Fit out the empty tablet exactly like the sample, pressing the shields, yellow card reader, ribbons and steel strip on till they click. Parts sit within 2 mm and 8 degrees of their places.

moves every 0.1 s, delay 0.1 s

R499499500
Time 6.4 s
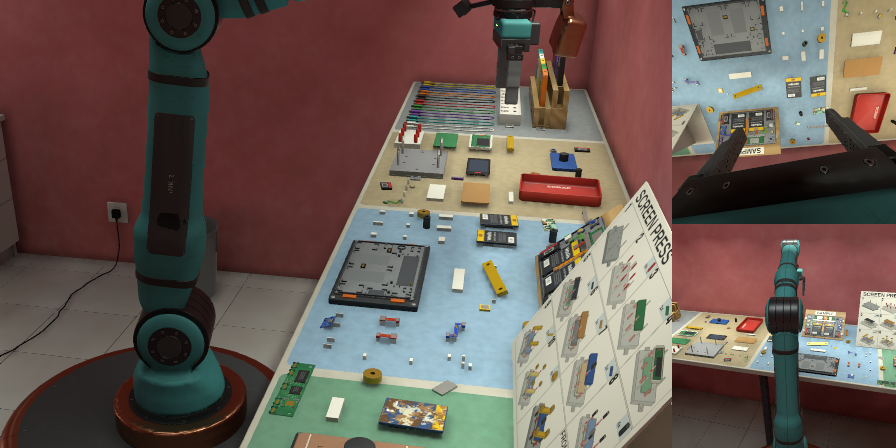C523 R573582596500600500505500600110

B501504500
B502515500
B504531500
B506545500
B508554500
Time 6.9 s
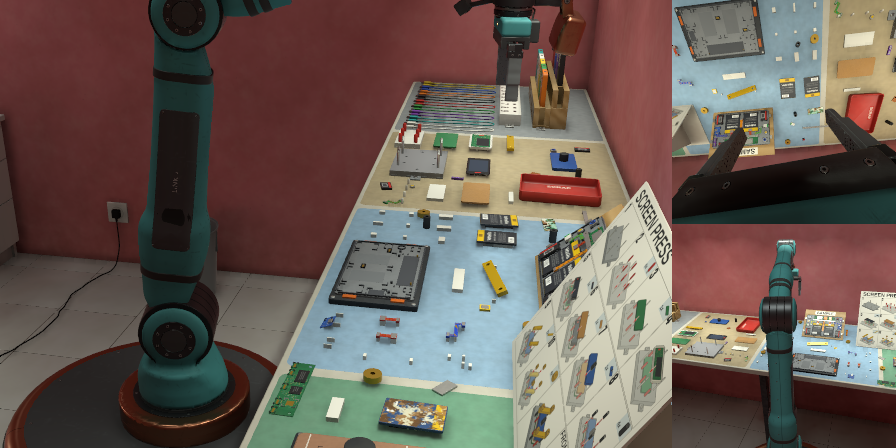C523 R574582604500600500505500600110

B509559499
B509559499
B508555500
B506546501
B504534500
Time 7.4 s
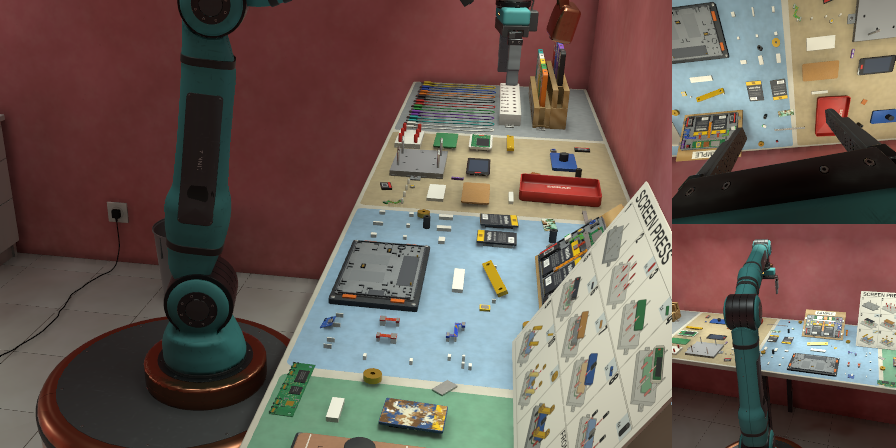C523 R580582634500600500505500600110

B502519500
hold
hold
hold
hold
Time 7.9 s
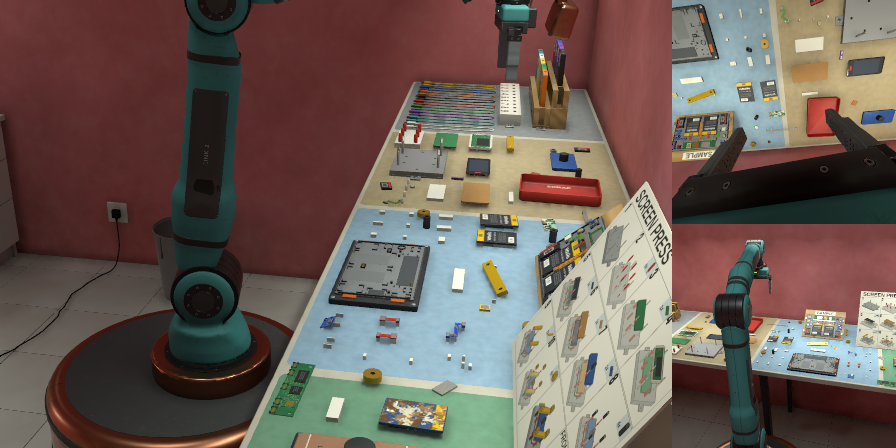C523 R581582640500600500505500600110

hold
hold
hold
R490504485500496500460
R481510470500492500460
R471516453500489500460
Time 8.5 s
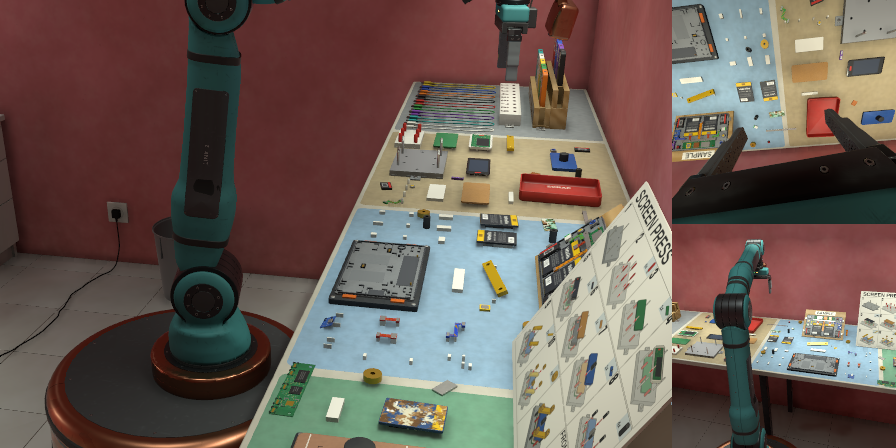C523 R581582640500600500505500600097

R465520444500486500468
R463522439500485500500
R461523437500484500500
R461523436500484500500
R460523436499484500500
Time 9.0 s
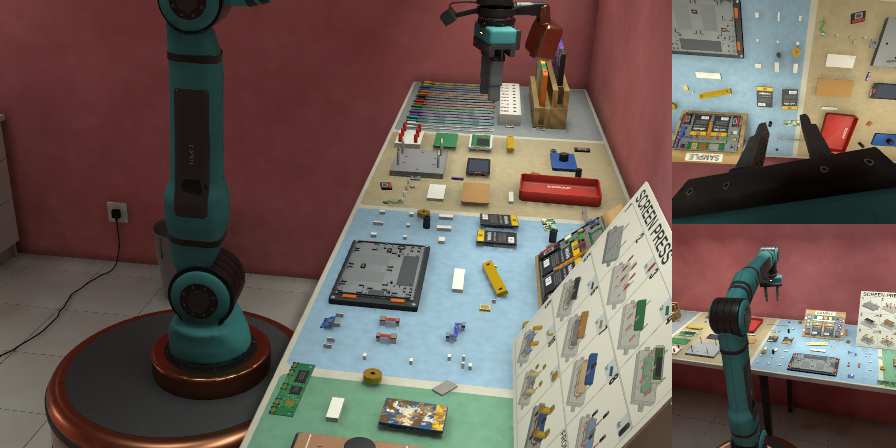C523 R569590620500600500487500599044

R461523436499484500500
R461523437499484500500
R461523437499485500500
R461523437499485500500
R460523436499484500500
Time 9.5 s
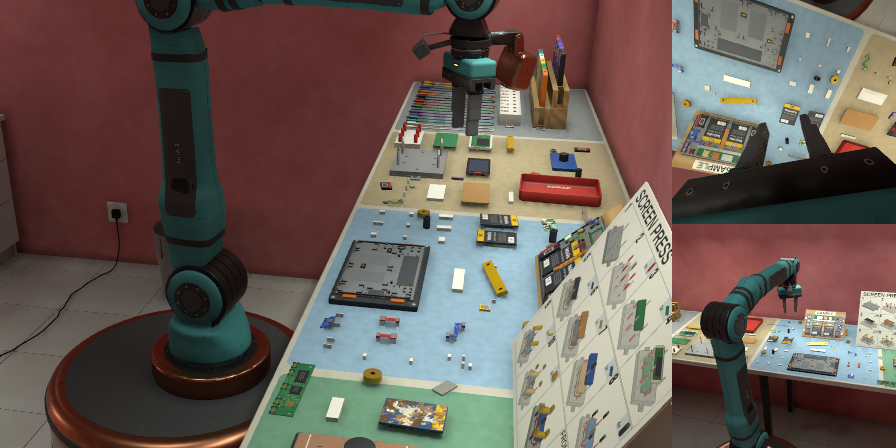C523 R555599595500600500466500594044

R461523436499484500500
R461523436500484500500
R461523436499484500500
R461523436499484500500
R461523436499484500500
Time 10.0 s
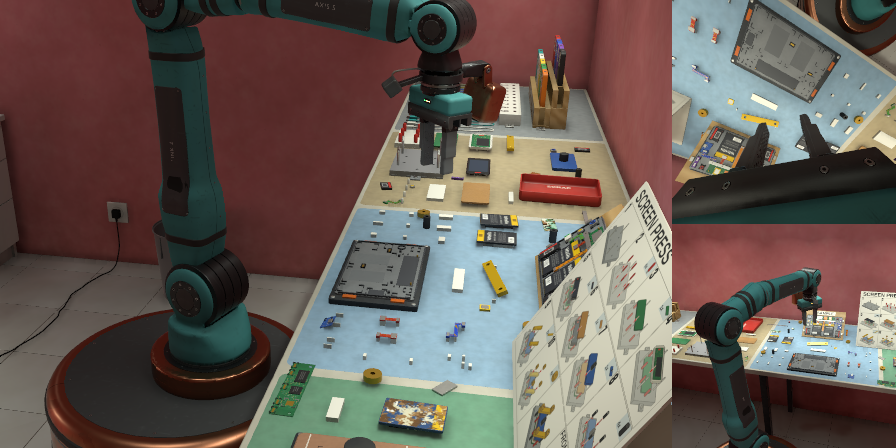C523 R540609571501600501448500585044

R461523436499484501500
R461523436499484501500
R461523436499484501500
R461523436499484500500
R461523436499484500500
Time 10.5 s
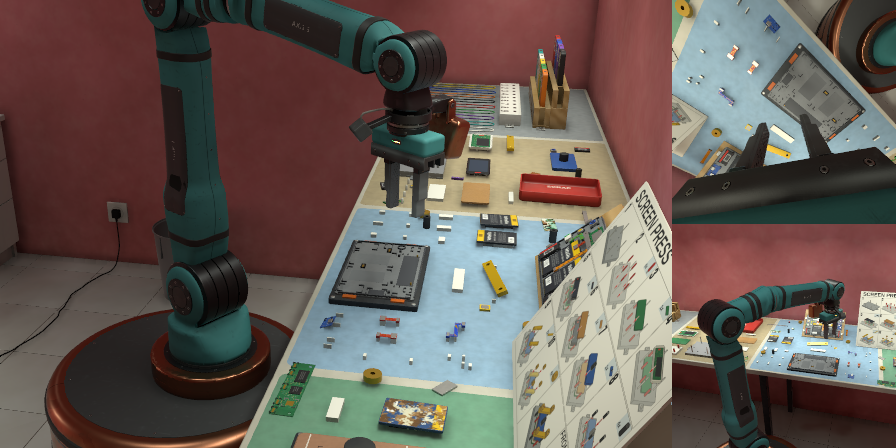C523 R525618546500600501431500572044

R461523436499484500500
R461523436499484501500
R461523436499485501500
R461523436499485501500
R461523436499484500500
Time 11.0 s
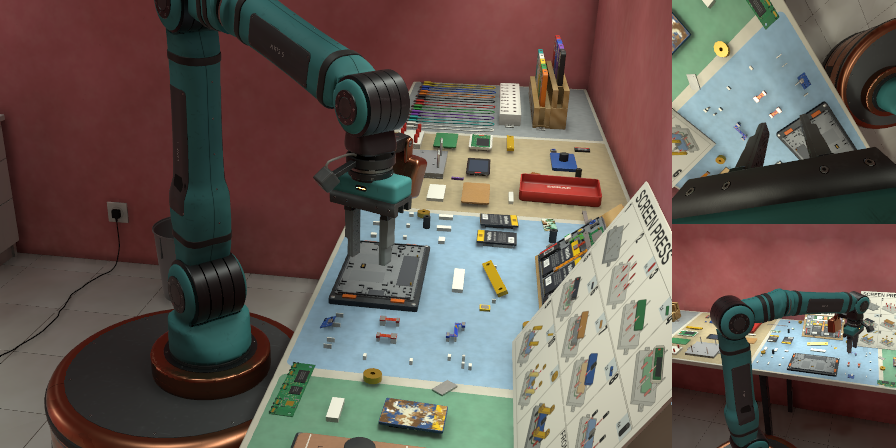C523 R511627522500600501417500556044

R461523436500484500500
R461523436499484500500
R461523436499484501500
R462523437499484501500
R465523441499485501500
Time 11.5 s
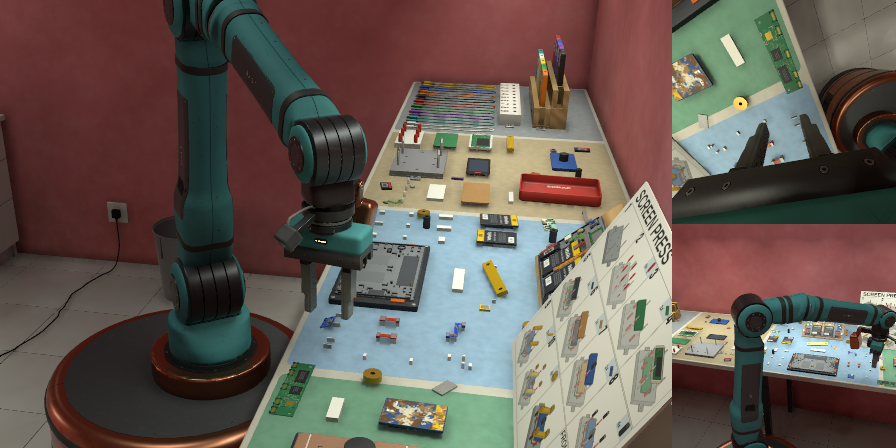C523 R496637497501600501407500537044

R469522448499487500500
R477522462499491500500
R485521476
R492515488
R496508496500499501500
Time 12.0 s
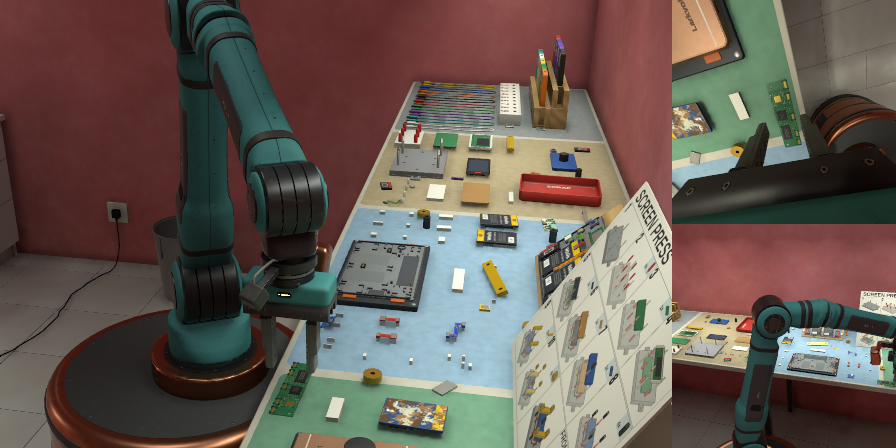C523 R485646478501600500402501522044

hold
hold
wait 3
R499498501
R499497501
hold
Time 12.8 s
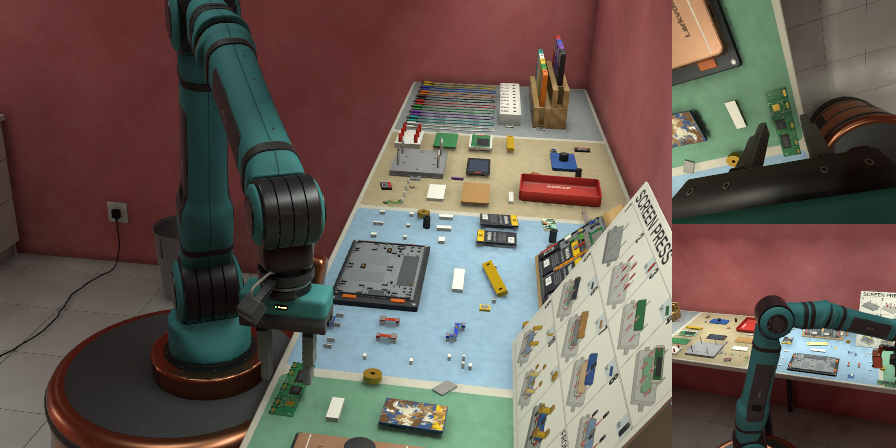C523 R485648477500600500402500521044

hold
hold
hold
R501507501
R502515500
R502520500
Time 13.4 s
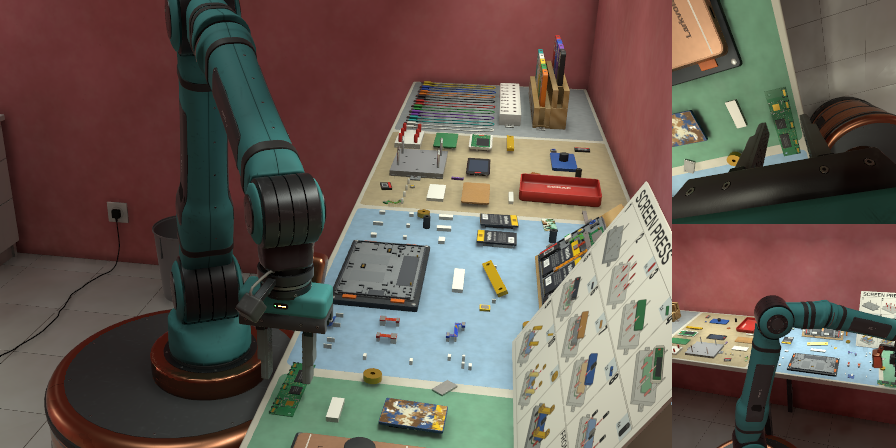C523 R485648477500600500402500521044

R501519500
hold
R499506501499500499500
hold
hold
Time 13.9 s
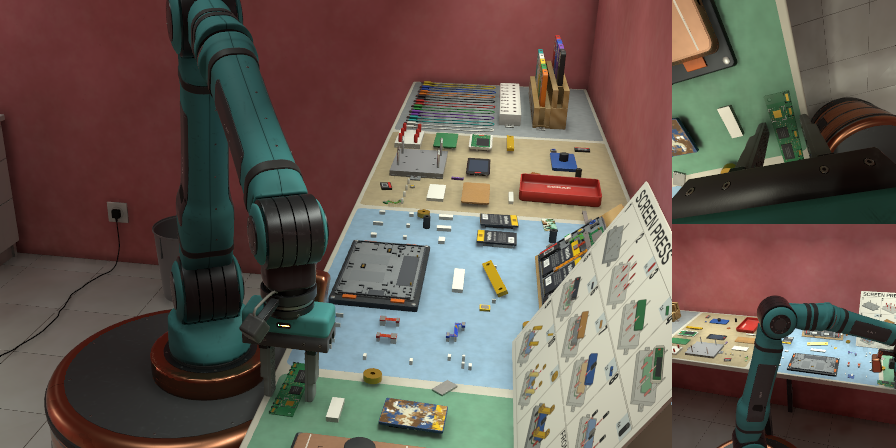C523 R485655477500600500402500521044

hold
hold
R499499501500500500481
hold
hold
hold
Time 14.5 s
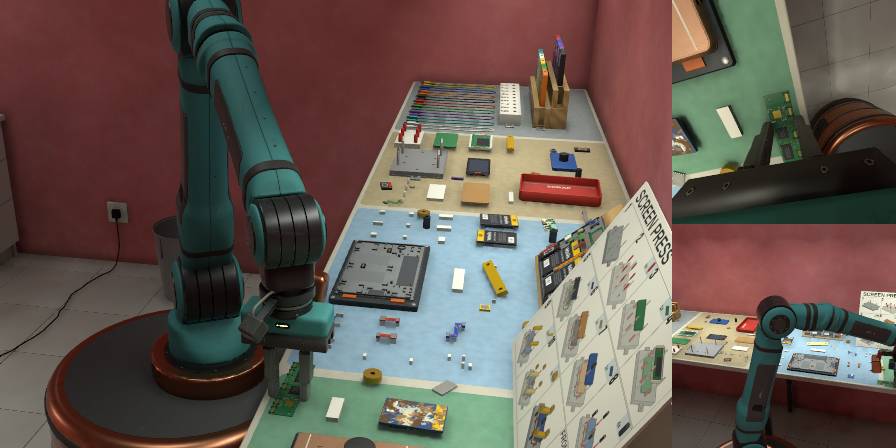C523 R485655477500600500402500521031

R500491502
R502476505500500500493
R507466516
R514467529
R513478529
R509488520
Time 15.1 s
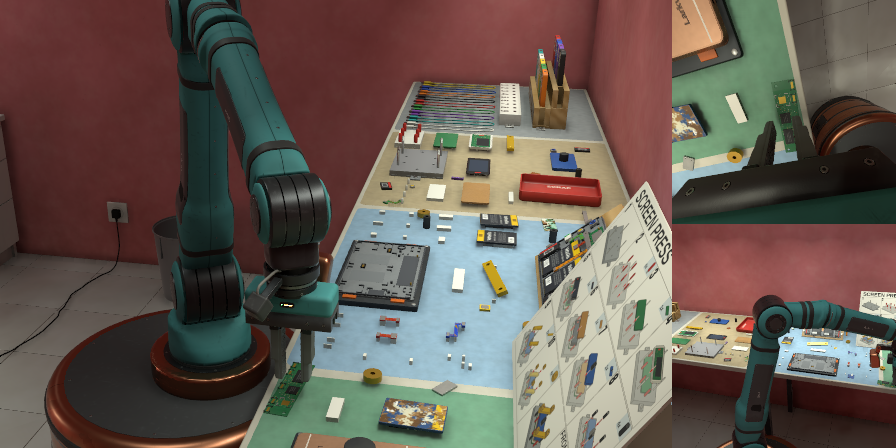C523 R487647480500600500402500521024

hold
hold
hold
R493499502500503500520
R487500504500506500500
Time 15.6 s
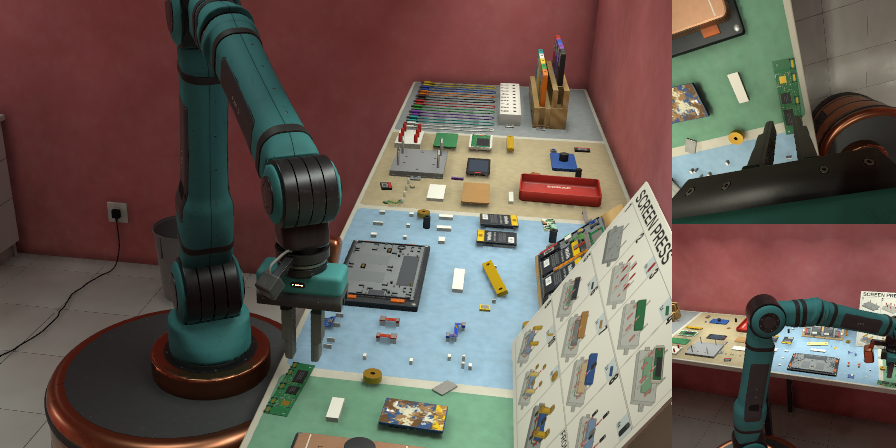C523 R490645485500600500402500521024

R486505504500506500500
R490510503
R495510502
hold
hold
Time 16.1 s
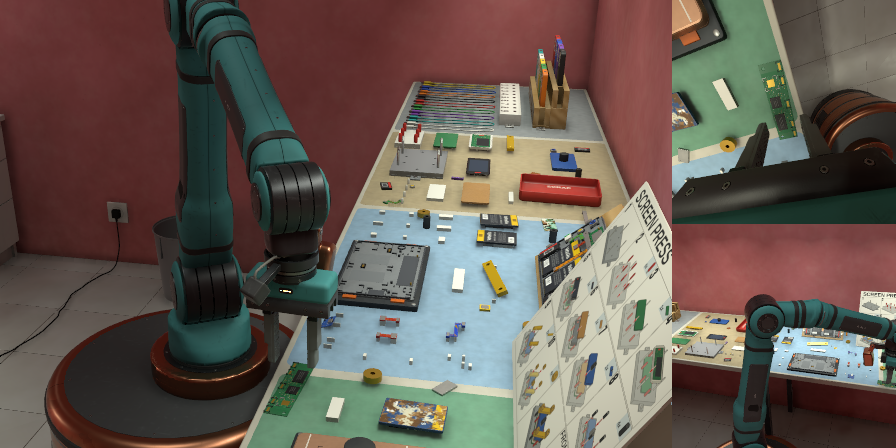C523 R486648486500600500404500526044

hold
R499499501
hold
R499500501
R500507500
R501514499
R501518499
R501518500
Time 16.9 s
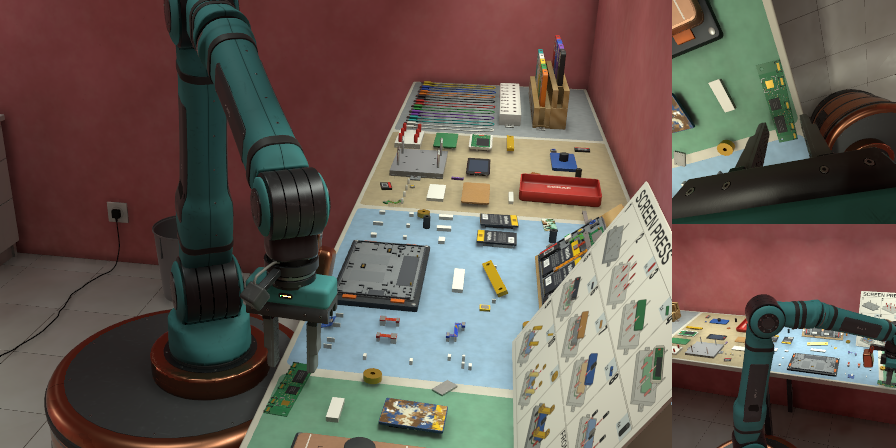C523 R486650486500600500404500526044

R500512501
hold
hold
hold
R499499500500500500481
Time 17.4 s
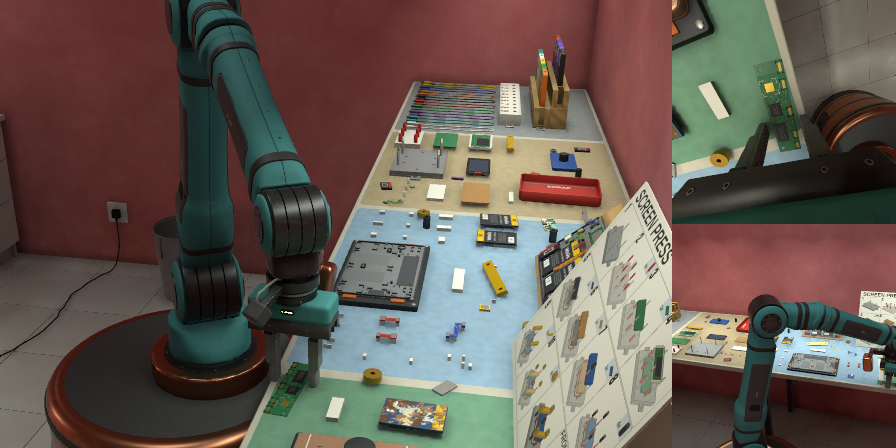C523 R486655486500600500404500526044

hold
hold
R499499501
R499497502
R501484504500500500493
R503470509500500500504
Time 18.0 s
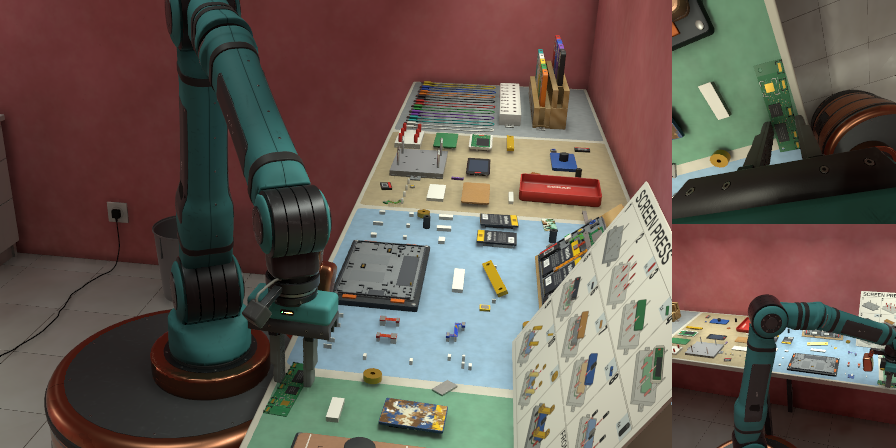C523 R486654486500600500404500526031

R512466523
R515472531
R513483527
hold
hold
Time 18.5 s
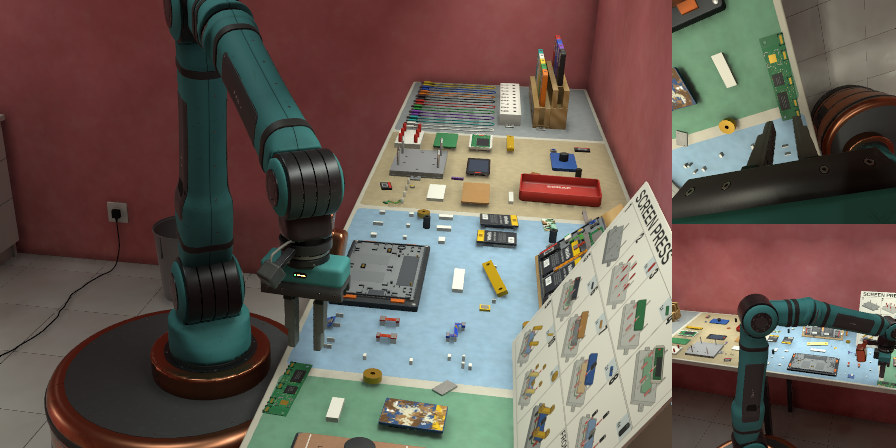C523 R490645494500600500404500526025

hold
R493497493500499500519
R487497485
R483500478
R483505478500499500500
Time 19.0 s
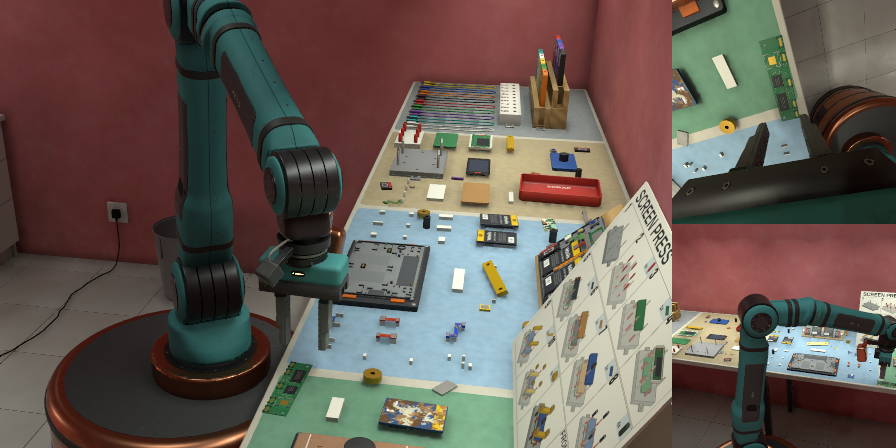C523 R489644492500600500403500526044

R487509484
R492510491
R496507497
R498504499
hold
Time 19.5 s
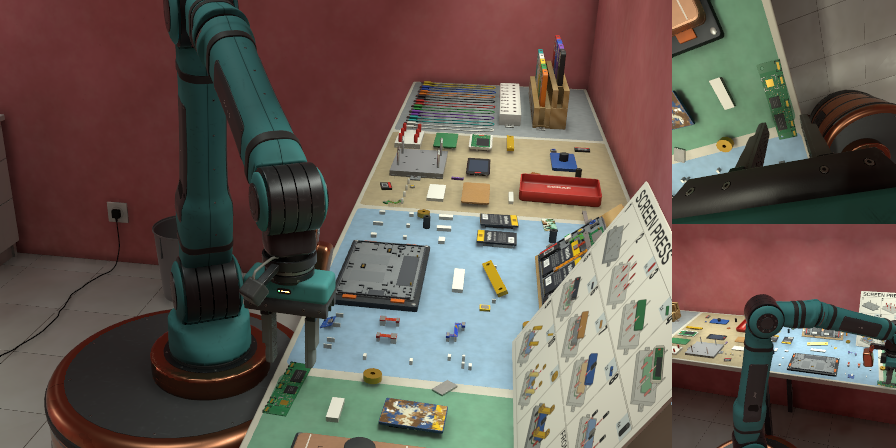C523 R485648486500600500403500525044

hold
hold
hold
R497499490
R496498479
R495499474
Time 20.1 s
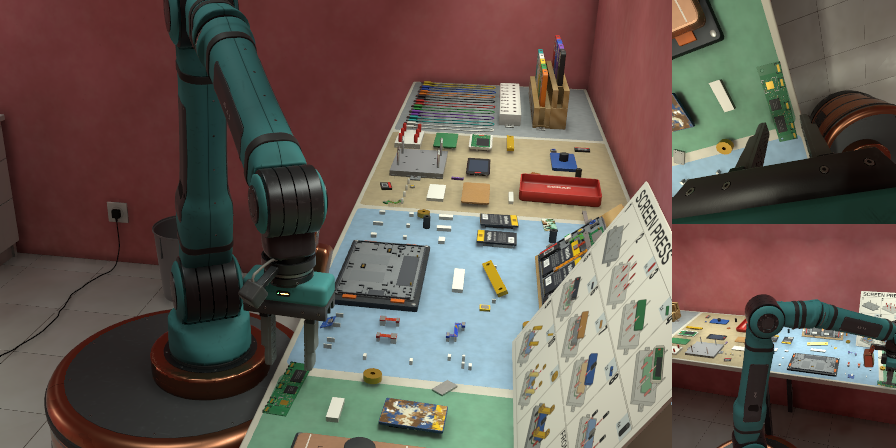C523 R485648485500600500403500525044

R495499476500500499500
R496498485
hold
hold
hold
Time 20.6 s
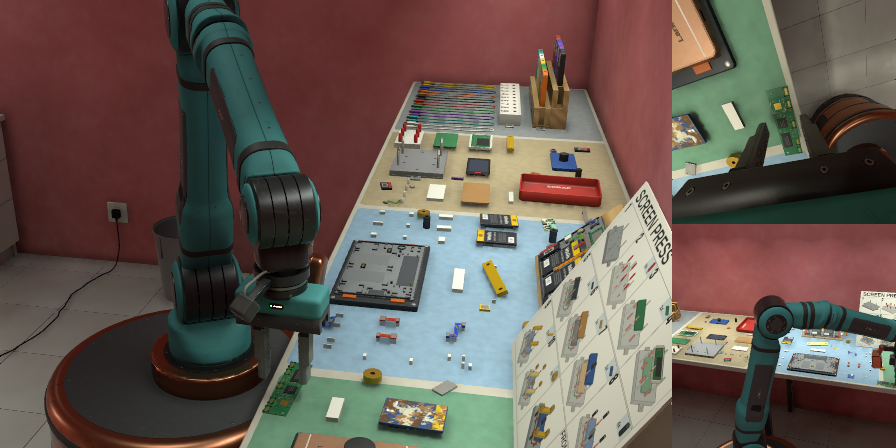C523 R484648478500600500403500525044

R499499500
hold
R499500500
R499507500
R499514500
R499519500
R499518501
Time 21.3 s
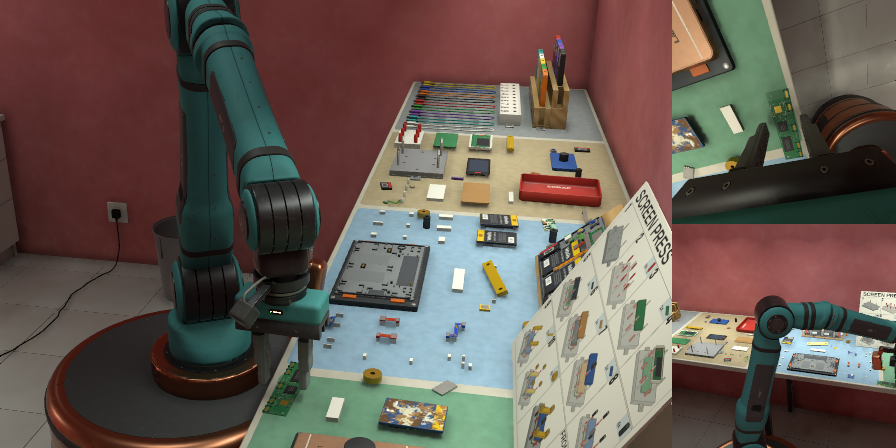C523 R484651477500600500403500525044

R499513501
hold
hold
hold
R499500501500499500483
hold
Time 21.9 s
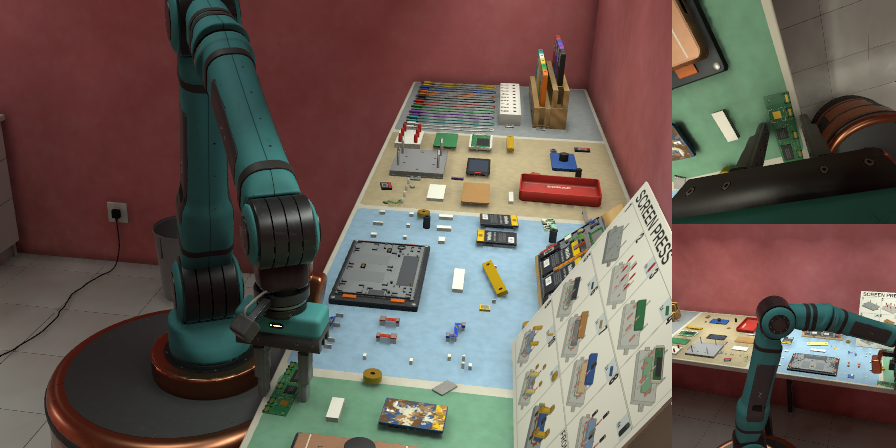C523 R483655477500600500403500525044

hold
R500500501
hold
R500500501500500500495
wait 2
R501484503
R504470508
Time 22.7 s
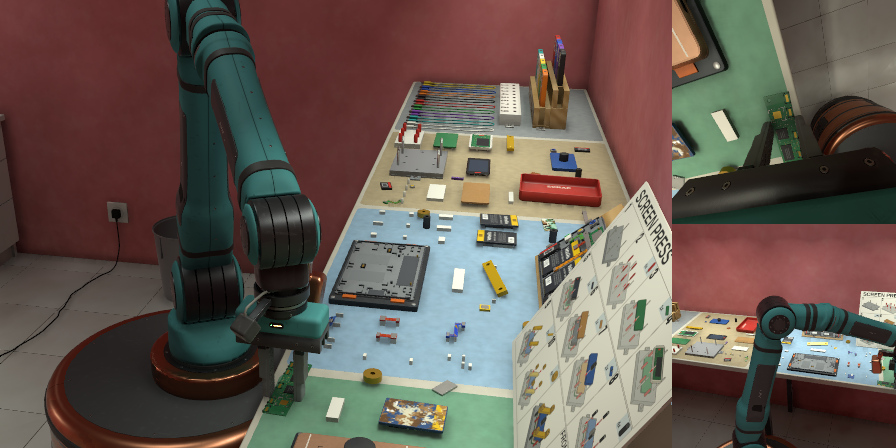C523 R483655477500600500403500524031

R512464523
R520468540
R528480554500499500500
R531489560
R533495563500498499500
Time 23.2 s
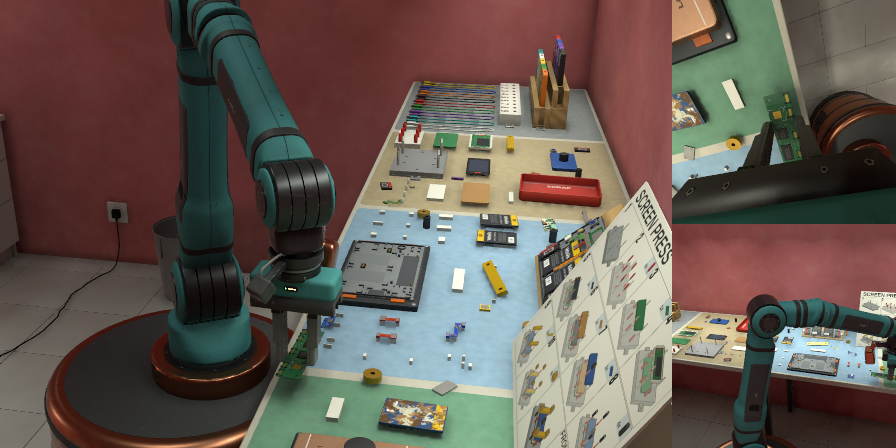C523 R489645487500600500403500524031

R534498564
R534499565
R534499565
R534498565501498500500
R534498565
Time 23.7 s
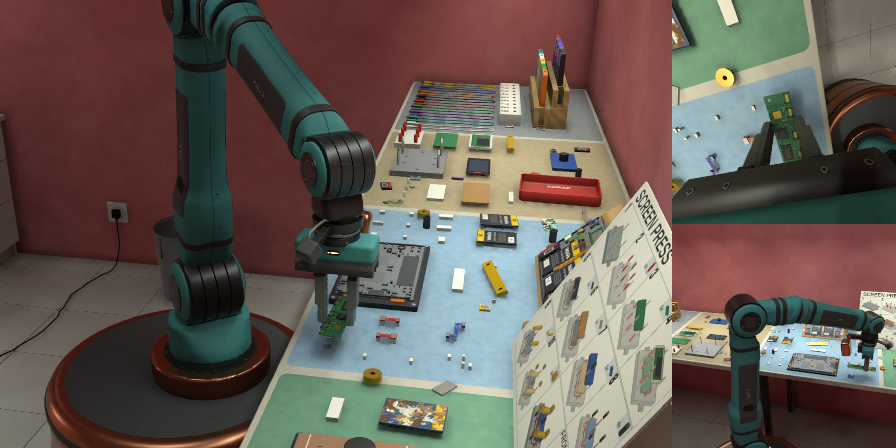C523 R502644511500600499403500523031

R534499565
R535499565500498499500
R535499565
R534498565
R533499563501499499500
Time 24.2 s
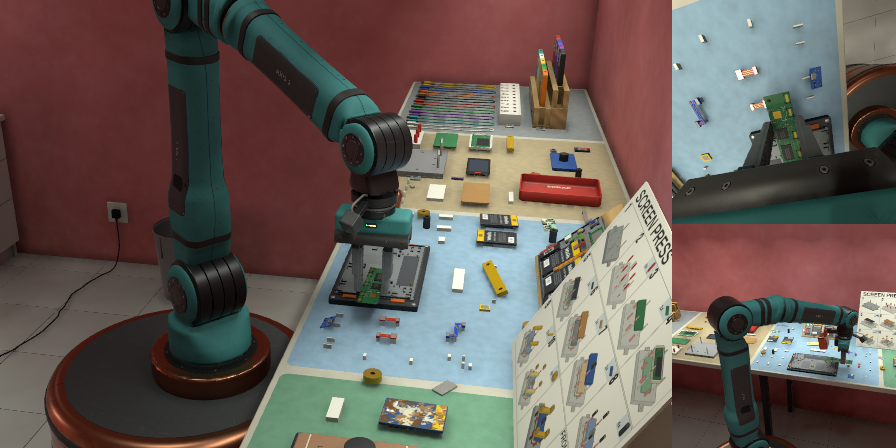C523 R515644535500600499402500520031

R532499560
R528502553501499499500
R523505544
R516510531501499500500
R509513520
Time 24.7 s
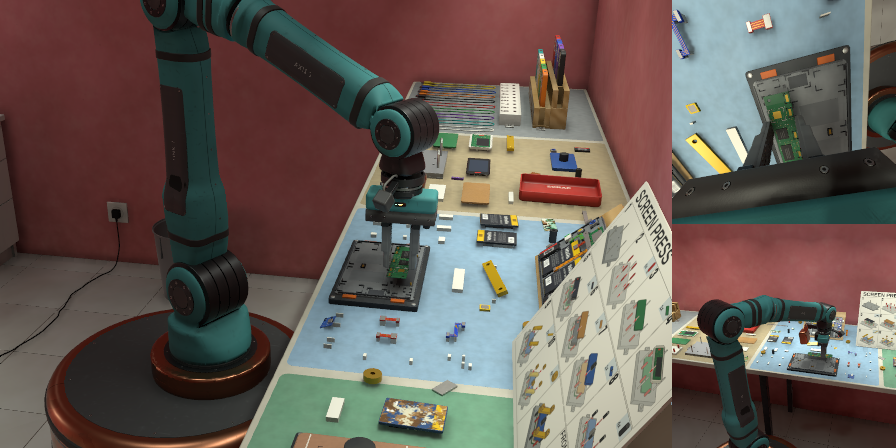C523 R527645557500600499402500519031

R505511510
hold
hold
hold
hold
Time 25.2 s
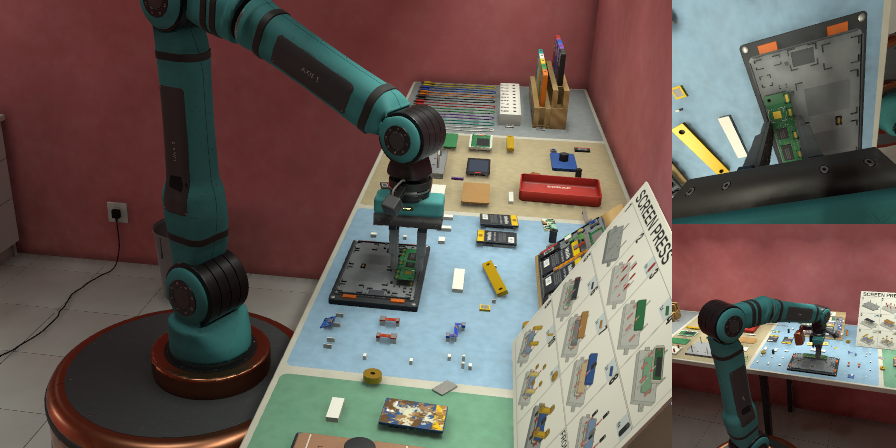C523 R530648562500600500402500519031

R500501500
R500503499
R500504499499499499500
R500505499
R499504500
R499502500500500500500
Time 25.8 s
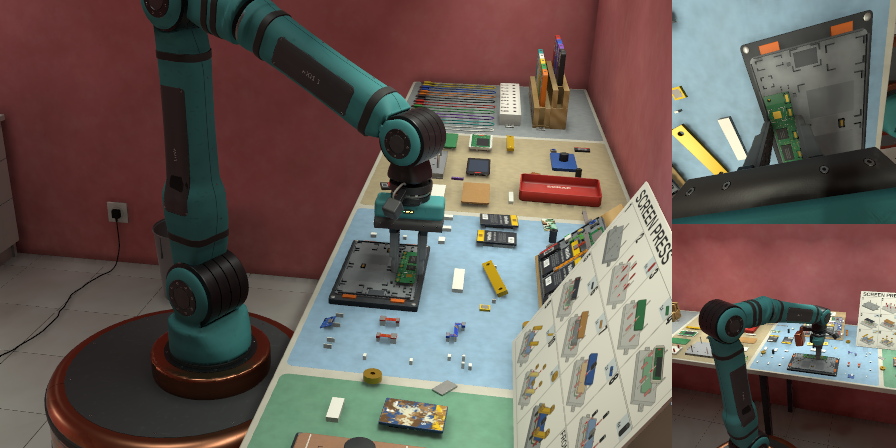C523 R530650561500600500402500518031

R499501501
hold
hold
R499500501500500500510
R499500501500500500504
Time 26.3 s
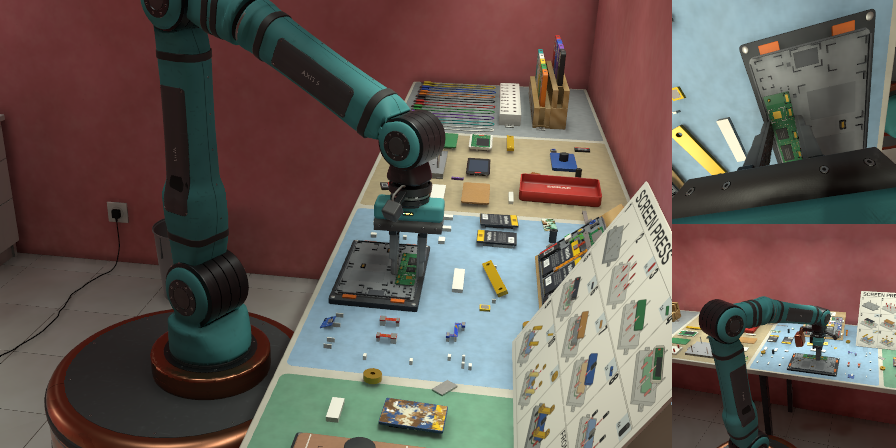C523 R530651561501600500402501518033

hold
hold
R499496500
R499490500
R499487501
R499488501
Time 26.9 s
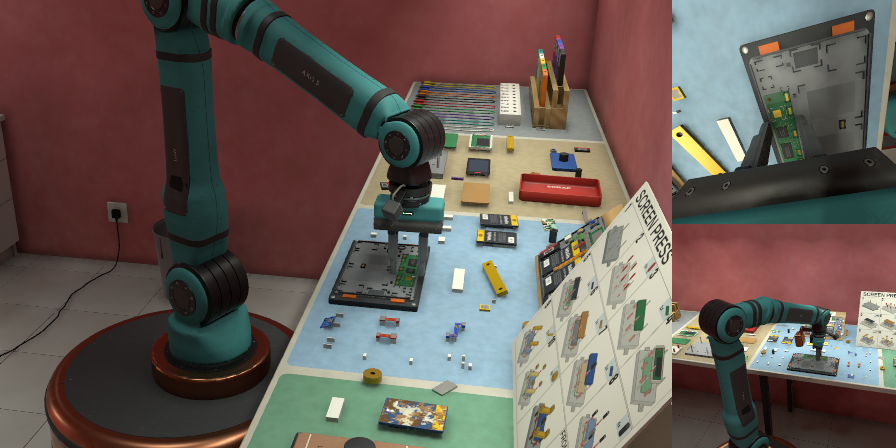C523 R530650561501600500402501518035

hold
hold
hold
hold
R493493496499505497507
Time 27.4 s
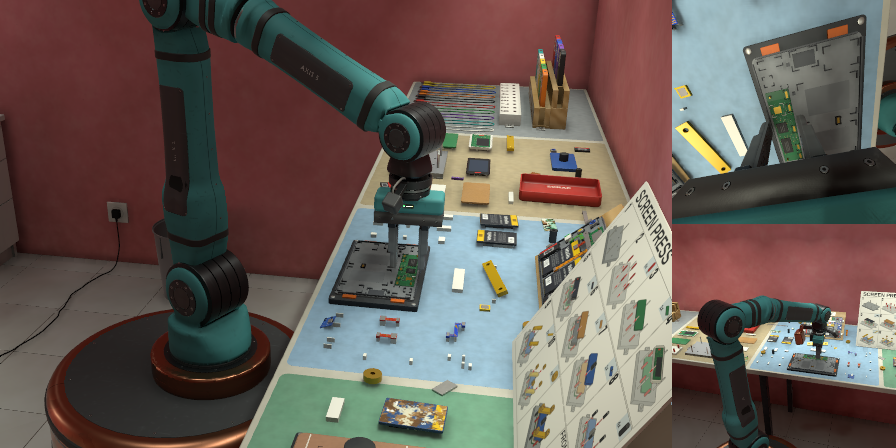C523 R530647561500600500402500518035

R486488490499512494500
R477487483499523488500
R470490477500533482500
R465494472501540478500
R462496469503544476500
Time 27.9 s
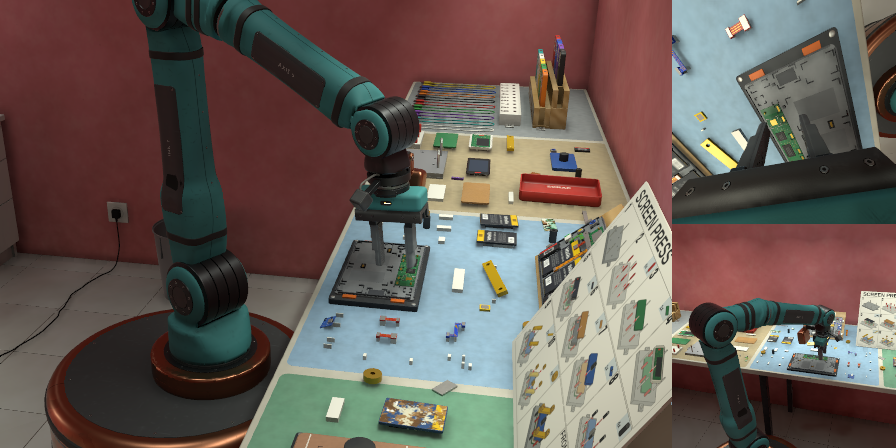C523 R523644556513599498410513541042

R460496468506544475500
R459497467508544474500
R458497467511543473500
R457496467513542473500
R457496467516540472500
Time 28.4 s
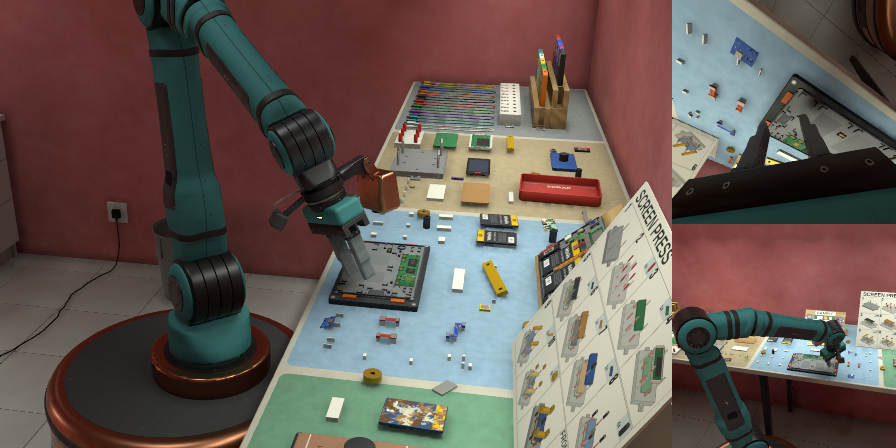C523 R509643543543590492455529585042

R457496467519539472500
R460496468521537471500
R465497469522534471500
R476503471519528476500
R487509475515520481500
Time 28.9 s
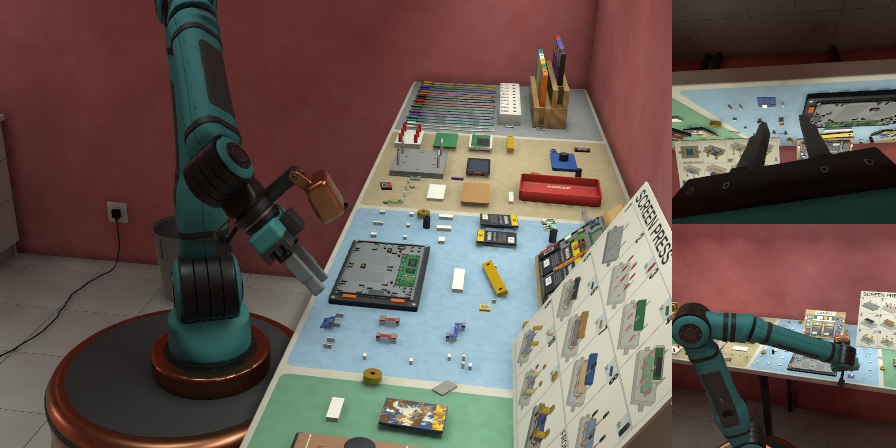C523 R494642531568572486511510599042

R499513481509512489500
R507513488505506494500
R508510494
hold
hold
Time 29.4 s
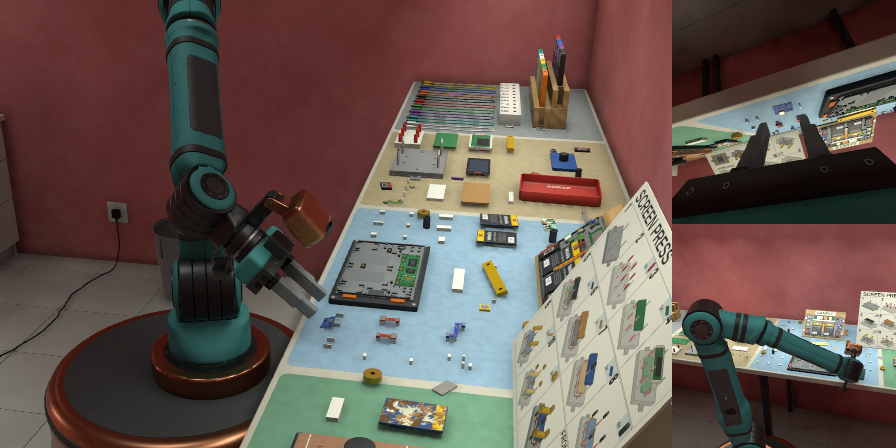C523 R494647525575564483525496597042

hold
hold
R500501502498499498500
R501504503496498497500
R504506503496497497500
R506508501497498497500
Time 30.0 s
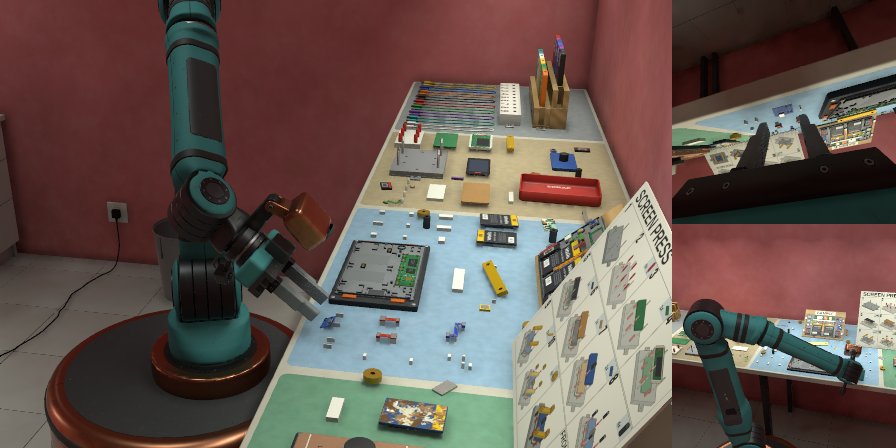C523 R494648525576562483524498597042

R509508500
R509508499
R507505500
hold
hold
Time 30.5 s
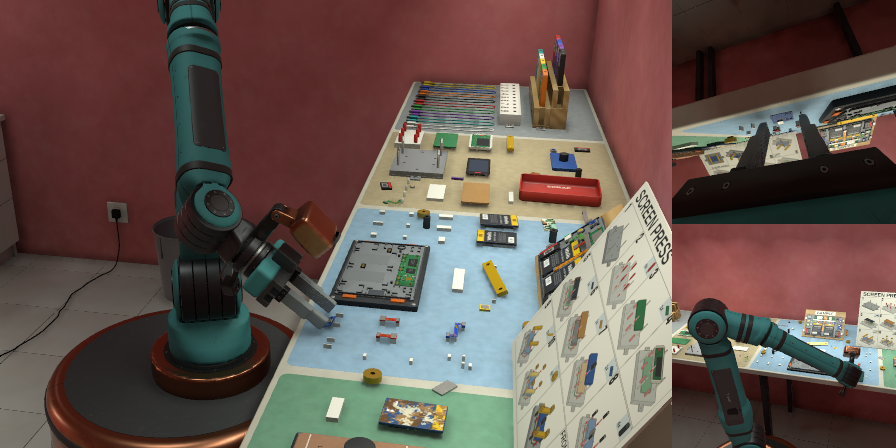C523 R498651525578561483523499597042

hold
hold
R499499500500500500482
hold
hold
hold
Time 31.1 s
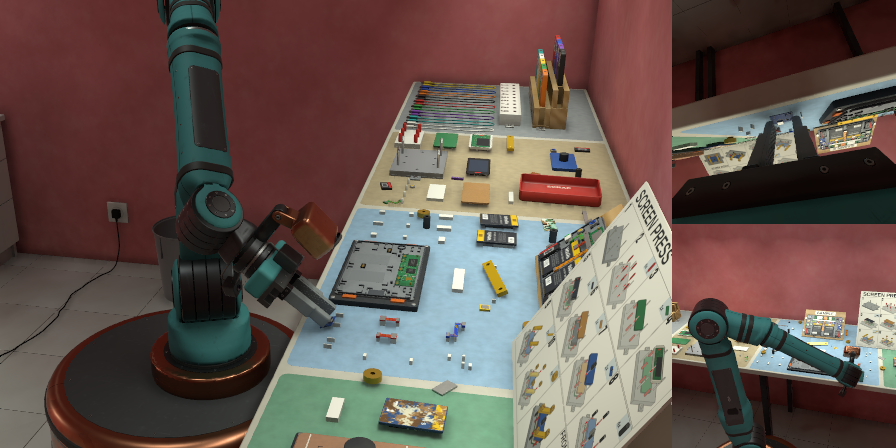C523 R498651525578561483523499597024

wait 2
R492493503
R479483506
R472474510501503502500
R473471515505508504500
R484476517510515508500
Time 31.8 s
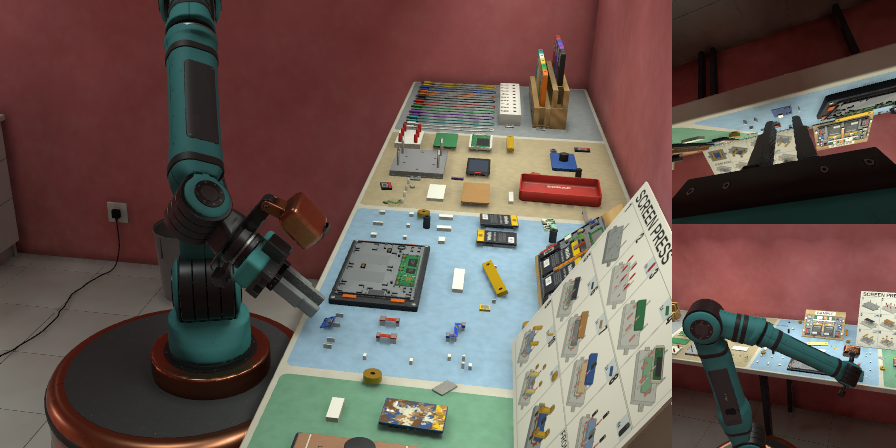C523 R492647526577561482524498597024

R498485516515522512500
R509492515517527514500
R517497513517530514500
R520499513515531512500
R521500513512531511500
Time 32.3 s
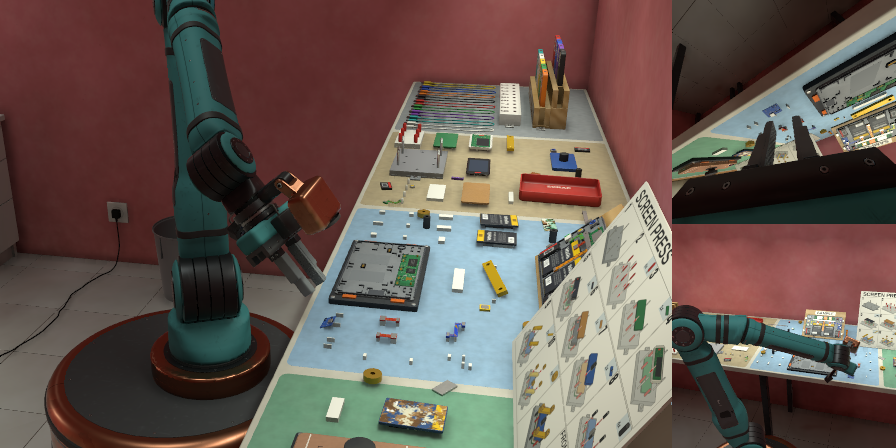C523 R493643532559577475553486584024

R521500512510531510500
R521500512508531509500
R521499512507531508500
R521499512505531508500
R521499512504532508500
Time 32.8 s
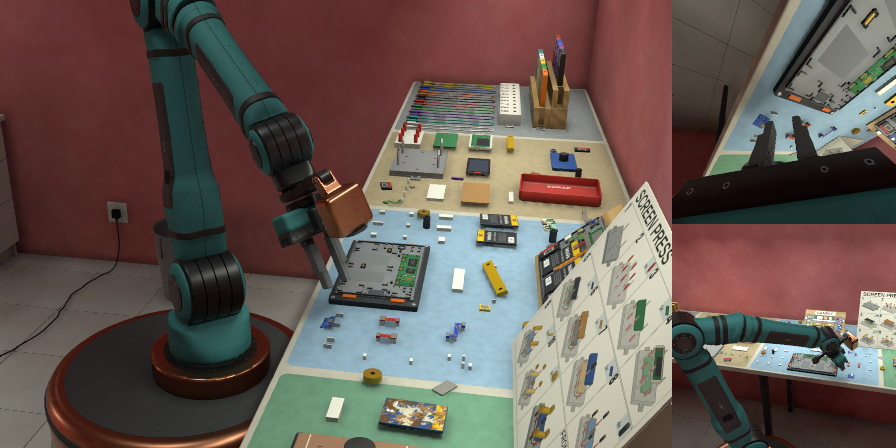C523 R502643537536587466583486554024

R521499511502533507500
R521499511500535507500
R521499511498537507500
R520500511496538507500
R518501509495534506500
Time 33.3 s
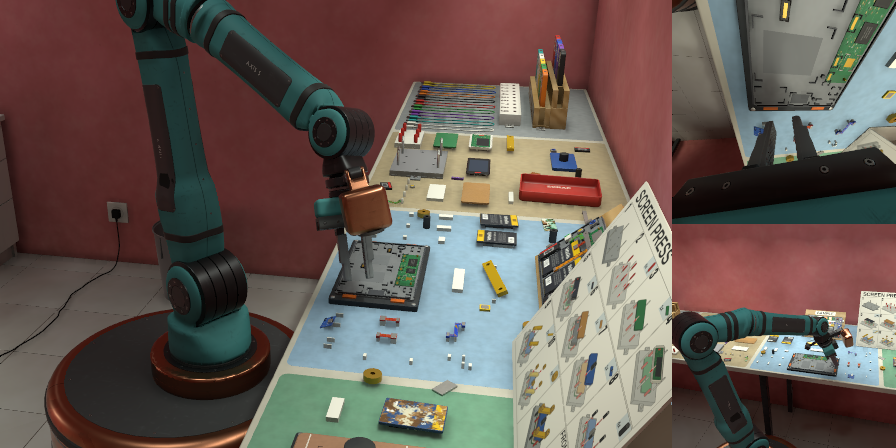C523 R510644542509590458599495512024

R515503507495528504500
R511507502496518502500
R508511499498510501500
R504511498
hold
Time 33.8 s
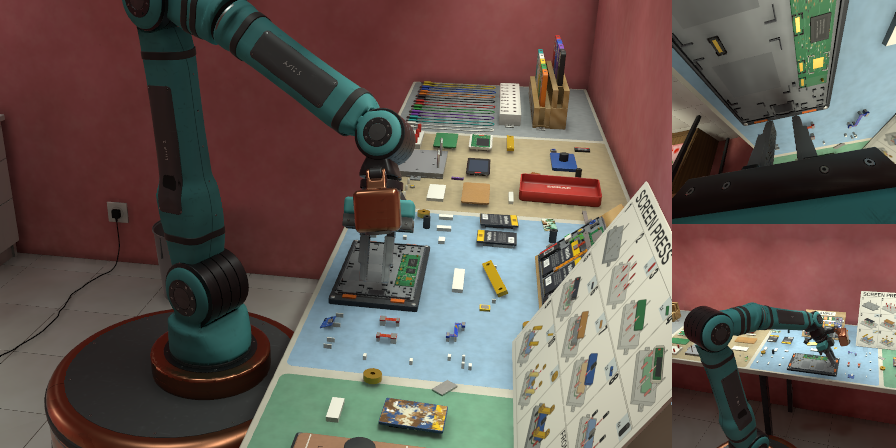C523 R515646543492588453598500482024

hold
hold
hold
R496492499502496502513
R492485498505490505500
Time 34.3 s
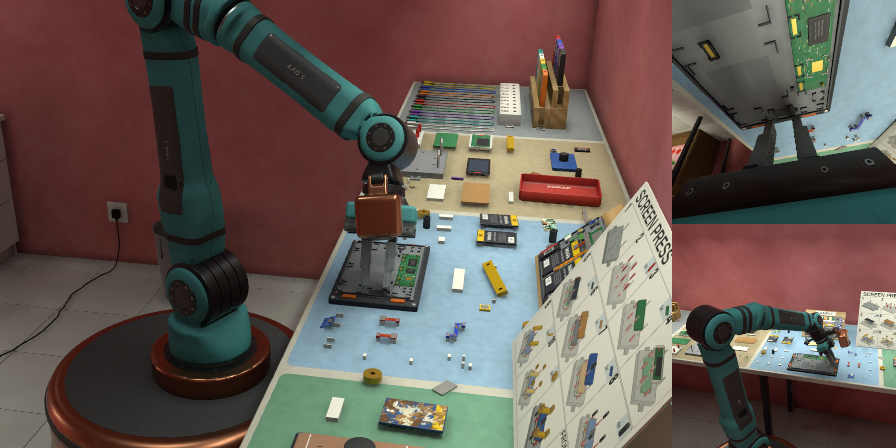C523 R516648543491588454598500481025

R488485495510480510500
R486489492514470514500
R484495487517462516500
R482497483519458516500
R480499481520456514500
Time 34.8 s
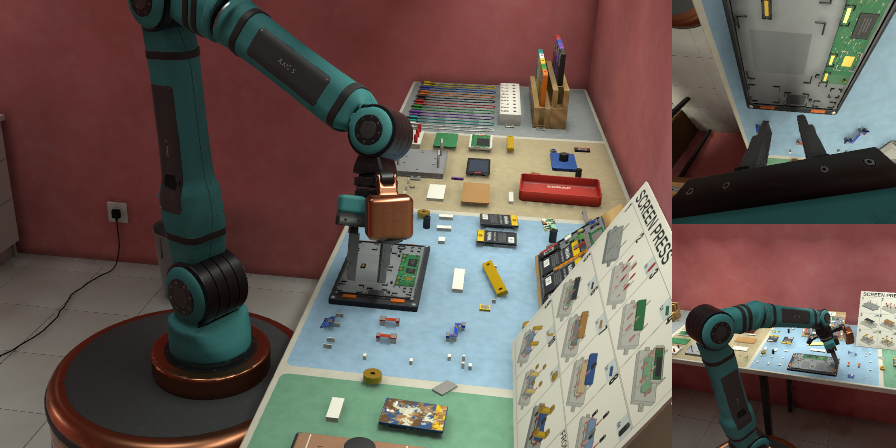C523 R511644540491593465598515515037

R479499480520455513500
R478500480520455511500
R479499479520454509500
R479499481521454507500
R481500483520455505500
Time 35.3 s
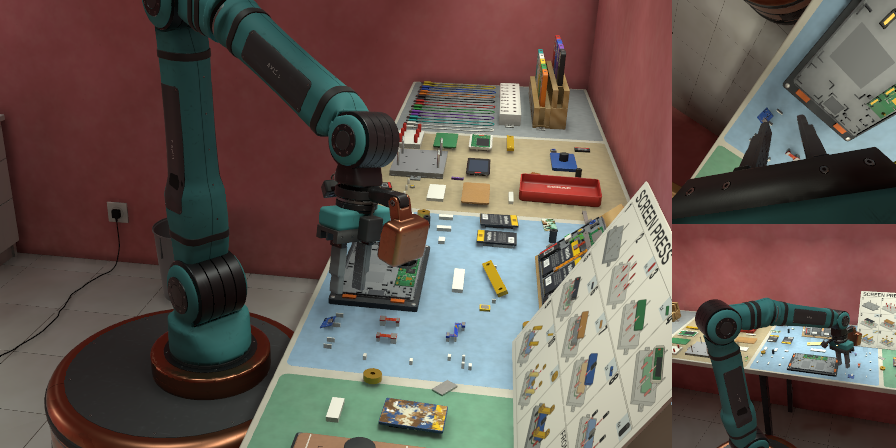C523 R504644532490598485568518571037

R483501486519459504500
R486501488516464502500
R488504490511475501500
R489506491
hold
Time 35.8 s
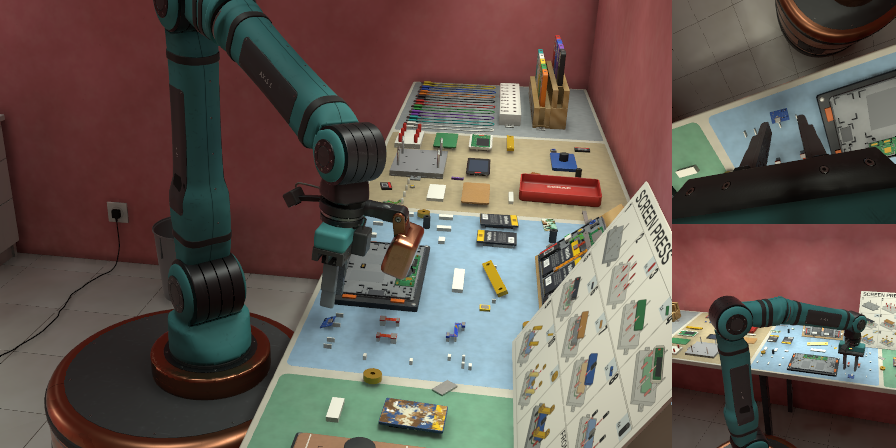C523 R498645526489599502526501596037

R495503497
hold
hold
hold
R498507501
R497514501
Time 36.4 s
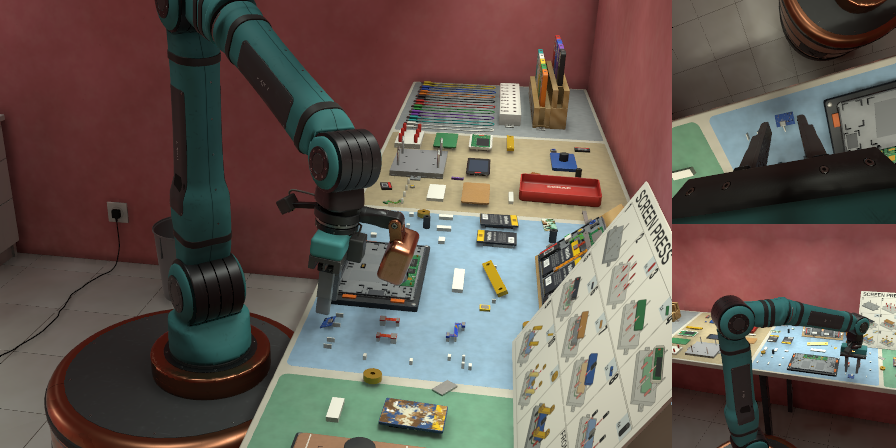C523 R497647525489599503524500597037

R497518501
R497517501
R498512501
hold
hold
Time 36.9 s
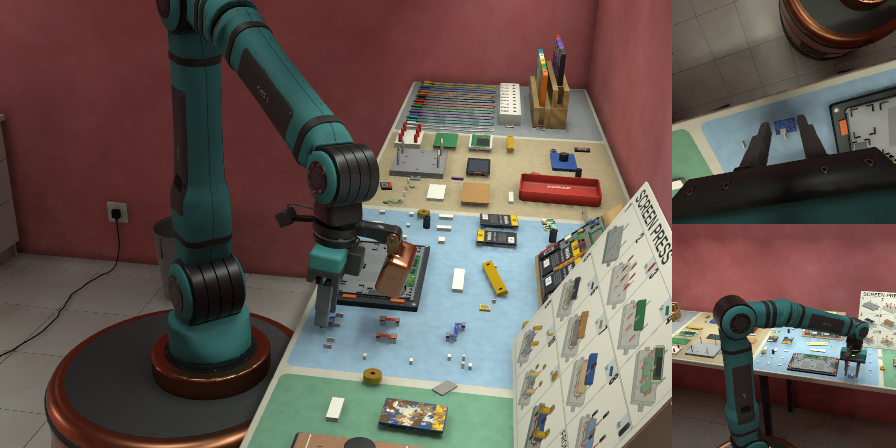C523 R496652525489599503524500597037

hold
hold
R499499501500501500487
hold
hold
hold
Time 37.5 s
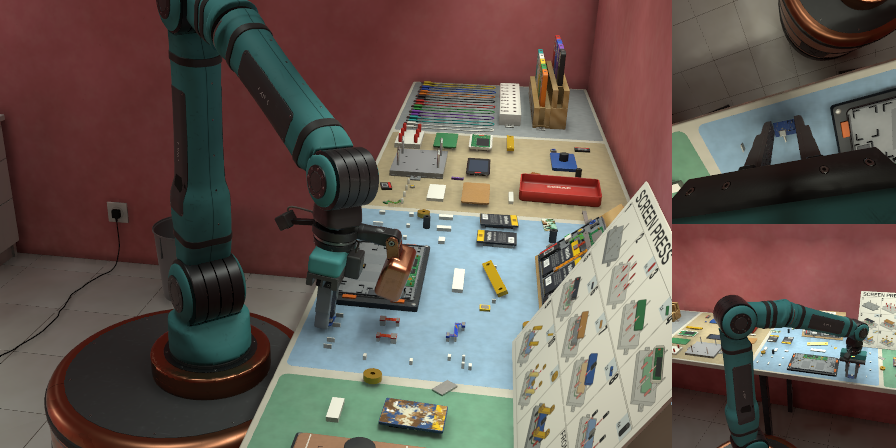C523 R496653525489599503524500597029

R499498501500500499495
hold
R500496501
R505484504500501500500
R511472507500504500500
R514471511503517499500
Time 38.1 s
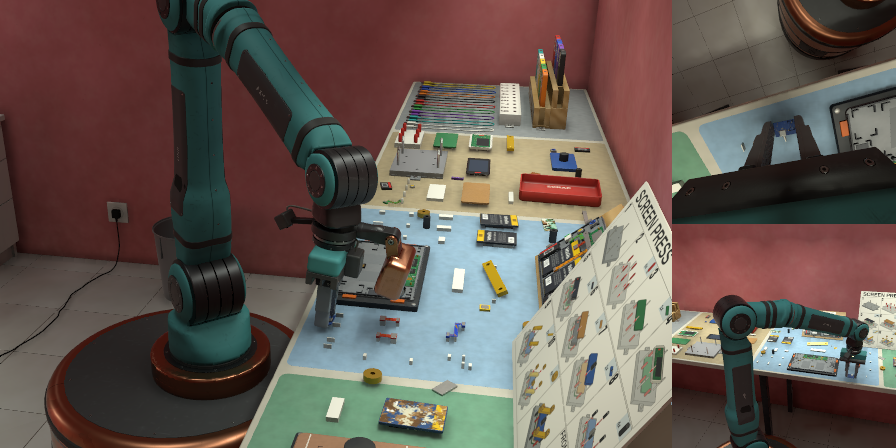C523 R496652525490599503525499597029

R516478514507532498500
R517486517510544499500
R518492519512550500500
R520494521513552502500
R521496523514553504500
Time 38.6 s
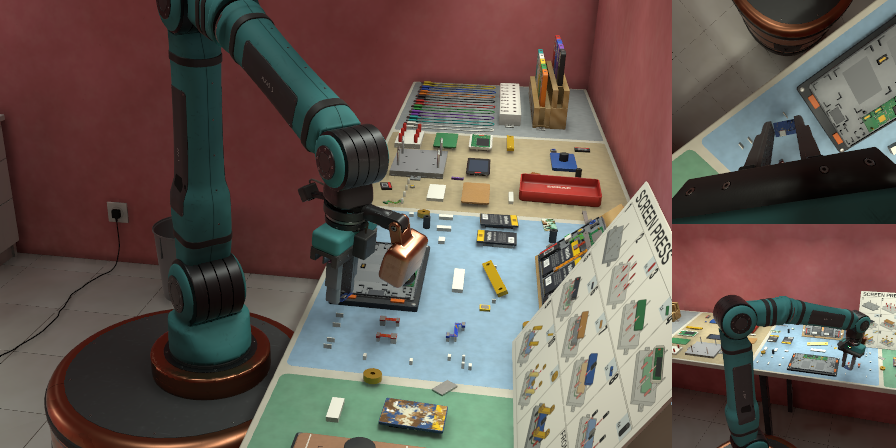C523 R502644530494599514560492579029

R521497523515553507500
R521498523516552509500
R519499521517549510500
R517500520517546511500
R515501518514538510500
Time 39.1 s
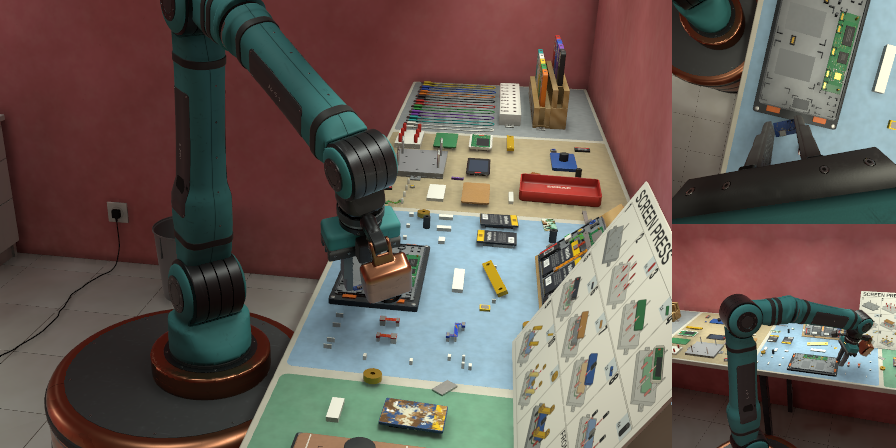C523 R510644538503594535597489520029

R514502517511528508500
R511506516507517505500
R508510515504509503500
R505509511
hold
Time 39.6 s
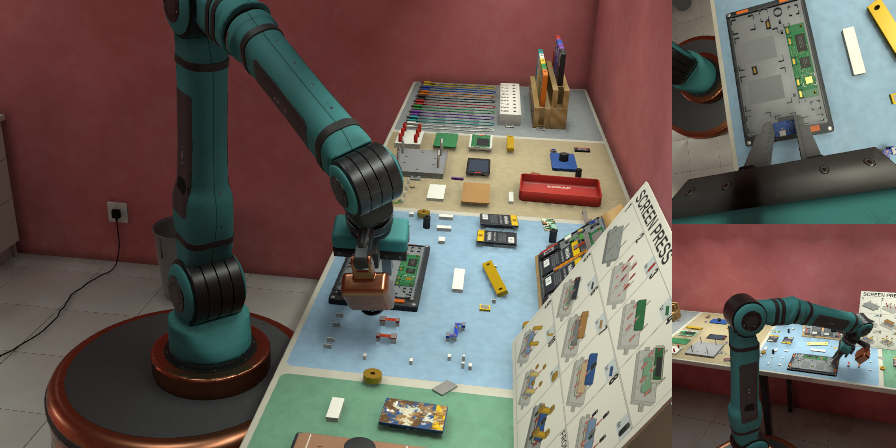C523 R516646545509589546598499482029

hold
R500500501
hold
hold
R499500501501499501500
R499501501502499502500
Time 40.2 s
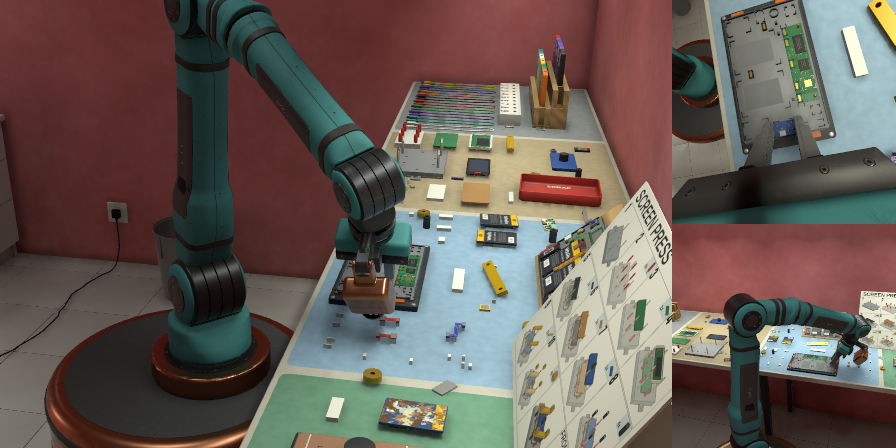C523 R517648546509588546598500481029

R499502501502499502500
R499503501
R499503501
hold
hold
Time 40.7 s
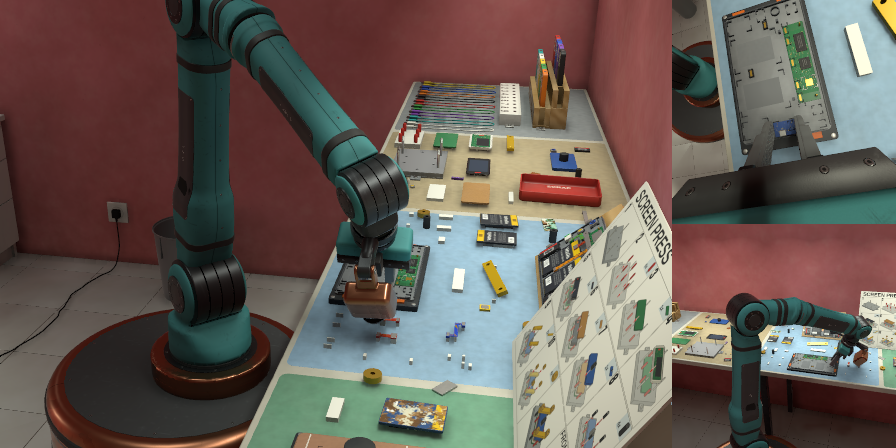C523 R517649546507588548598502482029

hold
hold
R499499501500500500510
R499499501500500500504
hold
hold
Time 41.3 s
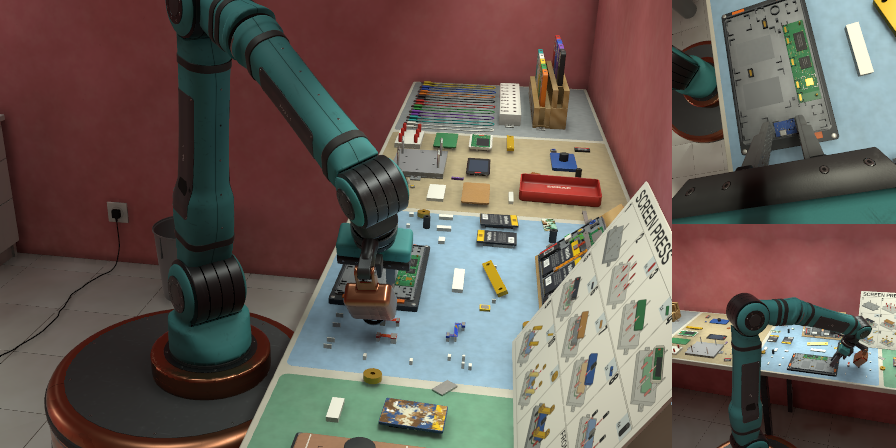C523 R517649546507588548598502482033

R499496499
R499490496
R499487495
hold
R499494498
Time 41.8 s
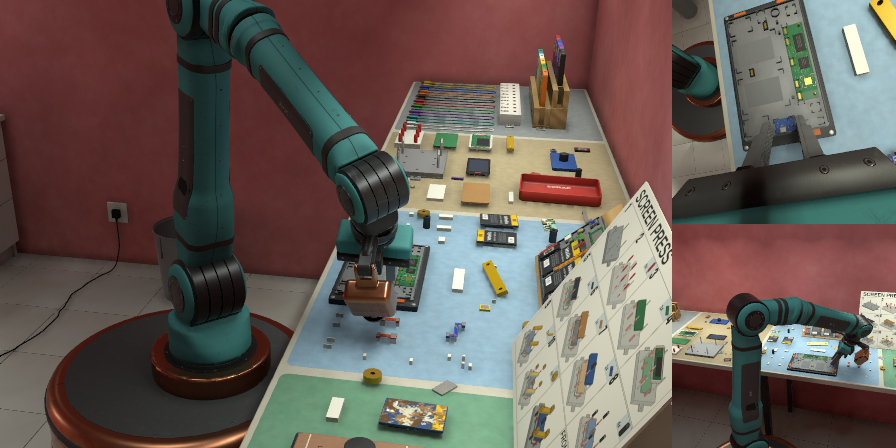C523 R516647545506588548598502482033

hold
hold
hold
R503493510499497499487
R507488520497494497500
R513488538495489495500
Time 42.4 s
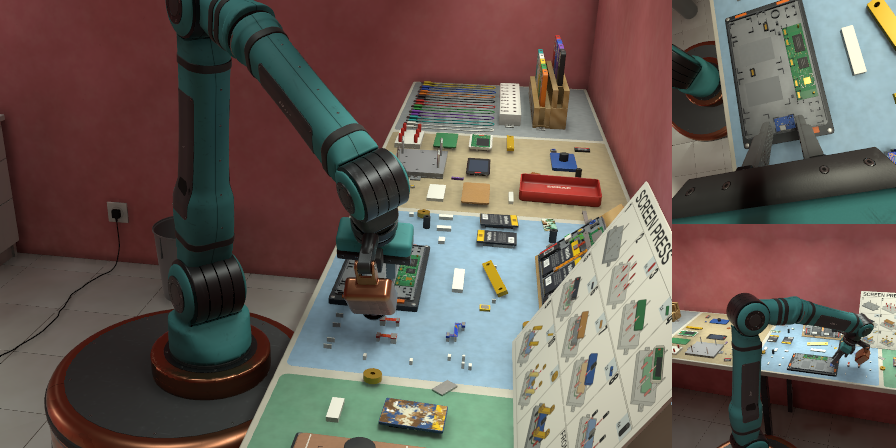C523 R517646545506588548598502483027

R518492552494486494500
R521496562493484493500
R523498567493483492500
R523499569493482492500
R523500569493482492500
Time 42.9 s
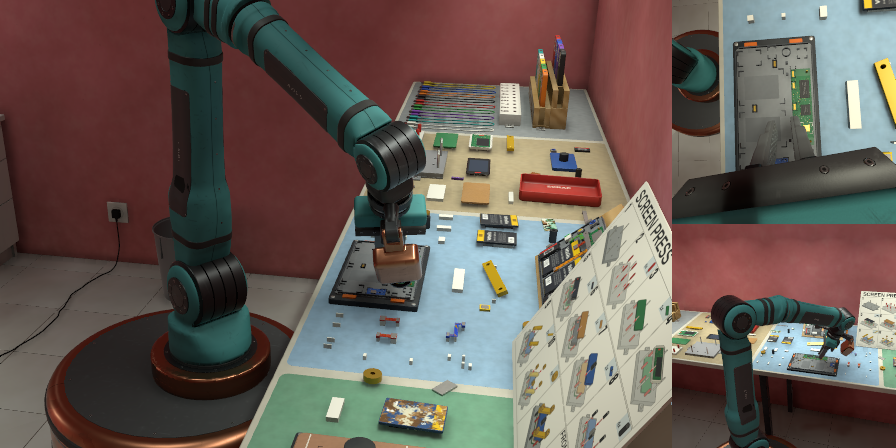C523 R523643563505591542600494500020

R524500569493482493500
R524500569493482493500
R524499570493482494500
R523499570493482494500
R523499570493482494500
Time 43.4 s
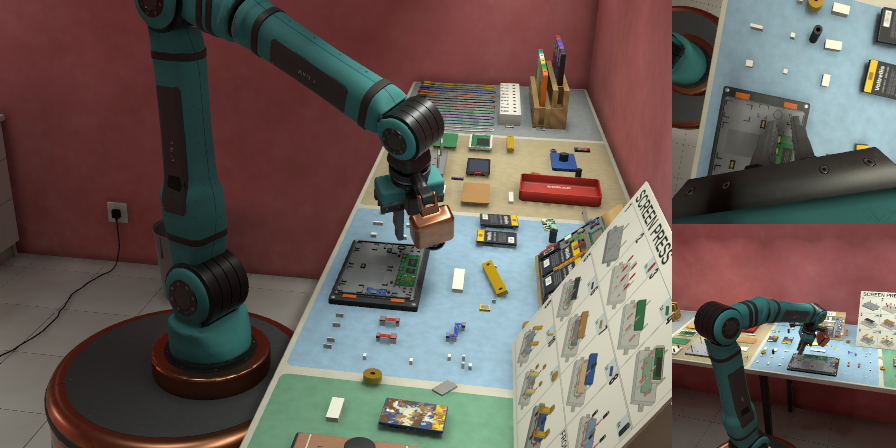C523 R533644589504594534596487525020

R524499570493482494500
R524499569493481495500
R524499569494481495500
R524499569494481495500
R524500570494481496500
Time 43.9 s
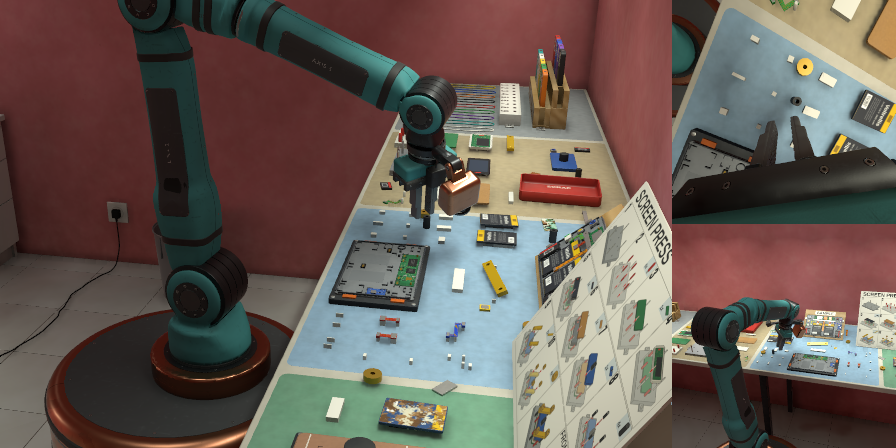C523 R542644615502597525586485550020

R524500570494481496500
R524500570494481497500
R524499570494481497500
R524499570494481497500
R524499570494481497500
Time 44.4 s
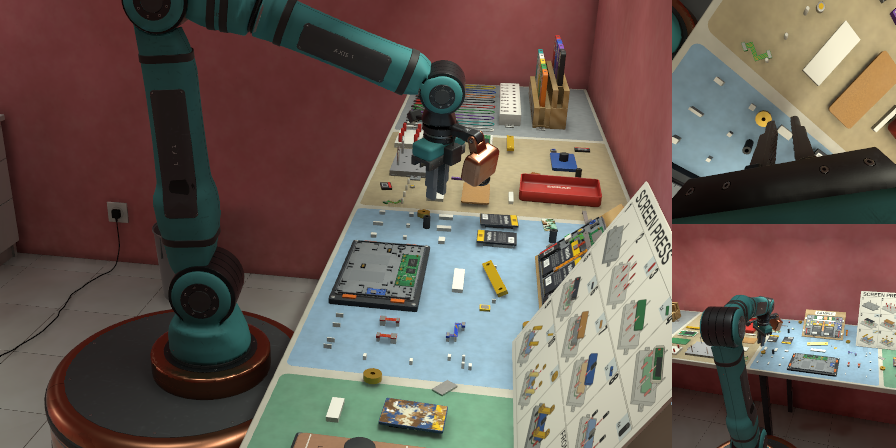C523 R551644642501599517569487571020

R524499569494481498500
R524499569494481498500
R524499569494481499500
R524500569494481499500
R524500568494481500500
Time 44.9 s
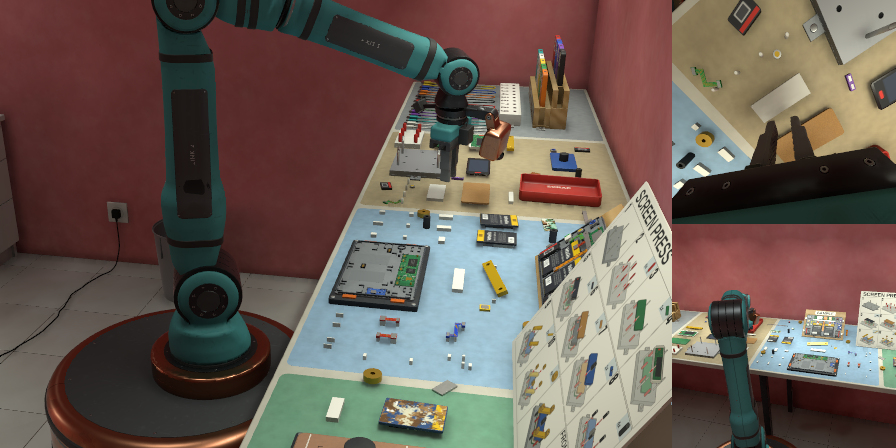C523 R560644668501600508549493587020

R521501562495482500500
R518503553495483500500
R513507539497488500500
R509509526
R504509514
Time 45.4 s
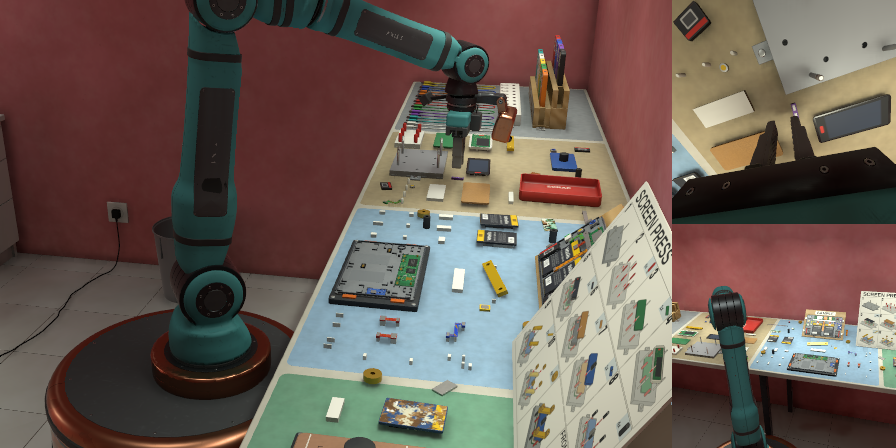C523 R568645691500600500527500596020

hold
hold
hold
R500499499
hold
hold
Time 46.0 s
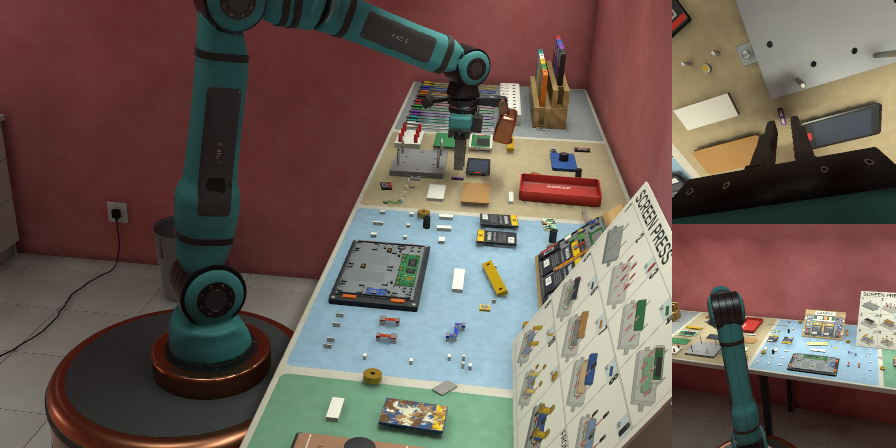C523 R570648694500600500525500597020

hold
R499498498
hold
hold
R499499498
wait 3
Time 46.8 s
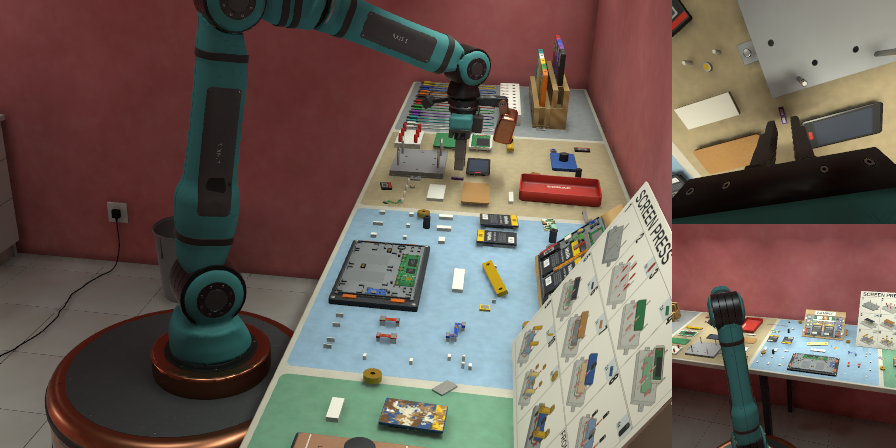C523 R570648694500600500525500597020

R498506499
R497513499
R496517499
R497517499
R498511499
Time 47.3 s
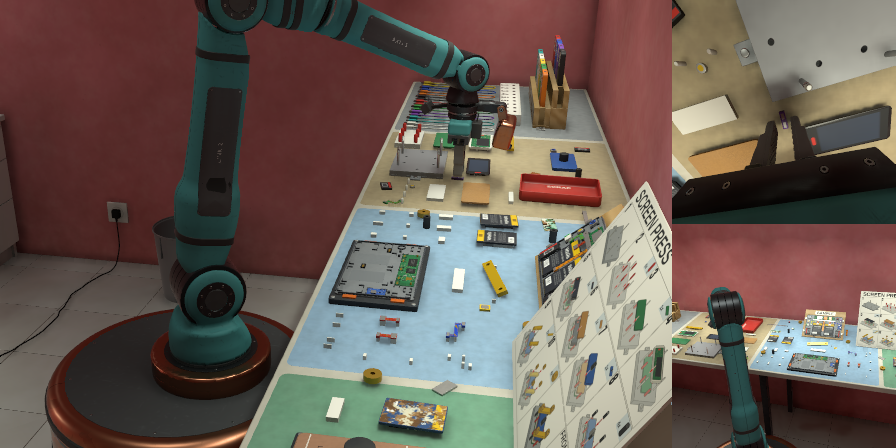C523 R569652694500600500525500597020

hold
hold
hold
hold
R499499500500500500486
hold
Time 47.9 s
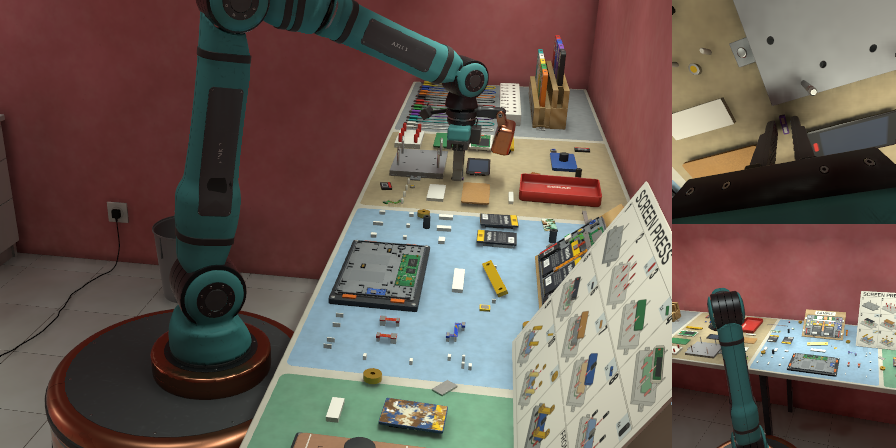C523 R569654694500600500525500597020

hold
hold
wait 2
R498490496
R497476492
R494467479
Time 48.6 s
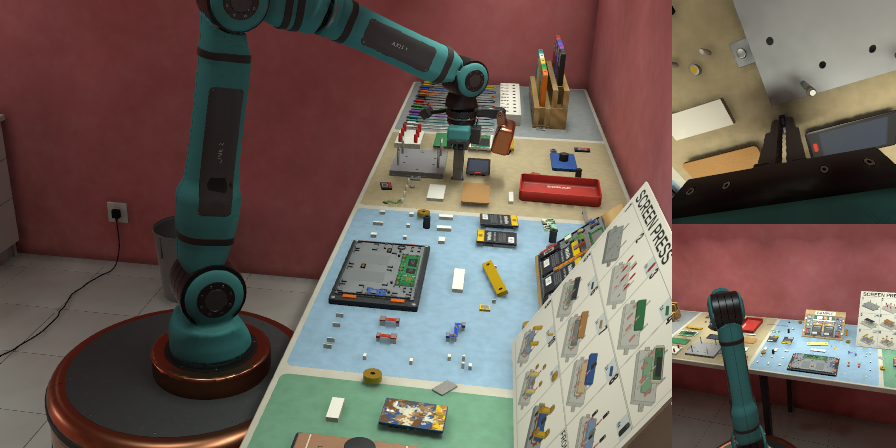C523 R569654694500600500525500597007

R489469462
R484479446
R480488435500499500500
R479495430
R479497429
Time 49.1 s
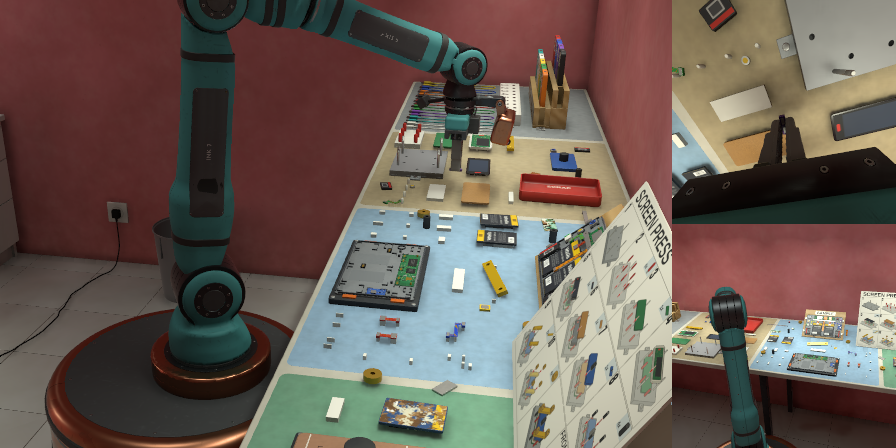C523 R565644680500600500525500597007

R479498428
R478499428499499500500
R478499428
R478499428
R478499428499499500500
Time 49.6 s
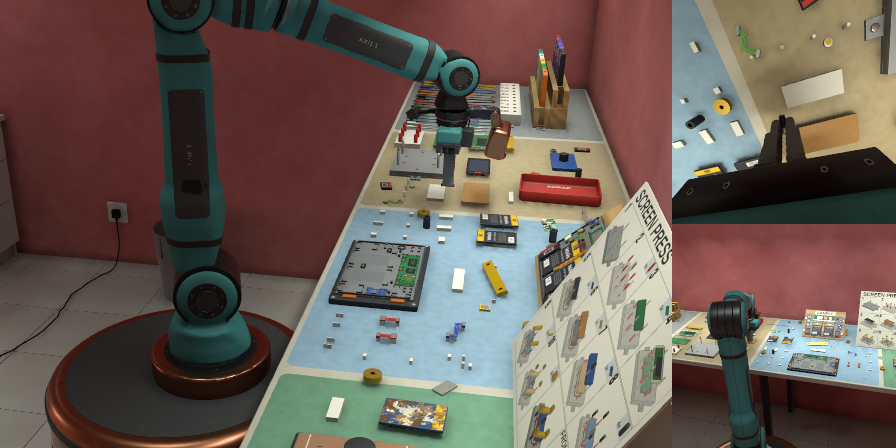C523 R557644652500600500524500597007

R479499428
R479500428499498500500
R479500428
R479499428
R478499428
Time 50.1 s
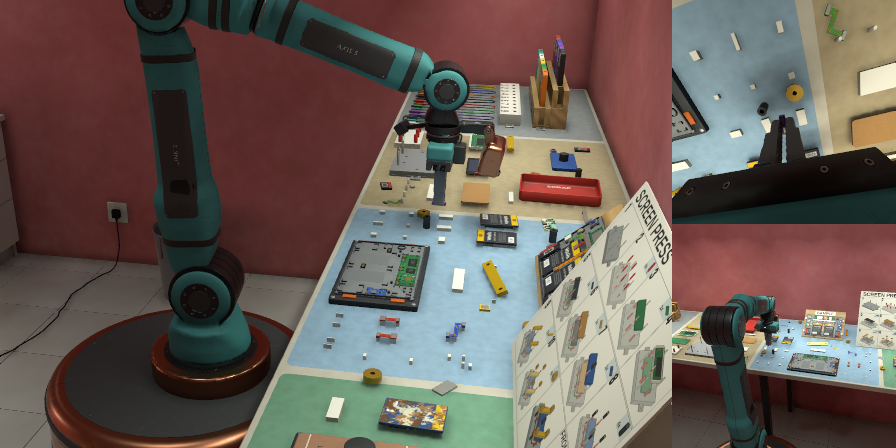C523 R550644625500600500522500597007

R478499428499499500500
R478499428
R479499428
R479499428499499500500
R479500428
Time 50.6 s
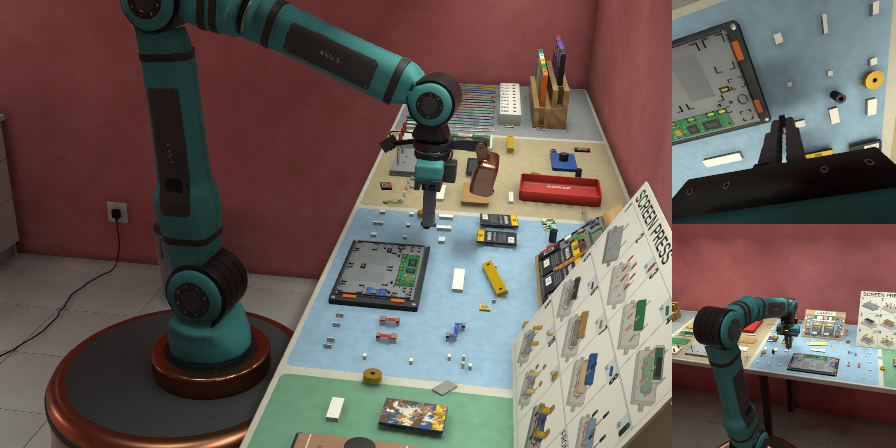C523 R542644597500600500521500598007

R479500428499499500500
R479500428
R479499427499499500500
R479499428
R479499429499499500500
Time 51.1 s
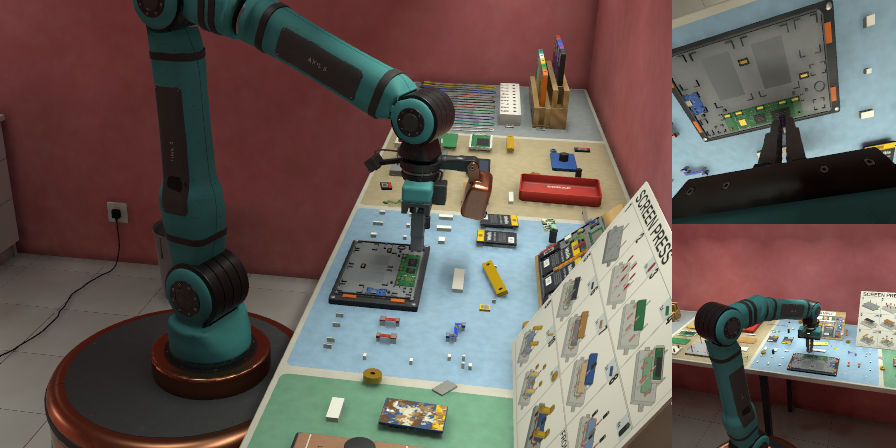C523 R534644570500600500520500598007

R480501435
R483502444499499501500
R487507457
R491511470
R495511482
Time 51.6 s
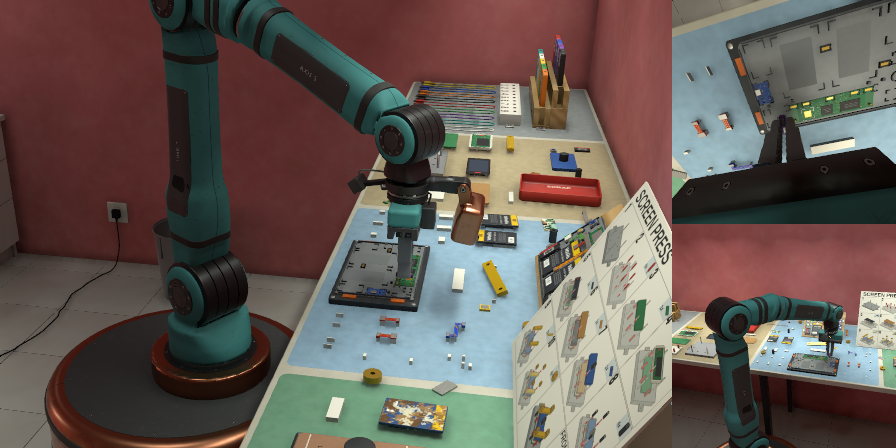C523 R527645546500600500519500598007

hold
R498503497
hold
hold
hold
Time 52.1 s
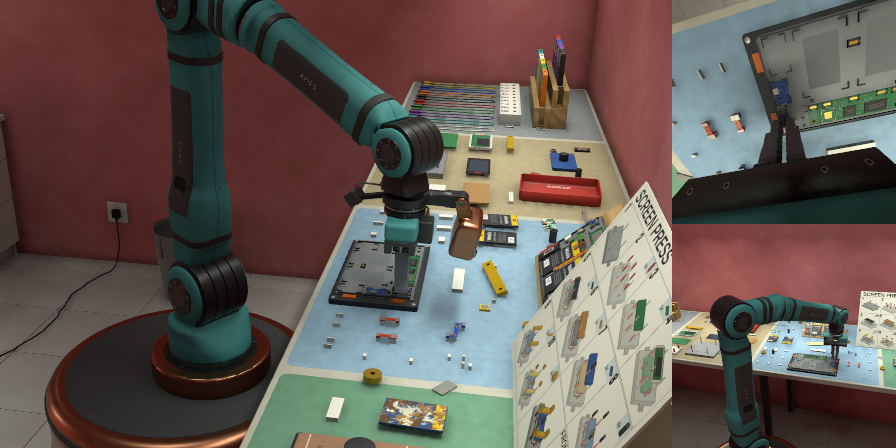C523 R526648542499600500519500598007

hold
hold
R500499502
R499499503
hold
R499498502
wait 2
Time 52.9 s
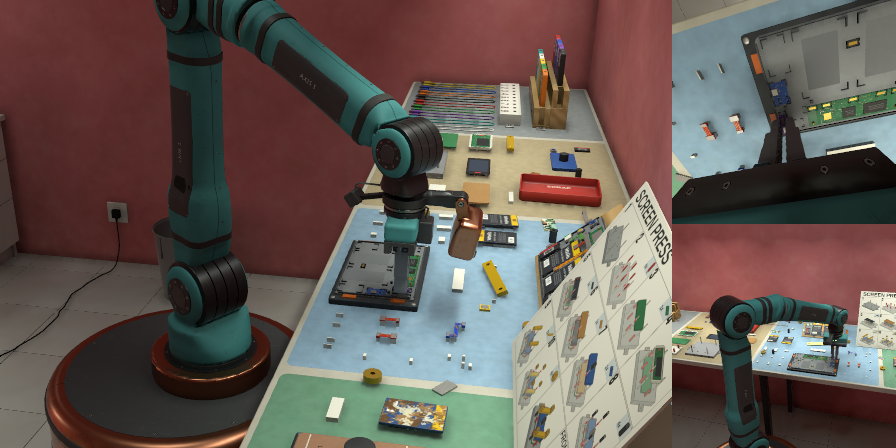C523 R526648542499600500519500598007

R500501501500499499500
R500503501
R499505501
R499505501
R499504501
R499503501
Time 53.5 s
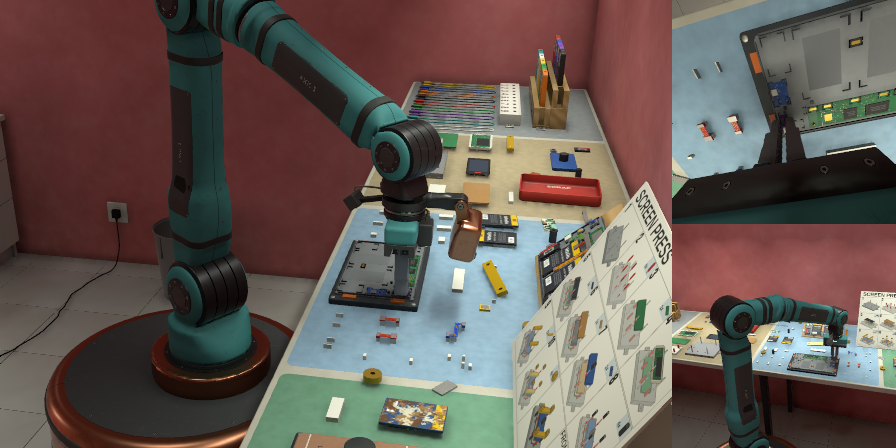C523 R526650542500600500518500598007

hold
hold
hold
R499499501500500500506
hold
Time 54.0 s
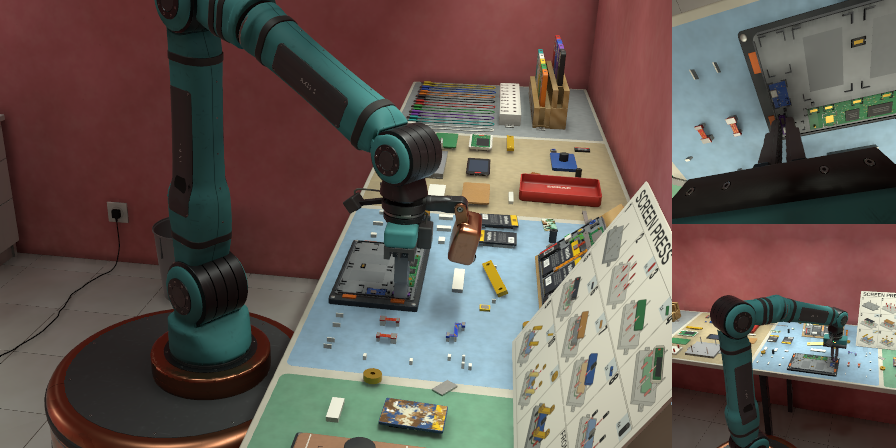C523 R526650542500600500518500598007

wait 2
R499498501
R499493501
R499487501
R500487501
R500490501
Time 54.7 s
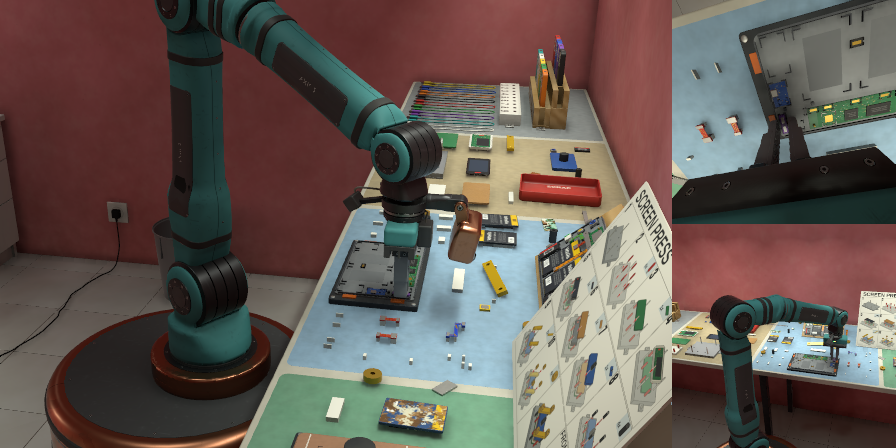C523 R526649542500600500518500598013

hold
hold
R499498501
hold
R500497502500500500510
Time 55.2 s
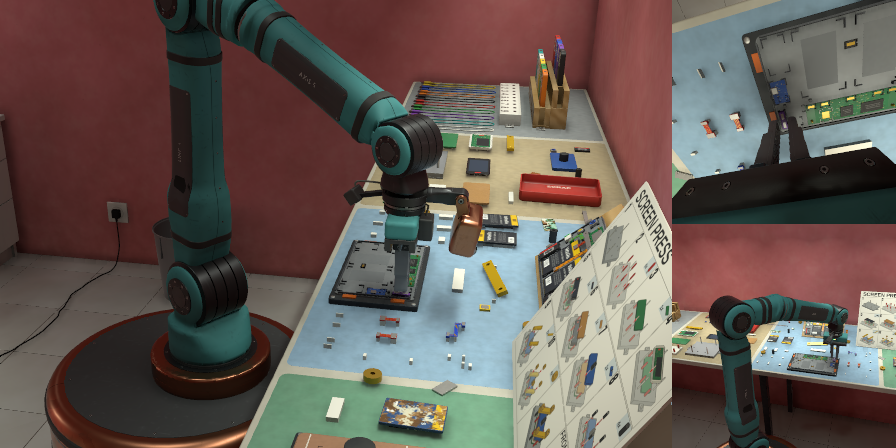C523 R526647542500600500518500598013

R507487506499497500500
R517477513498493499500
R532474523496485499500
R544478532494477499500
R554483538493472499500
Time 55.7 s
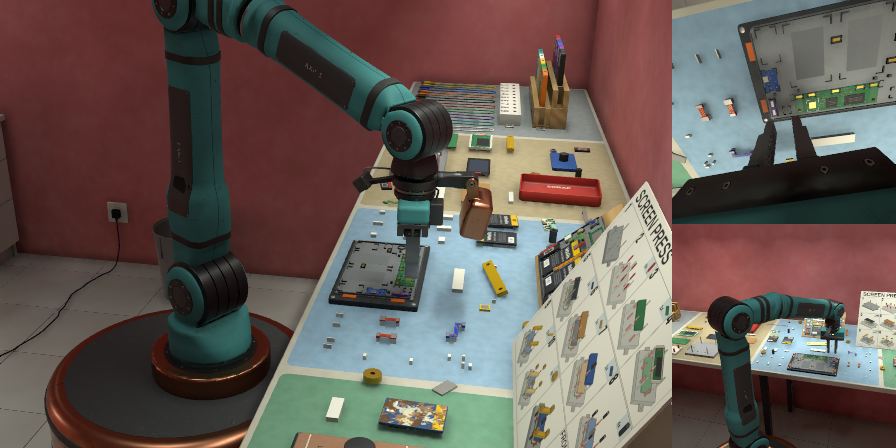C523 R532641546501600497509502600023

R558487541493471500500
R559489542493471500500
R560489542492471500500
R560490543492470500500
R560491543492470501500
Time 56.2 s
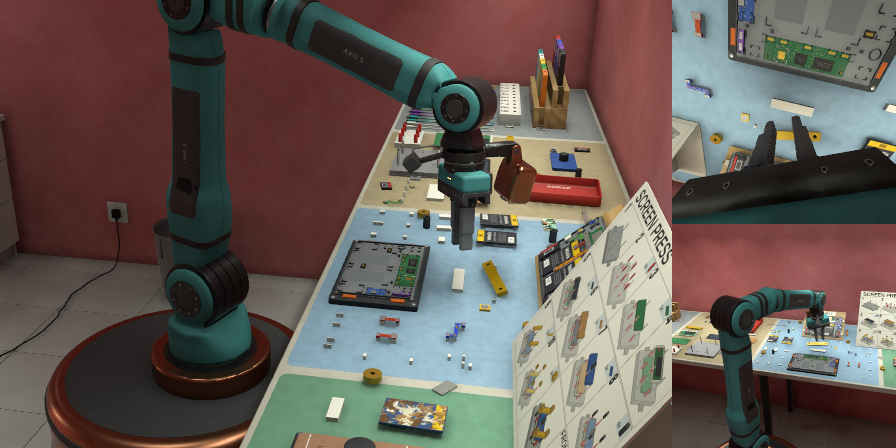C523 R554637561503599488471512595023

R561491543492470502500
R561492542492471503500
R561492542492471503500
R560493542492471503500
R560493543491471504500
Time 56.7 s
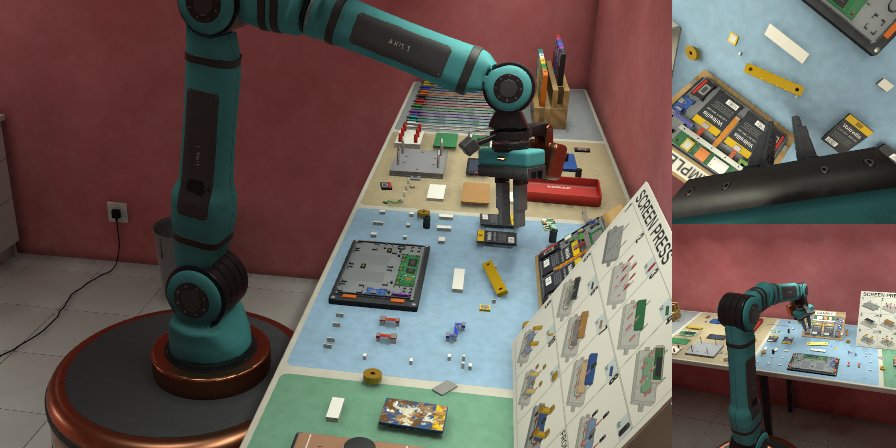C523 R578634577506598479437520575023

R560493543491471504500
R561494543491471505500
R560495542491471506500
R560495542490472506500
R560496542490472507500
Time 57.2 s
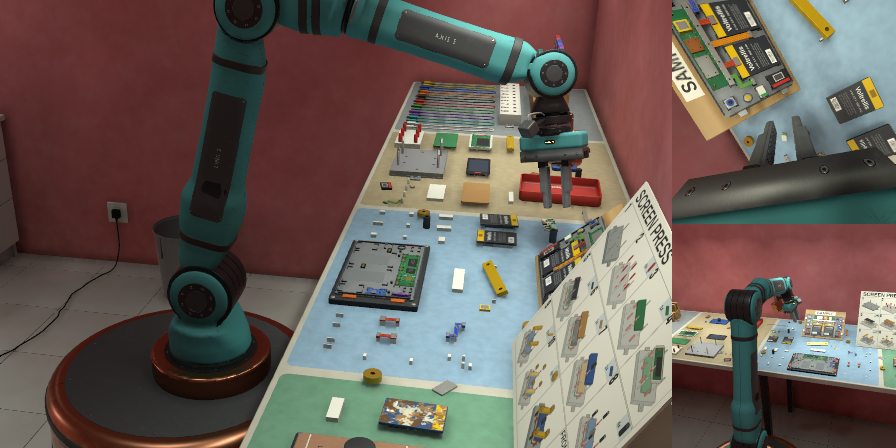C523 R601632593509595470412522542023

R561496542490472507500
R561499541490472508500
R560508535490472508500
R556519527490475508500
R544531512493482506500
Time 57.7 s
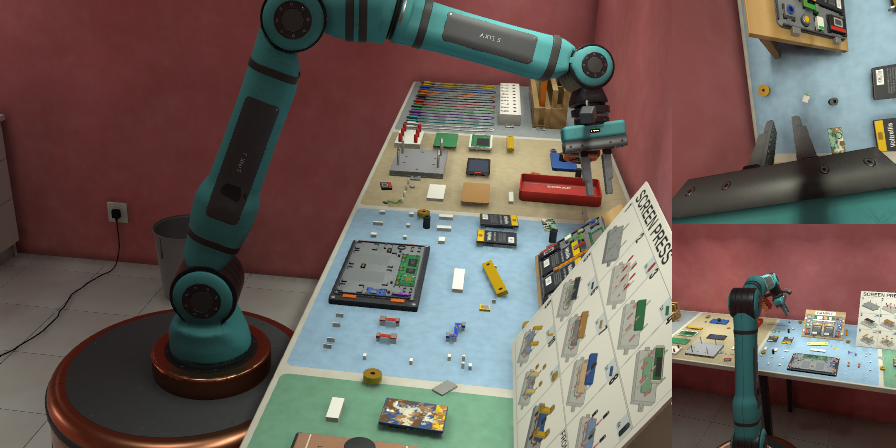C523 R625632609512591461401515505023

R530538499
R516536491
R508528489
R503517492
hold
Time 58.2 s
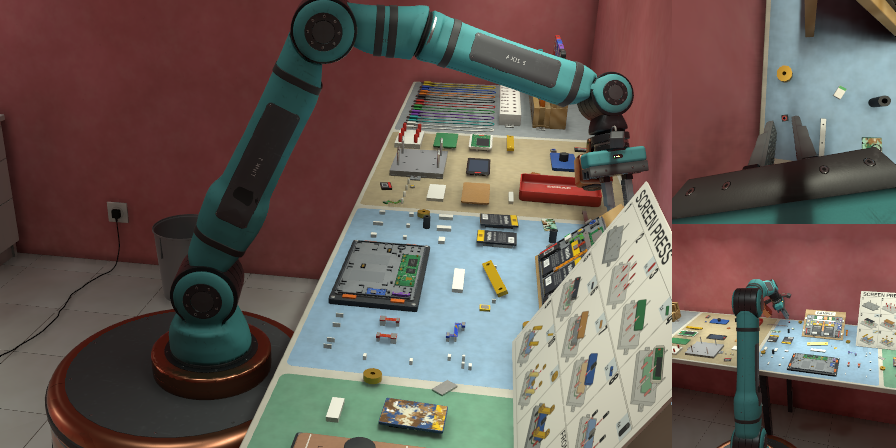C523 R635645608513590458401511492023

hold
hold
R499500500
hold
hold
hold
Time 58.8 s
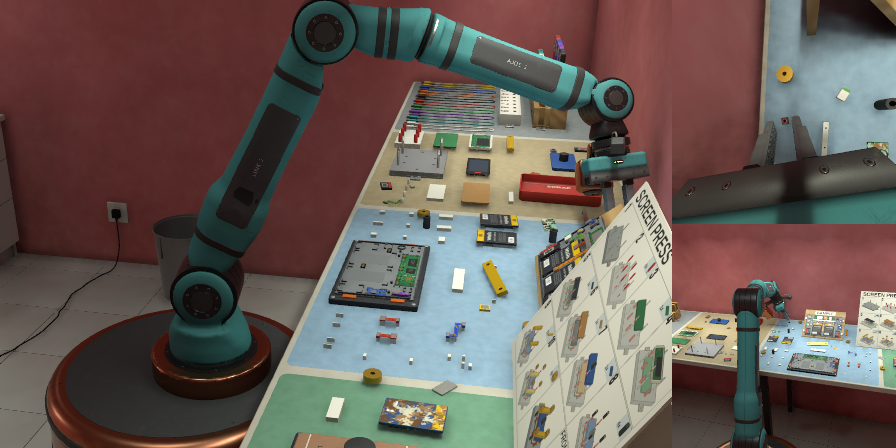C523 R635647608513590458401511492023

hold
hold
R499499499
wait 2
R500506497
R501513495
R502517493
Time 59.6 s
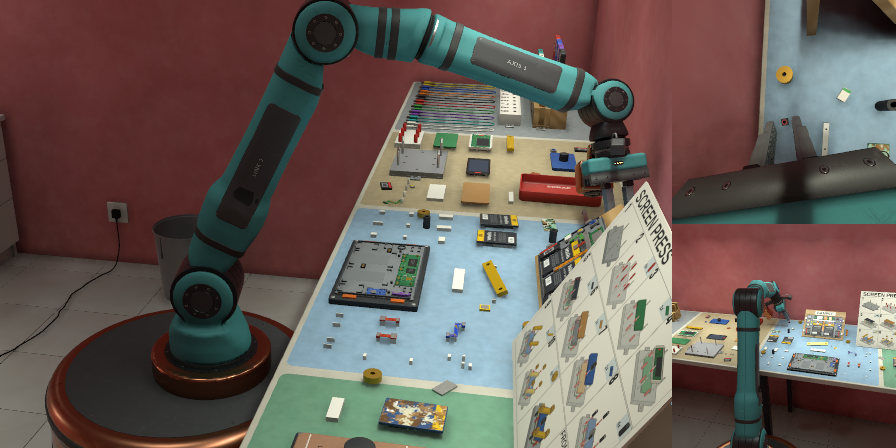C523 R635648607513590458401511492023

R502516493
R501510495
R500505497
hold
hold
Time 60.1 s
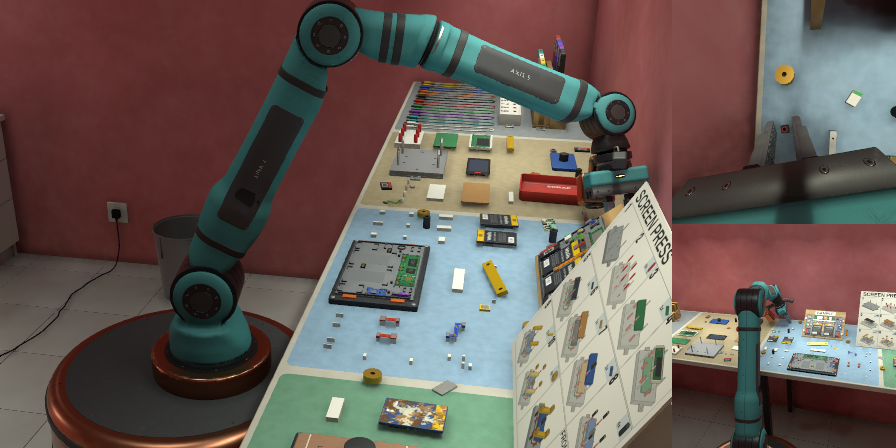C523 R636653605513590458401511492023

hold
R499499500500500500485
hold
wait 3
R499499500500500499497
R498491504
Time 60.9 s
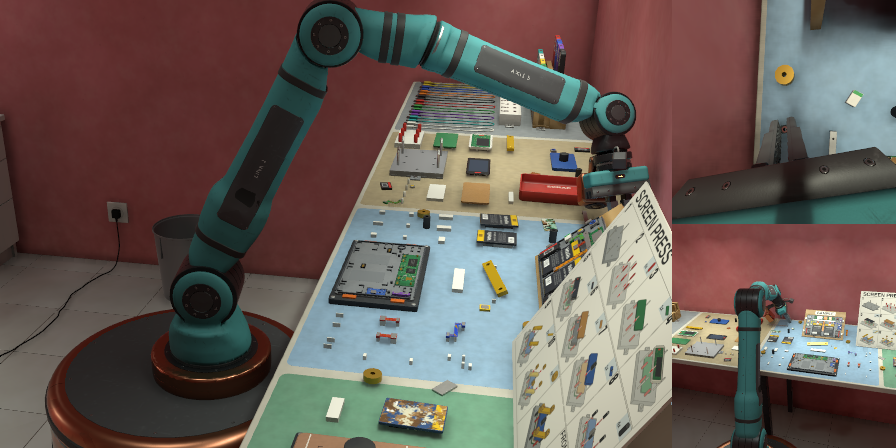C523 R636653605513590458401511492010

R496476511
R487461513500500500500
R474452510500501501500
R459457499500502501500
R446469484500504502500
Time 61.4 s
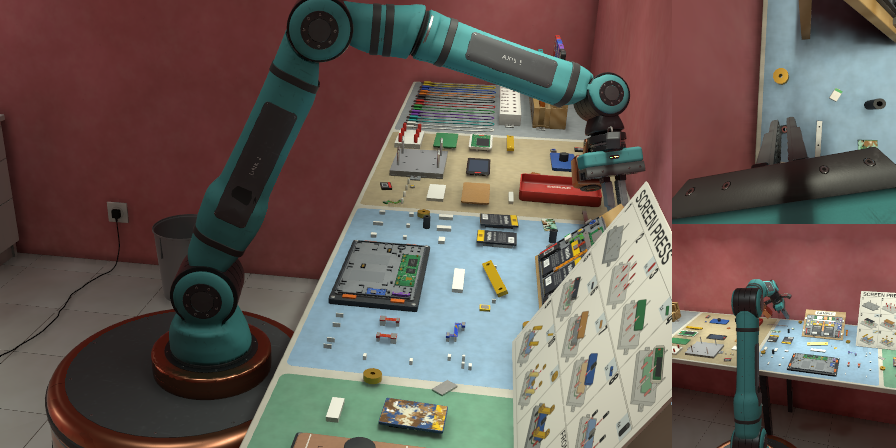C523 R632643608513590458401511492010

R438484472500505502500
R434493464501505502500
R433497461501505502500
R433498461501505502500
R433499461500505502500
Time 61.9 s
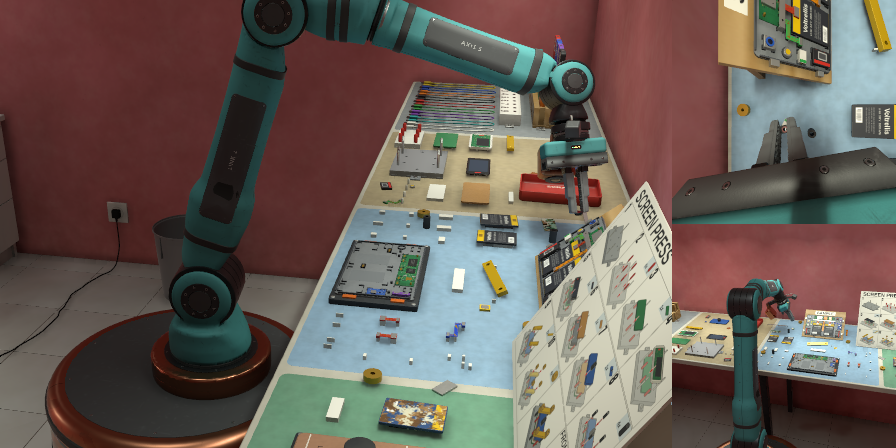C523 R609637597509591458400509498010

R433499461500505503500
R432499460500505503500
R432498460500505503500
R432499461500505502500
R433499461500505502500
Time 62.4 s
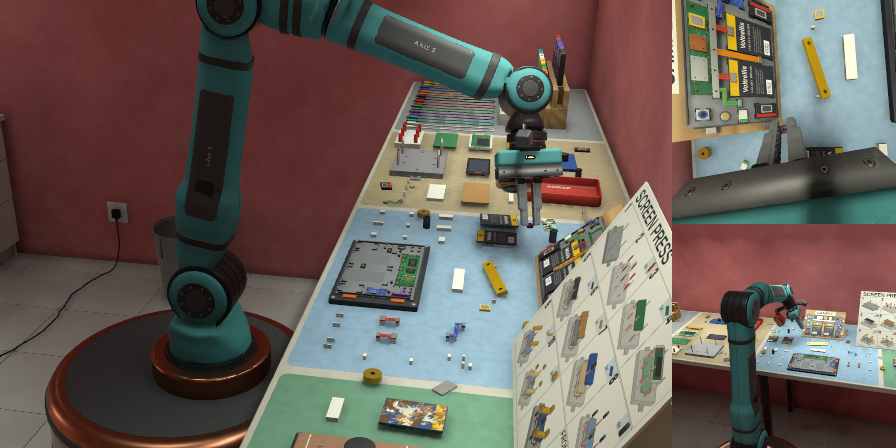C523 R583637582504591458400506504010

R433499461500505502500
R433498461500506502500
R433498461499506503500
R432499461499506503500
R433499461499505503500
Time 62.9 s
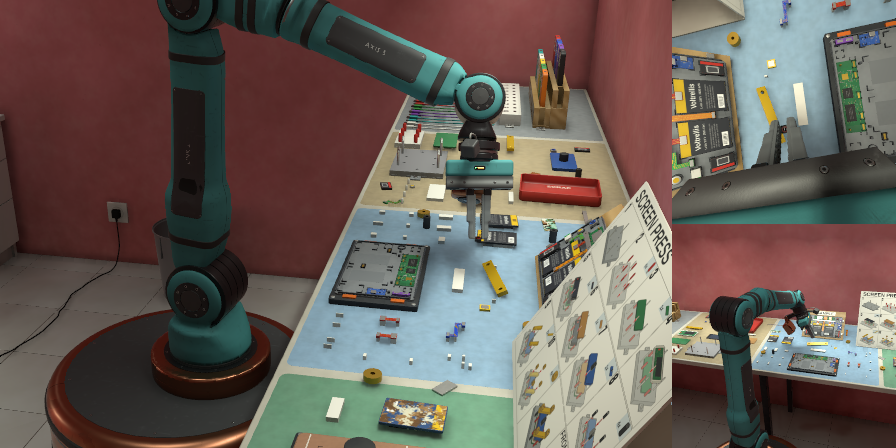C523 R558637566498591458401503511010

R435500461500505502500
R441502464500505502500
R451506468
R462511473499503502500
R472516477
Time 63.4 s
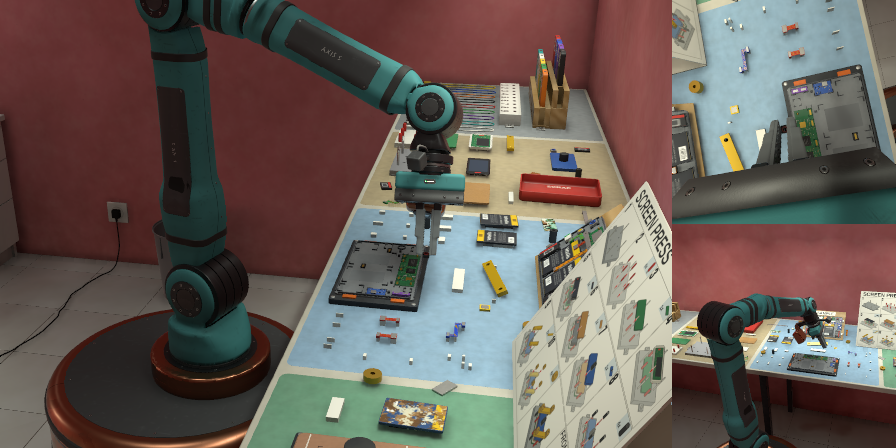C523 R535638552494591459401501517010

R481520481
R488521485
R493518490
R497511494
hold
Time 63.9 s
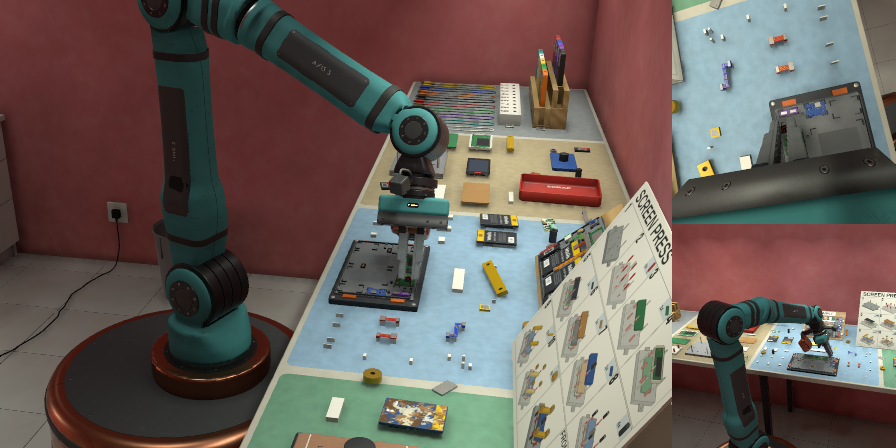C523 R529646545492591458402500518010

hold
hold
R499499501
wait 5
R499501501
R499503502500501499500
R499505502
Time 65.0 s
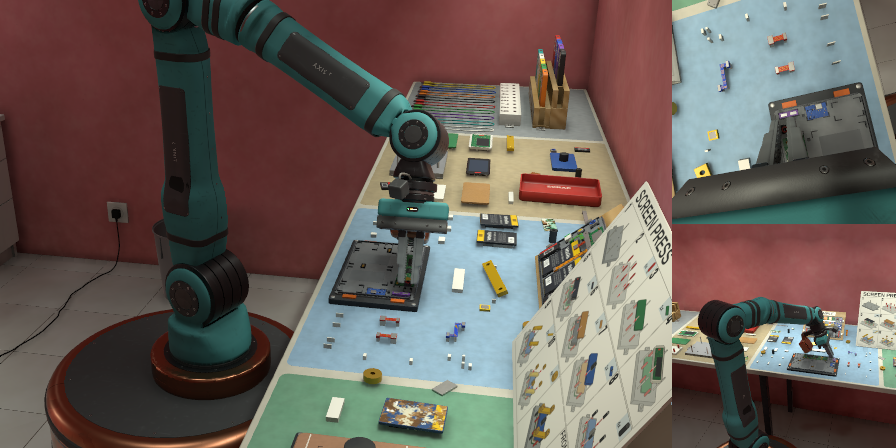C523 R529647545492590458402500518010

R499506501
hold
R499503500
hold
hold
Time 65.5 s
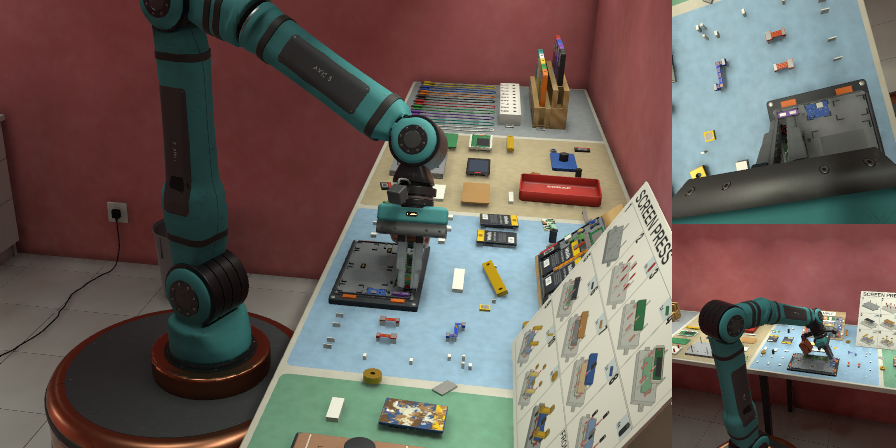C523 R529649545492591458402501519010

hold
hold
R500499501500500500504
hold
hold
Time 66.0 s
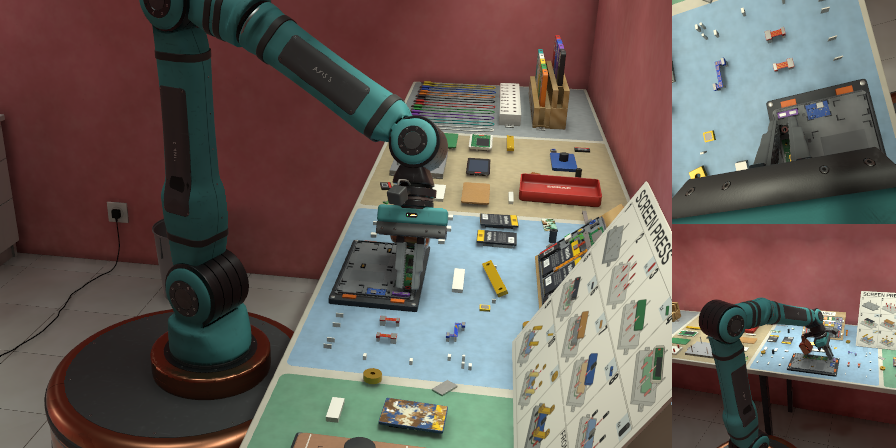C523 R529650545492591458402501519014

hold
R499495502
R500490505
R500487506
hold
R499494503
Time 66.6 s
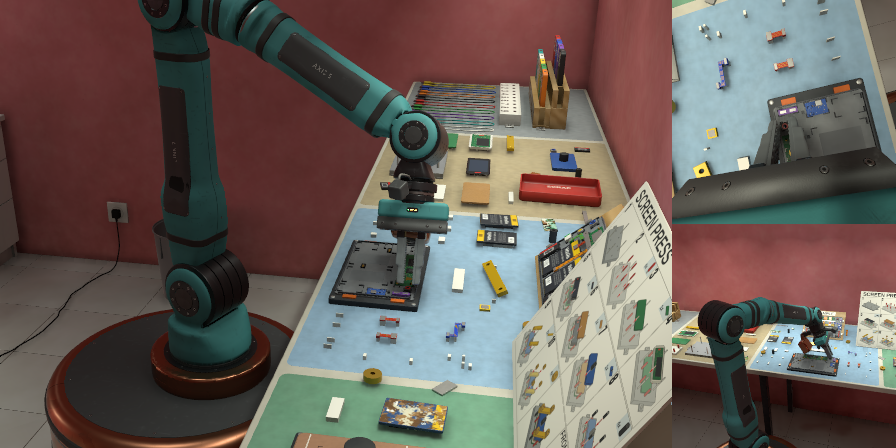C523 R529647546492591458402501519014

hold
hold
hold
R506493515501500500512
R514488529
R523488546502499500500
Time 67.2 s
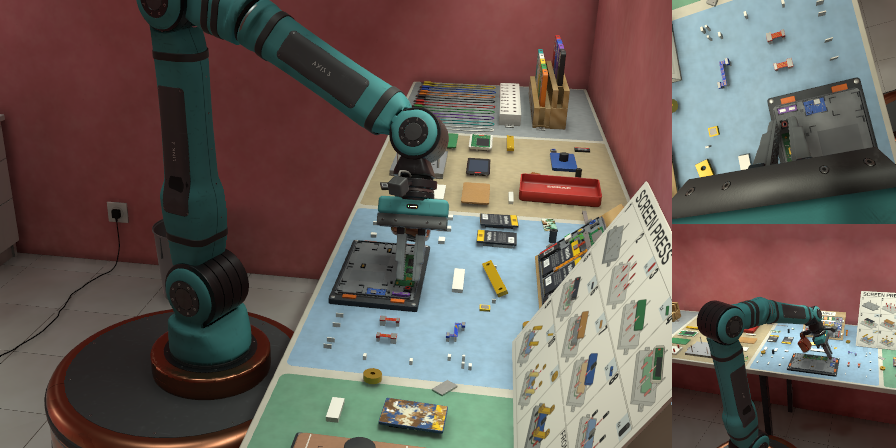C523 R529646547492591459402500519024

R529492557503498500500
R533496563504498500500
R535498566505498500500
R535499567505498500500
R535500568505498500500
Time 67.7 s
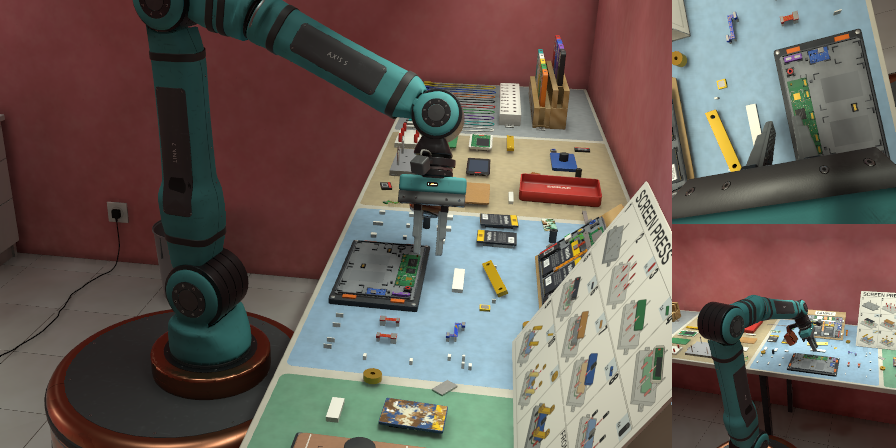C523 R540643567493592461402500518026

R535500568505498500500
R536500568505498500500
R536500568505497500500
R536500568505497500500
R536499568505497499500
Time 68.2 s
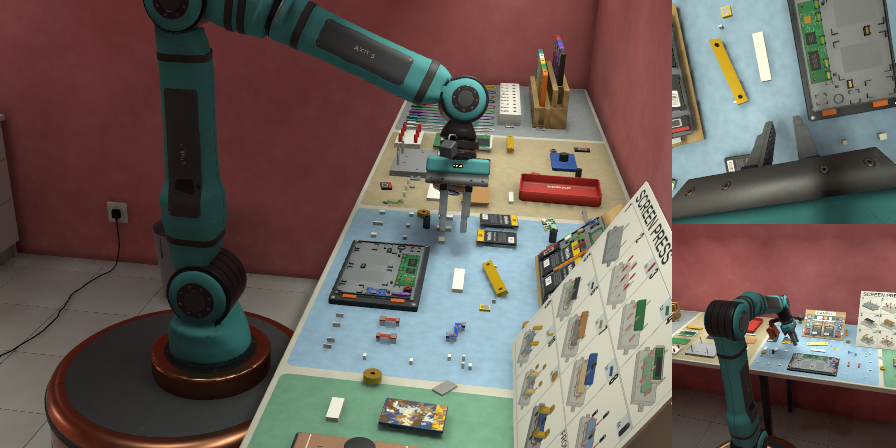C523 R554644593493594467401498515026

R536500568505498499500
R536500568505498499500
R536500568505498500500
R536500568505498500500
R536500568505498500500
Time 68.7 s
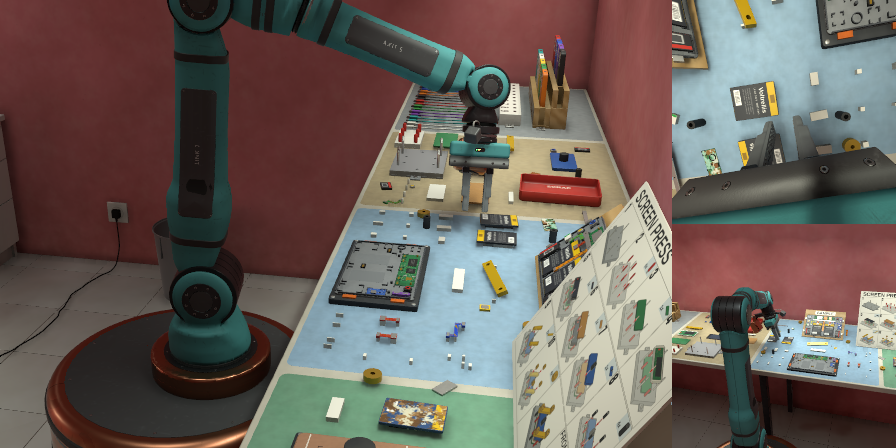C523 R568644619495596472401498512026

R536500568505497499500
R536500568505497499500
R536500568505497499500
R536499568505498500500
R536499567505498500500
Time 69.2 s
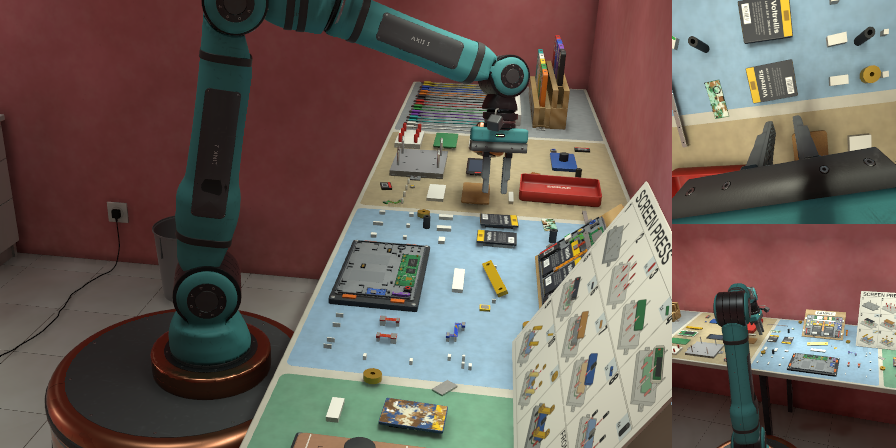C523 R582644645496597477400498508026

R536500567505498500500
R536500567505498499500
R536500567505498499500
R536499567505498499500
R536500567505497499500
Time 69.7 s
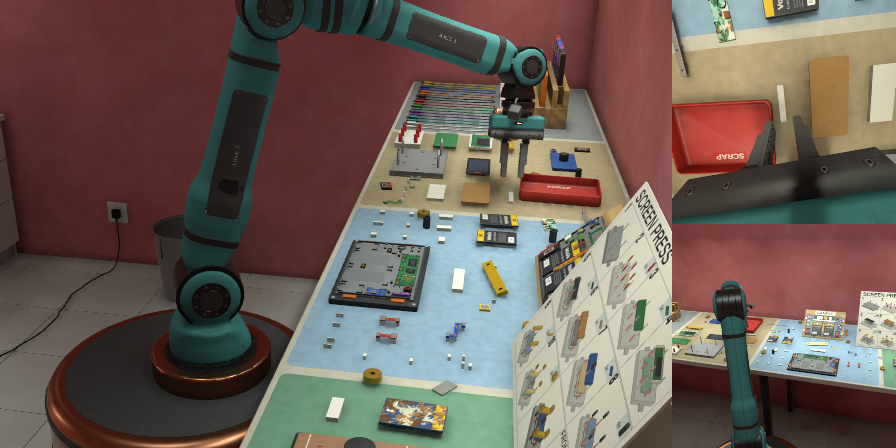C523 R596644670497598483400498505026

R536499567505497499500
R536499566505497499500
R536499566505498499500
R535500566505498499500
R535500566505498499500
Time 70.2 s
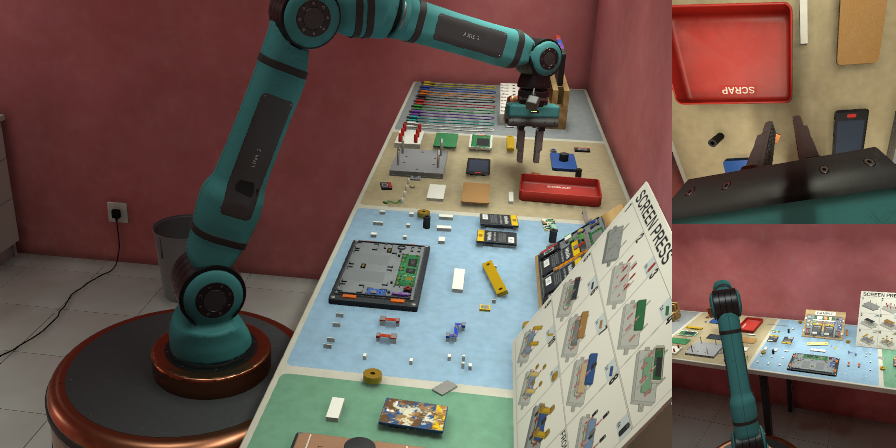C523 R610644696498599488400498502026

R535499566505498499500
R536499566504498499500
R536499566504498499500
R535499566504497499500
R535499565505497499500
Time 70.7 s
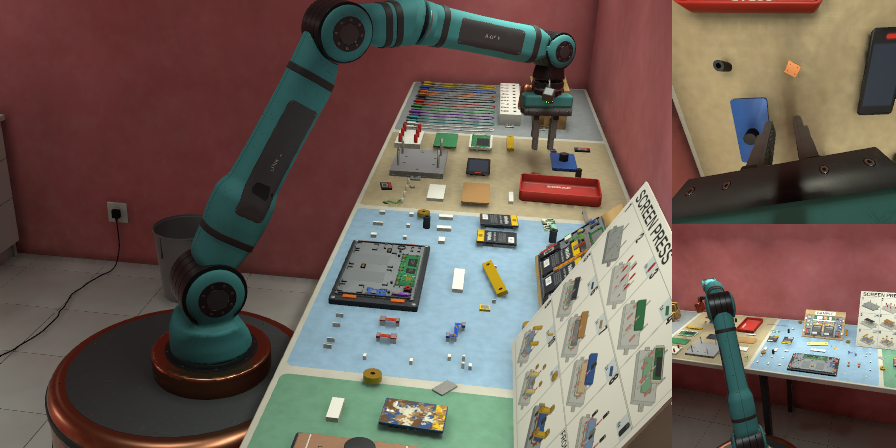C523 R624644722499600494400499499026

R532500561505497499500
R528502553505498499500
R521506540
R513509526
R507508514
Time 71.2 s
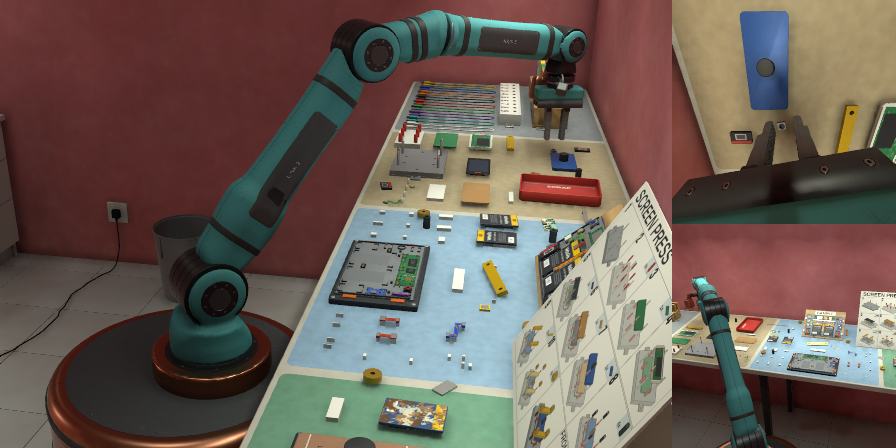C523 R636645745500600499400500496026

hold
hold
hold
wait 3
R499498498
R499498497
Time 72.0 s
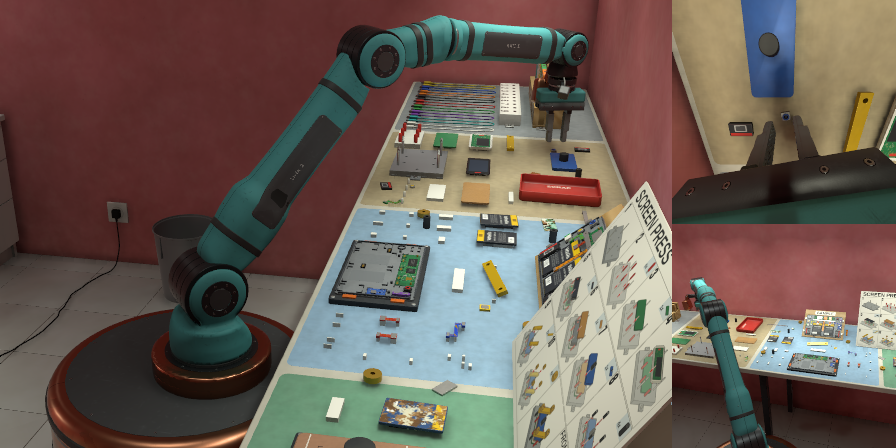C523 R638648748500600500400500496026

hold
hold
hold
hold
R497506499500502500500
R496513500500503500500
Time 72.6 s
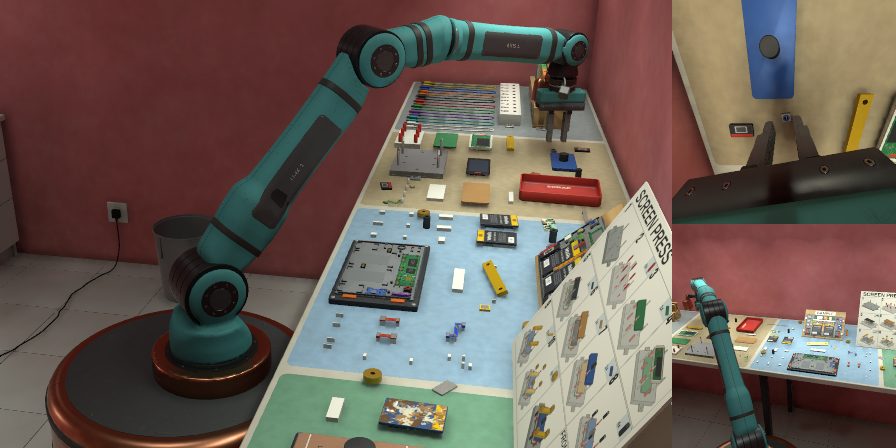C523 R638648748500600500400500496026

R496517500500503500500
R498516500
R498511500
hold
R499501499
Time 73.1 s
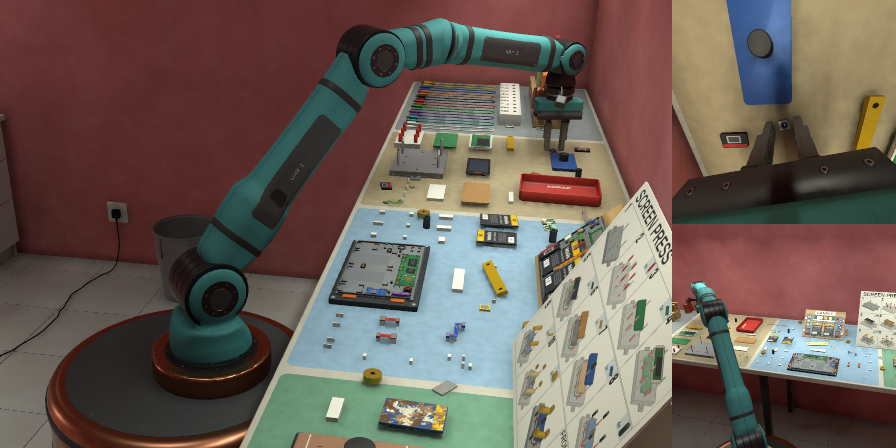C523 R637654748500600500400500499026

hold
hold
R499498499500500500483
hold
hold
hold
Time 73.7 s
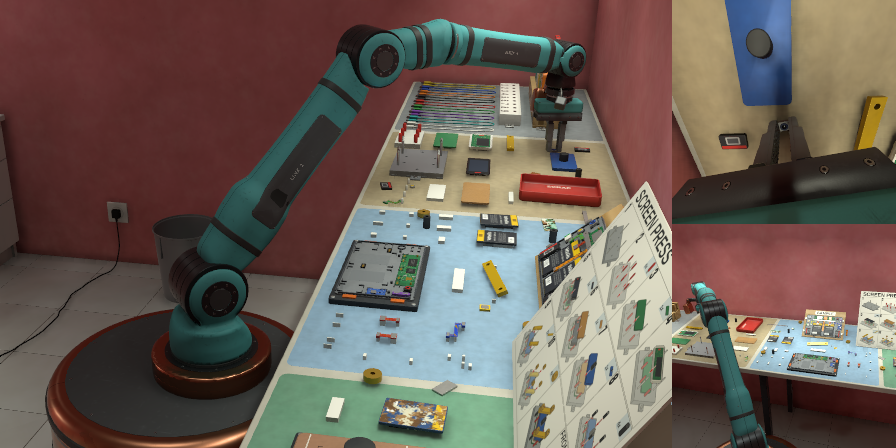C523 R637654748500600500400500499013

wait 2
R498489497
R495474493
R487466481
R476468464500501500500
R467479448500502500500
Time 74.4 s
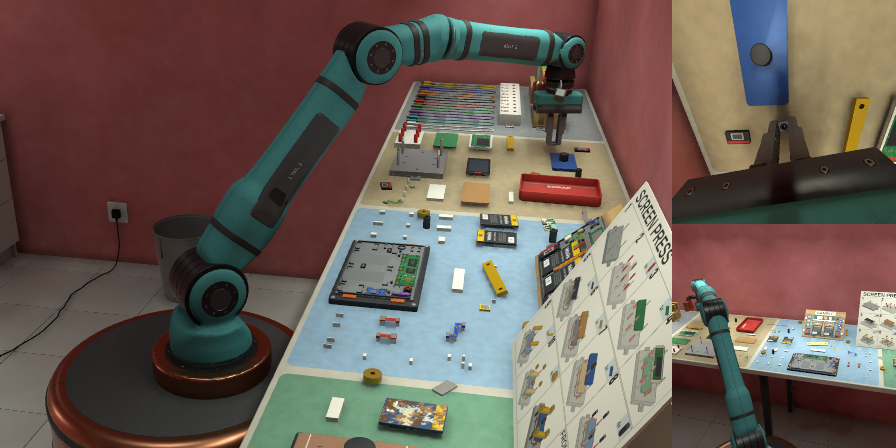C523 R635648745500600500400500499013

R461488439500503500500
R458494435500503500500
R458497434
R458498434500502500500
R457499434500502500500
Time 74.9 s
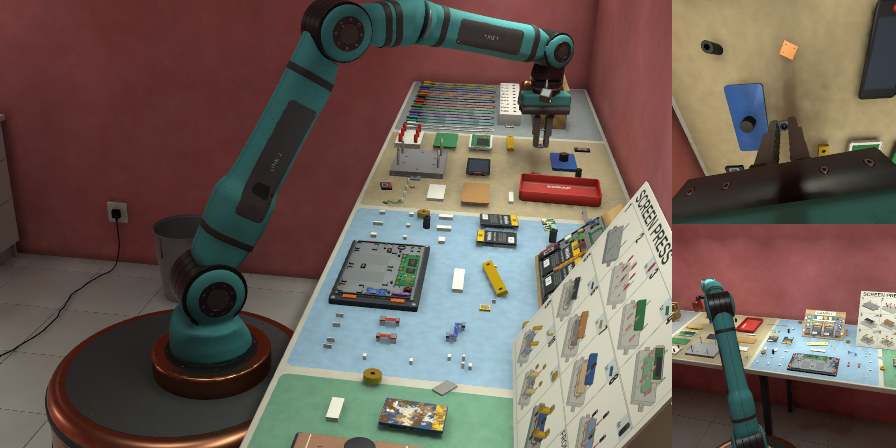C523 R621644722500600500400500502013

R457499434500503500500
R457498434
R457498434499502500500
R457498433499502500500
R457499434500503500500
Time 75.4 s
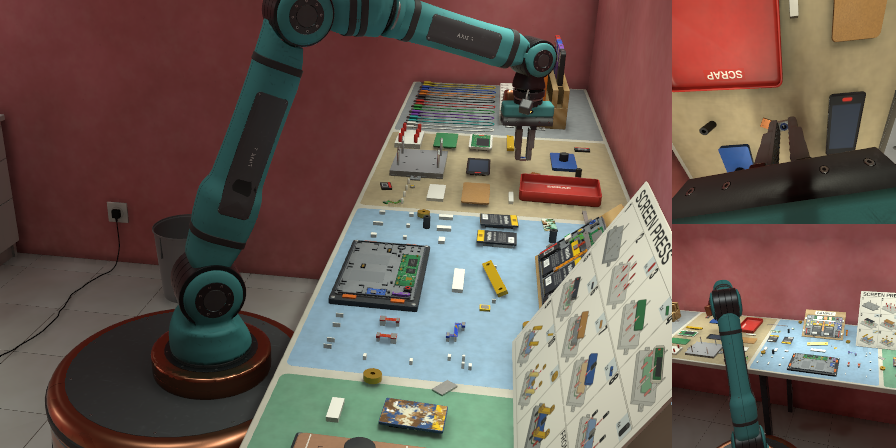C523 R605644697500600500400500505013

R457498433
R457499434500503500500
R458498434
R458499434499502500500
R458499434499502500500
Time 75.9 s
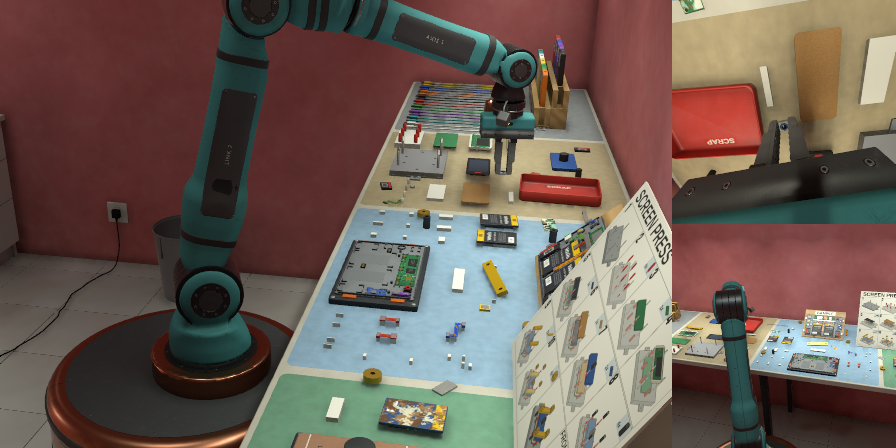C523 R589644672501600500400501508013

R457499434499503500500
R457498434
R457498434500502501500
R458498434500502501500
R458499434500503501500
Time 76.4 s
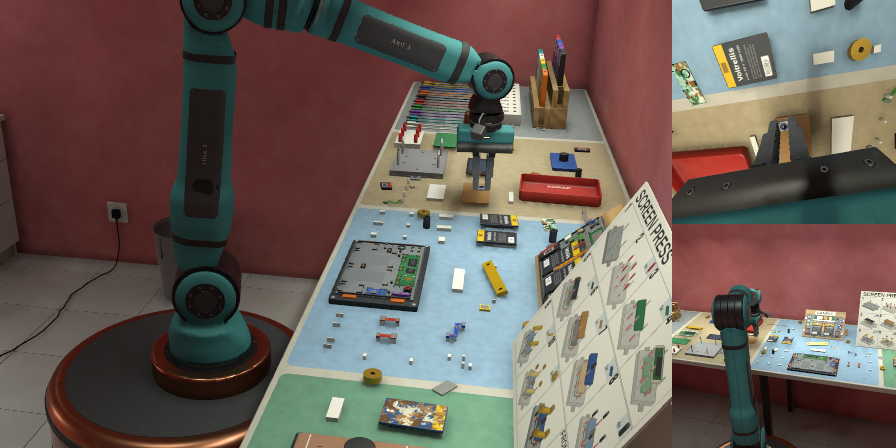C523 R573644646501600500401501511013

R458499434499503500500
R457499434
R457499434499502500500
R457499434499502500500
R458499434499502500500
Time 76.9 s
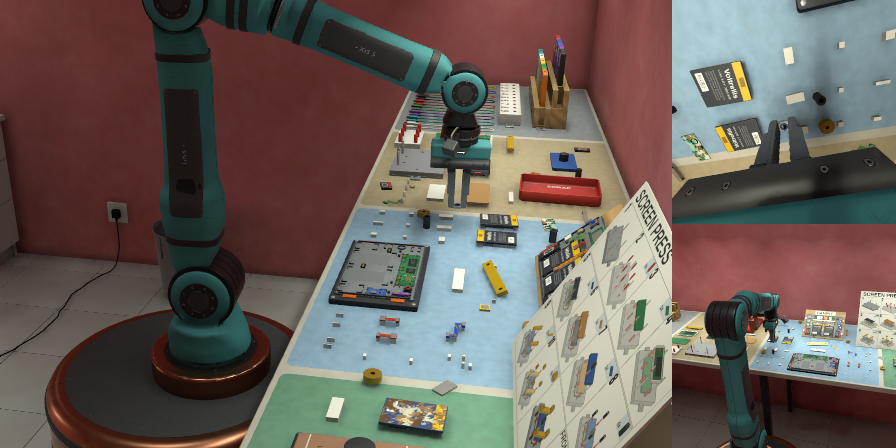C523 R557644621501600501401501514013

R458498435499503500500
R459499436
R461500440499503501500
R466502447
R473505458
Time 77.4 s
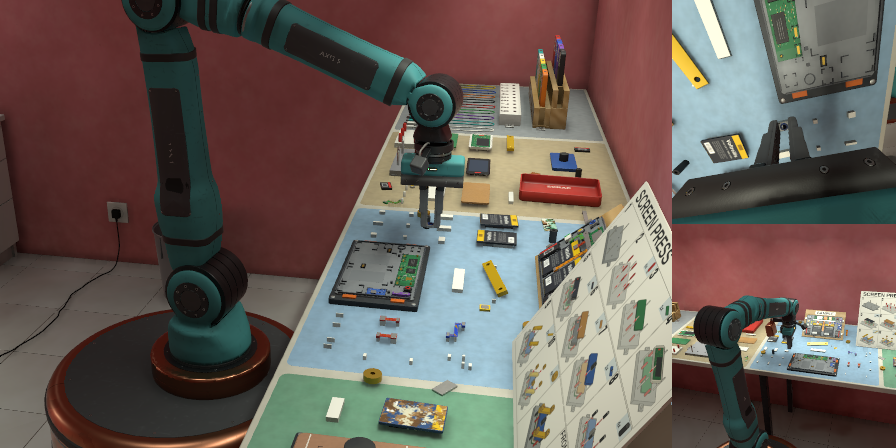C523 R542644597501600501402501517013

R482510471
R489510482
R494508491
hold
hold
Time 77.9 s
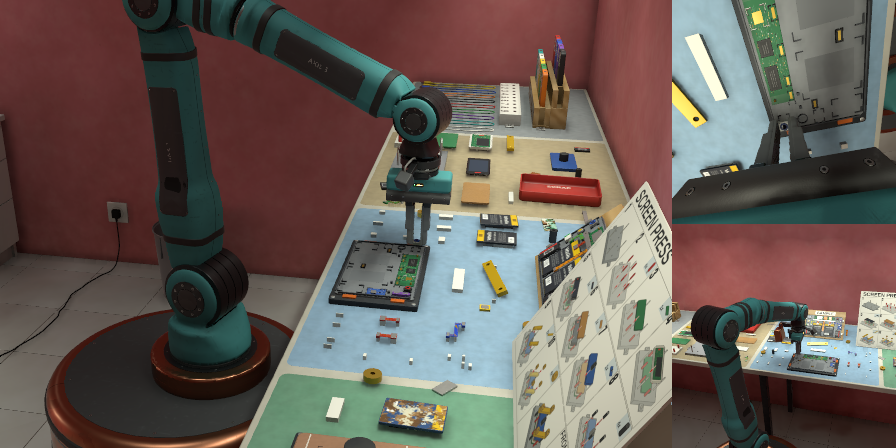C523 R536648587500600500402500518013

hold
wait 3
R500499502
hold
hold
hold
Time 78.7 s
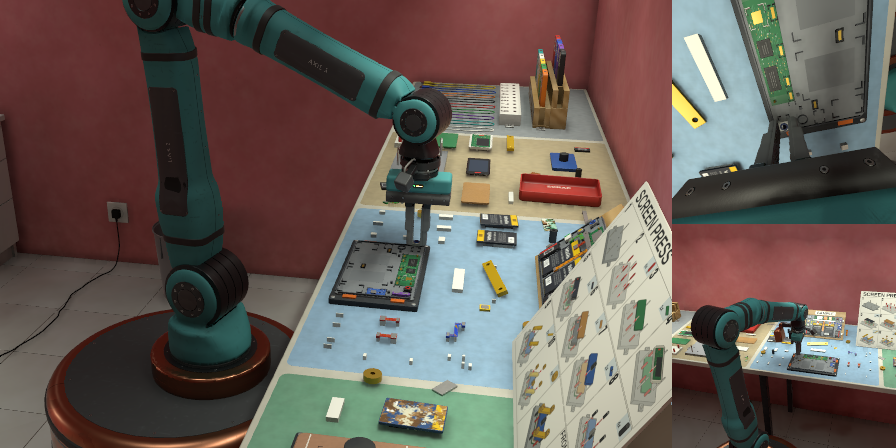C523 R536648587500600500402500518013

hold
R498501500500501499500
R498504499
R498506499
R499506500500501500500
R499504500
R499503500
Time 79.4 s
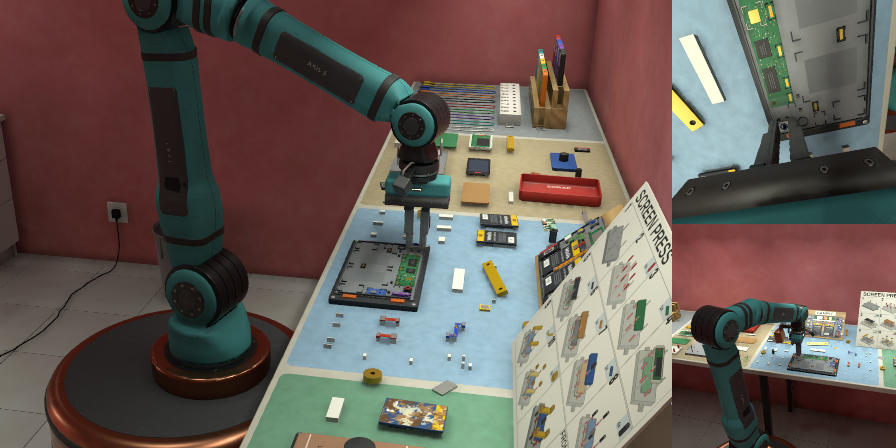C523 R536650587501600500402501519013

hold
hold
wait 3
R499499501500500500510
R499499501500500500504
hold
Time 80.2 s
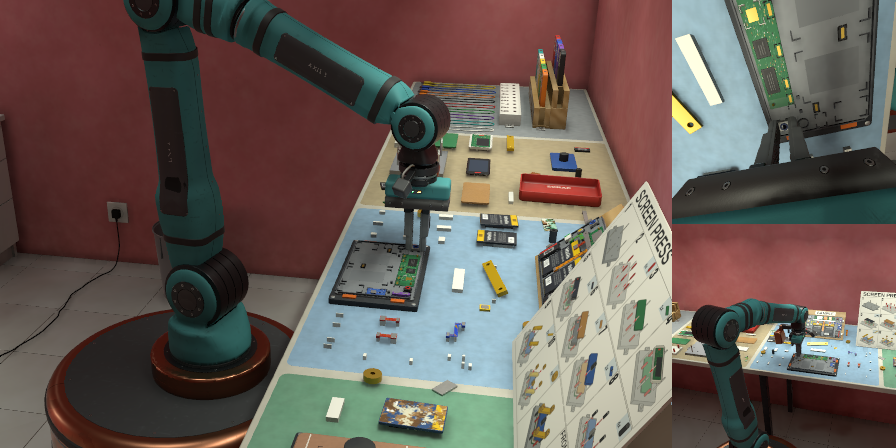C523 R536650587500600500402500520017

hold
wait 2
R499496500
R499489500
R499486500
hold
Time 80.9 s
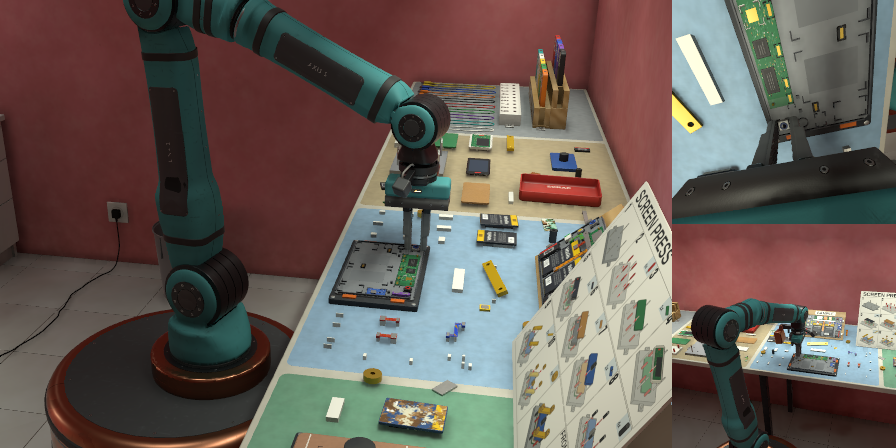C523 R536650587500600500402500520017

hold
hold
hold
R500493514500501500507
R502488528500502500500
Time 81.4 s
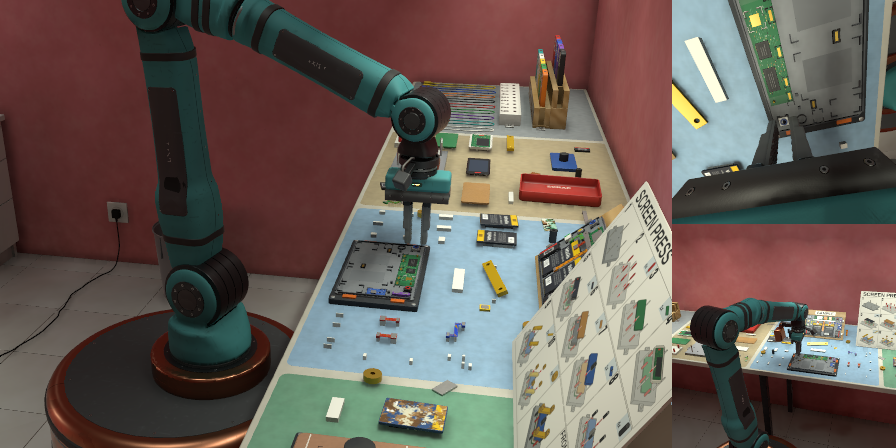C523 R536647587500600500402500520017

R503488547500503500500
R503491559500504500500
R504496567500505500500
R504498570501506500500
R504499572501506499500
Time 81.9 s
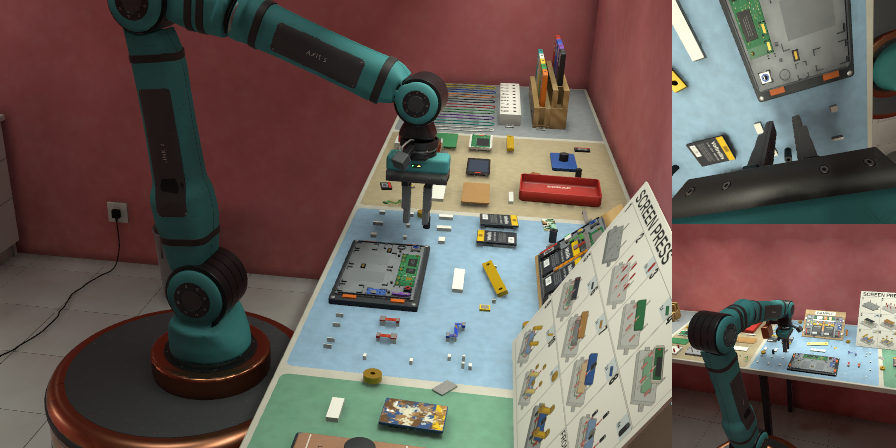C523 R537644606500600499403500524024

R504499572501506500500
R504499573501505500500
R505499573501505500500
R505499573501505500500
R504500573501506500500
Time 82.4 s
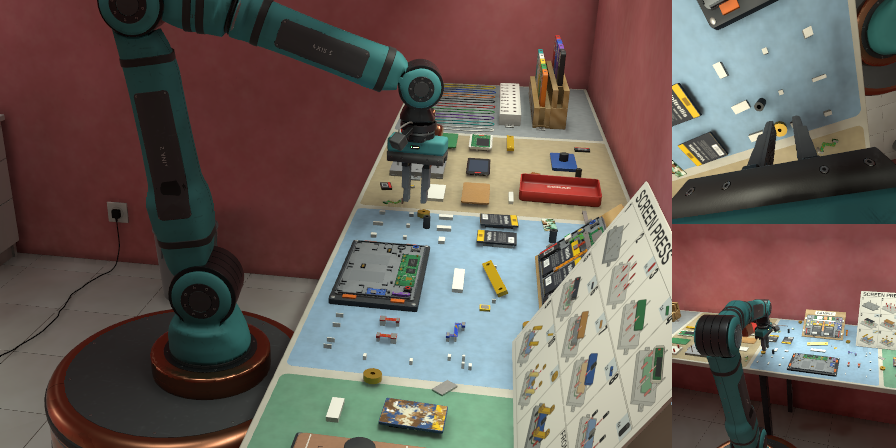C523 R539644633500600499405500532024

R504500573501506500500
R504500573501506500500
R504499572501506500500
R504499571501505500500
R504501566501505499500
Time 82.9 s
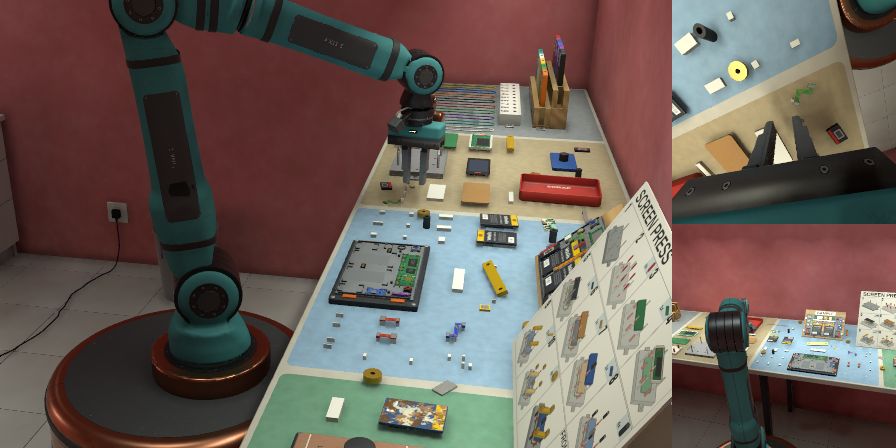C523 R541644661500600499408500539024

R504504558501505500500
R503508543
R501510528
R500509515
hold
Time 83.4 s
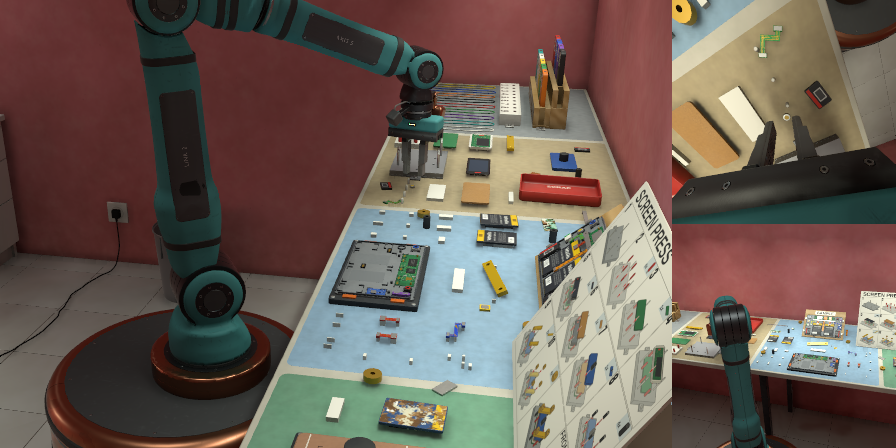C523 R542647679500600499410500543024

hold
hold
hold
R499507499
R498514499
R498519499
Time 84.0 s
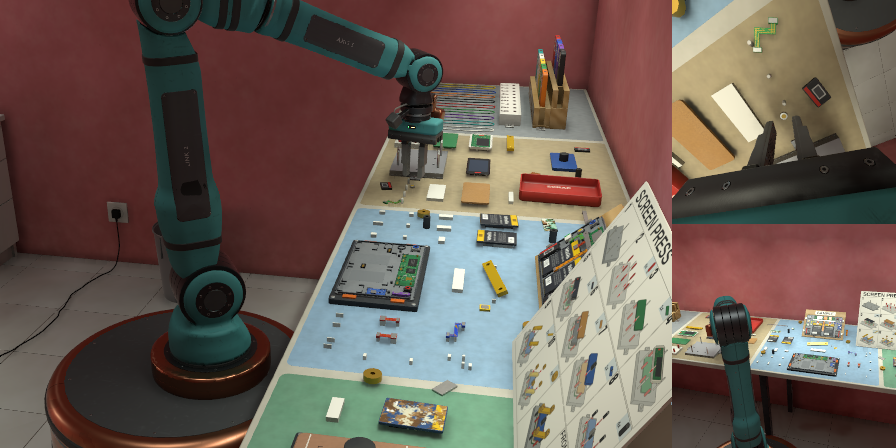C523 R542649680500600500410500544024

R498517499
R498512499
R499506499500500499500
hold
hold
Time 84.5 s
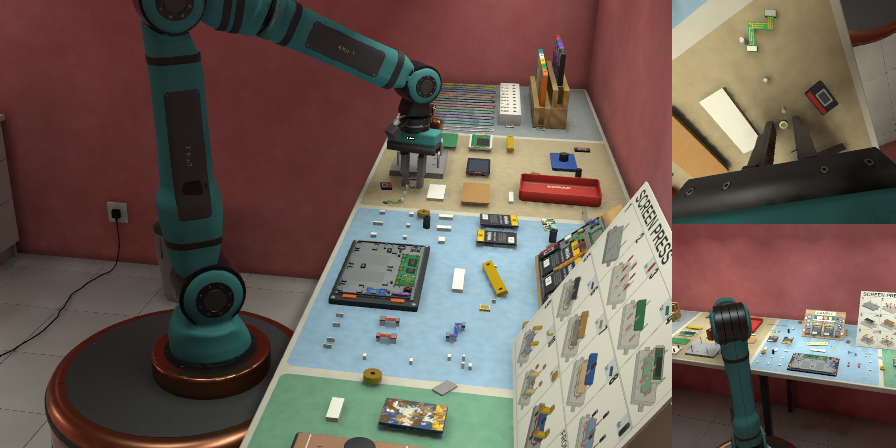C523 R542654680500600500410500544024

hold
R499499500500500500484
hold
hold
hold
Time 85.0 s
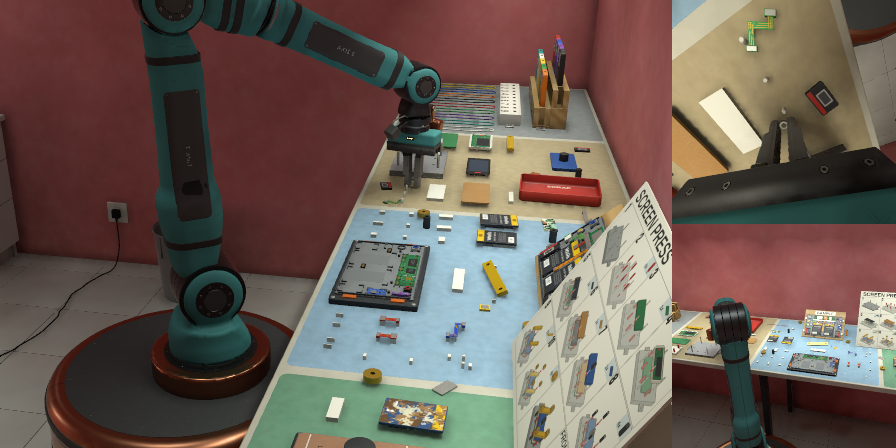C523 R542654680500600500410500544011

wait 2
R499496499
R499483495
R498469488
R495467469500498500500
R492473451500496500500
R490484436500494500500
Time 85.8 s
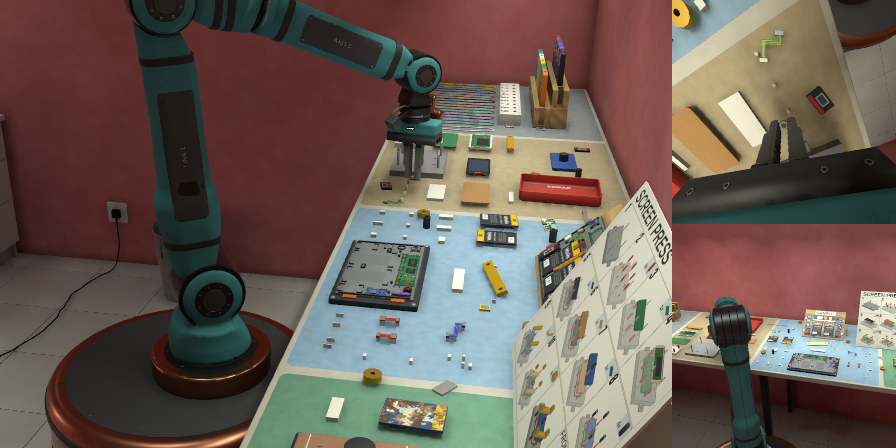C523 R541647675500600500410500543011

R489492428500494500500
R489497425499493500500
R489499424499494500500
R489499424499494500500
R488499424499494500500
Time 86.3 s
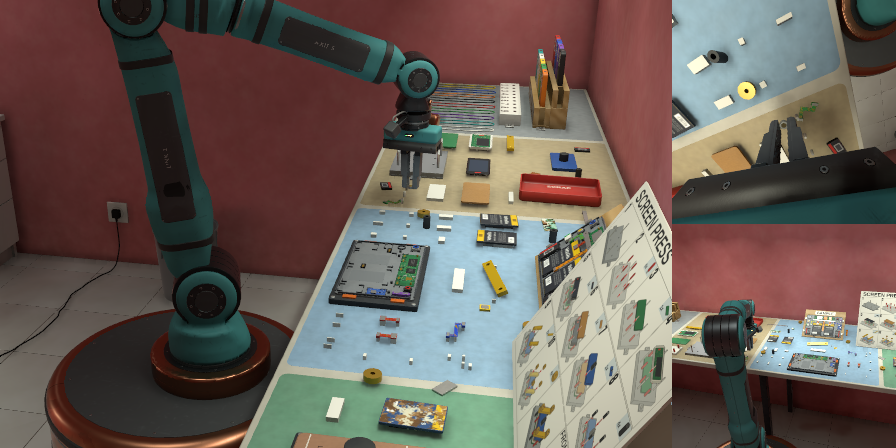C523 R538644648500600501406500535011

R488499424499494500500
R488499424499493500500
R488500424499493500500
R488500424499493500500
R488500425499494500500
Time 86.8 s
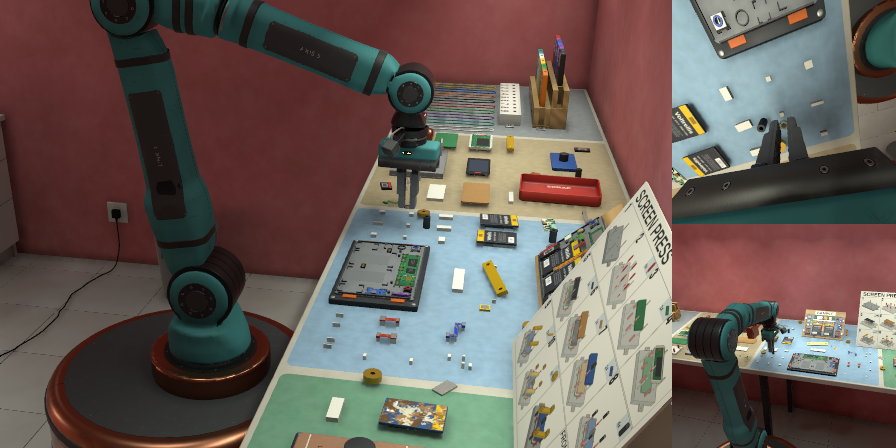C523 R534644619500600501404500527011

R489500427499494500500
R490502435499495500500
R492504445498495500500
R494509461
R496512474
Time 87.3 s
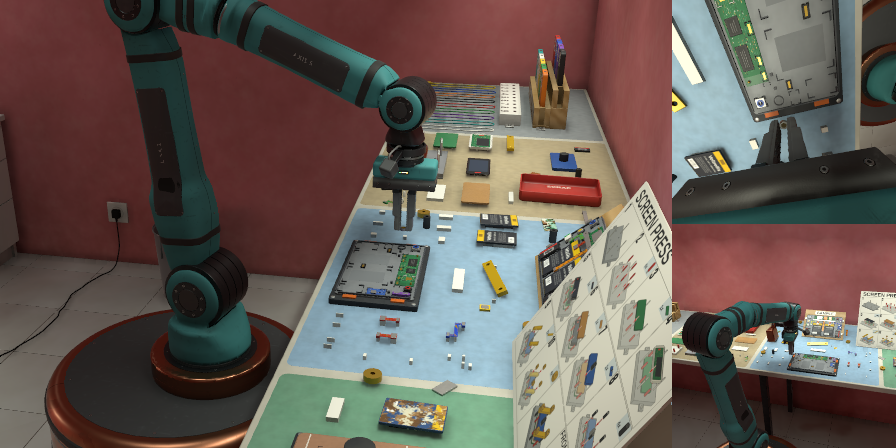C523 R530645594500600501402500520011

R497511486
hold
R499502498500500500500
hold
hold
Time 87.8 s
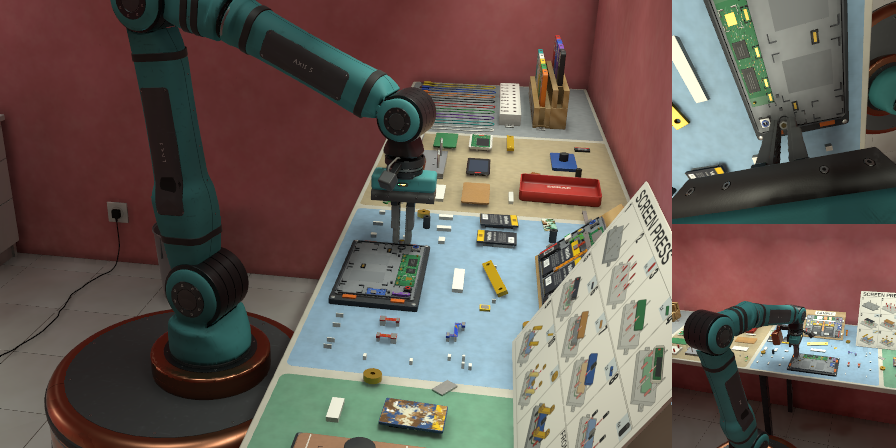C523 R530648589500600500402500518011

hold
R499501500
R499503501
R499505501
R499505501
R499504500
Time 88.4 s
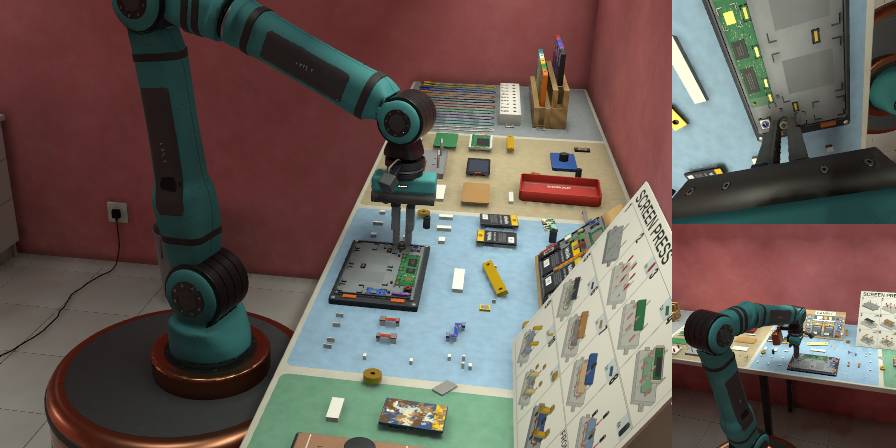C523 R530649589500600500402500519011

R499503500
hold
hold
R499500501500500500504
hold
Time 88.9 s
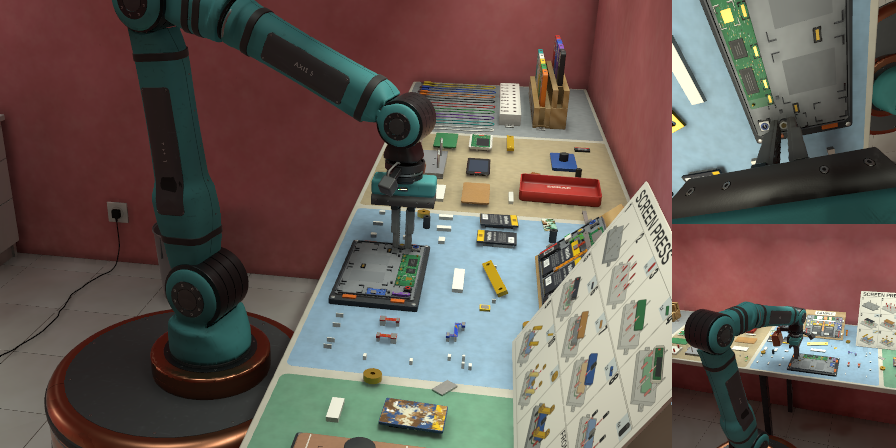C523 R530650589500600500402500519011

R499499500
R499492500
R499487500
R499487500
hold
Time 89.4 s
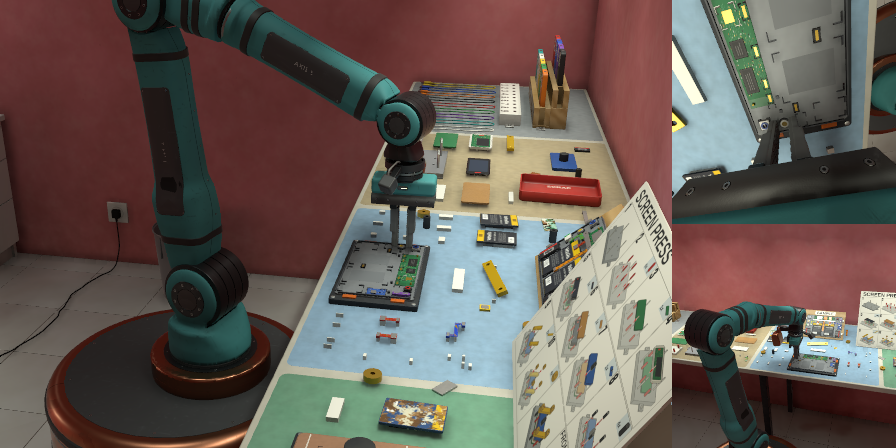C523 R530649589500600500402500518015

hold
hold
R499498501
hold
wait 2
R513493502500503500509
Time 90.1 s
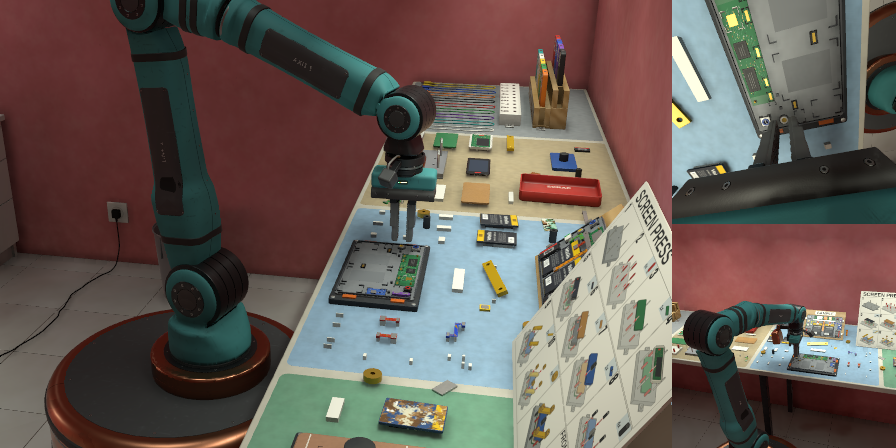C523 R530647589500600500402500519015

R528489503500505500500
R547489505500509500500
R559492507500511500500
R567496508500513500500
R570498509500513500500
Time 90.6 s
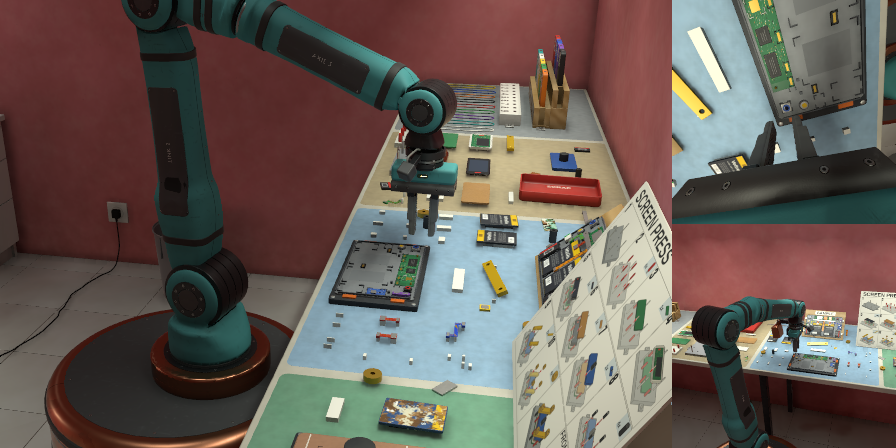C523 R541644591500600500403500526024

R571499509500513499500
R571499509500513499500
R572499510500513499500
R572499509500513499500
R572499510500513499500
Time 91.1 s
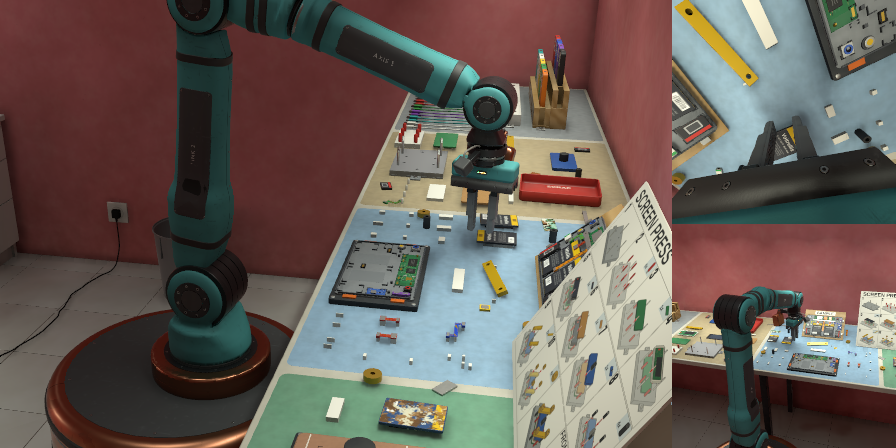C523 R568644594500600500410500543024

R572499509500514499500
R572499509500514500500
R570500509500513500500
R565501509500513500500
R557503508500512499500
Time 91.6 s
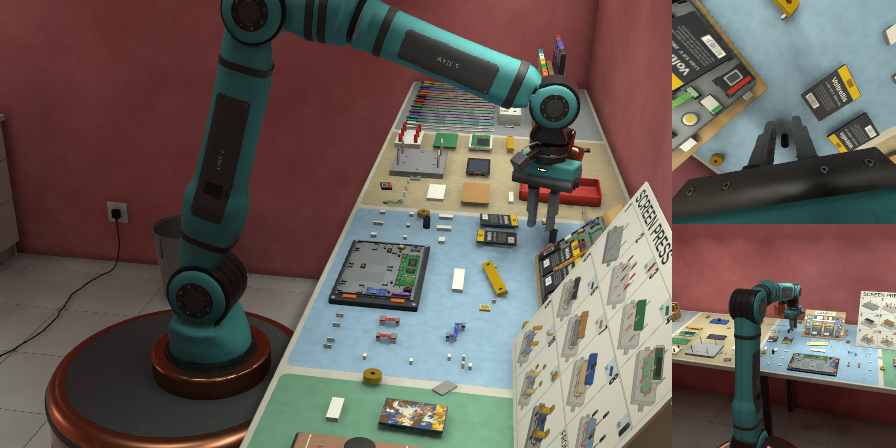C523 R596644597499600500419500558024

R542506506
R528509504
R515508502
hold
hold
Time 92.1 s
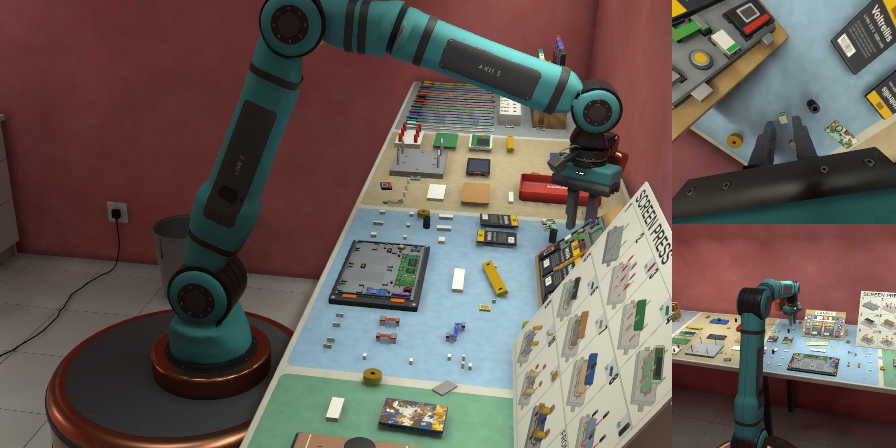C523 R613647599500600500425500566024

hold
hold
R499506501500498500500
R499513501500495500500
R499518501
R499517501
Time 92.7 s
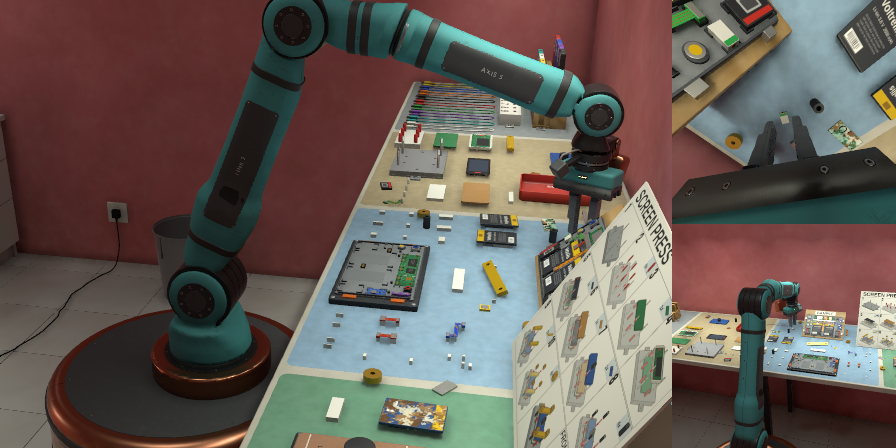C523 R614649599500600500424500565024

R499512501
hold
hold
hold
hold
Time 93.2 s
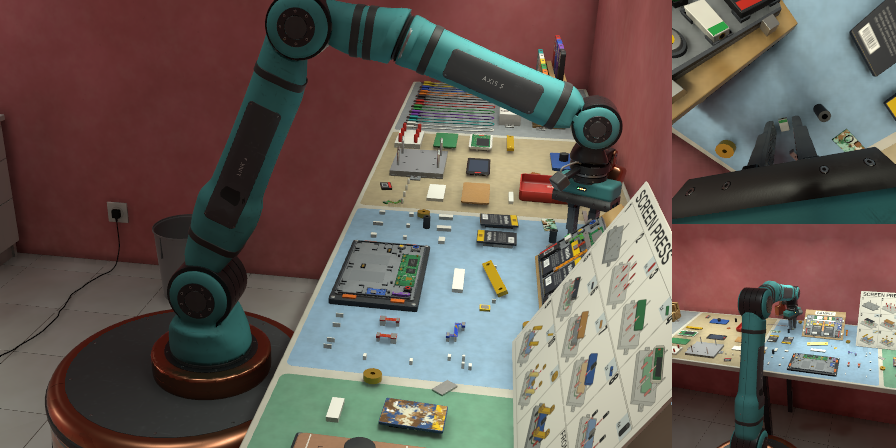C523 R614654600500600500422500563024

R499499500500500500485
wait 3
R499499501500500500497
hold
R498496500
R495483500
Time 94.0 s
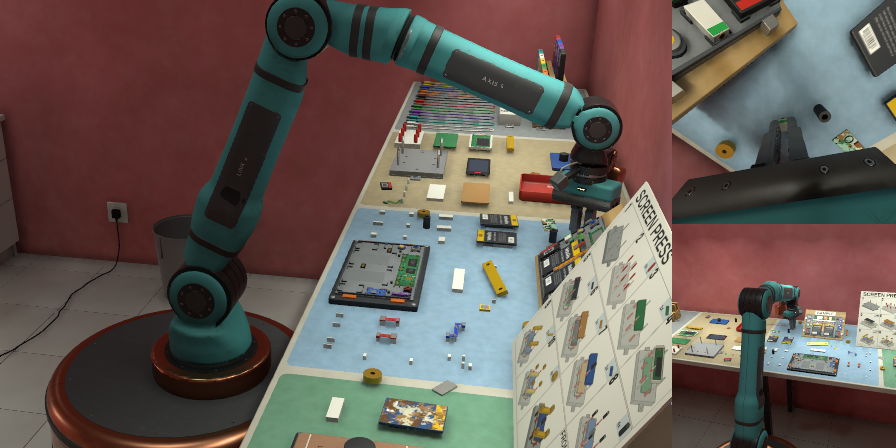C523 R614654600500600500422500563011

R489470499500502500500
R477467498500515499500
R466474497500530500500
R454485496500543500500
R446492496500549500500
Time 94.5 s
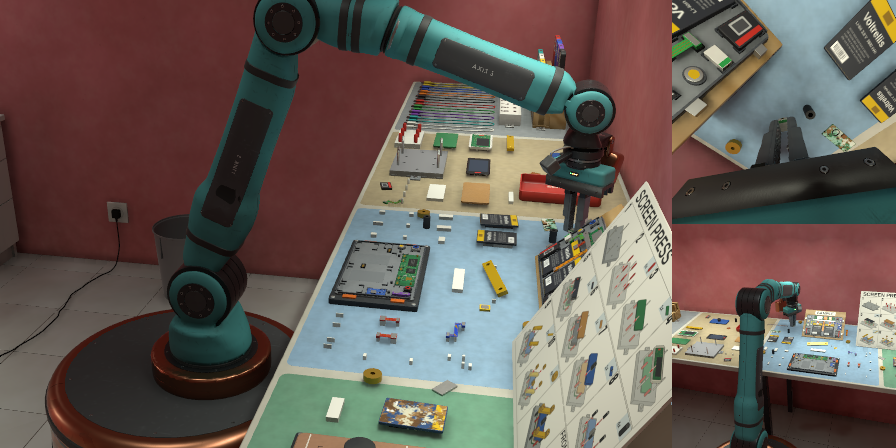C523 R608646599500600500430500572011

R440496496500551500500
R438498495500552500500
R437499495500553500500
R437499495500553500500
R437499495500553500500
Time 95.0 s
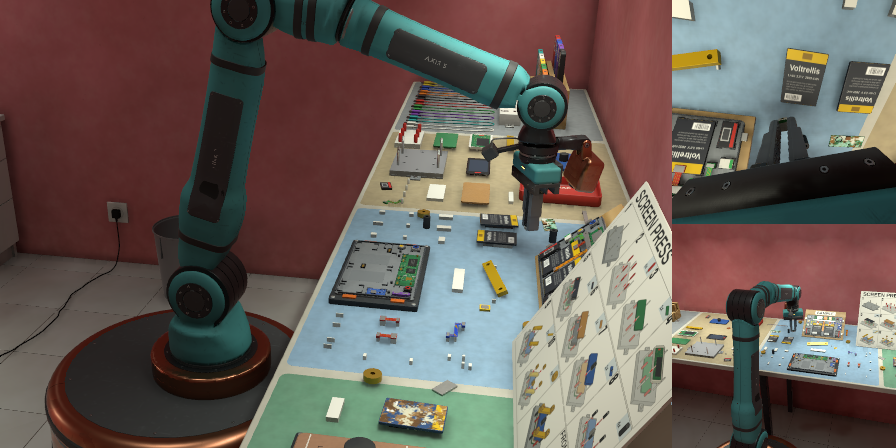C523 R587644597500600500490500600011

R438498494500552500500
R438499494500552501500
R438499495500552501500
R437499495500553501500
R437499495499553501500
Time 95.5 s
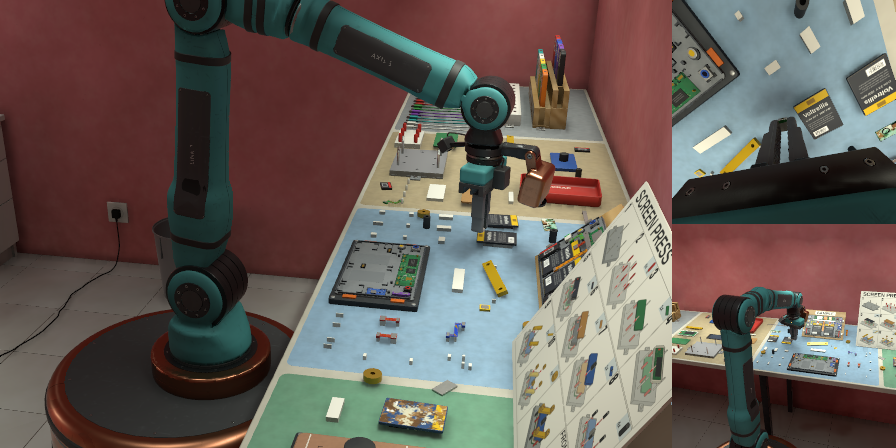C523 R563644594500600501557499582011

R437499494499553501500
R438499495499552500500
R440499495500551500500
R444500496500549500500
R453501496500543501500
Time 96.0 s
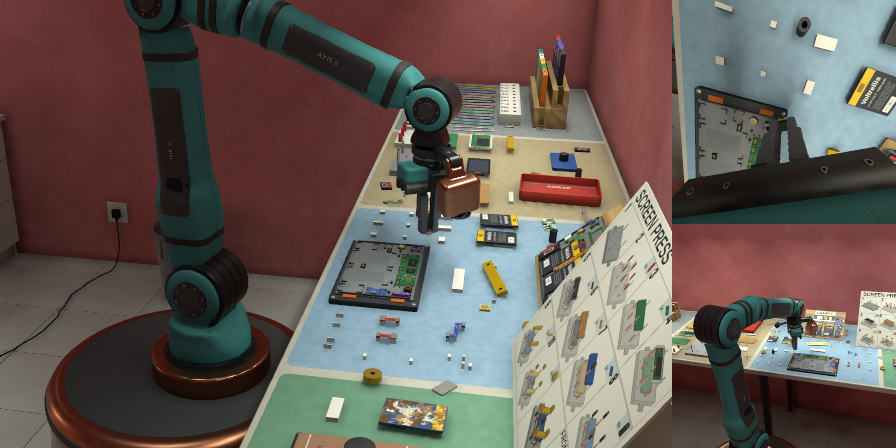C523 R539644592501600500597499526011

R463504497500534501500
R474507498500522501500
R482511499
R489509499
hold
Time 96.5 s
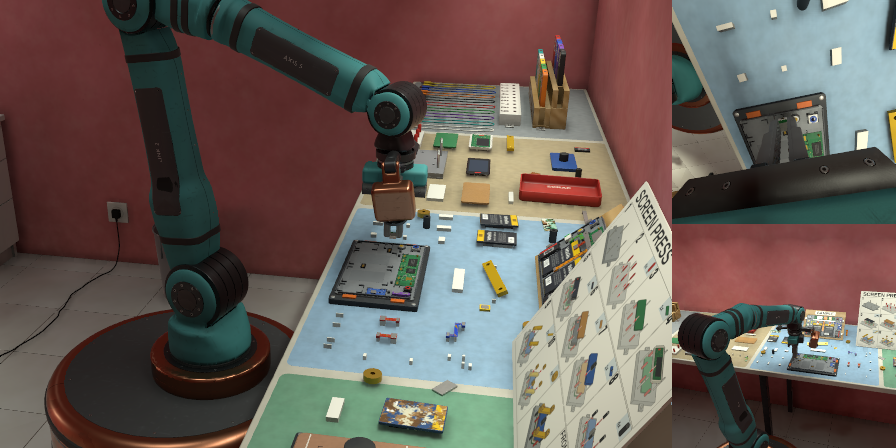C523 R525646591500600500599500483011

hold
hold
hold
R499501500499500500500
R499504500
R499506500
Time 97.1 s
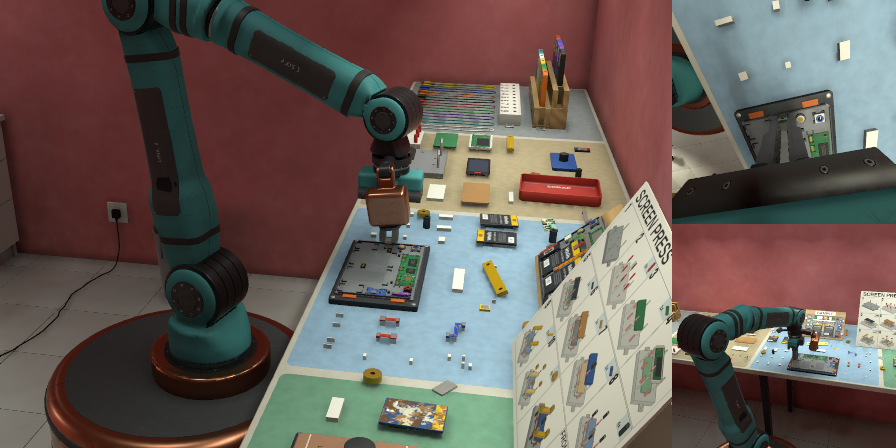C523 R524648591500600500598500482011

R499506500
R499505500
R499503500
hold
hold
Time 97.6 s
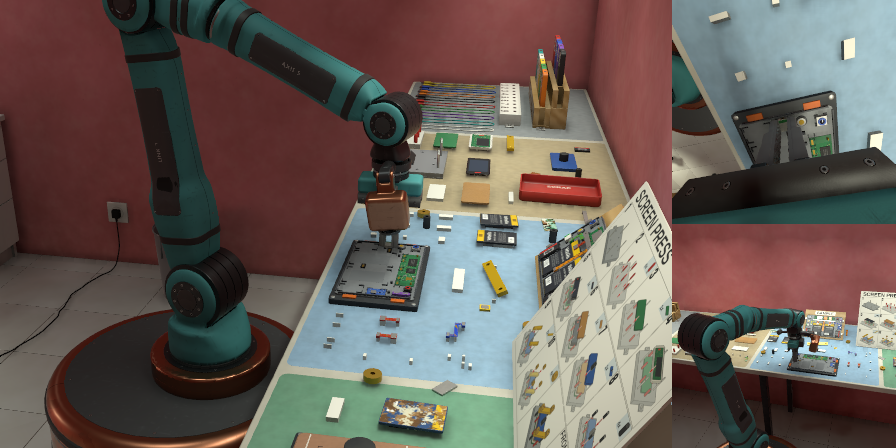C523 R524650591500600499598500482011

hold
R499500500500500500504
hold
R499496500
R499489500
R499486500
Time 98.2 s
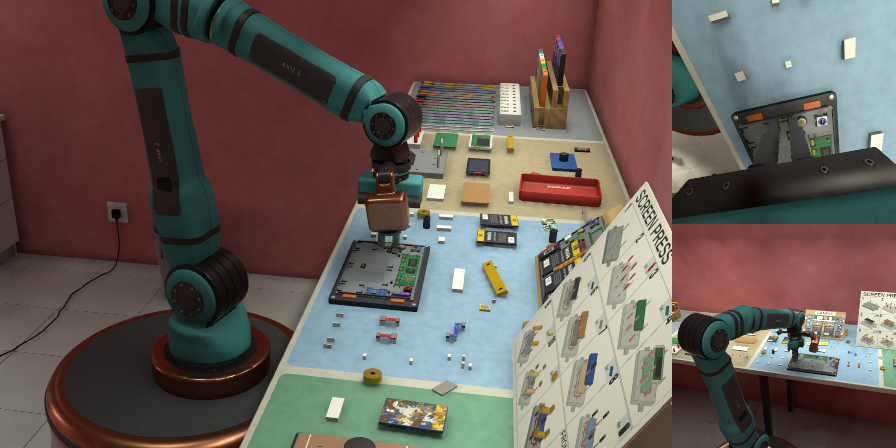C523 R524651591500600500598500482015

hold
R499493501
hold
hold
hold
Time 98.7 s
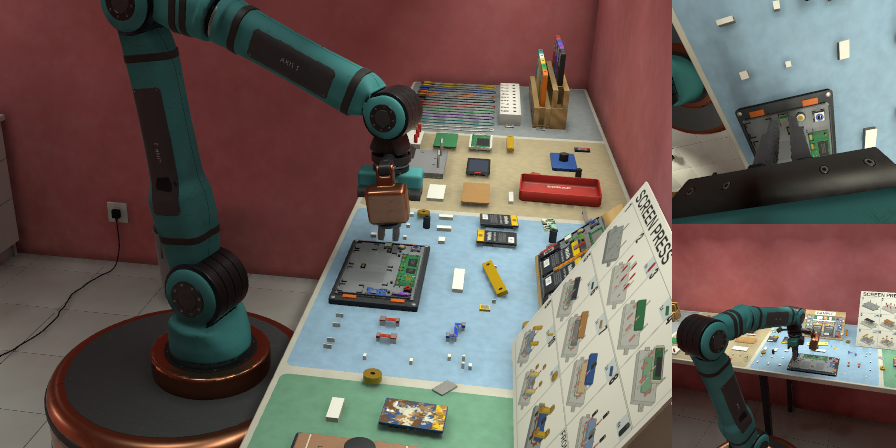C523 R524647591500600500598500482015

hold
R504484505500500500535
R510472512
R522468526
R532475540
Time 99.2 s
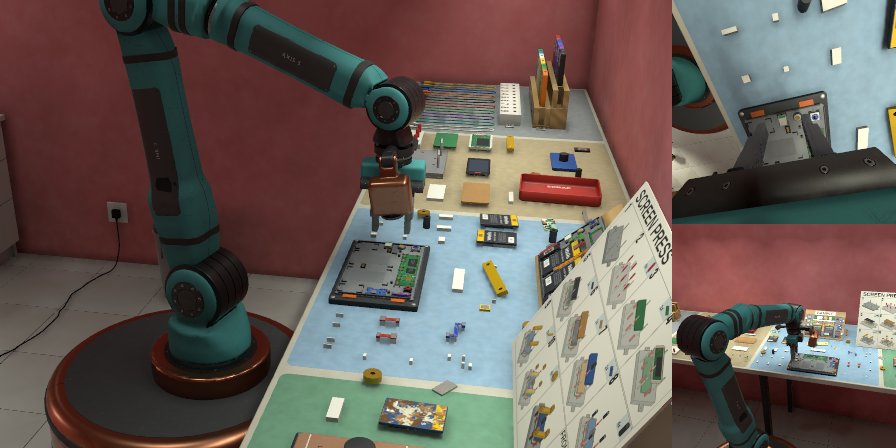C523 R525643592500600499598500482050

R541486551
R546493556
R547497558
R548498559
R548499559
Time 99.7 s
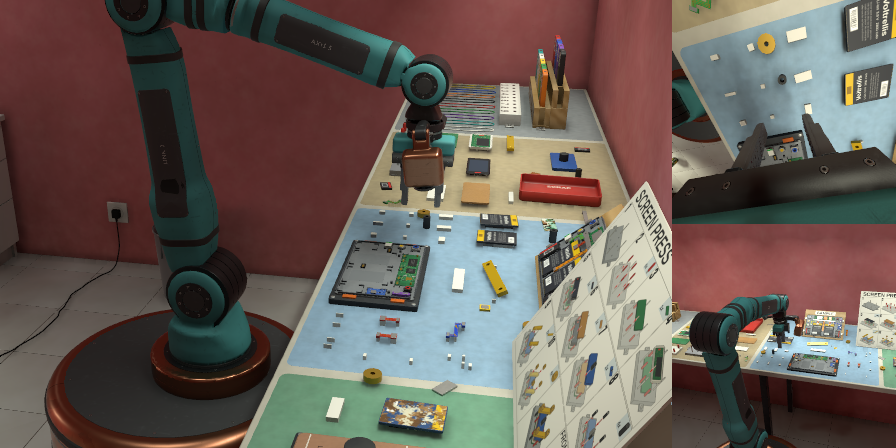C523 R541638611499600499598501482050

R548500560
R548500560
R548500560
R548500559
R548500559
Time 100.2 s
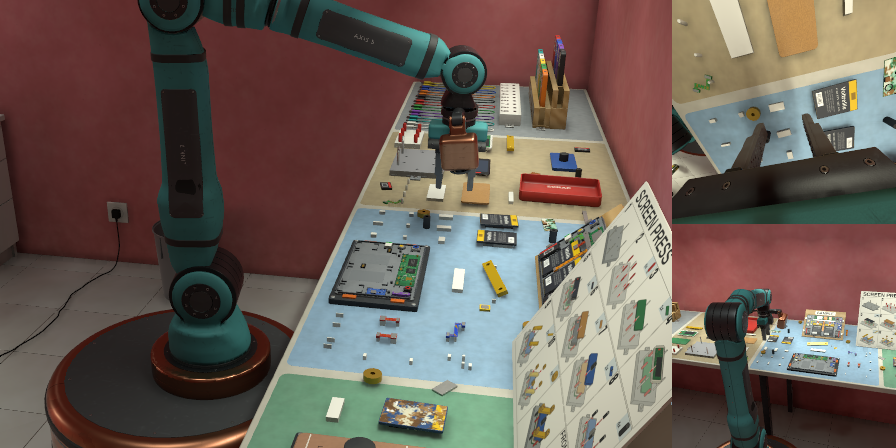C523 R560638634499600499598500482050

R549499559
R549499559
R548499559
R548500559
R548500559
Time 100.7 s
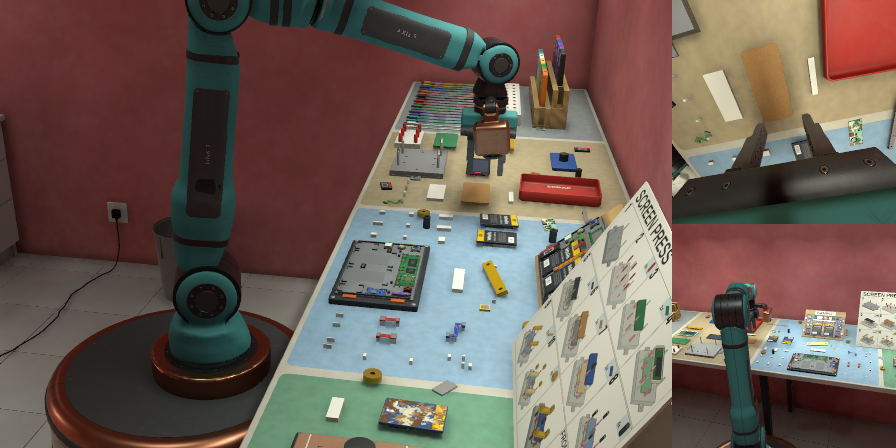C523 R579638657499600499598501482050

R548500558
R548500558
R548499558501500499500
R548499558
R548499558
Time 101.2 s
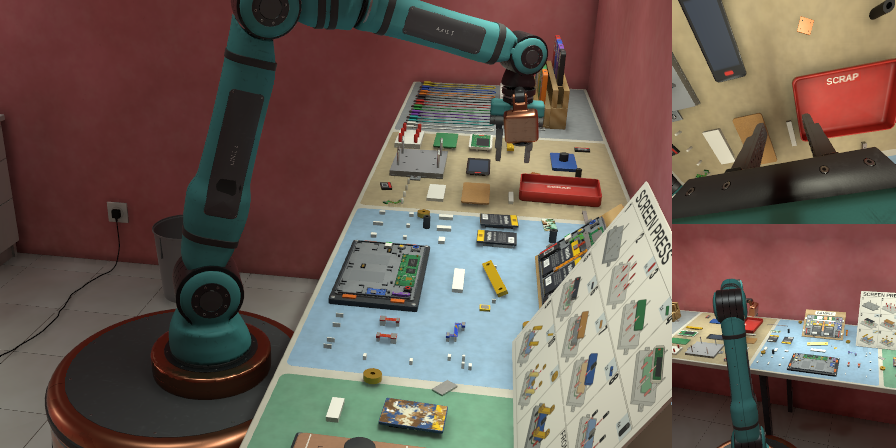C523 R598638679500600499598500482050

R548499558
R548499558
R547499558
R547499558
R547499557
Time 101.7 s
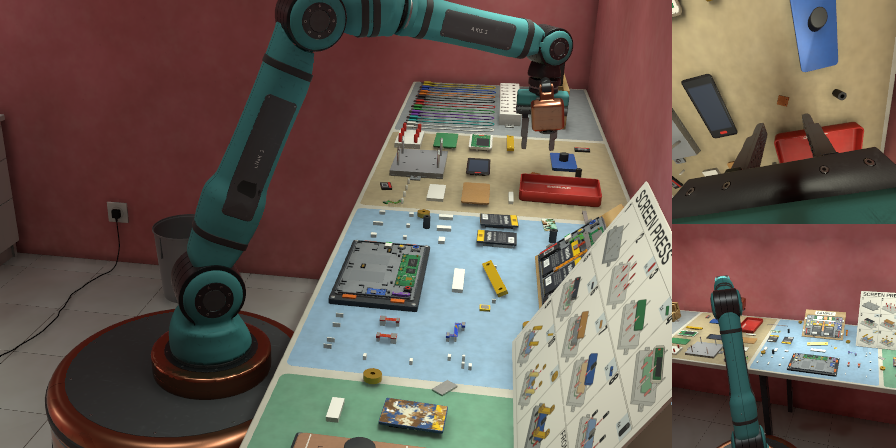C523 R616638702500600499598500482050

R547499557
R548499557
R548499557
R548499558
R548499557
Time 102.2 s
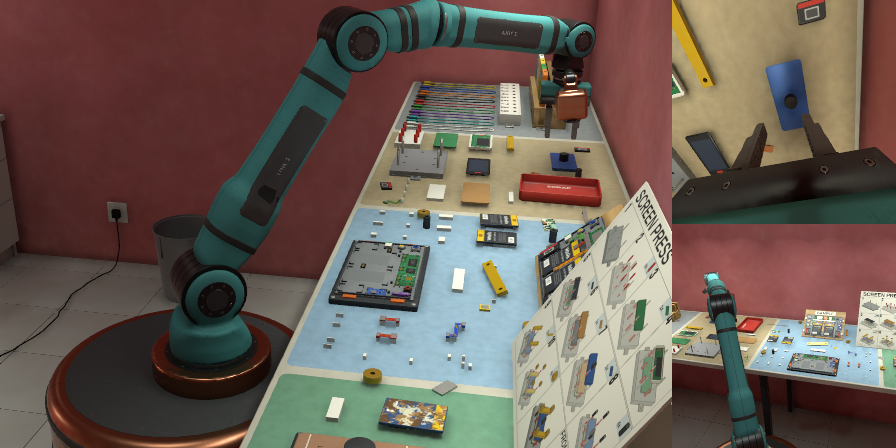C523 R635638724500600499598500482050

R547500558
R546503556
R540512549
R533520540
R521525525
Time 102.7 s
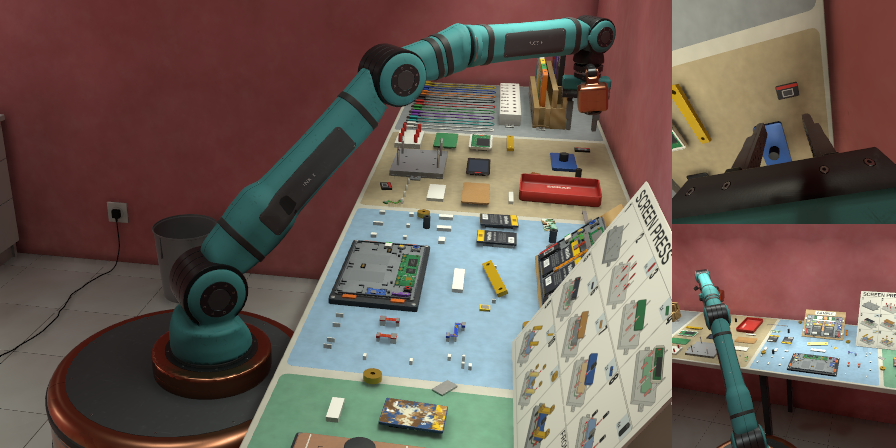C523 R653640746500600499598500482050

R511523513501501500500
R504516504
hold
hold
hold
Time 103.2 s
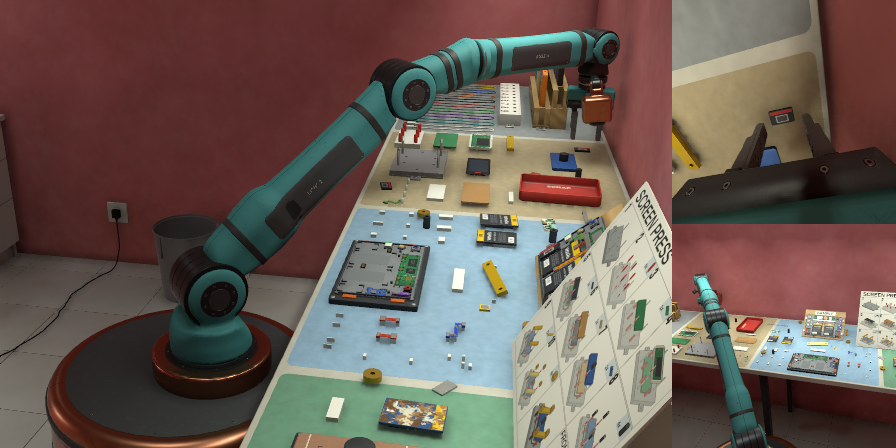C523 R657647750500600500598500481050

hold
hold
hold
hold
R498497498
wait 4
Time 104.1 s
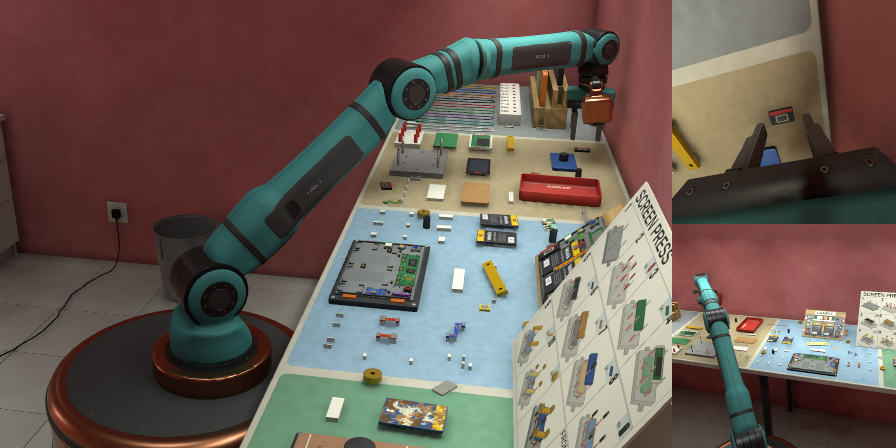C523 R657647750500600500598500481050

R497507500
R496514500
R496518500
R497517500
R498511500
hold
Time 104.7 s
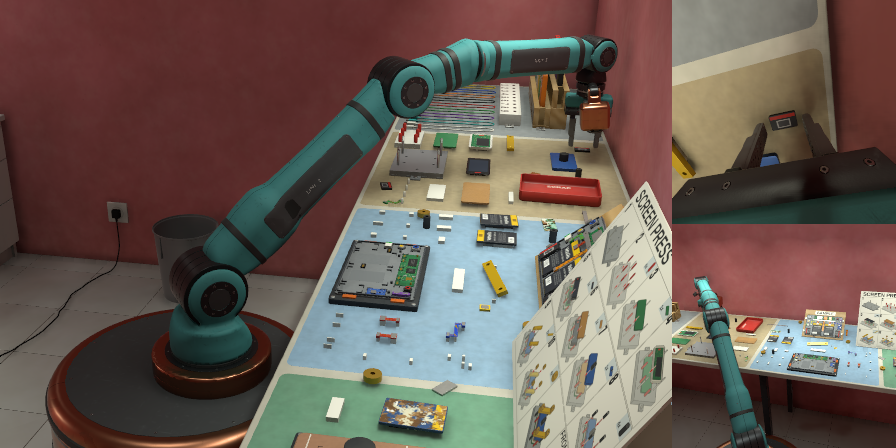C523 R656652750500600500598500481050

hold
hold
hold
R499498499500500499482
hold
hold
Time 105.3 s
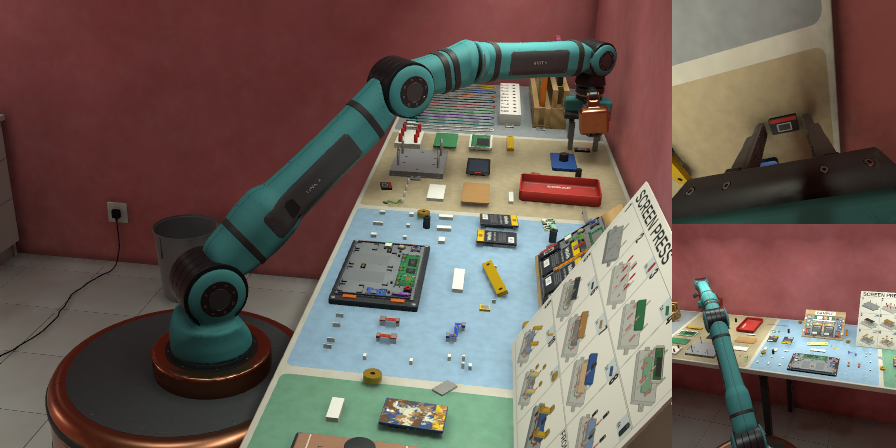C523 R656654751500600500598500481042

R499498499500500500500
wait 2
R499489499
R499473499
R493458493
R482452481
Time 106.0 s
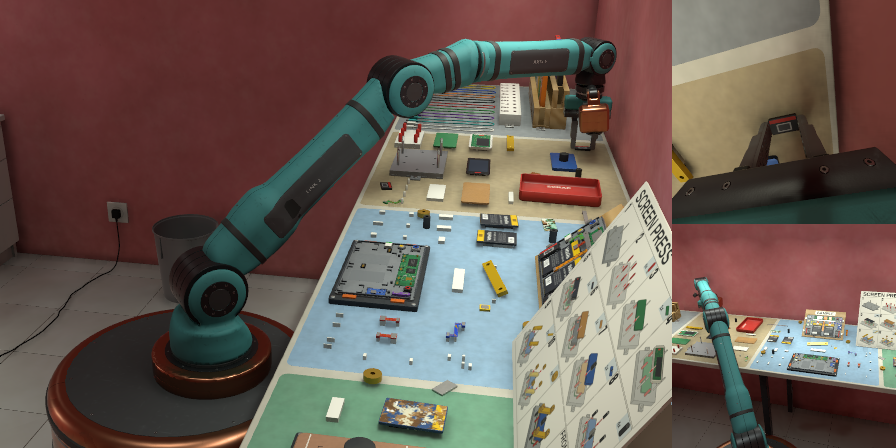C523 R656652750500600500598500481037

R470458467
R460471455
R454484448
R451493445
R449496444
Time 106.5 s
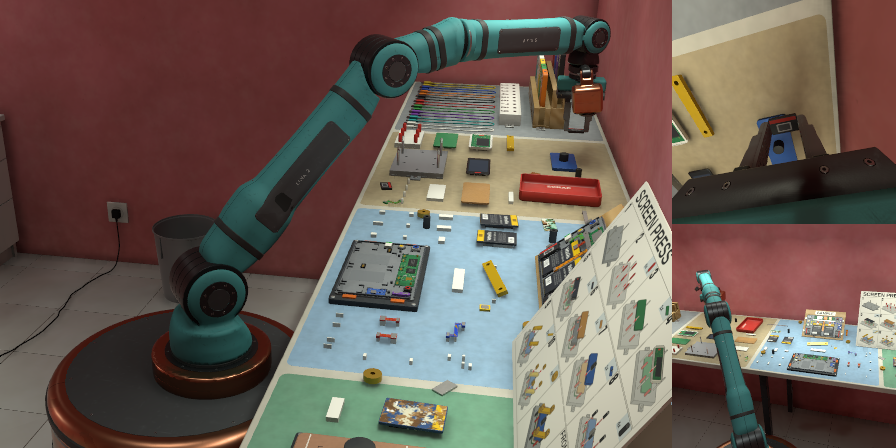C523 R646638739500600500598500481037

R448497444
R448498443
R448498443
R448498443
R449498443
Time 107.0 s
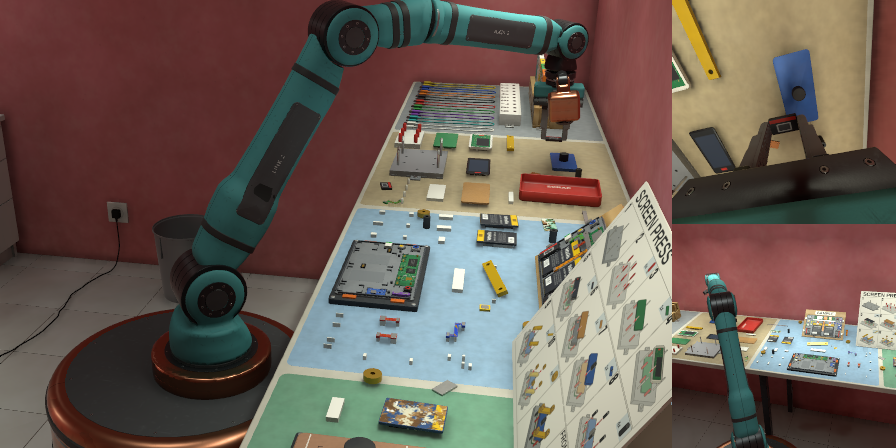C523 R627638718500600500598500481037

R448498444
R449499443
R448499443
R449499443
R449498443
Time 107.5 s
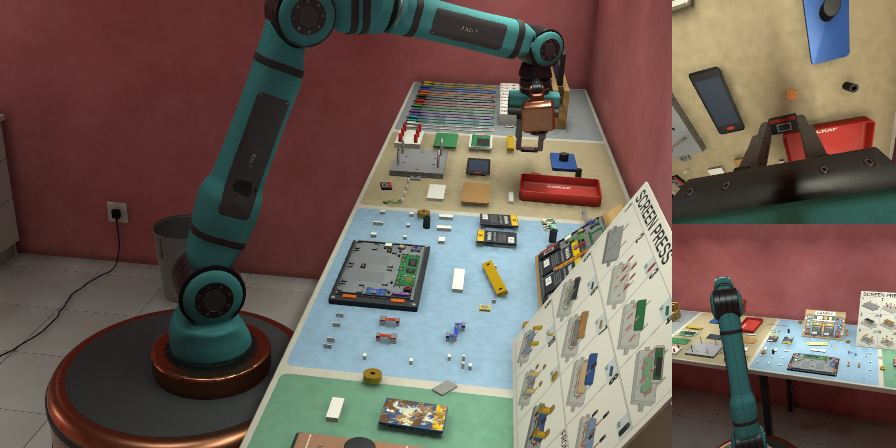C523 R608638696500600500598500481037

R449498444
R449498444
R449499444
R449499443
R448499443
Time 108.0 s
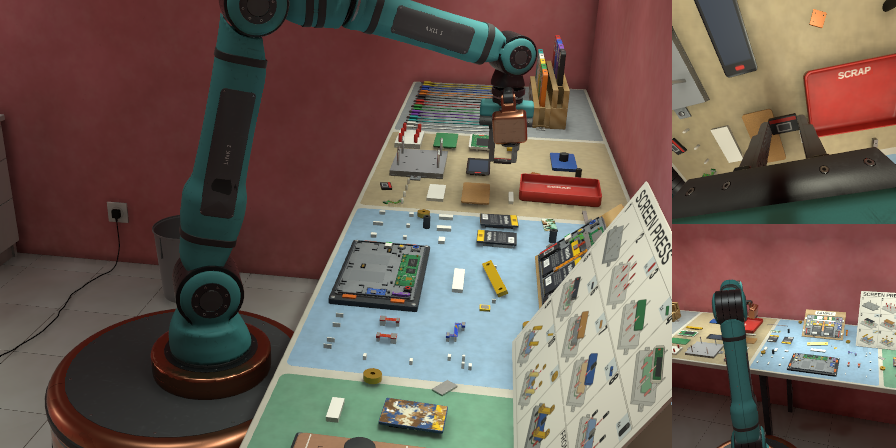C523 R588638674500600500598500481037

R448498443
R448498444
R449499444
R449499444
R449499444
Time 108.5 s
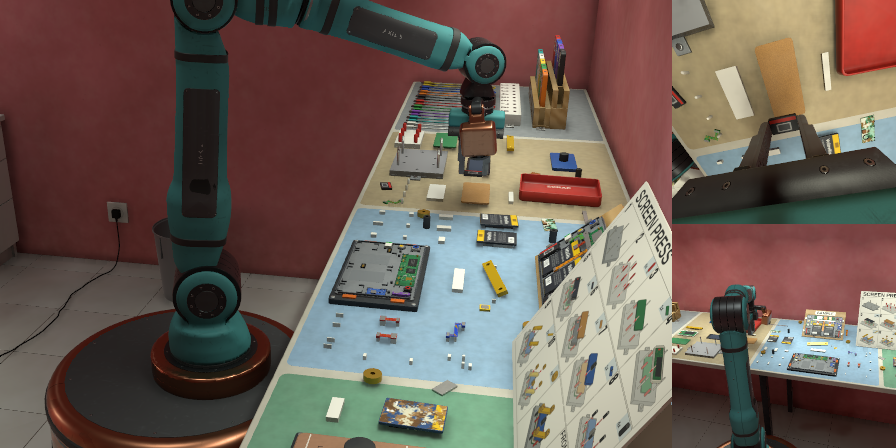C523 R569638653500600501598500481037

R449499444
R449499444
R449499444
R449499444
R449498444
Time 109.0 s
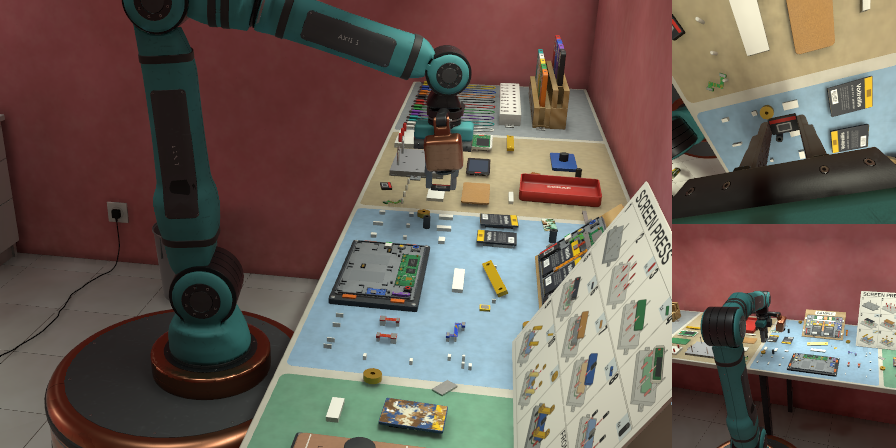C523 R550638631500600501598500481037

R449498444
R449499444
R450499444
R450500445
R454501448
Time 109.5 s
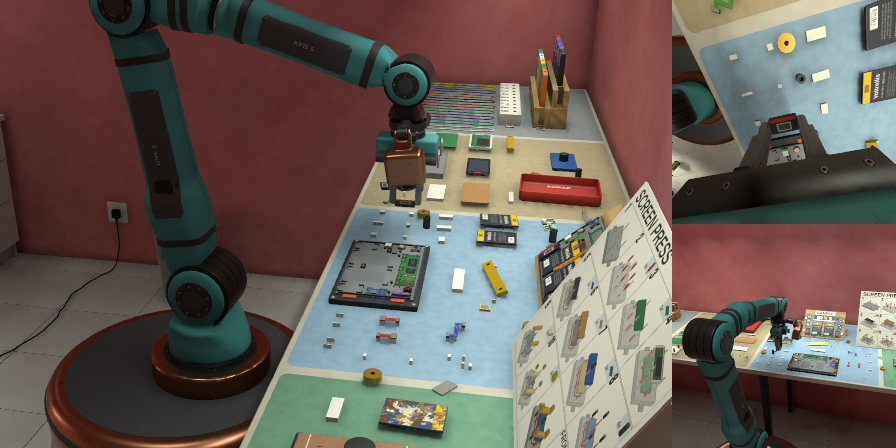C523 R531638610500600501598500481037

R459505455
R467510464
R476517473
R484522482
R491523490
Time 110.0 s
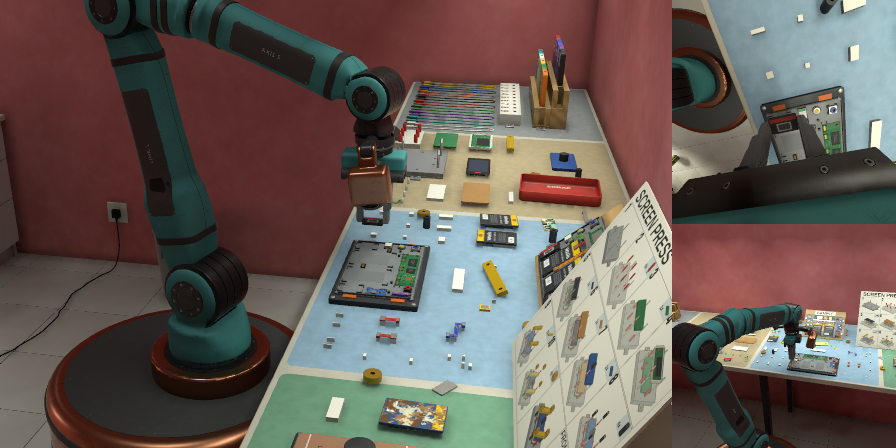C523 R516641593500600501598500481037

R495519495
R498512498
hold
hold
hold
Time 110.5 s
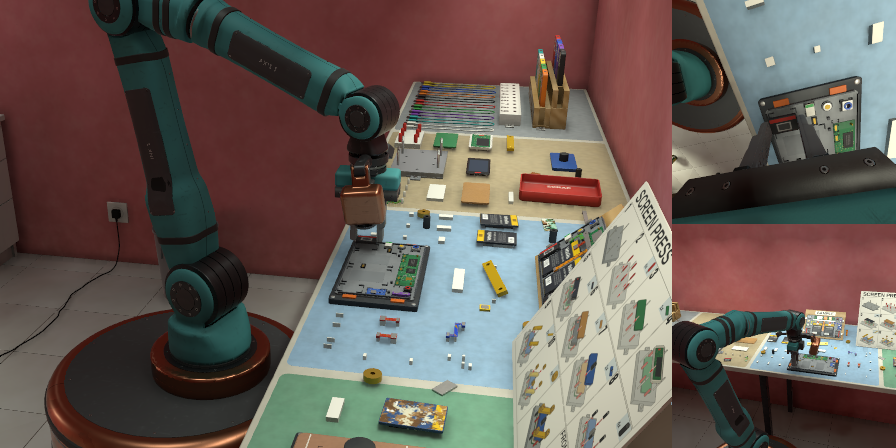C523 R514648590500600500598500481037

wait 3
R499499501
hold
R499500501
hold
hold
R500499501
hold
hold
R499501500500499500500
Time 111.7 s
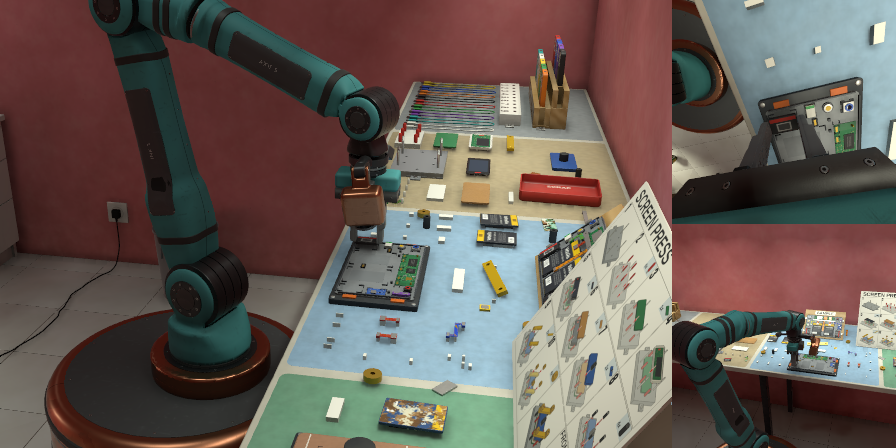C523 R514648591500600500598500481037

R499503499
R499505499
R499506499499500501500
R499505500
hold
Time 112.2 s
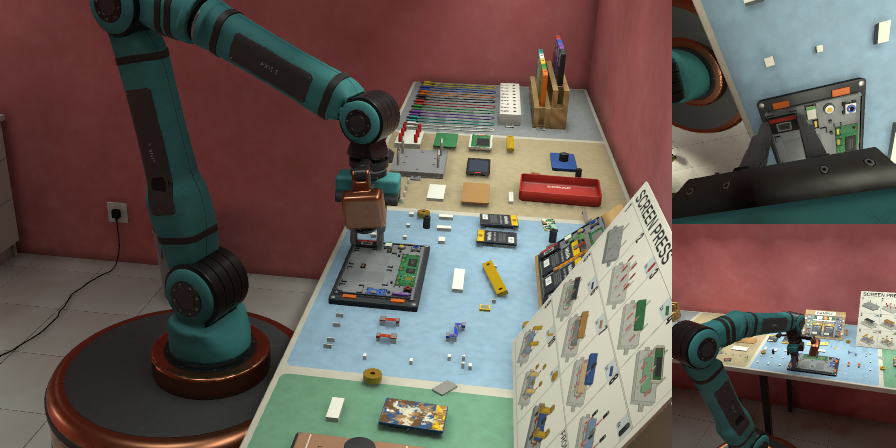C523 R514650590500600500598500482037

R499502500500500500500
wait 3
R499500500500500500510
R499500500500500500504
hold
hold
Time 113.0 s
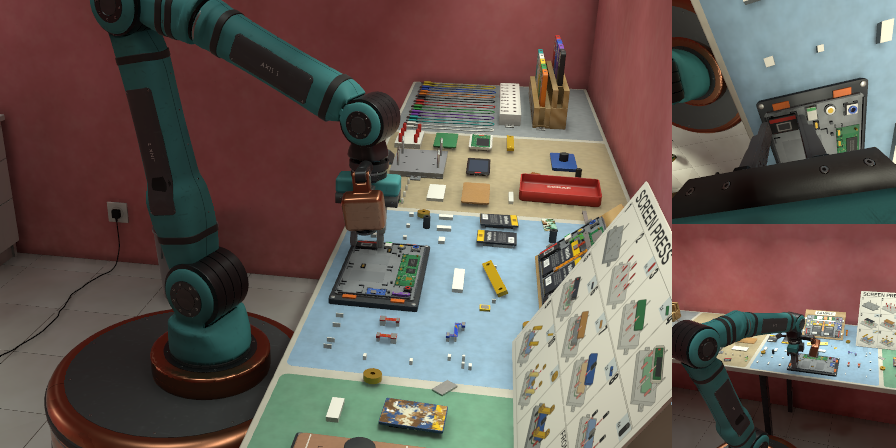C523 R514650590499600500598501482037

hold
hold
R499496500
R499489500
R499486500
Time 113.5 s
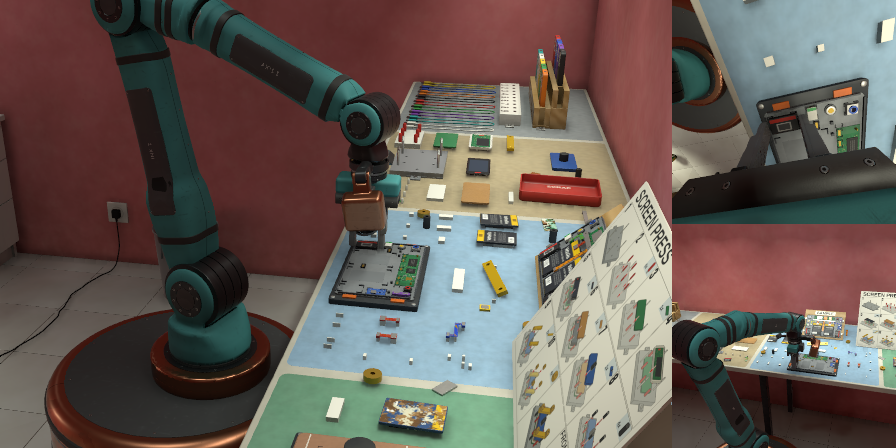C523 R514650590499600500598501482041

hold
hold
hold
hold
R502493515500499500495
R505488532500498500500
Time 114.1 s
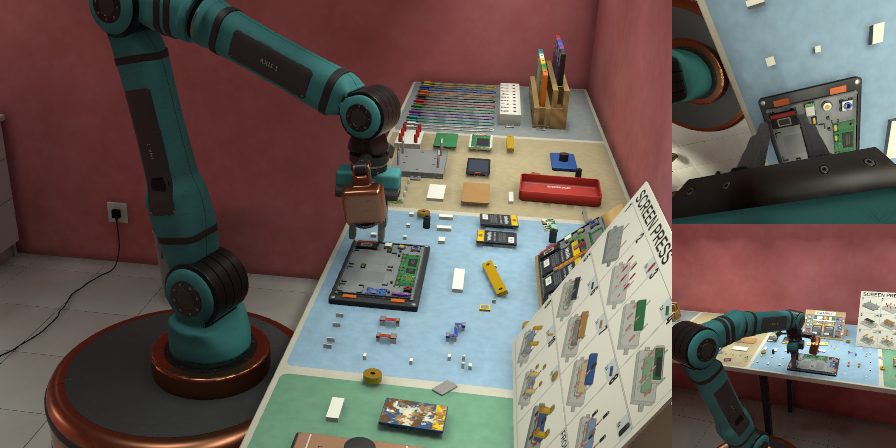C523 R514647590499600500598501482041

R507488551500496500500
R509492564500495500500
R510496572500494499500
R511498576501494499500
R511499577501494499500
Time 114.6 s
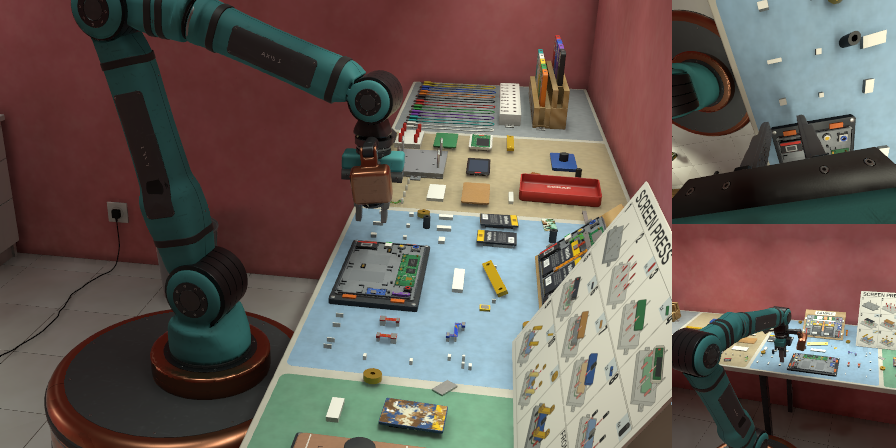C523 R517644608499600499599501486036

R511499578501494500500
R511499578501494500500
R511499578501494500500
R511499578502494500500
R511499578502494499500
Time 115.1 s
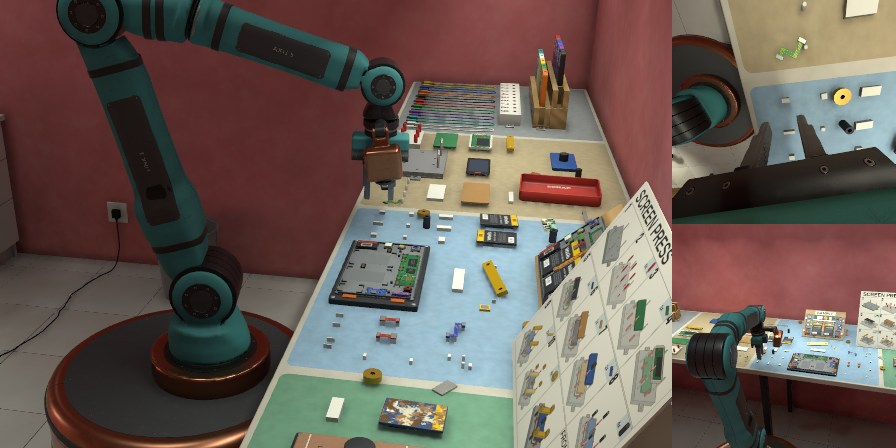C523 R521644637499600498600500494036

R511500579502494499500
R511500578501494499500
R510500573501494500500
R508503565501495500500
R506506549
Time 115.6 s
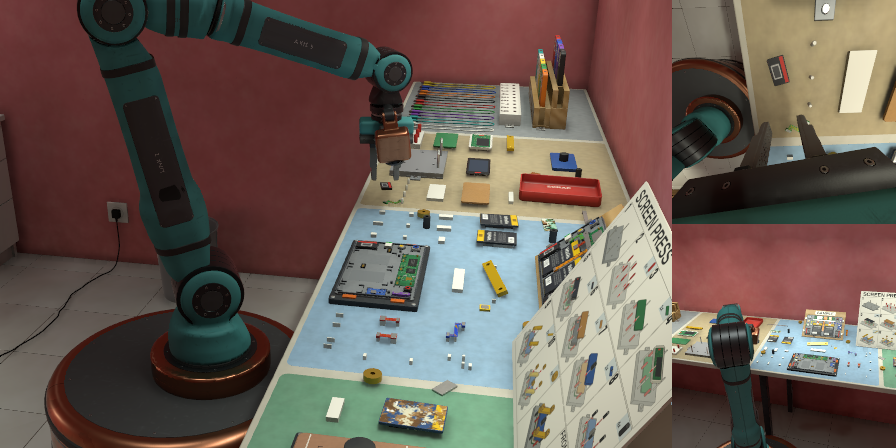C523 R526644666500600499600500502036

R504510534501498500500
R502509519
hold
hold
hold
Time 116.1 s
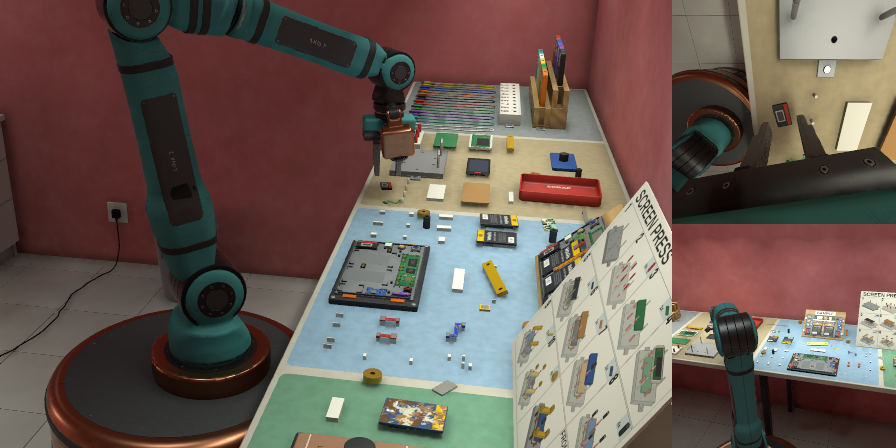C523 R528647680500600499600500505036

R499499500
hold
R499500500
R498507500
R497514500
R497518500
R498517500
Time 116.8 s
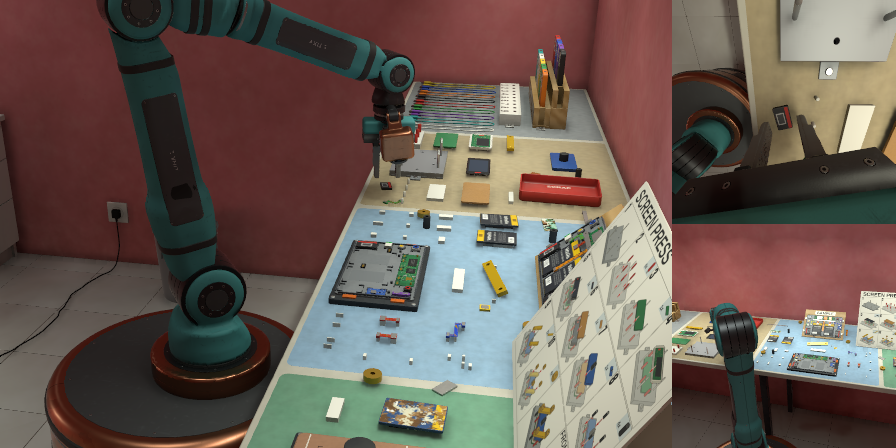C523 R528649680500600500600500505036

R499511500
hold
hold
hold
hold
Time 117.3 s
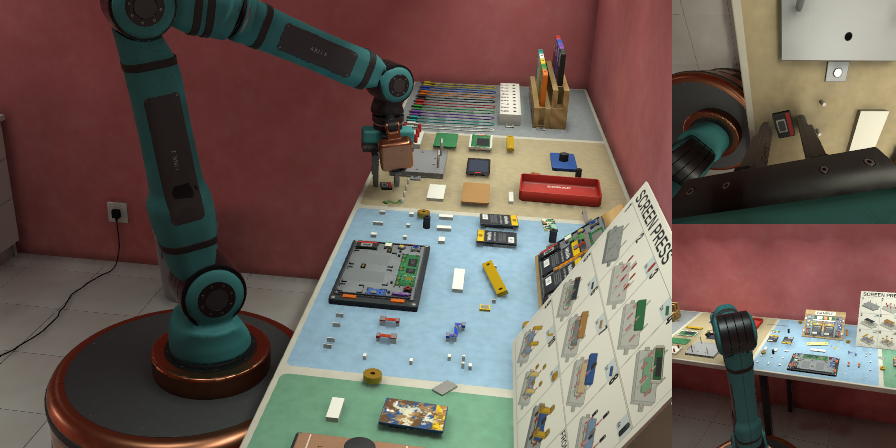C523 R527654680500600500600500505036

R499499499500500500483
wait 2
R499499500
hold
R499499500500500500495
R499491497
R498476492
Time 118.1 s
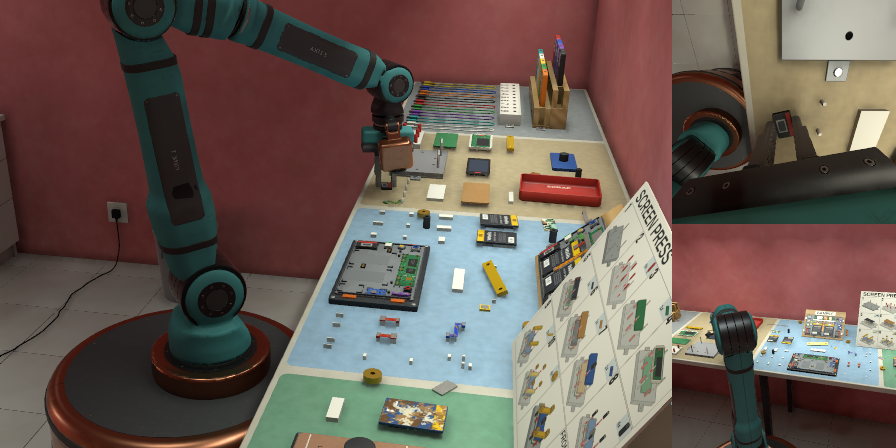C523 R527654680500600500600500505023

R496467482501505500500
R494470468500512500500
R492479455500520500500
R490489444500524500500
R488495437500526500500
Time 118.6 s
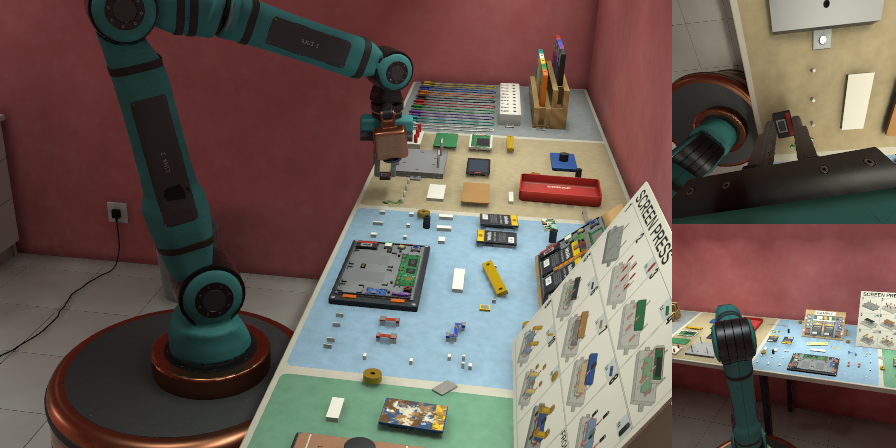C523 R526645670500600500600500492024

R488498433499527500500
R487499432499527500500
R488500431499527500500
R487499431499527500500
R487500431499527500500
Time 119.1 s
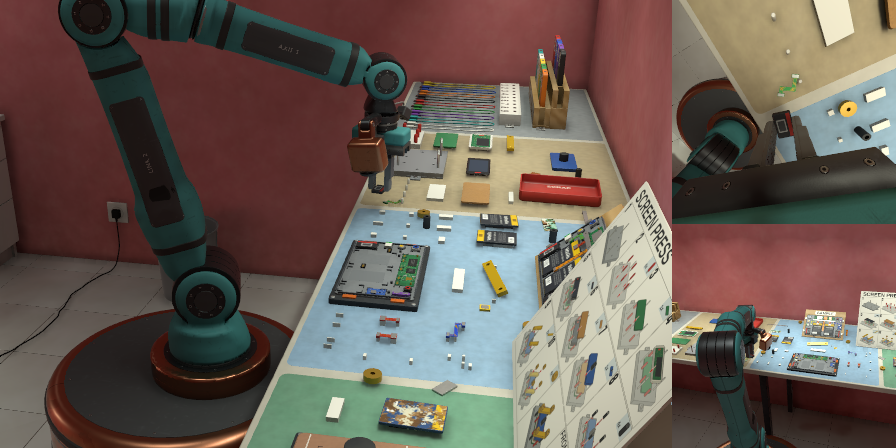C523 R522644645500600501591501458023

R487500431498527500500
R487499431498527500500
R487499431498527500500
R488499430499528500500
R488499430499527500500
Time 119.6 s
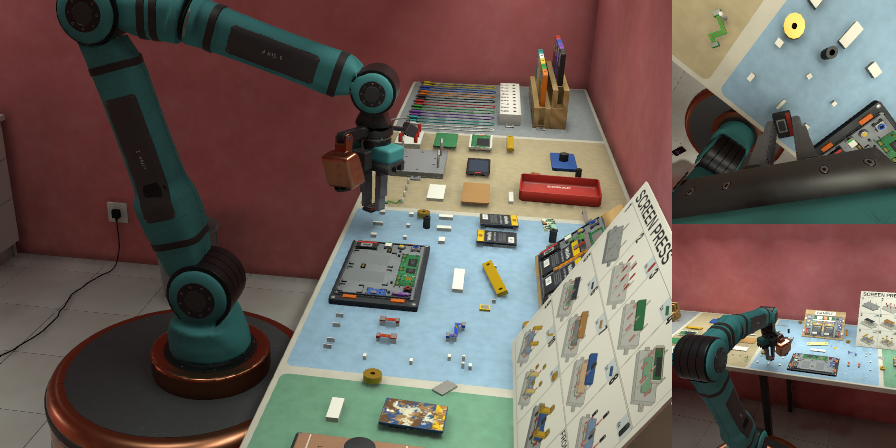C523 R517644619500600501570500429023

R488500430499527501500
R487500431499527501500
R487500431499527501500
R487499431499528500500
R487499430499527500500
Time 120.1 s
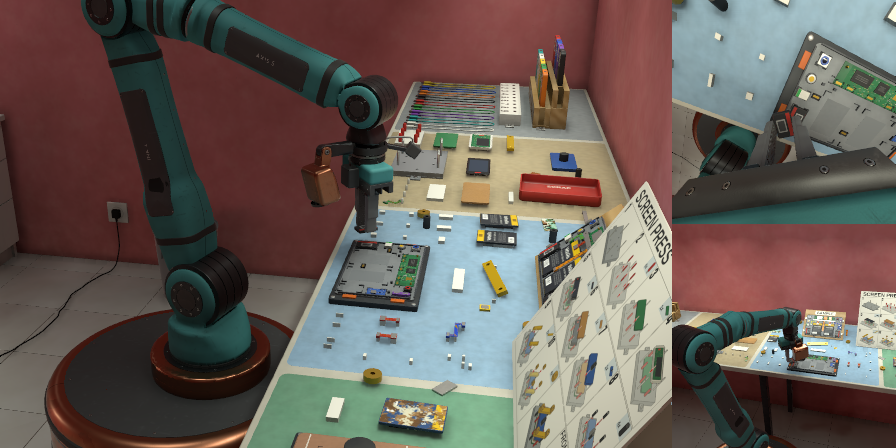C523 R513644593500600501541501409023

R487499430499527500500
R487500430499527501500
R488500431499527501500
R488500433499527501500
R489501440499525501500
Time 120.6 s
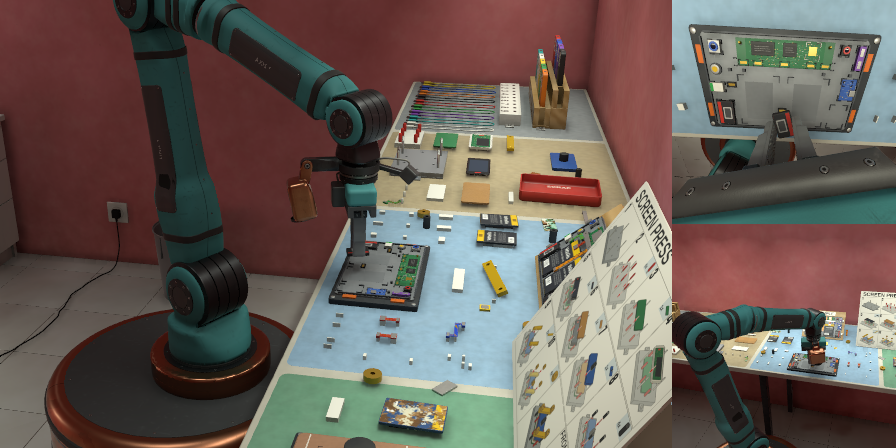C523 R509644566500600501506501400023

R491503451499521500500
R493506464499516500500
R495510475
R497511485
R498509492
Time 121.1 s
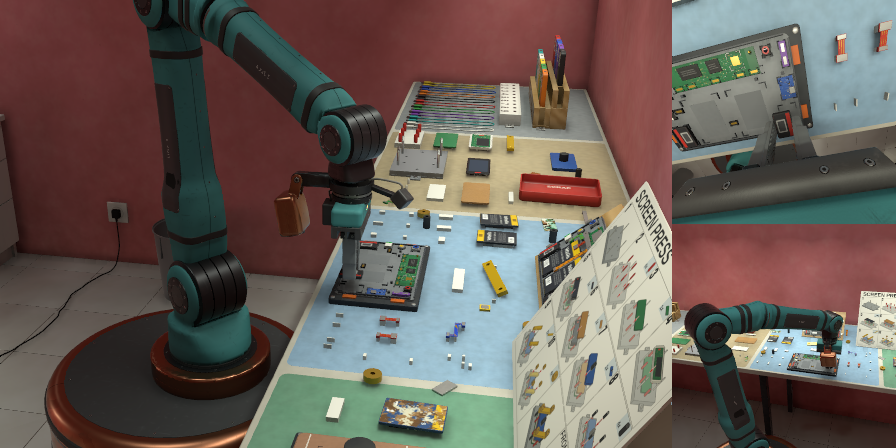C523 R506646550500600500482500402023

hold
hold
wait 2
R500501501
R500503501
R500505501501499501500
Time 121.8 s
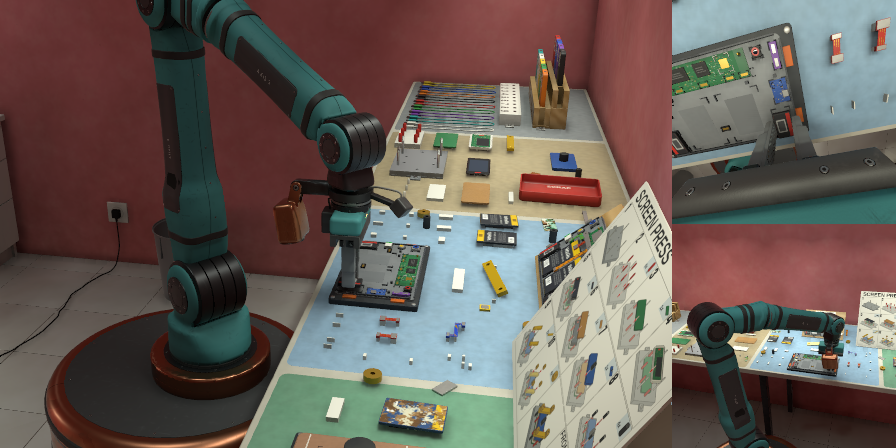C523 R506648548500600500482500402023

R500505500
R500504500
R499503500500500500500
hold
hold
hold
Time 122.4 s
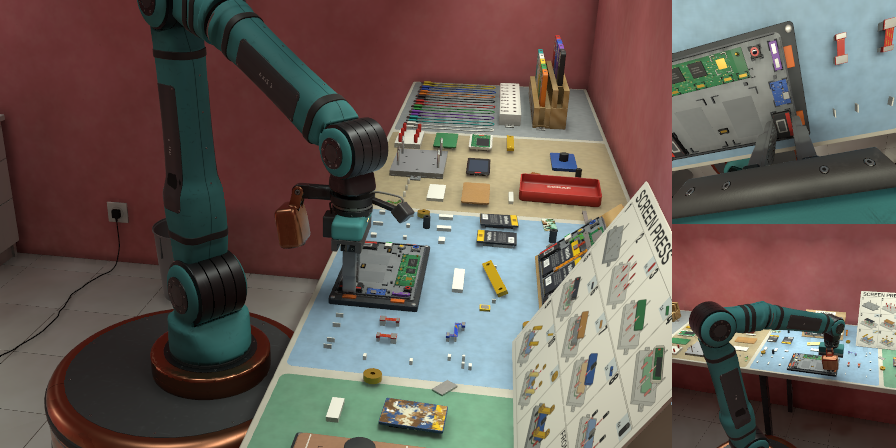C523 R506650548499600501482501402023

R499501501500500500510
R499501501500500500504
R499497501
R499489501
R499486500
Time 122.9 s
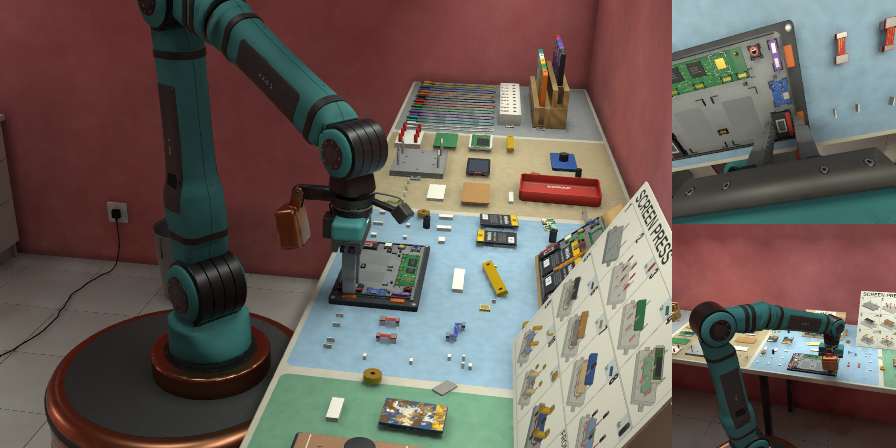C523 R506650548499600501482501402027

hold
hold
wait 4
R499498502
hold
hold
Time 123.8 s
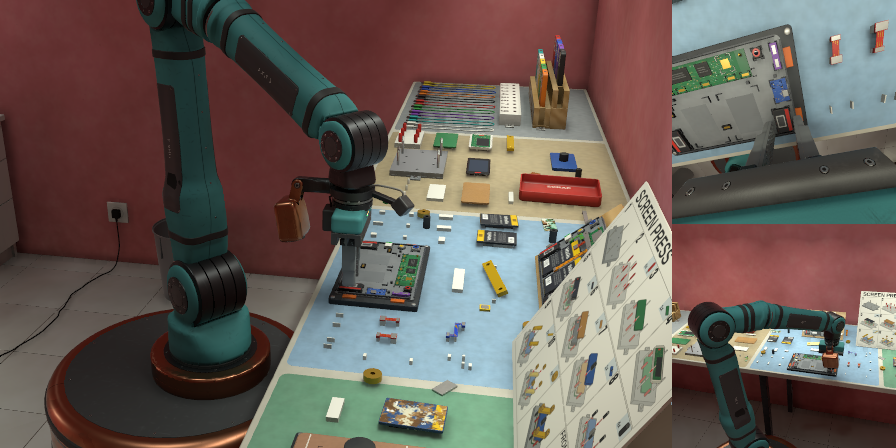C523 R506647548499600501482501402027

hold
hold
R509494510500495500540
R519489521500488499540
R532488535500480499540
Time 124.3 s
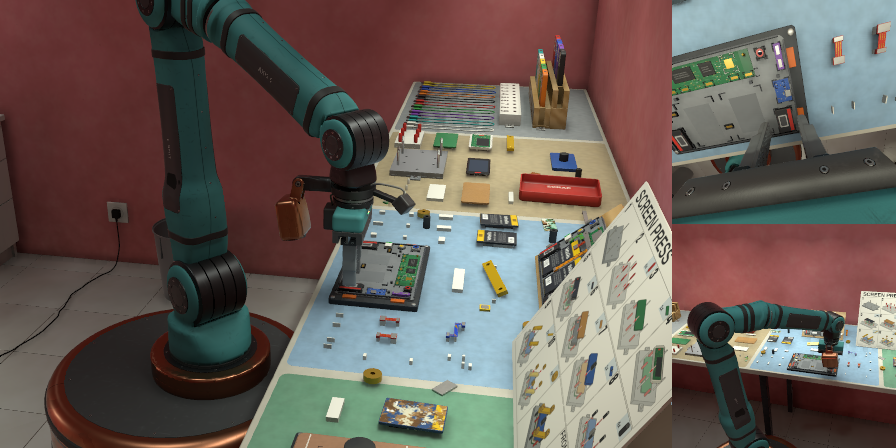C523 R507646549499600501484501401048

R541491544500474499527
R547495550500471500500
R549498552500469500500
R550499553500468499500
R550499554500468499500
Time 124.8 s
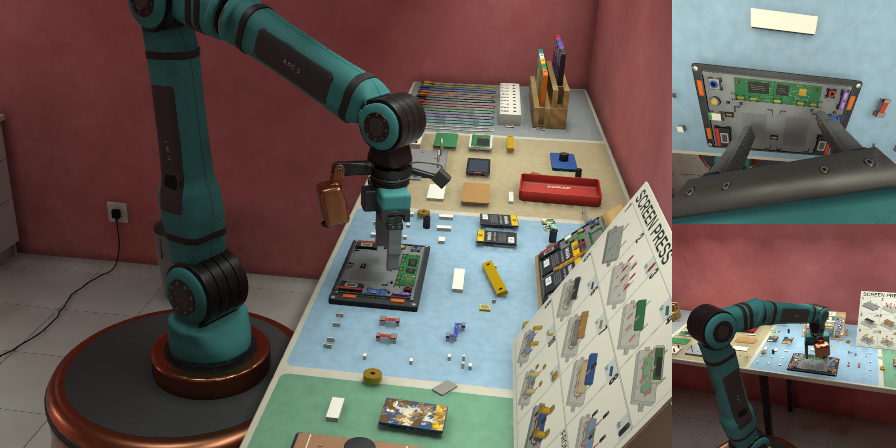C523 R523644566499600500519500402086

R550498554501468499500
R551499554501468499500
R551499554501468499500
R551499554501468499500
R551499554500468499500
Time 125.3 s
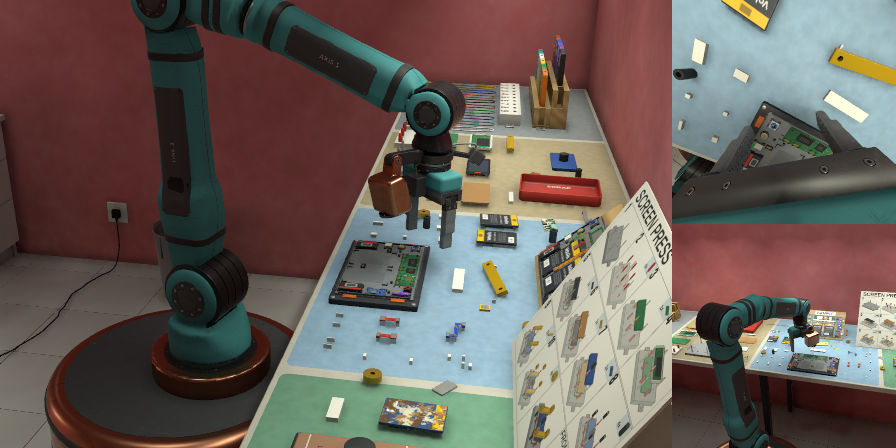C523 R543644587499600500558500418086

R551500554500468499500
R551499554500468499500
R551499554501469499500
R551499554501469499500
R550500553501469500500
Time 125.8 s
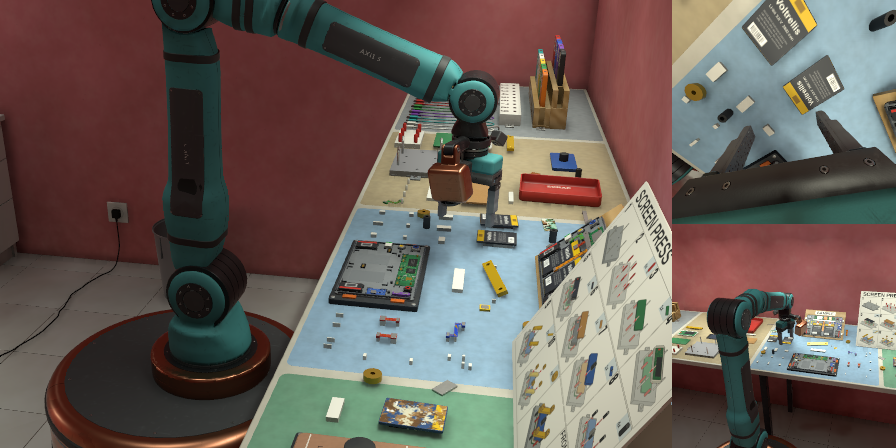C523 R562644607500600499586500449086

R546500549501469499500
R541501543501471499500
R531503533501478499500
R522504523
R512505514
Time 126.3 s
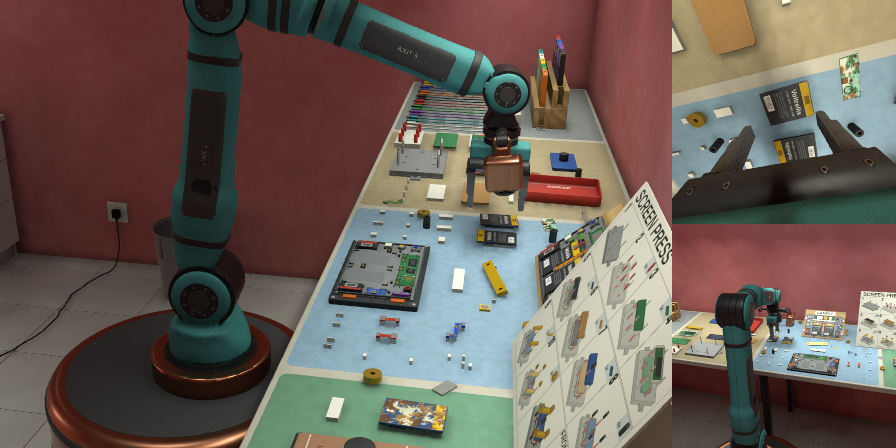C523 R578645624500600500599500484086

R506502507
hold
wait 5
R499499499
hold
hold
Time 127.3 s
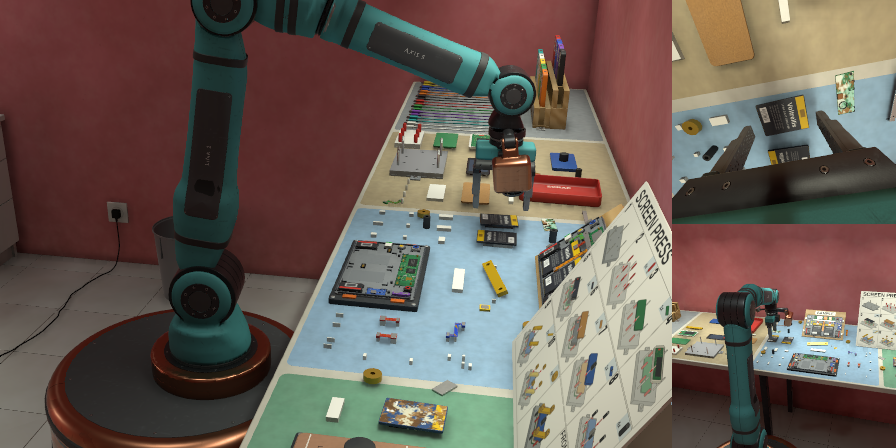C523 R581646626500600500599500487086

hold
R499507500
R498514500
R498519500
R498517501
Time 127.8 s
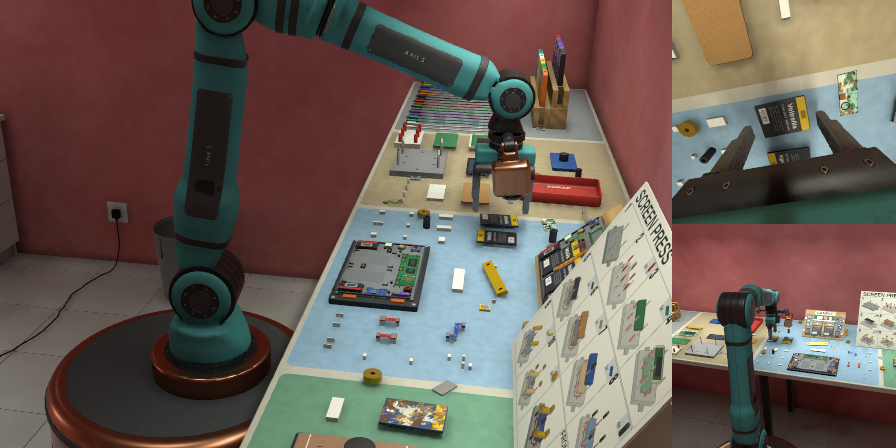C523 R581648626500600500599500487086

R499512501
hold
hold
hold
hold
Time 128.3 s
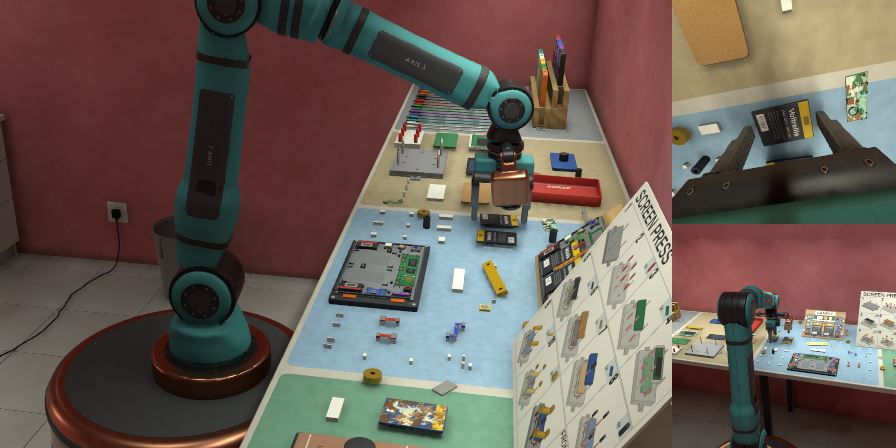C523 R581652626500600500599500487086

R499499500499500500483
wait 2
R499499500500500500500
hold
R499499500500500500495
R498497499
R494485495
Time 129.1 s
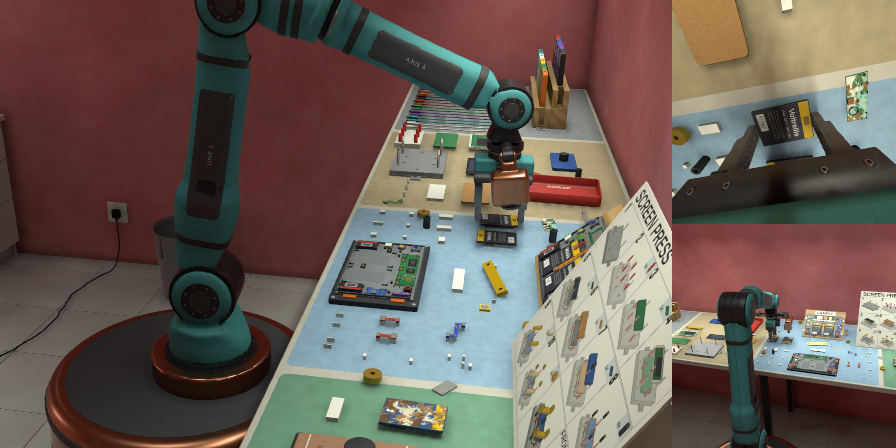C523 R581652626500600500599500487073

R486473490
R471471479500501500500
R457477469
R447487461500502500500
R441494456
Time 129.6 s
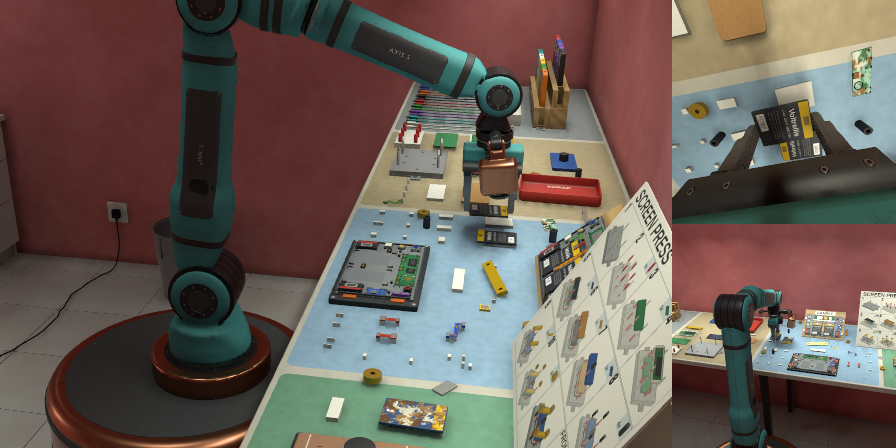C523 R572645620500600500599500486073

R440497455
R439499455500501500500
R439499455
R438499455499502500500
R438499455
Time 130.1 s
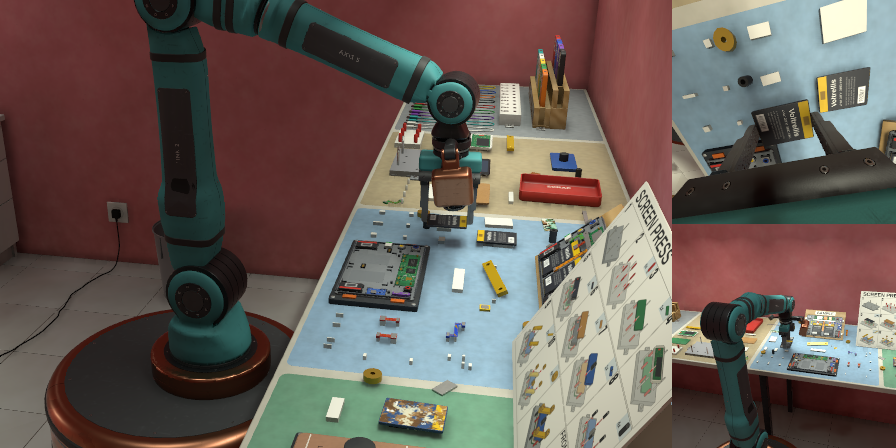C523 R549644602501600501599499484073

R438499455499502501500
R439499455
R442499457
R448502461499501501500
R456504468
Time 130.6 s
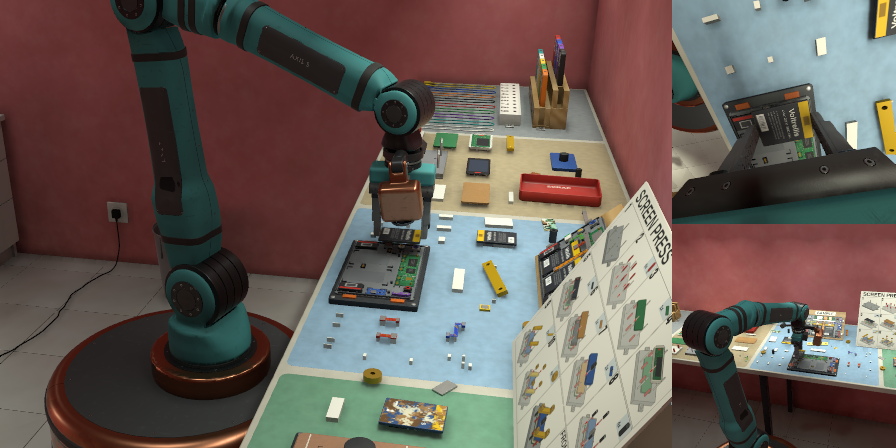C523 R527644585501600501598500482073

R468509477
R479512485
R489511492
hold
hold
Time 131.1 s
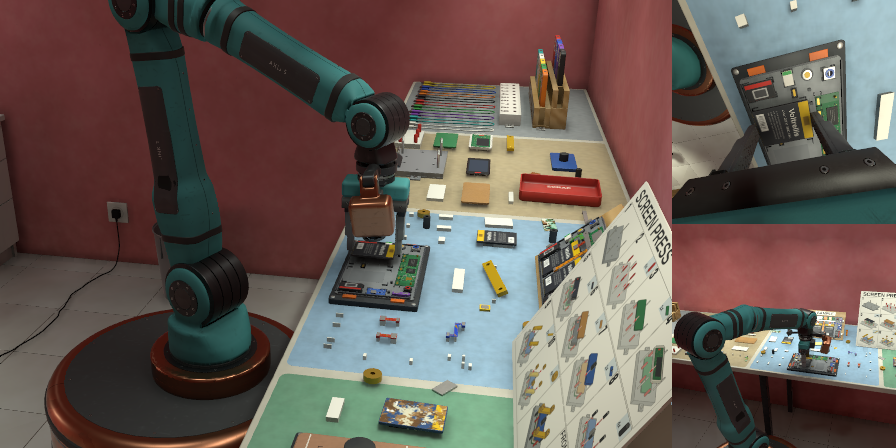C523 R517648577500600500598500482073

hold
hold
R499501500
R499503500
R499505500
R499505500
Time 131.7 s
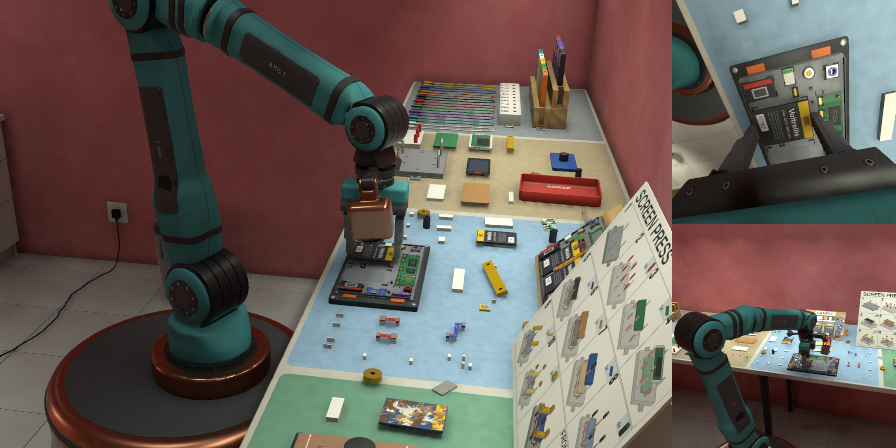C523 R516649577500600500598500482073

R499504500
R499503500
hold
hold
R499501500500500500510
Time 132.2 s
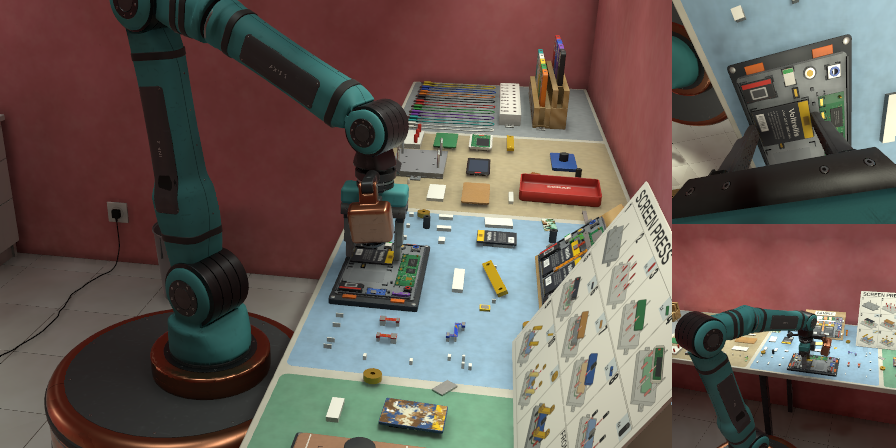C523 R516650577500600499598500482073

R499501500500500500504
R499499501
R499493501
R499487501
R499487500
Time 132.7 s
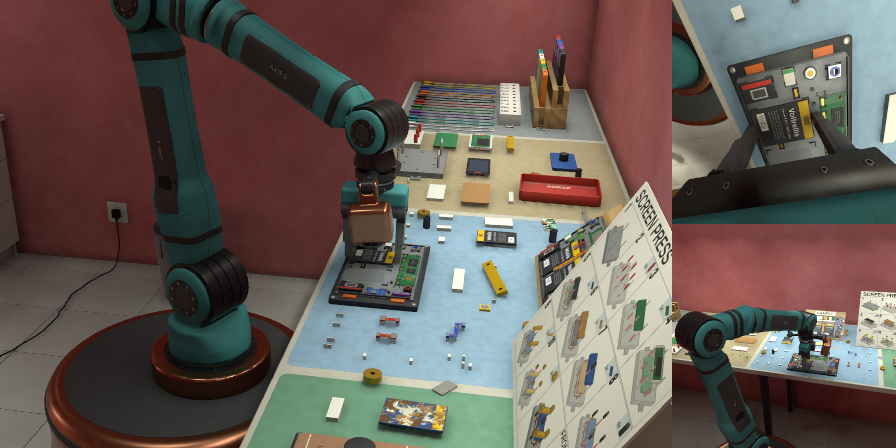C523 R516650577499600500598500482077

R499491500
hold
hold
hold
R498500494500500499460
R497502488500500499460
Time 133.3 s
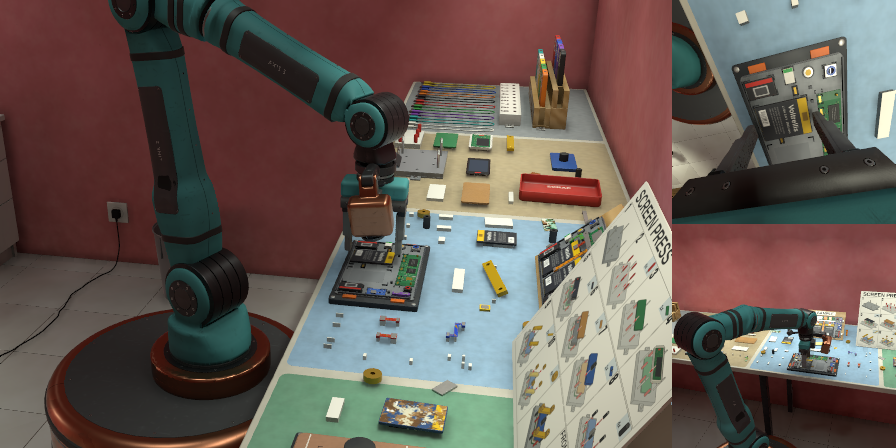C523 R516647577499600499598500482077

R496503484500500499460
R497503484500500500460
R497504489500500500472
R498505494
hold
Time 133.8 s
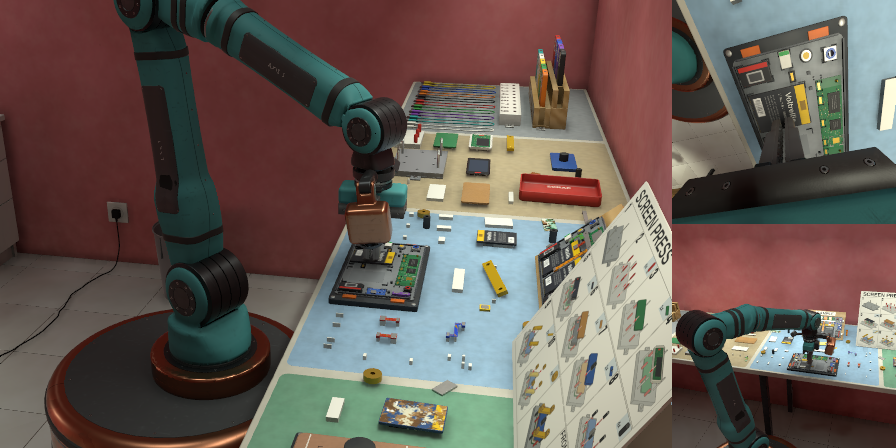C523 R515648572500600500598500482005

R499502500
R499501501
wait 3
R499498501
R499495501
R499491501
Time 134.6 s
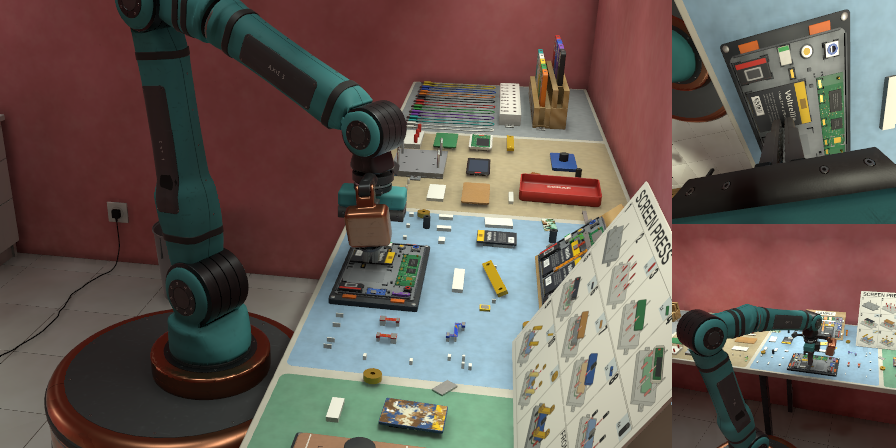C523 R515649572500600500598500482005

R499488501
R499490501
hold
hold
hold
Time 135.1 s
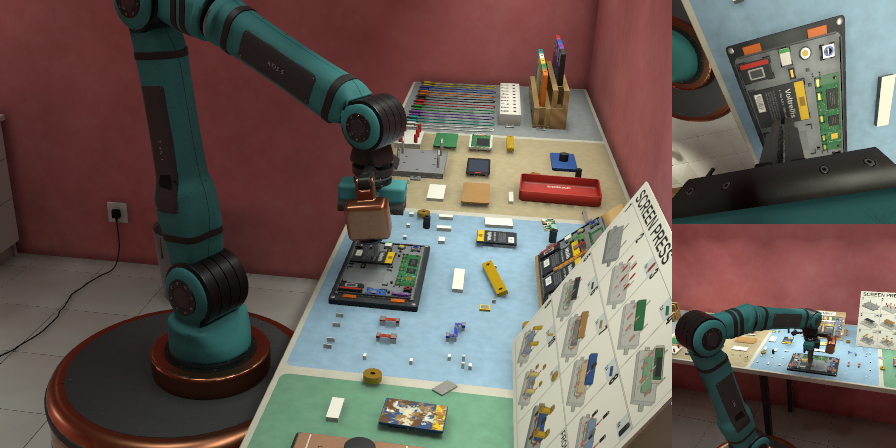C523 R515646572500600500598500482005

hold
R500503500
R500507499
hold
R499505500
R499504500
R499504501
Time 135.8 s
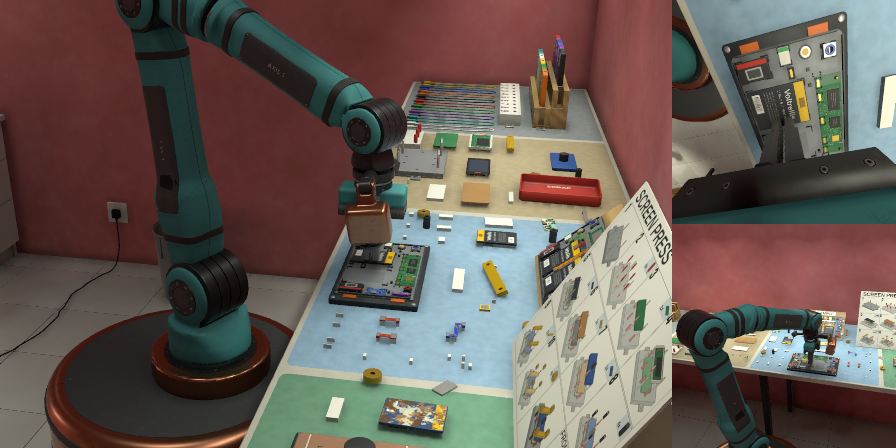C523 R515648571500600500598500482005

R499504501
hold
R499501502
hold
hold
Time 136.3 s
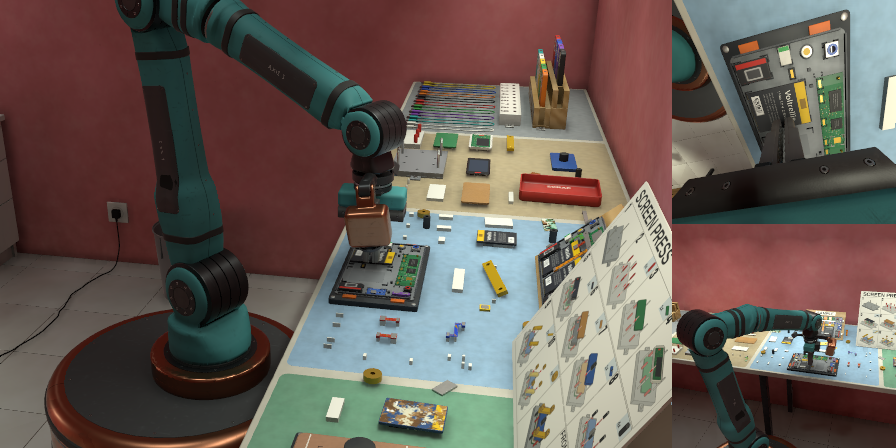C523 R515649572500600500598500482005

R500498501
R500496501
R500493501
R499490500
R499488500
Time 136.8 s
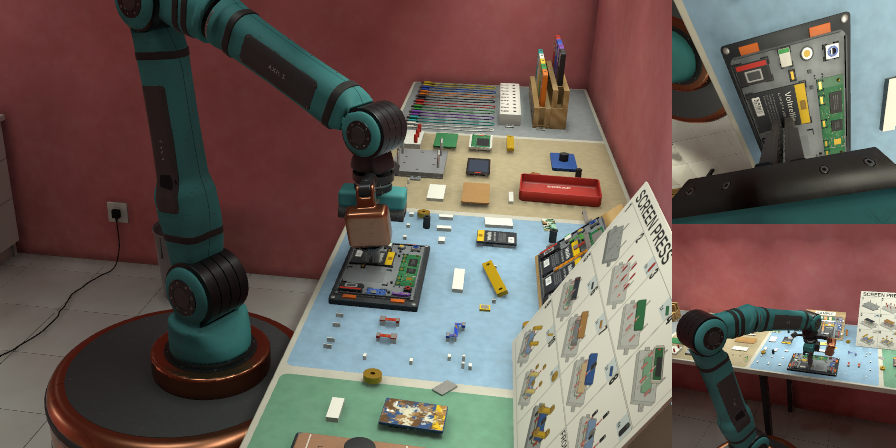C523 R515649572500600500598500482005

R499490500
hold
hold
R499498501
hold
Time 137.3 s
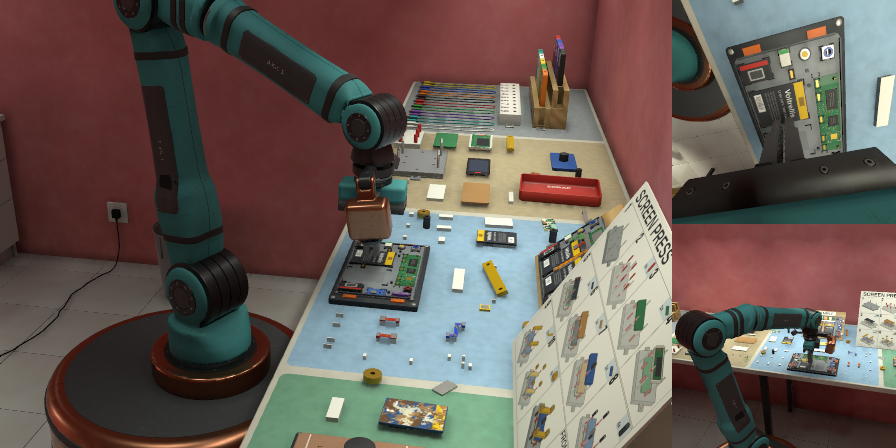C523 R515646572500600500598500482005

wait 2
R511495506500500500540
R524491513500501500540
R539491521500501500540
R549494527500501500540
R555497530501500500537
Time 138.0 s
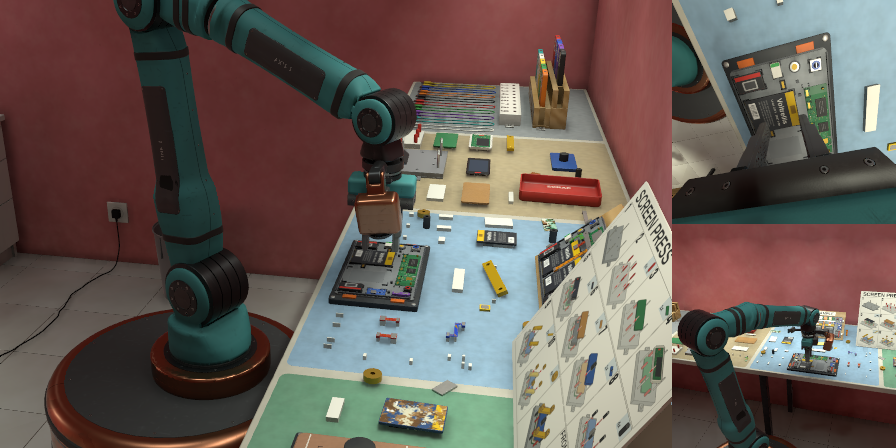C523 R521644575500600499598500481049

R559498532
R560499532
R560499533500500499500
R560500533
R560499533
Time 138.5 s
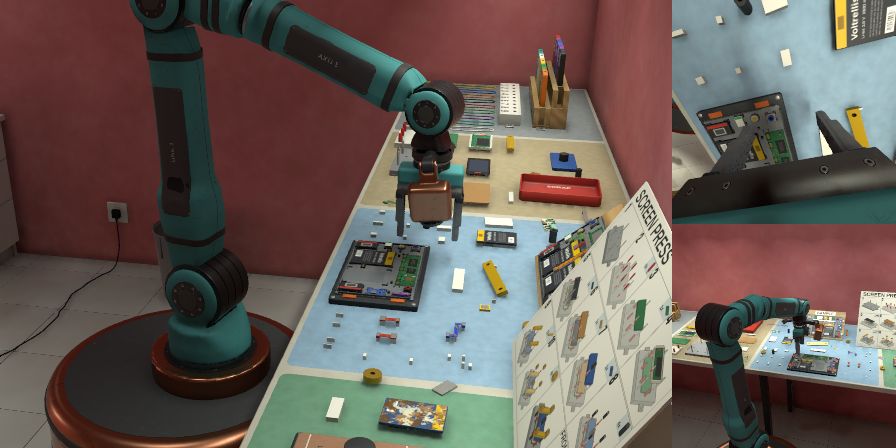C523 R543644587499600500598501481086

R560499533
R559499532
R554500529
R547501526501501499500
R535503520
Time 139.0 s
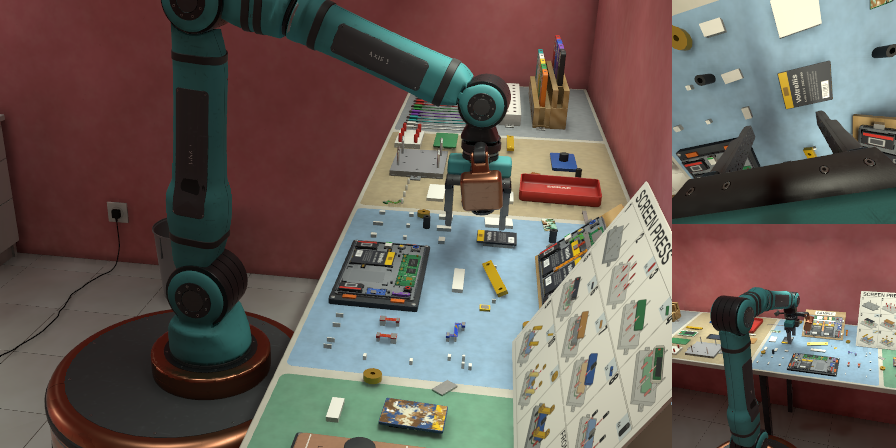C523 R566644599500600499598500481086

R524505514
R514503508
R506502504500500500500
hold
hold
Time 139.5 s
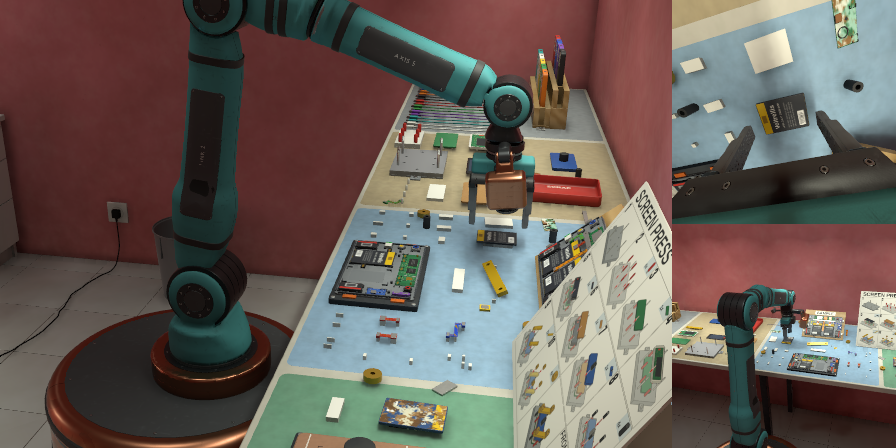C523 R576646604500600500598500480086

hold
R499507501
R498514501
R498519501
R499518501
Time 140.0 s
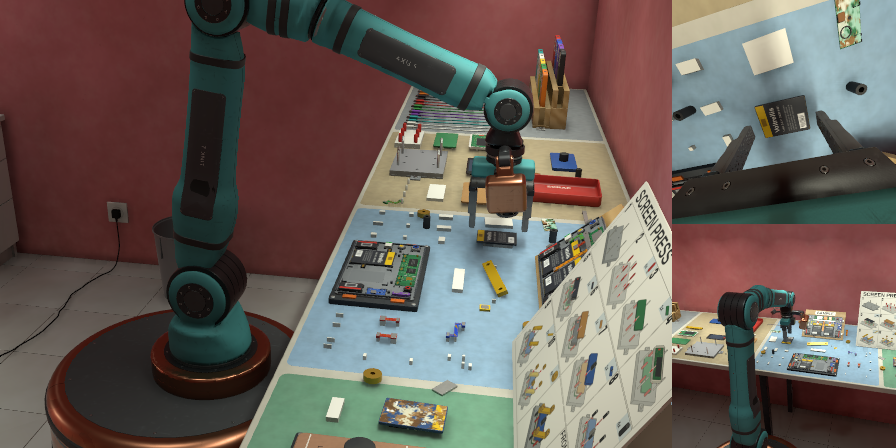C523 R576648604500600500598500480086

R499512501
hold
hold
hold
hold
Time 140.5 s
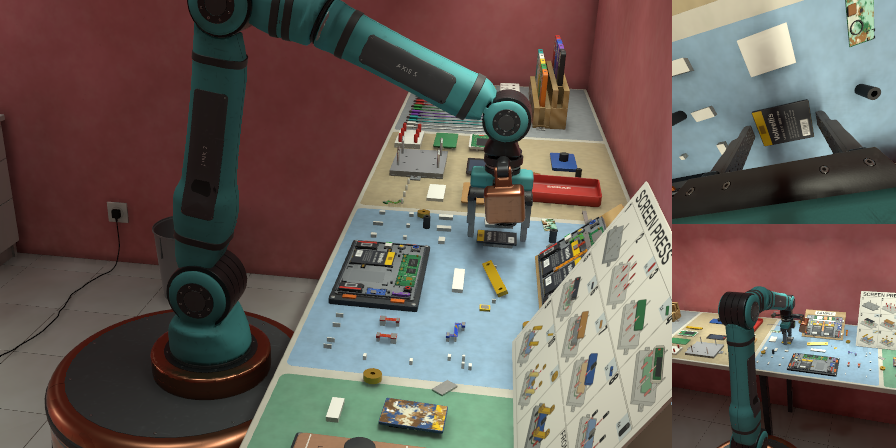C523 R576652605500600500598500480086

R500499500500500500483
hold
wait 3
R499499500500500500495
R498496500
R494485497500498500500
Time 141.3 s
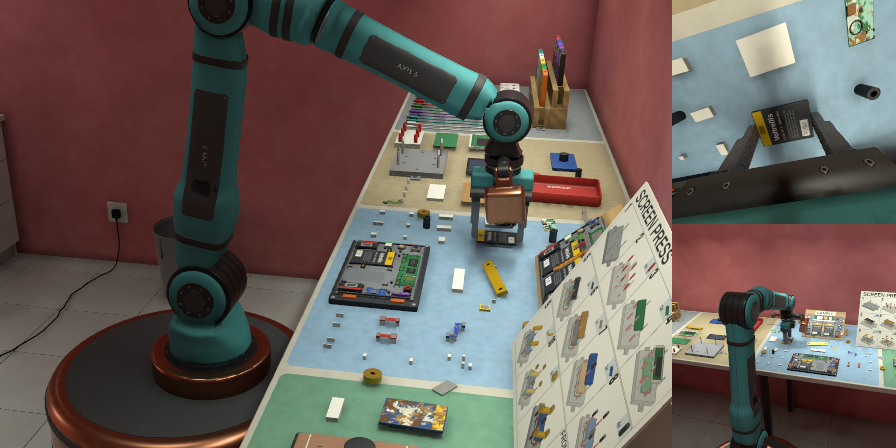C523 R576652604500600500598500480073

R489473493500493500500
R482472488500479500500
R476478484500465500500
R470487480500453500500
R466493477500448500500
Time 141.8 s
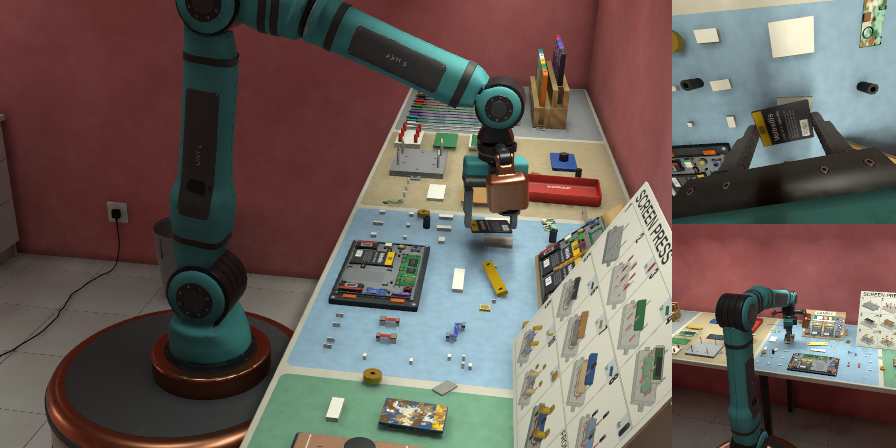C523 R571645601500600500600500503073

R463496475500446500500
R462498474500445500500
R461498473500445500500
R460499474500444500500
R460499473500444499500
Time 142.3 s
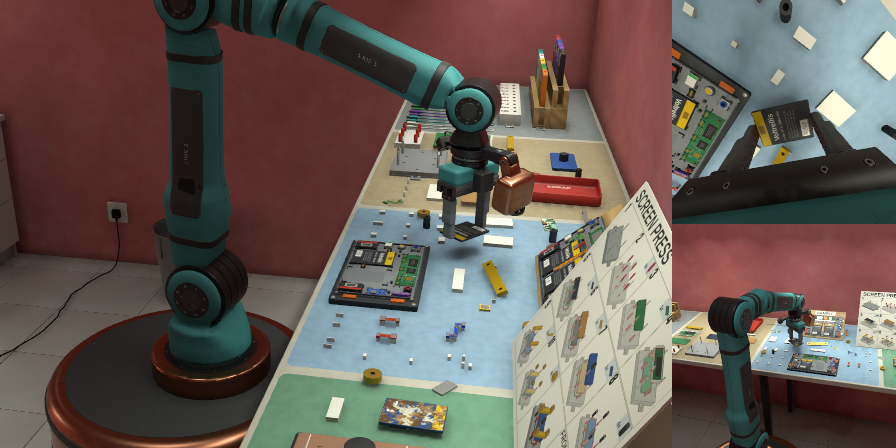C523 R557644591500600500573500569073

R460499473499444500500
R461499473499445500500
R461498474499445500500
R461499474500445500500
R460498473500444500500
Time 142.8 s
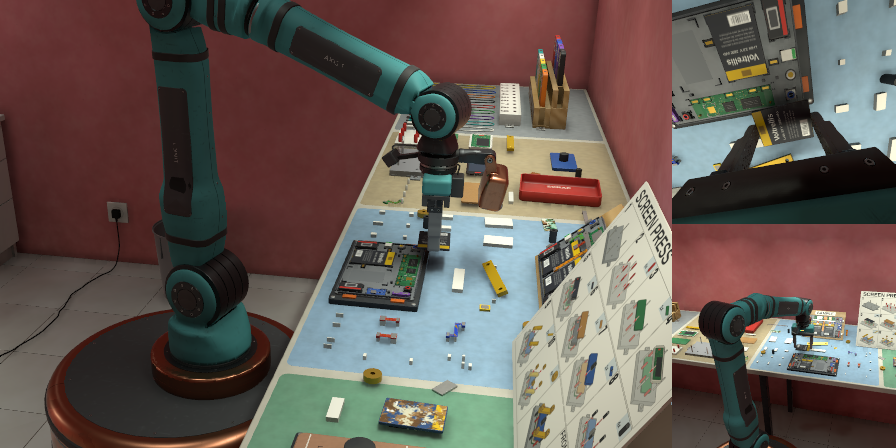C523 R542644580500600500507500600073

R460499473500444500500
R461499473500444500500
R461499473499444500500
R461499474499444501500
R463499475499445501500
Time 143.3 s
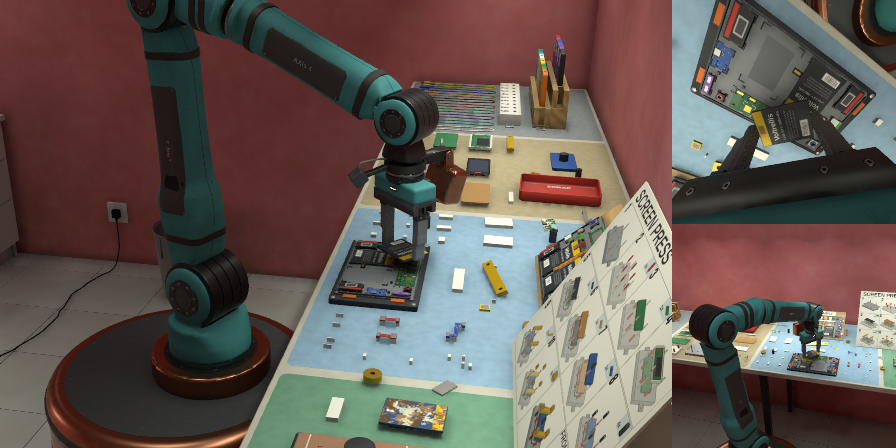C523 R527644570501600500438500578073

R466499477499447501500
R471501481500454501500
R476504484500462500500
R482508489500475500500
R487512492
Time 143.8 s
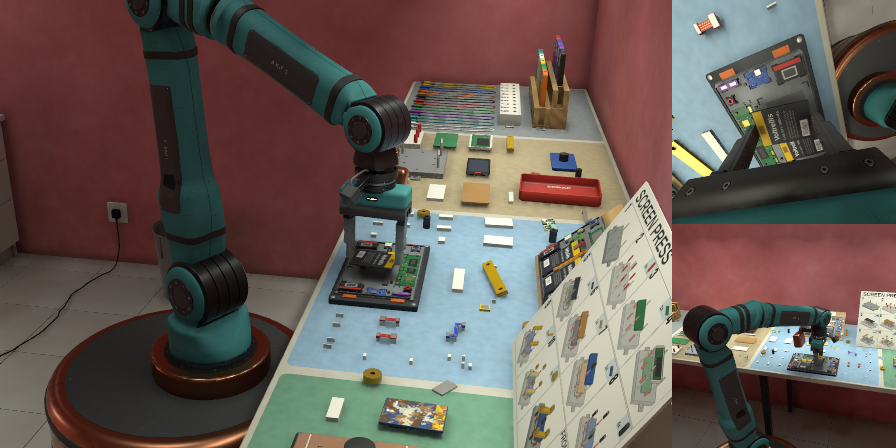C523 R515645562500600500404500526073

R492510495
hold
hold
hold
hold
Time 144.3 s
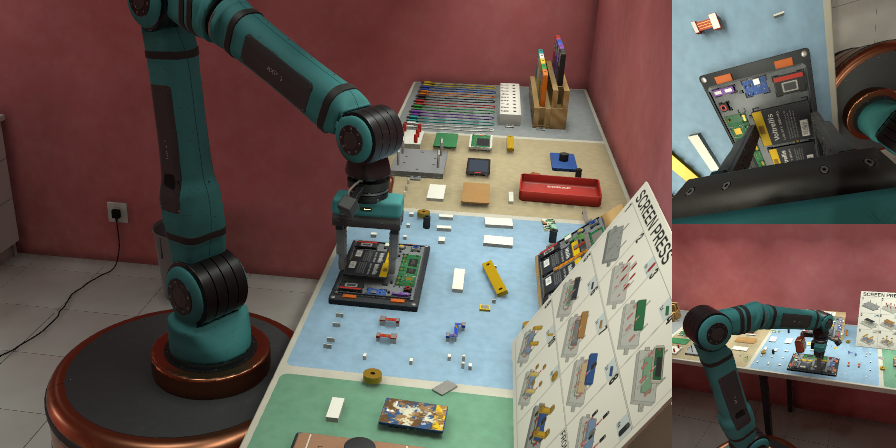C523 R513648560500600500402500519073

R499501501
R499503501501500501500
R499505501
R500506500
hold
R499503500
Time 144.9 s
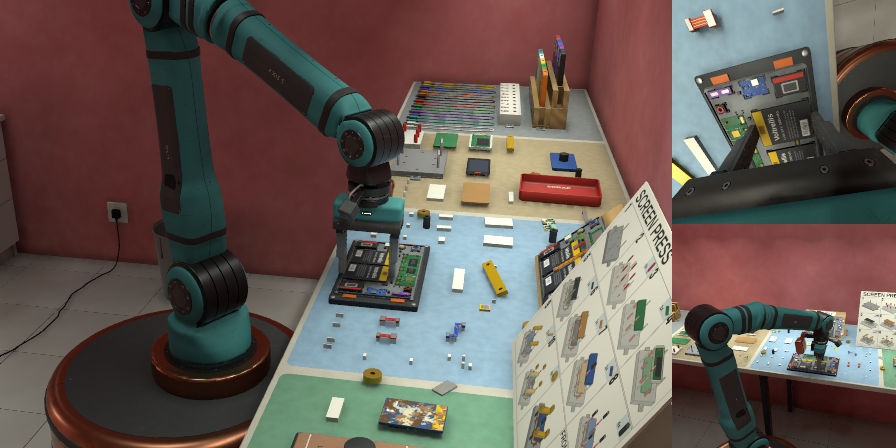C523 R513650560499600501402499519073

R499501501
hold
hold
R499501501500500500510
R499501501500500500504
hold
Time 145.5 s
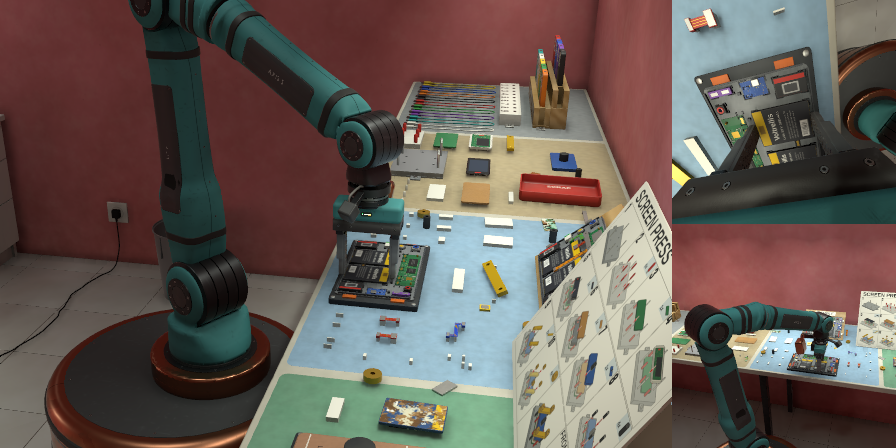C523 R513650560500600500402500519081

hold
R499496501
R499489501
R499486500
R499488500
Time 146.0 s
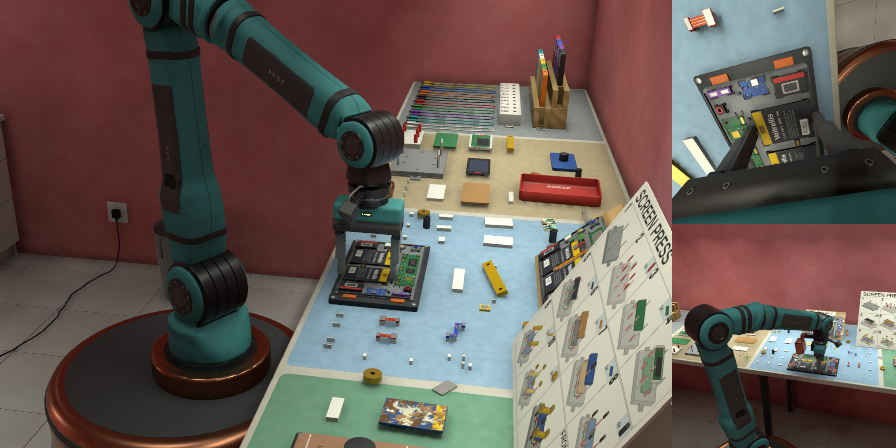C523 R513650560500600500402500519077

hold
hold
hold
hold
R498500494500500500460
R497502488500500500460
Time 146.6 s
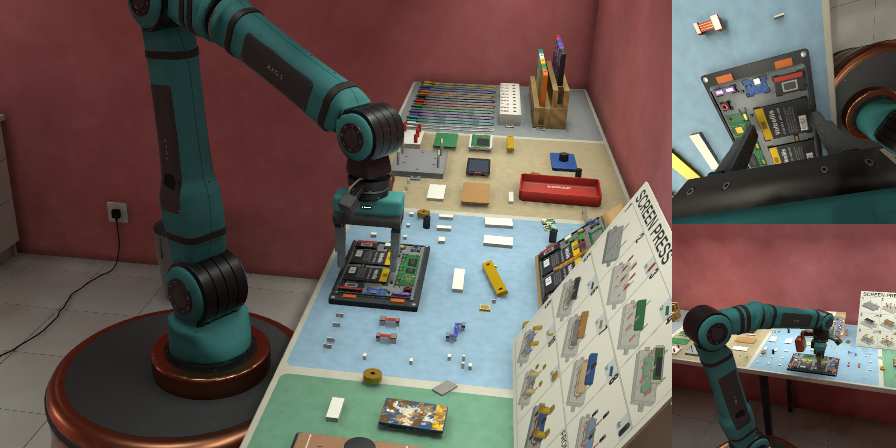C523 R513647560500600500402500519077

R496503484500500500460
R496503484499500500460
R497504489499500500474
R498505494
R499504498
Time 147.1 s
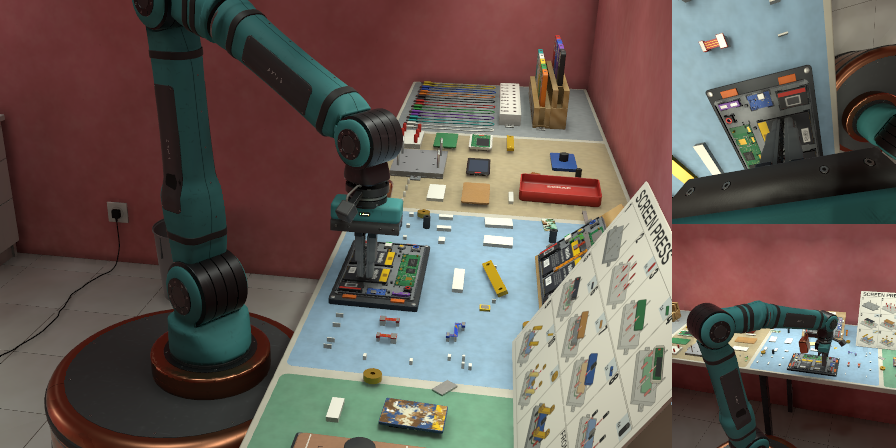C523 R512649555500600500402500519004

R499502501
hold
R499500502
hold
hold
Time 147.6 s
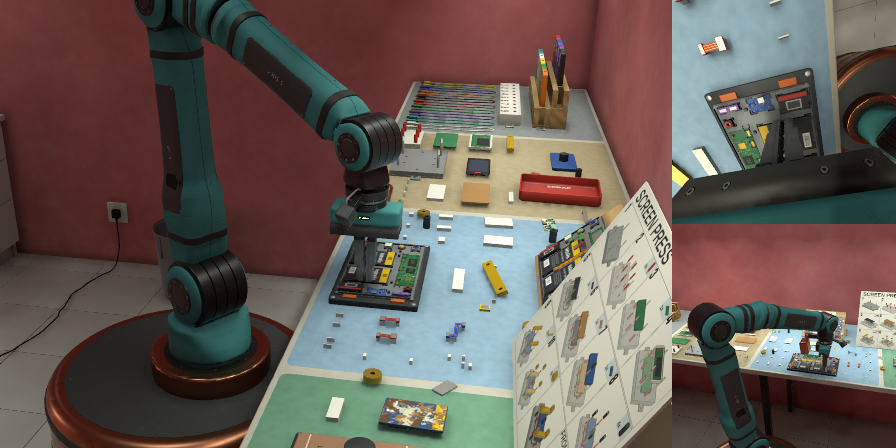C523 R512650554500600500402500519004

R500496501
R500493501
R499490501
R499488501
R499490501
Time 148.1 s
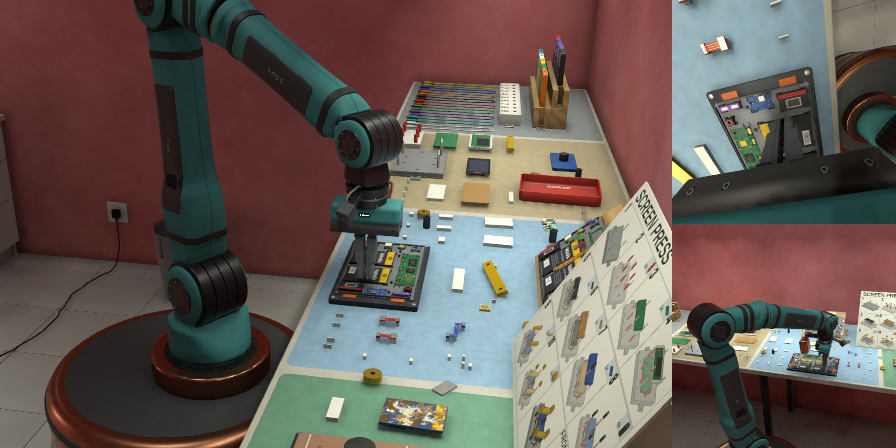C523 R512648555500600500402500519004

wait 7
R499499501
hold
hold
R504494487500503500526
R509491471500507500500
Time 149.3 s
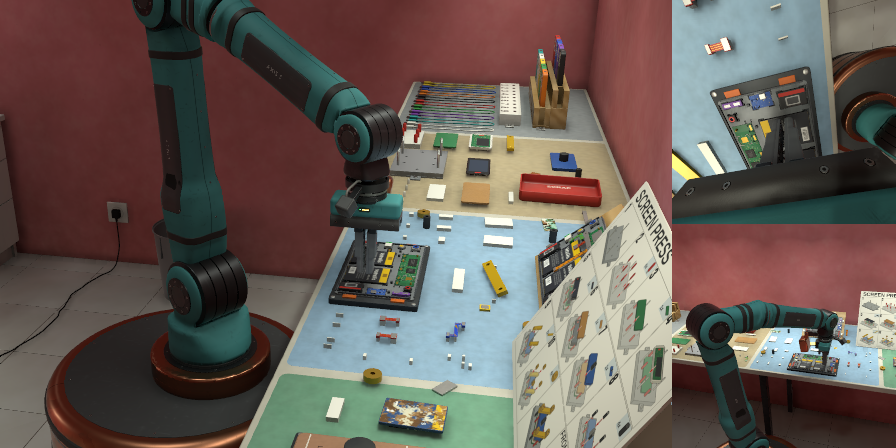C523 R512646555500600500402500519004

R515491452500512500500
R519494439500515500500
R522497432500517500500
R523498429500518499500
R523499428499518499500
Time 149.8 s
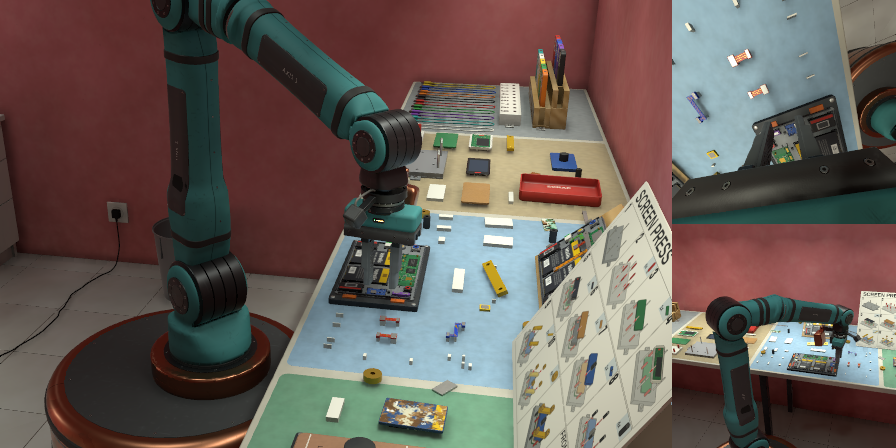C523 R519644535500600501406499535030

R523499427499518500500
R523499427499518500500
R523499427499518500500
R523499428499518500500
R522499429499518500500
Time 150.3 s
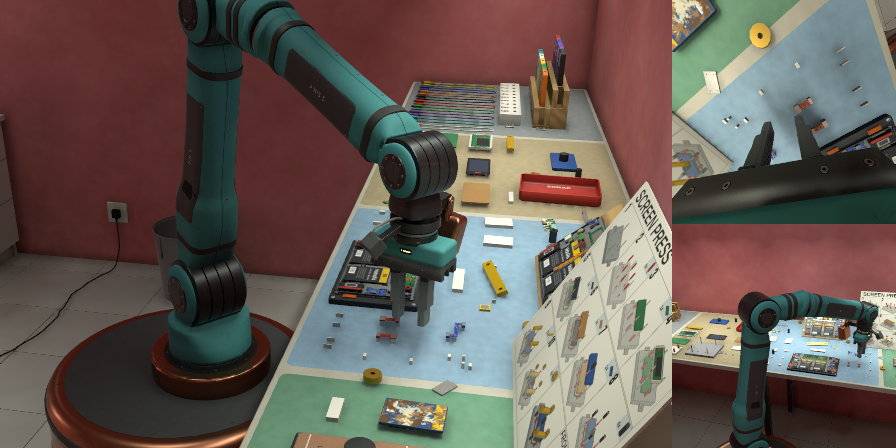C523 R528644507500600501418500557030

R521501435499517500500
R518504442499515500500
R513508458499511499500
R508511472
R504509486
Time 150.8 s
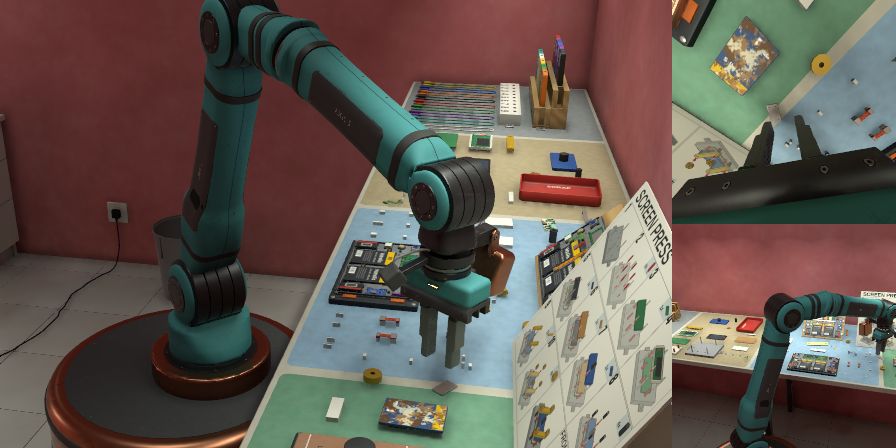C523 R535646484500600500431500572030

hold
hold
R500499500500500500500
hold
hold
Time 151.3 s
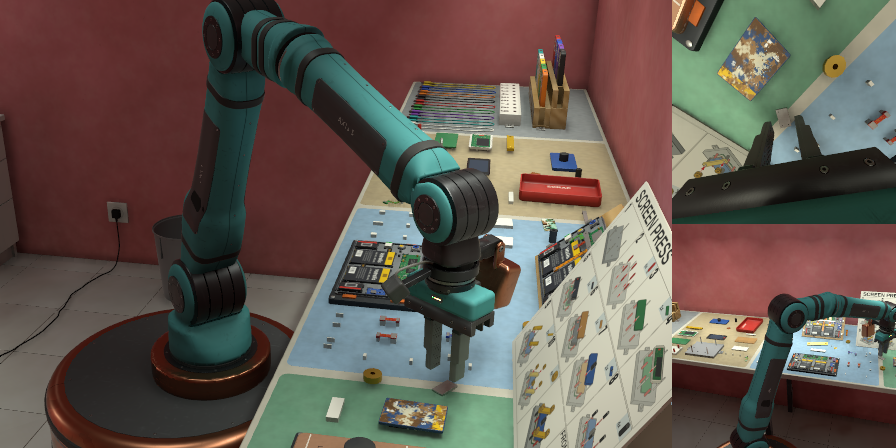C523 R536648481500600500432500573030

R500507501
R500514501
R500518501
R500517501
R500511501
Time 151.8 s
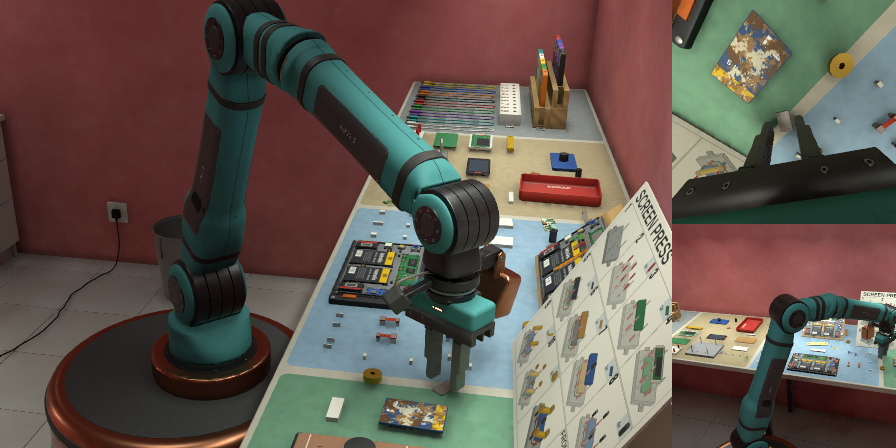C523 R537652481500600500432500573030

hold
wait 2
R499499501
hold
R499499501500500500482
hold
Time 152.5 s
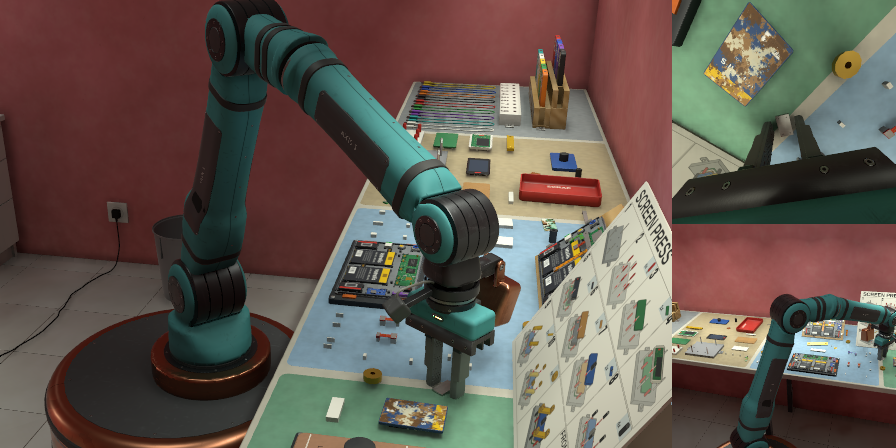C523 R537655481500600500432500573030

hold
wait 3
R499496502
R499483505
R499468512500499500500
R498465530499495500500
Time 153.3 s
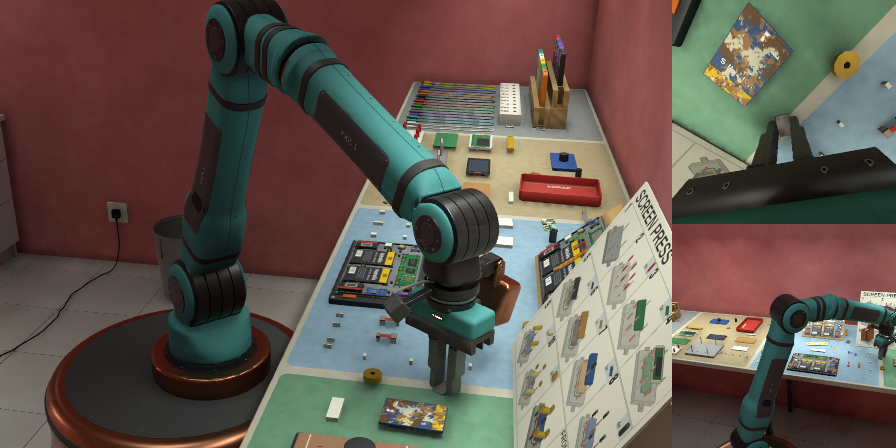C523 R537654482500600500432500573017

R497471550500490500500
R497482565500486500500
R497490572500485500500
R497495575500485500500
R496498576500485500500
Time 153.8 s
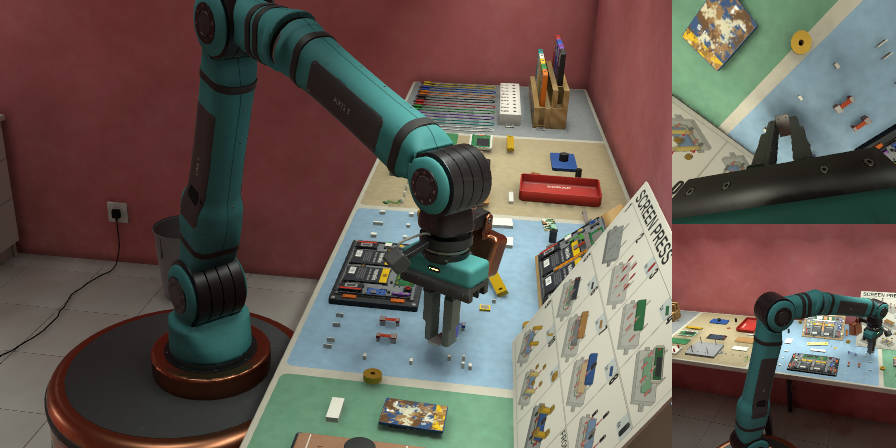C523 R536644499500600500423500564017

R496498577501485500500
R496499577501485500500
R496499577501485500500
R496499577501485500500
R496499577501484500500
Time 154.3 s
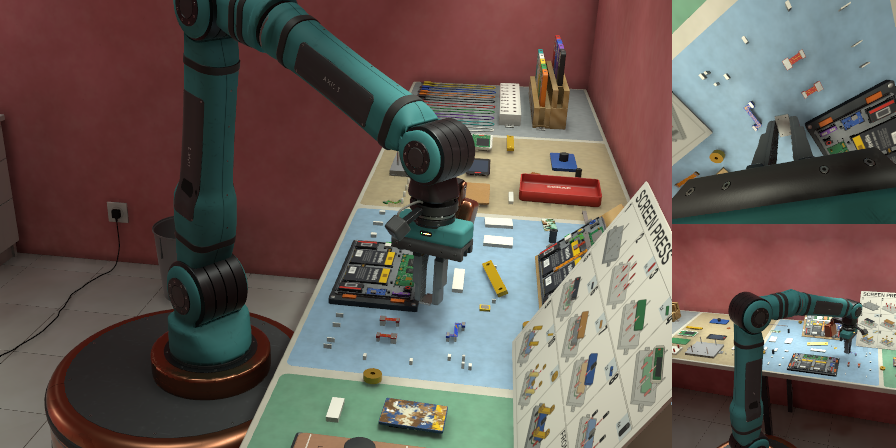C523 R535644528500600499412500548017

R496498577501485500500
R497499576501485500500
R497499573500486500500
R497501564500487499500
R497504553501489499500
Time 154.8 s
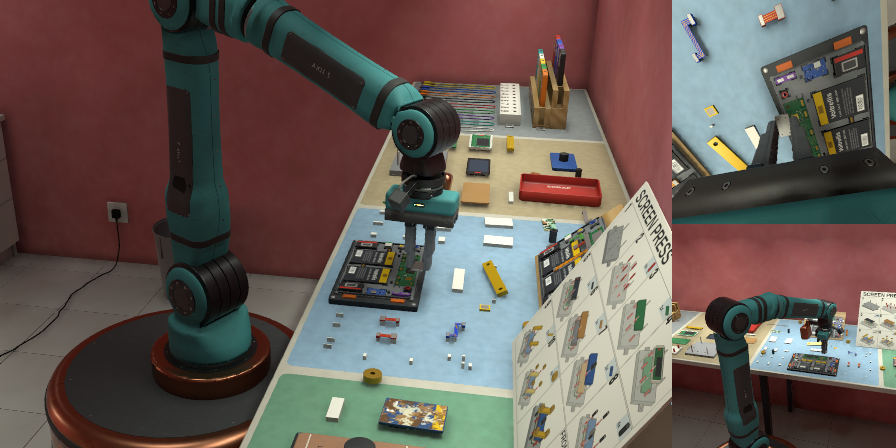C523 R534644557499600499404500529017

R498509538501492500500
R498513524
R499511513
R499507506
hold
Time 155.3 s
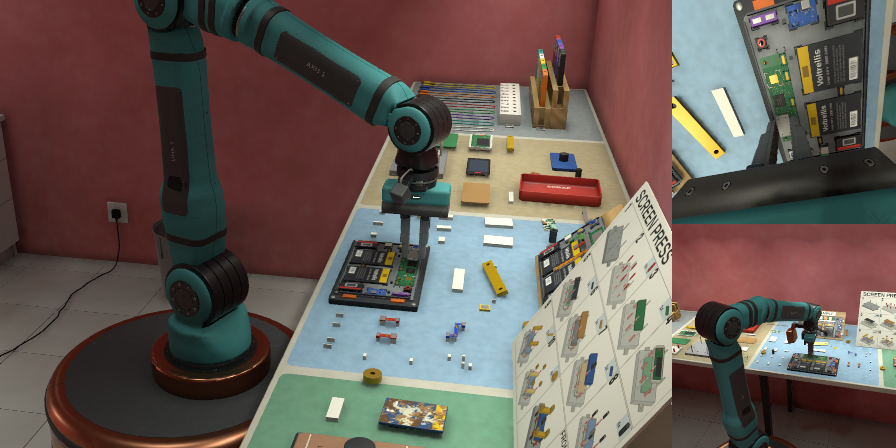C523 R533648572500600500402500519017

hold
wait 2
R499500500
R499501500
R499503500
R499503501499500499500
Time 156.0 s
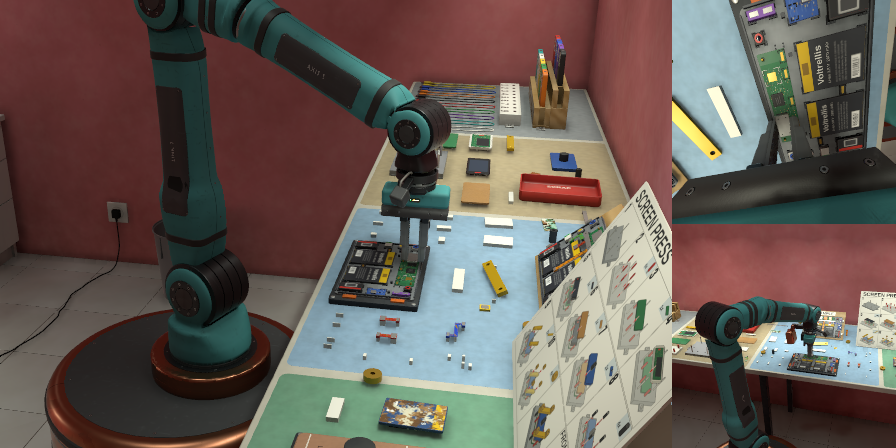C523 R533649572500600500402500519017

R499503501
R499502501
R499501500500500500500
hold
hold
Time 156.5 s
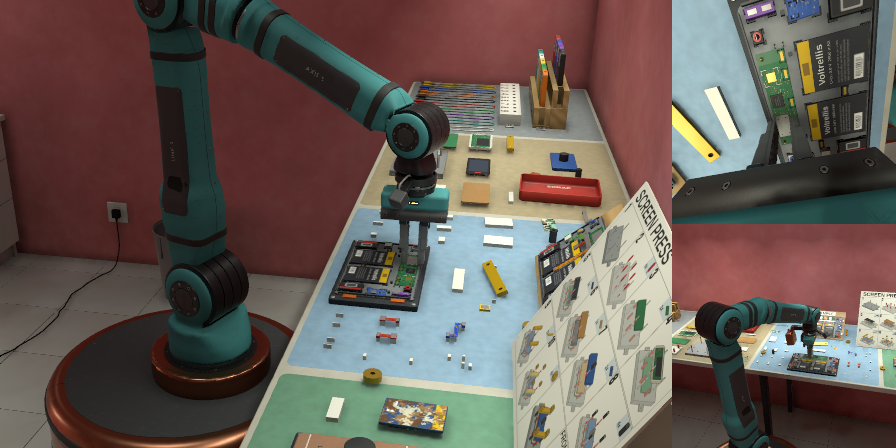C523 R533650572500600499402500519017

R499499501
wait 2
R499499501500500500510
R499499500500500500504
R499497500
R499495500
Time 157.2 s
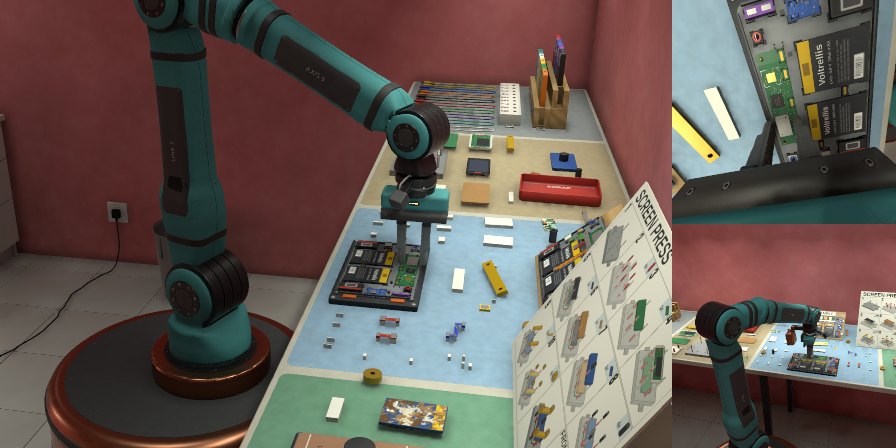C523 R533650572500600500402500519021

R500493501
hold
hold
hold
hold
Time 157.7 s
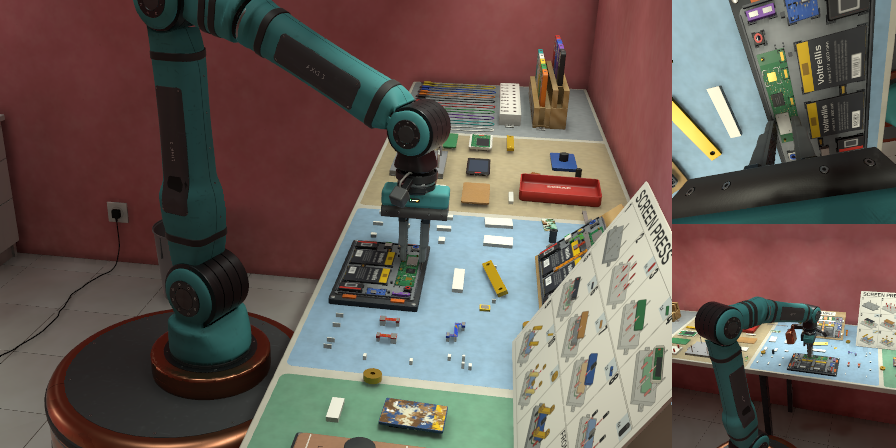C523 R533649572500600500402500519021

R499498501500500500486
hold
R499500501
R499503500
R499506500
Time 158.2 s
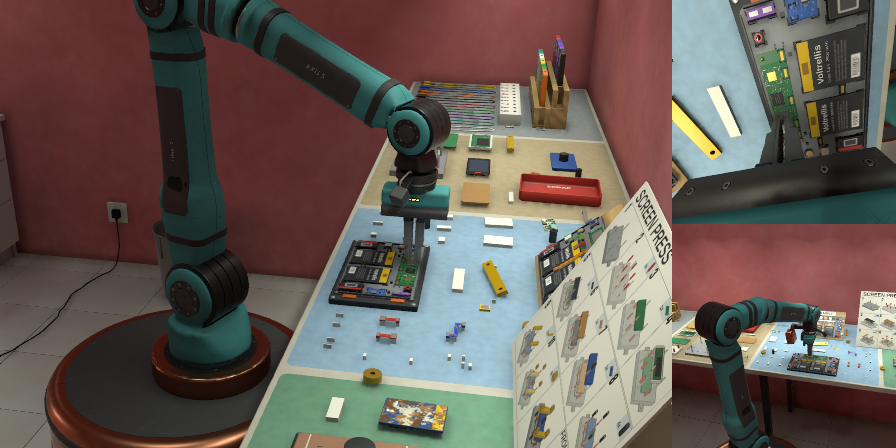C523 R533649572500600500402500519004

R499509500
R499510501
R499513501
R499515501
R499516501
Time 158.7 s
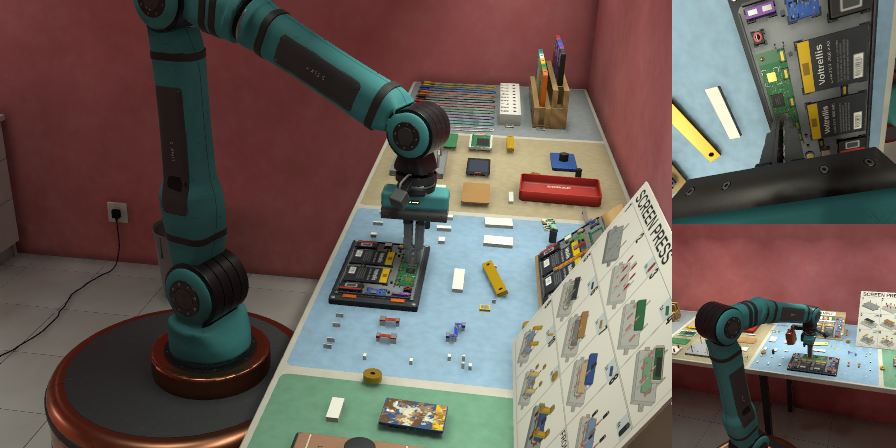C523 R533650572500600499402500519004

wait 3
R499507501
R499498501
R499491501
R499486501
R499485501
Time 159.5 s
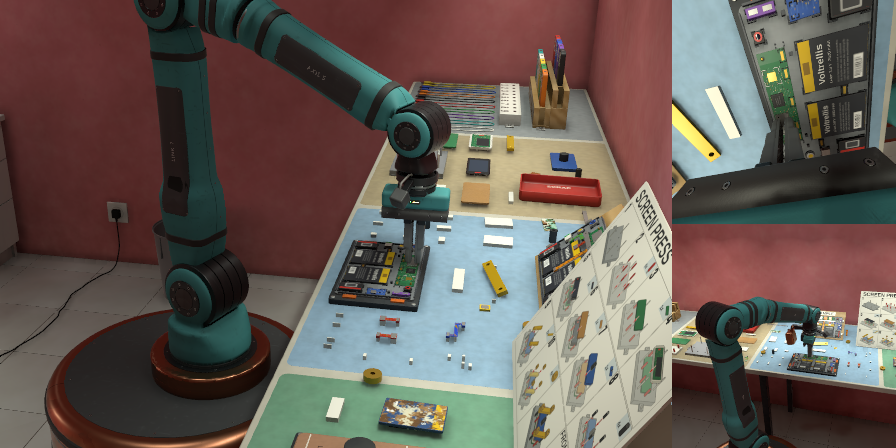C523 R534649572500600500402500519004

hold
hold
hold
hold
R507494513500497500526
R515491526500494500500
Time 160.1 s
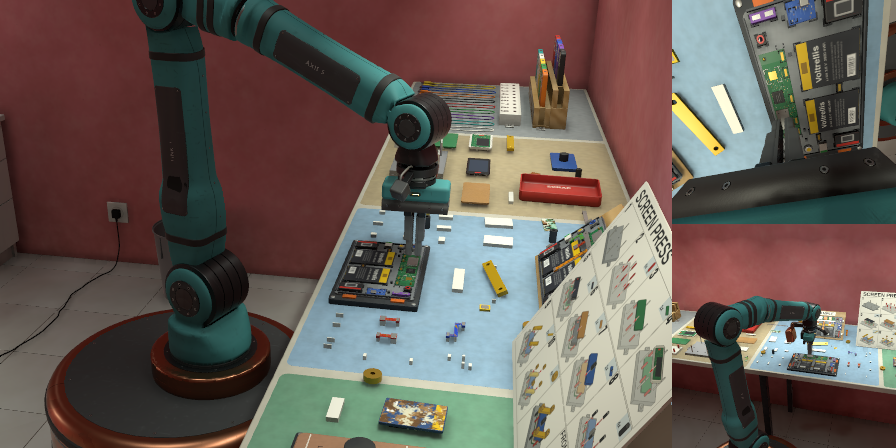C523 R533646572500600500402500519004

R525491542500490500500
R532494552500487499500
R536496559500485499500
R539498562501485499500
R539498563501485500500
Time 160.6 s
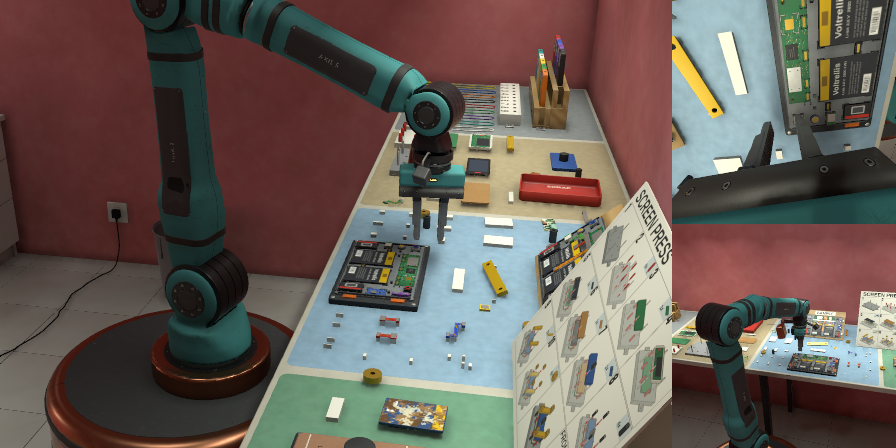C523 R542644587500600499400500506030

R539499563501485500500
R539500563501484500500
R540499564501484499500
R540499564501484499500
R540499564500485500500
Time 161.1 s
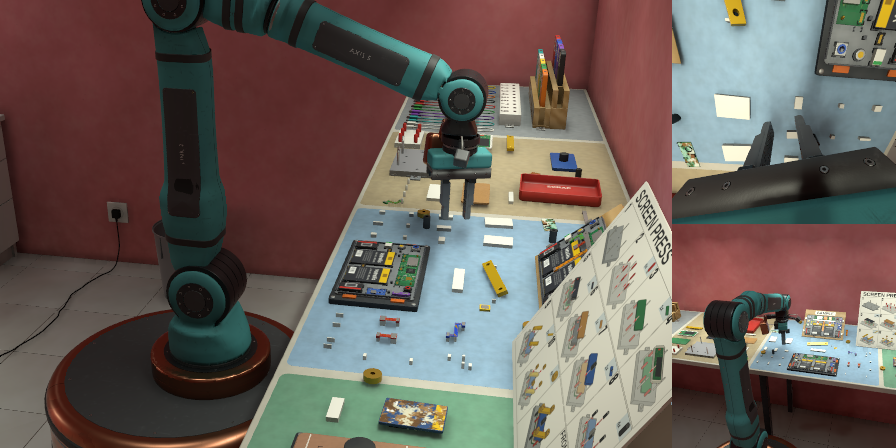C523 R558644611500600499401500486030

R539499563500485500500
R539500563501485500500
R540499563501484499500
R540499564501484499500
R540499564501484499500
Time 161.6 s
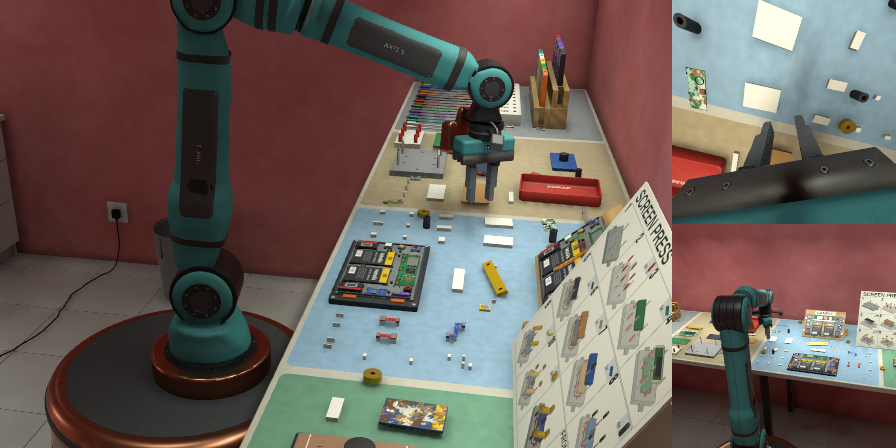C523 R573644635500600499406499466030

R540499564501485500500
R539500563501485500500
R539500563500485500500
R539499563500484500500
R539499563500484500500
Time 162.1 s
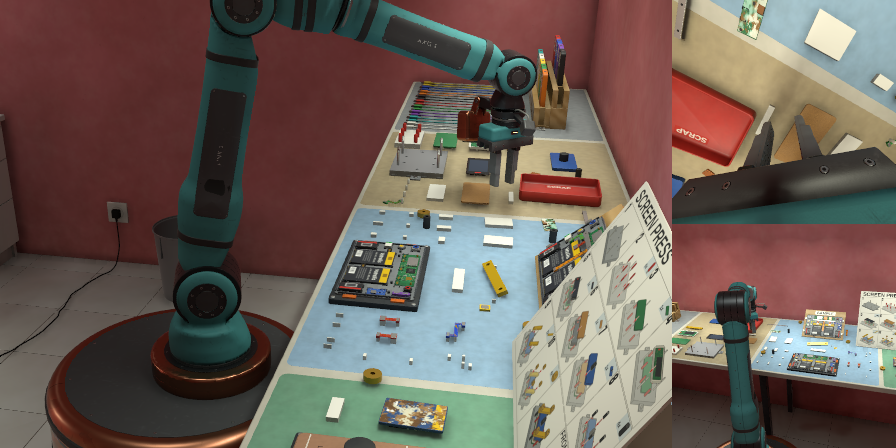C523 R588644659500600499415500448030

R539499562501484500500
R539499562501485499500
R539499562501485499500
R538499561501485499500
R535501557501485500500
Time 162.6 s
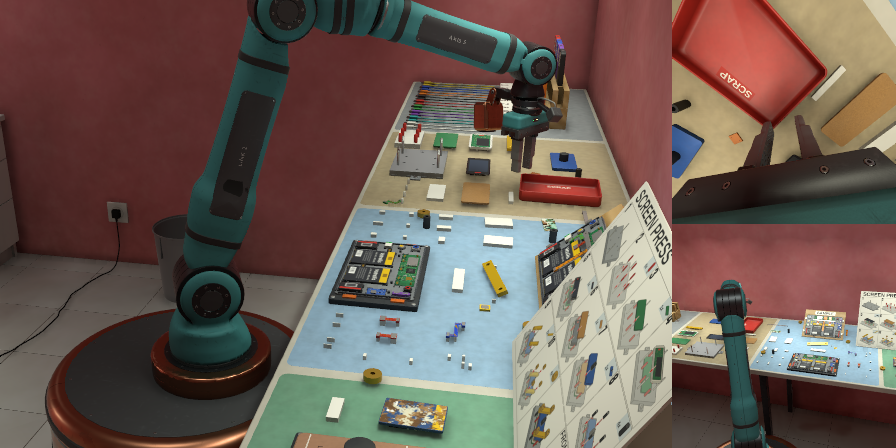C523 R604644683500600499427499431030

R531504549501487500500
R523508536500491500500
R514511523
R507509511
R503505504501499499500
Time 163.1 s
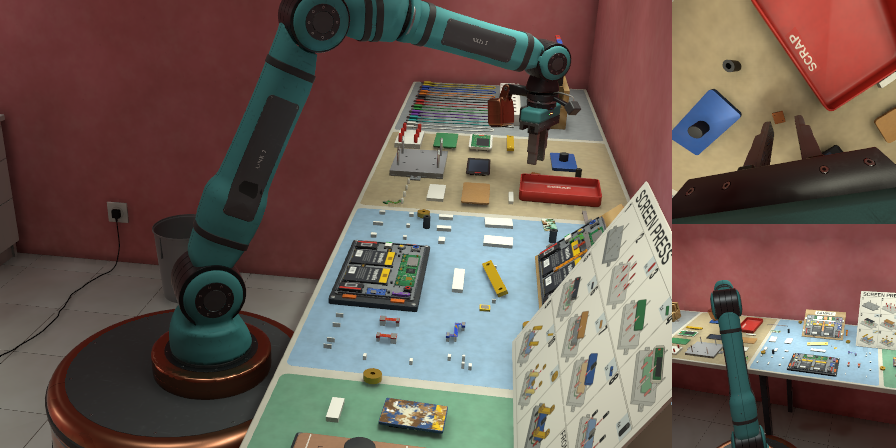C523 R615646701500600499439499421030

hold
R499499500
hold
R499499500500500500500
R499500500
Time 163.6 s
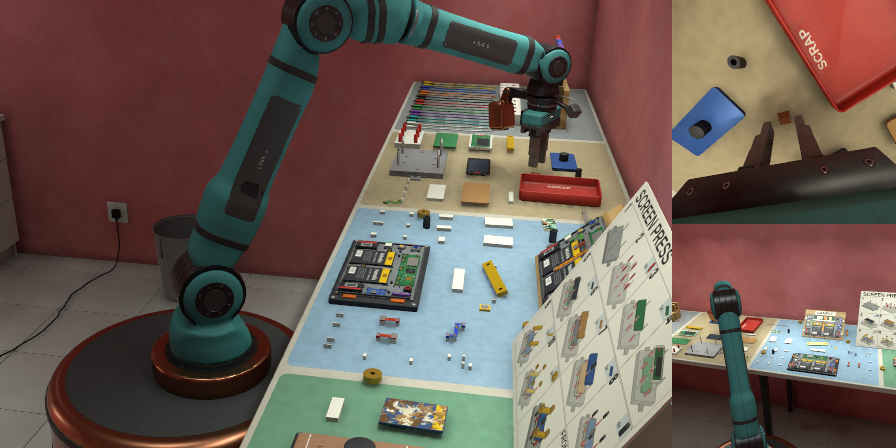C523 R616648702500600500439500420030

R498506500
R498513501
R498517501
R498517500
R498512499
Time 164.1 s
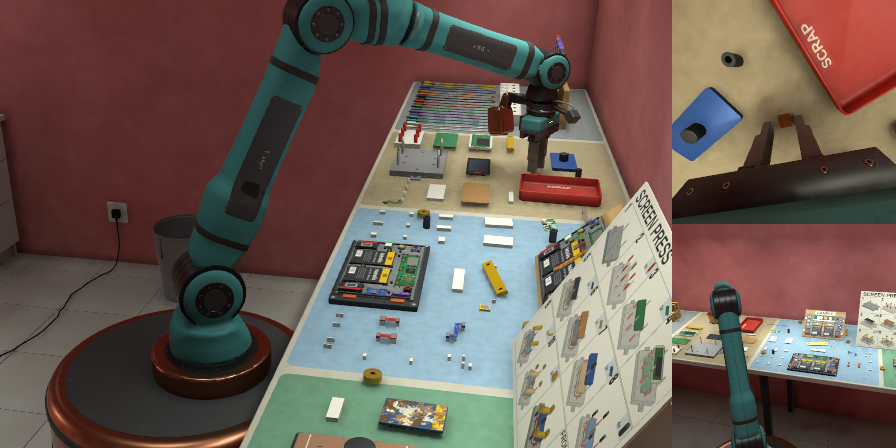C523 R616652703500600500439500420030

hold
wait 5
R499499498
hold
hold
R500499499500500500482
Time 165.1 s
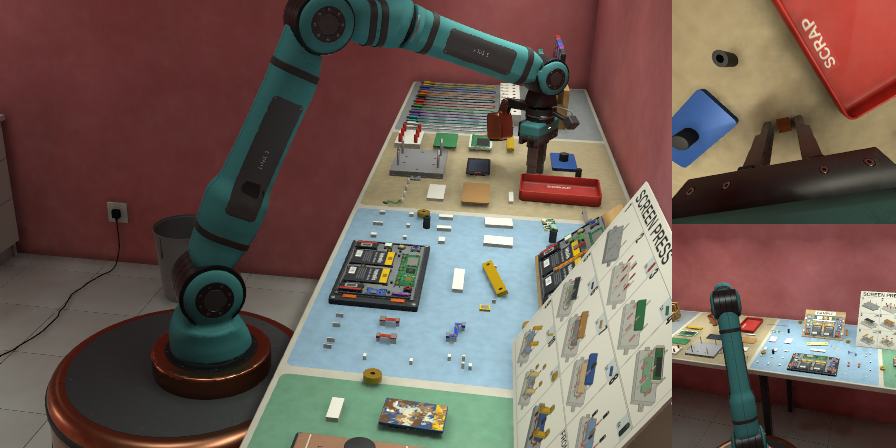C523 R615655703500600500439500420030

R500499499
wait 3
R499499499500500500494
R498490497
R496474494
R489465482500502500500
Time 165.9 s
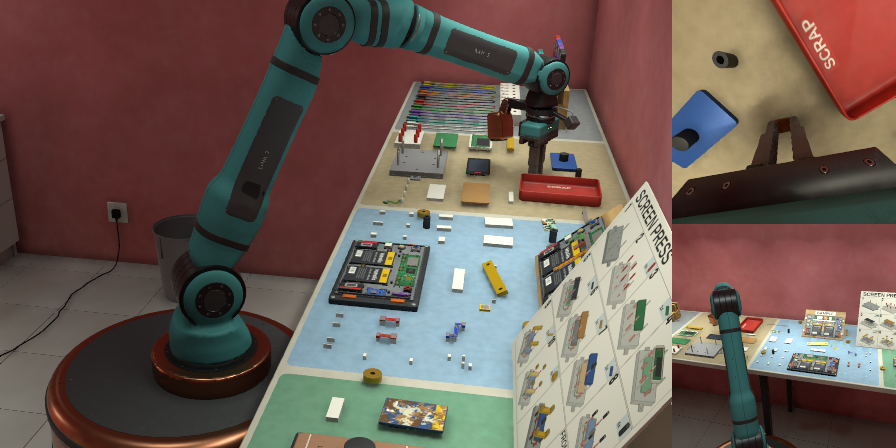C523 R615654702500600500439500420017

R478467466500507500500
R469477450500512500500
R463487440500515500500
R460494436500515500500
R459497435500515500500
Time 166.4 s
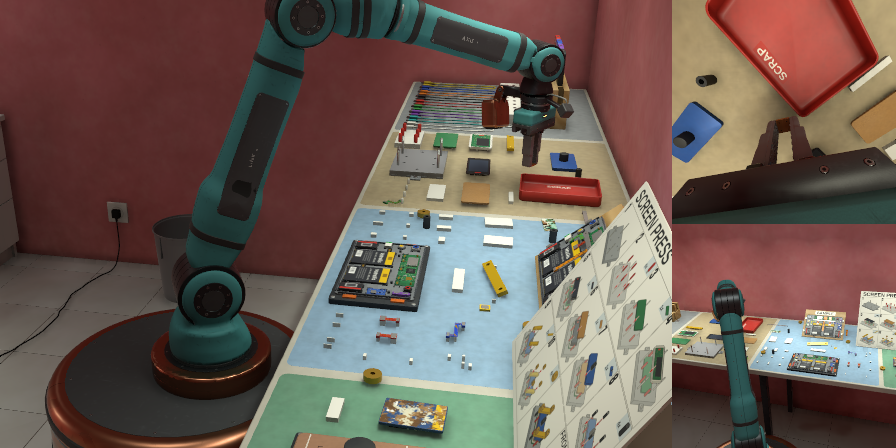C523 R608645690500600500432500427017

R459498434500515500500
R459498434499515500500
R459499434499515500500
R459499434499515500500
R459499434500515500500
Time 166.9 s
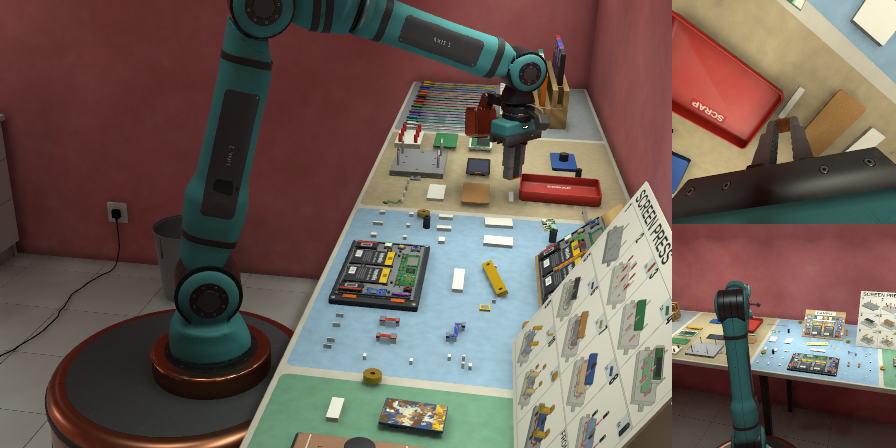C523 R593644665500600500419500442017

R460498434500515500500
R460498435500515500500
R460499435499515500500
R459499435499515500500
R459499434499515500500
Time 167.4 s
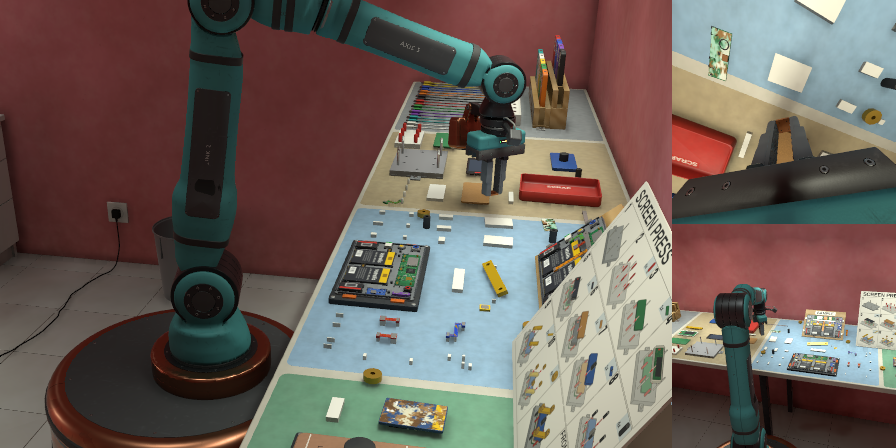C523 R578644640501600501409501459017

R459498434499516500500
R459499434499516501500
R459499435499515501500
R459499435500515501500
R459499435500515500500
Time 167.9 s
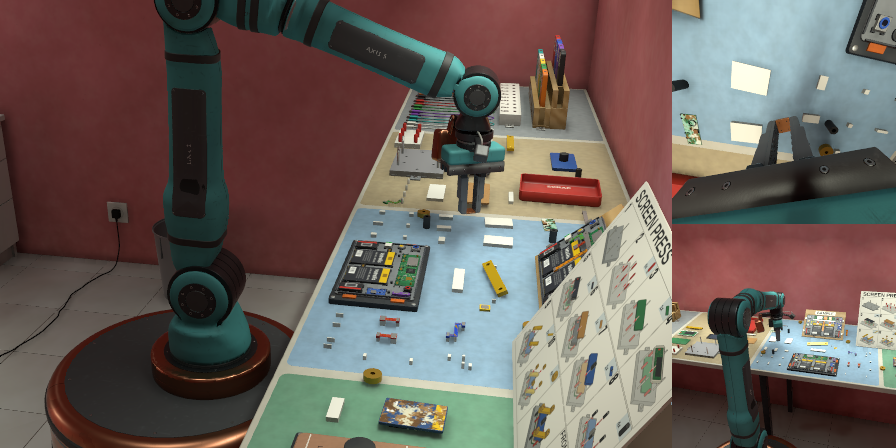C523 R562644614500600500402500478017

R460499434499515500500
R460498435499515500500
R460499434499515500500
R460498435499515500500
R460499436499515500500
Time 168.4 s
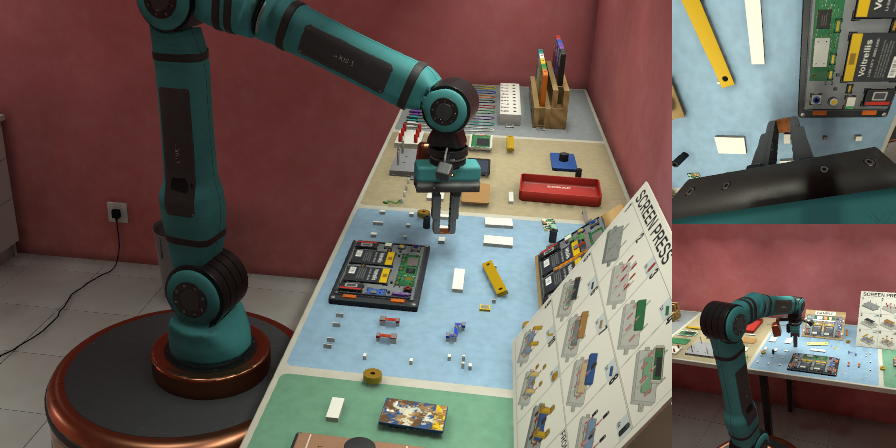C523 R547644589501600501400501498017

R463500441499514501500
R468503449499513501500
R476507461499510501500
R483512474
R490512485
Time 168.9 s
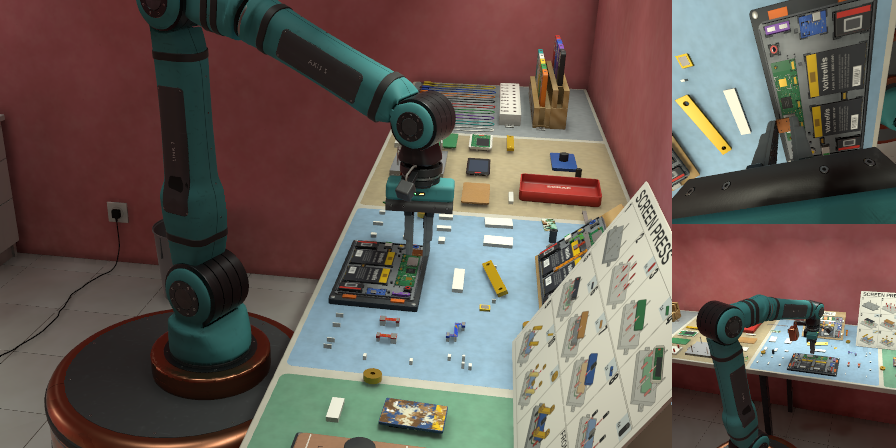C523 R534645568501600501401500517017

R495509493
hold
hold
R499499500
hold
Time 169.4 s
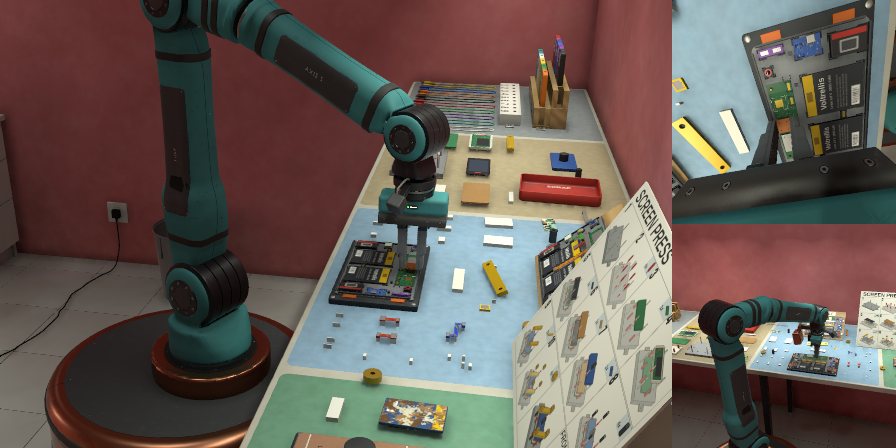C523 R532649564500600500402500519017

hold
hold
hold
R499499502
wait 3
R500498501
hold
hold
R499500501499500500500
R499501500
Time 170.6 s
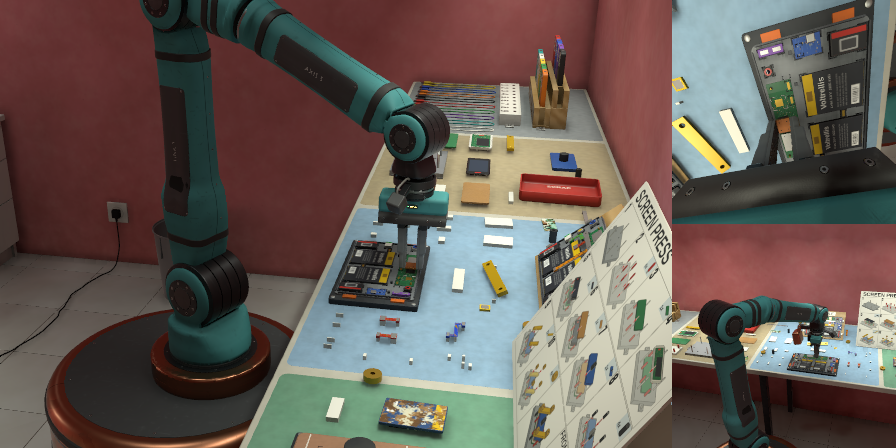C523 R532648564500600500402500519017

R499503500
R499504500499500500500
hold
R499502501
hold
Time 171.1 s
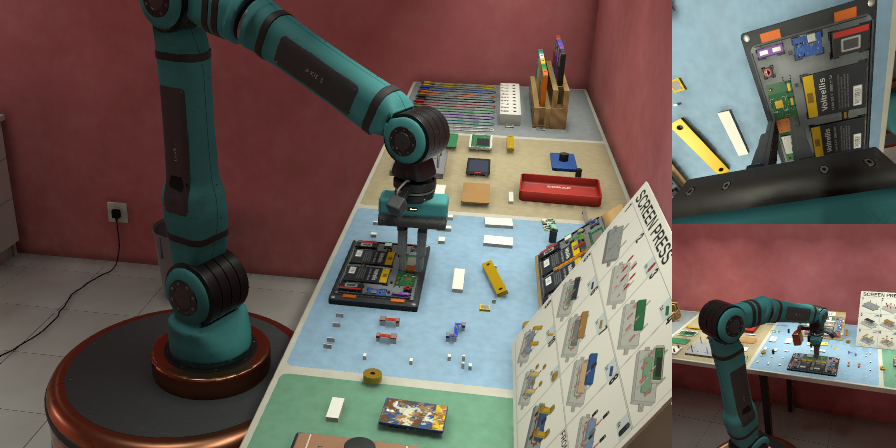C523 R532650564500600499402500519017

hold
hold
R499499501500500500510
R499499501500500500504
hold
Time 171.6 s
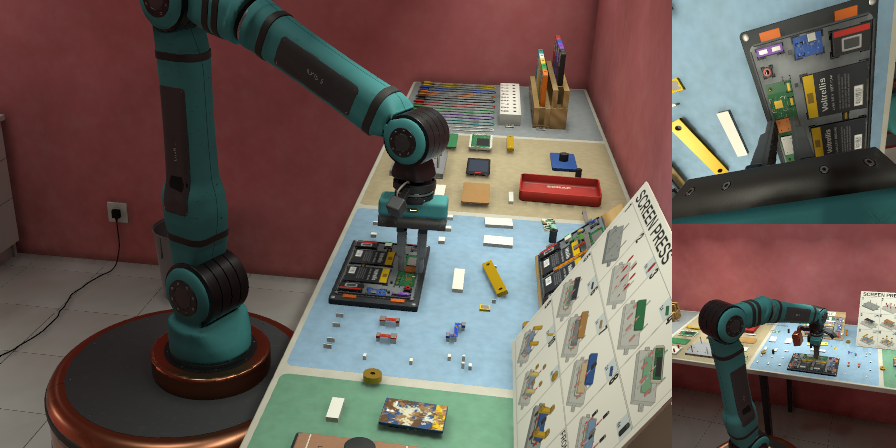C523 R532650564500600499402500519027

R499496500
R499494500
R499493500
hold
R500497501
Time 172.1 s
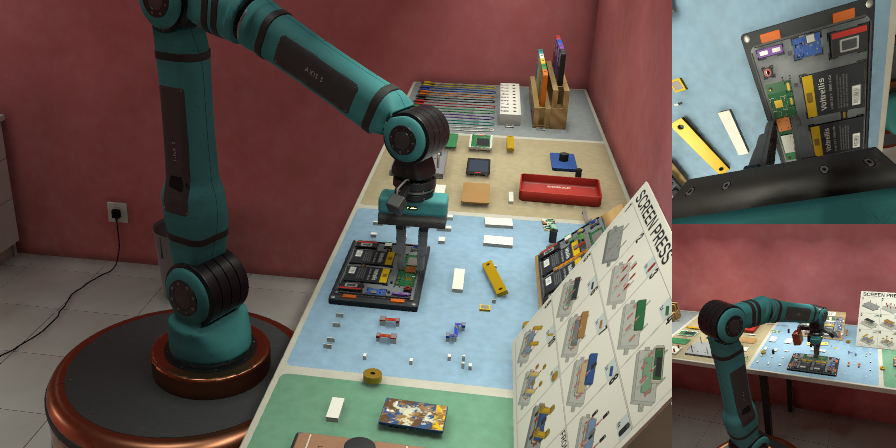C523 R532649564500600499402500519021

hold
hold
R499499501
R499499501500500500485
hold
R499498501501500500500
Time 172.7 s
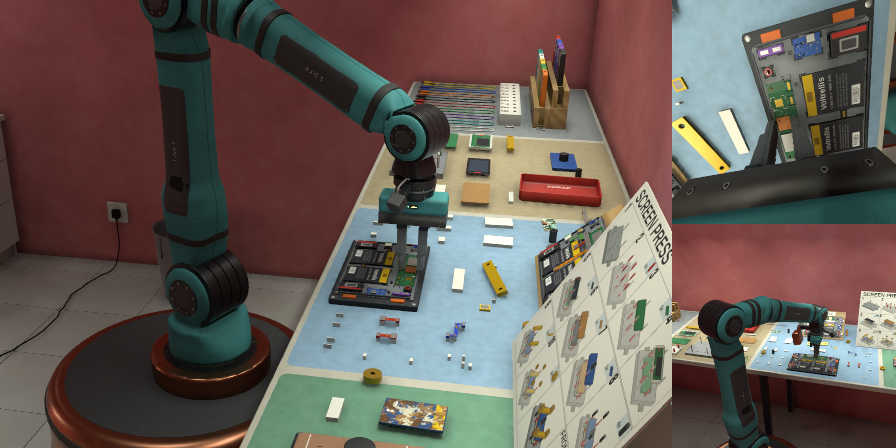C523 R532649564500600499402500519009

R499500501
R499502501
R499506501
R500509501
R500510500
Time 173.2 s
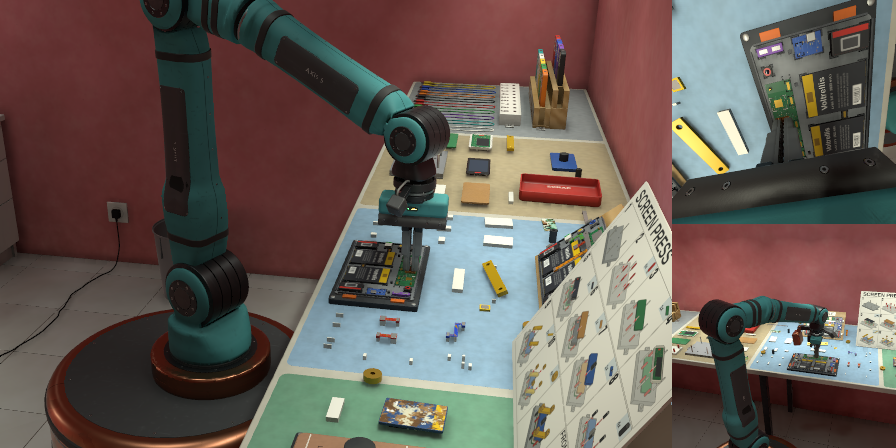C523 R532650564500600500402500519003

R499513500
R499515500
R499516500
hold
R499516500501500500500
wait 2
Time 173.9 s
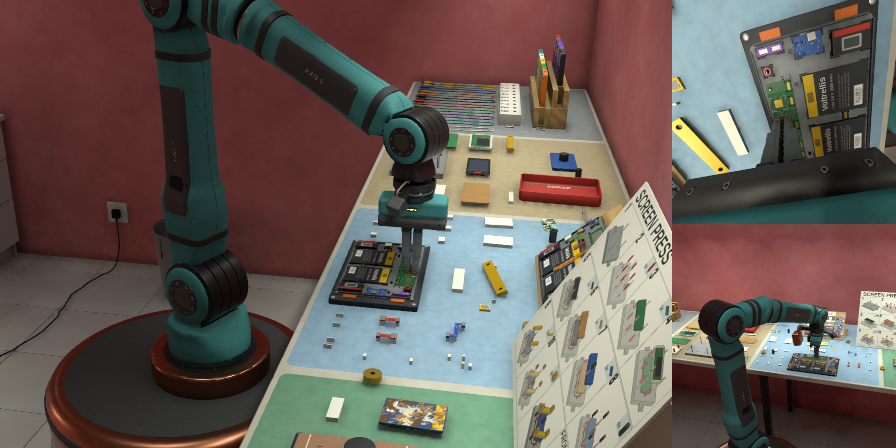C523 R532650564500600499402500519003

hold
R499507500
R499498500
R499491500
R499486500
R499485501
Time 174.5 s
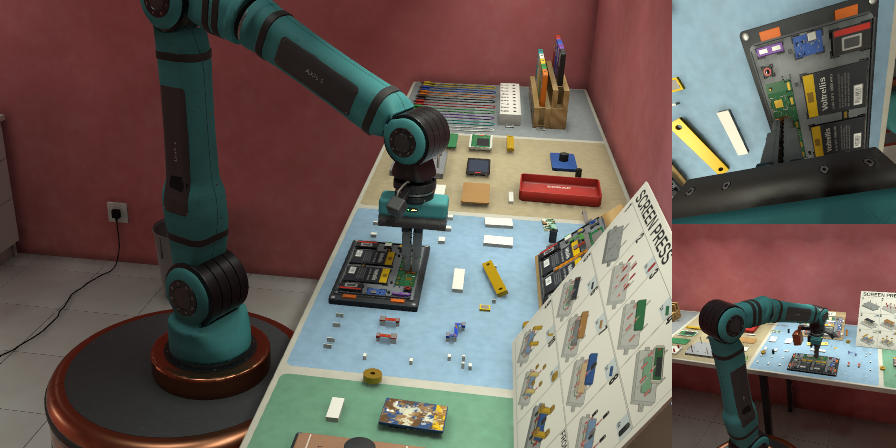C523 R532650564500600500402500519003

hold
hold
hold
hold
R509494491500500500526
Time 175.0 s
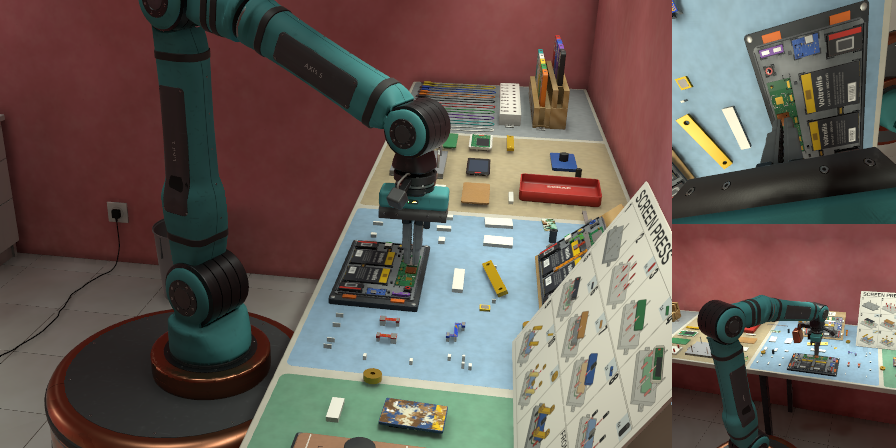C523 R532646564500600500402500519003

R520491480500499500500
R533491467
R542494459
R547497454499499500500
R549499453
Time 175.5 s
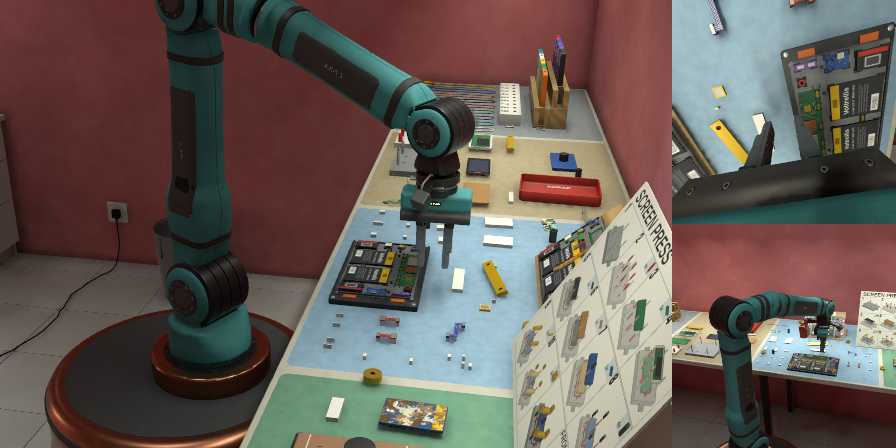C523 R542644554500600501402500518029

R545501456499498500500
R540504462
R528508473
R518511483
R509509492
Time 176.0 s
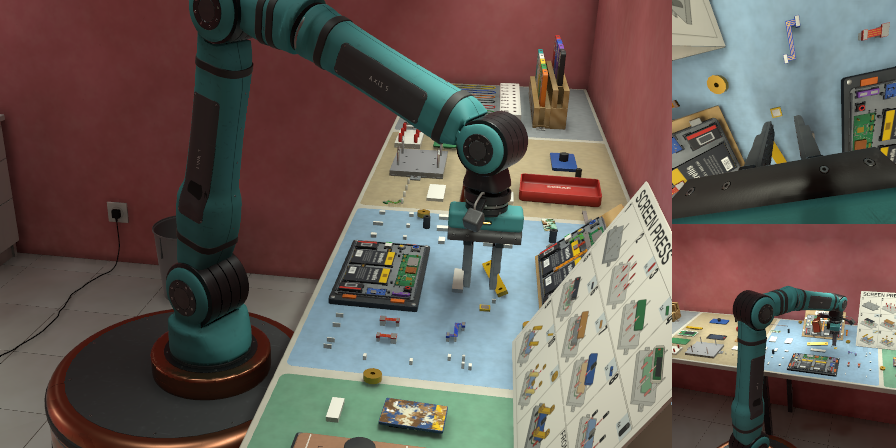C523 R558646539499600500401499516029

hold
hold
hold
hold
R499506501
R499514501
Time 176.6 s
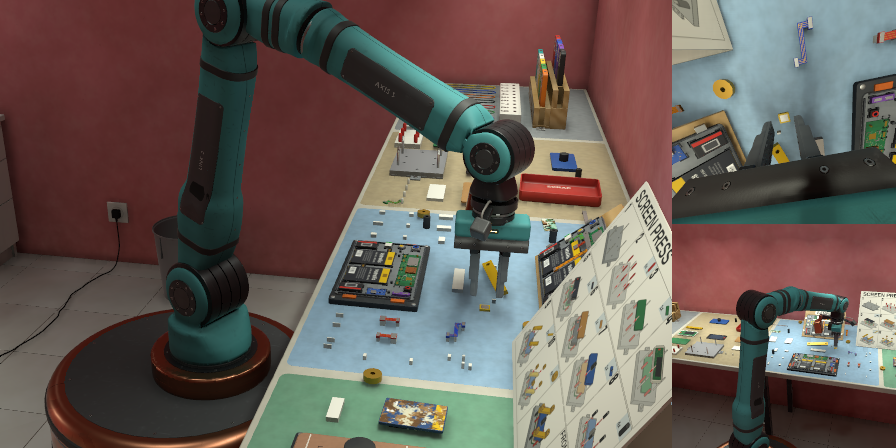C523 R559648538500600500401500516029

R499518501
R500517501
R500511501
hold
hold
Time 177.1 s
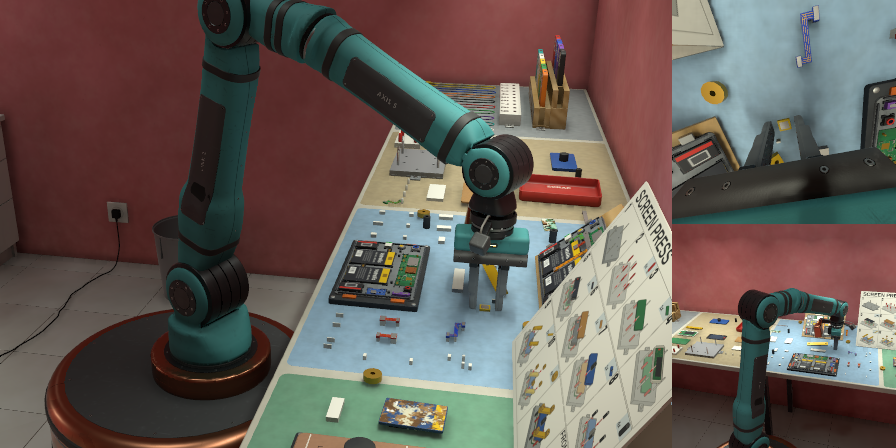C523 R559654538500600500401500516029

hold
R499499501
hold
R499499501500500499483
hold
hold
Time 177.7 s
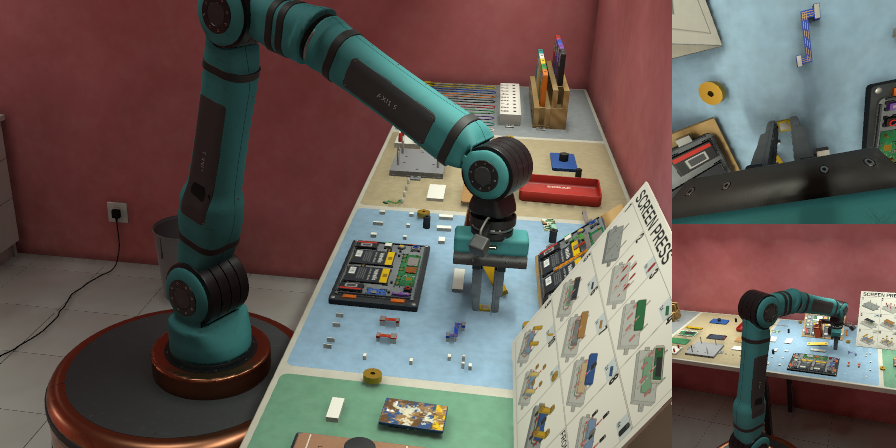C523 R559655538500600500401500516016

R499499501500500500500
hold
R499499501500500500495
R499496501
R498485502
R494472504
R481467513
R467470522500501500500
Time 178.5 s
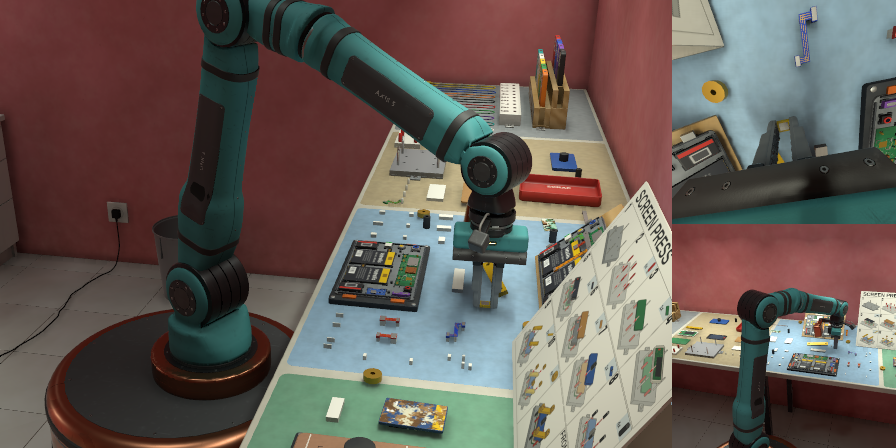C523 R559652538500600500401500516016

R455479530
R449488534
R448495534500501500500
R451499533
R457503528500502500500
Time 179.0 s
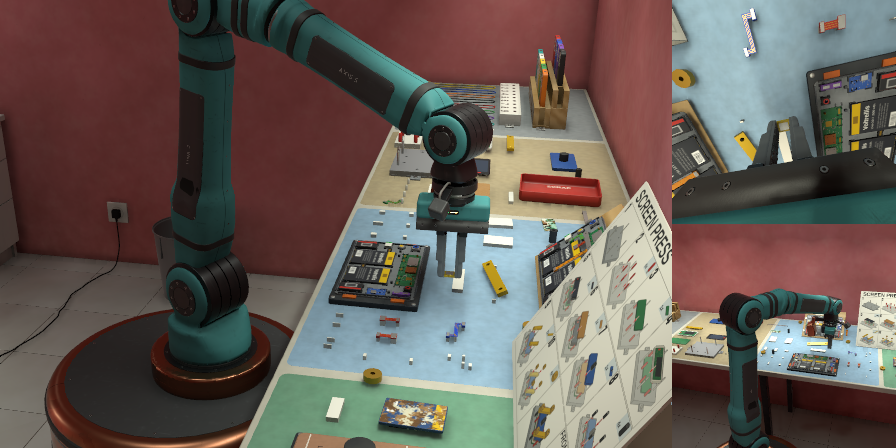C523 R544644548501600500401501517016

R465506523
R476510516
R485512510
R492509506
R497505503
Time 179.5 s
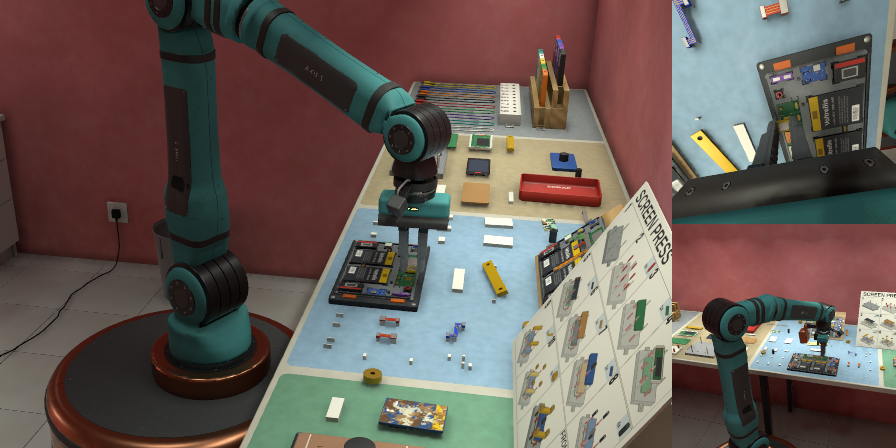C523 R531647556501600500402501519016

hold
R499500501
hold
hold
R499500500499499501500
R499501500498499501500
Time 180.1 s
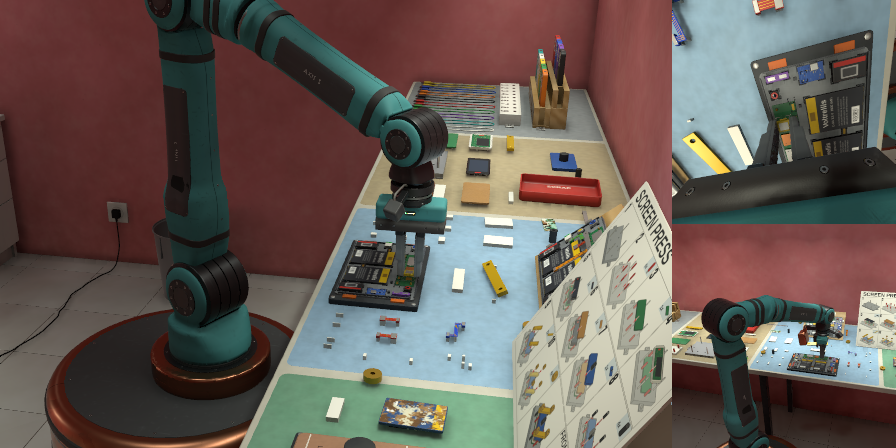C523 R530649557500600500402501519016

R499503500
R499503500
R499503500
hold
R499501501
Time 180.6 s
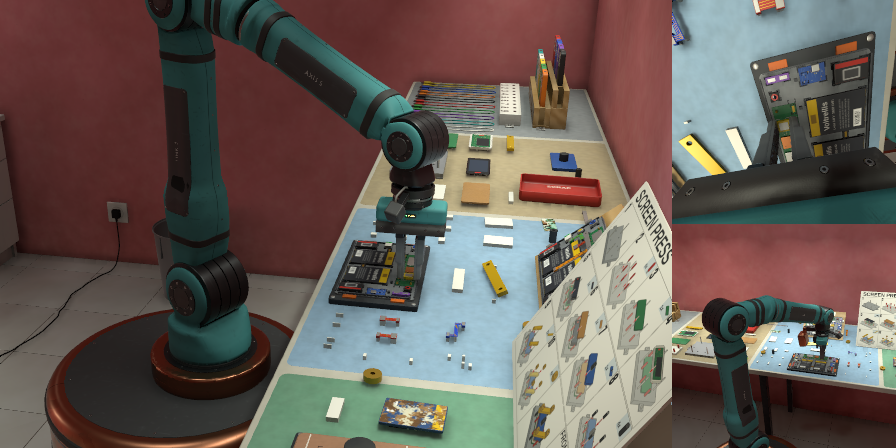C523 R530650557499600498402500518016

hold
hold
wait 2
R500499501500500500510
R500499500500500500504
hold
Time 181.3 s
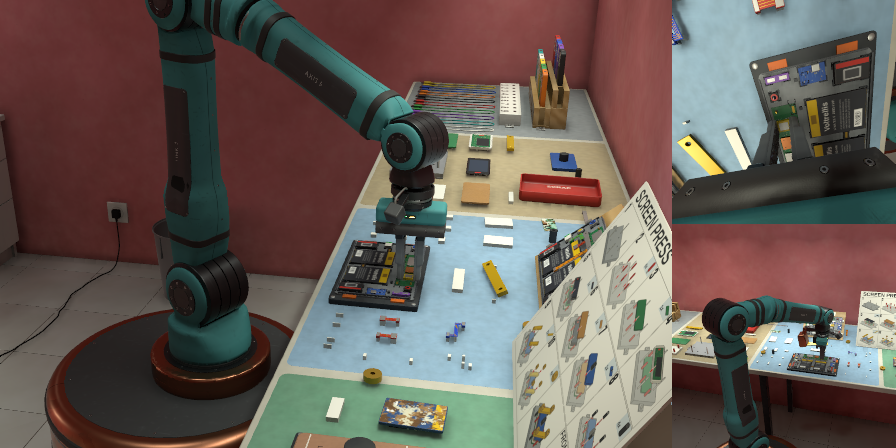C523 R530650557500600498402500518022

hold
R499497501
R499494501
R499493501
hold
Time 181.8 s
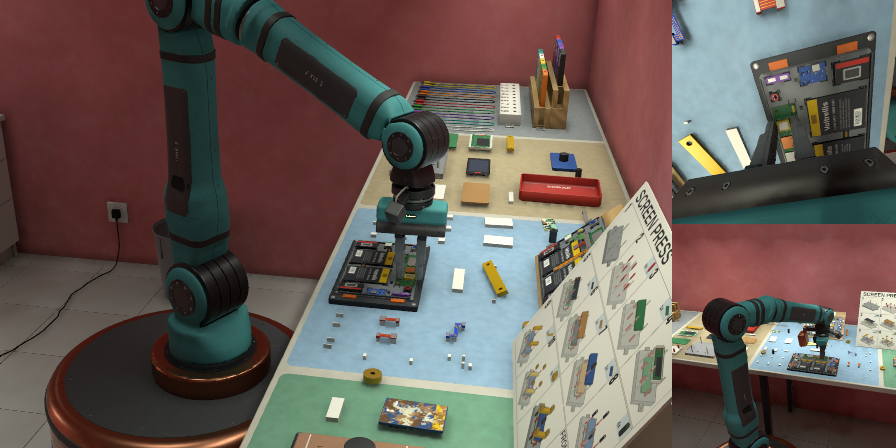C523 R530650557499600498402500518020

hold
hold
hold
R499498501501500500487
R499498501502500499500
R499499501
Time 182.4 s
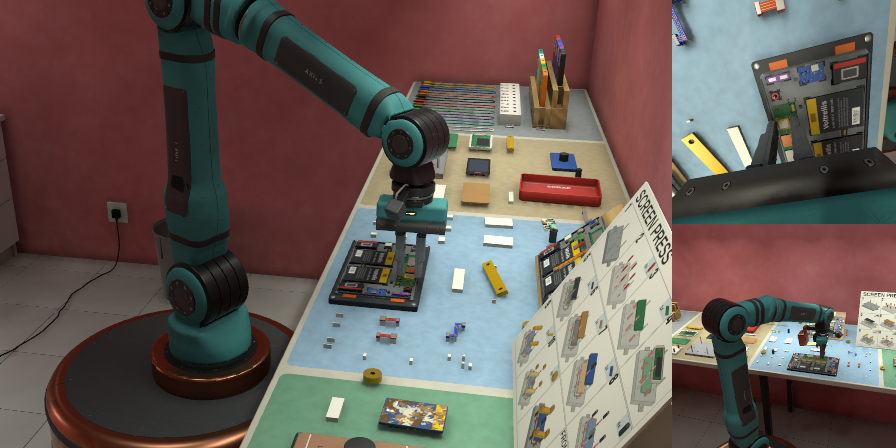C523 R530649557499600498402500518007

R499502501
R499506501
R500509501
R500510501
R500513501
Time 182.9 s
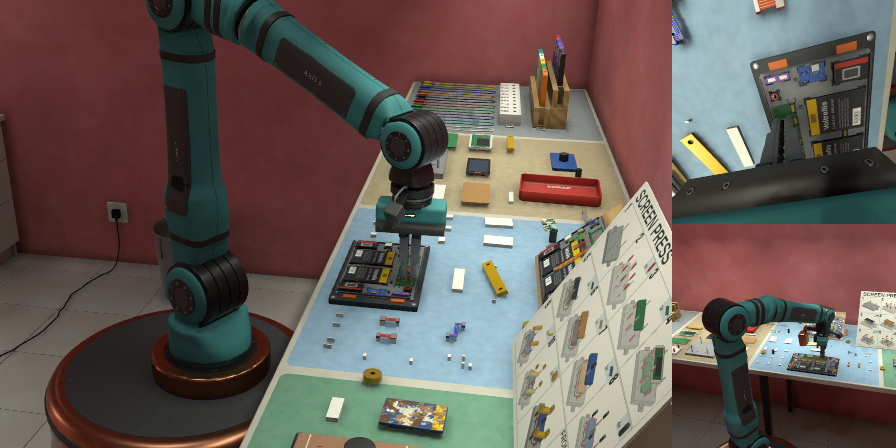C523 R530649557500600500402500518004

R500515501
R500516501
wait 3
R500507501
R500498501
R500491501
R500486501
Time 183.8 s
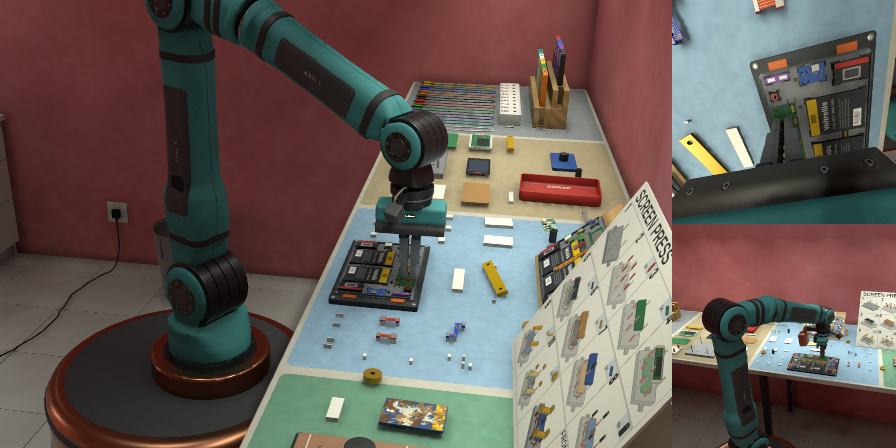C523 R530650557500600500402500518004

R499485501
hold
hold
hold
hold
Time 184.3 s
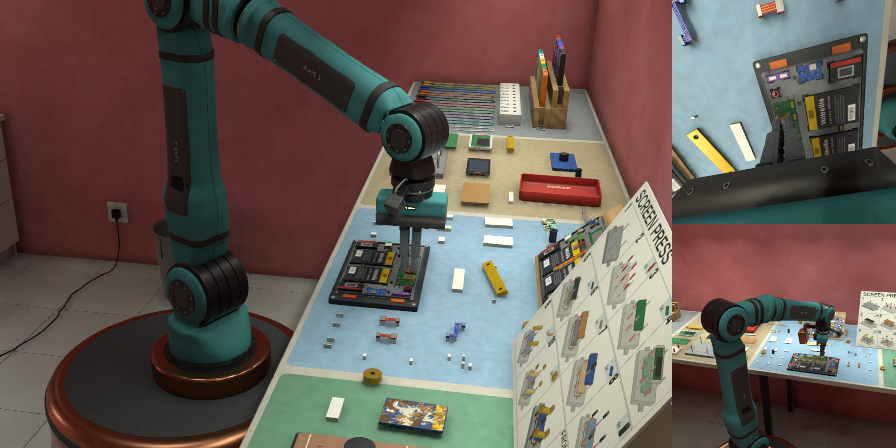C523 R530646557500600500402500518004

R499495510500507500519
R498492519500515500500
R498492529500528500500
R497494536500539500500
R497496541500547500500
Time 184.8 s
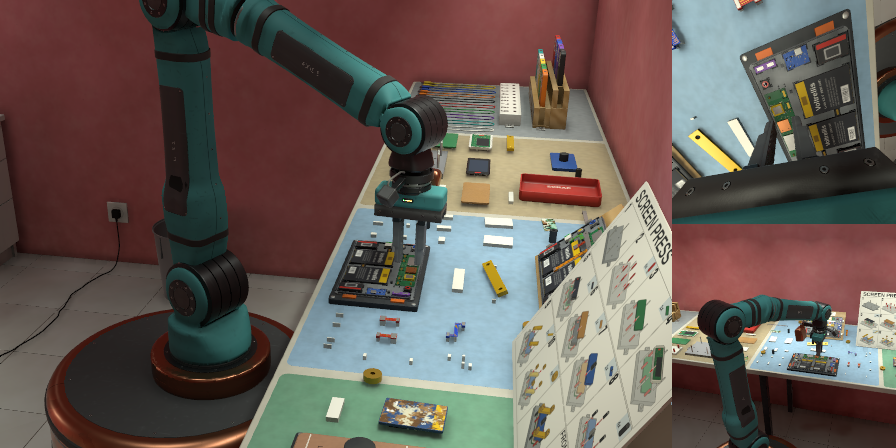C523 R530645562500600500406500535023

R497498545500551500500
R497498547500552500500
R497499549500552499500
R497499549500552499500
R497498549500552499500
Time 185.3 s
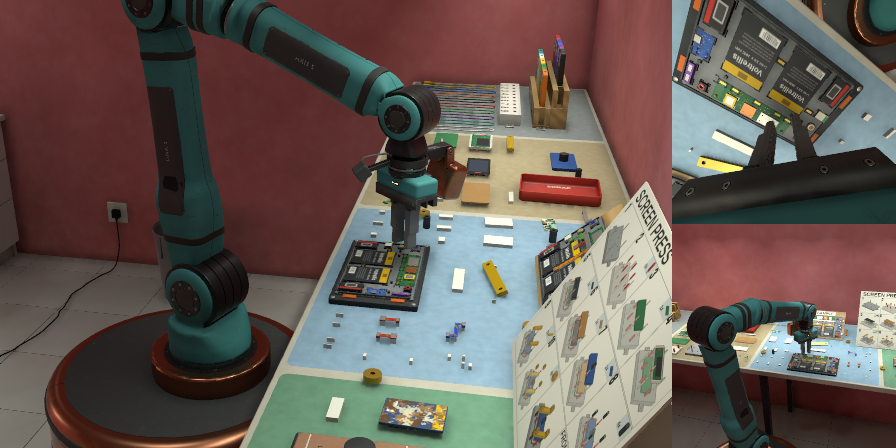C523 R529644579500600499448500586023

R496499548501553500500
R497499548501553500500
R497499548501553500500
R497499549500552499500
R496499549500552499500
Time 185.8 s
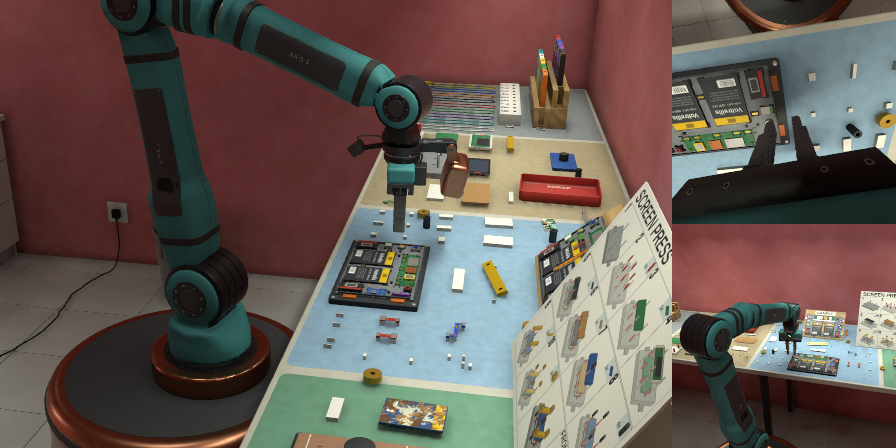C523 R529644598500600500516500599023

R496499549500552499500
R496499548501553500500
R497499548501553500500
R497499548501553500500
R497499548500553500500
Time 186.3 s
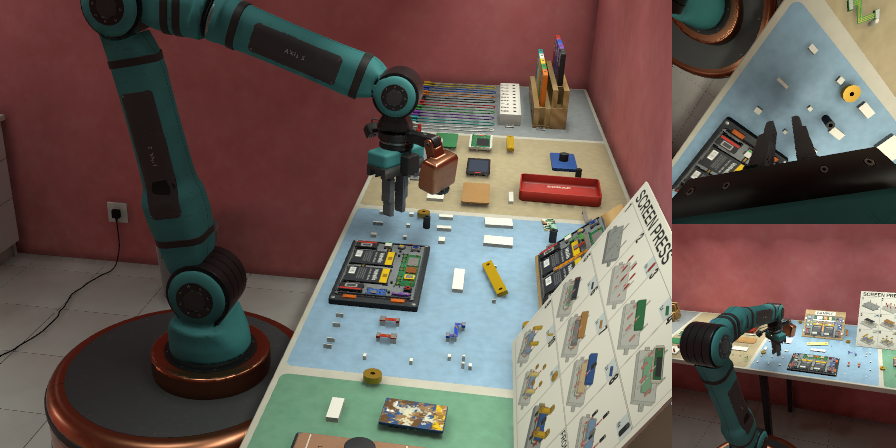C523 R528644616500600500575500566023

R497499548500553500500
R497499548500552500500
R497499548501552500500
R497499548501552500500
R497500547501553500500
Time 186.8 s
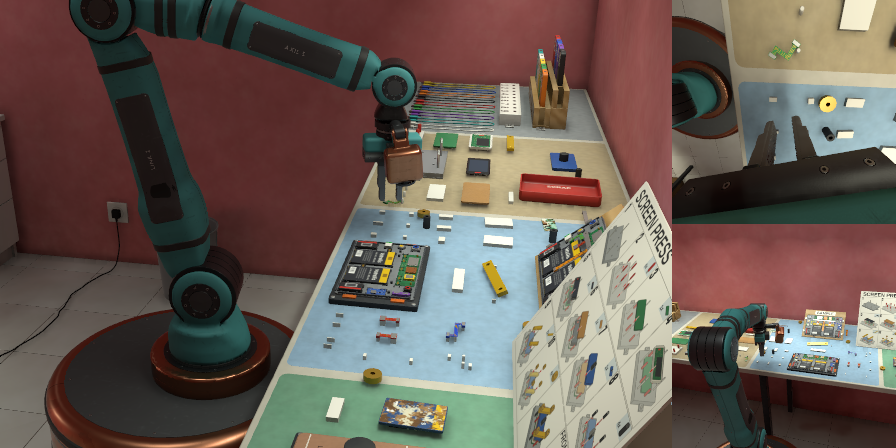C523 R527644635500600499600500502023

R497500544501552500500
R497501538501547500500
R498503532501539500500
R498507524500527500500
R499510517
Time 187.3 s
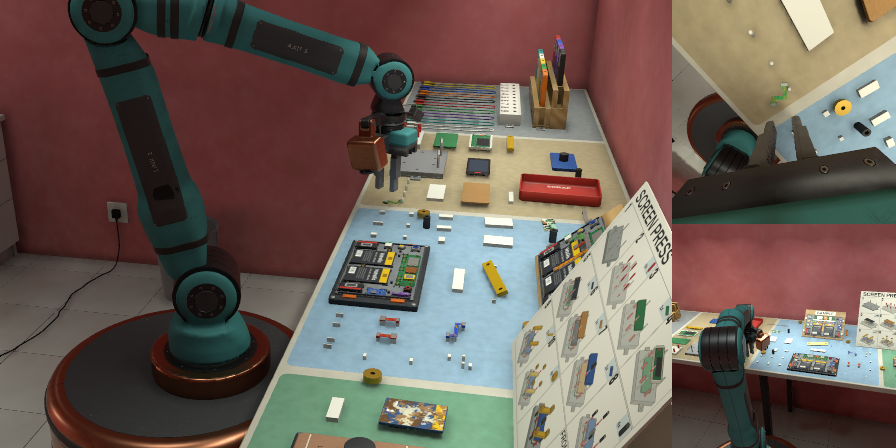C523 R526645650500600500582500443023

R499509510
hold
hold
hold
hold
hold
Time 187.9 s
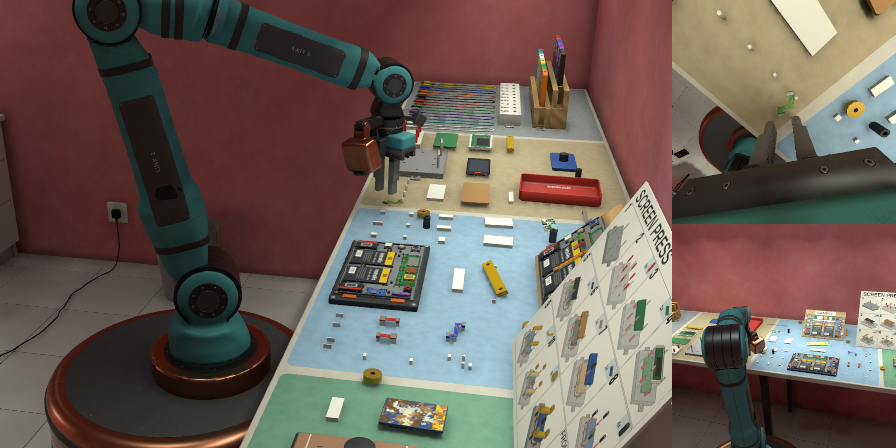C523 R526648654500600500577500436023

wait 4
R498507501500502500500
R498514501500503500500
R497519501
R498518501
R498512501
hold
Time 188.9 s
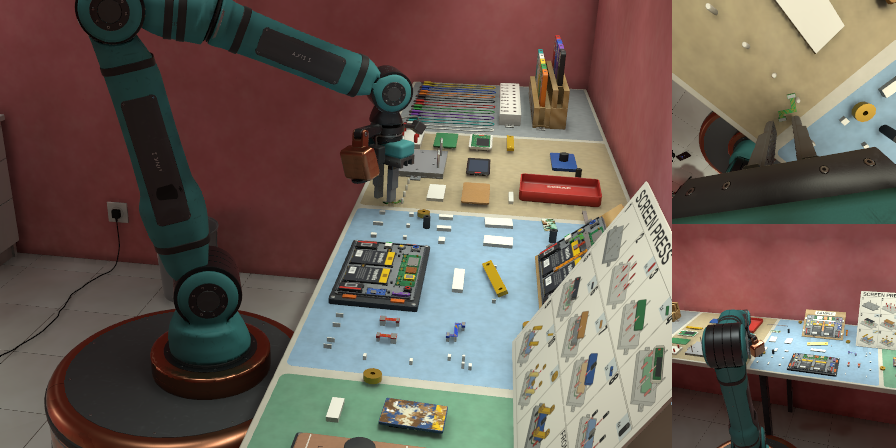C523 R525652654499600500575500434023

R499502500
hold
hold
R499499500500500499485
hold
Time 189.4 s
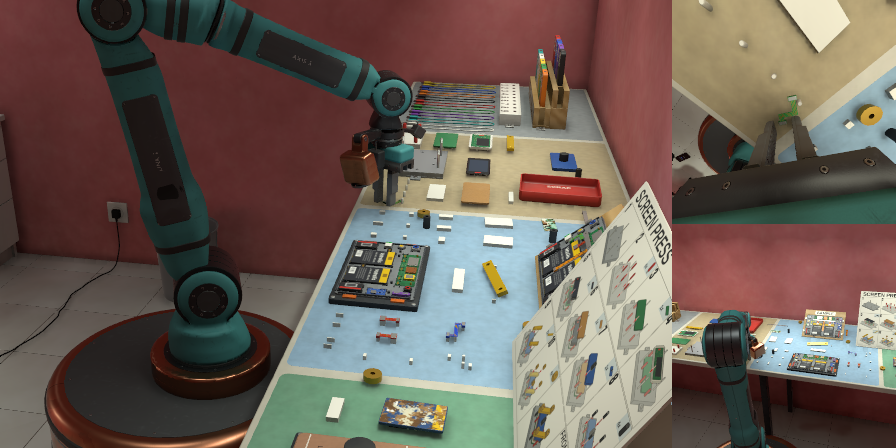C523 R525654654500600500575500434023

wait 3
R499499500500500500497
R499497499
R500484495
R500470490500498500500
R501467478500485500500
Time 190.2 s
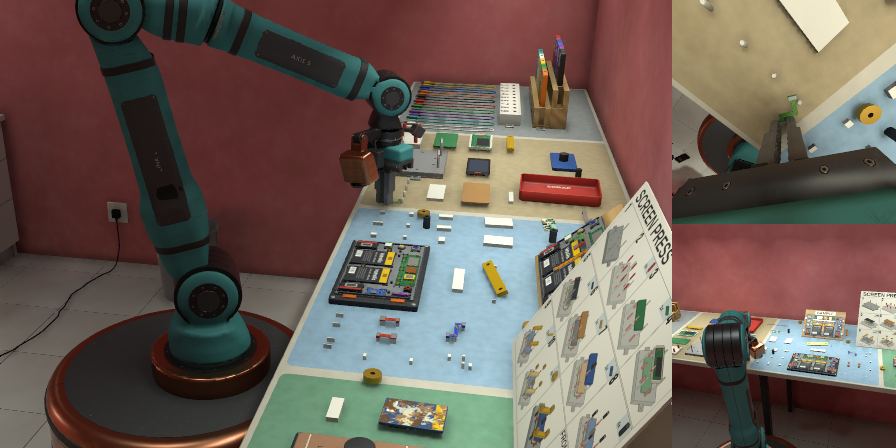C523 R525653654500600500575500434010

R502472465500470500500
R503484452500458500500
R504492443500451500500
R505496437499448500500
R505498434499447500500
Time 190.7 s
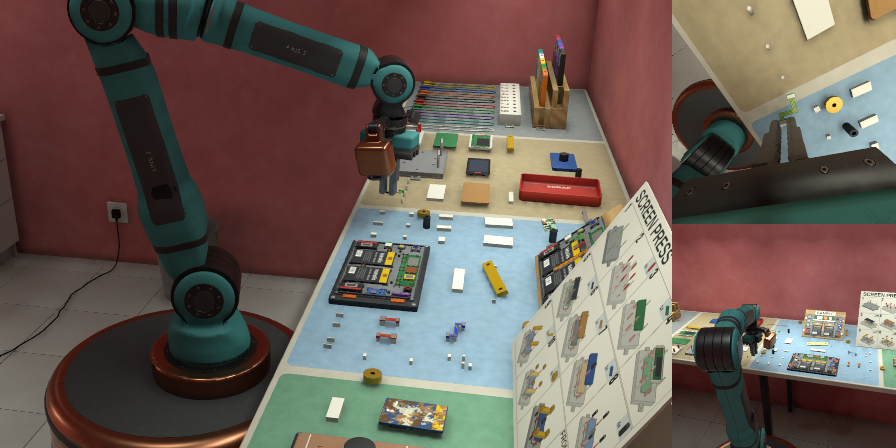C523 R526644641500600501594500465010

R505499433499447499500
R504500433499447499500
R504500433499447499500
R504499433499446500500
R504499433499446500500
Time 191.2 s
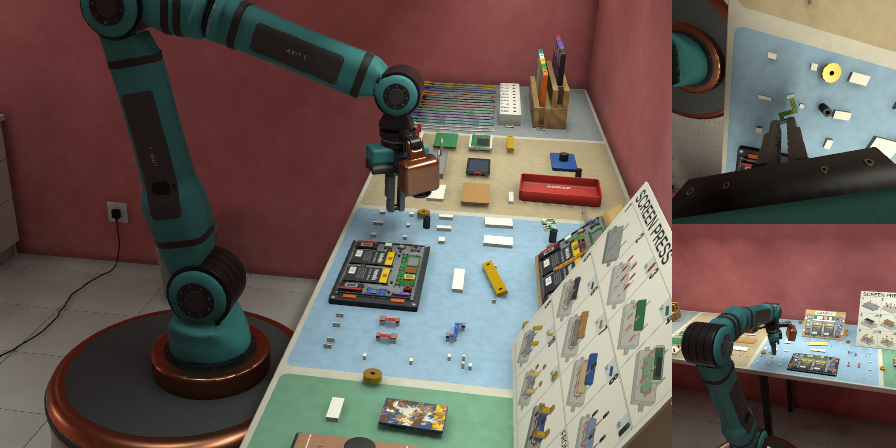C523 R529644616500600501594499534010

R504499433499446500500
R504500436499448499500
R504501440499450499500
R503502449499457500500
R502505460499465500500
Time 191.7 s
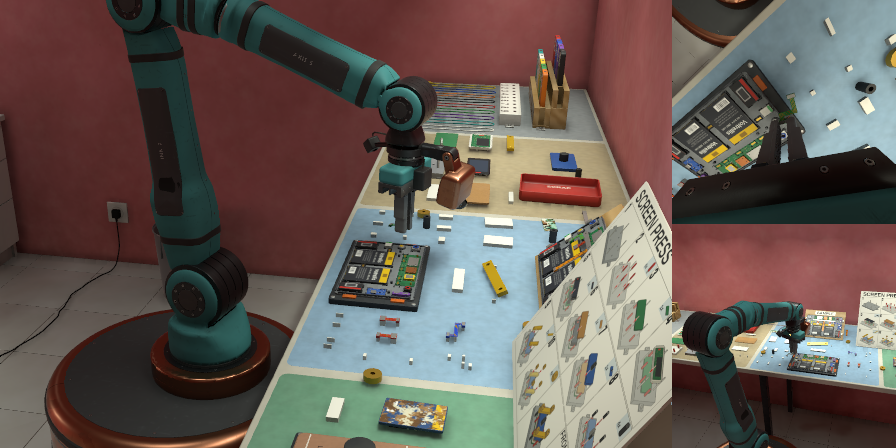C523 R531644591500600501549499587010

R501508472499477500500
R500512482
R500510490
hold
hold
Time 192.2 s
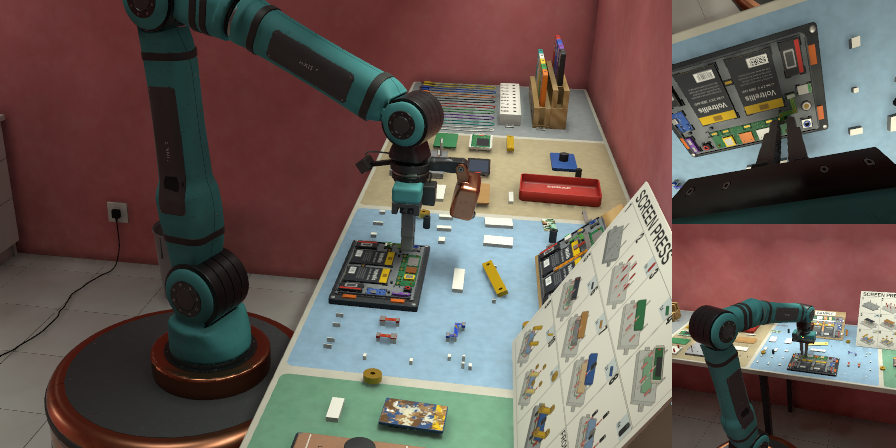C523 R531648580500600500520500598010

hold
hold
R500500501503503502500
R500500501506505505500
R501500500
R500500500
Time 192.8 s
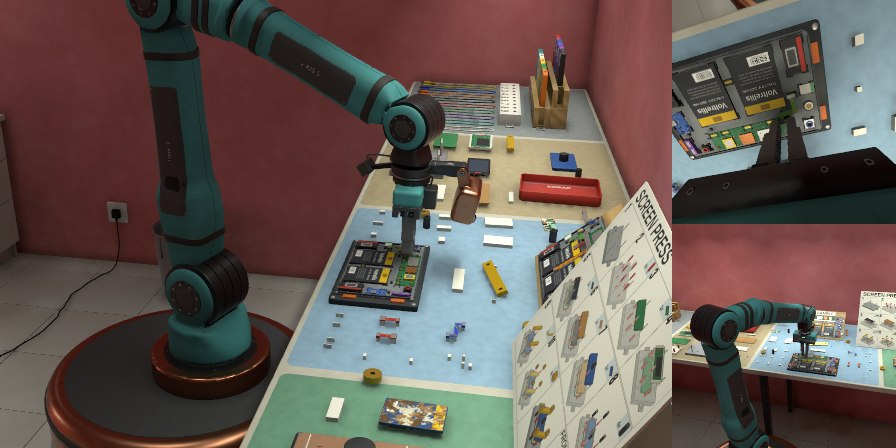C523 R532648579499600502522498598010

R499501500
R499502501
hold
R499502501
hold
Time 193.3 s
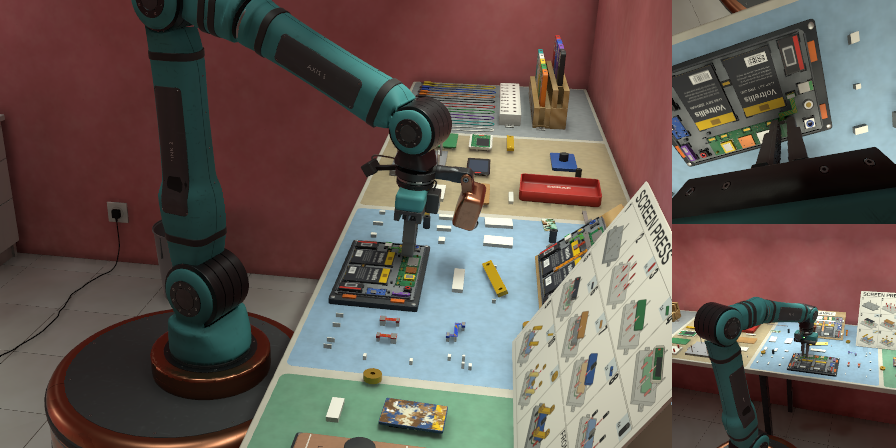C523 R532649579496600505524496597010

hold
hold
R500499500500500500504
hold
hold
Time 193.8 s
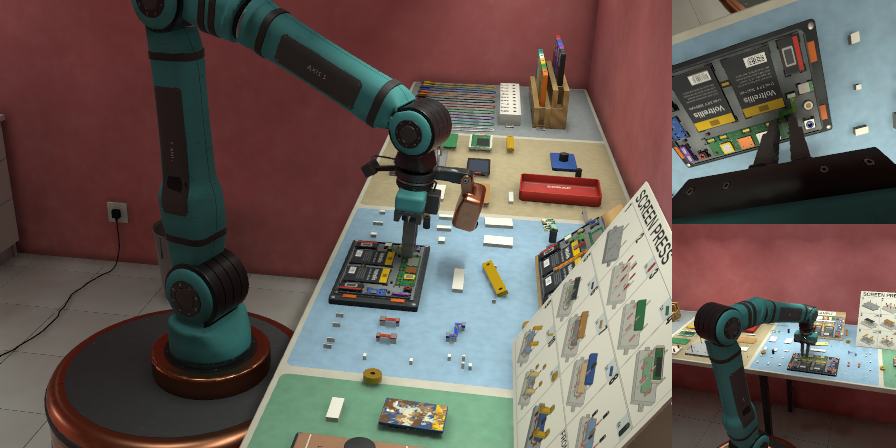C523 R532650579496600505524496597014

R499497500
R499494500
hold
hold
hold
hold
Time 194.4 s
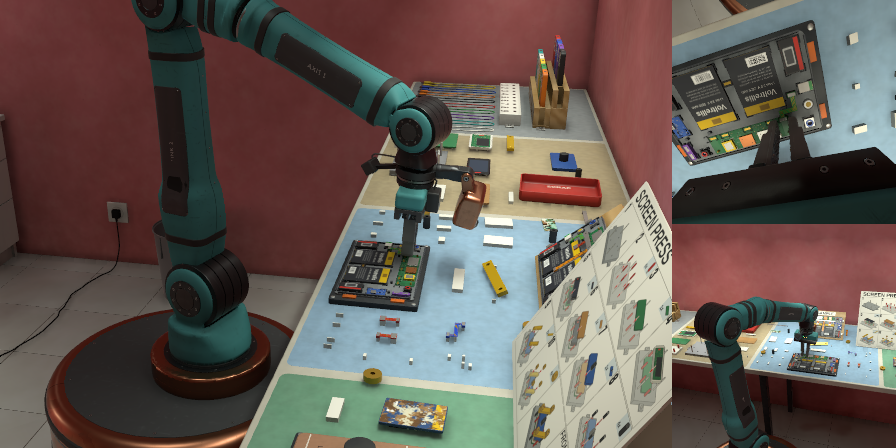C523 R532648579495600506524496597014

R498499502500495499510
R495499504499489498500
R493499506498483497500
R491499507497479497500
R490499507497477497500
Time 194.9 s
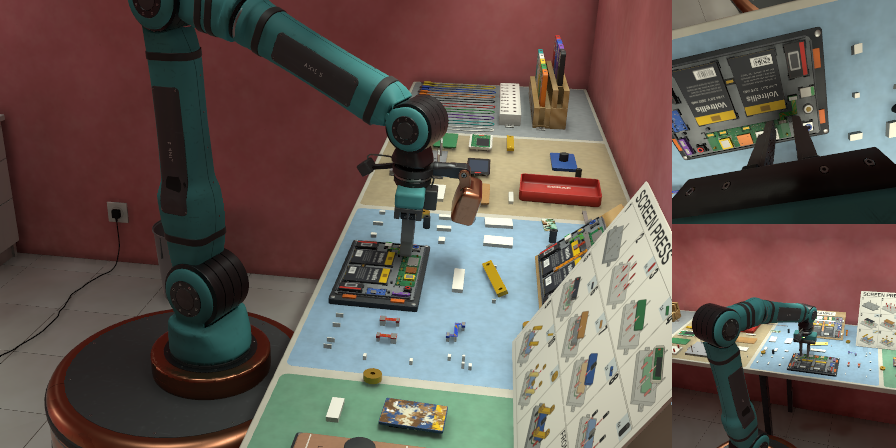C523 R531648580497600504513496599024

R491500506497477497500
R492499506498480497500
R493500505498484498500
R495502504499489499500
R497504502
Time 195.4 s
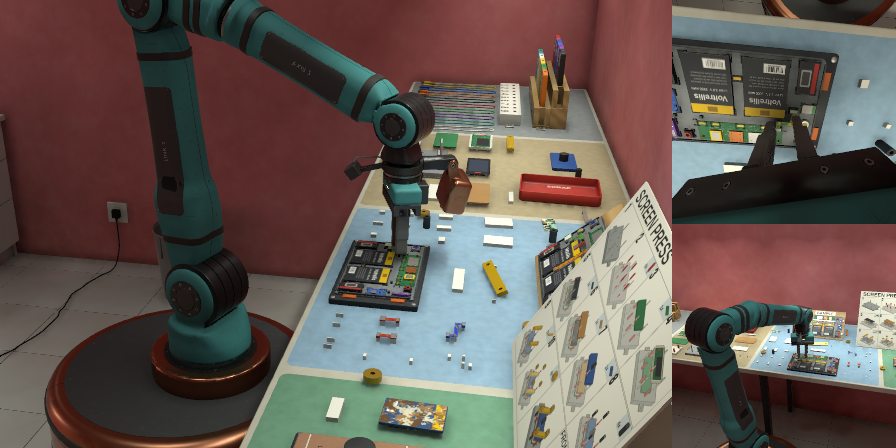C523 R528649582500600500486500599024

R498506501
R499508500
R499511500
R499514500
R499516500
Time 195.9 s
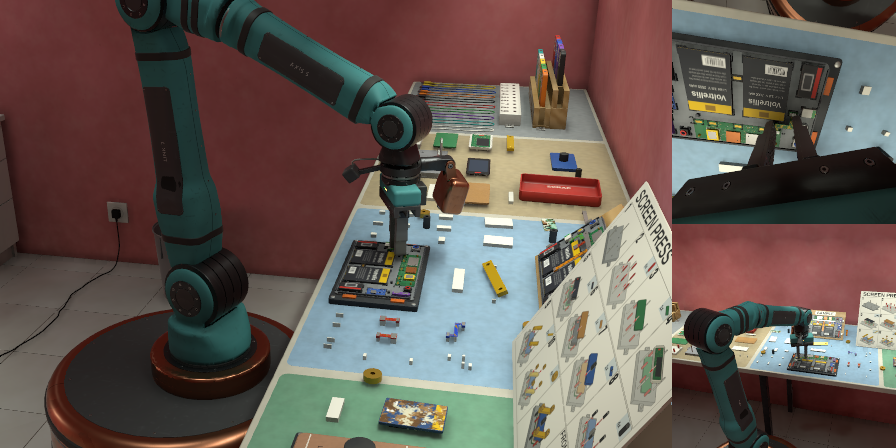C523 R527649582501600500482501598024

R499517500
hold
hold
hold
R499521500
R499525500
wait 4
R499512500
R499500500
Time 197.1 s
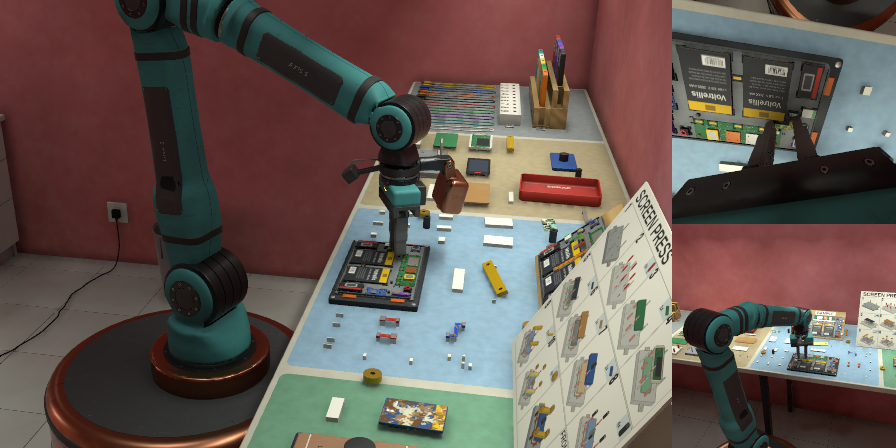C523 R527650582501600499482501598024

R499492500
R499487500
R499486500
hold
R498494501
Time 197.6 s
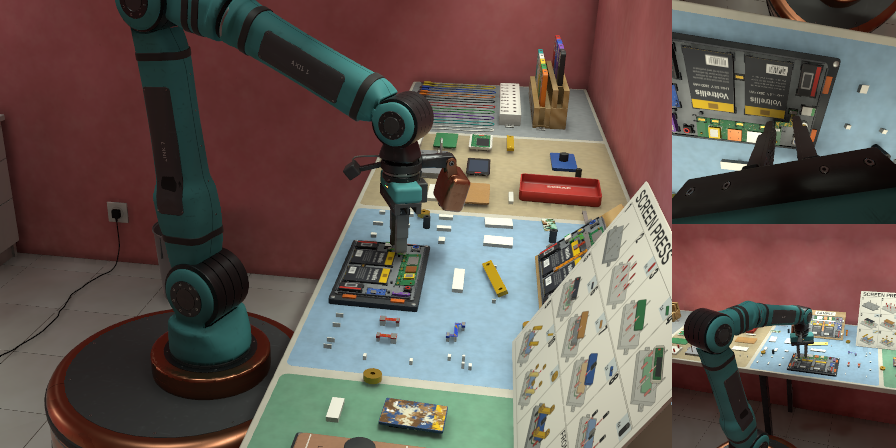C523 R528647582500600500482500598024

hold
hold
hold
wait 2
R506501488500500500483
R513504477
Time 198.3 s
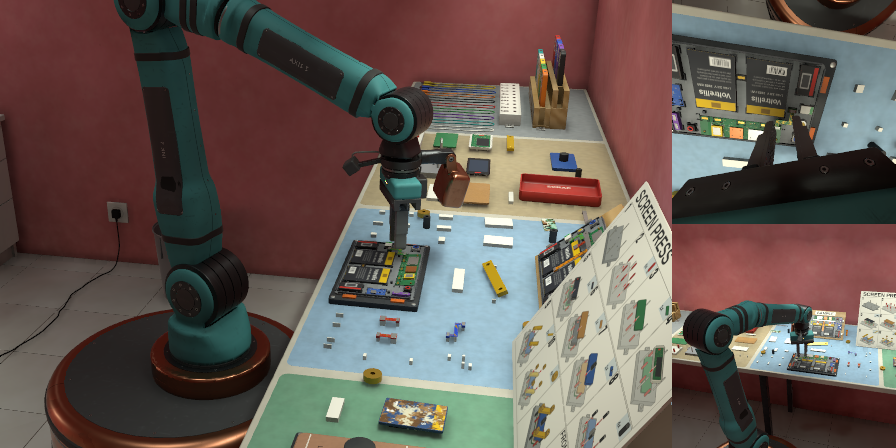C523 R527646582500600500482500598024

R517506469
R516506471
R511507479
R505507489
R502506496
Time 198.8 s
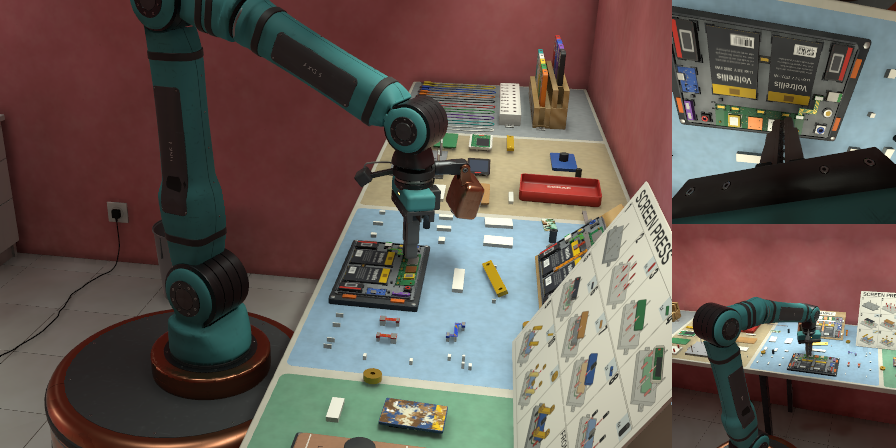C523 R532648573500600500482500598004

hold
R499501501
R498500501
hold
hold
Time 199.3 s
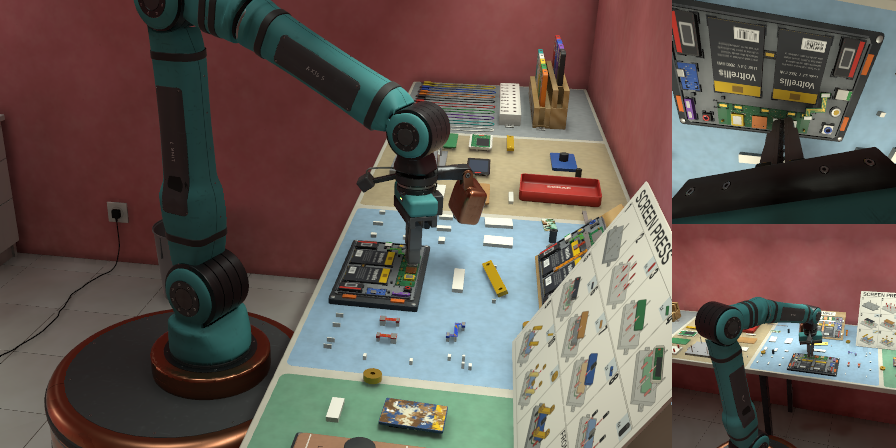C523 R533650572500600500482500598004

R499498501
R498495502
R494491509
R490488516
R488488520
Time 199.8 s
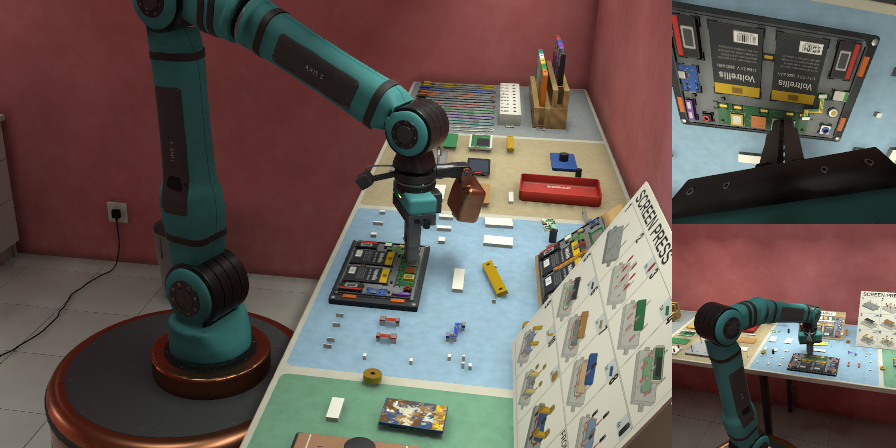C523 R532649573500600500482500598004

R489490518
R492494512
hold
hold
hold
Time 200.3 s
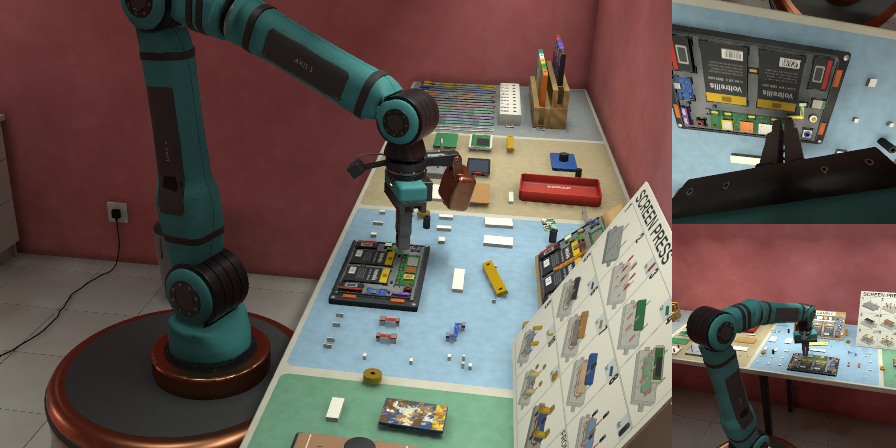C523 R529646578500600500482500598004

hold
hold
R499499501
hold
R499498502
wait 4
R498500503500505500529
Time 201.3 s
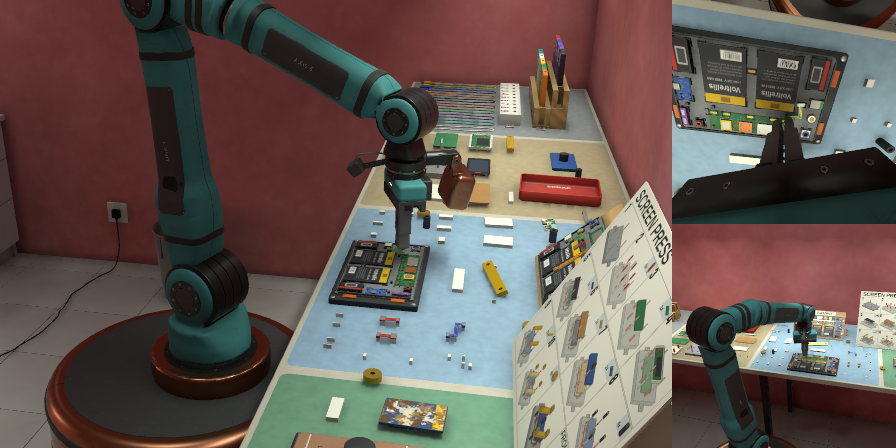C523 R529646579500600500482500598004

R497500506500510500500
R496501508500514500500
R495501509500516500500
R496501509500514499500
R496500507500512499500
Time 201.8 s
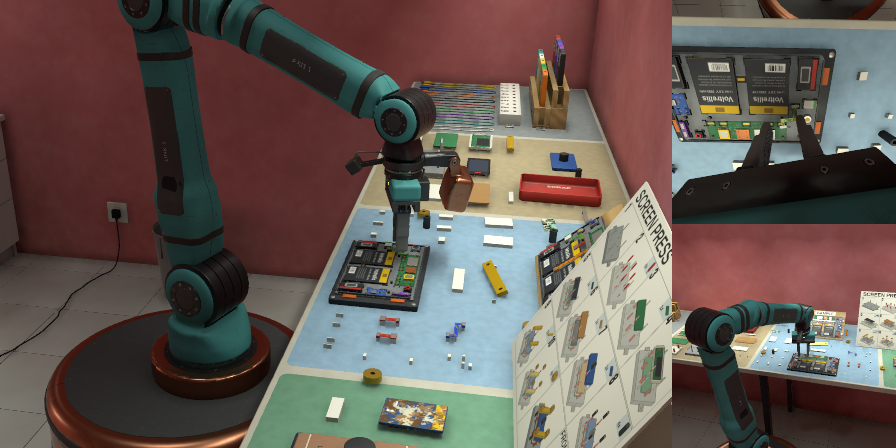C523 R528646581500600500496500600033

R497499505
hold
R499499501500502500500
R499499501
hold
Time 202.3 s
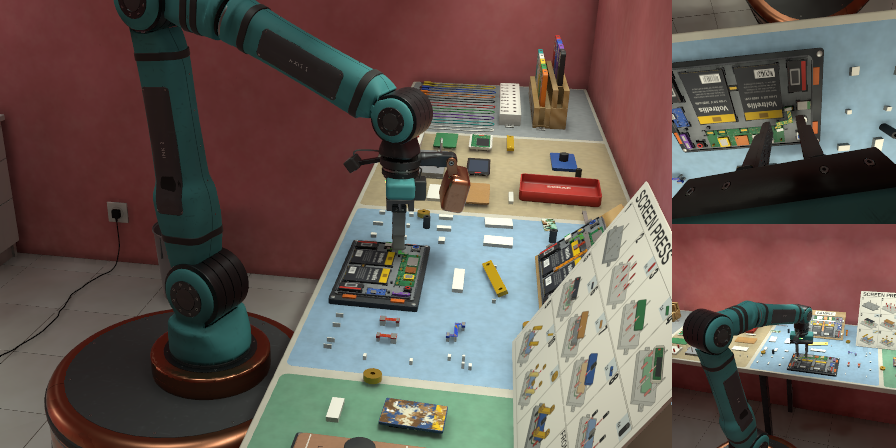C523 R527646582500600500505500600033

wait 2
R499503500
R499507501
R499509501
R499508501
R499505500
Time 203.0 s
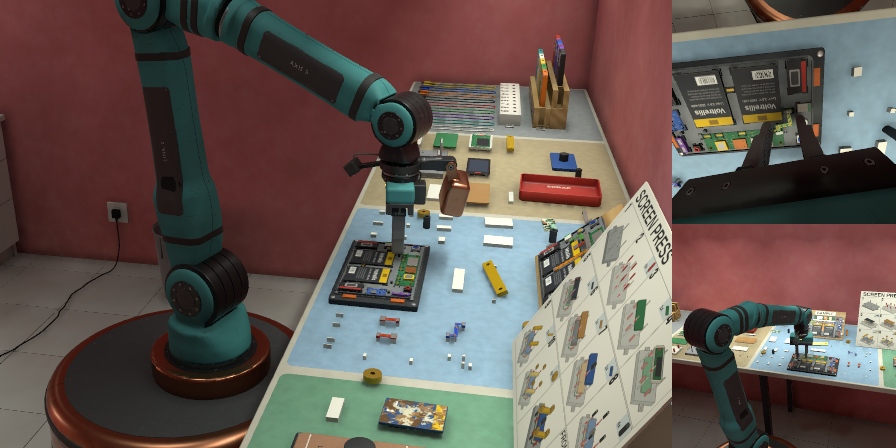C523 R527649583500600500505500600033

hold
hold
hold
hold
R499499500500500500488
hold
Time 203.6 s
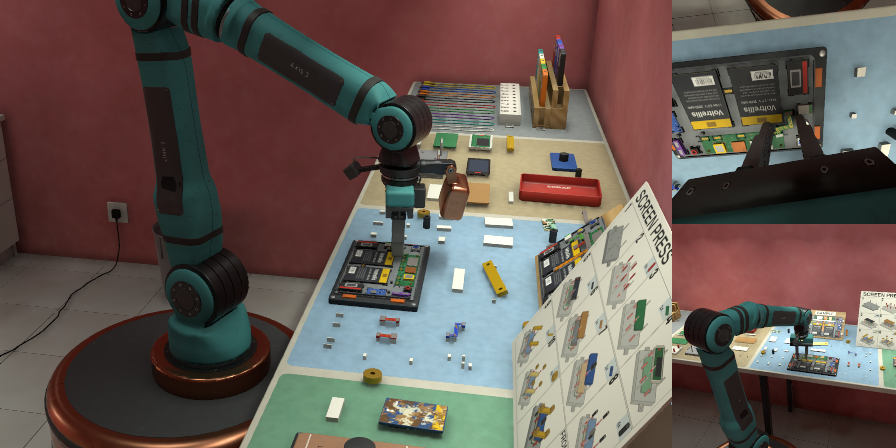C523 R527650583500600500505500600033

hold
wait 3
R500498501500501500500
R500496501500504500500
R500495500500508500500
R499495500500510500500
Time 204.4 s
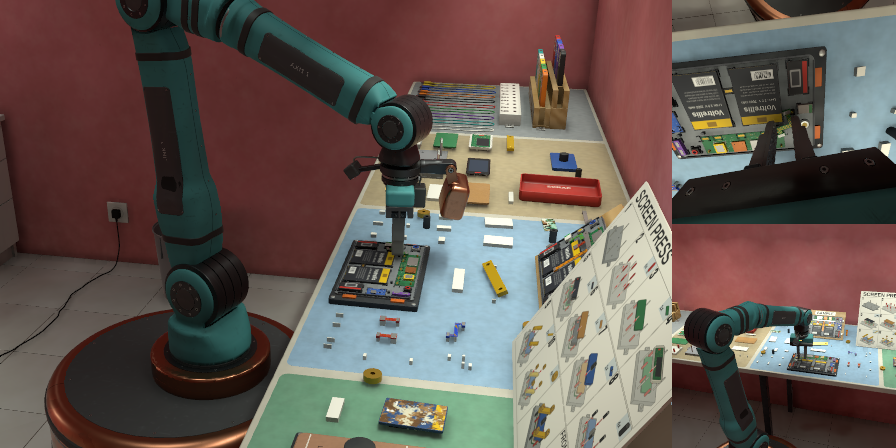C523 R527649583500600500506500600021

hold
hold
hold
hold
hold
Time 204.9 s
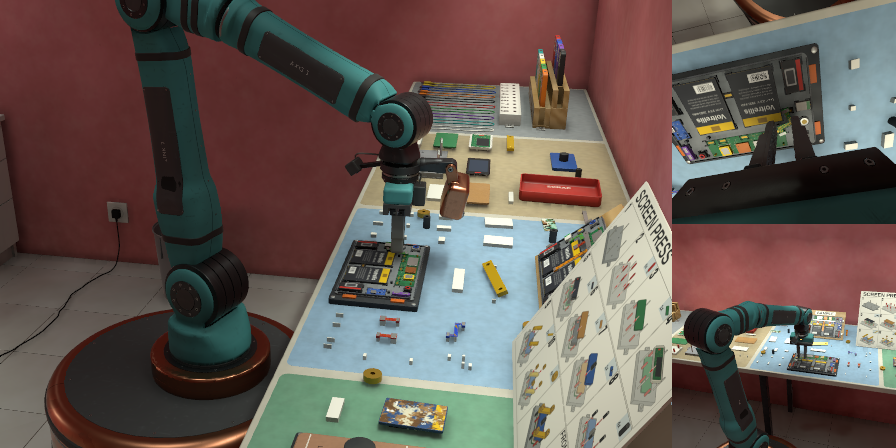C523 R527648582500600500515500599021

R499499501500488500511
R498499501500477500500
R498499501500477500500
R499499500
R499501500
R499502500
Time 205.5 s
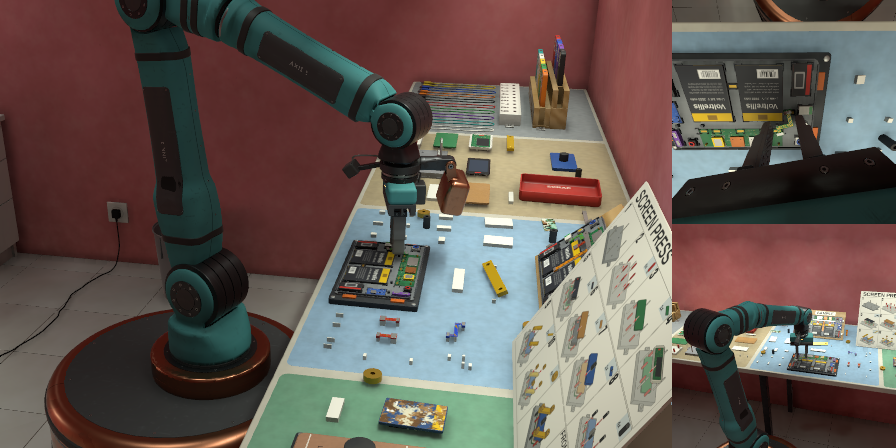C523 R527648583500600500495500600032

R499503500
hold
R500502500
hold
R499500501
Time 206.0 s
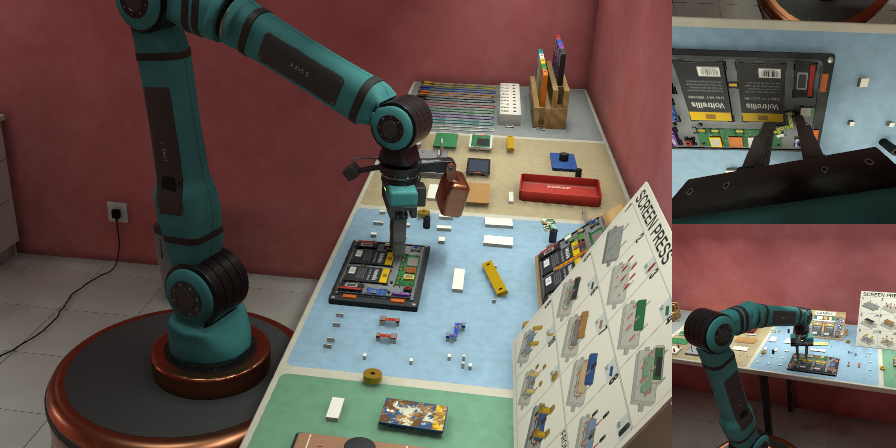C523 R527650582500600500493500600032

hold
hold
hold
R499499500500500500497
R499499499
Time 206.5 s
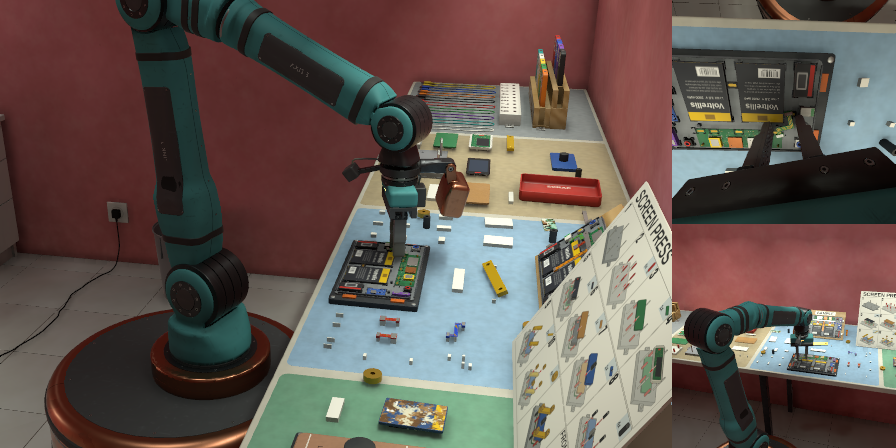C523 R527650583500600500493500600032

hold
R499500499
hold
hold
hold
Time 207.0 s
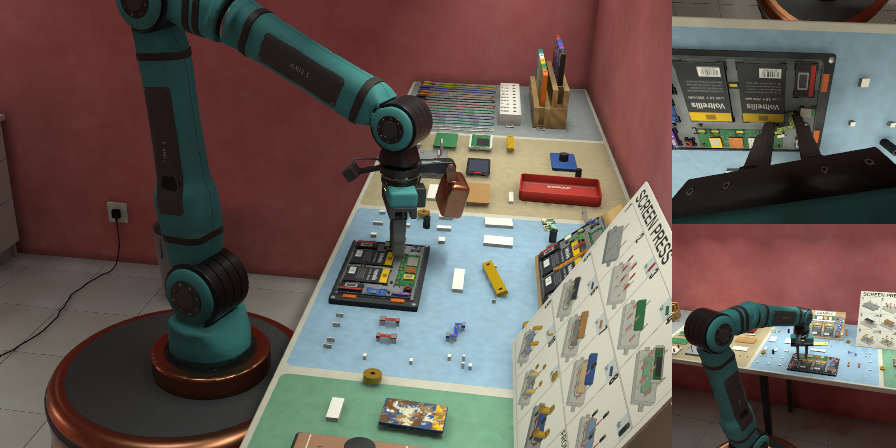C523 R527650582500600500493500600029

hold
R499500500499499500490
hold
hold
hold
R499500499500500499494
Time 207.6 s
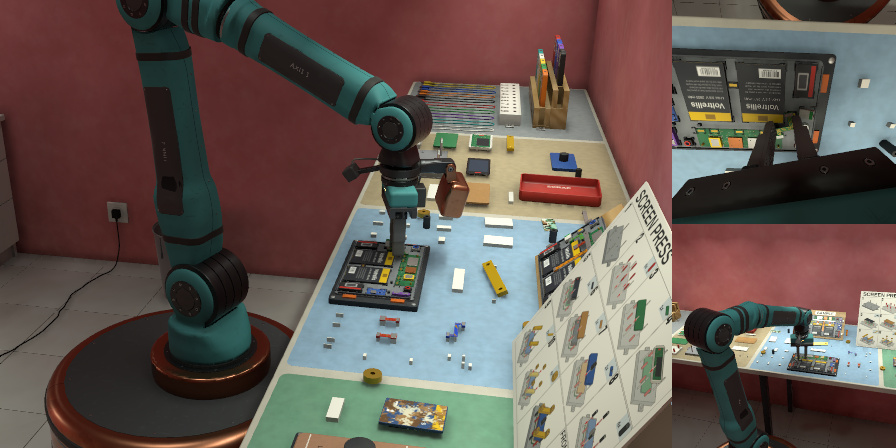C523 R527650582500600500492500600024

hold
hold
R499500499499500500500
hold
hold
hold
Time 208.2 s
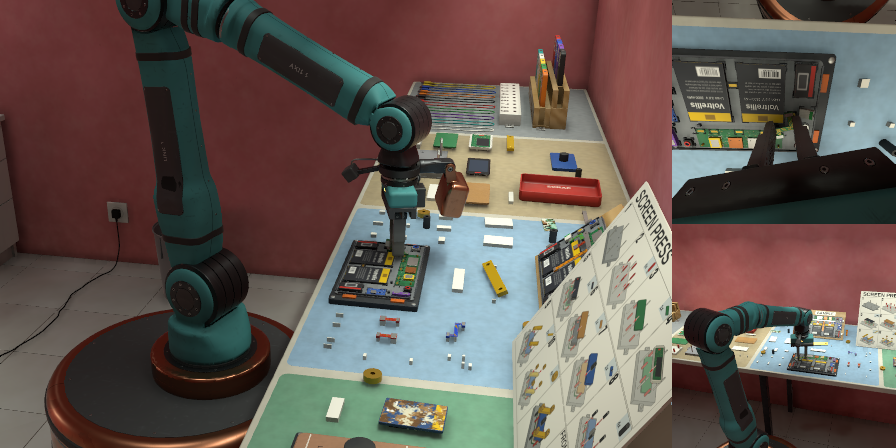C523 R527650582500600500492500600024

R499498499
R499497499
R499496499499504500500
R499495500500508500500
R500495500500513500500
R500496501500516500500
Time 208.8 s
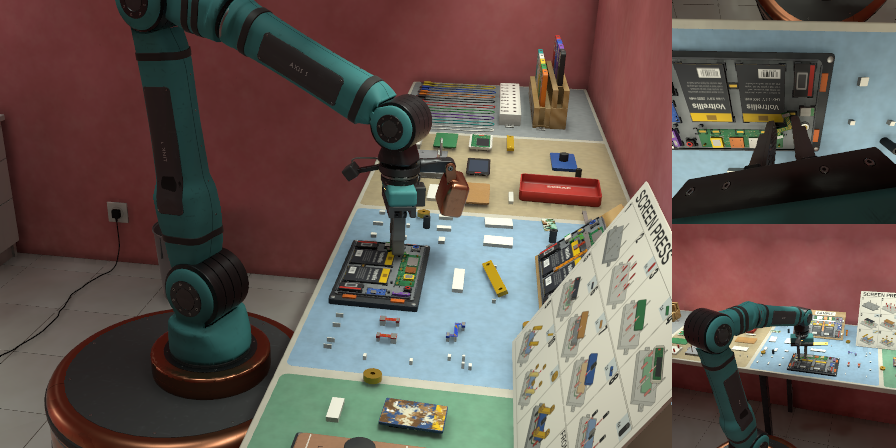C523 R527649582500600500495500600018

R500497501500514500500
hold
R499498500500505500500
R499499500
hold
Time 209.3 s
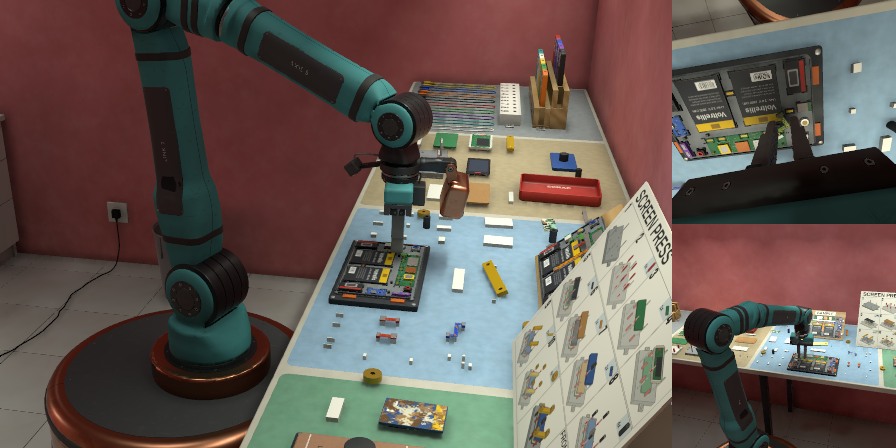C523 R527648582500600500511500599018

hold
R502499499500495500497
R504499497500490500500
R507499495500484500500
R508499494500481500500
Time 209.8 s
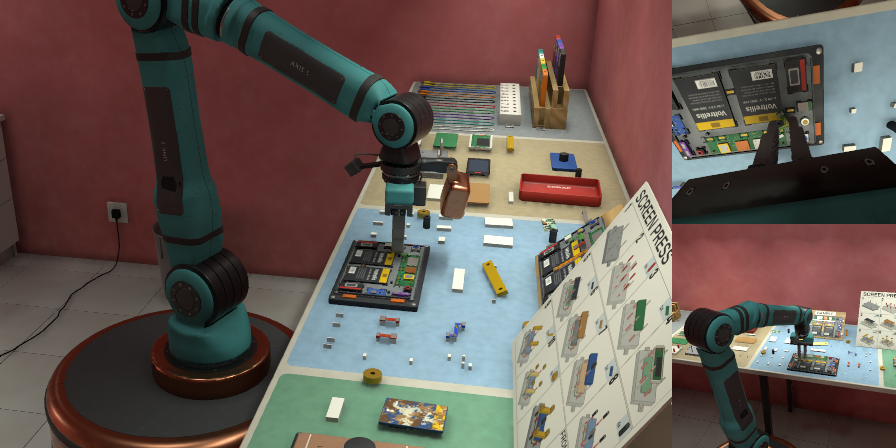C523 R528648582500600500508500600015

R508499494500481500500
R508499494500483500500
R506499495500486499500
R505499497500489499500
hold
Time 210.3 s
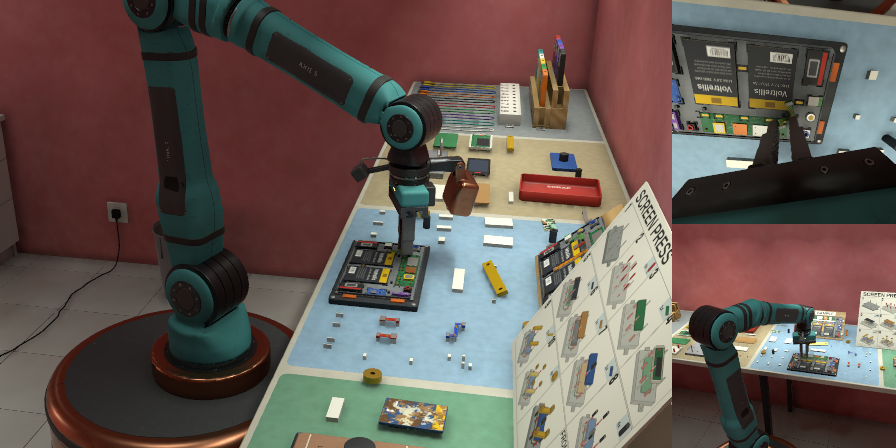C523 R531649580500600500485500599015

R501499499500496500500
R500499500
hold
hold
R500500500
R500502500499499500500
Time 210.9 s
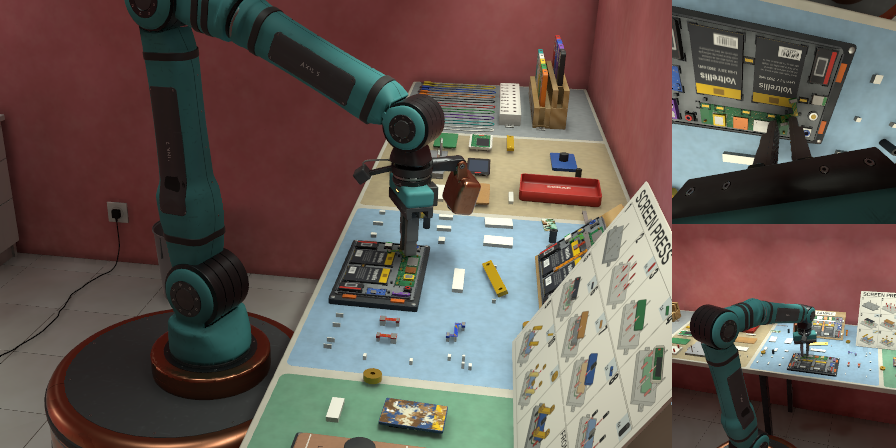C523 R532649579500600500479500598015

R500503500
R500503501
hold
hold
hold
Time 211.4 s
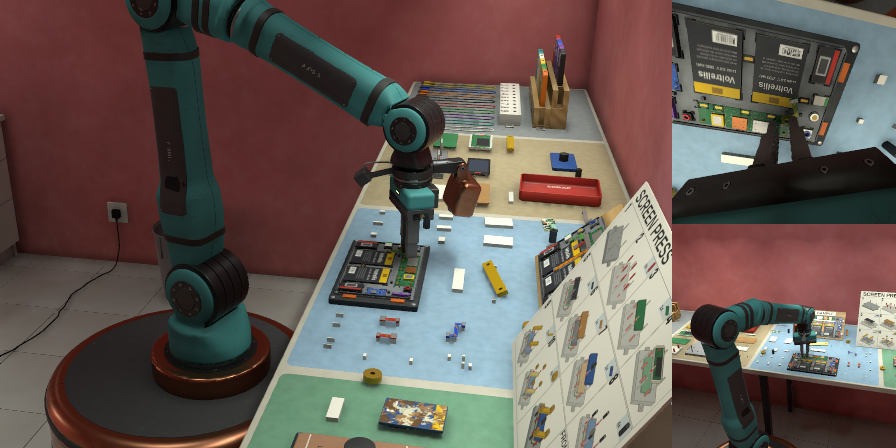C523 R532650579500600500478500597015

hold
R499500500500500500493
hold
hold
hold
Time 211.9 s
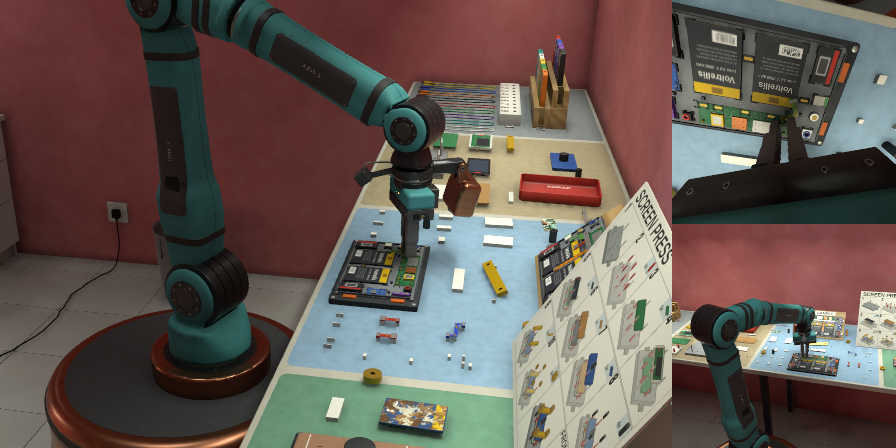C523 R532650579500600500478500597010

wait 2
R499499500
R499498501
R499496501500502500500
R498495501500506499500
R498495501500512499500
R497496501500516499500
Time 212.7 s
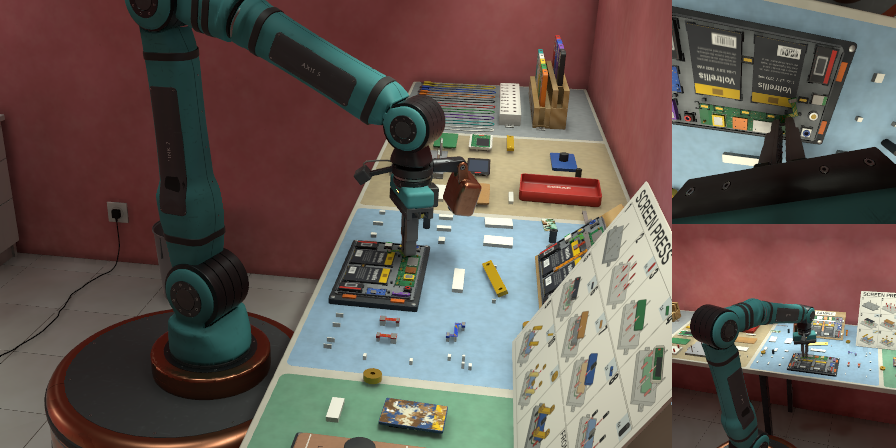C523 R532649579500600500481500598006

R497497501500513500500
R498498500
hold
hold
hold
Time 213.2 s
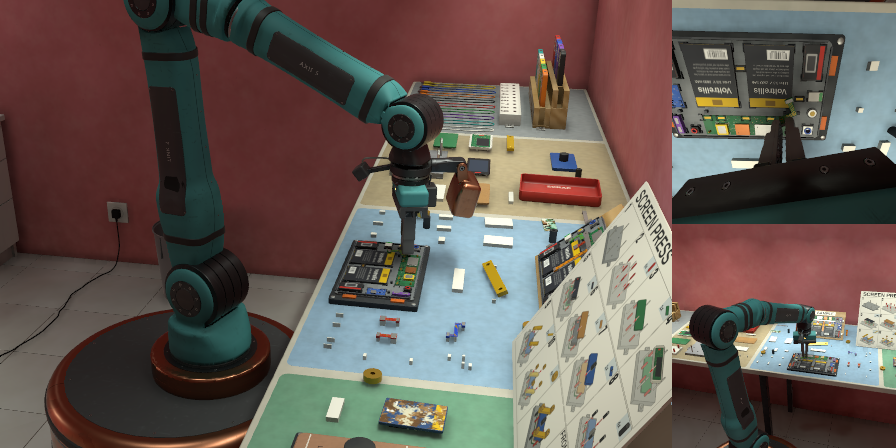C523 R531648579500600500494500600006

R493499503500497500511
R487499505500494500500
R482499507500491500500
R481499508500490500500
R483500507500490500500
R485501506500492500500
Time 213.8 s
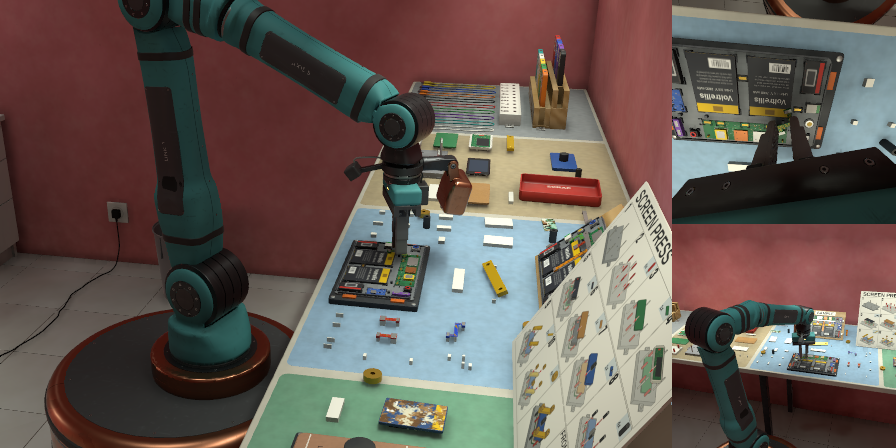C523 R527648581500600500486500599017

R490503504
R494506502
R497506501
hold
hold
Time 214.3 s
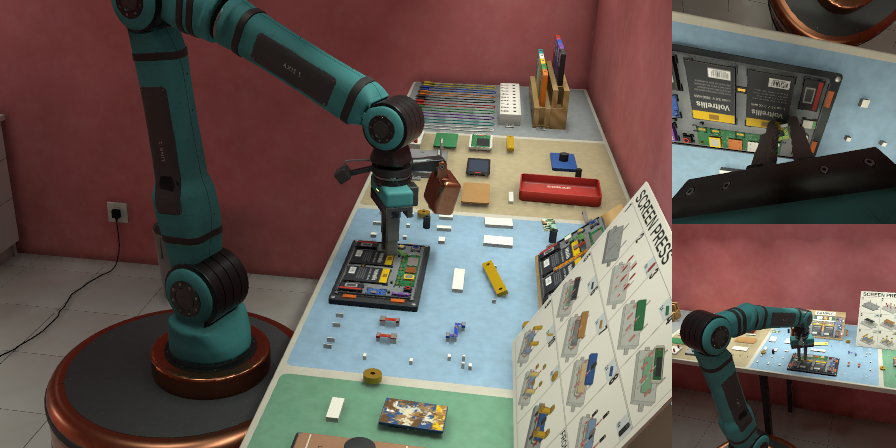C523 R524650582500600500479500598017

hold
R499500501500500500490
hold
hold
hold
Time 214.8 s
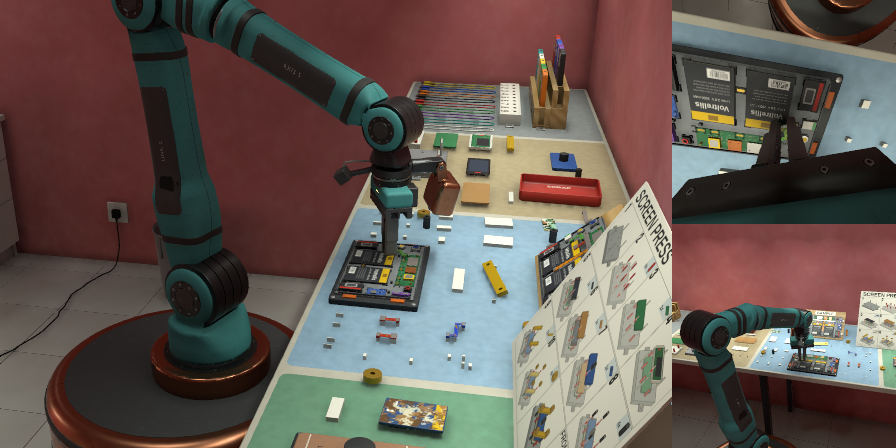C523 R523650582500600500479500598010

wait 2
R498498500500502500500
R495495499500506500500
R490494498500512500500
R486494497500518500500
R484496497500521500500
R484498497500522500500
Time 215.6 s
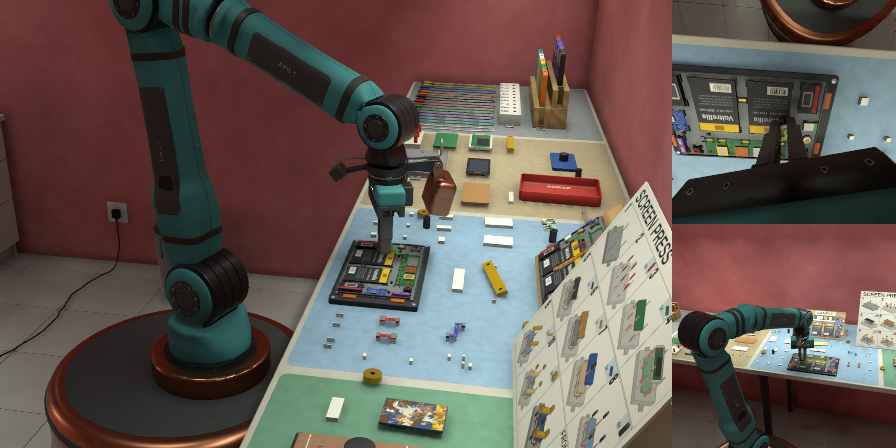C523 R521649581500600500492500600010

R485499497500520500500
R487499498500517500500
R490501498500513500500
R493503499500508500500
R496504500500505500500
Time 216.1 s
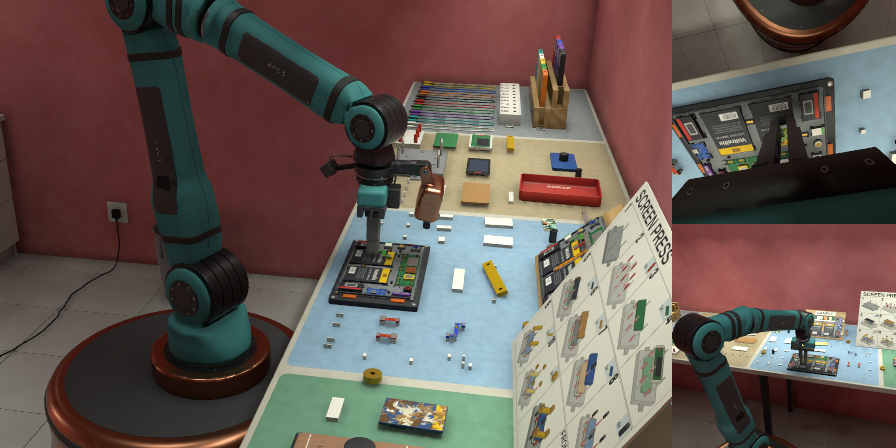C523 R516649580500600500516500599010

R497503500
hold
hold
hold
R500499500500500500525
hold
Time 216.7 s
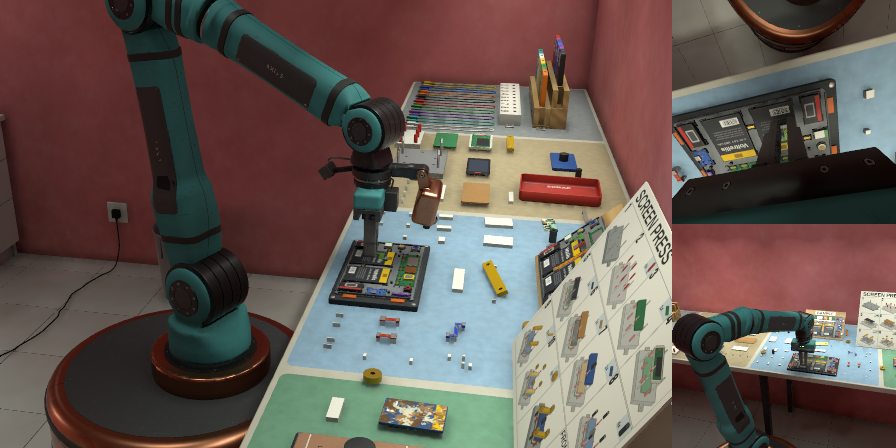C523 R515650580500600500519500598010

hold
hold
hold
R499496501
R499493500
R502493498
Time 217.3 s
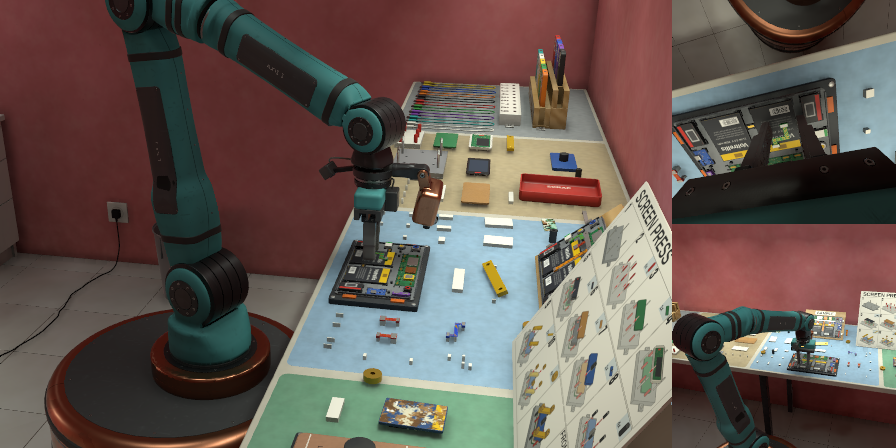C523 R515650580500600500519500598035

R505495494
R508498492
R509499491
R507501494
R504503496
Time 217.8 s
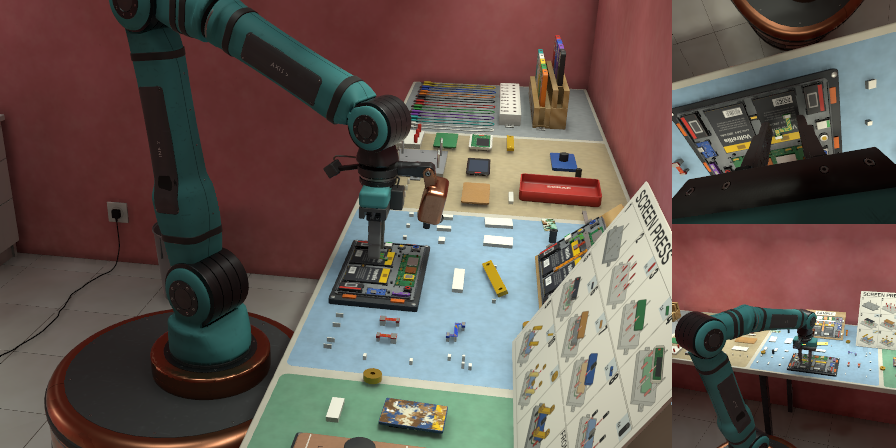C523 R518649578500600500519500598035

R501504499
R500504500
hold
hold
R499500500
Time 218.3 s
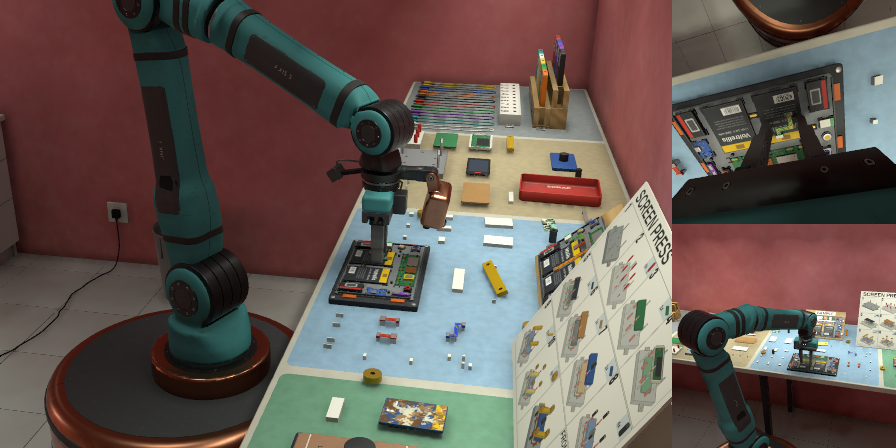C523 R519650577500600500519500598035

hold
hold
R499500500500500500485
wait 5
R499499500
R499497500
R505495504
R515496510500501500500
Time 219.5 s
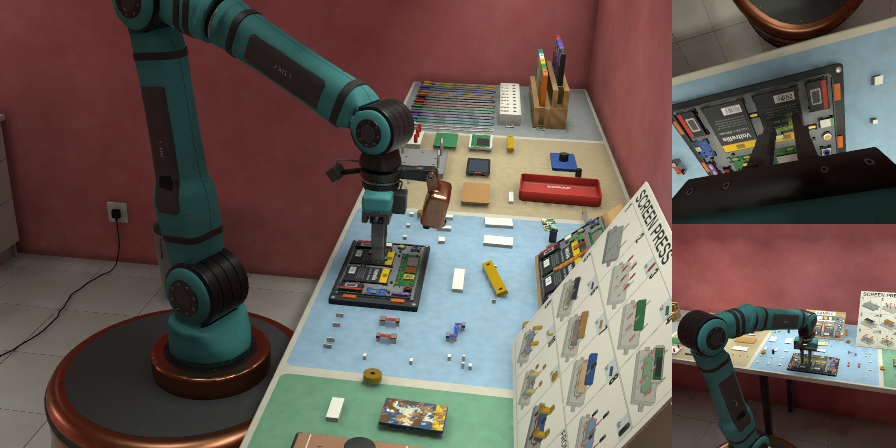C523 R519650577500600500519500598024

R522496515
R524498516
R520499513500501499500
hold
hold
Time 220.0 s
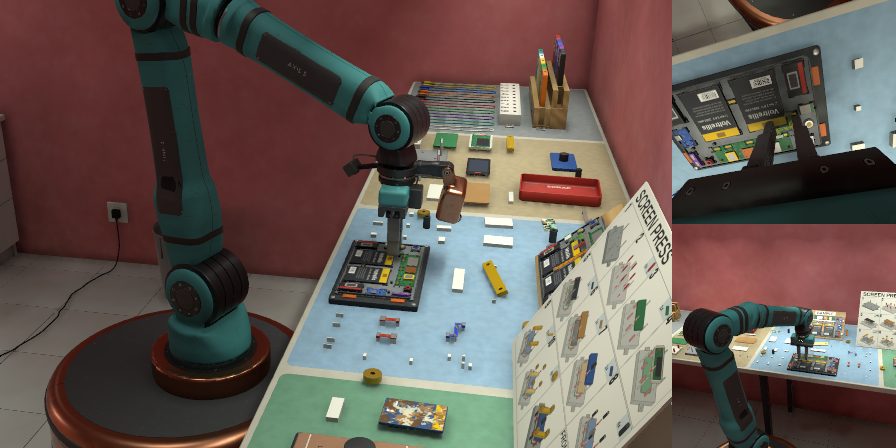C523 R526649582500600500520500598024

R501499502
hold
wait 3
R499501501
R499502501
R500503501
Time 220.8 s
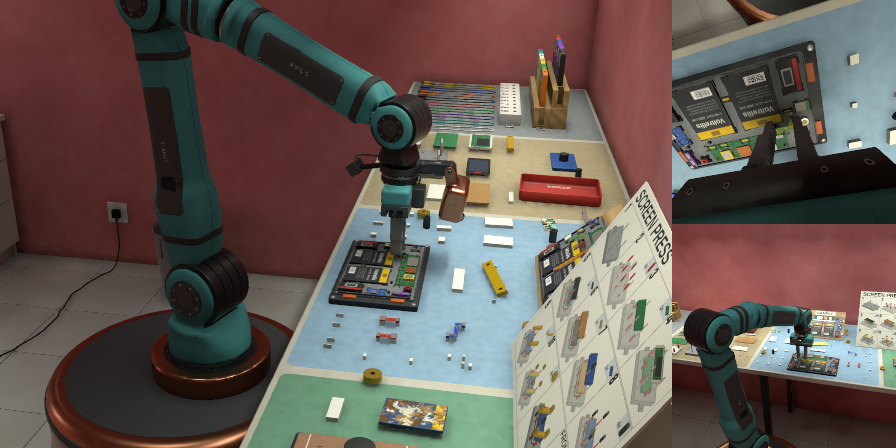C523 R527650583500600500520500598024

hold
R499501500
hold
hold
hold
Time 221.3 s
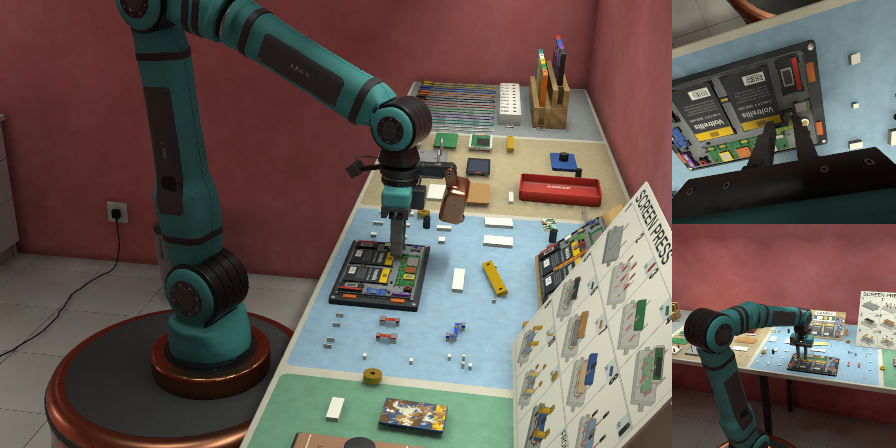C523 R527650583501600500520500598024

hold
hold
R499501500500500500500
hold
hold
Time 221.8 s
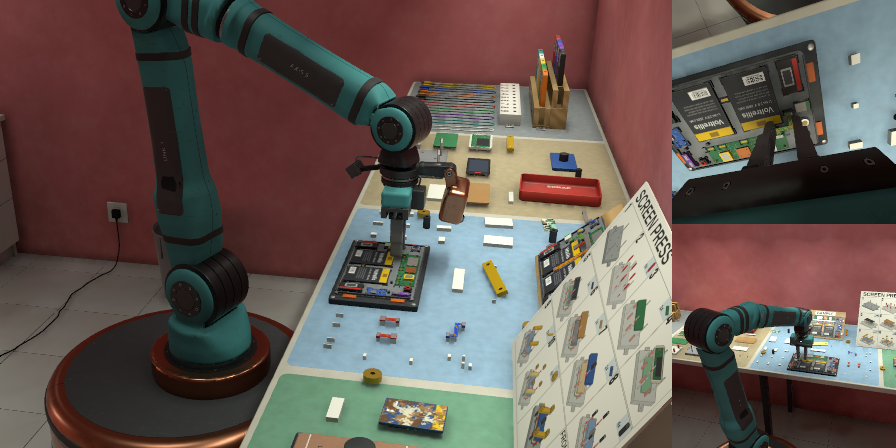C523 R527650583501600500520500598024

hold
hold
hold
R499501500500500500510
R499501501500500500504
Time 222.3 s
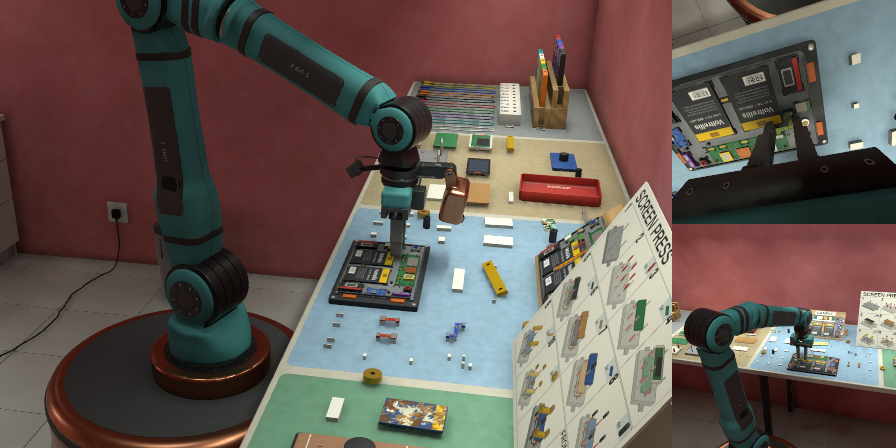C523 R527650582500600500521500598024

R499501501
R499498501
R499494501
R499494500
hold
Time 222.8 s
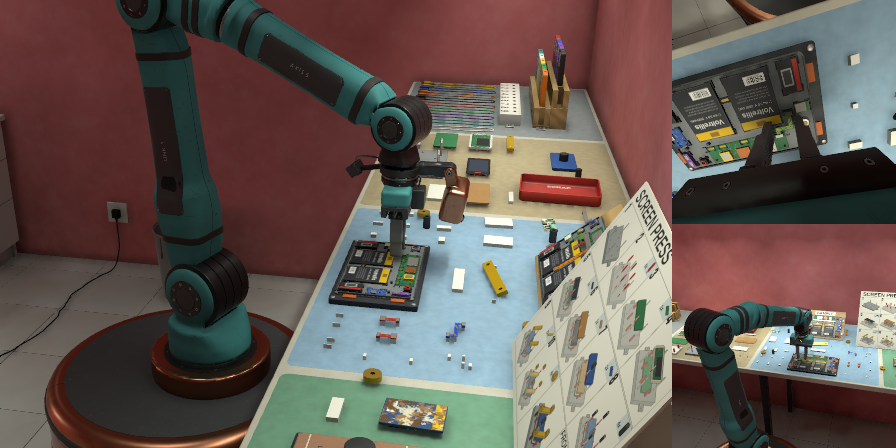C523 R527650583500600500521500598028

hold
hold
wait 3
R499498500500494500496
R499498500500489500500
R499498501500483500500
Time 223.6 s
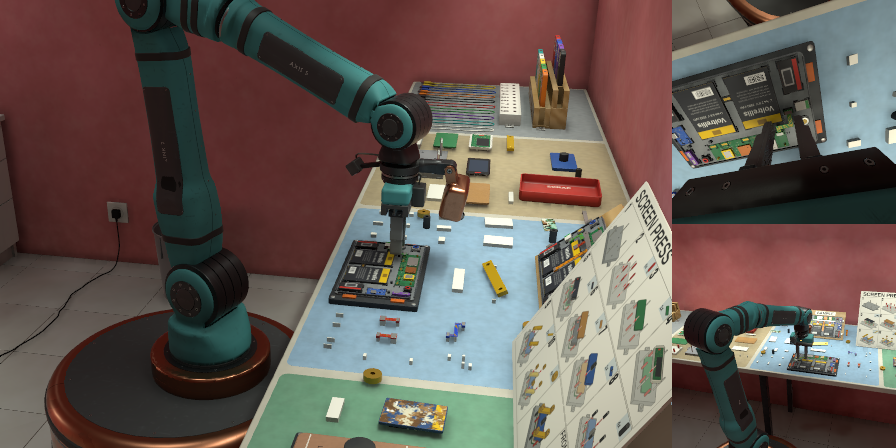C523 R527649582500600500520500598028

R499498501500479500500
R499499501500477500500
R499499500500477500500
R499499500500480500500
R499499500500484500500
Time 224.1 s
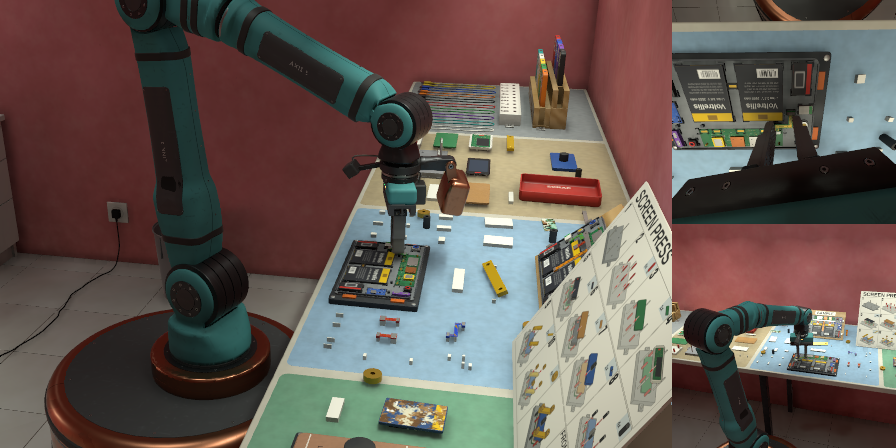C523 R527649583500600500493500600024

R499500500500490500500
R499503501
R500506501500498500500
R500509501
R499510500
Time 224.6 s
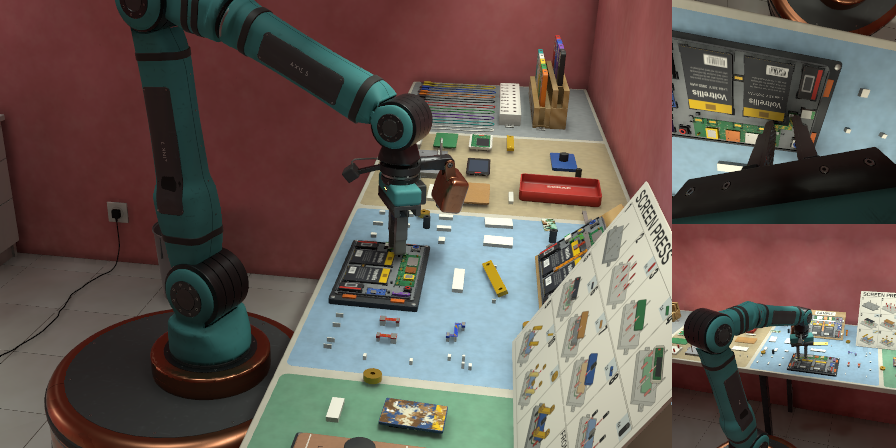C523 R527649583500600500479500598024

R499513500
R499514500
R500516500
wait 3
R499507500
R499498500
R499491500
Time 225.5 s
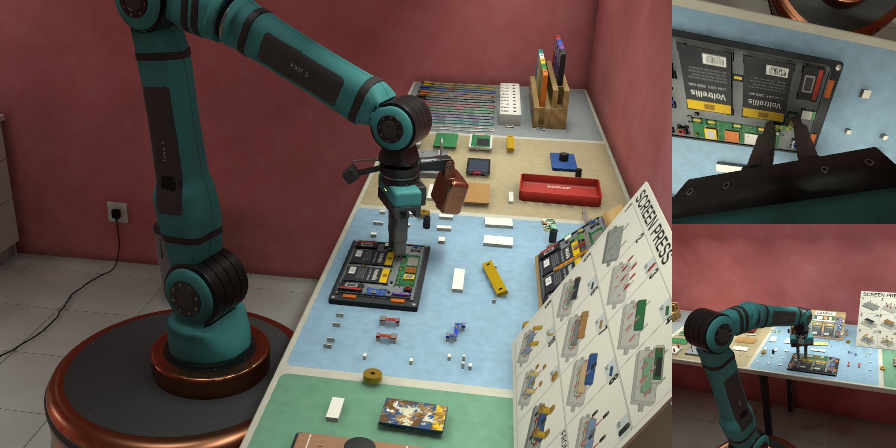C523 R527650583500600500479500598024

R499486500
R499485500
hold
hold
hold
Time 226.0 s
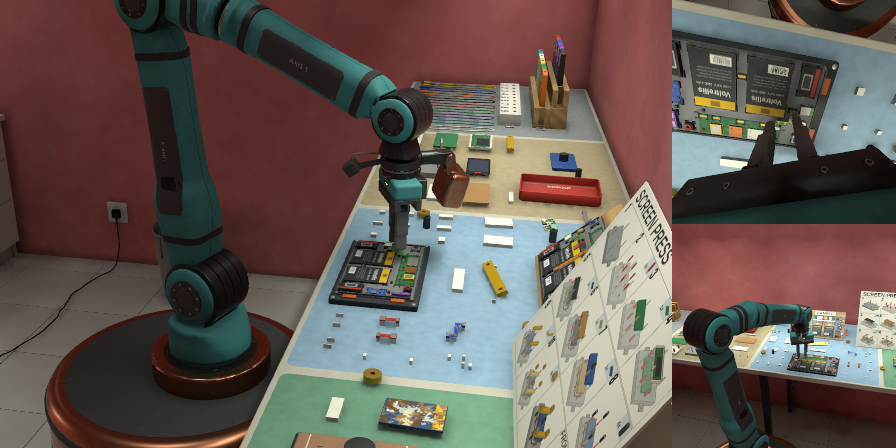C523 R527646582500600500479500598024

hold
R498495489500493500518
R496492475500486500500
R495492458500475500500
R493494445500467500500
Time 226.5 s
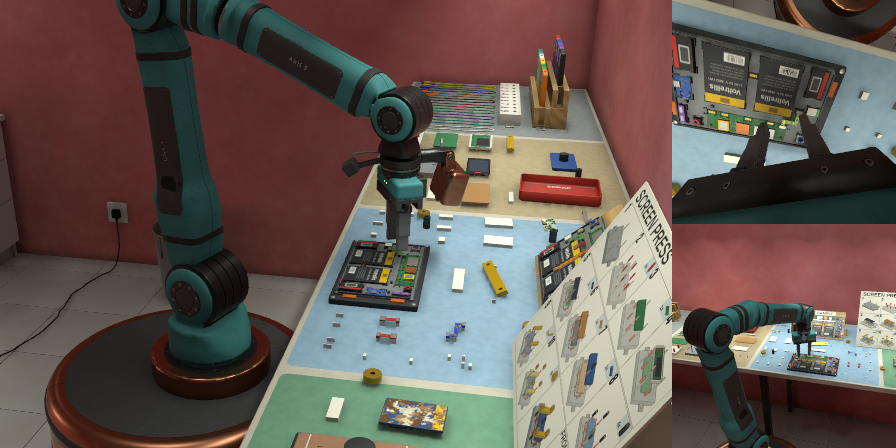C523 R527645578500600500471500596042

R492497436500461500500
R491499432500459500500
R491499430499459500500
R491499430499459500500
R491499430499459500500
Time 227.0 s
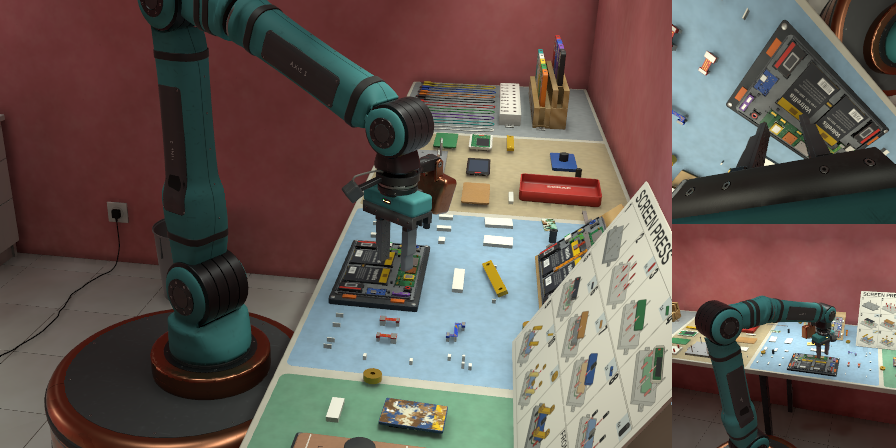C523 R524644554500600501428500570042

R491499432499459500500
R492500439499461500500
R493500449499464500500
R495502462499475500500
R496504473
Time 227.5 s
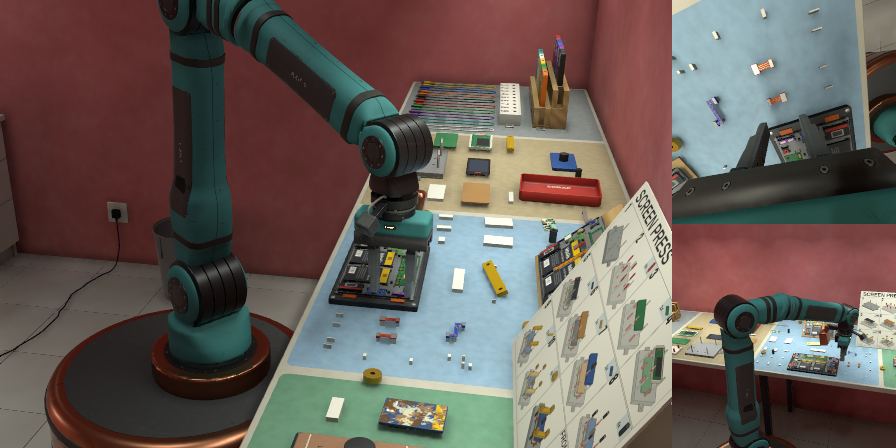C523 R521644530500600501403500525042

R497504484499494500500
hold
hold
hold
hold
R500506502500501500500
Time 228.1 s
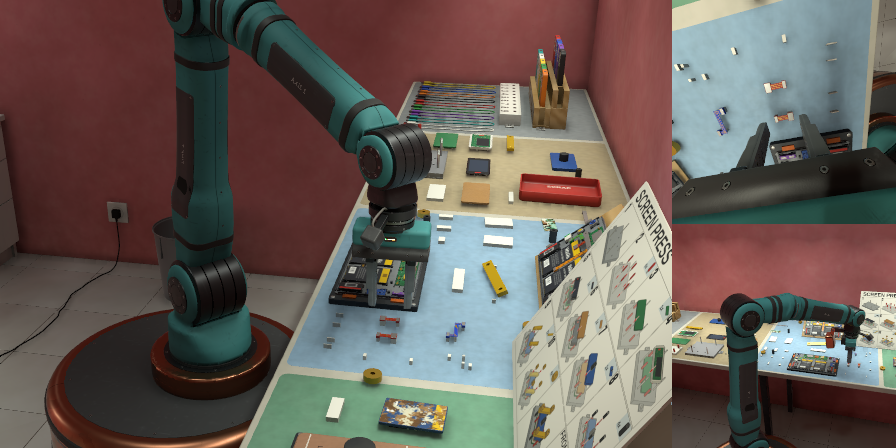C523 R521646524500600500401500516042

R500513502500502501500
R500518502
R500517501
R499511501
hold
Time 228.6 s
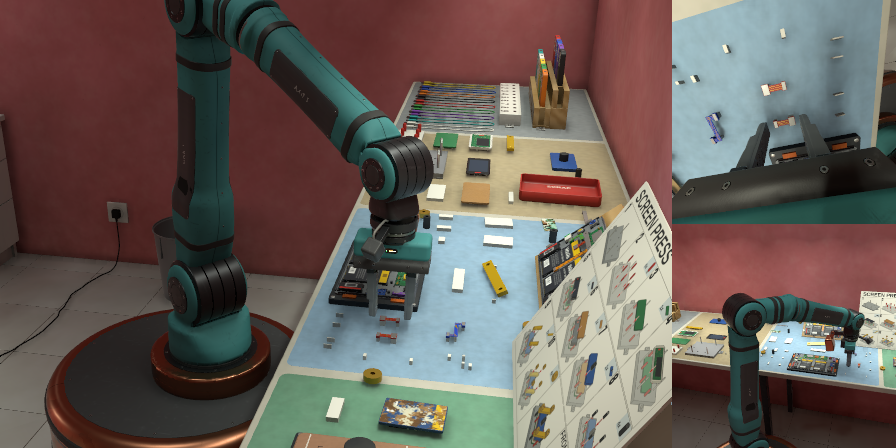C523 R521651525499600500402499518042

hold
hold
hold
R500499501500500499482
hold
hold
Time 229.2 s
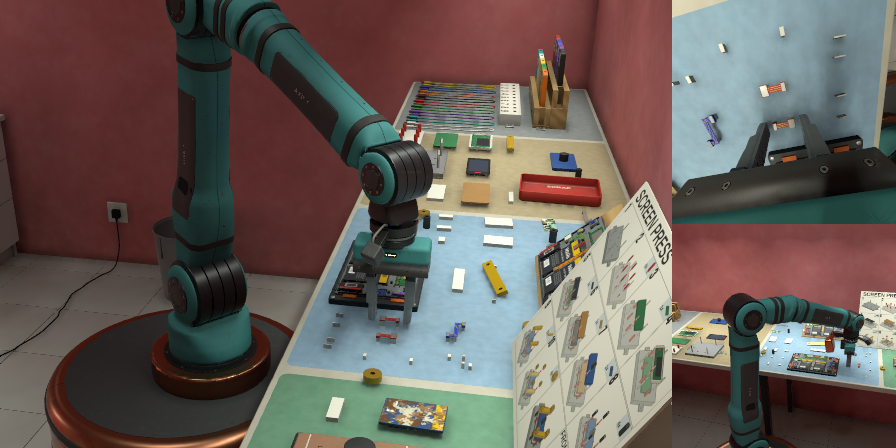C523 R521652525500600500402500518041

hold
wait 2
R499497502
R500486506
R501474514
R502472531
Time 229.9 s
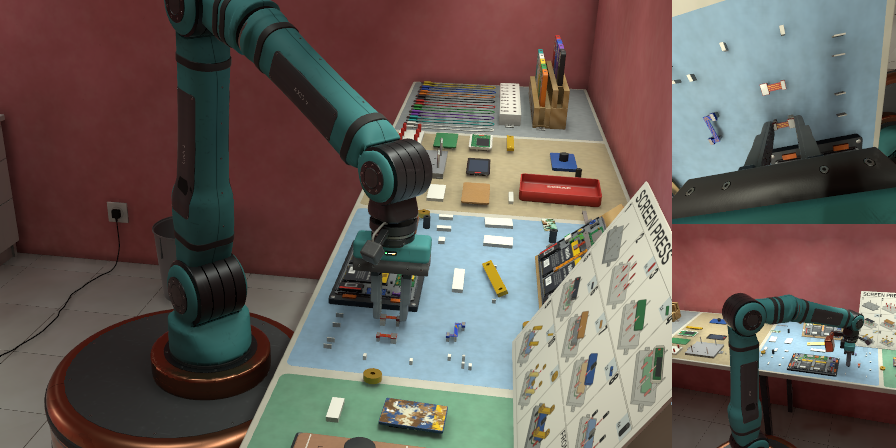C523 R521651525500600500402500518029

R504477548
R506487560
R507493566
R507497568
R506499569
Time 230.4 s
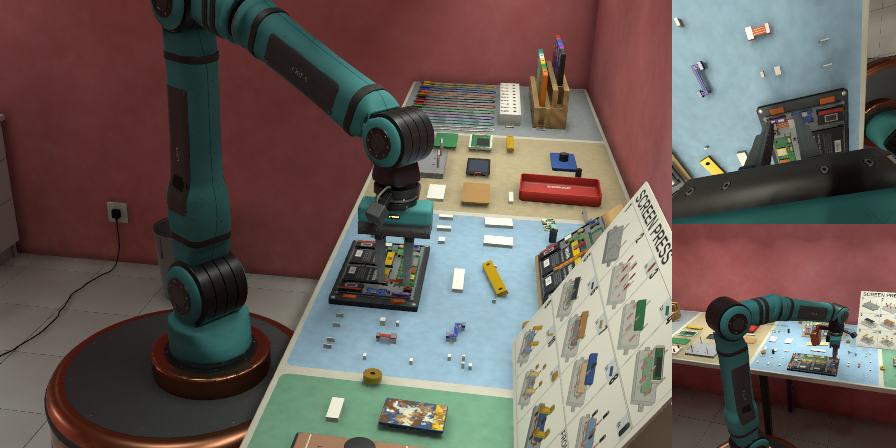C523 R523644544500600499402500518029

R506499568
R506500564
R505502556
R504504546
R503509533
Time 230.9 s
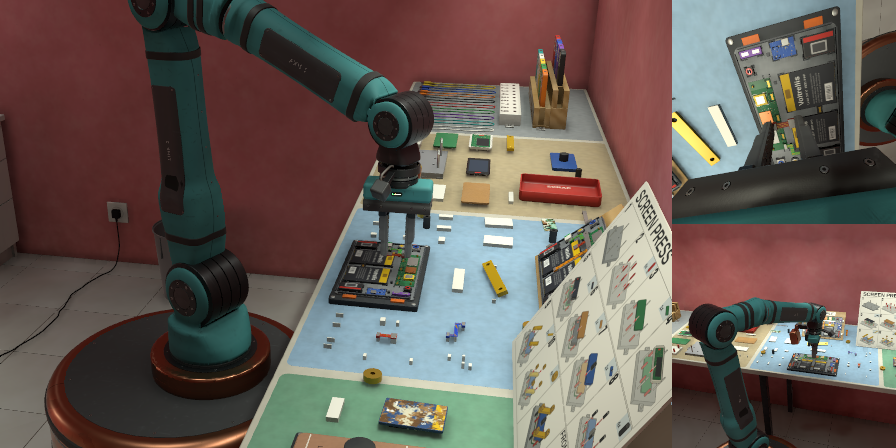C523 R526644568500600499402500518029

R502511521
R501510512
hold
hold
hold
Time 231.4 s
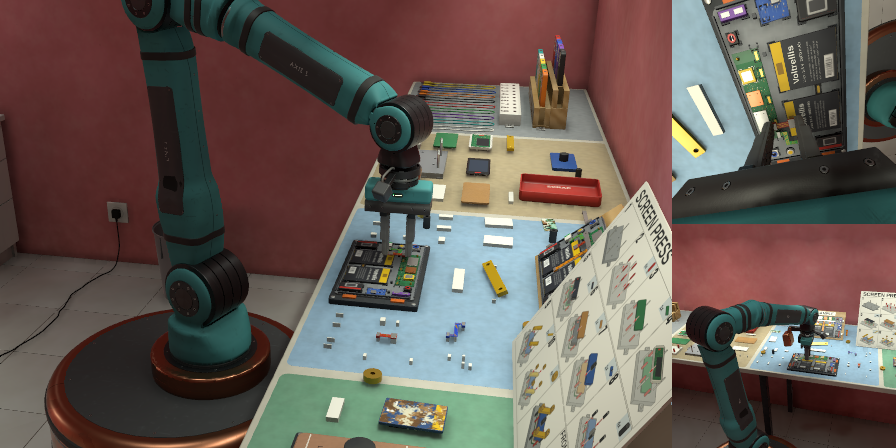C523 R527648575500600500402500518029

R499499500
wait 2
R499500500
R499501501
R499503501
R499504501
hold
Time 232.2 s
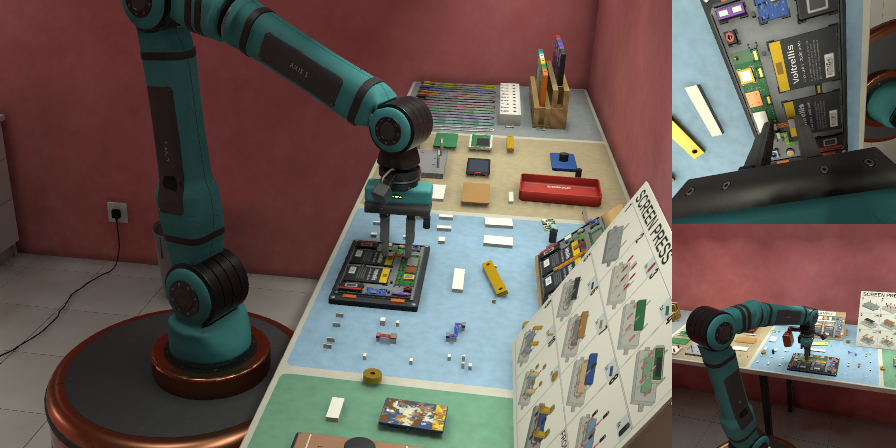C523 R526649575500600500402500518029

R499502500
R499501500
hold
hold
hold
R499499501499501499510
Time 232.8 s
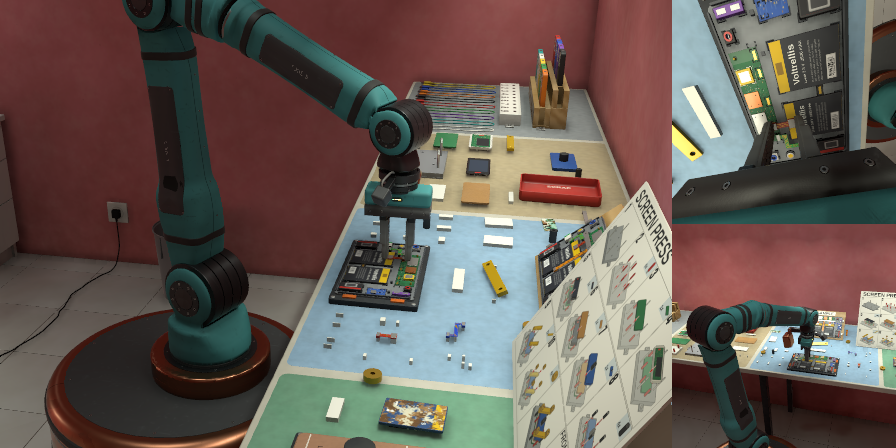C523 R526650575500600500402500518029

R499499501499501499504
hold
R499499500500500500500
R499498500
R499495500
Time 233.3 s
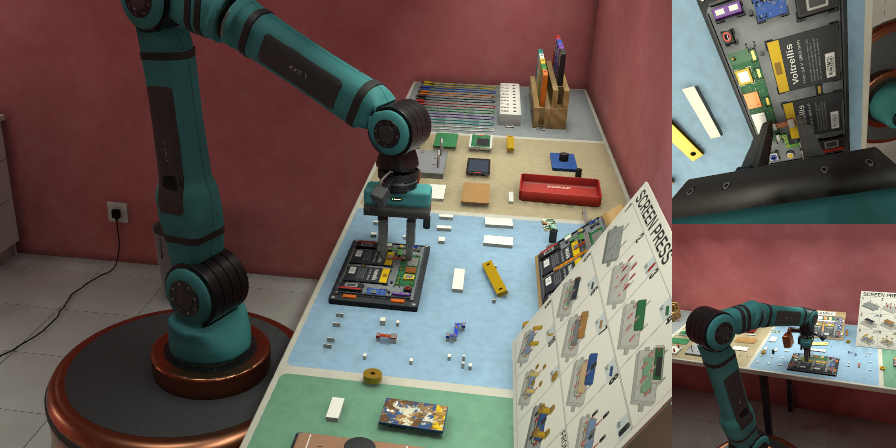C523 R526650575501600499402501519033

R499493500
hold
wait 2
R500499501
hold
hold
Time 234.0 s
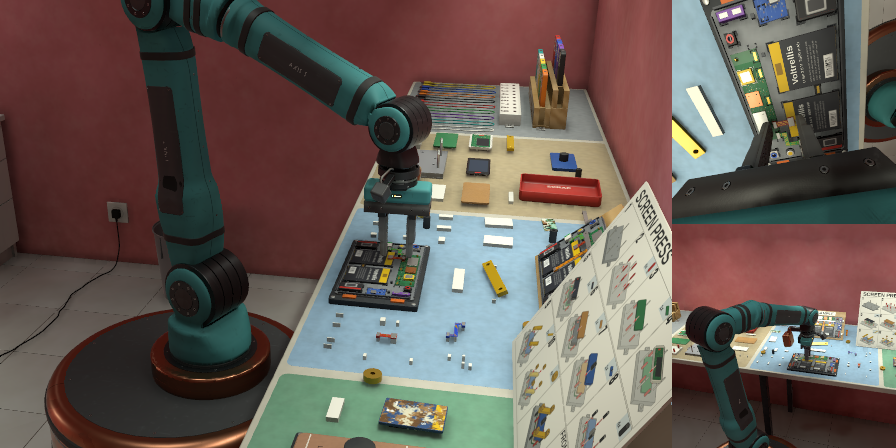C523 R526648575501600500402501519033

hold
R499499500500500500487
R500500500
R500501500
R500504500
R499506500
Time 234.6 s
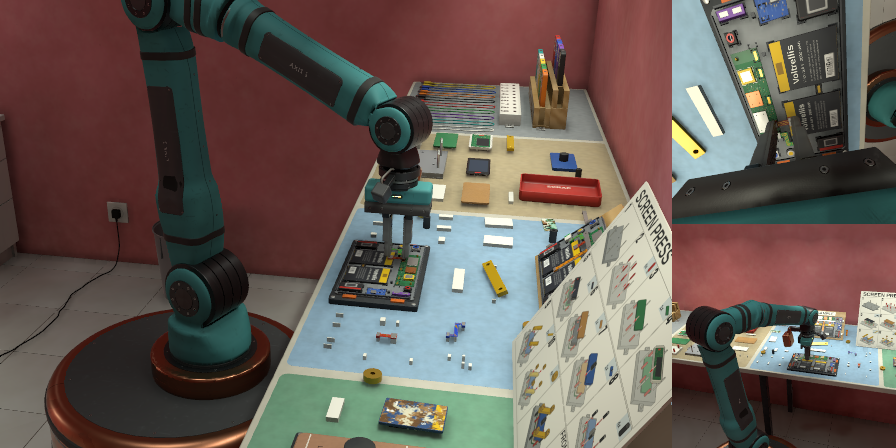C523 R527649575501600500402501519020

R499509501
R499510501
R499513501
R499515501
R499516501
hold
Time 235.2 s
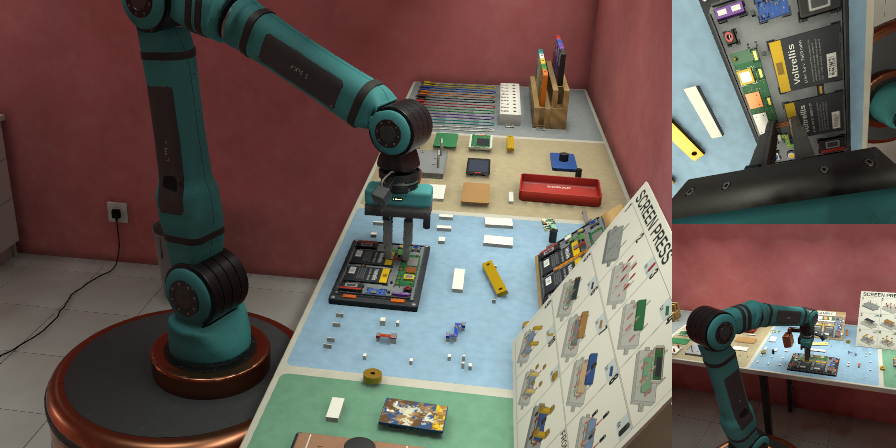C523 R527650575501600499402501519020

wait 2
R499507500
R499498500
R499491500501500500500
R499486501
R499485501
hold
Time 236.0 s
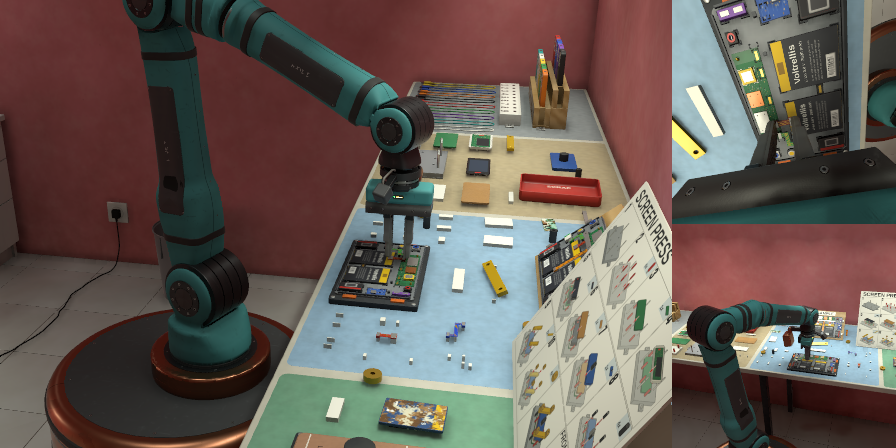C523 R527648575500600500402500519020

hold
hold
hold
R497495485500500500522
R495492470
R493492451
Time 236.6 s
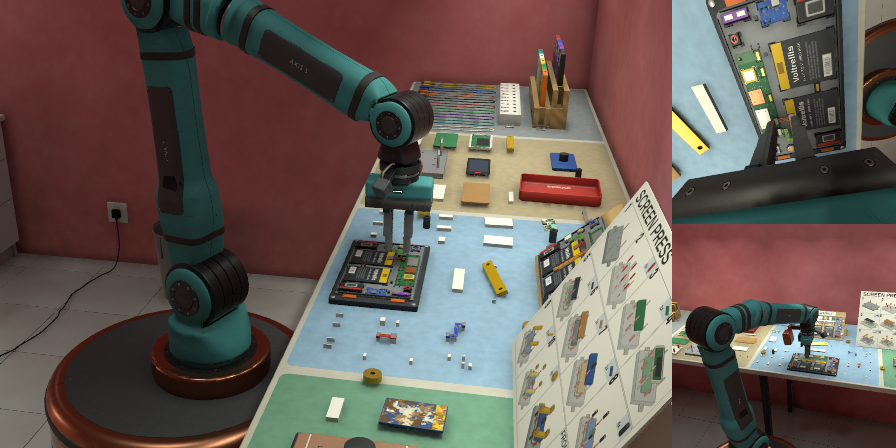C523 R527646575500600500402500519028

R491494440
R490496432
R490498429
R490499427
R490500427
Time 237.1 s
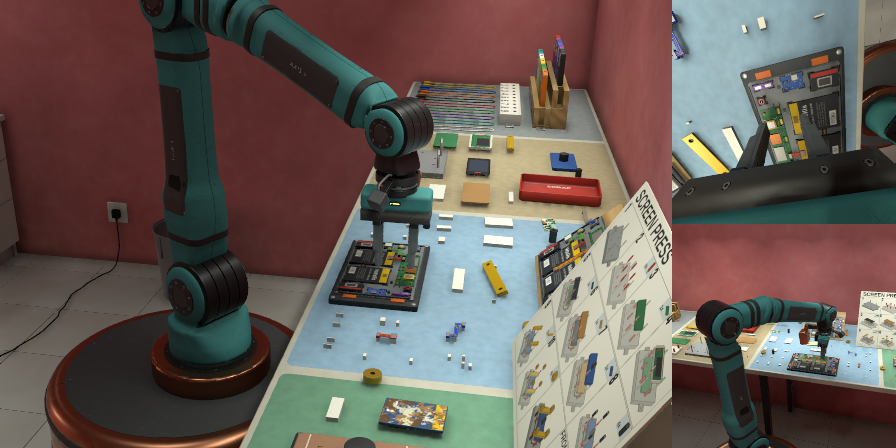C523 R524644553501600501402500519042

R489499427
R490499429
R490499434
R491501442
R493503455
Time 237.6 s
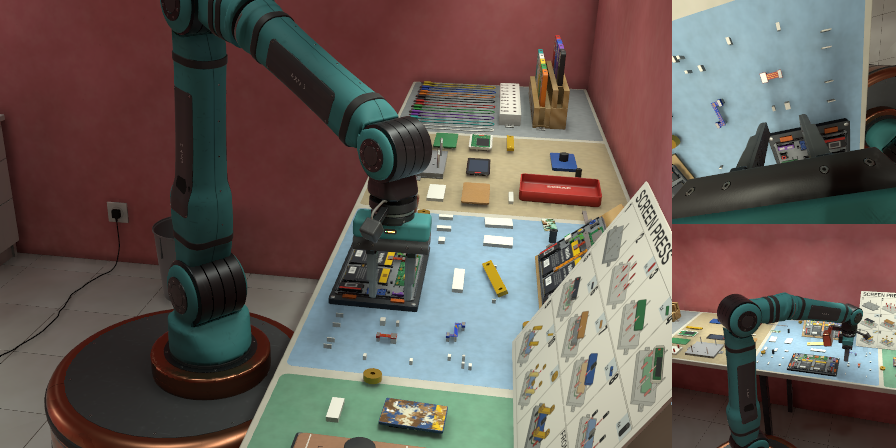C523 R521644525501600501402500519042

R495504468
R497503482
R498501491
hold
hold
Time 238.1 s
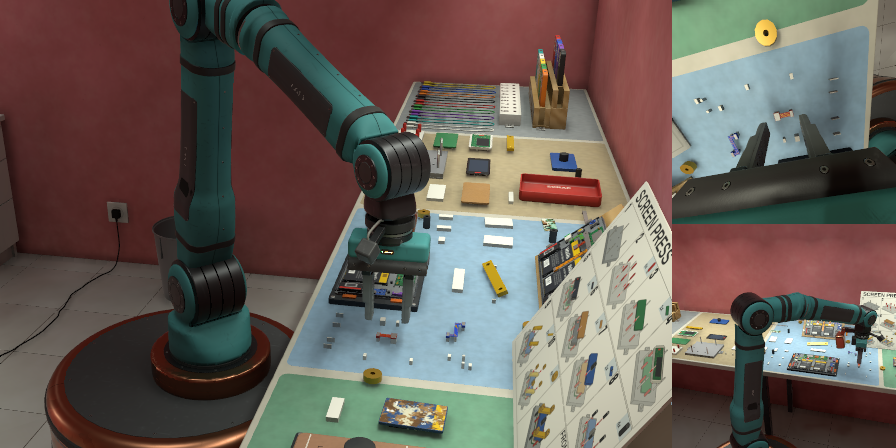C523 R519646513500600501402500519042

hold
hold
R499507501
R500514501
R500519501
R500517501
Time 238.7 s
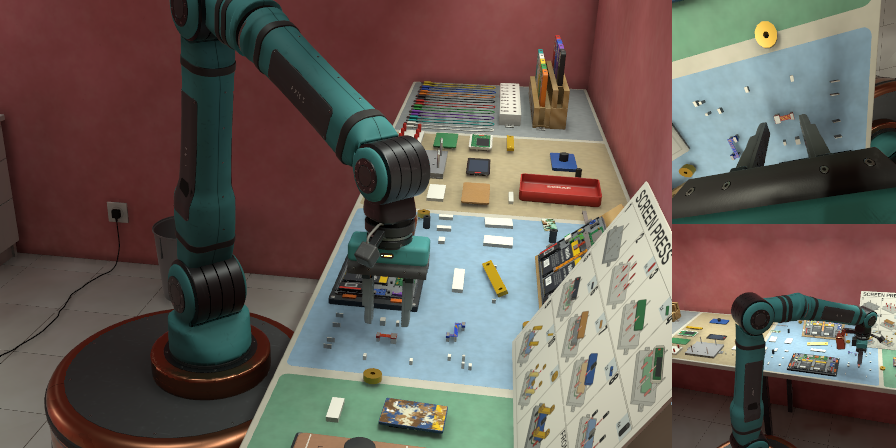C523 R519647512500600500402500519042

R499511501
hold
hold
hold
hold
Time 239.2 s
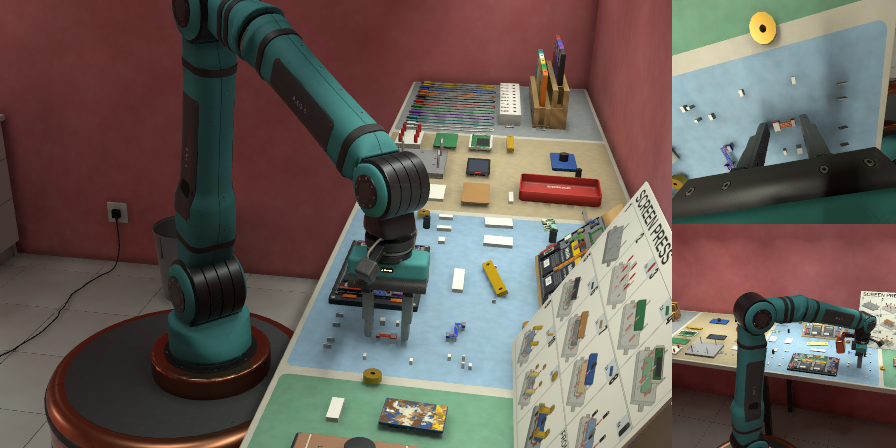C523 R519652512500600500402500519042

R499499501500500500483
hold
hold
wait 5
R500498501499500500495
hold
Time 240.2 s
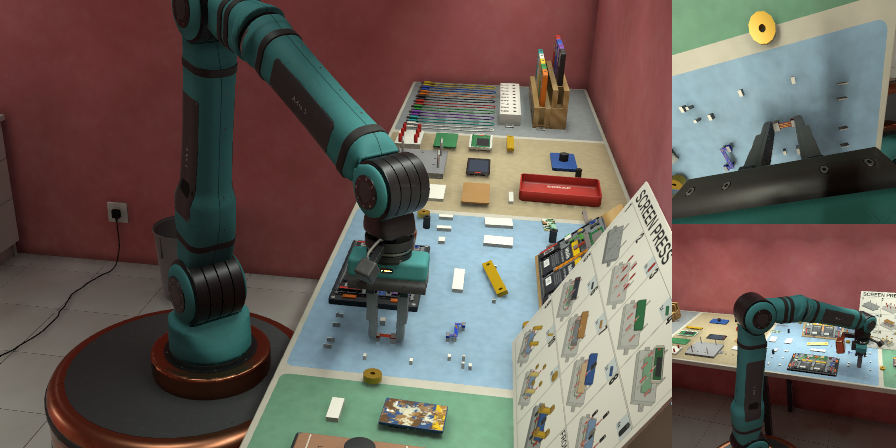C523 R519652512500600500402500519029

R500496502
R500485506500502500500
R500474512500507500500
R500473516500520500500
R500479519500535500500
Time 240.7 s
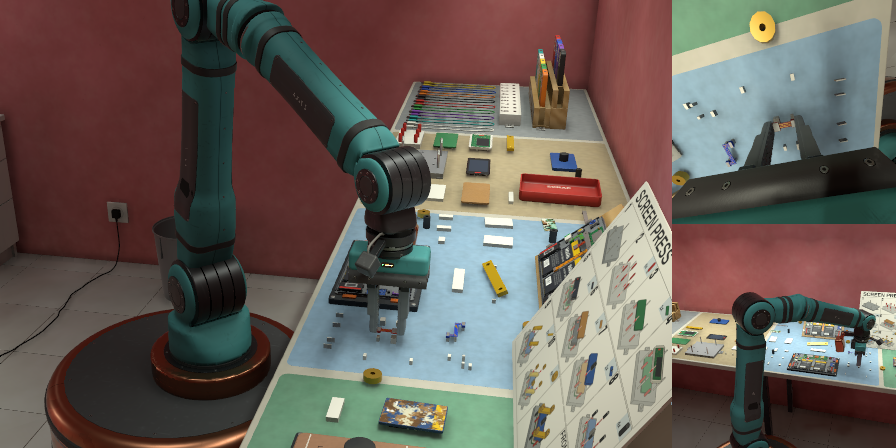C523 R519649514500600500402500521029

R501488520500546500500
R502493522500552500500
R502496525500554500500
R502497526500555499500
R502498528500555499500
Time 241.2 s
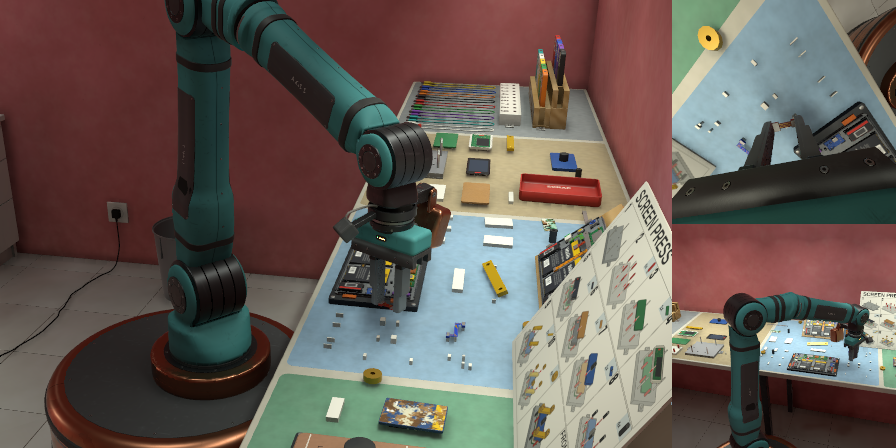C523 R520644521499600500428500570029

R502498528500555499500
R501499529500556500500
R501499529500556500500
R502498529500556500500
R502498529500555500500
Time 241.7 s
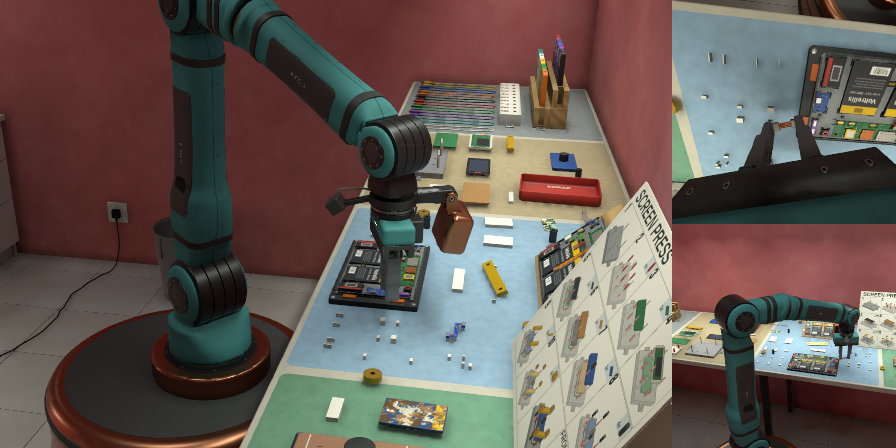C523 R521644532500600500494500600029

R502499529500555500500
R502499529500555499500
R502499529500556499500
R502499529500556500500
R502499528500556500500
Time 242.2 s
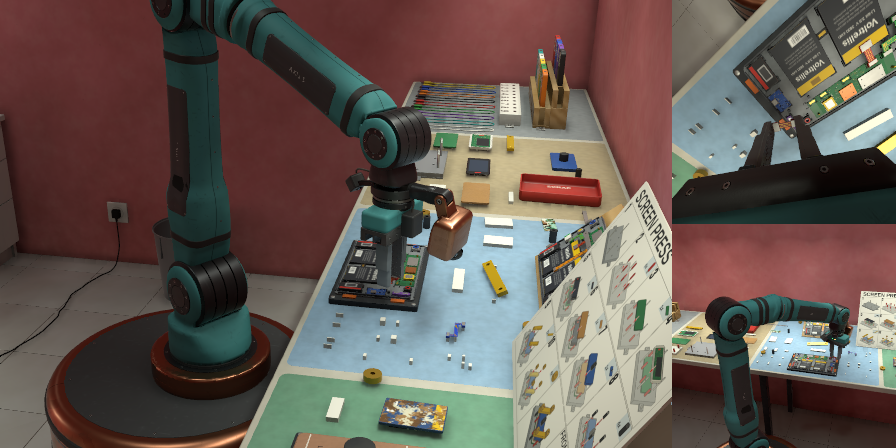C523 R522644542500600500563500578029

R501499527500555500500
R501500525500554500500
R501500523500553500500
R501501520500547500500
R501503517500538500500
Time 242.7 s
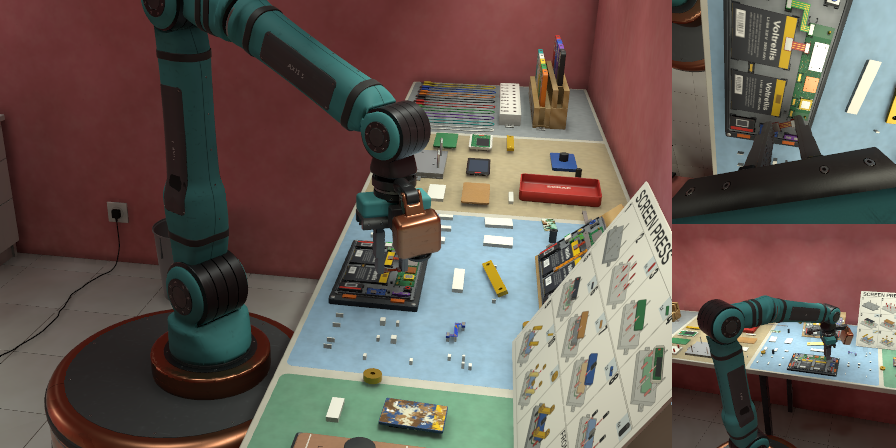C523 R523644552500600500599500516029

R501507515500525500500
R501511512
R500509509
hold
hold
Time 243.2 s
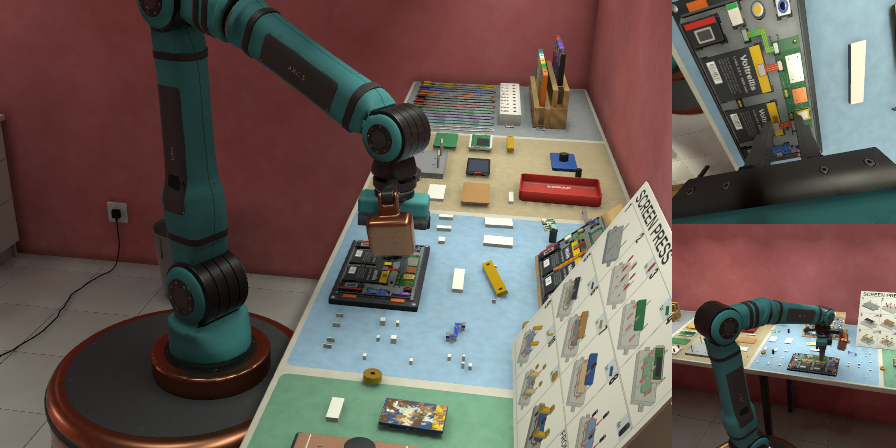C523 R523647558500600500598500482029

hold
hold
R500500501
R500501501501500500500
R500503501
R499504501
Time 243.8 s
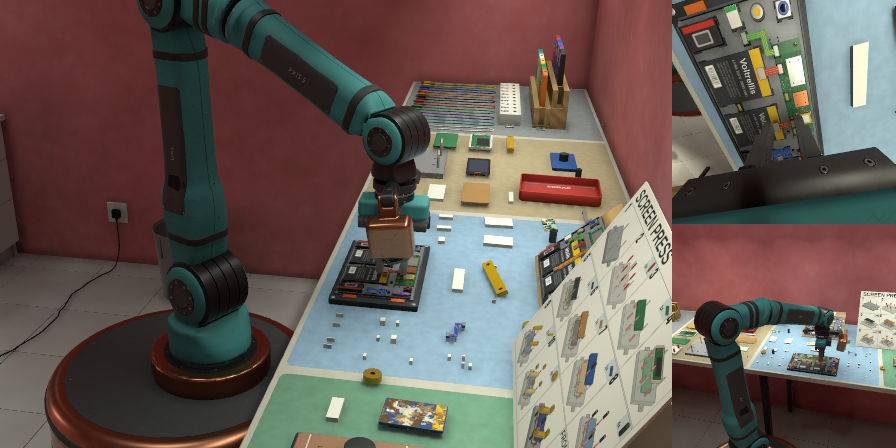C523 R523648558500600500598500481029

hold
R499502501
hold
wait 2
R499499500500501500500
hold
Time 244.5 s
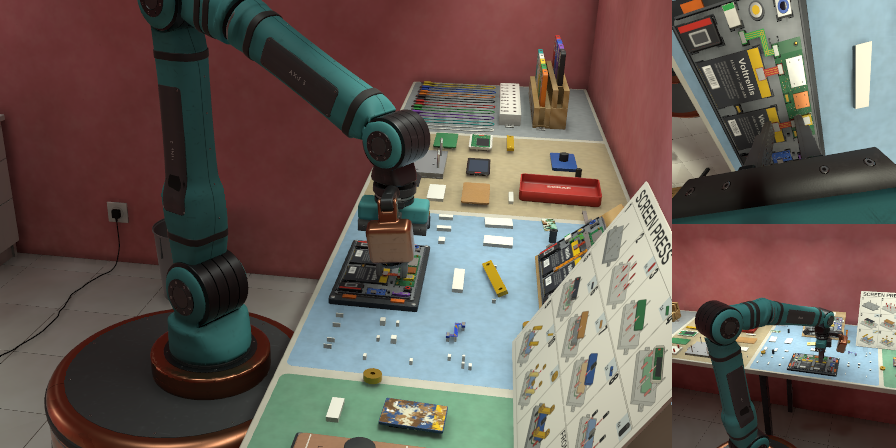C523 R523650558500600501598500481029

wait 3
R499500501
hold
hold
R499500501500500500510
R499500501500500500504
R499499501
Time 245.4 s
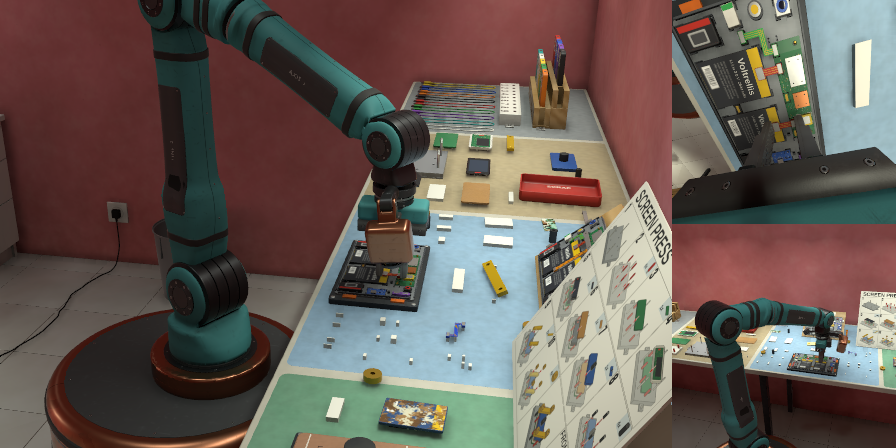C523 R523650558500600501598500480029

R500496500
R500494500
hold
R499496501
hold
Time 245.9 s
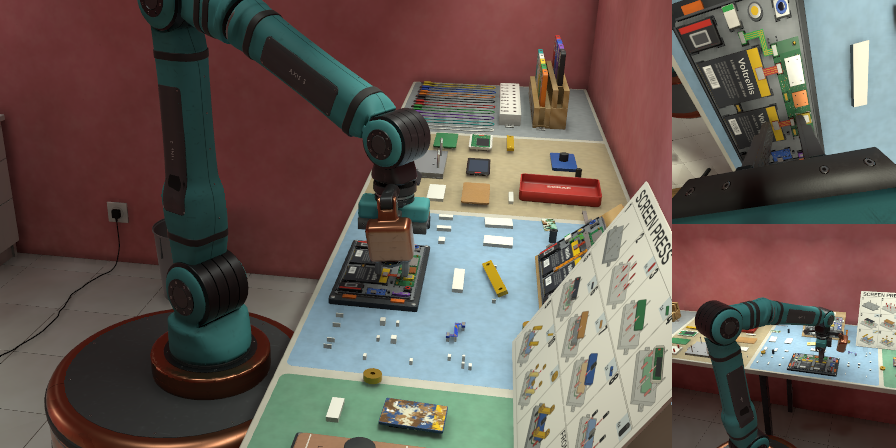C523 R523649558500600501598500480033

hold
R499499501499500500483
hold
R500501500
R500503500
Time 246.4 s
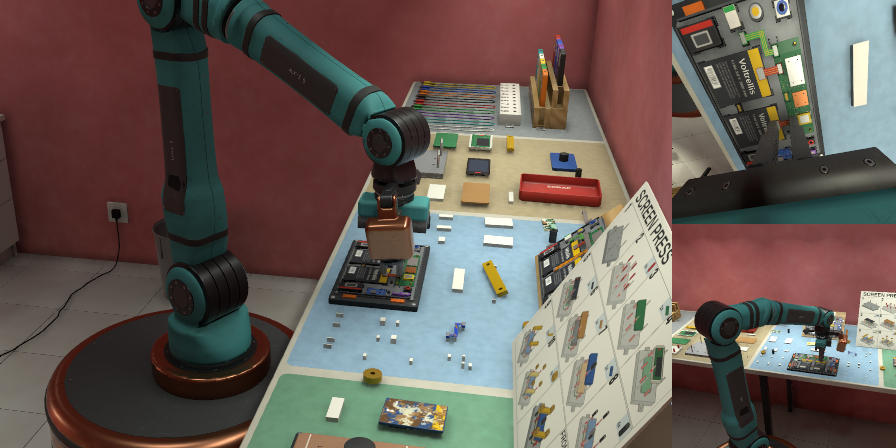C523 R523649558500600500598500480016

R500506500
R499509501
R499510501
R499513501
R499515501
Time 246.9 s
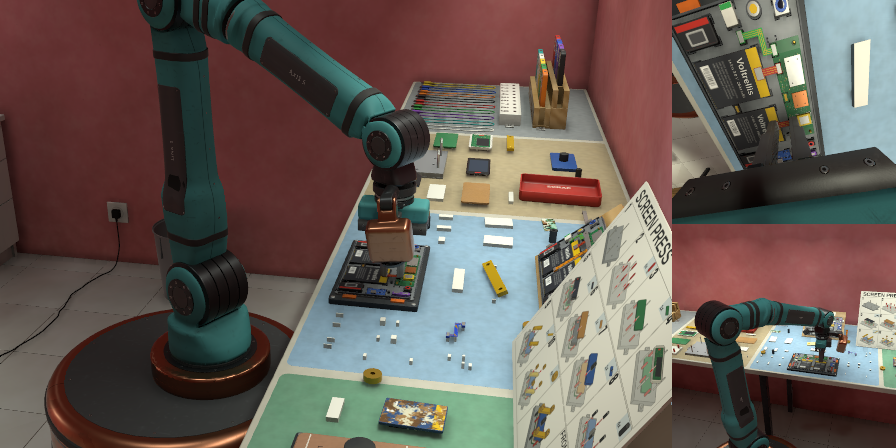C523 R523650558501600500598499480016

R499516501
R499517501
hold
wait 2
R499507501
R499499501
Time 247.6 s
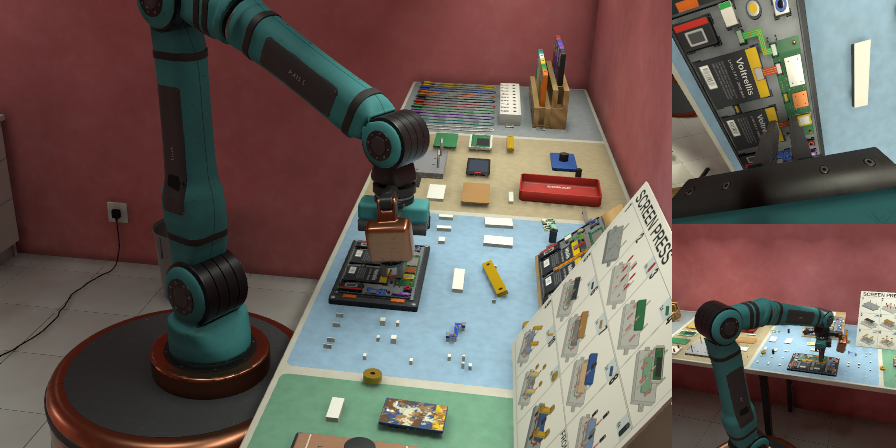C523 R524650558501600499598499480016

R499491501
R499486501
R499485501
hold
hold
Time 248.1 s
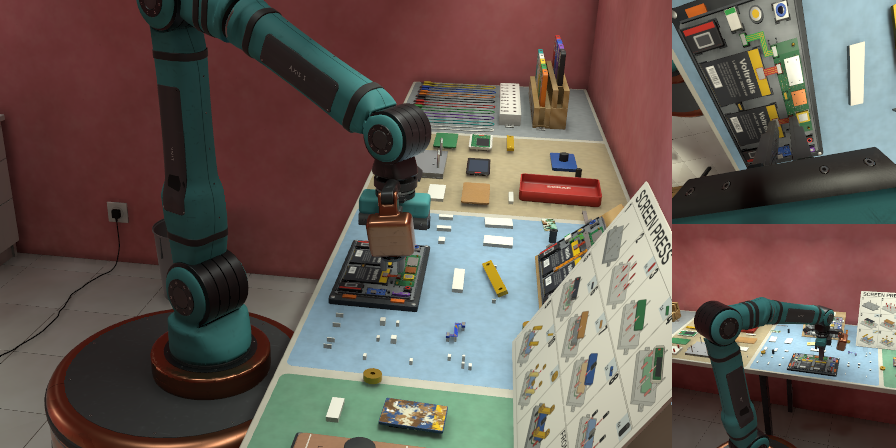C523 R524647558500600500598500480016

hold
hold
R505495489500500500503
R511492476
R520492461
R525494451
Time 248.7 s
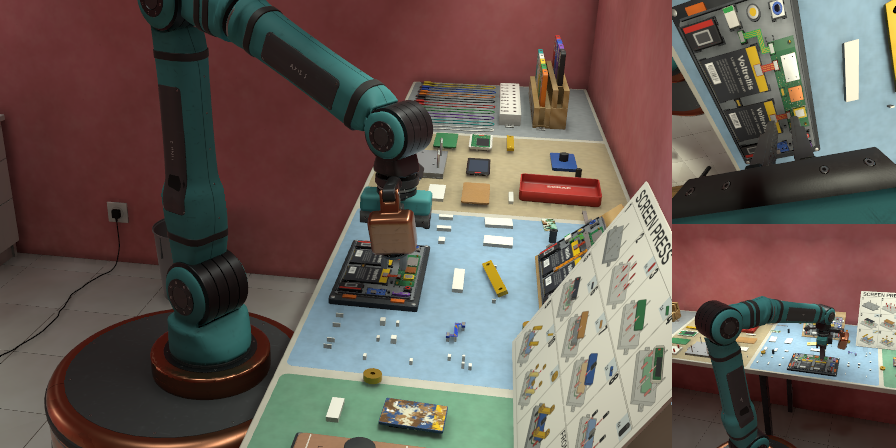C523 R525645556500600500598500480019

R528496445
R529498442
R530499442
R530499443499499500500
R527500449
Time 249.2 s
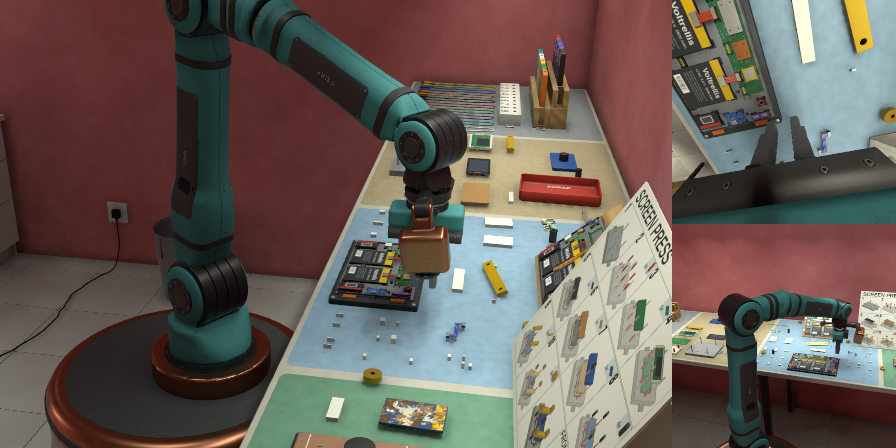C523 R535644535500600501598500480019

R523501456
R517503467
R511505477
R506504487
hold
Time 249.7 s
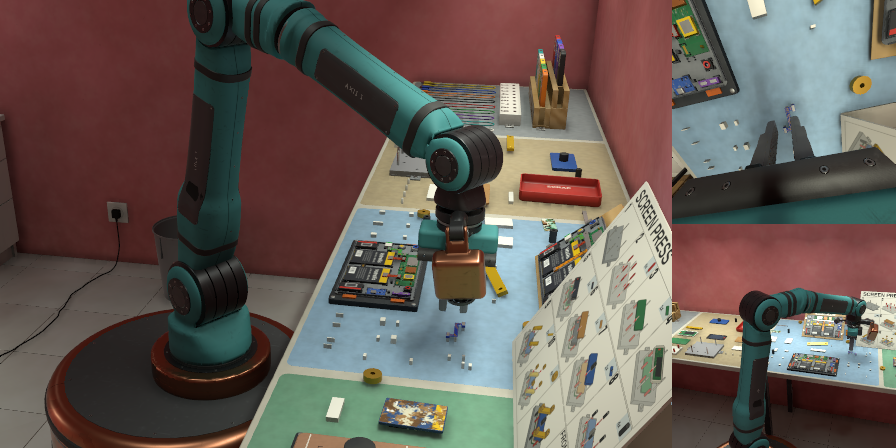C523 R544645519500600500598501481019

hold
hold
hold
R500507501
R500515500
R500519500
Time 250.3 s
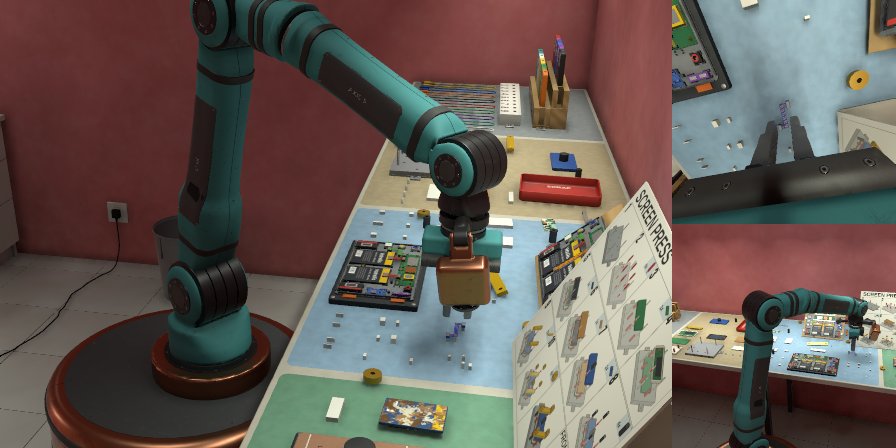C523 R545646517500600500598500481019

R499518500
R499511501
hold
hold
R499500501
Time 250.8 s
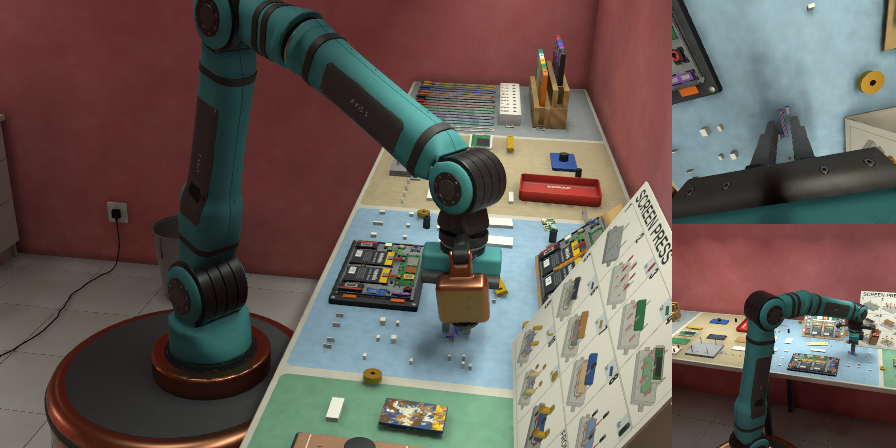C523 R545653517500600500598500481019

hold
hold
R499498501500500500481
hold
hold
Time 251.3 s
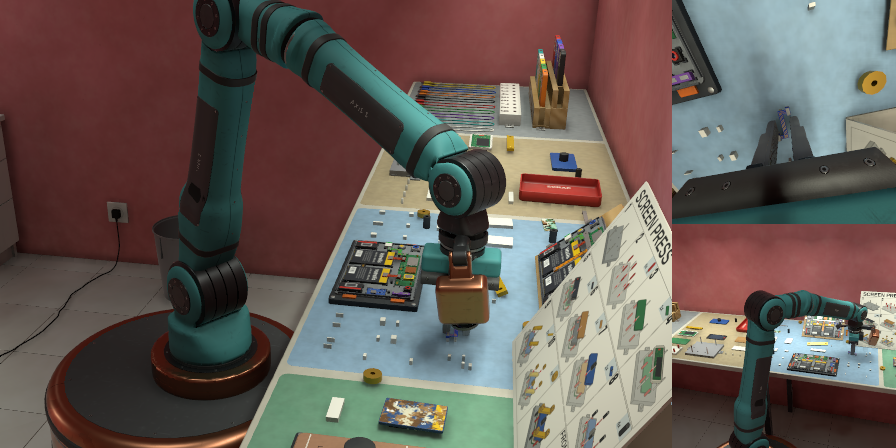C523 R545653517500600500598500481007

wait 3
R499497501
R497485505
R492473511
R482470525
R472476538
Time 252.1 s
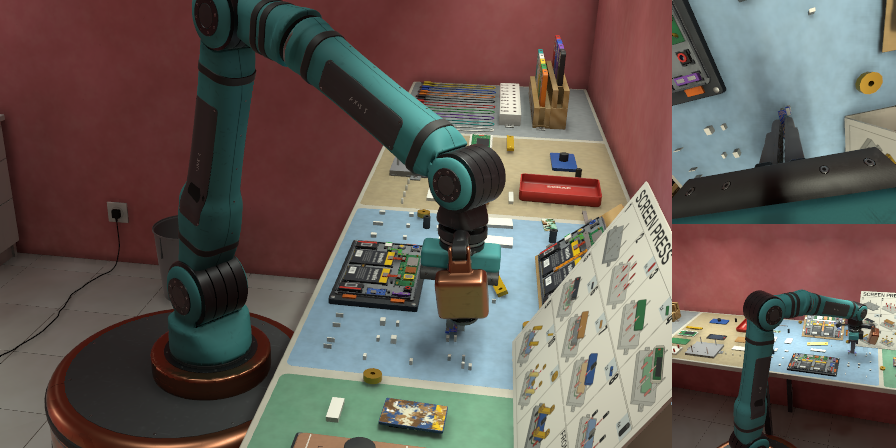C523 R545650518500600500598500481005

R464486549
R461493554
R460497554
R462499551
R467502544
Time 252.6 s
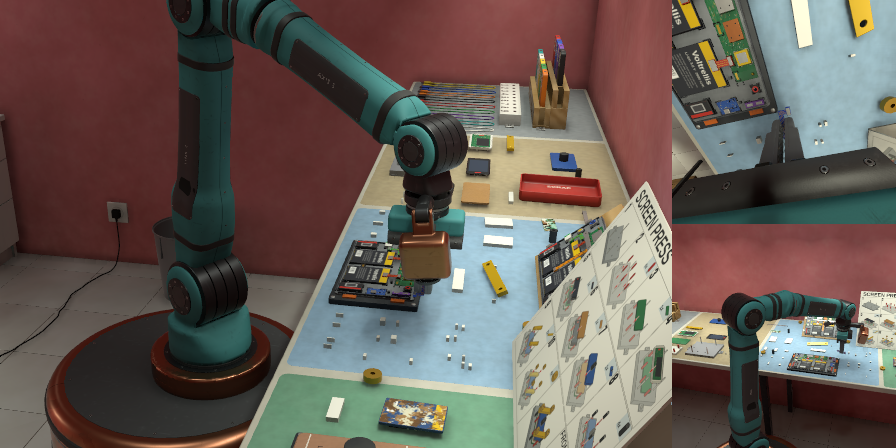C523 R532644535500600499598500481005

R473506537
R482510526
R488513516
R494510508
R497506504
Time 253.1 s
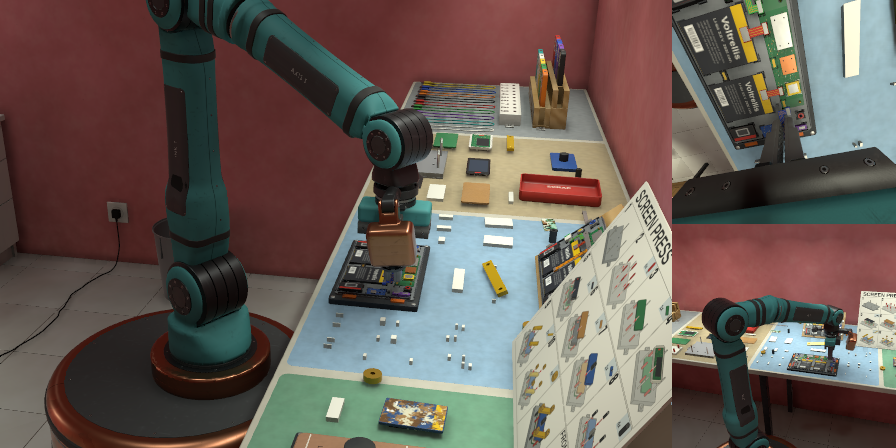C523 R523647548500600500598500481005

hold
hold
hold
R499500501500499499500
R499501501500498500500
R499502501
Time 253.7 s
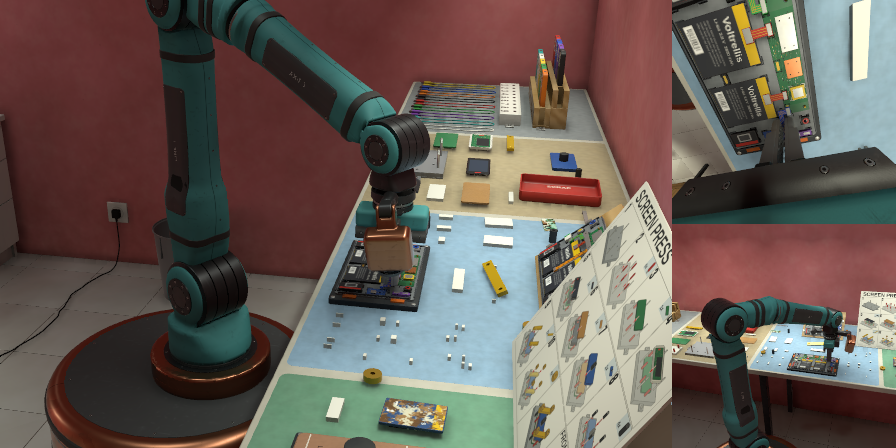C523 R522649549500600500598500481005

R500503500
R500503500
hold
R499501501
hold
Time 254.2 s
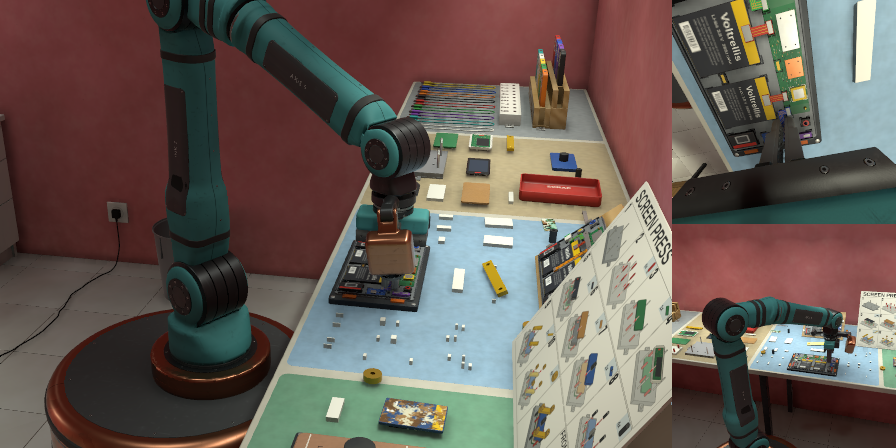C523 R522650549499600500599501483005

R499499501
hold
hold
R499499501500500500510
R499499501500500500508
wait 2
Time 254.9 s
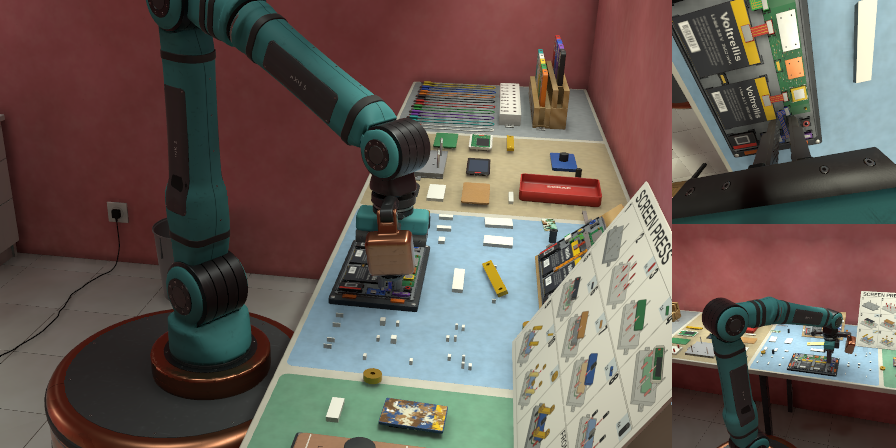C523 R522651549499600500599501483013

R499497501
R499494501
R500493501
hold
hold
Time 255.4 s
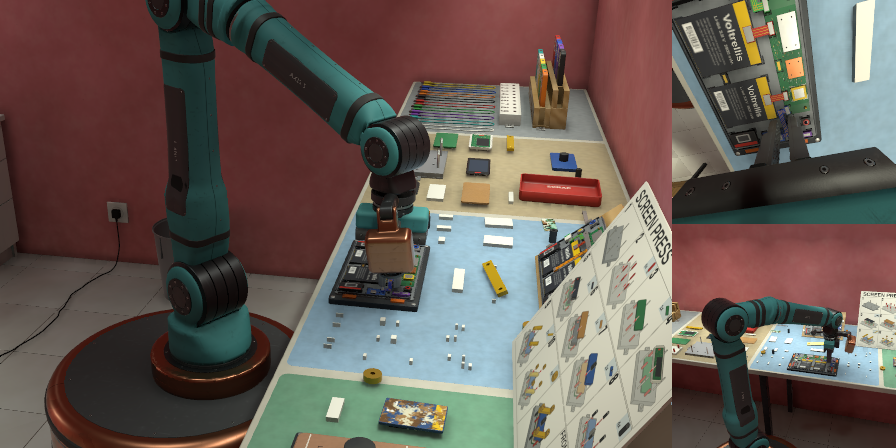C523 R522649549499600500599501483013

R499498501
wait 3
R499500501500500499500
hold
R499502501
R499502501
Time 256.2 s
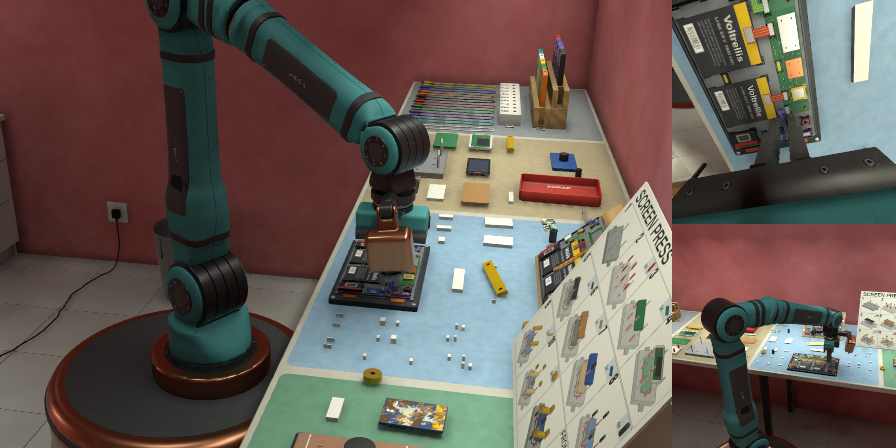C523 R522649549500600500599500483013

hold
hold
hold
hold
R500499501500500500494
hold
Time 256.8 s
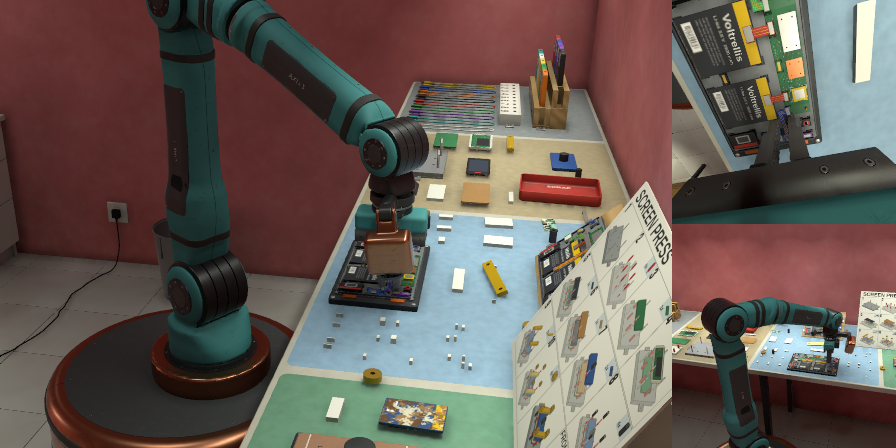C523 R522650549500600500599500483013

hold
hold
R499499500
hold
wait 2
R499499501500500500507
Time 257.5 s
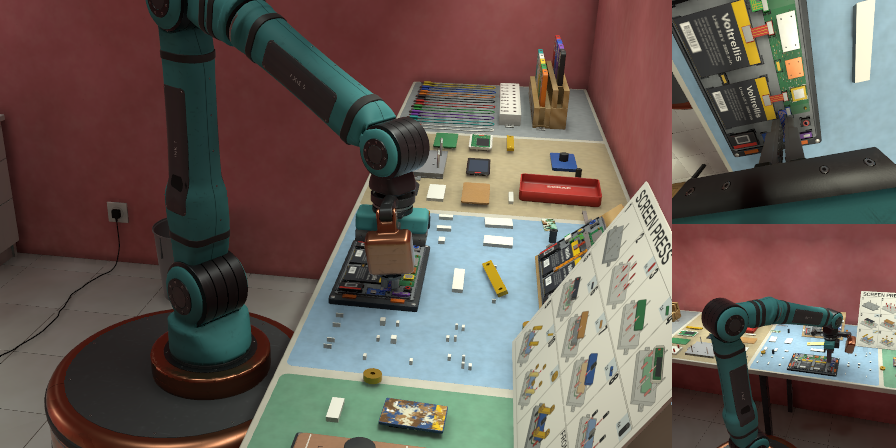C523 R522650549500600500599500483005

hold
hold
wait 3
R499497501
R499495501
R499494501
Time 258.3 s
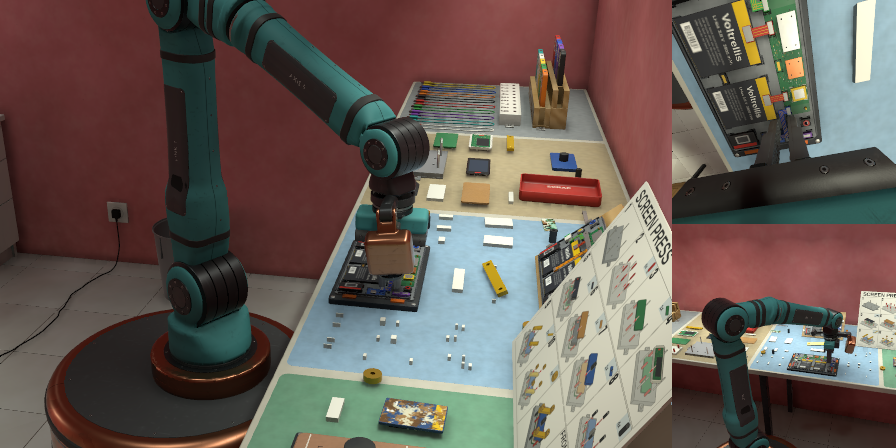C523 R522650549500600500599500483012

R500493501
hold
hold
hold
hold
R499499501500495500512
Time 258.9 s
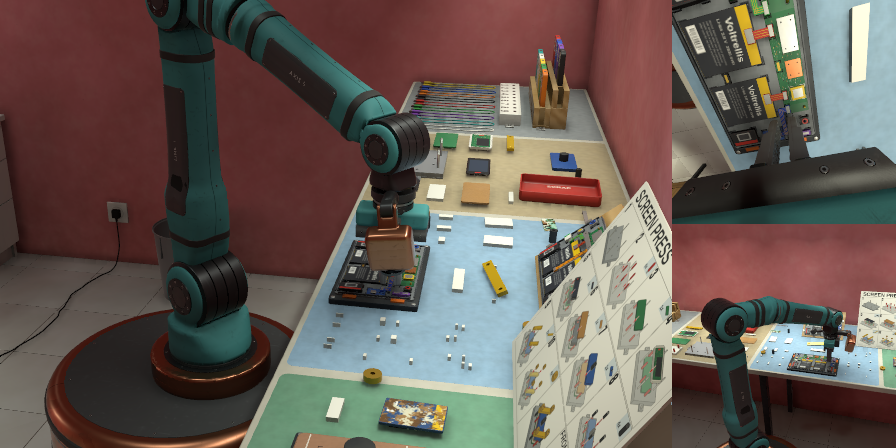C523 R522648549500600500599500483012

R499499501500489500500
R499499501500483500500
R499499501500479500500
R499499501499478500500
R498499501499478499500
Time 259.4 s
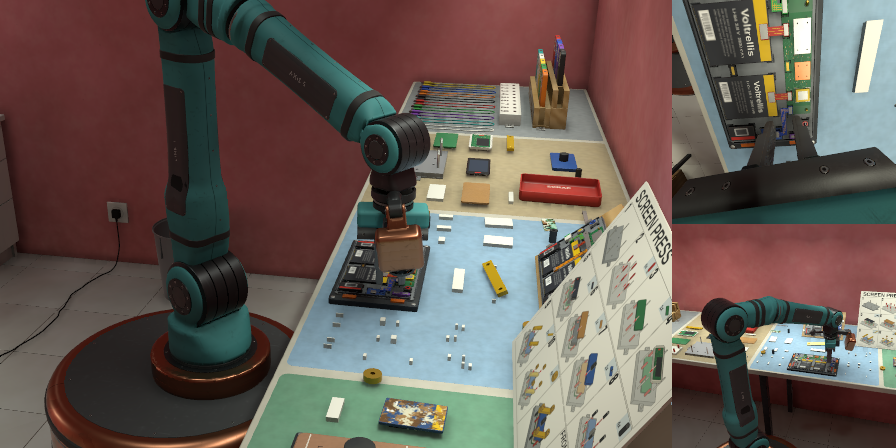C523 R522648549500600500600500500024

R498499501500480499500
R498499501500484500500
R499501501500489500500
R500503501
R500506501
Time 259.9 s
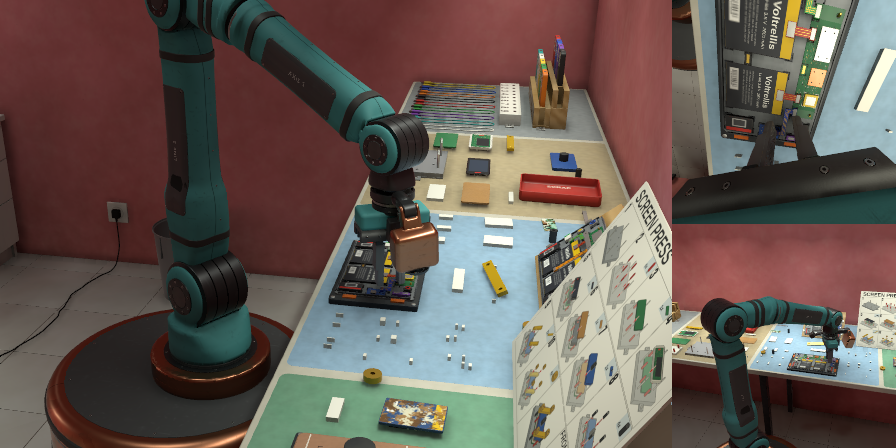C523 R522649549500600500597500523024

R499508501
R499511501
R499514501
R499515501
R499516501
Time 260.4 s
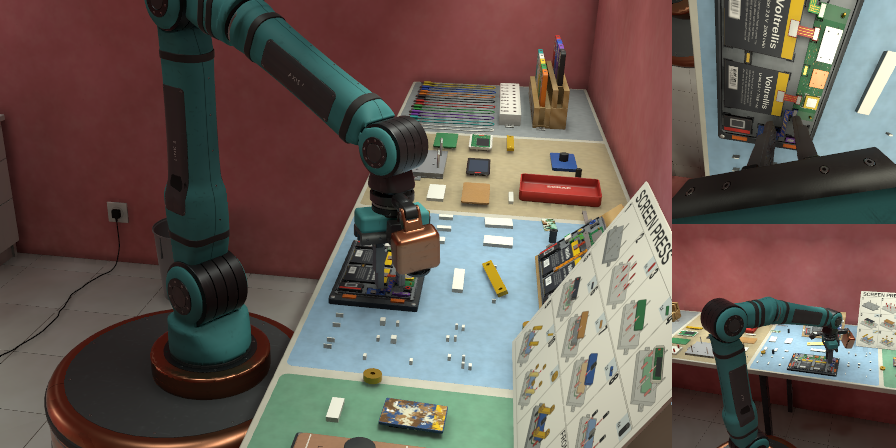C523 R522650549501600499597500524024

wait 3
R499507501
R499498501
R499491501
R499486501
R499485501
hold
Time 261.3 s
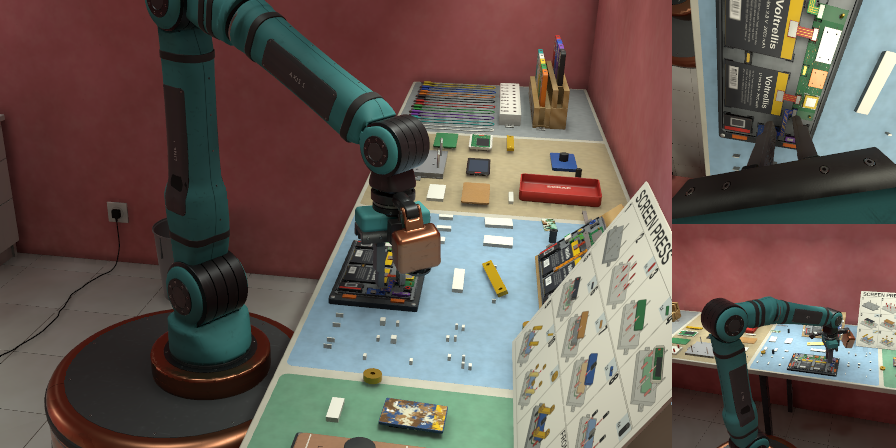C523 R522649549500600500597500524024

hold
hold
hold
R505485498500499500483
R512474494500495499500
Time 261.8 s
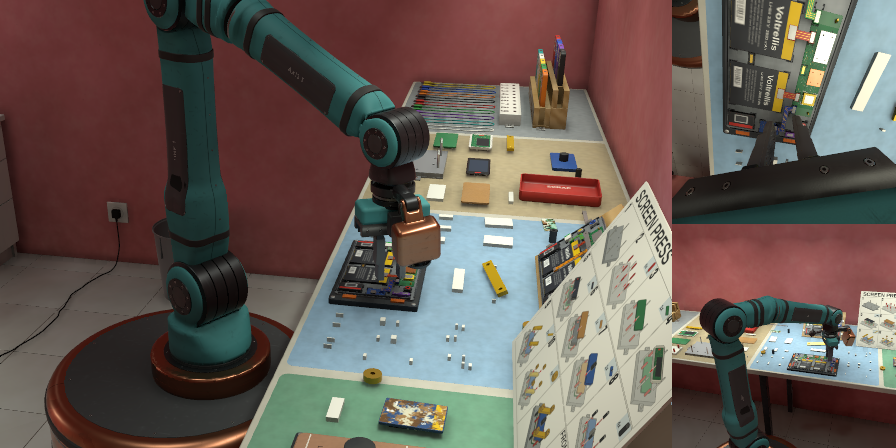C523 R522646549500600500597500524024

R519472491499482496500
R524479489498468493500
R529487487496456491500
R533493485494451490500
R536495483493449490500
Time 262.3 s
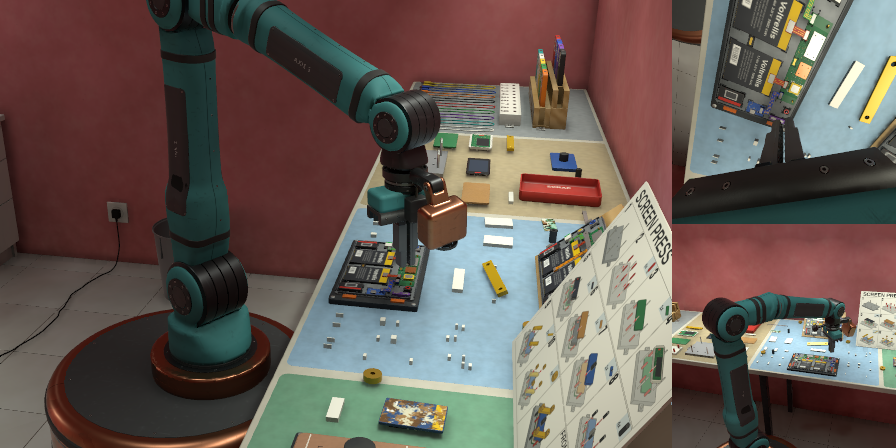C523 R529639546505600499587496549005

R538497482491448490500
R540498482490448490500
R541498482488448490500
R541498482487448490500
R541498481486449491500
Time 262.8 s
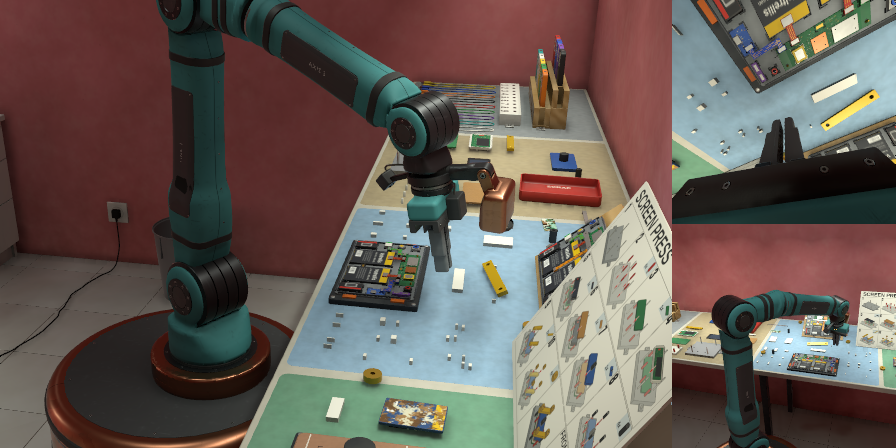C523 R544638539520598497535496593005

R541497481484449491500
R541498481483450491500
R541497481481450491500
R541497481479451491500
R541497481478451492500
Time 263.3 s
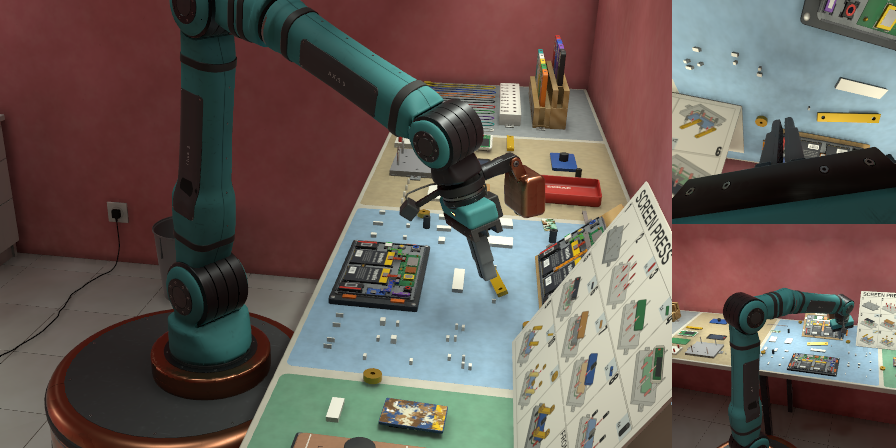C523 R560637531534594495470515594005

R540497482476452492500
R539499482475452492500
R538500483474453492500
R537503484474455492500
R537507486475459493500
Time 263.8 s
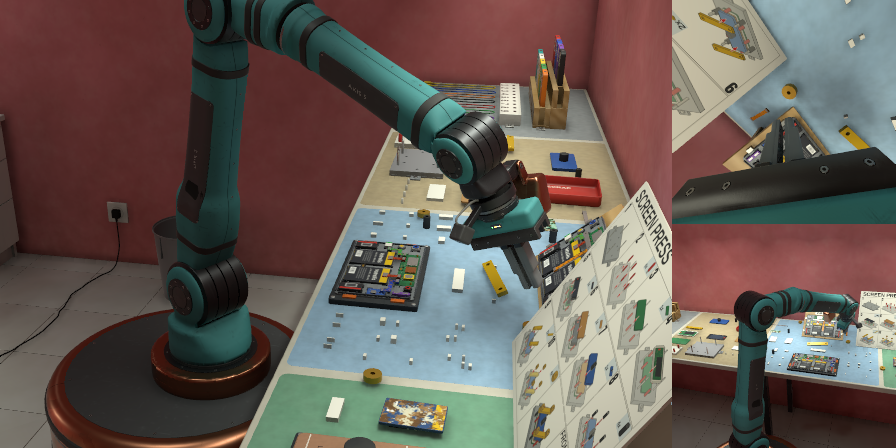C523 R576637524547588493425544549005

R537515488481471495500
R536522490
R530526493
R522523495
R513515498
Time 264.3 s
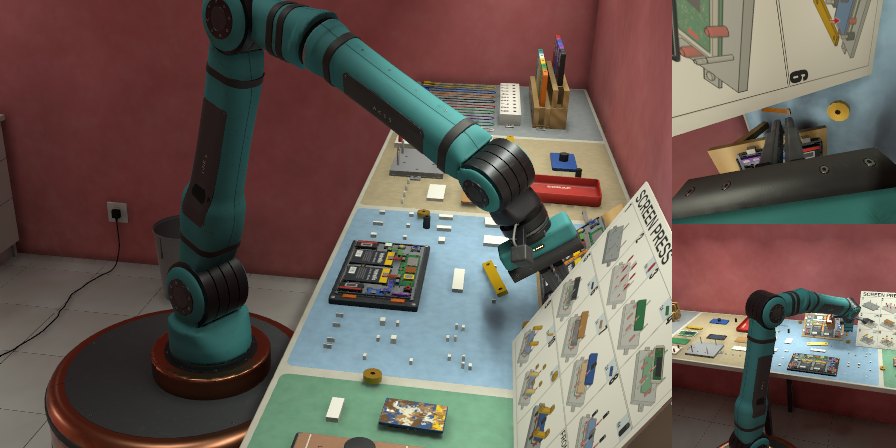C523 R590644519555583493417555507005

hold
hold
hold
hold
R495492501
R490486502
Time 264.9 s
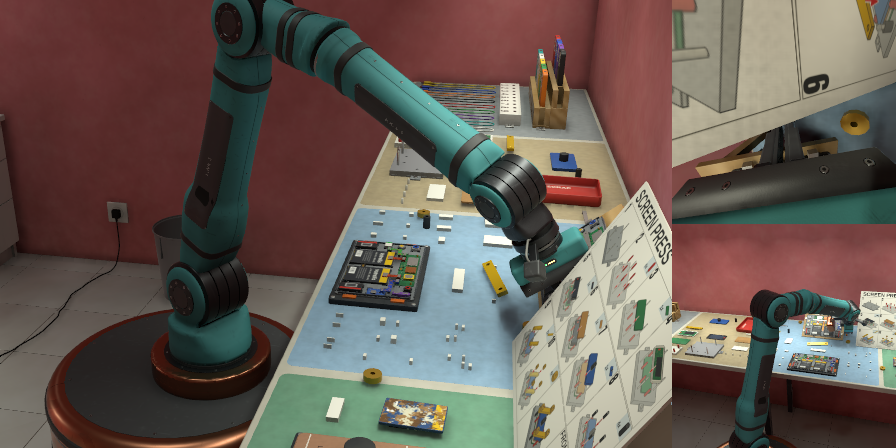C523 R593648518555583493417556507005

R488482502
R489483502
R492488501
hold
hold
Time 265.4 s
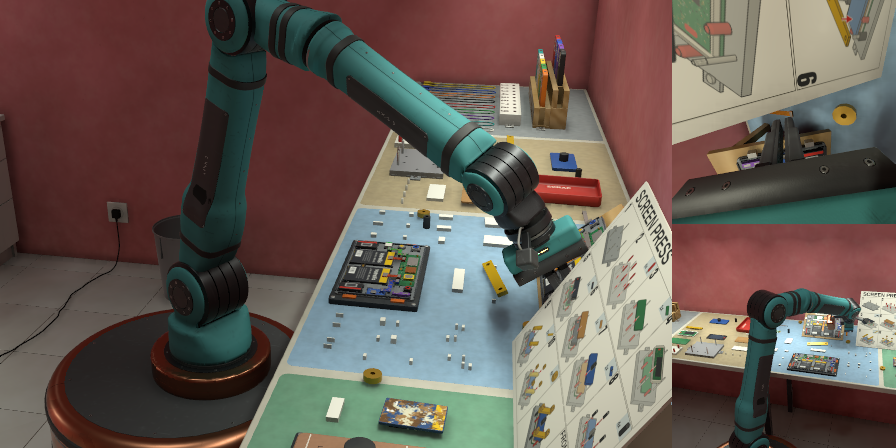C523 R590643519555583493417556507005

hold
R499498501
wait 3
R508508501500499496500
R516516500500498493500
R520523500500498492500
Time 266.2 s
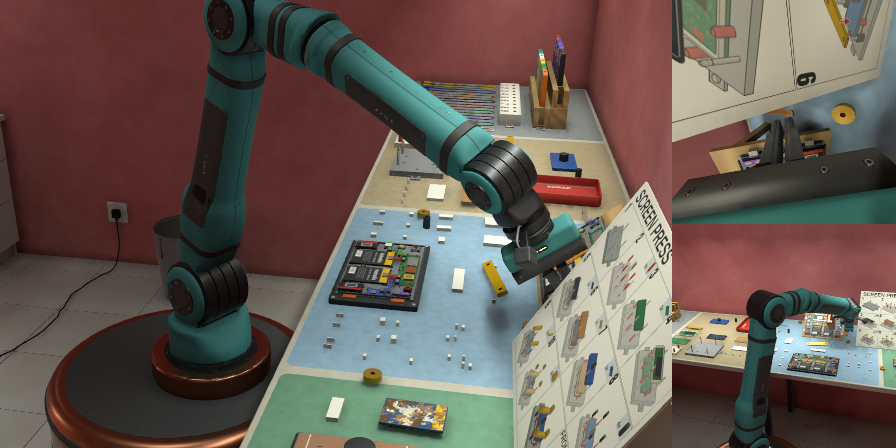C523 R591643519557582493418557506005

R519522499500499493500
R513519500
R508515500
R503510500
R498505500500501501500
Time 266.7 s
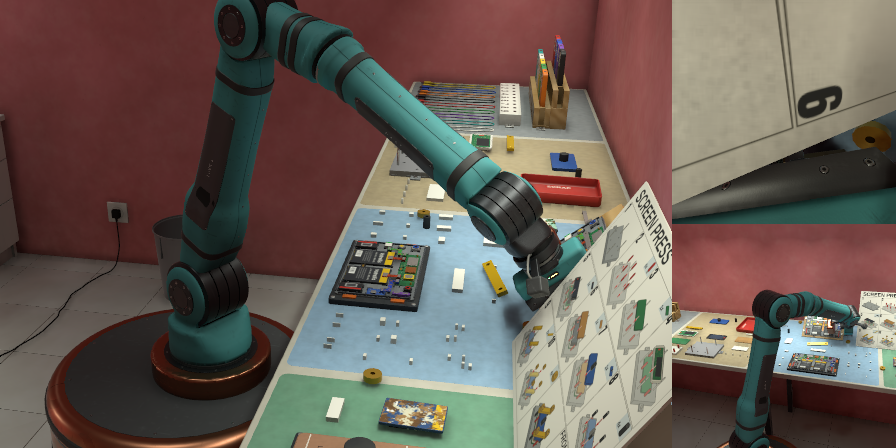C523 R597652518562578494422563505004

R494503500500503504500
R489503499500506506500
R485503498500508508500
R481503497501509509500
R480503497501509510500
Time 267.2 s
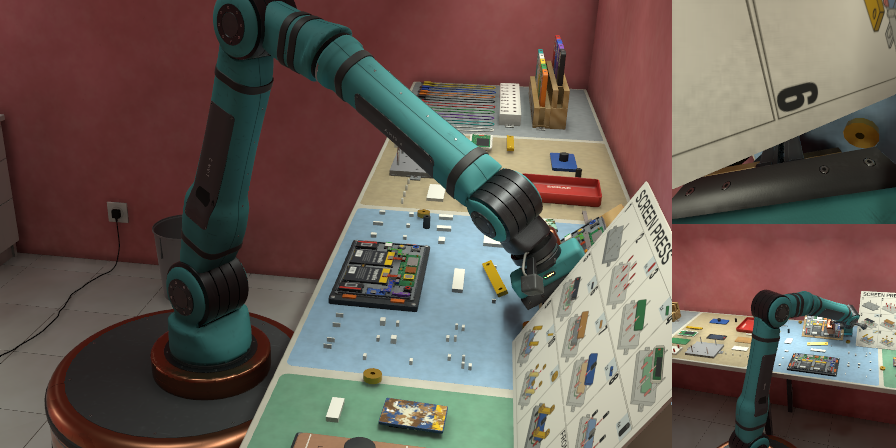C523 R594652518558581490420559510004

R479503496501510510500
R478503495501510510500
R478503495501510510500
R479503495502510510500
R482503495502509509500
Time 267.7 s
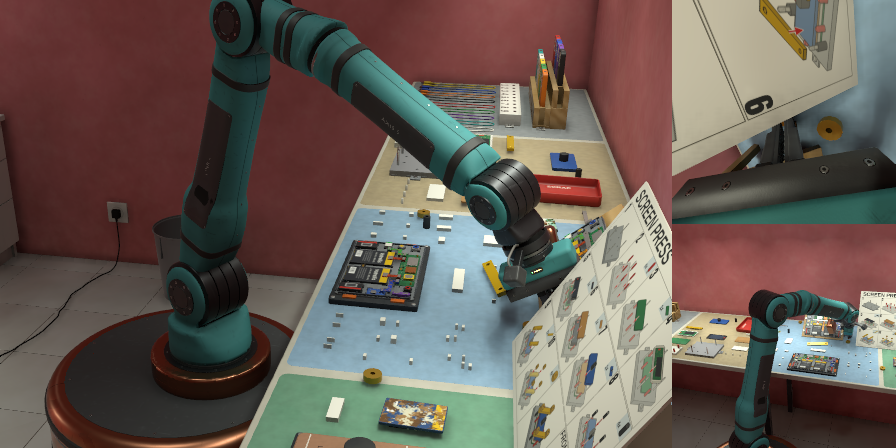C523 R587652516547587485415549521004

R485503496501507507500
R489502497501505505500
R492499499
R495495500
R494488502
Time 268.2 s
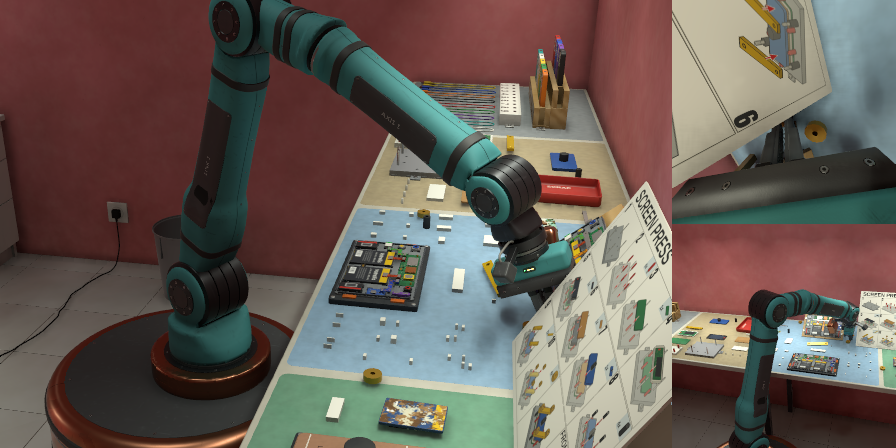C523 R582652514539591484414542529004

R493481503
R492478504
R492481504
R494487503
hold
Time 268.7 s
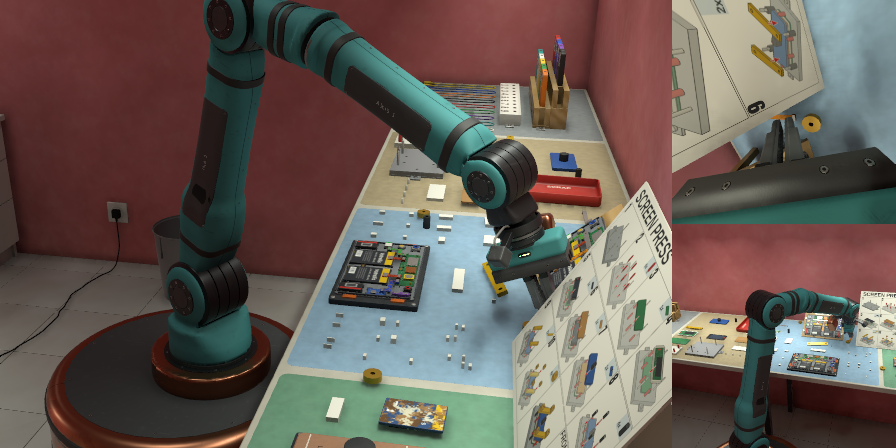C523 R580646515538591484414542529005

hold
hold
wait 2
R492495503502506499515
R484492505505513498500
R480491506510525496500
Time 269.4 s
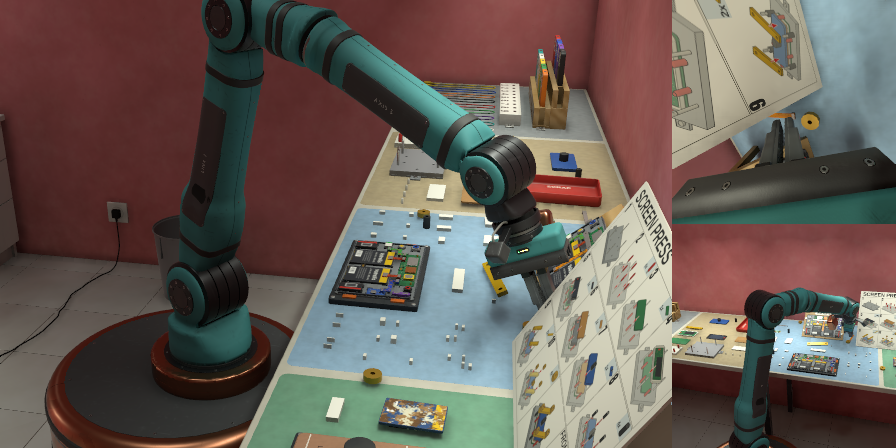C523 R579646515538591484414542530011

R480493505515535494500
R483495504518543492500
R484497504519546491500
R485498504519547491500
R485498505520548491500
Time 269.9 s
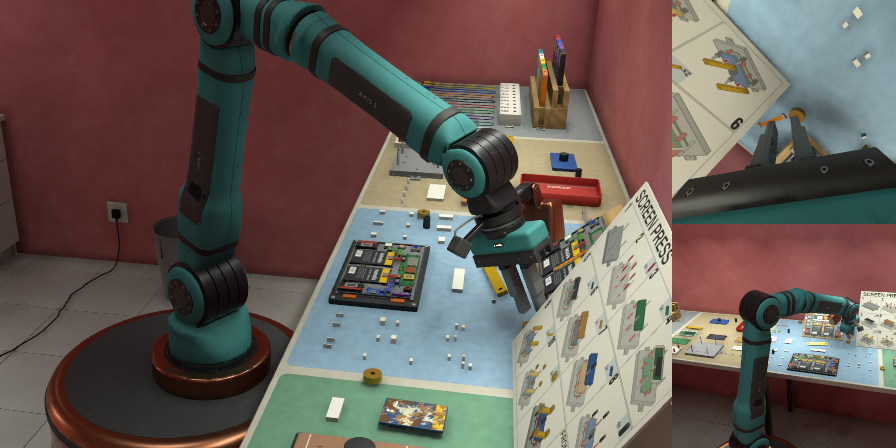C523 R573644517538591484440538570020

R486498504520548491500
R486498504520548491500
R487499503520548491500
R488499503520548491500
R489499503520548491500
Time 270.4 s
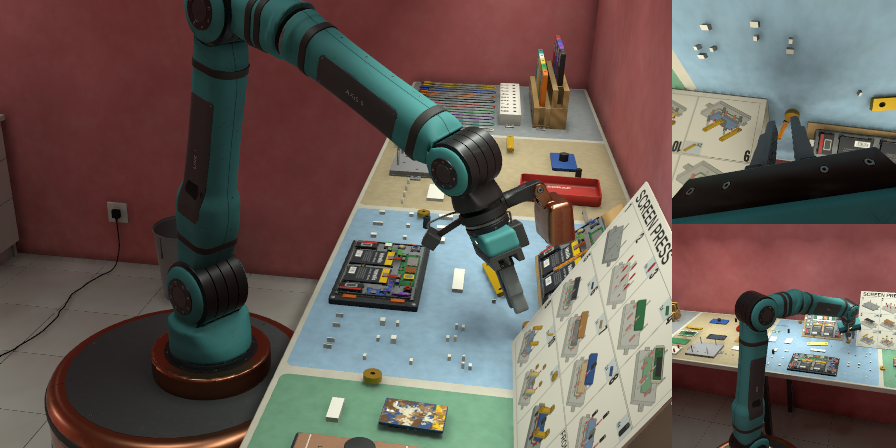C523 R567643518538591484499518598020

R491498503520548491500
R492498503520548491500
R494498503520548491500
R495499503520548491500
R496499502520548491500
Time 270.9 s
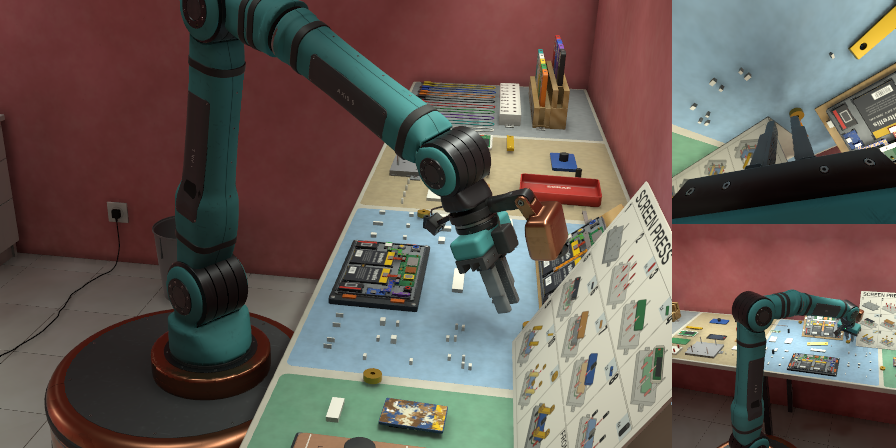C523 R564643519539591484560489580020

R497499502520548491500
R499498501520548491500
R500498501520548491500
R502498501520548491500
R503498501520548491500
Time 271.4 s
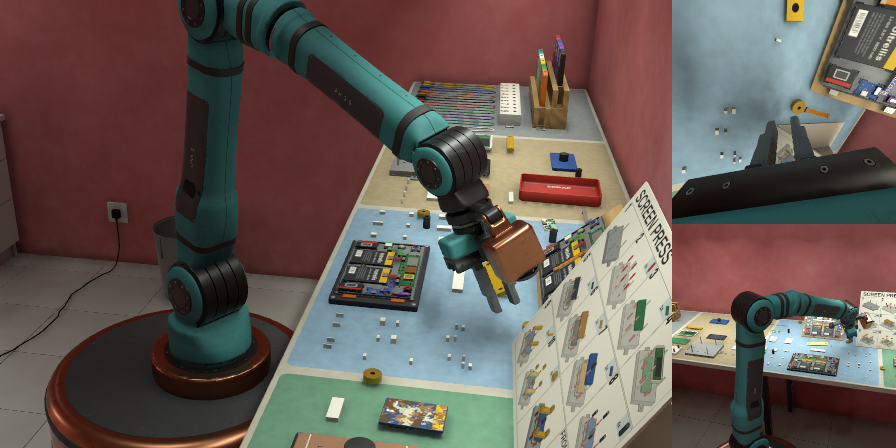C523 R563643519539591483591465523020

R504498501520548491500
R505499500520548491500
R506499500521548491500
R508499500521548491500
R509498500521548491500
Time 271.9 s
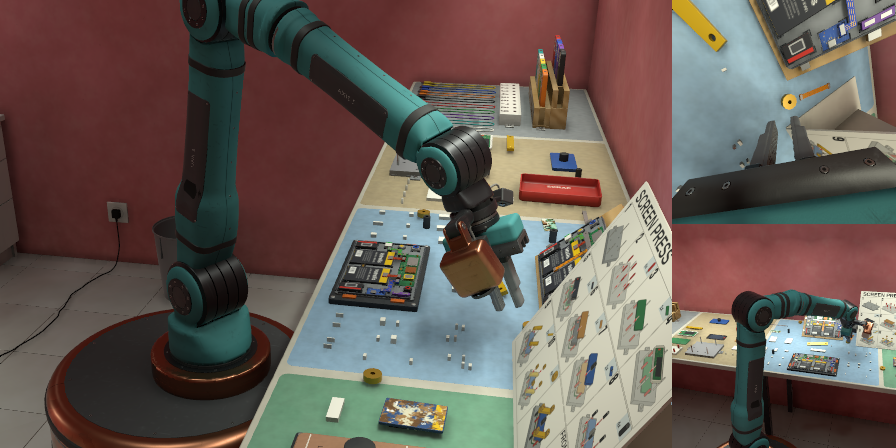C523 R565643519539591483579458455020

R510498499520548491500
R510498499520548491500
R511499498520548491500
R512499498520548491500
R513500498521547491500
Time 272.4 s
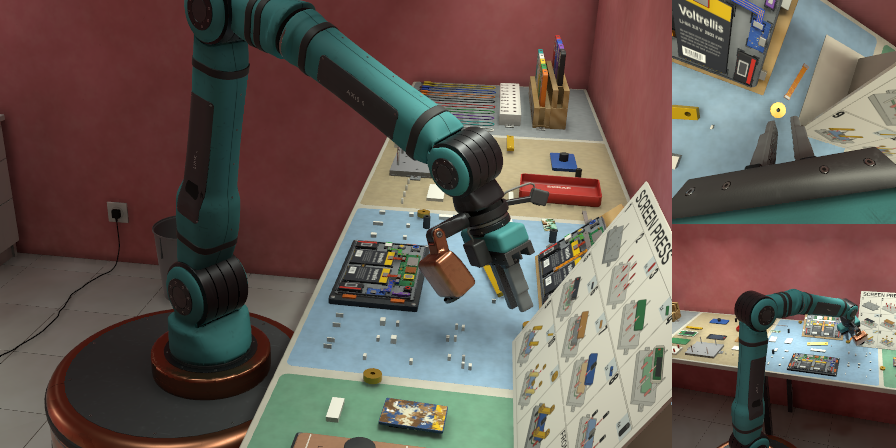C523 R569643518539591483529471409020

R514500499520546491500
R515502498518541492500
R516503498514534494500
R516507497509522496500
R514510497505512497500
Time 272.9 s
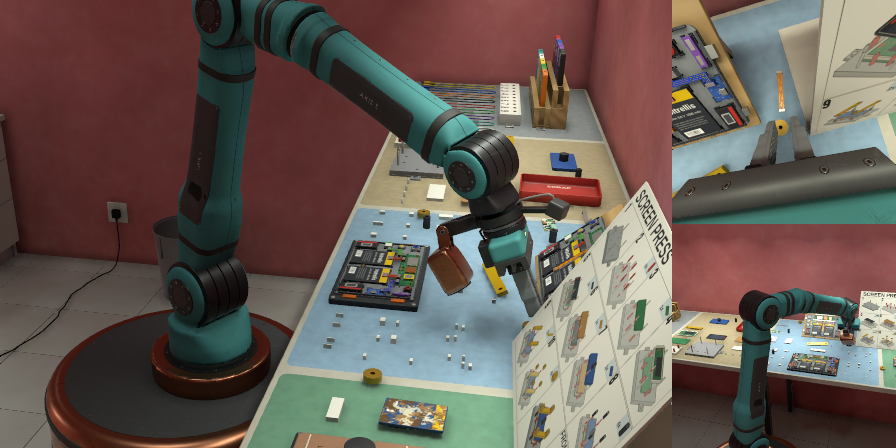C523 R575644517539591483470495405020

R510509498
hold
hold
R499498501500500500500
R499498501
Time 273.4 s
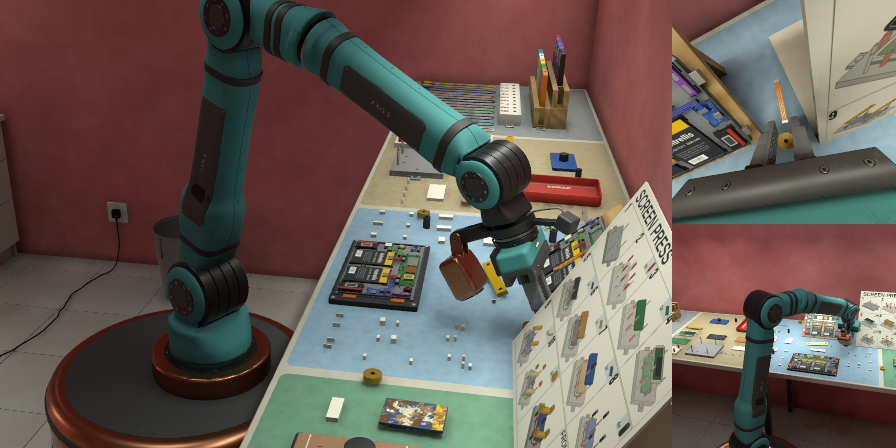C523 R579647516539591483460500408020

hold
R500500501
R502507500
R504514499
R506517498
R506517498
R504511499
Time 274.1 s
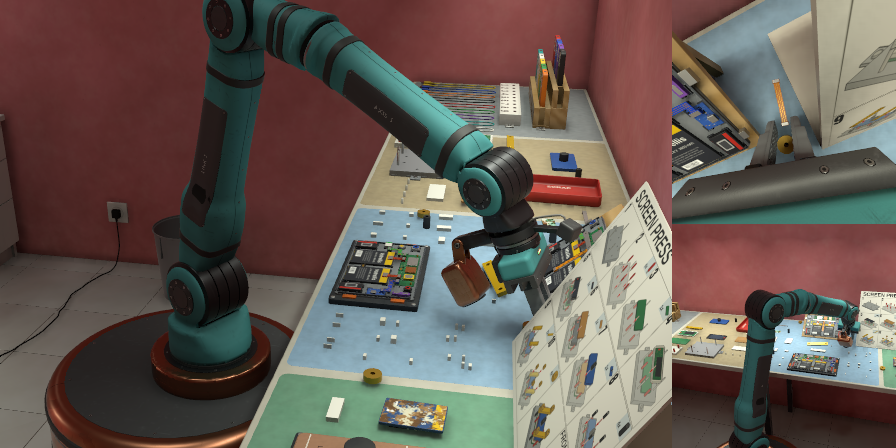C523 R580651516539591483460500408020

hold
hold
hold
R500500501500500500488
hold
hold
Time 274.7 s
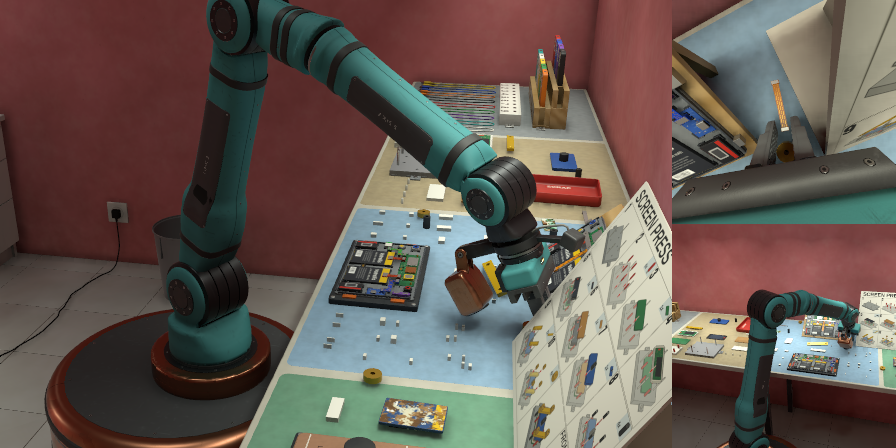C523 R581654515539591483460500408019

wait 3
R499498500
R498494501
R494486503
R488477506
R477472514500499500500
R465472523500498500500
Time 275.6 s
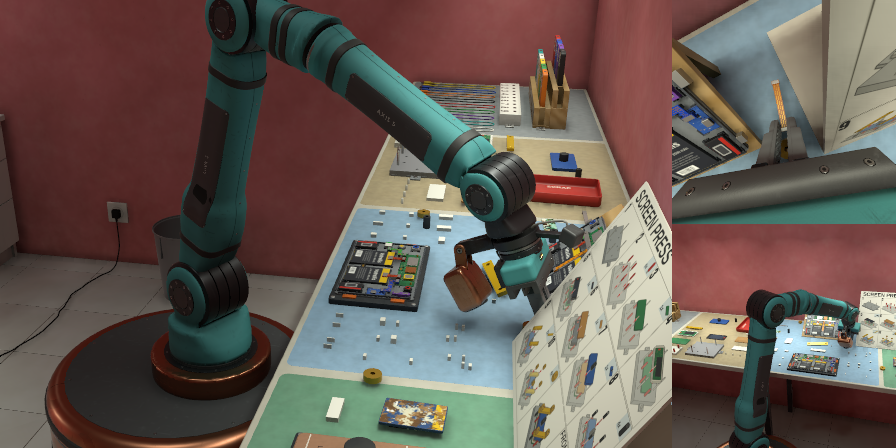C523 R580651516539591483460500408010

R454478533500496500500
R447485540500495500500
R444492543500495500500
R444497545500495500500
R443499546500495501500
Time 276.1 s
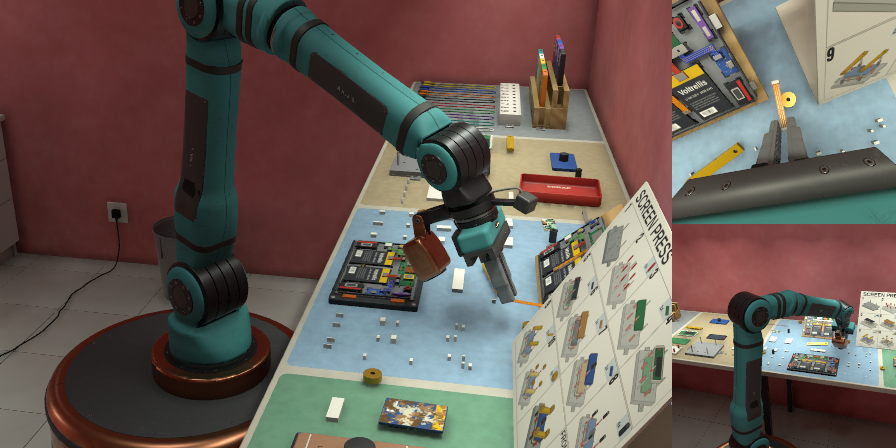C523 R564643527540590485465500406010

R443499546500494501500
R443499546500494501500
R443499546500494500500
R442499546500495500500
R442499546501495500500
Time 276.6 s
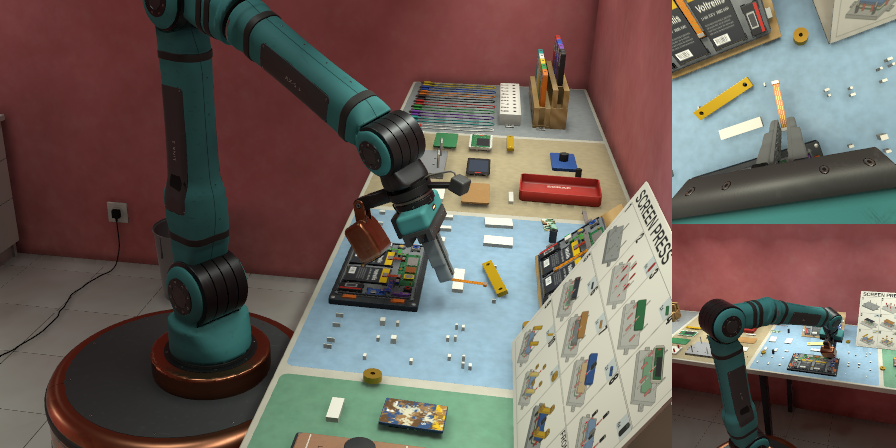C523 R542643544541591488472500404010

R443499546501495500500
R445499544500495501500
R449501541500495501500
R457503536500495501500
R468508528
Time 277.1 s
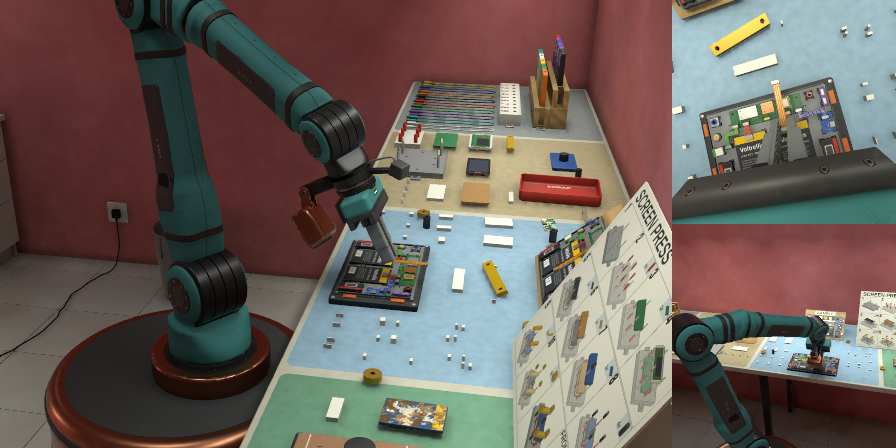C523 R521643561542590490478500402010

R481512518
R491512510500499500500
hold
hold
hold
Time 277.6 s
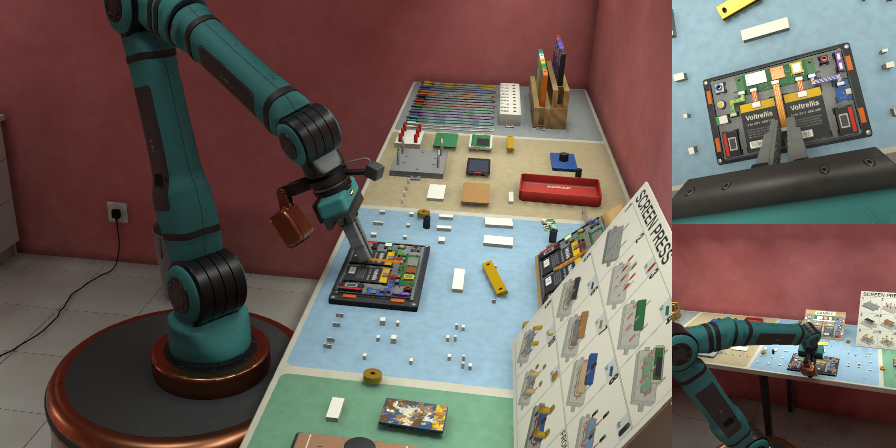C523 R513647569541591492481500402010

R499500500
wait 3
R500500500
R500501500
R500503500
R499504500
R499503500501499501500
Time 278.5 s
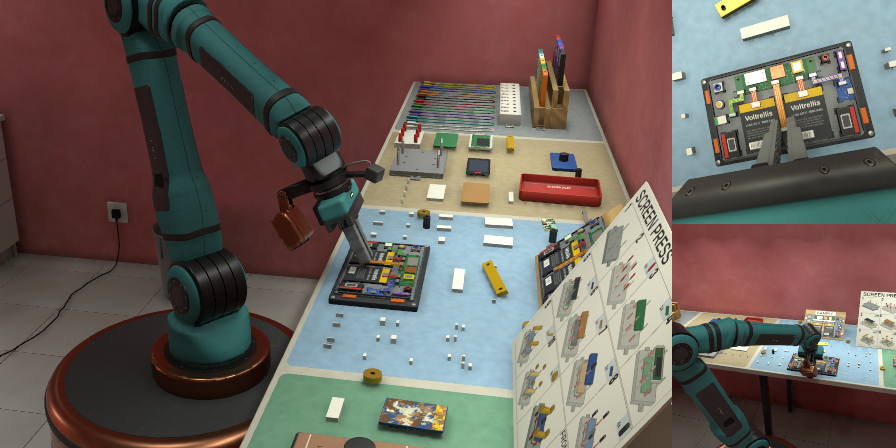C523 R513648569542591492481500402010

R499502500
hold
R499500500500500500500
hold
hold
hold
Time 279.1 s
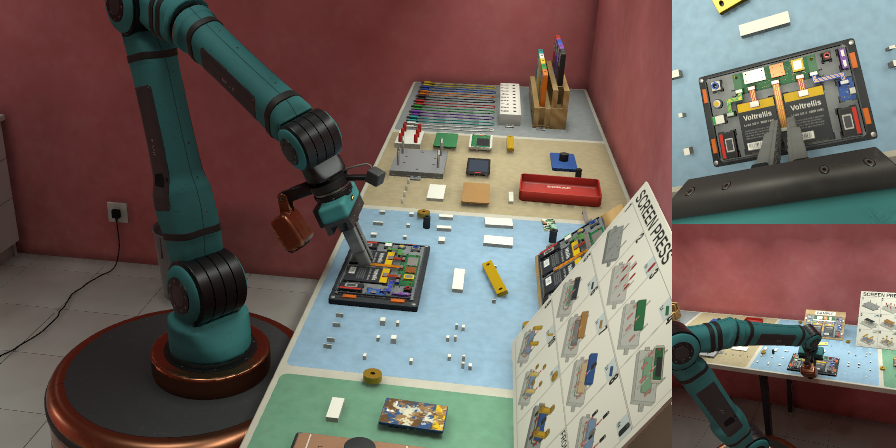C523 R513649569541591493482500402010

R499500501500500500506
hold
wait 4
R499498500
R499496500
R500493500
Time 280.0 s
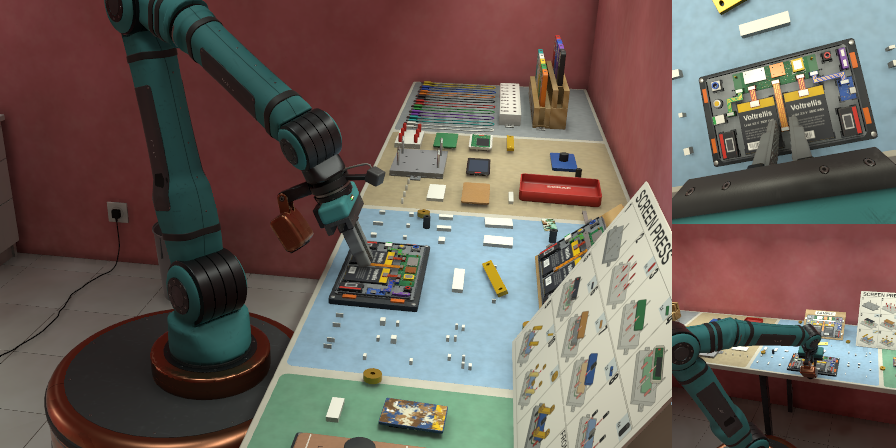C523 R513649569541591492482500402016

R501492500
R501493500
hold
hold
hold
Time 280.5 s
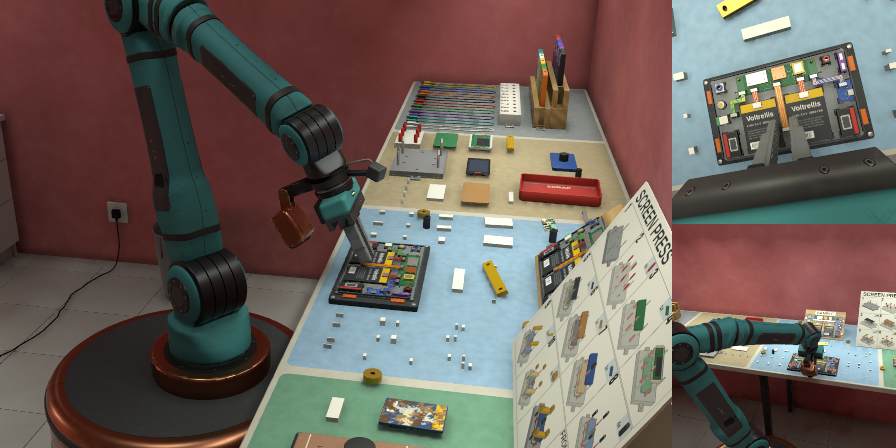C523 R514647569541591493482500402016

hold
R500499500499495501540
R501499500498489503500
R503500500497482505500
R503500500496478506500
R503499500496476507500
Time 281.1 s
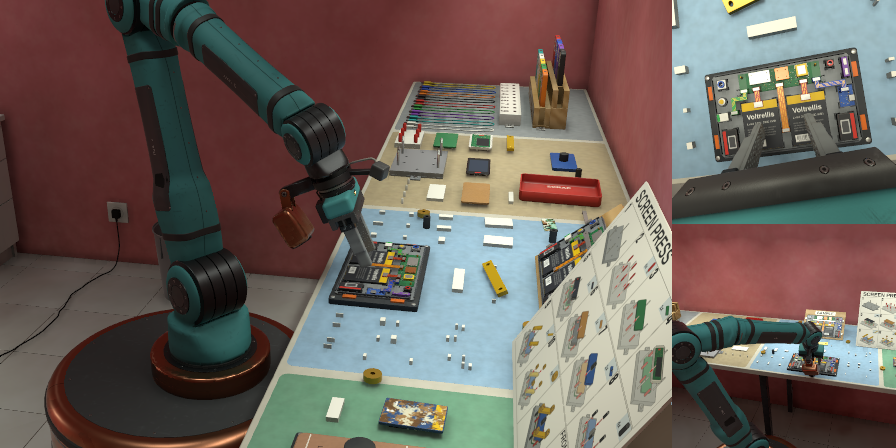C523 R514647569539592495491498400056

R503499500496475507500
R504498500496475507500
R503499501496475507500
R503499501496475507500
R503499500496475507500
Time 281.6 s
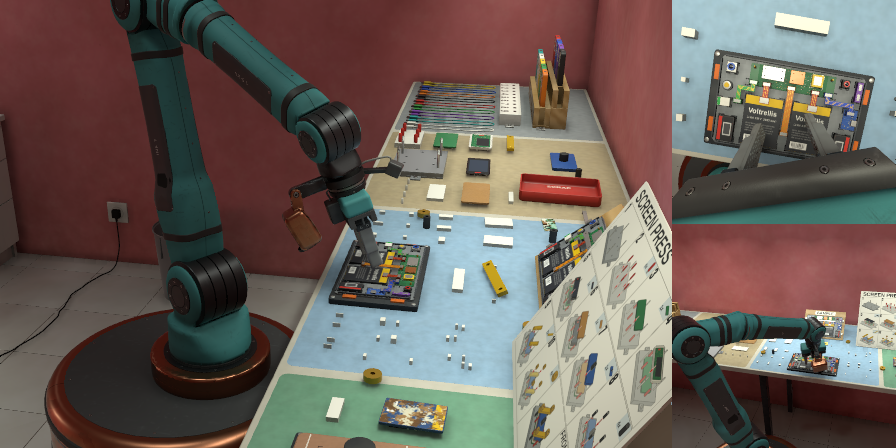C523 R516647569531595501524493403056

R503499500496475508500
R503500500496475508500
R503500499496475507500
R503500499496475507500
R502500499496475507500
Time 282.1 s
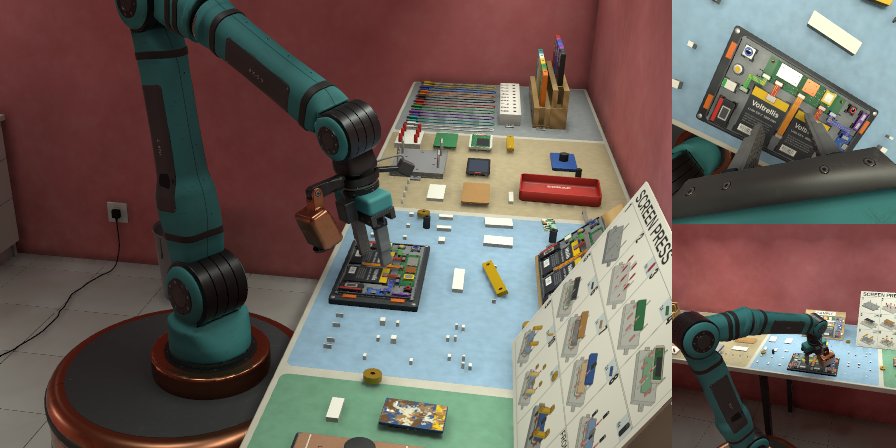C523 R517647569520598504555492417056

R503500499496475507500
R503501499496475507500
R503501499496475507500
R503501499496476507500
R503501499496477507500
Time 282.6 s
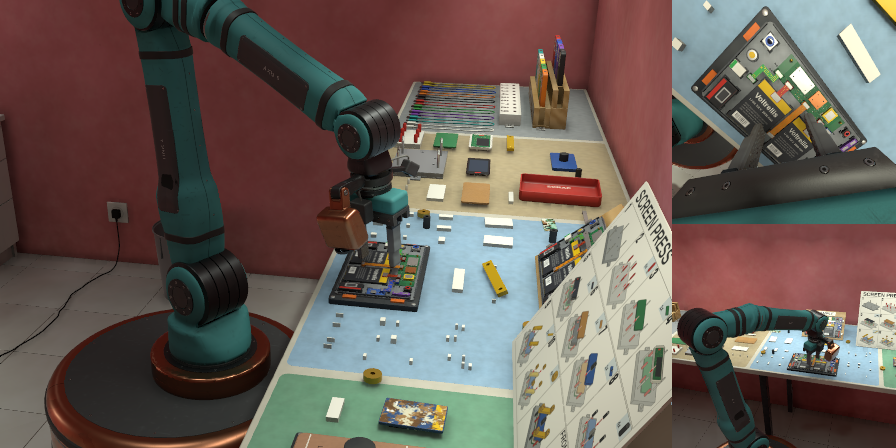C523 R518648568509599504580495440056

R502500499496480506500
R502500499497483505500
R501502500498489503500
R500504500
R499507500
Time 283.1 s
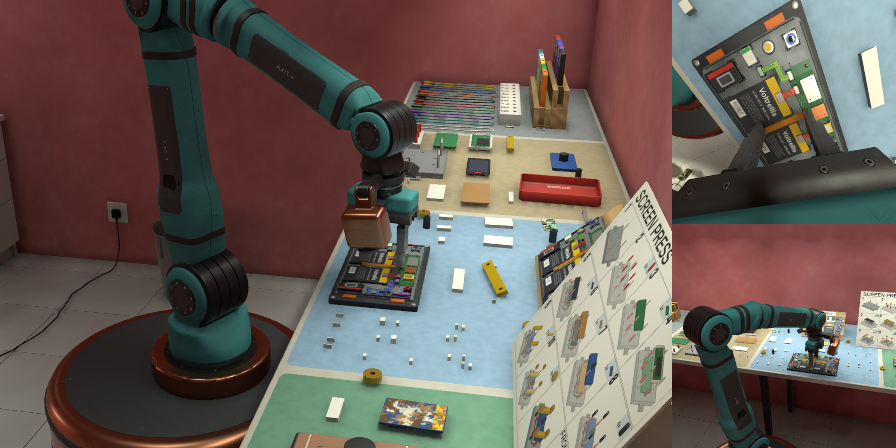C523 R520648568501600501593499463056

R499509500
R499510501
R499513500
R499515500
R499516500
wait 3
R499507500
R499498500
R499491500
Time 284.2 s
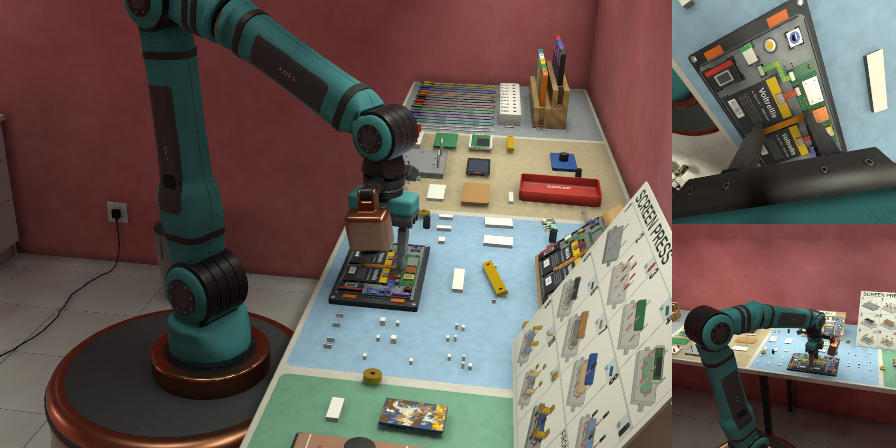C523 R520650568500600500594500465056

R499486500
R499485501
hold
hold
hold
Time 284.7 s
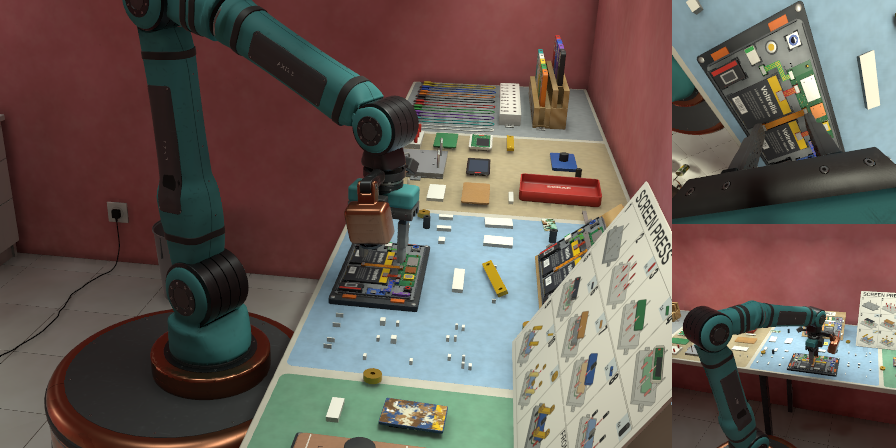C523 R520646568500600500594500465056

hold
hold
R512495507500499500464
R526492515
R543492524500498500500
R553494529500497500500
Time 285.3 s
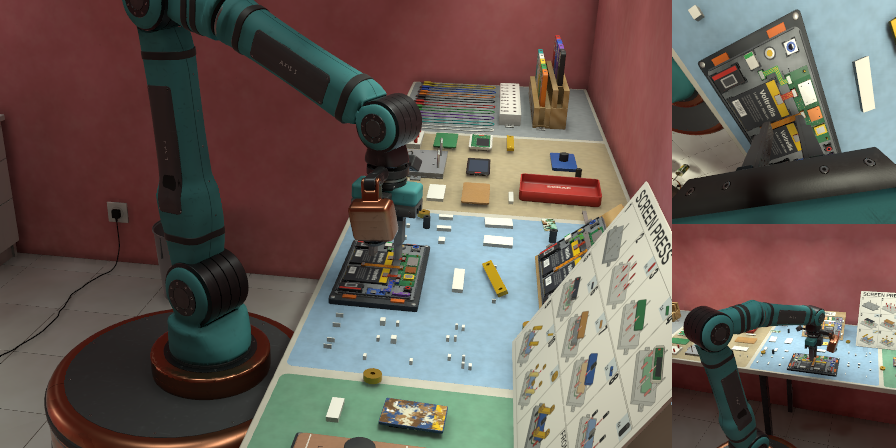C523 R522645569500600500594500465022

R560497533500497500500
R563498535500497500500
R564499536500497499500
R564499536500497499500
R564499536
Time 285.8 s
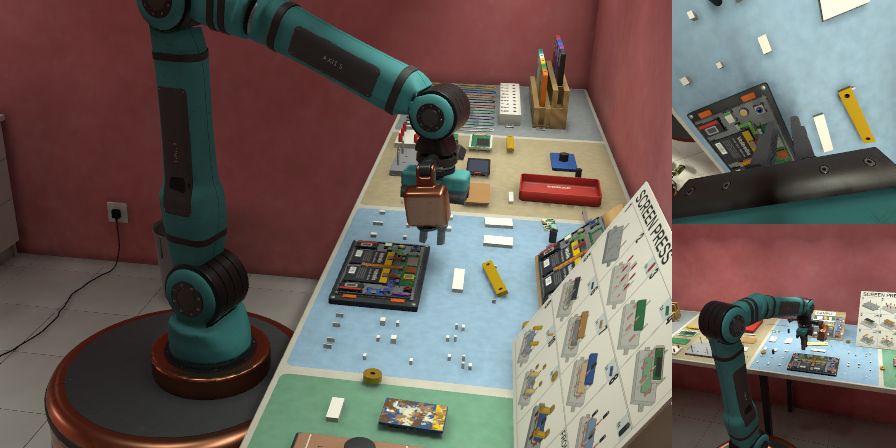C523 R545644581499600500595501469020

R564499536501497499500
R564499536
R564499536501497499500
R564499536500497500500
R564499536500497500500
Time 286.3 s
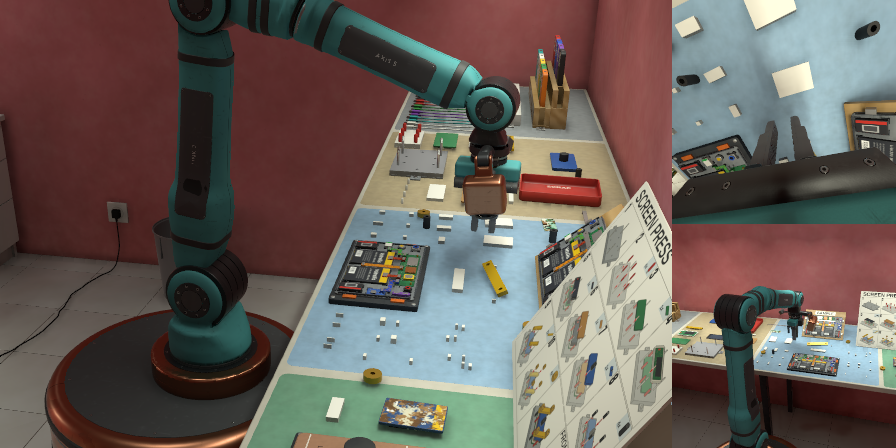C523 R569644594500600500596500472020

R564499536500497500500
R563499536500497499500
R563499536501497499500
R563499536501497499500
R563499535
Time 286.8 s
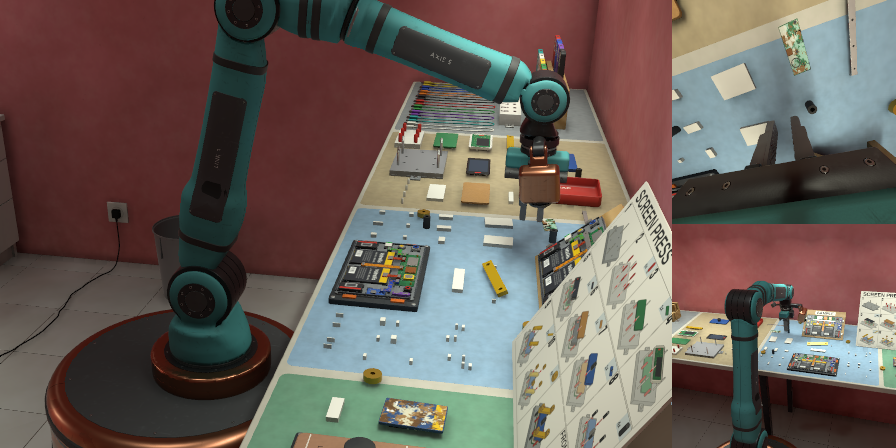C523 R594644608500600499597500476020

R562499535500497499500
R558500532
R550502529500497500500
R538506521
R525508515
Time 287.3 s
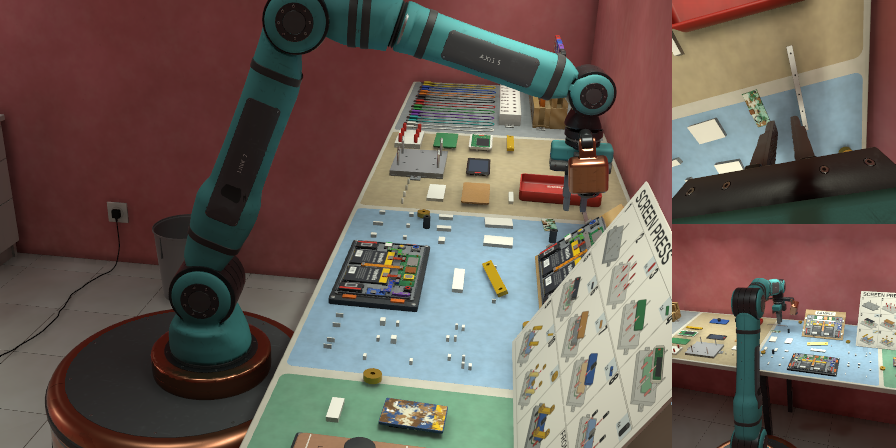C523 R617644621500600500598500480020

R513507508
hold
hold
hold
R500499500
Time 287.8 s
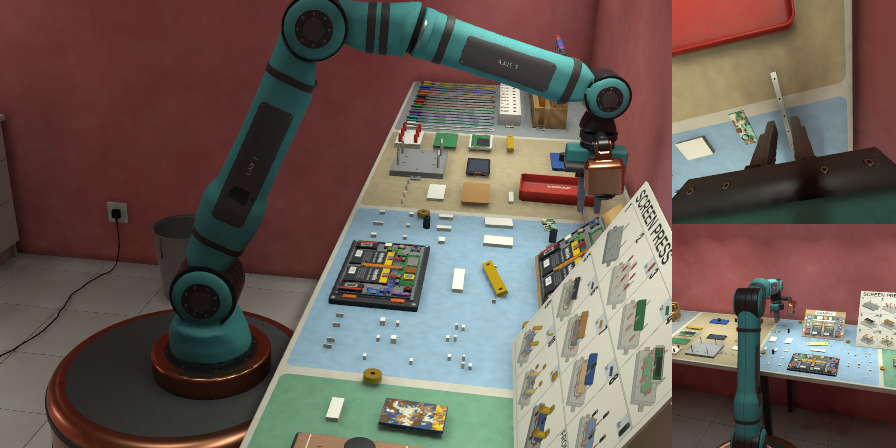C523 R624647625500600500598500481020

hold
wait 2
R499507500
R499514501
R499519501
R500518501
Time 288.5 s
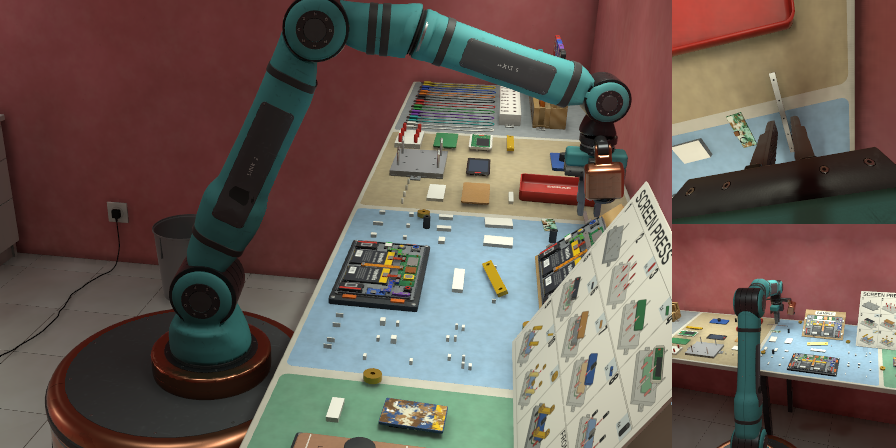C523 R624649625500600500598500481020

R499512500
R499506500
hold
hold
hold
R499499500500500499486
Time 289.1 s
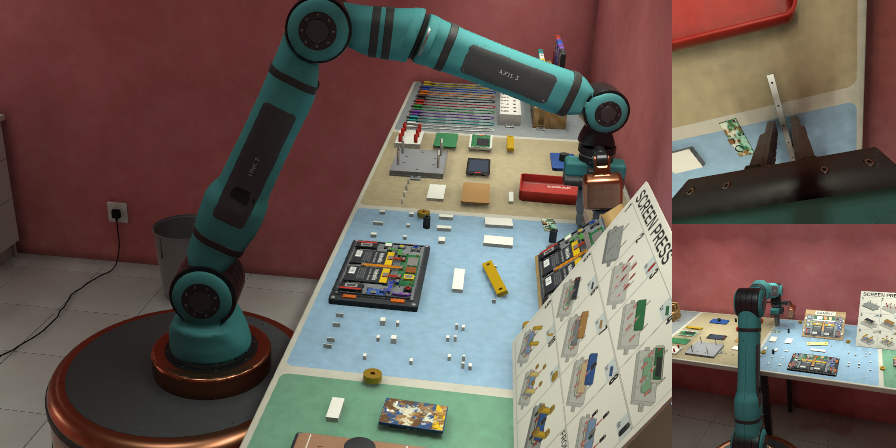C523 R624653625500600500598500481020

hold
hold
hold
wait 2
R497491499
R493476496
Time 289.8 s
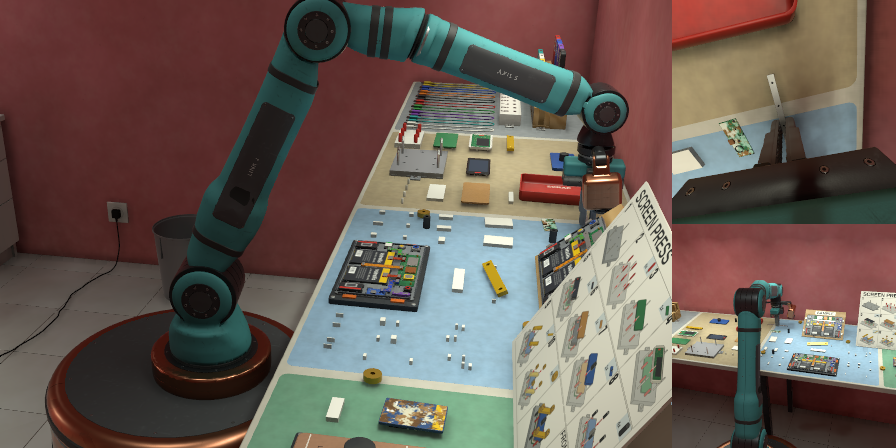C523 R624653625500600500598500481007

R481468489
R465470479
R450480471
R441489465
R438495463
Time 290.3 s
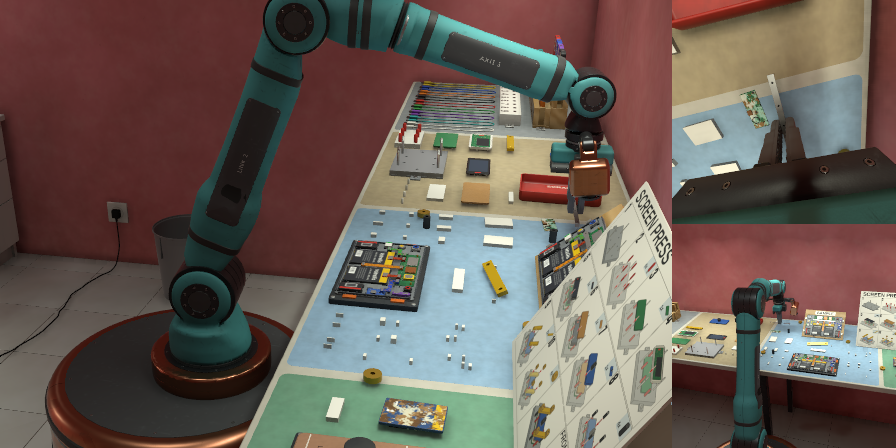C523 R614645618501600500598499481007

R437497462
R436498462
R436498462
R435499462
R436499463
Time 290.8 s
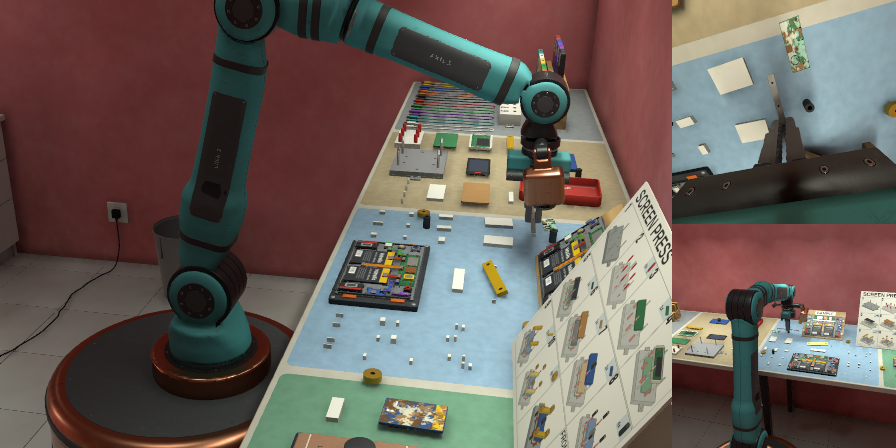C523 R590644604501600500598499481007

R436499463
R436499463
R436499462
R436498462
R436498462
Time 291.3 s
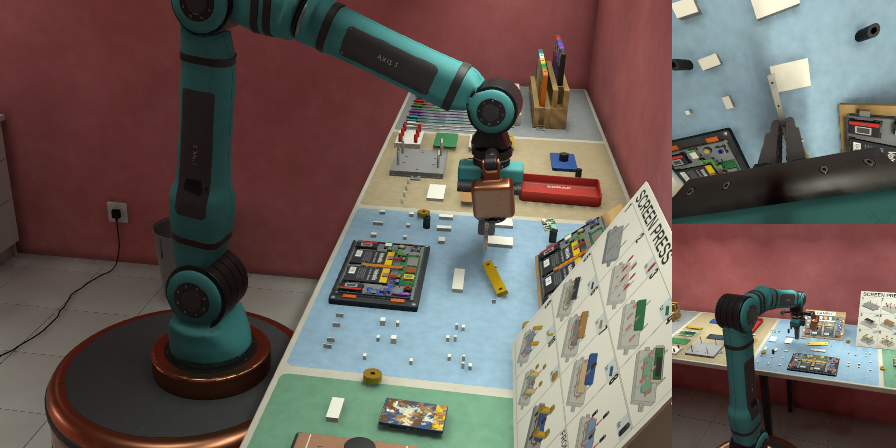C523 R565644589501600500598499481007

R436499463500499501500
R436499463
R437499463
R442500466
R448501470
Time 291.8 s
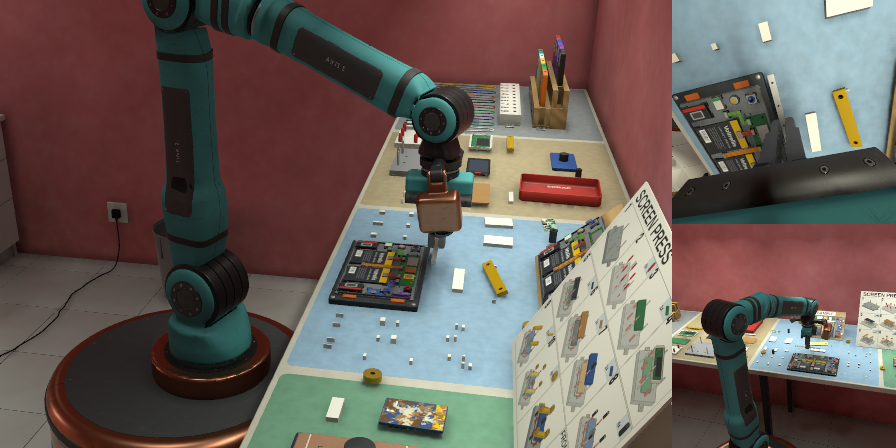C523 R541644574501600501598499481007

R460504477
R472509484
R483510490
hold
R495503498499500500500
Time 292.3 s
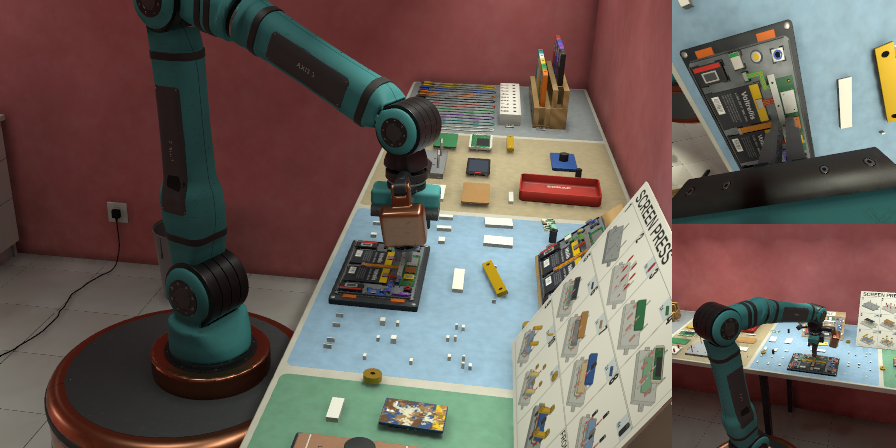C523 R528647566500600501598500481007

hold
hold
hold
R500500501499500500500
R500502500
R500504500
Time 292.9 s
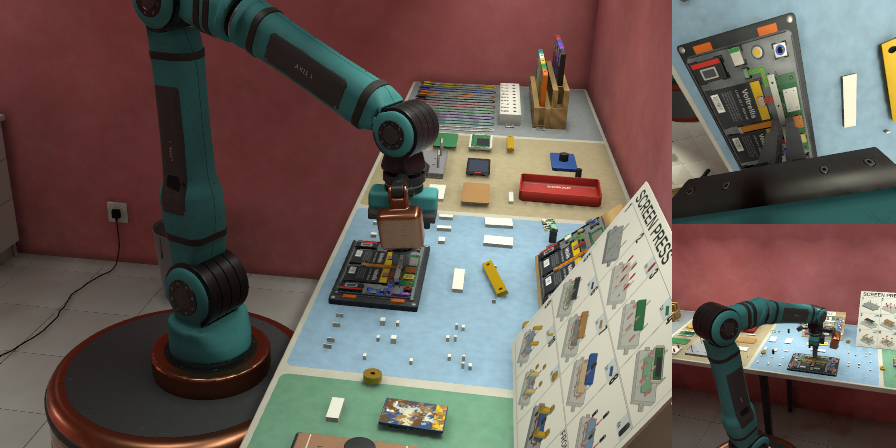C523 R528648566500600500598500481007

R499505500
R499504501
R499503501
hold
hold
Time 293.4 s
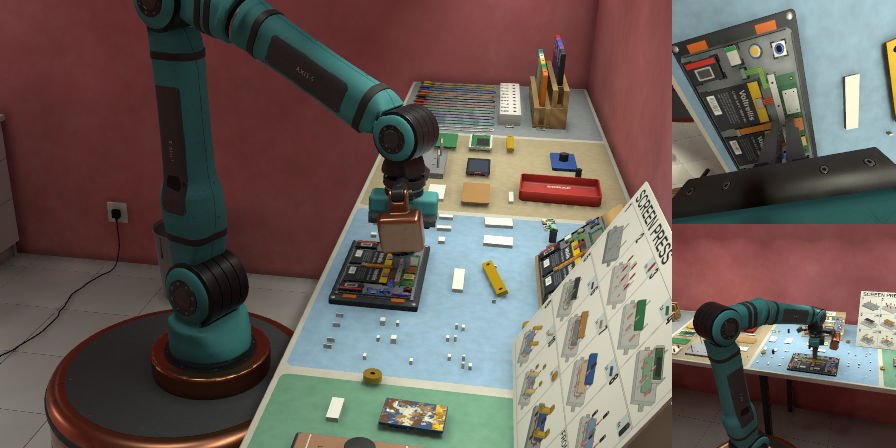C523 R528649566500600499598500481007

hold
hold
R499499501500500500506
hold
hold
hold
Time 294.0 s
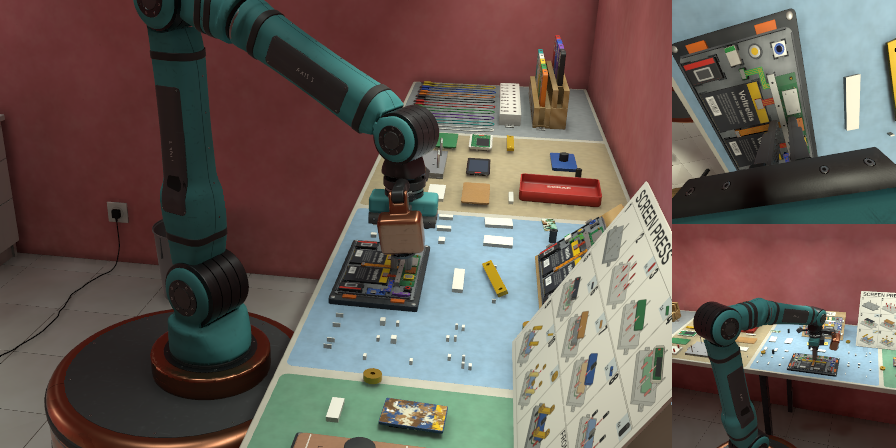C523 R528650566500600499598500481013

hold
hold
R499497500
R499494500
R499493500
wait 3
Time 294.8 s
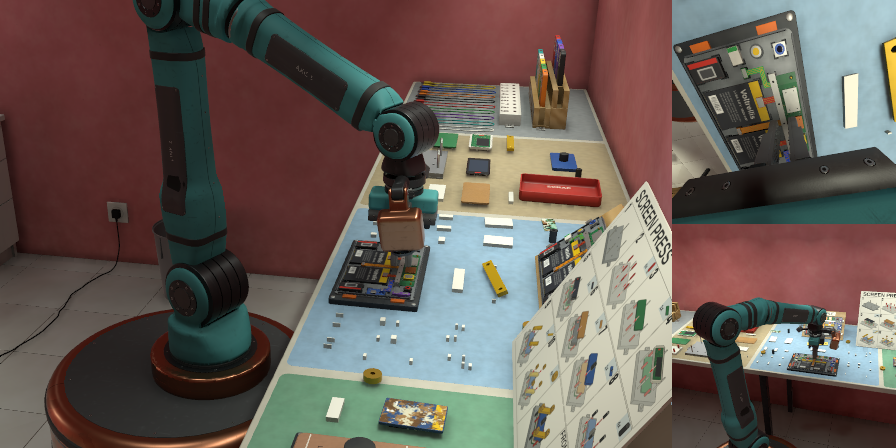C523 R528648566500600499598500481013

hold
R500498501500500500494
hold
R499500501
R499503501
R499506501
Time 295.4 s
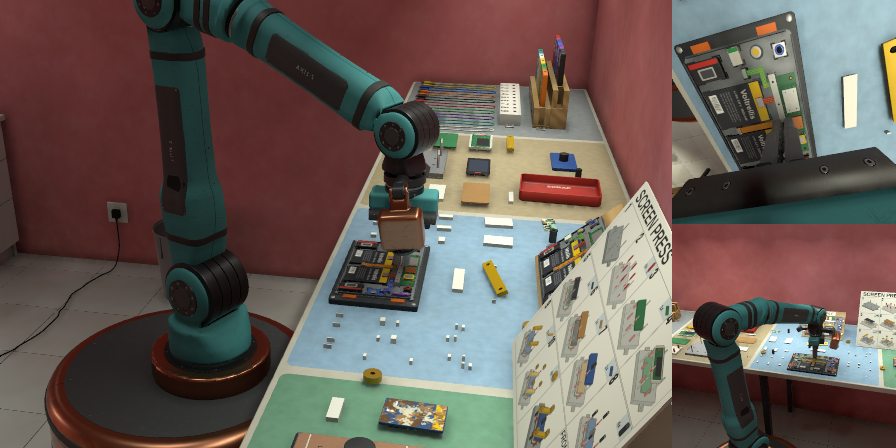C523 R528648566500600500598500481004

R499509501
R499510501
R499512501
R499514501501500500500
R499516501
hold
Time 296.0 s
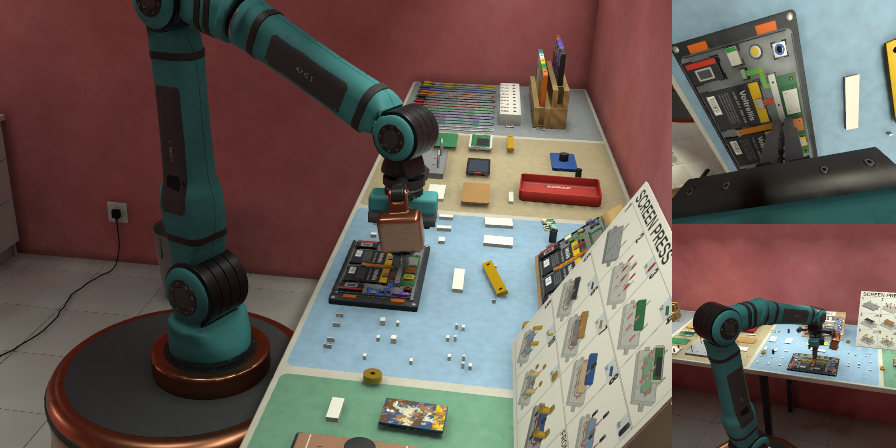C523 R528649566501600499598499481004

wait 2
R499507501
R499498501
R499491501
R499486501
R499485501
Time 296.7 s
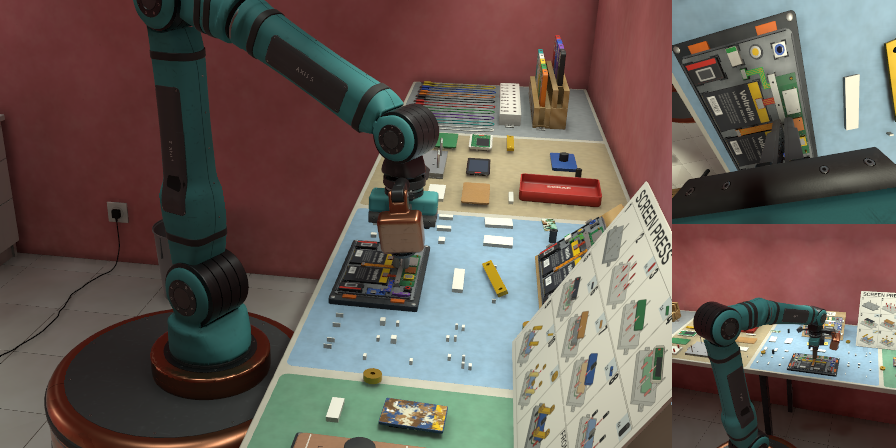C523 R528649566500600500598500481004

hold
hold
hold
hold
R494486499500500500540
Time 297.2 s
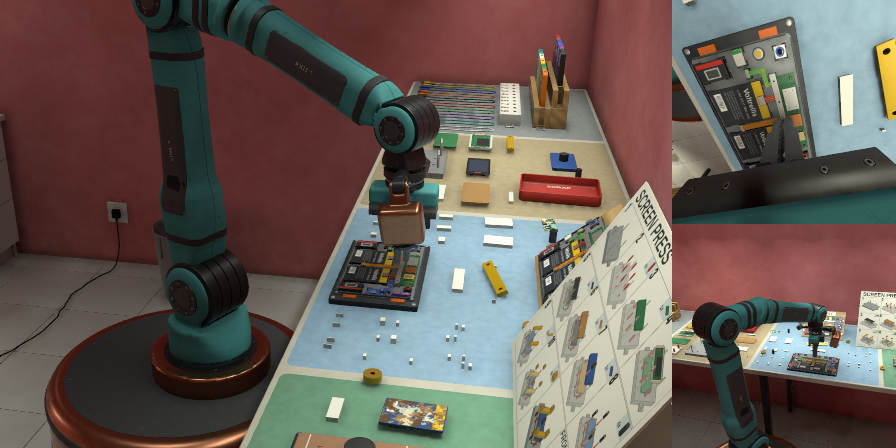C523 R528646566500600500598500481004

R488474496500500500540
R481461494500500500540
R476456492499500500540
R476456492499500500540
R477461493500500500540
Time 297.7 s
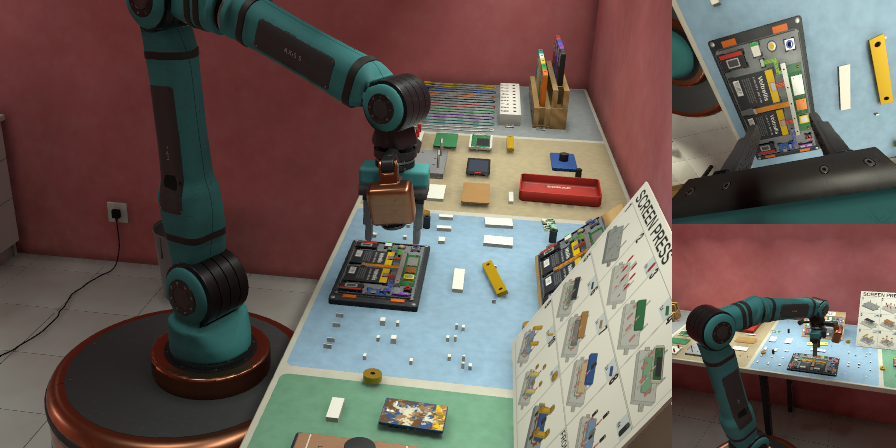C523 R523635564500600500598500482079

R482469495500500500522
R486477496
R491485498
hold
hold
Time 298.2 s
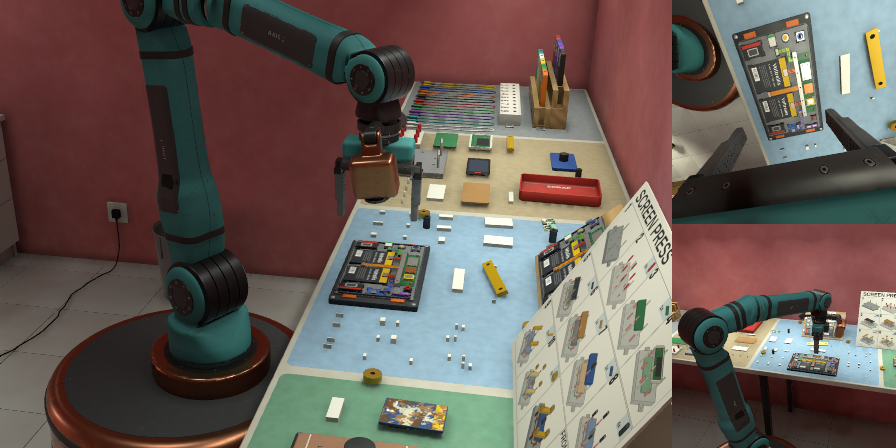C523 R517625562501600500598499481110

hold
hold
hold
hold
hold
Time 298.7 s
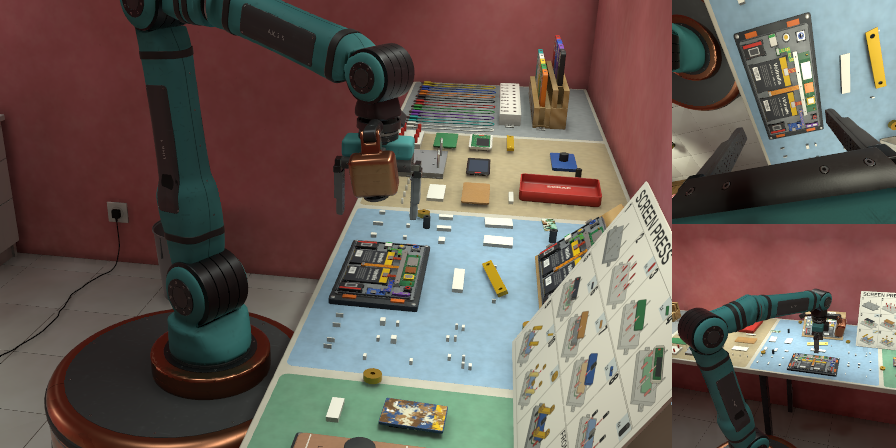C523 R517624562500600500598500481110

hold
hold
hold
hold
hold
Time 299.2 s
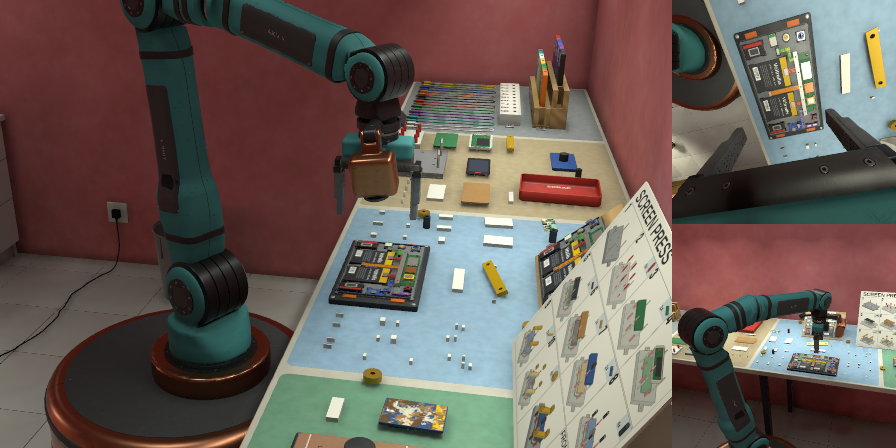C523 R517624562500600500598500481110

done
